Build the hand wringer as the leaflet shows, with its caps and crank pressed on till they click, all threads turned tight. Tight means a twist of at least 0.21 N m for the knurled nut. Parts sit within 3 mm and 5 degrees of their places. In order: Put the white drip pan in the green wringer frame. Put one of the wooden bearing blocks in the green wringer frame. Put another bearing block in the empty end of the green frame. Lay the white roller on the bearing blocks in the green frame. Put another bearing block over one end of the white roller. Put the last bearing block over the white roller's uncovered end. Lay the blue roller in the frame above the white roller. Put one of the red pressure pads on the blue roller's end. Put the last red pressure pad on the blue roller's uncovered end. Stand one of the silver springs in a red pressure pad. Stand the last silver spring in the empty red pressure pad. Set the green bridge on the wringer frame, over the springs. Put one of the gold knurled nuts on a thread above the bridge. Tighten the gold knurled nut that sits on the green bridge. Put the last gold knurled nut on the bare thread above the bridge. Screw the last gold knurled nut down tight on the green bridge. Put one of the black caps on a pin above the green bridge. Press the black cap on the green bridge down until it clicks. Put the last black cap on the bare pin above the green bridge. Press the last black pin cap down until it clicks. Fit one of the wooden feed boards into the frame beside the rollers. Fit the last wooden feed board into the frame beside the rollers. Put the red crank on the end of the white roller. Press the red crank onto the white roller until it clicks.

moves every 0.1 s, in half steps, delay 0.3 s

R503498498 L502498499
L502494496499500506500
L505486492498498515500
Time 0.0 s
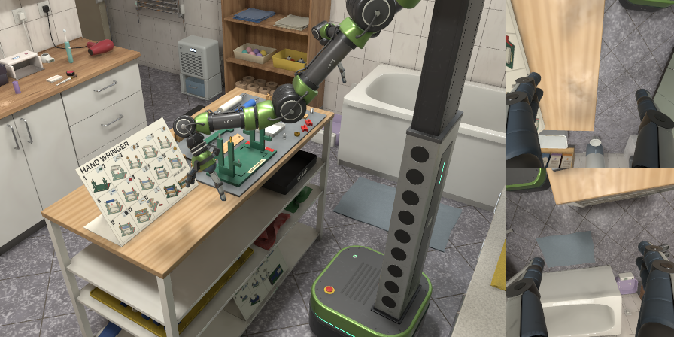C534 R600744824500600500419500558126t500425646i512574647m488574647e622661761 L461744586500600500581500442126t500575645i512426647m488426647e532672604

L509472487496496531500
L511458481494494546500
L514434470494492561500
L516408459496488571500
L520386449499484577500
L523374443503482579500
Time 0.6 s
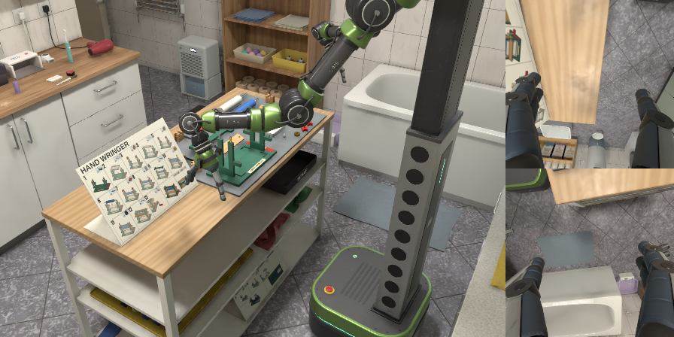C534 R600744825500600500419500558126t500425646i512574647m488574647e623661761 L461740584484599498581512443126t500575645i512426647m488426647e545681604

L532374442507482581500
L543378441507484581500
L566388444506486569500
L590398447505490552500
L607416455
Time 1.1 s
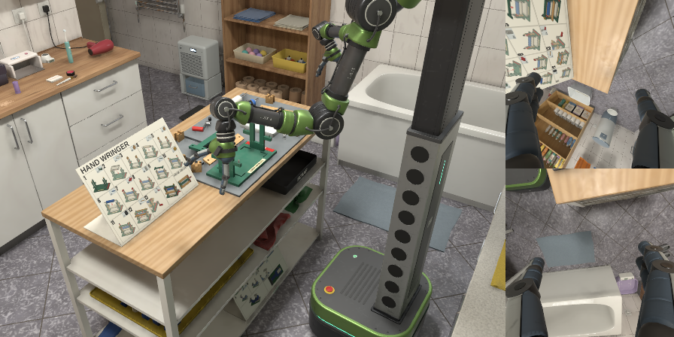C534 R600744825500600500419500558126t500425646i512574647m488574647e622661761 L464719575439579494571551451126t500575645i512426647m488426647e569690604

L617434463
L607454470
L588470477499500503500
L560482486
hold
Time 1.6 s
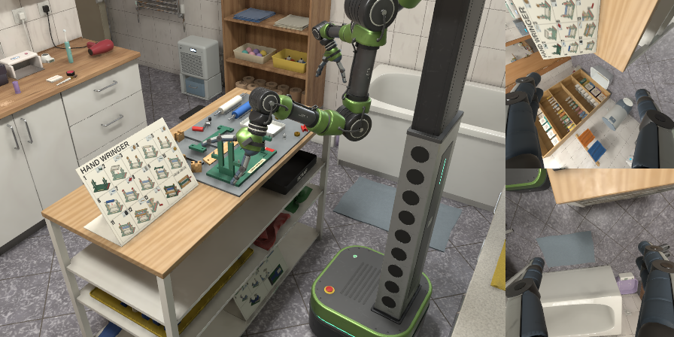C534 R600744825500600500419500558126t500425646i512574647m488574647e622661761 L479703566421560492557570456126t500575645i512426647m488426647e586692608

R501498497
hold
hold
hold
hold
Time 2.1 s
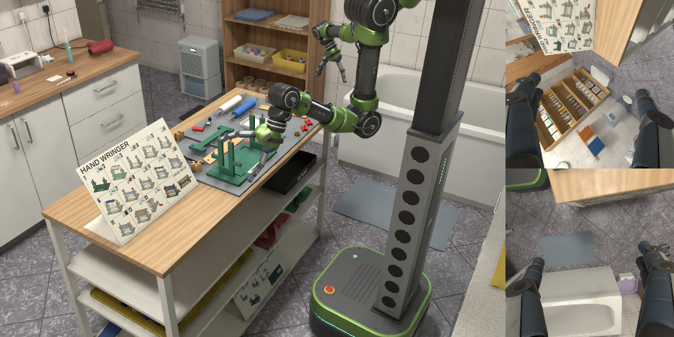C534 R600744825500600500419500558126t500425646i512574647m488574647e622660762 L490699564420559492556570456126t500575645i512426647m488426647e594692611

hold
L504498495
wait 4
B503502504
B512509513
B523518526
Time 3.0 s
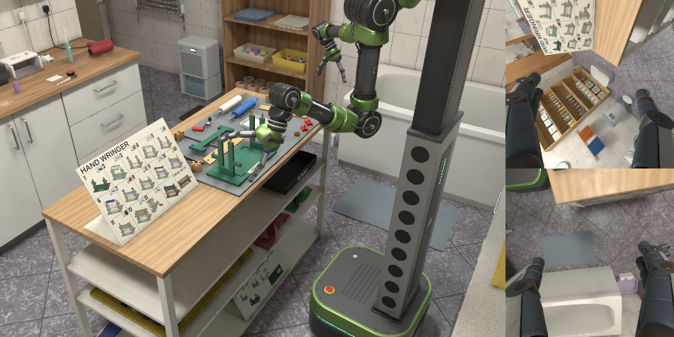C534 R600744825500600500419500558126t500425646i512574647m488574647e622660761 L491698563420559492556570456126t500575645i512426647m488426647e594692611

L491506496 B534527537
B542534547
B547539553
B549540555
B547539553
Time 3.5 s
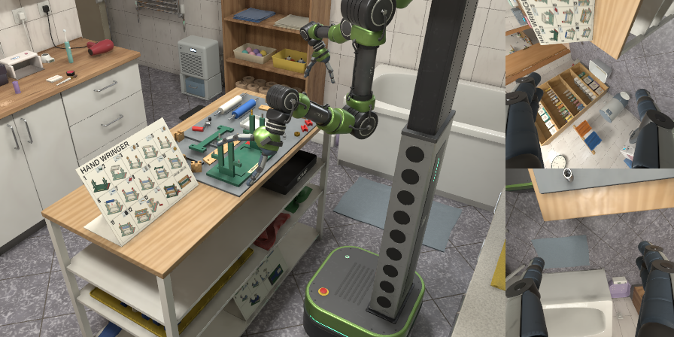C534 R573744820499600500414499552126t500425646i512574647m488574647e594661758 L486698551420559485559570461126t500575645i512426647m488426647e580692606

B542535549
B534529541
B525520529
B514511516
hold
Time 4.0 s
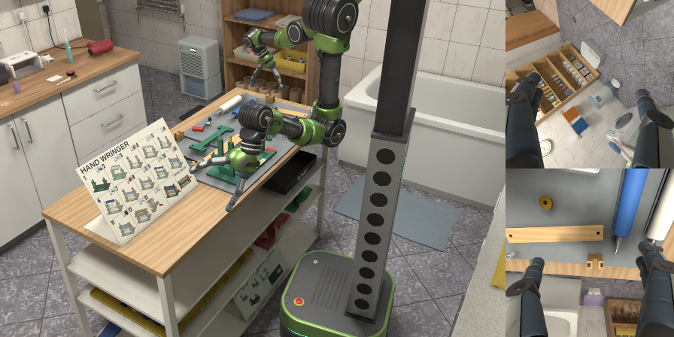C534 R508744801501600500406501535126t500425646i512574647m488574647e544661745 L472699520425560471566570473126t500575645i512426647m488426647e559692593

hold
hold
hold
hold
hold
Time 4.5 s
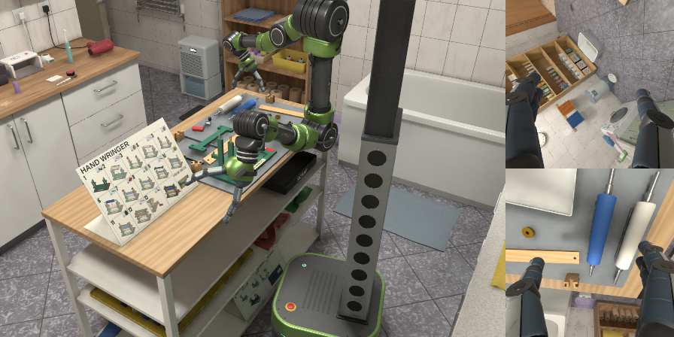C534 R496744795500600500405500531126t500425646i512574647m488574647e537661742 L472699513426559468567570476126t500575645i512426647m488426647e556692591

hold
hold
hold
hold
hold
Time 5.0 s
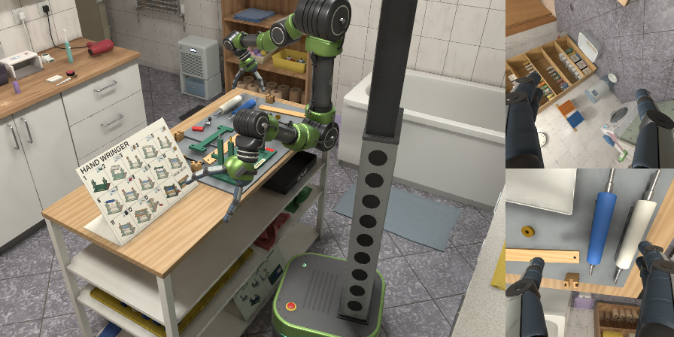C534 R495744795500600500405500531126t500425646i512574647m488574647e537660742 L472699513426559468567570475126t500575645i512426647m488426647e555692590

hold
hold
R504502488500492500500t500504500i500496500m500496500
R510504479500480500500t500509503i500493502m500493502
R516510466500464500500t500503500i500498500m500498500
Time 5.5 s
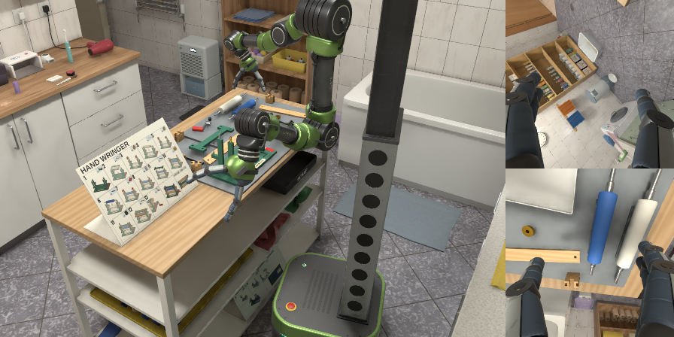C534 R496744796500600500405500531126t500425646i512574647m488574647e537660742 L472698513426559468567570475126t500575645i512426647m488426647e555692590

R520514457500450500500t500510503i500492502m500492502
R522516448500434500500t500522504i500483504m500483504
R522518445500424500500t500503501i500497501m500497501
R522518445500418500500t500491497i500506498m500506498
R522518445502416499500
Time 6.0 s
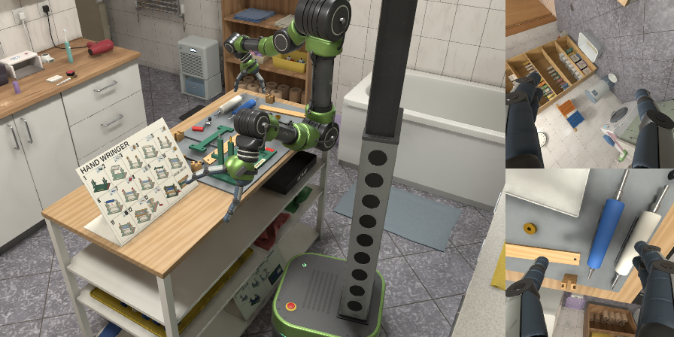C534 R498746791500600500401500513116t500434648i512567648m488567648e542670734 L472698513426559468567570475126t500575645i512426647m488426647e555692590

R522518445502416499500
R524518444502416499500
R525518443500416500500
R526520441500418500500
R530526428500426500500
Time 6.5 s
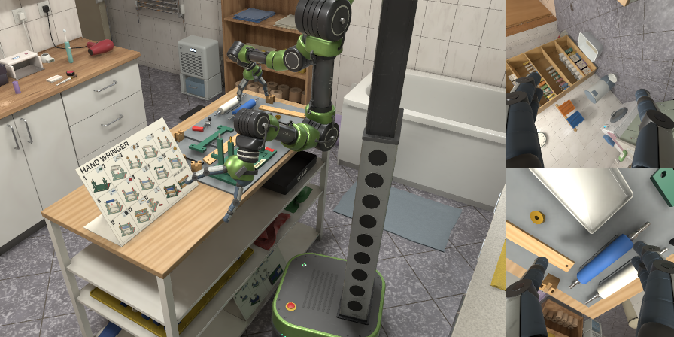C534 R502750781500600500408500460122t500429646i512569647m488569647e553682718 L472699513426559468567570475126t500575645i512426647m488426647e555692590

R534532416500440500500
R538536404500460500500
R540540403
R534540419
R525538443
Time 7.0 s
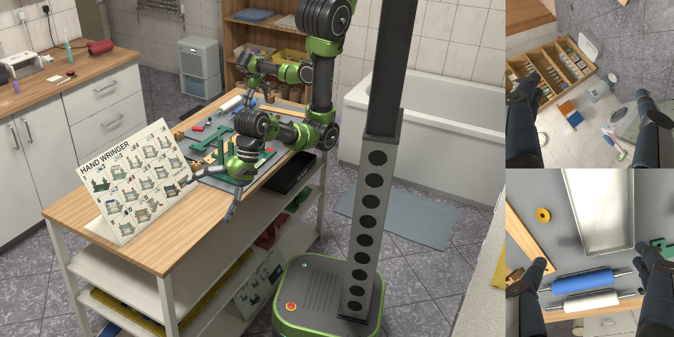C534 R506754770500600500436500424123t500429646i512569647m488569647e565688707 L472699513426559468567570475126t500575645i512426647m488426647e555692590

R514526470
hold
R504506495
hold
hold
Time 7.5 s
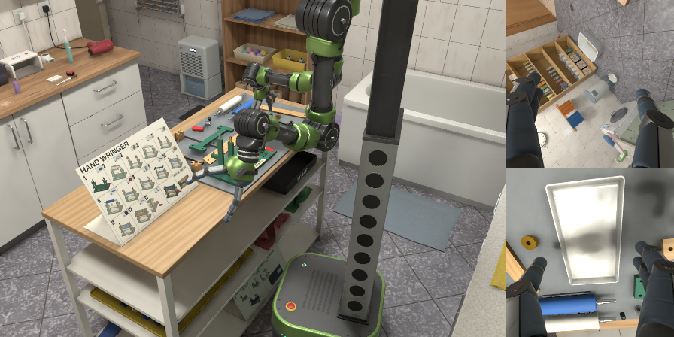C534 R512761755500600500443500418123t500429646i512569647m488569647e575691698 L472699513426559468567570475126t500575645i512426647m488426647e555692590

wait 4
R503498501
hold
hold
hold
R503512501
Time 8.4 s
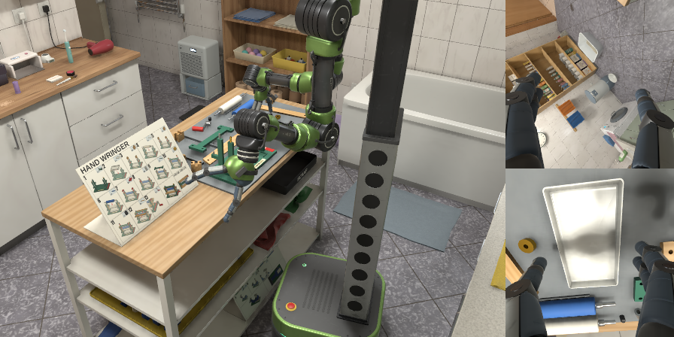C534 R512762755500600500443500418123t500429646i512569647m488569647e576691698 L472699513426559468567570475126t500575645i512426647m488426647e555692590

R503528501
R501546502501500502500
R501558502
R501554502
R503544501
R503528501
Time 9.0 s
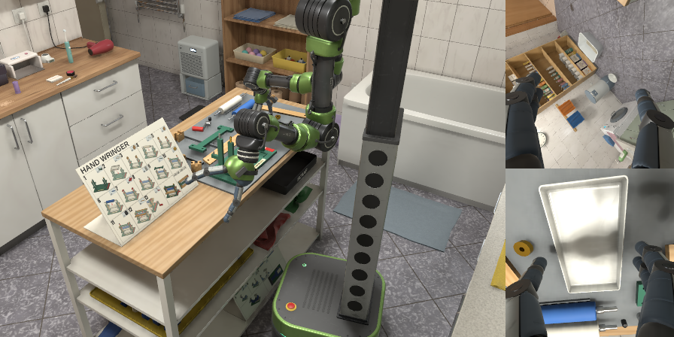C534 R512767755500600500443500418123t500429646i512569647m488569647e575691698 L472699513426559468567570475126t500575645i512426647m488426647e555692590

hold
hold
hold
hold
Rt500503500i500497500m500497500
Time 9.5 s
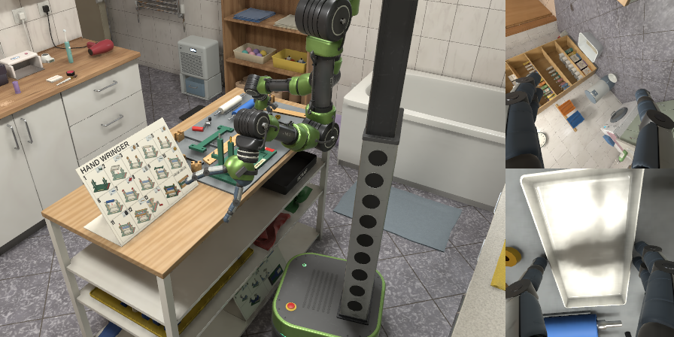C534 R512773755500600500443500418123t500429646i512569647m488569647e573691699 L472699513426559468567570475126t500575645i512426647m488426647e555692590

Rt500504500i500496500m500496500
hold
Rt500504499i500497499m500497499
Rt500504499i500497499m500497499
Rt500504500i500496500m500496500
Rt500505500i500495500m500495500
Rt500506500i500495500m500495500
Rt500501500i500499500m500499500
Rt500508501i500495501m500495501
Rt500515502i500489502m500489502
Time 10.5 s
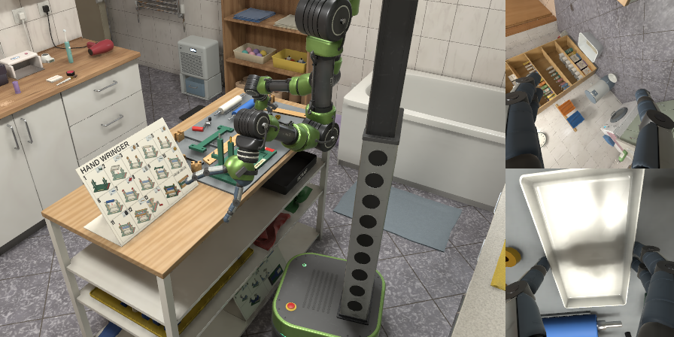C534 R512773755500600500443500418107t500437645i512561646m488562646e573691699 L472699513426559468567570475126t500575645i512426647m488426647e555692590

Rt500519502i500485502m500485502
R502496499
R502478499t500519502i500483502m500483502
R498458497500498500500
R487430487498492501500
R470412472496480500500
R442408454492462503500
R418416439492442503500
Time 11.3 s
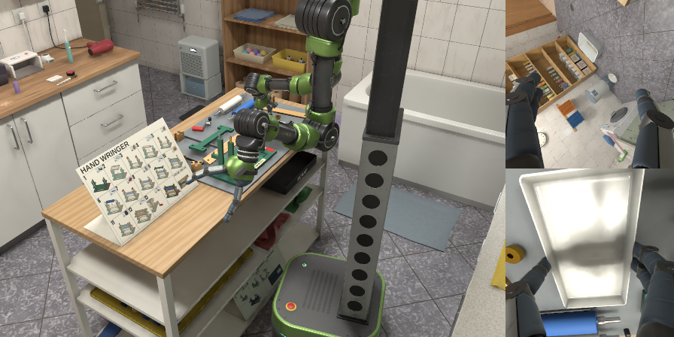C534 R512769755500600500444500417105t500439645i512561647m488561647e574691698 L472699513426559468567570475126t500575645i512426647m488426647e555692590

R396434431492426503500
R387450427494416502500
R386466421496412500500
R388478417496410500500
R392486410498408501500
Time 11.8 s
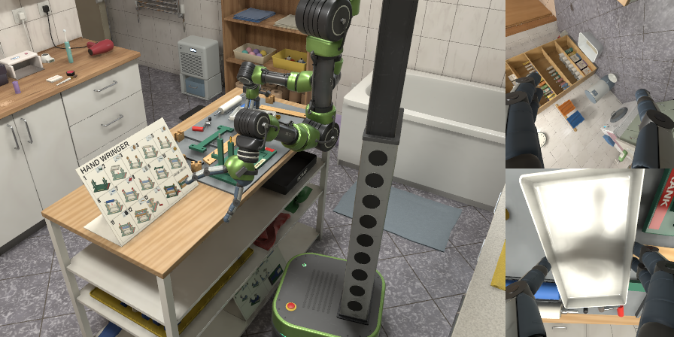C534 R499755746499600496471496404105t500439645i512561647m488561647e574691697 L472699513426559468567570475126t500575645i512426647m488426647e555692590

R395490403499408503500
R401492393500410504500
R405490385503412508500
R411486376505416511500
R424480370507420515500
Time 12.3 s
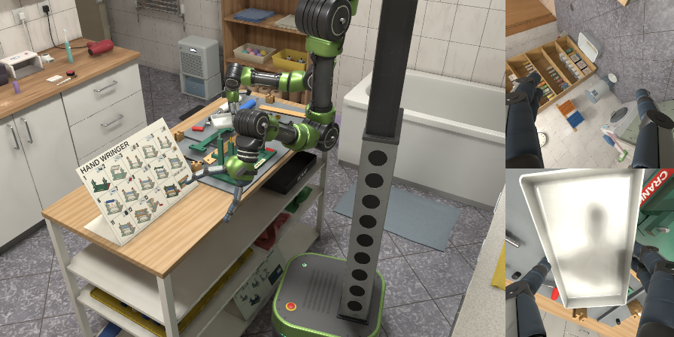C534 R478752729503600495530494405105t500439645i512561647m488561647e566690697 L472699513426559468567570475126t500575645i512426647m488426647e555692590

R453474364509432513500
R493474362508446512500
R544480372506462506500
R585488388506476501500
R613500402501486497500
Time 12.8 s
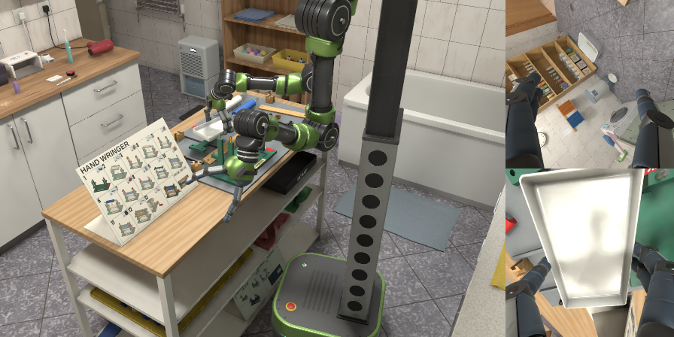C534 R462749705498600500574501433105t500439645i512561647m488561647e563689693 L472699513426559468567570475126t500575645i512426647m488426647e555692590

R623510410500490496500
R619528422497494495500
R604546433494496494500
R574566455
R542580476
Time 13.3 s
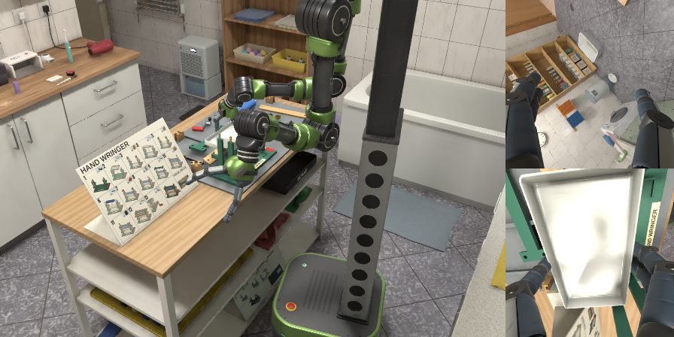C534 R481748683498600502584503445105t500439645i512561647m488561647e581692691 L472699513426559468567570475126t500575645i512426647m488426647e555692590

R520580490
R508570497
R504546500
hold
hold
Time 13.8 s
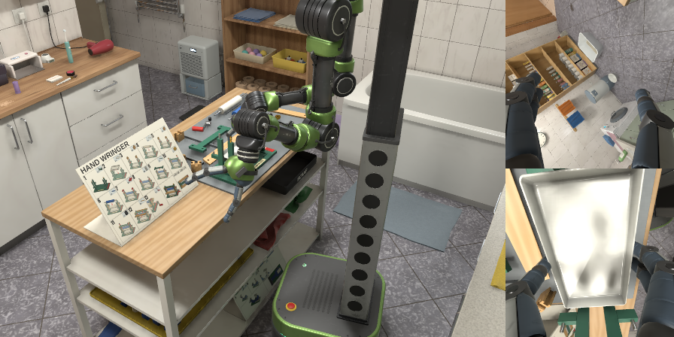C534 R490762677500600500584500446105t500439645i512561647m488561647e587692692 L472699513426559468567570475126t500575645i512426647m488426647e555692590

hold
hold
hold
R501500502
R501504502499498498500
R501510502
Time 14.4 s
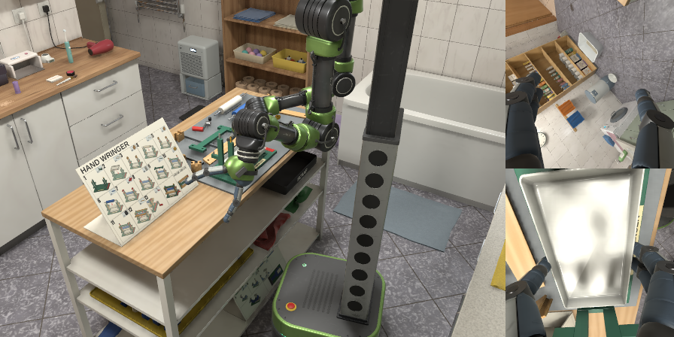C534 R490765677500600500584500446105t500439645i512561647m488561647e586692692 L472699513426559468567570475126t500575645i512426647m488426647e555692590

R501516502
R503520501
R503522501
hold
hold
R503508501
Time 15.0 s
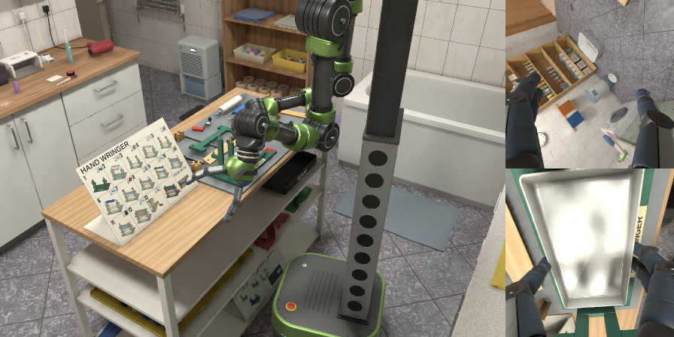C534 R490768677500600499585499447105t500439645i512561647m488561647e585692692 L472699513426559468567570475126t500575645i512426647m488426647e555692590

hold
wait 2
R503498501
R503490501
R503484501
R503478501
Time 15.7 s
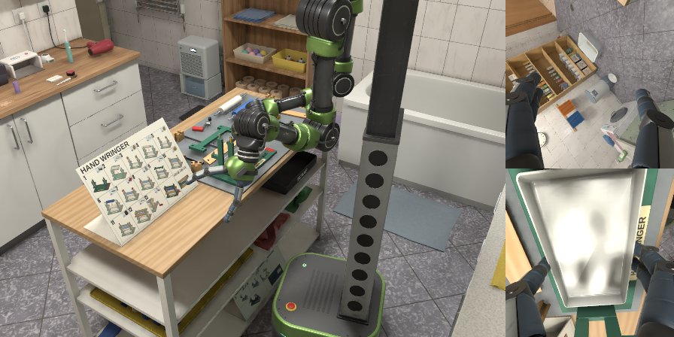C534 R490769677500600500585500447105t500439645i512561647m488561647e585692692 L472699513426559468567570475126t500575645i512426647m488426647e555692590

R503480501
hold
hold
hold
hold
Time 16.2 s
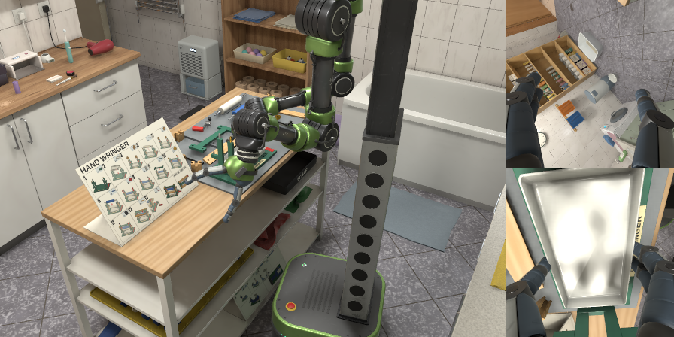C534 R490766677500600499585499447105t500439645i512561647m488561647e586692692 L472699513426559468567570475126t500575645i512426647m488426647e555692590

R502498499498502501500
hold
R504504500499502503500
R503512501
R503520501
R503522501
R503516501
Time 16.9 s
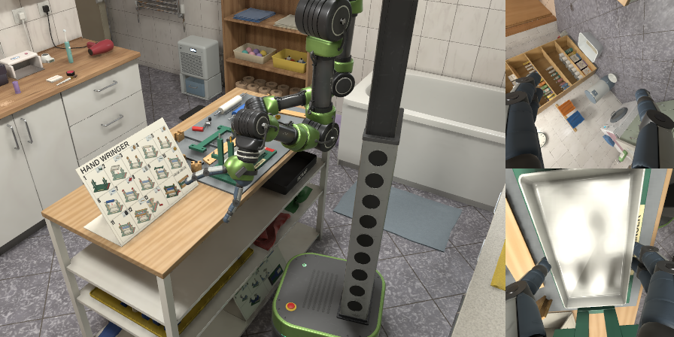C534 R490766677500600499584499446105t500439645i512561647m488561647e586692692 L472699513426559468567570475126t500575645i512426647m488426647e555692590

hold
hold
hold
hold
hold
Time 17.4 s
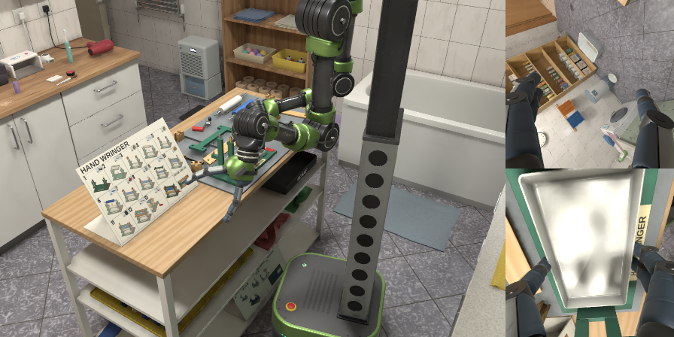C534 R490769677499600499584500446105t500439645i512561647m488561647e585692692 L472699513426559468567570475126t500575645i512426647m488426647e555692590

R503500501t500510501i500492501m500492501
Rt500499500i500500501m500500501
Rt500498500i500502500m500502500
Rt500497500i500503500m500503500
Rt500497500i500503500m500503500
Rt500493500i500506500m500506500
Rt500495500i500504500m500504500
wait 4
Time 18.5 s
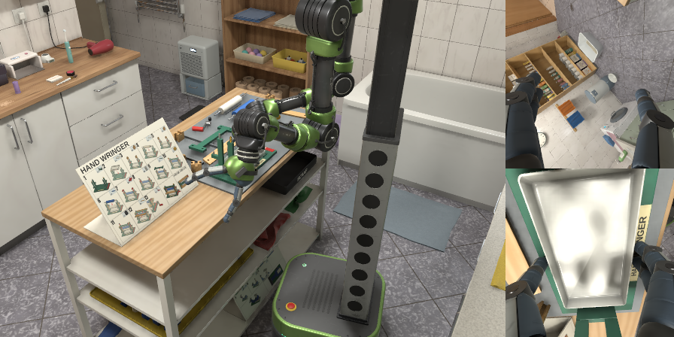C534 R490770677499600499584500446121t500431645i512568647m488568647e585692692 L472699513426559468567570475126t500575645i512426647m488426647e555692590

hold
R503490501
R503476501
R503462501
R503454501
R503460501
hold
R501486502
hold
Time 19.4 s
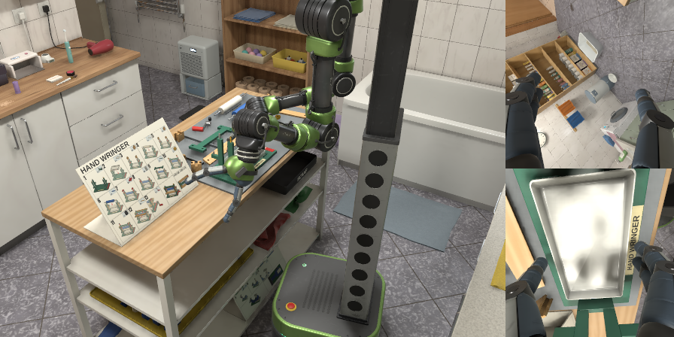C534 R490764677499600499584500446121t500431645i512568647m488568647e587692692 L472699513426559468567570475126t500575645i512426647m488426647e555692590

hold
hold
hold
R502478503500510500500t500510501i500491500m500492500
R502458511500520500500t500513501i500488500m500488500
R499434532500540500500t500513500i500488500m500488500
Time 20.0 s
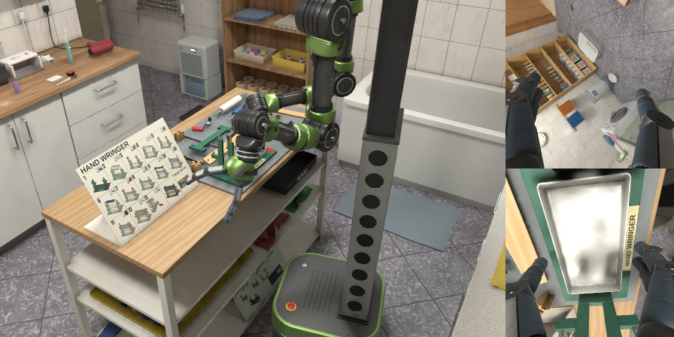C534 R490762677499600499584500446121t500431645i512568647m488568647e587692692 L472699513426559468567570475126t500575645i512426647m488426647e555692590

R499424558500556500500t500511500i500489500m500489500
R496428583500572500500t500511500i500488500m500488500
R496440602502582499500t500512500i500488500m500488500
R494454613502588499500t500511500i500488500m500488500
R494464618501592497500t500511500i500489500m500488500
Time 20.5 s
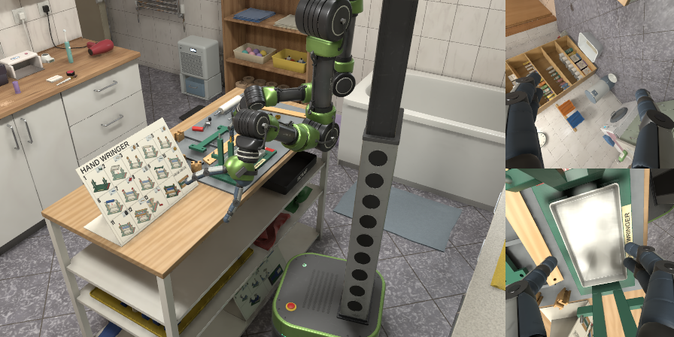C534 R489752684499600499568500426087t500448646i512552647m488552647e586692692 L472699513426559468567570475126t500575645i512426647m488426647e555692590

R496470619502594499500t500504500i500496500m500496500
R497474621502594499500t500502500i500498500m500498500
R497474625503592498500t500503500i500497500m500498500
R498474630503592498500t500510498i500492499m500492499
R505478637502586499500t500503500i500498500m500498500
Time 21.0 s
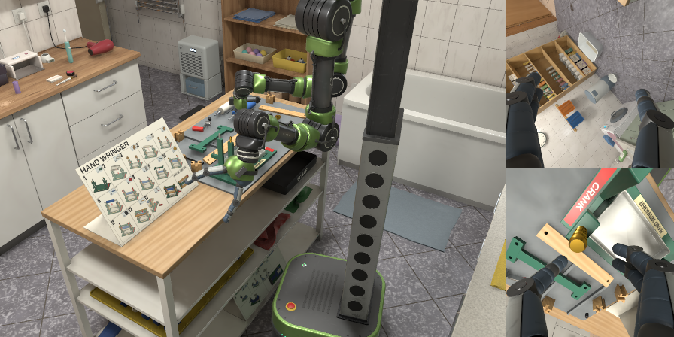C534 R488744705499600499515499401063t500460646i512539647m488539647e577692692 L472699513426559468567570475126t500575645i512426647m488426647e555692590

R513482643502578499500t500509498i500493499m500493499
R525490650502556499500t500496500i500502500m500502500
R535496651t500497500
R547504651t500495501
R554510648
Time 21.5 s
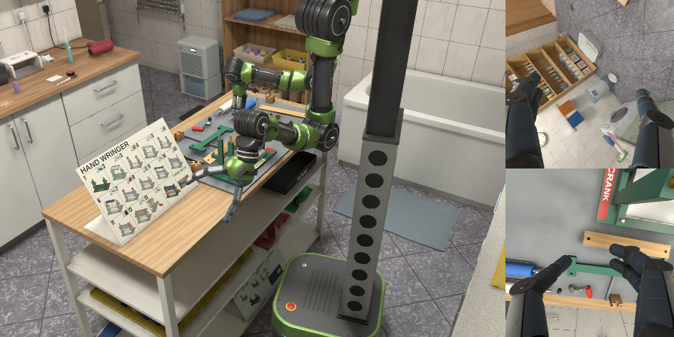C534 R488741728500600500465500406050t500467645i512534646m488534646e568690695 L472699513426559468567570475126t500575645i512426647m488426647e555692590

R558514646
R559516645
R559518645
R561518644
R561520644
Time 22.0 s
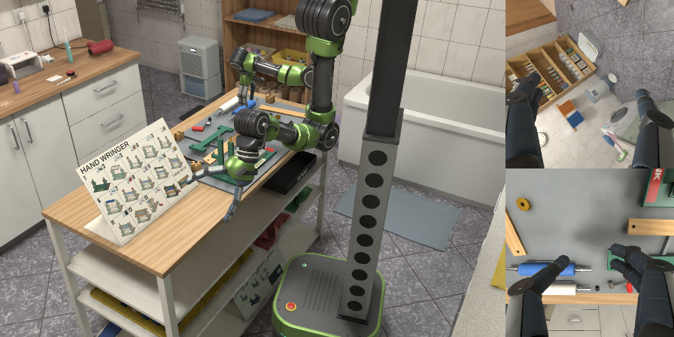C534 R497743760500600500455500410057t500463645i512536646m488537646e566689703 L472699513426559468567570475126t500575645i512426647m488426647e555692590

R561518644
R561518644
R561518644
R561520644
R559524640
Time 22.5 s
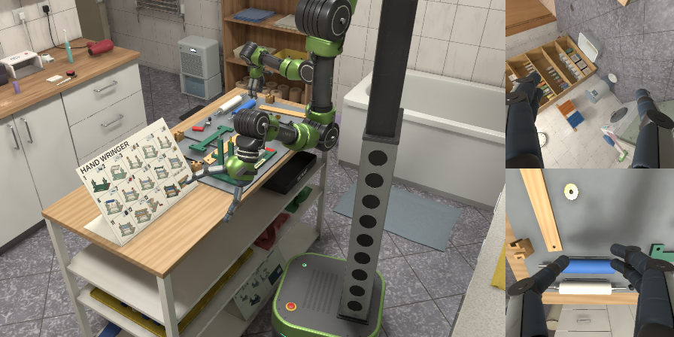C534 R508746787500600500456500410057t500463645i512536646m488537646e564687713 L472699513426559468567570475126t500575645i512426647m488426647e555692590

R555536631
R549550614
R536556582
R523554547
R511538521
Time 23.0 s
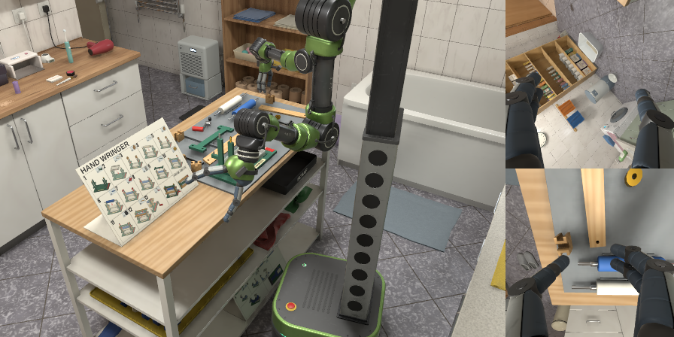C534 R518751811500600500456500410057t500463645i512536646m488537646e561682725 L472698513426559468567570475126t500575645i512426647m488426647e555692590

R506522506
hold
hold
hold
hold
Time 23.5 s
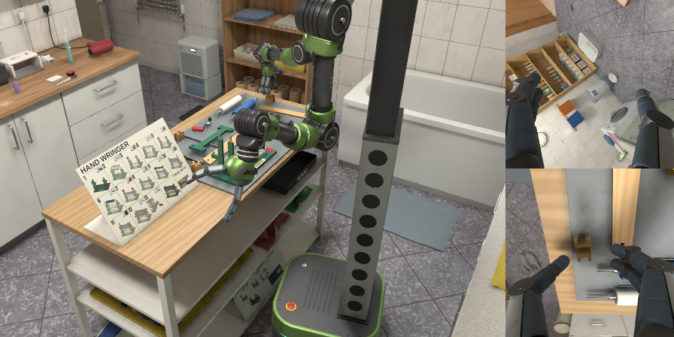C534 R521760820500600500456500410057t500463645i512536646m488537646e558677735 L472698513426559468567570475126t500575645i512426647m488426647e555692590

hold
hold
R501498497
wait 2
Rt500499500i500494501m500494501
Ri500495502m500495502
Ri500495501m500494501
Rt500499500i500493501m500493501
Ri500492500m500492500
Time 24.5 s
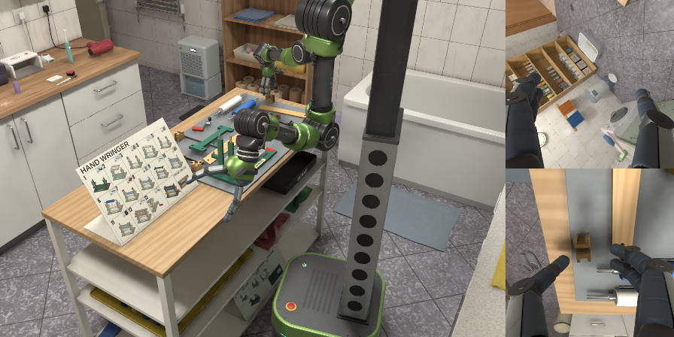C534 R521760820500600501456501410054t500462645i512533647m488533647e558677735 L472698513426559468567570475126t500575645i512426647m488426647e555692590

Ri500492500m500492500
Ri500492499m500492499
Ri500492499m500492499
Ri500492499m500492499
Ri500493499m500493499
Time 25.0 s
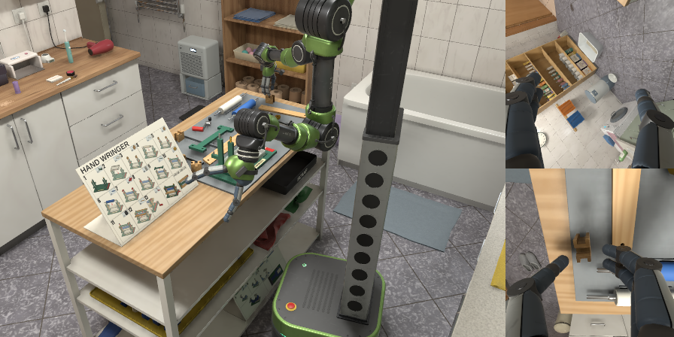C534 R521760820500600501456501410045t500462645i512524648m488524648e558677735 L472698513426559468567570475126t500575645i512426647m488426647e555692590

hold
Rm500498500
Ri500499500
hold
R501500497
R502516499
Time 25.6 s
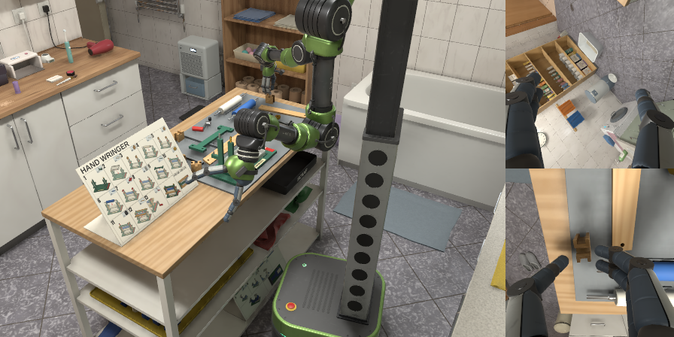C534 R521760820500600501456501410036t500461645i512515646m488515647e558677735 L472698513426559468567570475126t500575645i512426647m488426647e555692590

R502532499
R502542499
R502540499498500501500
R502528499
hold
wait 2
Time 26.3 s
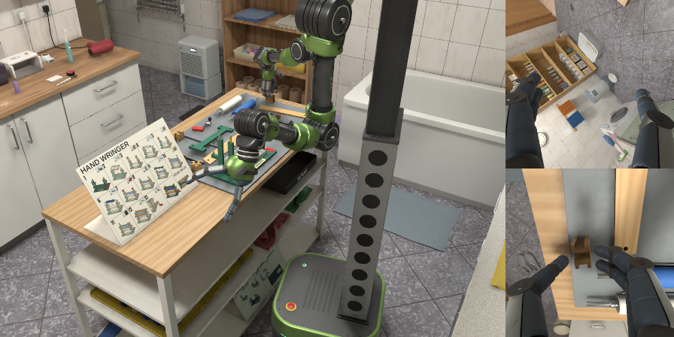C534 R521766820500600500456500410036t500461645i512515646m488515647e556675738 L472698513426559468567570475126t500575645i512426647m488426647e555692590

hold
hold
Rt500505500i500495500m500495500
hold
Rt500505500m500495500
Rt500505500i500495500m500495500
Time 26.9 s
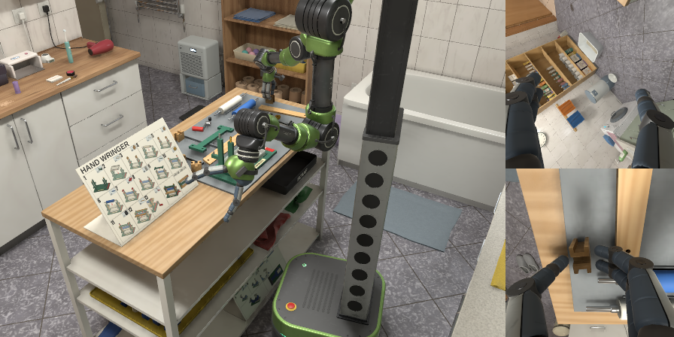C534 R521767820500600500456500410036t500461645i512515646m488515647e556674739 L472698513426559468567570475126t500575645i512426647m488426647e555692590

Rt500505500i500495500m500495500
Rt500505500i500495500m500495500
Rt500505500i500496500m500496500
Rt500505499i500496498m500496498
Rt500515495i500489494m500489494
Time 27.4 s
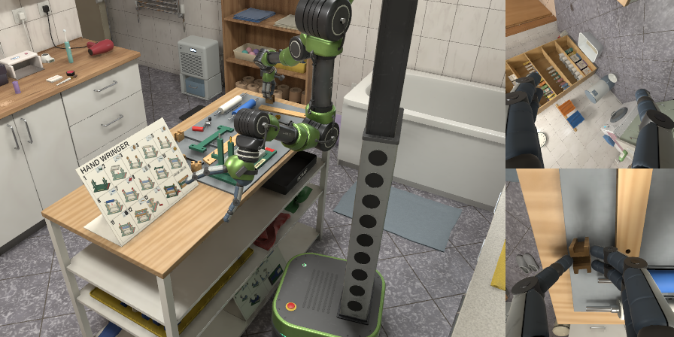C534 R521767820500600500456500410023t500468645i512508647m488508647e556674739 L472698513426559468567570475126t500575645i512426647m488426647e555692590

Rt500525491i500482490m500482490
R502488499t500526490i500482490m500481489
R501468497500502500500t500526490i500481490m500480489
R500440488500514500500t500525491m500480490
R498410475503534501500
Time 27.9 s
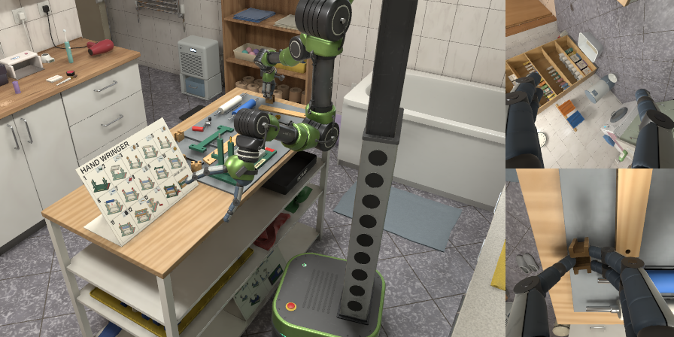C534 R521767820500600500456500410016t500472644i512506646m488506646e556674738 L472698513426559468567570475126t500575645i512426647m488426647e555692590

R497398450505554504500
R494400423511570510500
R491416404518578517500
R490434392525580524500
R492448391528580532500
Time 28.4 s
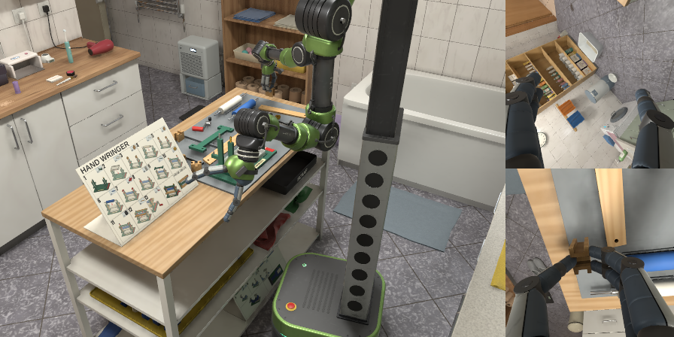C534 R521753815498600502437501422016t500473644i512506646m488506646e559680730 L472698513426559468567570475126t500575645i512426647m488426647e555692590

R493460393526578538500
R495466396524576544500
R495470399520574549500
R494472402515572552500
R493472404511570557500
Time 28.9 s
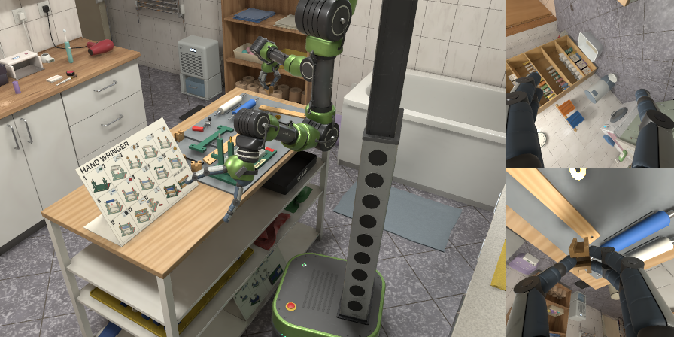C534 R518743797486597521409496459016t500473644i512506646m488506646e566687715 L472699513426559468567570475126t500575645i512426647m488426647e555692590

R495472406504568559500
R496474408498566563500
R496472408489564561500
R495472406479564561500
R493470407469564555500
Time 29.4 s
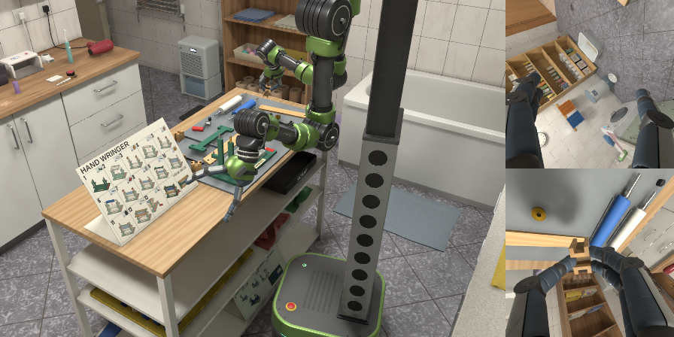C534 R516737777466584542409460506016t500473644i512506646m488506646e582692696 L472699513426559468567570475126t500575645i512426647m488426647e555692590

R493470407461562554500
R491470408454562551500
R492470406450560548500
R492470406446560546500
R492468406443558544500
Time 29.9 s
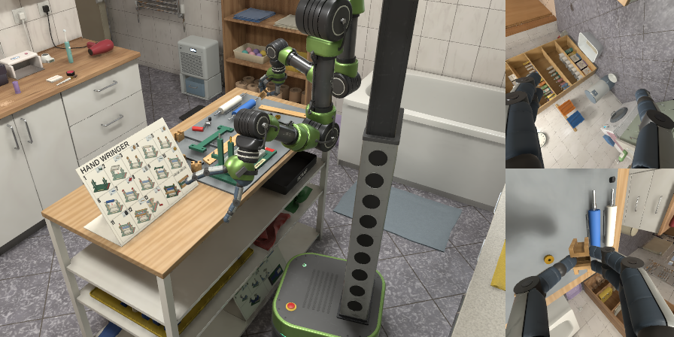C534 R514732761455577545436437544016t500473644i512506646m488506646e590692688 L472699513426559468567570475126t500575645i512426647m488426647e555692590

R492468406441558538500
R489468405436558529500
R489468405434558519500
R487468406432558505500
R487468406433558495500
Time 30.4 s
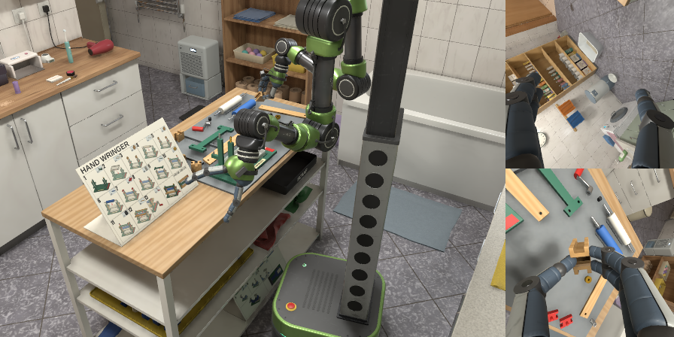C534 R512726741449579535484451585016t500473644i512506646m488506646e599690679 L472699513426559468567570475126t500575645i512426647m488426647e555692590

R486466404434560485500
R484466401439562475500
R484464396443562467500
R485466398453558459500
R486470404463554453500
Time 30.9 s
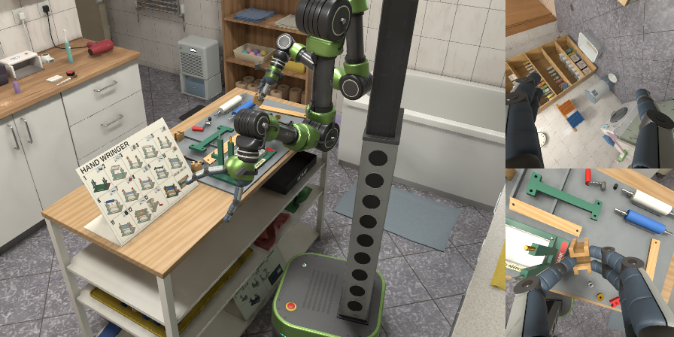C534 R510721725460590519517487598016t500473644i512506646m488506646e601690680 L472699513426559468567570475126t500575645i512426647m488426647e555692590

R487480420473542453500
R491494442481530460500
R495504465489516471500
R498506482
hold
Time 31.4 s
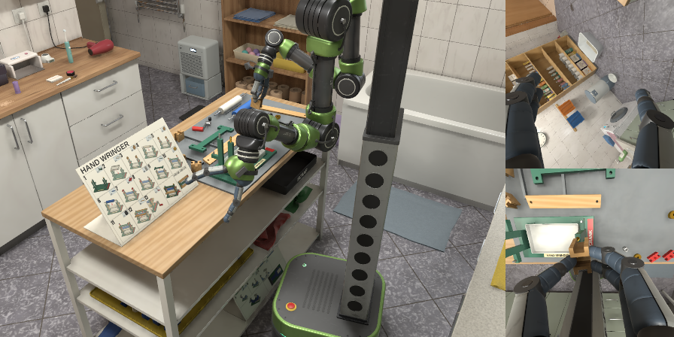C534 R507716706493600502551502586016t500473644i512506646m488506646e594692688 L472699513426559468567570475126t500575645i512426647m488426647e555692590

R503500498
hold
hold
hold
hold
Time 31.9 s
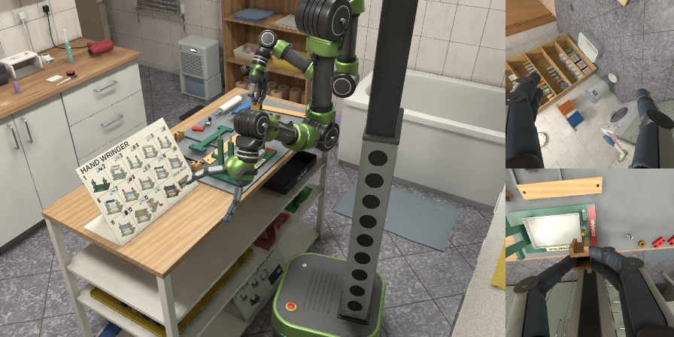C534 R507716703500600500554500584016t500473644i512506646m488506646e592692690 L472699513426559468567570475126t500575645i512426647m488426647e555692590

hold
R504500502
hold
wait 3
R503502501503502498500
R504502500505504497500
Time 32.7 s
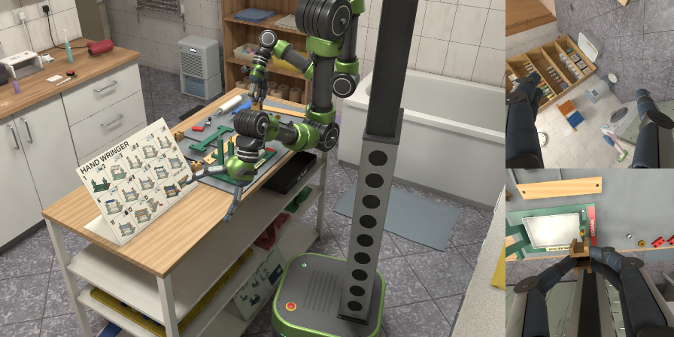C534 R507717704500600500554500584016t500473644i512506646m488506646e592692690 L472699513426559468567570475126t500575645i512426647m488426647e555692590

hold
R503502498
R502512499
R503524501
R503534501
R503536501
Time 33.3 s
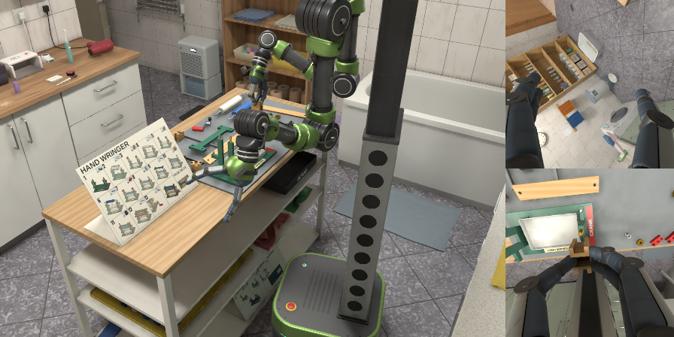C534 R507717703501600502555498584016t500473644i512506646m488506646e592692690 L472699513426559468567570475126t500575645i512426647m488426647e555692590

R503532501
R503526501
R503520501
R503514501
R502510499
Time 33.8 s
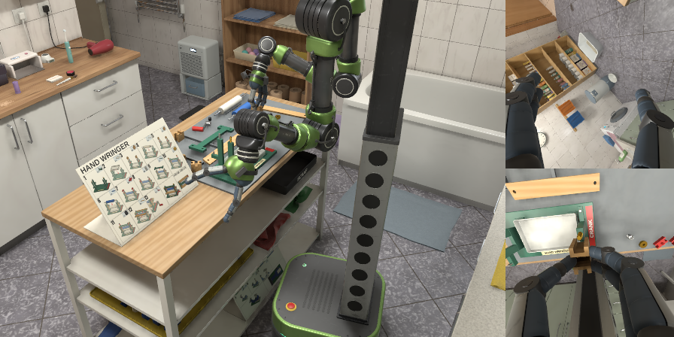C534 R507724704501600502555498584016t500473644i512506646m488506646e594692689 L472699513426559468567570475126t500575645i512426647m488426647e555692590

hold
hold
hold
hold
R503516501
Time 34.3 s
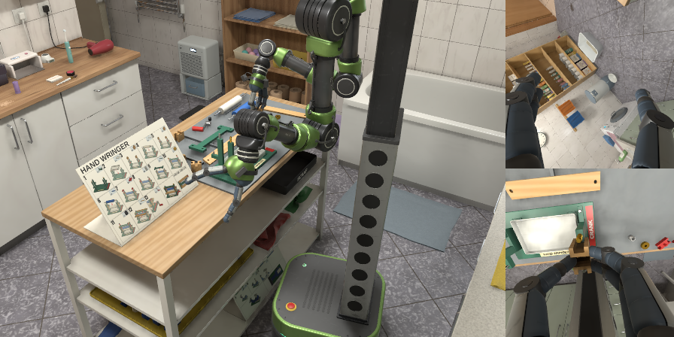C534 R507726703501600502555498583016t500473644i512506646m488506646e595692689 L472699513426559468567570475126t500575645i512426647m488426647e555692590

R503536501
R503556501
R503568501
R503572501
R504576500
R503576501
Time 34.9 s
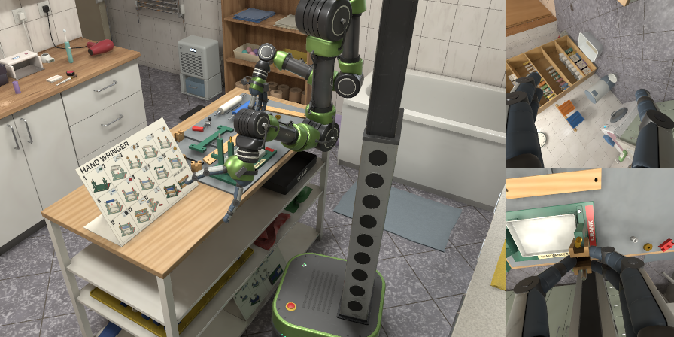C534 R507731703501600502555498584016t500473644i512506646m488506646e595691688 L472699513426559468567570475126t500575645i512426647m488426647e555692590

R503576501500500500500
R503574501
R503568501
R503558501
R503544501
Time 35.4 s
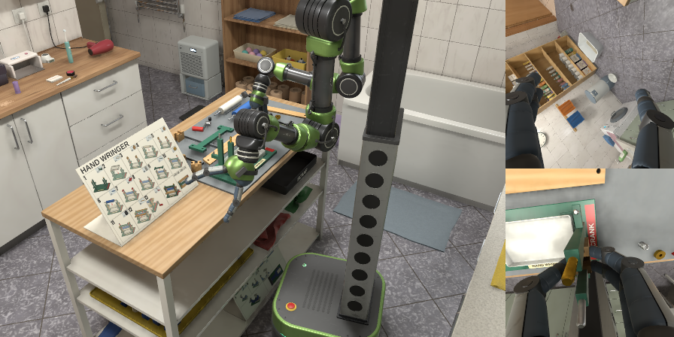C534 R507747703502600502555498583016t500473644i512506646m488506646e597691688 L472699513426559468567570475126t500575645i512426647m488426647e555692590

R502528499
hold
hold
hold
hold
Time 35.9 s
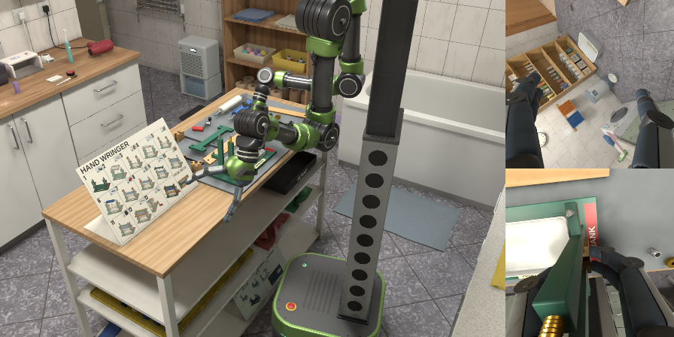C534 R507755703502600502555498583016t500473644i512506646m488506646e597691688 L472699513426559468567570475126t500575645i512426647m488426647e555692590

hold
Rt500524491m500481490
Rt500517495i500493495m500492495
Rt500502500i500514500m500513500
Rt500491501i500526501m500528500
Rt500489502i500530501m500529501
Rt500488501i500522500m500522500
Rt500494501i500511500m500510500
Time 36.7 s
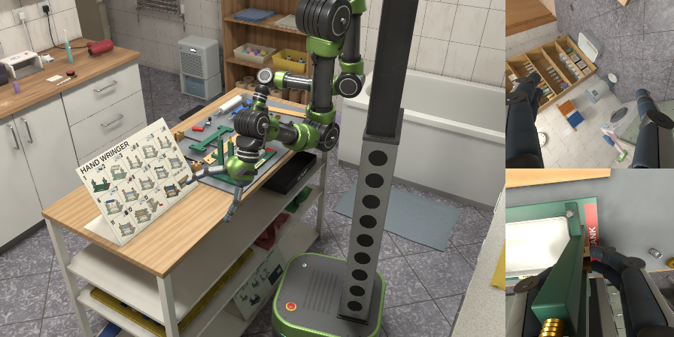C534 R507755703501600501555498583018t500473644i512508645m488508646e597691688 L472699513426559468567570475126t500575645i512426647m488426647e555692590

Rt500499500i500503500
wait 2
R503496501
R503480501
R503462501
R503440501
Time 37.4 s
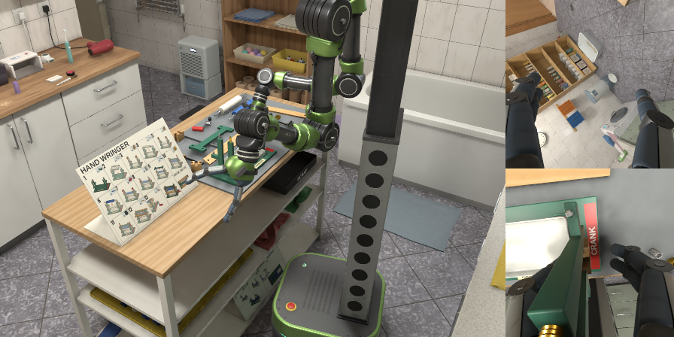C534 R507756703502600502555498583057t500462646i512536647m488536647e597691688 L472699513426559468567570475126t500575645i512426647m488426647e555692590

R503426501
R500418500
R500412500
R500400500
R503386501499500503500
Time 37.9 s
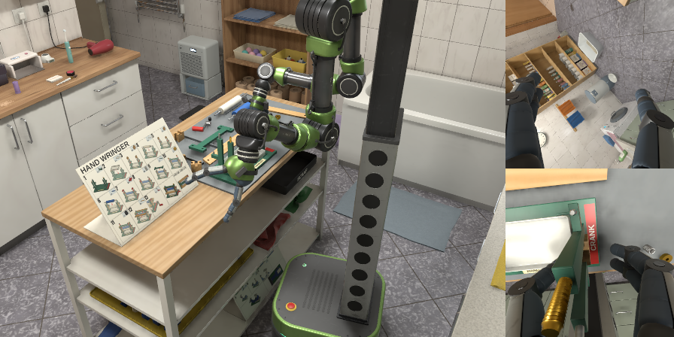C534 R507747703502600502555498584057t500462646i512536647m488536647e597691688 L472699513426559468567570475126t500575645i512426647m488426647e555692590

R504372500502500506500
R504360500502500511500
R504354500501500513500
R506350501502500515500
R506356501502500515500
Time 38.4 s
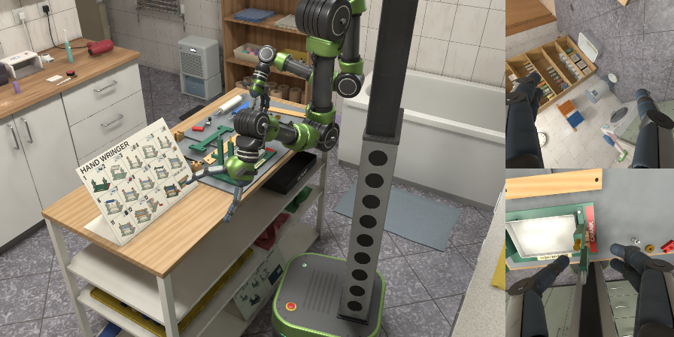C534 R507729703500600502555498584057t500462646i512536647m488536647e596691688 L472699513426559468567570475126t500575645i512426647m488426647e555692590

R506364501501500513500
R504390500500500512500
R503416501
R503448501500500504500
hold
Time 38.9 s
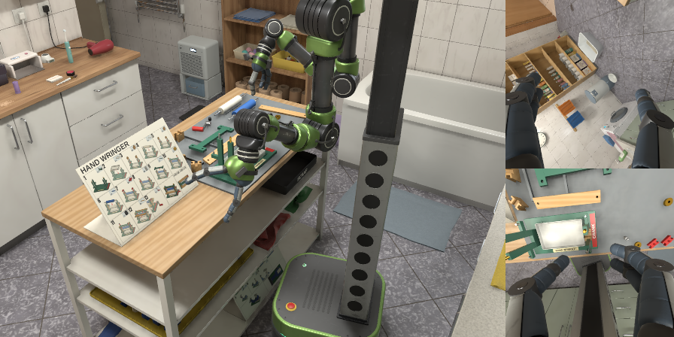C534 R507702703491599503555502584057t500462646i512536647m488536647e591692690 L472699513426559468567570475126t500575645i512426647m488426647e555692590

hold
hold
hold
hold
R503502501 L503502501
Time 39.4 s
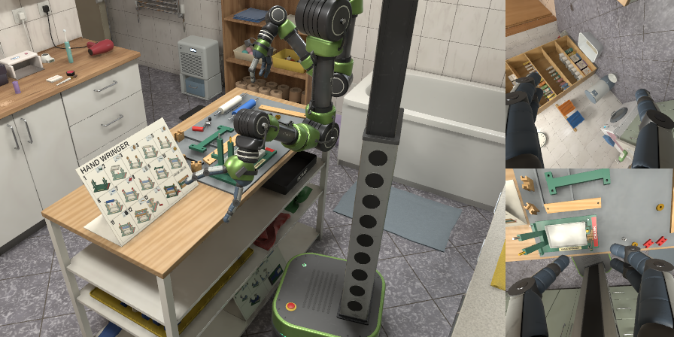C534 R507691704487599504555504584057t500462646i512536647m488536647e585692692 L472699513426559468567570475126t500575645i512426647m488426647e555692590

R503514501e500514500 L503512501e500514500
R503530501e500530500 L503530501e500530500
R504548500e502546499 L503548501e501546502
R502564499e508554497 L503564501e502554503
R502568499e510558496 L503566501e505558504
R502566499e506558498 L503564501e502558503
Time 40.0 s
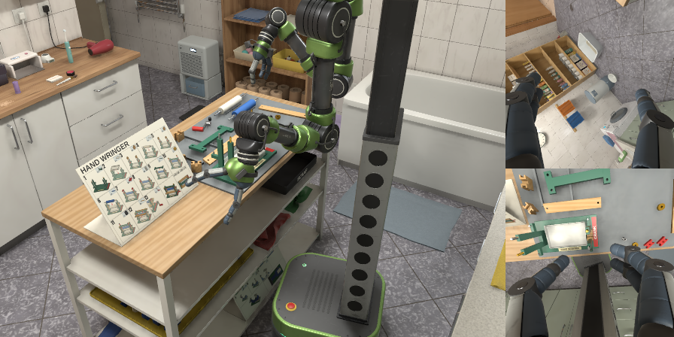C534 R507694704487599504555504584057t500462646i512536647m488536647e586695692 L472702513426559468567570475126t500575645i512426647m488426647e556695591

R503560501e502558499 L503558501e500558500
R503556501e500558500 L502556499e499558498
R503556501e500558500 L502556499e500558500
R503556501e500558500 L502556499e500558500
R503554501e498558501 L503554501e500558500
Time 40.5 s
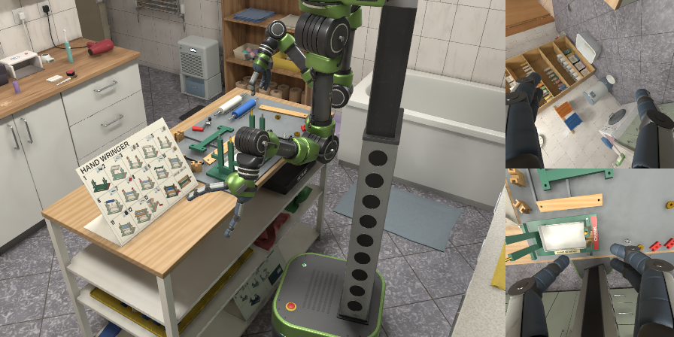C534 R507706703487599504555504584057t500462646i512536647m488536647e587704692 L472713513426559468567570475126t500575645i512426647m488426647e556704591

R503554501e498558501 L503554501e500558500
R503548501e494558502 L503550501e498558497
R503538501e490552504 L503538501e495552496
hold
hold
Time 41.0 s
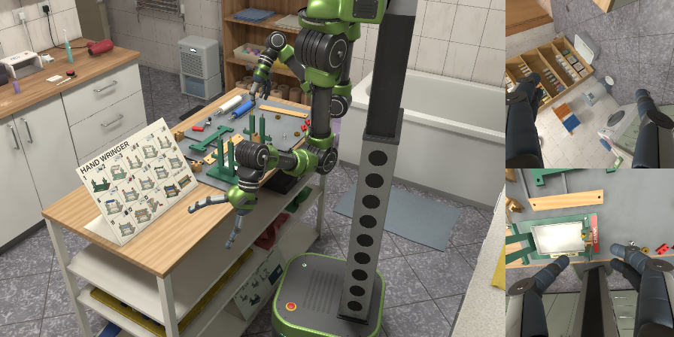C534 R507717703487599504555504584057t500462646i512536647m488536647e587715692 L472724513426559468567570475126t500575645i512426647m488426647e556715591

hold
hold
R487506506
R467514512499502498500
R436526515
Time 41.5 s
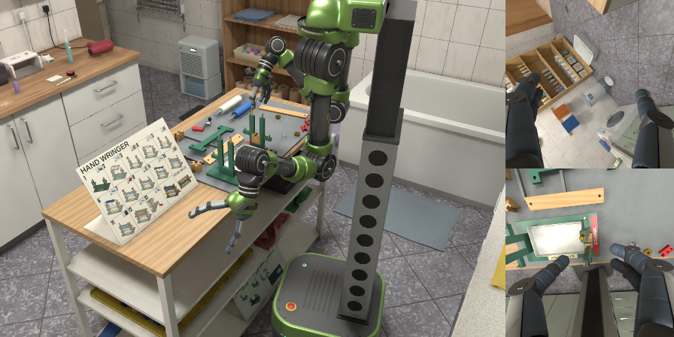C534 R507720704487599504555504584057t500462646i512536647m488536647e585721692 L472728513426559468567570475126t500575645i512426647m488426647e555721590

R409536513498504497500
R389546505498504497500
R377552493500506496500
R374556478500506496500
R374556467500506496500
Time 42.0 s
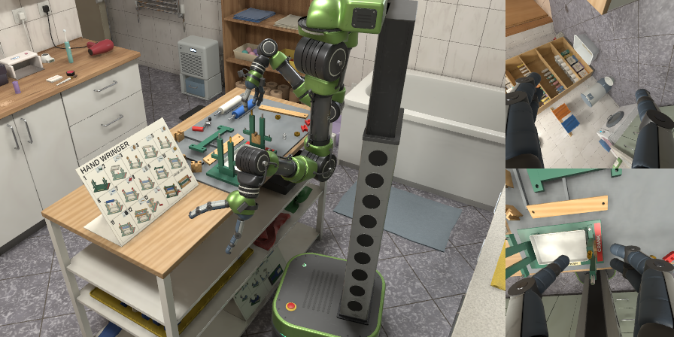C534 R495725706489599503556504583057t500462646i512536647m488536647e577721695 L472728513426559468567570475126t500575645i512426647m488426647e555721590

R376556458498506497500
R377558455497506495500
R377558453497508495500
R377558453497508495500
R376558451498508497500
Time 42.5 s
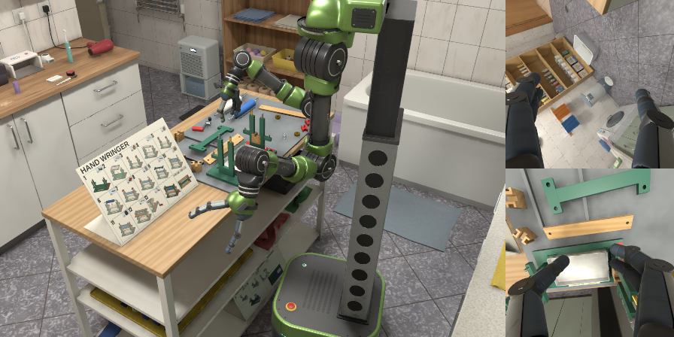C534 R471736700493600502559502580057t500462646i512536647m488536647e562718697 L472728513426559468567570475126t500575645i512426647m488426647e556721590

R377558453498506497500
R377558453498506497500
R379558452498506497500
R384556453498506497500
R395554458
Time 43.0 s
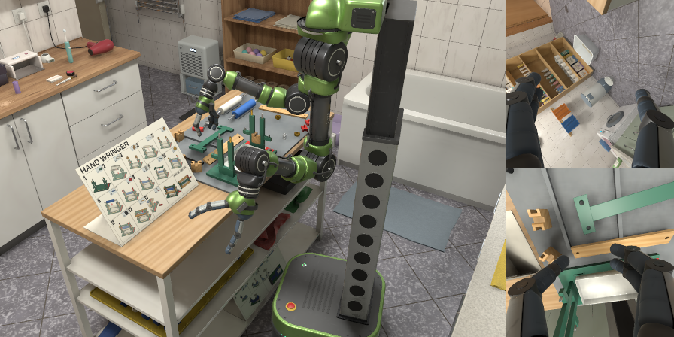C534 R447747691498600501563501578057t500462646i512536647m488536647e544711696 L472728513426559468567570475126t500575645i512426647m488426647e556721591

R420548468
R447542480500502500500
R472528489
hold
hold
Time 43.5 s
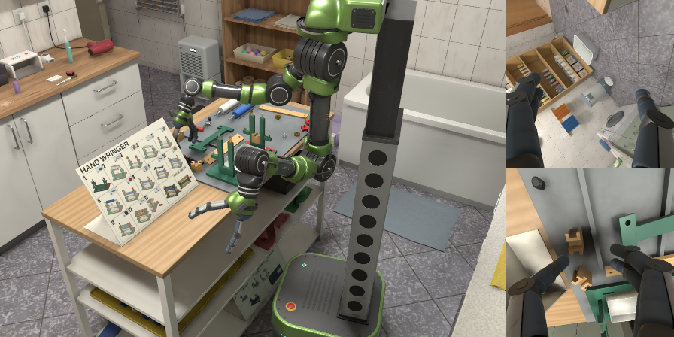C534 R428758683501600500565500576057t500462646i512536647m488536647e527700694 L472728513426559468567570475126t500575645i512426647m488426647e556721591

hold
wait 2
Rt500499500i500488501m500488501
Ri500489501m500489501
Ri500489501m500488501
Ri500488499m500487499
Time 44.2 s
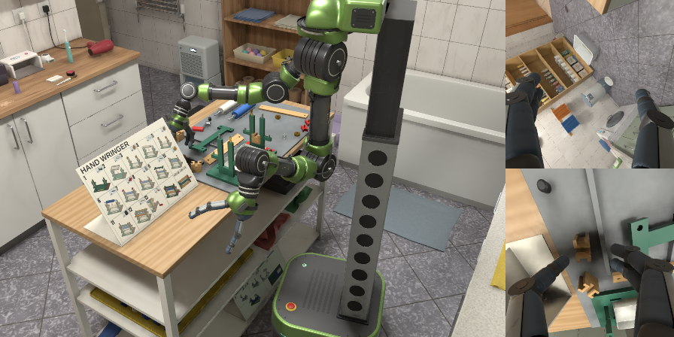C534 R427760683500600500565500576057t500462646i512536647m488536647e525699694 L472728513426559468567570475126t500575645i512426647m488426647e556721591

Ri500488499m500488499
hold
L503498501
hold
hold
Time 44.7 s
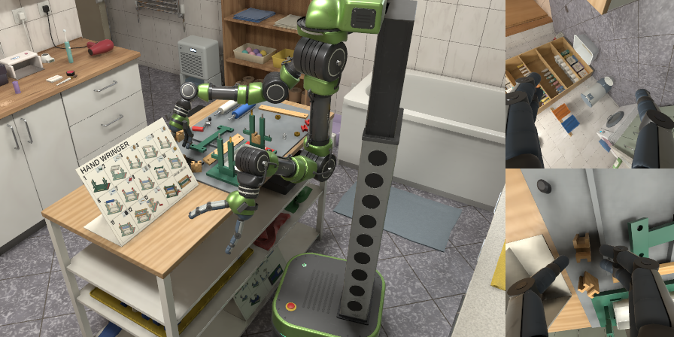C534 R427760683500600500565500576041t500462646i512520647m488519647e525699694 L472728513426559468567570475126t500575645i512426647m488426647e556721591

R503516501
R503534501
R504544500
R503542498
R502530499499498503500
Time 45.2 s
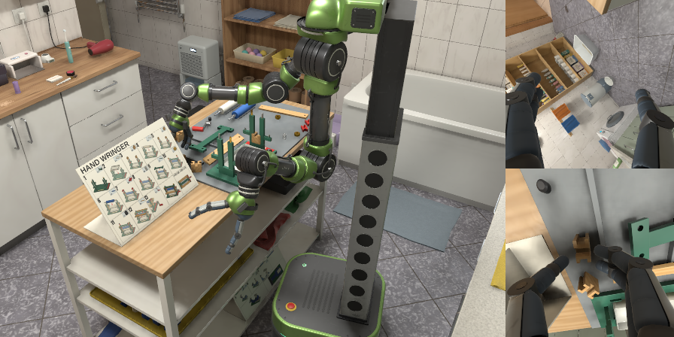C534 R427762683500600500566500576036t500462646i512514647m488515647e525699694 L472728513426559468567570475126t500575645i512426647m488426647e556721591

hold
hold
hold
hold
hold
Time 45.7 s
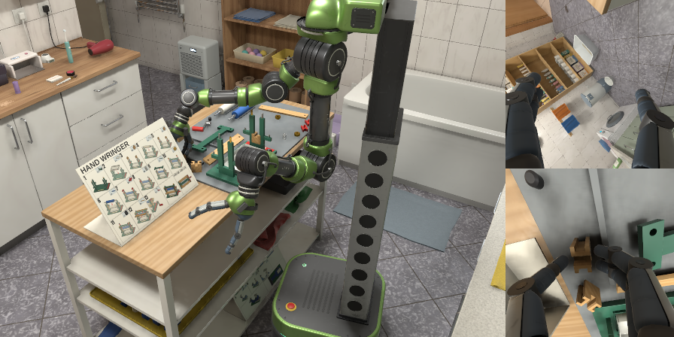C534 R427768682500600500565500576036t500462646i512514647m488515647e524698694 L472728513426559468567570475126t500575645i512426647m488426647e556721591

Rt500505500i500495500m500495500
hold
Rt500505500i500495500m500495500
Rt500505500i500495500m500494500
Rt500505500i500495500m500494500
Rt500505500i500495500
Rt500501500i500498500m500499500
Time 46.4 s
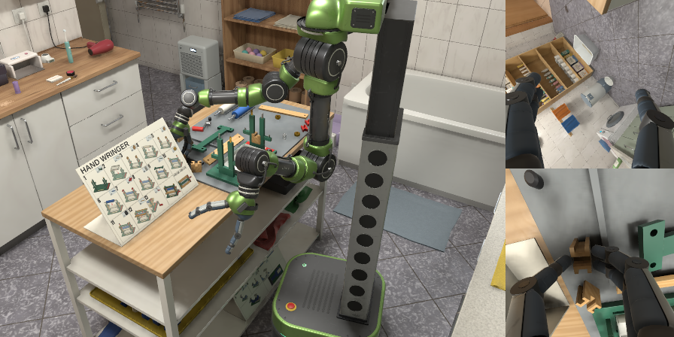C534 R427768682499600500565500576027t500466646i512510647m488510647e524698694 L472728513426559468567570475126t500575645i512426647m488426647e556721591

Rt500510497i500493496m500492496
Rt500521493i500486492m500485492
Rt500528489i500481489m500479488
R503488501t500524492i500484492m500482491
R506468501t500517495i500488494m500486493
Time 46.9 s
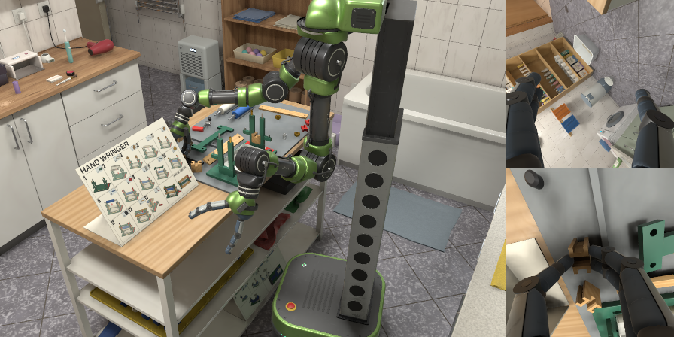C534 R427768682499600500565500576020t500469646i512506647m488507647e524698694 L472728513426559468567570475126t500575645i512426647m488426647e556721591

R511440498
R519408493500498500500
R534386483500496500500
R554376473500494500500
R573378463500494500500t500520494i500486493m500484492
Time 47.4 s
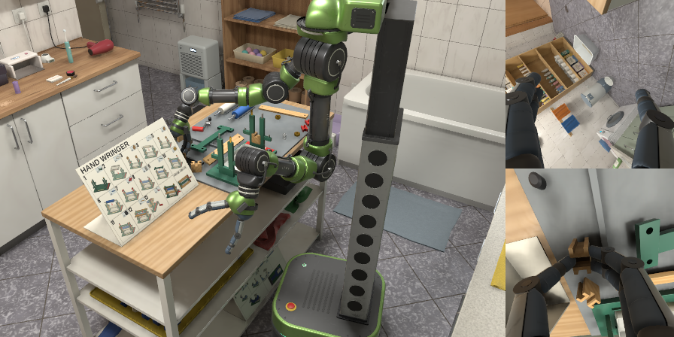C534 R427763682499600500565500576017t500472644i512506646m488506646e526700693 L472728513426559468567570475126t500575645i512426647m488426647e556721591

R590386455499492498500t500522493i500484492m500482491
R600392448499492498500t500525491i500482490m500481489
R606398444501492497500
R608400443501492497500t500524491
R610402442501492497500m500481490
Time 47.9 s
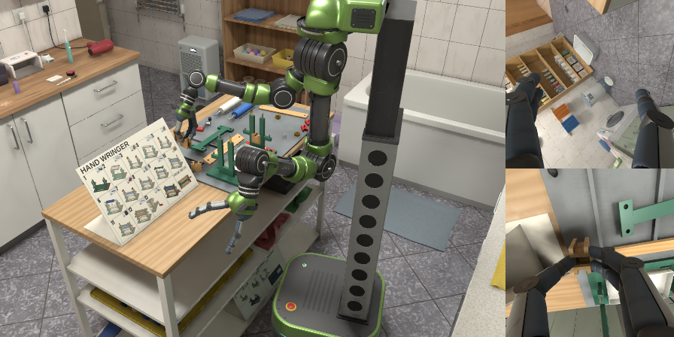C534 R436742677499600500562501578016t500472644i512506646m488506646e533705692 L472728513426559468567570475126t500575645i512426647m488426647e556721591

R610404442499492498500
R610404442499492498500
R609418440499492498500
R610442442499492498500
R592476451
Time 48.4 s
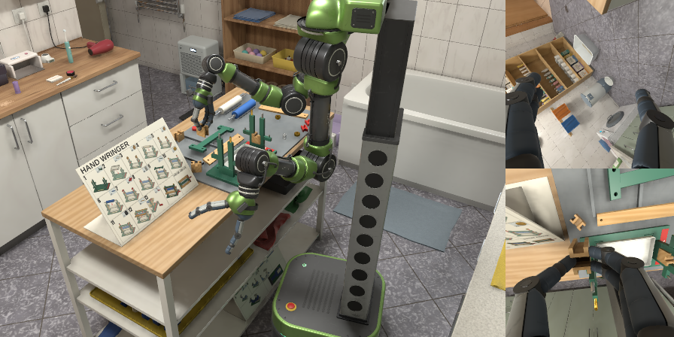C534 R458722665499600500558501582016t500472644i512505646m488506646e543711687 L472728513426559468567570475126t500575645i512426647m488426647e556721590

R564508466
R536524482
R517522494t500519494i500486493m500485492
Rt500516495i500488494m500487493
hold
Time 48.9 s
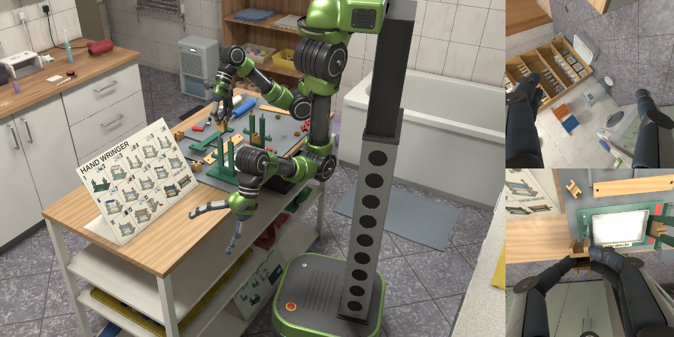C534 R475714655499600500554501584016t500472644i512505646m488506646e550714684 L472728513426559468567570476126t500575645i512426647m488426647e556721590

R503500501500498500500
hold
hold
R503500501500500500500
hold
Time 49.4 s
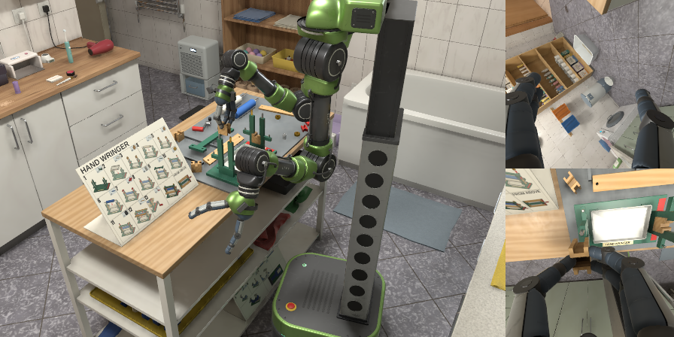C534 R476717655500600500554500584017t500472644i512506646m488506646e552715684 L472728513426559468567570475126t500575645i512426647m488426647e555721590

R504502502500502500500
R504510502
R504520502501502502500
R504530502
R504536502
R504534502
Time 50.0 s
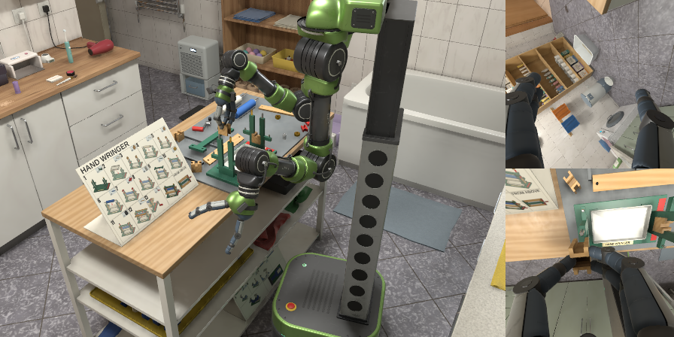C534 R476717655500600500554500584017t500472644i512506646m488506646e553715685 L472728513426559468567570475126t500575645i512426647m488426647e556721590

R504528502
R501522502
R501516502
R503512501
hold
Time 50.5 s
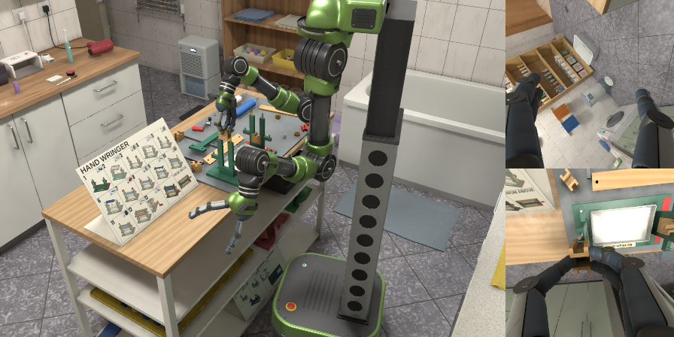C534 R476724655499600500555500584017t500472644i512506646m488506646e556716685 L472728513426559468567570475126t500575645i512426647m488426647e555721590

hold
hold
R501500502
hold
hold
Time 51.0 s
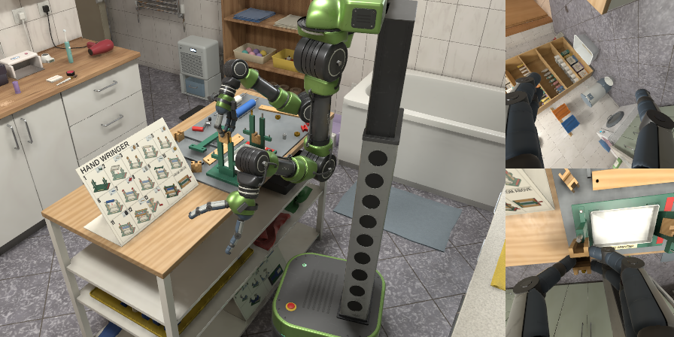C534 R476726655499600500555500584017t500472644i512506646m488506646e557717685 L472728513426559468567570475126t500575645i512426647m488426647e555721590

R503516501
R503536501
R504556502
R504566502
R504572502
R504576502498500501500
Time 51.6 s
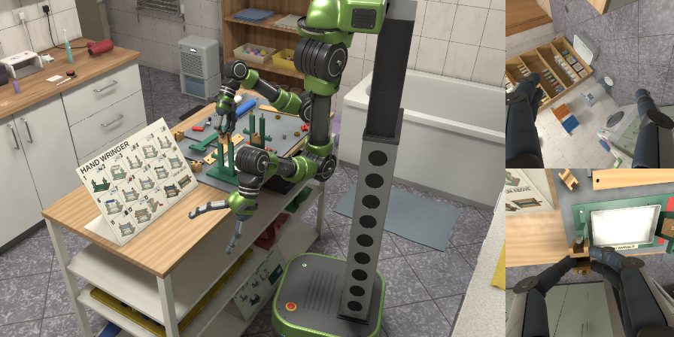C534 R476729655499600500555500584017t500472644i512506646m488506646e559717686 L472728513426559468567570475126t500575645i512426647m488426647e555721590

R501576502
R503576501
R501572502
R503568501
R503558501500502500500
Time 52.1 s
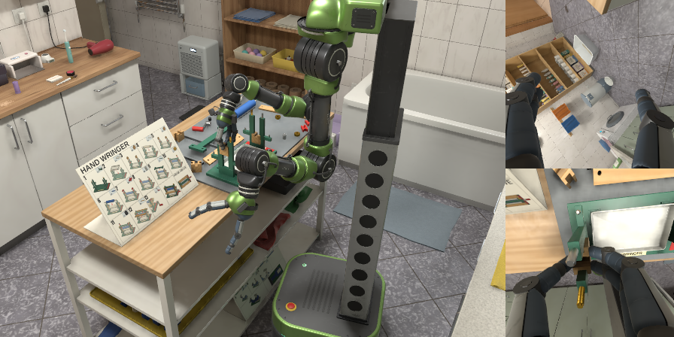C534 R476743655499600500555501584017t500472644i512506646m488506646e565719687 L472728513426559468567570475126t500575645i512426647m488426647e555721590

R503544501
R504528502
hold
hold
hold
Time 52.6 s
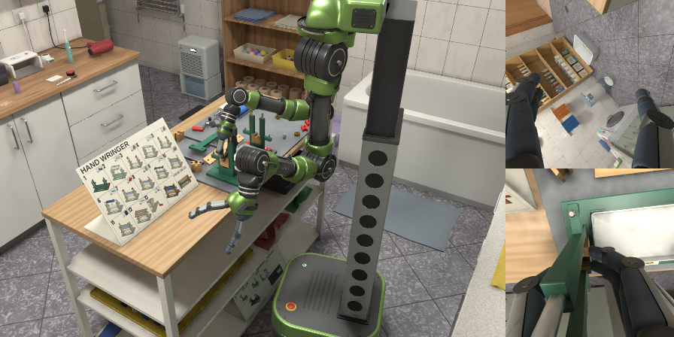C534 R476754655500600500555501583017t500472644i512506646m488506646e568720688 L472728513426559468567570475126t500575645i512426647m488426647e555721590

hold
Rt500514496i500491495m500490495
Rt500505499i500507499m500506499
Rt500495501i500524501m500523501
Rt500491501i500527501m500529500
R504500502t500489501i500526501m500526501
Rt500492501i500514500m500514500
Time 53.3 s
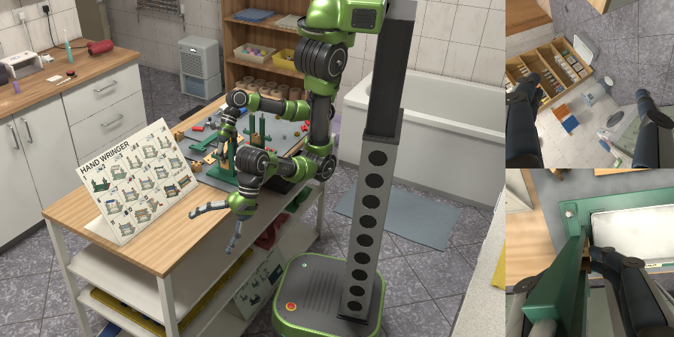C534 R476755655499600500555501583019t500472644i512508645m488508646e569720688 L472728513426559468567570475126t500575645i512426647m488426647e555721590

Rt500497500
Rt500501500
Rt500501500
Rt500501500
R501488502
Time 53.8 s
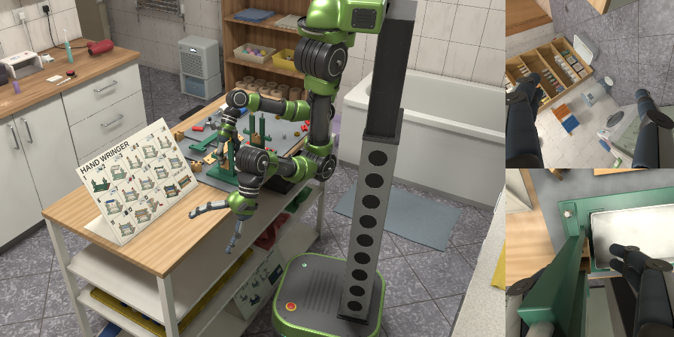C534 R476756655500600500555500583056t500462645i512536646m488536647e569720688 L472728513426559468567570475126t500575645i512426647m488426647e556721590

R501470502
R501446502
R503428501
R503416501
R503410501
R502398503500502500500
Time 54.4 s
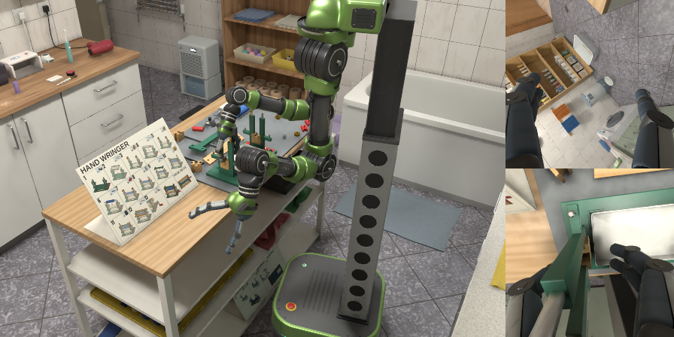C534 R476750655499600500555501583056t500463645i512536646m488536647e567720688 L472728513426559468567570475126t500575645i512426647m488426647e555721590

R503384508500506500500
R501378531500512500500
R500388564500520500500
R500418600500528500500
R501460628500534500500
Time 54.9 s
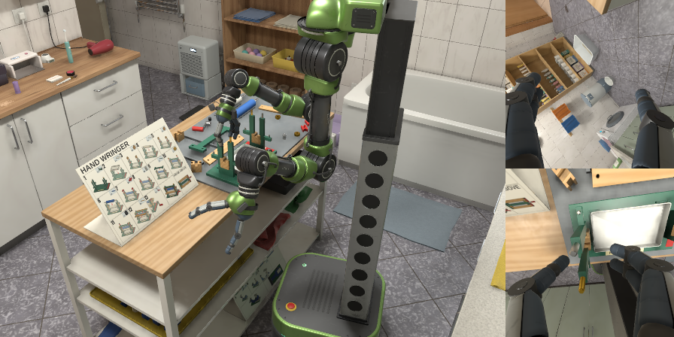C534 R476730656499600500557501582056t500463645i512536646m488536647e560718686 L472728513426559468567570475126t500575645i512426647m488426647e555721590

R500498645499538498500
R500524652502540499500
R499536655502542499500
R499540655502544499500
R501542654502548499500
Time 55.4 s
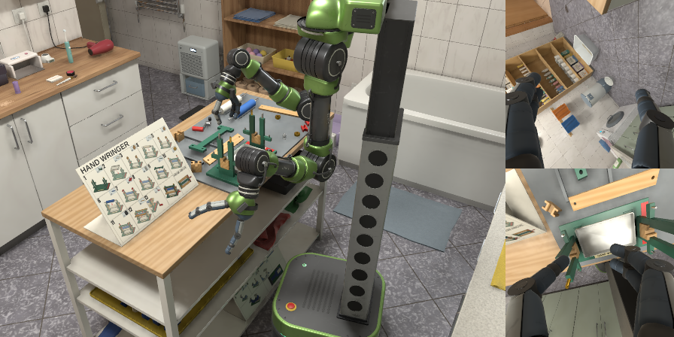C534 R475722678499600499573501568056t500463645i512536646m488536647e558717692 L472728513426559468567570475126t500575645i512426647m488426647e556721590

R501542654502548499500
R501542654503550501500
R499542655501550502500
R499542655501552502500
R499542655502552499500
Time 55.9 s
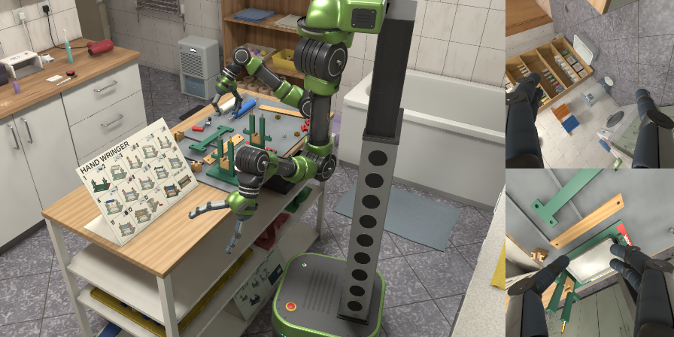C534 R475729705500600499589500546056t500463645i512536646m488536647e562718697 L472728513426559468567570475126t500575645i512426647m488426647e555721590

R499542655502552499500
R499542655502552499500
R499542655503550501500
R501542654503550501500
R499540655503548501500
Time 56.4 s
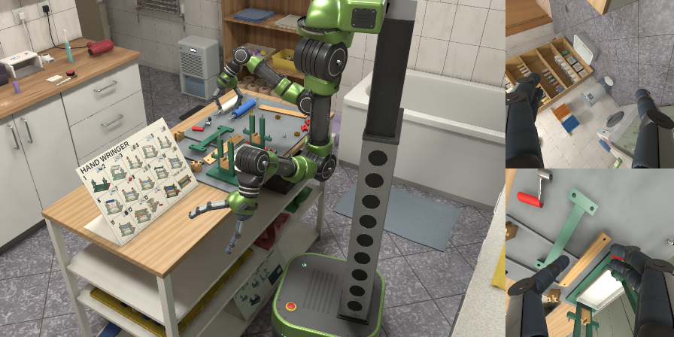C534 R474738737500600499599500510056t500463645i512536646m488536647e562718704 L472728513426559468567570475126t500575645i512426647m488426647e555721590

R499540655503548501500
R498540653503546501500
R498542653503544501500
R498542653503542501500
R498542653503540501500
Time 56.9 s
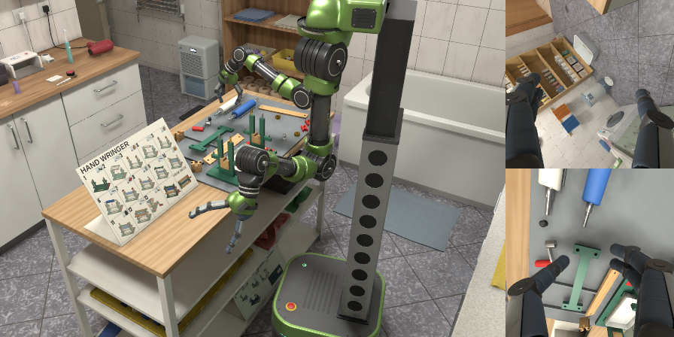C534 R473746764500600499598499481056t500463645i512536646m488536647e558715711 L472728513426559468567570475126t500575645i512426647m488426647e555721590

R499540650501536502500
R499540643501534502500
R499538624501526502500
R499538591503520501500
R499530558
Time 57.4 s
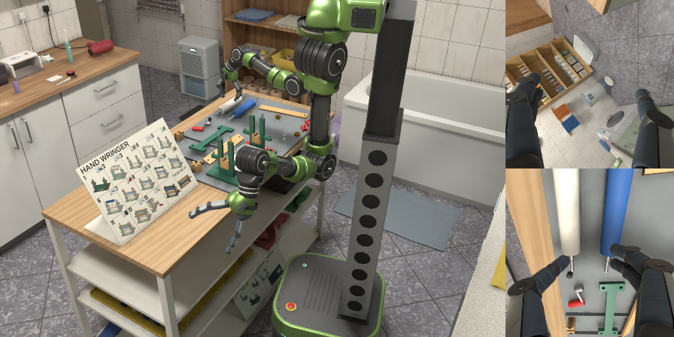C534 R473754793500600499590499456056t500463645i512536646m488536647e551709724 L472728513426559468567570475126t500575645i512426647m488426647e556721590

hold
hold
hold
hold
hold
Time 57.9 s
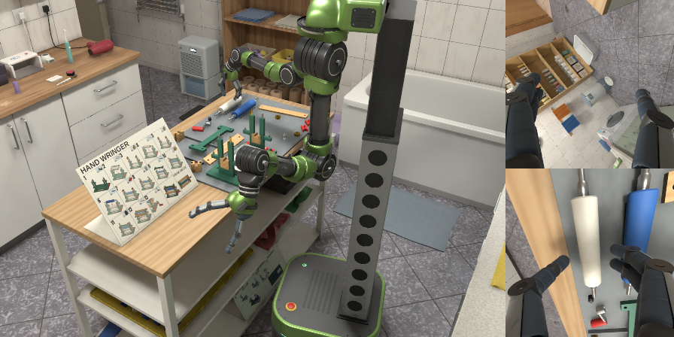C534 R472760808500600500584500446056t500463645i512536646m488536647e546701735 L472728513426559468567570475126t500575645i512426647m488426647e556721591

hold
hold
R501498497
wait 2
R500512496t500502500i500498500m500498500
R498526494t500506499i500495499m500495499
R497544492498500501500t500502500i500498500m500498500
R498554494t500499500i500501500m500501500
R500552496i500502501
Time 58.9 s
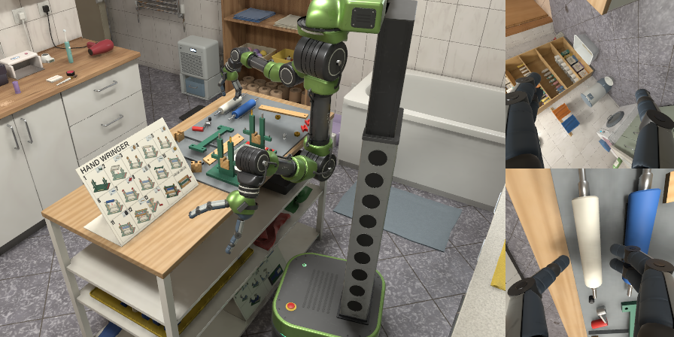C534 R472761808500600501584500446055t500463645i512535646m488535647e546701735 L472728513426559468567570475126t500575645i512426647m488426647e556721591

R502542499
R502526499
hold
hold
hold
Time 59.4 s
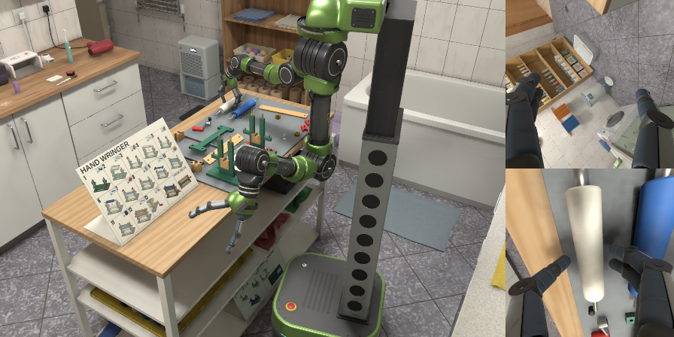C534 R472770807500600500584500446054t500464645i512535647m488535646e545700735 L472728513426559468567570475126t500575645i512426647m488426647e556721590

hold
Rt500505500i500495500m500495500
hold
Ri500495500
Rt500505500i500494500m500495500
Rt500505500i500494499m500495500
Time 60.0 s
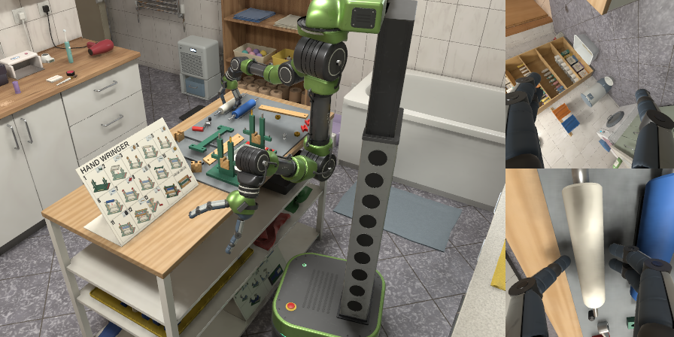C534 R472772807500600500584500446049t500467645i512532647m488532646e545700736 L472728513426559468567570475126t500575645i512426647m488426647e556721591

Ri500494499m500495500
Rt500505500i500494500m500495500
Rt500499500i500500501m500495500
R502498499t500514496i500490497m500490497
Rt500528488i500478492m500478492
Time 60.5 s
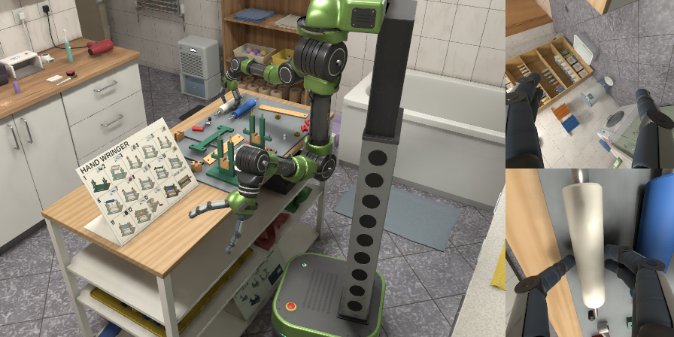C534 R472772807500600500584500446037t500472645i512526647m488527647e545700736 L472728513426559468567570475126t500575645i512426647m488426647e556721591

Rt500539479i500469486m500470487
Rt500537480i500470487
R502486499t500537481i500468487m500469487
R502468499t500536482
R500446488503492498500
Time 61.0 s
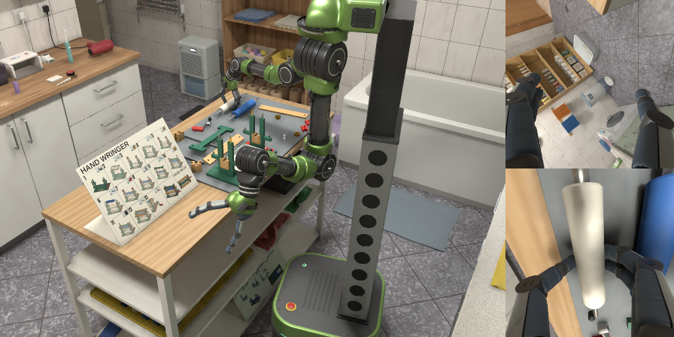C534 R472772807500600500584500446033t500475644i512525646m488525646e545700736 L472728513426559468567570475126t500575645i512426647m488426647e556721590

R494430468506476491500
R492426446512456485500
R490432428516438480500
R491444423519426478500
R491456423521418477500
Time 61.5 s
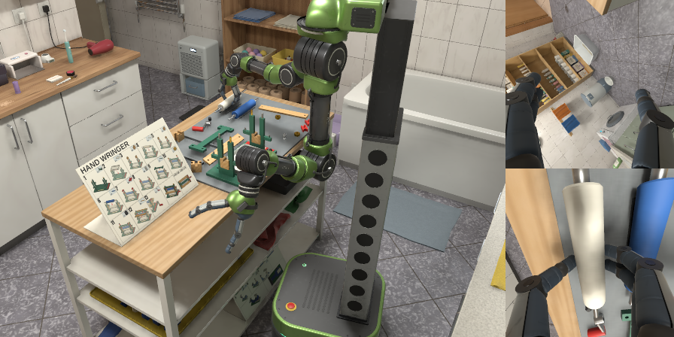C534 R471765805502600502587499451033t500475644i512525646m488525646e546701734 L472728514426559468567570475126t500575645i512426647m488426647e556721591

R494466428522414479500
R497474433524414478500
R498478437524414478500
R500484441524414478500
R499486446524414478500
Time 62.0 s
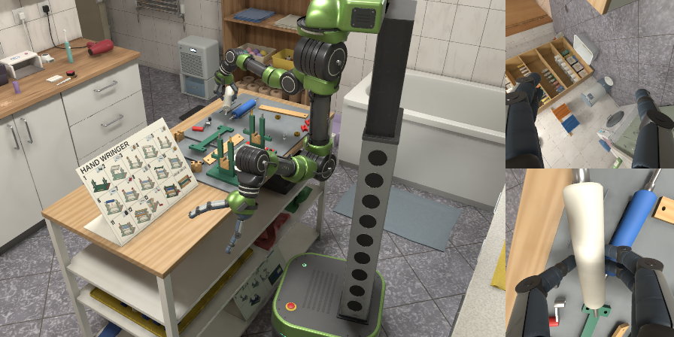C534 R470756792511598519599489498033t500475644i512525646m488525646e547706726 L472728513426559468567570475126t500575645i512426647m488426647e556721591

R500490448525414479500
R500490452525416479500
R501492454525416479500
R500492455525416479500
R500494455525414479500
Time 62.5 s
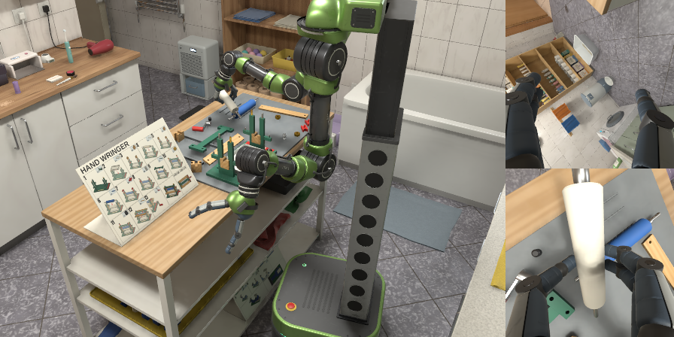C534 R469754781507590542580470552033t500475644i512525646m488525646e550711717 L472728513426559468567570475126t500575645i512426647m488426647e556721591

R498492456525414479500
R497492454525414479500
R497490454525416479500
R496488453525416479500
R494486449525416479500
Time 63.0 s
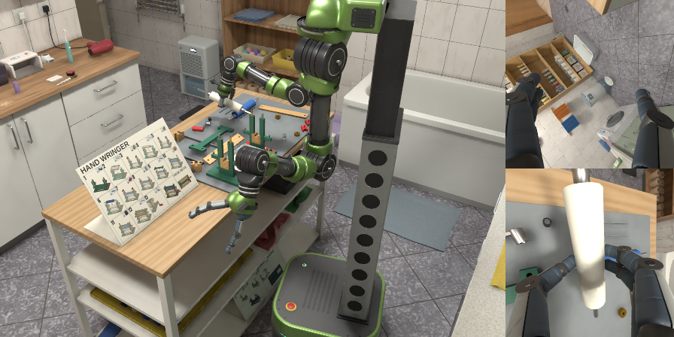C534 R468753773490582556536450579033t500475644i512525646m488525646e553714711 L472728513426559468567570475126t500575645i512426647m488426647e556721591

R493484448525414479500
R491484444525414479500
R491482444525414479500
R490480440525414479500
R491478437525414479500
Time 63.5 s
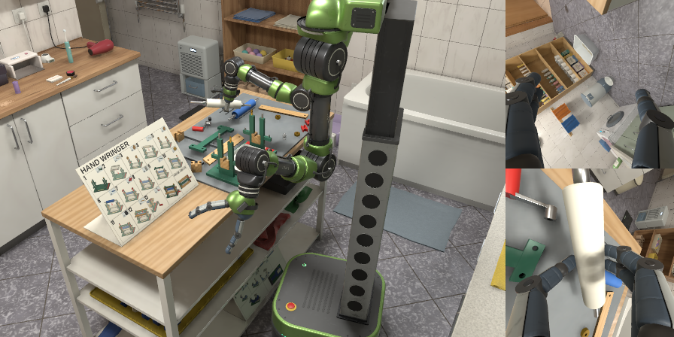C534 R466751764468575558484435575033t500475644i512525646m488525646e557716707 L472728513426559468567570475126t500575645i512426647m488426647e556721591

R490474433525414479500t500535483i500468486
R491474430525416479500
R490472425525414479500
R489468424525414479500
R492466420525414479500
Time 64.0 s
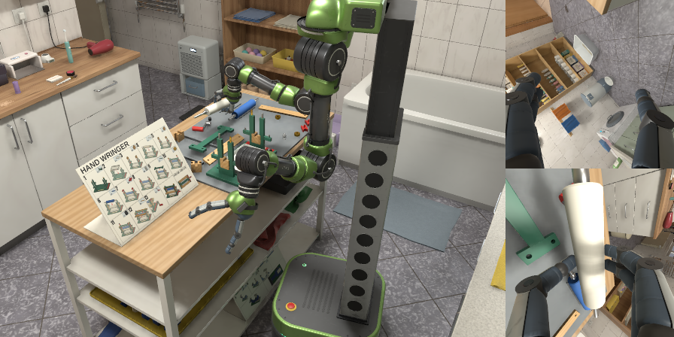C534 R464747752448572546441431541033t500475644i512525646m488525646e560717702 L472728513426559468567570475126t500575645i512426647m488426647e556721590

R492466417525414479500
R493464414524414482500
R494462413524414482500
R497460410524414482500
R498458408524414482500
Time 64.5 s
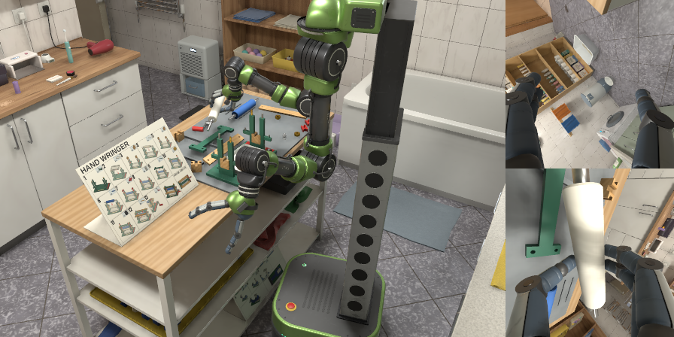C534 R461741736437574524423437490033t500475644i512525646m488525646e561718699 L472728513426559468567570475126t500575645i512426647m488426647e556721590

R500456407525414484500
R502454406525414484500
R505452407526414486500
R506452406526414486500
R512452407526412488500
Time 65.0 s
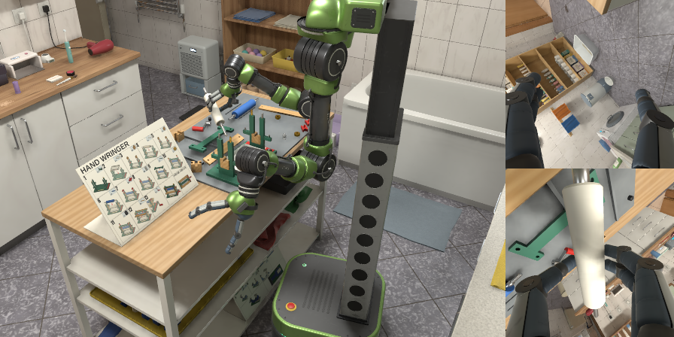C534 R460734718439579501437452439033t500475644i512525646m488525646e561718696 L472728513426559468567570475126t500575645i512426647m488426647e556721590

R515452408526412488500
R518452410527414487500
R522452412529414489500
R529454415529414489500
R535458418531414489500
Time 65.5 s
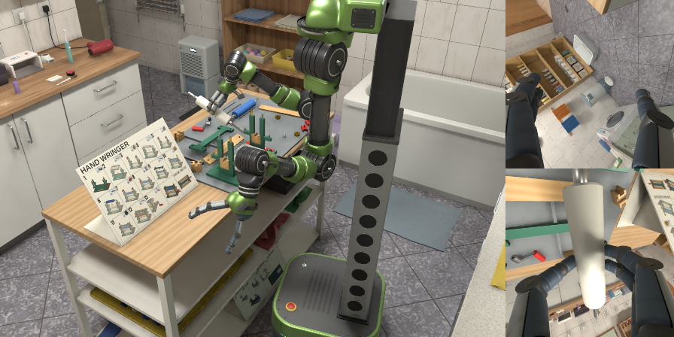C534 R461726702449585484474467409033t500475644i512525646m488525646e560718693 L472728513426559468567570475126t500575645i512426647m488426647e556721590

R542462425533414488500
R551468432534416486500
R561476440534418483500
R572488449535418480500
R581506460535420477500i500467485m500468486
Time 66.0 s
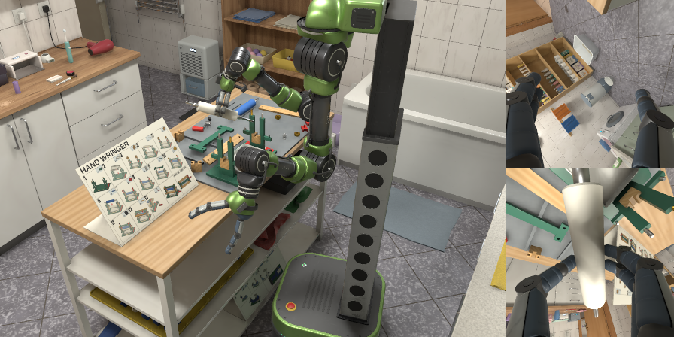C534 R468719684470593479532489406033t500475644i512525646m488525646e559717688 L472728513426559468567570475126t500575645i512426647m488426647e556721590

R590526471536422475500
R586548483534432476500
R573572491528446477500
R553588497520464483500
R531596499510478489500
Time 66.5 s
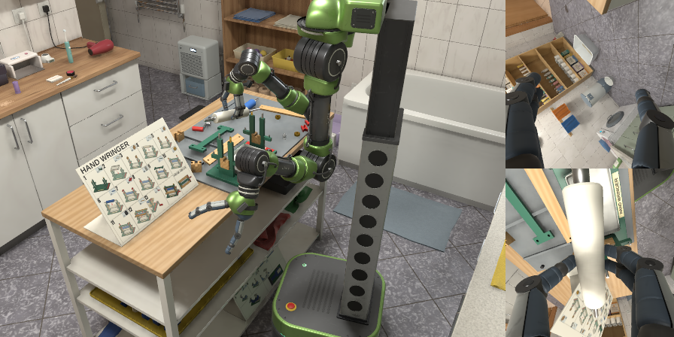C534 R483721676492599492574501433033t500475644i512525646m488525646e566719687 L472728513426559468567570475126t500575645i512426647m488426647e556721590

R515582502
R508554502
hold
hold
hold
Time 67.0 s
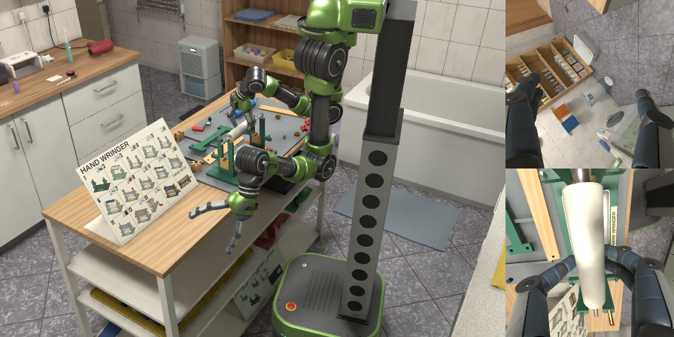C534 R490737676501600500584499446033t500475644i512525646m488525646e578721689 L472728513426559468567570475126t500575645i512426647m488426647e555721590

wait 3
R501496502
R502496503
hold
R504496502501500502500t500535484
hold
R503496501
hold
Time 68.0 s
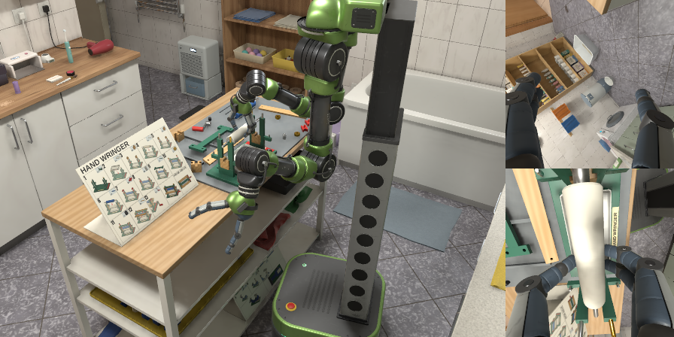C534 R490738677500600500584500446033t500475644i512525646m488525646e579721690 L472728513426559468567570475126t500575645i512426647m488426647e555721590

hold
R503526501
R503554501
R503570501
R504564502
R503542501
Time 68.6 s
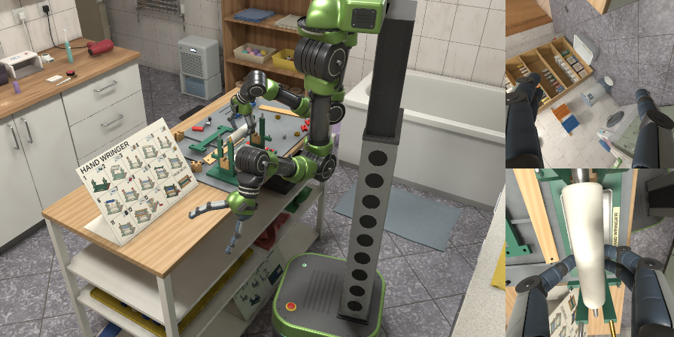C534 R490741677500600500584500446033t500475644i512525646m488525646e580721690 L472728513426559468567570475126t500575645i512426647m488426647e555721590

R503522501
R503508501
hold
hold
hold
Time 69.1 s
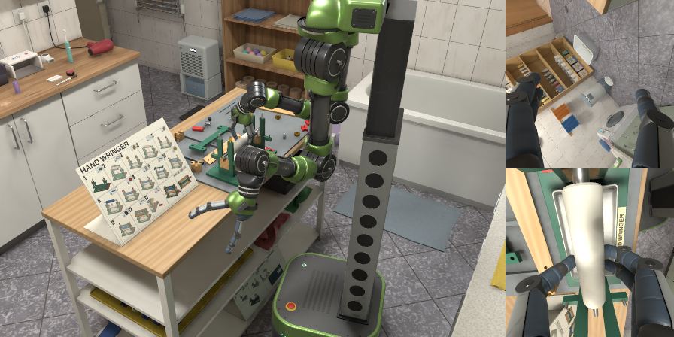C534 R490750677500600500584500446033t500475644i512525646m488525646e583721691 L472728513426559468567570475126t500575645i512426647m488426647e555721590

R503498501
R501502502498500501500
R501508502
R501512502
R503516501
R503518501
R503518501
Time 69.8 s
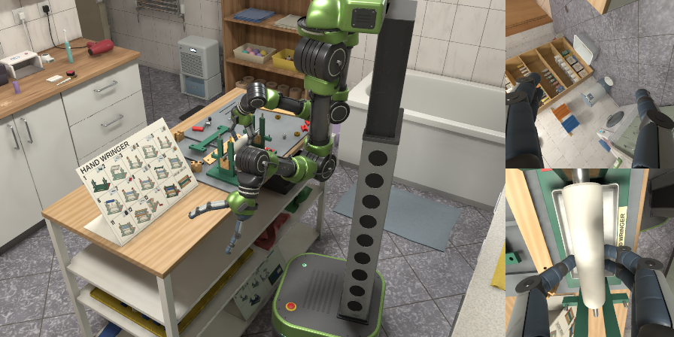C534 R490751677500600500584500446033t500475644i512525646m488525646e584721691 L472728513426559468567570475126t500575645i512426647m488426647e555721590

R503516501
R503510501
hold
hold
hold
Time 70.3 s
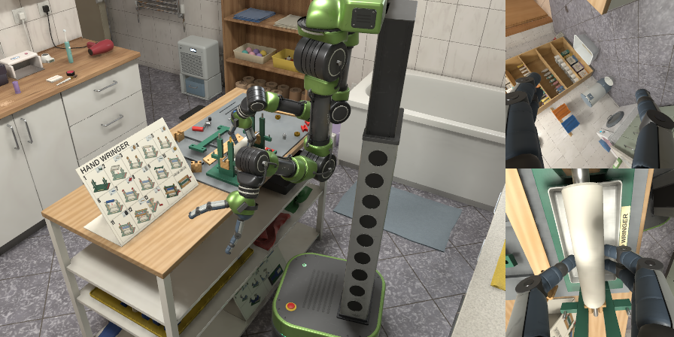C534 R490755677500600499584500446033t500475644i512525646m488525646e585721692 L472728513426559468567570475126t500575645i512426647m488426647e555721590

hold
R503500501t500527490i500474490m500475491
Rt500510498i500491498m500491498
Rt500499500i500501500m500501500
Rt500498500i500502500m500502500
R503502501t500497500i500503500m500503500
Rt500497500i500504500m500504500
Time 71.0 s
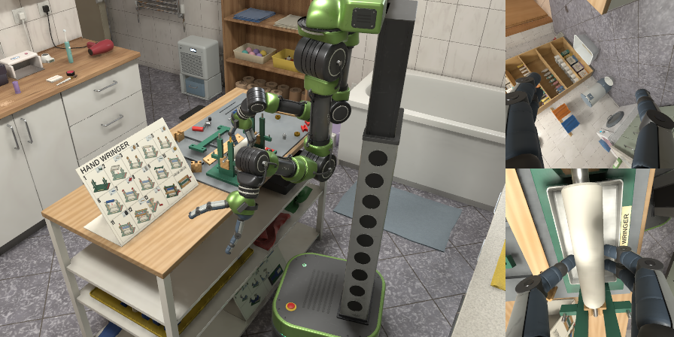C534 R490755677499600499584500446035t500473645i512525646m488525646e585721692 L472728513426559468567570475126t500575645i512426647m488426647e555721590

Rt500494500i500506500m500506500
hold
Rt500497501
Rt500499501
hold
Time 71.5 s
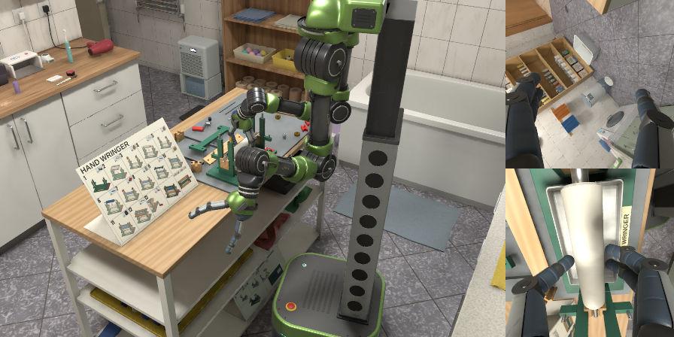C534 R490756677500600499584500446045t500468645i512531646m488531646e585722692 L472728513426559468567570475126t500575645i512426647m488426647e555721590

hold
R503496501
R503488501
R503474501
R501460502
R501450502
R503450501
R503458501
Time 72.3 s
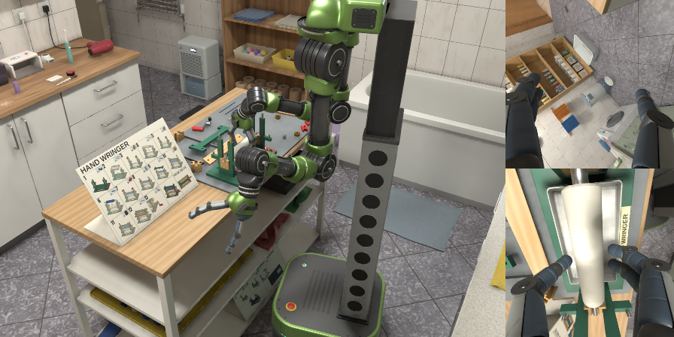C534 R490754677499600499584500446050t500466646i512533646m488533646e585721692 L472728513426559468567570475126t500575645i512426647m488426647e555721590

R503472501
hold
hold
hold
hold
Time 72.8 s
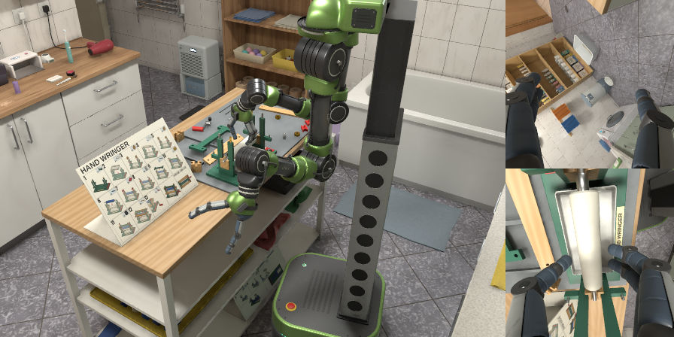C534 R490746677499600499584500446050t500466646i512533646m488533646e582721691 L472728513426559468567570475126t500575645i512426647m488426647e555721590

R496482505t500504500i500496500m500496500
R486468511t500505500i500495500m500495500
R458464531t500505500
R431474549t500501500i500499500m500499500
R406494568t500508498i500494499m500494499
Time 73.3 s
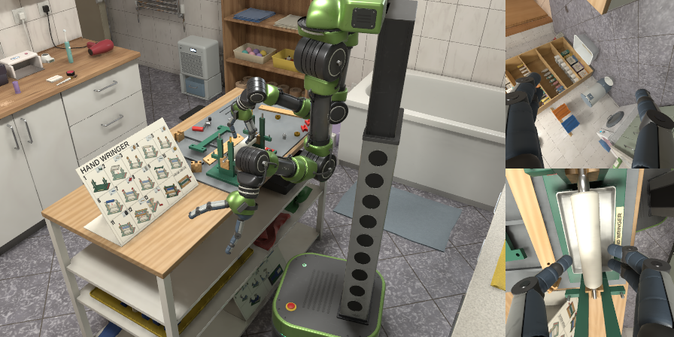C534 R489744677499600499584500446045t500469646i512531646m488531646e581721691 L472728513426559468567570475126t500575645i512426647m488426647e555721590

R393510578500498500500t500501500i500498500m500498500
R387520584t500508498i500494499m500495499
R387526587t500498501i500500501m500500501
R387528587501498502500
R386530585
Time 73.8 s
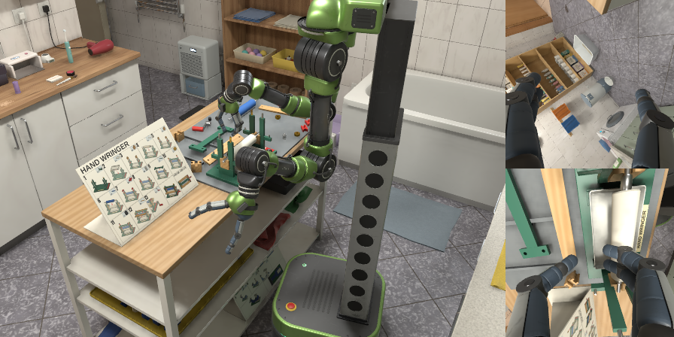C534 R475743687500600499584499446035t500474645i512526646m488526646e570720689 L472728513426559468567570475126t500575645i512426647m488426647e555721590

R384530586501498502500i500501500
R384530586501498502500
R384530586501498502500
R386530585
R386530585501498502500
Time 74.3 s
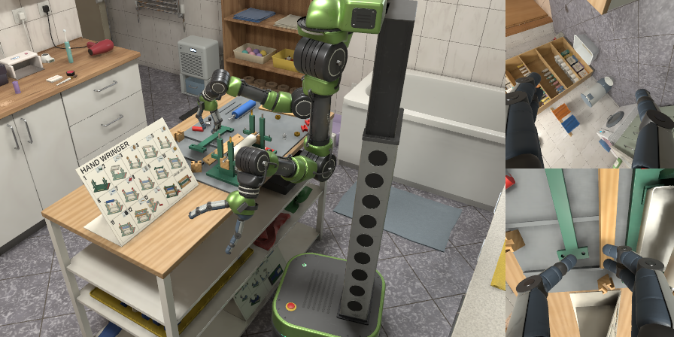C534 R450749705501600499585499448036t500473646i512526647m488526647e549714693 L472728513426559468567570475126t500575645i512426647m488426647e556721590

R386532582
R390530580
R400530574501498502500
R422530557
R448530538
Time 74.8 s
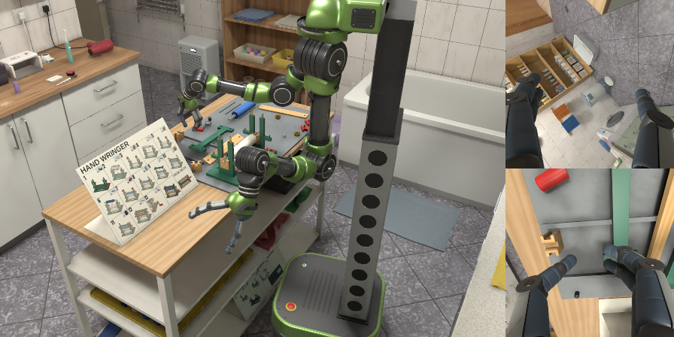C534 R428755721501600500586499449036t500473646i512526647m488526647e528701700 L472728513426559468567570475126t500575645i512426647m488426647e556721591

R472522520
hold
hold
hold
hold
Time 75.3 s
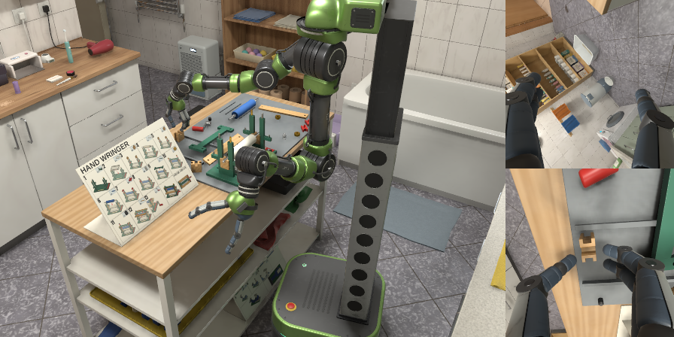C534 R417760728501600500586499449036t500473646i512526647m488526647e516689704 L472728513426559468567570475126t500575645i512426647m488426647e556721591

hold
R503516501
R504534500499500503500
R504544500
R504544500
hold
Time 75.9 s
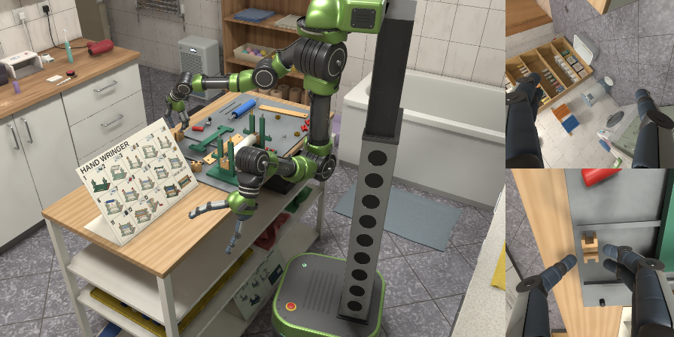C534 R417762728500600500586500449036t500473646i512526647m488526647e515689705 L472728513426559468567570475126t500575645i512426647m488426647e556721591

R503516501
hold
hold
hold
hold
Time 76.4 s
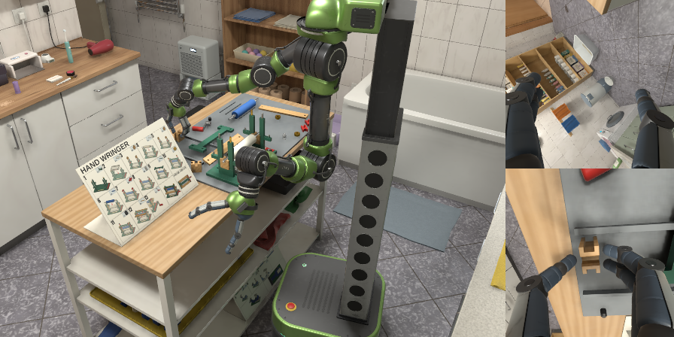C534 R417768728499600500586500449036t500473646i512526647m488526647e514687705 L472728513426559468567570475126t500575645i512426647m488426647e556721591

Rt500505500i500496500m500495500
Ri500495500m500494500
Rt500506500i500495500
Rt500506500i500495500m500494500
Rt500506500i500495500m500494500
Rt500506500i500495500m500494500
Rt500501500i500499500m500498500
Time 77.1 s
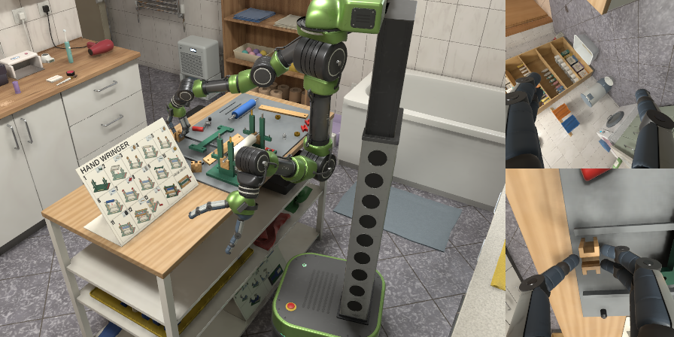C534 R417768728499600500586500449028t500477646i512522647m488521647e514687705 L472728513426559468567570475126t500575645i512426647m488426647e556721591

Rt500511495i500493497m500491496
Rt500520490i500485494m500484493
Rt500527486i500479491m500478490
R504496500i500480492
R507482496500502500500t500523489
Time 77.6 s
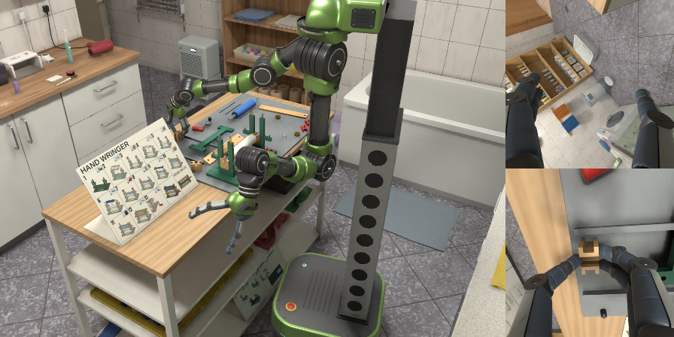C534 R417768728499600500586500449020t500482646i512519647m488518647e514687705 L472728513426559468567570475126t500575645i512426647m488426647e556721591

R510464489500508500500
R520448475501528502500
R532442461502550503500
R543444449499568510500
R547446444500580519500
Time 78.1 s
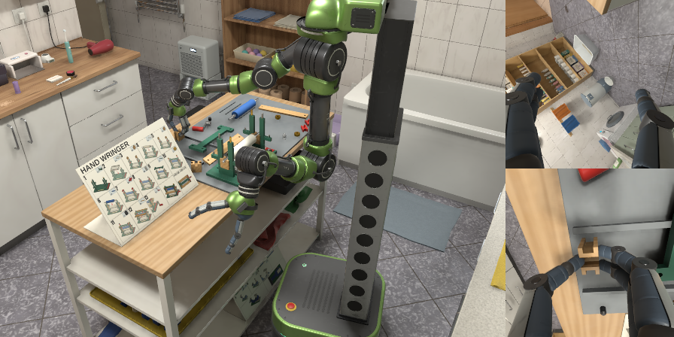C534 R417766728499600500585500447017t500484644i512518646m488518647e515688704 L472728513426559468567570475126t500575645i512426647m488426647e556721591

R548452445498584530500
R547456447496584538500
R546460449491582541500
R544460453488580544500
R542462454480580543500
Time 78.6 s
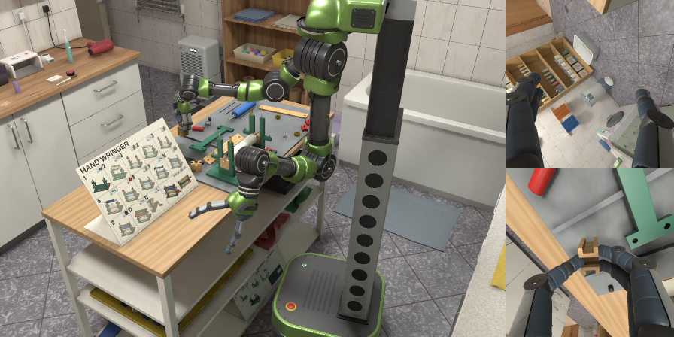C534 R425755717487599502548508413017t500484644i512518646m488518647e528702695 L472728513426559468567570475126t500575645i512426647m488426647e556721591

R540464455476578544500
R539466456470576543500
R538468459468576542500
R538468459462574541500
R538470459458572541500t500522490m500478490
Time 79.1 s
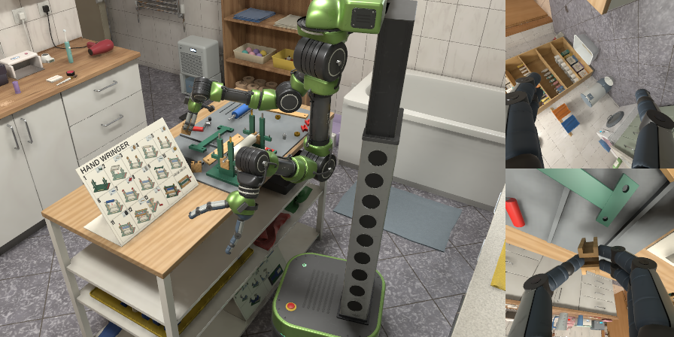C534 R432749709463593504501505400017t500484644i512518646m488518647e538708691 L472728513426559468567570475126t500575645i512426647m488426647e556721591

R537470462452568540500
R536470460448566541500
R536470463444562538500
R536470463441560538500
R536470463437556535500
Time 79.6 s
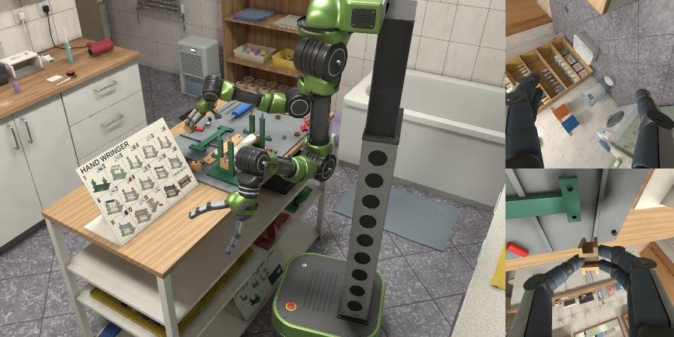C534 R438742700438579504455469416017t500484644i512518646m488518646e549714689 L472728513426559468567570475126t500575645i512426647m488426647e556721590

R536472463433554533500
R536472463430552531500
R536470463426550529500
R535470461422548523500
R535468461421546517500
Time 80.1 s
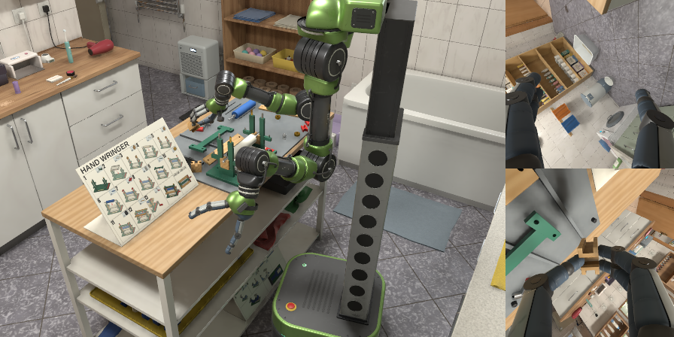C534 R444736692423563501442430458017t500484644i512518646m488518646e559718690 L472728513426559468567570475126t500575645i512426647m488426647e556721590

R535468461418544510500
R535468461418542502500
R534466460419542495500
R534466460419542488500
R534466460420544480500
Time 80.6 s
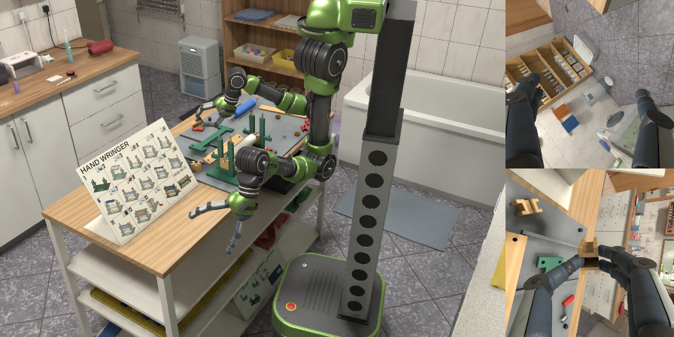C534 R450730685416554497447417516017t500484644i512518646m488518646e567720691 L472728513426559468567570475126t500575645i512426647m488426647e555721590

R534466460423544473500
R532464458426546466500
R531464459431548463500
R531464459435550458500
R532464458439552456500
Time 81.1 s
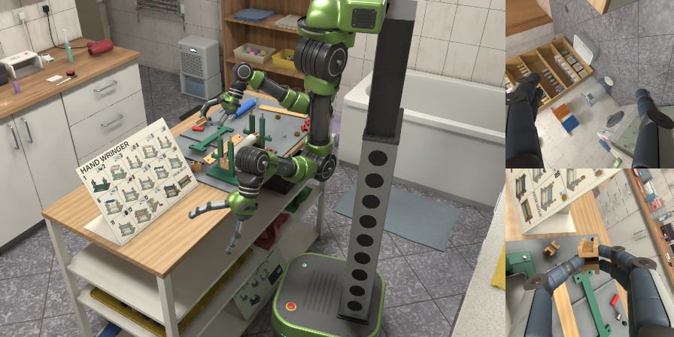C534 R456724677421561492451446568017t500484644i512518646m488518646e569720692 L472728513426559468567570475126t500575645i512426647m488426647e555721590

R534464457444556453500t500521490i500480491m500478490
R534462457447558451500
R535460454452562450500
R535462451457564447500
R537462450462566448500
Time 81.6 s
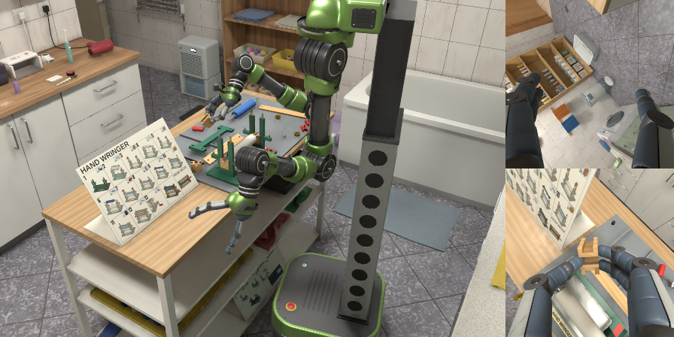C534 R462719670436576489469487594016t500484644i512517646m488517646e566719692 L472728513426559468567570475126t500575645i512426647m488426647e555721590

R539466446468568447500
R540474444476570444500
R540486444482568443500
R533506451492564443500
R524524463502554447500
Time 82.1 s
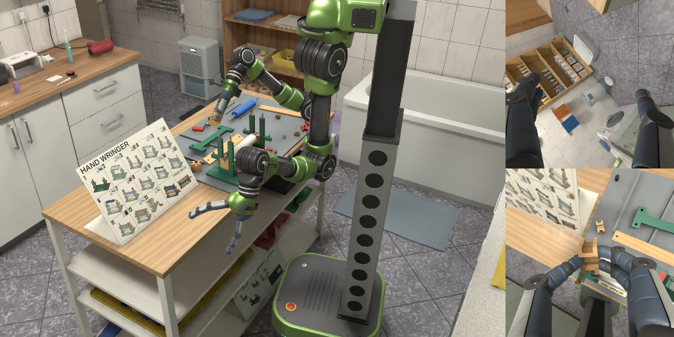C534 R469712659463593490517517597016t500484644i512517646m488517646e559718689 L472728513426559468567570475126t500575645i512426647m488426647e556721590

R517532478506540454500
R509532487508524464500
R505522497507512477500
hold
R504504502
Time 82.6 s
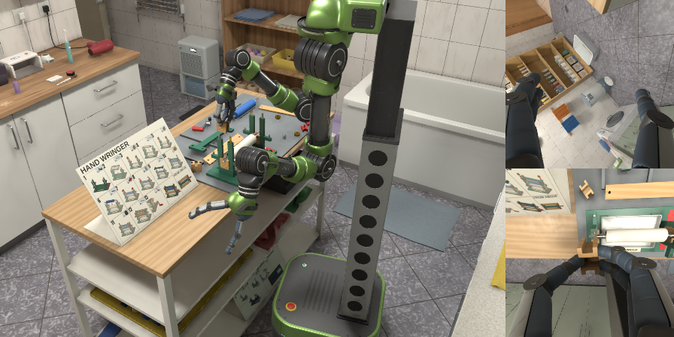C534 R474716652494600497552505585016t500484644i512517646m488517646e552715684 L472728513426559468567570475126t500575645i512426647m488426647e556721590

hold
hold
R504500502497500502500
R504500502493500504500
R505502504492500505500
R506502506492500505500
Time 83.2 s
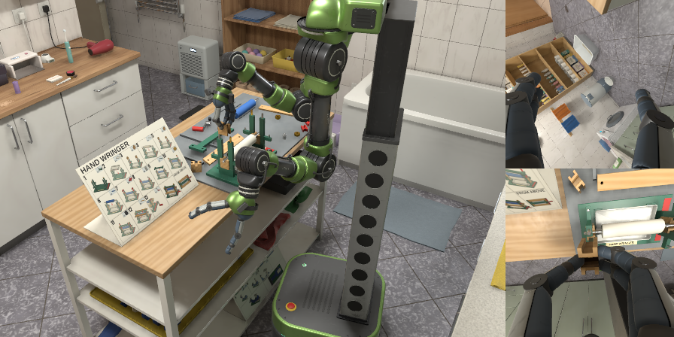C534 R474717652499600499554501584016t500484644i512517646m488517646e551714684 L472728513426559468567570475126t500575645i512426647m488426647e556721590

hold
R504500502
R503510501
R503522501
R503534501t500521491m500478490
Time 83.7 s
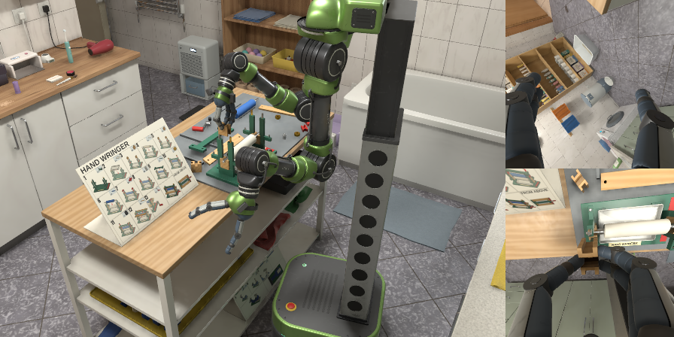C534 R475718653497600495554506584016t500484644i512517646m488517646e553715685 L472728513426559468567570475126t500575645i512426647m488426647e556721590

R504536502
R504532502
R504524502
R503518501498500501500
R503514501
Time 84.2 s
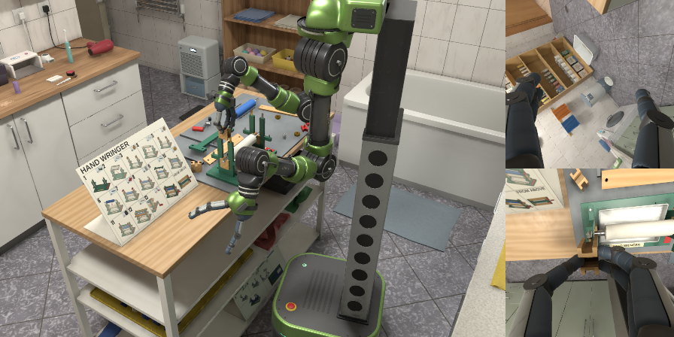C534 R475723653497600494554506584017t500483644i512517645m488517646e556717686 L472728513426559468567570475126t500575645i512426647m488426647e555721590

R503510501
hold
hold
hold
hold
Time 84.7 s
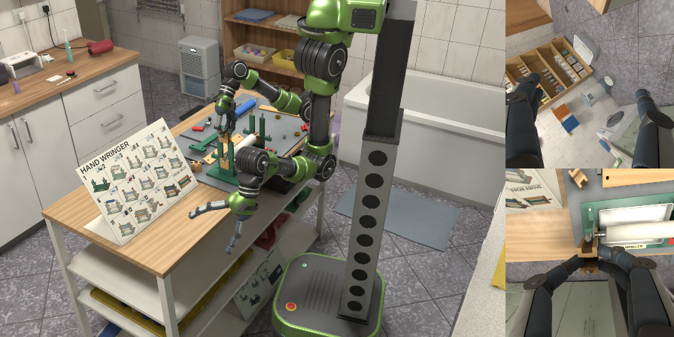C534 R475726652497600494554507584017t500483644i512517645m488517646e558717686 L472728513426559468567570475126t500575645i512426647m488426647e555721590

R501516502
R502536503498500501500
R504562502
R504578502497500502500
R504580502497500502500
R504574502497502502500
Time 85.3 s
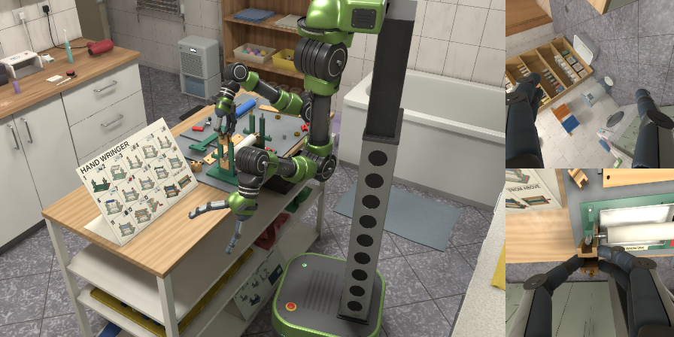C534 R475731653496600493554508584017t500483644i512517645m488517646e560718687 L472728513426559468567570475126t500575645i512426647m488426647e555721590

R504558502
R504542502
R503526501
hold
R503504501
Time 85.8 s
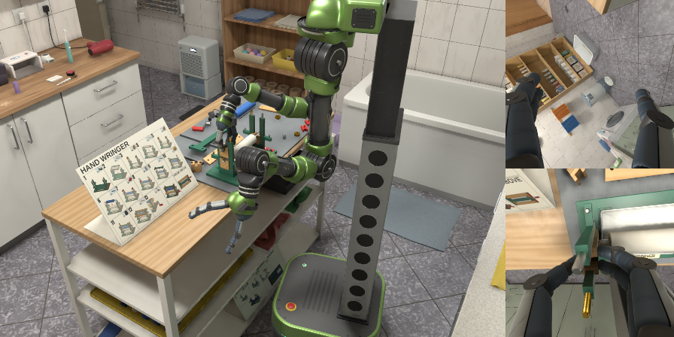C534 R475743653496600492554509584017t500483644i512517645m488517646e566719688 L472728513426559468567570475126t500575645i512426647m488426647e555721590

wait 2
Rt500511496i500490497m500489496
Rt500501500i500499500m500499500
Rt500499500i500501500m500501500
Rt500498500i500503500m500503500
Rt500497500i500504500m500503500
Rt500493500i500507500m500507500
Rt500492500i500507500
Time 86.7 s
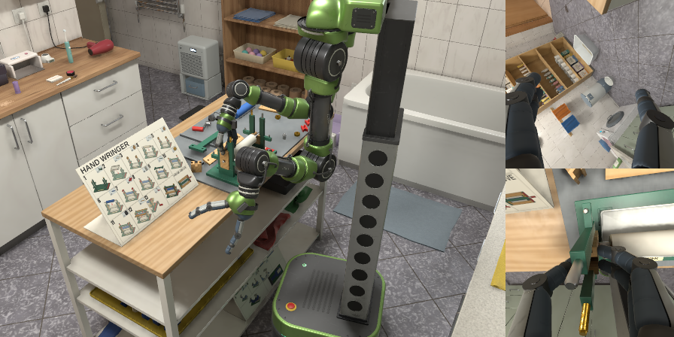C534 R475745653495600492554510583021t500481645i512519646m488519646e567720688 L472728513426559468567570475126t500575645i512426647m488426647e555721590

Ri500505500m500505500
hold
hold
Rt500500501
hold
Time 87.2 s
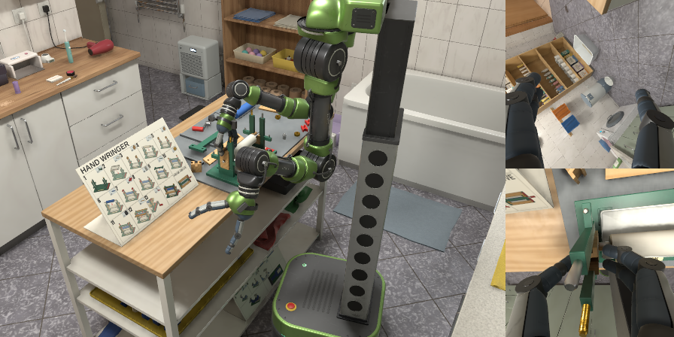C534 R475746653495600492554509583037t500472645i512526646m488526647e567720688 L472728513426559468567570475126t500575645i512426647m488426647e555721590

R501488502
R503470501
R501448502
R503428501
R492418510
R476414522
R451432543
R422462564
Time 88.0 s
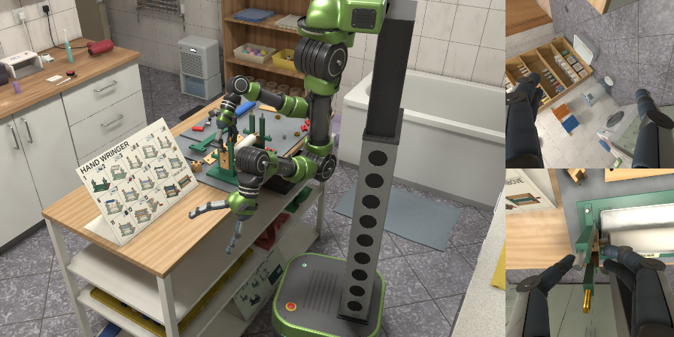C534 R475738653495600492554510583037t500472646i512526646m488526647e564719688 L472728513426559468567570475126t500575645i512426647m488426647e555721590

R404506573502488499500
R396546567504470500500
R403580548509448499500
R414604524512430500500
R428616506512422500500
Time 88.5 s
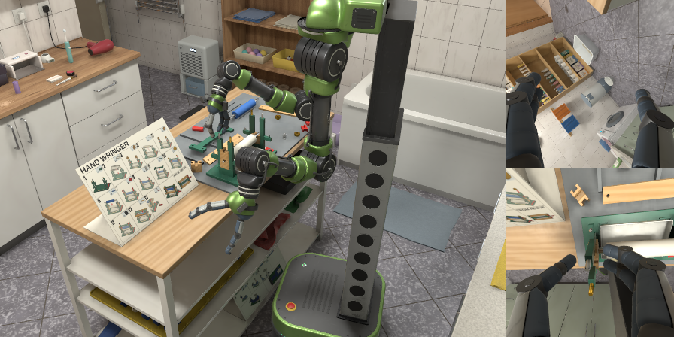C534 R463730662496600492552509585037t500472646i512526646m488526647e549714689 L472728513426559468567570475126t500575645i512426647m488426647e555721590

R437618495512422500500
R451608491509434499500
R467590493506454498500
R482564495502472499500
hold
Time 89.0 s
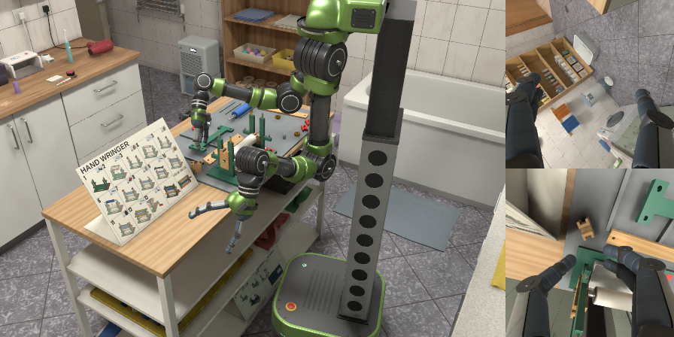C534 R447750666499600498511502599037t500472646i512526646m488526647e533705689 L472728513426559468567570475126t500575645i512426647m488426647e556721591

hold
hold
R503500501501500502500
hold
hold
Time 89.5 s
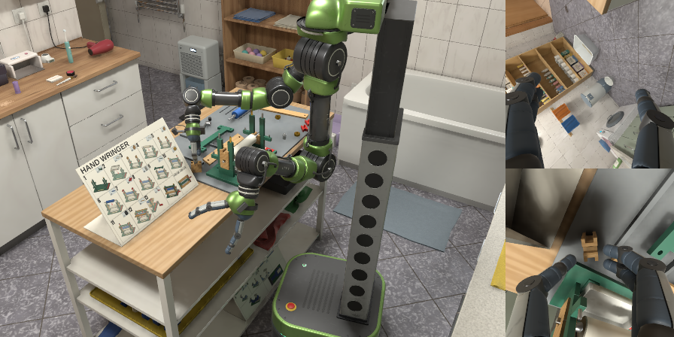C534 R443760665501600500494500600037t500472646i512526646m488526647e528702688 L472728513426559468567570475126t500575645i512426647m488426647e556721591

hold
R501516502
R502532503
R502544503500502500500
R502544503
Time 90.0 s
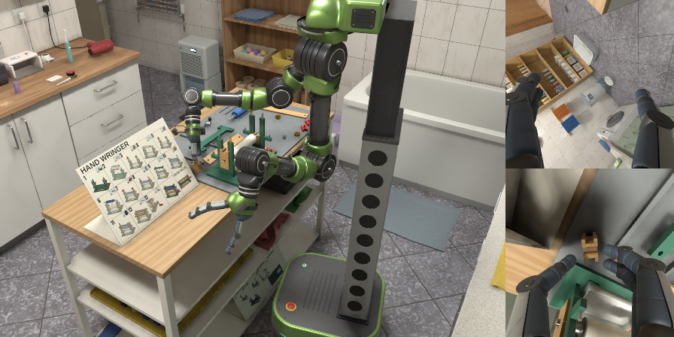C534 R443760665500600500494500600037t500472646i512526646m488526647e529702688 L472728513426559468567570475126t500575645i512426647m488426647e556721591

hold
R503516501
R503506501
hold
hold
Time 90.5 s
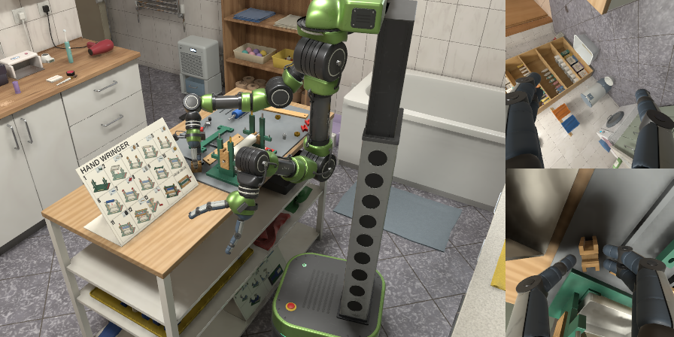C534 R443767665500600500495500600037t500472646i512526646m488526647e528701688 L472728513426559468567570475126t500575645i512426647m488426647e556721591

hold
Rt500505500i500497501m500496500
Rt500506500i500496501m500495500
hold
Rt500506500i500495500m500495500
Rt500506500i500494500m500495500
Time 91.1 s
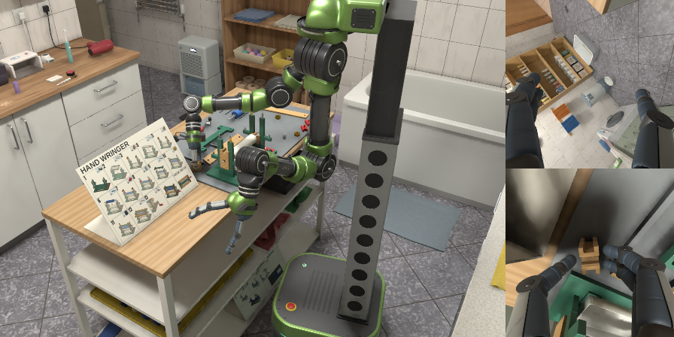C534 R443768665500600500495500600034t500474646i512526647m488525647e528701688 L472728513426559468567570475126t500575645i512426647m488426647e556721591

Rt500506500i500494500m500495500
Rt500501500i500494500m500499500
Rt500507497i500495498m500496498
Rt500517492i500488495m500488495
Rt500526487i500482492m500481492
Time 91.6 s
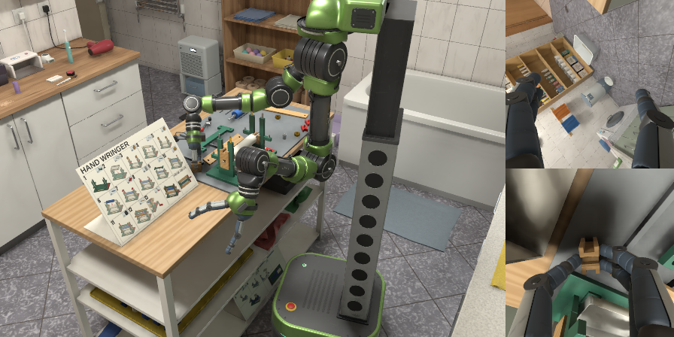C534 R443768665500600500495500600021t500481646i512520647m488520647e528701688 L472728513426559468567570475126t500575645i512426647m488426647e556721591

R503496501t500526487i500480491m500480492
R504482502t500524488
R502462503t500523489m500480492
R503432505t500523488i500481492
R504406510
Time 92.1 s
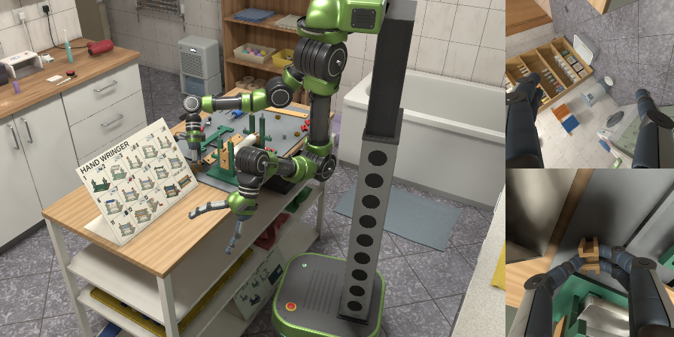C534 R443768665500600500495500600016t500485644i512518646m488518646e528702688 L472728513426559468567570475126t500575645i512426647m488426647e556721591

R505384516
R507372526
R509366537
R511368540
R507380519
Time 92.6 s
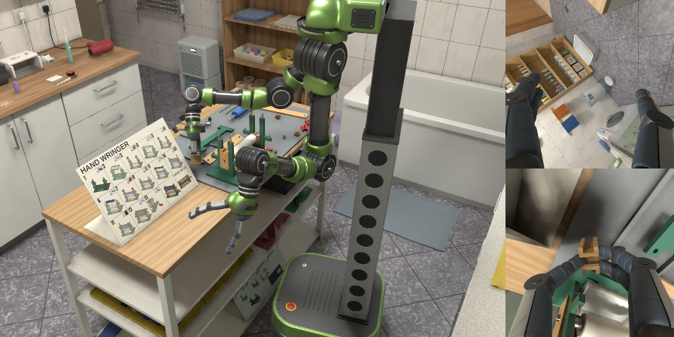C534 R443754666500600500495500600016t500485644i512518646m488518646e529702689 L472728513426559468567570475126t500575645i512426647m488426647e556721591

R502400492
R497434469
R494462461
R497484469
R498494482
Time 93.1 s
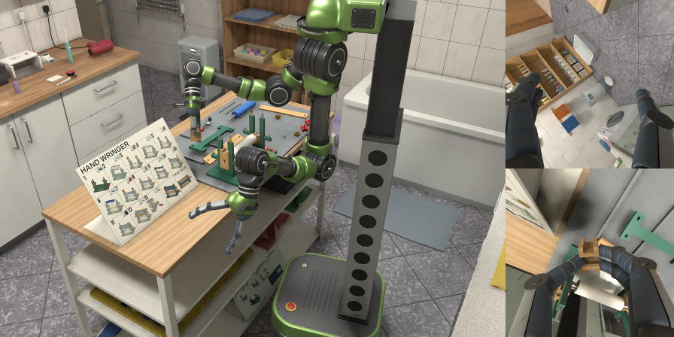C534 R444731670500600500495500600016t500485644i512518646m488518646e526700690 L472728513426559468567570475126t500575645i512426647m488426647e556721591

hold
hold
hold
hold
L503498501
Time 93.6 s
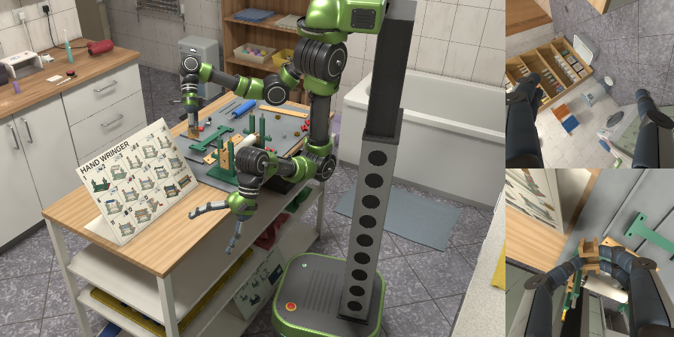C534 R443728665500600500495500600016t500485644i512518646m488518646e524698688 L472728513426559468567570475126t500575645i512426647m488426647e556721591

R503492501e498492501 L503490501e499492498
R504478502e498478501 L503476501e499480498
R504458502e498462501 L503458501e499462498
R504440502e498448501 L503440501e498450497
R503430501e496440500 L504430502e494444494
R503430501e496438500 L503430501e495442496
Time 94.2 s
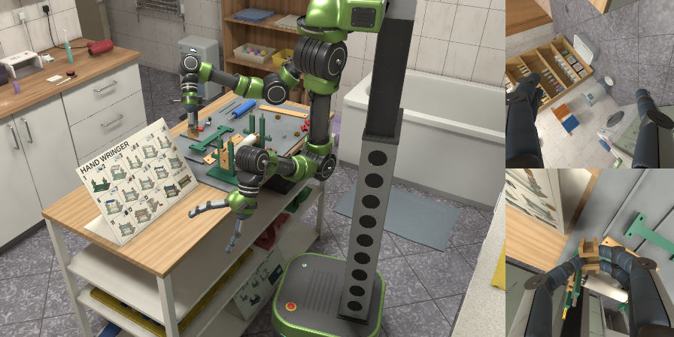C534 R443726665500600500495500600016t500485644i512518646m488518646e524696688 L472726513426559468567570475126t500575645i512426647m488426647e555719590

R503436501e497438499 L503436501e498442497
R503440501e498440501 L501440502e499440498
R504440502e498440501 L501440502e500440500
R504440502e498440501 L504438502e500440500
R504440502e498440501 L504440502e500440500
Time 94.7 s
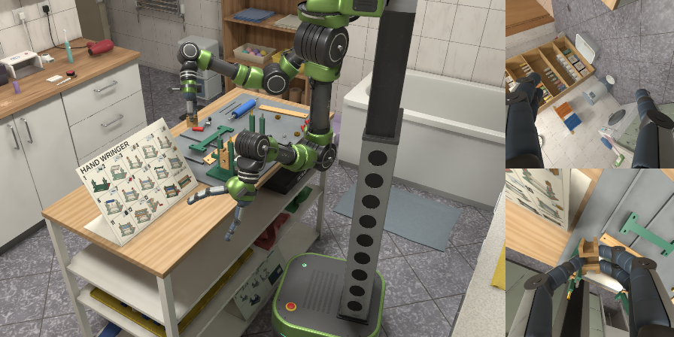C534 R443714665500600500495500600016t500485644i512518646m488518646e524687688 L472714513426559468567570475126t500575645i512426647m488426647e555711590

R504442502e498440501 L504440502e500440500
R503444501e500440500 L503444501e501440502
R503454501e501444502 L503454501e505442504
L503470501
hold
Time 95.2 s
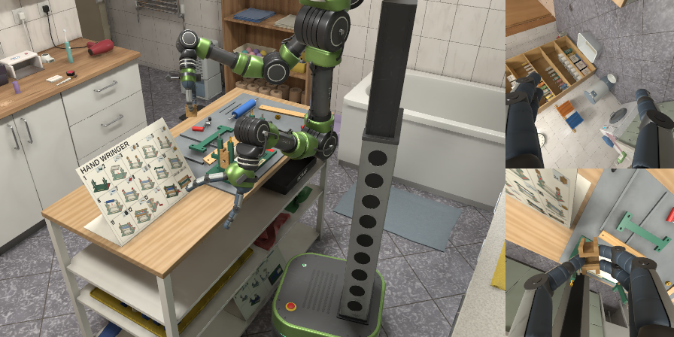C534 R443702665500600500495500600016t500485644i512518646m488518646e524674688 L472702513426559468567570475126t500575645i512426647m488426647e555697590

hold
hold
hold
R519500511498502501500
R538506523498508501500
R569514541500514500500
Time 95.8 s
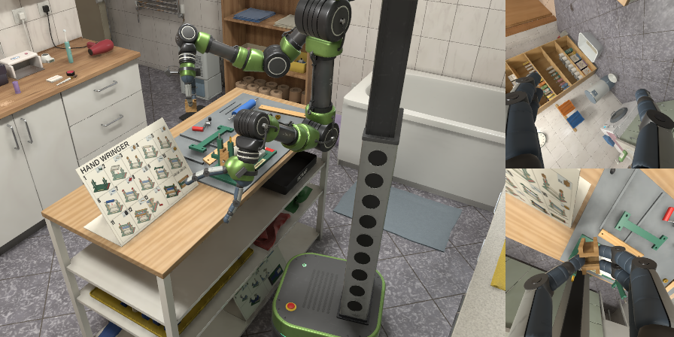C534 R443699665500600500495500600016t500485644i512518646m488518646e524669688 L472699513426559468567570475126t500575645i512426647m488426647e555692590

R594520554500522500500
R615526564500528500500
R625528570500534500500
R630530573500540500500
R632530572500542500500
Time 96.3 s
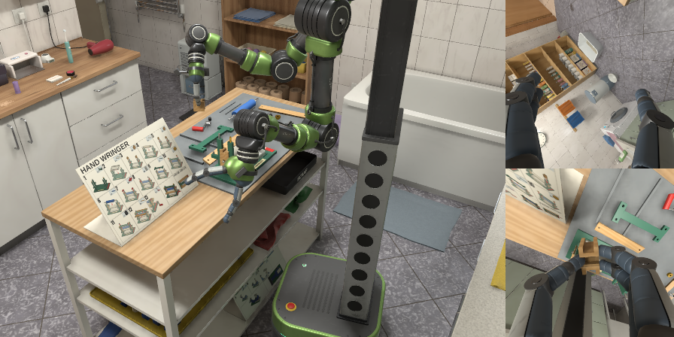C534 R454702672500600500505500600016t500485644i512518646m488518646e536678691 L472699513426559468567570475126t500575645i512426647m488426647e555692590

R633530574499544498500
R632530572499542498500
R632530572499542498500
R630530573500538500500
R625530570502536499500
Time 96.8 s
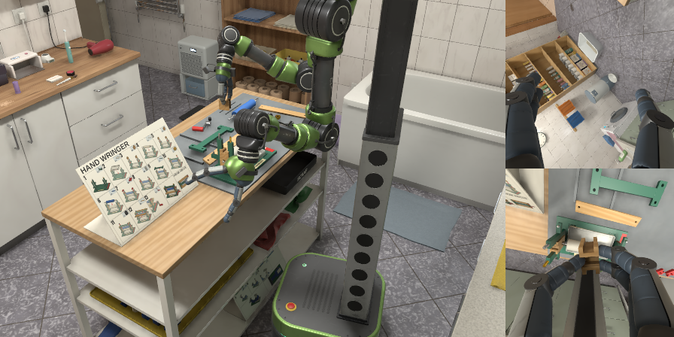C534 R479708686499600499531501595016t500485644i512518646m488518646e562689695 L472699513426559468567570475126t500575645i512426647m488426647e555692590

R617530565502530499500
R592532551502522499500
R565532535
R535524518
R517514508
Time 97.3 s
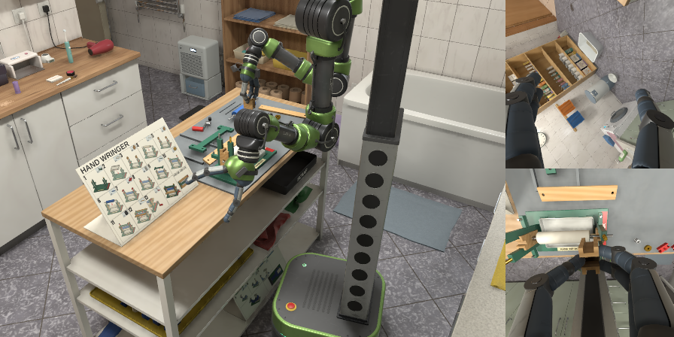C534 R502714699499600499552501586016t500485644i512518646m488518646e587692692 L472699513426559468567570475126t500575645i512426647m488426647e555692590

hold
hold
hold
hold
R502500499497502502500
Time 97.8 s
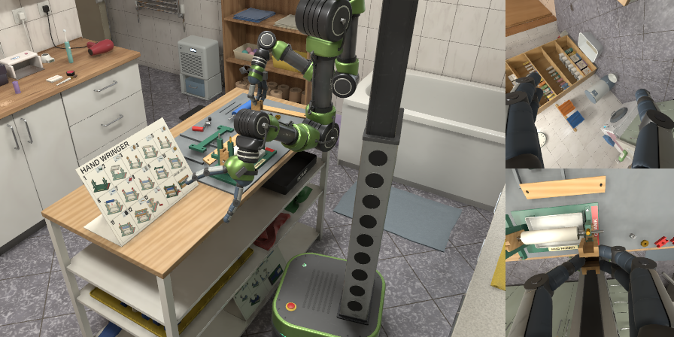C534 R506717701500600500554500584016t500485644i512518646m488518646e592692690 L472699513426559468567570475126t500575645i512426647m488426647e555692590

R502502499493504504500
R502504499
R503504501
R502514499
R503524501
R503532501
R503536501
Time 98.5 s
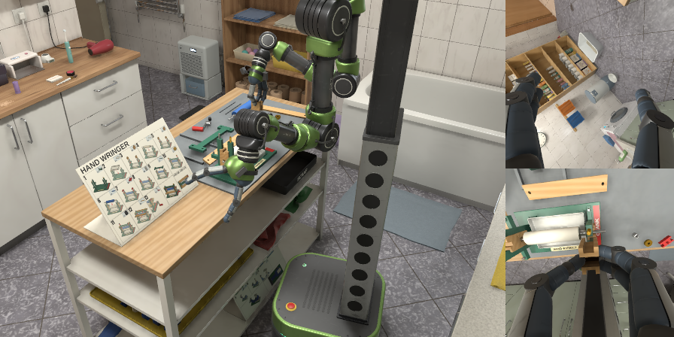C534 R506718701498600497555503583016t500485644i512518646m488518646e593692689 L472699513426559468567570475126t500575645i512426647m488426647e555692590

R503532501
R503526501
R503518501
R502514499
hold
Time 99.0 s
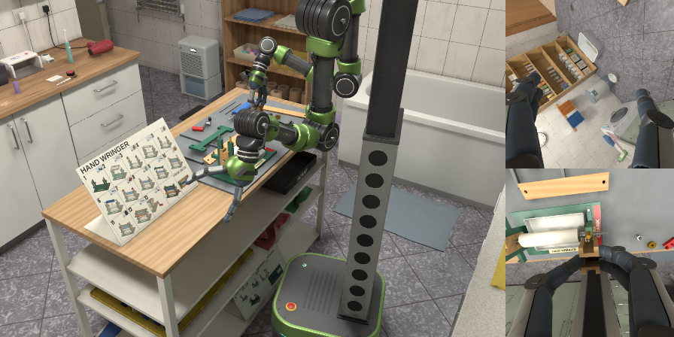C534 R505723701498600497555504583016t500485644i512518646m488518646e594692689 L472699513426559468567570475126t500575645i512426647m488426647e555692590

R502504499
hold
R503500501
hold
hold
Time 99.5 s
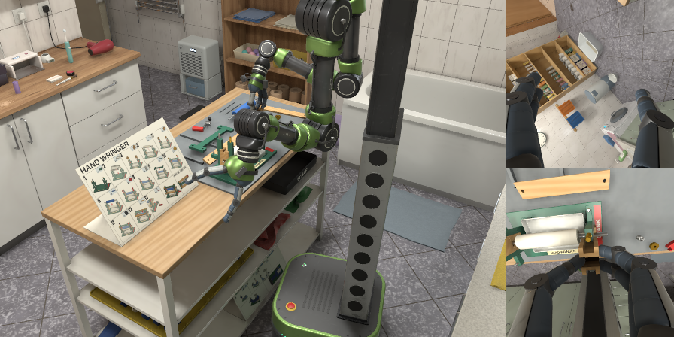C534 R505726701498600497555504583016t500485644i512518646m488518646e595692689 L472699513426559468567570475126t500575645i512426647m488426647e555692590

R503518501
R503536501
R503564501
R503580501
R504584500502498499500
R504576500
R504560500
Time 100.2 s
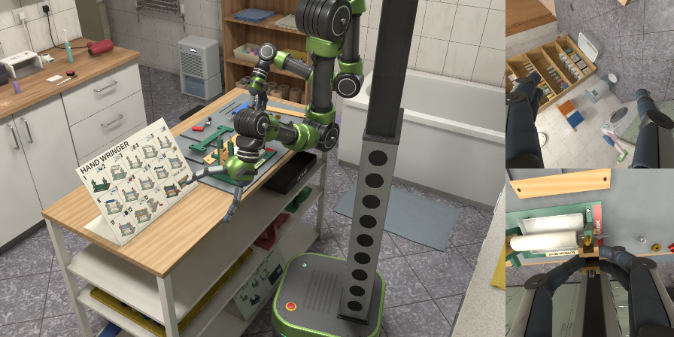C534 R505730701498600497555504583016t500485644i512518646m488518646e596692688 L472699513426559468567570475126t500575645i512426647m488426647e555692590

R503544501
R502526499
hold
hold
hold
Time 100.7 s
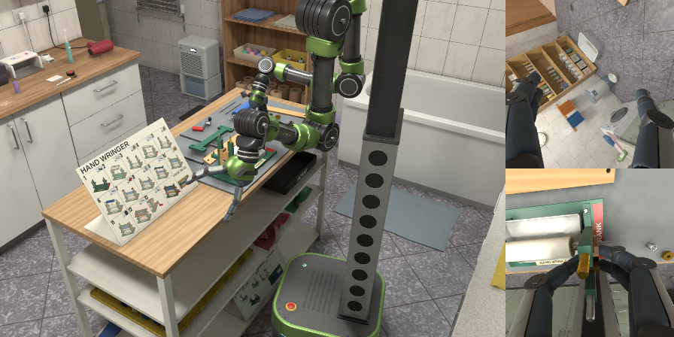C534 R506745701499600498554503584016t500485644i512518646m488518646e597691688 L472699513426559468567570475126t500575645i512426647m488426647e555692590

Rt500522489m500481493
Rt500513494i500489495m500489496
Rt500494500i500505499m500505500
Rt500481502i500515501m500515501
Rt500478502i500517501m500517501
R503500501t500481502i500515501
Rt500492500i500507500m500507500
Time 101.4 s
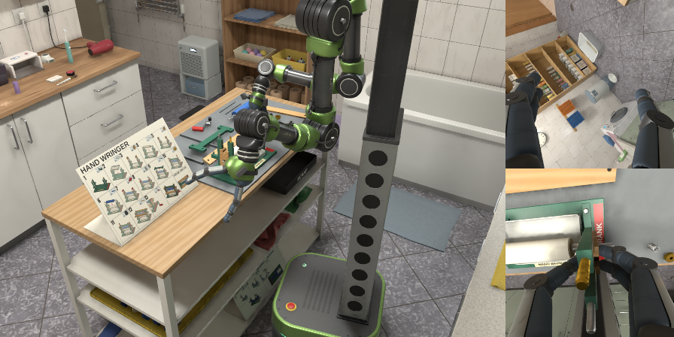C534 R506745701499600498554503584020t500483643i512520646m488520646e597691688 L472699513426559468567570475126t500575645i512426647m488426647e555692590

Ri500502500m500502500
Rt500501500
hold
R501496502
R501480502
R501460502
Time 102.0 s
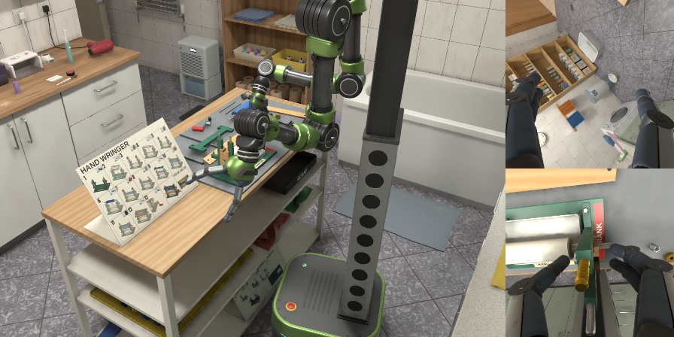C534 R506746701499600498554503584055t500463646i512535647m488535647e597691688 L472699513426559468567570475126t500575645i512426647m488426647e555692590

R502440499
R503424501
R502410503500504500500
R500400514500512500500
R495406544500524500500
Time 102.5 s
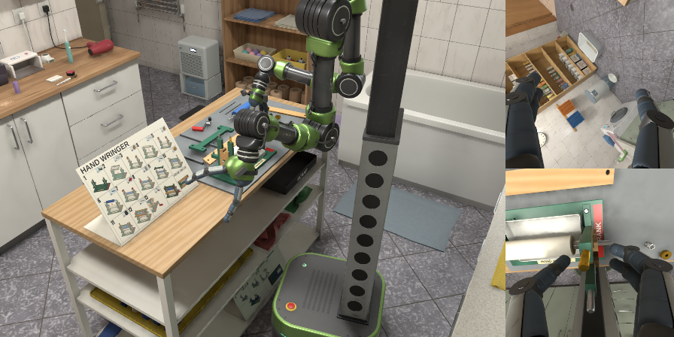C534 R506738701498600498554503584055t500464646i512535647m488535647e597691688 L472699513426559468567570475126t500575645i512426647m488426647e555692590

R490422577499536498500
R485462610499548498500
R481502626501554497500
R480534636501560497500
R481552638501566497500
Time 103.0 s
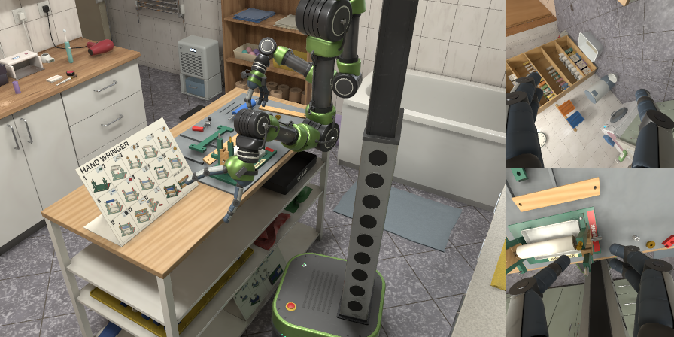C534 R504723710498600498567503574055t500464646i512535647m488535647e592692689 L472699513426559468567570475126t500575645i512426647m488426647e555692590

R481558638502570499500
R481560638502572499500
R481562638503574498500
R481562638503574498500
R481562638504574500500
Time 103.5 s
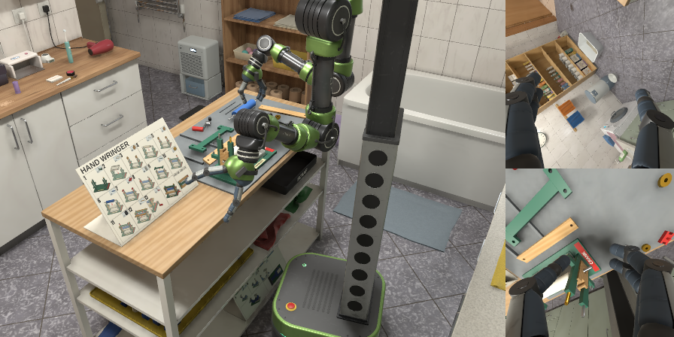C534 R500731736499600497592502540055t500464646i512535647m488535647e584692693 L472699513426559468567570475126t500575645i512426647m488426647e555692590

R480562636504574500500
R479562637504572500500
R480562636503570501500
R479562637503566501500
R480562636503562501500
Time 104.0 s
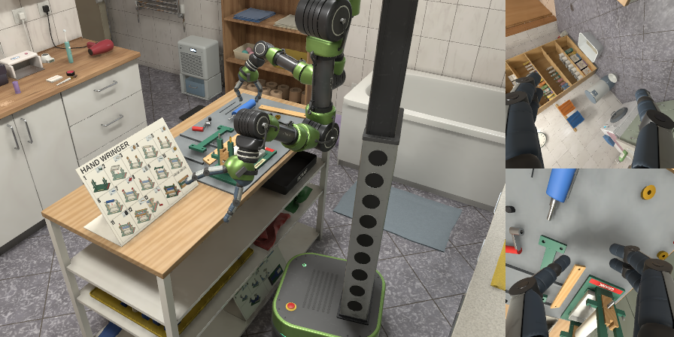C534 R495743762500600499600500492055t500464646i512535647m488535647e576691702 L472699513426559468567570475126t500575645i512426647m488426647e555692590

R480560632504554500500
R482558621504546500500
R487552594504534500500
R492544565503522501500
R495530534
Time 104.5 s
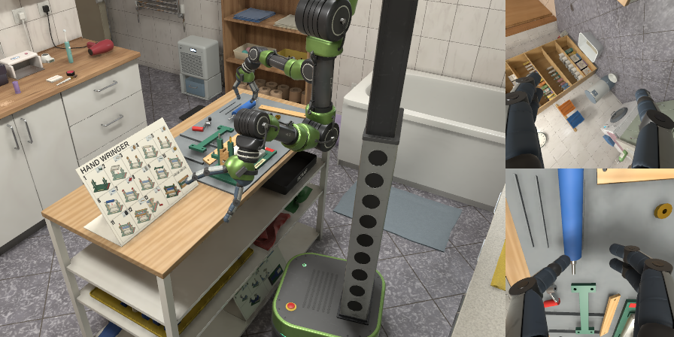C534 R491754787500600499589500454055t500464646i512535647m488535647e564686716 L472698513426559468567570475126t500575645i512426647m488426647e555692590

hold
hold
hold
hold
hold
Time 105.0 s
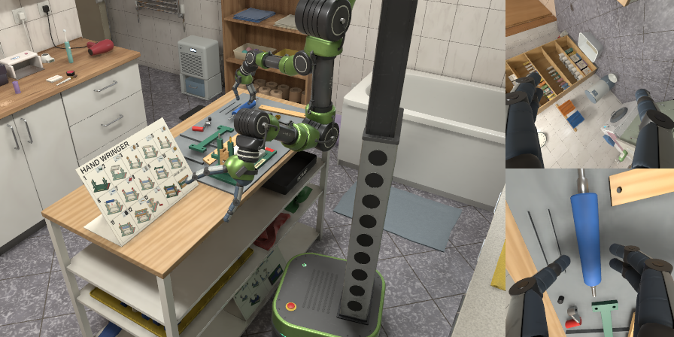C534 R490760796500600500584500446055t500464646i512535647m488535647e560683723 L472698513426559468567570475126t500575645i512426647m488426647e555692590

hold
hold
R502500496
hold
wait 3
R500512500
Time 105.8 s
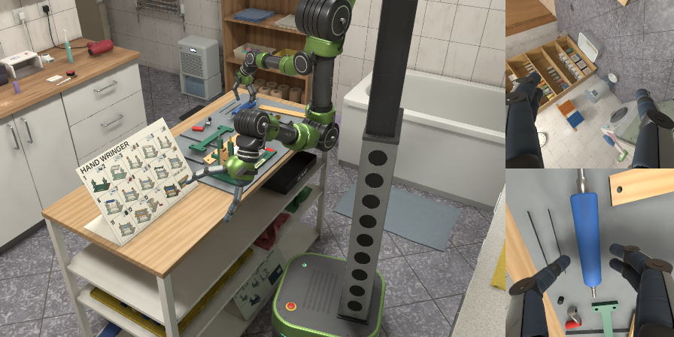C534 R490761795500600500584500446055t500464646i512535647m488535647e560683722 L472698513426559468567570475126t500575645i512426647m488426647e555692590

R500528500
R500544500
R499554498
R499552498500502500500
R500542500
R502526499
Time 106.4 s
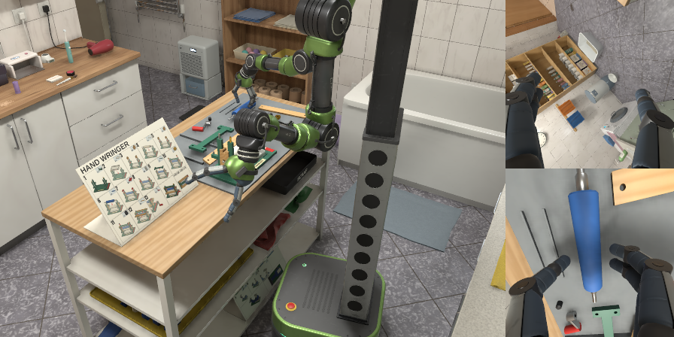C534 R490766795500600500584500446055t500464646i512535647m488535647e558682724 L472698513426559468567570475126t500575645i512426647m488426647e555692590

R502512499500500500500
hold
hold
hold
hold
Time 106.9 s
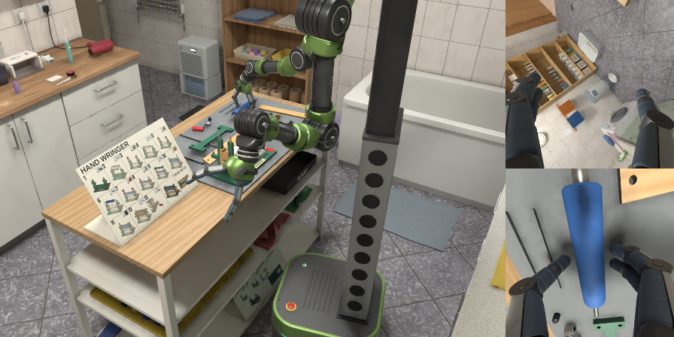C534 R490772795500600500584500446055t500464646i512535647m488535647e556680726 L472698513426559468567570475126t500575645i512426647m488426647e555692590

Rt500505500i500495500m500495500
hold
Rt500505500i500495500m500495500
Rt500505500i500495500m500494500
Rt500505500i500494500m500494500
Rt500506500i500494500m500494500
Rt500506500i500494500m500494500
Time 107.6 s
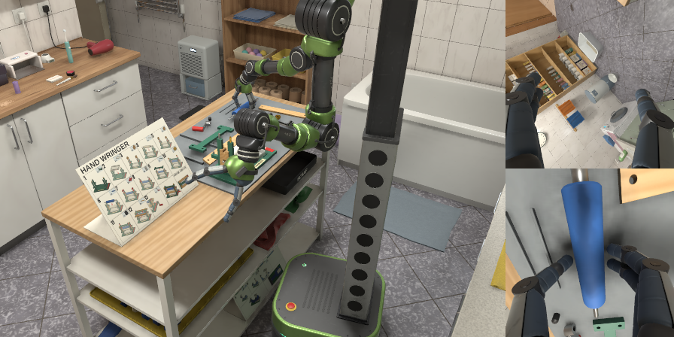C534 R489772795500600500584500446046t500468646i512531647m488531647e556680726 L472698513426559468567570475126t500575645i512426647m488426647e555692590

Rt500501500i500499500m500499500
Rt500515494i500488496m500488496
Rt500530486i500477491m500476491
Rt500540478i500468486m500467486
Rt500538480
R500488500i500468486m500467486
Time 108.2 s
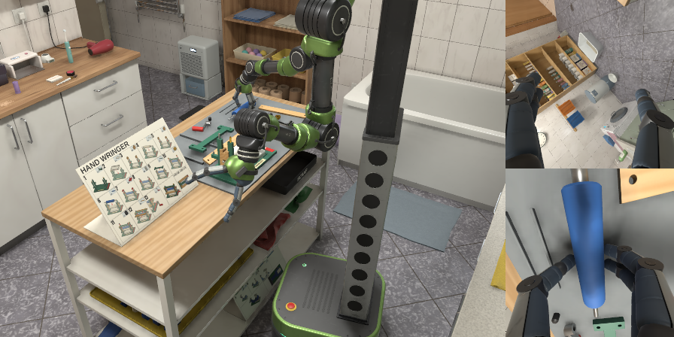C534 R490772795500600500584500446035t500474645i512525647m488526647e556680726 L472698513426559468567570475126t500575645i512426647m488426647e555692590

R500472500t500536481
R500450500
R502426499
R502416499
R503422498
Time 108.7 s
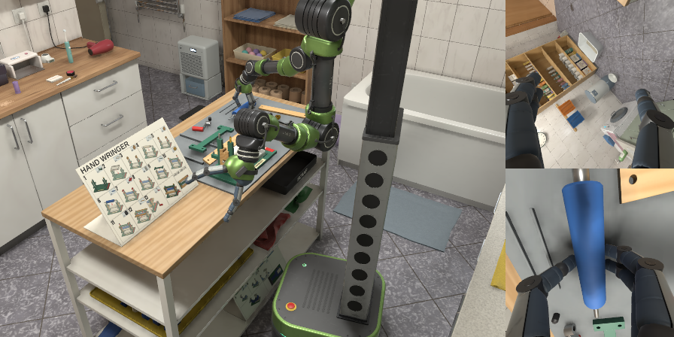C534 R489771796500600500584500446033t500476644i512525646m488525647e557681725 L472698513426559468567570475126t500575645i512426647m488426647e555692590

R502442499
R502466499
R502482499
hold
hold
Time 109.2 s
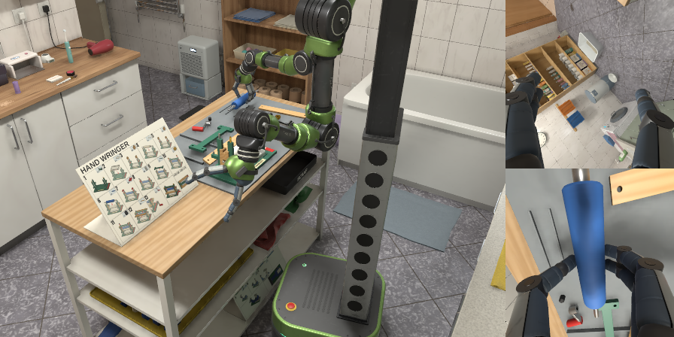C534 R489758796500600500584500446033t500476644i512525646m488525647e560683722 L472698513426559468567570475126t500575645i512426647m488426647e555692590

hold
hold
hold
B497500504
B490502518
B480504536
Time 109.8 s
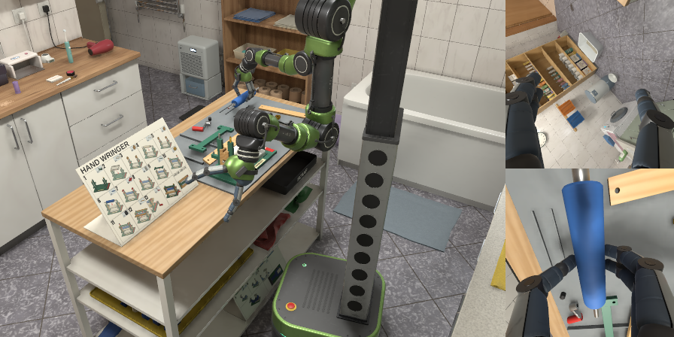C534 R489757796500600500584500446033t500476644i512525646m488525647e560683722 L472698513426559468567570475126t500575645i512426647m488426647e555692590

B471505552
B465505561
B464505564
R503494498 B467505558
B474504546
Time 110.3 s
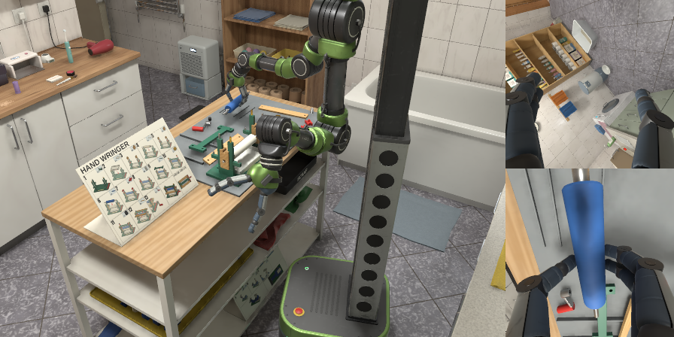C534 R478757776500600500591500458033t500476644i512525646m488525647e559684712 L499698494431559458570570485126t500575645i512426647m488426647e572692582

B485502528
hold
hold
hold
hold
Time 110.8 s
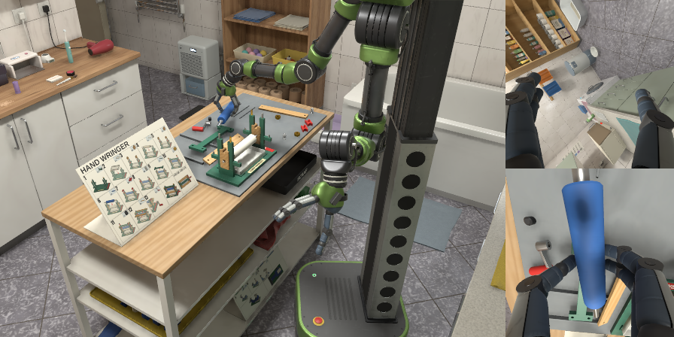C534 R471756754500600500596500471033t500476644i512525646m488525647e557683703 L532698477437559449571571495126t500575645i512426647m488426647e589692575

hold
hold
hold
hold
hold
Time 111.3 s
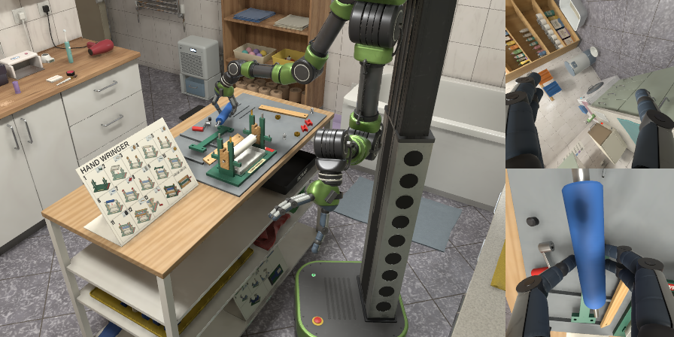C534 R470757755500600500596500470033t500476644i512525646m488525647e557684703 L530698478438559449571570494126t500575645i512426647m488426647e589692575

hold
hold
hold
hold
R503474498500492500500
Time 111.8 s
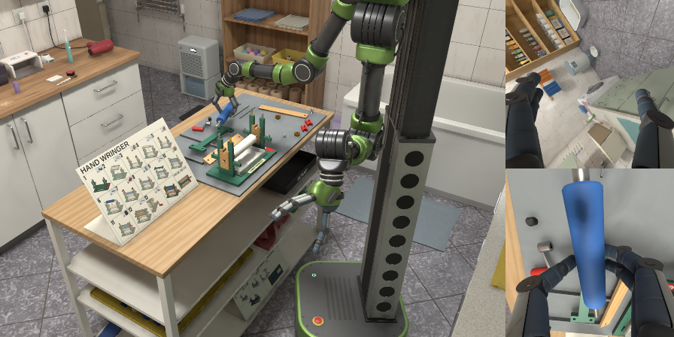C534 R469757755500600500596500470033t500476644i512525646m488525647e557683703 L529698479438559449571570494126t500575645i512426647m488426647e589692575

R502450499500480500500
R500412500500464500500
R502382499500448500500t500536482i500467486m500467485
R503358501500434500500
R509346499501424502500
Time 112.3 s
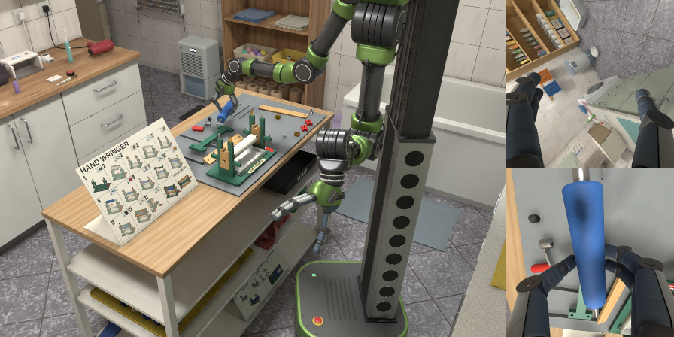C534 R470752755500600500598500478033t500476644i512525646m488525647e558684703 L530698478438559449571570494126t500575645i512426647m488426647e589692575

R526346495507418507500
R547358491514416515500
R573386484522416524500
R594414480530418528500
R609442478538422530500
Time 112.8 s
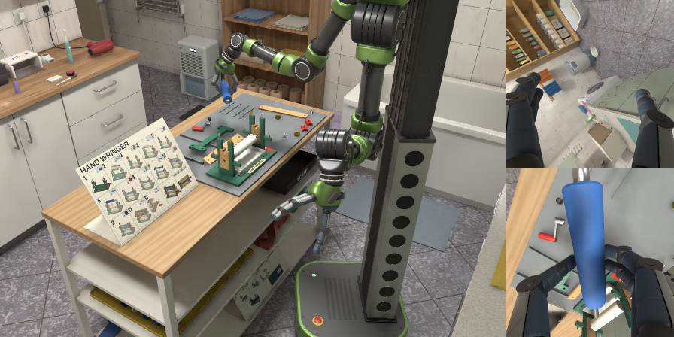C534 R471728755498600502598501519033t500476644i512525646m488525646e558683706 L530698478438559449571570494126t500575645i512426647m488426647e589692575

R618464477545424530500
R620480476552426526500
R619488474556428521500
R615490476560430516500
R613492476563434510500
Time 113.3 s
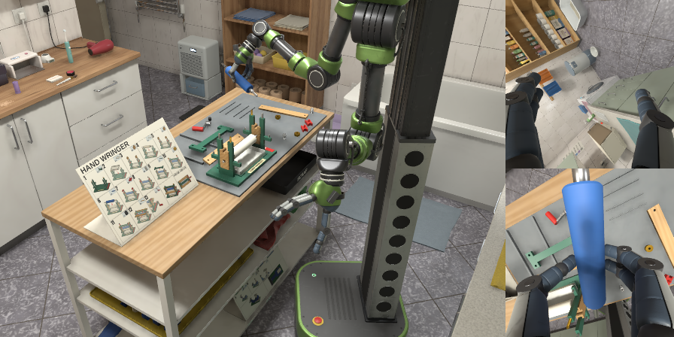C534 R491714752473594520571506570033t500476644i512525646m488525646e576690695 L530698479438559449571570494126t500575645i512426647m488426647e589692575

R611492477567436505500
R604492474570438498500
R577490472568438492500
R537490469566436488500
R481490474562432486500
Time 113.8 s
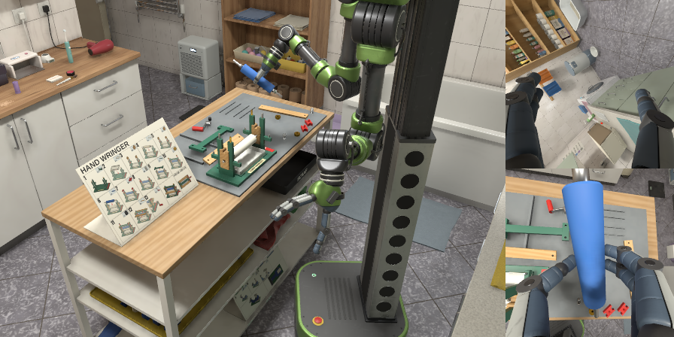C534 R511713748453578540535475590033t500476644i512525646m488525646e594692677 L530698478438559449571570494126t500575645i512426647m488426647e589692575

R433494481561430485500
R400496488557430482500
R383498492556430476500
R379496492554430473500
R377494493553430468500
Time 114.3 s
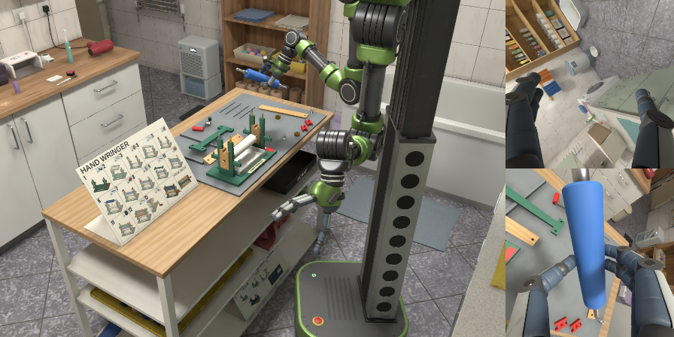C534 R508711744439564547493437577033t500475644i512525646m488525646e598692673 L530699478438559449571570494126t500575645i512426647m488426647e589692575

R379494492555432467500
R379494492557432466500
R380494491557434466500
R383492492556434464500
R383492492551434460500
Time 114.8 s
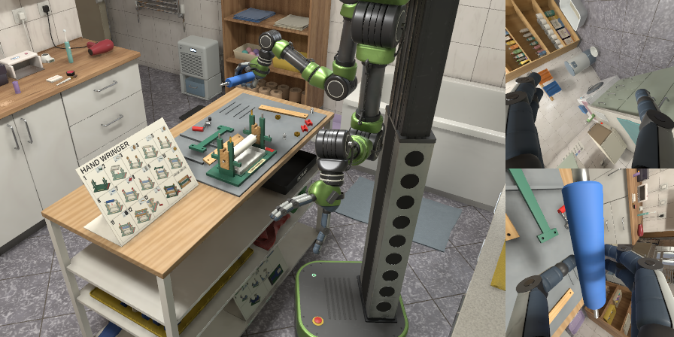C534 R484711743432561539451421538033t500475644i512525646m488525646e584692685 L529698478438559449571570494126t500575645i512426647m488426647e589692575

R386492492546434456500
R387492494540434451500
R390490492537434446500t500535483i500467485m500467485
R395488481530434443500
R407486467526432441500
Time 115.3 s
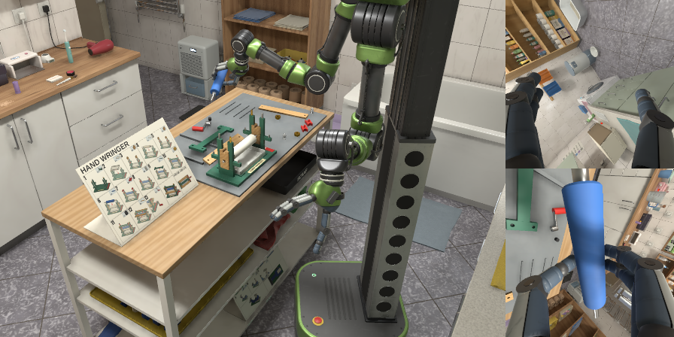C534 R464711742432566532428431490033t500475644i512525646m488525646e567689691 L530698478438559449571570494126t500575645i512426647m488426647e589692575

R439486446520430442500
R474484426518428443500
R514484415515428445500
R541484412513426446500
R558484416509426447500
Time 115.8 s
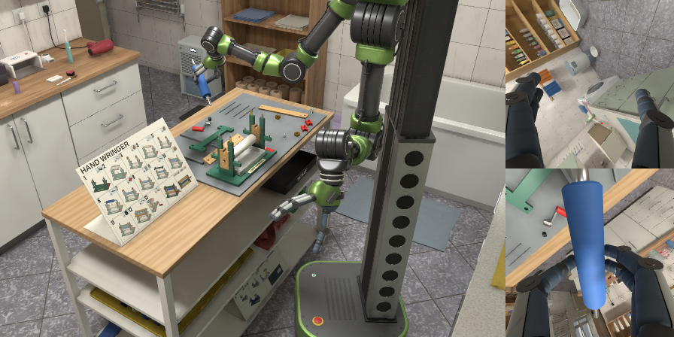C534 R445710735452586517425470441033t500475644i512525646m488525646e541677694 L529699478438559449571570494126t500575645i512426647m488426647e589692575

R566486417506424446500
R569488418503422448500
R571490414499420451500
R575488409499418458500
R582488405500414467500
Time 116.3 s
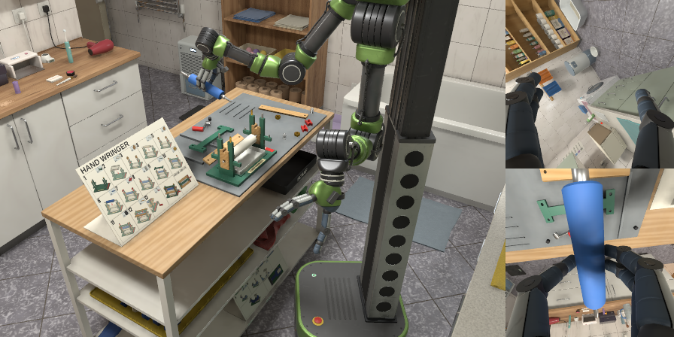C534 R455708718479598506457496410033t500475644i512525646m488525646e541678688 L530699478438559449571570494126t500575645i512426647m488426647e589692575

R589488398500410478500
R595488392501408487500
R599492387500408493500
R600498386501408497500
R595526392499410498500
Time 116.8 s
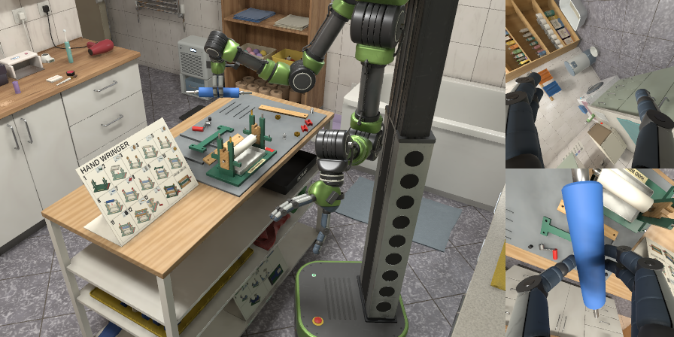C534 R469707701498600501506501400033t500475644i512525646m488525646e549683683 L529699478438559449571570494126t500575645i512426647m488426647e589692575

R584556406498414501500
R565594430498420501500
R542620454498426501500
R523632476497440499500
R512628490497458499500
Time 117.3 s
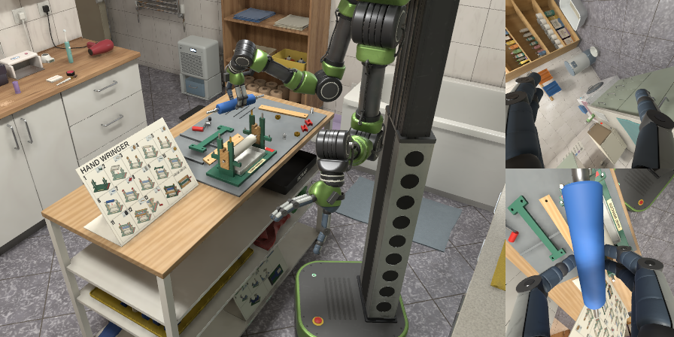C534 R487713680500600501565501424033t500475644i512525646m488525646e577691679 L530699478438559449571570495126t500575645i512426647m488426647e589692575

R506608498498476501500
R503584501
R503552501
hold
hold
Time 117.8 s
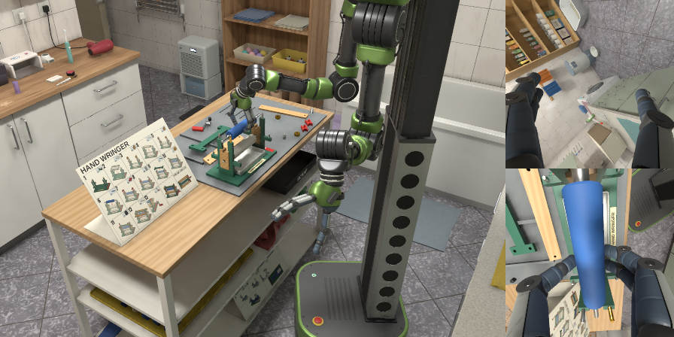C534 R490736677500600500584500446033t500475644i512525646m488525646e589692681 L529699478438559449571570494126t500575645i512426647m488426647e589692575

hold
hold
hold
hold
R501500502
R500504500
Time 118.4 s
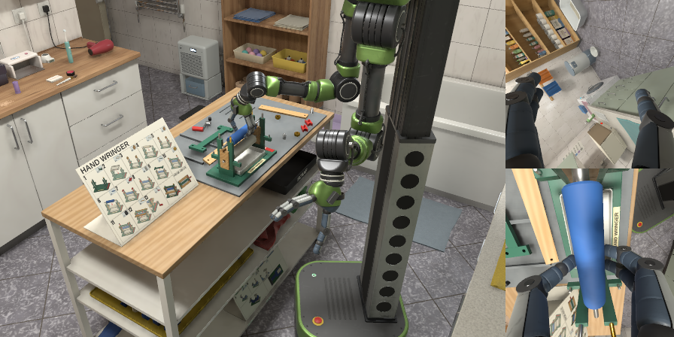C534 R490740677500600500584500446033t500475644i512525646m488525646e590692681 L530699478438559449571570494126t500575645i512426647m488426647e589692575

R500504500502500499500
hold
R501504502
R501510502500500500500
R501516502
R503518501
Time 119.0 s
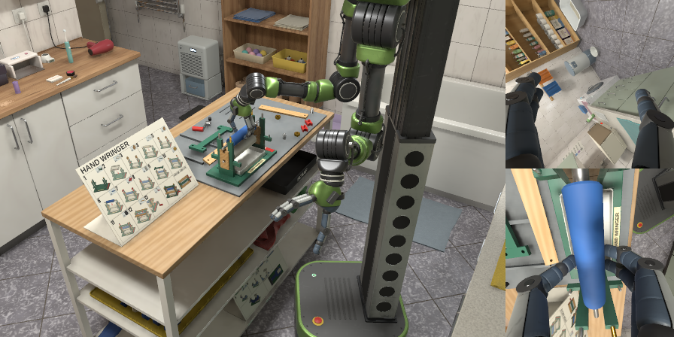C534 R490741676500600501584500446033t500475644i512525646m488525646e589692681 L530699478438559449571570494126t500575645i512426647m488426647e589692575

R503518501
R503516501
hold
hold
hold
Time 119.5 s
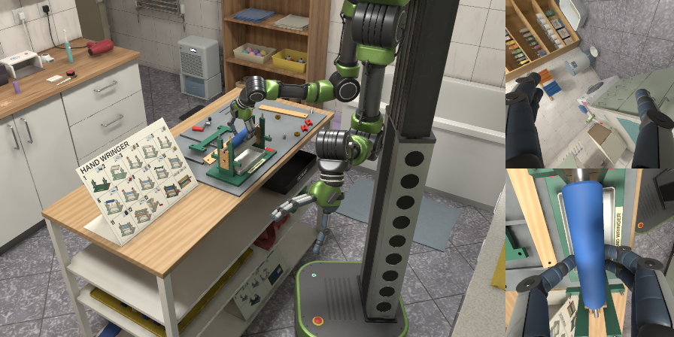C534 R490745677500600501584500446033t500475644i512525646m488525646e590692681 L530699478438559449571570494126t500575645i512426647m488426647e589692575

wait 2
R503502501t500527490i500474490m500474490
Rt500510498i500491498m500491498
Rt500499500i500501500m500501500
Rt500498500i500502500m500502500
R501502502t500498499i500503500m500503500
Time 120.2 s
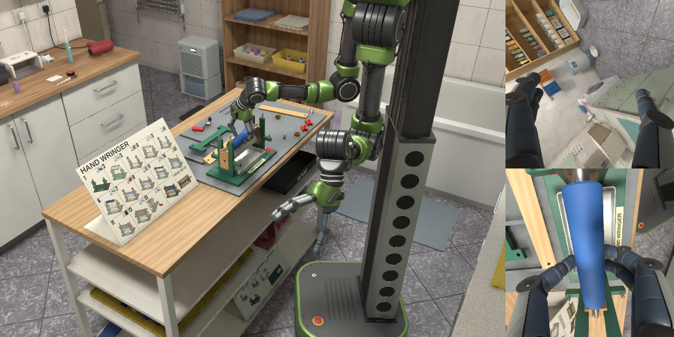C534 R490745677500600501584500446033t500475645i512525646m488525646e590692681 L530699478438559449571570494126t500575645i512426647m488426647e589692575

Rt500497500i500504500m500504500
Rt500494500i500506500m500506500
hold
Rm500503500
Rt500498501
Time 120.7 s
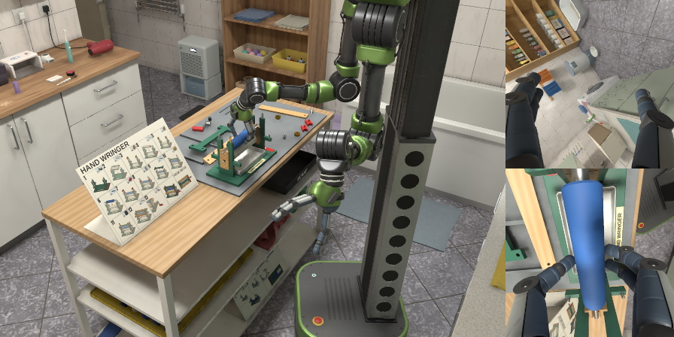C534 R490746677500600501584500446043t500470645i512530647m488530647e590692681 L529699478438559449571570494126t500575645i512426647m488426647e589692575

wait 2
R503498501
R503488501
R503474501
R503460501
R503450501
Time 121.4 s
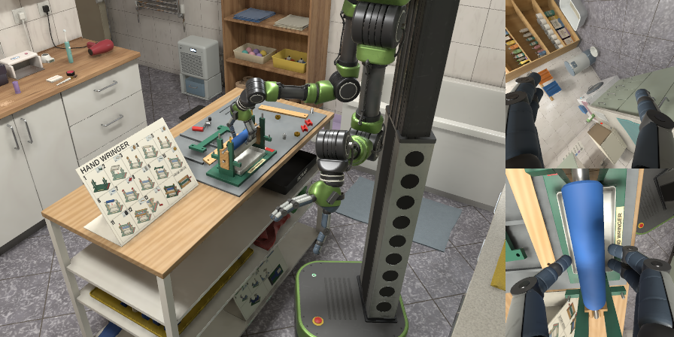C534 R490746677500600501584500446050t500466646i512533647m488533647e590692681 L530699478438559449571570494126t500575645i512426647m488426647e589692575

R501450502
R501458502
R501472502
hold
hold
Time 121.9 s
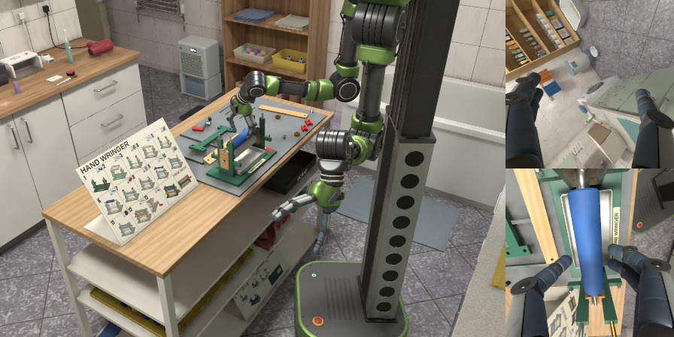C534 R490738677500600501584500446050t500466646i512533647m488533647e589692681 L530699478438559449571570494126t500575645i512426647m488426647e589692575

hold
hold
R503478501500506500500t500505500i500496500m500496500
R505454504500516500500i500495500m500495500
R512422516500530500500t500505500m500495500
R526402533500544500500t500501500i500499500m500499500
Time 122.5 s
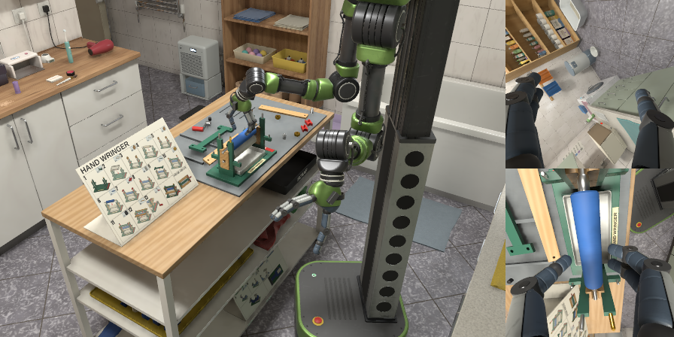C534 R490736677500600501584500446050t500466646i512533647m488533647e589692681 L530699478438559449571570494126t500575645i512426647m488426647e589692575

R548410564500556500500t500509498i500494499m500494499
R568432592500566500500t500502500i500497500m500498500
R583466611500574500500t500508498i500494499m500494499
R591492620500580500500t500498500i500500501m500500501
R594510625500584500500t500498500m500501500
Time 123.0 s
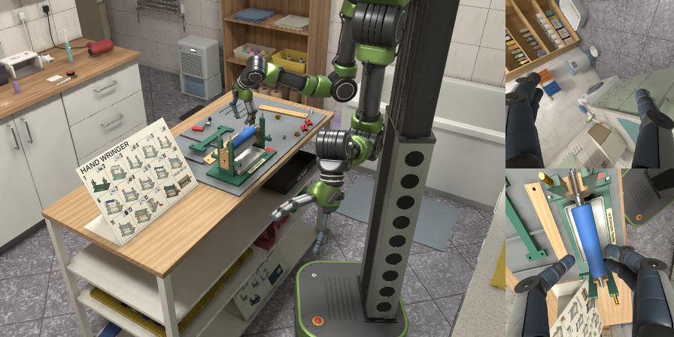C534 R492723681500600501572501431040t500471646i512528646m488528646e587692681 L530699478438559449571570494126t500575645i512426647m488426647e589692575

R595518627500588500500
R595522627502590499500t500498501i500501500m500501500
R596524624502592499500
R600528619501594497500
R604530614501594497500
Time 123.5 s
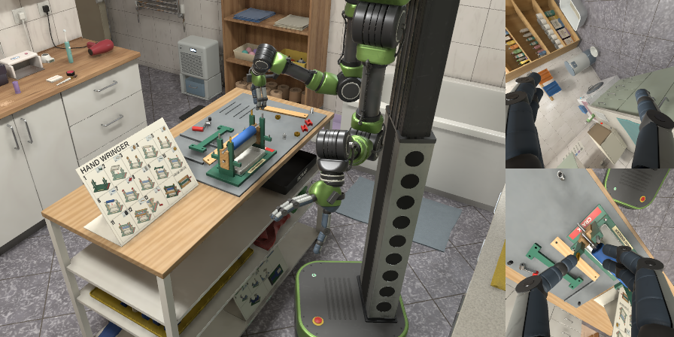C534 R510720705499600499523500403036t500473645i512526647m488526646e596692680 L530699478438559449571570494126t500575645i512426647m488426647e589692575

R609534608501594497500
R617540601502594499500
R622544595502592499500
R627550587502592499500
R626558581502588499500
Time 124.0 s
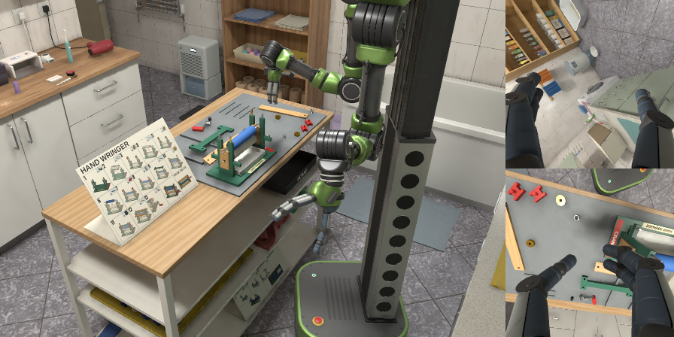C534 R528725727500600499463499407037t500473646i512526647m488526647e599692677 L530699478438559449571570494126t500575645i512426647m488426647e589692575

R620570576501586497500
R606592565501580497500
R587612554501576497500
R561628537502568499500
R538632523502560499500
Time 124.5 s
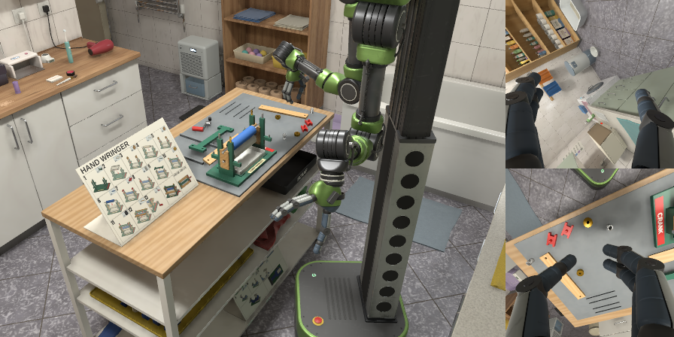C534 R551736743499600499418499443037t500473646i512526647m488526647e598692674 L530699478437559449571570494126t500575645i512426647m488426647e589692575

R520614509502544499500
R509588504502528499500
R504554500
R504528500500506500500
hold
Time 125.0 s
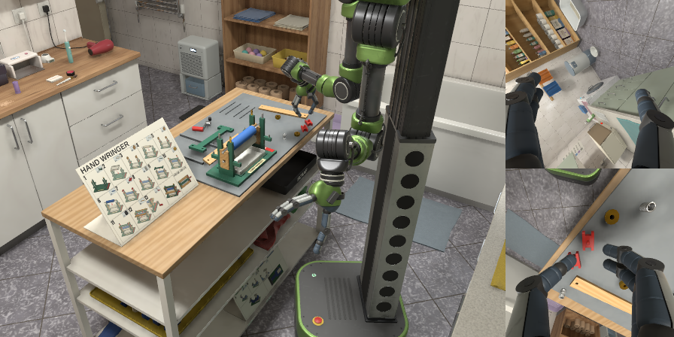C534 R560757749500600500402500479037t500473646i512526647m488526647e594692676 L530698478438559449571570494126t500575645i512426647m488426647e589692575

hold
hold
R500500500
R500502500
R500512500
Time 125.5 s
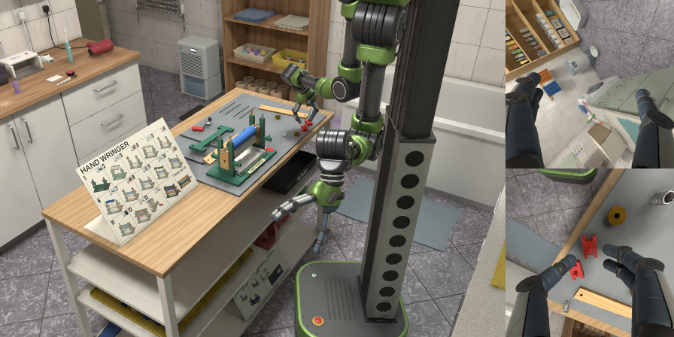C534 R561764749500600500401500485037t500473646i512526647m488526647e593692678 L530698478438559449571570494126t500575645i512426647m488426647e589692575

R501526502
R501542502
R501552502
R501550502
R501540502
R503526501
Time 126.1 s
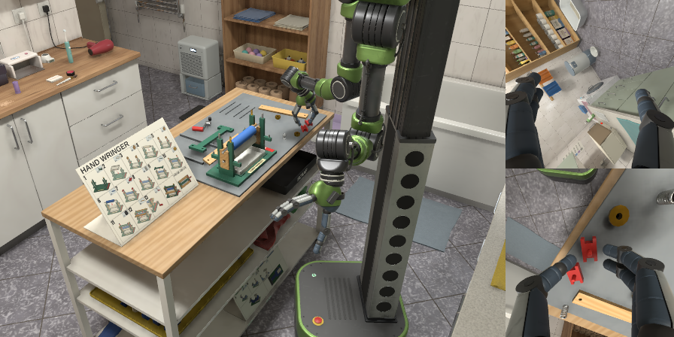C534 R561768749500600500401500485037t500473646i512526647m488526647e592692679 L530699478438559449571570494126t500575645i512426647m488426647e589692575

hold
hold
hold
hold
Rt500505500i500495500m500495500
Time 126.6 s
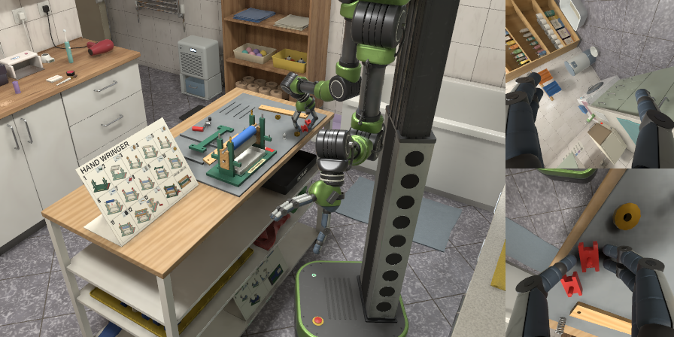C534 R561774749500600500401500485037t500473646i512526647m488526647e591692680 L530698478438559449571570494126t500575645i512426647m488426647e589692575

hold
Rt500505500i500495500m500495500
Rt500506500i500495500m500495500
Rt500506500i500495500m500495500
Rt500506500i500495500m500495500
R500500500t500501500i500494500m500498500
Rt500511496i500493498m500493498
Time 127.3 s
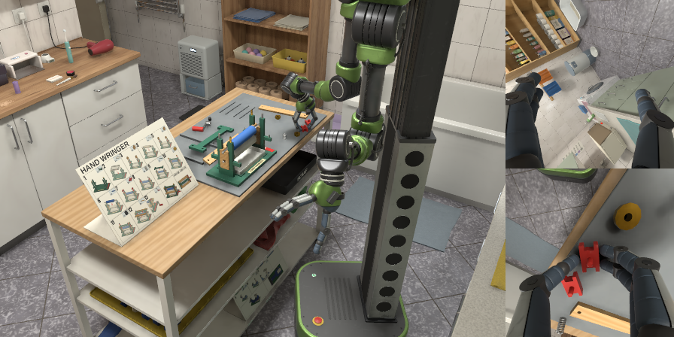C534 R561774749500600500401500485025t500478646i512520647m488520647e591692680 L530698478438559449571570494126t500575645i512426647m488426647e589692575

Rt500520491i500486494m500486494
Rt500528486i500481491m500480491
R500490500504502502500t500526487i500480491
R499474498510502505500m500479492
R486456493518510510500i500479491
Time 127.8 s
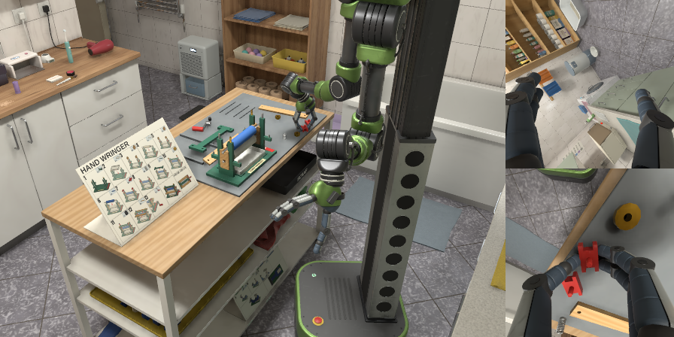C534 R561774749500600500401500485020t500481645i512518647m488518646e591692680 L530699478438559449571570494126t500575645i512426647m488426647e589692575

R465438487525524517500m500479491
R444428479531540526500
R427422475533554536500
R422422474529562545500
R420426475525566553500
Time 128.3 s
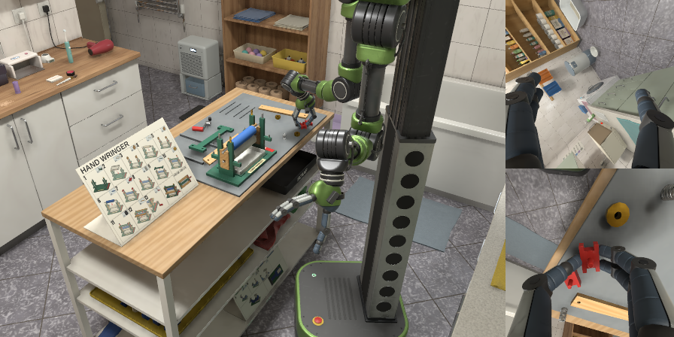C534 R558768749495599509400496491019t500482644i512518647m488518646e595692675 L530698478438559449571570494126t500575645i512426647m488426647e589692575

R423428476516566559500
R423430476508566561500
R424432477498566563500
R424432477490566563500
R425432479481564562500
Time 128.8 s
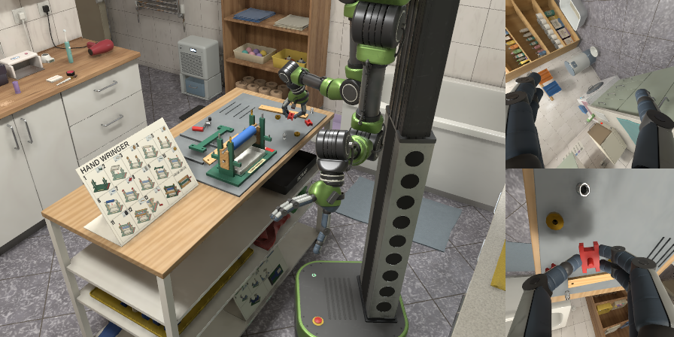C534 R542753744474591533411465527019t500482644i512518647m488518646e602691670 L530699478438559449571570494126t500575645i512426647m488426647e589692575

R425432479472562560500
R423432480466562558500
R422432479457562551500t500524489
R423432473451562543500
R427434464442560532500
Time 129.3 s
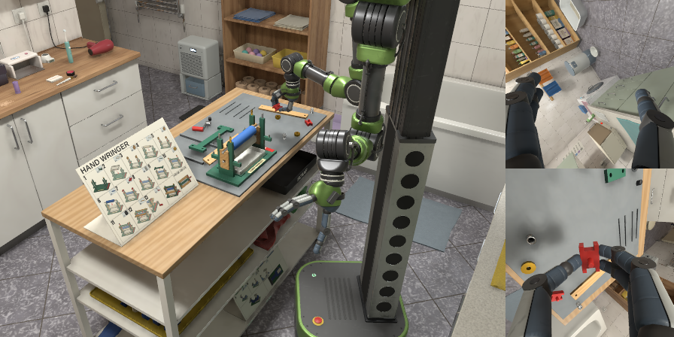C534 R528742741457581541445441559019t500482644i512518647m488518646e604690668 L530699478438559449571570494126t500575645i512426647m488426647e589692575

R434438449437560521500
R442444435434560512500
R452454421433560500500
R462464408434560490500
R473472399438562481500
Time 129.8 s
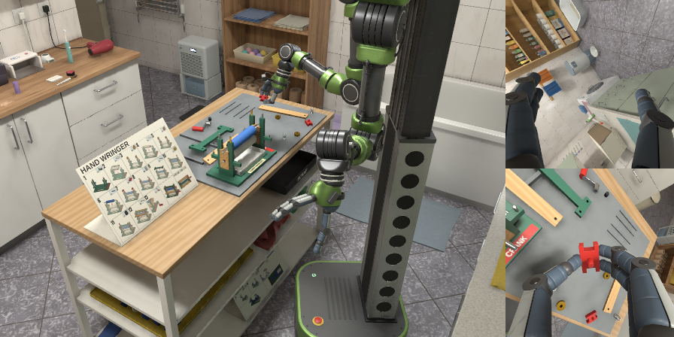C534 R512728734452581534496460591019t500482644i512518647m488518646e599691673 L530699478438559449571570494126t500575645i512426647m488426647e589692575

R482480390443562470500
R488486392449558461500
R490490399459552455500
R492498417469540456500
R496508441480528461500
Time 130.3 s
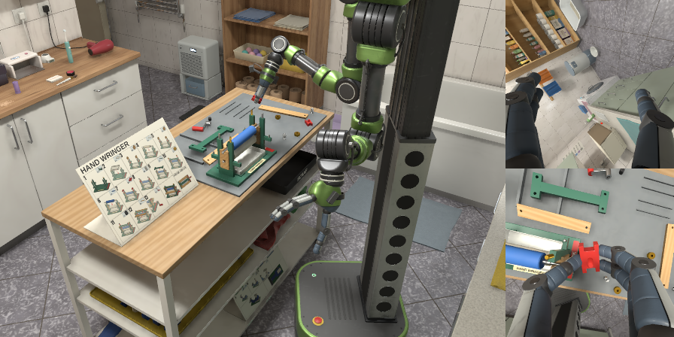C534 R506722717468593516529494595019t500482644i512518647m488518646e597692677 L530699478438559449571570494126t500575645i512426647m488426647e589692575

R498512463489516471500
R500508481494508483500
hold
hold
Rt500523490i500478490m500478490
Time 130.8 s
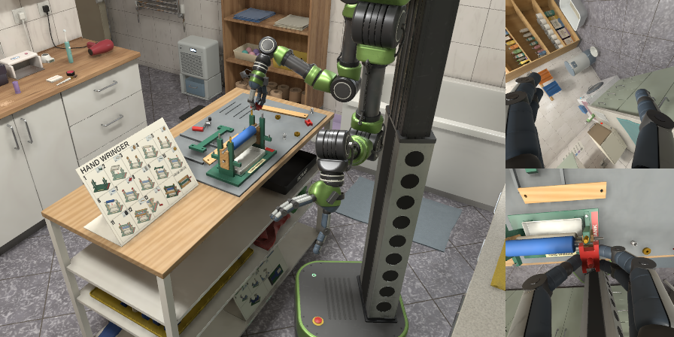C534 R505723702498600501553500585019t500482644i512518647m488518646e590692681 L529699478438559449571570494126t500575645i512426647m488426647e589692575

hold
hold
R503502501502500499500
R504502500505500497500
R506504498507500496500
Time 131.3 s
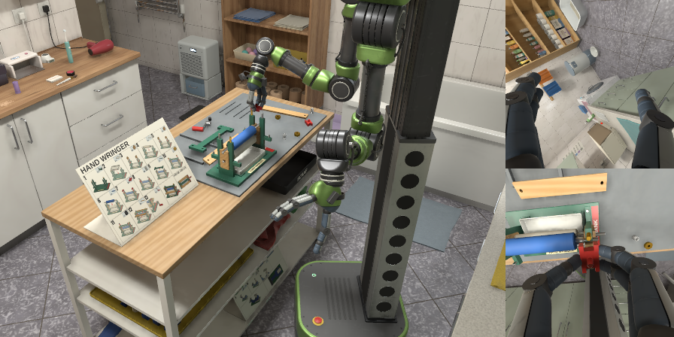C534 R505723701500600500554500584019t500482645i512518646m488518646e590692682 L530699478438559449571570494126t500575645i512426647m488426647e589692575

R506502498507500496500
hold
R504502500
R503512501
R503524501
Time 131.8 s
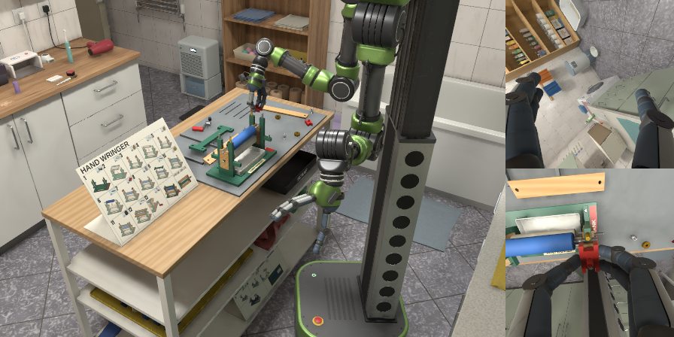C534 R505724701503600503554496584019t500482645i512518646m488518646e590692682 L530699478438559449571570494126t500575645i512426647m488426647e589692575

R503534501
R504536500
R503532501
R503524501
R503518501
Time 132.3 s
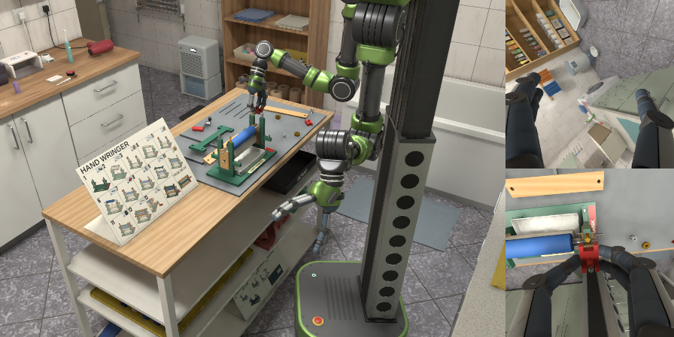C534 R506727701503600504554495584019t500482645i512518646m488518646e591692681 L530699478438559449571570494126t500575645i512426647m488426647e589692575

R503514501
hold
hold
hold
hold
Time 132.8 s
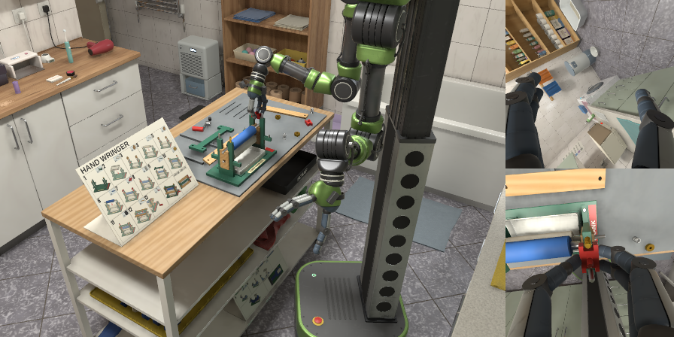C534 R506732701503600504554495584019t500482645i512518646m488518646e592692681 L530699478438559449571570494126t500575645i512426647m488426647e589692575

R502512499
R503526501
R503538501498500501500
R501542502
R503538501
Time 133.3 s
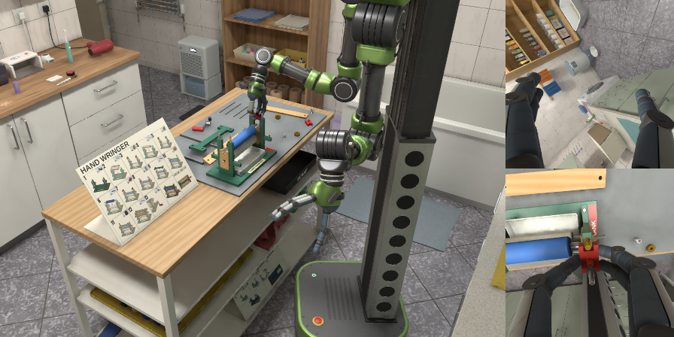C534 R506734701503600504554495584019t500482645i512518646m488518646e592692681 L530699478438559449571570494126t500575645i512426647m488426647e589692575

R503532501
R503520501
hold
R503506501
hold
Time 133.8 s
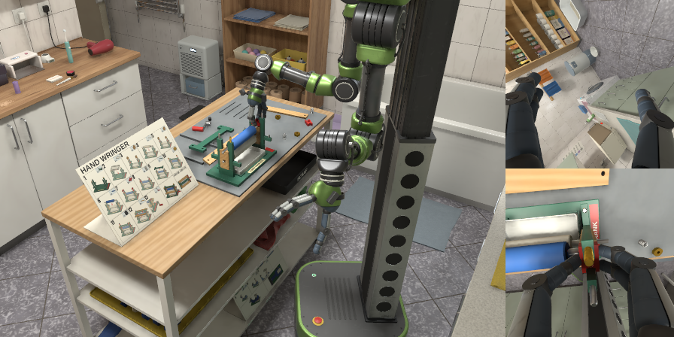C534 R506740701503600503554496584019t500482645i512518646m488518646e593692680 L530699478438559449571570494126t500575645i512426647m488426647e589692575

hold
Rt500517493i500483493m500483493
Rt500506498i500494498m500494498
Rt500499500i500501500m500501500
Rt500498500i500502500m500502500
Rt500496500i500503500m500503500
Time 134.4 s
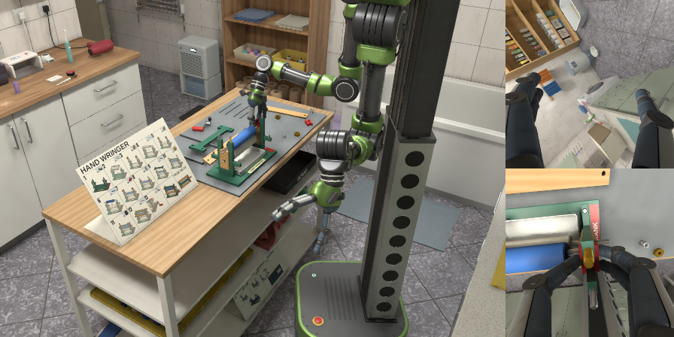C534 R506741701502600503554496584019t500482644i512518646m488518646e593692680 L530699478438559449571570494126t500575645i512426647m488426647e589692575

hold
Rt500496501i500502500m500502500
Rt500495502
hold
Rt500494502
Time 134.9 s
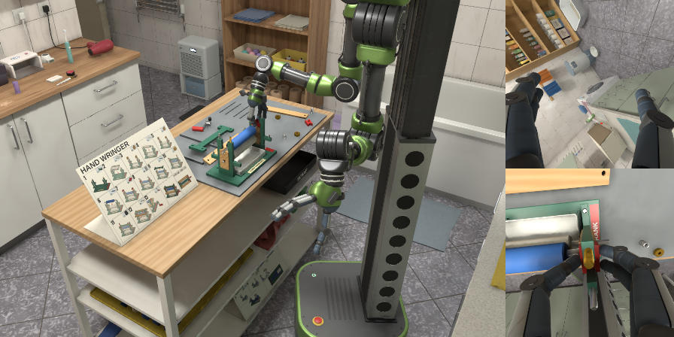C534 R506741701502600503554496584025t500480644i512522647m488522646e593692680 L530699478438559449571570494126t500575645i512426647m488426647e589692575

R503502501t500494502
R503490501t500493502
R502472499
R502450499t500494502
R500430500t500500501i500501500
R503432501t500502500m500501500
R503442501
R503462501
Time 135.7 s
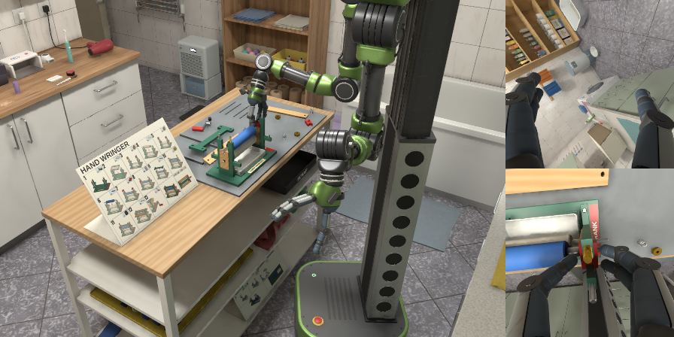C534 R506737701502600503554496584032t500473646i512522647m488523646e592692680 L530699478438559449571570494126t500575645i512426647m488426647e589692575

hold
hold
hold
hold
R505478504500504500500t500498500i500503500m500503500
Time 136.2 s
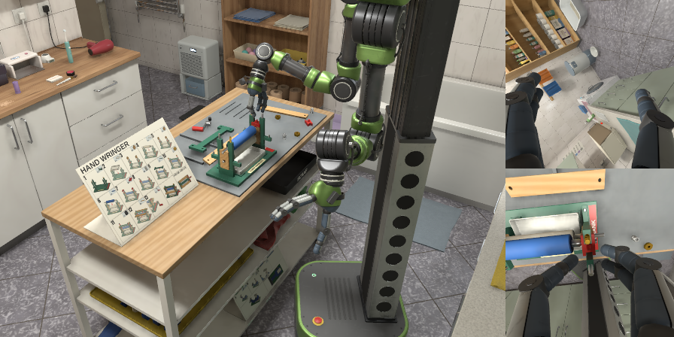C534 R506728701502600503554496584031t500475646i512523647m488523647e591692681 L530699478438559449571570494126t500575645i512426647m488426647e589692575

R514462510498510501500
R536458534499520503500
R562472560499532503500m500501500
R585504581499542503500
R598534594499550503500
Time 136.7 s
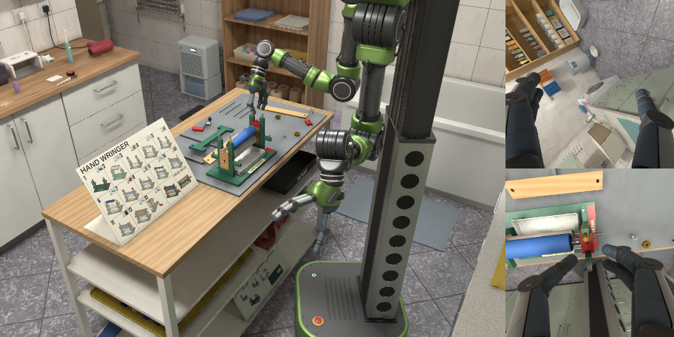C534 R507724702502600503557497582035t500474646i512526647m488526647e591692681 L530699478438559449571570494126t500575645i512426647m488426647e589692575

R603556598499556503500
R602566601499558503500
R601572599499558503500
R601574599501556502500
R603576598500552500500
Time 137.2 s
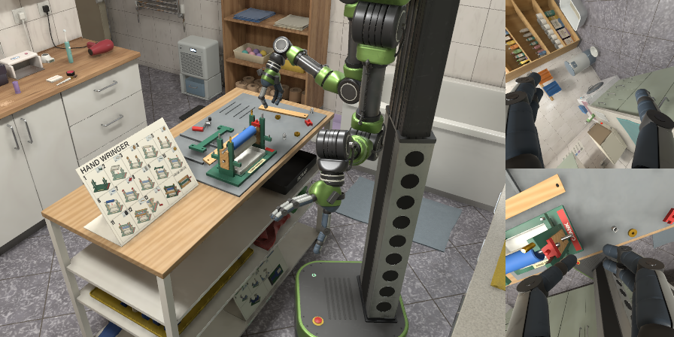C534 R524729719501600501580499560036t500473646i512526647m488526647e600691673 L530698478437559449571570494126t500575645i512426647m488426647e589692575

R604576600500546500500
R604576600500534500500
R602576601
R602574601502510499500
R602574601502504499500
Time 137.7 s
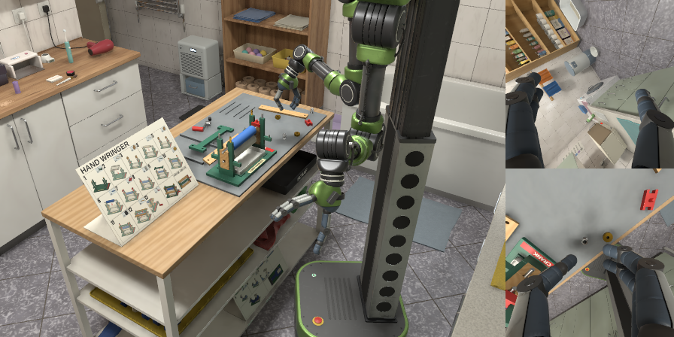C534 R541741736500600500594501533036t500473646i512526647m488526647e599691667 L530699478438559449571570494126t500575645i512426647m488426647e589692575

R600572597
R593570590
R573562570
R550552549
R529534527
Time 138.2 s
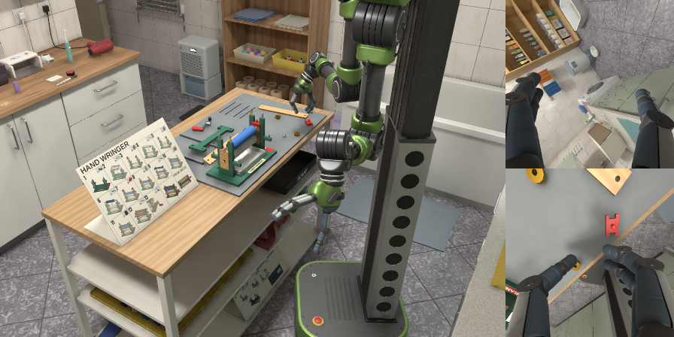C534 R560755755499600500596501526036t500473646i512526647m488526647e592692674 L530698478437559449571570494126t500575645i512426647m488426647e589692575

hold
hold
hold
hold
hold
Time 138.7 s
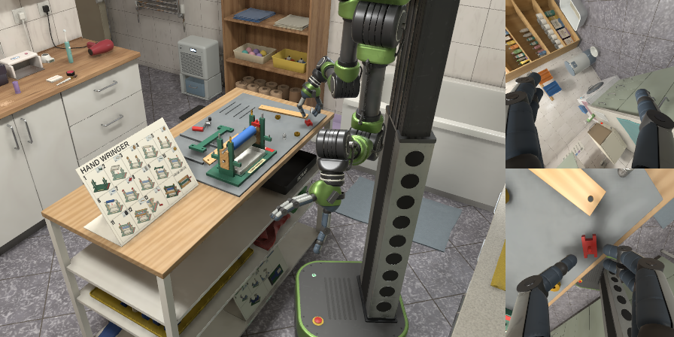C534 R568764763500600500596500527036t500473646i512526647m488526647e590692683 L530698478438559449571570494126t500575645i512426647m488426647e589692575

R500512500
R500526500
R500542500
R499552498
R501548497
R501540497
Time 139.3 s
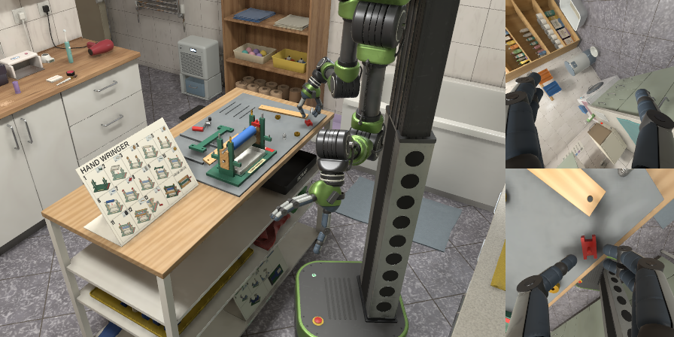C534 R568765763500600500596500526036t500473646i512526647m488526647e590692683 L530698478438559449571570494126t500575645i512426647m488426647e589692575

R502526499
hold
hold
hold
hold
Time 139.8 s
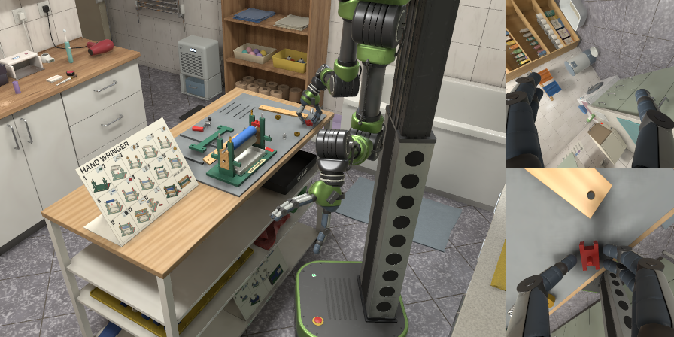C534 R567774763500600500596500526036t500473646i512526647m488526647e590692685 L530698478438559449571570494126t500575645i512426647m488426647e589692575

Rt500505500i500495500m500496500
Rt500506500m500495500
Ri500495500m500495500
Rt500506500i500494500m500495500
Rt500506500i500495500m500495500
Rt500506500i500494500m500495500
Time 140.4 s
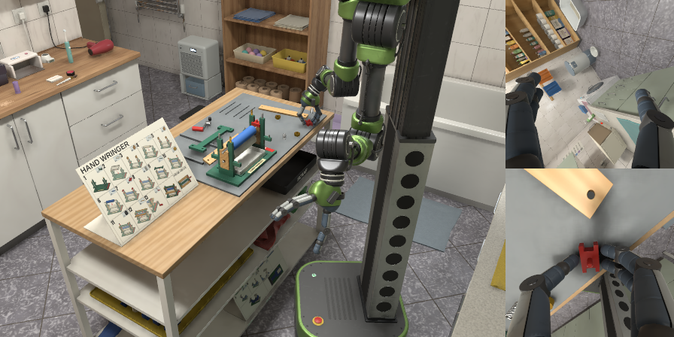C534 R567774763500600500596500526028t500478646i512523647m488523647e590692686 L530698478438559449571570494126t500575645i512426647m488426647e589692575

Rt500506498i500496499m500497499
Rt500515493i500488495m500489496
Rt500524488i500481492m500482493
Rt500526486i500479490m500479491
R500496500i500478491
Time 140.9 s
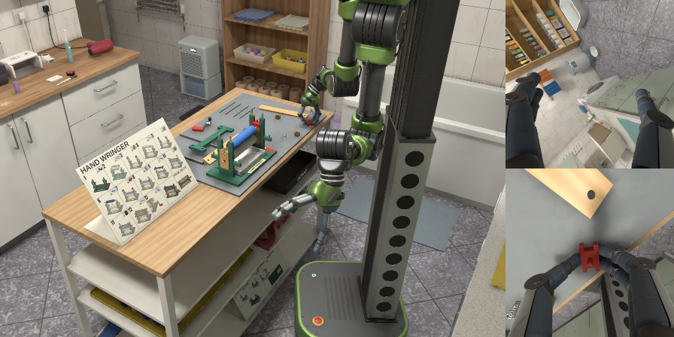C534 R567774763500600500596500526021t500482646i512519647m488520647e590692685 L530698478438559449571570494126t500575645i512426647m488426647e589692575

R500480500t500524488m500478491
R498458497
R486428485500496500500
R472406471500492500500
R450398451500488500500
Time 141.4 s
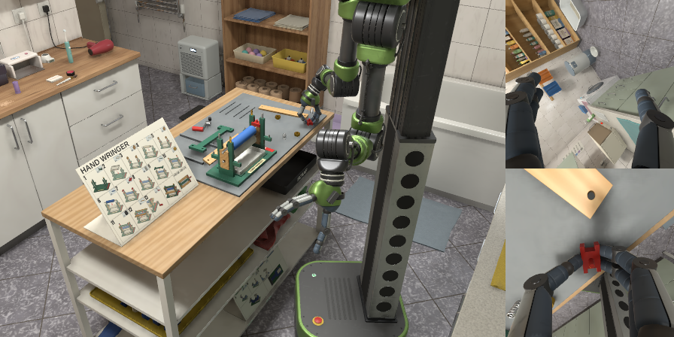C534 R567772763500600500596500526019t500484644i512519647m488520647e590692685 L530698478438559449571570494126t500575645i512426647m488426647e589692575

R430402435500486500500
R414412422500484500500
R407420414498482501500
R402426410498482501500
R401428409498480501500
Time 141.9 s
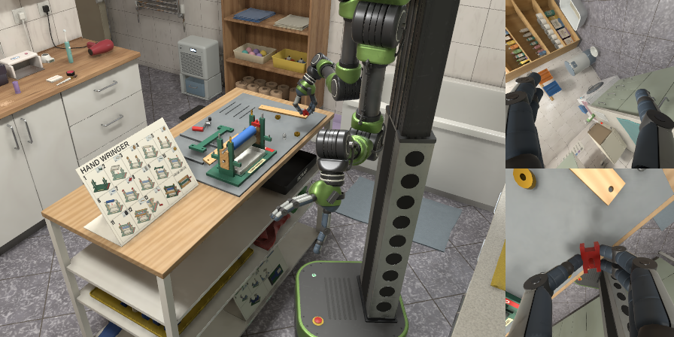C534 R558754754500600501594499533019t500484644i512519647m488520647e592692676 L530698478438559449571570494126t500575645i512426647m488426647e589692575

R401430409498480501500
R401430409499478503500
R401430409499478503500
R400430407499478503500
R399432408498476501500
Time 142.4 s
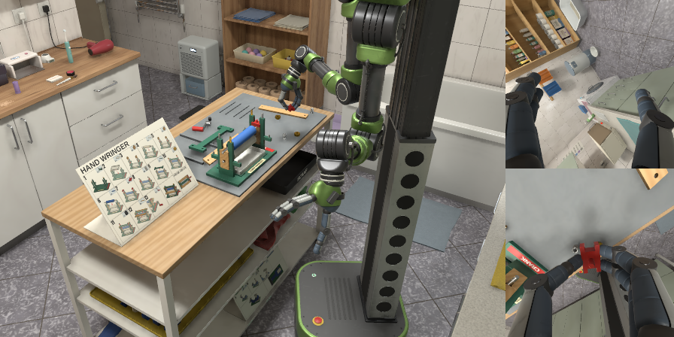C534 R539741737501600501589499545019t500484644i512519647m488520647e597691670 L530699478438559449571570494126t500575645i512426647m488426647e589692575

R399432408498476501500
R399436405498476501500
R402442399498476501500t500523490
R405450392498478501500
R408458386498478501500
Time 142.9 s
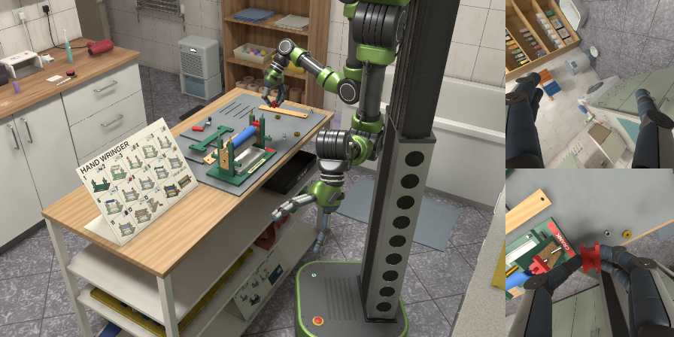C534 R521729721500600501582499557019t500484644i512519647m488520647e598692673 L530699478438559449571570494126t500575645i512426647m488426647e589692575

R412466381498478501500
R416474376498478501500
R418482372498478501500
R420486371498478501500
R420486371498478501500
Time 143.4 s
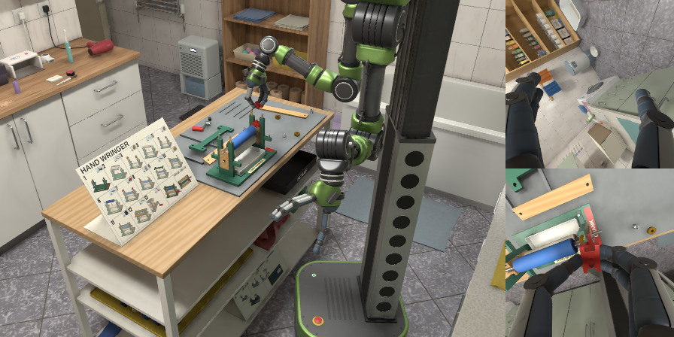C534 R504720700500600501573499568019t500483645i512519647m488519647e593692680 L530699478438559449571570494126t500575645i512426647m488426647e589692575

R421486370498480501500
R421488370498482501500
R423490371498484504500
R426502377499484503500
R433516388498486501500
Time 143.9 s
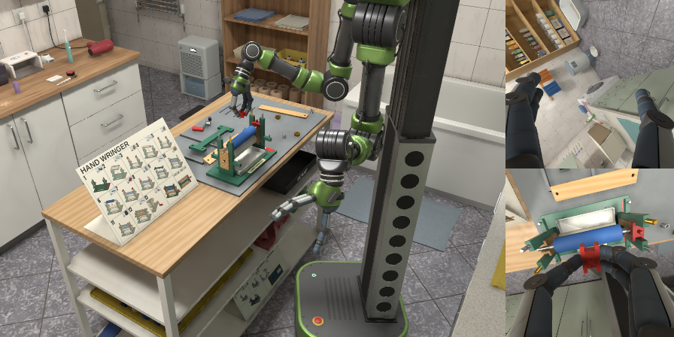C534 R488718676501600501563499578019t500483645i512519647m488519647e581692682 L530699478438559449571570494126t500575645i512426647m488426647e589692575

R452530417498490501500
R472538449498494501500
R488530477
hold
hold
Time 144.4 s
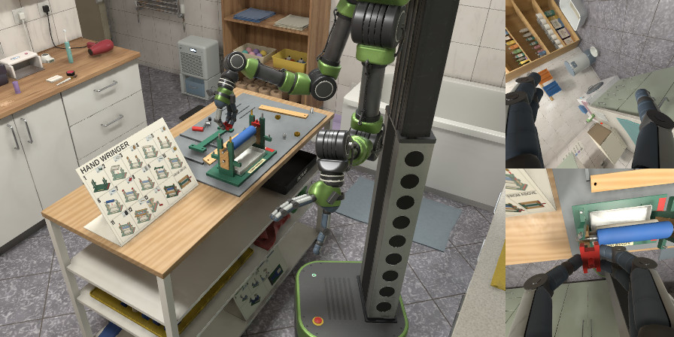C534 R474721654500600501555499584019t500483645i512519647m488519647e567689678 L529699478438559449571570495126t500575645i512426647m488426647e589692575

hold
hold
hold
hold
hold
hold
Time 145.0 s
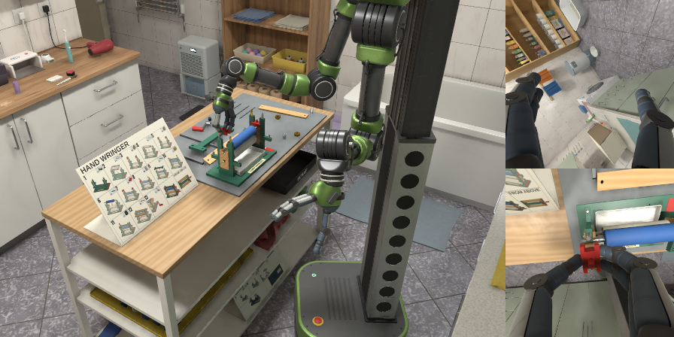C534 R474723652500600500554500584019t500483645i512519647m488519647e567689678 L530699478438559449571570495126t500575645i512426647m488426647e589692575

R502500503
Rt500523490i500477490m500477490
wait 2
R504498500504500495500
R505498497507500493500
hold
R503500498504500495500
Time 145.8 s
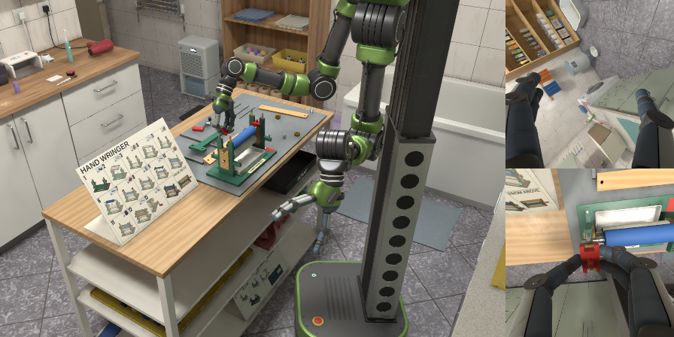C534 R474723653500600500554500584019t500483645i512519646m488519646e567689678 L530699478438559449571570494126t500575645i512426647m488426647e589692575

R502510499
R503524501
R503534501
R504536502
R503530501
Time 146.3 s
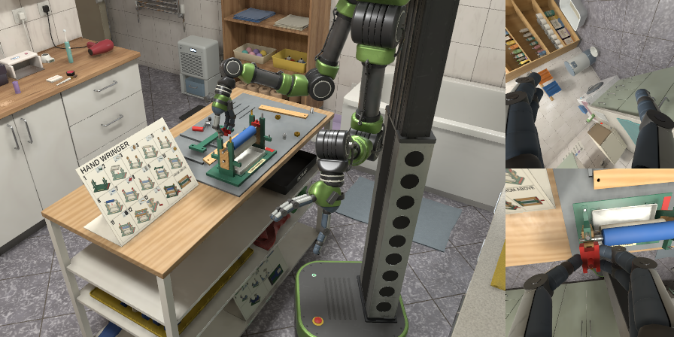C534 R474724652504600503554495584019t500483645i512519646m488519646e565689677 L530699478438559449571570494126t500575645i512426647m488426647e589692575

R503524501
R503520501
R503514501
R501510502
hold
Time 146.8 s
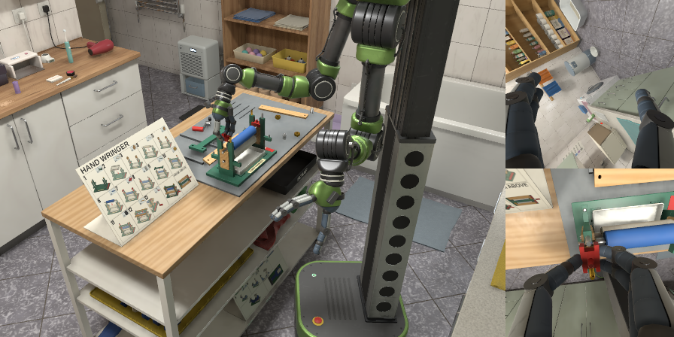C534 R474730652504600503554495584019t500483645i512519646m488519646e566689678 L530699478438559449571570494126t500575645i512426647m488426647e589692575

hold
hold
hold
R503512501
R503524501
R503536501498500501500
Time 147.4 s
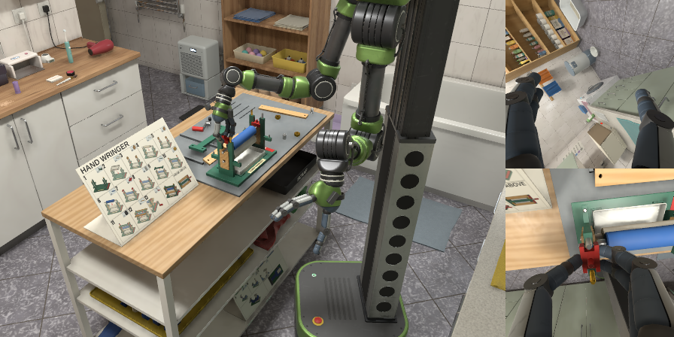C534 R474732652504600503554495584019t500483645i512519646m488519646e566689678 L530699478438559449571570494126t500575645i512426647m488426647e589692575

R503540501
R504538502
R504530502
R501520502
R501510502
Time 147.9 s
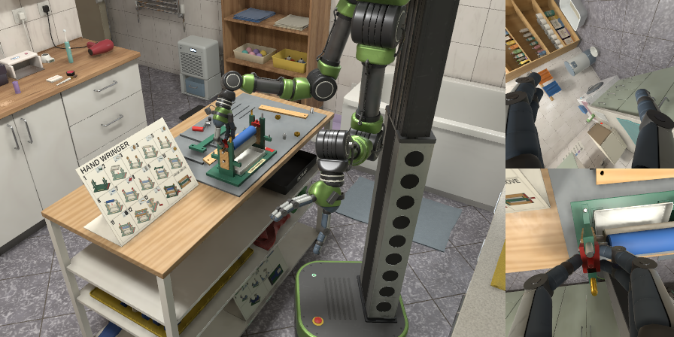C534 R474738652503600503554496584019t500483645i512519646m488519646e567689678 L530699478438559449571570494126t500575645i512426647m488426647e589692575

hold
hold
hold
Rt500512496i500488496m500488496
Rt500501500i500499500m500499500
Rt500499500i500501500m500501500
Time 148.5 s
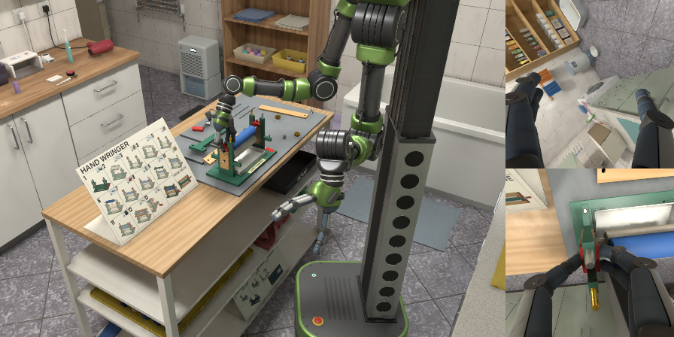C534 R474741652503600503554496584019t500483645i512519646m488519646e568689678 L530699478438559449571570494126t500575645i512426647m488426647e589692575

Rt500498500i500503500m500503500
Rt500497500i500504500m500504500
hold
hold
Rt500498500m500500499
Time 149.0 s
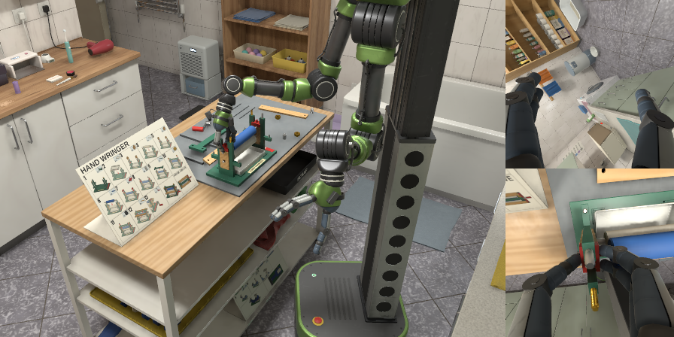C534 R474741652503600503554496584024t500480646i512521647m488521647e568689678 L530699478438559449571570494126t500575645i512426647m488426647e589692575

Rt500498500m500499500
Rt500498500m500499500
Rm500500501
hold
R503488501m500501500
R503470501
R503446501
R504424502
R513406513
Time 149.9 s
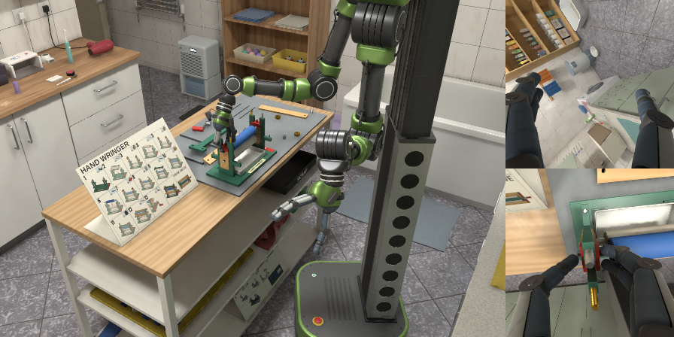C534 R474740652503600503554496584031t500476646i512524647m488523647e568689678 L530699478438559449571570494126t500575645i512426647m488426647e589692575

R530392528
R553400554
R578424578498502501500
R597456597
R609484608
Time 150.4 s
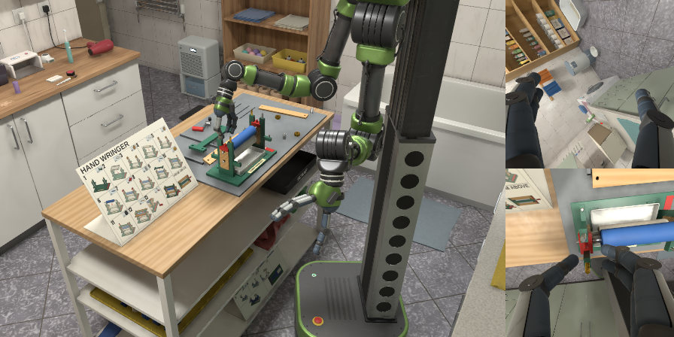C534 R476725654503600503554496584031t500476646i512524647m488524647e567689678 L530699478438559449571570494126t500575645i512426647m488426647e589692575

R613502610500502500500
R614510612500502500500
R613514610
R614516612500502500500
R613518610
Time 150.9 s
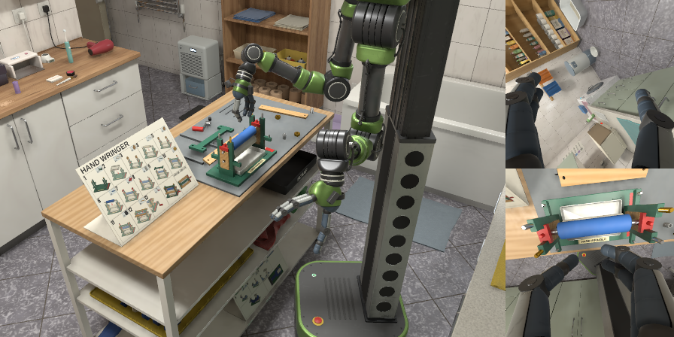C534 R494718673502600501555498583031t500476646i512524647m488524647e582692681 L530699478437559449571570494126t500575645i512426647m488426647e589692575

R612524611500502500500
R605536613501502502500
R598550613501502502500
R586568611500502500500
R574584609500502500500
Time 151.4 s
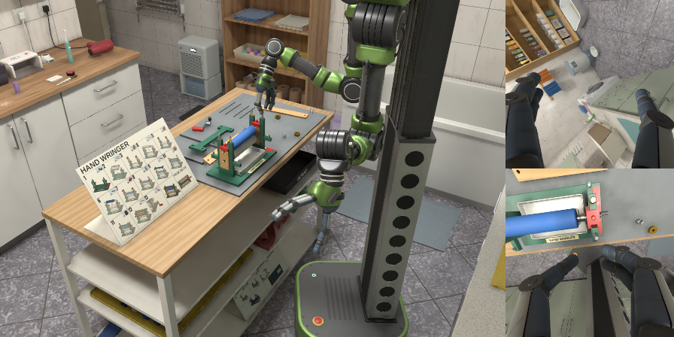C534 R517722696501600501557499582031t500476646i512524647m488524647e602691676 L530699478438559449571570494126t500575645i512426647m488426647e589692575

R562598608500502500500
R555610605500502500500
R547616596
R540620581500502500500
R532612561
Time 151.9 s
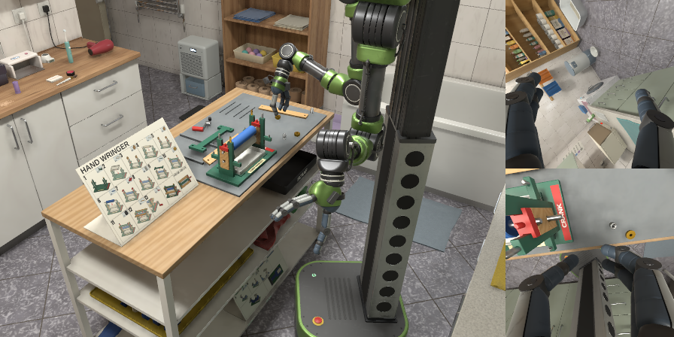C534 R531737717500600500558500582031t500476646i512524647m488524647e601691670 L530699478437559449571570494126t500575645i512426647m488426647e589692575

R520594539
R511568521
hold
hold
hold
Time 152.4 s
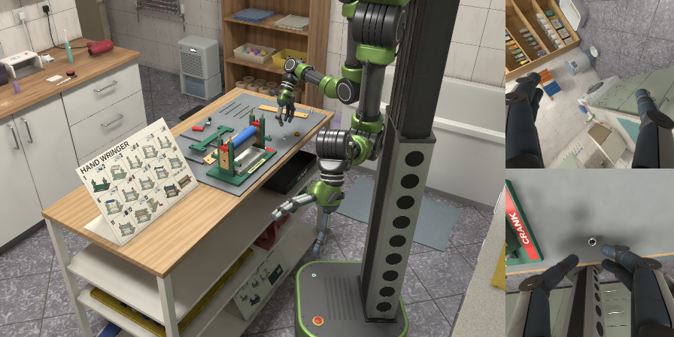C534 R536756728500600499558501581031t500476646i512524647m488524647e597692673 L530698478438559449571570494126t500575645i512426647m488426647e589692575

R503502501501500502500
hold
hold
hold
R500512500t500503499i500498499m500498499
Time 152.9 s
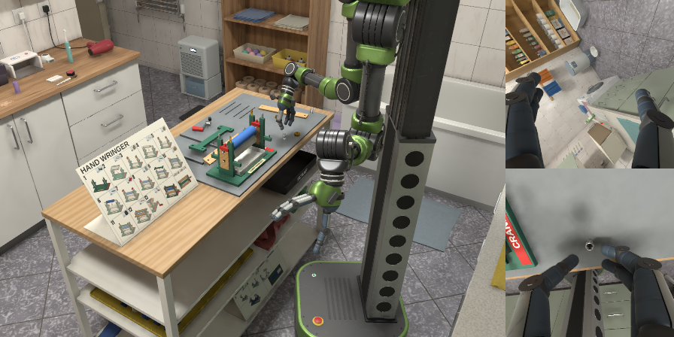C534 R537760729500600500558500581031t500476646i512524647m488524647e596692673 L530699478438559449571570494126t500575645i512426647m488426647e589692575

R499526498t500509497i500493498m500494498
R499542498t500504499i500497499m500497499
R501550497t500508497i500493498m500493498
R502550499t500496501i500501501m500501501
R502540499i500502501
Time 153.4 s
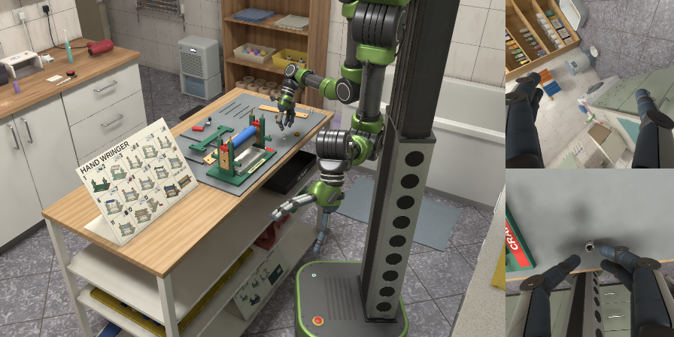C534 R537763728500600500558500581021t500482644i512520646m488520645e596692673 L530699478438559449571570494126t500575645i512426647m488426647e589692575

R502526499t500495502
hold
hold
hold
hold
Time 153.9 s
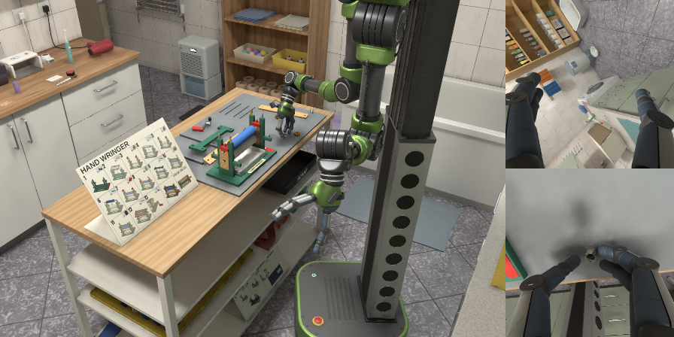C534 R537770728500600500558500581025t500478645i512521646m488521646e595692675 L530699478438559449571570494126t500575645i512426647m488426647e589692575

hold
hold
R502500499
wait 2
Rt500504500i500496500m500496500
hold
Rt500504500i500496500m500496500
Rt500504500i500496500m500496500
Rt500504500i500496500m500496500
Rt500504500i500496500m500496500
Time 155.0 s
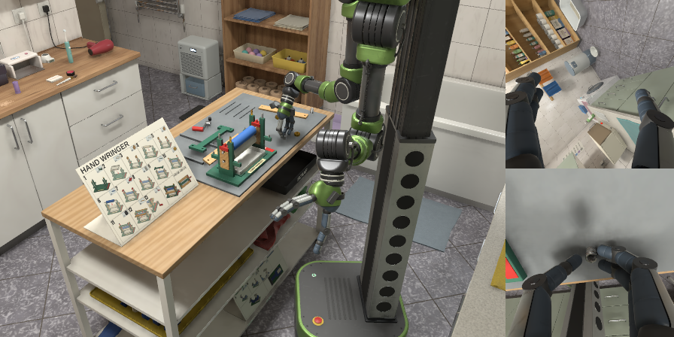C534 R537770728500600500558500581019t500482645i512518646m488517646e595692675 L530699478438559449571570494126t500575645i512426647m488426647e589692575

Rt500504500i500495500m500496500
Rt500504500i500495500m500496500
Rt500499500i500501500m500496500
Rt500499500i500501500m500496500
Rm500495500
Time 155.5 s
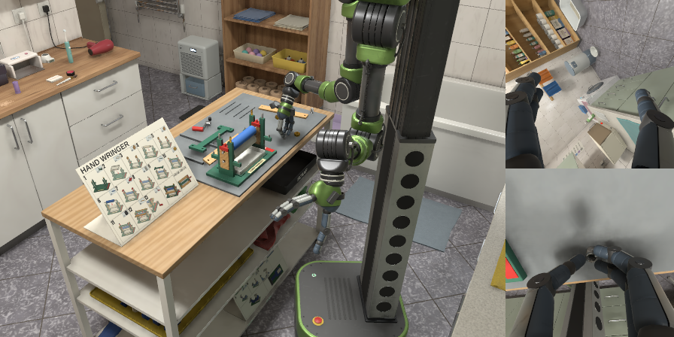C534 R537770728500600500558500581010t500486645i512513647m488513646e595692675 L530699478438559449571570494126t500575645i512426647m488426647e589692575

Rm500495500
Rm500495500
Rt500503499i500497499m500499499
Rt500504499m500499499
Ri500496499
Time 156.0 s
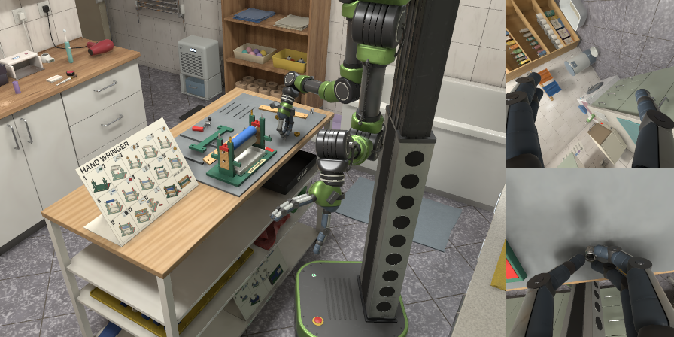C534 R537770728500600500558500581009t500485646i512514647m488508647e595692675 L530699478438559449571570494126t500575645i512426647m488426647e589692575

R500490500m500499499
R500474500
R493448497
R482420495
R466398491
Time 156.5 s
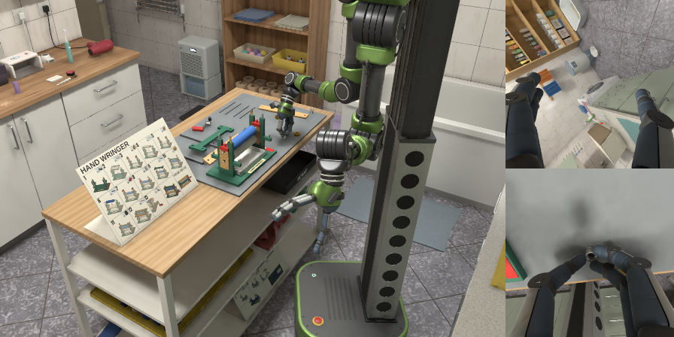C534 R536769728500600500558500581006t500487645i512514647m488506646e595692674 L530699478438559449571570494126t500575645i512426647m488426647e589692575

R446386487500498500500
R433384481500496500500
R424384470t500504498i500495498
R423390457500496500500
R422396441500496500500m500499500
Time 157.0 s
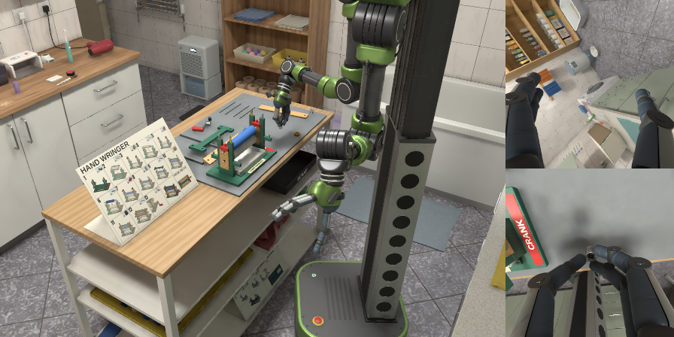C534 R529751726500600500558500582006t500487645i512514647m488506646e596692675 L530699478438559449571570494126t500575645i512426647m488426647e589692575

R427404426t500503499
R431412411498496501500
R434420404498496501500
R440430403
R452454417
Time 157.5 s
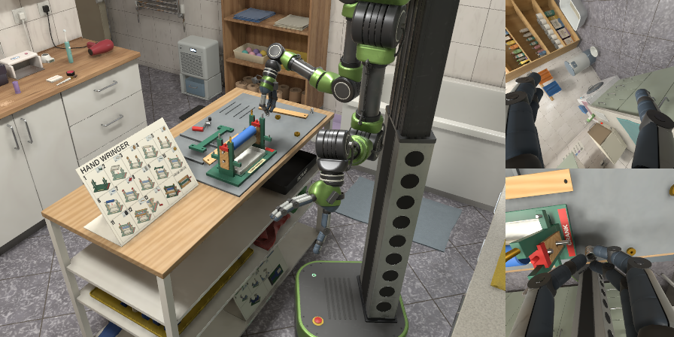C534 R516734717500600501556499583006t500487645i512513647m488506646e593692679 L530699478438559449571570494126t500575645i512426647m488426647e589692575

R468486442498498501500
R484508468
R494514487
hold
hold
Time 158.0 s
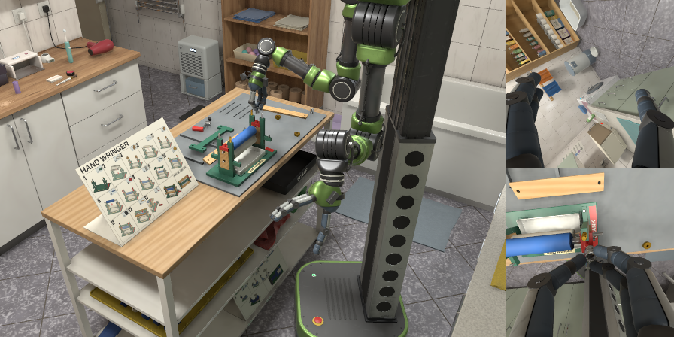C534 R506724701500600501554499584006t500487645i512513647m488506646e591692681 L530699478438559449571570494126t500575645i512426647m488426647e589692575

hold
hold
hold
R503498501502492499500
R503498501503484498500
R503498498505474497500
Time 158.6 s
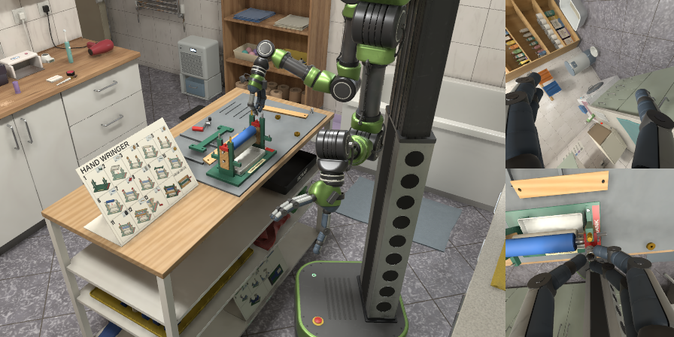C534 R505726700500600500554500584006t500487645i512513647m488506646e591692681 L530699478438559449571570494126t500575645i512426647m488426647e589692575

R503498498506468494500
R503498498506468494500
R502498499504472495500
R503500501503482498500
R503500501502490499500
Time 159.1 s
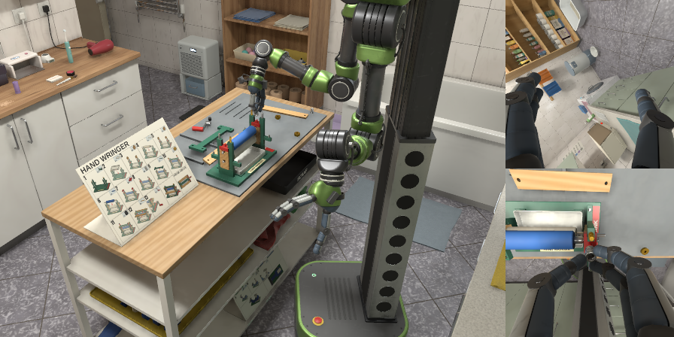C534 R505725700501600503543497590006t500487645i512513647m488506646e589692682 L530699478438559449571570494126t500575645i512426647m488426647e589692575

hold
hold
hold
R504500500499500503500
R507500500500500507500
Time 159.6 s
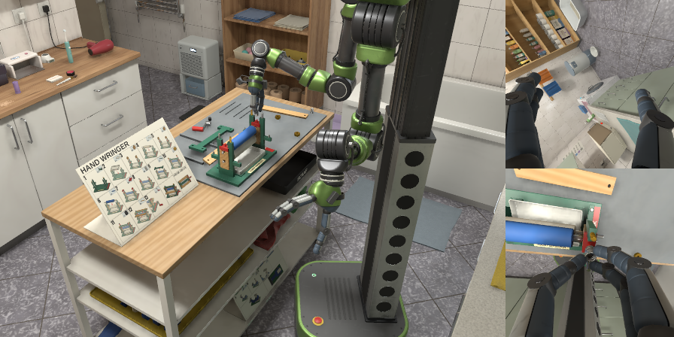C534 R505726700503600505533494594006t500487645i512513647m488506646e587692683 L530699478438559449571570494126t500575645i512426647m488426647e589692575

R507500500498500508500
R507502500
R504510500i500494498m500500501
R503520501
R501526502
R501528502
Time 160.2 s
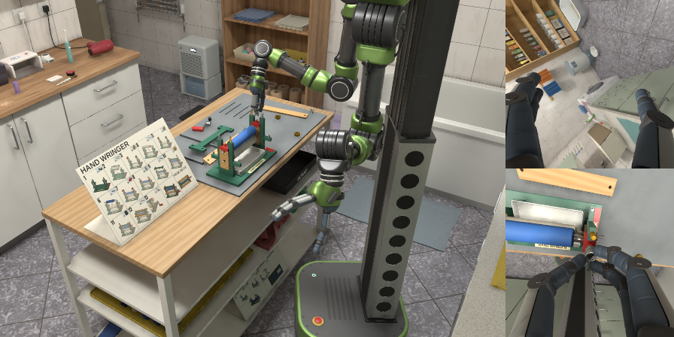C534 R506726700499600504533496594006t500487645i512513647m488506646e589692682 L530699478438559449571570494126t500575645i512426647m488426647e589692575

R503524501
R503522501
hold
hold
hold
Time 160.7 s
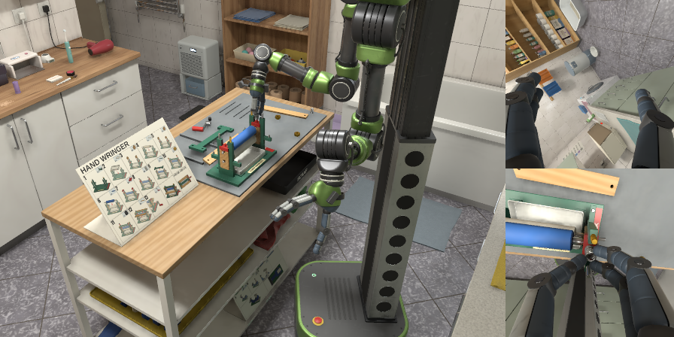C534 R506731700499600504533496594006t500487645i512513647m488506647e590692681 L530699478438559449571570494126t500575645i512426647m488426647e589692575

hold
Rt500502500i500497499
Rt500501500i500500501
Rt500499500i500502500m500502500
Rt500497500i500503500m500503500
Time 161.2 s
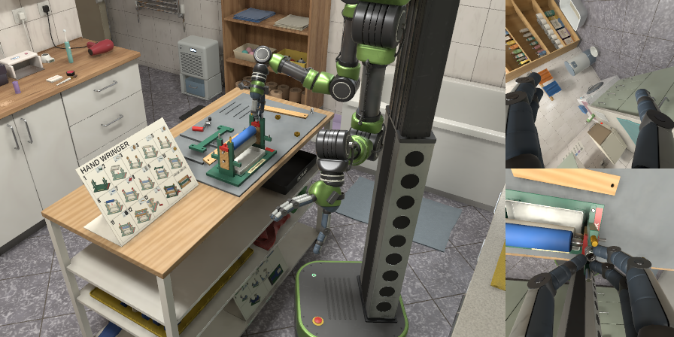C534 R506732700499600504533496594006t500487645i512513647m488506646e590692681 L530699478438559449571570494126t500575645i512426647m488426647e589692575

Rt500496499i500504499m500505500
Rt500492500i500508500m500514501
Rt500494500i500505500m500516500
R503500501m500511500
Rm500505500
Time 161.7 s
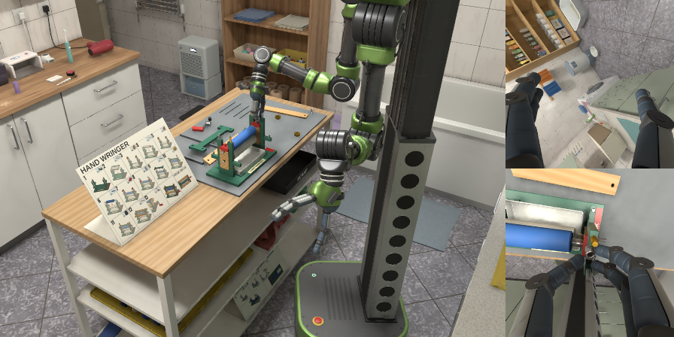C534 R506732700499600504533496594012t500483645i512517647m488509646e590692681 L530699478438559449571570494126t500575645i512426647m488426647e589692575

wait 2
Rm500499500
R504488502
R506472506
R516464525500506500500
R537470557500516500500
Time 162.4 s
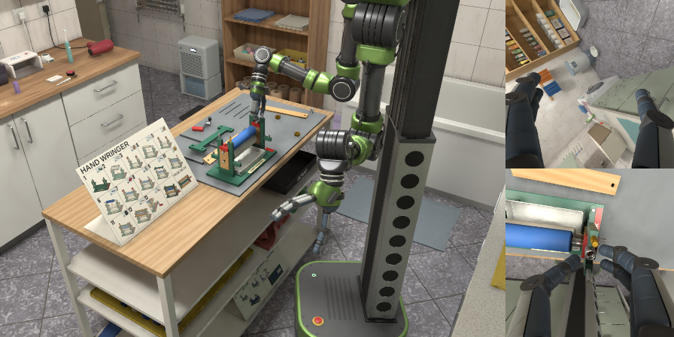C534 R506732700499600504533496594026t500478645i512521647m488521647e590692681 L530699478438559449571570494126t500575645i512426647m488426647e589692575

R558486591500530500500
R573500615498542501500
R580512625498550501500
R584522627499556503500
R587530625499560503500
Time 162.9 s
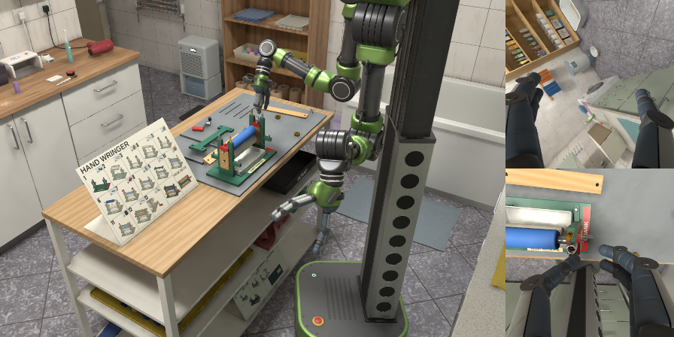C534 R513728711499600504544497590026t500478645i512521647m488521647e592692680 L530699478438559449571570494126t500575645i512426647m488426647e589692575

R590536623500564500500
R592540622500568500500
R593544619500570500500
R594548618500572500500
R596550617500572500500
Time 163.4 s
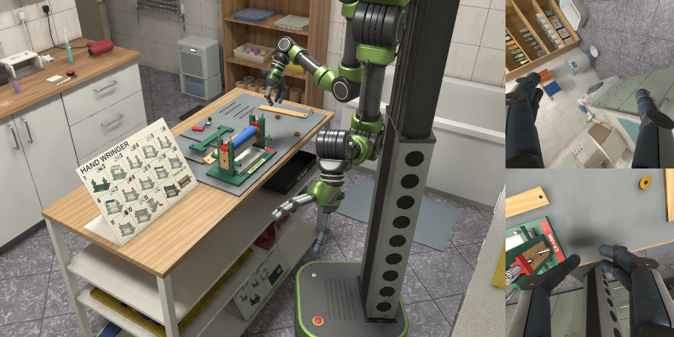C534 R528733735499600502575499566026t500478645i512521647m488521647e593692678 L530699478438559449571570494126t500575645i512426647m488426647e589692575

R596550617500572500500
R596550617500572500500
R596550617500570500500
R595550615500568500500
R595550615500564500500
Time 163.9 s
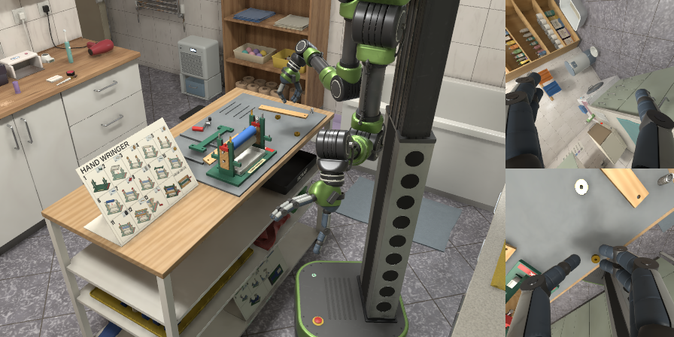C534 R546742757499600501597500525026t500478645i512521647m488521647e591692679 L530698478437559449571570494126t500575645i512426647m488426647e589692575

R595550615499562498500
R594550613499556498500
R591548608501550497500
R578546592502540499500
R559542569502528499500
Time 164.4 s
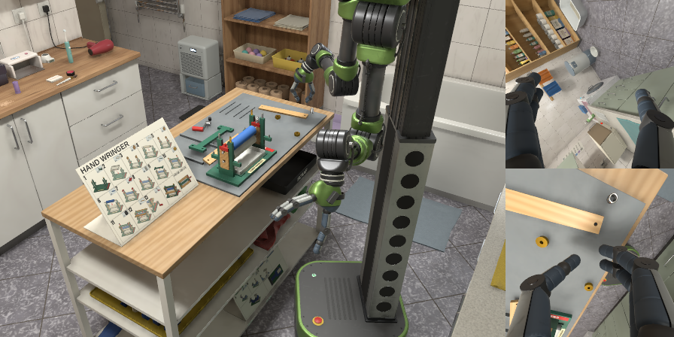C534 R563752779499600500599500483026t500478645i512521647m488521647e590692690 L530698478437559449571570494126t500575645i512426647m488426647e589692575

R537534543502516499500
hold
hold
hold
hold
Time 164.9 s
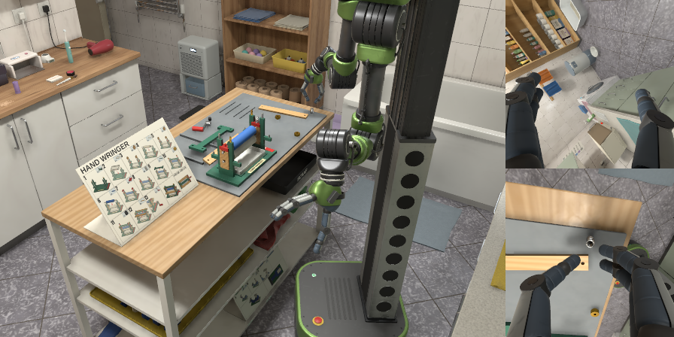C534 R574759791500600499594500465026t500478645i512521647m488521647e591690700 L530698479437559449571570494126t500575645i512426647m488426647e589692575

hold
R499512498
R496526498
R496542498
R497550499
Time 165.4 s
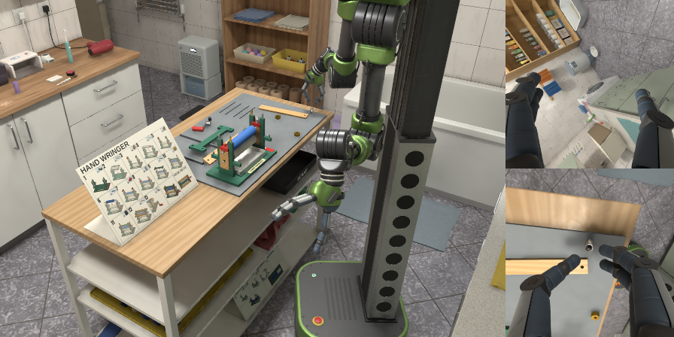C534 R574760792500600500594500465026t500478645i512521647m488521647e591690701 L530698478438559449571570494126t500575645i512426647m488426647e589692575

R499548498
R499540498
R501526497
hold
R502504499
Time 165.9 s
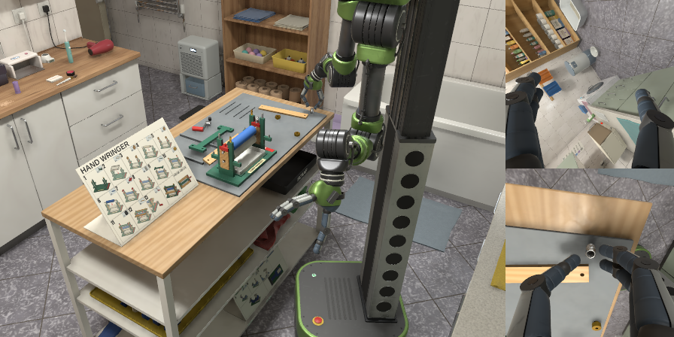C534 R574768792500600500594500465026t500478645i512521647m488521647e591690702 L530698478438559449571570494126t500575645i512426647m488426647e589692575

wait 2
Rt500504500i500495500m500496500
Ri500494500m500495500
Rt500504500m500495500
Rt500505500i500494500m500495500
Ri500494500m500495500
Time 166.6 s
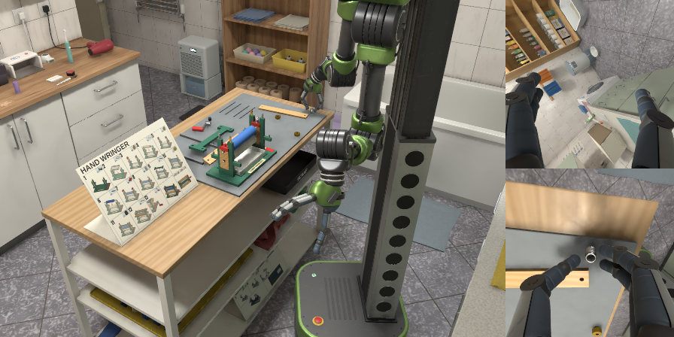C534 R573770792500600500594500465023t500480645i512519647m488519647e590690703 L530698478438559449571570494126t500575645i512426647m488426647e589692575

Rt500504500i500494500m500495500
Rt500505500i500494499m500495500
Rt500499500i500499499m500495500
Rt500501500i500498499m500499500
Rt500504498i500496498m500498498
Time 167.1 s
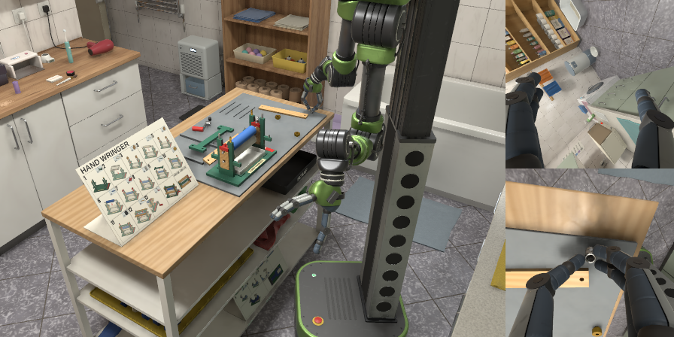C534 R573770792500600500594500465010t500485646i512512648m488512647e590690703 L530698478438559449571570494126t500575645i512426647m488426647e589692575

R501496497i500496499m500499499
R498482494
R491464482500494500500t500503499
R477452453500478500500m500498499
R460446419500458500500
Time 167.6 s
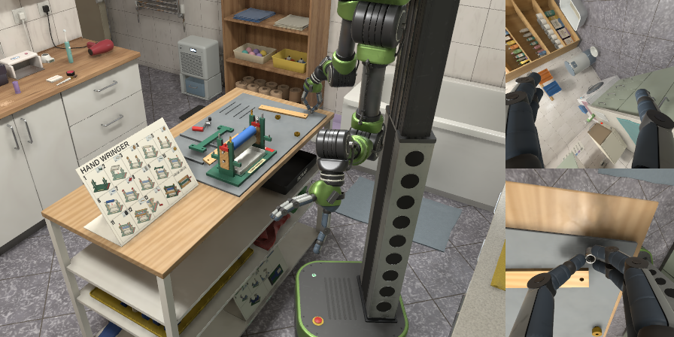C534 R573770792500600500594500465007t500486645i512511647m488511646e590690703 L530698478438559449571570494126t500575645i512426647m488426647e589692575

R444446391500438500500
R436450375498424501500m500497499
R434452371498416501500t500504499i500496499
R434456371498410501500
R435456373498406501500
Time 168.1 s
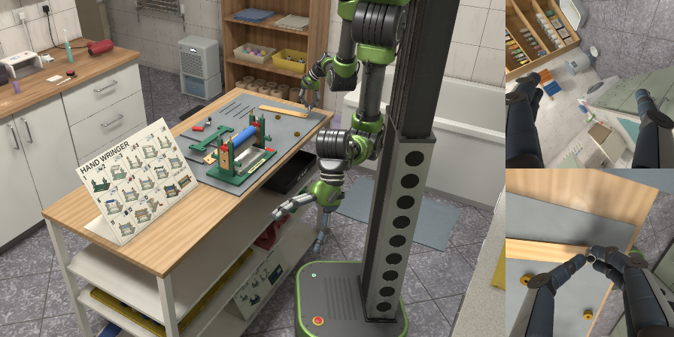C534 R567762780501600501599500486007t500486645i512510647m488511646e590692691 L530698479438559449571570494126t500575645i512426647m488426647e589692575

R436458375498406501500
R435456373498406501500
R433456369498408501500
R431454366498414501500
R430454364498422501500
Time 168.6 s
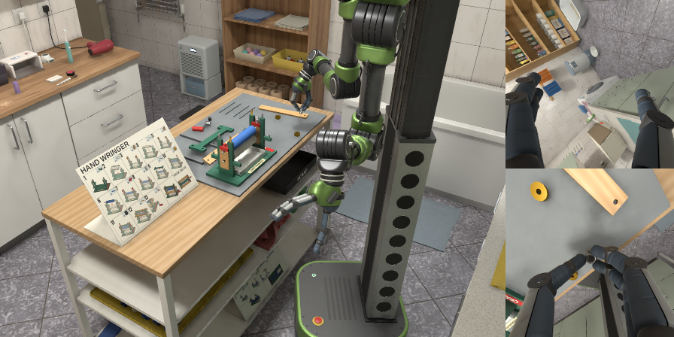C534 R556754758500600501593499538007t500486645i512510647m488511646e591692680 L530698478438559449571570494126t500575645i512426647m488426647e589692575

R430454364498444501500
R432454363497466499500
R432454363
R431454362
R431454362497498502500
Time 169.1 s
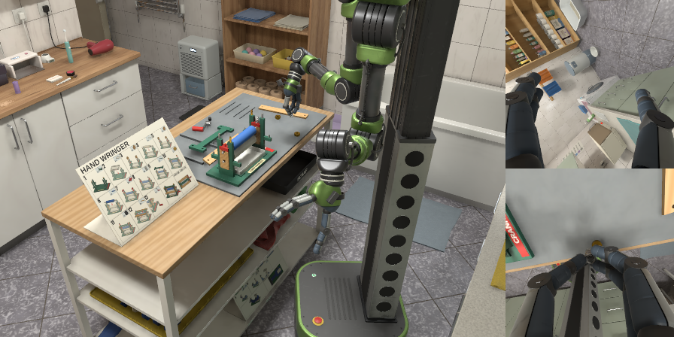C534 R541744731500600501558499581007t500487645i512510647m488511646e598691670 L530699478438559449571570494126t500575645i512426647m488426647e589692575

R429454363
R429454363
R427454364
R423456364
R416456369
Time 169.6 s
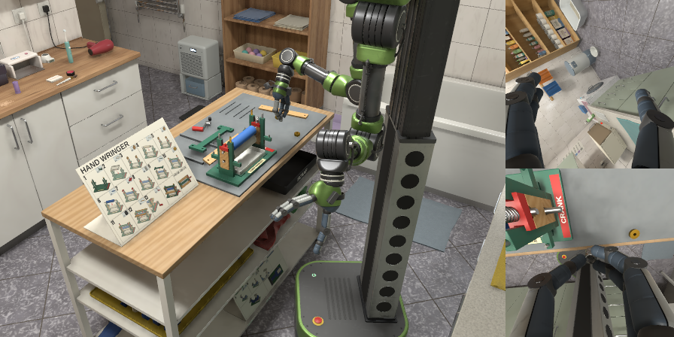C534 R528736705501600501554499584007t500487645i512510647m488511646e607690670 L530699478438559449571570494126t500575645i512426647m488426647e589692575

R408460374
R396464382
R385470391
R375474397
R369476406
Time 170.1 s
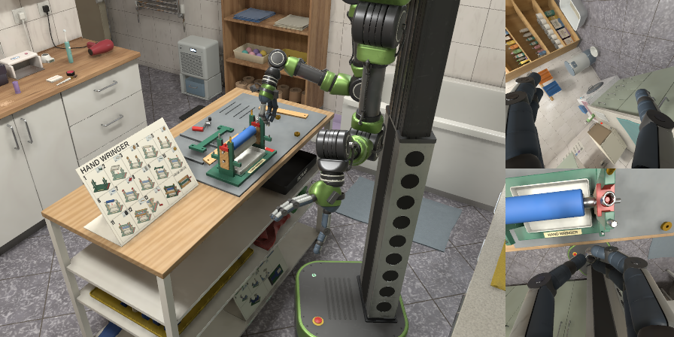C534 R513728680501600501554499584007t500487645i512510647m488511646e603691679 L530699478438559449571570494126t500575645i512426647m488426647e589692575

R367478411
R370482415
R379488423
R408504442
R443520463
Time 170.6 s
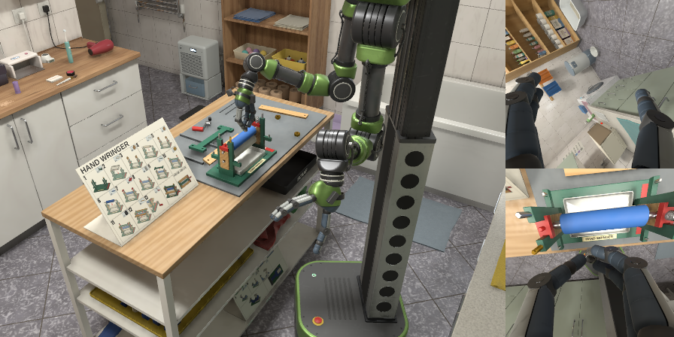C534 R491724663501600500554499584007t500487645i512510647m488511646e583692681 L530699478438559449571570494126t500575645i512426647m488426647e589692575

R473522484
R491516494
hold
hold
hold
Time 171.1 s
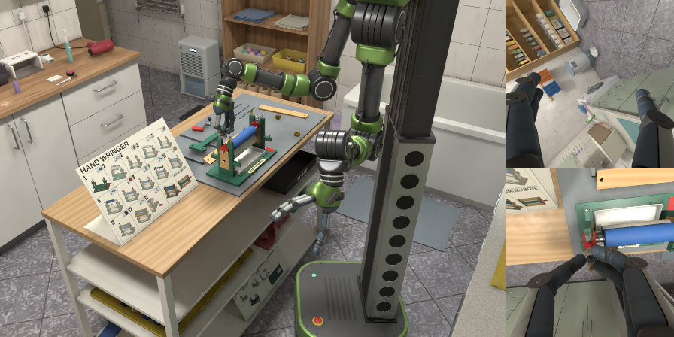C534 R474725652501600500554500584007t500487645i512510647m488511646e567689678 L529699478438559449571570494126t500575645i512426647m488426647e589692575

hold
R503498501504502502500
R504498502507502503500
R506498501509504504500
R506498501509504504500
hold
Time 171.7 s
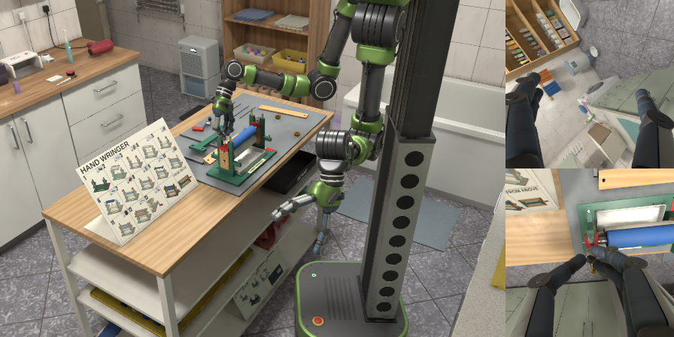C534 R474726652500600500555500584007t500487645i512510647m488511646e567689678 L530699478438559449571570494126t500575645i512426647m488426647e589692575

R503498501506502501500
R501508502
R501520502
R503526501
R504528502
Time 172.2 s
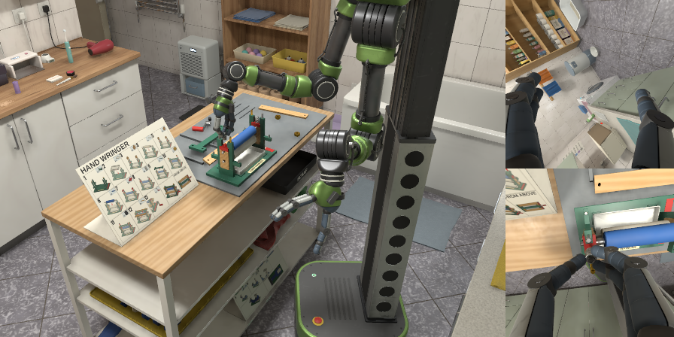C534 R474726652498600506556496582007t500487645i512510647m488511646e568689677 L530699478438559449571570494126t500575645i512426647m488426647e589692575

R503524501
R503520501
R503514501
hold
hold
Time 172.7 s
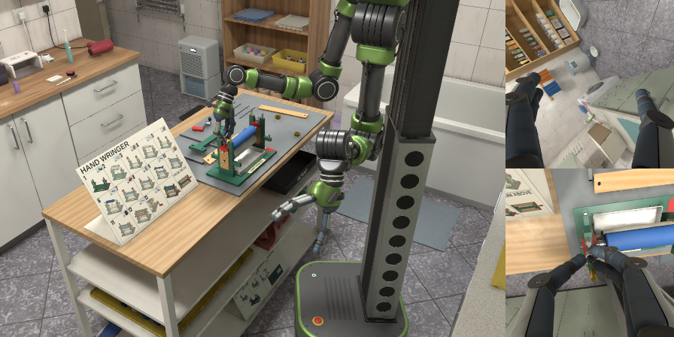C534 R474730652498600506557496582007t500487645i512510647m488511646e569690677 L530699478438559449571570494126t500575645i512426647m488426647e589692575

hold
hold
hold
Rt500502499i500498499m500499500
Rt500499500i500499500m500499500
Rt500498500i500502500m500502500
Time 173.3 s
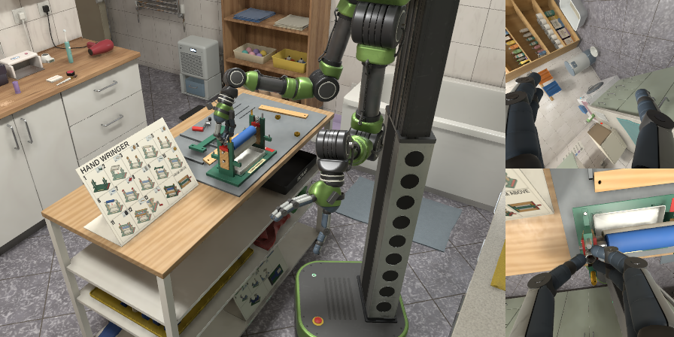C534 R474732652498600506557496582007t500486645i512510647m488511646e569690678 L530699478438559449571570494126t500575645i512426647m488426647e589692575

Rt500497500i500503500m500503500
Rt500496500i500504500m500505500
Rt500493500i500510500m500508500
Rt500486500i500517499m500515500
Rm500514500
Rt500492500i500510499m500510500
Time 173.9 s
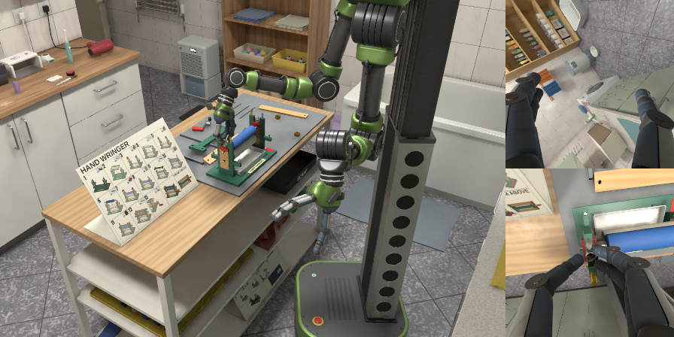C534 R474732652498600506557496582016t500481645i512515647m488515646e569690678 L530699478438559449571570494126t500575645i512426647m488426647e589692575

Ri500504500
hold
hold
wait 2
R501488502
R502468503500498500500
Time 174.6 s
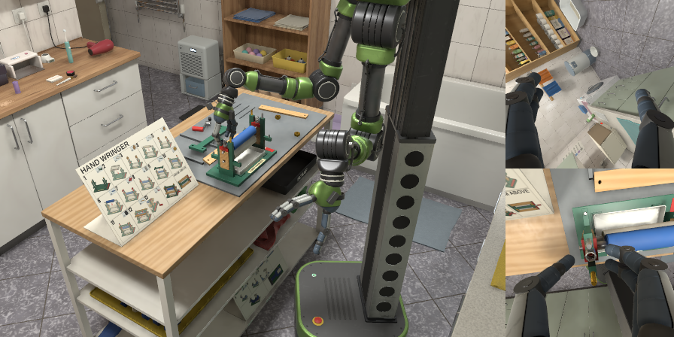C534 R474732652498600506557496582042t500470645i512529647m488529647e569690678 L530699478438559449571570494126t500575645i512426647m488426647e589692575

R500450507500486500500
R499438513500468500500
R496440527499446503500
R492450543499430510500
R491470556500420519500
R489488561502416529500
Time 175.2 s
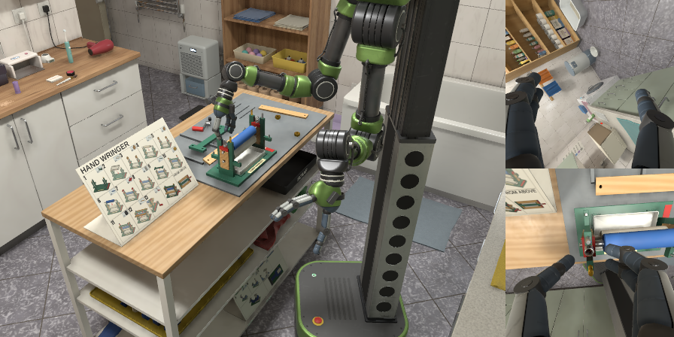C534 R474724654497600506546496589042t500470645i512529647m488529647e566689678 L530699478438559449571570494126t500575645i512426647m488426647e589692575

R491502560507416536500
R492512558510416538500
R494516554516418540500
R493520552523420540500
R494524549528422539500
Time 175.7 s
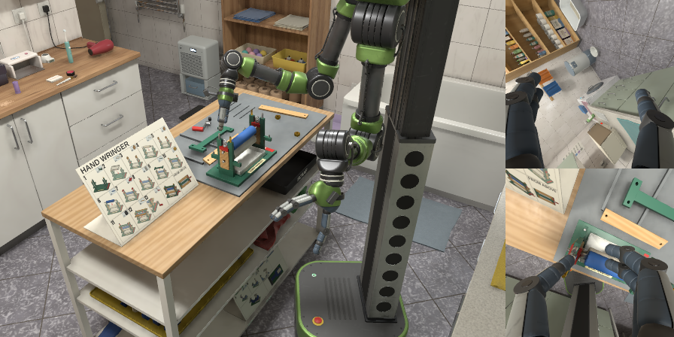C534 R471721664477597502494496600042t500470645i512529647m488529647e566689681 L530699478438559449571570494126t500575645i512426647m488426647e589692575

R492524548535422539500
R494524546538424537500
R494522546544426536500
R493520545549428533500
R493520545553428528500
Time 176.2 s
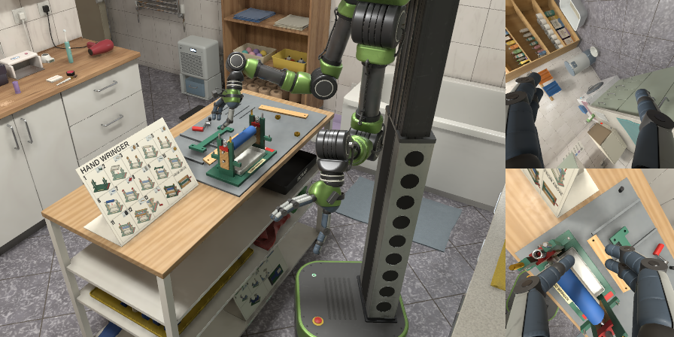C534 R469726674452588501450472582042t500470645i512529647m488529647e571690682 L530699478438559449571570494126t500575645i512426647m488426647e589692575

R492522543556430521500
R492522543560430512500
R490522544562430503500
R490520544562430496500
R490518547560430490500
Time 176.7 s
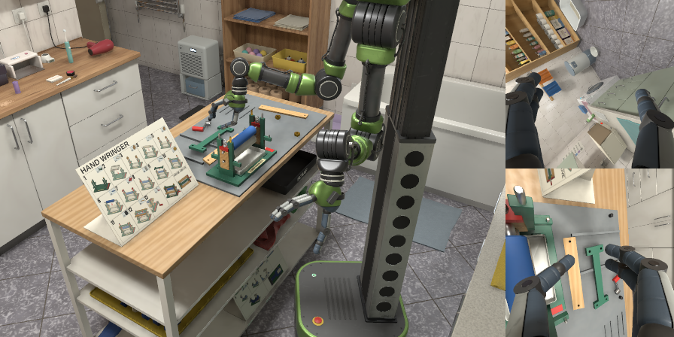C534 R466730682437577502429440537042t500470645i512529647m488529647e574691682 L530699478438559449571570494126t500575645i512426647m488426647e589692575

R490518544557430482500
R490518544555430474500
R489518543552430469500
R489518543548430464500
R488516544543428460500
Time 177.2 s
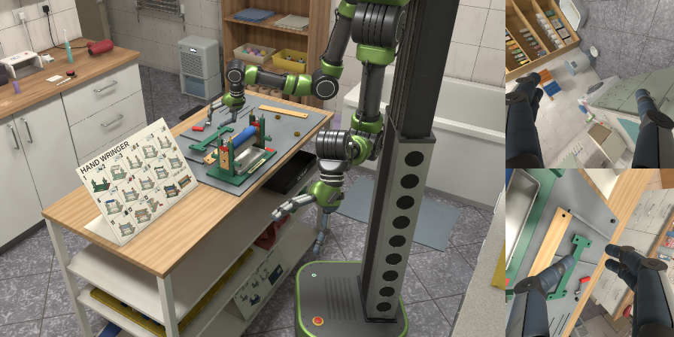C534 R464734691440580503422442477042t500470645i512529647m488529647e569690682 L530699478438559449571570494126t500575645i512426647m488426647e589692575

R488516544538426459500
R489516545534424460500
R489518545529422460500
R489518545525420461500
R489520545519420459500
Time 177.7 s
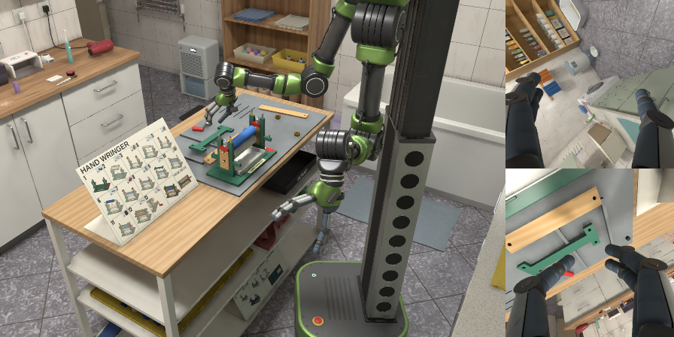C534 R462738699460591503435474429042t500470645i512529647m488529647e559687682 L530699478438559449571570494126t500575645i512426647m488426647e589692575

R487518546515418460500
R488520548510416463500
R486520549505414463500
R487522551502412470500
R488526552500412478500
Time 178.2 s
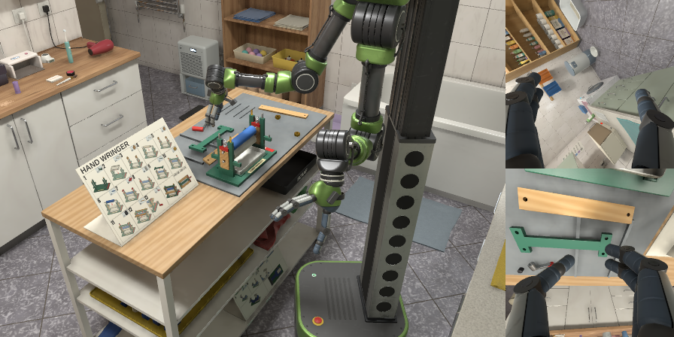C534 R459742707484599500477496403042t500470645i512529647m488529647e550683684 L530699478438559449571570494126t500575645i512426647m488426647e589692575

R488530552499410487500
R488536552498408494500
R490542551497408499500
R492548550498408504500
R493556545499412506500
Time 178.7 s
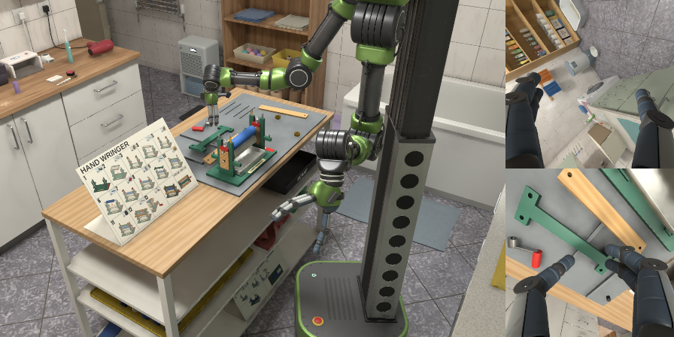C534 R457747716500600496529496404042t500470645i512529647m488529647e547681687 L530699478438559449571570494126t500575645i512426647m488426647e589692575

R494560535500416507500
R495560525499430506500
R498554515499450506500
R499540510499470503500
hold
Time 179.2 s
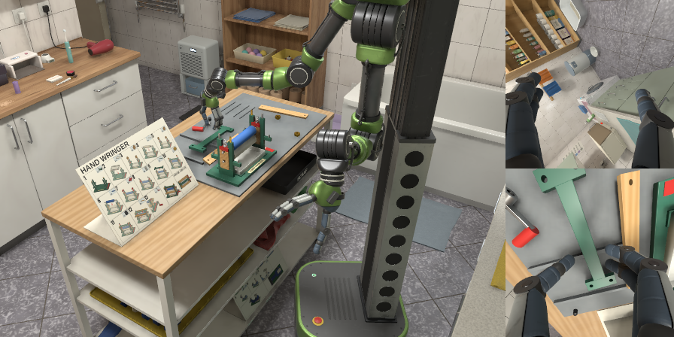C534 R455758724502600495580495440042t500470645i512529647m488529647e549682693 L530698478438559449571570494126t500575645i512426647m488426647e589692575

R502510503501494502500
R503502501
hold
hold
R502510499
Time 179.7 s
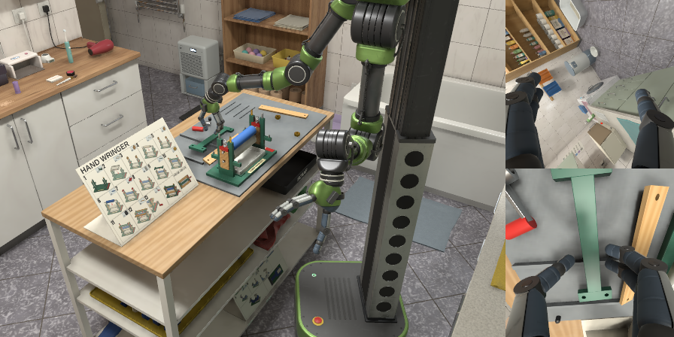C534 R455763726501600495587496451042t500470645i512529647m488529647e548681695 L530699478438559449571570494126t500575645i512426647m488426647e589692575

R502522499
R503538498
R504544500
R504544500
R504534500
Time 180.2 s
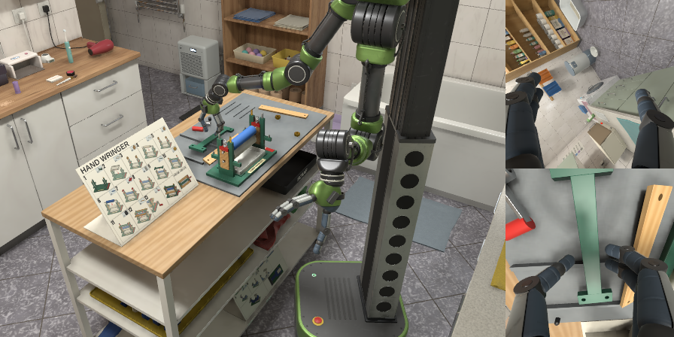C534 R455766726501600495587497451042t500470645i512529647m488529647e547680695 L530699478438559449571570494126t500575645i512426647m488426647e589692575

R503522501
hold
hold
hold
hold
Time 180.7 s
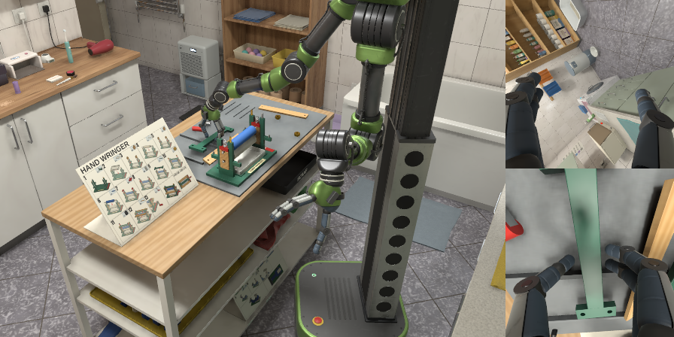C534 R455772725501600495587497451042t500470645i512529647m488529647e544679696 L530699478438559449571570494126t500575645i512426647m488426647e589692575

Rt500504500i500496500m500496500
Rt500505500i500495500m500495500
Rt500505500i500495500
Rt500505500i500495500m500495500
Rt500505500i500495500m500495500
Rt500505500i500495500m500495500
Rt500505500i500495500m500499500
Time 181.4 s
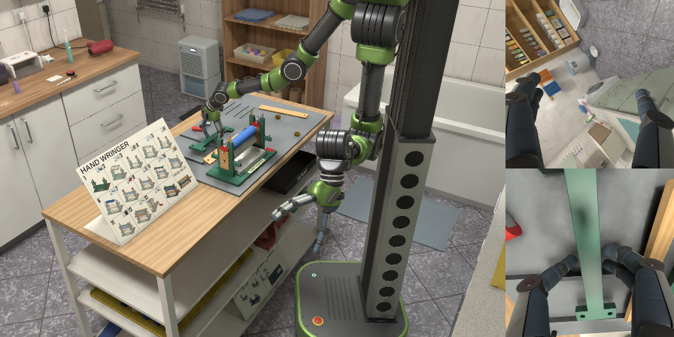C534 R455773726501600495587497451033t500475645i512525647m488524646e544678696 L530699478438559449571570494126t500575645i512426647m488426647e589692575

Rt500514495i500489497m500489497
Rt500528486i500478491m500478491
Rt500537477i500469485m500469485
R502494499
R503478498t500536478i500468485m500468485
R507456493t500535479
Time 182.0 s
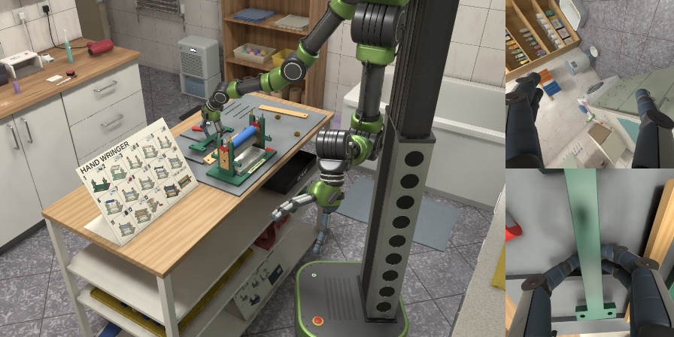C534 R455773726501600495587497451024t500480645i512521647m488521646e544678696 L530699478438559449571570494126t500575645i512426647m488426647e589692575

R518424479
R532400461501500502500
R544380446501502502500
R552370436503502501500
R554364432503504501500
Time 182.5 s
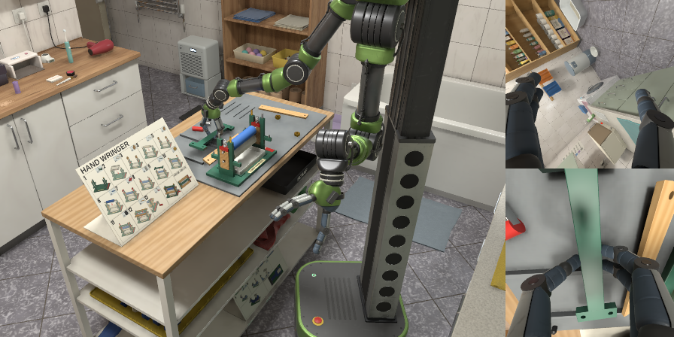C534 R456766724501600495587497451023t500481644i512521647m488521646e551683693 L529698478438559449571570494126t500575645i512426647m488426647e589692575

R557366430
R558368427503504501500
R560374423
R565384413503504501500
R571398403502504499500
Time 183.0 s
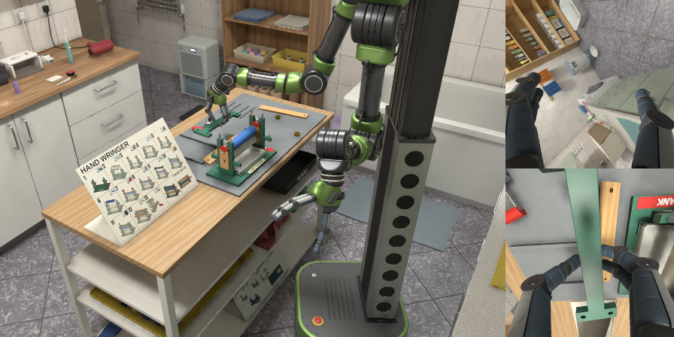C534 R464745714500600497586498450023t500481644i512521647m488521646e564688687 L530699478438559449571570494126t500575645i512426647m488426647e589692575

R576420389502504499500
R579440383502504499500
R580462380502504499500
R576480385
R558502413502502499500t500534480i500467484
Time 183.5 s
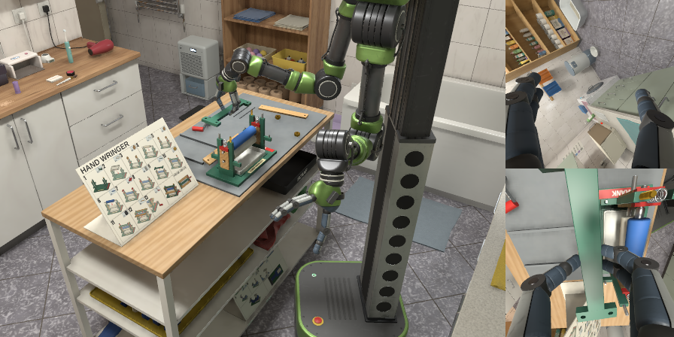C534 R478723695499600499585500447023t500481644i512521647m488521646e577691681 L530699478438559449571570494126t500575645i512426647m488426647e589692575

R538520445
R519522474
R508516490
R503506498
hold
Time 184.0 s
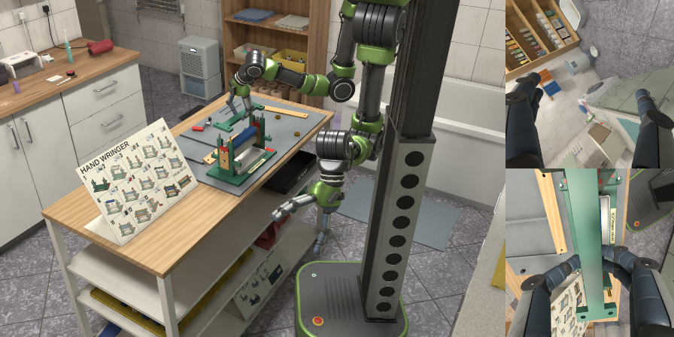C534 R489722677500600501584501446023t500481644i512521647m488521646e586692680 L530699478438559449571570495126t500575645i512426647m488426647e589692575

hold
hold
R503500501
R501502502503500501500
R501504502504500500500
R501504502506500498500
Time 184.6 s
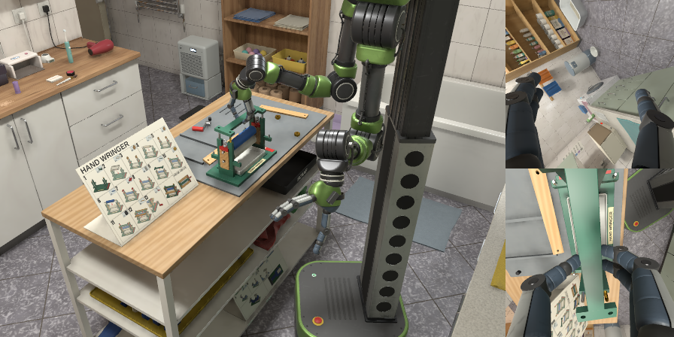C534 R490723676500600500584500446023t500481644i512521647m488521646e586692680 L530699478438559449571570494126t500575645i512426647m488426647e589692575

R501502502
R501502502
R501504502
R503508501
R503512501
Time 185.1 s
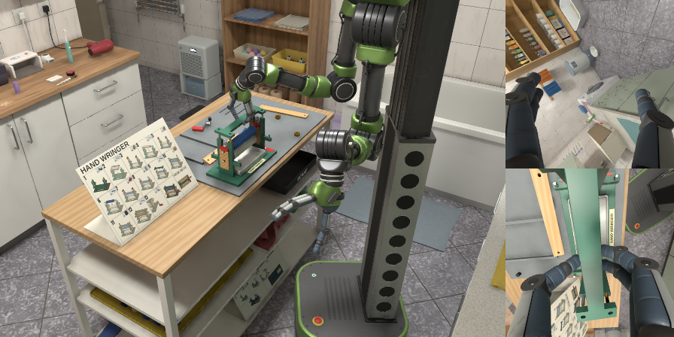C534 R490725676501600503584501446023t500481644i512521647m488521646e586692680 L530699478438559449571570494126t500575645i512426647m488426647e589692575

R503514501
hold
hold
hold
hold
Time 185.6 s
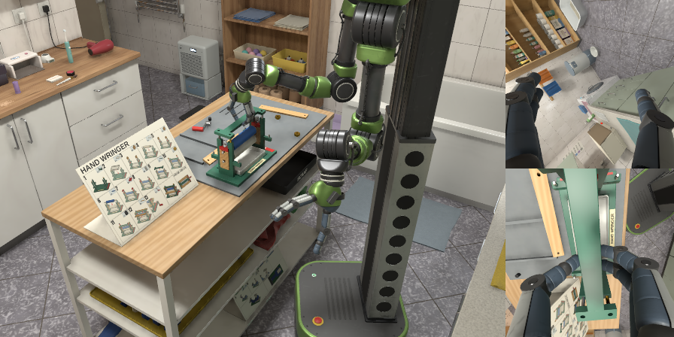C534 R490726676501600503584501446023t500480644i512520646m488520646e586692680 L530699478438559449571570494126t500575645i512426647m488426647e589692575

R503498501
R503488501
R503486501
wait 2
R504494502
hold
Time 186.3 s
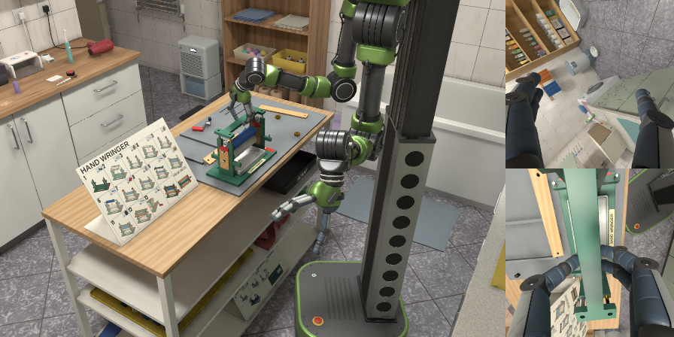C534 R490725676501600503584501446023t500480644i512520646m488520646e586692680 L529699478438559449571570494126t500575645i512426647m488426647e589692575

hold
hold
hold
R501496502499500498500
R502496503497500495500
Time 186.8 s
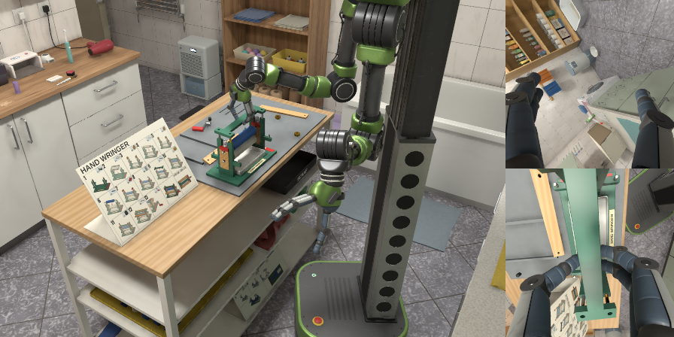C534 R490725677501600503584501446023t500480644i512520646m488520646e586692680 L530699478438559449571570494126t500575645i512426647m488426647e589692575

R503496505496500493500
R503498505496500493500
R504498502497500495500
hold
R503504501
R503508501
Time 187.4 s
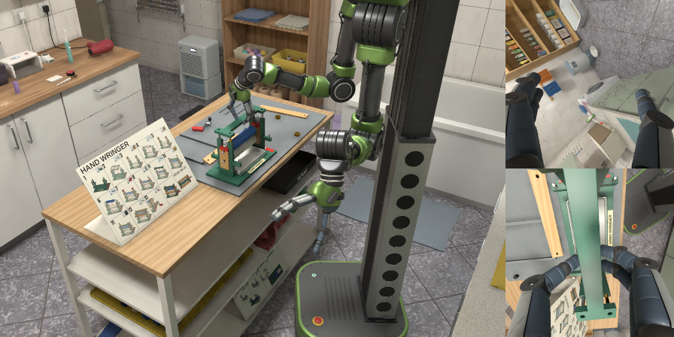C534 R490725677504600501584497446023t500480644i512520646m488520646e584692680 L530699478438559449571570494126t500575645i512426647m488426647e589692575

R503512501
R503514501
hold
hold
hold
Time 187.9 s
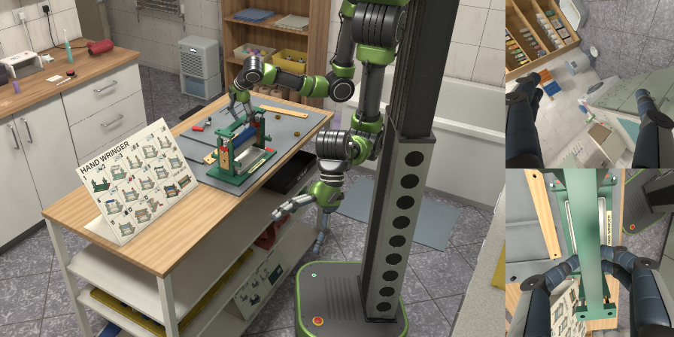C534 R490726677505600501584496446023t500480644i512520646m488520646e585692680 L530699478438559449571570494126t500575645i512426647m488426647e589692575

hold
hold
R501508502
R503516501
R503524501
R503524501498500501500t500535481
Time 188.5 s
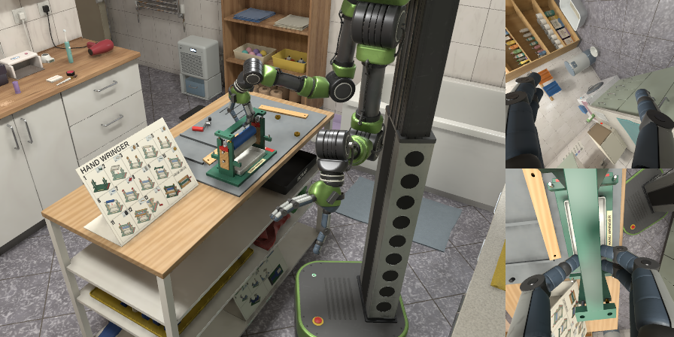C534 R490727677505600501584496446023t500480644i512520646m488520646e585692680 L530699478438559449571570494126t500575645i512426647m488426647e589692575

R500518500
hold
hold
hold
hold
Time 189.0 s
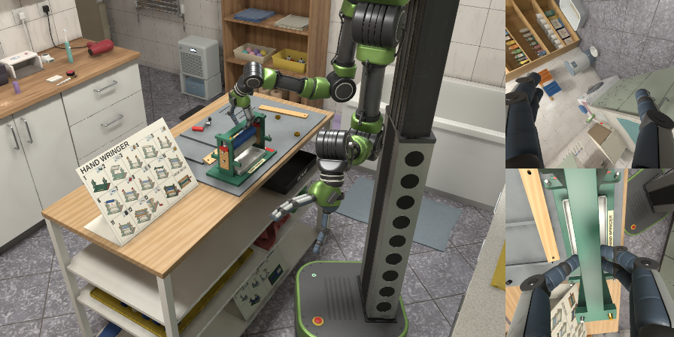C534 R490732677505600500584496446023t500480644i512520646m488520646e586692680 L530699478438559449571570494126t500575645i512426647m488426647e589692575

R503502501t500527487i500475489m500476490
Rt500510497i500491498m500491498
Rt500499500i500501500m500501500
Rt500498500i500502500m500502500
Rt500497500i500503500m500503500
Rt500497500i500503500m500503500
hold
Rt500498500i500503500m500502500
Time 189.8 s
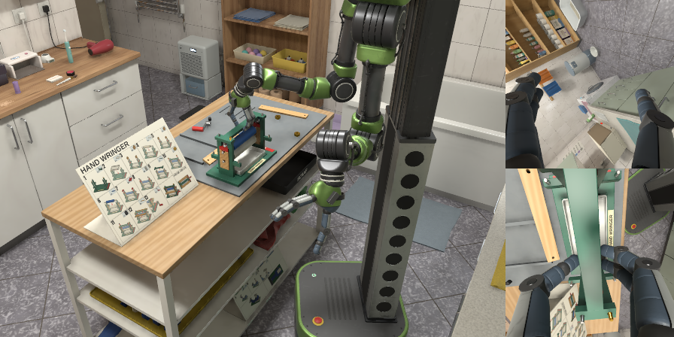C534 R490732677505600500584496446027t500478645i512522646m488522646e586692680 L530699478438559449571570494126t500575645i512426647m488426647e589692575

Rt500498500m500502500
Rt500498501
R501496502t500498501
R503480501
R506460501500504500500m500501500
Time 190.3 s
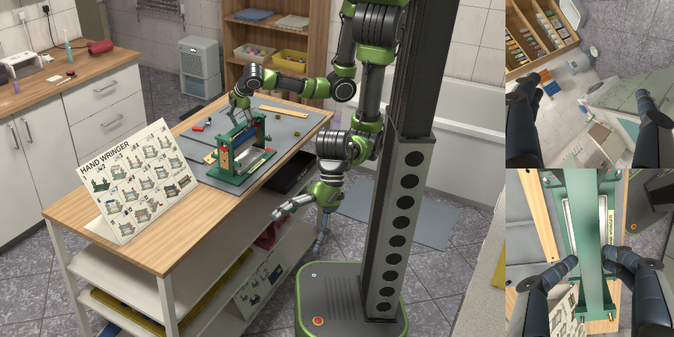C534 R490732677505600500584496446035t500474645i512526646m488526646e586692680 L530699478438559449571570494126t500575645i512426647m488426647e589692575

R521432508500518500500
R544416512503534501500
R579422523503552501500
R610444532504564502500
R632474539504576502500
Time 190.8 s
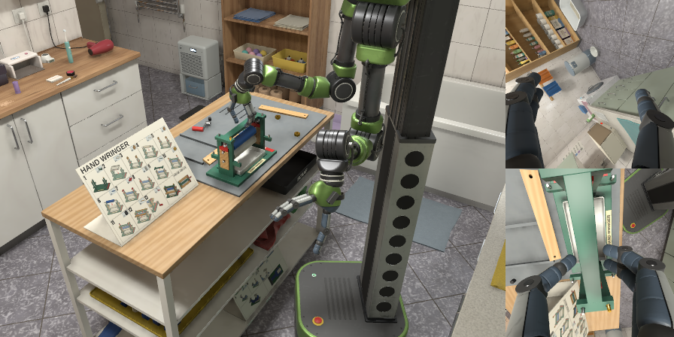C534 R491726677505600500582496443037t500472646i512526646m488527646e586692680 L530699478438559449571570494126t500575645i512426647m488426647e589692575

R640496544504582502500
R635516551503588501500
R626530560503590501500
R611544569504590500500
R597556578504590500500
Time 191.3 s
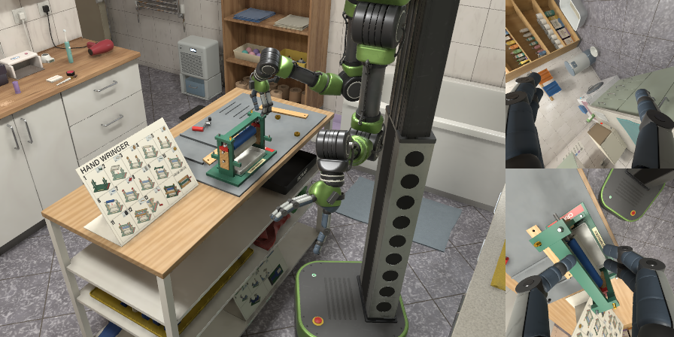C534 R514718684503600500544499410037t500472646i512526646m488527646e601692683 L530699478438559449571570494126t500575645i512426647m488426647e589692575

R582566583504590500500
R569574589503590501500
R559580593504590502500
R556584595504590502500
R555586598503588501500
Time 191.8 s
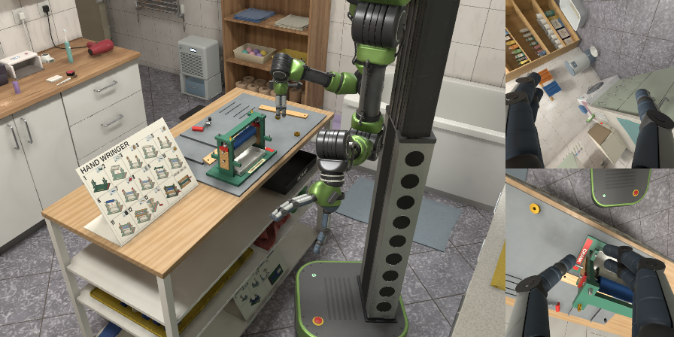C534 R531727697502600500492500400037t500472646i512526646m488527646e612690682 L530699478438559449571570494126t500575645i512426647m488426647e589692575

R555590600503588501500
R554590603503586501500
R554592603503582501500
R552590600501572502500
R549586592501562502500
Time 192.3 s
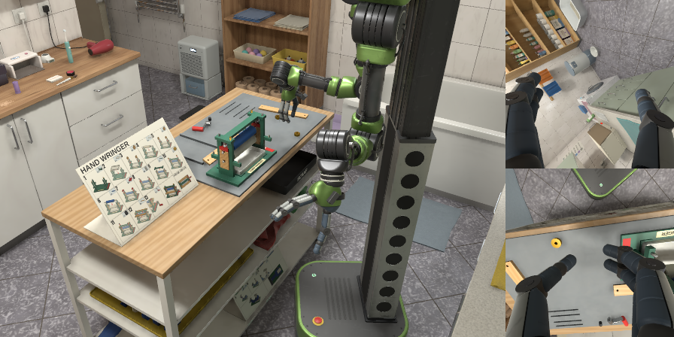C534 R542745717501600500433501425037t500472646i512526646m488527646e610690674 L530699478438559449571570494126t500575645i512426647m488426647e589692575

R539574572501546502500
R527560549503530501500
R516538528
hold
hold
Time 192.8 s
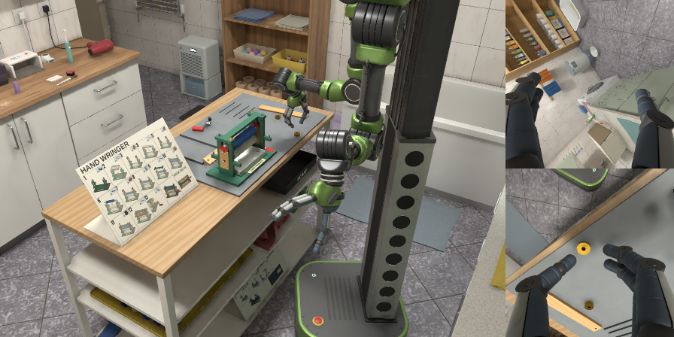C534 R550760733500600500411500455037t500472646i512526646m488527646e602691672 L530699478438559449571570494126t500575645i512426647m488426647e589692575

R503502501
R503500501500500500500
hold
R503502501t500501500
R503512501m500499500
R503526501
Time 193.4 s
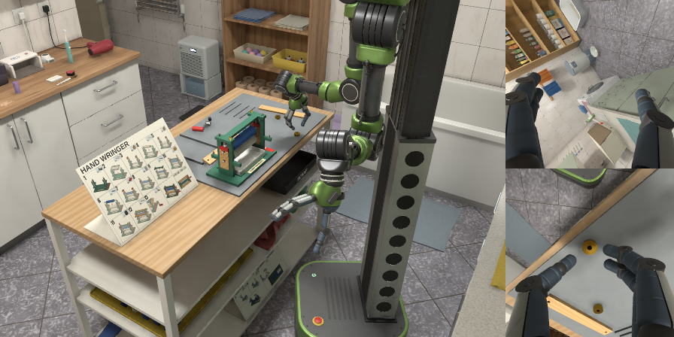C534 R551764735500600501409501459037t500472646i512526646m488527646e600691673 L530699478438559449571570494126t500575645i512426647m488426647e589692575

R503542501498500501500
R501552502
R501550502
R503540501
R503526501
hold
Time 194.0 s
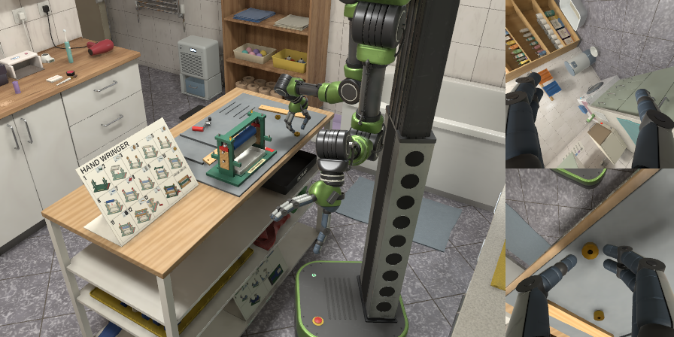C534 R552770735500600500409500459036t500473646i512526646m488526646e598692674 L530699478438559449571570494126t500575645i512426647m488426647e589692575

hold
hold
hold
Rt500504500i500496500m500496500
Rt500505500
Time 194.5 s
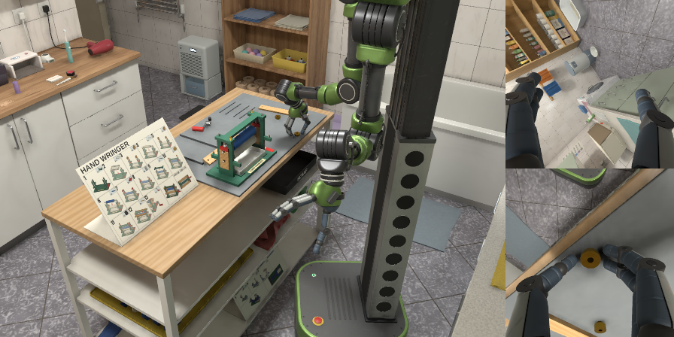C534 R552774735500600500409500459036t500473646i512526646m488526646e598692675 L530699478438559449571570494126t500575645i512426647m488426647e589692575

Rt500505500i500496500m500496500
Rt500505500i500496500m500496500
Rt500505500i500496500m500496500
Rt500505500i500496500m500496500
Rt500505500i500496500m500496500
Rt500500499i500501500m500496500
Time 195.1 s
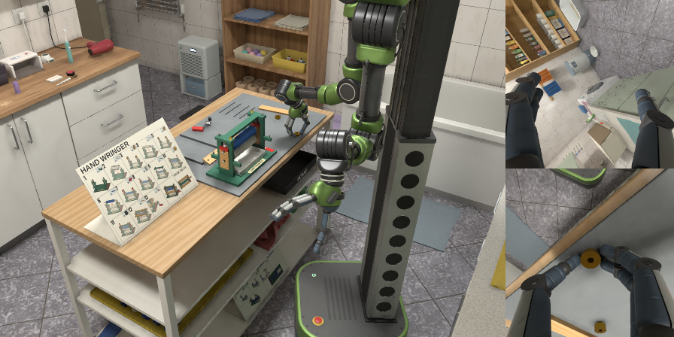C534 R552774735500600500409500459024t500480646i512521646m488521646e598692675 L530699478438559449571570494126t500575645i512426647m488426647e589692575

Rt500500499m500496500
Rt500504498i500497499m500499499
Rt500512497i500492498m500495498
Rt500512497i500491498m500495498
R500496500t500509497i500493498
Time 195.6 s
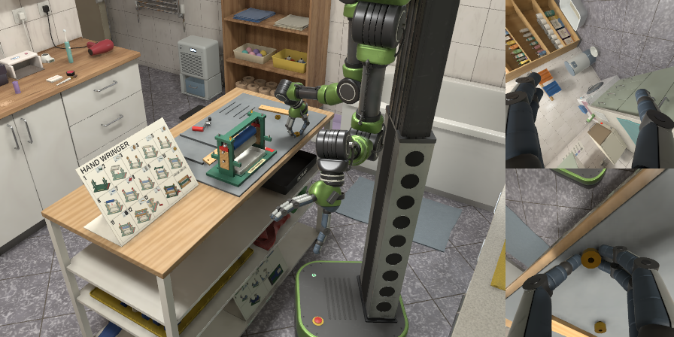C534 R552774735500600500409500459021t500481645i512521647m488517647e598692675 L530699478438559449571570494126t500575645i512426647m488426647e589692575

R500482500505500504500t500509496i500491497m500492497
R494464499511504510500t500511496i500490497m500491497
R478442502519516519500i500489497m500490497
R459426503524530527500
R439414506528546537500t500512496
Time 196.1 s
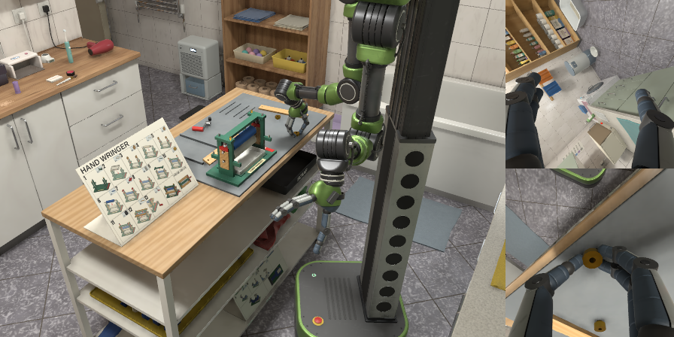C534 R551773736499600501409500459018t500484645i512520646m488518646e598692675 L530699478438559449571570494126t500575645i512426647m488426647e589692575

R431410506527558547500t500514495i500488496m500489496
R426410507523564554500t500515493i500487495m500488495
R424414508516566559500t500516493i500486495
R426416507508566561500
R428418506502564563500t500515494
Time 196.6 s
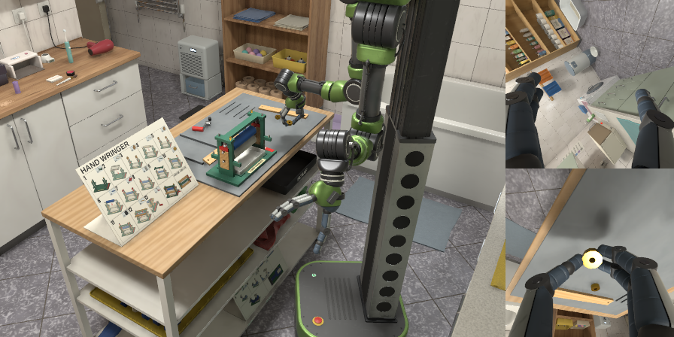C534 R540757737479595522403482485017t500484645i512519647m488517646e604691671 L530699478438559449571570494126t500575645i512426647m488426647e589692575

R428420506493564564500
R428420506486562564500
R427422504476562563500
R426422502471560562500
R425422501464558559500
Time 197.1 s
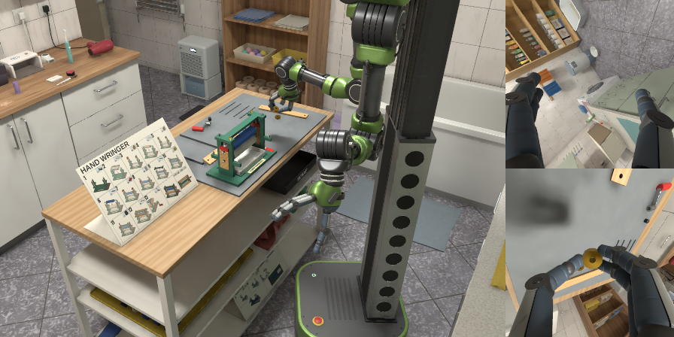C534 R527743738458583537417448520017t500485645i512519646m488517646e605690670 L530699478438559449571570494126t500575645i512426647m488426647e589692575

R426422495458556557500
R429422481450556551500
R434422467444554546500
R445426447437552535500
R456432431431550525500
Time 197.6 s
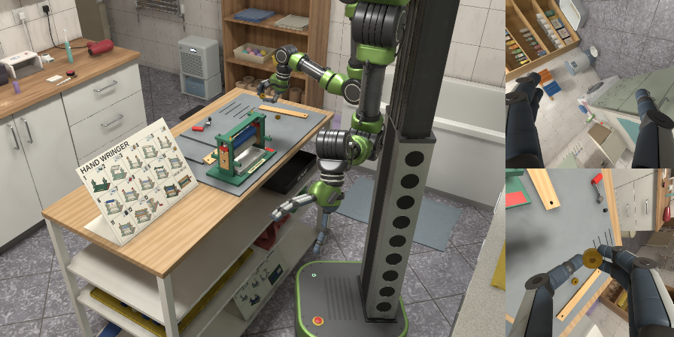C534 R510727738442571541462432563016t500485645i512519646m488517646e601691672 L530699478438559449571570494126t500575645i512426647m488426647e589692575

R470440420428550510500
R479448411427548494500
R487458409429548479500
R490468407434548467500
R491490408439550456500
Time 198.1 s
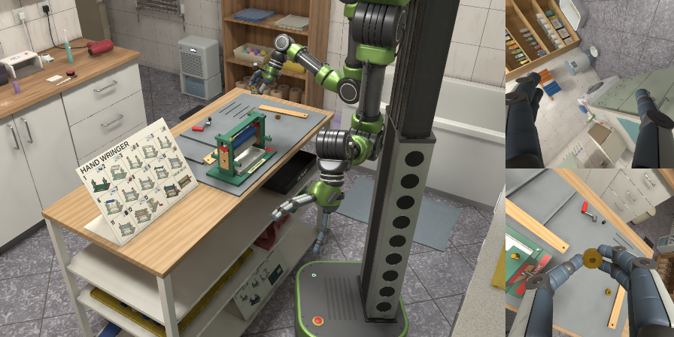C534 R502715727442576531496459591016t500485645i512519646m488517646e598692675 L530699478438559449571570494126t500575645i512426647m488426647e589692575

R491514411448550448500
R492542429457546444500
R495560451467538445500
R497562473479526452500
R500554488485516462500
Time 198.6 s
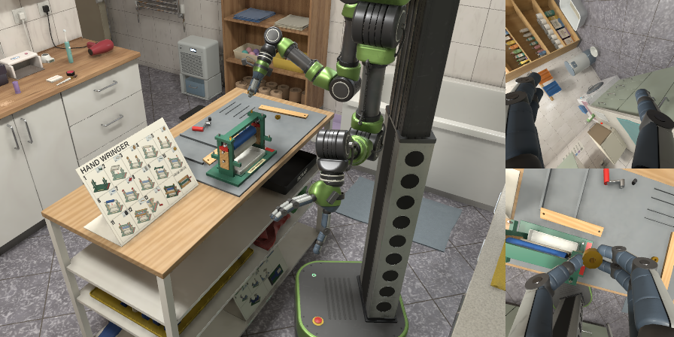C534 R500714708474596509525498597016t500485645i512519646m488517646e589692682 L530699478438559449571570494126t500575645i512426647m488426647e589692575

R501534497492508477500t500514494i500485494m500487495
hold
R503506501498500494500
hold
hold
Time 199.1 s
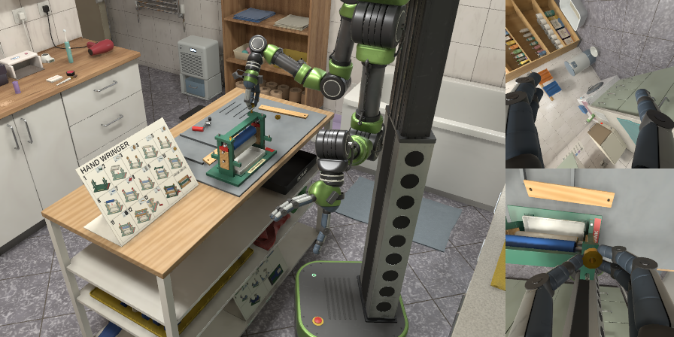C534 R499723704498600501537500593016t500485645i512519646m488517646e582692685 L529699478438559449571570494126t500575645i512426647m488426647e589692575

hold
R501500497504500502500
R501500494508500502500
R501500494508500502500
hold
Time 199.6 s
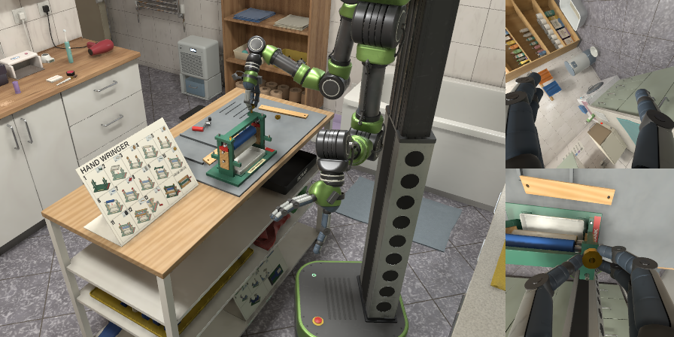C534 R500723704500600500536500593016t500484645i512519646m488517646e581692686 L530699478438559449571570494126t500575645i512426647m488426647e589692575

R503504498
R502508499
R502512499
R502512499
R503508501
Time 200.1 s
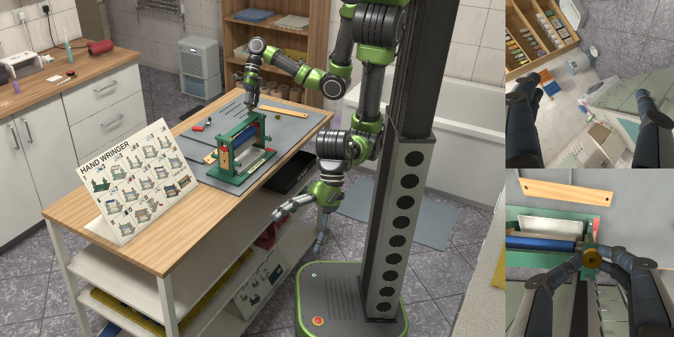C534 R500724704500600504536496593016t500484645i512519646m488517646e582692685 L530699478438559449571570494126t500575645i512426647m488426647e589692575

hold
R503504501
hold
hold
R503494501
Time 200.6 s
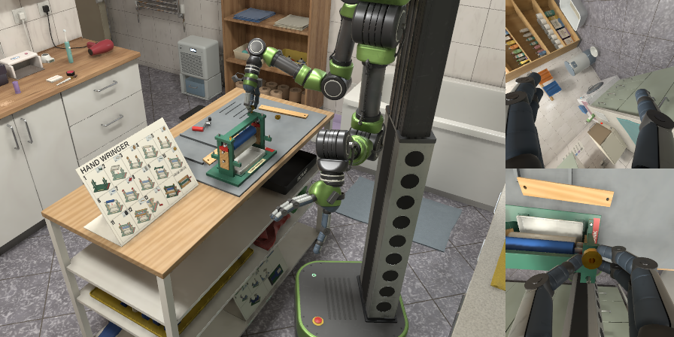C534 R499725704499600504536496593016t500484645i512518646m488516645e582692685 L530699478438559449571570494126t500575645i512426647m488426647e589692575

R503488501
R503486501
hold
hold
hold
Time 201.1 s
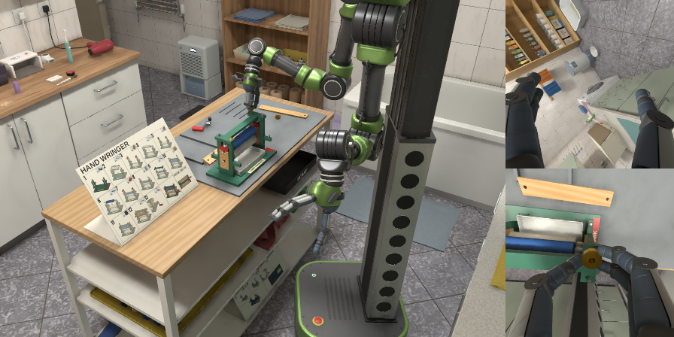C534 R499724704500600504536496593016t500484645i512518646m488516645e582692685 L530699478438559449571570494126t500575645i512426647m488426647e589692575

hold
hold
R503500501499500503500
R503500501500500504500
R504504500
R503508501
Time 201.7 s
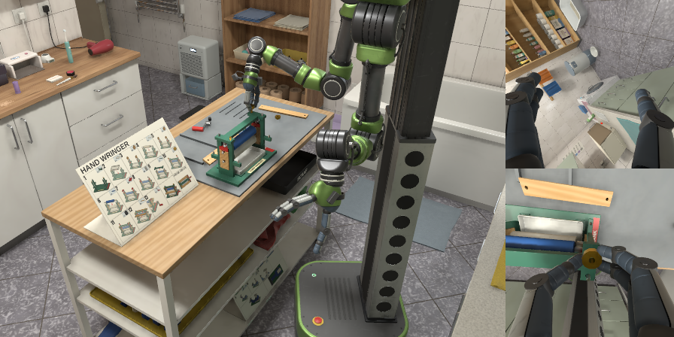C534 R500723704500600504536496593016t500484645i512518646m488516645e582692685 L530698478438559449571570494126t500575645i512426647m488426647e589692575

R502510499
R502512499
hold
hold
hold
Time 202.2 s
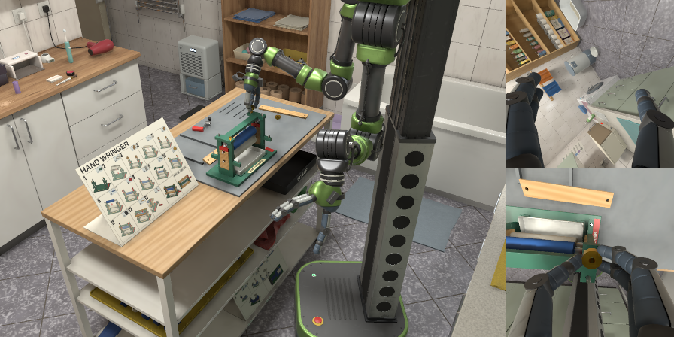C534 R500725704498600504537497593016t500484645i512518646m488516645e583692684 L530699478438559449571570494126t500575645i512426647m488426647e589692575

Rt500514495m500489496
hold
hold
R501504502
R501508502498502501500
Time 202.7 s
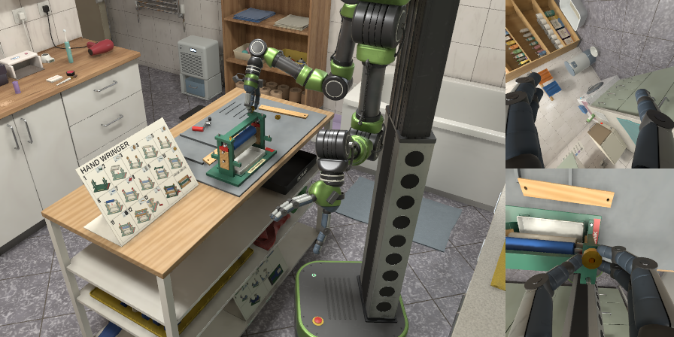C534 R500726703498600504536497593017t500484645i512518646m488517645e584692684 L530699478438559449571570494126t500575645i512426647m488426647e589692575

R501508502498508501500
R500504500499516503500
R500500500501530502500
R500502500501542502500
R498502501500556500500
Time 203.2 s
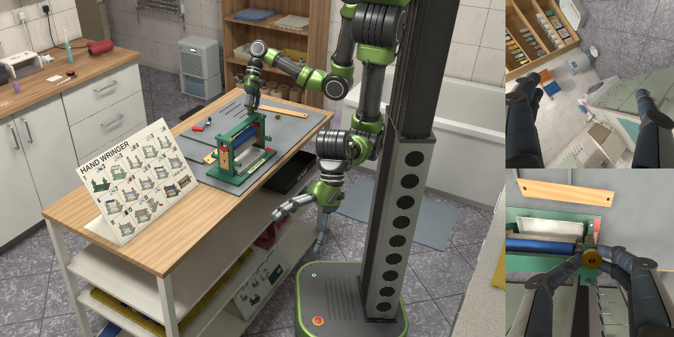C534 R500727704498600504539498592016t500484645i512518646m488517645e584692684 L530698478438559449571570494126t500575645i512426647m488426647e589692575

R498500501500564500500
R498500501500564500500
R498500501501558502500
R499500503499546503500
R501500502499534503500
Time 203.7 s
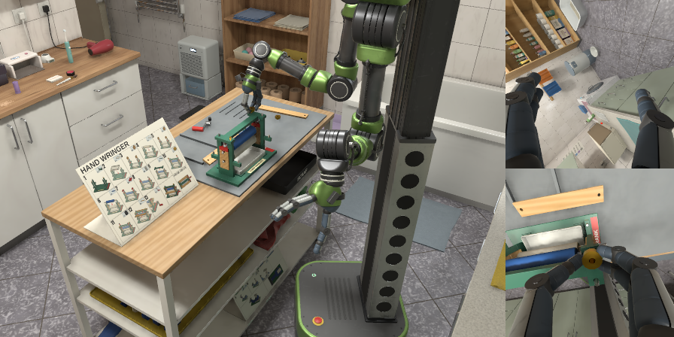C534 R500727704499600505567497574016t500484645i512518646m488517645e589692682 L530699478438559449571570494126t500575645i512426647m488426647e589692575

hold
R500500500500512500500
hold
hold
hold
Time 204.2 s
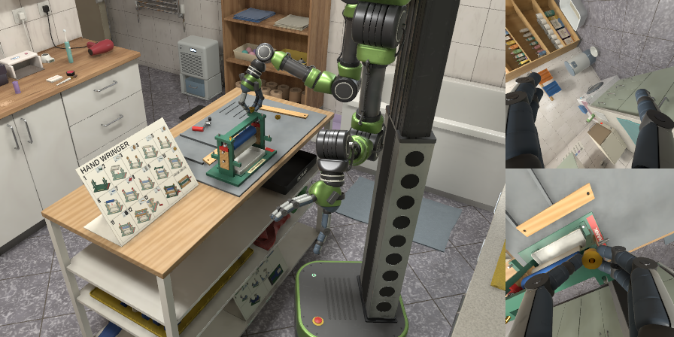C534 R499727704499600505582498557016t500484645i512518646m488517645e592692681 L530699478438559449571570494126t500575645i512426647m488426647e589692575

hold
Rt500510496i500489496m500491497
Rt500503499i500496499m500497499
Rt500499500i500501500m500501500
R501502502t500498500i500502500m500502500
Rt500497500i500503500m500503500
Rt500496500i500504500m500504500
Rt500491500i500507500m500507500
Rm500508500
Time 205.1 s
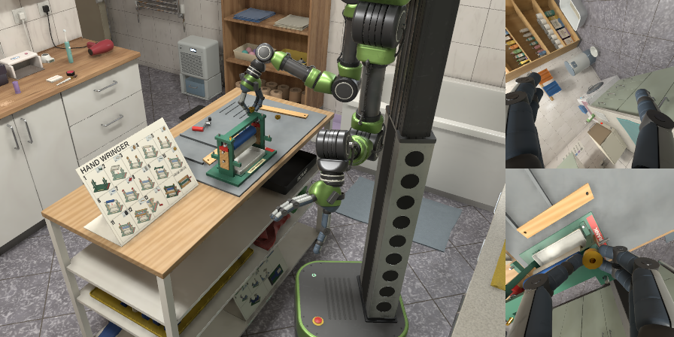C534 R499727704500600505583498556021t500482645i512521646m488520646e592692681 L530699478438559449571570494126t500575645i512426647m488426647e589692575

R503498501i500502500m500504500
hold
Rm500499500
Rm500499501
R503498501500498500500
R503498501500492500500
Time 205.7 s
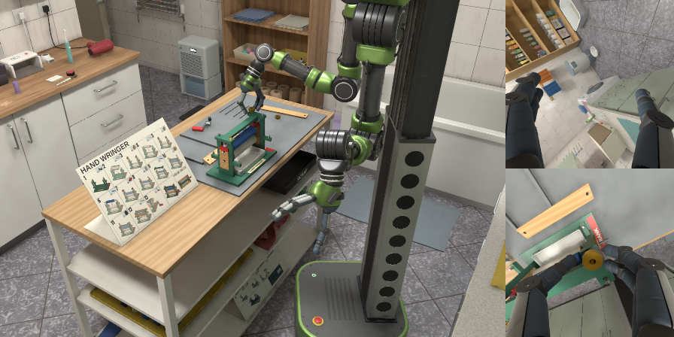C534 R499727704500600505583498556036t500473645i512526646m488526646e592692681 L530699478438559449571570494126t500575645i512426647m488426647e589692575

R503498501498482501500
R506496501497470499500
R506496501494458499500
R507494503494446499500
R507494503493438497500
R505494504494436499500
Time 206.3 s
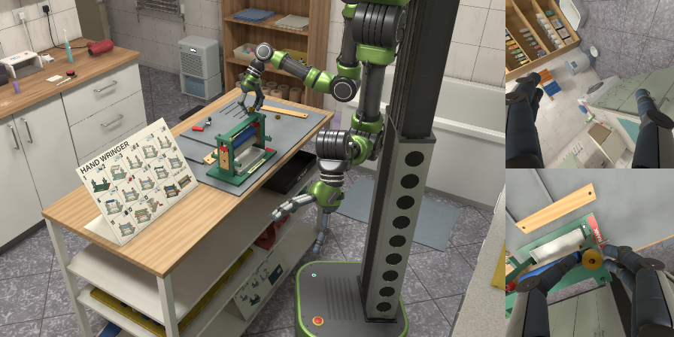C534 R499727704499600504575498566036t500473645i512526646m488526647e590692681 L530699478438559449571570494126t500575645i512426647m488426647e589692575

R504496502496442498500
R504498502497454499500
R503498501499466498500
hold
R501498502500490500500
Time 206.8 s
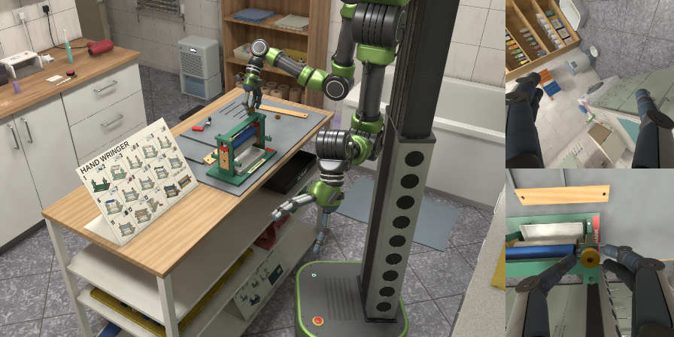C534 R500726704500600501547500588036t500473645i512526646m488526647e585692684 L530699478438559449571570494126t500575645i512426647m488426647e589692575

R503500501
hold
hold
hold
R527500502
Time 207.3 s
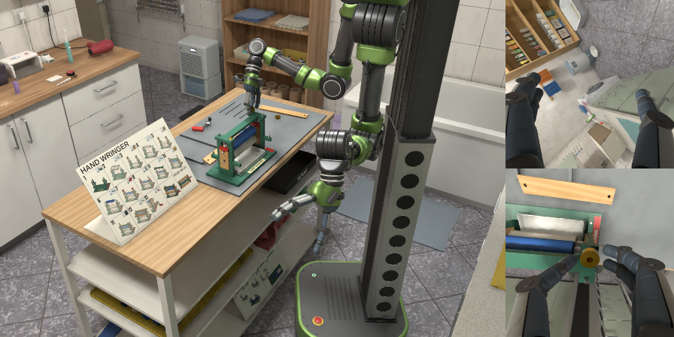C534 R500726704500600500537500593036t500473645i512526646m488526647e582692685 L530699478438559449571570494126t500575645i512426647m488426647e589692575

R548500508500498500500
R552500519
R537498528
R511498521
R488498508
R475500497
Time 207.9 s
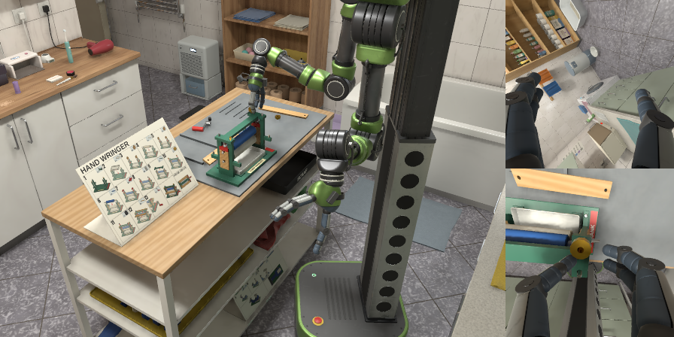C534 R506726706500600500536500593036t500473645i512526646m488526647e586692683 L530699478438559449571570494126t500575645i512426647m488426647e589692575

R466498498
R462498508
R461498518
R466500529t500504500
R472500534t500507500
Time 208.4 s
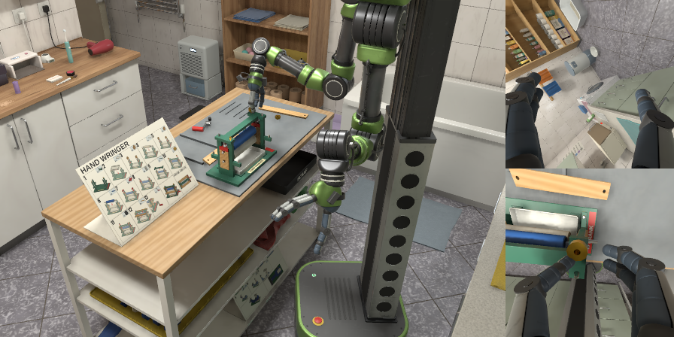C534 R503726707500600500535500594040t500469646i512526646m488526647e583692685 L530699478437559449571570495126t500575645i512426647m488426647e589692575

R475500523t500508500
R476500503t500509499
R469498477t500508499
R462498455t500504499
R466498446t500499500
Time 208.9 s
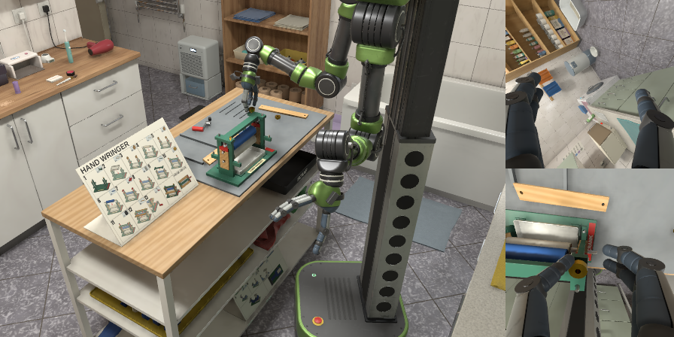C534 R497726711500600500536500593036t500473646i512526646m488526647e577691688 L529699478438559449571570494126t500575645i512426647m488426647e589692575

R477500449t500497500
R497500469t500496500
R517500489
R533498500
R543498496
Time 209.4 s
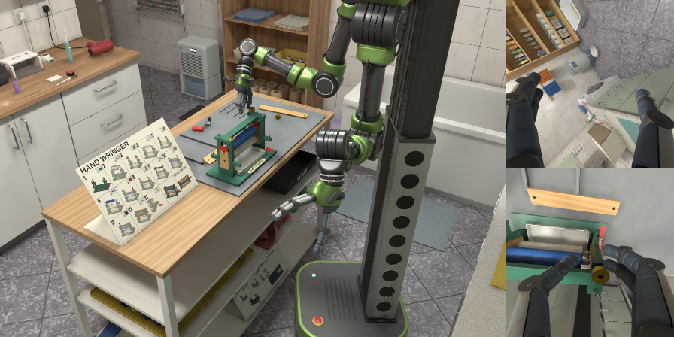C534 R491726703500600500536500593034t500475646i512526646m488526647e575691688 L530699478438559449571570494126t500575645i512426647m488426647e589692575

R546498487m500496499
R544498479
R542500480m500492498
R539500482m500490498
R540500474m500490498
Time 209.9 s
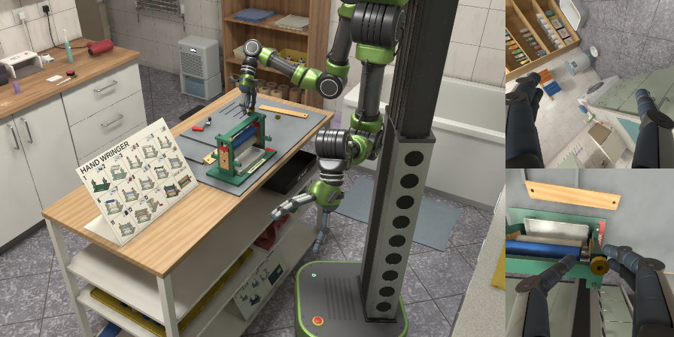C534 R497726702500600500536500593039t500473645i512526646m488532648e581692685 L530698479438559449571570494126t500575645i512426647m488426647e589692575

R539500468i500494499
R539500480i500491499m500500501
R534498502i500488499m500503501
R524498530i500487498m500504501
R513498554i500493499
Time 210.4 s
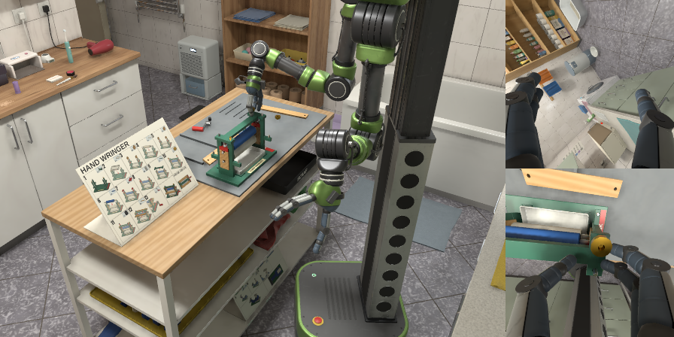C534 R503726698500600500536500593039t500473645i512534647m488522646e586692683 L529698479438559449571570494126t500575645i512426647m488426647e589692575

R508500564i500501500
R504500559
R497500535
R486500511i500502500
R475498497
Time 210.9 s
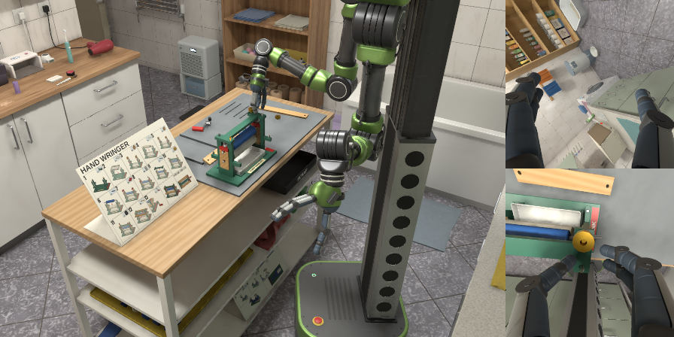C534 R507726705500600500536500593035t500473645i512523646m488526647e588692683 L530699478438559449571570495126t500575645i512426647m488426647e589692575

R467498497t500501500
R461498506
R461498518t500503500
R466500529
R475500535t500507499
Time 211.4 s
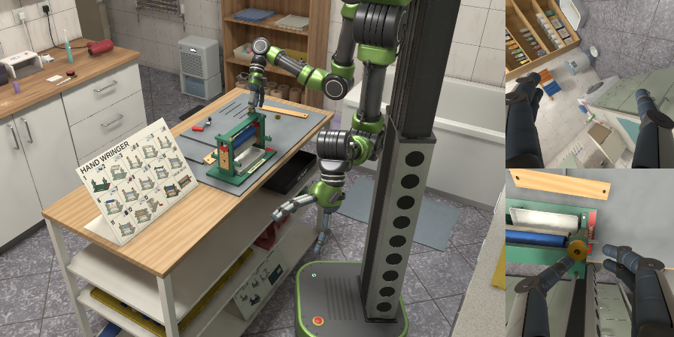C534 R504726707500600500535500594038t500470646i512526646m488526647e584692685 L530699478437559449571570495126t500575645i512426647m488426647e589692575

R477500524
R476498503t500509498
R468498476t500508498
R462498455
R466500446t500498500
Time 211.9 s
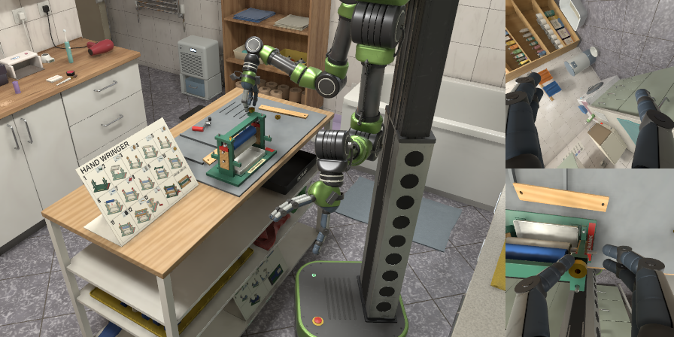C534 R497726711500600500536500593036t500473646i512526646m488526647e577691688 L529699478438559449571570494126t500575645i512426647m488426647e589692575

R475500450
R497500469t500496501
R519498488
R535498499
R544498498
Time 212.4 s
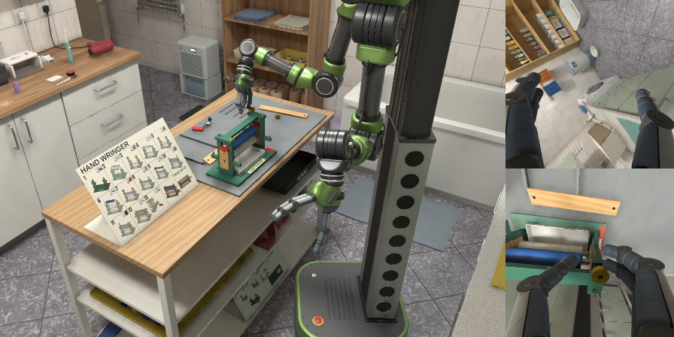C534 R491726703500600500536500593034t500475645i512526646m488526647e575691688 L530699478438559449571570494126t500575645i512426647m488426647e589692575

R546500487m500497499
R544498479m500494499
R541500479
R539498482m500491498
R539500475m500491498
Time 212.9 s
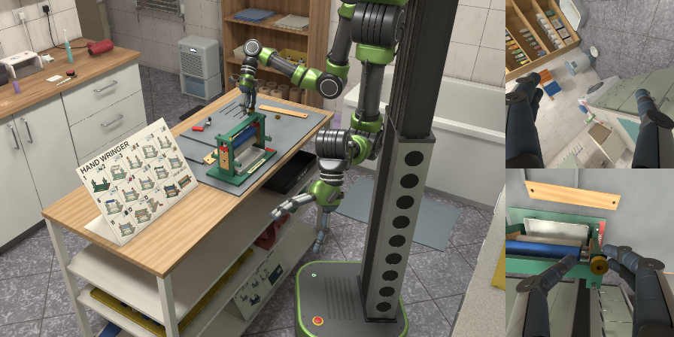C534 R496726702500600500536500593039t500473645i512526646m488532647e579691686 L530698479438559449571570494126t500575645i512426647m488426647e589692575

R535500473i500494499m500493498
R512502500i500491499m500500501
R487502535i500488499m500503501
R477502546i500487498
Ri500488498
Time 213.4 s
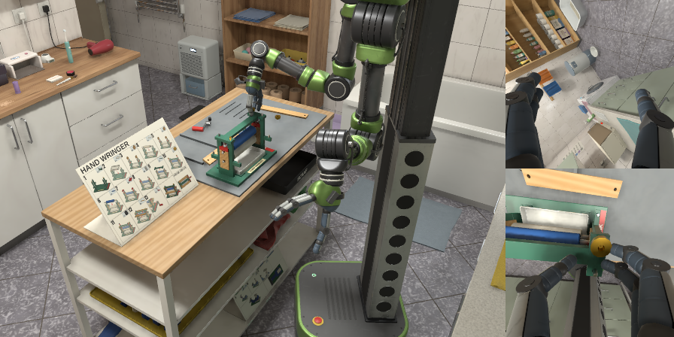C534 R503726699500600500536500593038t500473645i512534647m488523646e587692683 L530698479438559449571570494126t500575645i512426647m488426647e589692575

R490500518i500491498
Ri500500499
Ri500504501
Ri500506501
hold
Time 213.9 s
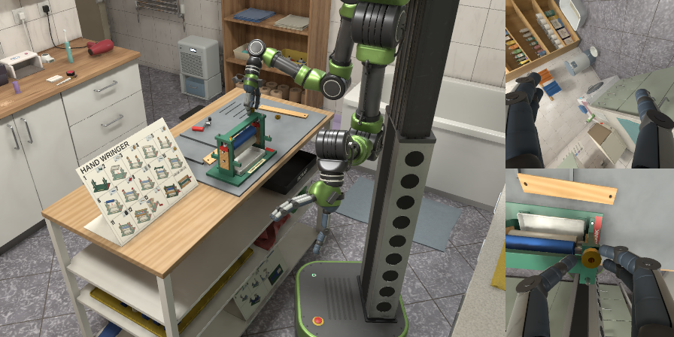C534 R500727704500600500536500593033t500473645i512520645m488526647e582692685 L529699478438559449571570494126t500575645i512426647m488426647e589692575

hold
R525498503
R548498508
R553496520
R540496529
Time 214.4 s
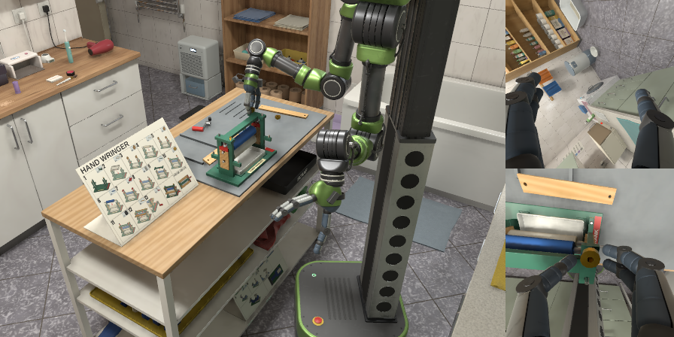C534 R500726704500600500536500593036t500473645i512526646m488526647e582692685 L530699478438559449571570494126t500575645i512426647m488426647e589692575

R513498520
R490498506
R475500497
R466498498
R462498508
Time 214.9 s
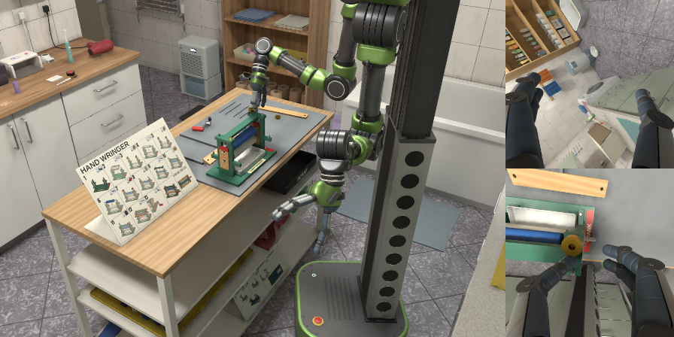C534 R507726708500600500536500593036t500473645i512526646m488526647e586692684 L530698478437559449571570494126t500575645i512426647m488426647e589692575

R461498518
R466500529t500504499
R472500534t500506499
R475500523t500508499
R476500503
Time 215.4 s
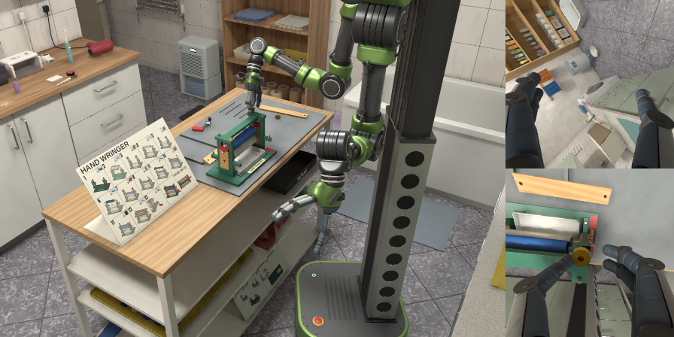C534 R501726707500600500535500594041t500468646i512526646m488526647e582692686 L530699478438559449571570495126t500575645i512426647m488426647e589692575

R469498477t500508498
R462498455t500503499
R466498446t500499500
R477500449t500497501
R497500469
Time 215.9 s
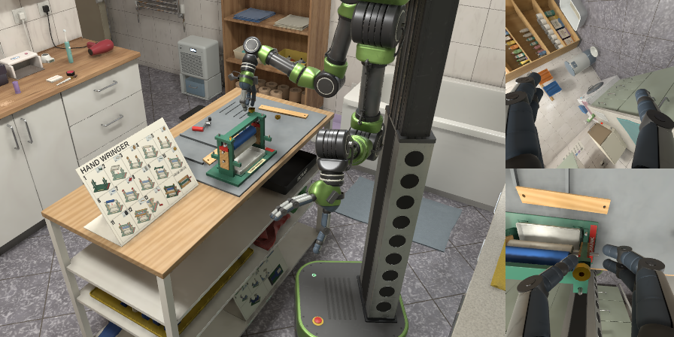C534 R495726709500600500536500593033t500476645i512526646m488526647e577691688 L530698479437559449571570494126t500575645i512426647m488426647e589692575

R517500489
R533498500
R543498496
R546498487m500497499
R544498479m500494499
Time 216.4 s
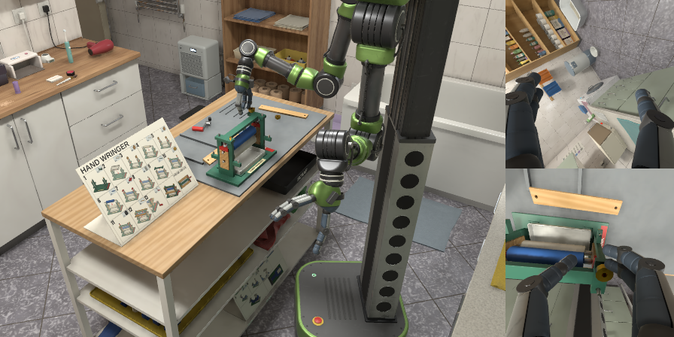C534 R492726703500600501536500593037t500473646i512526646m488529647e577691687 L529699478438559449571570494126t500575645i512426647m488426647e589692575

R542500480m500492499
R540500481m500490498
R540500474m500490498
R539500468i500493499m500492498
R539500480i500490499m500500501
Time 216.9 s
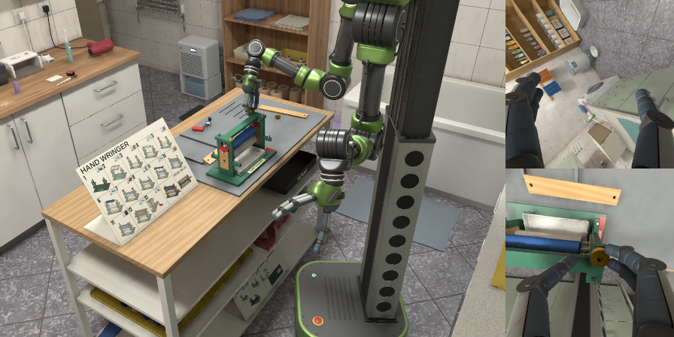C534 R500726701500600500536500593039t500473646i512532647m488528647e583692684 L530698478438559449571570494126t500575645i512426647m488426647e589692575

R534498502i500487498m500503501
R523498533i500487498m500504501
R511498555i500493499
R508500564i500501500
R504500559i500504501m500501500
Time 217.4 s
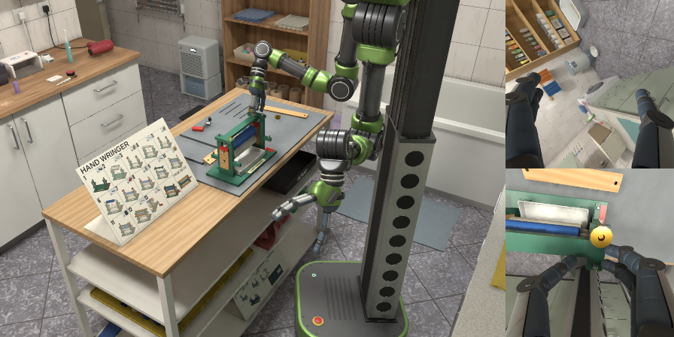C534 R506726699500600500536500593034t500473646i512524646m488524646e589692682 L530699478438559449571570495126t500575645i512426647m488426647e589692575

R498500534
R486500511
R476498496
R467498497
R461498506
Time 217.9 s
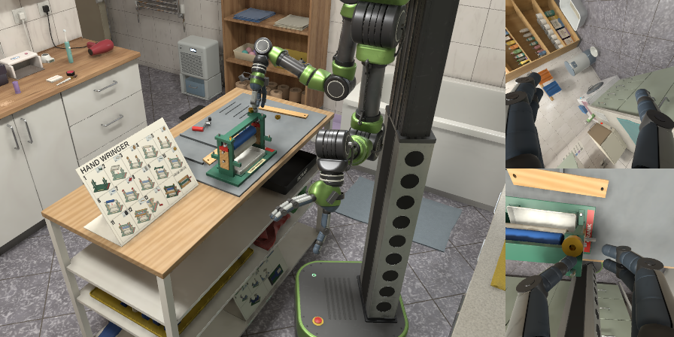C534 R506726708500600500536500593036t500472646i512525647m488526647e586692684 L530698478438559449571570494126t500575645i512426647m488426647e589692575

R460498519
R464500530t500504499
R473500536
R476500522t500507498
R475498502t500508498
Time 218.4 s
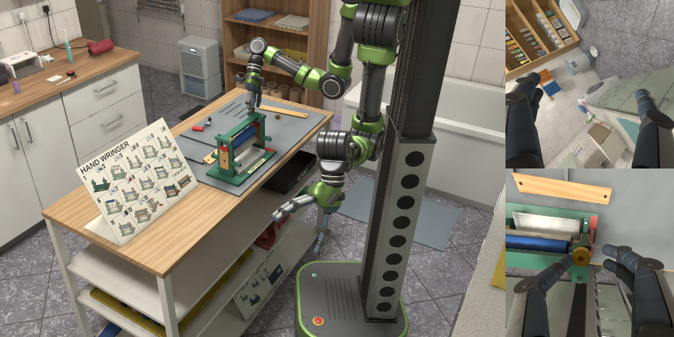C534 R500726708500600500535500594041t500468646i512526647m488526647e580691686 L530699478438559449571570495126t500575645i512426647m488426647e589692575

R468498476t500508499
R462498455t500503500
R466500446t500499501
R477498449t500497501
R498500468
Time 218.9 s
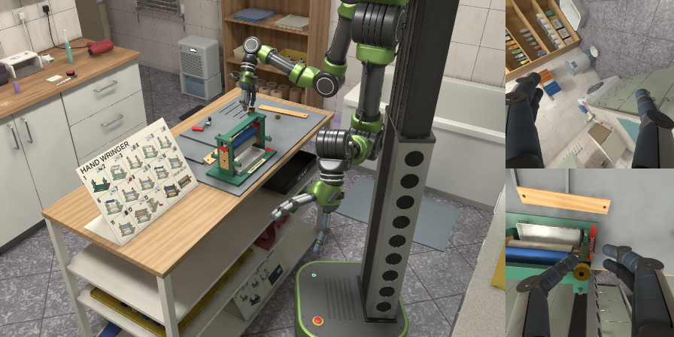C534 R494726708500600500536500593033t500476645i512526647m488526647e576691688 L530698479437559449571570494126t500575645i512426647m488426647e589692575

R519498488t500498500
R535498499
R544500498
R546500487m500497500
R544498479m500494499
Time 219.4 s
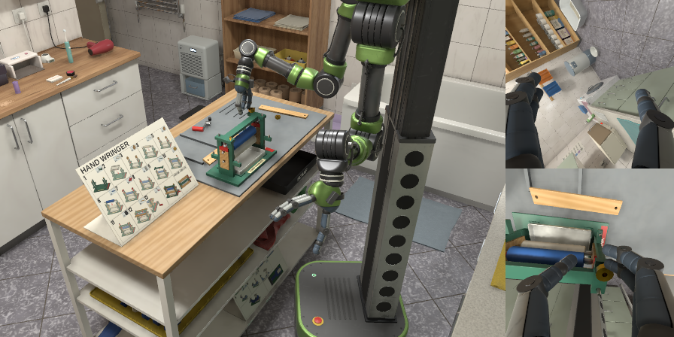C534 R492726703500600501536500593037t500473646i512526647m488529647e577691687 L529699478438559449571570494126t500575645i512426647m488426647e589692575

R541500479m500492499
R540500481m500490498
R540500474i500497499m500490498
R537500472i500493498m500492498
R512502500i500490498m500499500
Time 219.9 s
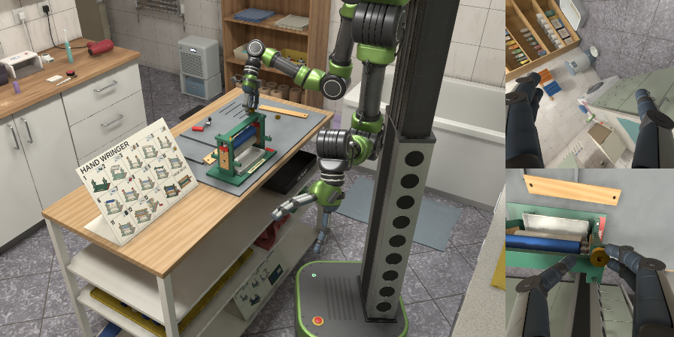C534 R500726701500600500536500593040t500473645i512532648m488528647e583692684 L530698478438559449571570494126t500575645i512426647m488426647e589692575

R487502535i500487498m500503501
R477502546i500487498m500504501
Ri500488498
Ri500491498m500502500
R496500509i500499500
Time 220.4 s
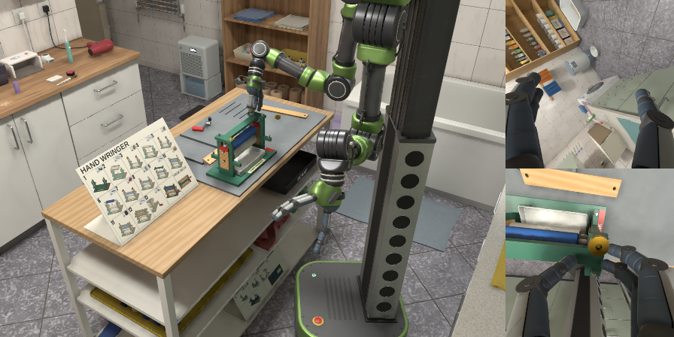C534 R502726701500600500536500593037t500473645i512530647m488523646e586692683 L530698478437559449571570494126t500575645i512426647m488426647e589692575

Ri500504501
Ri500505501
R507498500i500504501
R527496502
R548496508
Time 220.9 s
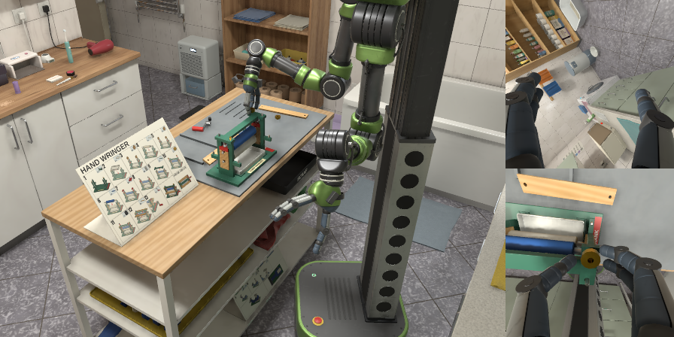C534 R500727704500600500536500593035t500473645i512523646m488526646e582692685 L530699478438559449571570494126t500575645i512426647m488426647e589692575

R549496521i500501500
R536496530
R511498521
R490498506
R475498497
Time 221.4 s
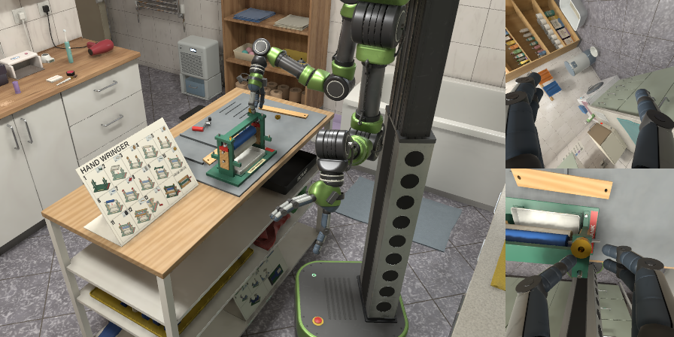C534 R506726706500600500536500593036t500473645i512526647m488526646e586692683 L530699478438559449571570494126t500575645i512426647m488426647e589692575

R466498498
R462498508
R461500518t500503500
R466500529
R474502533t500507499
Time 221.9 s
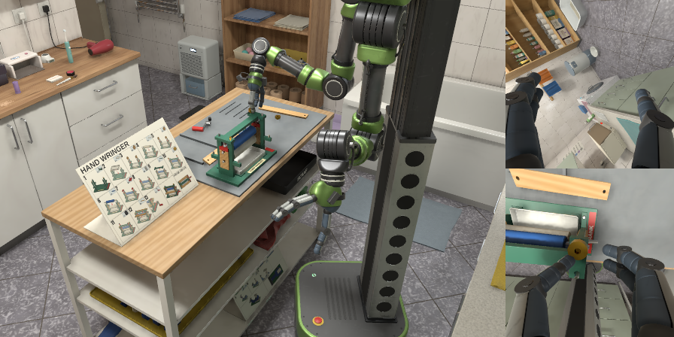C534 R504726707500600500535500594039t500470646i512526647m488526646e584692685 L530699478437559449571570495126t500575645i512426647m488426647e589692575

R475500523
R475500502t500509498
R469498477
R462498455t500503499
R466498446t500498500
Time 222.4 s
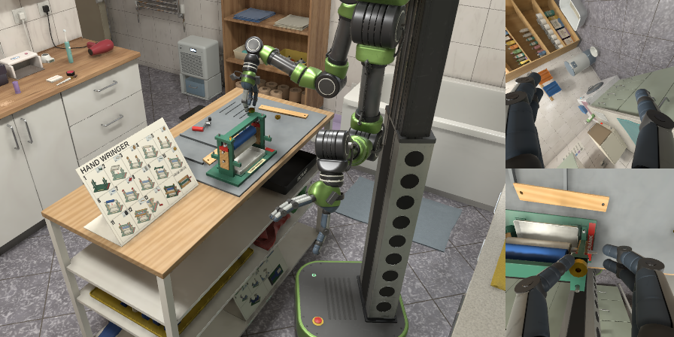C534 R497726711500600500536500593036t500473646i512526647m488526646e577691688 L529699478438559449571570494126t500575645i512426647m488426647e589692575

R475498450t500497501
R497500469t500497501
R518500491
R535500499
R544500498
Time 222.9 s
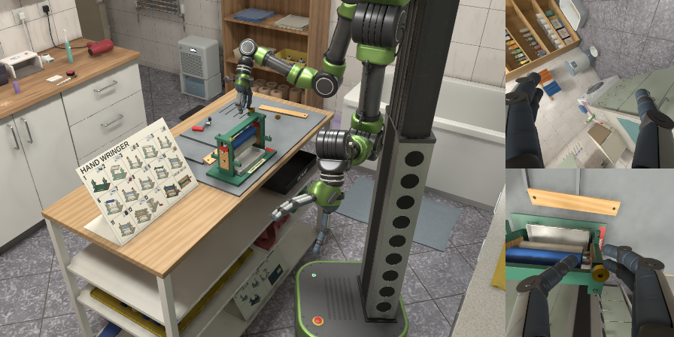C534 R491726702500600500536499593035t500474645i512526647m488526646e575691687 L529699478438559449571570494126t500575645i512426647m488426647e589692575

R546500487m500498500
R544498479m500495500
R541498479m500493499
R540498481m500491499
R539500475m500490498
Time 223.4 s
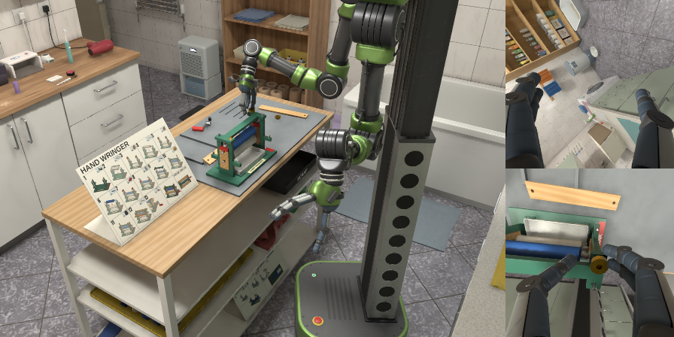C534 R497726702500600500536500593039t500473646i512526647m488532648e581692685 L530698479437559449571570494126t500575645i512426647m488426647e589692575

R539500468i500494499m500492498
R539500480i500490499m500499500
R534498502i500487498m500503501
R524500530i500486498
R513500554i500490498
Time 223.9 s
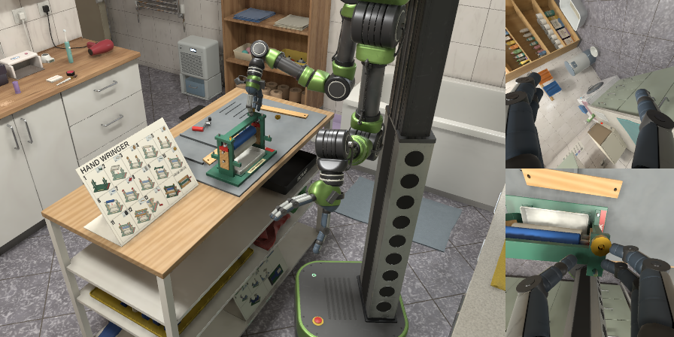C534 R503726698500600500536500593038t500473646i512535648m488522646e586692683 L529698479438559449571570494126t500575645i512426647m488426647e589692575

R507500562i500500499
R504500559i500504501
R497500535i500505501
R486498511
R476498499
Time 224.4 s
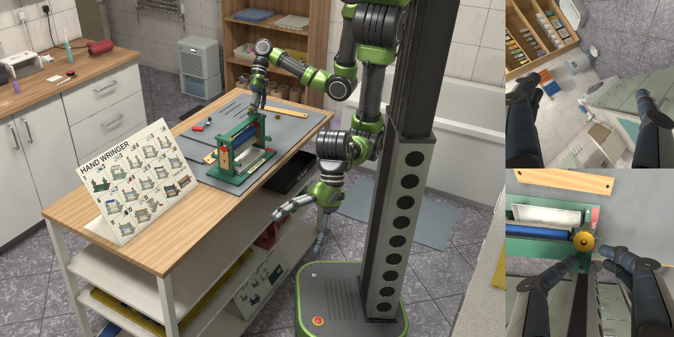C534 R506726706500600500536500593034t500473646i512523646m488526647e587692683 L530699478438559449571570494126t500575645i512426647m488426647e589692575

R467498497
R462498508
R460498519
R464500530t500504499
R475502535t500506499
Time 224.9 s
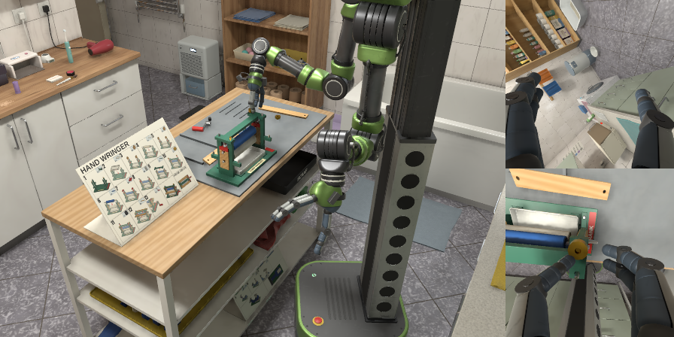C534 R504726707500600500535500594038t500470646i512525646m488526647e584692685 L530699478437559449571570495126t500575645i512426647m488426647e589692575

R476500522t500507499
R477500501t500508498
R468498476
R462498455t500502500
R466498446t500498501
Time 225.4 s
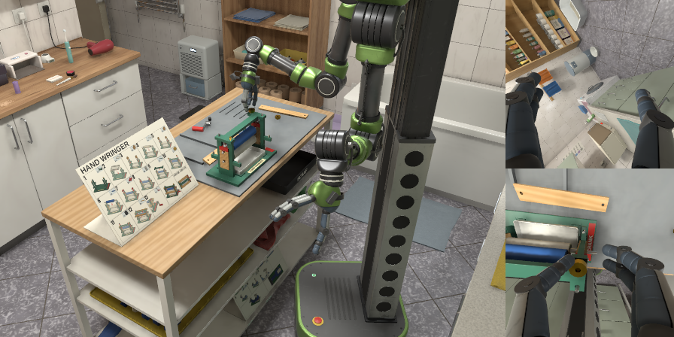C534 R496726711500600500536500593035t500473645i512525646m488526647e577691688 L529699478438559449571570494126t500575645i512426647m488426647e589692575

R477500449t500497501
R498500468
R519500488
R533498500
R544498498m500499499
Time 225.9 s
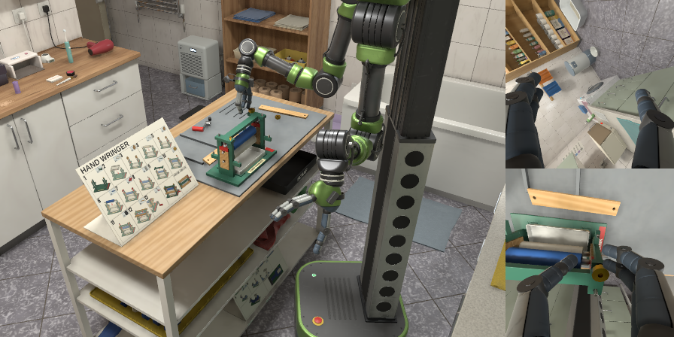C534 R491726703500600500536500593035t500474645i512525646m488526647e575691688 L529699478438559449571570494126t500575645i512426647m488426647e589692575

R546500487
R544498479m500495499
R543500478m500492498
R540498481m500490498
R542500476m500490498
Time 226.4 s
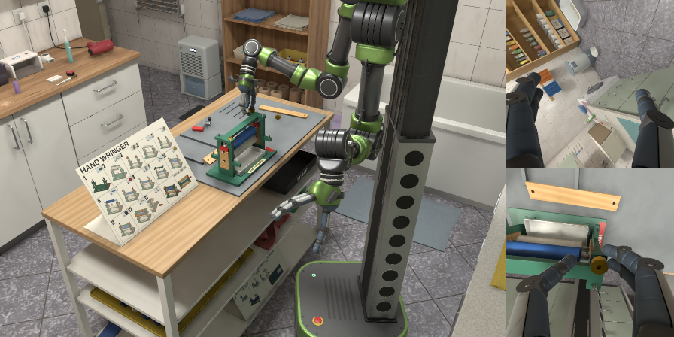C534 R497726702500600500536500593039t500473645i512525646m488532647e581692685 L530698479438559449571570494126t500575645i512426647m488426647e589692575

R537502472i500494499m500492499
R512504500i500491499m500499500
R488506534i500487498m500503501
R477504546i500486498
Ri500487498
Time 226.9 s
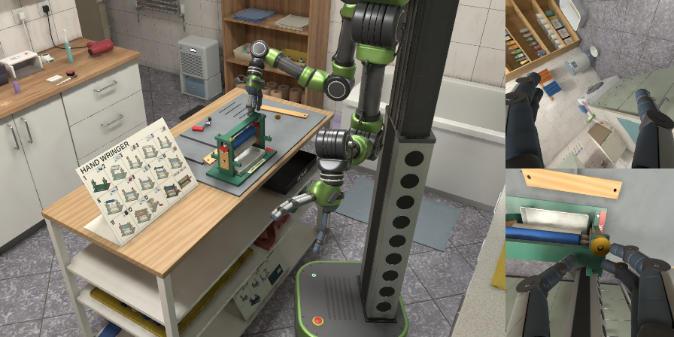C534 R503726699500600501536500593039t500473645i512535648m488522646e586692683 L529698479438559449571570494126t500575645i512426647m488426647e589692575

Ri500492498
Ri500499500
R502498503i500504501
Ri500506501
hold
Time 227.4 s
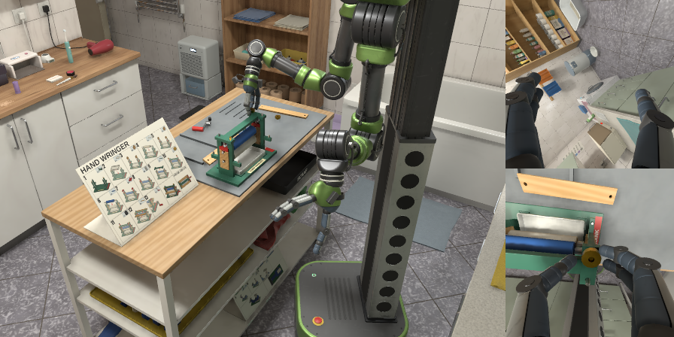C534 R500727704500600500536500593033t500473645i512520645m488526647e582692685 L529699478438559449571570494126t500575645i512426647m488426647e589692575

R502498499500492500500
R500500500500482500500
R500500500500476500500
R503498501498474501500
R503498501
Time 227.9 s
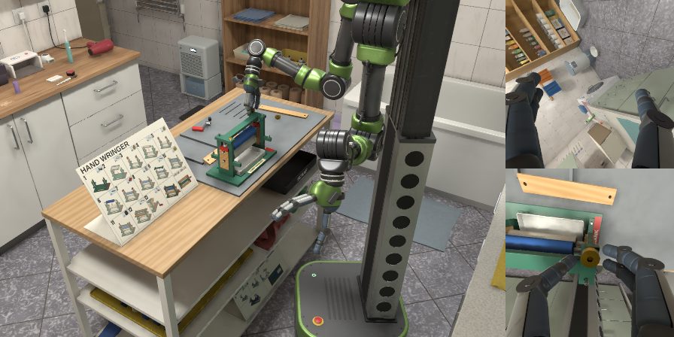C534 R500727704500600500534500594035t500473645i512526646m488526647e582692685 L530699478438559449571570494126t500575645i512426647m488426647e589692575

hold
R503498501500496500500
hold
hold
Rt500504500i500496500m500496500
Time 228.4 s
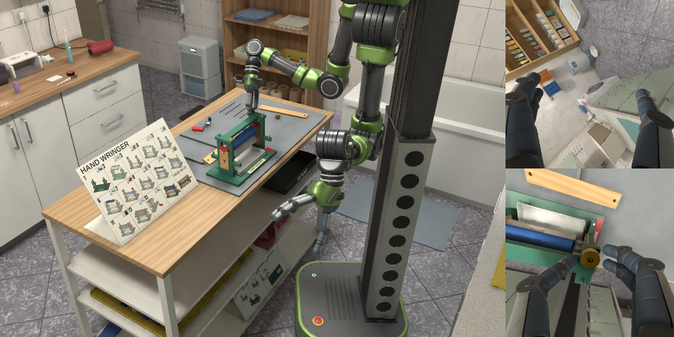C534 R500727704500600500522501597036t500473645i512526646m488526647e580691686 L530699478438559449571570494126t500575645i512426647m488426647e589692575

Rt500505500i500495500m500495500
Rt500505500
Rt500505500i500495500m500495500
Rt500505500i500495500m500495500
Rt500505500m500495500
Rt500499500i500495500m500495500
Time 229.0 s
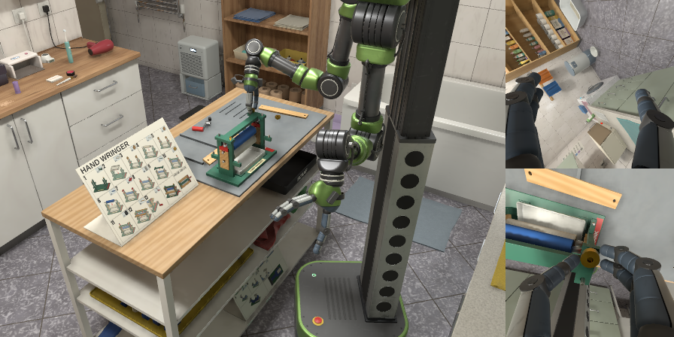C534 R500727704500600500522500598026t500478645i512521646m488521647e580691686 L530699478438559449571570494126t500575645i512426647m488426647e589692575

Rt500499500i500495500m500499500
Ri500495500
Rt500513496i500493498m500491497
R502500499t500523490i500487494m500484493
Rt500525489i500485493m500482493
Ri500485493
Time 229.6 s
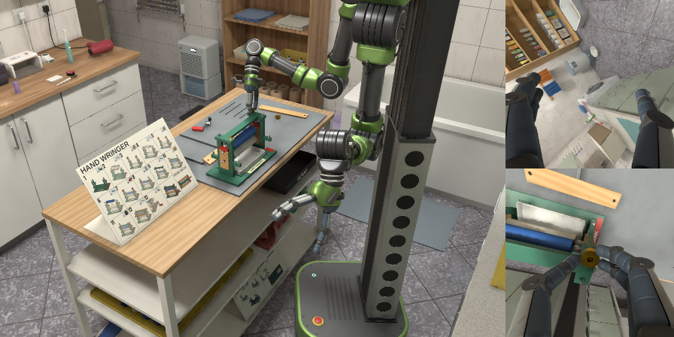C534 R500727704500600500522500598021t500479646i512516647m488518647e580691686 L530698478438559449571570494126t500575645i512426647m488426647e589692575

R503498501500508500500t500522490
R503498501500520500500
R503498501500538500500
R503498501500552500500t500523489i500484493m500481492
R503498501501568502500t500526487i500481492m500479491
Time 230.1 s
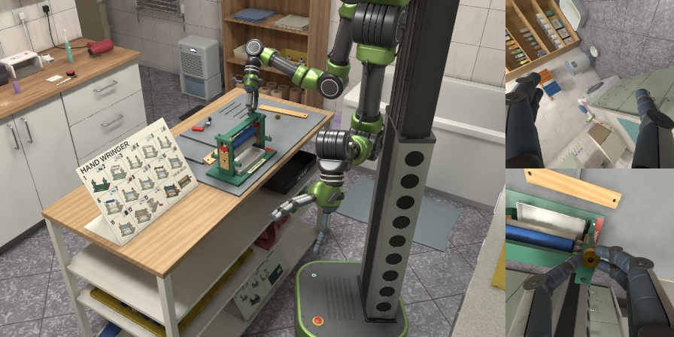C534 R500727704500600500525500597016t500482645i512515646m488516646e580692686 L530699478438559449571570494126t500575645i512426647m488426647e589692575

R503498501501578502500t500528485i500479490m500477489
R503498501501584502500t500530484i500478490m500476489
R503498501498584501500
R503496501498580501500t500529485
R504496500499572503500
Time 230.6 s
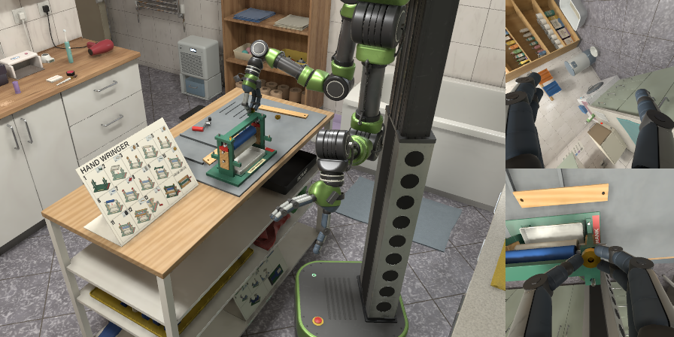C534 R500727704500600501562499578015t500483644i512515646m488516646e587692683 L530699478438559449571570494126t500575645i512426647m488426647e589692575

R504496500501558502500
R504496500501544502500
R504496500500528500500
hold
hold
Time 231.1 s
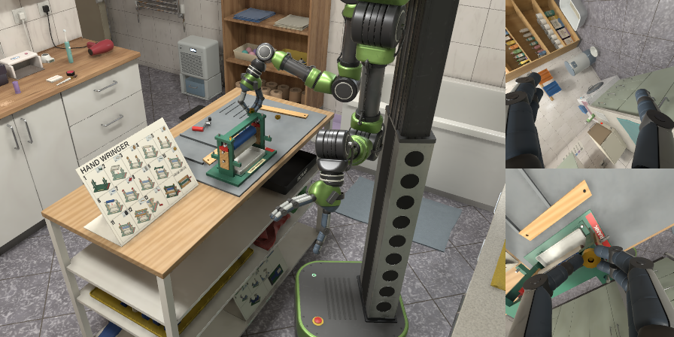C534 R499727704500600500589500545015t500483644i512514646m488516646e593692680 L529699478438559449571570494126t500575645i512426647m488426647e589692575

hold
hold
R503496498500512500500
R503496498500520500500
R503496498500532500500
R506498498501542502500
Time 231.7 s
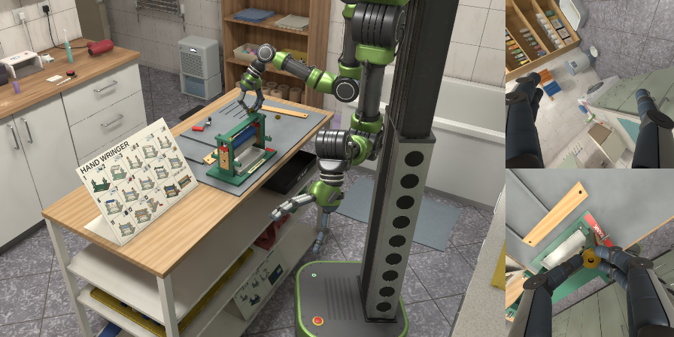C534 R499727704500600500592500540016t500483644i512514646m488516646e594692680 L529698478438559449571570494126t500575645i512426647m488426647e589692575

R505496497501548502500
R505496497498550501500
R505498497498544501500m500474488
R506498494498534501500
R505498492500522500500i500483491m500472487
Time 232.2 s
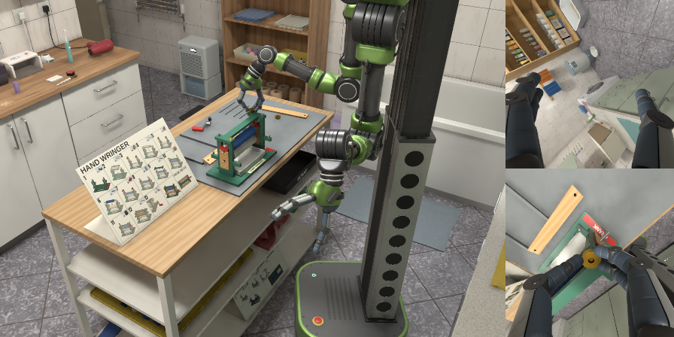C534 R499727705500600501597500523016t500483644i512514646m488517646e596692679 L529698478438559449571570494126t500575645i512426647m488426647e589692575

hold
hold
hold
Rt500527486i500486493m500470486
hold
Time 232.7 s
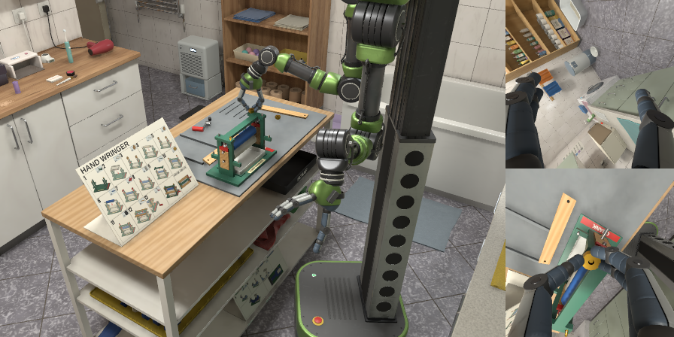C534 R500727706499600501600501501013t500484644i512509645m488518647e597692679 L530698479438559449571570494126t500575645i512426647m488426647e589692575

Rt500516493i500491496m500476490
Rt500505498i500497499m500491497
Rt500499500i500501500m500501500
Rt500497500i500503500m500502499
Rt500495500i500504500m500503499
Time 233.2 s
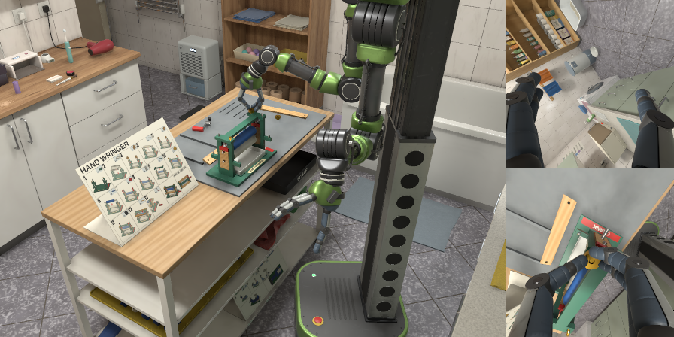C534 R499726706499600501600501500008t500489642i512508644m488520648e597692679 L530698479438559449571570494126t500575645i512426647m488426647e589692575

Rt500494501i500506500m500504499
Rt500485504i500517503m500506500
Rt500482505i500522504m500504500
Rt500485504i500525505
Rt500496501i500525504
Ri500507501
Rt500503500i500497500
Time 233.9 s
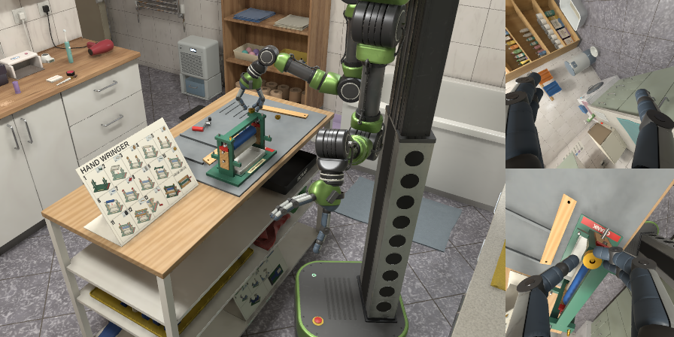C534 R499726705500600500600500501037t500471645i512524646m488526647e597692679 L530698478438559449571570494126t500575645i512426647m488426647e589692575

R502498503t500502500i500492500
R505486508m500499500
R509476518500502500500
R523484547500506500500
R535504577500512500500
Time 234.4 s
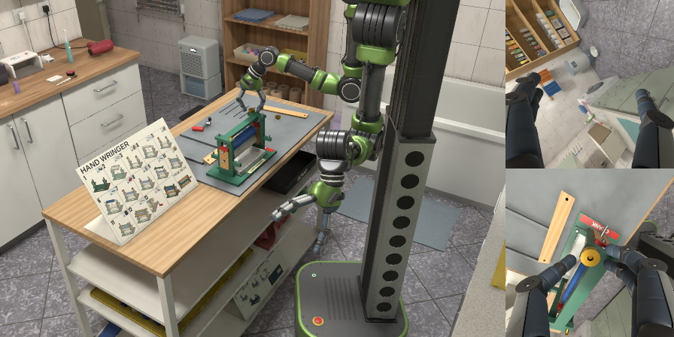C534 R500726704500600500600500501038t500473646i512528647m488527647e597692679 L530699478438559449571570494126t500575645i512426647m488426647e589692575

R548524605500520500500
R553538620500524500500
R558544627500528500500
R559548629500530500500
R559548629502532499500
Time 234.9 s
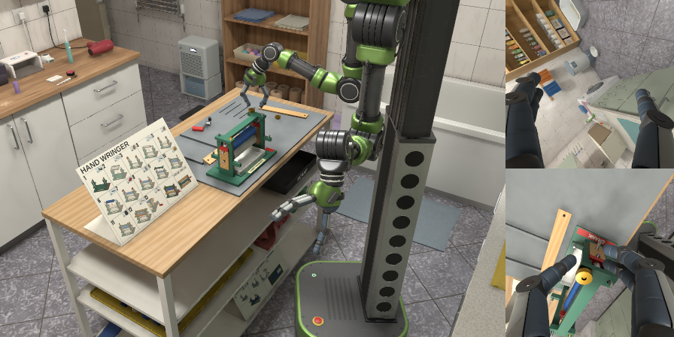C534 R505727718500600500600500492036t500473646i512526647m488526647e597692678 L530699478438559449571570494126t500575645i512426647m488426647e589692575

R557548630502534499500
R557548630502536499500
R557548630502536499500
R559550629502536499500
R559550629503534501500
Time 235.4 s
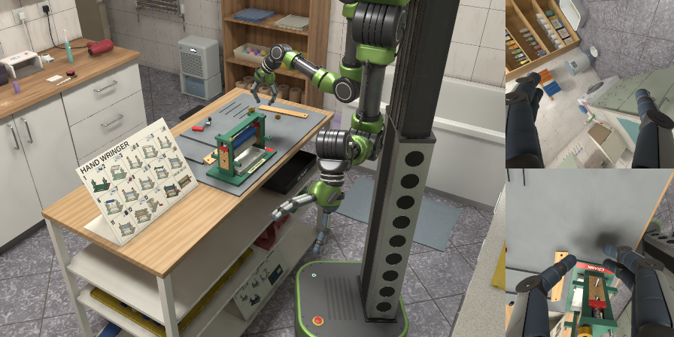C534 R516736743500600500596500472036t500473646i512526647m488526647e594692678 L530699478438559449571570494126t500575645i512426647m488426647e589692575

R556558625503532501500
R554566618502530499500
R545580600502526499500
R536590579502522499500
R525586550502516499500
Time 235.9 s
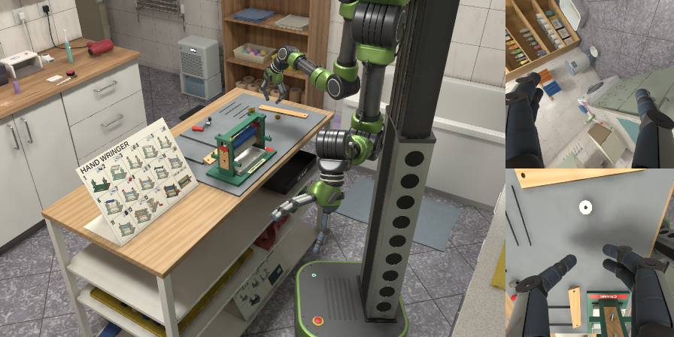C534 R525745765500600500588500453036t500473646i512526647m488526647e589692684 L530698478438559449571570494126t500575645i512426647m488426647e589692575

R516570528
R508544512503506501500
hold
hold
R501502497500500500500
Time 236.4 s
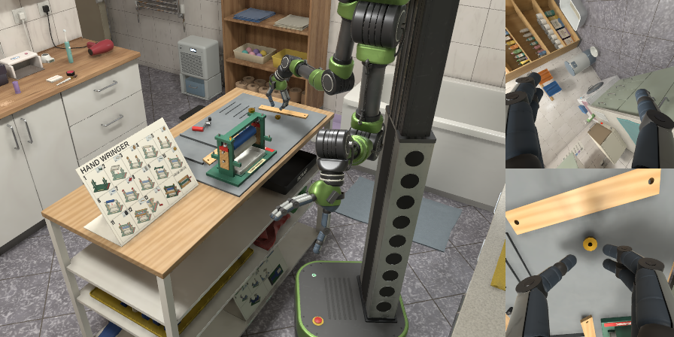C534 R531761778500600500582500442036t500473646i512526647m488526647e585691692 L530698479438559449571570494126t500575645i512426647m488426647e589692575

hold
R502500499
R502502499
R502512499
R502526499
R502542499
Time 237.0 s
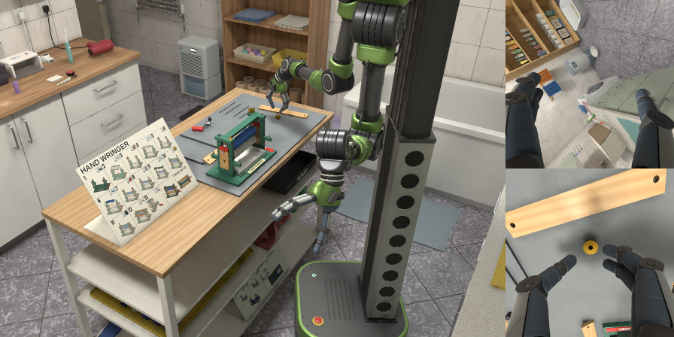C534 R531763778500600500581500442036t500473646i512526647m488526647e585691692 L530698478438559449571570494126t500575645i512426647m488426647e589692575

R503552498
R503552498
R503542498
R502526499
hold
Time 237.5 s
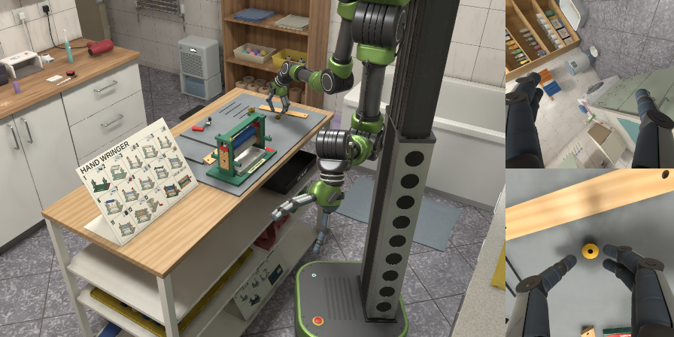C534 R531769777500600500581500442036t500473646i512526647m488526647e584691694 L530698478438559449571570494126t500575645i512426647m488426647e589692575

hold
hold
hold
Rt500504500i500495500m500495500
Rt500505500i500494500m500494500
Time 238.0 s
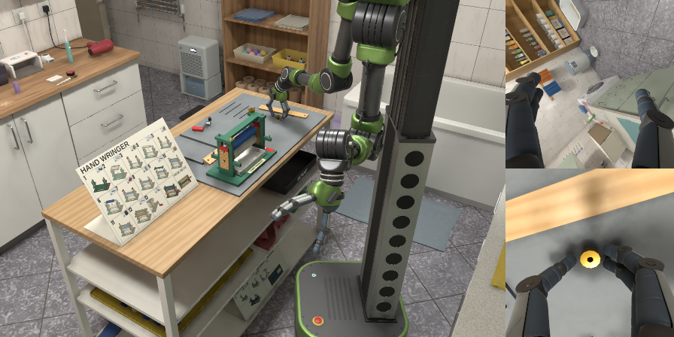C534 R531774777500600500581500442036t500473646i512526647m488526647e584691695 L530698478438559449571570494126t500575645i512426647m488426647e589692575

Rt500505500
Rt500505500i500494500m500494500
Rt500505500i500494500m500494500
Rt500505500i500494500m500494500
Rt500501500i500494500m500494500
Rt500504499i500497499m500497499
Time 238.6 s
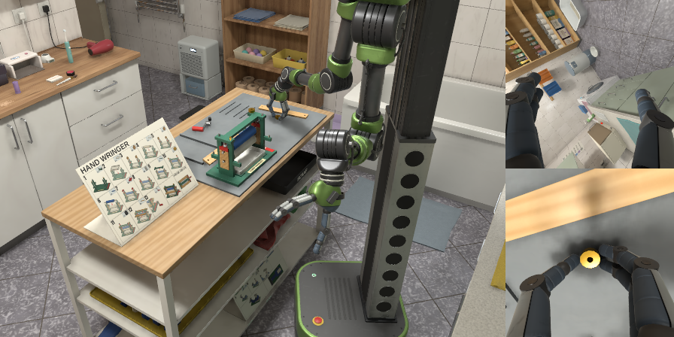C534 R531774777500600500581500442025t500478646i512520647m488520647e584691694 L530698478438559449571570494126t500575645i512426647m488426647e589692575

Rt500511496i500492497m500492497
Rt500518493i500489495m500489495
R502496499t500518492i500487494m500488494
R502478499t500518492i500486494m500486494
R498456494500494500500t500517493
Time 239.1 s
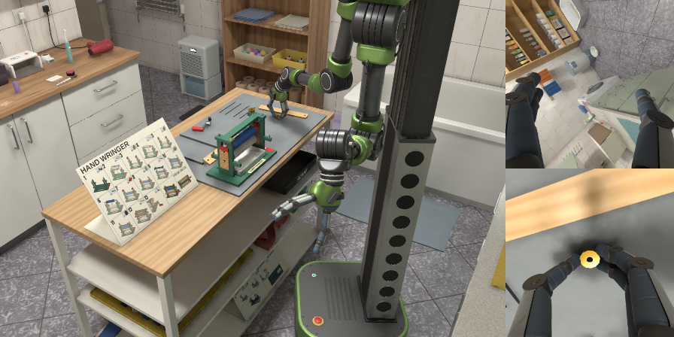C534 R531774777500600500581500442017t500481645i512516647m488515647e584691694 L530698478438559449571570494126t500575645i512426647m488426647e589692575

R488426481498480501500t500516494
R474402462498462501500
R457394440498442501500
R443400418500428500500
R433410403500418500500 L502500499
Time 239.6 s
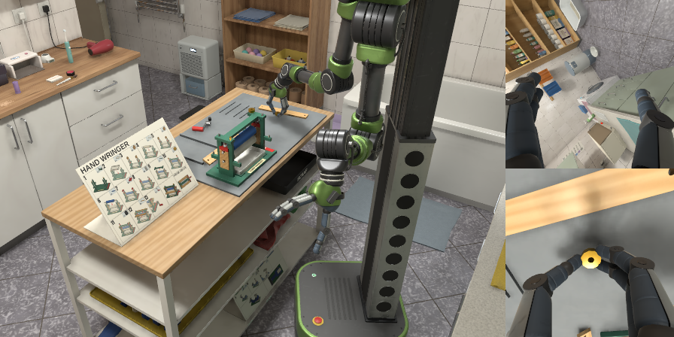C534 R530767776500600500584500446016t500483645i512516647m488515647e584691693 L530698478438559449571570494126t500575645i512426647m488426647e589692575

R428420394500412500500
R428428394498408501500
R427432397498406501500
R428436399498406501500
R429436400498406501500
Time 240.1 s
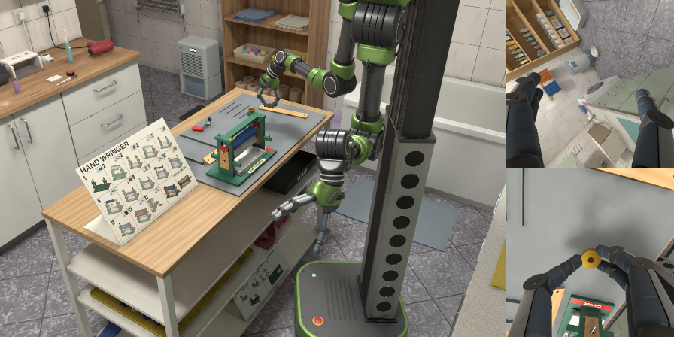C534 R517748758500600501600500497016t500483645i512516647m488515646e586692688 L530699478438559449571570494126t500575645i512426647m488426647e589692575

R429436400498406501500
R429436400497406499500
R427434397497406499500
R426434395498406501500
R424432392503406508500
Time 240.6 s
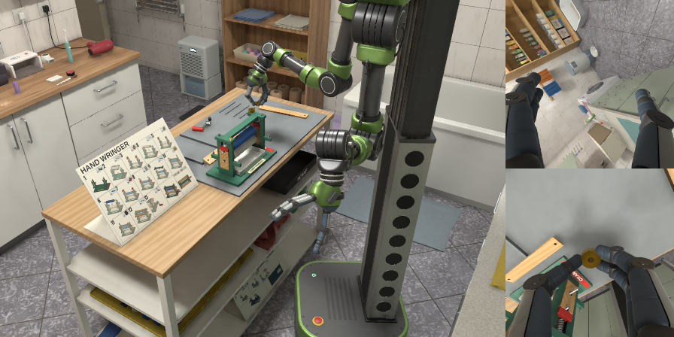C534 R503736739500600501583499555016t500483645i512516647m488515646e581691690 L530699478438559449571570494126t500575645i512426647m488426647e589692575

R423430388506410513500
R426432384507416519500
R431434378508424521500
R440444370504442517500
R449454361501462509500
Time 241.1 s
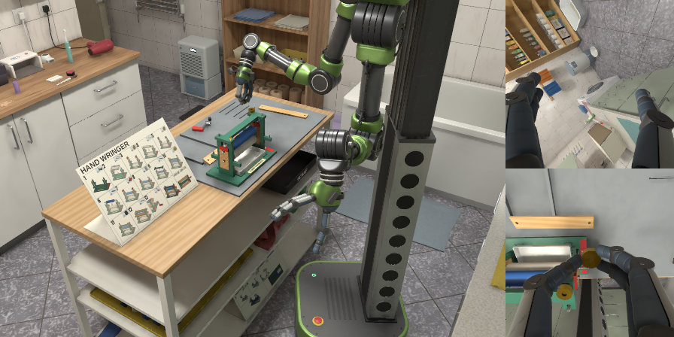C534 R490725721496600502542499591016t500483645i512516647m488515646e573690693 L529698478438559449571570494126t500575645i512426647m488426647e589692575

R463470353496480493500
R476482347494490480500
R488496344495496477500
R497504343495498482500
R504508343497500488500
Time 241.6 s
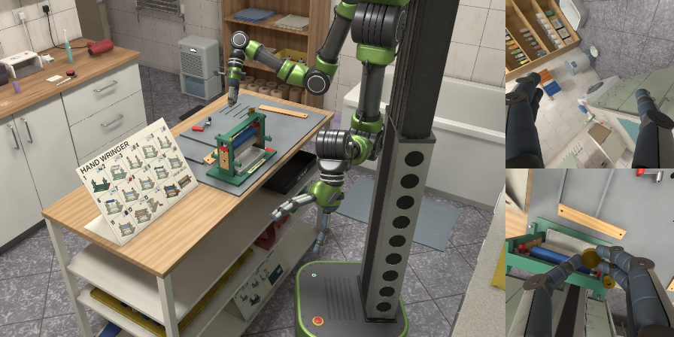C534 R479716695489599502512499599016t500483645i512516647m488515646e566689689 L530699478438559449571570494126t500575645i512426647m488426647e589692575

R507510344
R508514350
R508518360
R507528396
R506536435
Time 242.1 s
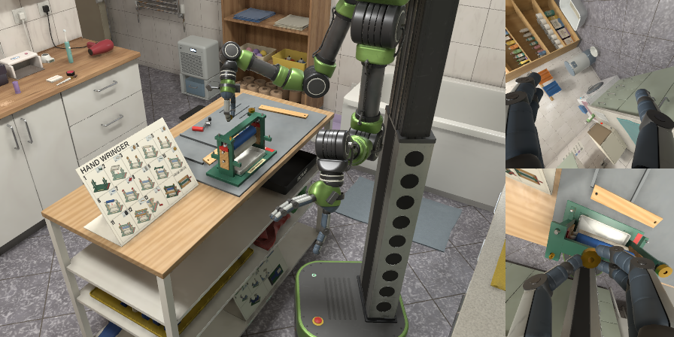C534 R479717663500600501511499599016t500483645i512516647m488515646e563688681 L530699478438559449571570494126t500575645i512426647m488426647e589692575

R504530469
hold
hold
hold
hold
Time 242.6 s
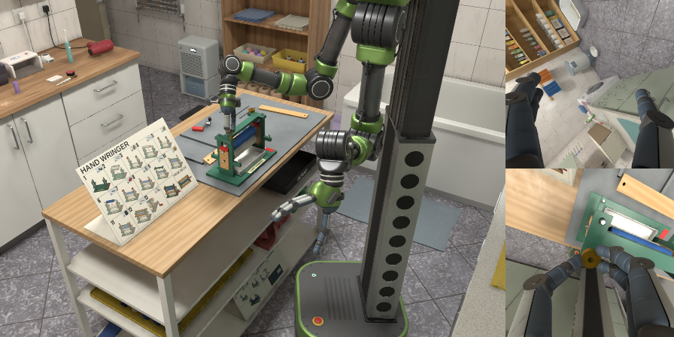C534 R479722649501600500511500599016t500483645i512516647m488515646e564688678 L529699478438559449571570495126t500575645i512426647m488426647e589692575

hold
R504500500504500502500
R506502498508500502500
R506502498509500504500
hold
R503502501
R503506501i500485494
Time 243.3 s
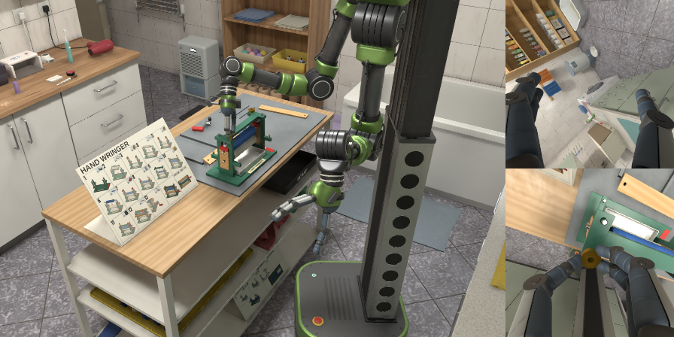C534 R480723648500600502511498599016t500483645i512516647m488515646e565688677 L530699478438559449571570494126t500575645i512426647m488426647e589692575

R503510501
R503512501
hold
hold
R501502502
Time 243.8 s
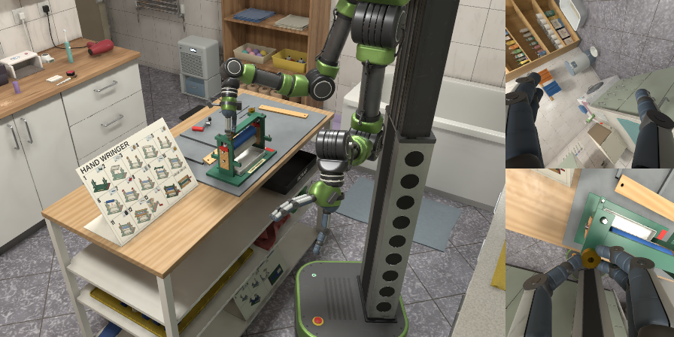C534 R480724648499600504511496599016t500483645i512516647m488515646e565689677 L530699478438559449571570494126t500575645i512426647m488426647e589692575

hold
hold
hold
R503502501
R503506501501502502500
R503508501501508502500
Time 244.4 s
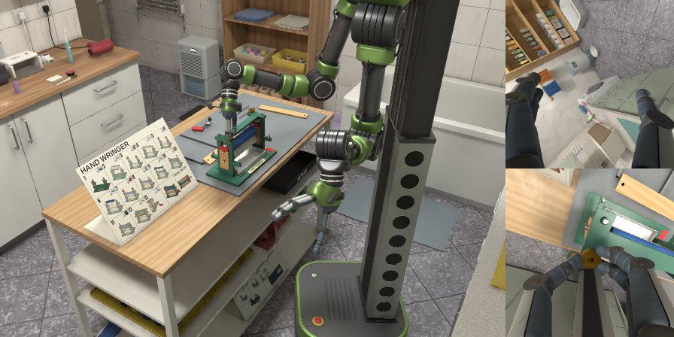C534 R480725648499600504511496599016t500483645i512516647m488515646e566689677 L530699478438559449571570494126t500575645i512426647m488426647e589692575

R500504500501516502500
R500502500500530500500
R500502500500542500500
R500502500500556500500
R498502501498564501500
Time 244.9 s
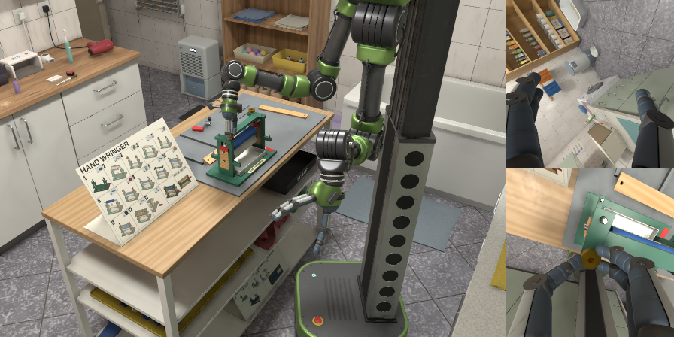C534 R480726648498600505515495599016t500483645i512516647m488516646e566689677 L530699478438559449571570494126t500575645i512426647m488426647e589692575

R500502500499564503500t500515495i500484494
R500502500499558503500
R500502500501546502500
R500502500500534500500
R500502500500522500500
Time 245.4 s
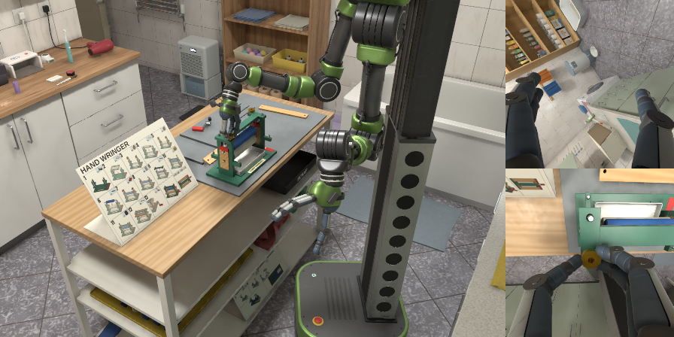C534 R480726648500600505549496587016t500483645i512516647m488516646e570690677 L530699478438559449571570494126t500575645i512426647m488426647e589692575

hold
hold
R501502502
hold
hold
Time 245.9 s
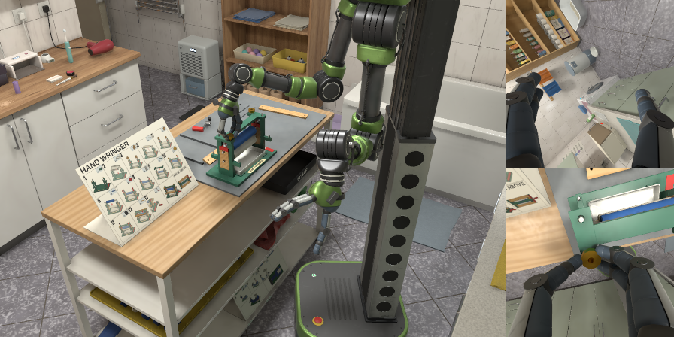C534 R480726648501600505565496576016t500483645i512516647m488516646e572690677 L530699478438559449571570494126t500575645i512426647m488426647e589692575

Rt500508497i500492497m500492497
Rt500501500i500499500m500499500
Rt500498500i500501500m500501500
Rt500497500i500502500m500502500
Rt500496500i500503500m500503500
Rt500492500i500508500m500509500
Rt500494500i500509499m500509499
Ri500506499
Ri500502500m500503500
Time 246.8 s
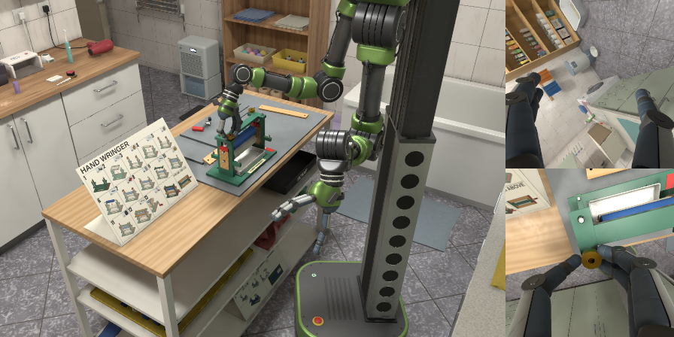C534 R480727648501600505565496576024t500479645i512520647m488520647e572690677 L529699478438559449571570494126t500575645i512426647m488426647e589692575

Rt500499500m500500501
hold
Rm500499500
R501498502500496500500
R503498501498488501500
R504498502498476501500
R504498502496464500500
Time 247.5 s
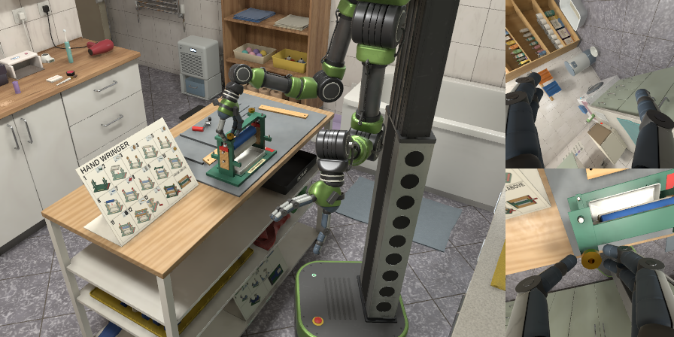C534 R480727648501600505565496576036t500473645i512526647m488526647e573690677 L530699478438559449571570494126t500575645i512426647m488426647e589692575

R505498504494452502500
R505496504493440500500
R503496505493436500500
R501496502494438499500
R501498502496448500500
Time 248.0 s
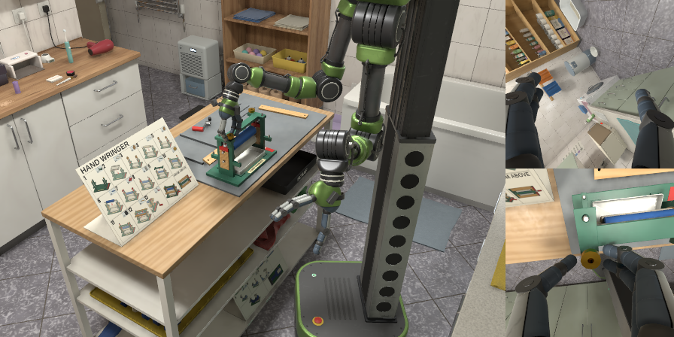C534 R480726648500600503552497585036t500473645i512526647m488526647e572690678 L530699478438559449571570494126t500575645i512426647m488426647e589692575

R503498501497460499500
R503498501498474501500
R503498501500486500500
hold
hold
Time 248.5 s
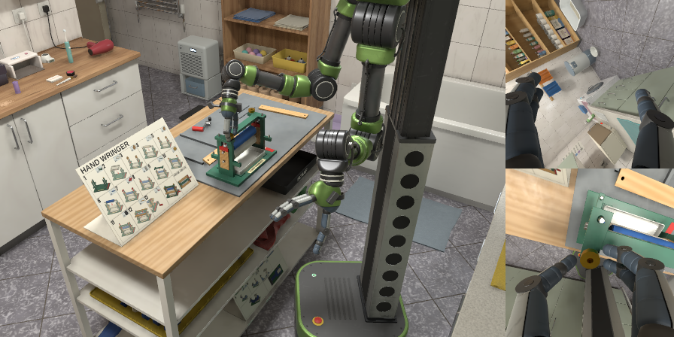C534 R480726649499600500515500599036t500473645i512526647m488526647e567689678 L529699478438559449571570494126t500575645i512426647m488426647e589692575

hold
R526500512
R546500523499498498500
R546500535
R529498538
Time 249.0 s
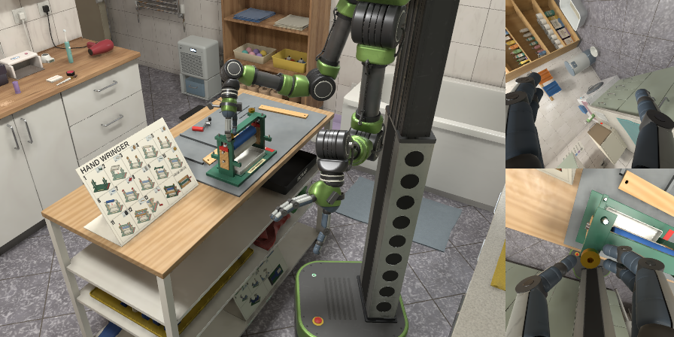C534 R480726649499600500511500599036t500473645i512526647m488526647e566689678 L530699478438559449571570494126t500575645i512426647m488426647e589692575

R508498523
R489498505
R476500492
R467500490
R460498497
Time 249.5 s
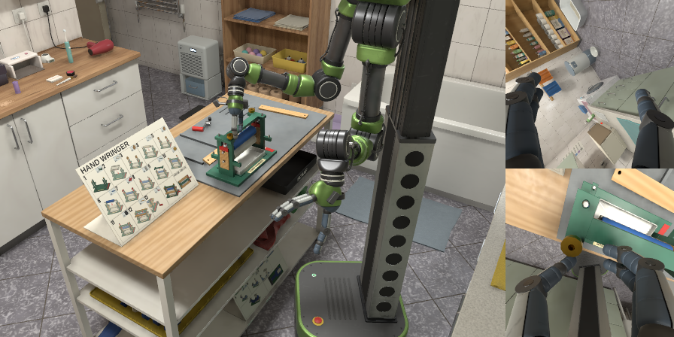C534 R486726654500600499510501599037t500472645i512526647m488526647e571690679 L530698478437559449571570494126t500575645i512426647m488426647e589692575

R458498508501502502500t500502500
R461498520t500504500
R468500528t500506500
R476500515t500508499
R484500494t500510499
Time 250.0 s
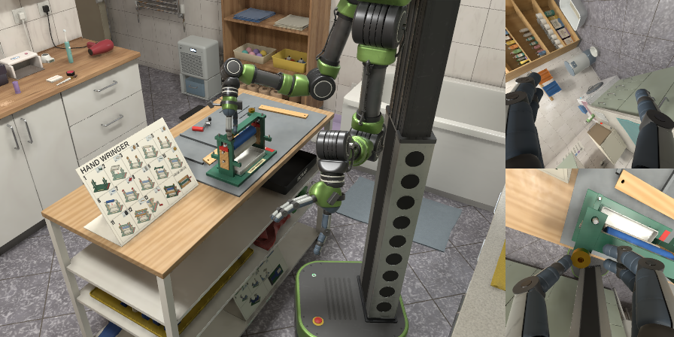C534 R480726652500600500510500600041t500468646i512526647m488526647e566689679 L530699478438559449571570495126t500575645i512426647m488426647e589692575

R489498469
R489498453t500507499
R483498444t500501499
R480498446t500497500
R491500468t500496500
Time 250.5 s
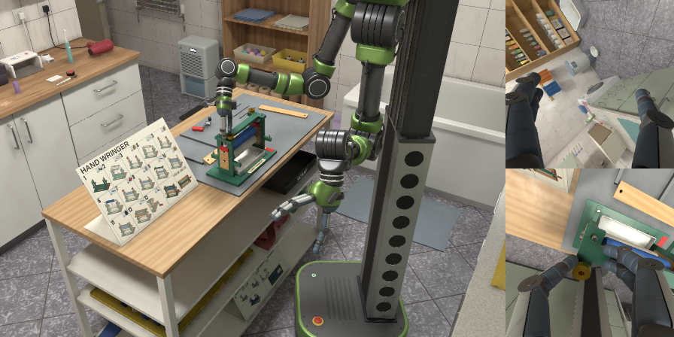C534 R475726652500600500511500599033t500476646i512526647m488526647e562688678 L529698478438559449571570494126t500575645i512426647m488426647e589692575

R510498494
R529500508t500498500m500497499
R540498507m500495499
R545498500m500494499
R547498491m500493499
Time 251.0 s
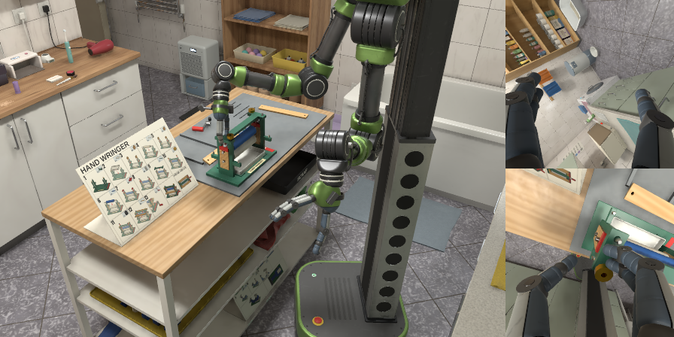C534 R473726645500600500510500599038t500473645i512526647m488530647e560687676 L529699478438559449571570494126t500575645i512426647m488426647e589692575

R545500493m500491499
R543500494m500490498
R545500488m500490498
R546500480i500494499
R542500492i500491498m500501500
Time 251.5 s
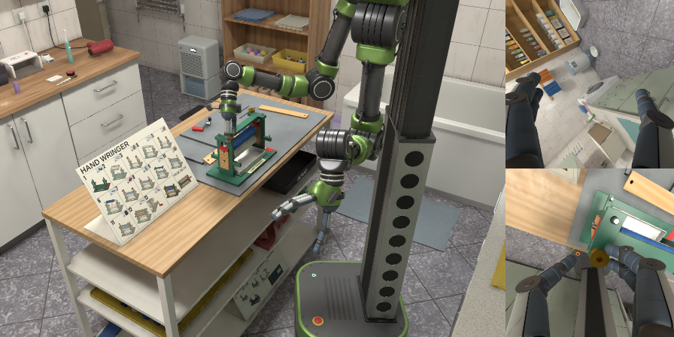C534 R481726645500600500510500599039t500473645i512531648m488526647e566689677 L530698478438559449571570494126t500575645i512426647m488426647e589692575

R533498510i500489498m500504501
R514498536i500488497
R498498556i500494499m500503501
R492500562i500501500
R490500559
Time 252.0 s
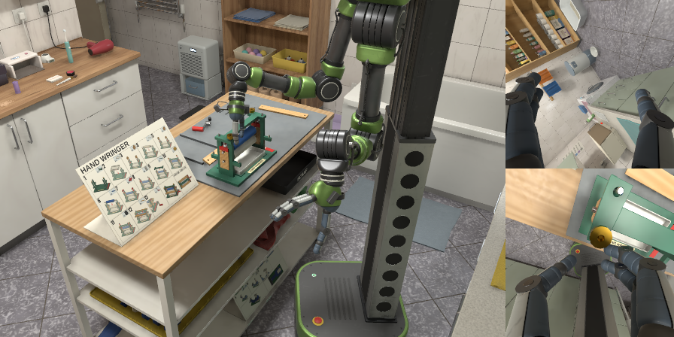C534 R487726645500600500511500599034t500473645i512524646m488524646e572690678 L530699478438559449571570495126t500575645i512426647m488426647e589692575

R488500534i500504501
R484498508
R477498491
R469498489
R460498497
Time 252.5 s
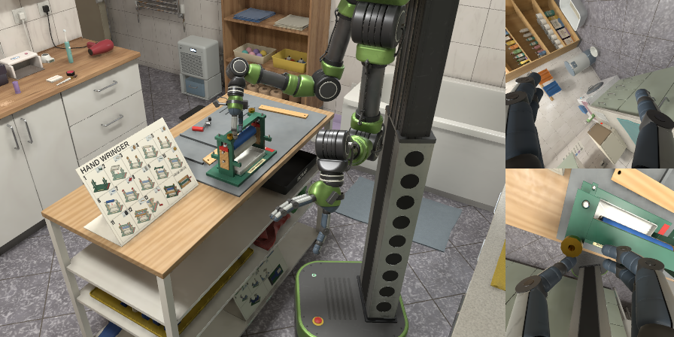C534 R485726654500600500510500599036t500472645i512525646m488525647e571690679 L530699478438559449571570494126t500575645i512426647m488426647e589692575

R458498508t500502500
R459498521t500504500
R468500528t500507499
R476498515t500509499
R484498494t500510498
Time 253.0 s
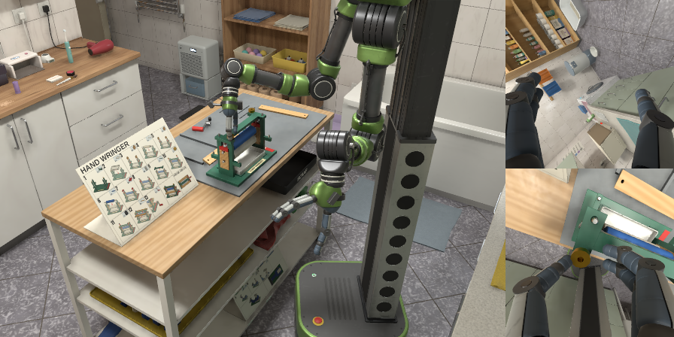C534 R479726652500600500510500599041t500467646i512526646m488525647e565689679 L530699478438559449571570495126t500575645i512426647m488426647e589692575

R489498469t500509498
R490498452
R485498443t500501500
R480500446t500497501
R491500468t500496501
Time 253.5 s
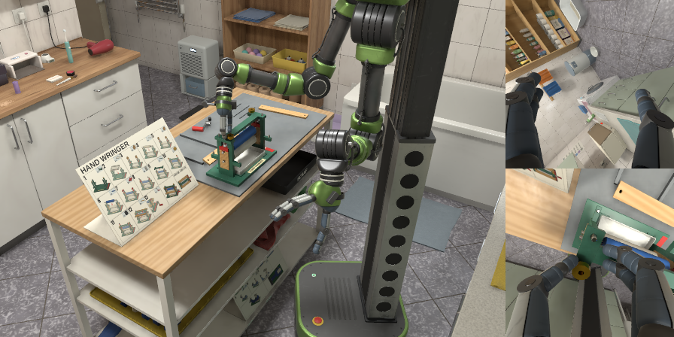C534 R475726651500600500511500599032t500477645i512526646m488525647e561687678 L530698478437559449571570494126t500575645i512426647m488426647e589692575

R509498492
R528498506
R540498507t500499500m500495499
R545500500
R547500491m500493498
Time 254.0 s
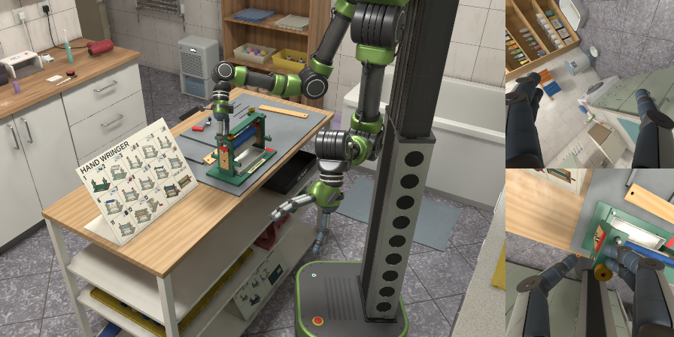C534 R473726645500600500510500599037t500474645i512526646m488530647e560687676 L529699478438559449571570494126t500575645i512426647m488426647e589692575

R545500493m500491498
R544498495m500490498
R546500487m500490498
R543500482i500493499m500495499
R512502504i500491499m500502501
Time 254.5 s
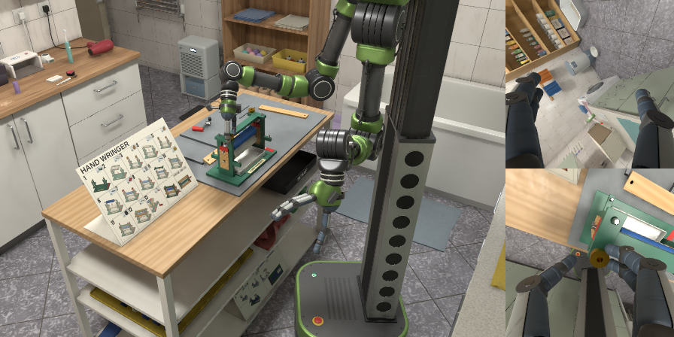C534 R480726645499600500510500599039t500473645i512531647m488528647e565689677 L530698478438559449571570494126t500575645i512426647m488426647e589692575

R479502530i500489498m500504501
R465502539i500488498
R472500530i500489498
hold
Ri500501500
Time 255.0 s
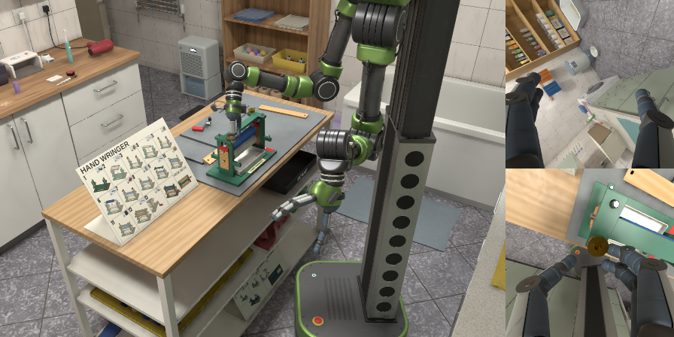C534 R482726647500600500511500599036t500473645i512527647m488525646e567689678 L530698478437559449571570495126t500575645i512426647m488426647e589692575

Ri500504501
Ri500505501
hold
hold
hold
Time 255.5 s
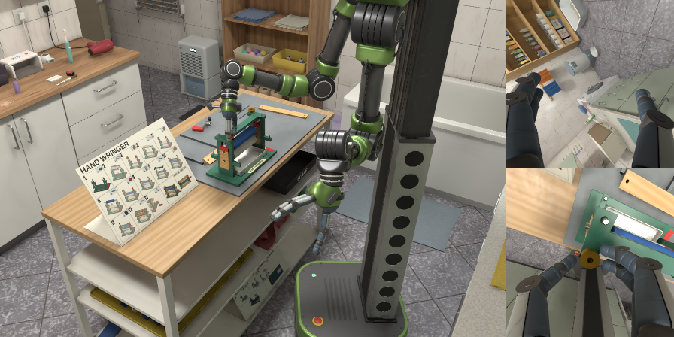C534 R480726649500600500511500599035t500473645i512524646m488525646e566689678 L530699478438559449571570494126t500575645i512426647m488426647e589692575

hold
hold
R502498503
hold
hold
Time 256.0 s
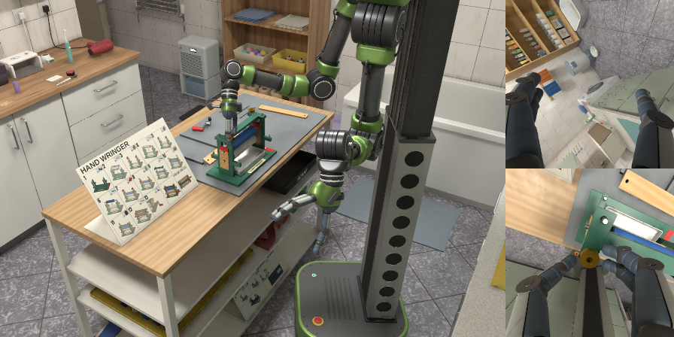C534 R480727649500600500511500599035t500473645i512525646m488525646e566689678 L529699478438559449571570494126t500575645i512426647m488426647e589692575

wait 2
R525498510
R546496520
R547496532
R531498537
R506498525
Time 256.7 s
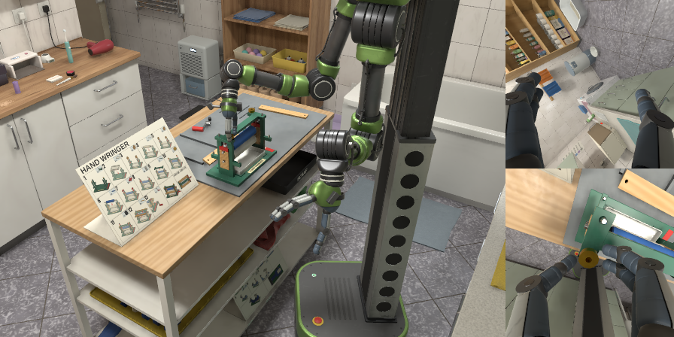C534 R481726650500600500511500599035t500473645i512525646m488525646e568689678 L529699478438559449571570494126t500575645i512426647m488426647e589692575

R489500505
R476500492
R467498490
R460498497
R455498507
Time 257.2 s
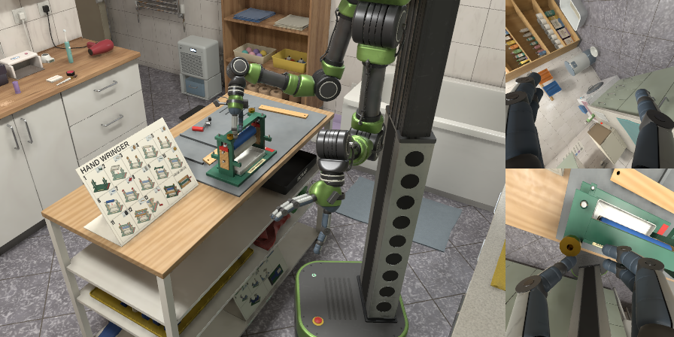C534 R485726654500600500510500599035t500473645i512525646m488525646e570690679 L530699478438559449571570494126t500575645i512426647m488426647e589692575

R458498520t500505499
R466500529t500507499
R475500516t500509499
R484500494t500510498
R489498469t500510498
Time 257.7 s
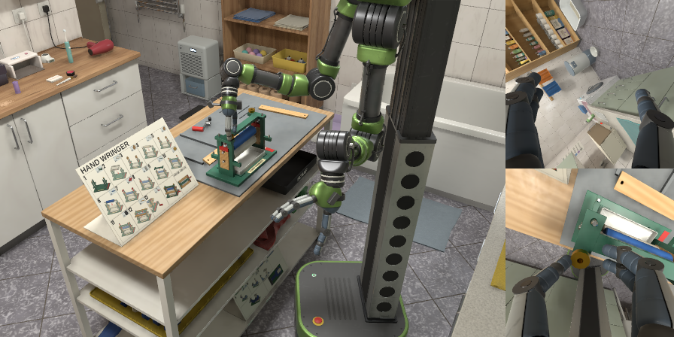C534 R478726653500600500510500599042t500467646i512525646m488525646e564688679 L530699478438559449571570495126t500575645i512426647m488426647e589692575

R490498452
R485498443t500502500
R480498446t500497501
R491498468t500496501
R508498495t500496501
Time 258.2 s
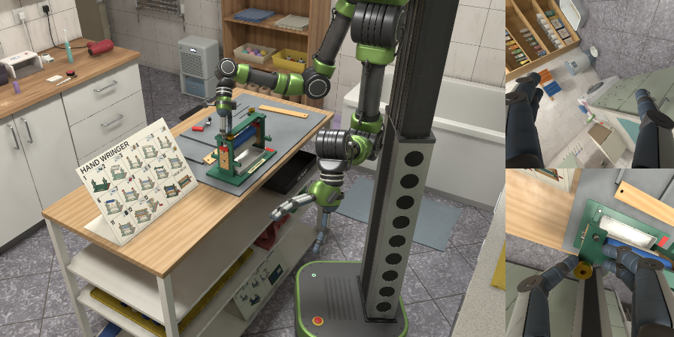C534 R475726650500600500511500599031t500477644i512525646m488525646e560687677 L530698478437559449571570494126t500575645i512426647m488426647e589692575

R529500508
R540500507
R545498500m500495499
R547498491m500494499
R545498493m500492499
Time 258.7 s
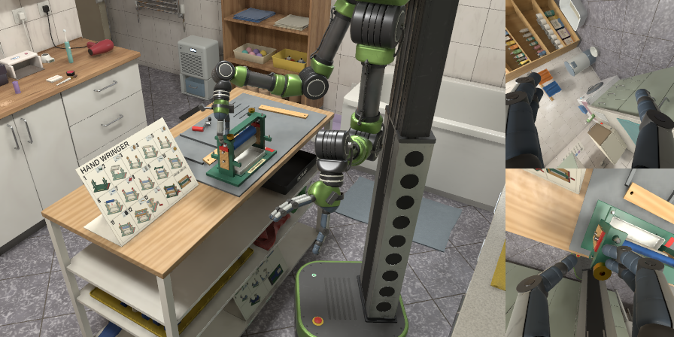C534 R474726646500600500510500599037t500473646i512525646m488529647e561687677 L529699478438559449571570494126t500575645i512426647m488426647e589692575

R542498495m500491499
R545500488m500491499
R546500480i500495499m500496499
R544500491i500492499m500502500
R533498510i500490498
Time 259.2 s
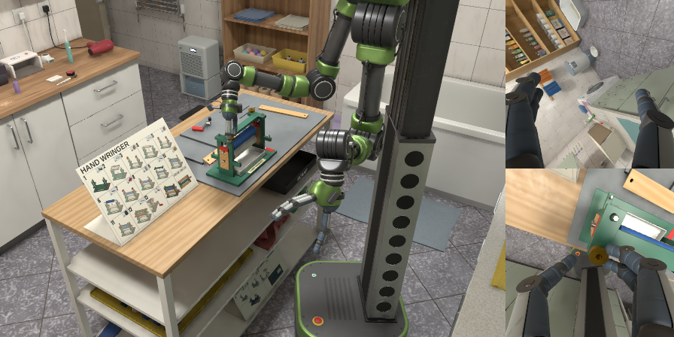C534 R482726645500600500511500599038t500473646i512531647m488524647e568689677 L530699478438559449571570494126t500575645i512426647m488426647e589692575

R515498538i500489498
R499500558i500496499m500502500
R490500563i500501501
R490500559i500503501
R488500534
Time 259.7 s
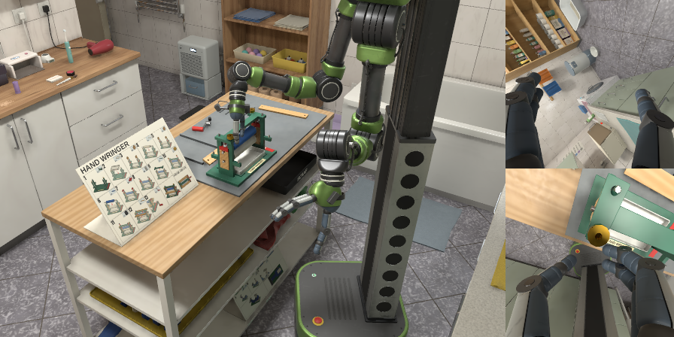C534 R488726645500600500511500599034t500473646i512524646m488525646e572690678 L530699478438559449571570495126t500575645i512426647m488426647e589692575

R485498507
R477498491
R469498489
R460498497
R455498507t500502499
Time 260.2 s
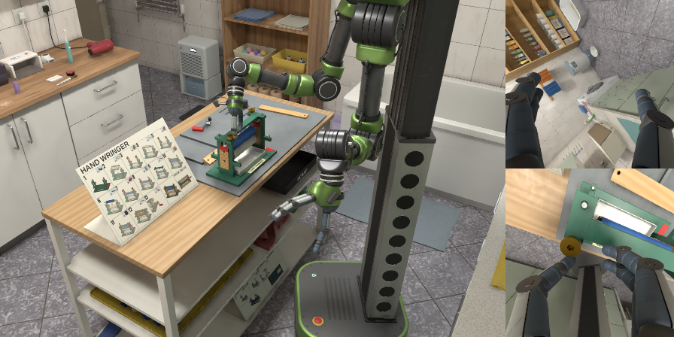C534 R485726654500600500510500599036t500472646i512525647m488526646e571690679 L530699478438559449571570494126t500575645i512426647m488426647e589692575

R458498520
R466500529t500507498
R475500516t500509498
R484498494t500510498
R489498469t500510498
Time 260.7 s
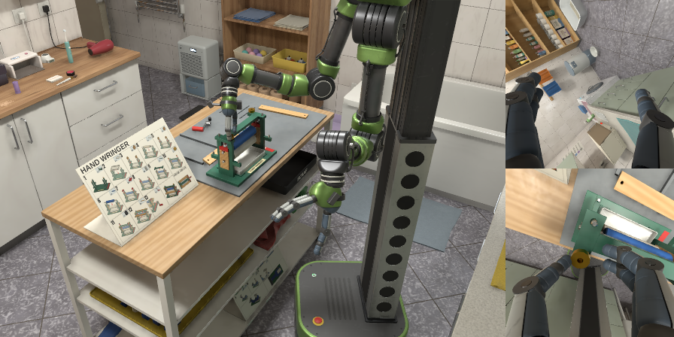C534 R478726653500600500510500599042t500466646i512526647m488526646e564688679 L529699478438559449571570495126t500575645i512426647m488426647e589692575

R490498452
R485498443t500502500
R482498445t500497501
R491500468t500496501
R508498495t500496501
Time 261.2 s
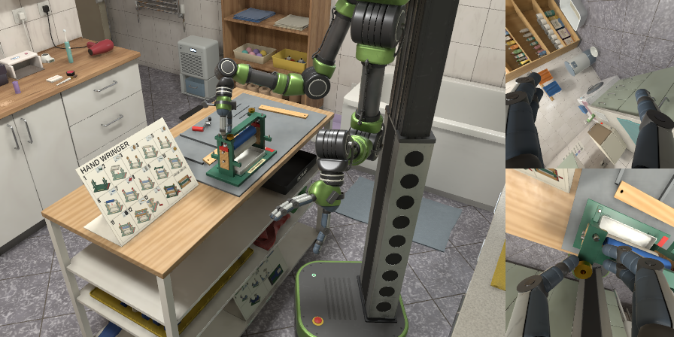C534 R475726651500600500511500599032t500477644i512526647m488526646e561687678 L530698478437559449571570494126t500575645i512426647m488426647e589692575

R529500508
R540498507m500495500
R545498500
R547498491m500494499
R545500493m500492499
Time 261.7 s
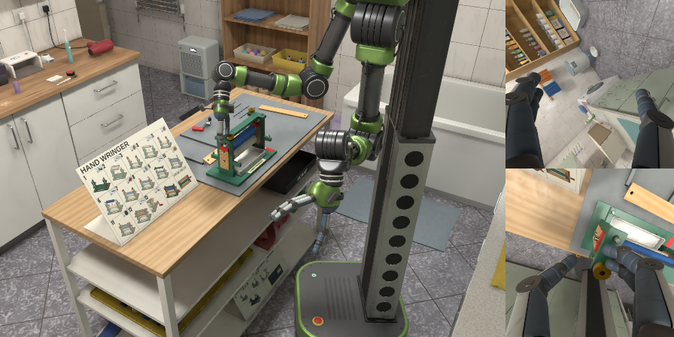C534 R474726646500600500510500599037t500473645i512526647m488530647e561687677 L529699478438559449571570494126t500575645i512426647m488426647e589692575

R543500496m500491498
R545500488m500491498
R541500483i500495499m500496499
R512502504i500492498m500502500
R479502530i500490498
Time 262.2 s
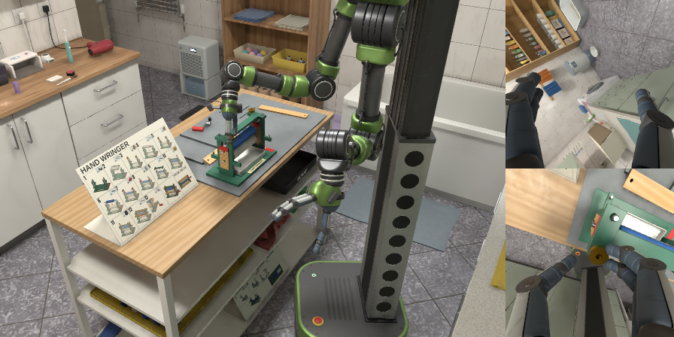C534 R482726645500600500511500599038t500473645i512531648m488525646e568689677 L530699478438559449571570494126t500575645i512426647m488426647e589692575

R467502538i500489498
R472502530i500491498m500502501
Ri500493499
Ri500501500
Ri500504501
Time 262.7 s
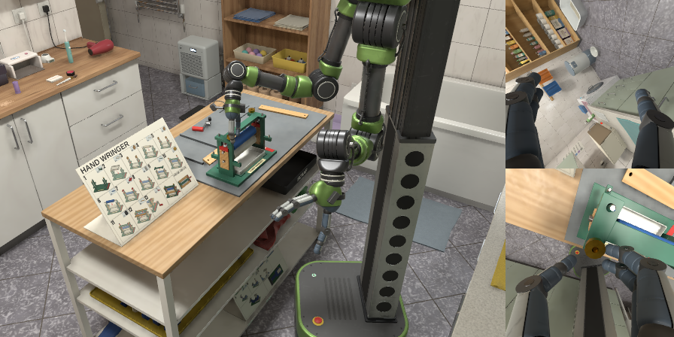C534 R482726647500600500511500599036t500473645i512527646m488525646e567689678 L530699478437559449571570495126t500575645i512426647m488426647e589692575

hold
hold
hold
R525496510
R545494521
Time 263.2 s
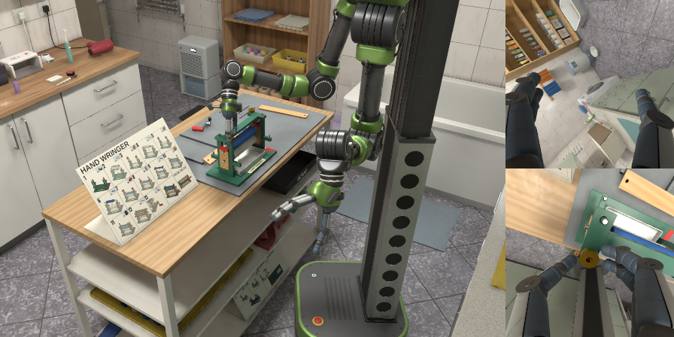C534 R480727649500600500511500599035t500473645i512525646m488526647e566689678 L530699478438559449571570494126t500575645i512426647m488426647e589692575

R547494532
R531496537
R508498523
R489500505
R476500492
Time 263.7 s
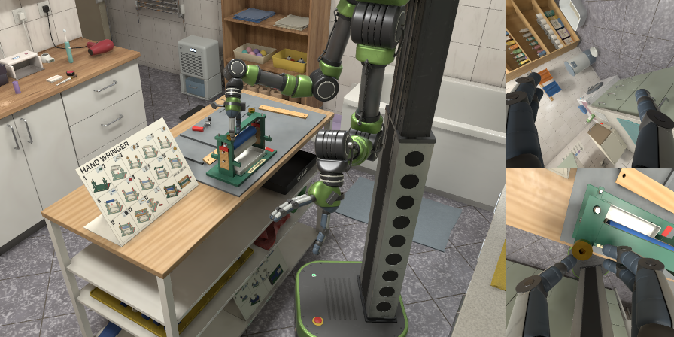C534 R484726651500600500511500599036t500473645i512525646m488526647e570690679 L529699478438559449571570494126t500575645i512426647m488426647e589692575

R467498490
R462498496
R458498508
R459498521t500504500
R466500529t500507499
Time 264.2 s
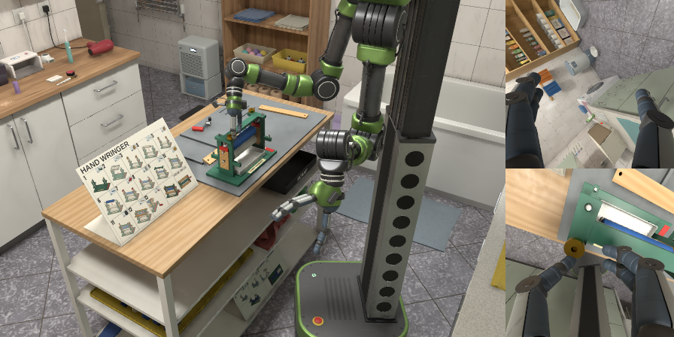C534 R484726653501600500510500600037t500471646i512525646m488526647e569690679 L530699478438559449571570495126t500575645i512426647m488426647e589692575

R475500516t500509499
R484500494t500511498
R489498469t500511498
R490498452
R485498443t500503499
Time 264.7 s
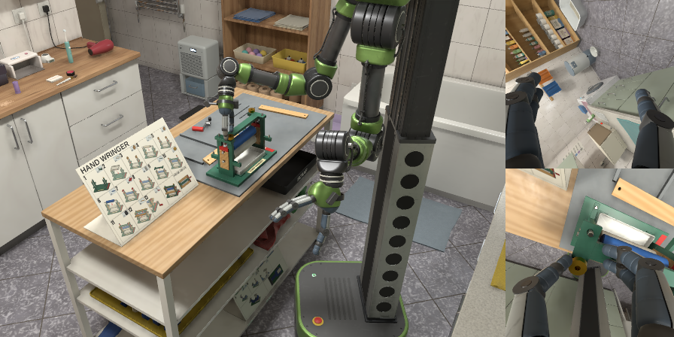C534 R476726654500600500511500599040t500469646i512525646m488526647e562688679 L529699478438559449571570494126t500575645i512426647m488426647e589692575

R480498446t500497501
R492500469t500495501
R507498493
R528500506m500496499
R540498507m500495499
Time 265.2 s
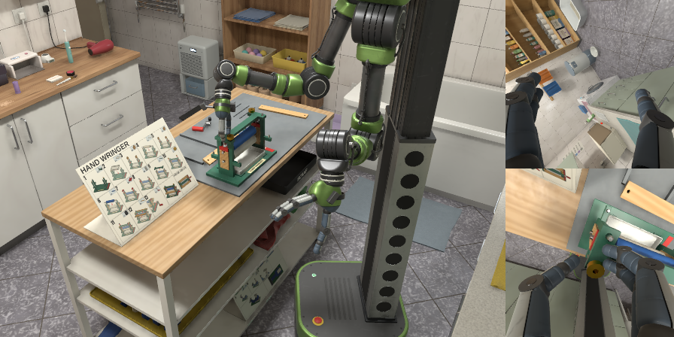C534 R473726646500600500511500599033t500476645i512525646m488528647e559686676 L530699478438559449571570494126t500575645i512426647m488426647e589692575

R545498500m500494498
R547498491m500493498
R545498493m500491498
R543500496m500490498
R545500488
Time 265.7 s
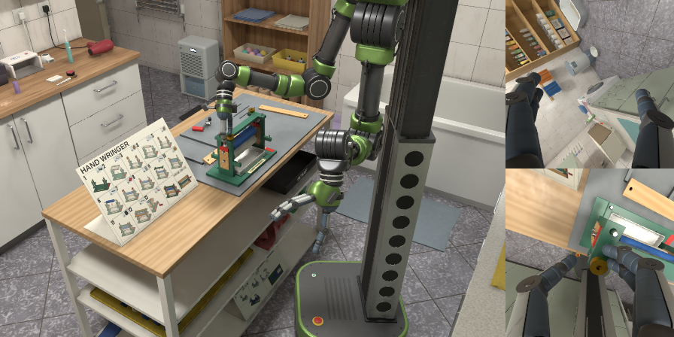C534 R478726646500600500510500599038t500473646i512525646m488531647e564688677 L529698478438559449571570494126t500575645i512426647m488426647e589692575

R546500480i500494499m500497499
R544500491i500492499m500502501
R533498510i500490499m500504501
R515498538i500490498
R499500558i500497499
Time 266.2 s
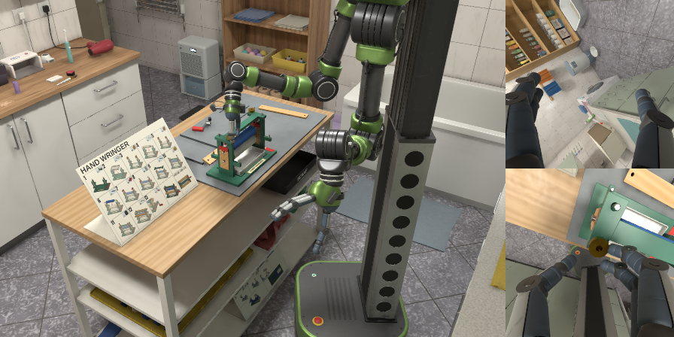C534 R485726644500600500511500599037t500473646i512533647m488522645e571690677 L529699478438559449571570494126t500575645i512426647m488426647e589692575

R490500563i500501500
R490500559
R488498534i500502501
R485498507
R477498491i500501500
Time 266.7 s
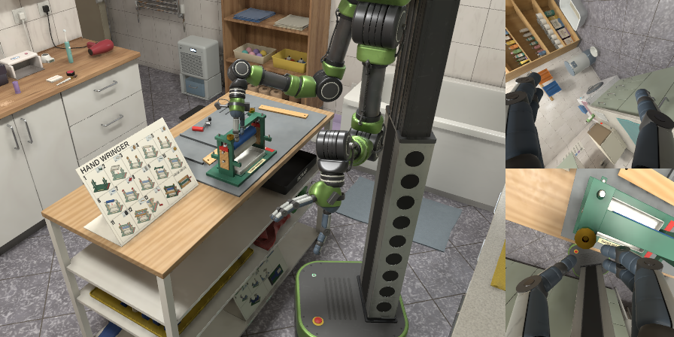C534 R487726651500600500511500599035t500473646i512524646m488525646e572690679 L530699478438559449571570495126t500575645i512426647m488426647e589692575

R469498489
R462498496
R457498506
R459500521t500504499
R466500529t500507499
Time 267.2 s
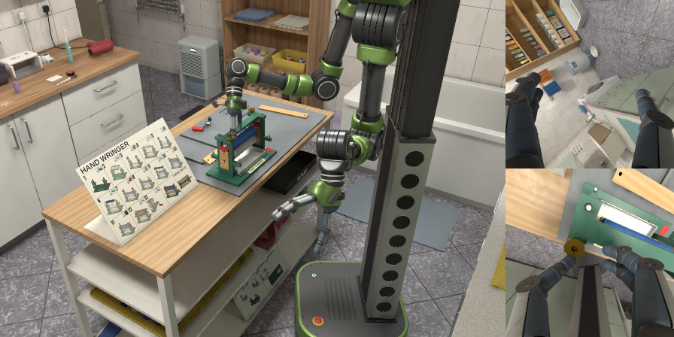C534 R484726652501600500510500600038t500470646i512526647m488526646e568689679 L530699478437559449571570495126t500575645i512426647m488426647e589692575

R475500516t500509498
R484500494t500511498
R489500469t500510498
R490498452t500508498
R485498443t500503499
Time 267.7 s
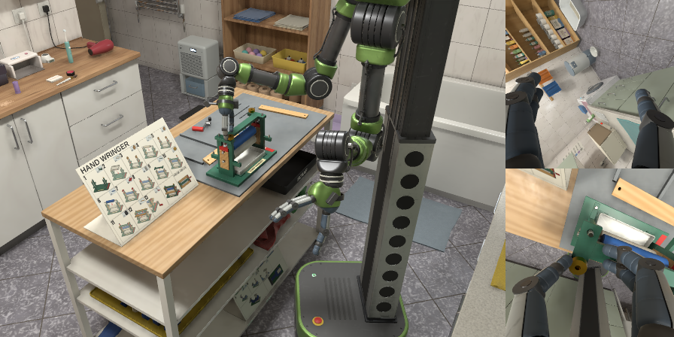C534 R476726654500600500510500599041t500468646i512526646m488526646e563688679 L529699478438559449571570495126t500575645i512426647m488426647e589692575

R480498446t500497501
R491500468t500495501
R507498493
R528500506t500498501
R540498507m500495499
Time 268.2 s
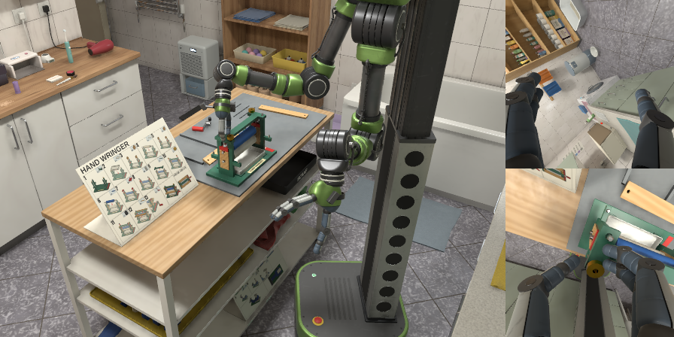C534 R473726646500600500511500599033t500476644i512526646m488528647e559686676 L530699478438559449571570494126t500575645i512426647m488426647e589692575

R546498501m500494499
R548498493m500493499
R545500493m500491499
R543500494m500490499
R545500488
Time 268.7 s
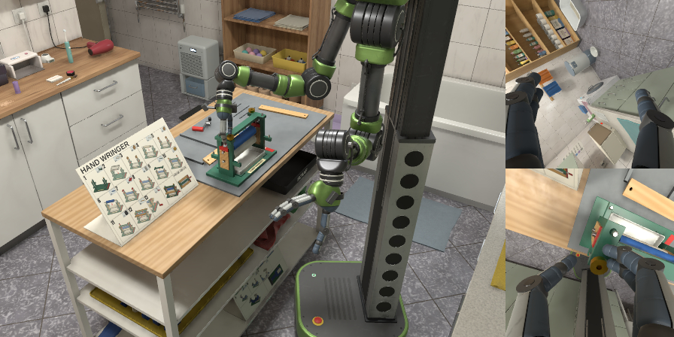C534 R477726646500600500510500599038t500473646i512526646m488531647e564688677 L529698478438559449571570494126t500575645i512426647m488426647e589692575

R541500483i500494499m500497499
R512502504i500492499m500502500
R479504530i500490499m500504501
R468504539i500489499m500504501
R472502530i500491498
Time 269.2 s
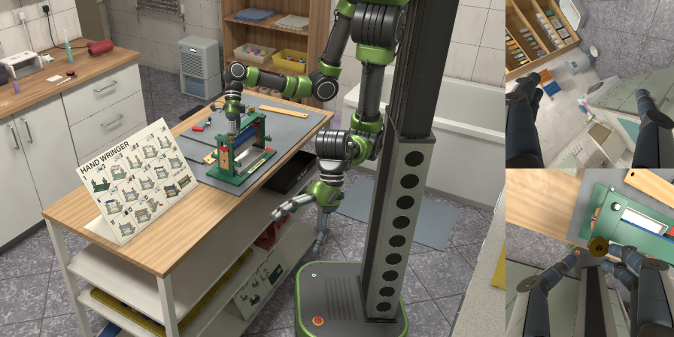C534 R485726644500600500511500599037t500473646i512533647m488522646e570690677 L529699478438559449571570494126t500575645i512426647m488426647e589692575

Ri500493498m500501500
Ri500501500
Ri500504501
hold
hold
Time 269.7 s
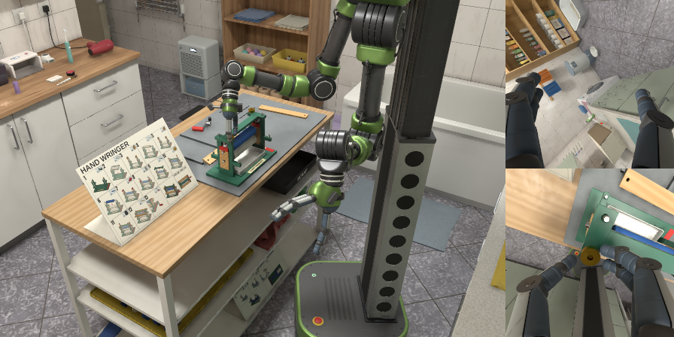C534 R480727649500600500511500599033t500473646i512522646m488526647e566689678 L529699478438559449571570495126t500575645i512426647m488426647e589692575

hold
R501500502500492500500i500501500
R501500502500480500500
R501500502500462500500
R503498501500448500500
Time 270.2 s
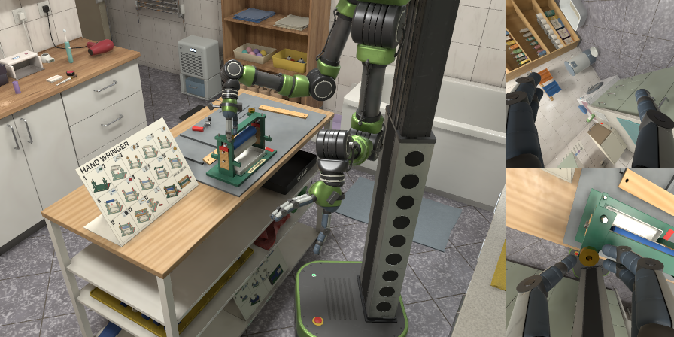C534 R481727649500600500511500599035t500473646i512525647m488526647e566689678 L530699478438559449571570494126t500575645i512426647m488426647e589692575

R503498501500440500500
R503498501500440500500
R503498501499448498500
R503498501499460498500
R503498501500474500500
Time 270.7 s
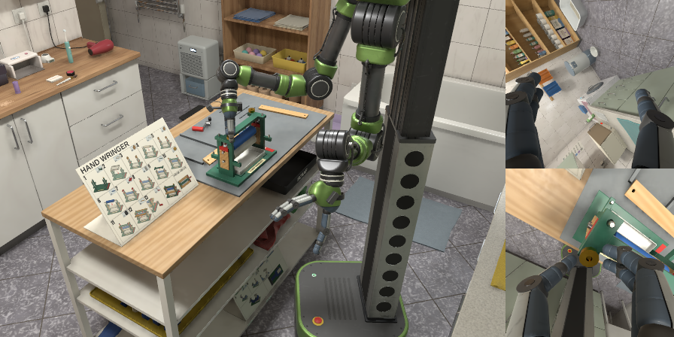C534 R480727649500600500483500599036t500473646i512526647m488526647e561687677 L530699478438559449571570494126t500575645i512426647m488426647e589692575

hold
hold
hold
hold
Rt500505500i500496500m500495500
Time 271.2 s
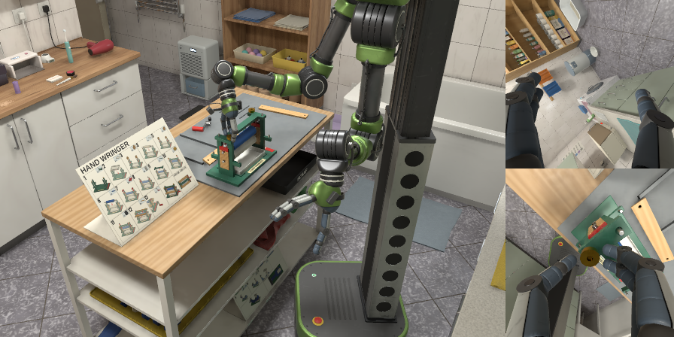C534 R480727649500600500462500593036t500473646i512526647m488526647e558686677 L529699478438559449571570494126t500575645i512426647m488426647e589692575

Rt500506500i500495500
Ri500495500m500494500
Rt500506500i500495500m500494500
Rt500506500i500495500m500494500
Rt500501500i500495500m500494500
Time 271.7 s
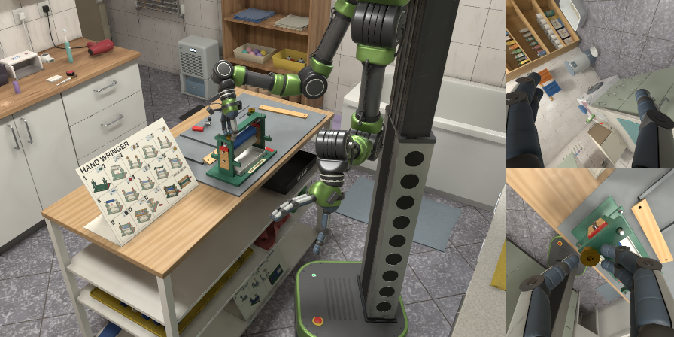C534 R480727649500600500462500592028t500478646i512523647m488522647e558686677 L530699478438559449571570494126t500575645i512426647m488426647e589692575

Ri500495500m500494500
Rt500507497i500496498m500496498
Rt500520492i500488495m500488495
Rt500531485i500480491m500481491
R501498502500502500500t500533483i500477490m500478490
R502498503500510500500t500531483
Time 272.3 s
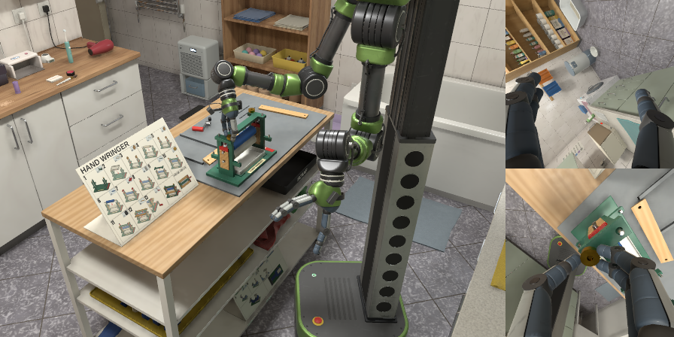C534 R480727649500600500462500592020t500479646i512518647m488515647e558686677 L530699478438559449571570494126t500575645i512426647m488426647e589692575

R500498504500520500500m500478490
R500498504500536500500
R500498504500552500500t500529484
R502496506500568500500
R502496506498578501500
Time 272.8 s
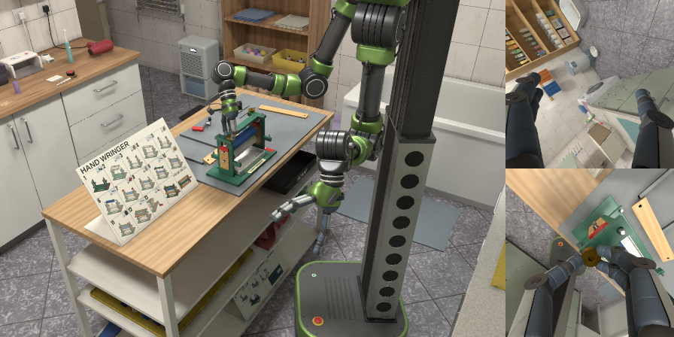C534 R481727649500600500467500594015t500483645i512517646m488514646e559687677 L530699478438559449571570495126t500575645i512426647m488426647e589692575

R502496506498584501500
R502496506498586501500
R503496505498582501500
R503496505498574501500
R503496505498558501500
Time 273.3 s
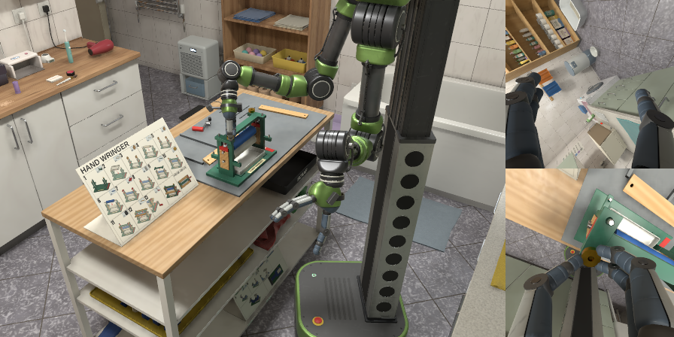C534 R480727648501600500505500600015t500483645i512517646m488514646e565689678 L530699478438559449571570495126t500575645i512426647m488426647e589692575

R503496505500544500500
hold
hold
R504496507501506502500
hold
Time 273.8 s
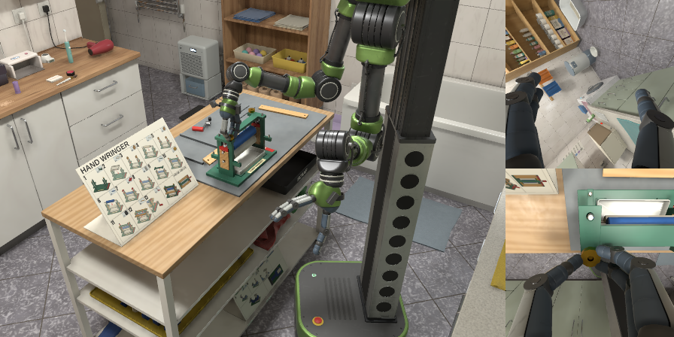C534 R480727648501600500550500587015t500483645i512517646m488514646e572690678 L529699478438559449571570495126t500575645i512426647m488426647e589692575

hold
hold
R504496507500508500500
R504496507500518500500
R504496507500530500500
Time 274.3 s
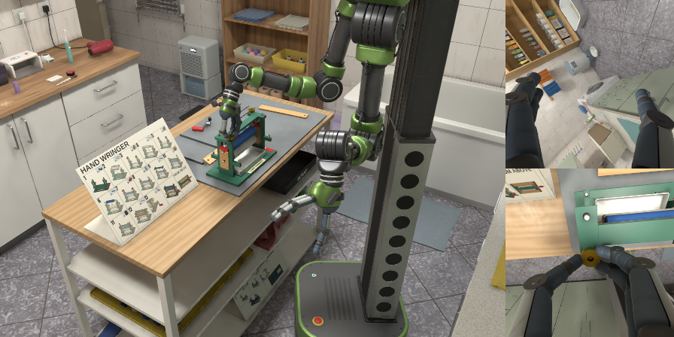C534 R480727648500600500553500585015t500483645i512516646m488514646e573690678 L529699478438559449571570495126t500575645i512426647m488426647e589692575

R504496507500540500500
R504496507498546501500
R504496507498548501500
R504496507500542500500
R504496507500534500500
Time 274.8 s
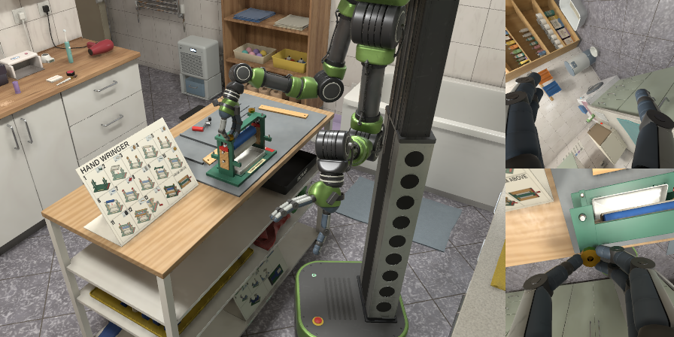C534 R480727648501600500565500576015t500482645i512516646m488513646e575691678 L529699478438559449571570495126t500575645i512426647m488426647e589692575

hold
R506496506
hold
hold
hold
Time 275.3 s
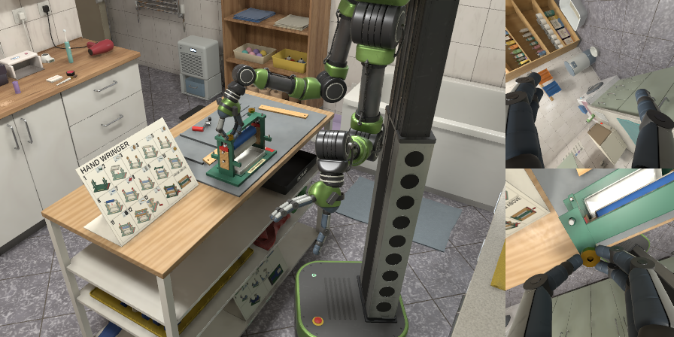C534 R480727648500600500580500560015t500482645i512516646m488514646e576691678 L529699478438559449571570495126t500575645i512426647m488426647e589692575

Rt500523489i500483493m500484493
Rt500508497i500494498m500494498
Rt500499500i500501500m500501500
Rt500498500i500502500m500502500
Rt500498500i500504500m500504500
Rt500498499i500505500m500505500
Rt500494499i500508500m500510500
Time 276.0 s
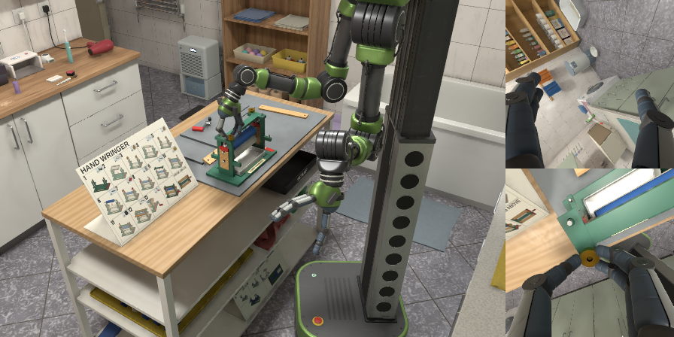C534 R480727649500600500581500559019t500479645i512516646m488514646e577691678 L529699478438559449571570495126t500575645i512426647m488426647e589692575

Rt500494499
Rt500495500
Rt500499501
Rt500501501
Rm500501500
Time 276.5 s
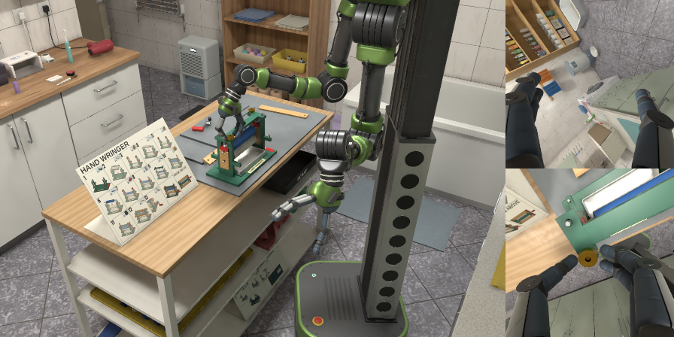C534 R481727649500600500581500558035t500472645i512524646m488524646e577691678 L529699478438559449571570494126t500575645i512426647m488426647e589692575

hold
R501500502500492500500
R501500502500482500500
R501500502500466500500
R503498501500452500500
R503498501500436500500
R503498501500426500500
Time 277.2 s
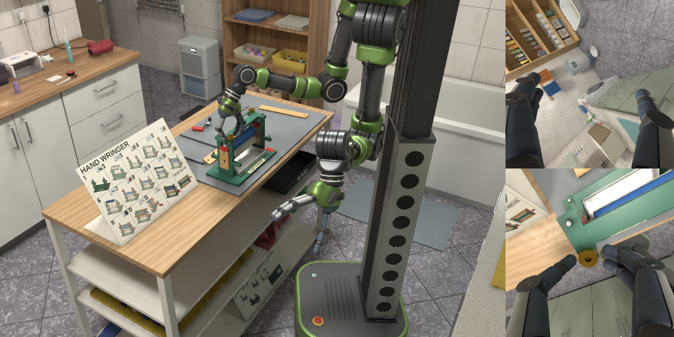C534 R480727649501600500578500562036t500473646i512525646m488526646e576691678 L530699478438559449571570494126t500575645i512426647m488426647e589692575

R501498502498420501500
R501498502498418501500
R501500502498416501500
R501498502498416501500
R503498501500416500500
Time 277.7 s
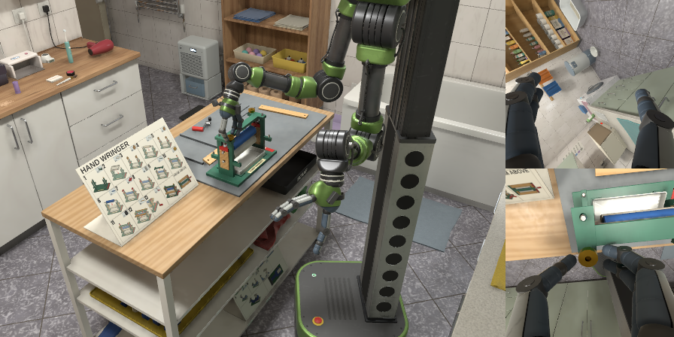C534 R481727649500600500545499589036t500473646i512525646m488526646e571690678 L530699478438559449571570494126t500575645i512426647m488426647e589692575

R503498501500418500500
R503498501499424498500
R500498500499432498500
R500498500499448498500
R503498501500462500500
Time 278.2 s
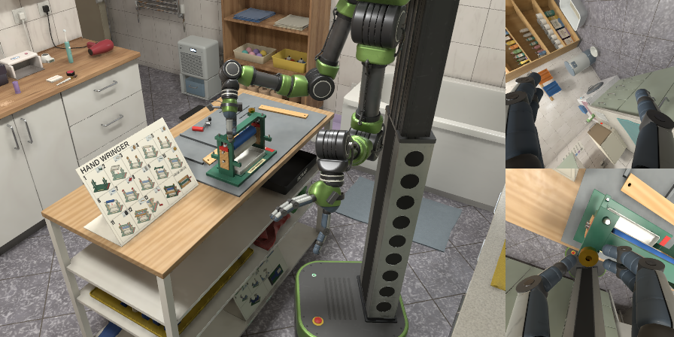C534 R481727649500600500492500600036t500473646i512525646m488526646e563688677 L530699478438559449571570494126t500575645i512426647m488426647e589692575

R503498501500476500500
hold
hold
hold
hold
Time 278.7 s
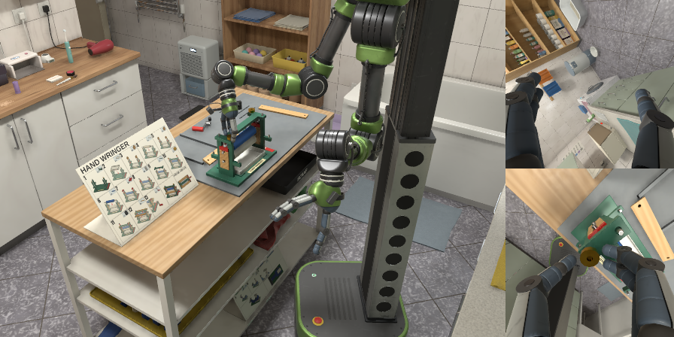C534 R480727649500600500462500593036t500473646i512525646m488526646e558686677 L529699478438559449571570494126t500575645i512426647m488426647e589692575

Rt500505500i500497501m500497501
Ri500496501m500496501
Rt500506499m500496500
Rt500506500i500495500m500494500
Rt500505500i500494500m500494500
Rt500504500i500494500
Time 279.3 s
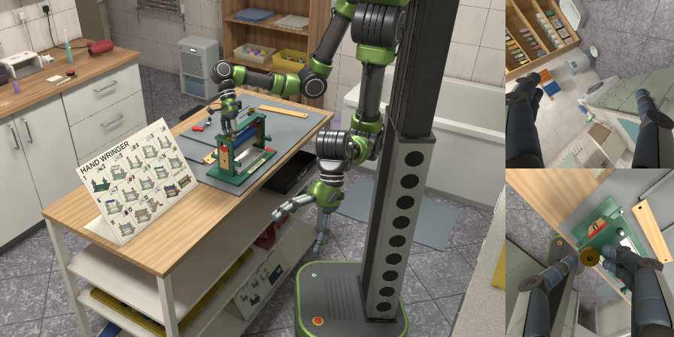C534 R480727649500600500461500592030t500477646i512523647m488523647e558686677 L530699478438559449571570494126t500575645i512426647m488426647e589692575

Rt500499500i500494500m500494500
Ri500499500m500494500
Ri500500499m500494500
Rt500502499i500496498m500499499
Rt500514495i500488496m500492496
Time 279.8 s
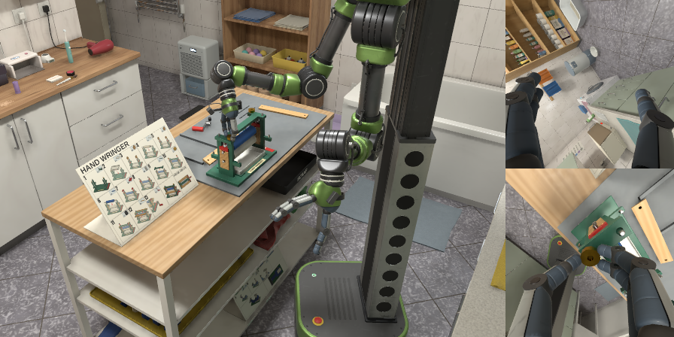C534 R480727649500600500461500592021t500479646i512518648m488515647e558686677 L530699478438559449571570494126t500575645i512426647m488426647e589692575

Rt500523490i500481493m500485493
R503498501500502500500t500523490i500481493m500483493
R501498502500510500500i500480492
R501498502500522500500m500484493
R501498502498538501500
R501496502498554501500t500525488i500478491m500481491
R501496502498564501500t500527486i500476490m500479490
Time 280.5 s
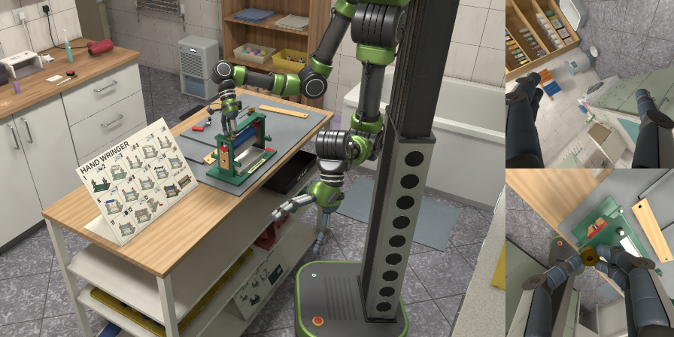C534 R481727649501600500463500593016t500482645i512517647m488513646e558686677 L530699478438559449571570494126t500575645i512426647m488426647e589692575

R501496502500566500500t500529485i500475489m500478489
R501496502500556500500
R499496503500544500500t500529485i500474488m500483492
R498496504498528501500m500485493
hold
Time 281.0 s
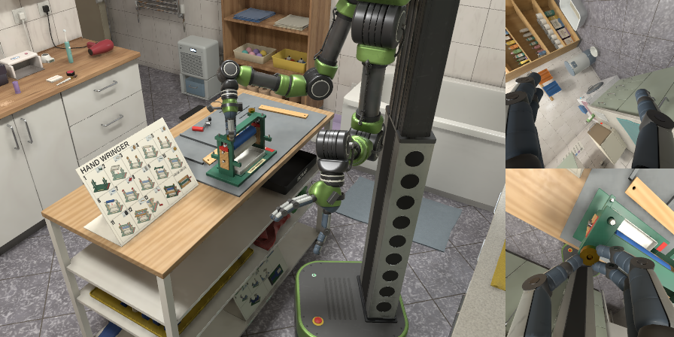C534 R481727649501600500497500600014t500482644i512517647m488509644e563688678 L530699478438559449571570495126t500575645i512426647m488426647e589692575

R498496504499508503500
hold
hold
hold
R498496504500510500500
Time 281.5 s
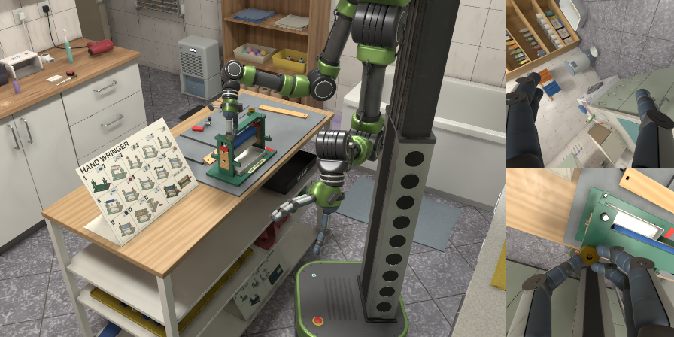C534 R481727649501600500511500599013t500482644i512517647m488508644e566689678 L530699478438559449571570495126t500575645i512426647m488426647e589692575

R498496504500518500500
R498496504500530500500
R496496505500542500500
R496496505499548503500m500487494
R496496505499550503500
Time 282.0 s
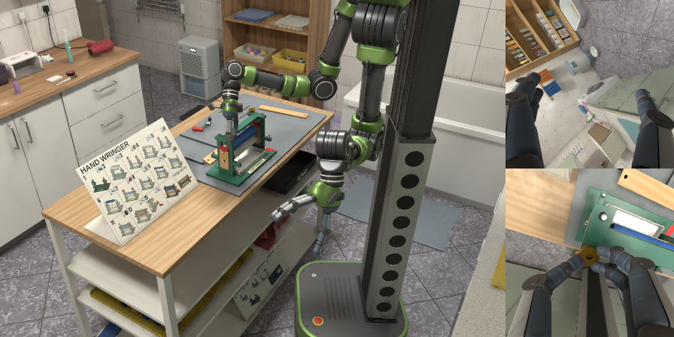C534 R481727649501600500518500598013t500482644i512517647m488508644e567689678 L530699478438559449571570495126t500575645i512426647m488426647e589692575

R497496507499542503500
R497496507500534500500
R497496507500522500500i500472487
hold
R497496507499508503500
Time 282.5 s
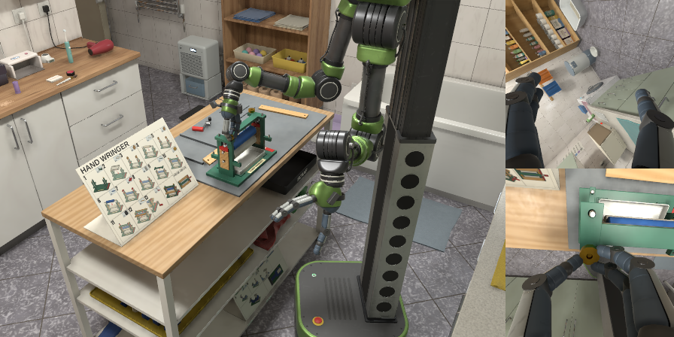C534 R481727648501600500543500590013t500482644i512517647m488508644e571690678 L530699478438559449571570495126t500575645i512426647m488426647e589692575

hold
hold
Rm500489495
R495496508500506500500
R495496508500512500500
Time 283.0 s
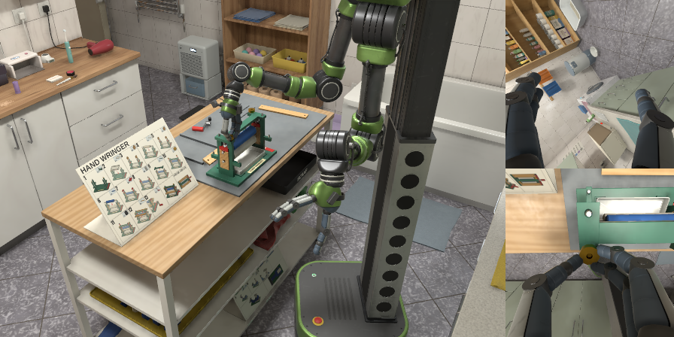C534 R481727648500600500547500588013t500482644i512517647m488508644e572690678 L530699478438559449571570495126t500575645i512426647m488426647e589692575

R495496508500520500500
R496496509501532502500
R496496509499544503500
R498496508501550502500
R498496508501552502500
R498498508500544500500
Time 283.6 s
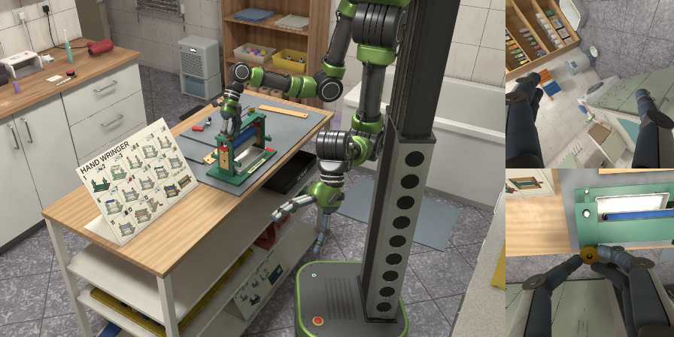C534 R481727648501600500555500584014t500482644i512517647m488508644e573691678 L530699478438559449571570495126t500575645i512426647m488426647e589692575

R503498508498534501500i500472486m500484493
R503498508500522500500
hold
hold
hold
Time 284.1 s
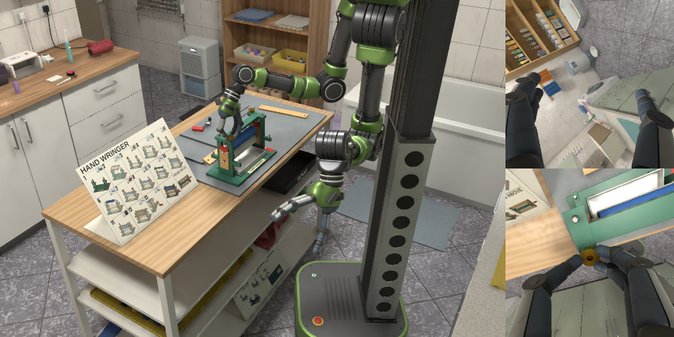C534 R480727648500600500574500567015t500482644i512516647m488512646e576691678 L529699478438559449571570494126t500575645i512426647m488426647e589692575

hold
Rt500522490i500479491m500486495
Rt500508497i500493497m500495498
Rt500499500i500501500m500501500
R503500505t500498500i500502500m500502500
R503500505501502502500t500498500i500503500m500504500
Rt500497500i500504500m500504500
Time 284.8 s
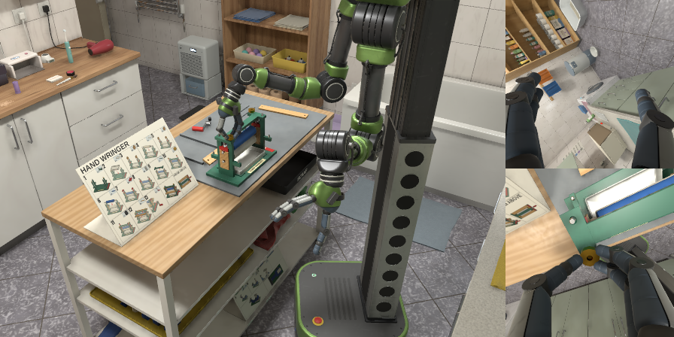C534 R480727649500600499577500563016t500481644i512516647m488512646e576691678 L530699478438559449571570495126t500575645i512426647m488426647e589692575

Rt500492500i500508500m500513500
R504500502500500500500t500491500m500511500
Rt500494500m500508500
Rt500500501
Rt500503500
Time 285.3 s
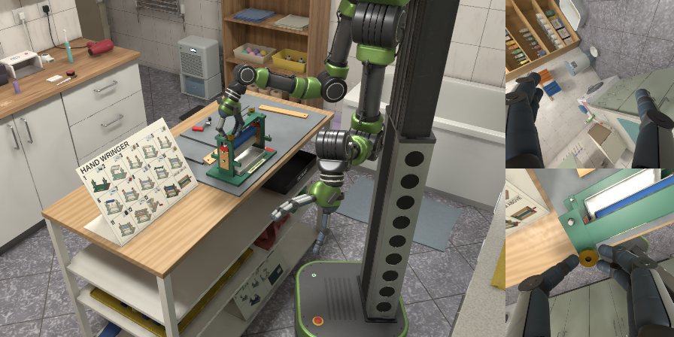C534 R480727649500600500578500563027t500476645i512521647m488518646e577691678 L529699478438559449571570494126t500575645i512426647m488426647e589692575

hold
R501496502t500502500i500500499
R501482502
R501464502
R503442501
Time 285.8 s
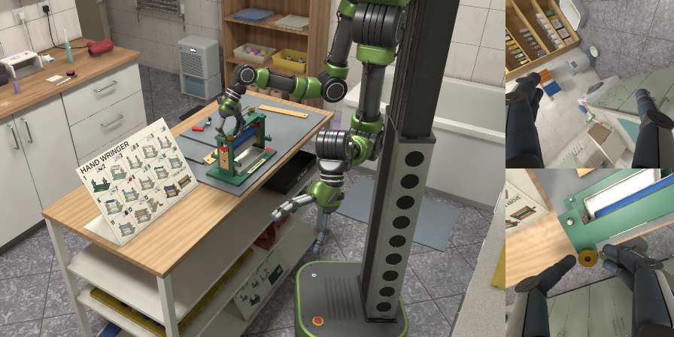C534 R481727649500600500578500563036t500473645i512526647m488526646e577691678 L530699478438559449571570494126t500575645i512426647m488426647e589692575

R503426501
R503426501
R501436502
R501458502
hold
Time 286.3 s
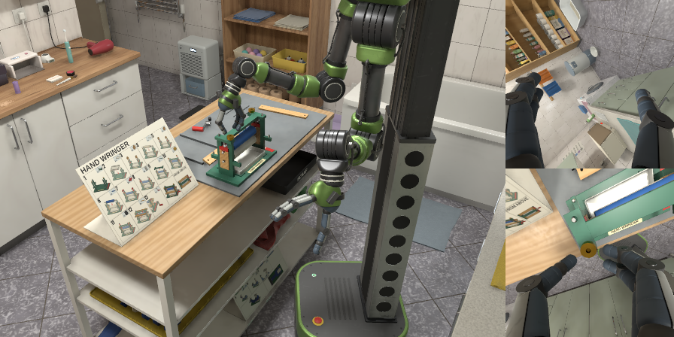C534 R480718649500600500578500563036t500473645i512526646m488526646e575691678 L530699478438559449571570494126t500575645i512426647m488426647e589692575

hold
hold
hold
R503498501
hold
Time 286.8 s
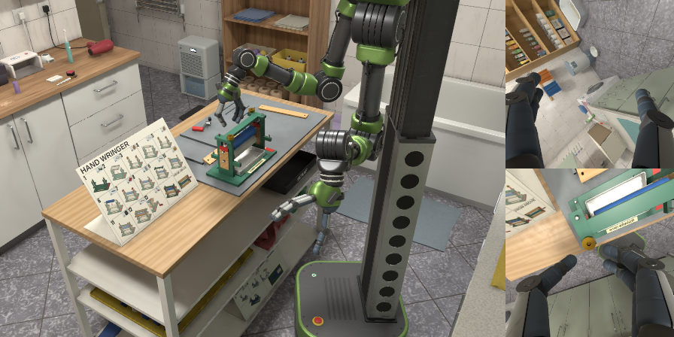C534 R480712649500600500578500563036t500473645i512526646m488526646e572690677 L530699478438559449571570494126t500575645i512426647m488426647e589692575

hold
B503502503
B512507510
B524515521
B536522532
B544529540
B550533545
B552534547
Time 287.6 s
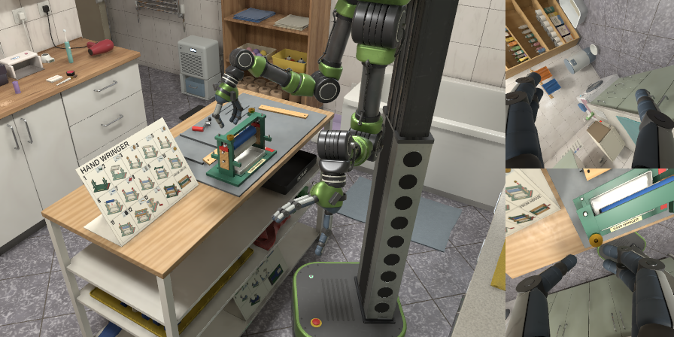C534 R475711641499600499575501566036t500473645i512526646m488526646e560690670 L531697473439559446571571497126t500575645i512426647m488426647e583692569

B551533545
B545529540
B536523533
B524516524
B512508512
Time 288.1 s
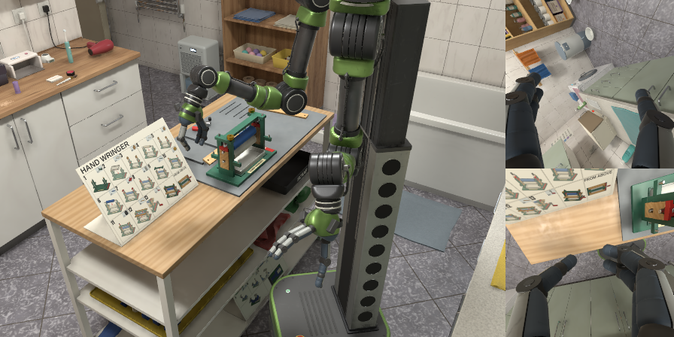C534 R446712601500600500564500577036t500473645i512526646m488526646e528690645 L528699443449560438571570509126t500575645i512426647m488426647e566692549

hold
hold
hold
hold
hold
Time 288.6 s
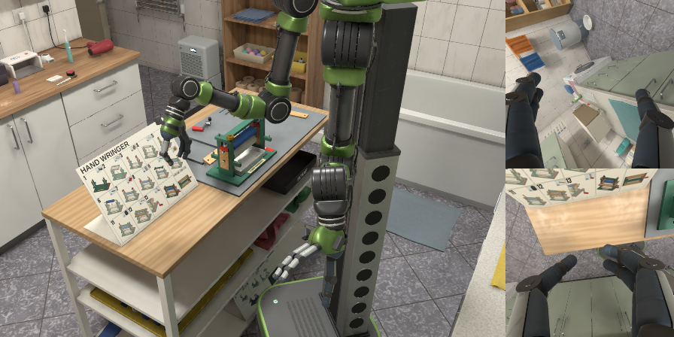C534 R440712587500600500559500581036t500473645i512526646m488526646e521690638 L531699434453559435570570513126t500575645i512426647m488426647e563692544

hold
hold
hold
hold
hold
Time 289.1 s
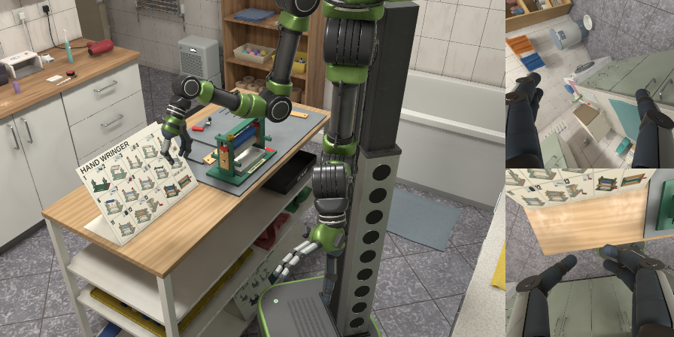C534 R439712587500600500559500581036t500473645i512526646m488526646e520690638 L530699434453559435570570513126t500575645i512426647m488426647e563692543

hold
hold
hold
R496494519500502500500t500501500i500499500m500499500
R492486543500506500500t500505500i500496500m500496500
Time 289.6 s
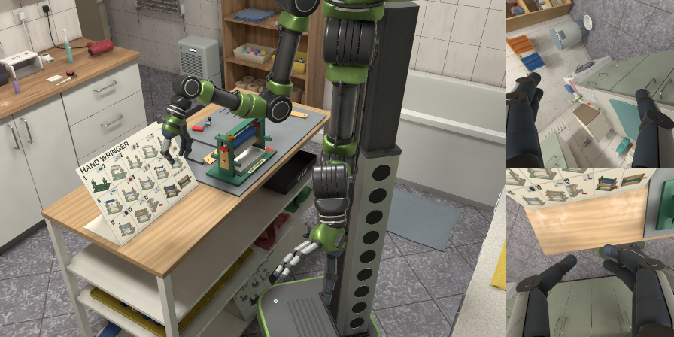C534 R440712587500600500559500581036t500473645i512526646m488526646e521690638 L531698435453559435570570513126t500575645i512426647m488426647e563692543

R483476577500510500500
R475470606500516500500t500501500i500499500m500499500
R469464626500520500500t500507498i500495499m500495499
R465460639500524500500t500501500i500498500m500498500
R464458644500526500500t500507498i500495499m500495499
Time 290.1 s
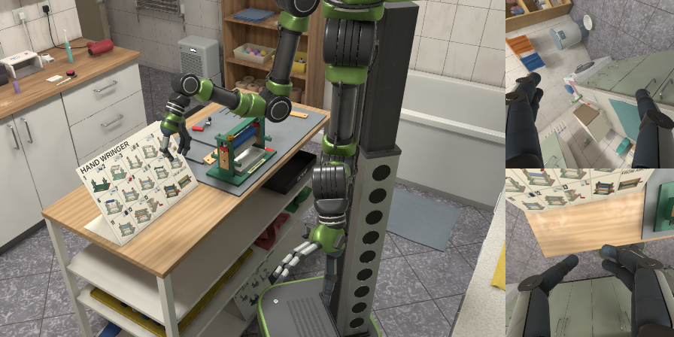C534 R438710594500600500562500579029t500477645i512523646m488523646e520690639 L530699434453559435570570513126t500575645i512426647m488426647e563692543

R464458644500528500500t500498501i500500501m500500501
R463456647502528499500
R463458647503530501500
R462460648503532501500
R461466646503534501500
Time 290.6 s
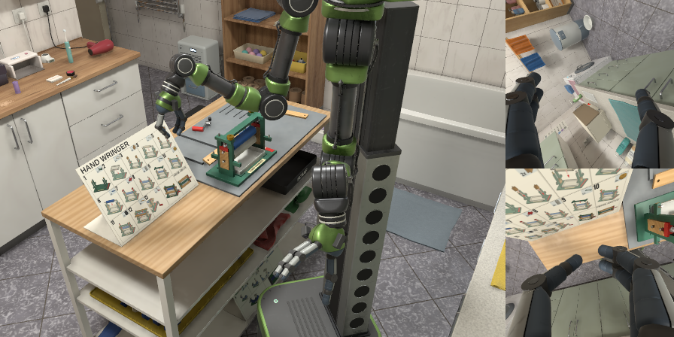C534 R430702619500600499574501568022t500481645i512520646m488520646e517690644 L530699434453559435570570513126t500575645i512426647m488426647e563692543

R455480645500534500500
R450496644500534500500
R442518639500534500500
R436536634503534501500
R430552625503534501500
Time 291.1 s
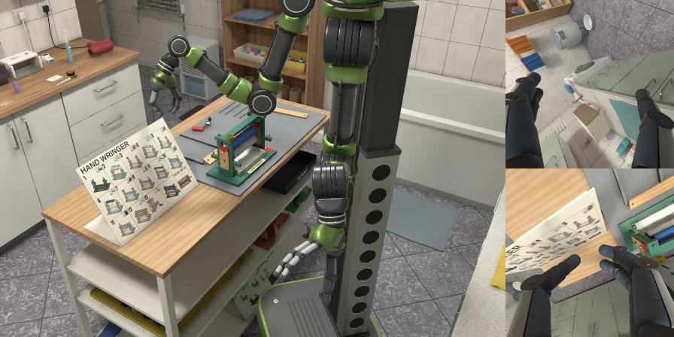C534 R422696647500600499586500551026t500478645i512521647m488521647e508687650 L530699434453559435570570513126t500575645i512426647m488426647e563692543

R429564619503536501500
R429576612501534502500
R432586605501534502500
R442604592501534502500
R452618573501532502500
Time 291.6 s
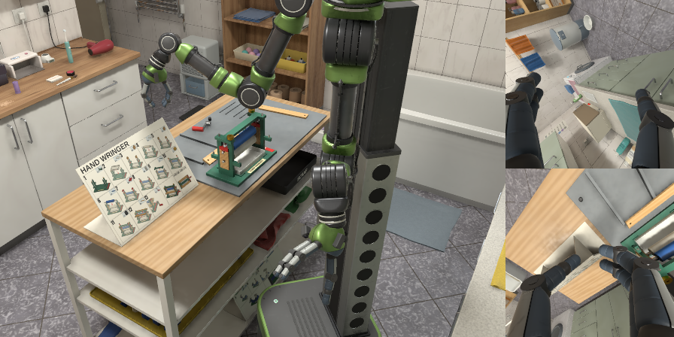C534 R411703669501600499595500532026t500478645i512521647m488521647e502685656 L530698435453559435570570513126t500575645i512426647m488426647e563692543

R469634551501532502500
R480644532503530501500
R493652514503528501500
R498654504504526502500
R502650499502522503500
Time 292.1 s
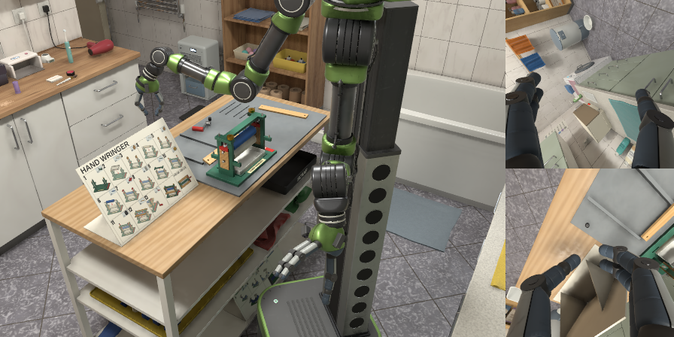C534 R399725687501600499600499509026t500478645i512521647m488521647e497682661 L530698435453559435570570513126t500575645i512426647m488426647e563692543

R502642496501520502500
R503616498501514502500
R503588498501510502500
R503552498
hold
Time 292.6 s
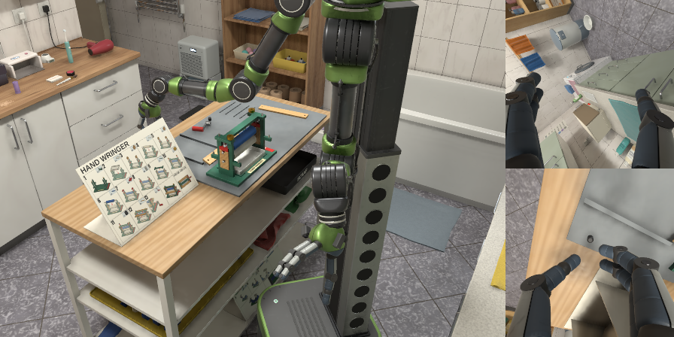C534 R398754689501600500600499493026t500478645i512521647m488521647e495681661 L530698435453559435570570513126t500575645i512426647m488426647e563692543

hold
hold
hold
hold
hold
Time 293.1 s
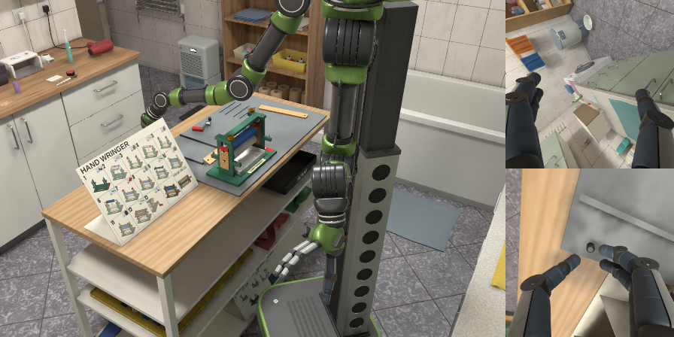C534 R398762688500600500599500489026t500478645i512521647m488521647e494680661 L530698435453559435570570513126t500575645i512426647m488426647e563692543

hold
R502498499
hold
R503498498
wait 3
R501512497
R500528496
R500544496
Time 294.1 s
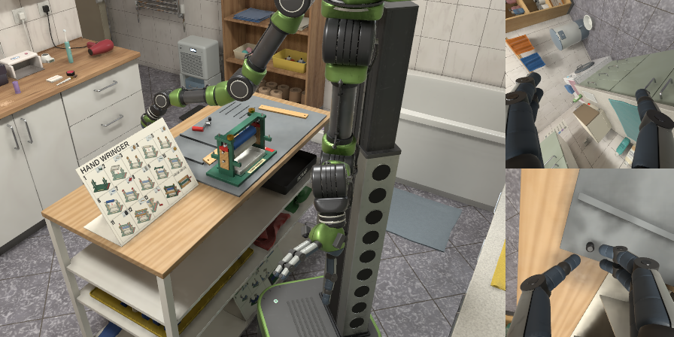C534 R398762688500600500599500489026t500478645i512521647m488521647e494680661 L530698435453559435570570513126t500575645i512426647m488426647e563692543

R500554496
R501552497
R503544498
hold
hold
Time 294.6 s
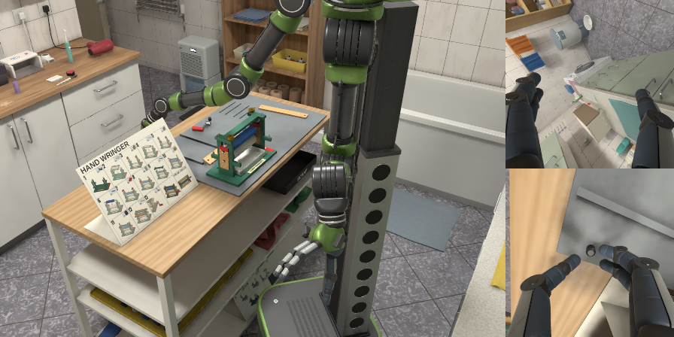C534 R398770687500600500599500489026t500478645i512521647m488521647e490678662 L530698435453559435570570513126t500575645i512426647m488426647e563692543

hold
hold
hold
Rt500504500i500495500m500495500
Rt500505500
Rt500505500i500494500m500494500
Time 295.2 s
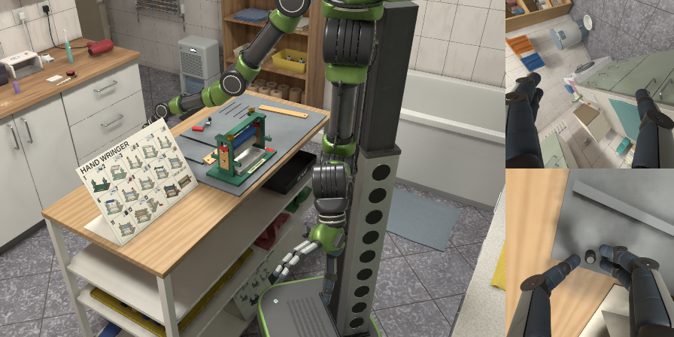C534 R398774687500600500599500489026t500478645i512521647m488521647e488676662 L530698435453559435570570513126t500575645i512426647m488426647e563692543

Rt500505500i500494500m500494500
Rt500505500i500494500m500494500
Rt500505500i500494500m500494500
Rt500505500i500494500m500494500
R502500499t500499500i500499500m500494500
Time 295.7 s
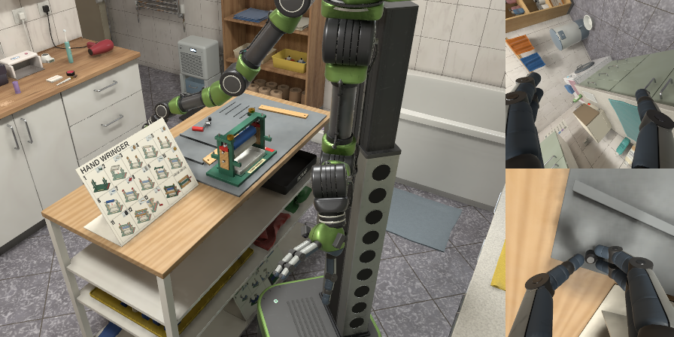C534 R398774687500600500599500489011t500485645i512513647m488513647e488676662 L530698435453559435570570513126t500575645i512426647m488426647e563692543

Rt500502499i500497499m500498499
Rt500506498i500495498m500497498
Rt500510496i500493497m500496497
Ri500493497m500495498
R503496501i500492497m500495498
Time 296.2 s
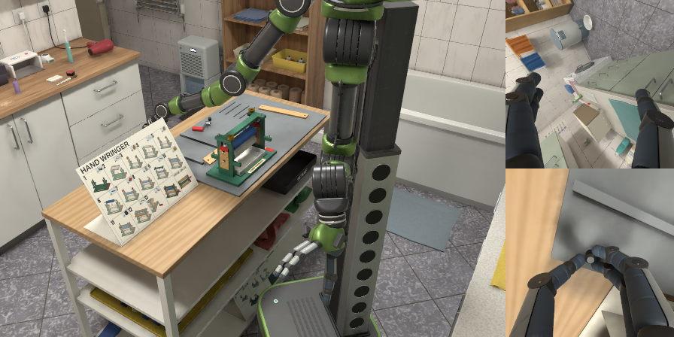C534 R398774687500600500599500489007t500486646i512512647m488509647e487676662 L530698435453559435570570513126t500575645i512426647m488426647e563692543

R503482501
R503464501
R503440501
R503424501
R503424501
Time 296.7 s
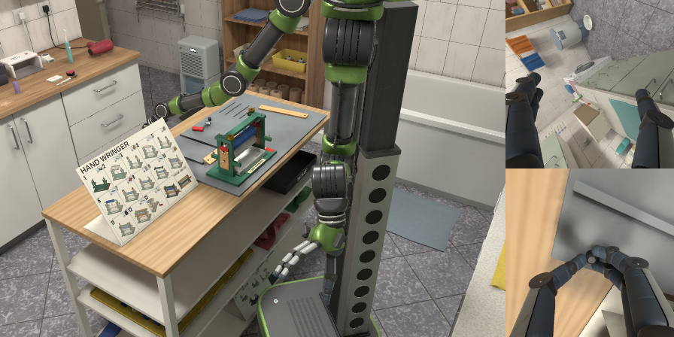C534 R398773687500600500599500489005t500488645i512512647m488509647e488676662 L530698435453559435570570513126t500575645i512426647m488426647e563692543

R502436499
R502456499
hold
hold
hold
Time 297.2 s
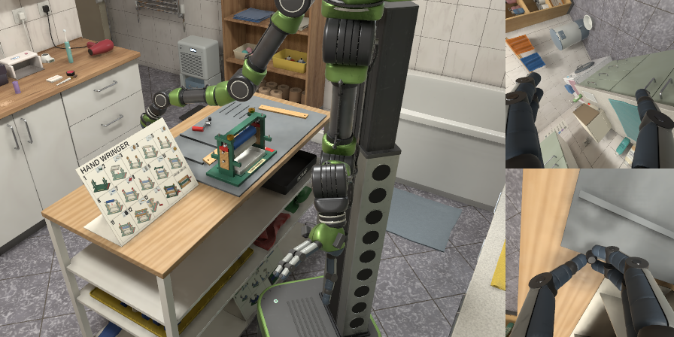C534 R398760687500600500599500489005t500488645i512512647m488509647e495681660 L530698435453559435570570513126t500575645i512426647m488426647e563692543

hold
hold
B498499501
B494495503
B487488506
R505498504498500501500 B479481509
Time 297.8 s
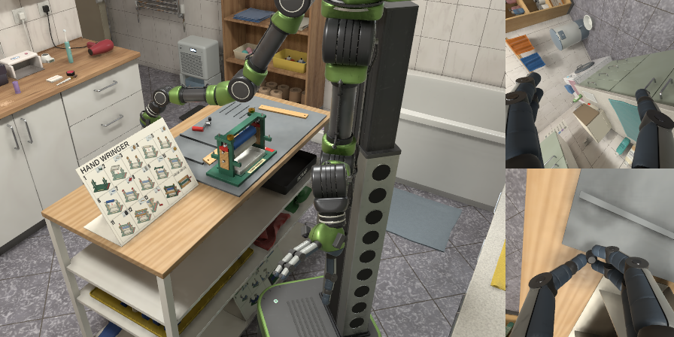C534 R398759687500600500599500489005t500488645i512512647m488509647e495681660 L530698435453559435570570513126t500575645i512426647m488426647e563692543

B472476512
B466471514
B461465517
Rt500507498i500491496 B456461519
B453458521
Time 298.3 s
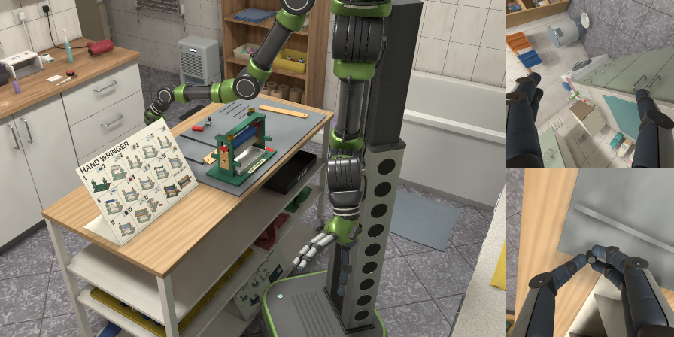C534 R404759693500600500600500493005t500488645i512512647m488509647e502681670 L545699445455559433570570515126t500575645i512426647m488426647e574692556

B450455522
B447452523
B446452524
B446452524
B447452523
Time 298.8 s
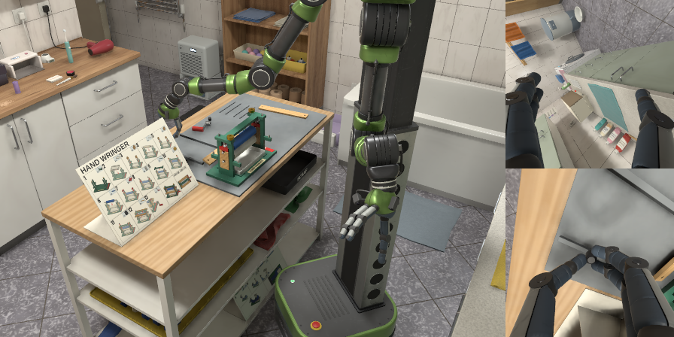C534 R415759708500600500600500501005t500488646i512511647m488509646e515681692 L575699471460559430568570521126t500575645i512426647m488426647e596692584

B448453522
B451456521
B455460520
B460464518
B465469516
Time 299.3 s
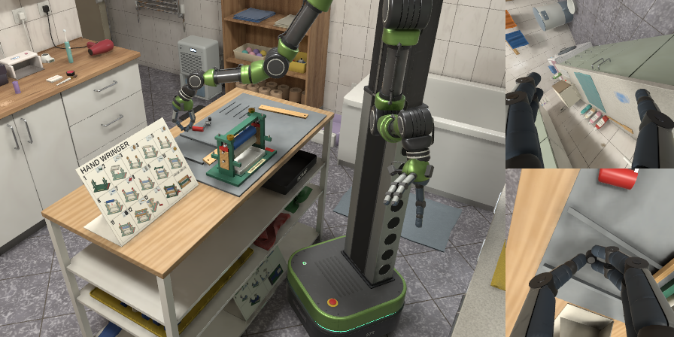C534 R428759726500600500600500509005t500488646i512511647m488509646e528681718 L607698504466559427566570526126t500575645i512426647m488426647e618692616

B470474513
B476480510
B484486507
B491492504
hold
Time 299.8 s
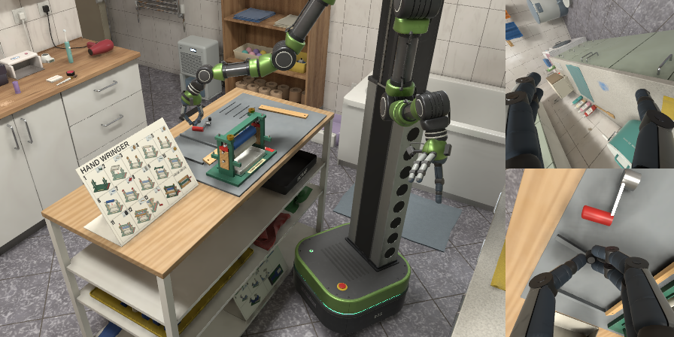C534 R434759737500600500599500514005t500488646i512511647m488509646e535681734 L625698525470559425565570529126t500575645i512426647m488426647e630692638

hold
hold
R502498499
hold
hold
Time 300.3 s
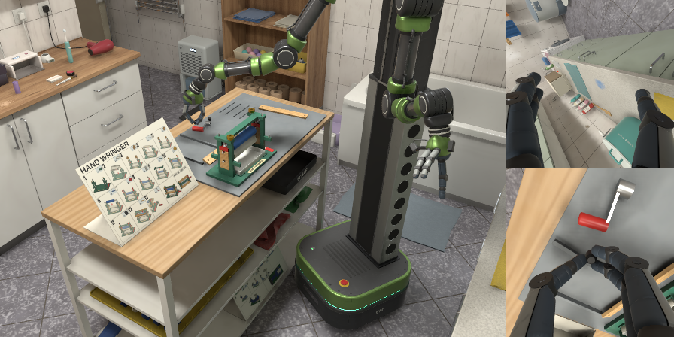C534 R435759738500600500599500515005t500488646i512511647m488509646e536681736 L627699527471559425565570530126t500575645i512426647m488426647e631692640

hold
hold
hold
hold
hold
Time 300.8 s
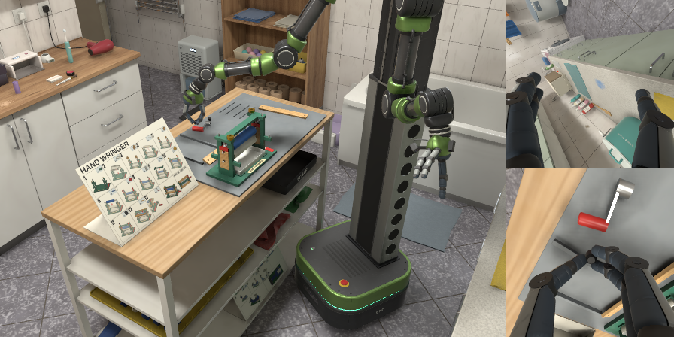C534 R435759738500600500599500515005t500488646i512511647m488509646e536681736 L627698528471559425565570530126t500575645i512426647m488426647e631692641

hold
hold
R519490497500494500500
R540484491500488500500
R570472484500476500500
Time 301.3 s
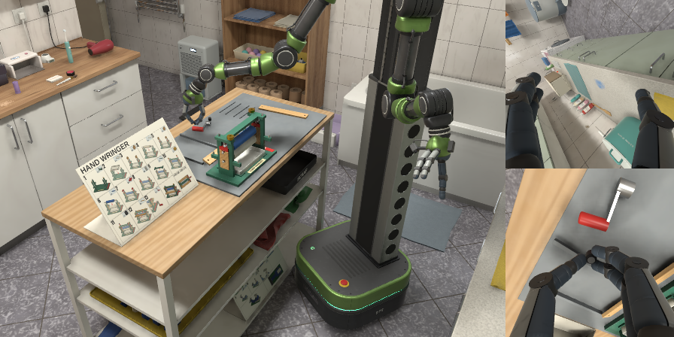C534 R435759738500600500599500515005t500488646i512511647m488509646e536681736 L627698527471559425565570530126t500575645i512426647m488426647e631692641

R595462477500466500500
R615452472500454500500
R627448469500446500500
R633446467500438500500
R636444468499432498500
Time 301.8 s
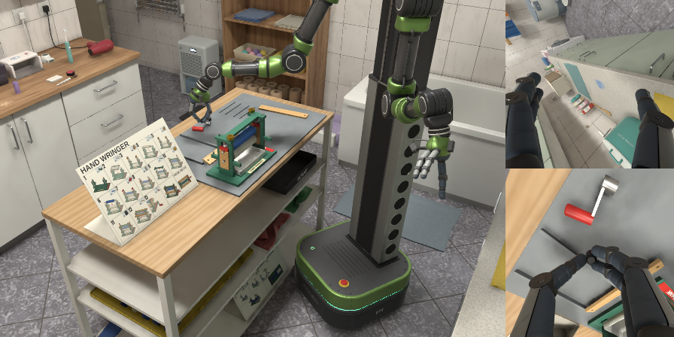C534 R447754735500600500595500530005t500488646i512511647m488509646e550687736 L627698527471559425565570530126t500575645i512426647m488426647e631692641

R636444468499428498500
R634444469499426498500
R634446469499424498500
R634446469499424498500
R635444466499424498500
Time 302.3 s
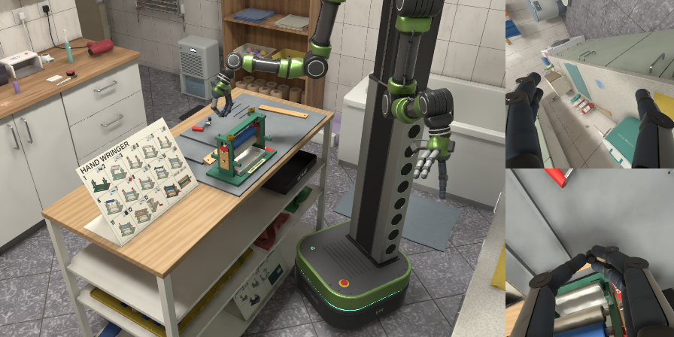C534 R472744729500600500574500567005t500488646i512511647m488509646e572692735 L627699527471559425565570530126t500575645i512426647m488426647e631692641

R632444461499424498500
R624440449499426498500
R613438435499428498500
R592436413499432498500
R567436398501438497500
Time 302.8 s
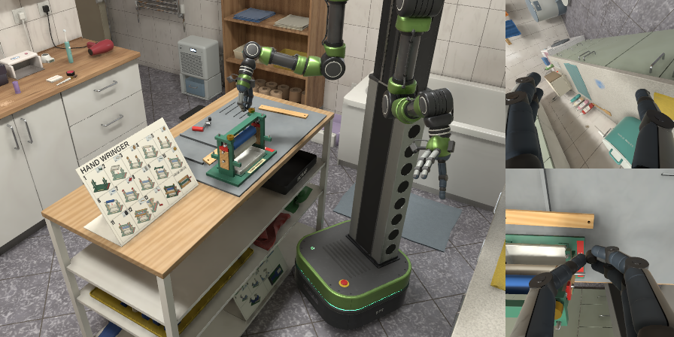C534 R495734723499600500538500593005t500488646i512511647m488509646e586692733 L627699527471559425565570530126t500575645i512426647m488426647e631692641

R545442385501446497500
R528454387499454498500
R516480414499470498500
R508506445499482498500
R505516475
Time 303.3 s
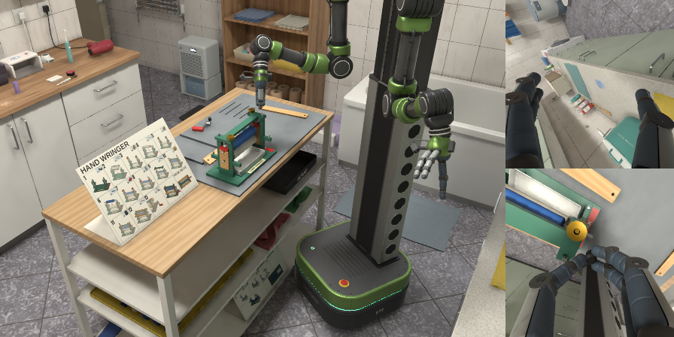C534 R510722703499600501494499600005t500488646i512511647m488509646e590692736 L628699527471559425565570530126t500575645i512426647m488426647e631692640

R504514491
hold
R503502501497500499500
hold
hold
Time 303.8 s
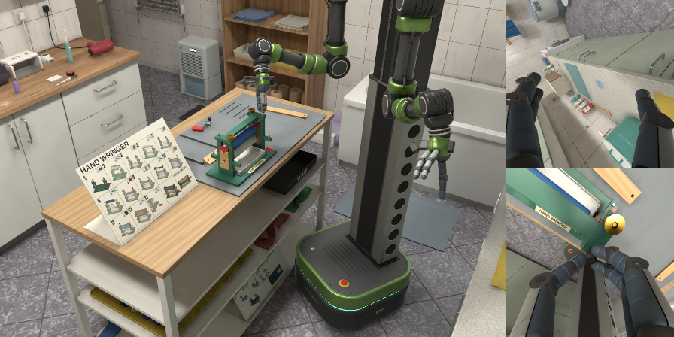C534 R511723696500600500486500599005t500488646i512511647m488509646e588692736 L627699527471559425565570530126t500575645i512426647m488426647e631692640

R501500502500500500500
hold
R499502503504500502500
R500504504505500504500
R500504504t500508496i500492497m500496498
hold
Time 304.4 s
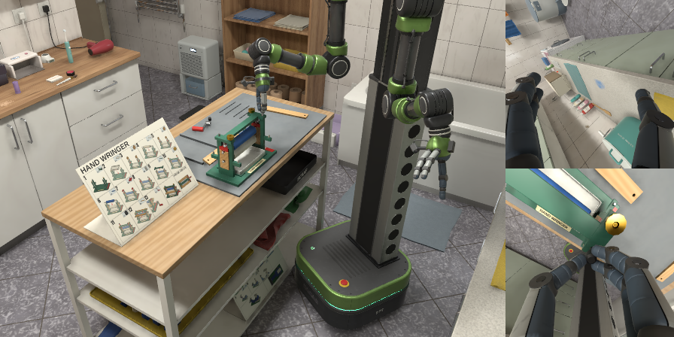C534 R511723696500600500486500599005t500488646i512511647m488509646e588692736 L627699527471559425565570530126t500575645i512426647m488426647e631692640

hold
R501500502
hold
hold
hold
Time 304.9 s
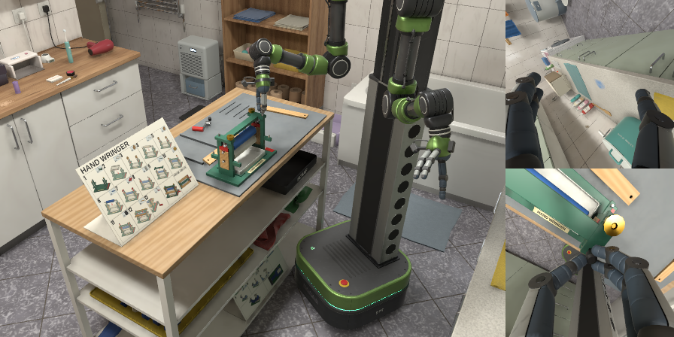C534 R511724697499600502486498599005t500488645i512511647m488509646e589692736 L627699527471559425565570530126t500575645i512426647m488426647e631692640

R503500501501500502500
R503500501504500502500
hold
R503500501506500501500
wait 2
R501504502
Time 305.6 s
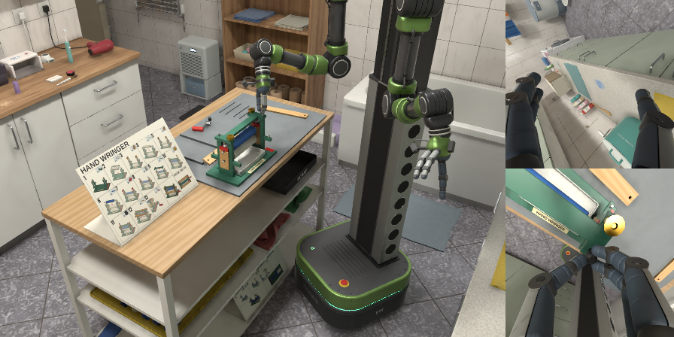C534 R511724697498600504486496599005t500488645i512511647m488509646e589692736 L627699527471559425565570530126t500575645i512426647m488426647e631692640

R501508502
R502510503
R502510503
hold
hold
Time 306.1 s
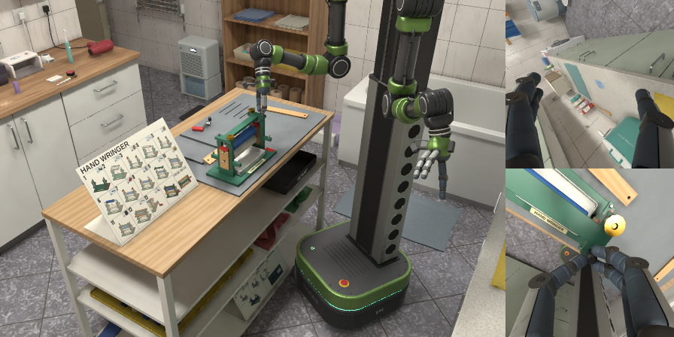C534 R511725696498600505486495599005t500488645i512511647m488509646e589692736 L627699527471559425565570530126t500575645i512426647m488426647e631692640

hold
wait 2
R503504501501500502500
R503508501
hold
R501504502501500502500
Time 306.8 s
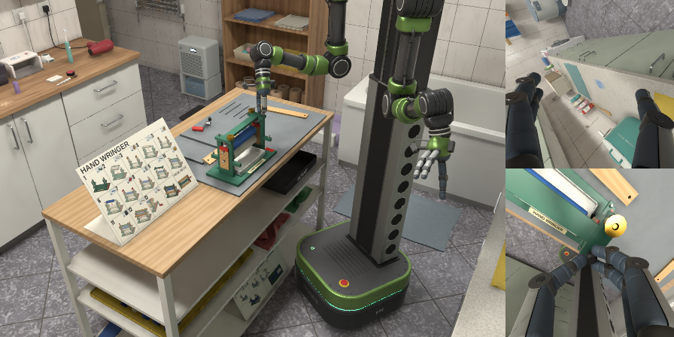C534 R511726697498600505486495599005t500488645i512511647m488509646e590692737 L627699527471559425565570530126t500575645i512426647m488426647e631692640

hold
R501500502
hold
hold
Rt500504499i500495498m500498499
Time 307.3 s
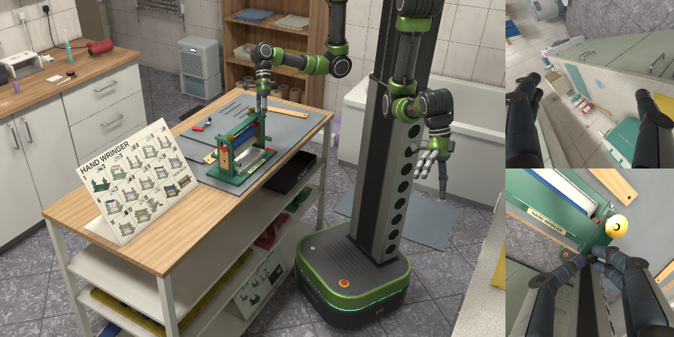C534 R511727697497600506486494599005t500488645i512511647m488509646e590692737 L627699527471559425565570530126t500575645i512426647m488426647e631692640

Rt500499500i500499500m500499500
Rt500498500i500501500m500501500
Rt500497500i500503500m500503500
Rt500497500i500504500m500504500
Rt500492500i500509500m500511500
Rt500485500i500517499m500519500
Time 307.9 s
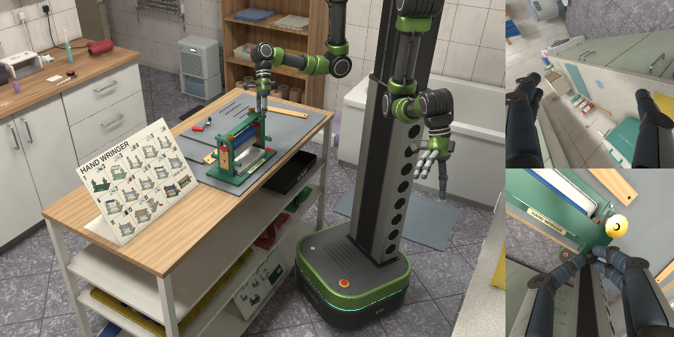C534 R511727697497600506486494599009t500486645i512513647m488510646e590692737 L627699527471559425565570530126t500575645i512426647m488426647e631692640

Rt500487500i500514499m500516500
Ri500509499m500510500
Ri500503500
hold
hold
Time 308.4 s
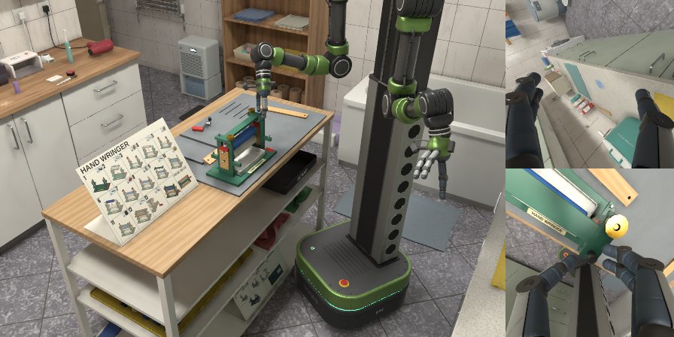C534 R511727697497600506486494599040t500471645i512528646m488528647e590692737 L627699527471559425565570530126t500575645i512426647m488426647e631692640

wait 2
R501490502497500499500
R500476504493500497500
R498464515490500495500
R497464533490500495500
R495474544492500495500
R495490548
R497504540
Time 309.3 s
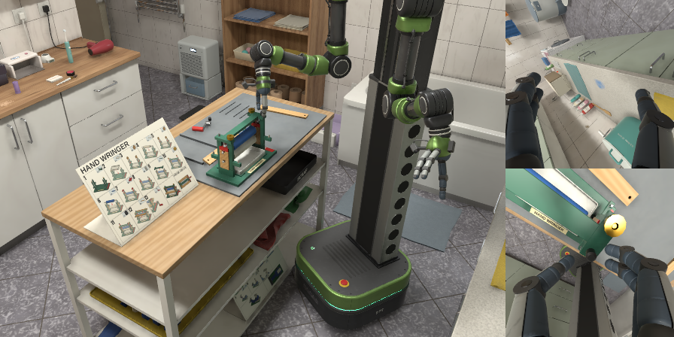C534 R511724697498600503486497599042t500470645i512529647m488529647e589692736 L627699527471559425565570530126t500575645i512426647m488426647e631692640

R498514527
R500520514
R500522507
R502522503
R502526503t500500501
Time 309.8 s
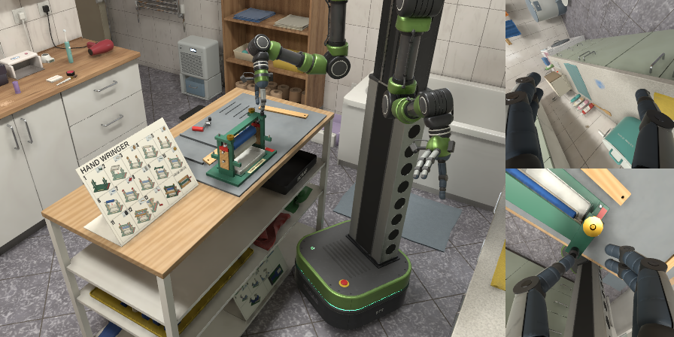C534 R510723704500600500486500599042t500470645i512529647m488529647e589692735 L627699527471559425565570530126t500575645i512426647m488426647e631692640

R502528503
R500526504
Rt500499502
Rt500498502
Rt500498503
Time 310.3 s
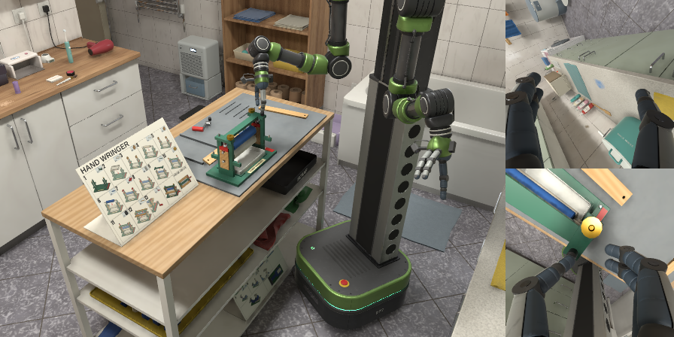C534 R510724704499600498486502599041t500471644i512529647m488529647e590692735 L628699527470559425564570530126t500575645i512426647m488426647e631692641

hold
Rt500497503
R500516507
R500500507
R502490496t500496503
R504482476
R506486461
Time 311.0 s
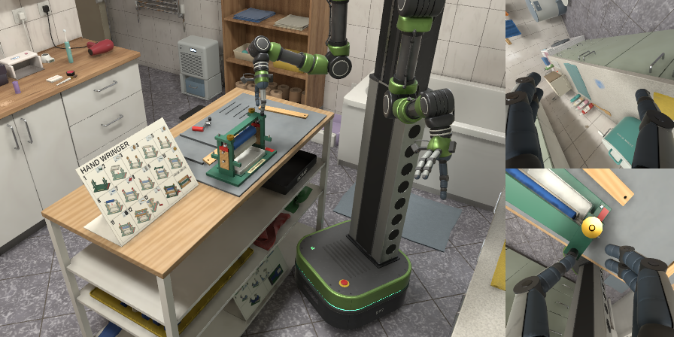C534 R510724704499600497486503599041t500471645i512529647m488529647e590692735 L628699527470559425564570530126t500575645i512426647m488426647e631692641

R509498454t500500499
R510514463t500502498
R507530477
R504530491
R501524497t500501499
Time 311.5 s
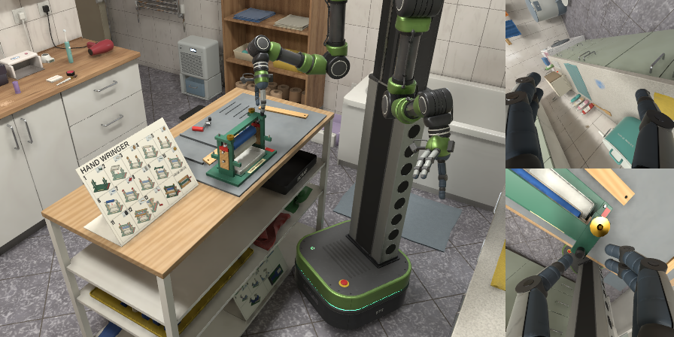C534 R511722699500600500486500599044t500468647i512529647m488529647e589692736 L627698527471559425565570530126t500575645i512426647m488426647e631692640

hold
R501504502
hold
hold
Rt500504500i500496500m500496500
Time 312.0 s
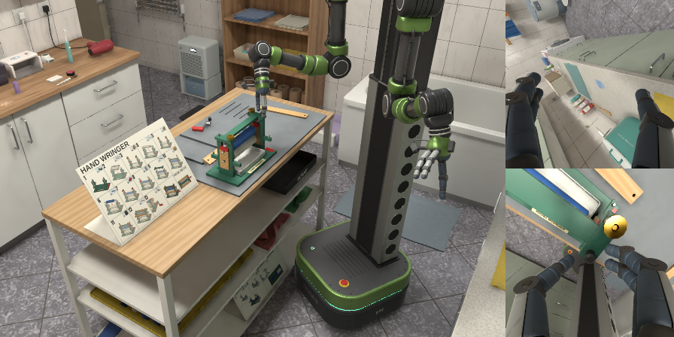C534 R511727697500600500486500599042t500470645i512529647m488529647e590692736 L627698527471559425565570530126t500575645i512426647m488426647e631692640

Ri500495500m500495500
Rt500504500i500495500
Rt500504500i500495500m500495500
Rt500504500i500495500m500495500
Rt500504500i500495500m500495500
Rt500504500i500495500m500495500
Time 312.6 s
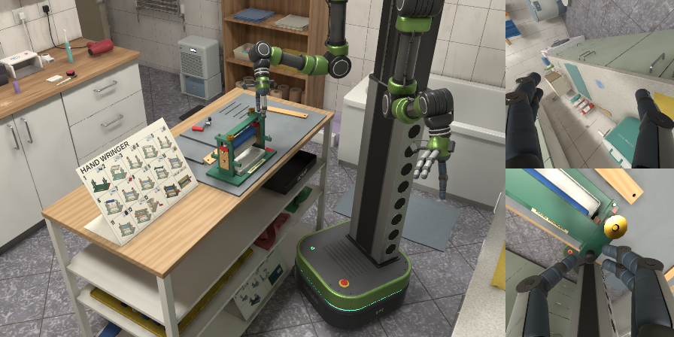C534 R511727697500600500486500599033t500474645i512525647m488524646e590692736 L627699527471559425565570530126t500575645i512426647m488426647e631692640

Rt500504500i500495500m500495500
Rt500504500i500495500m500495500
Rt500504500i500495500m500495500
Rt500504500i500495500m500495500
Rt500504500i500495500m500495500
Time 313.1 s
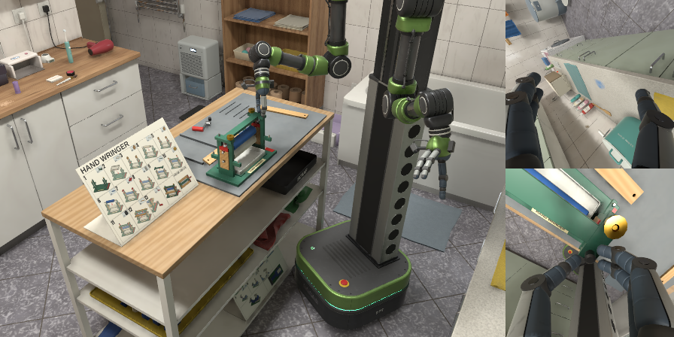C534 R511727697500600500486500599021t500480645i512518647m488517647e590692736 L627699527471559425565570530126t500575645i512426647m488426647e631692640

Rt500504500i500495500m500495500
Rt500504500i500495500m500495500
Rt500499500i500495500m500495500
Rt500501500i500499500m500499500
Rt500502499i500498499m500499499
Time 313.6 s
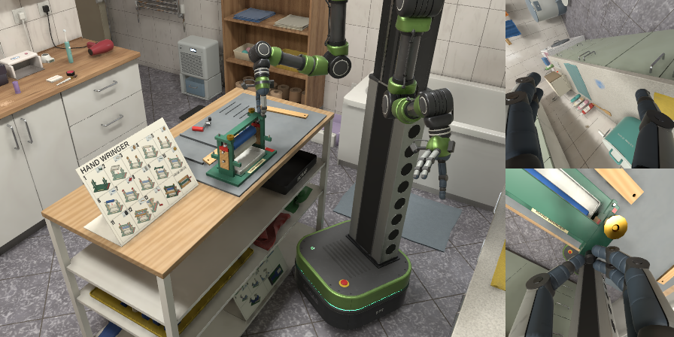C534 R511727697500600500486500599008t500485645i512511647m488510647e590692736 L627699527471559425565570530126t500575645i512426647m488426647e631692640

R503498501
R503496501t500503499i500499499
R504494502
R502492503
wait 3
Ri500498499
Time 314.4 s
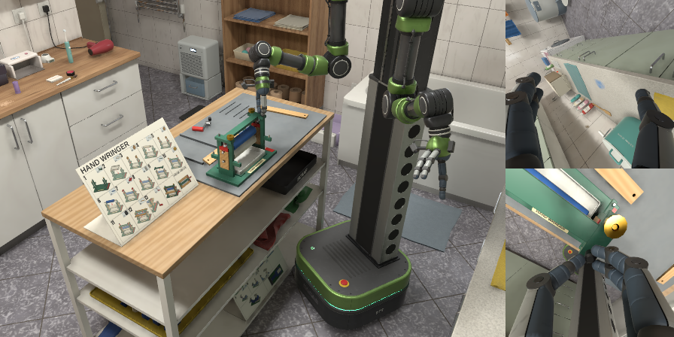C534 R511726697500600500486500599008t500485645i512511647m488510647e590692736 L627699527471559425565570530126t500575645i512426647m488426647e631692640

hold
hold
Rm500499500
hold
R502500503
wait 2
Rt500501500i500499500
Rt500501500i500501500
Rt500498500i500502500m500502500
Rt500497500i500503500m500504500
Rt500496500i500505500m500505500
Rt500492500i500510500m500511500
Rt500495500
Rt500497500
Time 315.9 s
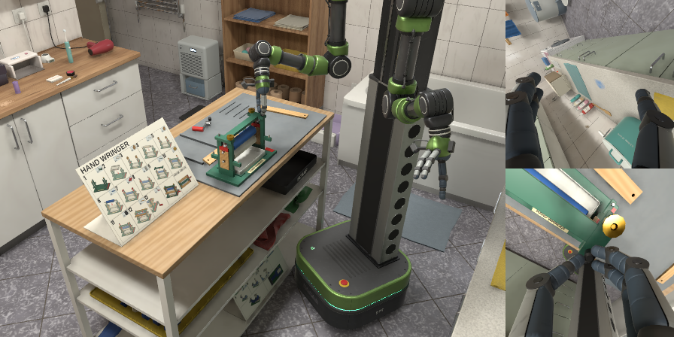C534 R511726697500600500486500599011t500483646i512512646m488511646e590692736 L627699527471559425565570530126t500575645i512426647m488426647e631692640

hold
hold
R501490502
R500472504
R489458519
R469452544
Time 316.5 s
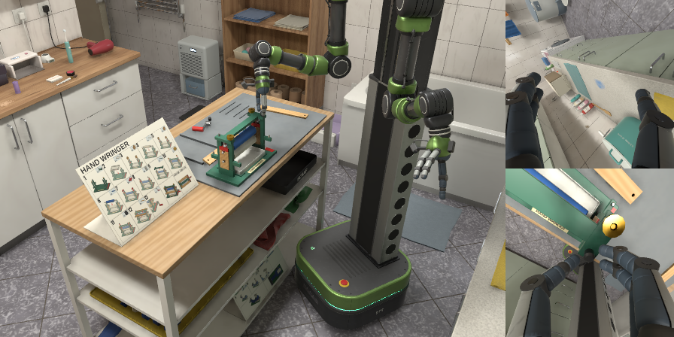C534 R511726698500600500486500599026t500478646i512521646m488521646e590692736 L627699527471559425565570530126t500575645i512426647m488426647e631692640

R446464572498500504500
R430482595496500512500
R422506609496500519500
R418522614498500523500
R417534615500504519500
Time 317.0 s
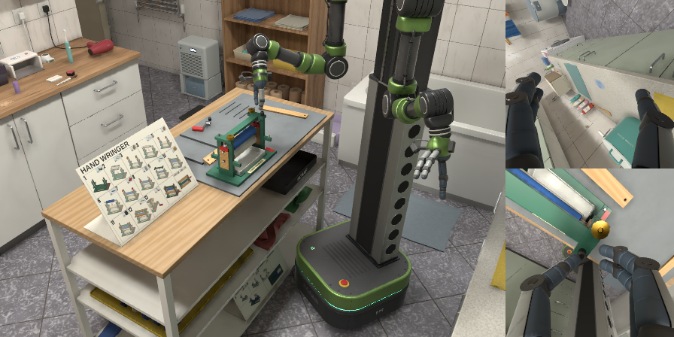C534 R506719704499600499486500599026t500478646i512521646m488521646e584692734 L627699527470559425565570530126t500575645i512426647m488426647e631692640

R416542613502512506500
R415552612503526493500
R414558607501542480500
R415564604500558478500
R418568602499570484500
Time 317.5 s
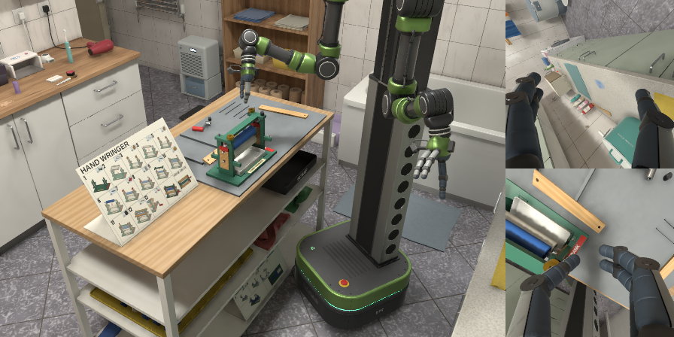C534 R490724725489599498489501599026t500478646i512521646m488521646e575692735 L627699527470559425565570530126t500575645i512426647m488426647e631692640

R422572600499578491500
R425572598501582497500
R427572597502586499500
R424572596503588501500
R422574597503586501500
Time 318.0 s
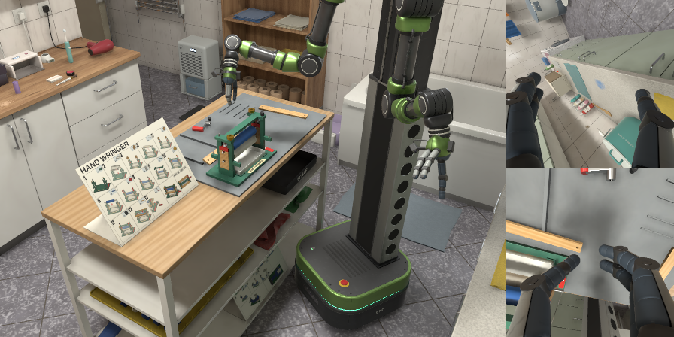C534 R474737744500600499529501596026t500478646i512521646m488521646e561690740 L627698527471559425565570530126t500575645i512426647m488426647e631692641

R422574597502582503500
R423574595502576503500
R428570591502568503500
R440564577502554503500
R457554556501536502500
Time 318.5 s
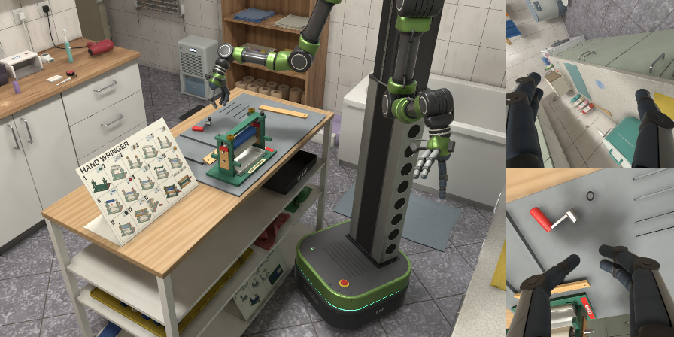C534 R459751763501600499575500566026t500478646i512521646m488521646e551686745 L627698527471559425565570530126t500575645i512426647m488426647e631692641

R476540532501522502500
R488524515
hold
hold
hold
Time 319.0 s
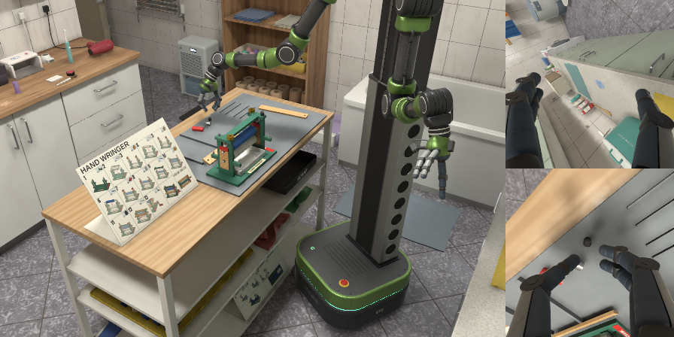C534 R449762775501600499591500541026t500478646i512521646m488521646e541681751 L627698527471559425565570530126t500575645i512426647m488426647e631692641

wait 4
R502498499
hold
hold
R501510497
R500524496
R500540496501498502500
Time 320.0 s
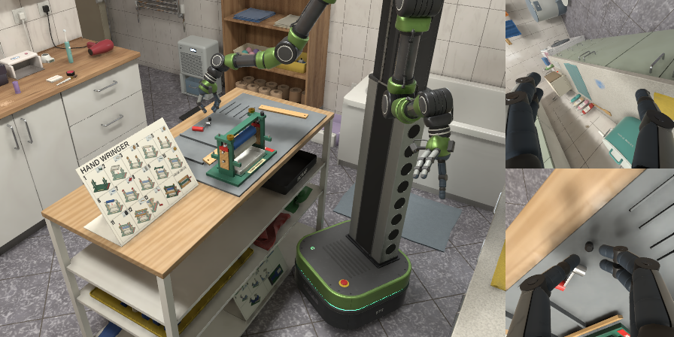C534 R448763775500600500592500540026t500478646i512521646m488521646e541681751 L627698527471559425565570530126t500575645i512426647m488426647e631692641

R501548497
R502546499
R502538499
R502524499
hold
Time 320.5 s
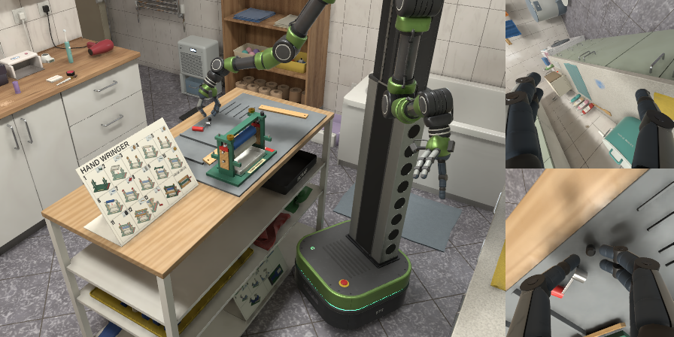C534 R448770774500600500591500541026t500478646i512521646m488521646e537680752 L627698527471559425565570530126t500575645i512426647m488426647e631692641

hold
hold
hold
Rt500504500i500496500m500496500
Rt500505500
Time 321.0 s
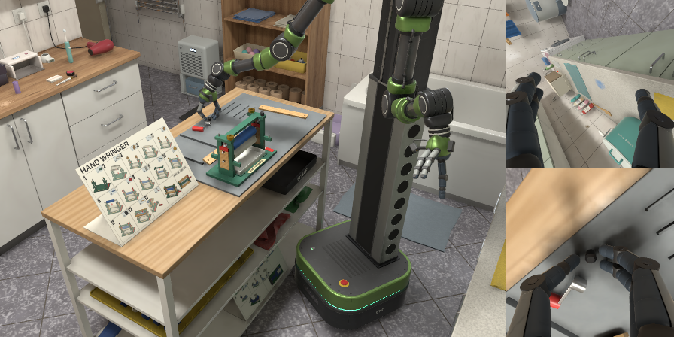C534 R448774774499600500591500541026t500478646i512521646m488521646e536678752 L627698527471559425565570530126t500575645i512426647m488426647e631692641

Rt500505500i500496500m500496500
Rt500505500i500495500m500495500
Rt500505500
Rt500505500i500496500m500495500
Rt500505500i500495500m500495500
Rt500505500m500495500
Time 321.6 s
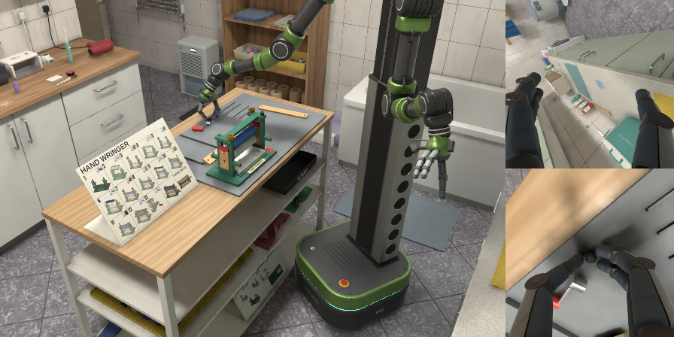C534 R448774774499600500591500541015t500484646i512516646m488516646e536678752 L627698527471559425565570530126t500575645i512426647m488426647e631692641

Rt500500499i500501500m500495500
Rm500495500
Ri500501499m500494499
Rt500501500i500498500m500499500
Rt500505499i500496499m500498499
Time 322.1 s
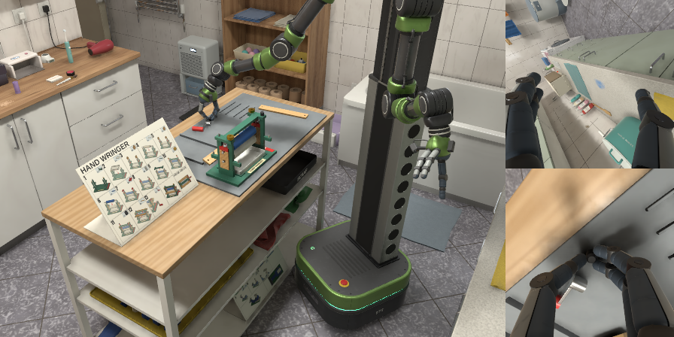C534 R448774774499600500591500541008t500487646i512514647m488510647e536678752 L627698527471559425565570530126t500575645i512426647m488426647e631692641

hold
R502494499
R502480496i500496498m500497498
R505462485500496500500t500505498i500495498m500496498
R510448453500484500500
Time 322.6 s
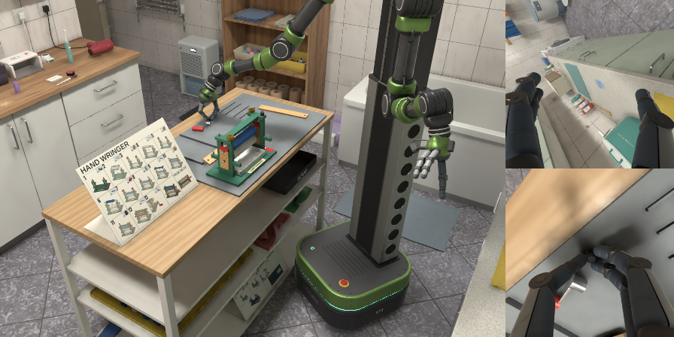C534 R448773774499600500591500541006t500488645i512514647m488508647e536678752 L627698527471559425565570530126t500575645i512426647m488426647e631692641

R517438418500470500500
R522436389500454500500
R525436372500442500500t500505498
R526436362500432500500t500506497i500494498m500496498
R527438360499426498500t500507497i500493498m500495498
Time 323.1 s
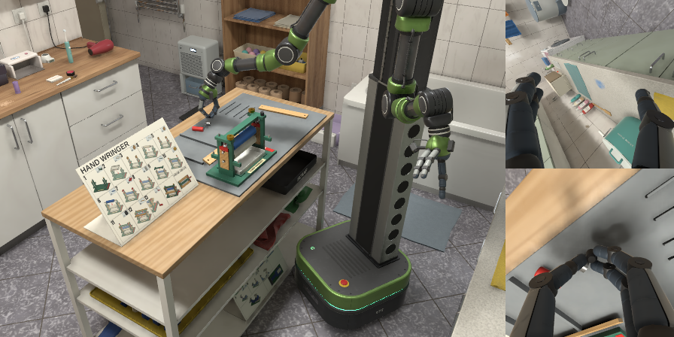C534 R449766767499600500587500549005t500488645i512513646m488508646e541682749 L627698527471559425565570530126t500575645i512426647m488426647e631692641

R527438360499422498500
R527438360499420498500t500506498m500497499
R527438360499420498500i500492497
R525438358497420499500
R525438358497422499500
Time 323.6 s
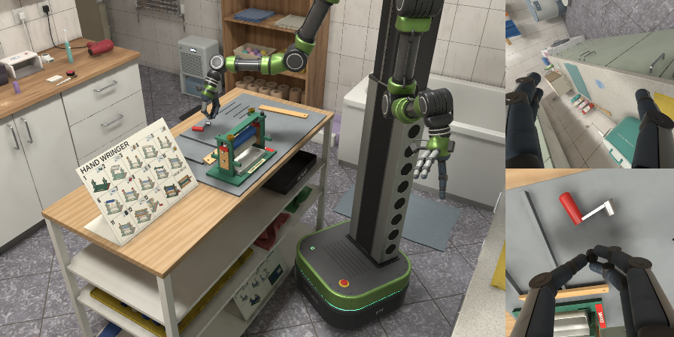C534 R454753739499600501553500585004t500489645i512514647m488506645e548686739 L627698527471559425565570530126t500575645i512426647m488426647e631692641

R525438358497426499500
R527438360499434498500
R527438360499442498500
R527438360500458500500
R527438360498474501500t500505498m500499500
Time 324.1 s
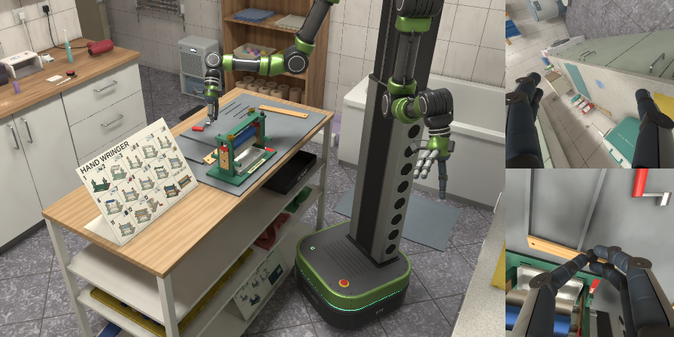C534 R459742712499600500505500600004t500489645i512514647m488506645e546686733 L627699527471559425565570530126t500575645i512426647m488426647e631692641

R527438360i500493497m500500501
R525436358t500504498
R527438360t500504499
R527438360499500498500m500499499
R527446364i500494498
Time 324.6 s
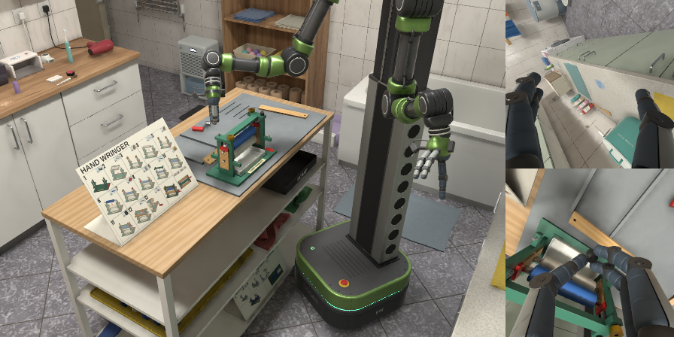C534 R463731687499600500487500599004t500489645i512514647m488506646e545685726 L627699527471559425565570530126t500575645i512426647m488426647e631692641

R523454373
R518480403
R512504438
R508514471
hold
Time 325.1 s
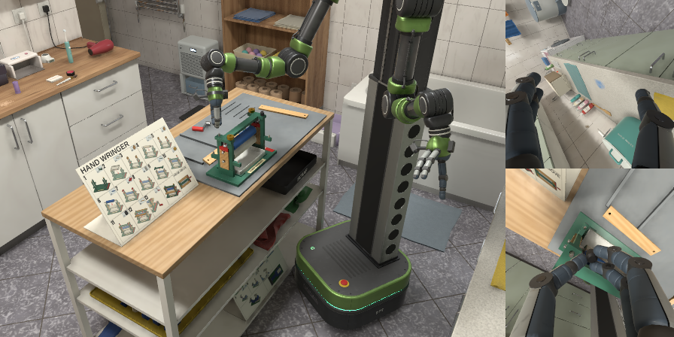C534 R467721659500600500486500599004t500488645i512514646m488506646e541681714 L627699527471559425565570530126t500575645i512426647m488426647e631692641

R502504499
hold
hold
Rm500501500
hold
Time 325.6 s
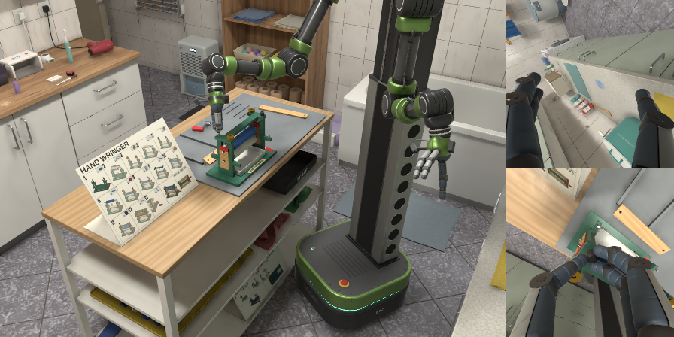C534 R468723655500600500486500599004t500489645i512514646m488506646e541681713 L627699527471559425565570530126t500575645i512426647m488426647e631692641

R507498500504500500500
R511498498510500501500
R511498498512500500500
R507498500507500500500
hold
hold
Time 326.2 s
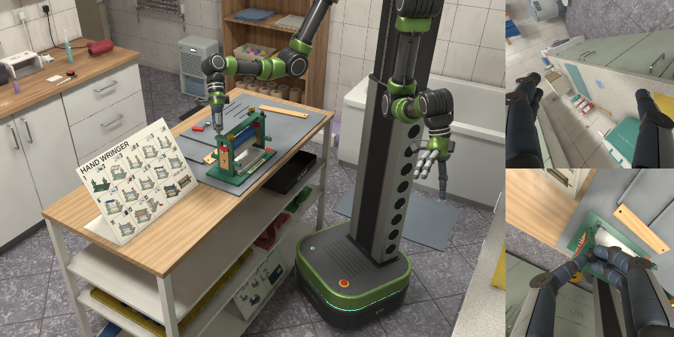C534 R469723655500600503486497599005t500489645i512514647m488507646e542681712 L627699527471559425565570530126t500575645i512426647m488426647e631692641

hold
hold
R502500503
hold
R502500503
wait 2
R501500502502500499500
R500500500i500493497
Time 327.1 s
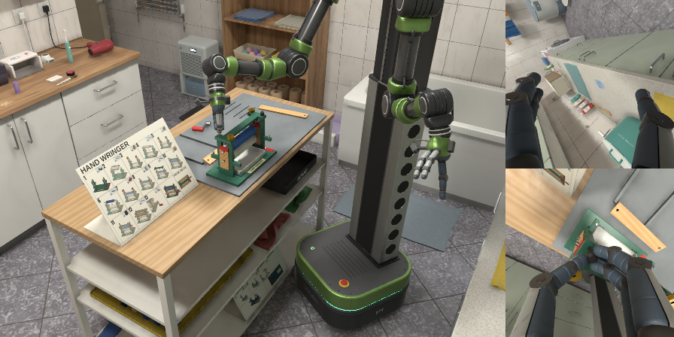C534 R470723655500600505486495599005t500489645i512514647m488507646e542681712 L627699527471559425565570530126t500575645i512426647m488426647e631692641

hold
R502500499
R503504501
R503510501
R502514503
R502514503
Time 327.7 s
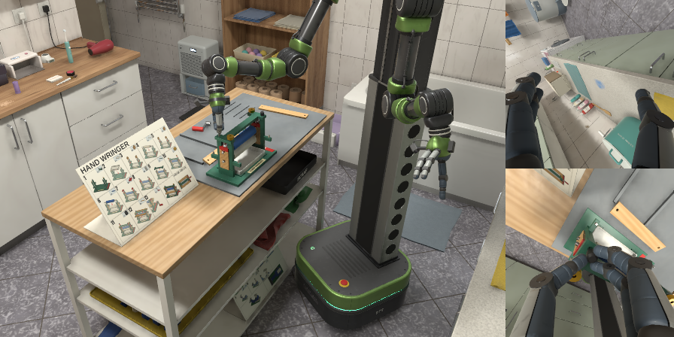C534 R469723655500600506486494599005t500489645i512514646m488507646e541680711 L627699527471559425565570530126t500575645i512426647m488426647e631692641

hold
hold
hold
R501500502
hold
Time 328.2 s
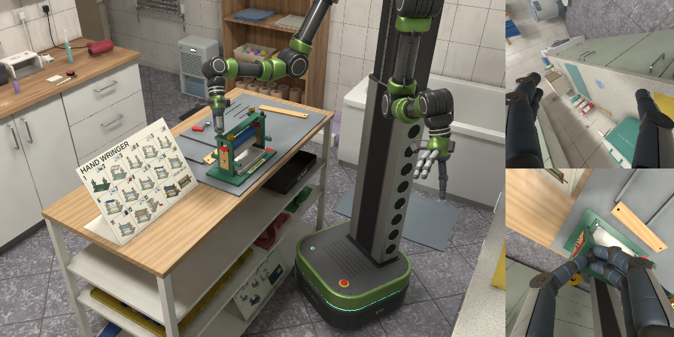C534 R470725655501600506486494599005t500489645i512514646m488507646e542681712 L627699527471559425565570530126t500575645i512426647m488426647e631692641

hold
R501502502
R501506502
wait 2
R501502502
hold
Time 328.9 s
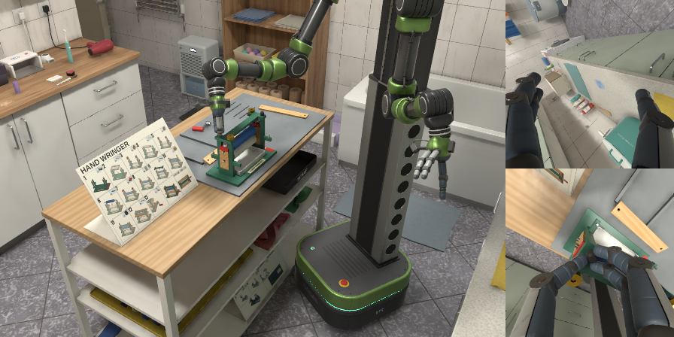C534 R470726655501600506486494599005t500489645i512514646m488507646e542681712 L627699527471559425565570530126t500575645i512426647m488426647e631692641

hold
R502500503498500501500
hold
hold
R501498502
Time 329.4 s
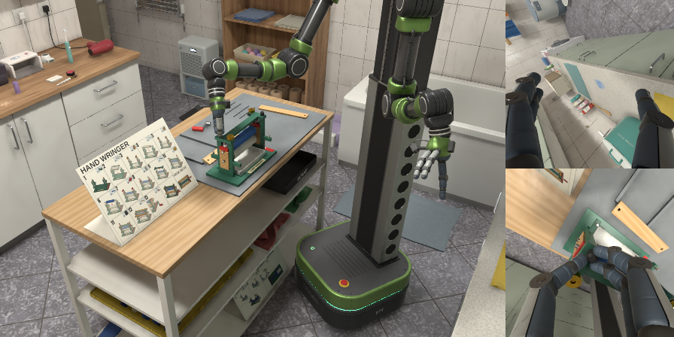C534 R470727655500600506486494599005t500489645i512514646m488507646e542681712 L627699527471559425565570530126t500575645i512426647m488426647e631692641

hold
hold
hold
R500496500
hold
hold
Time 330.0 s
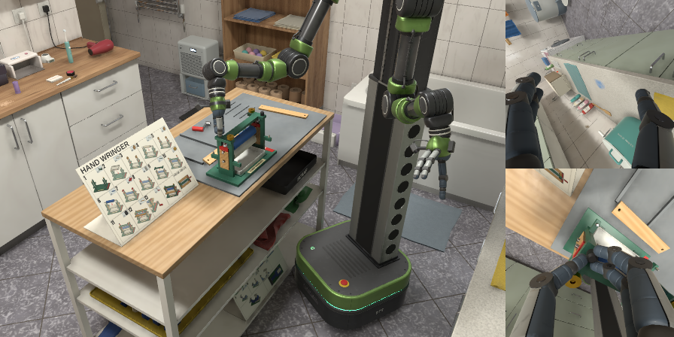C534 R470727655500600505486495599005t500489645i512514646m488507646e542681712 L627699527471559425565570530126t500575645i512426647m488426647e631692641

hold
Ri500495498
Rt500501499i500498499
Rt500499500i500501500m500501500
Rt500497500i500502500m500502500
Rt500496500i500503500m500504500
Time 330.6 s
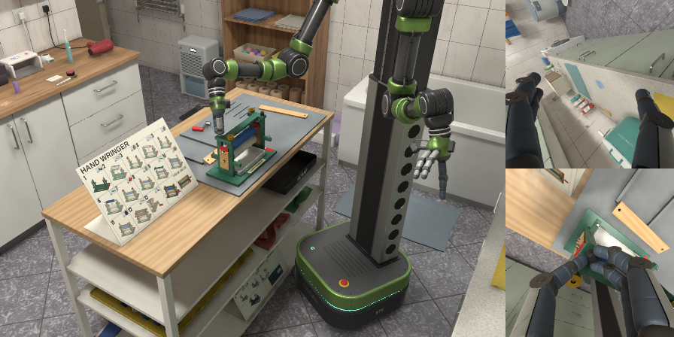C534 R470726655500600505486495599005t500489645i512514646m488507646e542681712 L627699527471559425565570530126t500575645i512426647m488426647e631692641

Rt500495500i500504500m500505500
Rt500488501i500512500m500518501
Rt500485500i500513500m500524500
Rt500488500i500509500m500519500
Rm500508500
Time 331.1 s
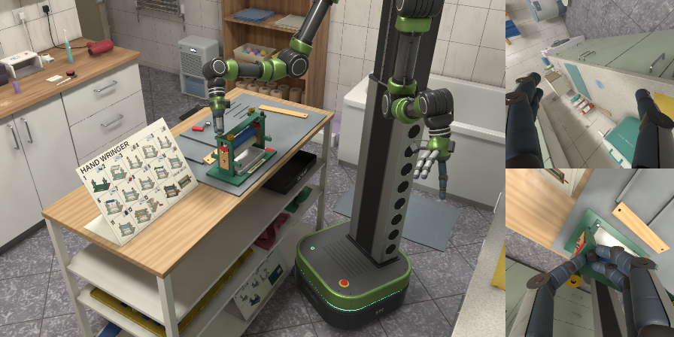C534 R469726655500600505486495599014t500484645i512518647m488511646e542681712 L627699527471559425565570530126t500575645i512426647m488426647e631692641

hold
Rt500499500
Rm500499500
Rm500499500
R501496502
R500484504496500500500
R498470511493500500500
R496464527490500499500
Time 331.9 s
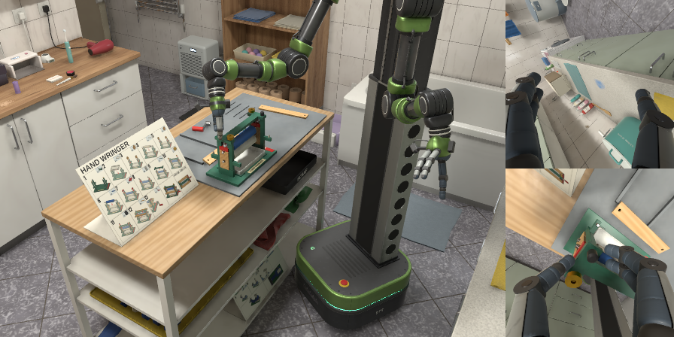C534 R469726655500600505486495599042t500470645i512529647m488529646e542681712 L627699527471559425565570530126t500575645i512426647m488426647e631692641

R495468541
R495482548
R494498546497500499500
R497510533
R499518520
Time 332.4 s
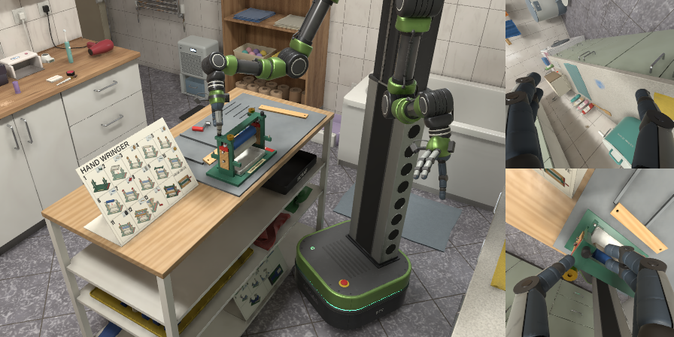C534 R468721659500600501486499599042t500470645i512529647m488529646e542682714 L627699527471559425565570530126t500575645i512426647m488426647e631692641

R501520509
R502522506
R502524503
R500528504
Rt500499501
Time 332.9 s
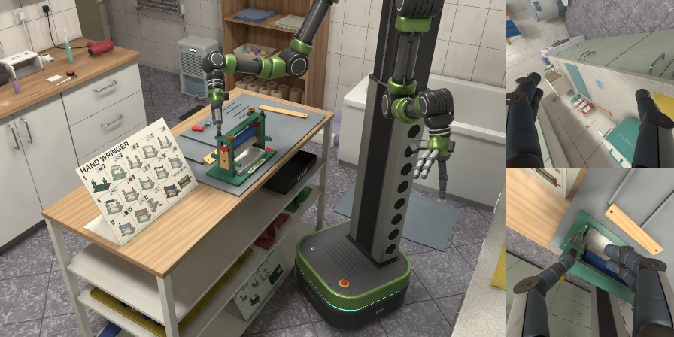C534 R468723663501600499486501599041t500470645i512529647m488529646e543682716 L627699527471559425565570530126t500575645i512426647m488426647e631692641

hold
hold
R502524506t500498502
hold
Rt500498503
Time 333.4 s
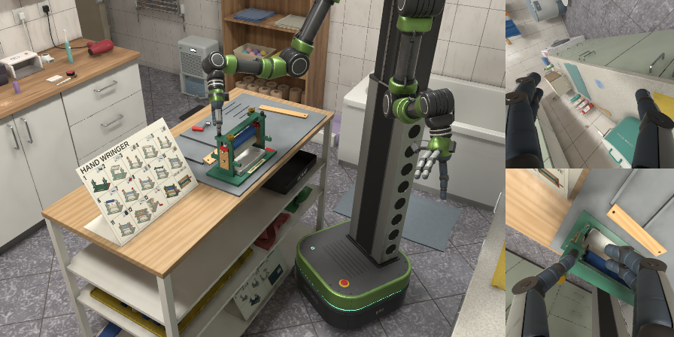C534 R468724663500600497486503599041t500471644i512529647m488529646e542682717 L628699527470559425564570530126t500575645i512426647m488426647e631692641

R502520506
R502508506
R502492503507500500500
R504484488t500498502
R505482471
R506492458
R509504459t500501499
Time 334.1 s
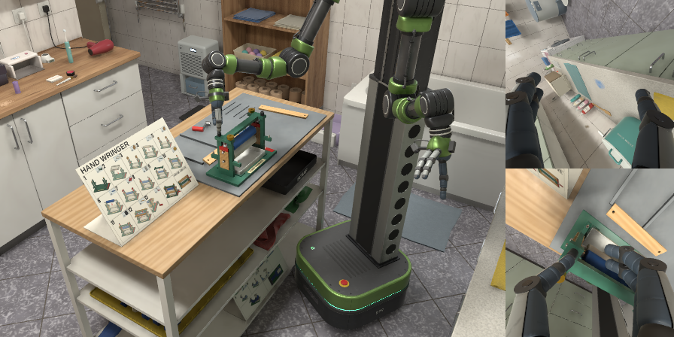C534 R468723663500600497486503599042t500470646i512529647m488529646e543682717 L628699527470559425565570530126t500575645i512426647m488426647e631692641

R509522470t500501498
R506530484t500501498
R503526493
hold
R501508502
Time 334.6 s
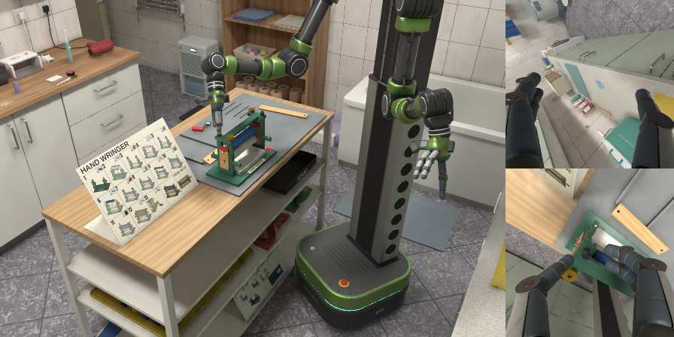C534 R469724656500600500486500599042t500469646i512529647m488529646e542681713 L627699527470559425565570530126t500575645i512426647m488426647e631692641

hold
hold
hold
Rt500504500i500496500m500496500
Rt500505500i500495500
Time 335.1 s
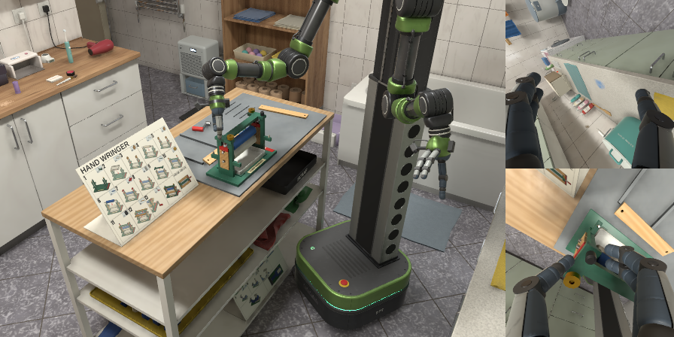C534 R469727656500600500486500599042t500470645i512529647m488529646e542681713 L627699527471559425565570530126t500575645i512426647m488426647e631692641

Ri500495500m500496500
Rt500505500i500495500m500496500
Rt500505500i500495500m500496500
R501498502t500505500i500495500m500496500
Rt500505500i500495500m500496500
Rt500505500i500495500m500496500
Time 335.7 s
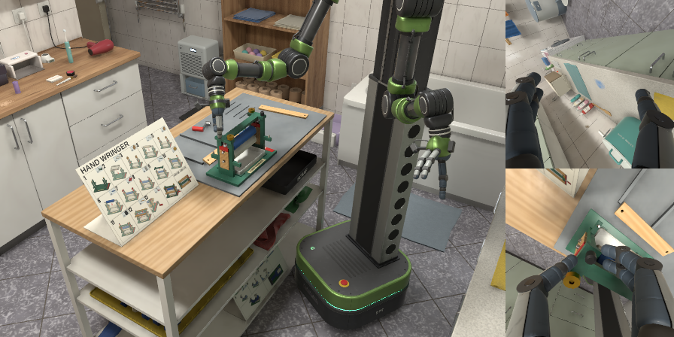C534 R469727656500600500486500599033t500475645i512524647m488525646e542681713 L627699527471559425565570530126t500575645i512426647m488426647e631692641

Rt500505500i500495500m500496500
Rt500505500i500495500m500496500
Rt500505500i500495500m500496500
Rt500505500i500495500m500496500
Rt500505500i500495500m500496500
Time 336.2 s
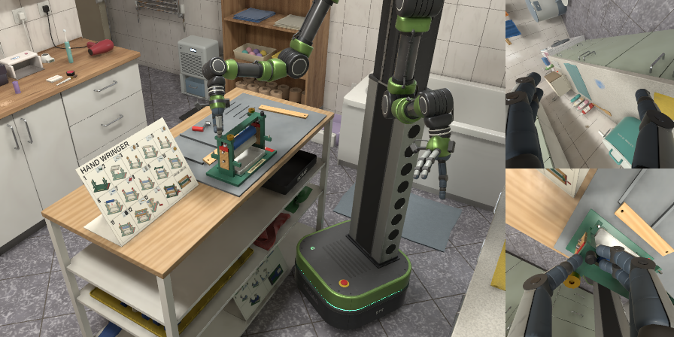C534 R469727656500600500486500599017t500483645i512516647m488519646e542681713 L627699527471559425565570530126t500575645i512426647m488426647e631692641

Rt500499500i500495500m500496500
Rt500499500i500497500m500496501
Ri500500499m500496500
Rm500495500
Rm500494500
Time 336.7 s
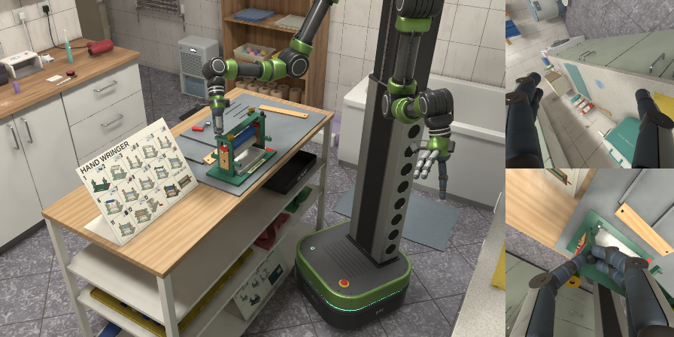C534 R469726655500600500486500599009t500487646i512511647m488514646e542681713 L627699527471559425565570530126t500575645i512426647m488426647e631692641

Rt500504498i500497499m500498499
Rm500499499
Rt500504499
R502498503
R505494504
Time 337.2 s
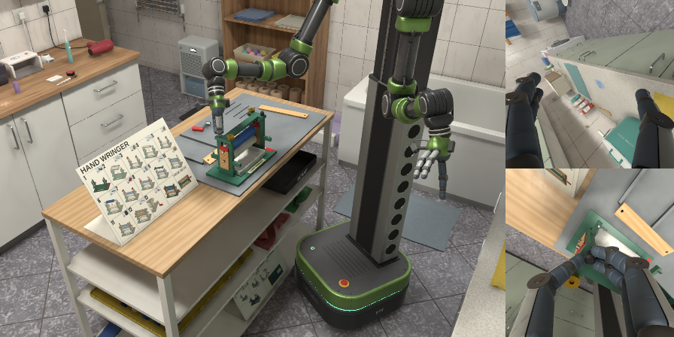C534 R469726656500600500486500599008t500485646i512510646m488510647e542681713 L627699527471559425565570530126t500575645i512426647m488426647e631692641

R505492504
R505490504
hold
hold
hold
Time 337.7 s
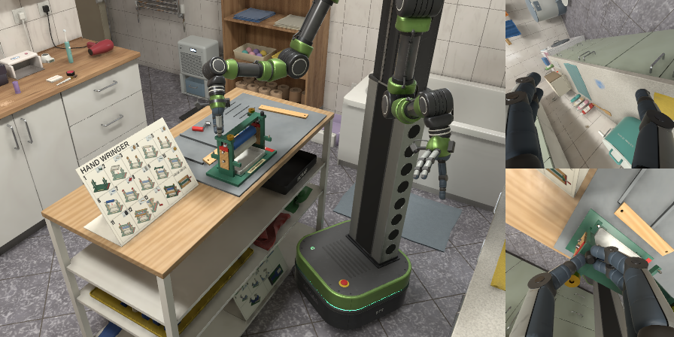C534 R469726656500600500486500599008t500486646i512510646m488511647e543682714 L627699527471559425565570530126t500575645i512426647m488426647e631692641

R501498502
hold
hold
R501502502
R502506503
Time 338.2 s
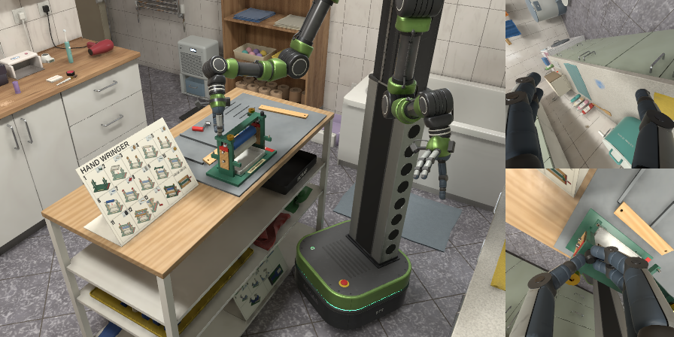C534 R469725656500600500486500599007t500486646i512510646m488511647e543682714 L627699527471559425565570530126t500575645i512426647m488426647e631692641

R502506503
hold
hold
hold
R502500503
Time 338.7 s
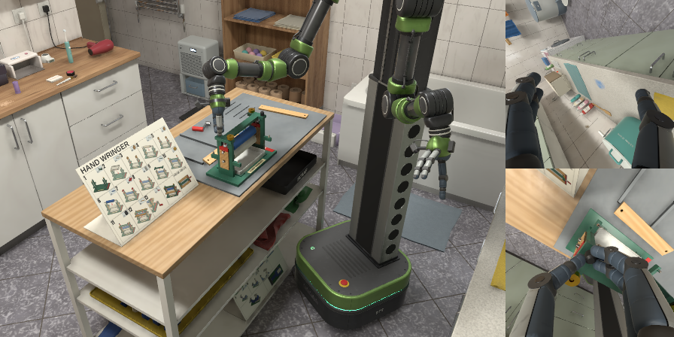C534 R469726656500600500486500599007t500486646i512510646m488511647e543682714 L627699527471559425565570530126t500575645i512426647m488426647e631692641

hold
Rt500502499
Rt500501500i500499500m500499500
Rt500499500i500501500m500501500
Rt500498500i500503500m500503500
Rt500497500i500504500m500504500
Rt500496500i500505500m500505500
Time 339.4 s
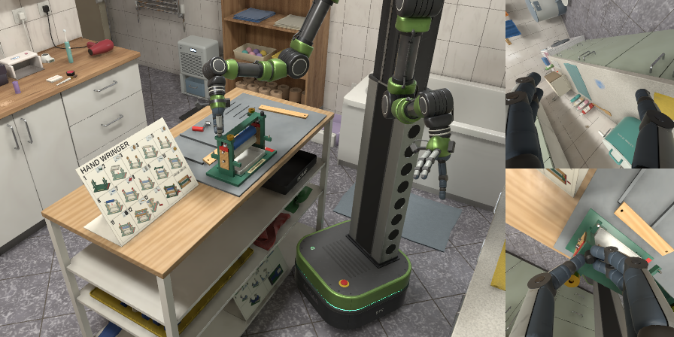C534 R469726656500600500486500599008t500485646i512510646m488511647e543682714 L627699527471559425565570530126t500575645i512426647m488426647e631692641

Rt500488499i500513500m500512500
Rt500487499i500516500m500515500
hold
Rt500495500
hold
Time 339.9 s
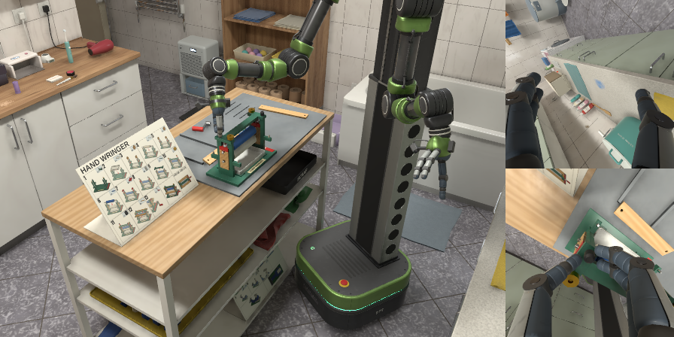C534 R469726656500600500486500599029t500475645i512521646m488522647e543682714 L627699527471559425565570530126t500575645i512426647m488426647e631692641

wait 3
R501496502
R501482502
R502466506
R498462523
R497470540
R495486548
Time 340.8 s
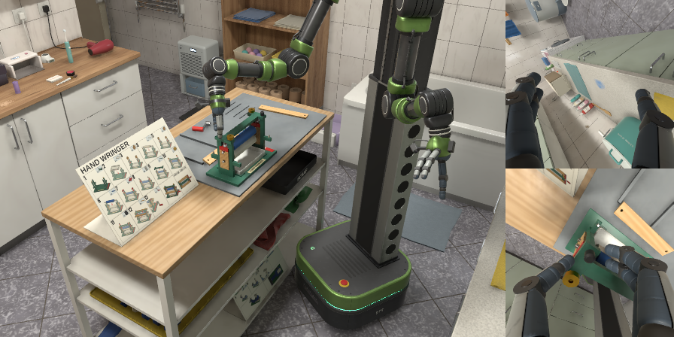C534 R469725656500600500486500599042t500470645i512529646m488529647e542682714 L627699527471559425565570530126t500575645i512426647m488426647e631692641

R496502543
R498512530
R499518517
R500522507
R502524503
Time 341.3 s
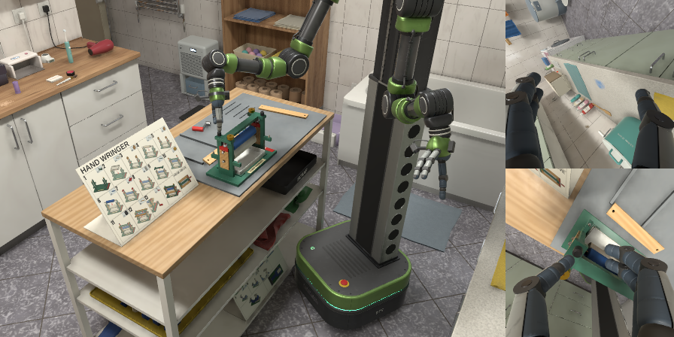C534 R468722662500600500486500599042t500470645i512529646m488529647e543682716 L627699527471559425565570530126t500575645i512426647m488426647e631692641

R502528503
R502532503
R502532506
hold
Rt500499502
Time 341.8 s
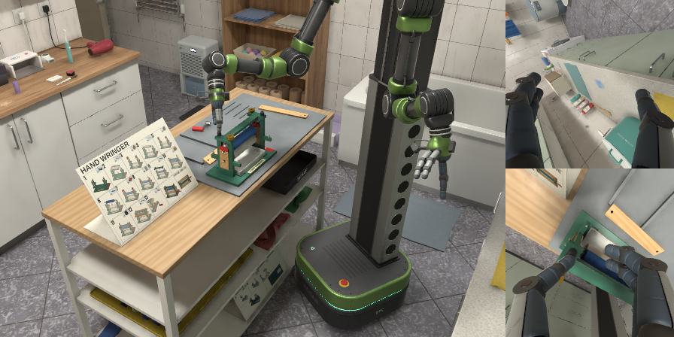C534 R468724663500600498486502599042t500470645i512529646m488529647e543682717 L628699527470559425564570530126t500575645i512426647m488426647e631692641

hold
Rt500498503
hold
R502526506
R502516506
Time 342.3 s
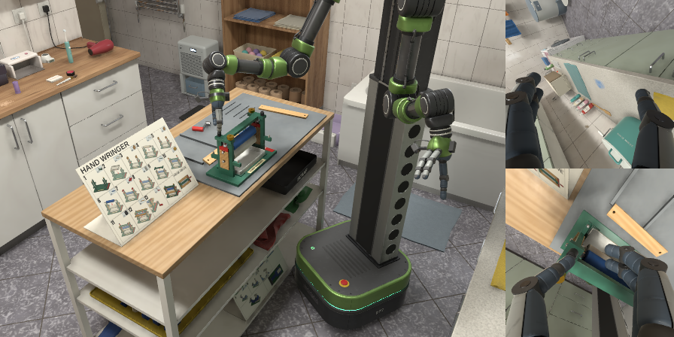C534 R468724663499600497486503599041t500470644i512529646m488529647e543683717 L628699527470559425564570530126t500575645i512426647m488426647e631692641

R502502506
R503490501
R504478491t500499502
R506478472t500500501
R507484460
R510500460t500501499
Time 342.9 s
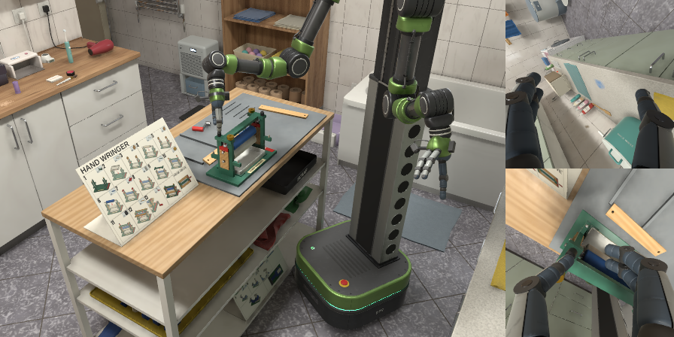C534 R468723663500600498486502599043t500469646i512529646m488529647e543683717 L628699527470559425565570530126t500575645i512426647m488426647e631692640

R508518469t500501498
R505530482
R502532492
R502524499
hold
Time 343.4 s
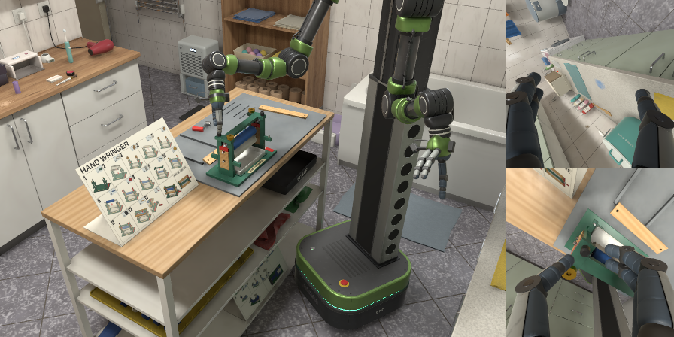C534 R469722657500600500486500599043t500469646i512529646m488529647e542682714 L628698527470559425565570530126t500575645i512426647m488426647e631692641

hold
hold
hold
hold
Rt500504500i500496500m500495500
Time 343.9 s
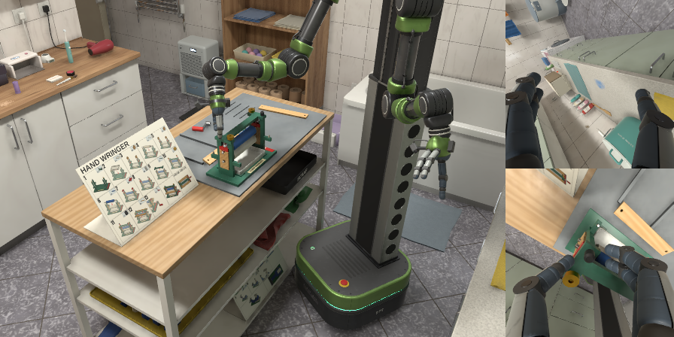C534 R469726656500600500486500599042t500470645i512529646m488529647e543682714 L627699527471559425565570530126t500575645i512426647m488426647e631692641

Rt500505500i500495500
Rm500494500
Rt500505500i500495500m500494500
Rt500505500i500495500m500494500
Rt500505500m500494500
Rt500505500i500495500m500494500
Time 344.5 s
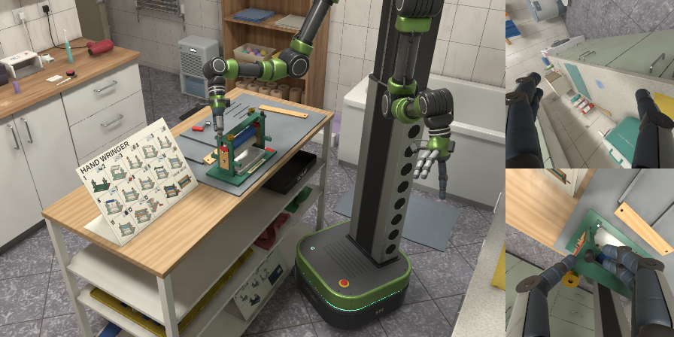C534 R469726656500600500486500599033t500474645i512524646m488524647e543682714 L627699527471559425565570530126t500575645i512426647m488426647e631692641

Rt500505500i500496500m500494500
Rt500505500i500496500m500494500
Rt500505500i500495500m500494500
Rt500505500m500494500
Rt500502500i500495500m500494500
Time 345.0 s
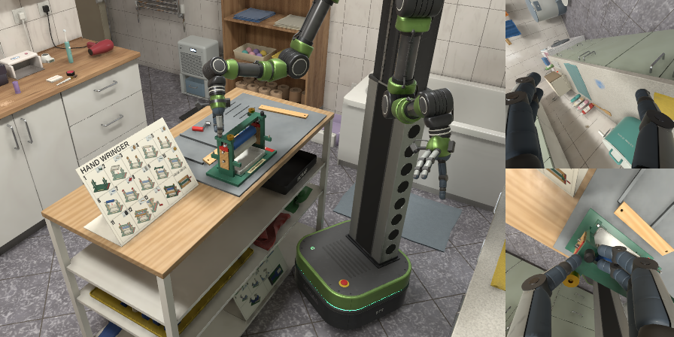C534 R469726656500600500486500599018t500482645i512518646m488516647e543682714 L627699527471559425565570530126t500575645i512426647m488426647e631692641

Rt500499500i500495500m500494500
Ri500495500m500494500
Ri500495500m500498499
Rt500502500i500499500m500498499
Rt500504499m500498498
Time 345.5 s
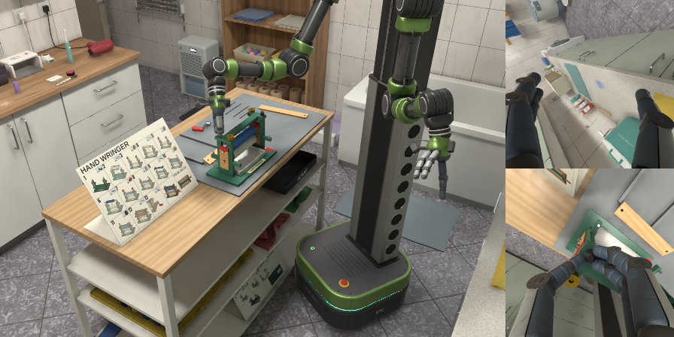C534 R469726656500600500486500599009t500484646i512512647m488508647e543682714 L627699527471559425565570530126t500575645i512426647m488426647e631692641

R500498500i500500499
R500496500i500499499m500497499
R500492500i500498499
hold
R500492500
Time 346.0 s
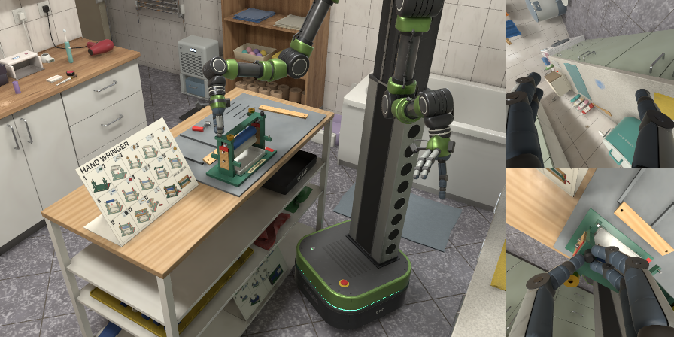C534 R469726656500600500486500599007t500485646i512511647m488507646e543682714 L627699527471559425565570530126t500575645i512426647m488426647e631692641

hold
hold
R501496502
hold
hold
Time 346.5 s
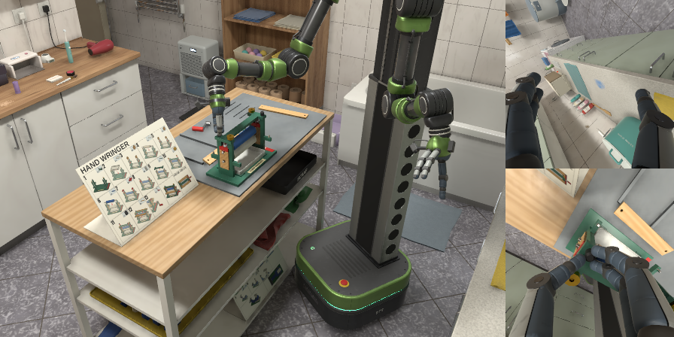C534 R469725656500600500486500599006t500486645i512510646m488507647e542681713 L627699527471559425565570530126t500575645i512426647m488426647e631692641

Rm500498499
Rt500497500i500504500m500503500
Rt500491501i500511501m500513501
Rt500487500i500515500m500519500
Rt500489500i500513500m500518500
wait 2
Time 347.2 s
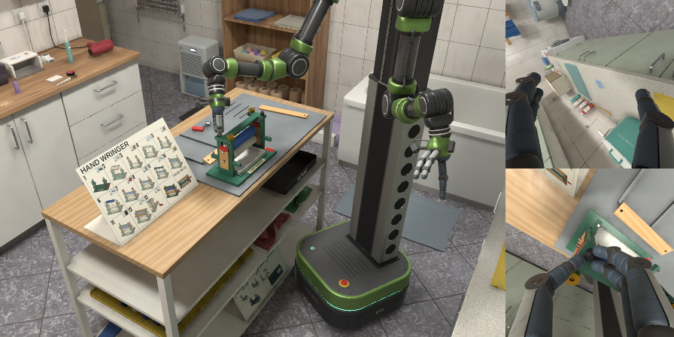C534 R469725656500600500486500599020t500479646i512518647m488515647e542681713 L627699527471559425565570530126t500575645i512426647m488426647e631692641

hold
R502496503
R502480503
R505462511500502500500
R514454541500504500500
R525458576502508499500
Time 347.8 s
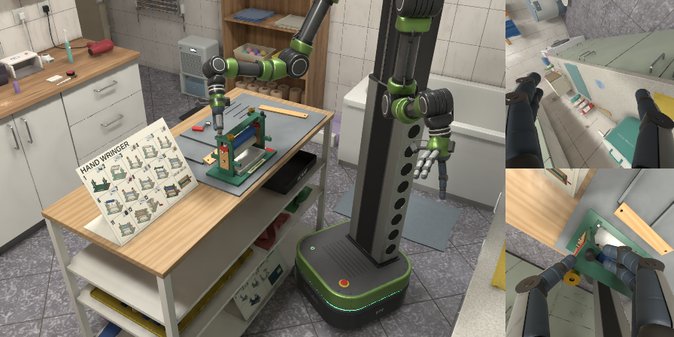C534 R469725656500600500486500599036t500473645i512526646m488526647e542681713 L627699527471559425565570530126t500575645i512426647m488426647e631692641

R538480611502510499500
R545500630502512499500
R549518640503514498500
R551528643503514498500
R551532643503516498500
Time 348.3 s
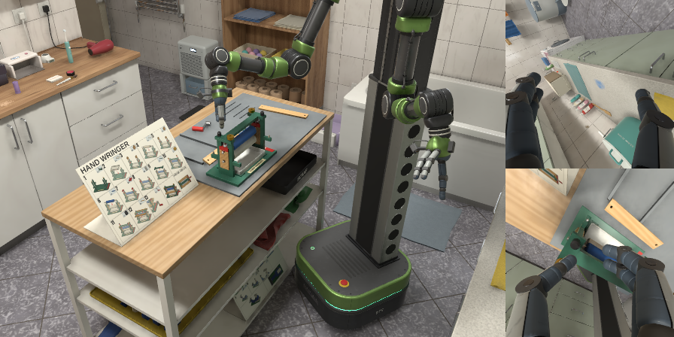C534 R473719667500600500490500600036t500473645i512526646m488526647e549685720 L627699527471559425565570530126t500575645i512426647m488426647e631692641

R551536643503518498500
R552538640506518498500
R553540639506518498500
R557544637506518498500
R558548636506520498500
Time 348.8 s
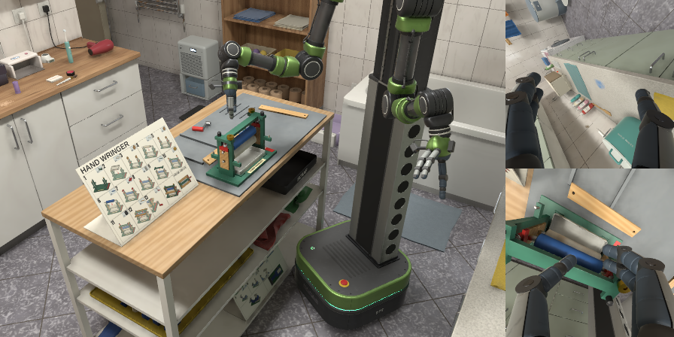C534 R481724691501600501499499600036t500473645i512526646m488526647e561690729 L627699527471559425565570530126t500575645i512426647m488426647e631692641

R560552635506520498500
R561554632506520498500
R561554632506520498500
R561556629506520498500
R562556631504520500500
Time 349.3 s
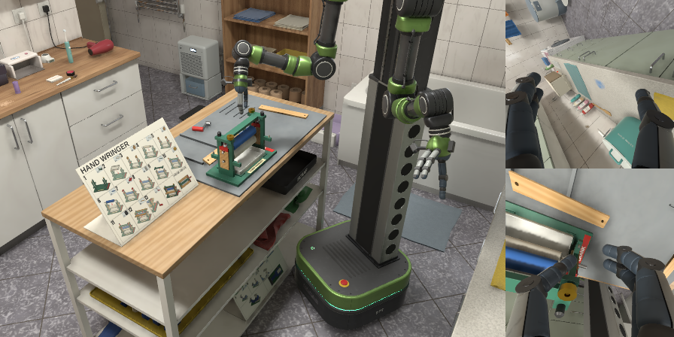C534 R492733720503600505513495599036t500473645i512526646m488526647e579692734 L627699527470559425565570530126t500575645i512426647m488426647e631692641

R562556631504520500500
R561556632506520501500
R561556632507518500500
R561556632507518500500
R561556632506516498500
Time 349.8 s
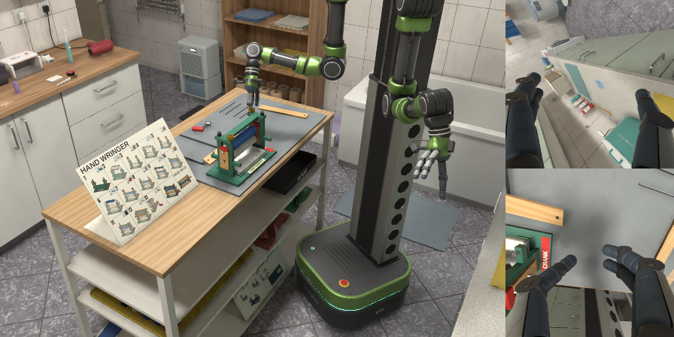C534 R503744745504600506526493596036t500473645i512526646m488526647e588692731 L627699527470559425565570530126t500575645i512426647m488426647e631692640

R561556632506516498500
R560556630504516500500
R558556627504514500500
R554554618504512500500
R542550592504508500500
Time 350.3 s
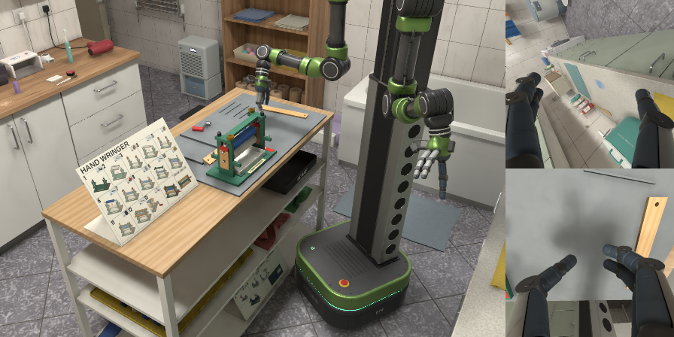C534 R514755770505599509537490592036t500473645i512526646m488526647e586692730 L627699527470559425565570530126t500575645i512426647m488426647e631692640

R529542564
R516530537
hold
hold
hold
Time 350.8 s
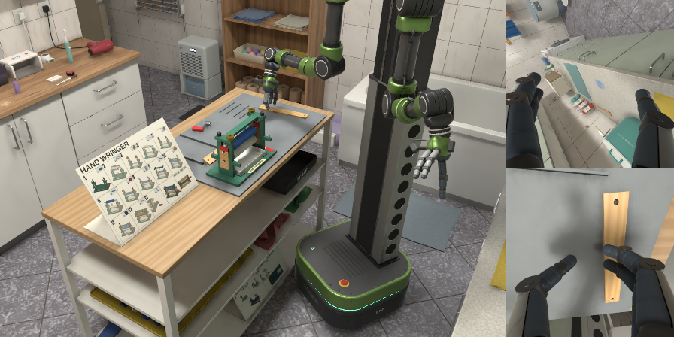C534 R523764788505599510543488590036t500473645i512526646m488526647e581692733 L627698527470559425565570530126t500575645i512426647m488426647e631692640

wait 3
R502500499
hold
hold
Rt500509501i500514501m500514501
Rt500517497i500515502m500515502
Rt500518495i500515501m500515501
Rt500519493i500516500m500516500
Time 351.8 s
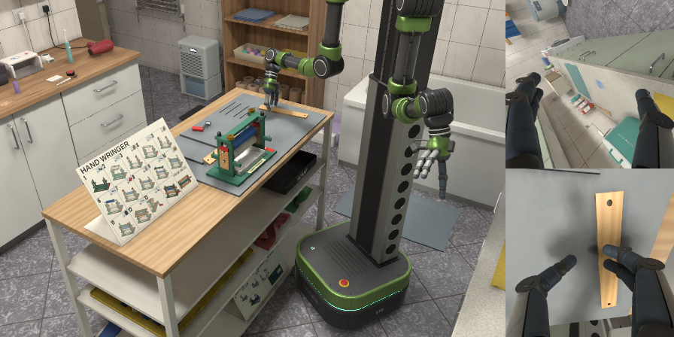C534 R523766790506599511543488590036t500473645i512526646m488526647e581692734 L627698527471559425565570530126t500575645i512426647m488426647e631692640

Rt500516493i500516499m500516499
Rt500514495i500514499m500515499
Rt500513495i500511499m500511499
Rt500511496i500507500m500508500
Ri500506500m500506500
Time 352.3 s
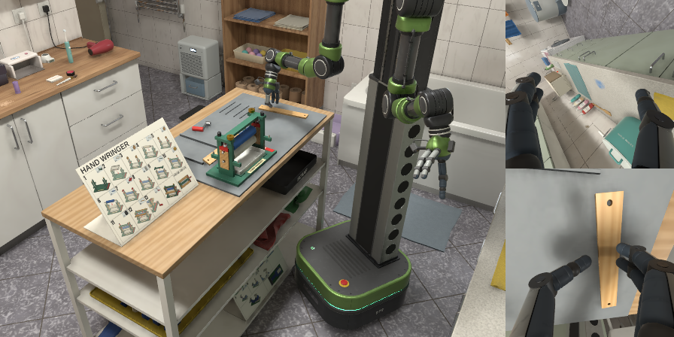C534 R523766790506599511543488590035t500499638i512550648m488551648e581692734 L627698527471559425565570530126t500575645i512426647m488426647e631692640

Rt500504498i500505500m500506500
Ri500505500m500506500
Ri500505500m500506499
Ri500505500m500506499
Ri500505500m500505499
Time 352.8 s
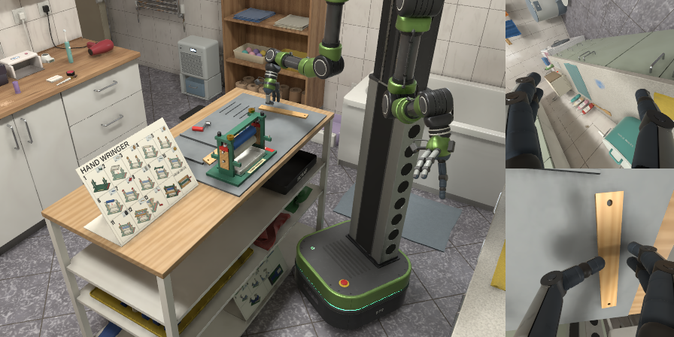C534 R523766790506599511543488590033t500511634i512561647m488562648e581692734 L627698527471559425565570530126t500575645i512426647m488426647e631692640

Ri500505500
Ri500504500
Rm500501500
hold
hold
hold
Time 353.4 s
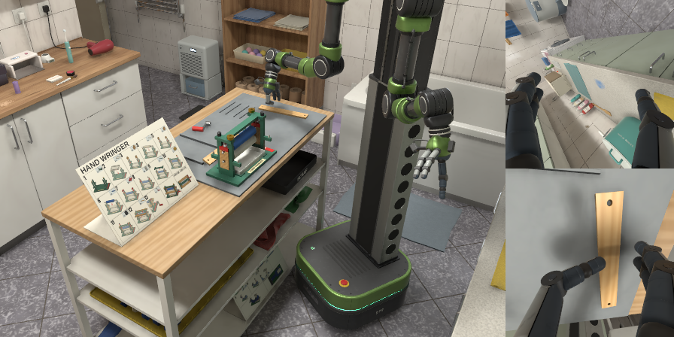C534 R523766790506599511543488590042t500511633i512570647m488571647e581692734 L627698527471559425565570530126t500575645i512426647m488426647e631692640

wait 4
R501512502
R501526502
R499544503501502502500
R499552503
R499550503
R500540500
R500526500
hold
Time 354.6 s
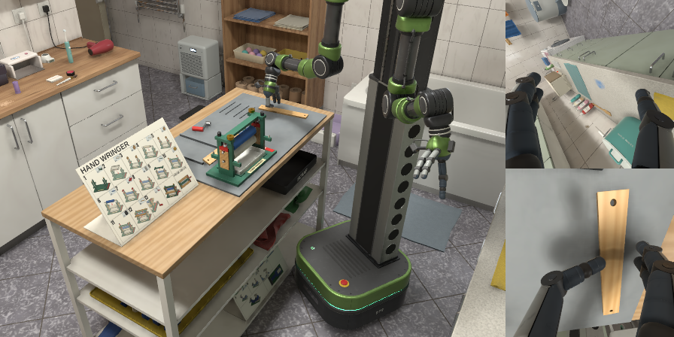C534 R523771790505599511543488589042t500511633i512570647m488571647e580692735 L627698527471559425565570530126t500575645i512426647m488426647e631692640

hold
hold
hold
Rt500503497i500498499m500496500
Rt500503498i500494501m500492502
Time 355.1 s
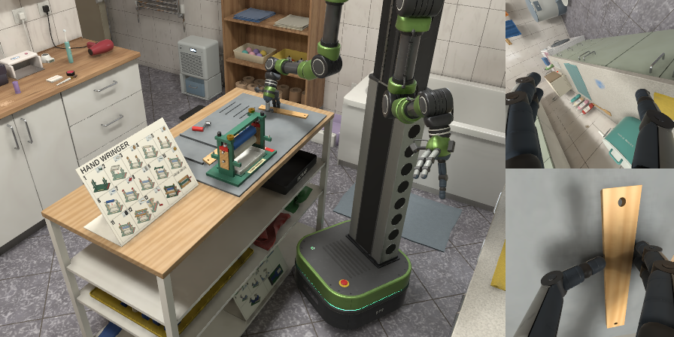C534 R523777790505599512544487589042t500511633i512570647m488571647e579692736 L627698527471559425565570530126t500575645i512426647m488426647e631692640

Ri500494501
Ri500492501m500492501
Rm500491501
Ri500494500m500491501
Rt500501498i500492500m500490501
Rt500502497i500491501m500488501
Rt500503496i500488501
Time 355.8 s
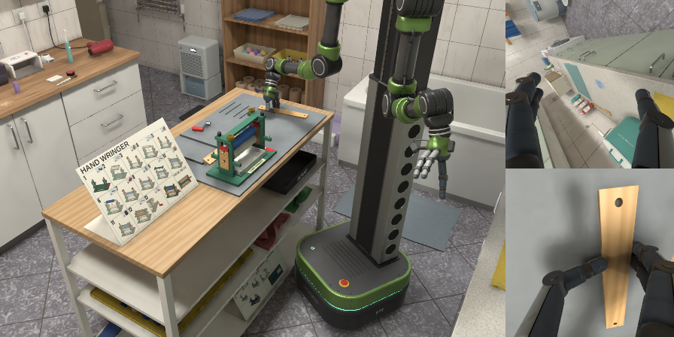C534 R523776790505599512544487589032t500513632i512563648m488563648e579692736 L627698527471559425565570530126t500575645i512426647m488426647e631692641

Rt500505495i500485502
Rt500508494i500485502
Rt500510493m500490502
hold
hold
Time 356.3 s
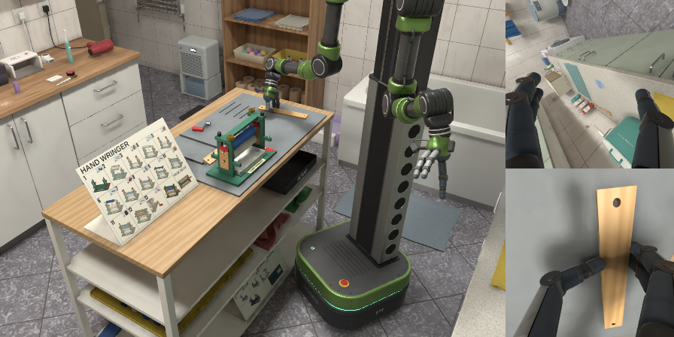C534 R523776790505599512544487589032t500511632i512560647m488560647e579692736 L627698527471559425565570530126t500575645i512426647m488426647e631692641

Rt500506496i500492500m500493500
Rt500509494
Rt500511491
Rt500513490
Rt500513488
Rt500513487i500490501
hold
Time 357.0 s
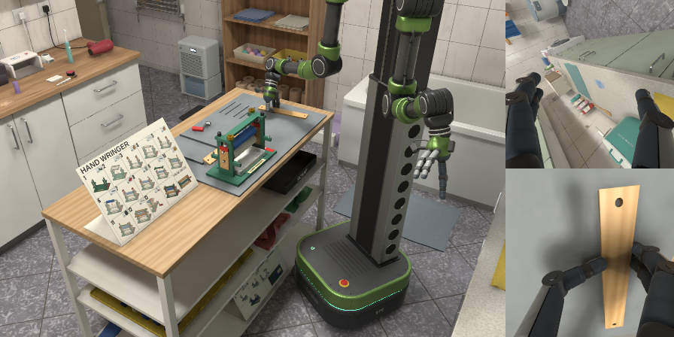C534 R523777790505599512544487589032t500514631i512563646m488563646e579692736 L627699527471559425565570530126t500575645i512426647m488426647e631692640

hold
hold
R501492502
R501484502
R501474502
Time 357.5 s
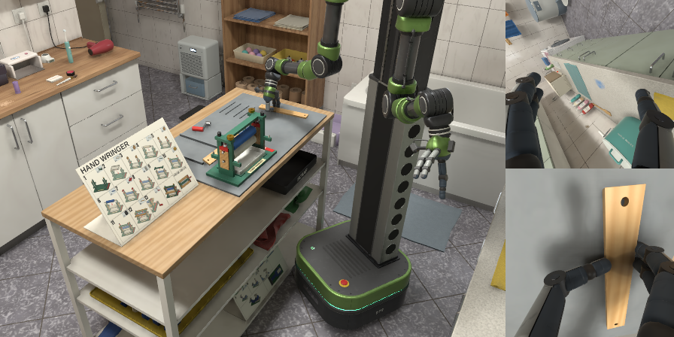C534 R523777790505599511544488589032t500517628i512566645m488566645e579692736 L627698527471559425565570530126t500575645i512426647m488426647e631692640

R503466501
R503464501
R502464499
R502474499
hold
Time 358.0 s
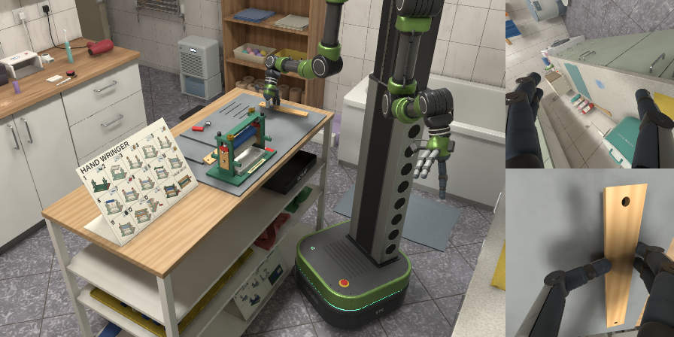C534 R523772790505599512544487589032t500518628i512566645m488566645e580692735 L627698527471559425565570530126t500575645i512426647m488426647e631692640

hold
hold
hold
R501480497500496500500
R499458487500492500500
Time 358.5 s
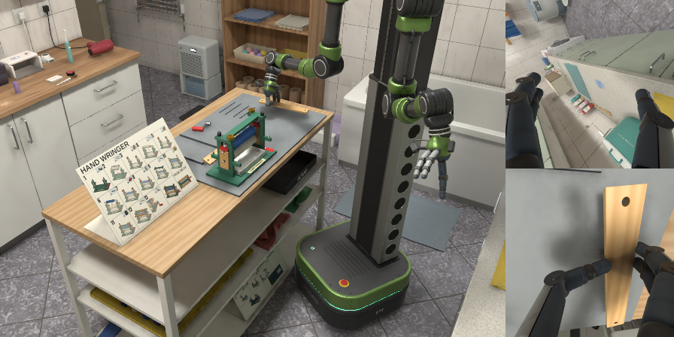C534 R523769790505599511544488589032t500518628i512566645m488566645e581692734 L627698527471559425565570530126t500575645i512426647m488426647e631692640

R496434460500486500500
R492418429500482500500
R489416400498476501500
R486420378497474499500
R486426367497470499500
R484432360497468499500
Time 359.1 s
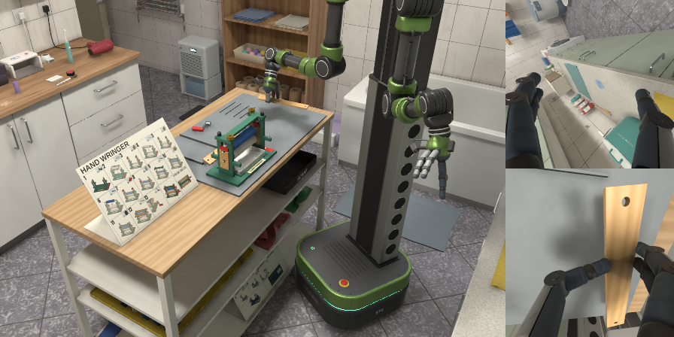C534 R522761786504599512539487591032t500518628i512566645m488566645e583692731 L627698527471559425565570530126t500575645i512426647m488426647e631692640

R485434358498466501500
R485436358498464501500
R485436358498462501500
R484438356497460499500
R482436357497460499500
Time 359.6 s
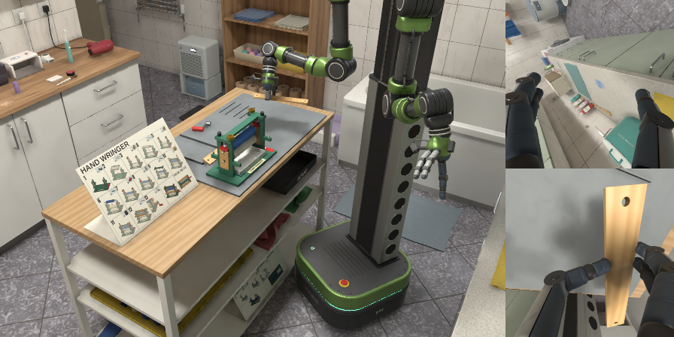C534 R519746758502599512518488598032t500518628i512566645m488566645e597691725 L627699527471559425565570530126t500575645i512426647m488426647e631692641

R482438357497458499500
R482436357498458501500
R484436356498458501500
R484436356496458509500
R486438355495456518500
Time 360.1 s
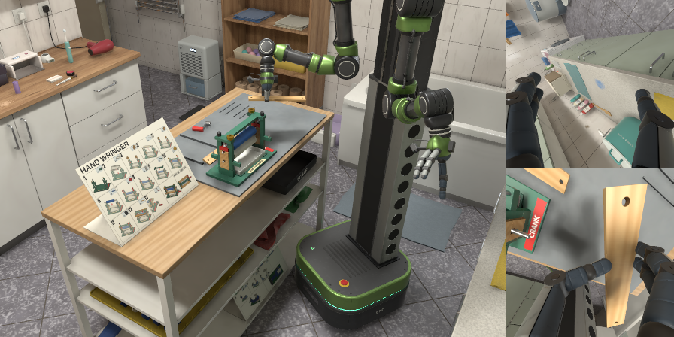C534 R516735734499599512495488599032t500518628i512566645m488566645e600690731 L627699527471559425565570530126t500575645i512426647m488426647e631692641

R488442356491456523500
R492446353490456521500
R495452351493458514500
R497460347495460508500
R502472344499460503500
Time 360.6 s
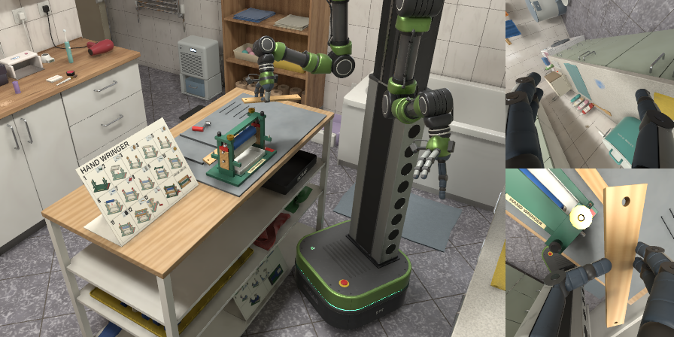C534 R512723706489599510468487594032t500518628i512566645m488566645e593691737 L627699527471559425565570530126t500575645i512426647m488426647e631692641

R506482342500460500500
R510490342502460499500
R513498342502462496500
R515520348511464491500
R513548361517466486500
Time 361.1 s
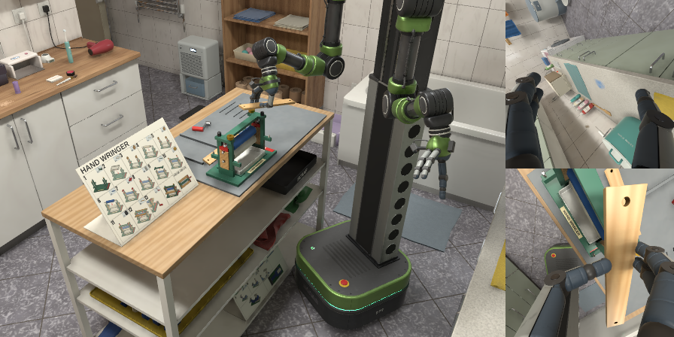C534 R512716675481598503443486581032t500518628i512566645m488566645e577692731 L627699527471559425565570530126t500575645i512426647m488426647e631692641

R510586394521468484500
R507616429517470486500
R502634466512474492500
R498634489507476496500
R493612504
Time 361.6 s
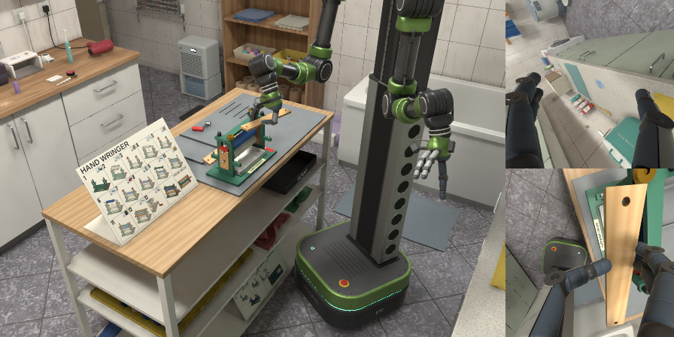C534 R515724648487599509425484564032t500518628i512566645m488566645e565689716 L627699527471559425565570530126t500575645i512426647m488426647e631692641

R489584512
R490550511
R493526507
hold
R499502503
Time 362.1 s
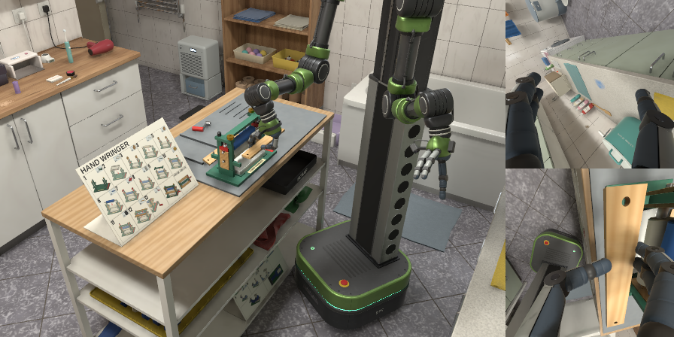C534 R514746646488599512417484554032t500518628i512566645m488566645e563688714 L628699527470559425565570530126t500575645i512426647m488426647e631692641

hold
hold
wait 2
R500498504
hold
hold
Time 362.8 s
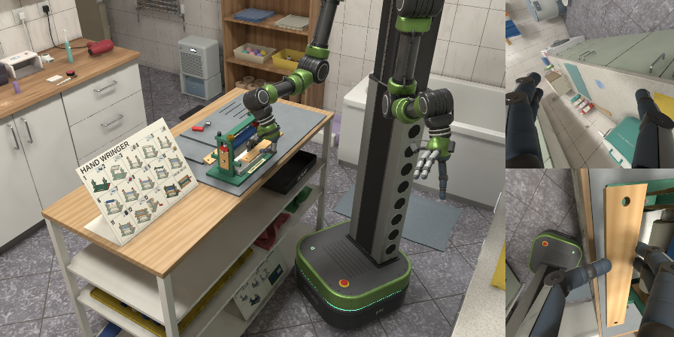C534 R513748647488599511417484554032t500518628i512566645m488566645e563688714 L627699527471559425565570530126t500575645i512426647m488426647e631692641

R489498512501498502500
R478498521
R464498530
R458498534
R463502531
R473506524
R484510515501500502500
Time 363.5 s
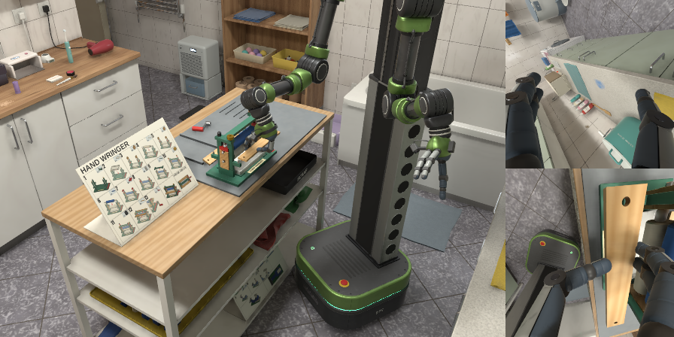C534 R509748649487599512417483553032t500518628i512566645m488566645e562688714 L627699527470559425565570530126t500575645i512426647m488426647e631692641

R493510507
R498508504
hold
hold
hold
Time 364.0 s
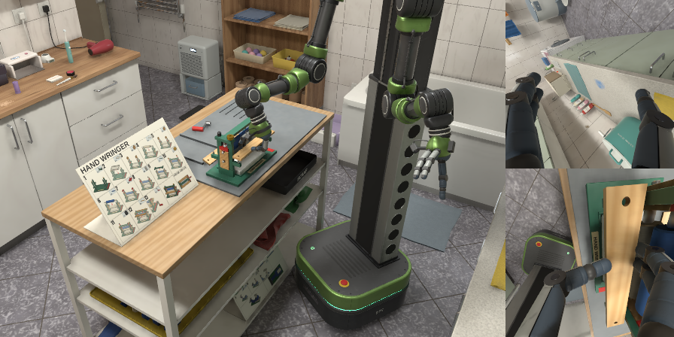C534 R505750653487598512417483553032t500518628i512566645m488566645e560688715 L627699527471559425565570530126t500575645i512426647m488426647e631692641

hold
R501500502
R500500500
hold
R500500500
R501504502
R501508502
R501512502
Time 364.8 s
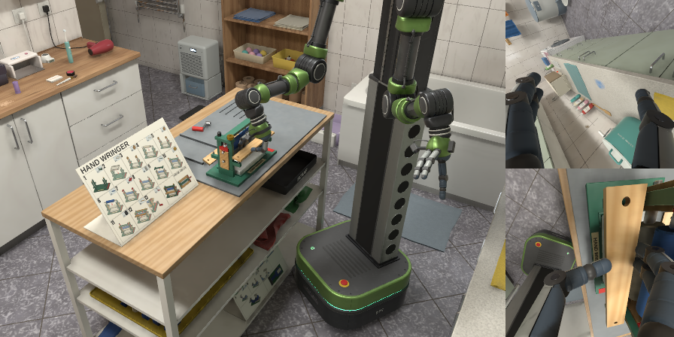C534 R505751653487598512417482553032t500518628i512566645m488566645e560688714 L627699527471559425565570530126t500575645i512426647m488426647e631692641

R501512502
hold
hold
hold
hold
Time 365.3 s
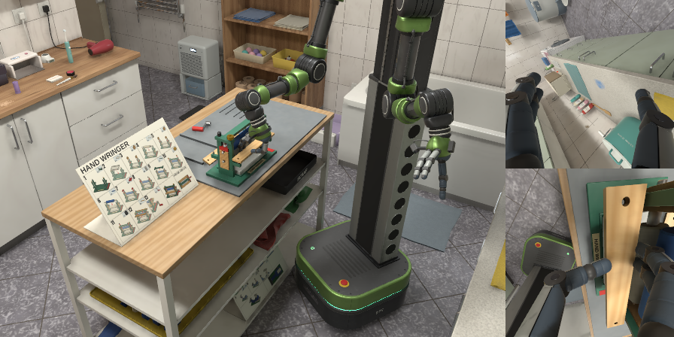C534 R504753653487598512417482553032t500518628i512566645m488566645e560688714 L627699527471559425565570530126t500575645i512426647m488426647e631692641

R501508502
R501516502
hold
hold
hold
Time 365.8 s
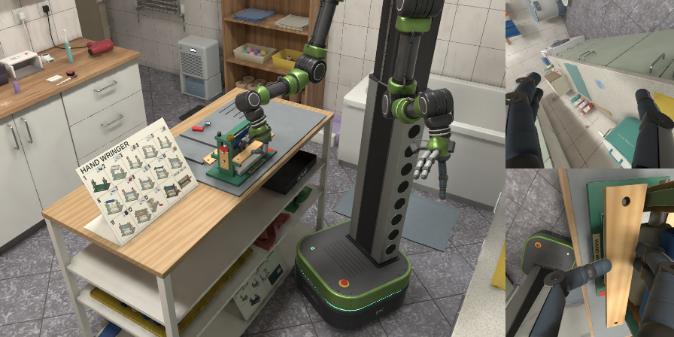C534 R505753653487598512417482553032t500518628i512566645m488566645e560688714 L627699527471559425565570530126t500575645i512426647m488426647e631692641

hold
R502500503t500495505i500503500m500503500
Rt500490509i500502501m500502501
Rt500485512i500500502m500501502
R501502502499500498500t500484511i500502501m500502501
R501500502t500499500
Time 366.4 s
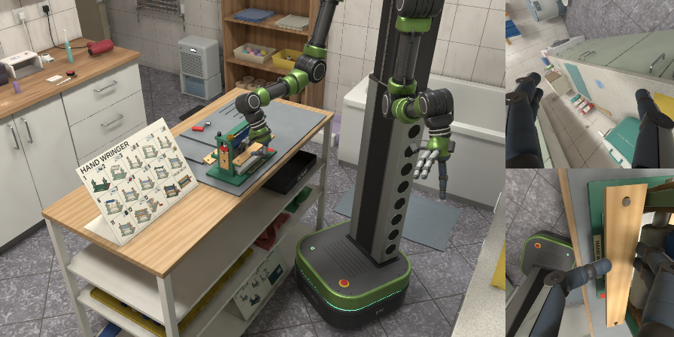C534 R504755653487598512417482553032t500518628i512567645m488567645e560688714 L627699527471559425565570530126t500575645i512426647m488426647e631692641

Rt500507495
Rt500510493
Rt500506495
Ri500500501
hold
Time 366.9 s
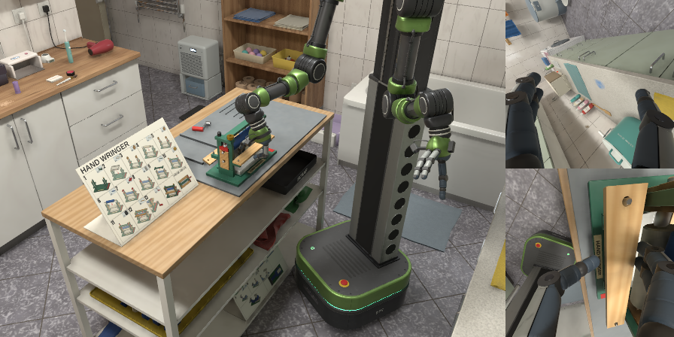C534 R505755653487599512417483553045t500509636i512570646m488570646e560688714 L627699527471559425565570530126t500575645i512426647m488426647e631692641

Ri500500501
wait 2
R501484502
R501468502
R501448502
R501438502
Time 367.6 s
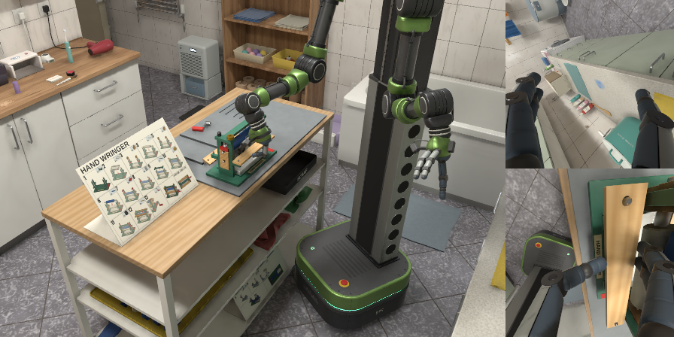C534 R505755653487599512417483553041t500513632i512571647m488570646e560688714 L627699527471559425565570530126t500575645i512426647m488426647e631692641

R501438502
R499448503
R499466503
hold
hold
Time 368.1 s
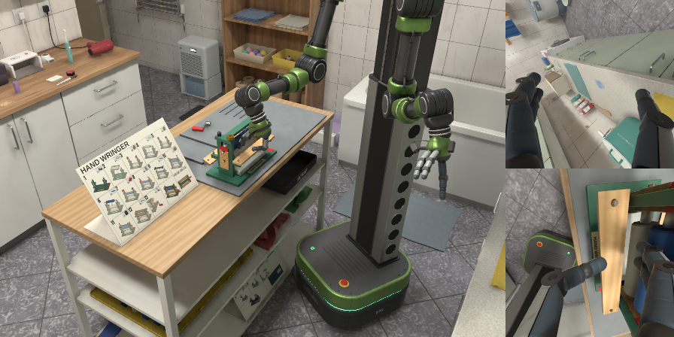C534 R505746652487599511417483553041t500513632i512571647m488570646e560688715 L627699527471559425565570530126t500575645i512426647m488426647e631692641

hold
hold
R513498501498490501500t500484508i500496500m500495500
R522496500496480505500t500463514i500488500m500487501
R532496506492462510500m500488500
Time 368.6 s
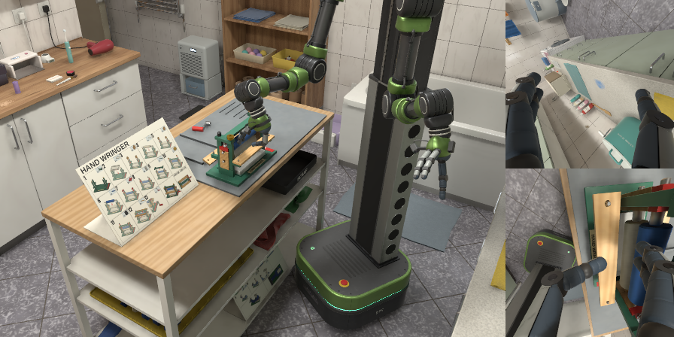C534 R504743653487599512417483553041t500513632i512571647m488570646e560688714 L627699527471559425565570530126t500575645i512426647m488426647e631692641

R534494512489448516500i500489500m500488500
R530492521489434524500i500489500m500489500
R522488526488426529500t500497500i500489500m500489500
R513484532490420533500i500489500m500488500
R504482536491418534500i500489500m500489500
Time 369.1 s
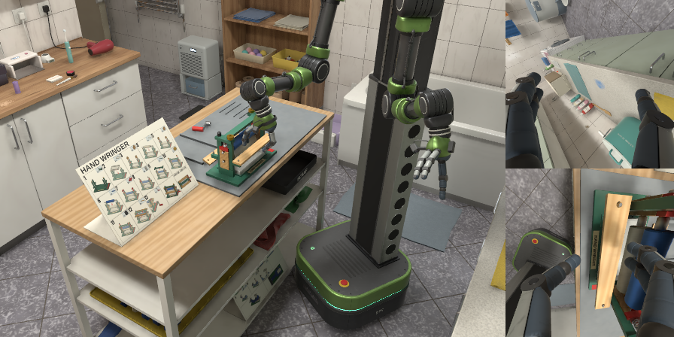C534 R509742653478598503408479533061t500477646i512556647m488554647e566690719 L627699527471559425565570530126t500575645i512426647m488426647e631692641

R498476537495418537500i500489500m500488500
R493472540496418538500i500489500m500488500
R489466543500418538500i500488500m500488500
R486464545505418537500i500488500m500488500
R487460546509418537500i500488500m500489500
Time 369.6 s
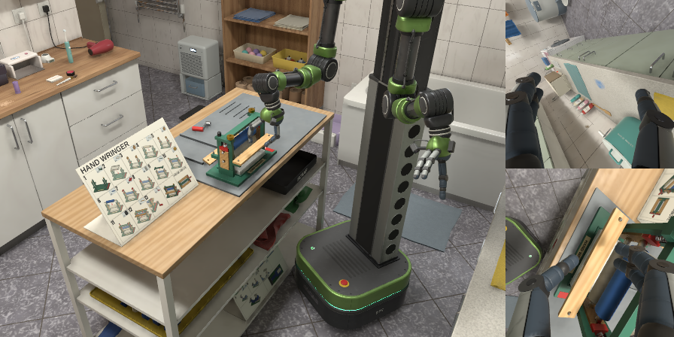C534 R509738659461590481411458485046t500476645i512539647m488538647e575692728 L627699527471559425565570530126t500575645i512426647m488426647e631692641

R487456546513418535500t500503499i500498499m500498499
R489452550518416531500t500510497i500495498m500495498
R490452551522416526500t500501500i500498500m500498500
R493450556527416523500t500506498i500492499m500492499
R494452561529418519500t500494502i500498501m500499501
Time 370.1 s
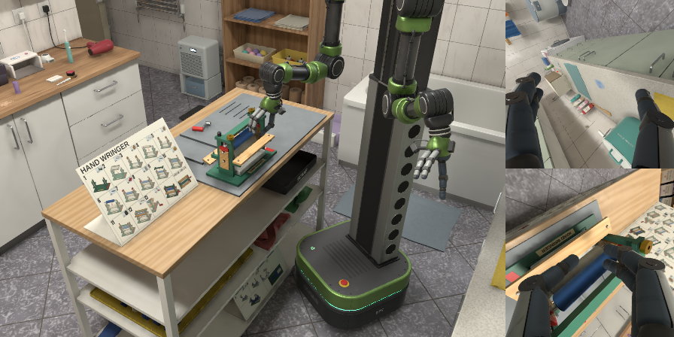C534 R506731667457581462443442442031t500479645i512528646m488526646e583692735 L627699527471559425565570530126t500575645i512426647m488426647e631692640

R495454570533418514500i500498500
R496458579537418510500m500502501
R498462589541418505500
R498466601542418499500
R498474613541420493500
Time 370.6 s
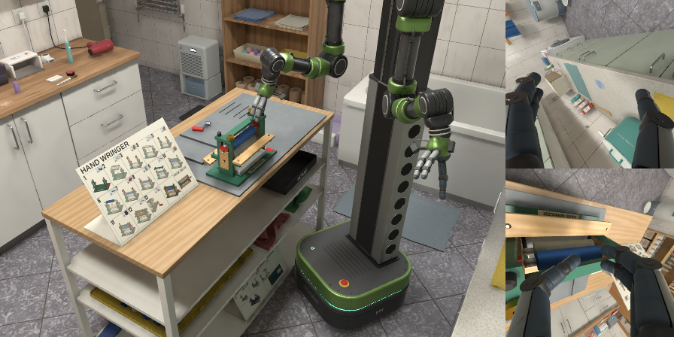C534 R504722678469584456491452413029t500477646i512523646m488523647e586692737 L627699527471559425565570530126t500575645i512426647m488426647e631692640

R498484623540420489500
R494496632540420484500
R491514639538420481500
R488536638531424478500
R483562630525426477500
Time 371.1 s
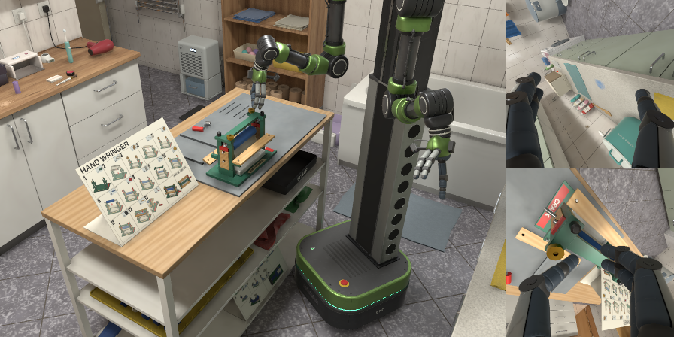C534 R504717699493595469538474411030t500476646i512523646m488523647e586692736 L627699527470559425565570530126t500575645i512426647m488426647e631692640

R475590609517432478500
R466612584509438480500
R457628556499450484500
R451636531495460489500
R452636510491472494500
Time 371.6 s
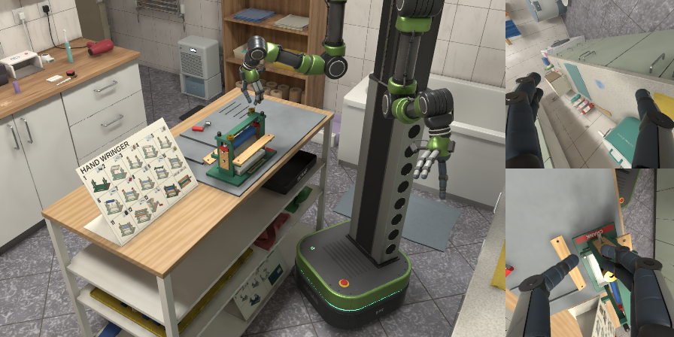C534 R500729722518597487572478435030t500476646i512523646m488523647e585692735 L627699527470559425565570530126t500575645i512426647m488426647e631692640

R455630493489480498500
R468608487
R481582489492494503500
R493550493
hold
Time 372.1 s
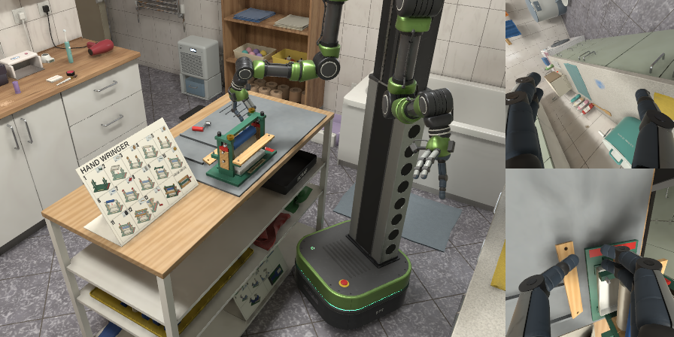C534 R492754725527596487582470452030t500476646i512523646m488523647e577692733 L627699527471559425565570530126t500575645i512426647m488426647e631692640

hold
R501502502
hold
R501500502
hold
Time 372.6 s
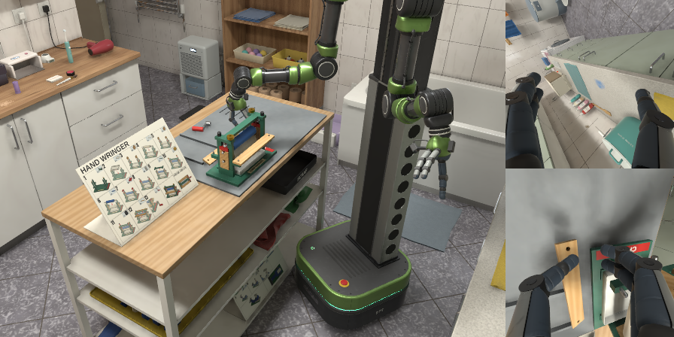C534 R490760724526596485583471453030t500476646i512523646m488523647e576692733 L627699527471559425565570530126t500575645i512426647m488426647e631692641

hold
hold
R502500499
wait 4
R502514503
R502530503
R502540503
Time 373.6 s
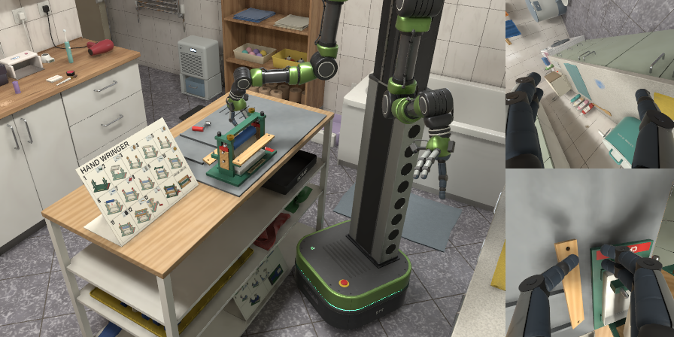C534 R490761724526596485583471453030t500476646i512523646m488523647e576692733 L627699527471559425565570530126t500575645i512426647m488426647e631692641

R501540502
R501534502
R501528502
R499520503
R496514505
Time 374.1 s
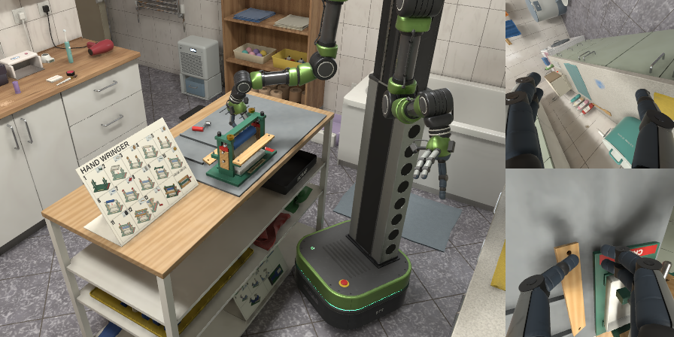C534 R490766724526596485583471453030t500476646i512523646m488523647e575692733 L627699527471559425565570530126t500575645i512426647m488426647e631692640

R494510506
R493510507
R494510506
R498508504t500499500
R499508503
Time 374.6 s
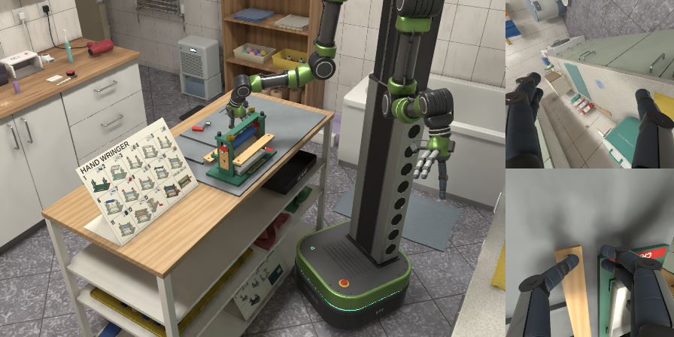C534 R490770725526596485583471453030t500476646i512523646m488523647e574692733 L627699527471559425565570530126t500575645i512426647m488426647e631692641

Rt500496501
Rt500495501
Rt500493502
hold
R503504501t500492502
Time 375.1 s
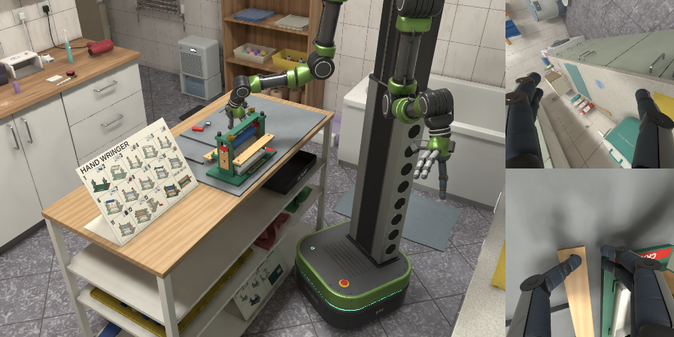C534 R489771725525596486583471453027t500480644i512523646m488523647e573692733 L628699527470559425565570530126t500575645i512426647m488426647e631692641

Rt500491503
R507504507t500490503
R511504514t500489503
R517506523
R521506529t500489502
R528506539t500492502
R535506547
R539508553
R538504556t500499500
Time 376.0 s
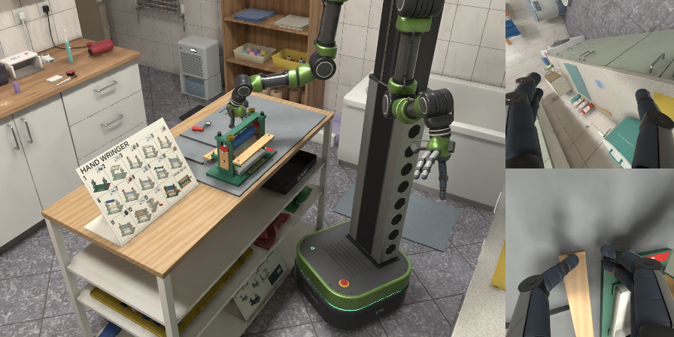C534 R490770728525596485583471453031t500475645i512523646m488523647e575692733 L628699527471559425565570530126t500575645i512426647m488426647e631692640

R537500555t500505499
R537498555t500506499
R539498553t500505499
R537498555
R537500555
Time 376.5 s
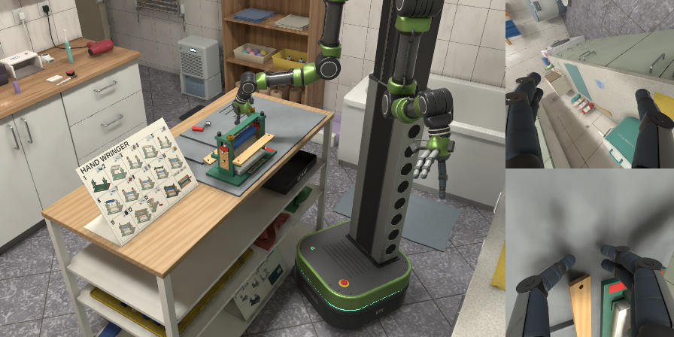C534 R497771738525596485583471453034t500472646i512523646m488523647e581692734 L627698527471559425565570530126t500575645i512426647m488426647e631692640

R537500555
R537500555
R537500555
R536498553
R534494549
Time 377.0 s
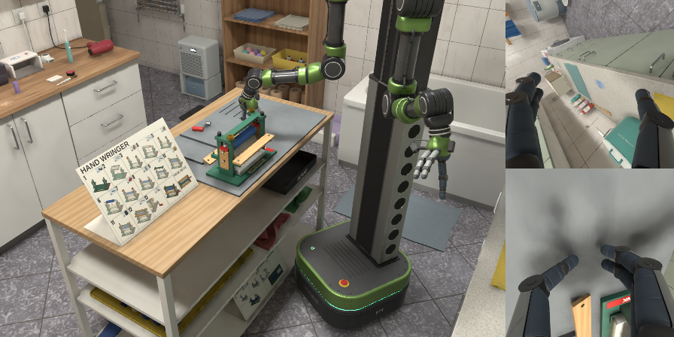C534 R504771749525596485583471453031t500476646i512523646m488523647e587692733 L627698527471559425565570530126t500575645i512426647m488426647e631692640

R524480534
R514464517
R503452505
R501450502
R500462500
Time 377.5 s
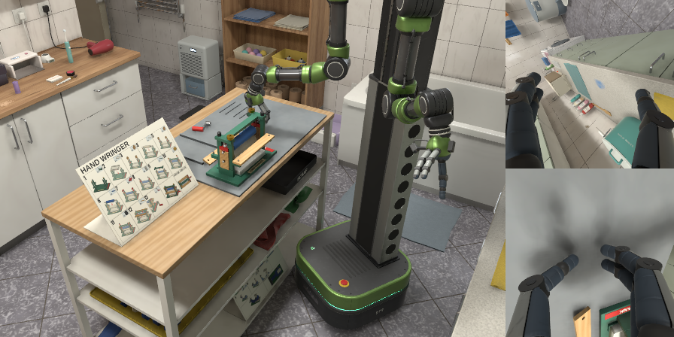C534 R510769757525596485583471453031t500476646i512523646m488523647e590692731 L627699527471559425565570530126t500575645i512426647m488426647e631692640

hold
hold
hold
hold
R503486501504508500500t500496500i500504500m500504500
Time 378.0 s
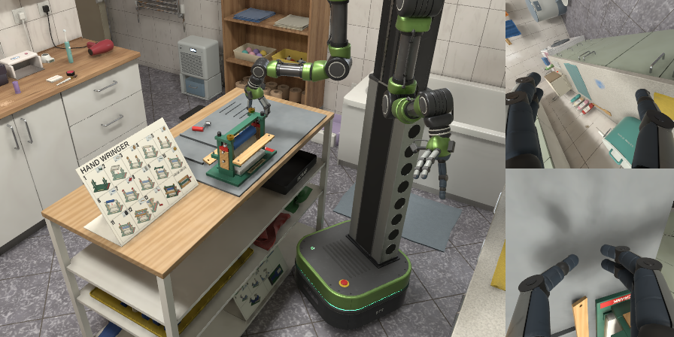C534 R510763757525596486583471453031t500476646i512523646m488523647e591692730 L627699527471559425565570530126t500575645i512426647m488426647e631692640

R503472501507520500500t500493500i500507500m500507500
R503450501512540500500
R503434501516556499500
R503424501520572501500
R503420501523582502500
R501420502523588502500
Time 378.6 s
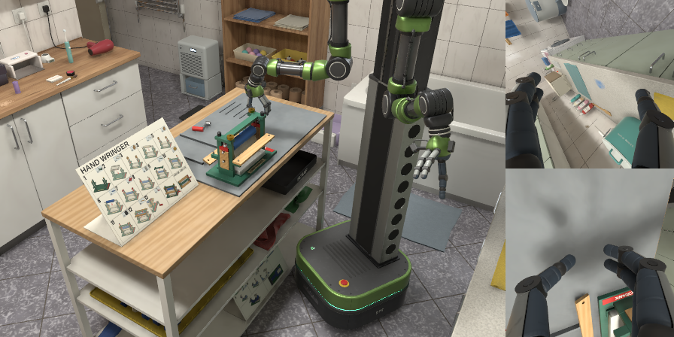C534 R510759757524596486579472445041t500470646i512528646m488528647e592691730 L627699527471559425565570530126t500575645i512426647m488426647e631692640

R500422500522590505500
R499426498520590513500
R498432494520588520500
R495440489517586530500
R490450480513584535500
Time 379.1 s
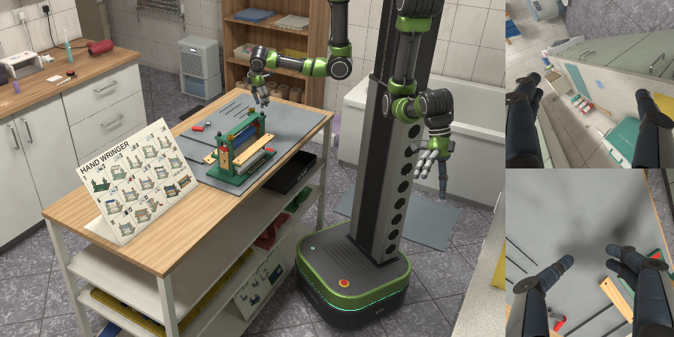C534 R510745757517598489541483411044t500469646i512530646m488530647e593691732 L627699527471559425565570530126t500575645i512426647m488426647e631692640

R483468473507584541500
R478486466502582544500
R475506464496582545500
R475520464490580544500
R476530466483580544500
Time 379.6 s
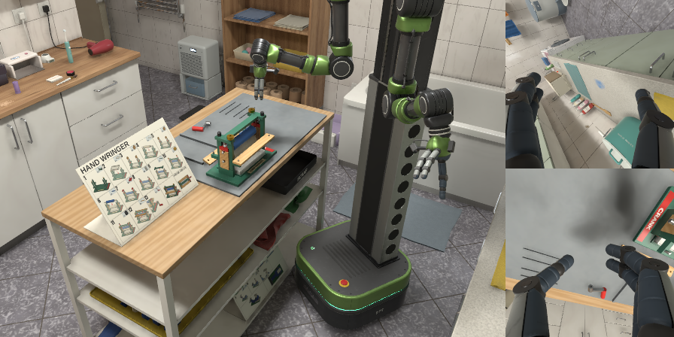C534 R508734754494600495488495401044t500469646i512530646m488530647e594691733 L627699527471559425565570530126t500575645i512426647m488426647e631692641

R477534467476580541500
R477538467469580537500
R477540467464580530500
R476544466458582524500
R473544465455582519500
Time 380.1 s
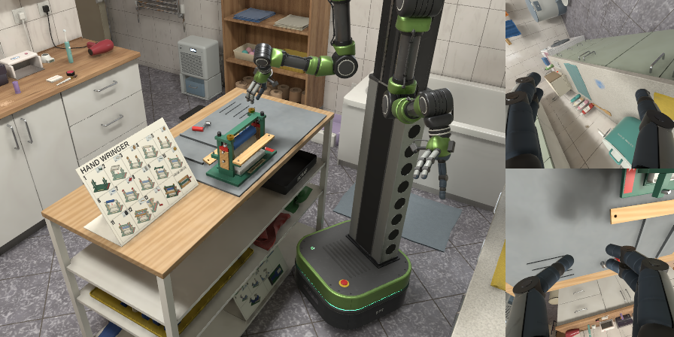C534 R502738746462592501439476424044t500469646i512530646m488530647e598691734 L627699527471559425565570530126t500575645i512426647m488426647e631692640

R472546463454580513500
R469546463452580507500
R468546461451580498500
R467548459453580490500
R464550459458578479500
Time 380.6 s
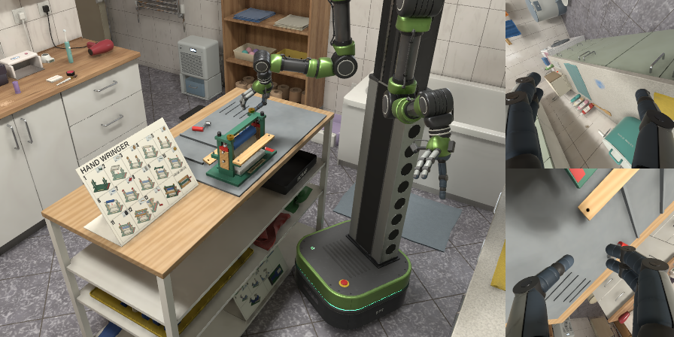C534 R496746739449586501417451474044t500469646i512530646m488530647e596691734 L627699527471559425565570530126t500575645i512426647m488426647e631692640

R463552457462576470500
R464550459469570463500
R466548462478560457500
R476540473489542460500
R484532482495526465500
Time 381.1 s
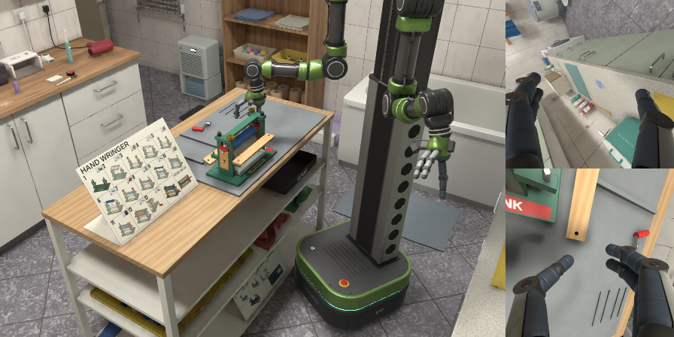C534 R490756731458591501414460533045t500469646i512530646m488530647e582692734 L627699527471559425565570530126t500575645i512426647m488426647e631692640

R493520493499512477500
hold
hold
R503500501499500498500
hold
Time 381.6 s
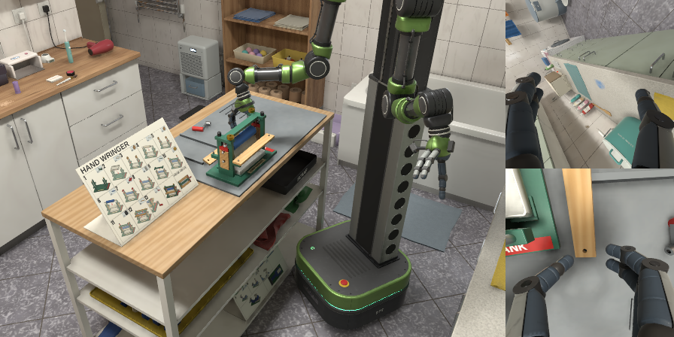C534 R486763727480598502418482555045t500469646i512530646m488530647e567691734 L627699527471559425565570530126t500575645i512426647m488426647e631692641

hold
R501514502
R501530502
R501544502
R502548503
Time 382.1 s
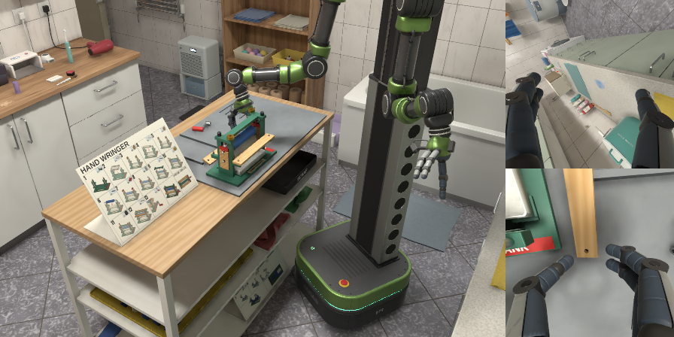C534 R486763727482598502418484555045t500469646i512530646m488530647e567691734 L627699527471559425565570530126t500575645i512426647m488426647e631692641

R501544502
R503534501
R503520501
R503510501
hold
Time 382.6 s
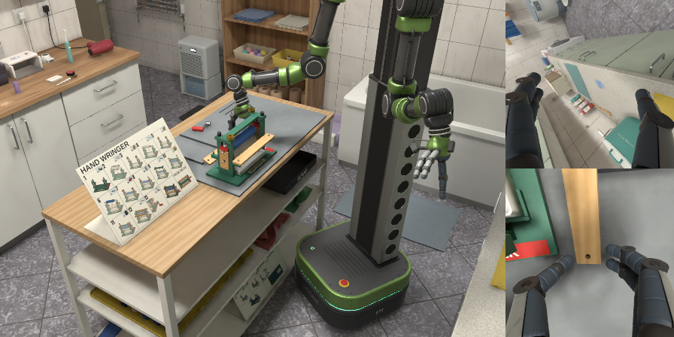C534 R486771727482598502418484555045t500469646i512530646m488530647e565691734 L627699527471559425565570530126t500575645i512426647m488426647e631692641

hold
Rt500499500
hold
hold
Rt500501500i500499500m500498500
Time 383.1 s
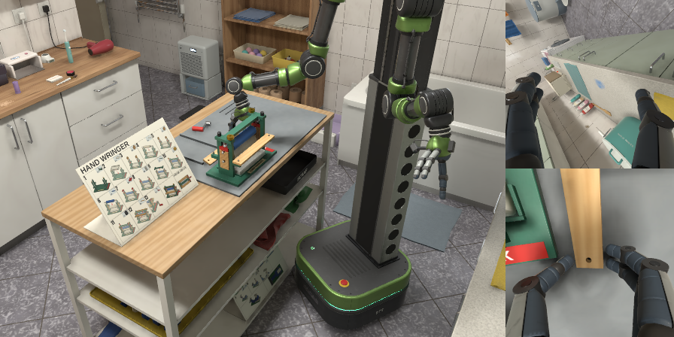C534 R486773727482598502418484555044t500469645i512530646m488530647e564691734 L627699527471559425565570530126t500575645i512426647m488426647e631692641

Rt500505500i500495500m500495500
hold
Rm500495500
Rt500502500i500495500m500494500
Rt500499500m500499500
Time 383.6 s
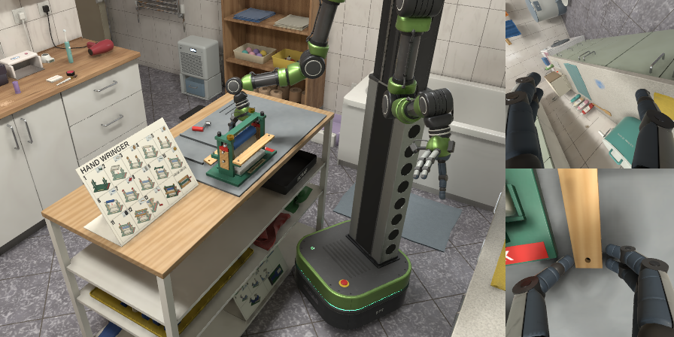C534 R486773727482598502418484555043t500469645i512529646m488529647e564691734 L627699527471559425565570530126t500575645i512426647m488426647e631692641

Ri500495500
Rt500504499i500499500m500497499
Rt500509498i500497499m500493498
Rt500513497i500494498m500490497
hold
R505500508i500492498
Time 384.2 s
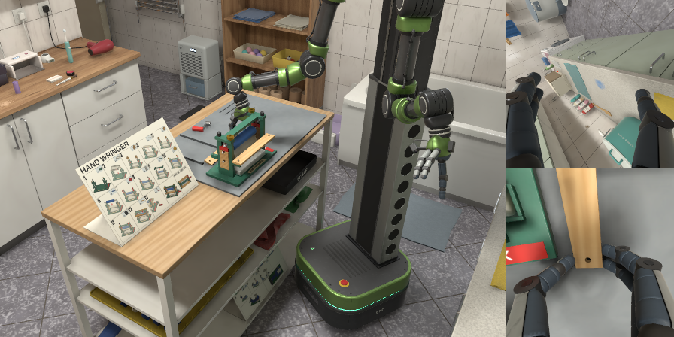C534 R486773727482598502418484555035t500472645i512524647m488525647e564691734 L627699527471559425565570530126t500575645i512426647m488426647e631692640

R513500520
R518500529
R524500534
R523502528
R517504520
Rt500507499i500492498m500492498
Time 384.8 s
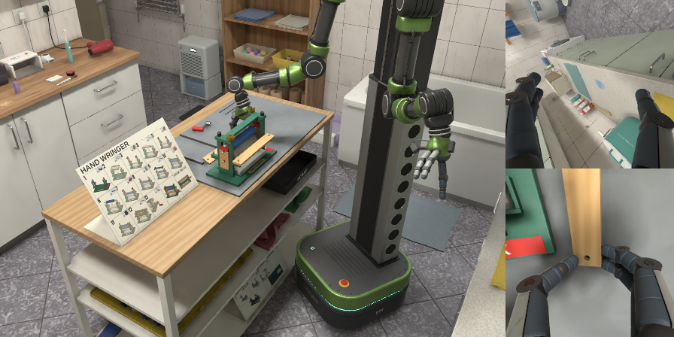C534 R488772729482598502418484555027t500478644i512523646m488522646e566691735 L627699527471559425565570530126t500575645i512426647m488426647e631692641

hold
hold
hold
Rt500505499i500495499m500495499
Rt500501500i500499500m500499500
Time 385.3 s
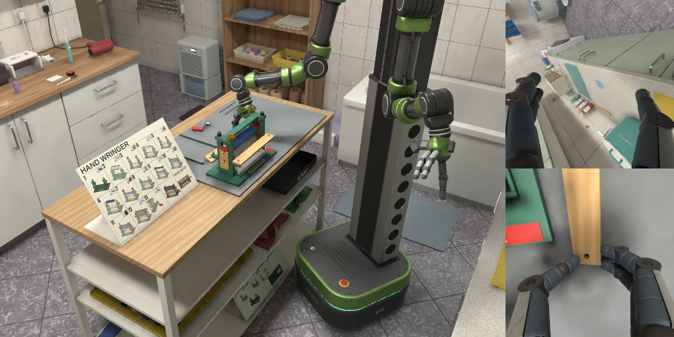C534 R489772731482598502418484555027t500478644i512522646m488522646e568691735 L627699527471559425565570530126t500575645i512426647m488426647e631692641

Rt500499500i500501500m500501500
Rt500497500i500502500m500502500
Rt500495500i500503500m500503500
Rt500493501i500506500m500506500
Rt500490502i500507500m500507500
Rt500489502
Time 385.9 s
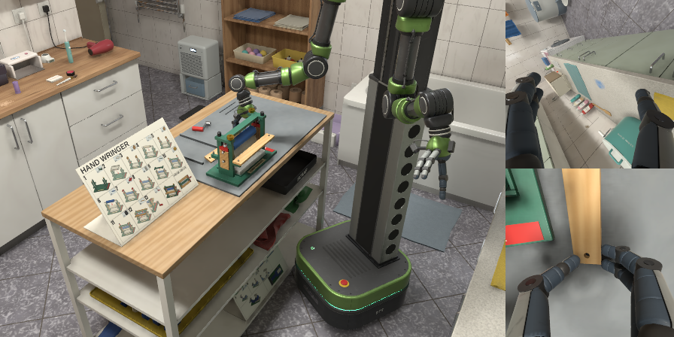C534 R489772732482598502418484555029t500477644i512524647m488524646e568691735 L627699527470559425565570530126t500575645i512426647m488426647e631692641

Rt500490501
Rt500497501
Rt500498501
hold
Rm500501500
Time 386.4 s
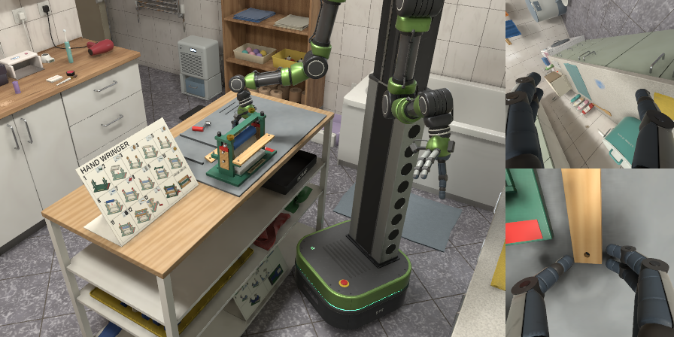C534 R489773732482598502418484555048t500466645i512531647m488531646e568691735 L627699527471559425565570530126t500575645i512426647m488426647e631692640

Rt500499500
hold
Rt500499500
hold
hold
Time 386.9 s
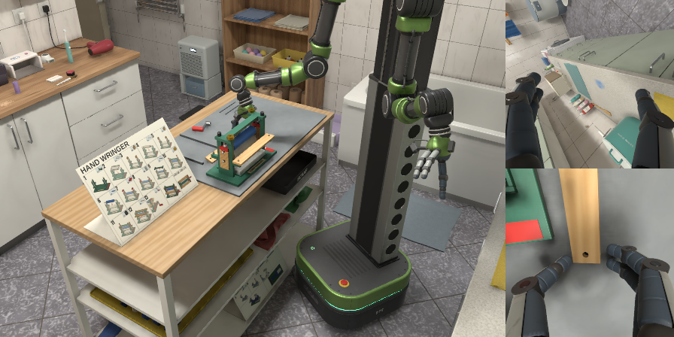C534 R490773732482598502418484555048t500467646i512532647m488531646e568691735 L627699527471559425565570530126t500575645i512426647m488426647e631692641

Rt500499500
Rt500499500
Rt500499500
R501500497505502504500t500501500
R499500491512502507500
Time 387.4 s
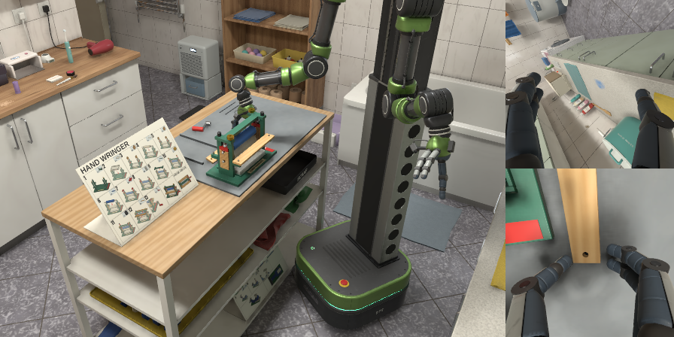C534 R490773732482598502418484555048t500467646i512532647m488531646e568691735 L627699527471559425565570530126t500575645i512426647m488426647e631692640

R499498484516502511500
R497498481519502511500
R499498479519502511500
R497498481519504511500
Rt500498501
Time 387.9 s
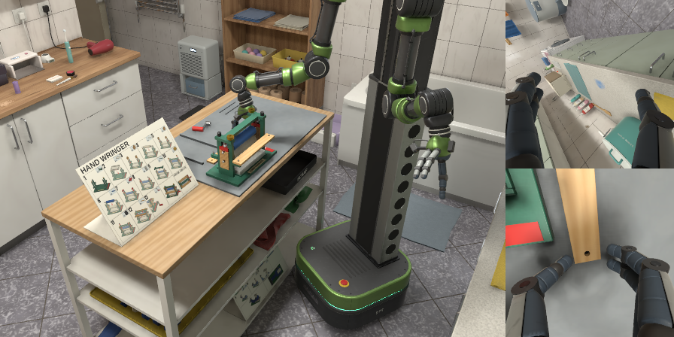C534 R489773731479598508419479555046t500468645i512532647m488531646e570692734 L627698527471559425565570530126t500575645i512426647m488426647e631692640

R499500491509502506500
Rt500497501
hold
R500502500t500496500
hold
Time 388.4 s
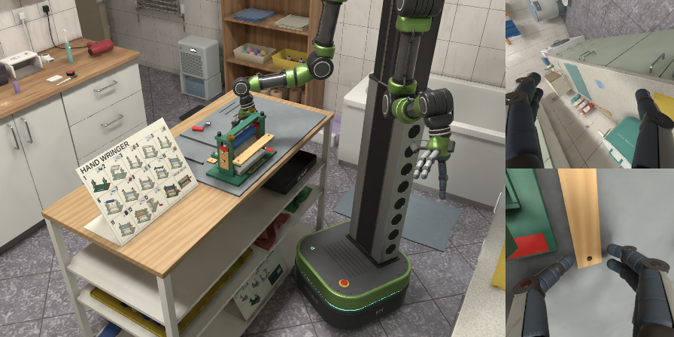C534 R489772728475595518421469553045t500469645i512532647m488531646e573692733 L627699527471559425565570530126t500575645i512426647m488426647e631692641

Rt500502500i500497500m500497500
Rt500504500i500495500m500496500
Ri500495500m500496500
Rt500504500i500495500m500496500
Rt500504500i500495500m500496500
Rt500504500i500495500m500496500
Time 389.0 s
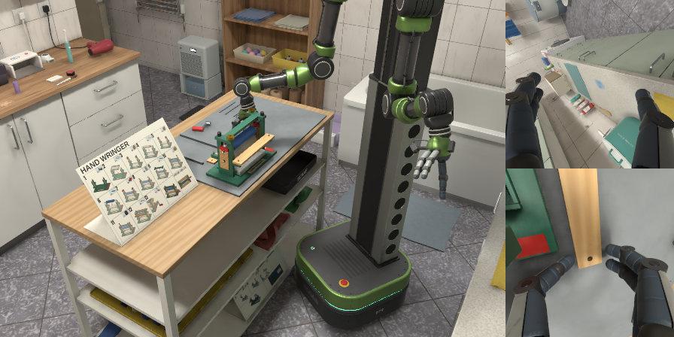C534 R489772728474595518421469553041t500471645i512529647m488529646e573692733 L627699527471559425565570530126t500575645i512426647m488426647e631692640

Rt500504500i500495500m500496500
Rt500504500i500495500m500496500
Rt500504500i500495500m500496500
Rt500504500i500495500m500496500
Rt500504500i500495500m500496500
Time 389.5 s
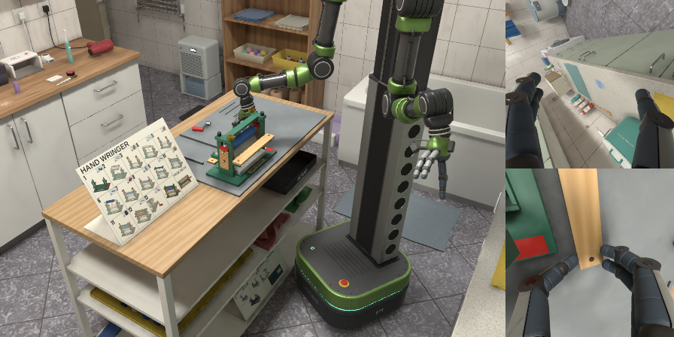C534 R489772728474595518421468553028t500477645i512521647m488523646e573692733 L627698527471559425565570530126t500575645i512426647m488426647e631692640

Rt500504500i500495500m500496500
Rt500499500i500495500m500496500
Ri500495500m500496500
Rt500498500i500495500m500496500
Ri500495500m500496500
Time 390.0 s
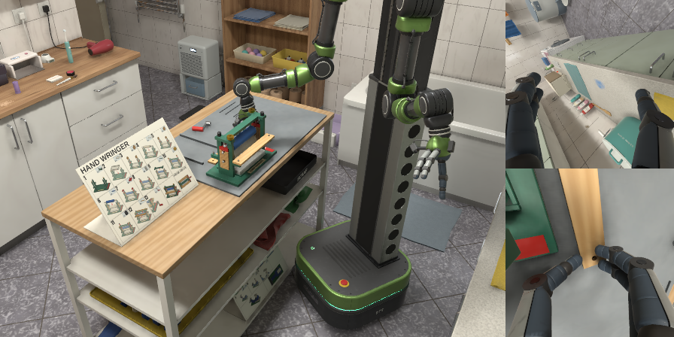C534 R489772728474595518421468553017t500481645i512514647m488518646e573692733 L627699527471559425565570530126t500575645i512426647m488426647e631692640

Ri500495500m500496500
Ri500495500m500496500
Ri500495500m500496500
Rm500496500
Rm500496500
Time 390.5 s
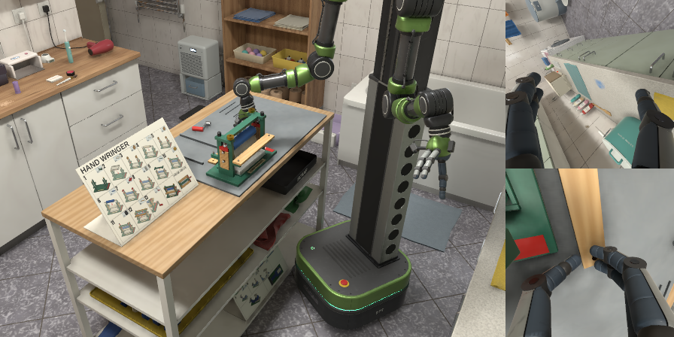C534 R489772728474595518421468553013t500479645i512507647m488512646e573692733 L627699527471559425565570530126t500575645i512426647m488426647e631692641

Rm500496500
Rm500496500
Rt500501500i500499499m500499500
Rt500505499i500496498m500498499
Rt500504500i500501500m500498500
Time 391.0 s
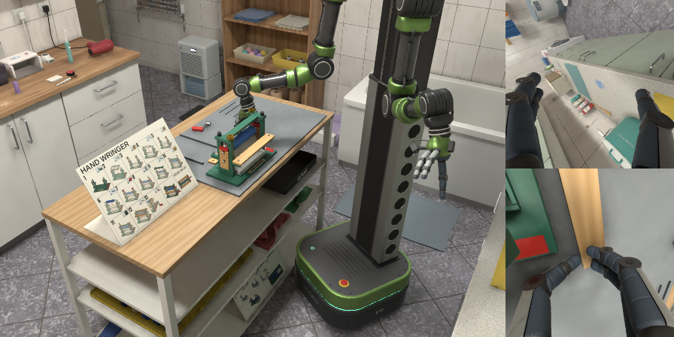C534 R489772728474595518421468553009t500479645i512504647m488507646e573692733 L627699527471559425565570530126t500575645i512426647m488426647e631692641

Rt500504500i500501500
Rt500503501i500502501
Rt500504500
Rt500501500i500499500
Rt500504498i500496498m500497498
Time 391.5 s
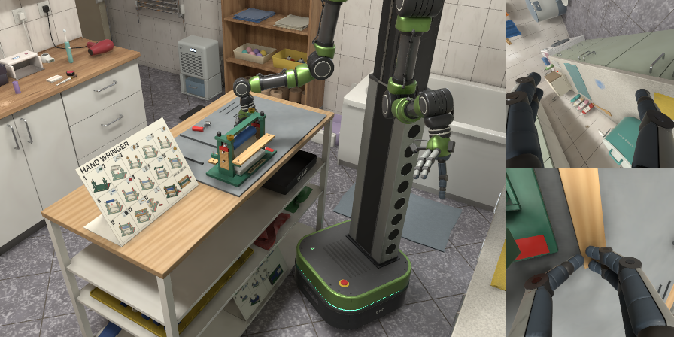C534 R489772728474595518421468553003t500484645i512504646m488504646e573692733 L627699527471559425565570530126t500575645i512426647m488426647e631692641

R501496502t500504498i500495498m500495498
R502492503
R505492508t500503499
R511494514t500503499
R514496517t500504498i500498499m500498499
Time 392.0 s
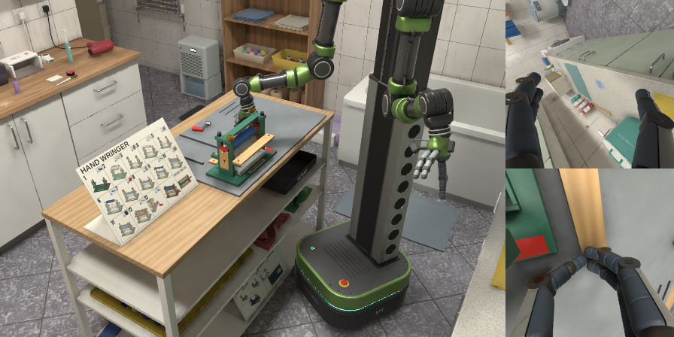C534 R489772728474595518421468553000t500488644i512501645m488501645e573692733 L627699527471559425565570530126t500575645i512426647m488426647e631692640

R514498517t500504498i500497499m500497499
R511498514t500502499i500498499m500498499
Rt500498501i500502501m500502501
Rm500502501
Rt500498501
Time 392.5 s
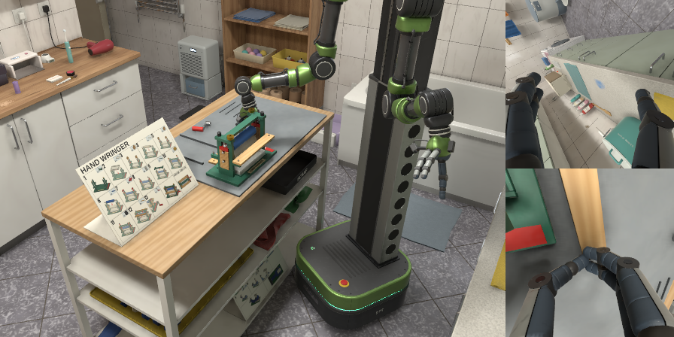C534 R491771730474595518421468553000t500490643i512499645m488500644e575692734 L627699527471559425565570530126t500575645i512426647m488426647e631692641

Rt500502499i500498499m500498499
Rt500506498i500495498m500495498
R501496502t500507497i500495497
R501482502t500501499i500502499m500502499
R499462503500498500500t500491502i500515502m500515502
R493450512503484501500t500483502i500525502m500525502
R484446520508464502500t500483502i500524502m500524502
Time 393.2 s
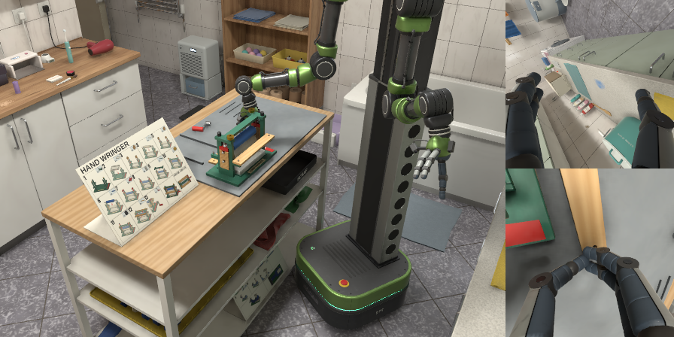C534 R491771731474595518421468553000t500491643i512499645m488499645e575692734 L627699527471559425565570530126t500575645i512426647m488426647e631692640

R478452528514444507500t500489501i500516501
R474456533521428510500
R472462534525420510500
R472466534529416505500
R471468533531416497500
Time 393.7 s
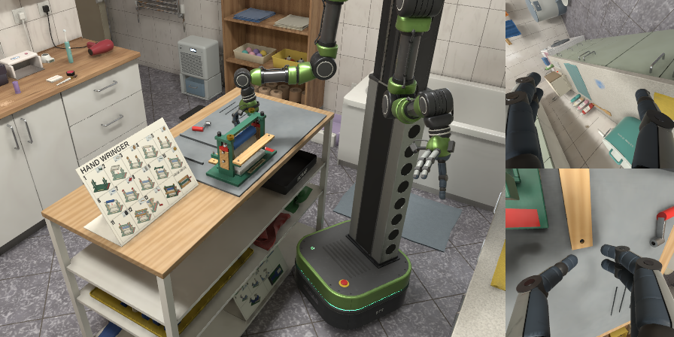C534 R487762734467593516412463531035t500473645i512525647m488525647e576692734 L627699527471559425565570530126t500575645i512426647m488426647e631692640

R471470533531416489500
R470472531530416481500
R472474530529416474500
R471476526527416468500
R470478524522418464500
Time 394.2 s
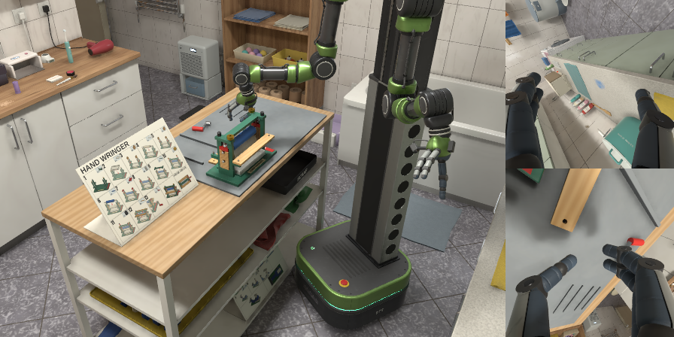C534 R482756740460591513410463479036t500473645i512526647m488526647e575692734 L627699527471559425565570530126t500575645i512426647m488426647e631692640

R469480518519418459500
R468484513514420458500
R468490502511418457500
R470498491506418458500
R475506480503414465500
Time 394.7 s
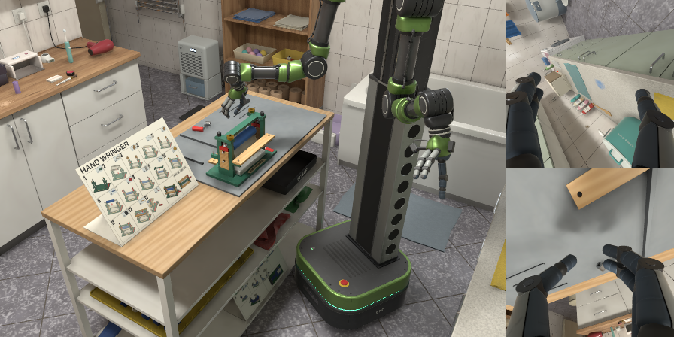C534 R476752744474596509430487430036t500473645i512526647m488526647e566691733 L627699527471559425565570530126t500575645i512426647m488426647e631692641

R482512471501412468500
R490516466499410477500
R493518464498410482500
R498522463496410486500
R500524462492408488500
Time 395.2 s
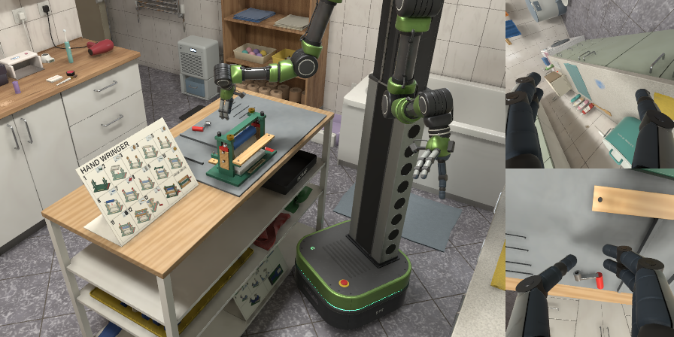C534 R471753741495600504477502403036t500473645i512526647m488526647e556689731 L627699527471559425565570530126t500575645i512426647m488426647e631692641

R500524460491408489500
R500526460489408490500
R498526456488408493500
R500528455487410494500
R500530455488414496500
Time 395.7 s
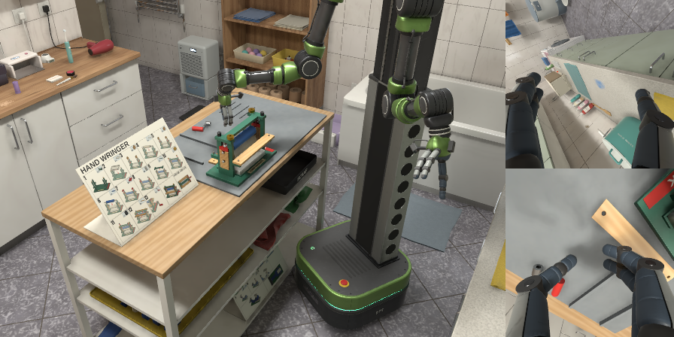C534 R471758733505600499542497409036t500473645i512526647m488526647e560690731 L627699527471559425565570530126t500575645i512426647m488426647e631692641

R498530456488422496500
R499532465491440496500
R500530474492460498500
R502524485494478499500
hold
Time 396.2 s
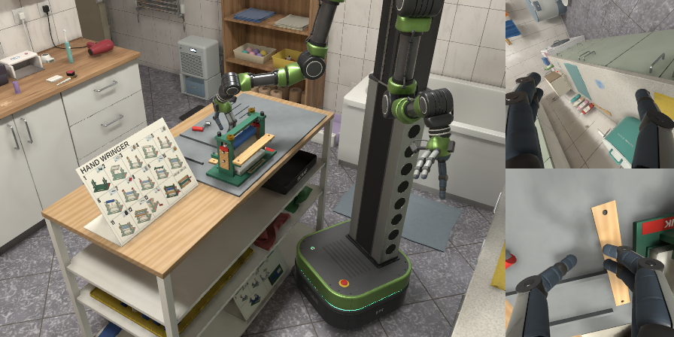C534 R470764724510599496583489445036t500473645i512526647m488526647e563690731 L627699527471559425565570530126t500575645i512426647m488426647e631692641

R502506499498496501500
hold
hold
hold
Rt500506500i500505500m500506500
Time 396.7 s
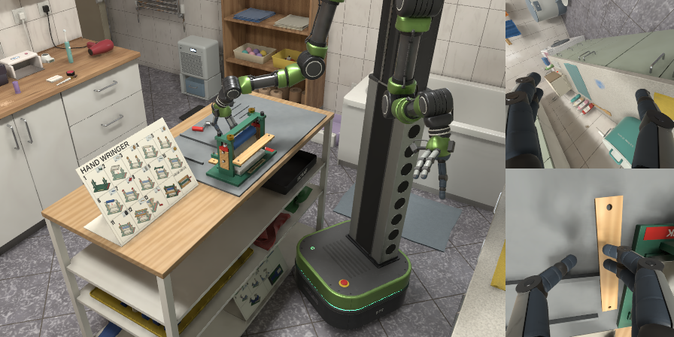C534 R470767722511599495588488453036t500473645i512526647m488526647e563690731 L627699527471559425565570530126t500575645i512426647m488426647e631692641

Ri500508501m500508501
Rt500511497i500508501m500508501
R503498501t500511496i500508501m500508501
Rt500511496i500508501m500508501
Rt500509497i500508500m500508500
Rt500508498i500509500m500509500
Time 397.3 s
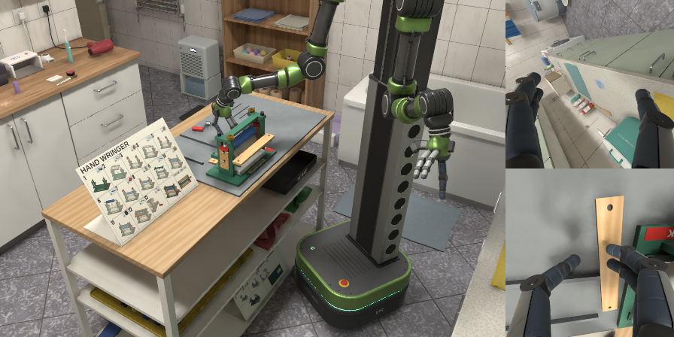C534 R470767722511599495588488453036t500479645i512532648m488533647e563690731 L627699527471559425565570530126t500575645i512426647m488426647e631692641

Rt500507498i500509500m500509500
Rt500507498i500509500m500509500
Rt500507498i500509500m500509500
Rt500507497i500509499m500509499
Rt500507497i500509499m500508499
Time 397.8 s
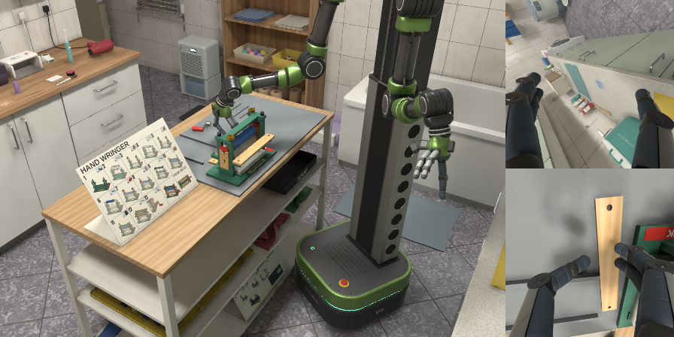C534 R470767722511599495588488453034t500494640i512545648m488546648e563690731 L627699527471559425565570530126t500575645i512426647m488426647e631692641

Rt500507497i500508499m500507499
Rt500506498
Rt500506497i500506499m500505499
Rt500506497i500503500m500503500
Ri500503500
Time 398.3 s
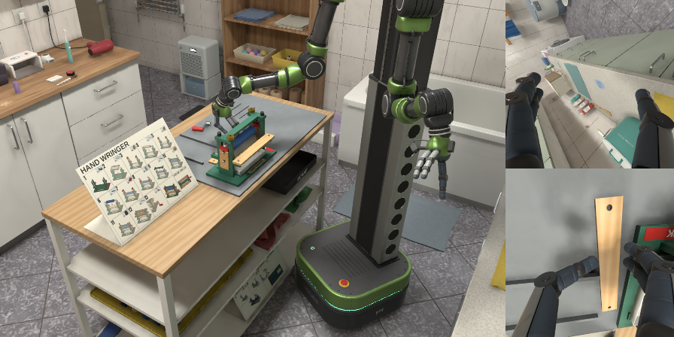C534 R470767722511599495588488453036t500504636i512557647m488557647e563690731 L627699527471559425565570530126t500575645i512426647m488426647e631692641

hold
Ri500502500m500501500
Rt500501500i500502500m500502500
Ri500502500
Ri500502500
Ri500502500m500502500
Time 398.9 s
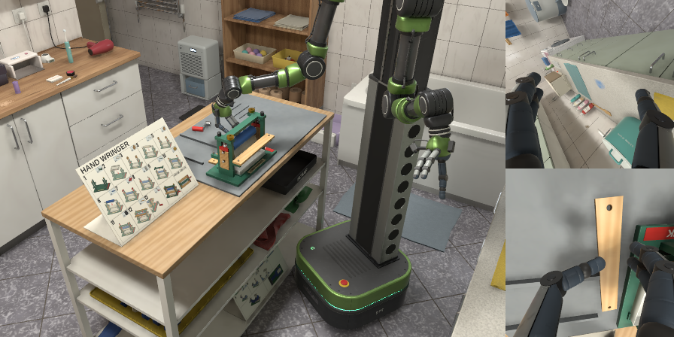C534 R470767722511599495588488453034t500511633i512563647m488562647e563690731 L627699527471559425565570530126t500575645i512426647m488426647e631692641

Ri500502500
Ri500502500
Ri500502500m500502500
Ri500502500
Ri500502500
Ri500502500m500502500
R500500500i500503500m500504500
R499512498i500502500m500504500
R498524497m500503500
R500540496498498501500
R500548496
R501546497
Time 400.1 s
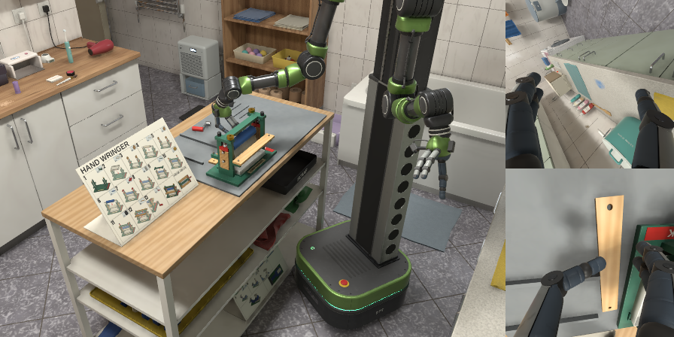C534 R470768722511599495588488453041t500512633i512571647m488570647e563690731 L627699527471559425565570530126t500575645i512426647m488426647e631692641

R500538500
R500524500
hold
hold
hold
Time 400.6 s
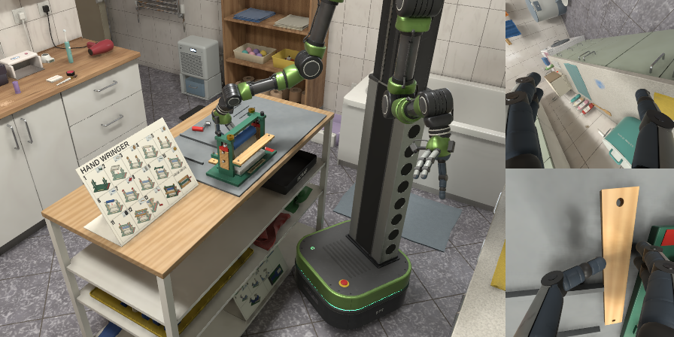C534 R470776721511599494588488454042t500512633i512571647m488570647e560690730 L627699527471559425565570530126t500575645i512426647m488426647e631692641

hold
Rt500502498i500495501m500494501
Ri500494501m500493501
Rt500502498i500494501m500493501
Ri500493501m500492501
R501500502i500491502m500490502
Ri500490502m500488502
Ri500489502m500486502
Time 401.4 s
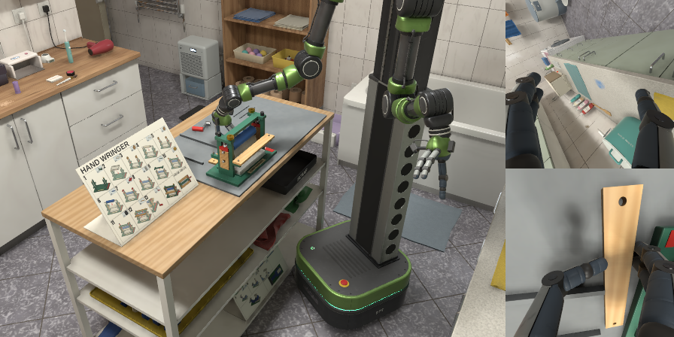C534 R470777721511599494588487454035t500514631i512566647m488565647e559690730 L627699527471559425565570530126t500575645i512426647m488426647e631692641

Rm500486502
Rt500502499
hold
hold
Rt500504496i500495500m500494500
Rt500506495
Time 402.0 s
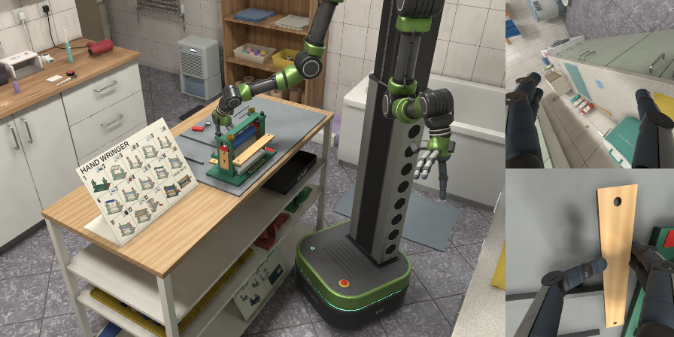C534 R470777721511599494588487454032t500513632i512562648m488562648e559690730 L628699527471559425565570530126t500575645i512426647m488426647e631692641

Rt500508493
Rt500509492
Rt500509492
Rt500509492
hold
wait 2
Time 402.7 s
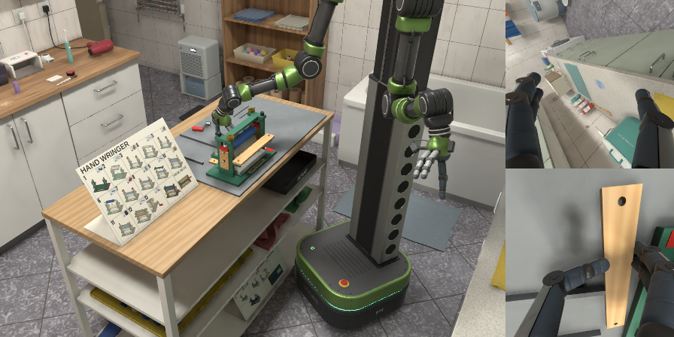C534 R470777721511599494588487454032t500516629i512565646m488565646e559690730 L627699527471559425565570530126t500575645i512426647m488426647e631692641

R503492501
R503482501
R501472502
R501466502
R501464502
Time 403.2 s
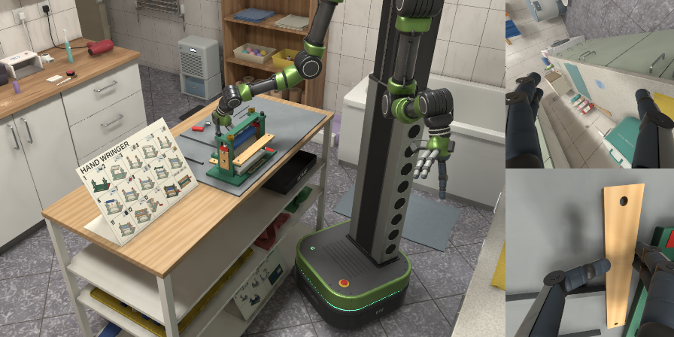C534 R470776721511599494588488454032t500517629i512566646m488566646e560690730 L627699527471559425565570530126t500575645i512426647m488426647e631692641

R503466501
R501474502
hold
hold
hold
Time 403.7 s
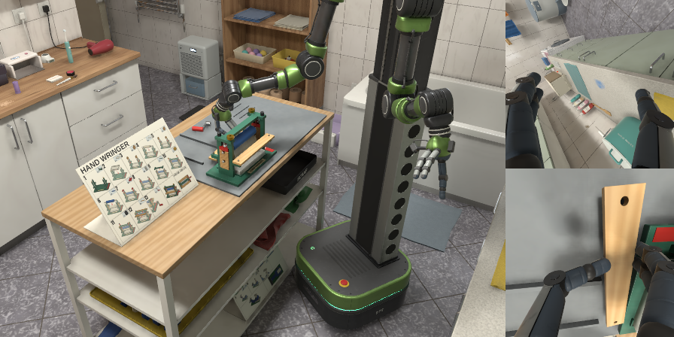C534 R470771721511599494588488454032t500517629i512566646m488566646e561690731 L627699527471559425565570530126t500575645i512426647m488426647e631692641

hold
R498480489499502498500
R494460480497504499500
R487428461496508498500
R484404449494512499500
R482388438493514497500
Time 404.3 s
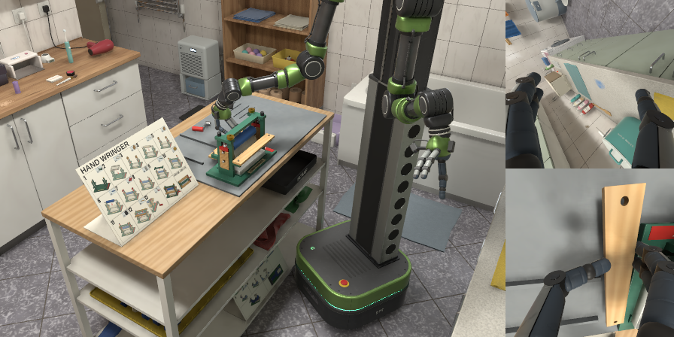C534 R469768720511599494588487453032t500517629i512566646m488566646e562690730 L627699527471559425565570530126t500575645i512426647m488426647e631692641

R484390434493514497500
R495424444495512496500
R504462457
R510490475
R507500488
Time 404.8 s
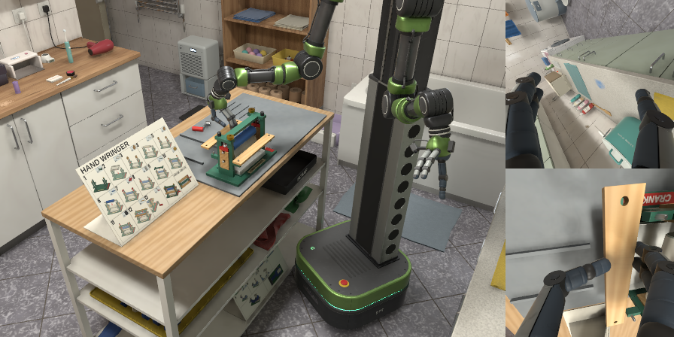C534 R466749709511599489583485447032t500517629i512566646m488566646e558689728 L627699527471559425565570530126t500575645i512426647m488426647e631692641

hold
hold
hold
R513498491498500501500
R525498484
R540498474498498501500
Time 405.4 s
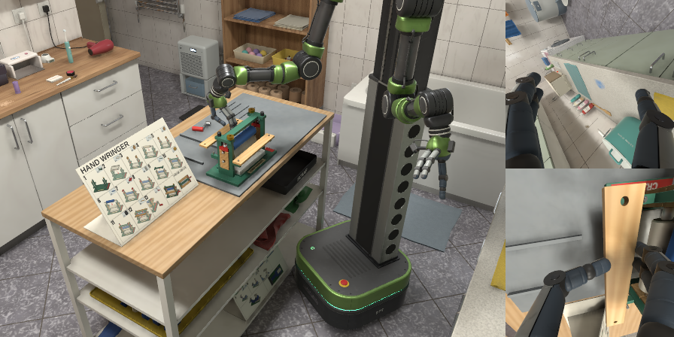C534 R467748706512599489582484446032t500517629i512566646m488566646e558689727 L627699527471559425565570530126t500575645i512426647m488426647e631692641

R547498473
R542500476
R531506482
R517508489
R510512494
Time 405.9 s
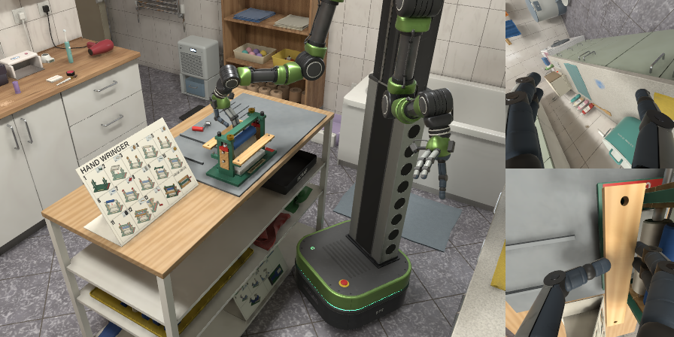C534 R472748703512599488583484446032t500517629i512566646m488566646e562690727 L627699527471559425565570530126t500575645i512426647m488426647e631692641

R504510500
R503506501
hold
hold
hold
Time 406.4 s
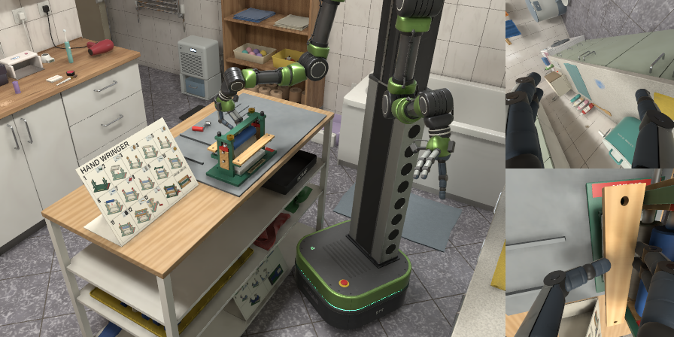C534 R475750700512599488583484446032t500517629i512566646m488566646e564691728 L627699527471559425565570530126t500575645i512426647m488426647e631692641

hold
R502498503499500498500
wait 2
R503504501
R503508501
R503512501
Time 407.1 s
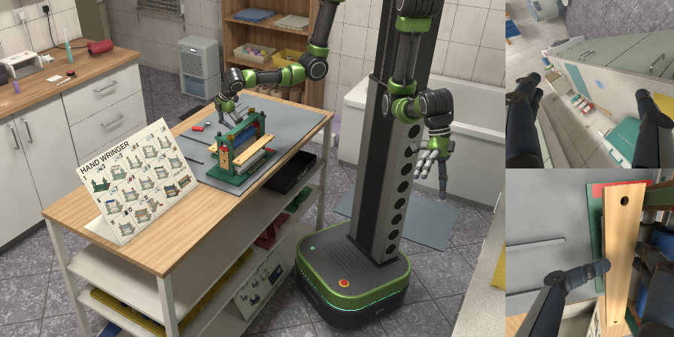C534 R476750700512599488583483446032t500517629i512566646m488566646e564690728 L627699527471559425565570530126t500575645i512426647m488426647e631692641

R501512502
hold
R501504502
hold
hold
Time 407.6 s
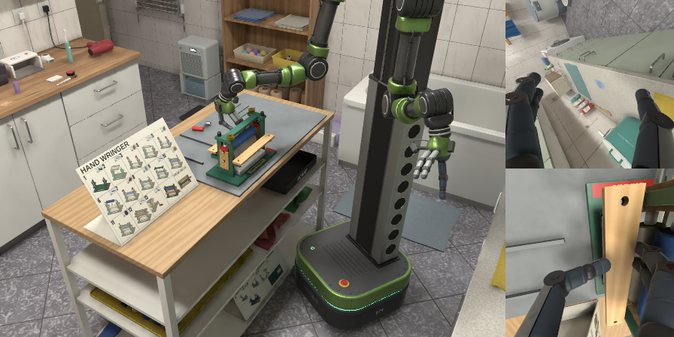C534 R476752700513598488583483447032t500517629i512566646m488566646e564690728 L627699527471559425565570530126t500575645i512426647m488426647e631692641

R503508501
R503514501
R501514502
hold
hold
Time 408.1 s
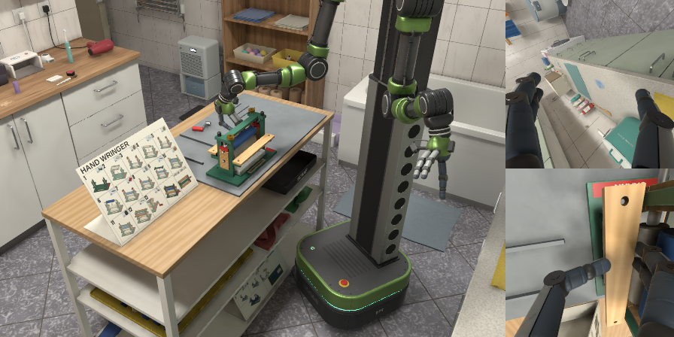C534 R476753700513598488583483446032t500517629i512566646m488566646e564690728 L627699527471559425565570530126t500575645i512426647m488426647e631692641

hold
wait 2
Rt500494505i500502501m500502501
Rt500490508i500500502m500500502
Rt500487510i500498502m500498502
Ri500502500m500502501
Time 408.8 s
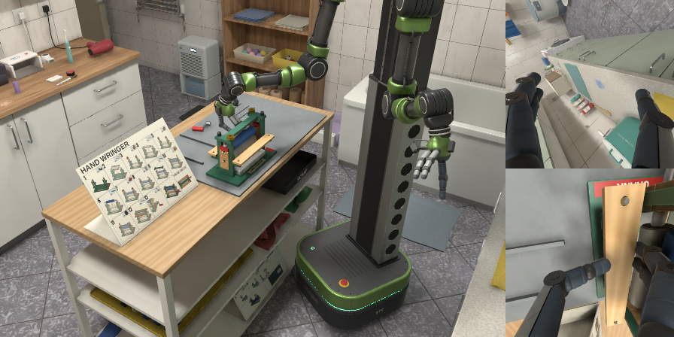C534 R475755700513598488583483447033t500517629i512566646m488566646e564690728 L627699527471559425565570530126t500575645i512426647m488426647e631692641

Rt500501499i500504499m500504499
Rt500507495i500508498m500507498
Ri500504499m500503499
R503500501i500501500
Rt500502498m500499500
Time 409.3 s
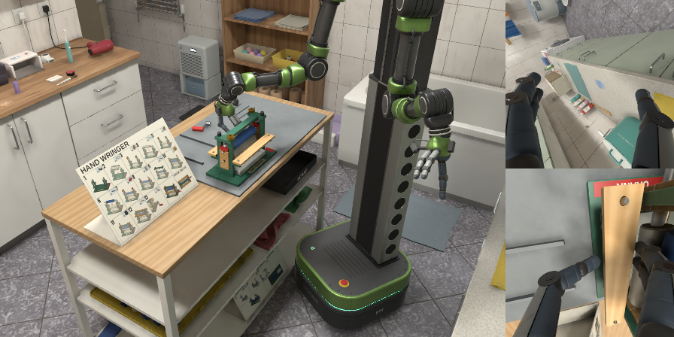C534 R476755700513598488583483447045t500507637i512569647m488569647e564690728 L627699527471559425565570530126t500575645i512426647m488426647e631692641

hold
Ri500499500
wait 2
R501480502
R501458502
R500432504
R500410504
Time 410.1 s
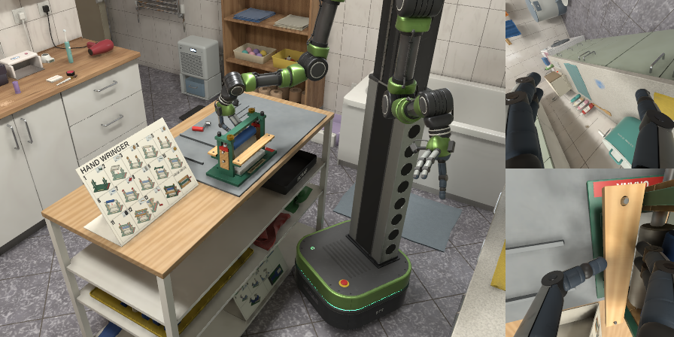C534 R476755700513598488583483447041t500513632i512571647m488571646e564690728 L627699527471559425565570530126t500575645i512426647m488426647e631692641

R499388510
R500368514
R500356514
R502348511
R502346503
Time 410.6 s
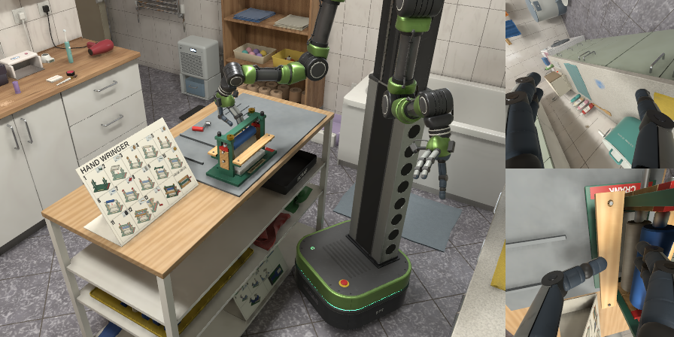C534 R475740701512598488583483446041t500513632i512571647m488571646e564690728 L627699527471559425565570530126t500575645i512426647m488426647e631692641

R503346498
R503352493
R504360491
R504384491
R505412492
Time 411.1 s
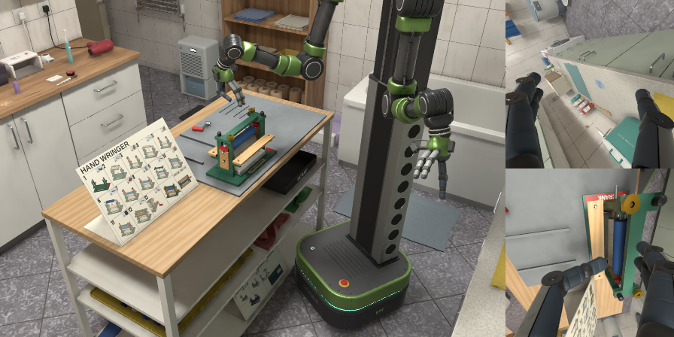C534 R475715702512598488583483447041t500513632i512571647m488571646e559689726 L627699527471559425565570530126t500575645i512426647m488426647e631692641

R504446495
hold
R501488502500500500500
hold
hold
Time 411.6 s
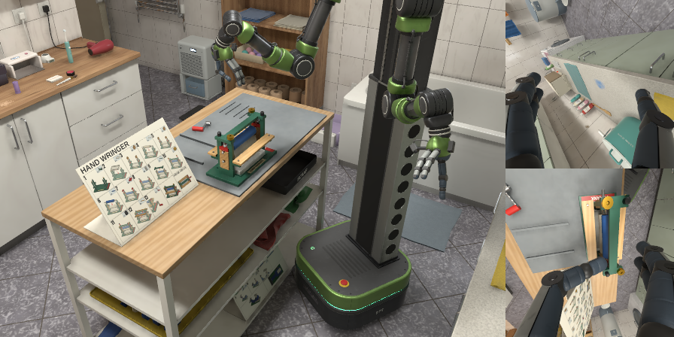C534 R476693700513598488583483447041t500513632i512571647m488571646e549686722 L627699527471559425565570530126t500575645i512426647m488426647e631692641

hold
L501500502
R503508501e500508500 L501508502e500508500
R503522501e500522500 L501520502e500522500
R503540501e500540500 L501538502e500538500
R501556502e503552501 L501556502e499550503
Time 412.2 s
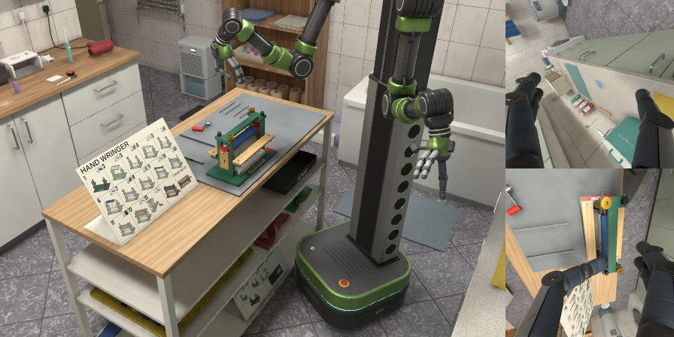C534 R475692700512598488583483447041t500513632i512571647m488571646e548686722 L627699527471559425565570530126t500575645i512426647m488426647e631692641

R501568502e506558501 L501568502e500556504
R501566502e504560502 L503568501e500558504
R501562502e503560501 L503562501e501558502
R501556502e500558500 L503556501e500558500
R501554502e500558500 L501554502e499558498
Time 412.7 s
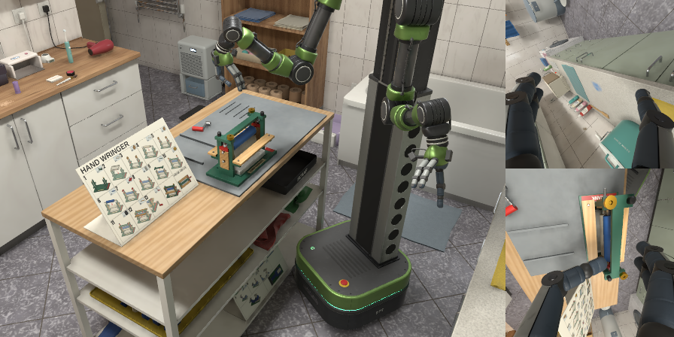C534 R476703700513598488583483447041t500513632i512571647m488571646e549695722 L627709527471559425565570530126t500575645i512426647m488426647e631701641

R503556501e500558500 L501556502e499558498
R501556502e500558500 L501556502e500558500
R503556501e500558500 L501556502e499558498
R502552503e497558499 L501552502e501558497
R502542503e493554497 L503542501e500558493
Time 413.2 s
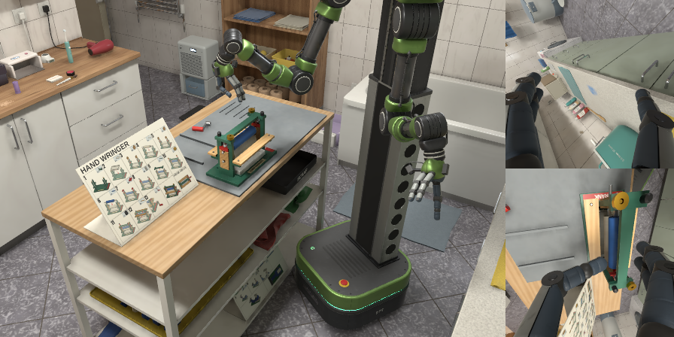C534 R476714700512598488583483447041t500513632i512571647m488571646e549706722 L627720527471559425565570530126t500575645i512426647m488426647e631712641

R501526502e493538497 L503526501e500542493
hold
hold
hold
hold
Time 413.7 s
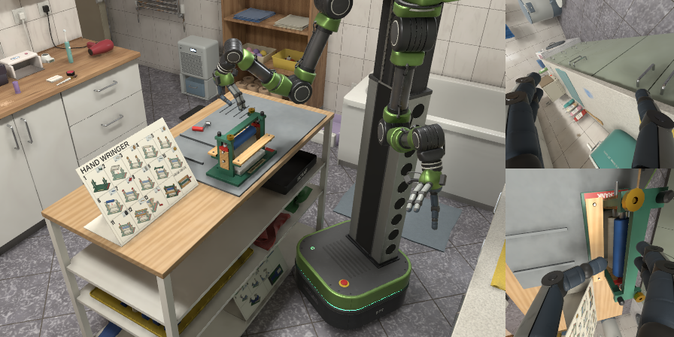C534 R475721700512598488583483447041t500513632i512571647m488571646e548715722 L627728527471559425565570530126t500575645i512426647m488426647e631721640

R500504507499508506500t500469512i500492500m500491500
R494510513498518511500t500459514i500488500m500487501
R487516525497536521500i500488500m500487500
R482522531494550528500i500489500m500488500
R479528537490566533500i500488500m500489500
R477530538486574537500i500488500m500488500
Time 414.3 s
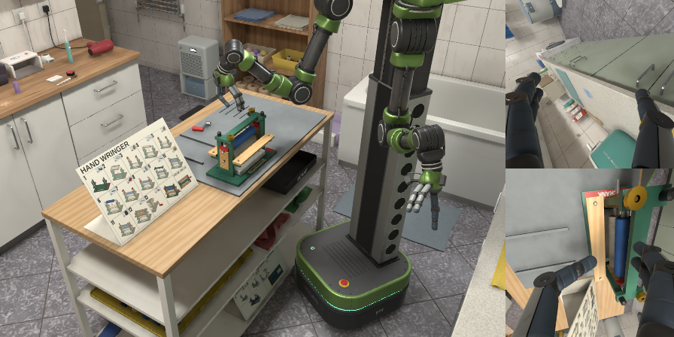C534 R475722701510599487581484444055t500492641i512564647m488564647e549715722 L627728527471559425565570530126t500575645i512426647m488426647e631721640

R478530540482580538500i500488500m500488500
R477530538478582536500i500488500m500488500
R477530538474582533500i500488500m500488500
R478528536470582531500i500488500m500488500
R478528536466580532500i500488500m500488500
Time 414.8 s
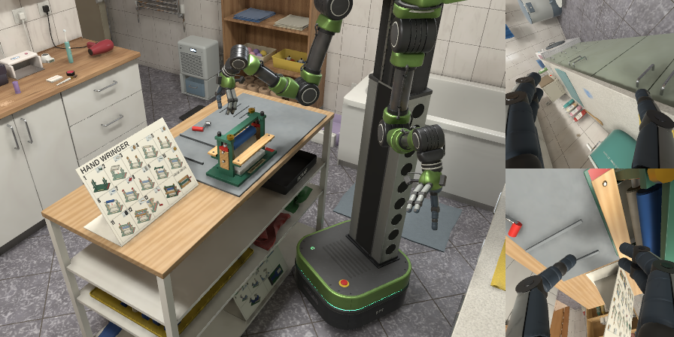C534 R470727707484597482555494417057t500472646i512547647m488546647e558718726 L627728527471559425565570530126t500575645i512426647m488426647e631721640

R479528535462580529500t500502499i500499500m500499500
R479528535456578528500t500509497i500495499m500495499
R481526533453576527500t500501500i500499500m500499500
R481526533450574525500t500506499i500492499m500492499
R478526533447574522500t500495501i500497500m500498500
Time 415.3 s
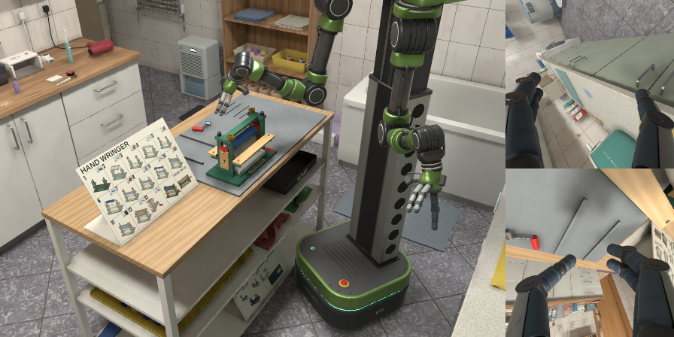C534 R465733714451585480502479402042t500473645i512532647m488532647e567720730 L627728527471559425565570530126t500575645i512426647m488426647e631721640

R478526533443572515500i500497500m500498500
R478526533442572509500
R478526533440570503500
R477526531438570499500
R477524531437570495500
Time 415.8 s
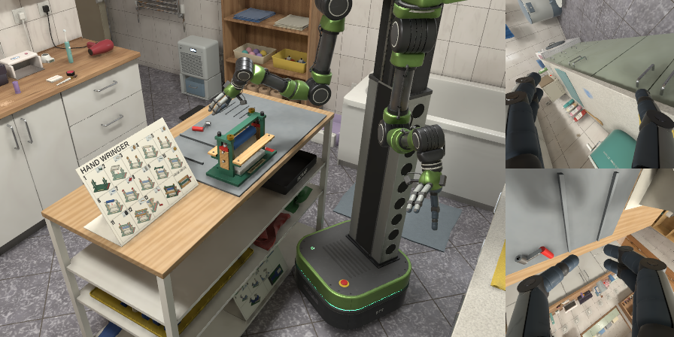C534 R460738720431570483464446424036t500474645i512527646m488527646e571721732 L627728527471559425565570530126t500575645i512426647m488426647e631721640

R477524531436568493500
R478524533435568492500
R477524534435566492500
R476524532435568492500
R476524532436568489500
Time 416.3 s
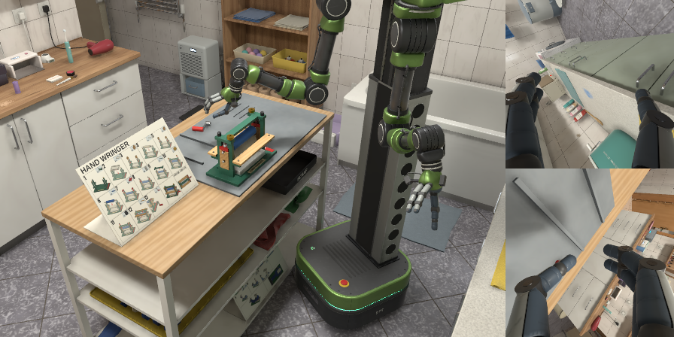C534 R455743726425565489439425474038t500473645i512527646m488527646e567720733 L627728527471559425565570530126t500575645i512426647m488426647e631721640

R476524532439568482500
R476522532442566476500
R474520531445566469500
R474522531447566465500
R474522531449568461500
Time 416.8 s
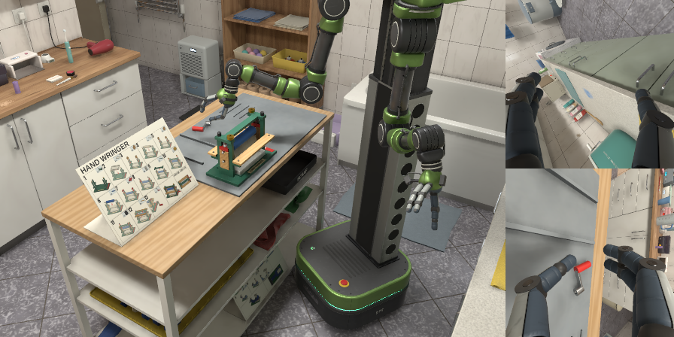C534 R451747731426567494435430529038t500473645i512527646m488527646e564720735 L627728527471559425565570530126t500575645i512426647m488426647e631721640

R474522531454570461500
R474520533457572459500
R473522532461574458500
R472522534465574456500
R469524534469576456500
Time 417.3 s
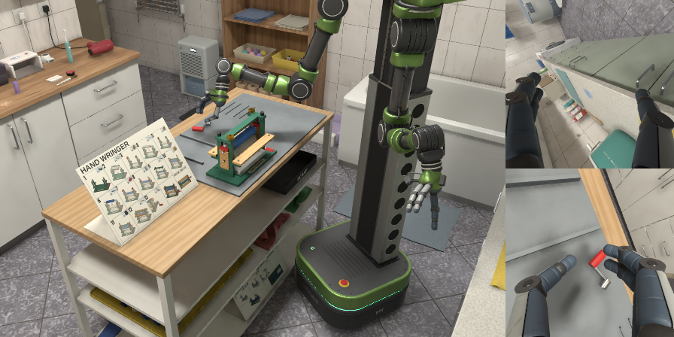C534 R445752738443582499449466579038t500472645i512527646m488527646e550716739 L627728527471559425565570530126t500575645i512426647m488426647e631721640

R468526535474576455500
R469528537477576453500
R469530537481572455500
R472530534486564456500
R480528525492544462500
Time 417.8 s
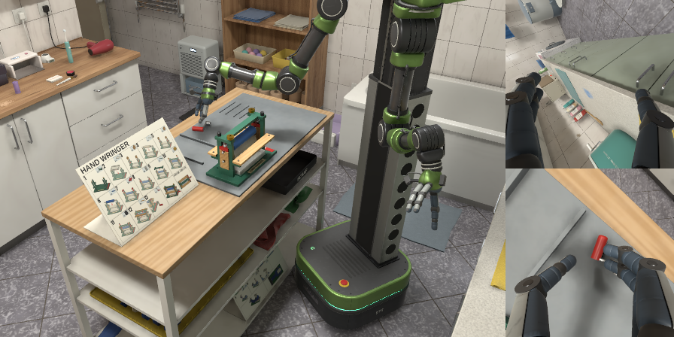C534 R439758744470595502489495599038t500472645i512527646m488527646e537710743 L627728527471559425565570530126t500575645i512426647m488426647e631721640

R488522515496526467500
L503500501
R499506503
hold
hold
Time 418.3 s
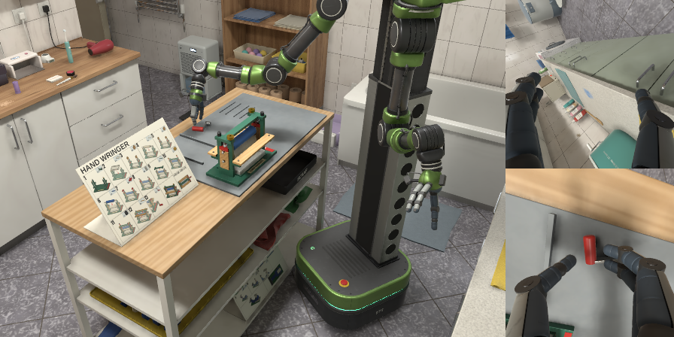C534 R435763749495600500521501598038t500472645i512527646m488527646e526703747 L627728527471559425565570530126t500575645i512426647m488426647e631721640

hold
R502498499
hold
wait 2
R502498499
hold
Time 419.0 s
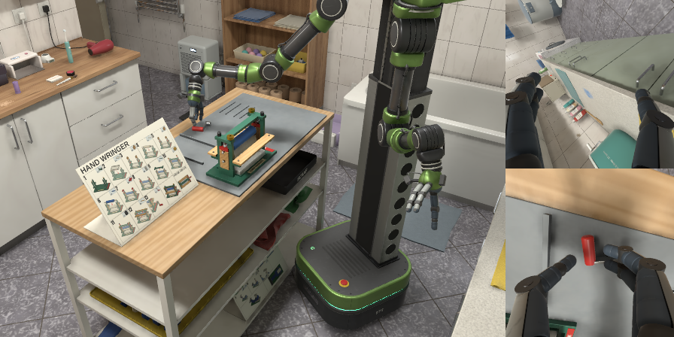C534 R435764749500600500523500597038t500472645i512527646m488527646e523701747 L627728527471559425565570530126t500575645i512426647m488426647e631721641

hold
R503510498
R503524498500498500500
R505538497
R502546496
R503544498500498500500
R503538498
hold
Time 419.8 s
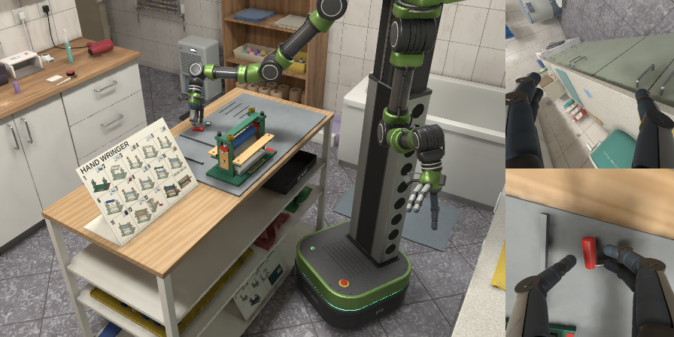C534 R435769749500600500523500597038t500472645i512527646m488527646e523700747 L627728527471559425565570530126t500575645i512426647m488426647e631721641

hold
hold
hold
hold
Rt500504500i500496500m500496500 L486502511503502498500t500492500i500509500m500509500
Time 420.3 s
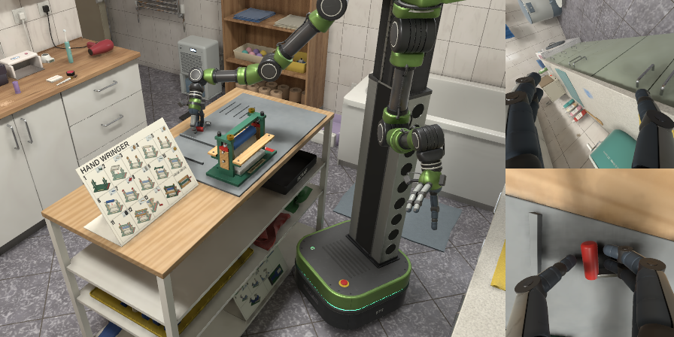C534 R435774749500600500522500598038t500472645i512527646m488527646e522699747 L627728527471559425565570530126t500575645i512426647m488426647e631721641

L467506526505506497500t500488500i500512500m500512500
Ri500495500m500496500 L438510544511512495500t500488500i500511500m500511500
Rt500504500i500496500m500496500 L416514561515518493500t500489499i500511499m500511499
Rt500504500i500496500m500496500 L395518574513524491500t500489500i500511500m500511500
Ri500496500m500496500 L386520582510528494500t500489500i500511500m500511500
Rt500504500i500496500m500496500 L381522585507530496500t500488500i500512500m500512500
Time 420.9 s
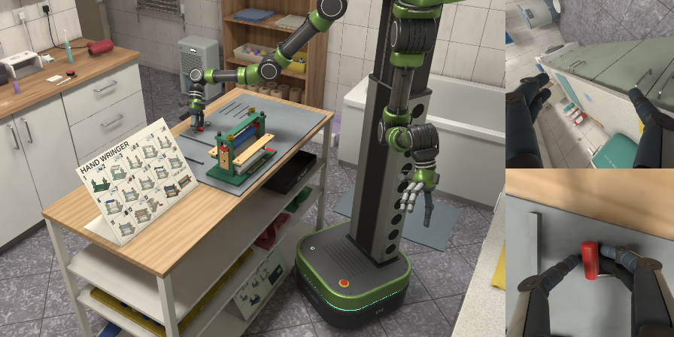C534 R435774749500600500522500598030t500476645i512523646m488523646e522699747 L622729531469562428567568530108t500563646i512438647m488438647e632721642

Rt500504500i500496500m500496500 L382522587504534500500t500488500i500512500m500512500
Ri500496500m500496500 L381522588504538502500t500489500i500512500m500512500
Rt500499500i500499500m500496500 L381522588503542505500t500488500i500512500m500512500
Rt500504499i500496499m500497499 L380522586509544506500t500488500i500512500m500512500
Rt500515494i500489496m500490496 L380522584514548507500t500488500i500512500m500512500
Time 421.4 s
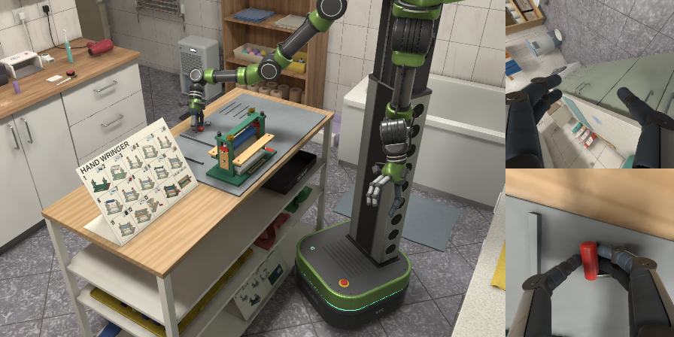C534 R435774749500600500522500598020t500481645i512518647m488518646e522699747 L599733547460568438574563521074t500546646i512455647m488455647e636720650

Rt500524489i500482493m500484493 L380522584520550509500t500488500i500512500m500512500
R502498499t500525487i500481491m500482492 L380522584523554509500t500488500i500512500m500512500
Rt500524488i500480491m500481492 L380522584519556514500t500496499i500503499m500503499
R502496499 L380522584516558521500t500488497i500509498m500509498
R506484498501498509500t500523489i500480492 L380522584521558518500t500498500i500502500m500502500
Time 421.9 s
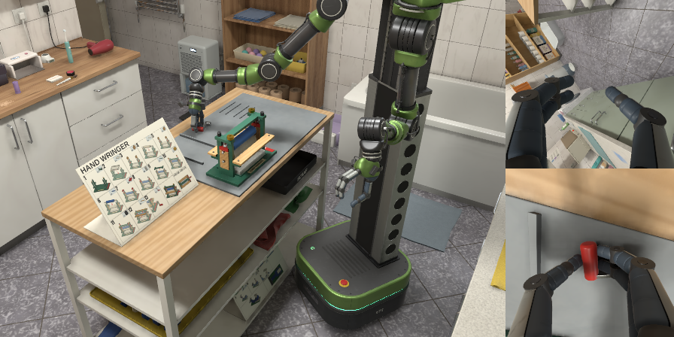C534 R435774749500600500522500598016t500484644i512516646m488517646e522699747 L573738565440570461575566502037t500527646i512474647m488474647e643720650

R513470499502494518500 L379522582527560513500t500489497i500509498m500509498
R530466495503478527500 L378522580531560508500t500501501i500501501m500501501
R544470491505458535500 L378522580533560507500t500494498i500504499m500504499
R556478488510440538500 L376522581533558510500t500488495i500509497m500509497
R562484486514428541500 L376520581531556511500t500503502i500499501m500499501
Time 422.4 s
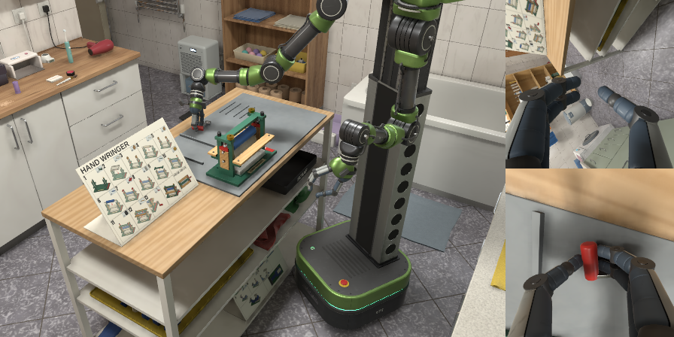C534 R436771749493600500519501598016t500484644i512516646m488517646e527704746 L549742582426567496566573485019t500517644i512482645m488482645e639721642

R562488486519422540500 L376520581531552508500
R562492486524420537500 L375520583534550505500t500510504
R560494486527420535500 L375520583533546500500
R558494487532420534500 L372520582533542500500
R556494488535420532500 L374522581530538509500
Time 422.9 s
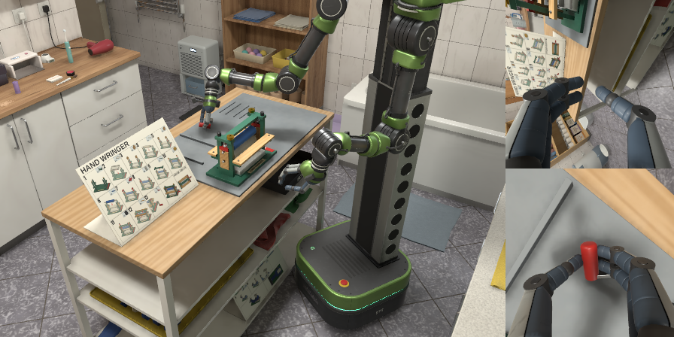C534 R445768747470595501480493598016t500484644i512516646m488517646e541712743 L528746597427561533557579479020t500519645i512482646m488482646e628721633

R555494489539422532500 L375522583526534519500
R553494490543422530500 L376522584523530528500
R552496488543422527500 L376522584522526534500
R550496489547422522500 L376522584519522538500
R550496489548424519500 L376522584518518536500
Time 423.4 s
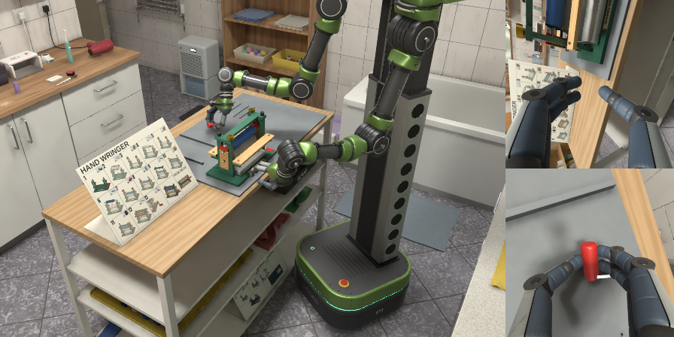C534 R456768744447585499437461567016t500484644i512516646m488517646e559719739 L501751616438546564546587481024t500521646i512481647m488481647e605717622

R549496488551424517500 L379522585517514534500
R549496488553424516500 L385522583515512531500
R548494490554424510500 L410518579512508526500
R548494490553424504500 L440512569507506519500
R547492491551422494500 L473506555
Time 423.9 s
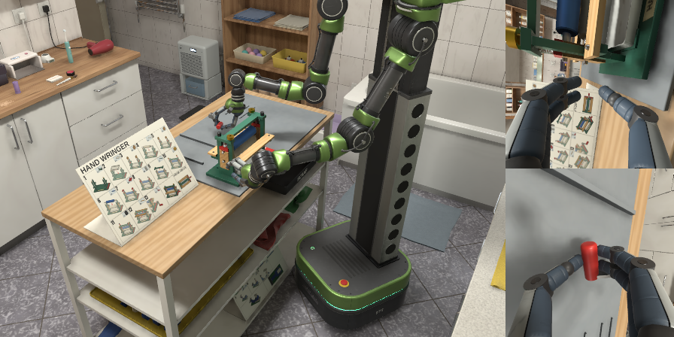C534 R465767742437578495423438514016t500484644i512516646m488517646e572721735 L478755633440524577523597488024t500521646i512481647m488481647e588709620

R546492490549422488500 L495500541
R546492490546422483500 L506498525
R544492491545420481500
R544492491540420477500
R541492490536418475500
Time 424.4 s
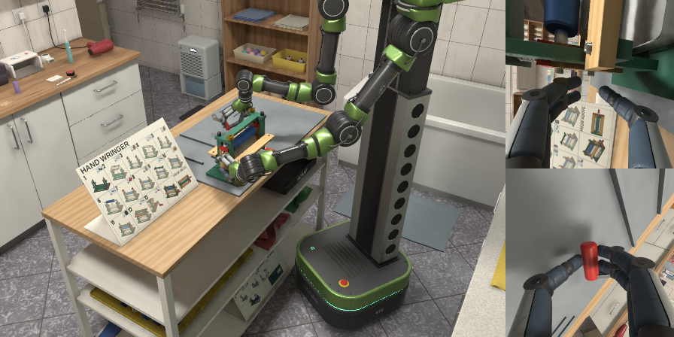C534 R473766740443581490430445455016t500484644i512516646m488517646e579721734 L471757644441516579515598491024t500521646i512481647m488481647e582706623

R542494492530416473500
R541494490527416471500
R544494491521414470500
R544492491516414469500
R544494491511414469500
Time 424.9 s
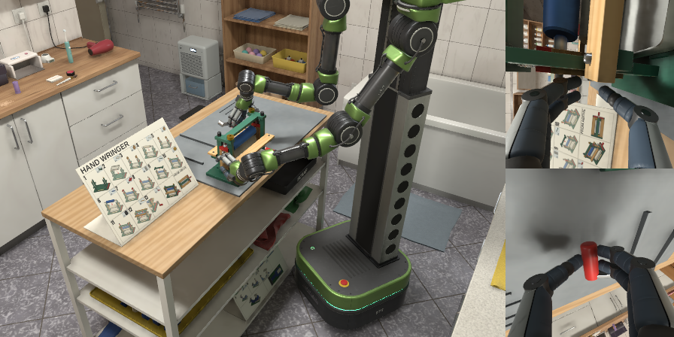C534 R482765738464592484460470413016t500484644i512516646m488517646e580721734 L471757644441516579515598491024t500521646i512481647m488481647e582707623

R544494491506412468500
R544494491499412469500
R546494490494412468500t500522490i500480491m500480491
R548494490488414467500
R550494489484414468500
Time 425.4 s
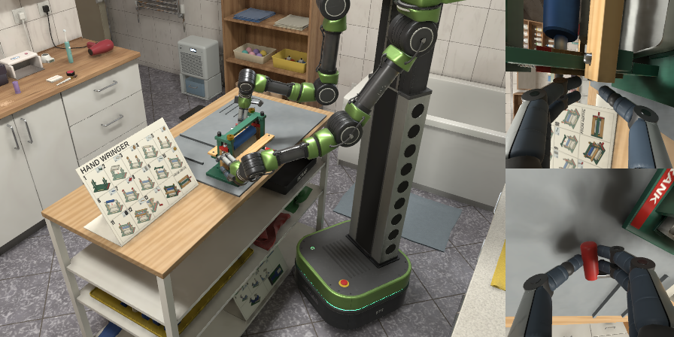C534 R490765736494598479509480403016t500484644i512516646m488517646e580721734 L471757644441516579515598491024t500521646i512481647m488481647e583707623

R552494488477416467500
R555494486472418471500
R557494485468422480500
R556494483469430489500
R543494478475448497500
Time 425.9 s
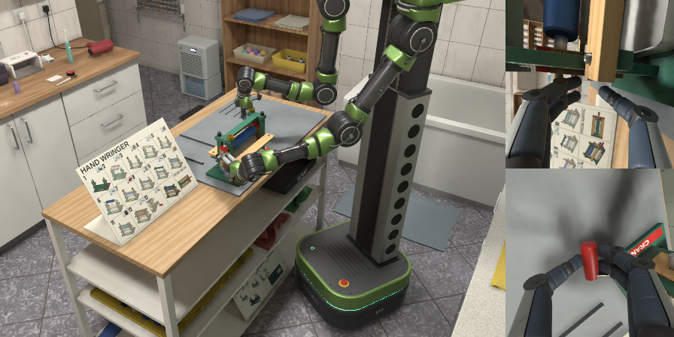C534 R500764734528592475554463424016t500484644i512516646m488516646e579721734 L471757644441516579515598491024t500521646i512481647m488481647e583707623

R525496472483466499500
R511496476
hold
R503498493
hold
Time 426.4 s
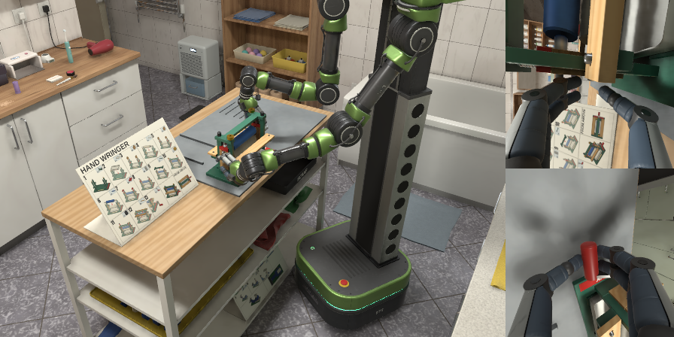C534 R508763730542587473573450452016t500484644i512516646m488516646e582721734 L471757644441516579515598491024t500521646i512481647m488481647e583707623

hold
hold
hold
R502498499
hold
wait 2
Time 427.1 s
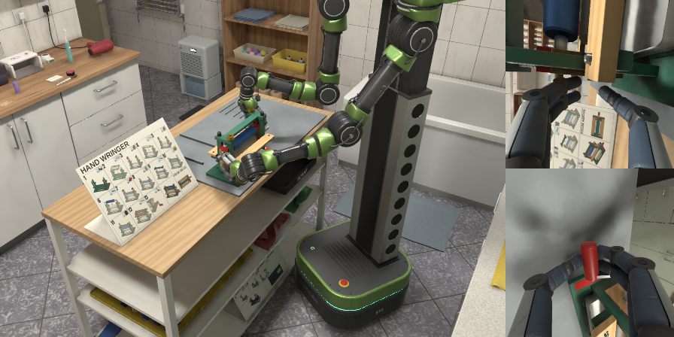C534 R508763729542587473573450453016t500484644i512516646m488516646e582721734 L471757644441516579515598491024t500521646i512481647m488481647e583707623

R498498497502498499500
R491498494
R489498490502496499500 L502498499
R488498489502496499500
R490498488
R491498487
R493498485 L503498501
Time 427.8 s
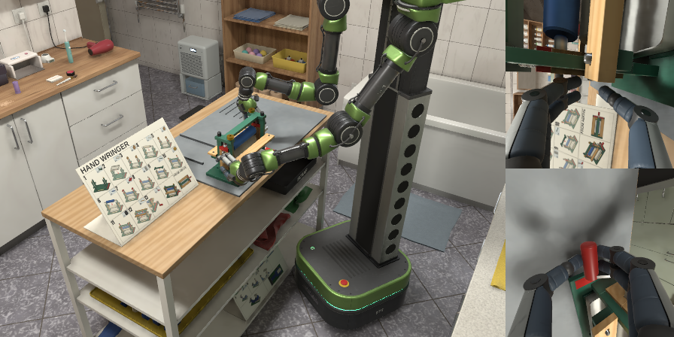C534 R506763728543587474573450454016t500484644i512516646m488516646e581721734 L471757644441516579515598491024t500521646i512481647m488481647e582707623

R494498487
R496498490
hold
hold
hold
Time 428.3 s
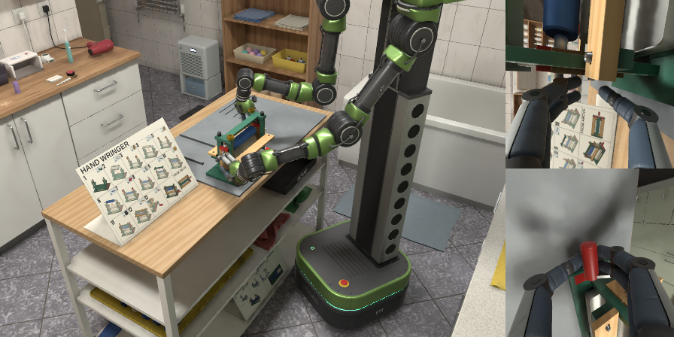C534 R504763725543587475574450454016t500484644i512516646m488516646e578721734 L471757644441516579515598491024t500521646i512481647m488481647e582707623

hold
R500498496
R497498492
R495498489
R496498490
R497498492
hold
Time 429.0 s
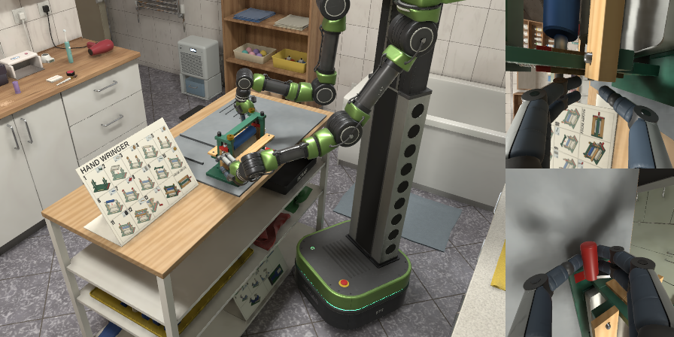C534 R504763724543587475574450454016t500484644i512516646m488516646e577721734 L471757644441516579515598491024t500521646i512481647m488481647e582707623

hold
hold
R508506495504500507500t500519492i500481492m500482492
R515516490508500512500t500514496i500486495m500486495
R524524485511500517500t500510497i500489496m500489496
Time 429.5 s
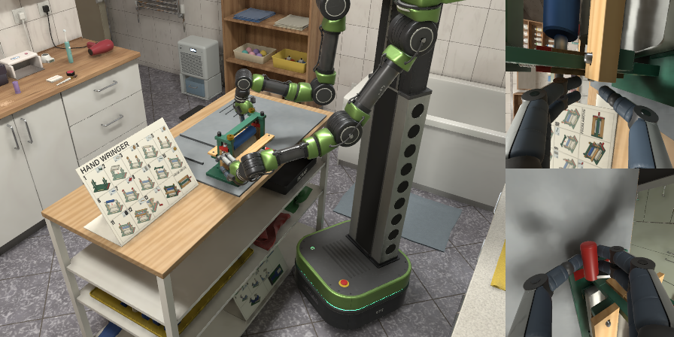C534 R503763723543587475574450454016t500484644i512516646m488516646e577721734 L471757644441516579515598491024t500521646i512481647m488481647e582707623

R529528482513500520500t500508498i500491497m500492498
R533528481514500522500t500508497i500495498m500496499
R535526477514500522500t500508498i500497500m500498500
R537520476514500522500t500507498i500498500
R539516475514500522500t500506498m500499500
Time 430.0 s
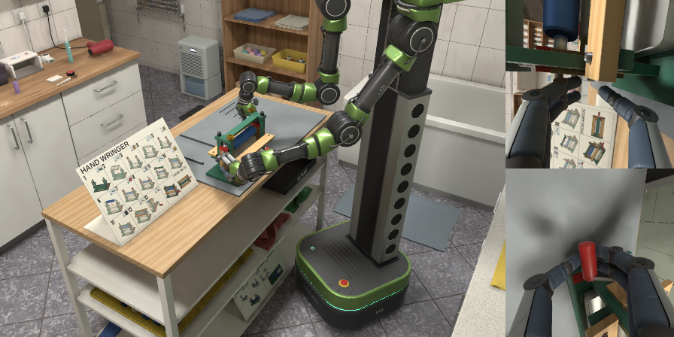C534 R506767722536591480577459452017t500481646i512514645m488514645e586721734 L471757644441516579515598491024t500521646i512481647m488481647e582706623

R539510475513500520500t500504498
R535506477510500520500i500499499
R528502484t500505498
Rm500501500
R508496495502500503500i500501500
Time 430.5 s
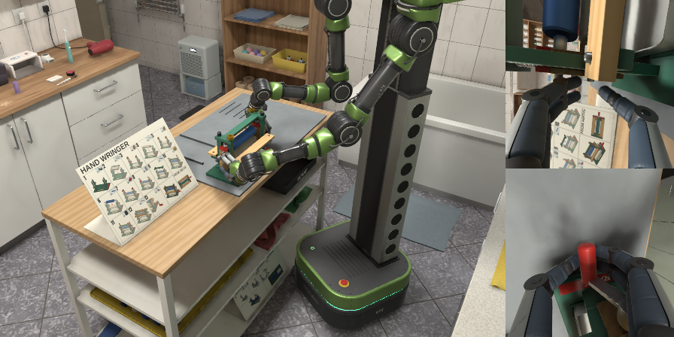C534 R511771718524596488582473449015t500481646i512514646m488514645e596720738 L471757644441516579515598491024t500521646i512481647m488481647e582706623

Ri500500501
Rt500505498i500500501
hold
Ri500498499
Rt500503499
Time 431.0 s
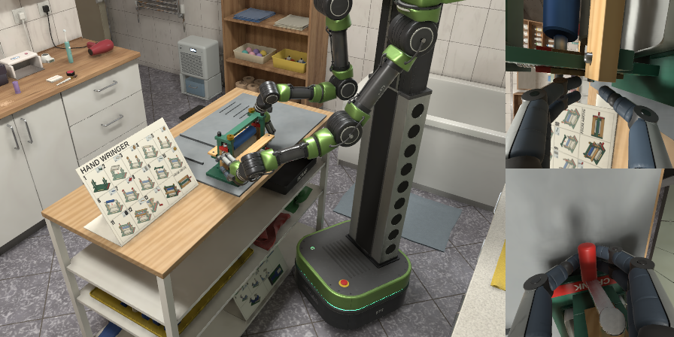C534 R514772716519598491583479448016t500482645i512515646m488515645e600719741 L471757644441516579515598491024t500521646i512481647m488481647e582706623

R503494501
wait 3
Rt500502499i500499500 L504498500
Rt500501500i500501500 L504498500500498500500
Rt500499500i500502500m500502500
R503494501t500497500i500503500m500503500
R502488503t500496500i500504500m500505500
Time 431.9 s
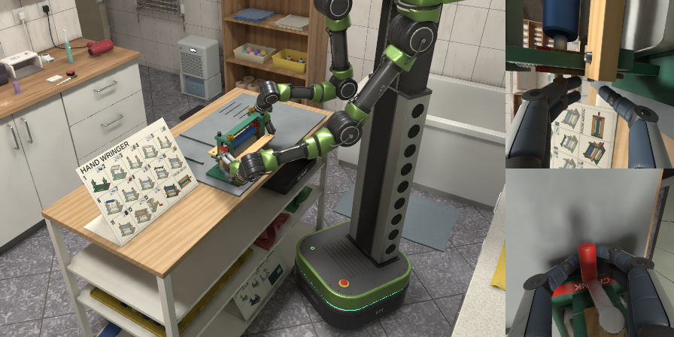C534 R514771716519598491583479448017t500481646i512515646m488515645e600719741 L471757644441516579515598491024t500521646i512481647m488481647e582707623

R502482506t500492499i500508500m500509500
R500476507t500485500i500517501m500517501
R499472510t500482500i500520501m500520501
R498470511498500497500i500516500
R493472512494500494500
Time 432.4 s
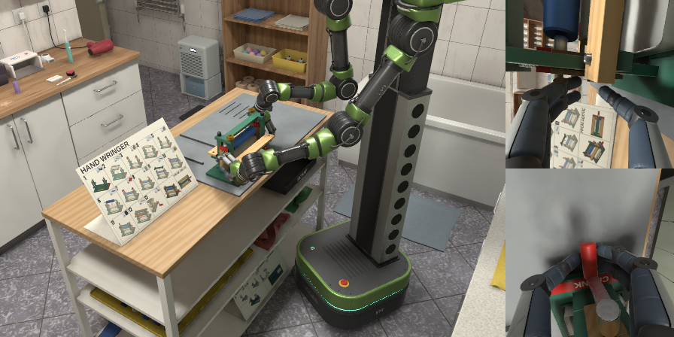C534 R514769717519598491583479448029t500475646i512521646m488521645e600719740 L471757644440516578515598491024t500521646i512481647m488481647e583707623

R489476512490500488500
R484478515486500483500i500502500
R479480516483500477500
R477482517484500475500
R477482517484500475500
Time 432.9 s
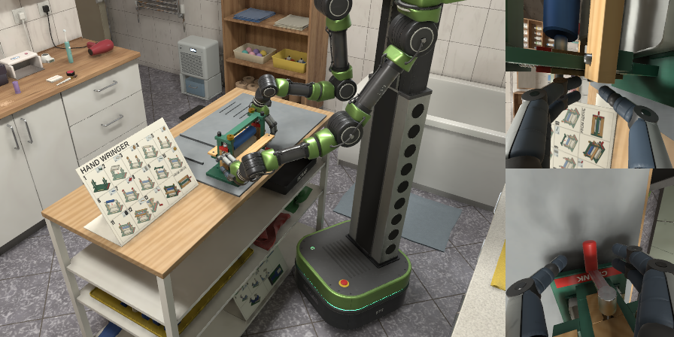C534 R513765719522597488582475449063t500459646i512539646m488539646e597720738 L471757644440516578515598491024t500521646i512481647m488481647e583707623

R477482517483500477500
R483484514485502481500
R486488511489502486500
hold
R498496504497500495500
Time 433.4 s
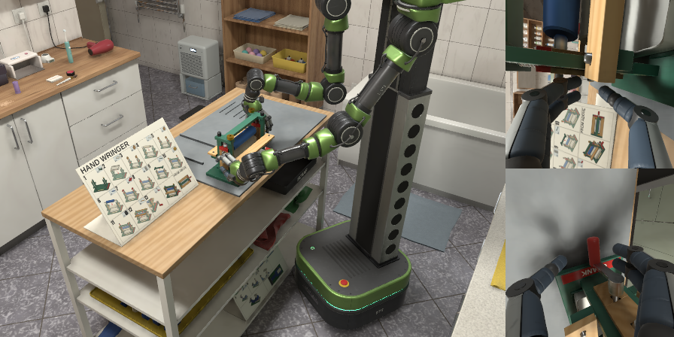C534 R509762721536591478577458452064t500459646i512540646m488539646e587721735 L471757644440516578515598491024t500521646i512481647m488481647e583707623

hold
hold
hold
hold
hold
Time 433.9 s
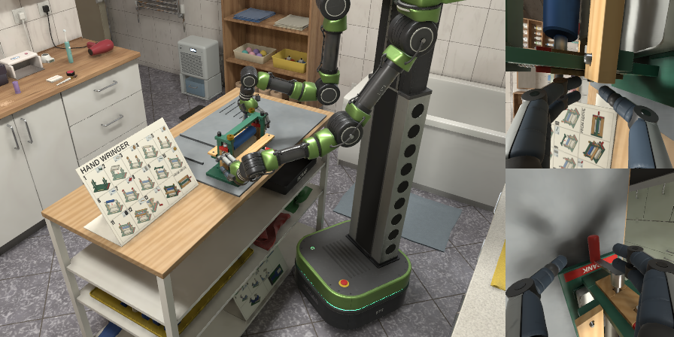C534 R508760722542587474574451454064t500459646i512540646m488539646e582721734 L471757644440516578515598491024t500521646i512481647m488481647e583707623

R502500499
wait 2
R498500494 L506496501501500502500
R495500489 L507496503
R493500485 L508496505
R492500484 L509496506
R492500484 L510498508
R492500484m500501500 L511498510i500499500
R491498482 L511500514
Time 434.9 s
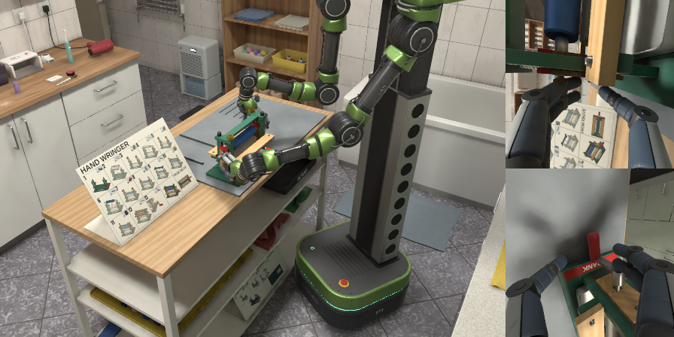C534 R507760721542587474574451454064t500459646i512540646m488539646e581721734 L472757645440516578514599491024t500521646i512481647m488481647e584707623

R489498479 L514500517i500498500
R488498477 L516502518i500497501
R487498475m500500501 L517504520
R487496475 L517504520i500495502
Li500494502
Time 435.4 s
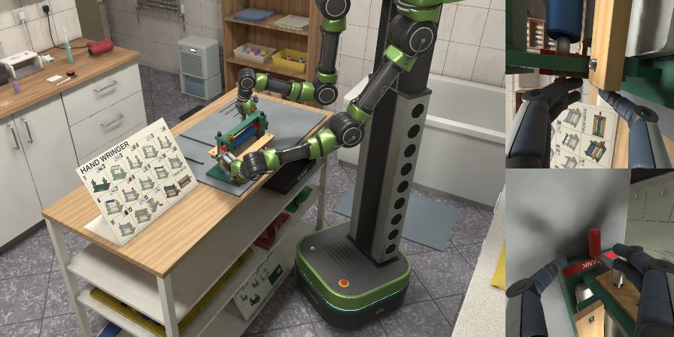C534 R506761719543587474574450455064t500459646i512540646m488540646e579721734 L472756645438515577514599492023t500521646i512483645m488481647e585708624

Li500493503
hold
Li500492503
Li500491503
R490498480t500504500i500496500m500496500 Li500490503
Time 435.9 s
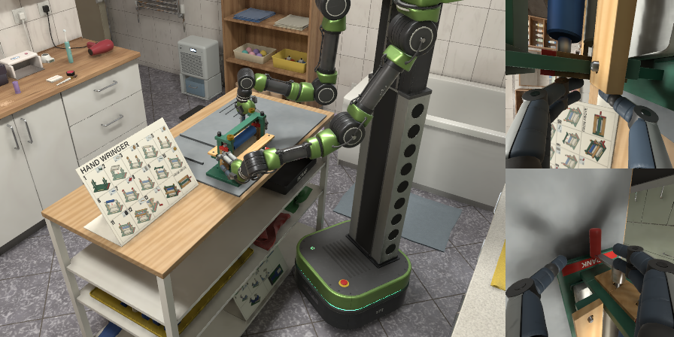C534 R505761719543586475576450458064t500459646i512540646m488540647e579721734 L472756645438515577514599492022t500521646i512483645m488481647e585708624

R496498490t500512500i500488500m500488500 L511504514
R504496500 L507504507i500489503
R513494509t500511500i500489500m500488500 L503502501i500489503
R522492512504512500500i500495500m500488500 L498500497498506501500i500489503
R530488507t500503499m500497499 L497498495
R537482498t500511497i500492498m500493498
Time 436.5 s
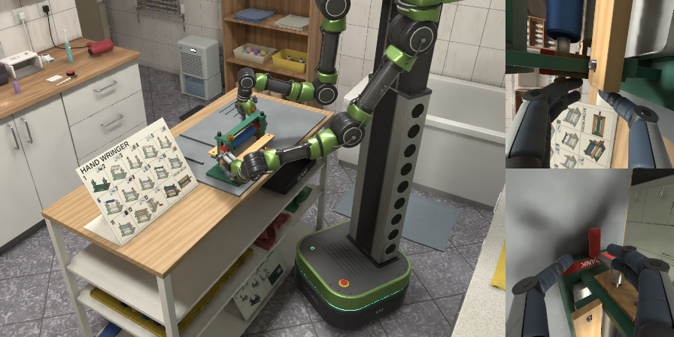C534 R506760719543587474575450457046t500470646i512529647m488537647e580721734 L472756645439516577515599492024t500521646i512480647m488481647e585708623

R539478487t500517494i500486496m500489497 Li500496501
R535476480t500518494i500485496m500487497 Li500498500
R526480474t500494502i500504501m500501501 Li500499500
R512484471t500487504i500510503m500503502 Li500501500
R499490469 Li500501500
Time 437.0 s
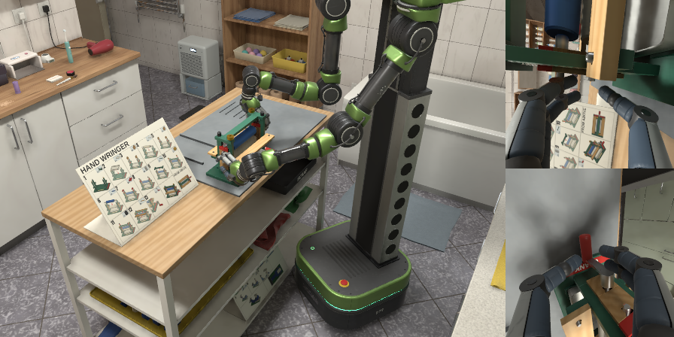C534 R511758719542587474574451454021t500484642i512518644m488525645e584721734 L471756644440516578514599491027t500521646i512475648m488481647e583707623

R489494469 Li500502500
R485498469 Li500502499
R484498472 Li500502499
Li500502499
R495498489 Li500502499
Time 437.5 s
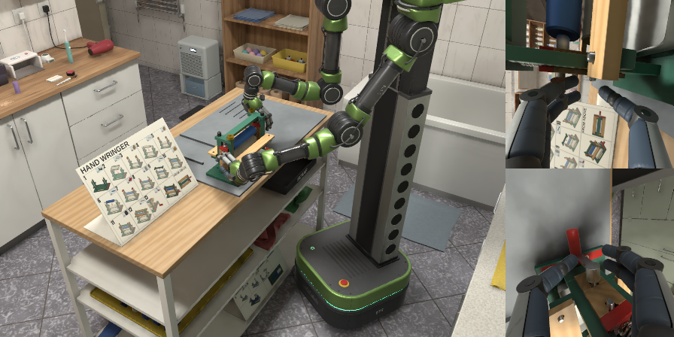C534 R512756713542587474573451453034t500474645i512525646m488526646e583721734 L471756644440516579514599491025t500521646i512477648m488481647e583707623

hold
hold
hold
Rt500503500i500496500m500496500
Rt500504500i500495500m500495500
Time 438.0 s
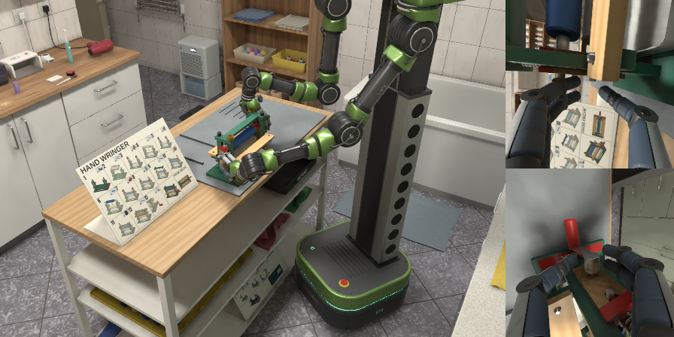C534 R510755710542587474573450453035t500474645i512525646m488526646e581721734 L471756644440516578514599491024t500521646i512480646m488481647e583707623

hold
Rt500504500i500495500m500495500
Rt500504500i500495500m500495500
Rt500504500i500495500
Rt500504500i500495500m500501500
Rt500504501i500495500m500501500
Rt500504501i500495500
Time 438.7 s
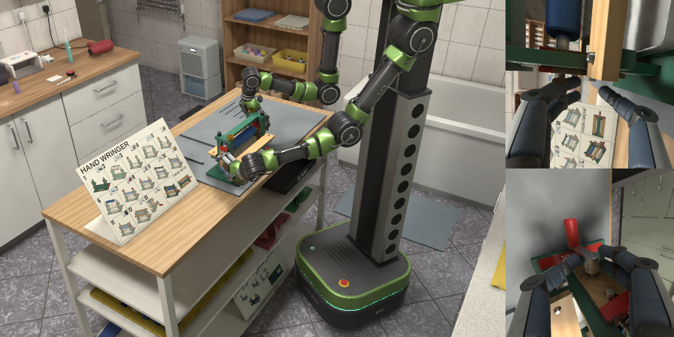C534 R510755710542587474573450453022t500480645i512518647m488520647e581721734 L471756644440516578514599491024t500521646i512480646m488481647e583707623

Rt500504500i500501500
Rt500502499i500498499m500497499
hold
hold
R505498504t500502499i500497499
R507498507
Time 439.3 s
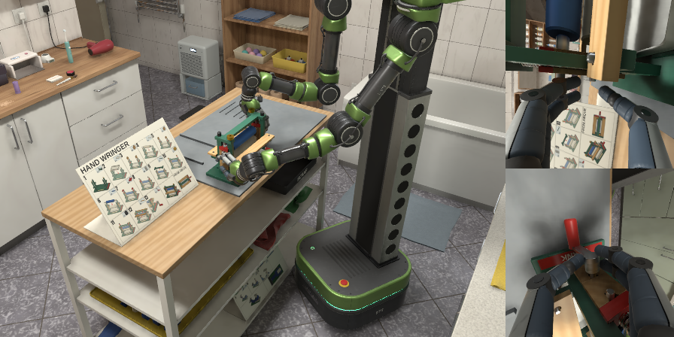C534 R510756710542587474573450453016t500484645i512515647m488520647e581721734 L471756644440516578514599491024t500521646i512480646m488481647e583707623

R509498511
R509500511
hold
hold
R504498502
hold
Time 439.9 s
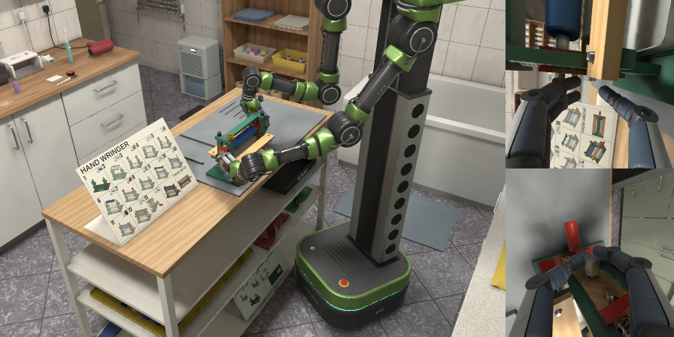C534 R511756712542587474573450453015t500484645i512512646m488520646e583721734 L471756644440516578514599491024t500521646i512480646m488481647e583707623

hold
Rt500501500m500499500 Lt500508500i500492500m500491500
Rt500500499m500499500 Lt500510500i500490500m500489500
Rt500498500i500502500m500502500 Lm500491500
Rt500497500i500503500m500503500
Rt500496500i500505500m500504500 Li500494501
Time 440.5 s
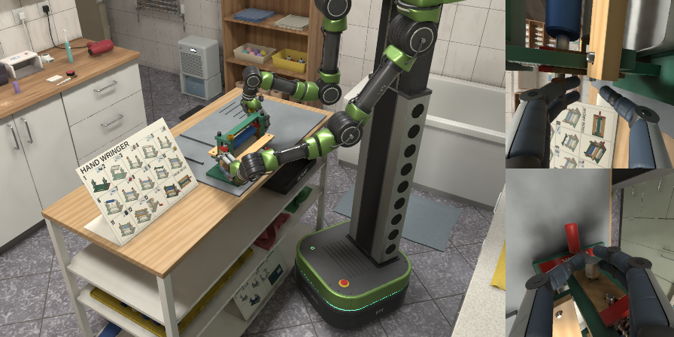C534 R511756712542587474573450453015t500485645i512512646m488520647e583721734 L471756644440516578514599491030t500524646i512477646m488477647e583707623

Rt500491501i500511501m500508500 Li500494501
Rt500487501i500514501m500510500 Li500493501
Ri500512501m500506500 Li500493501
Rt500493500i500508500 Li500492501
hold
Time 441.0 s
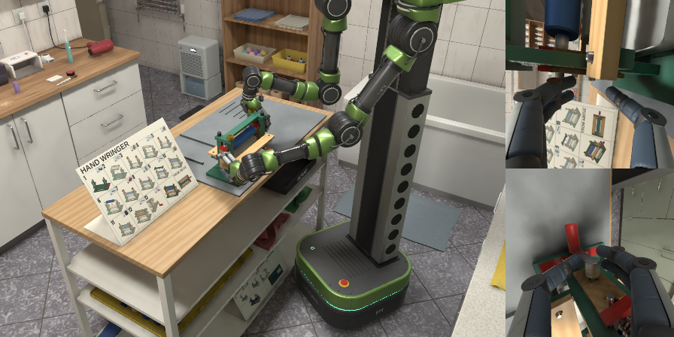C534 R511756712542587474573450453032t500476646i512522647m488527647e583721734 L471756644440516578514599491042t500531646i512473646m488470647e583707623

hold
Li500493501
L496494493i500492501
L487490480
R502492506 L475474461
R500482514 L468450442i500499500
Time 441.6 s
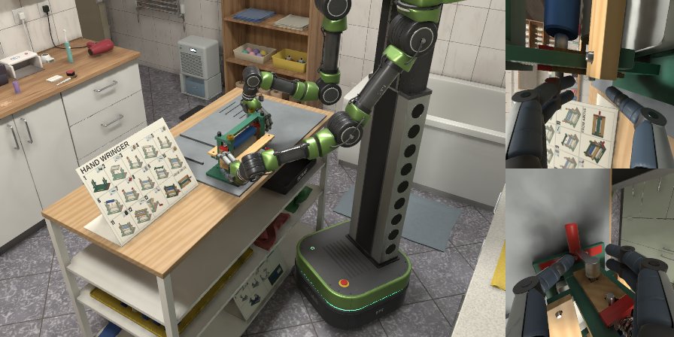C534 R511756712542587474573450453044t500469646i512530647m488530647e583721734 L471756644440516579514599491043t500531646i512471646m488470647e583707623

R506470532 L461422432i500504500
R521464551 L459406429i500505500
R540464567 L463406438
R555470574 L470420450
R559478569 L481444467
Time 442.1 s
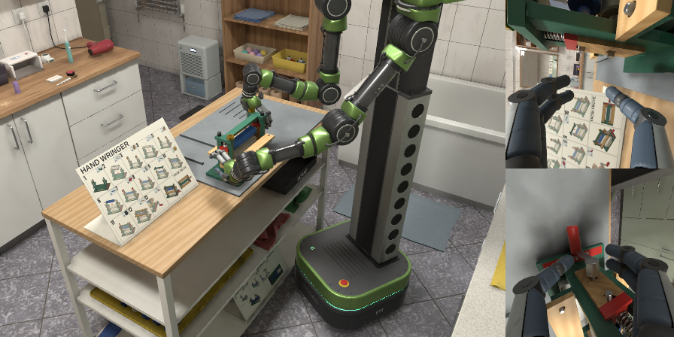C534 R512752716542587473573451453044t500469646i512530647m488530647e583721734 L465747634440516579514599491045t500531646i512467647m488470647e576701618

R553486556 L493468481
R538492537
R523496521
hold
hold
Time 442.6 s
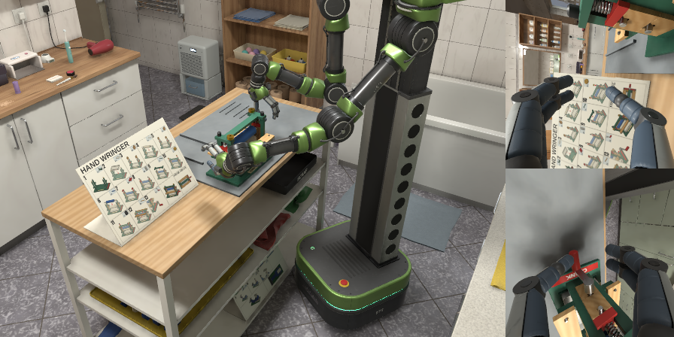C534 R520748727542587473573451453044t500469646i512530647m488530647e590721734 L461737628440516579514599491044t500531646i512469647m488470647e572697614

hold
hold
L503498501
hold
hold
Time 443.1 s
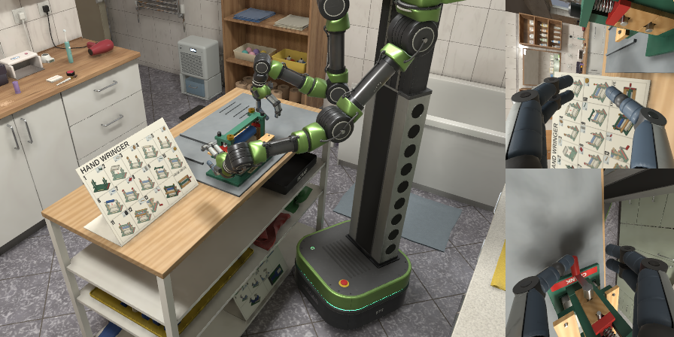C534 R522748729542587474573451453044t500469646i512530647m488530647e593721733 L460736627440516578514599491044t500531646i512469647m488470647e572697614

hold
hold
hold
hold
hold
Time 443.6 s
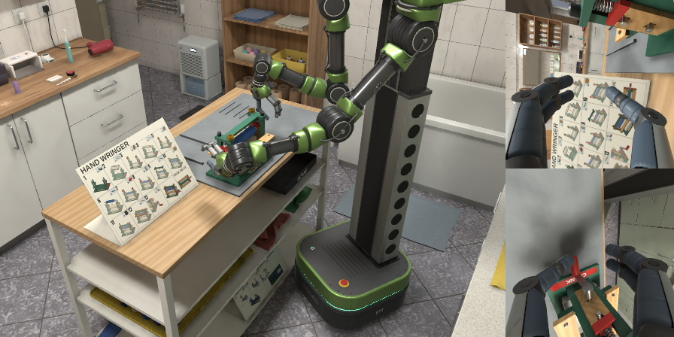C534 R522748729542587474573451453044t500469646i512530647m488530647e593721733 L460736627440516578514599491044t500531646i512469647m488470647e572697614

done
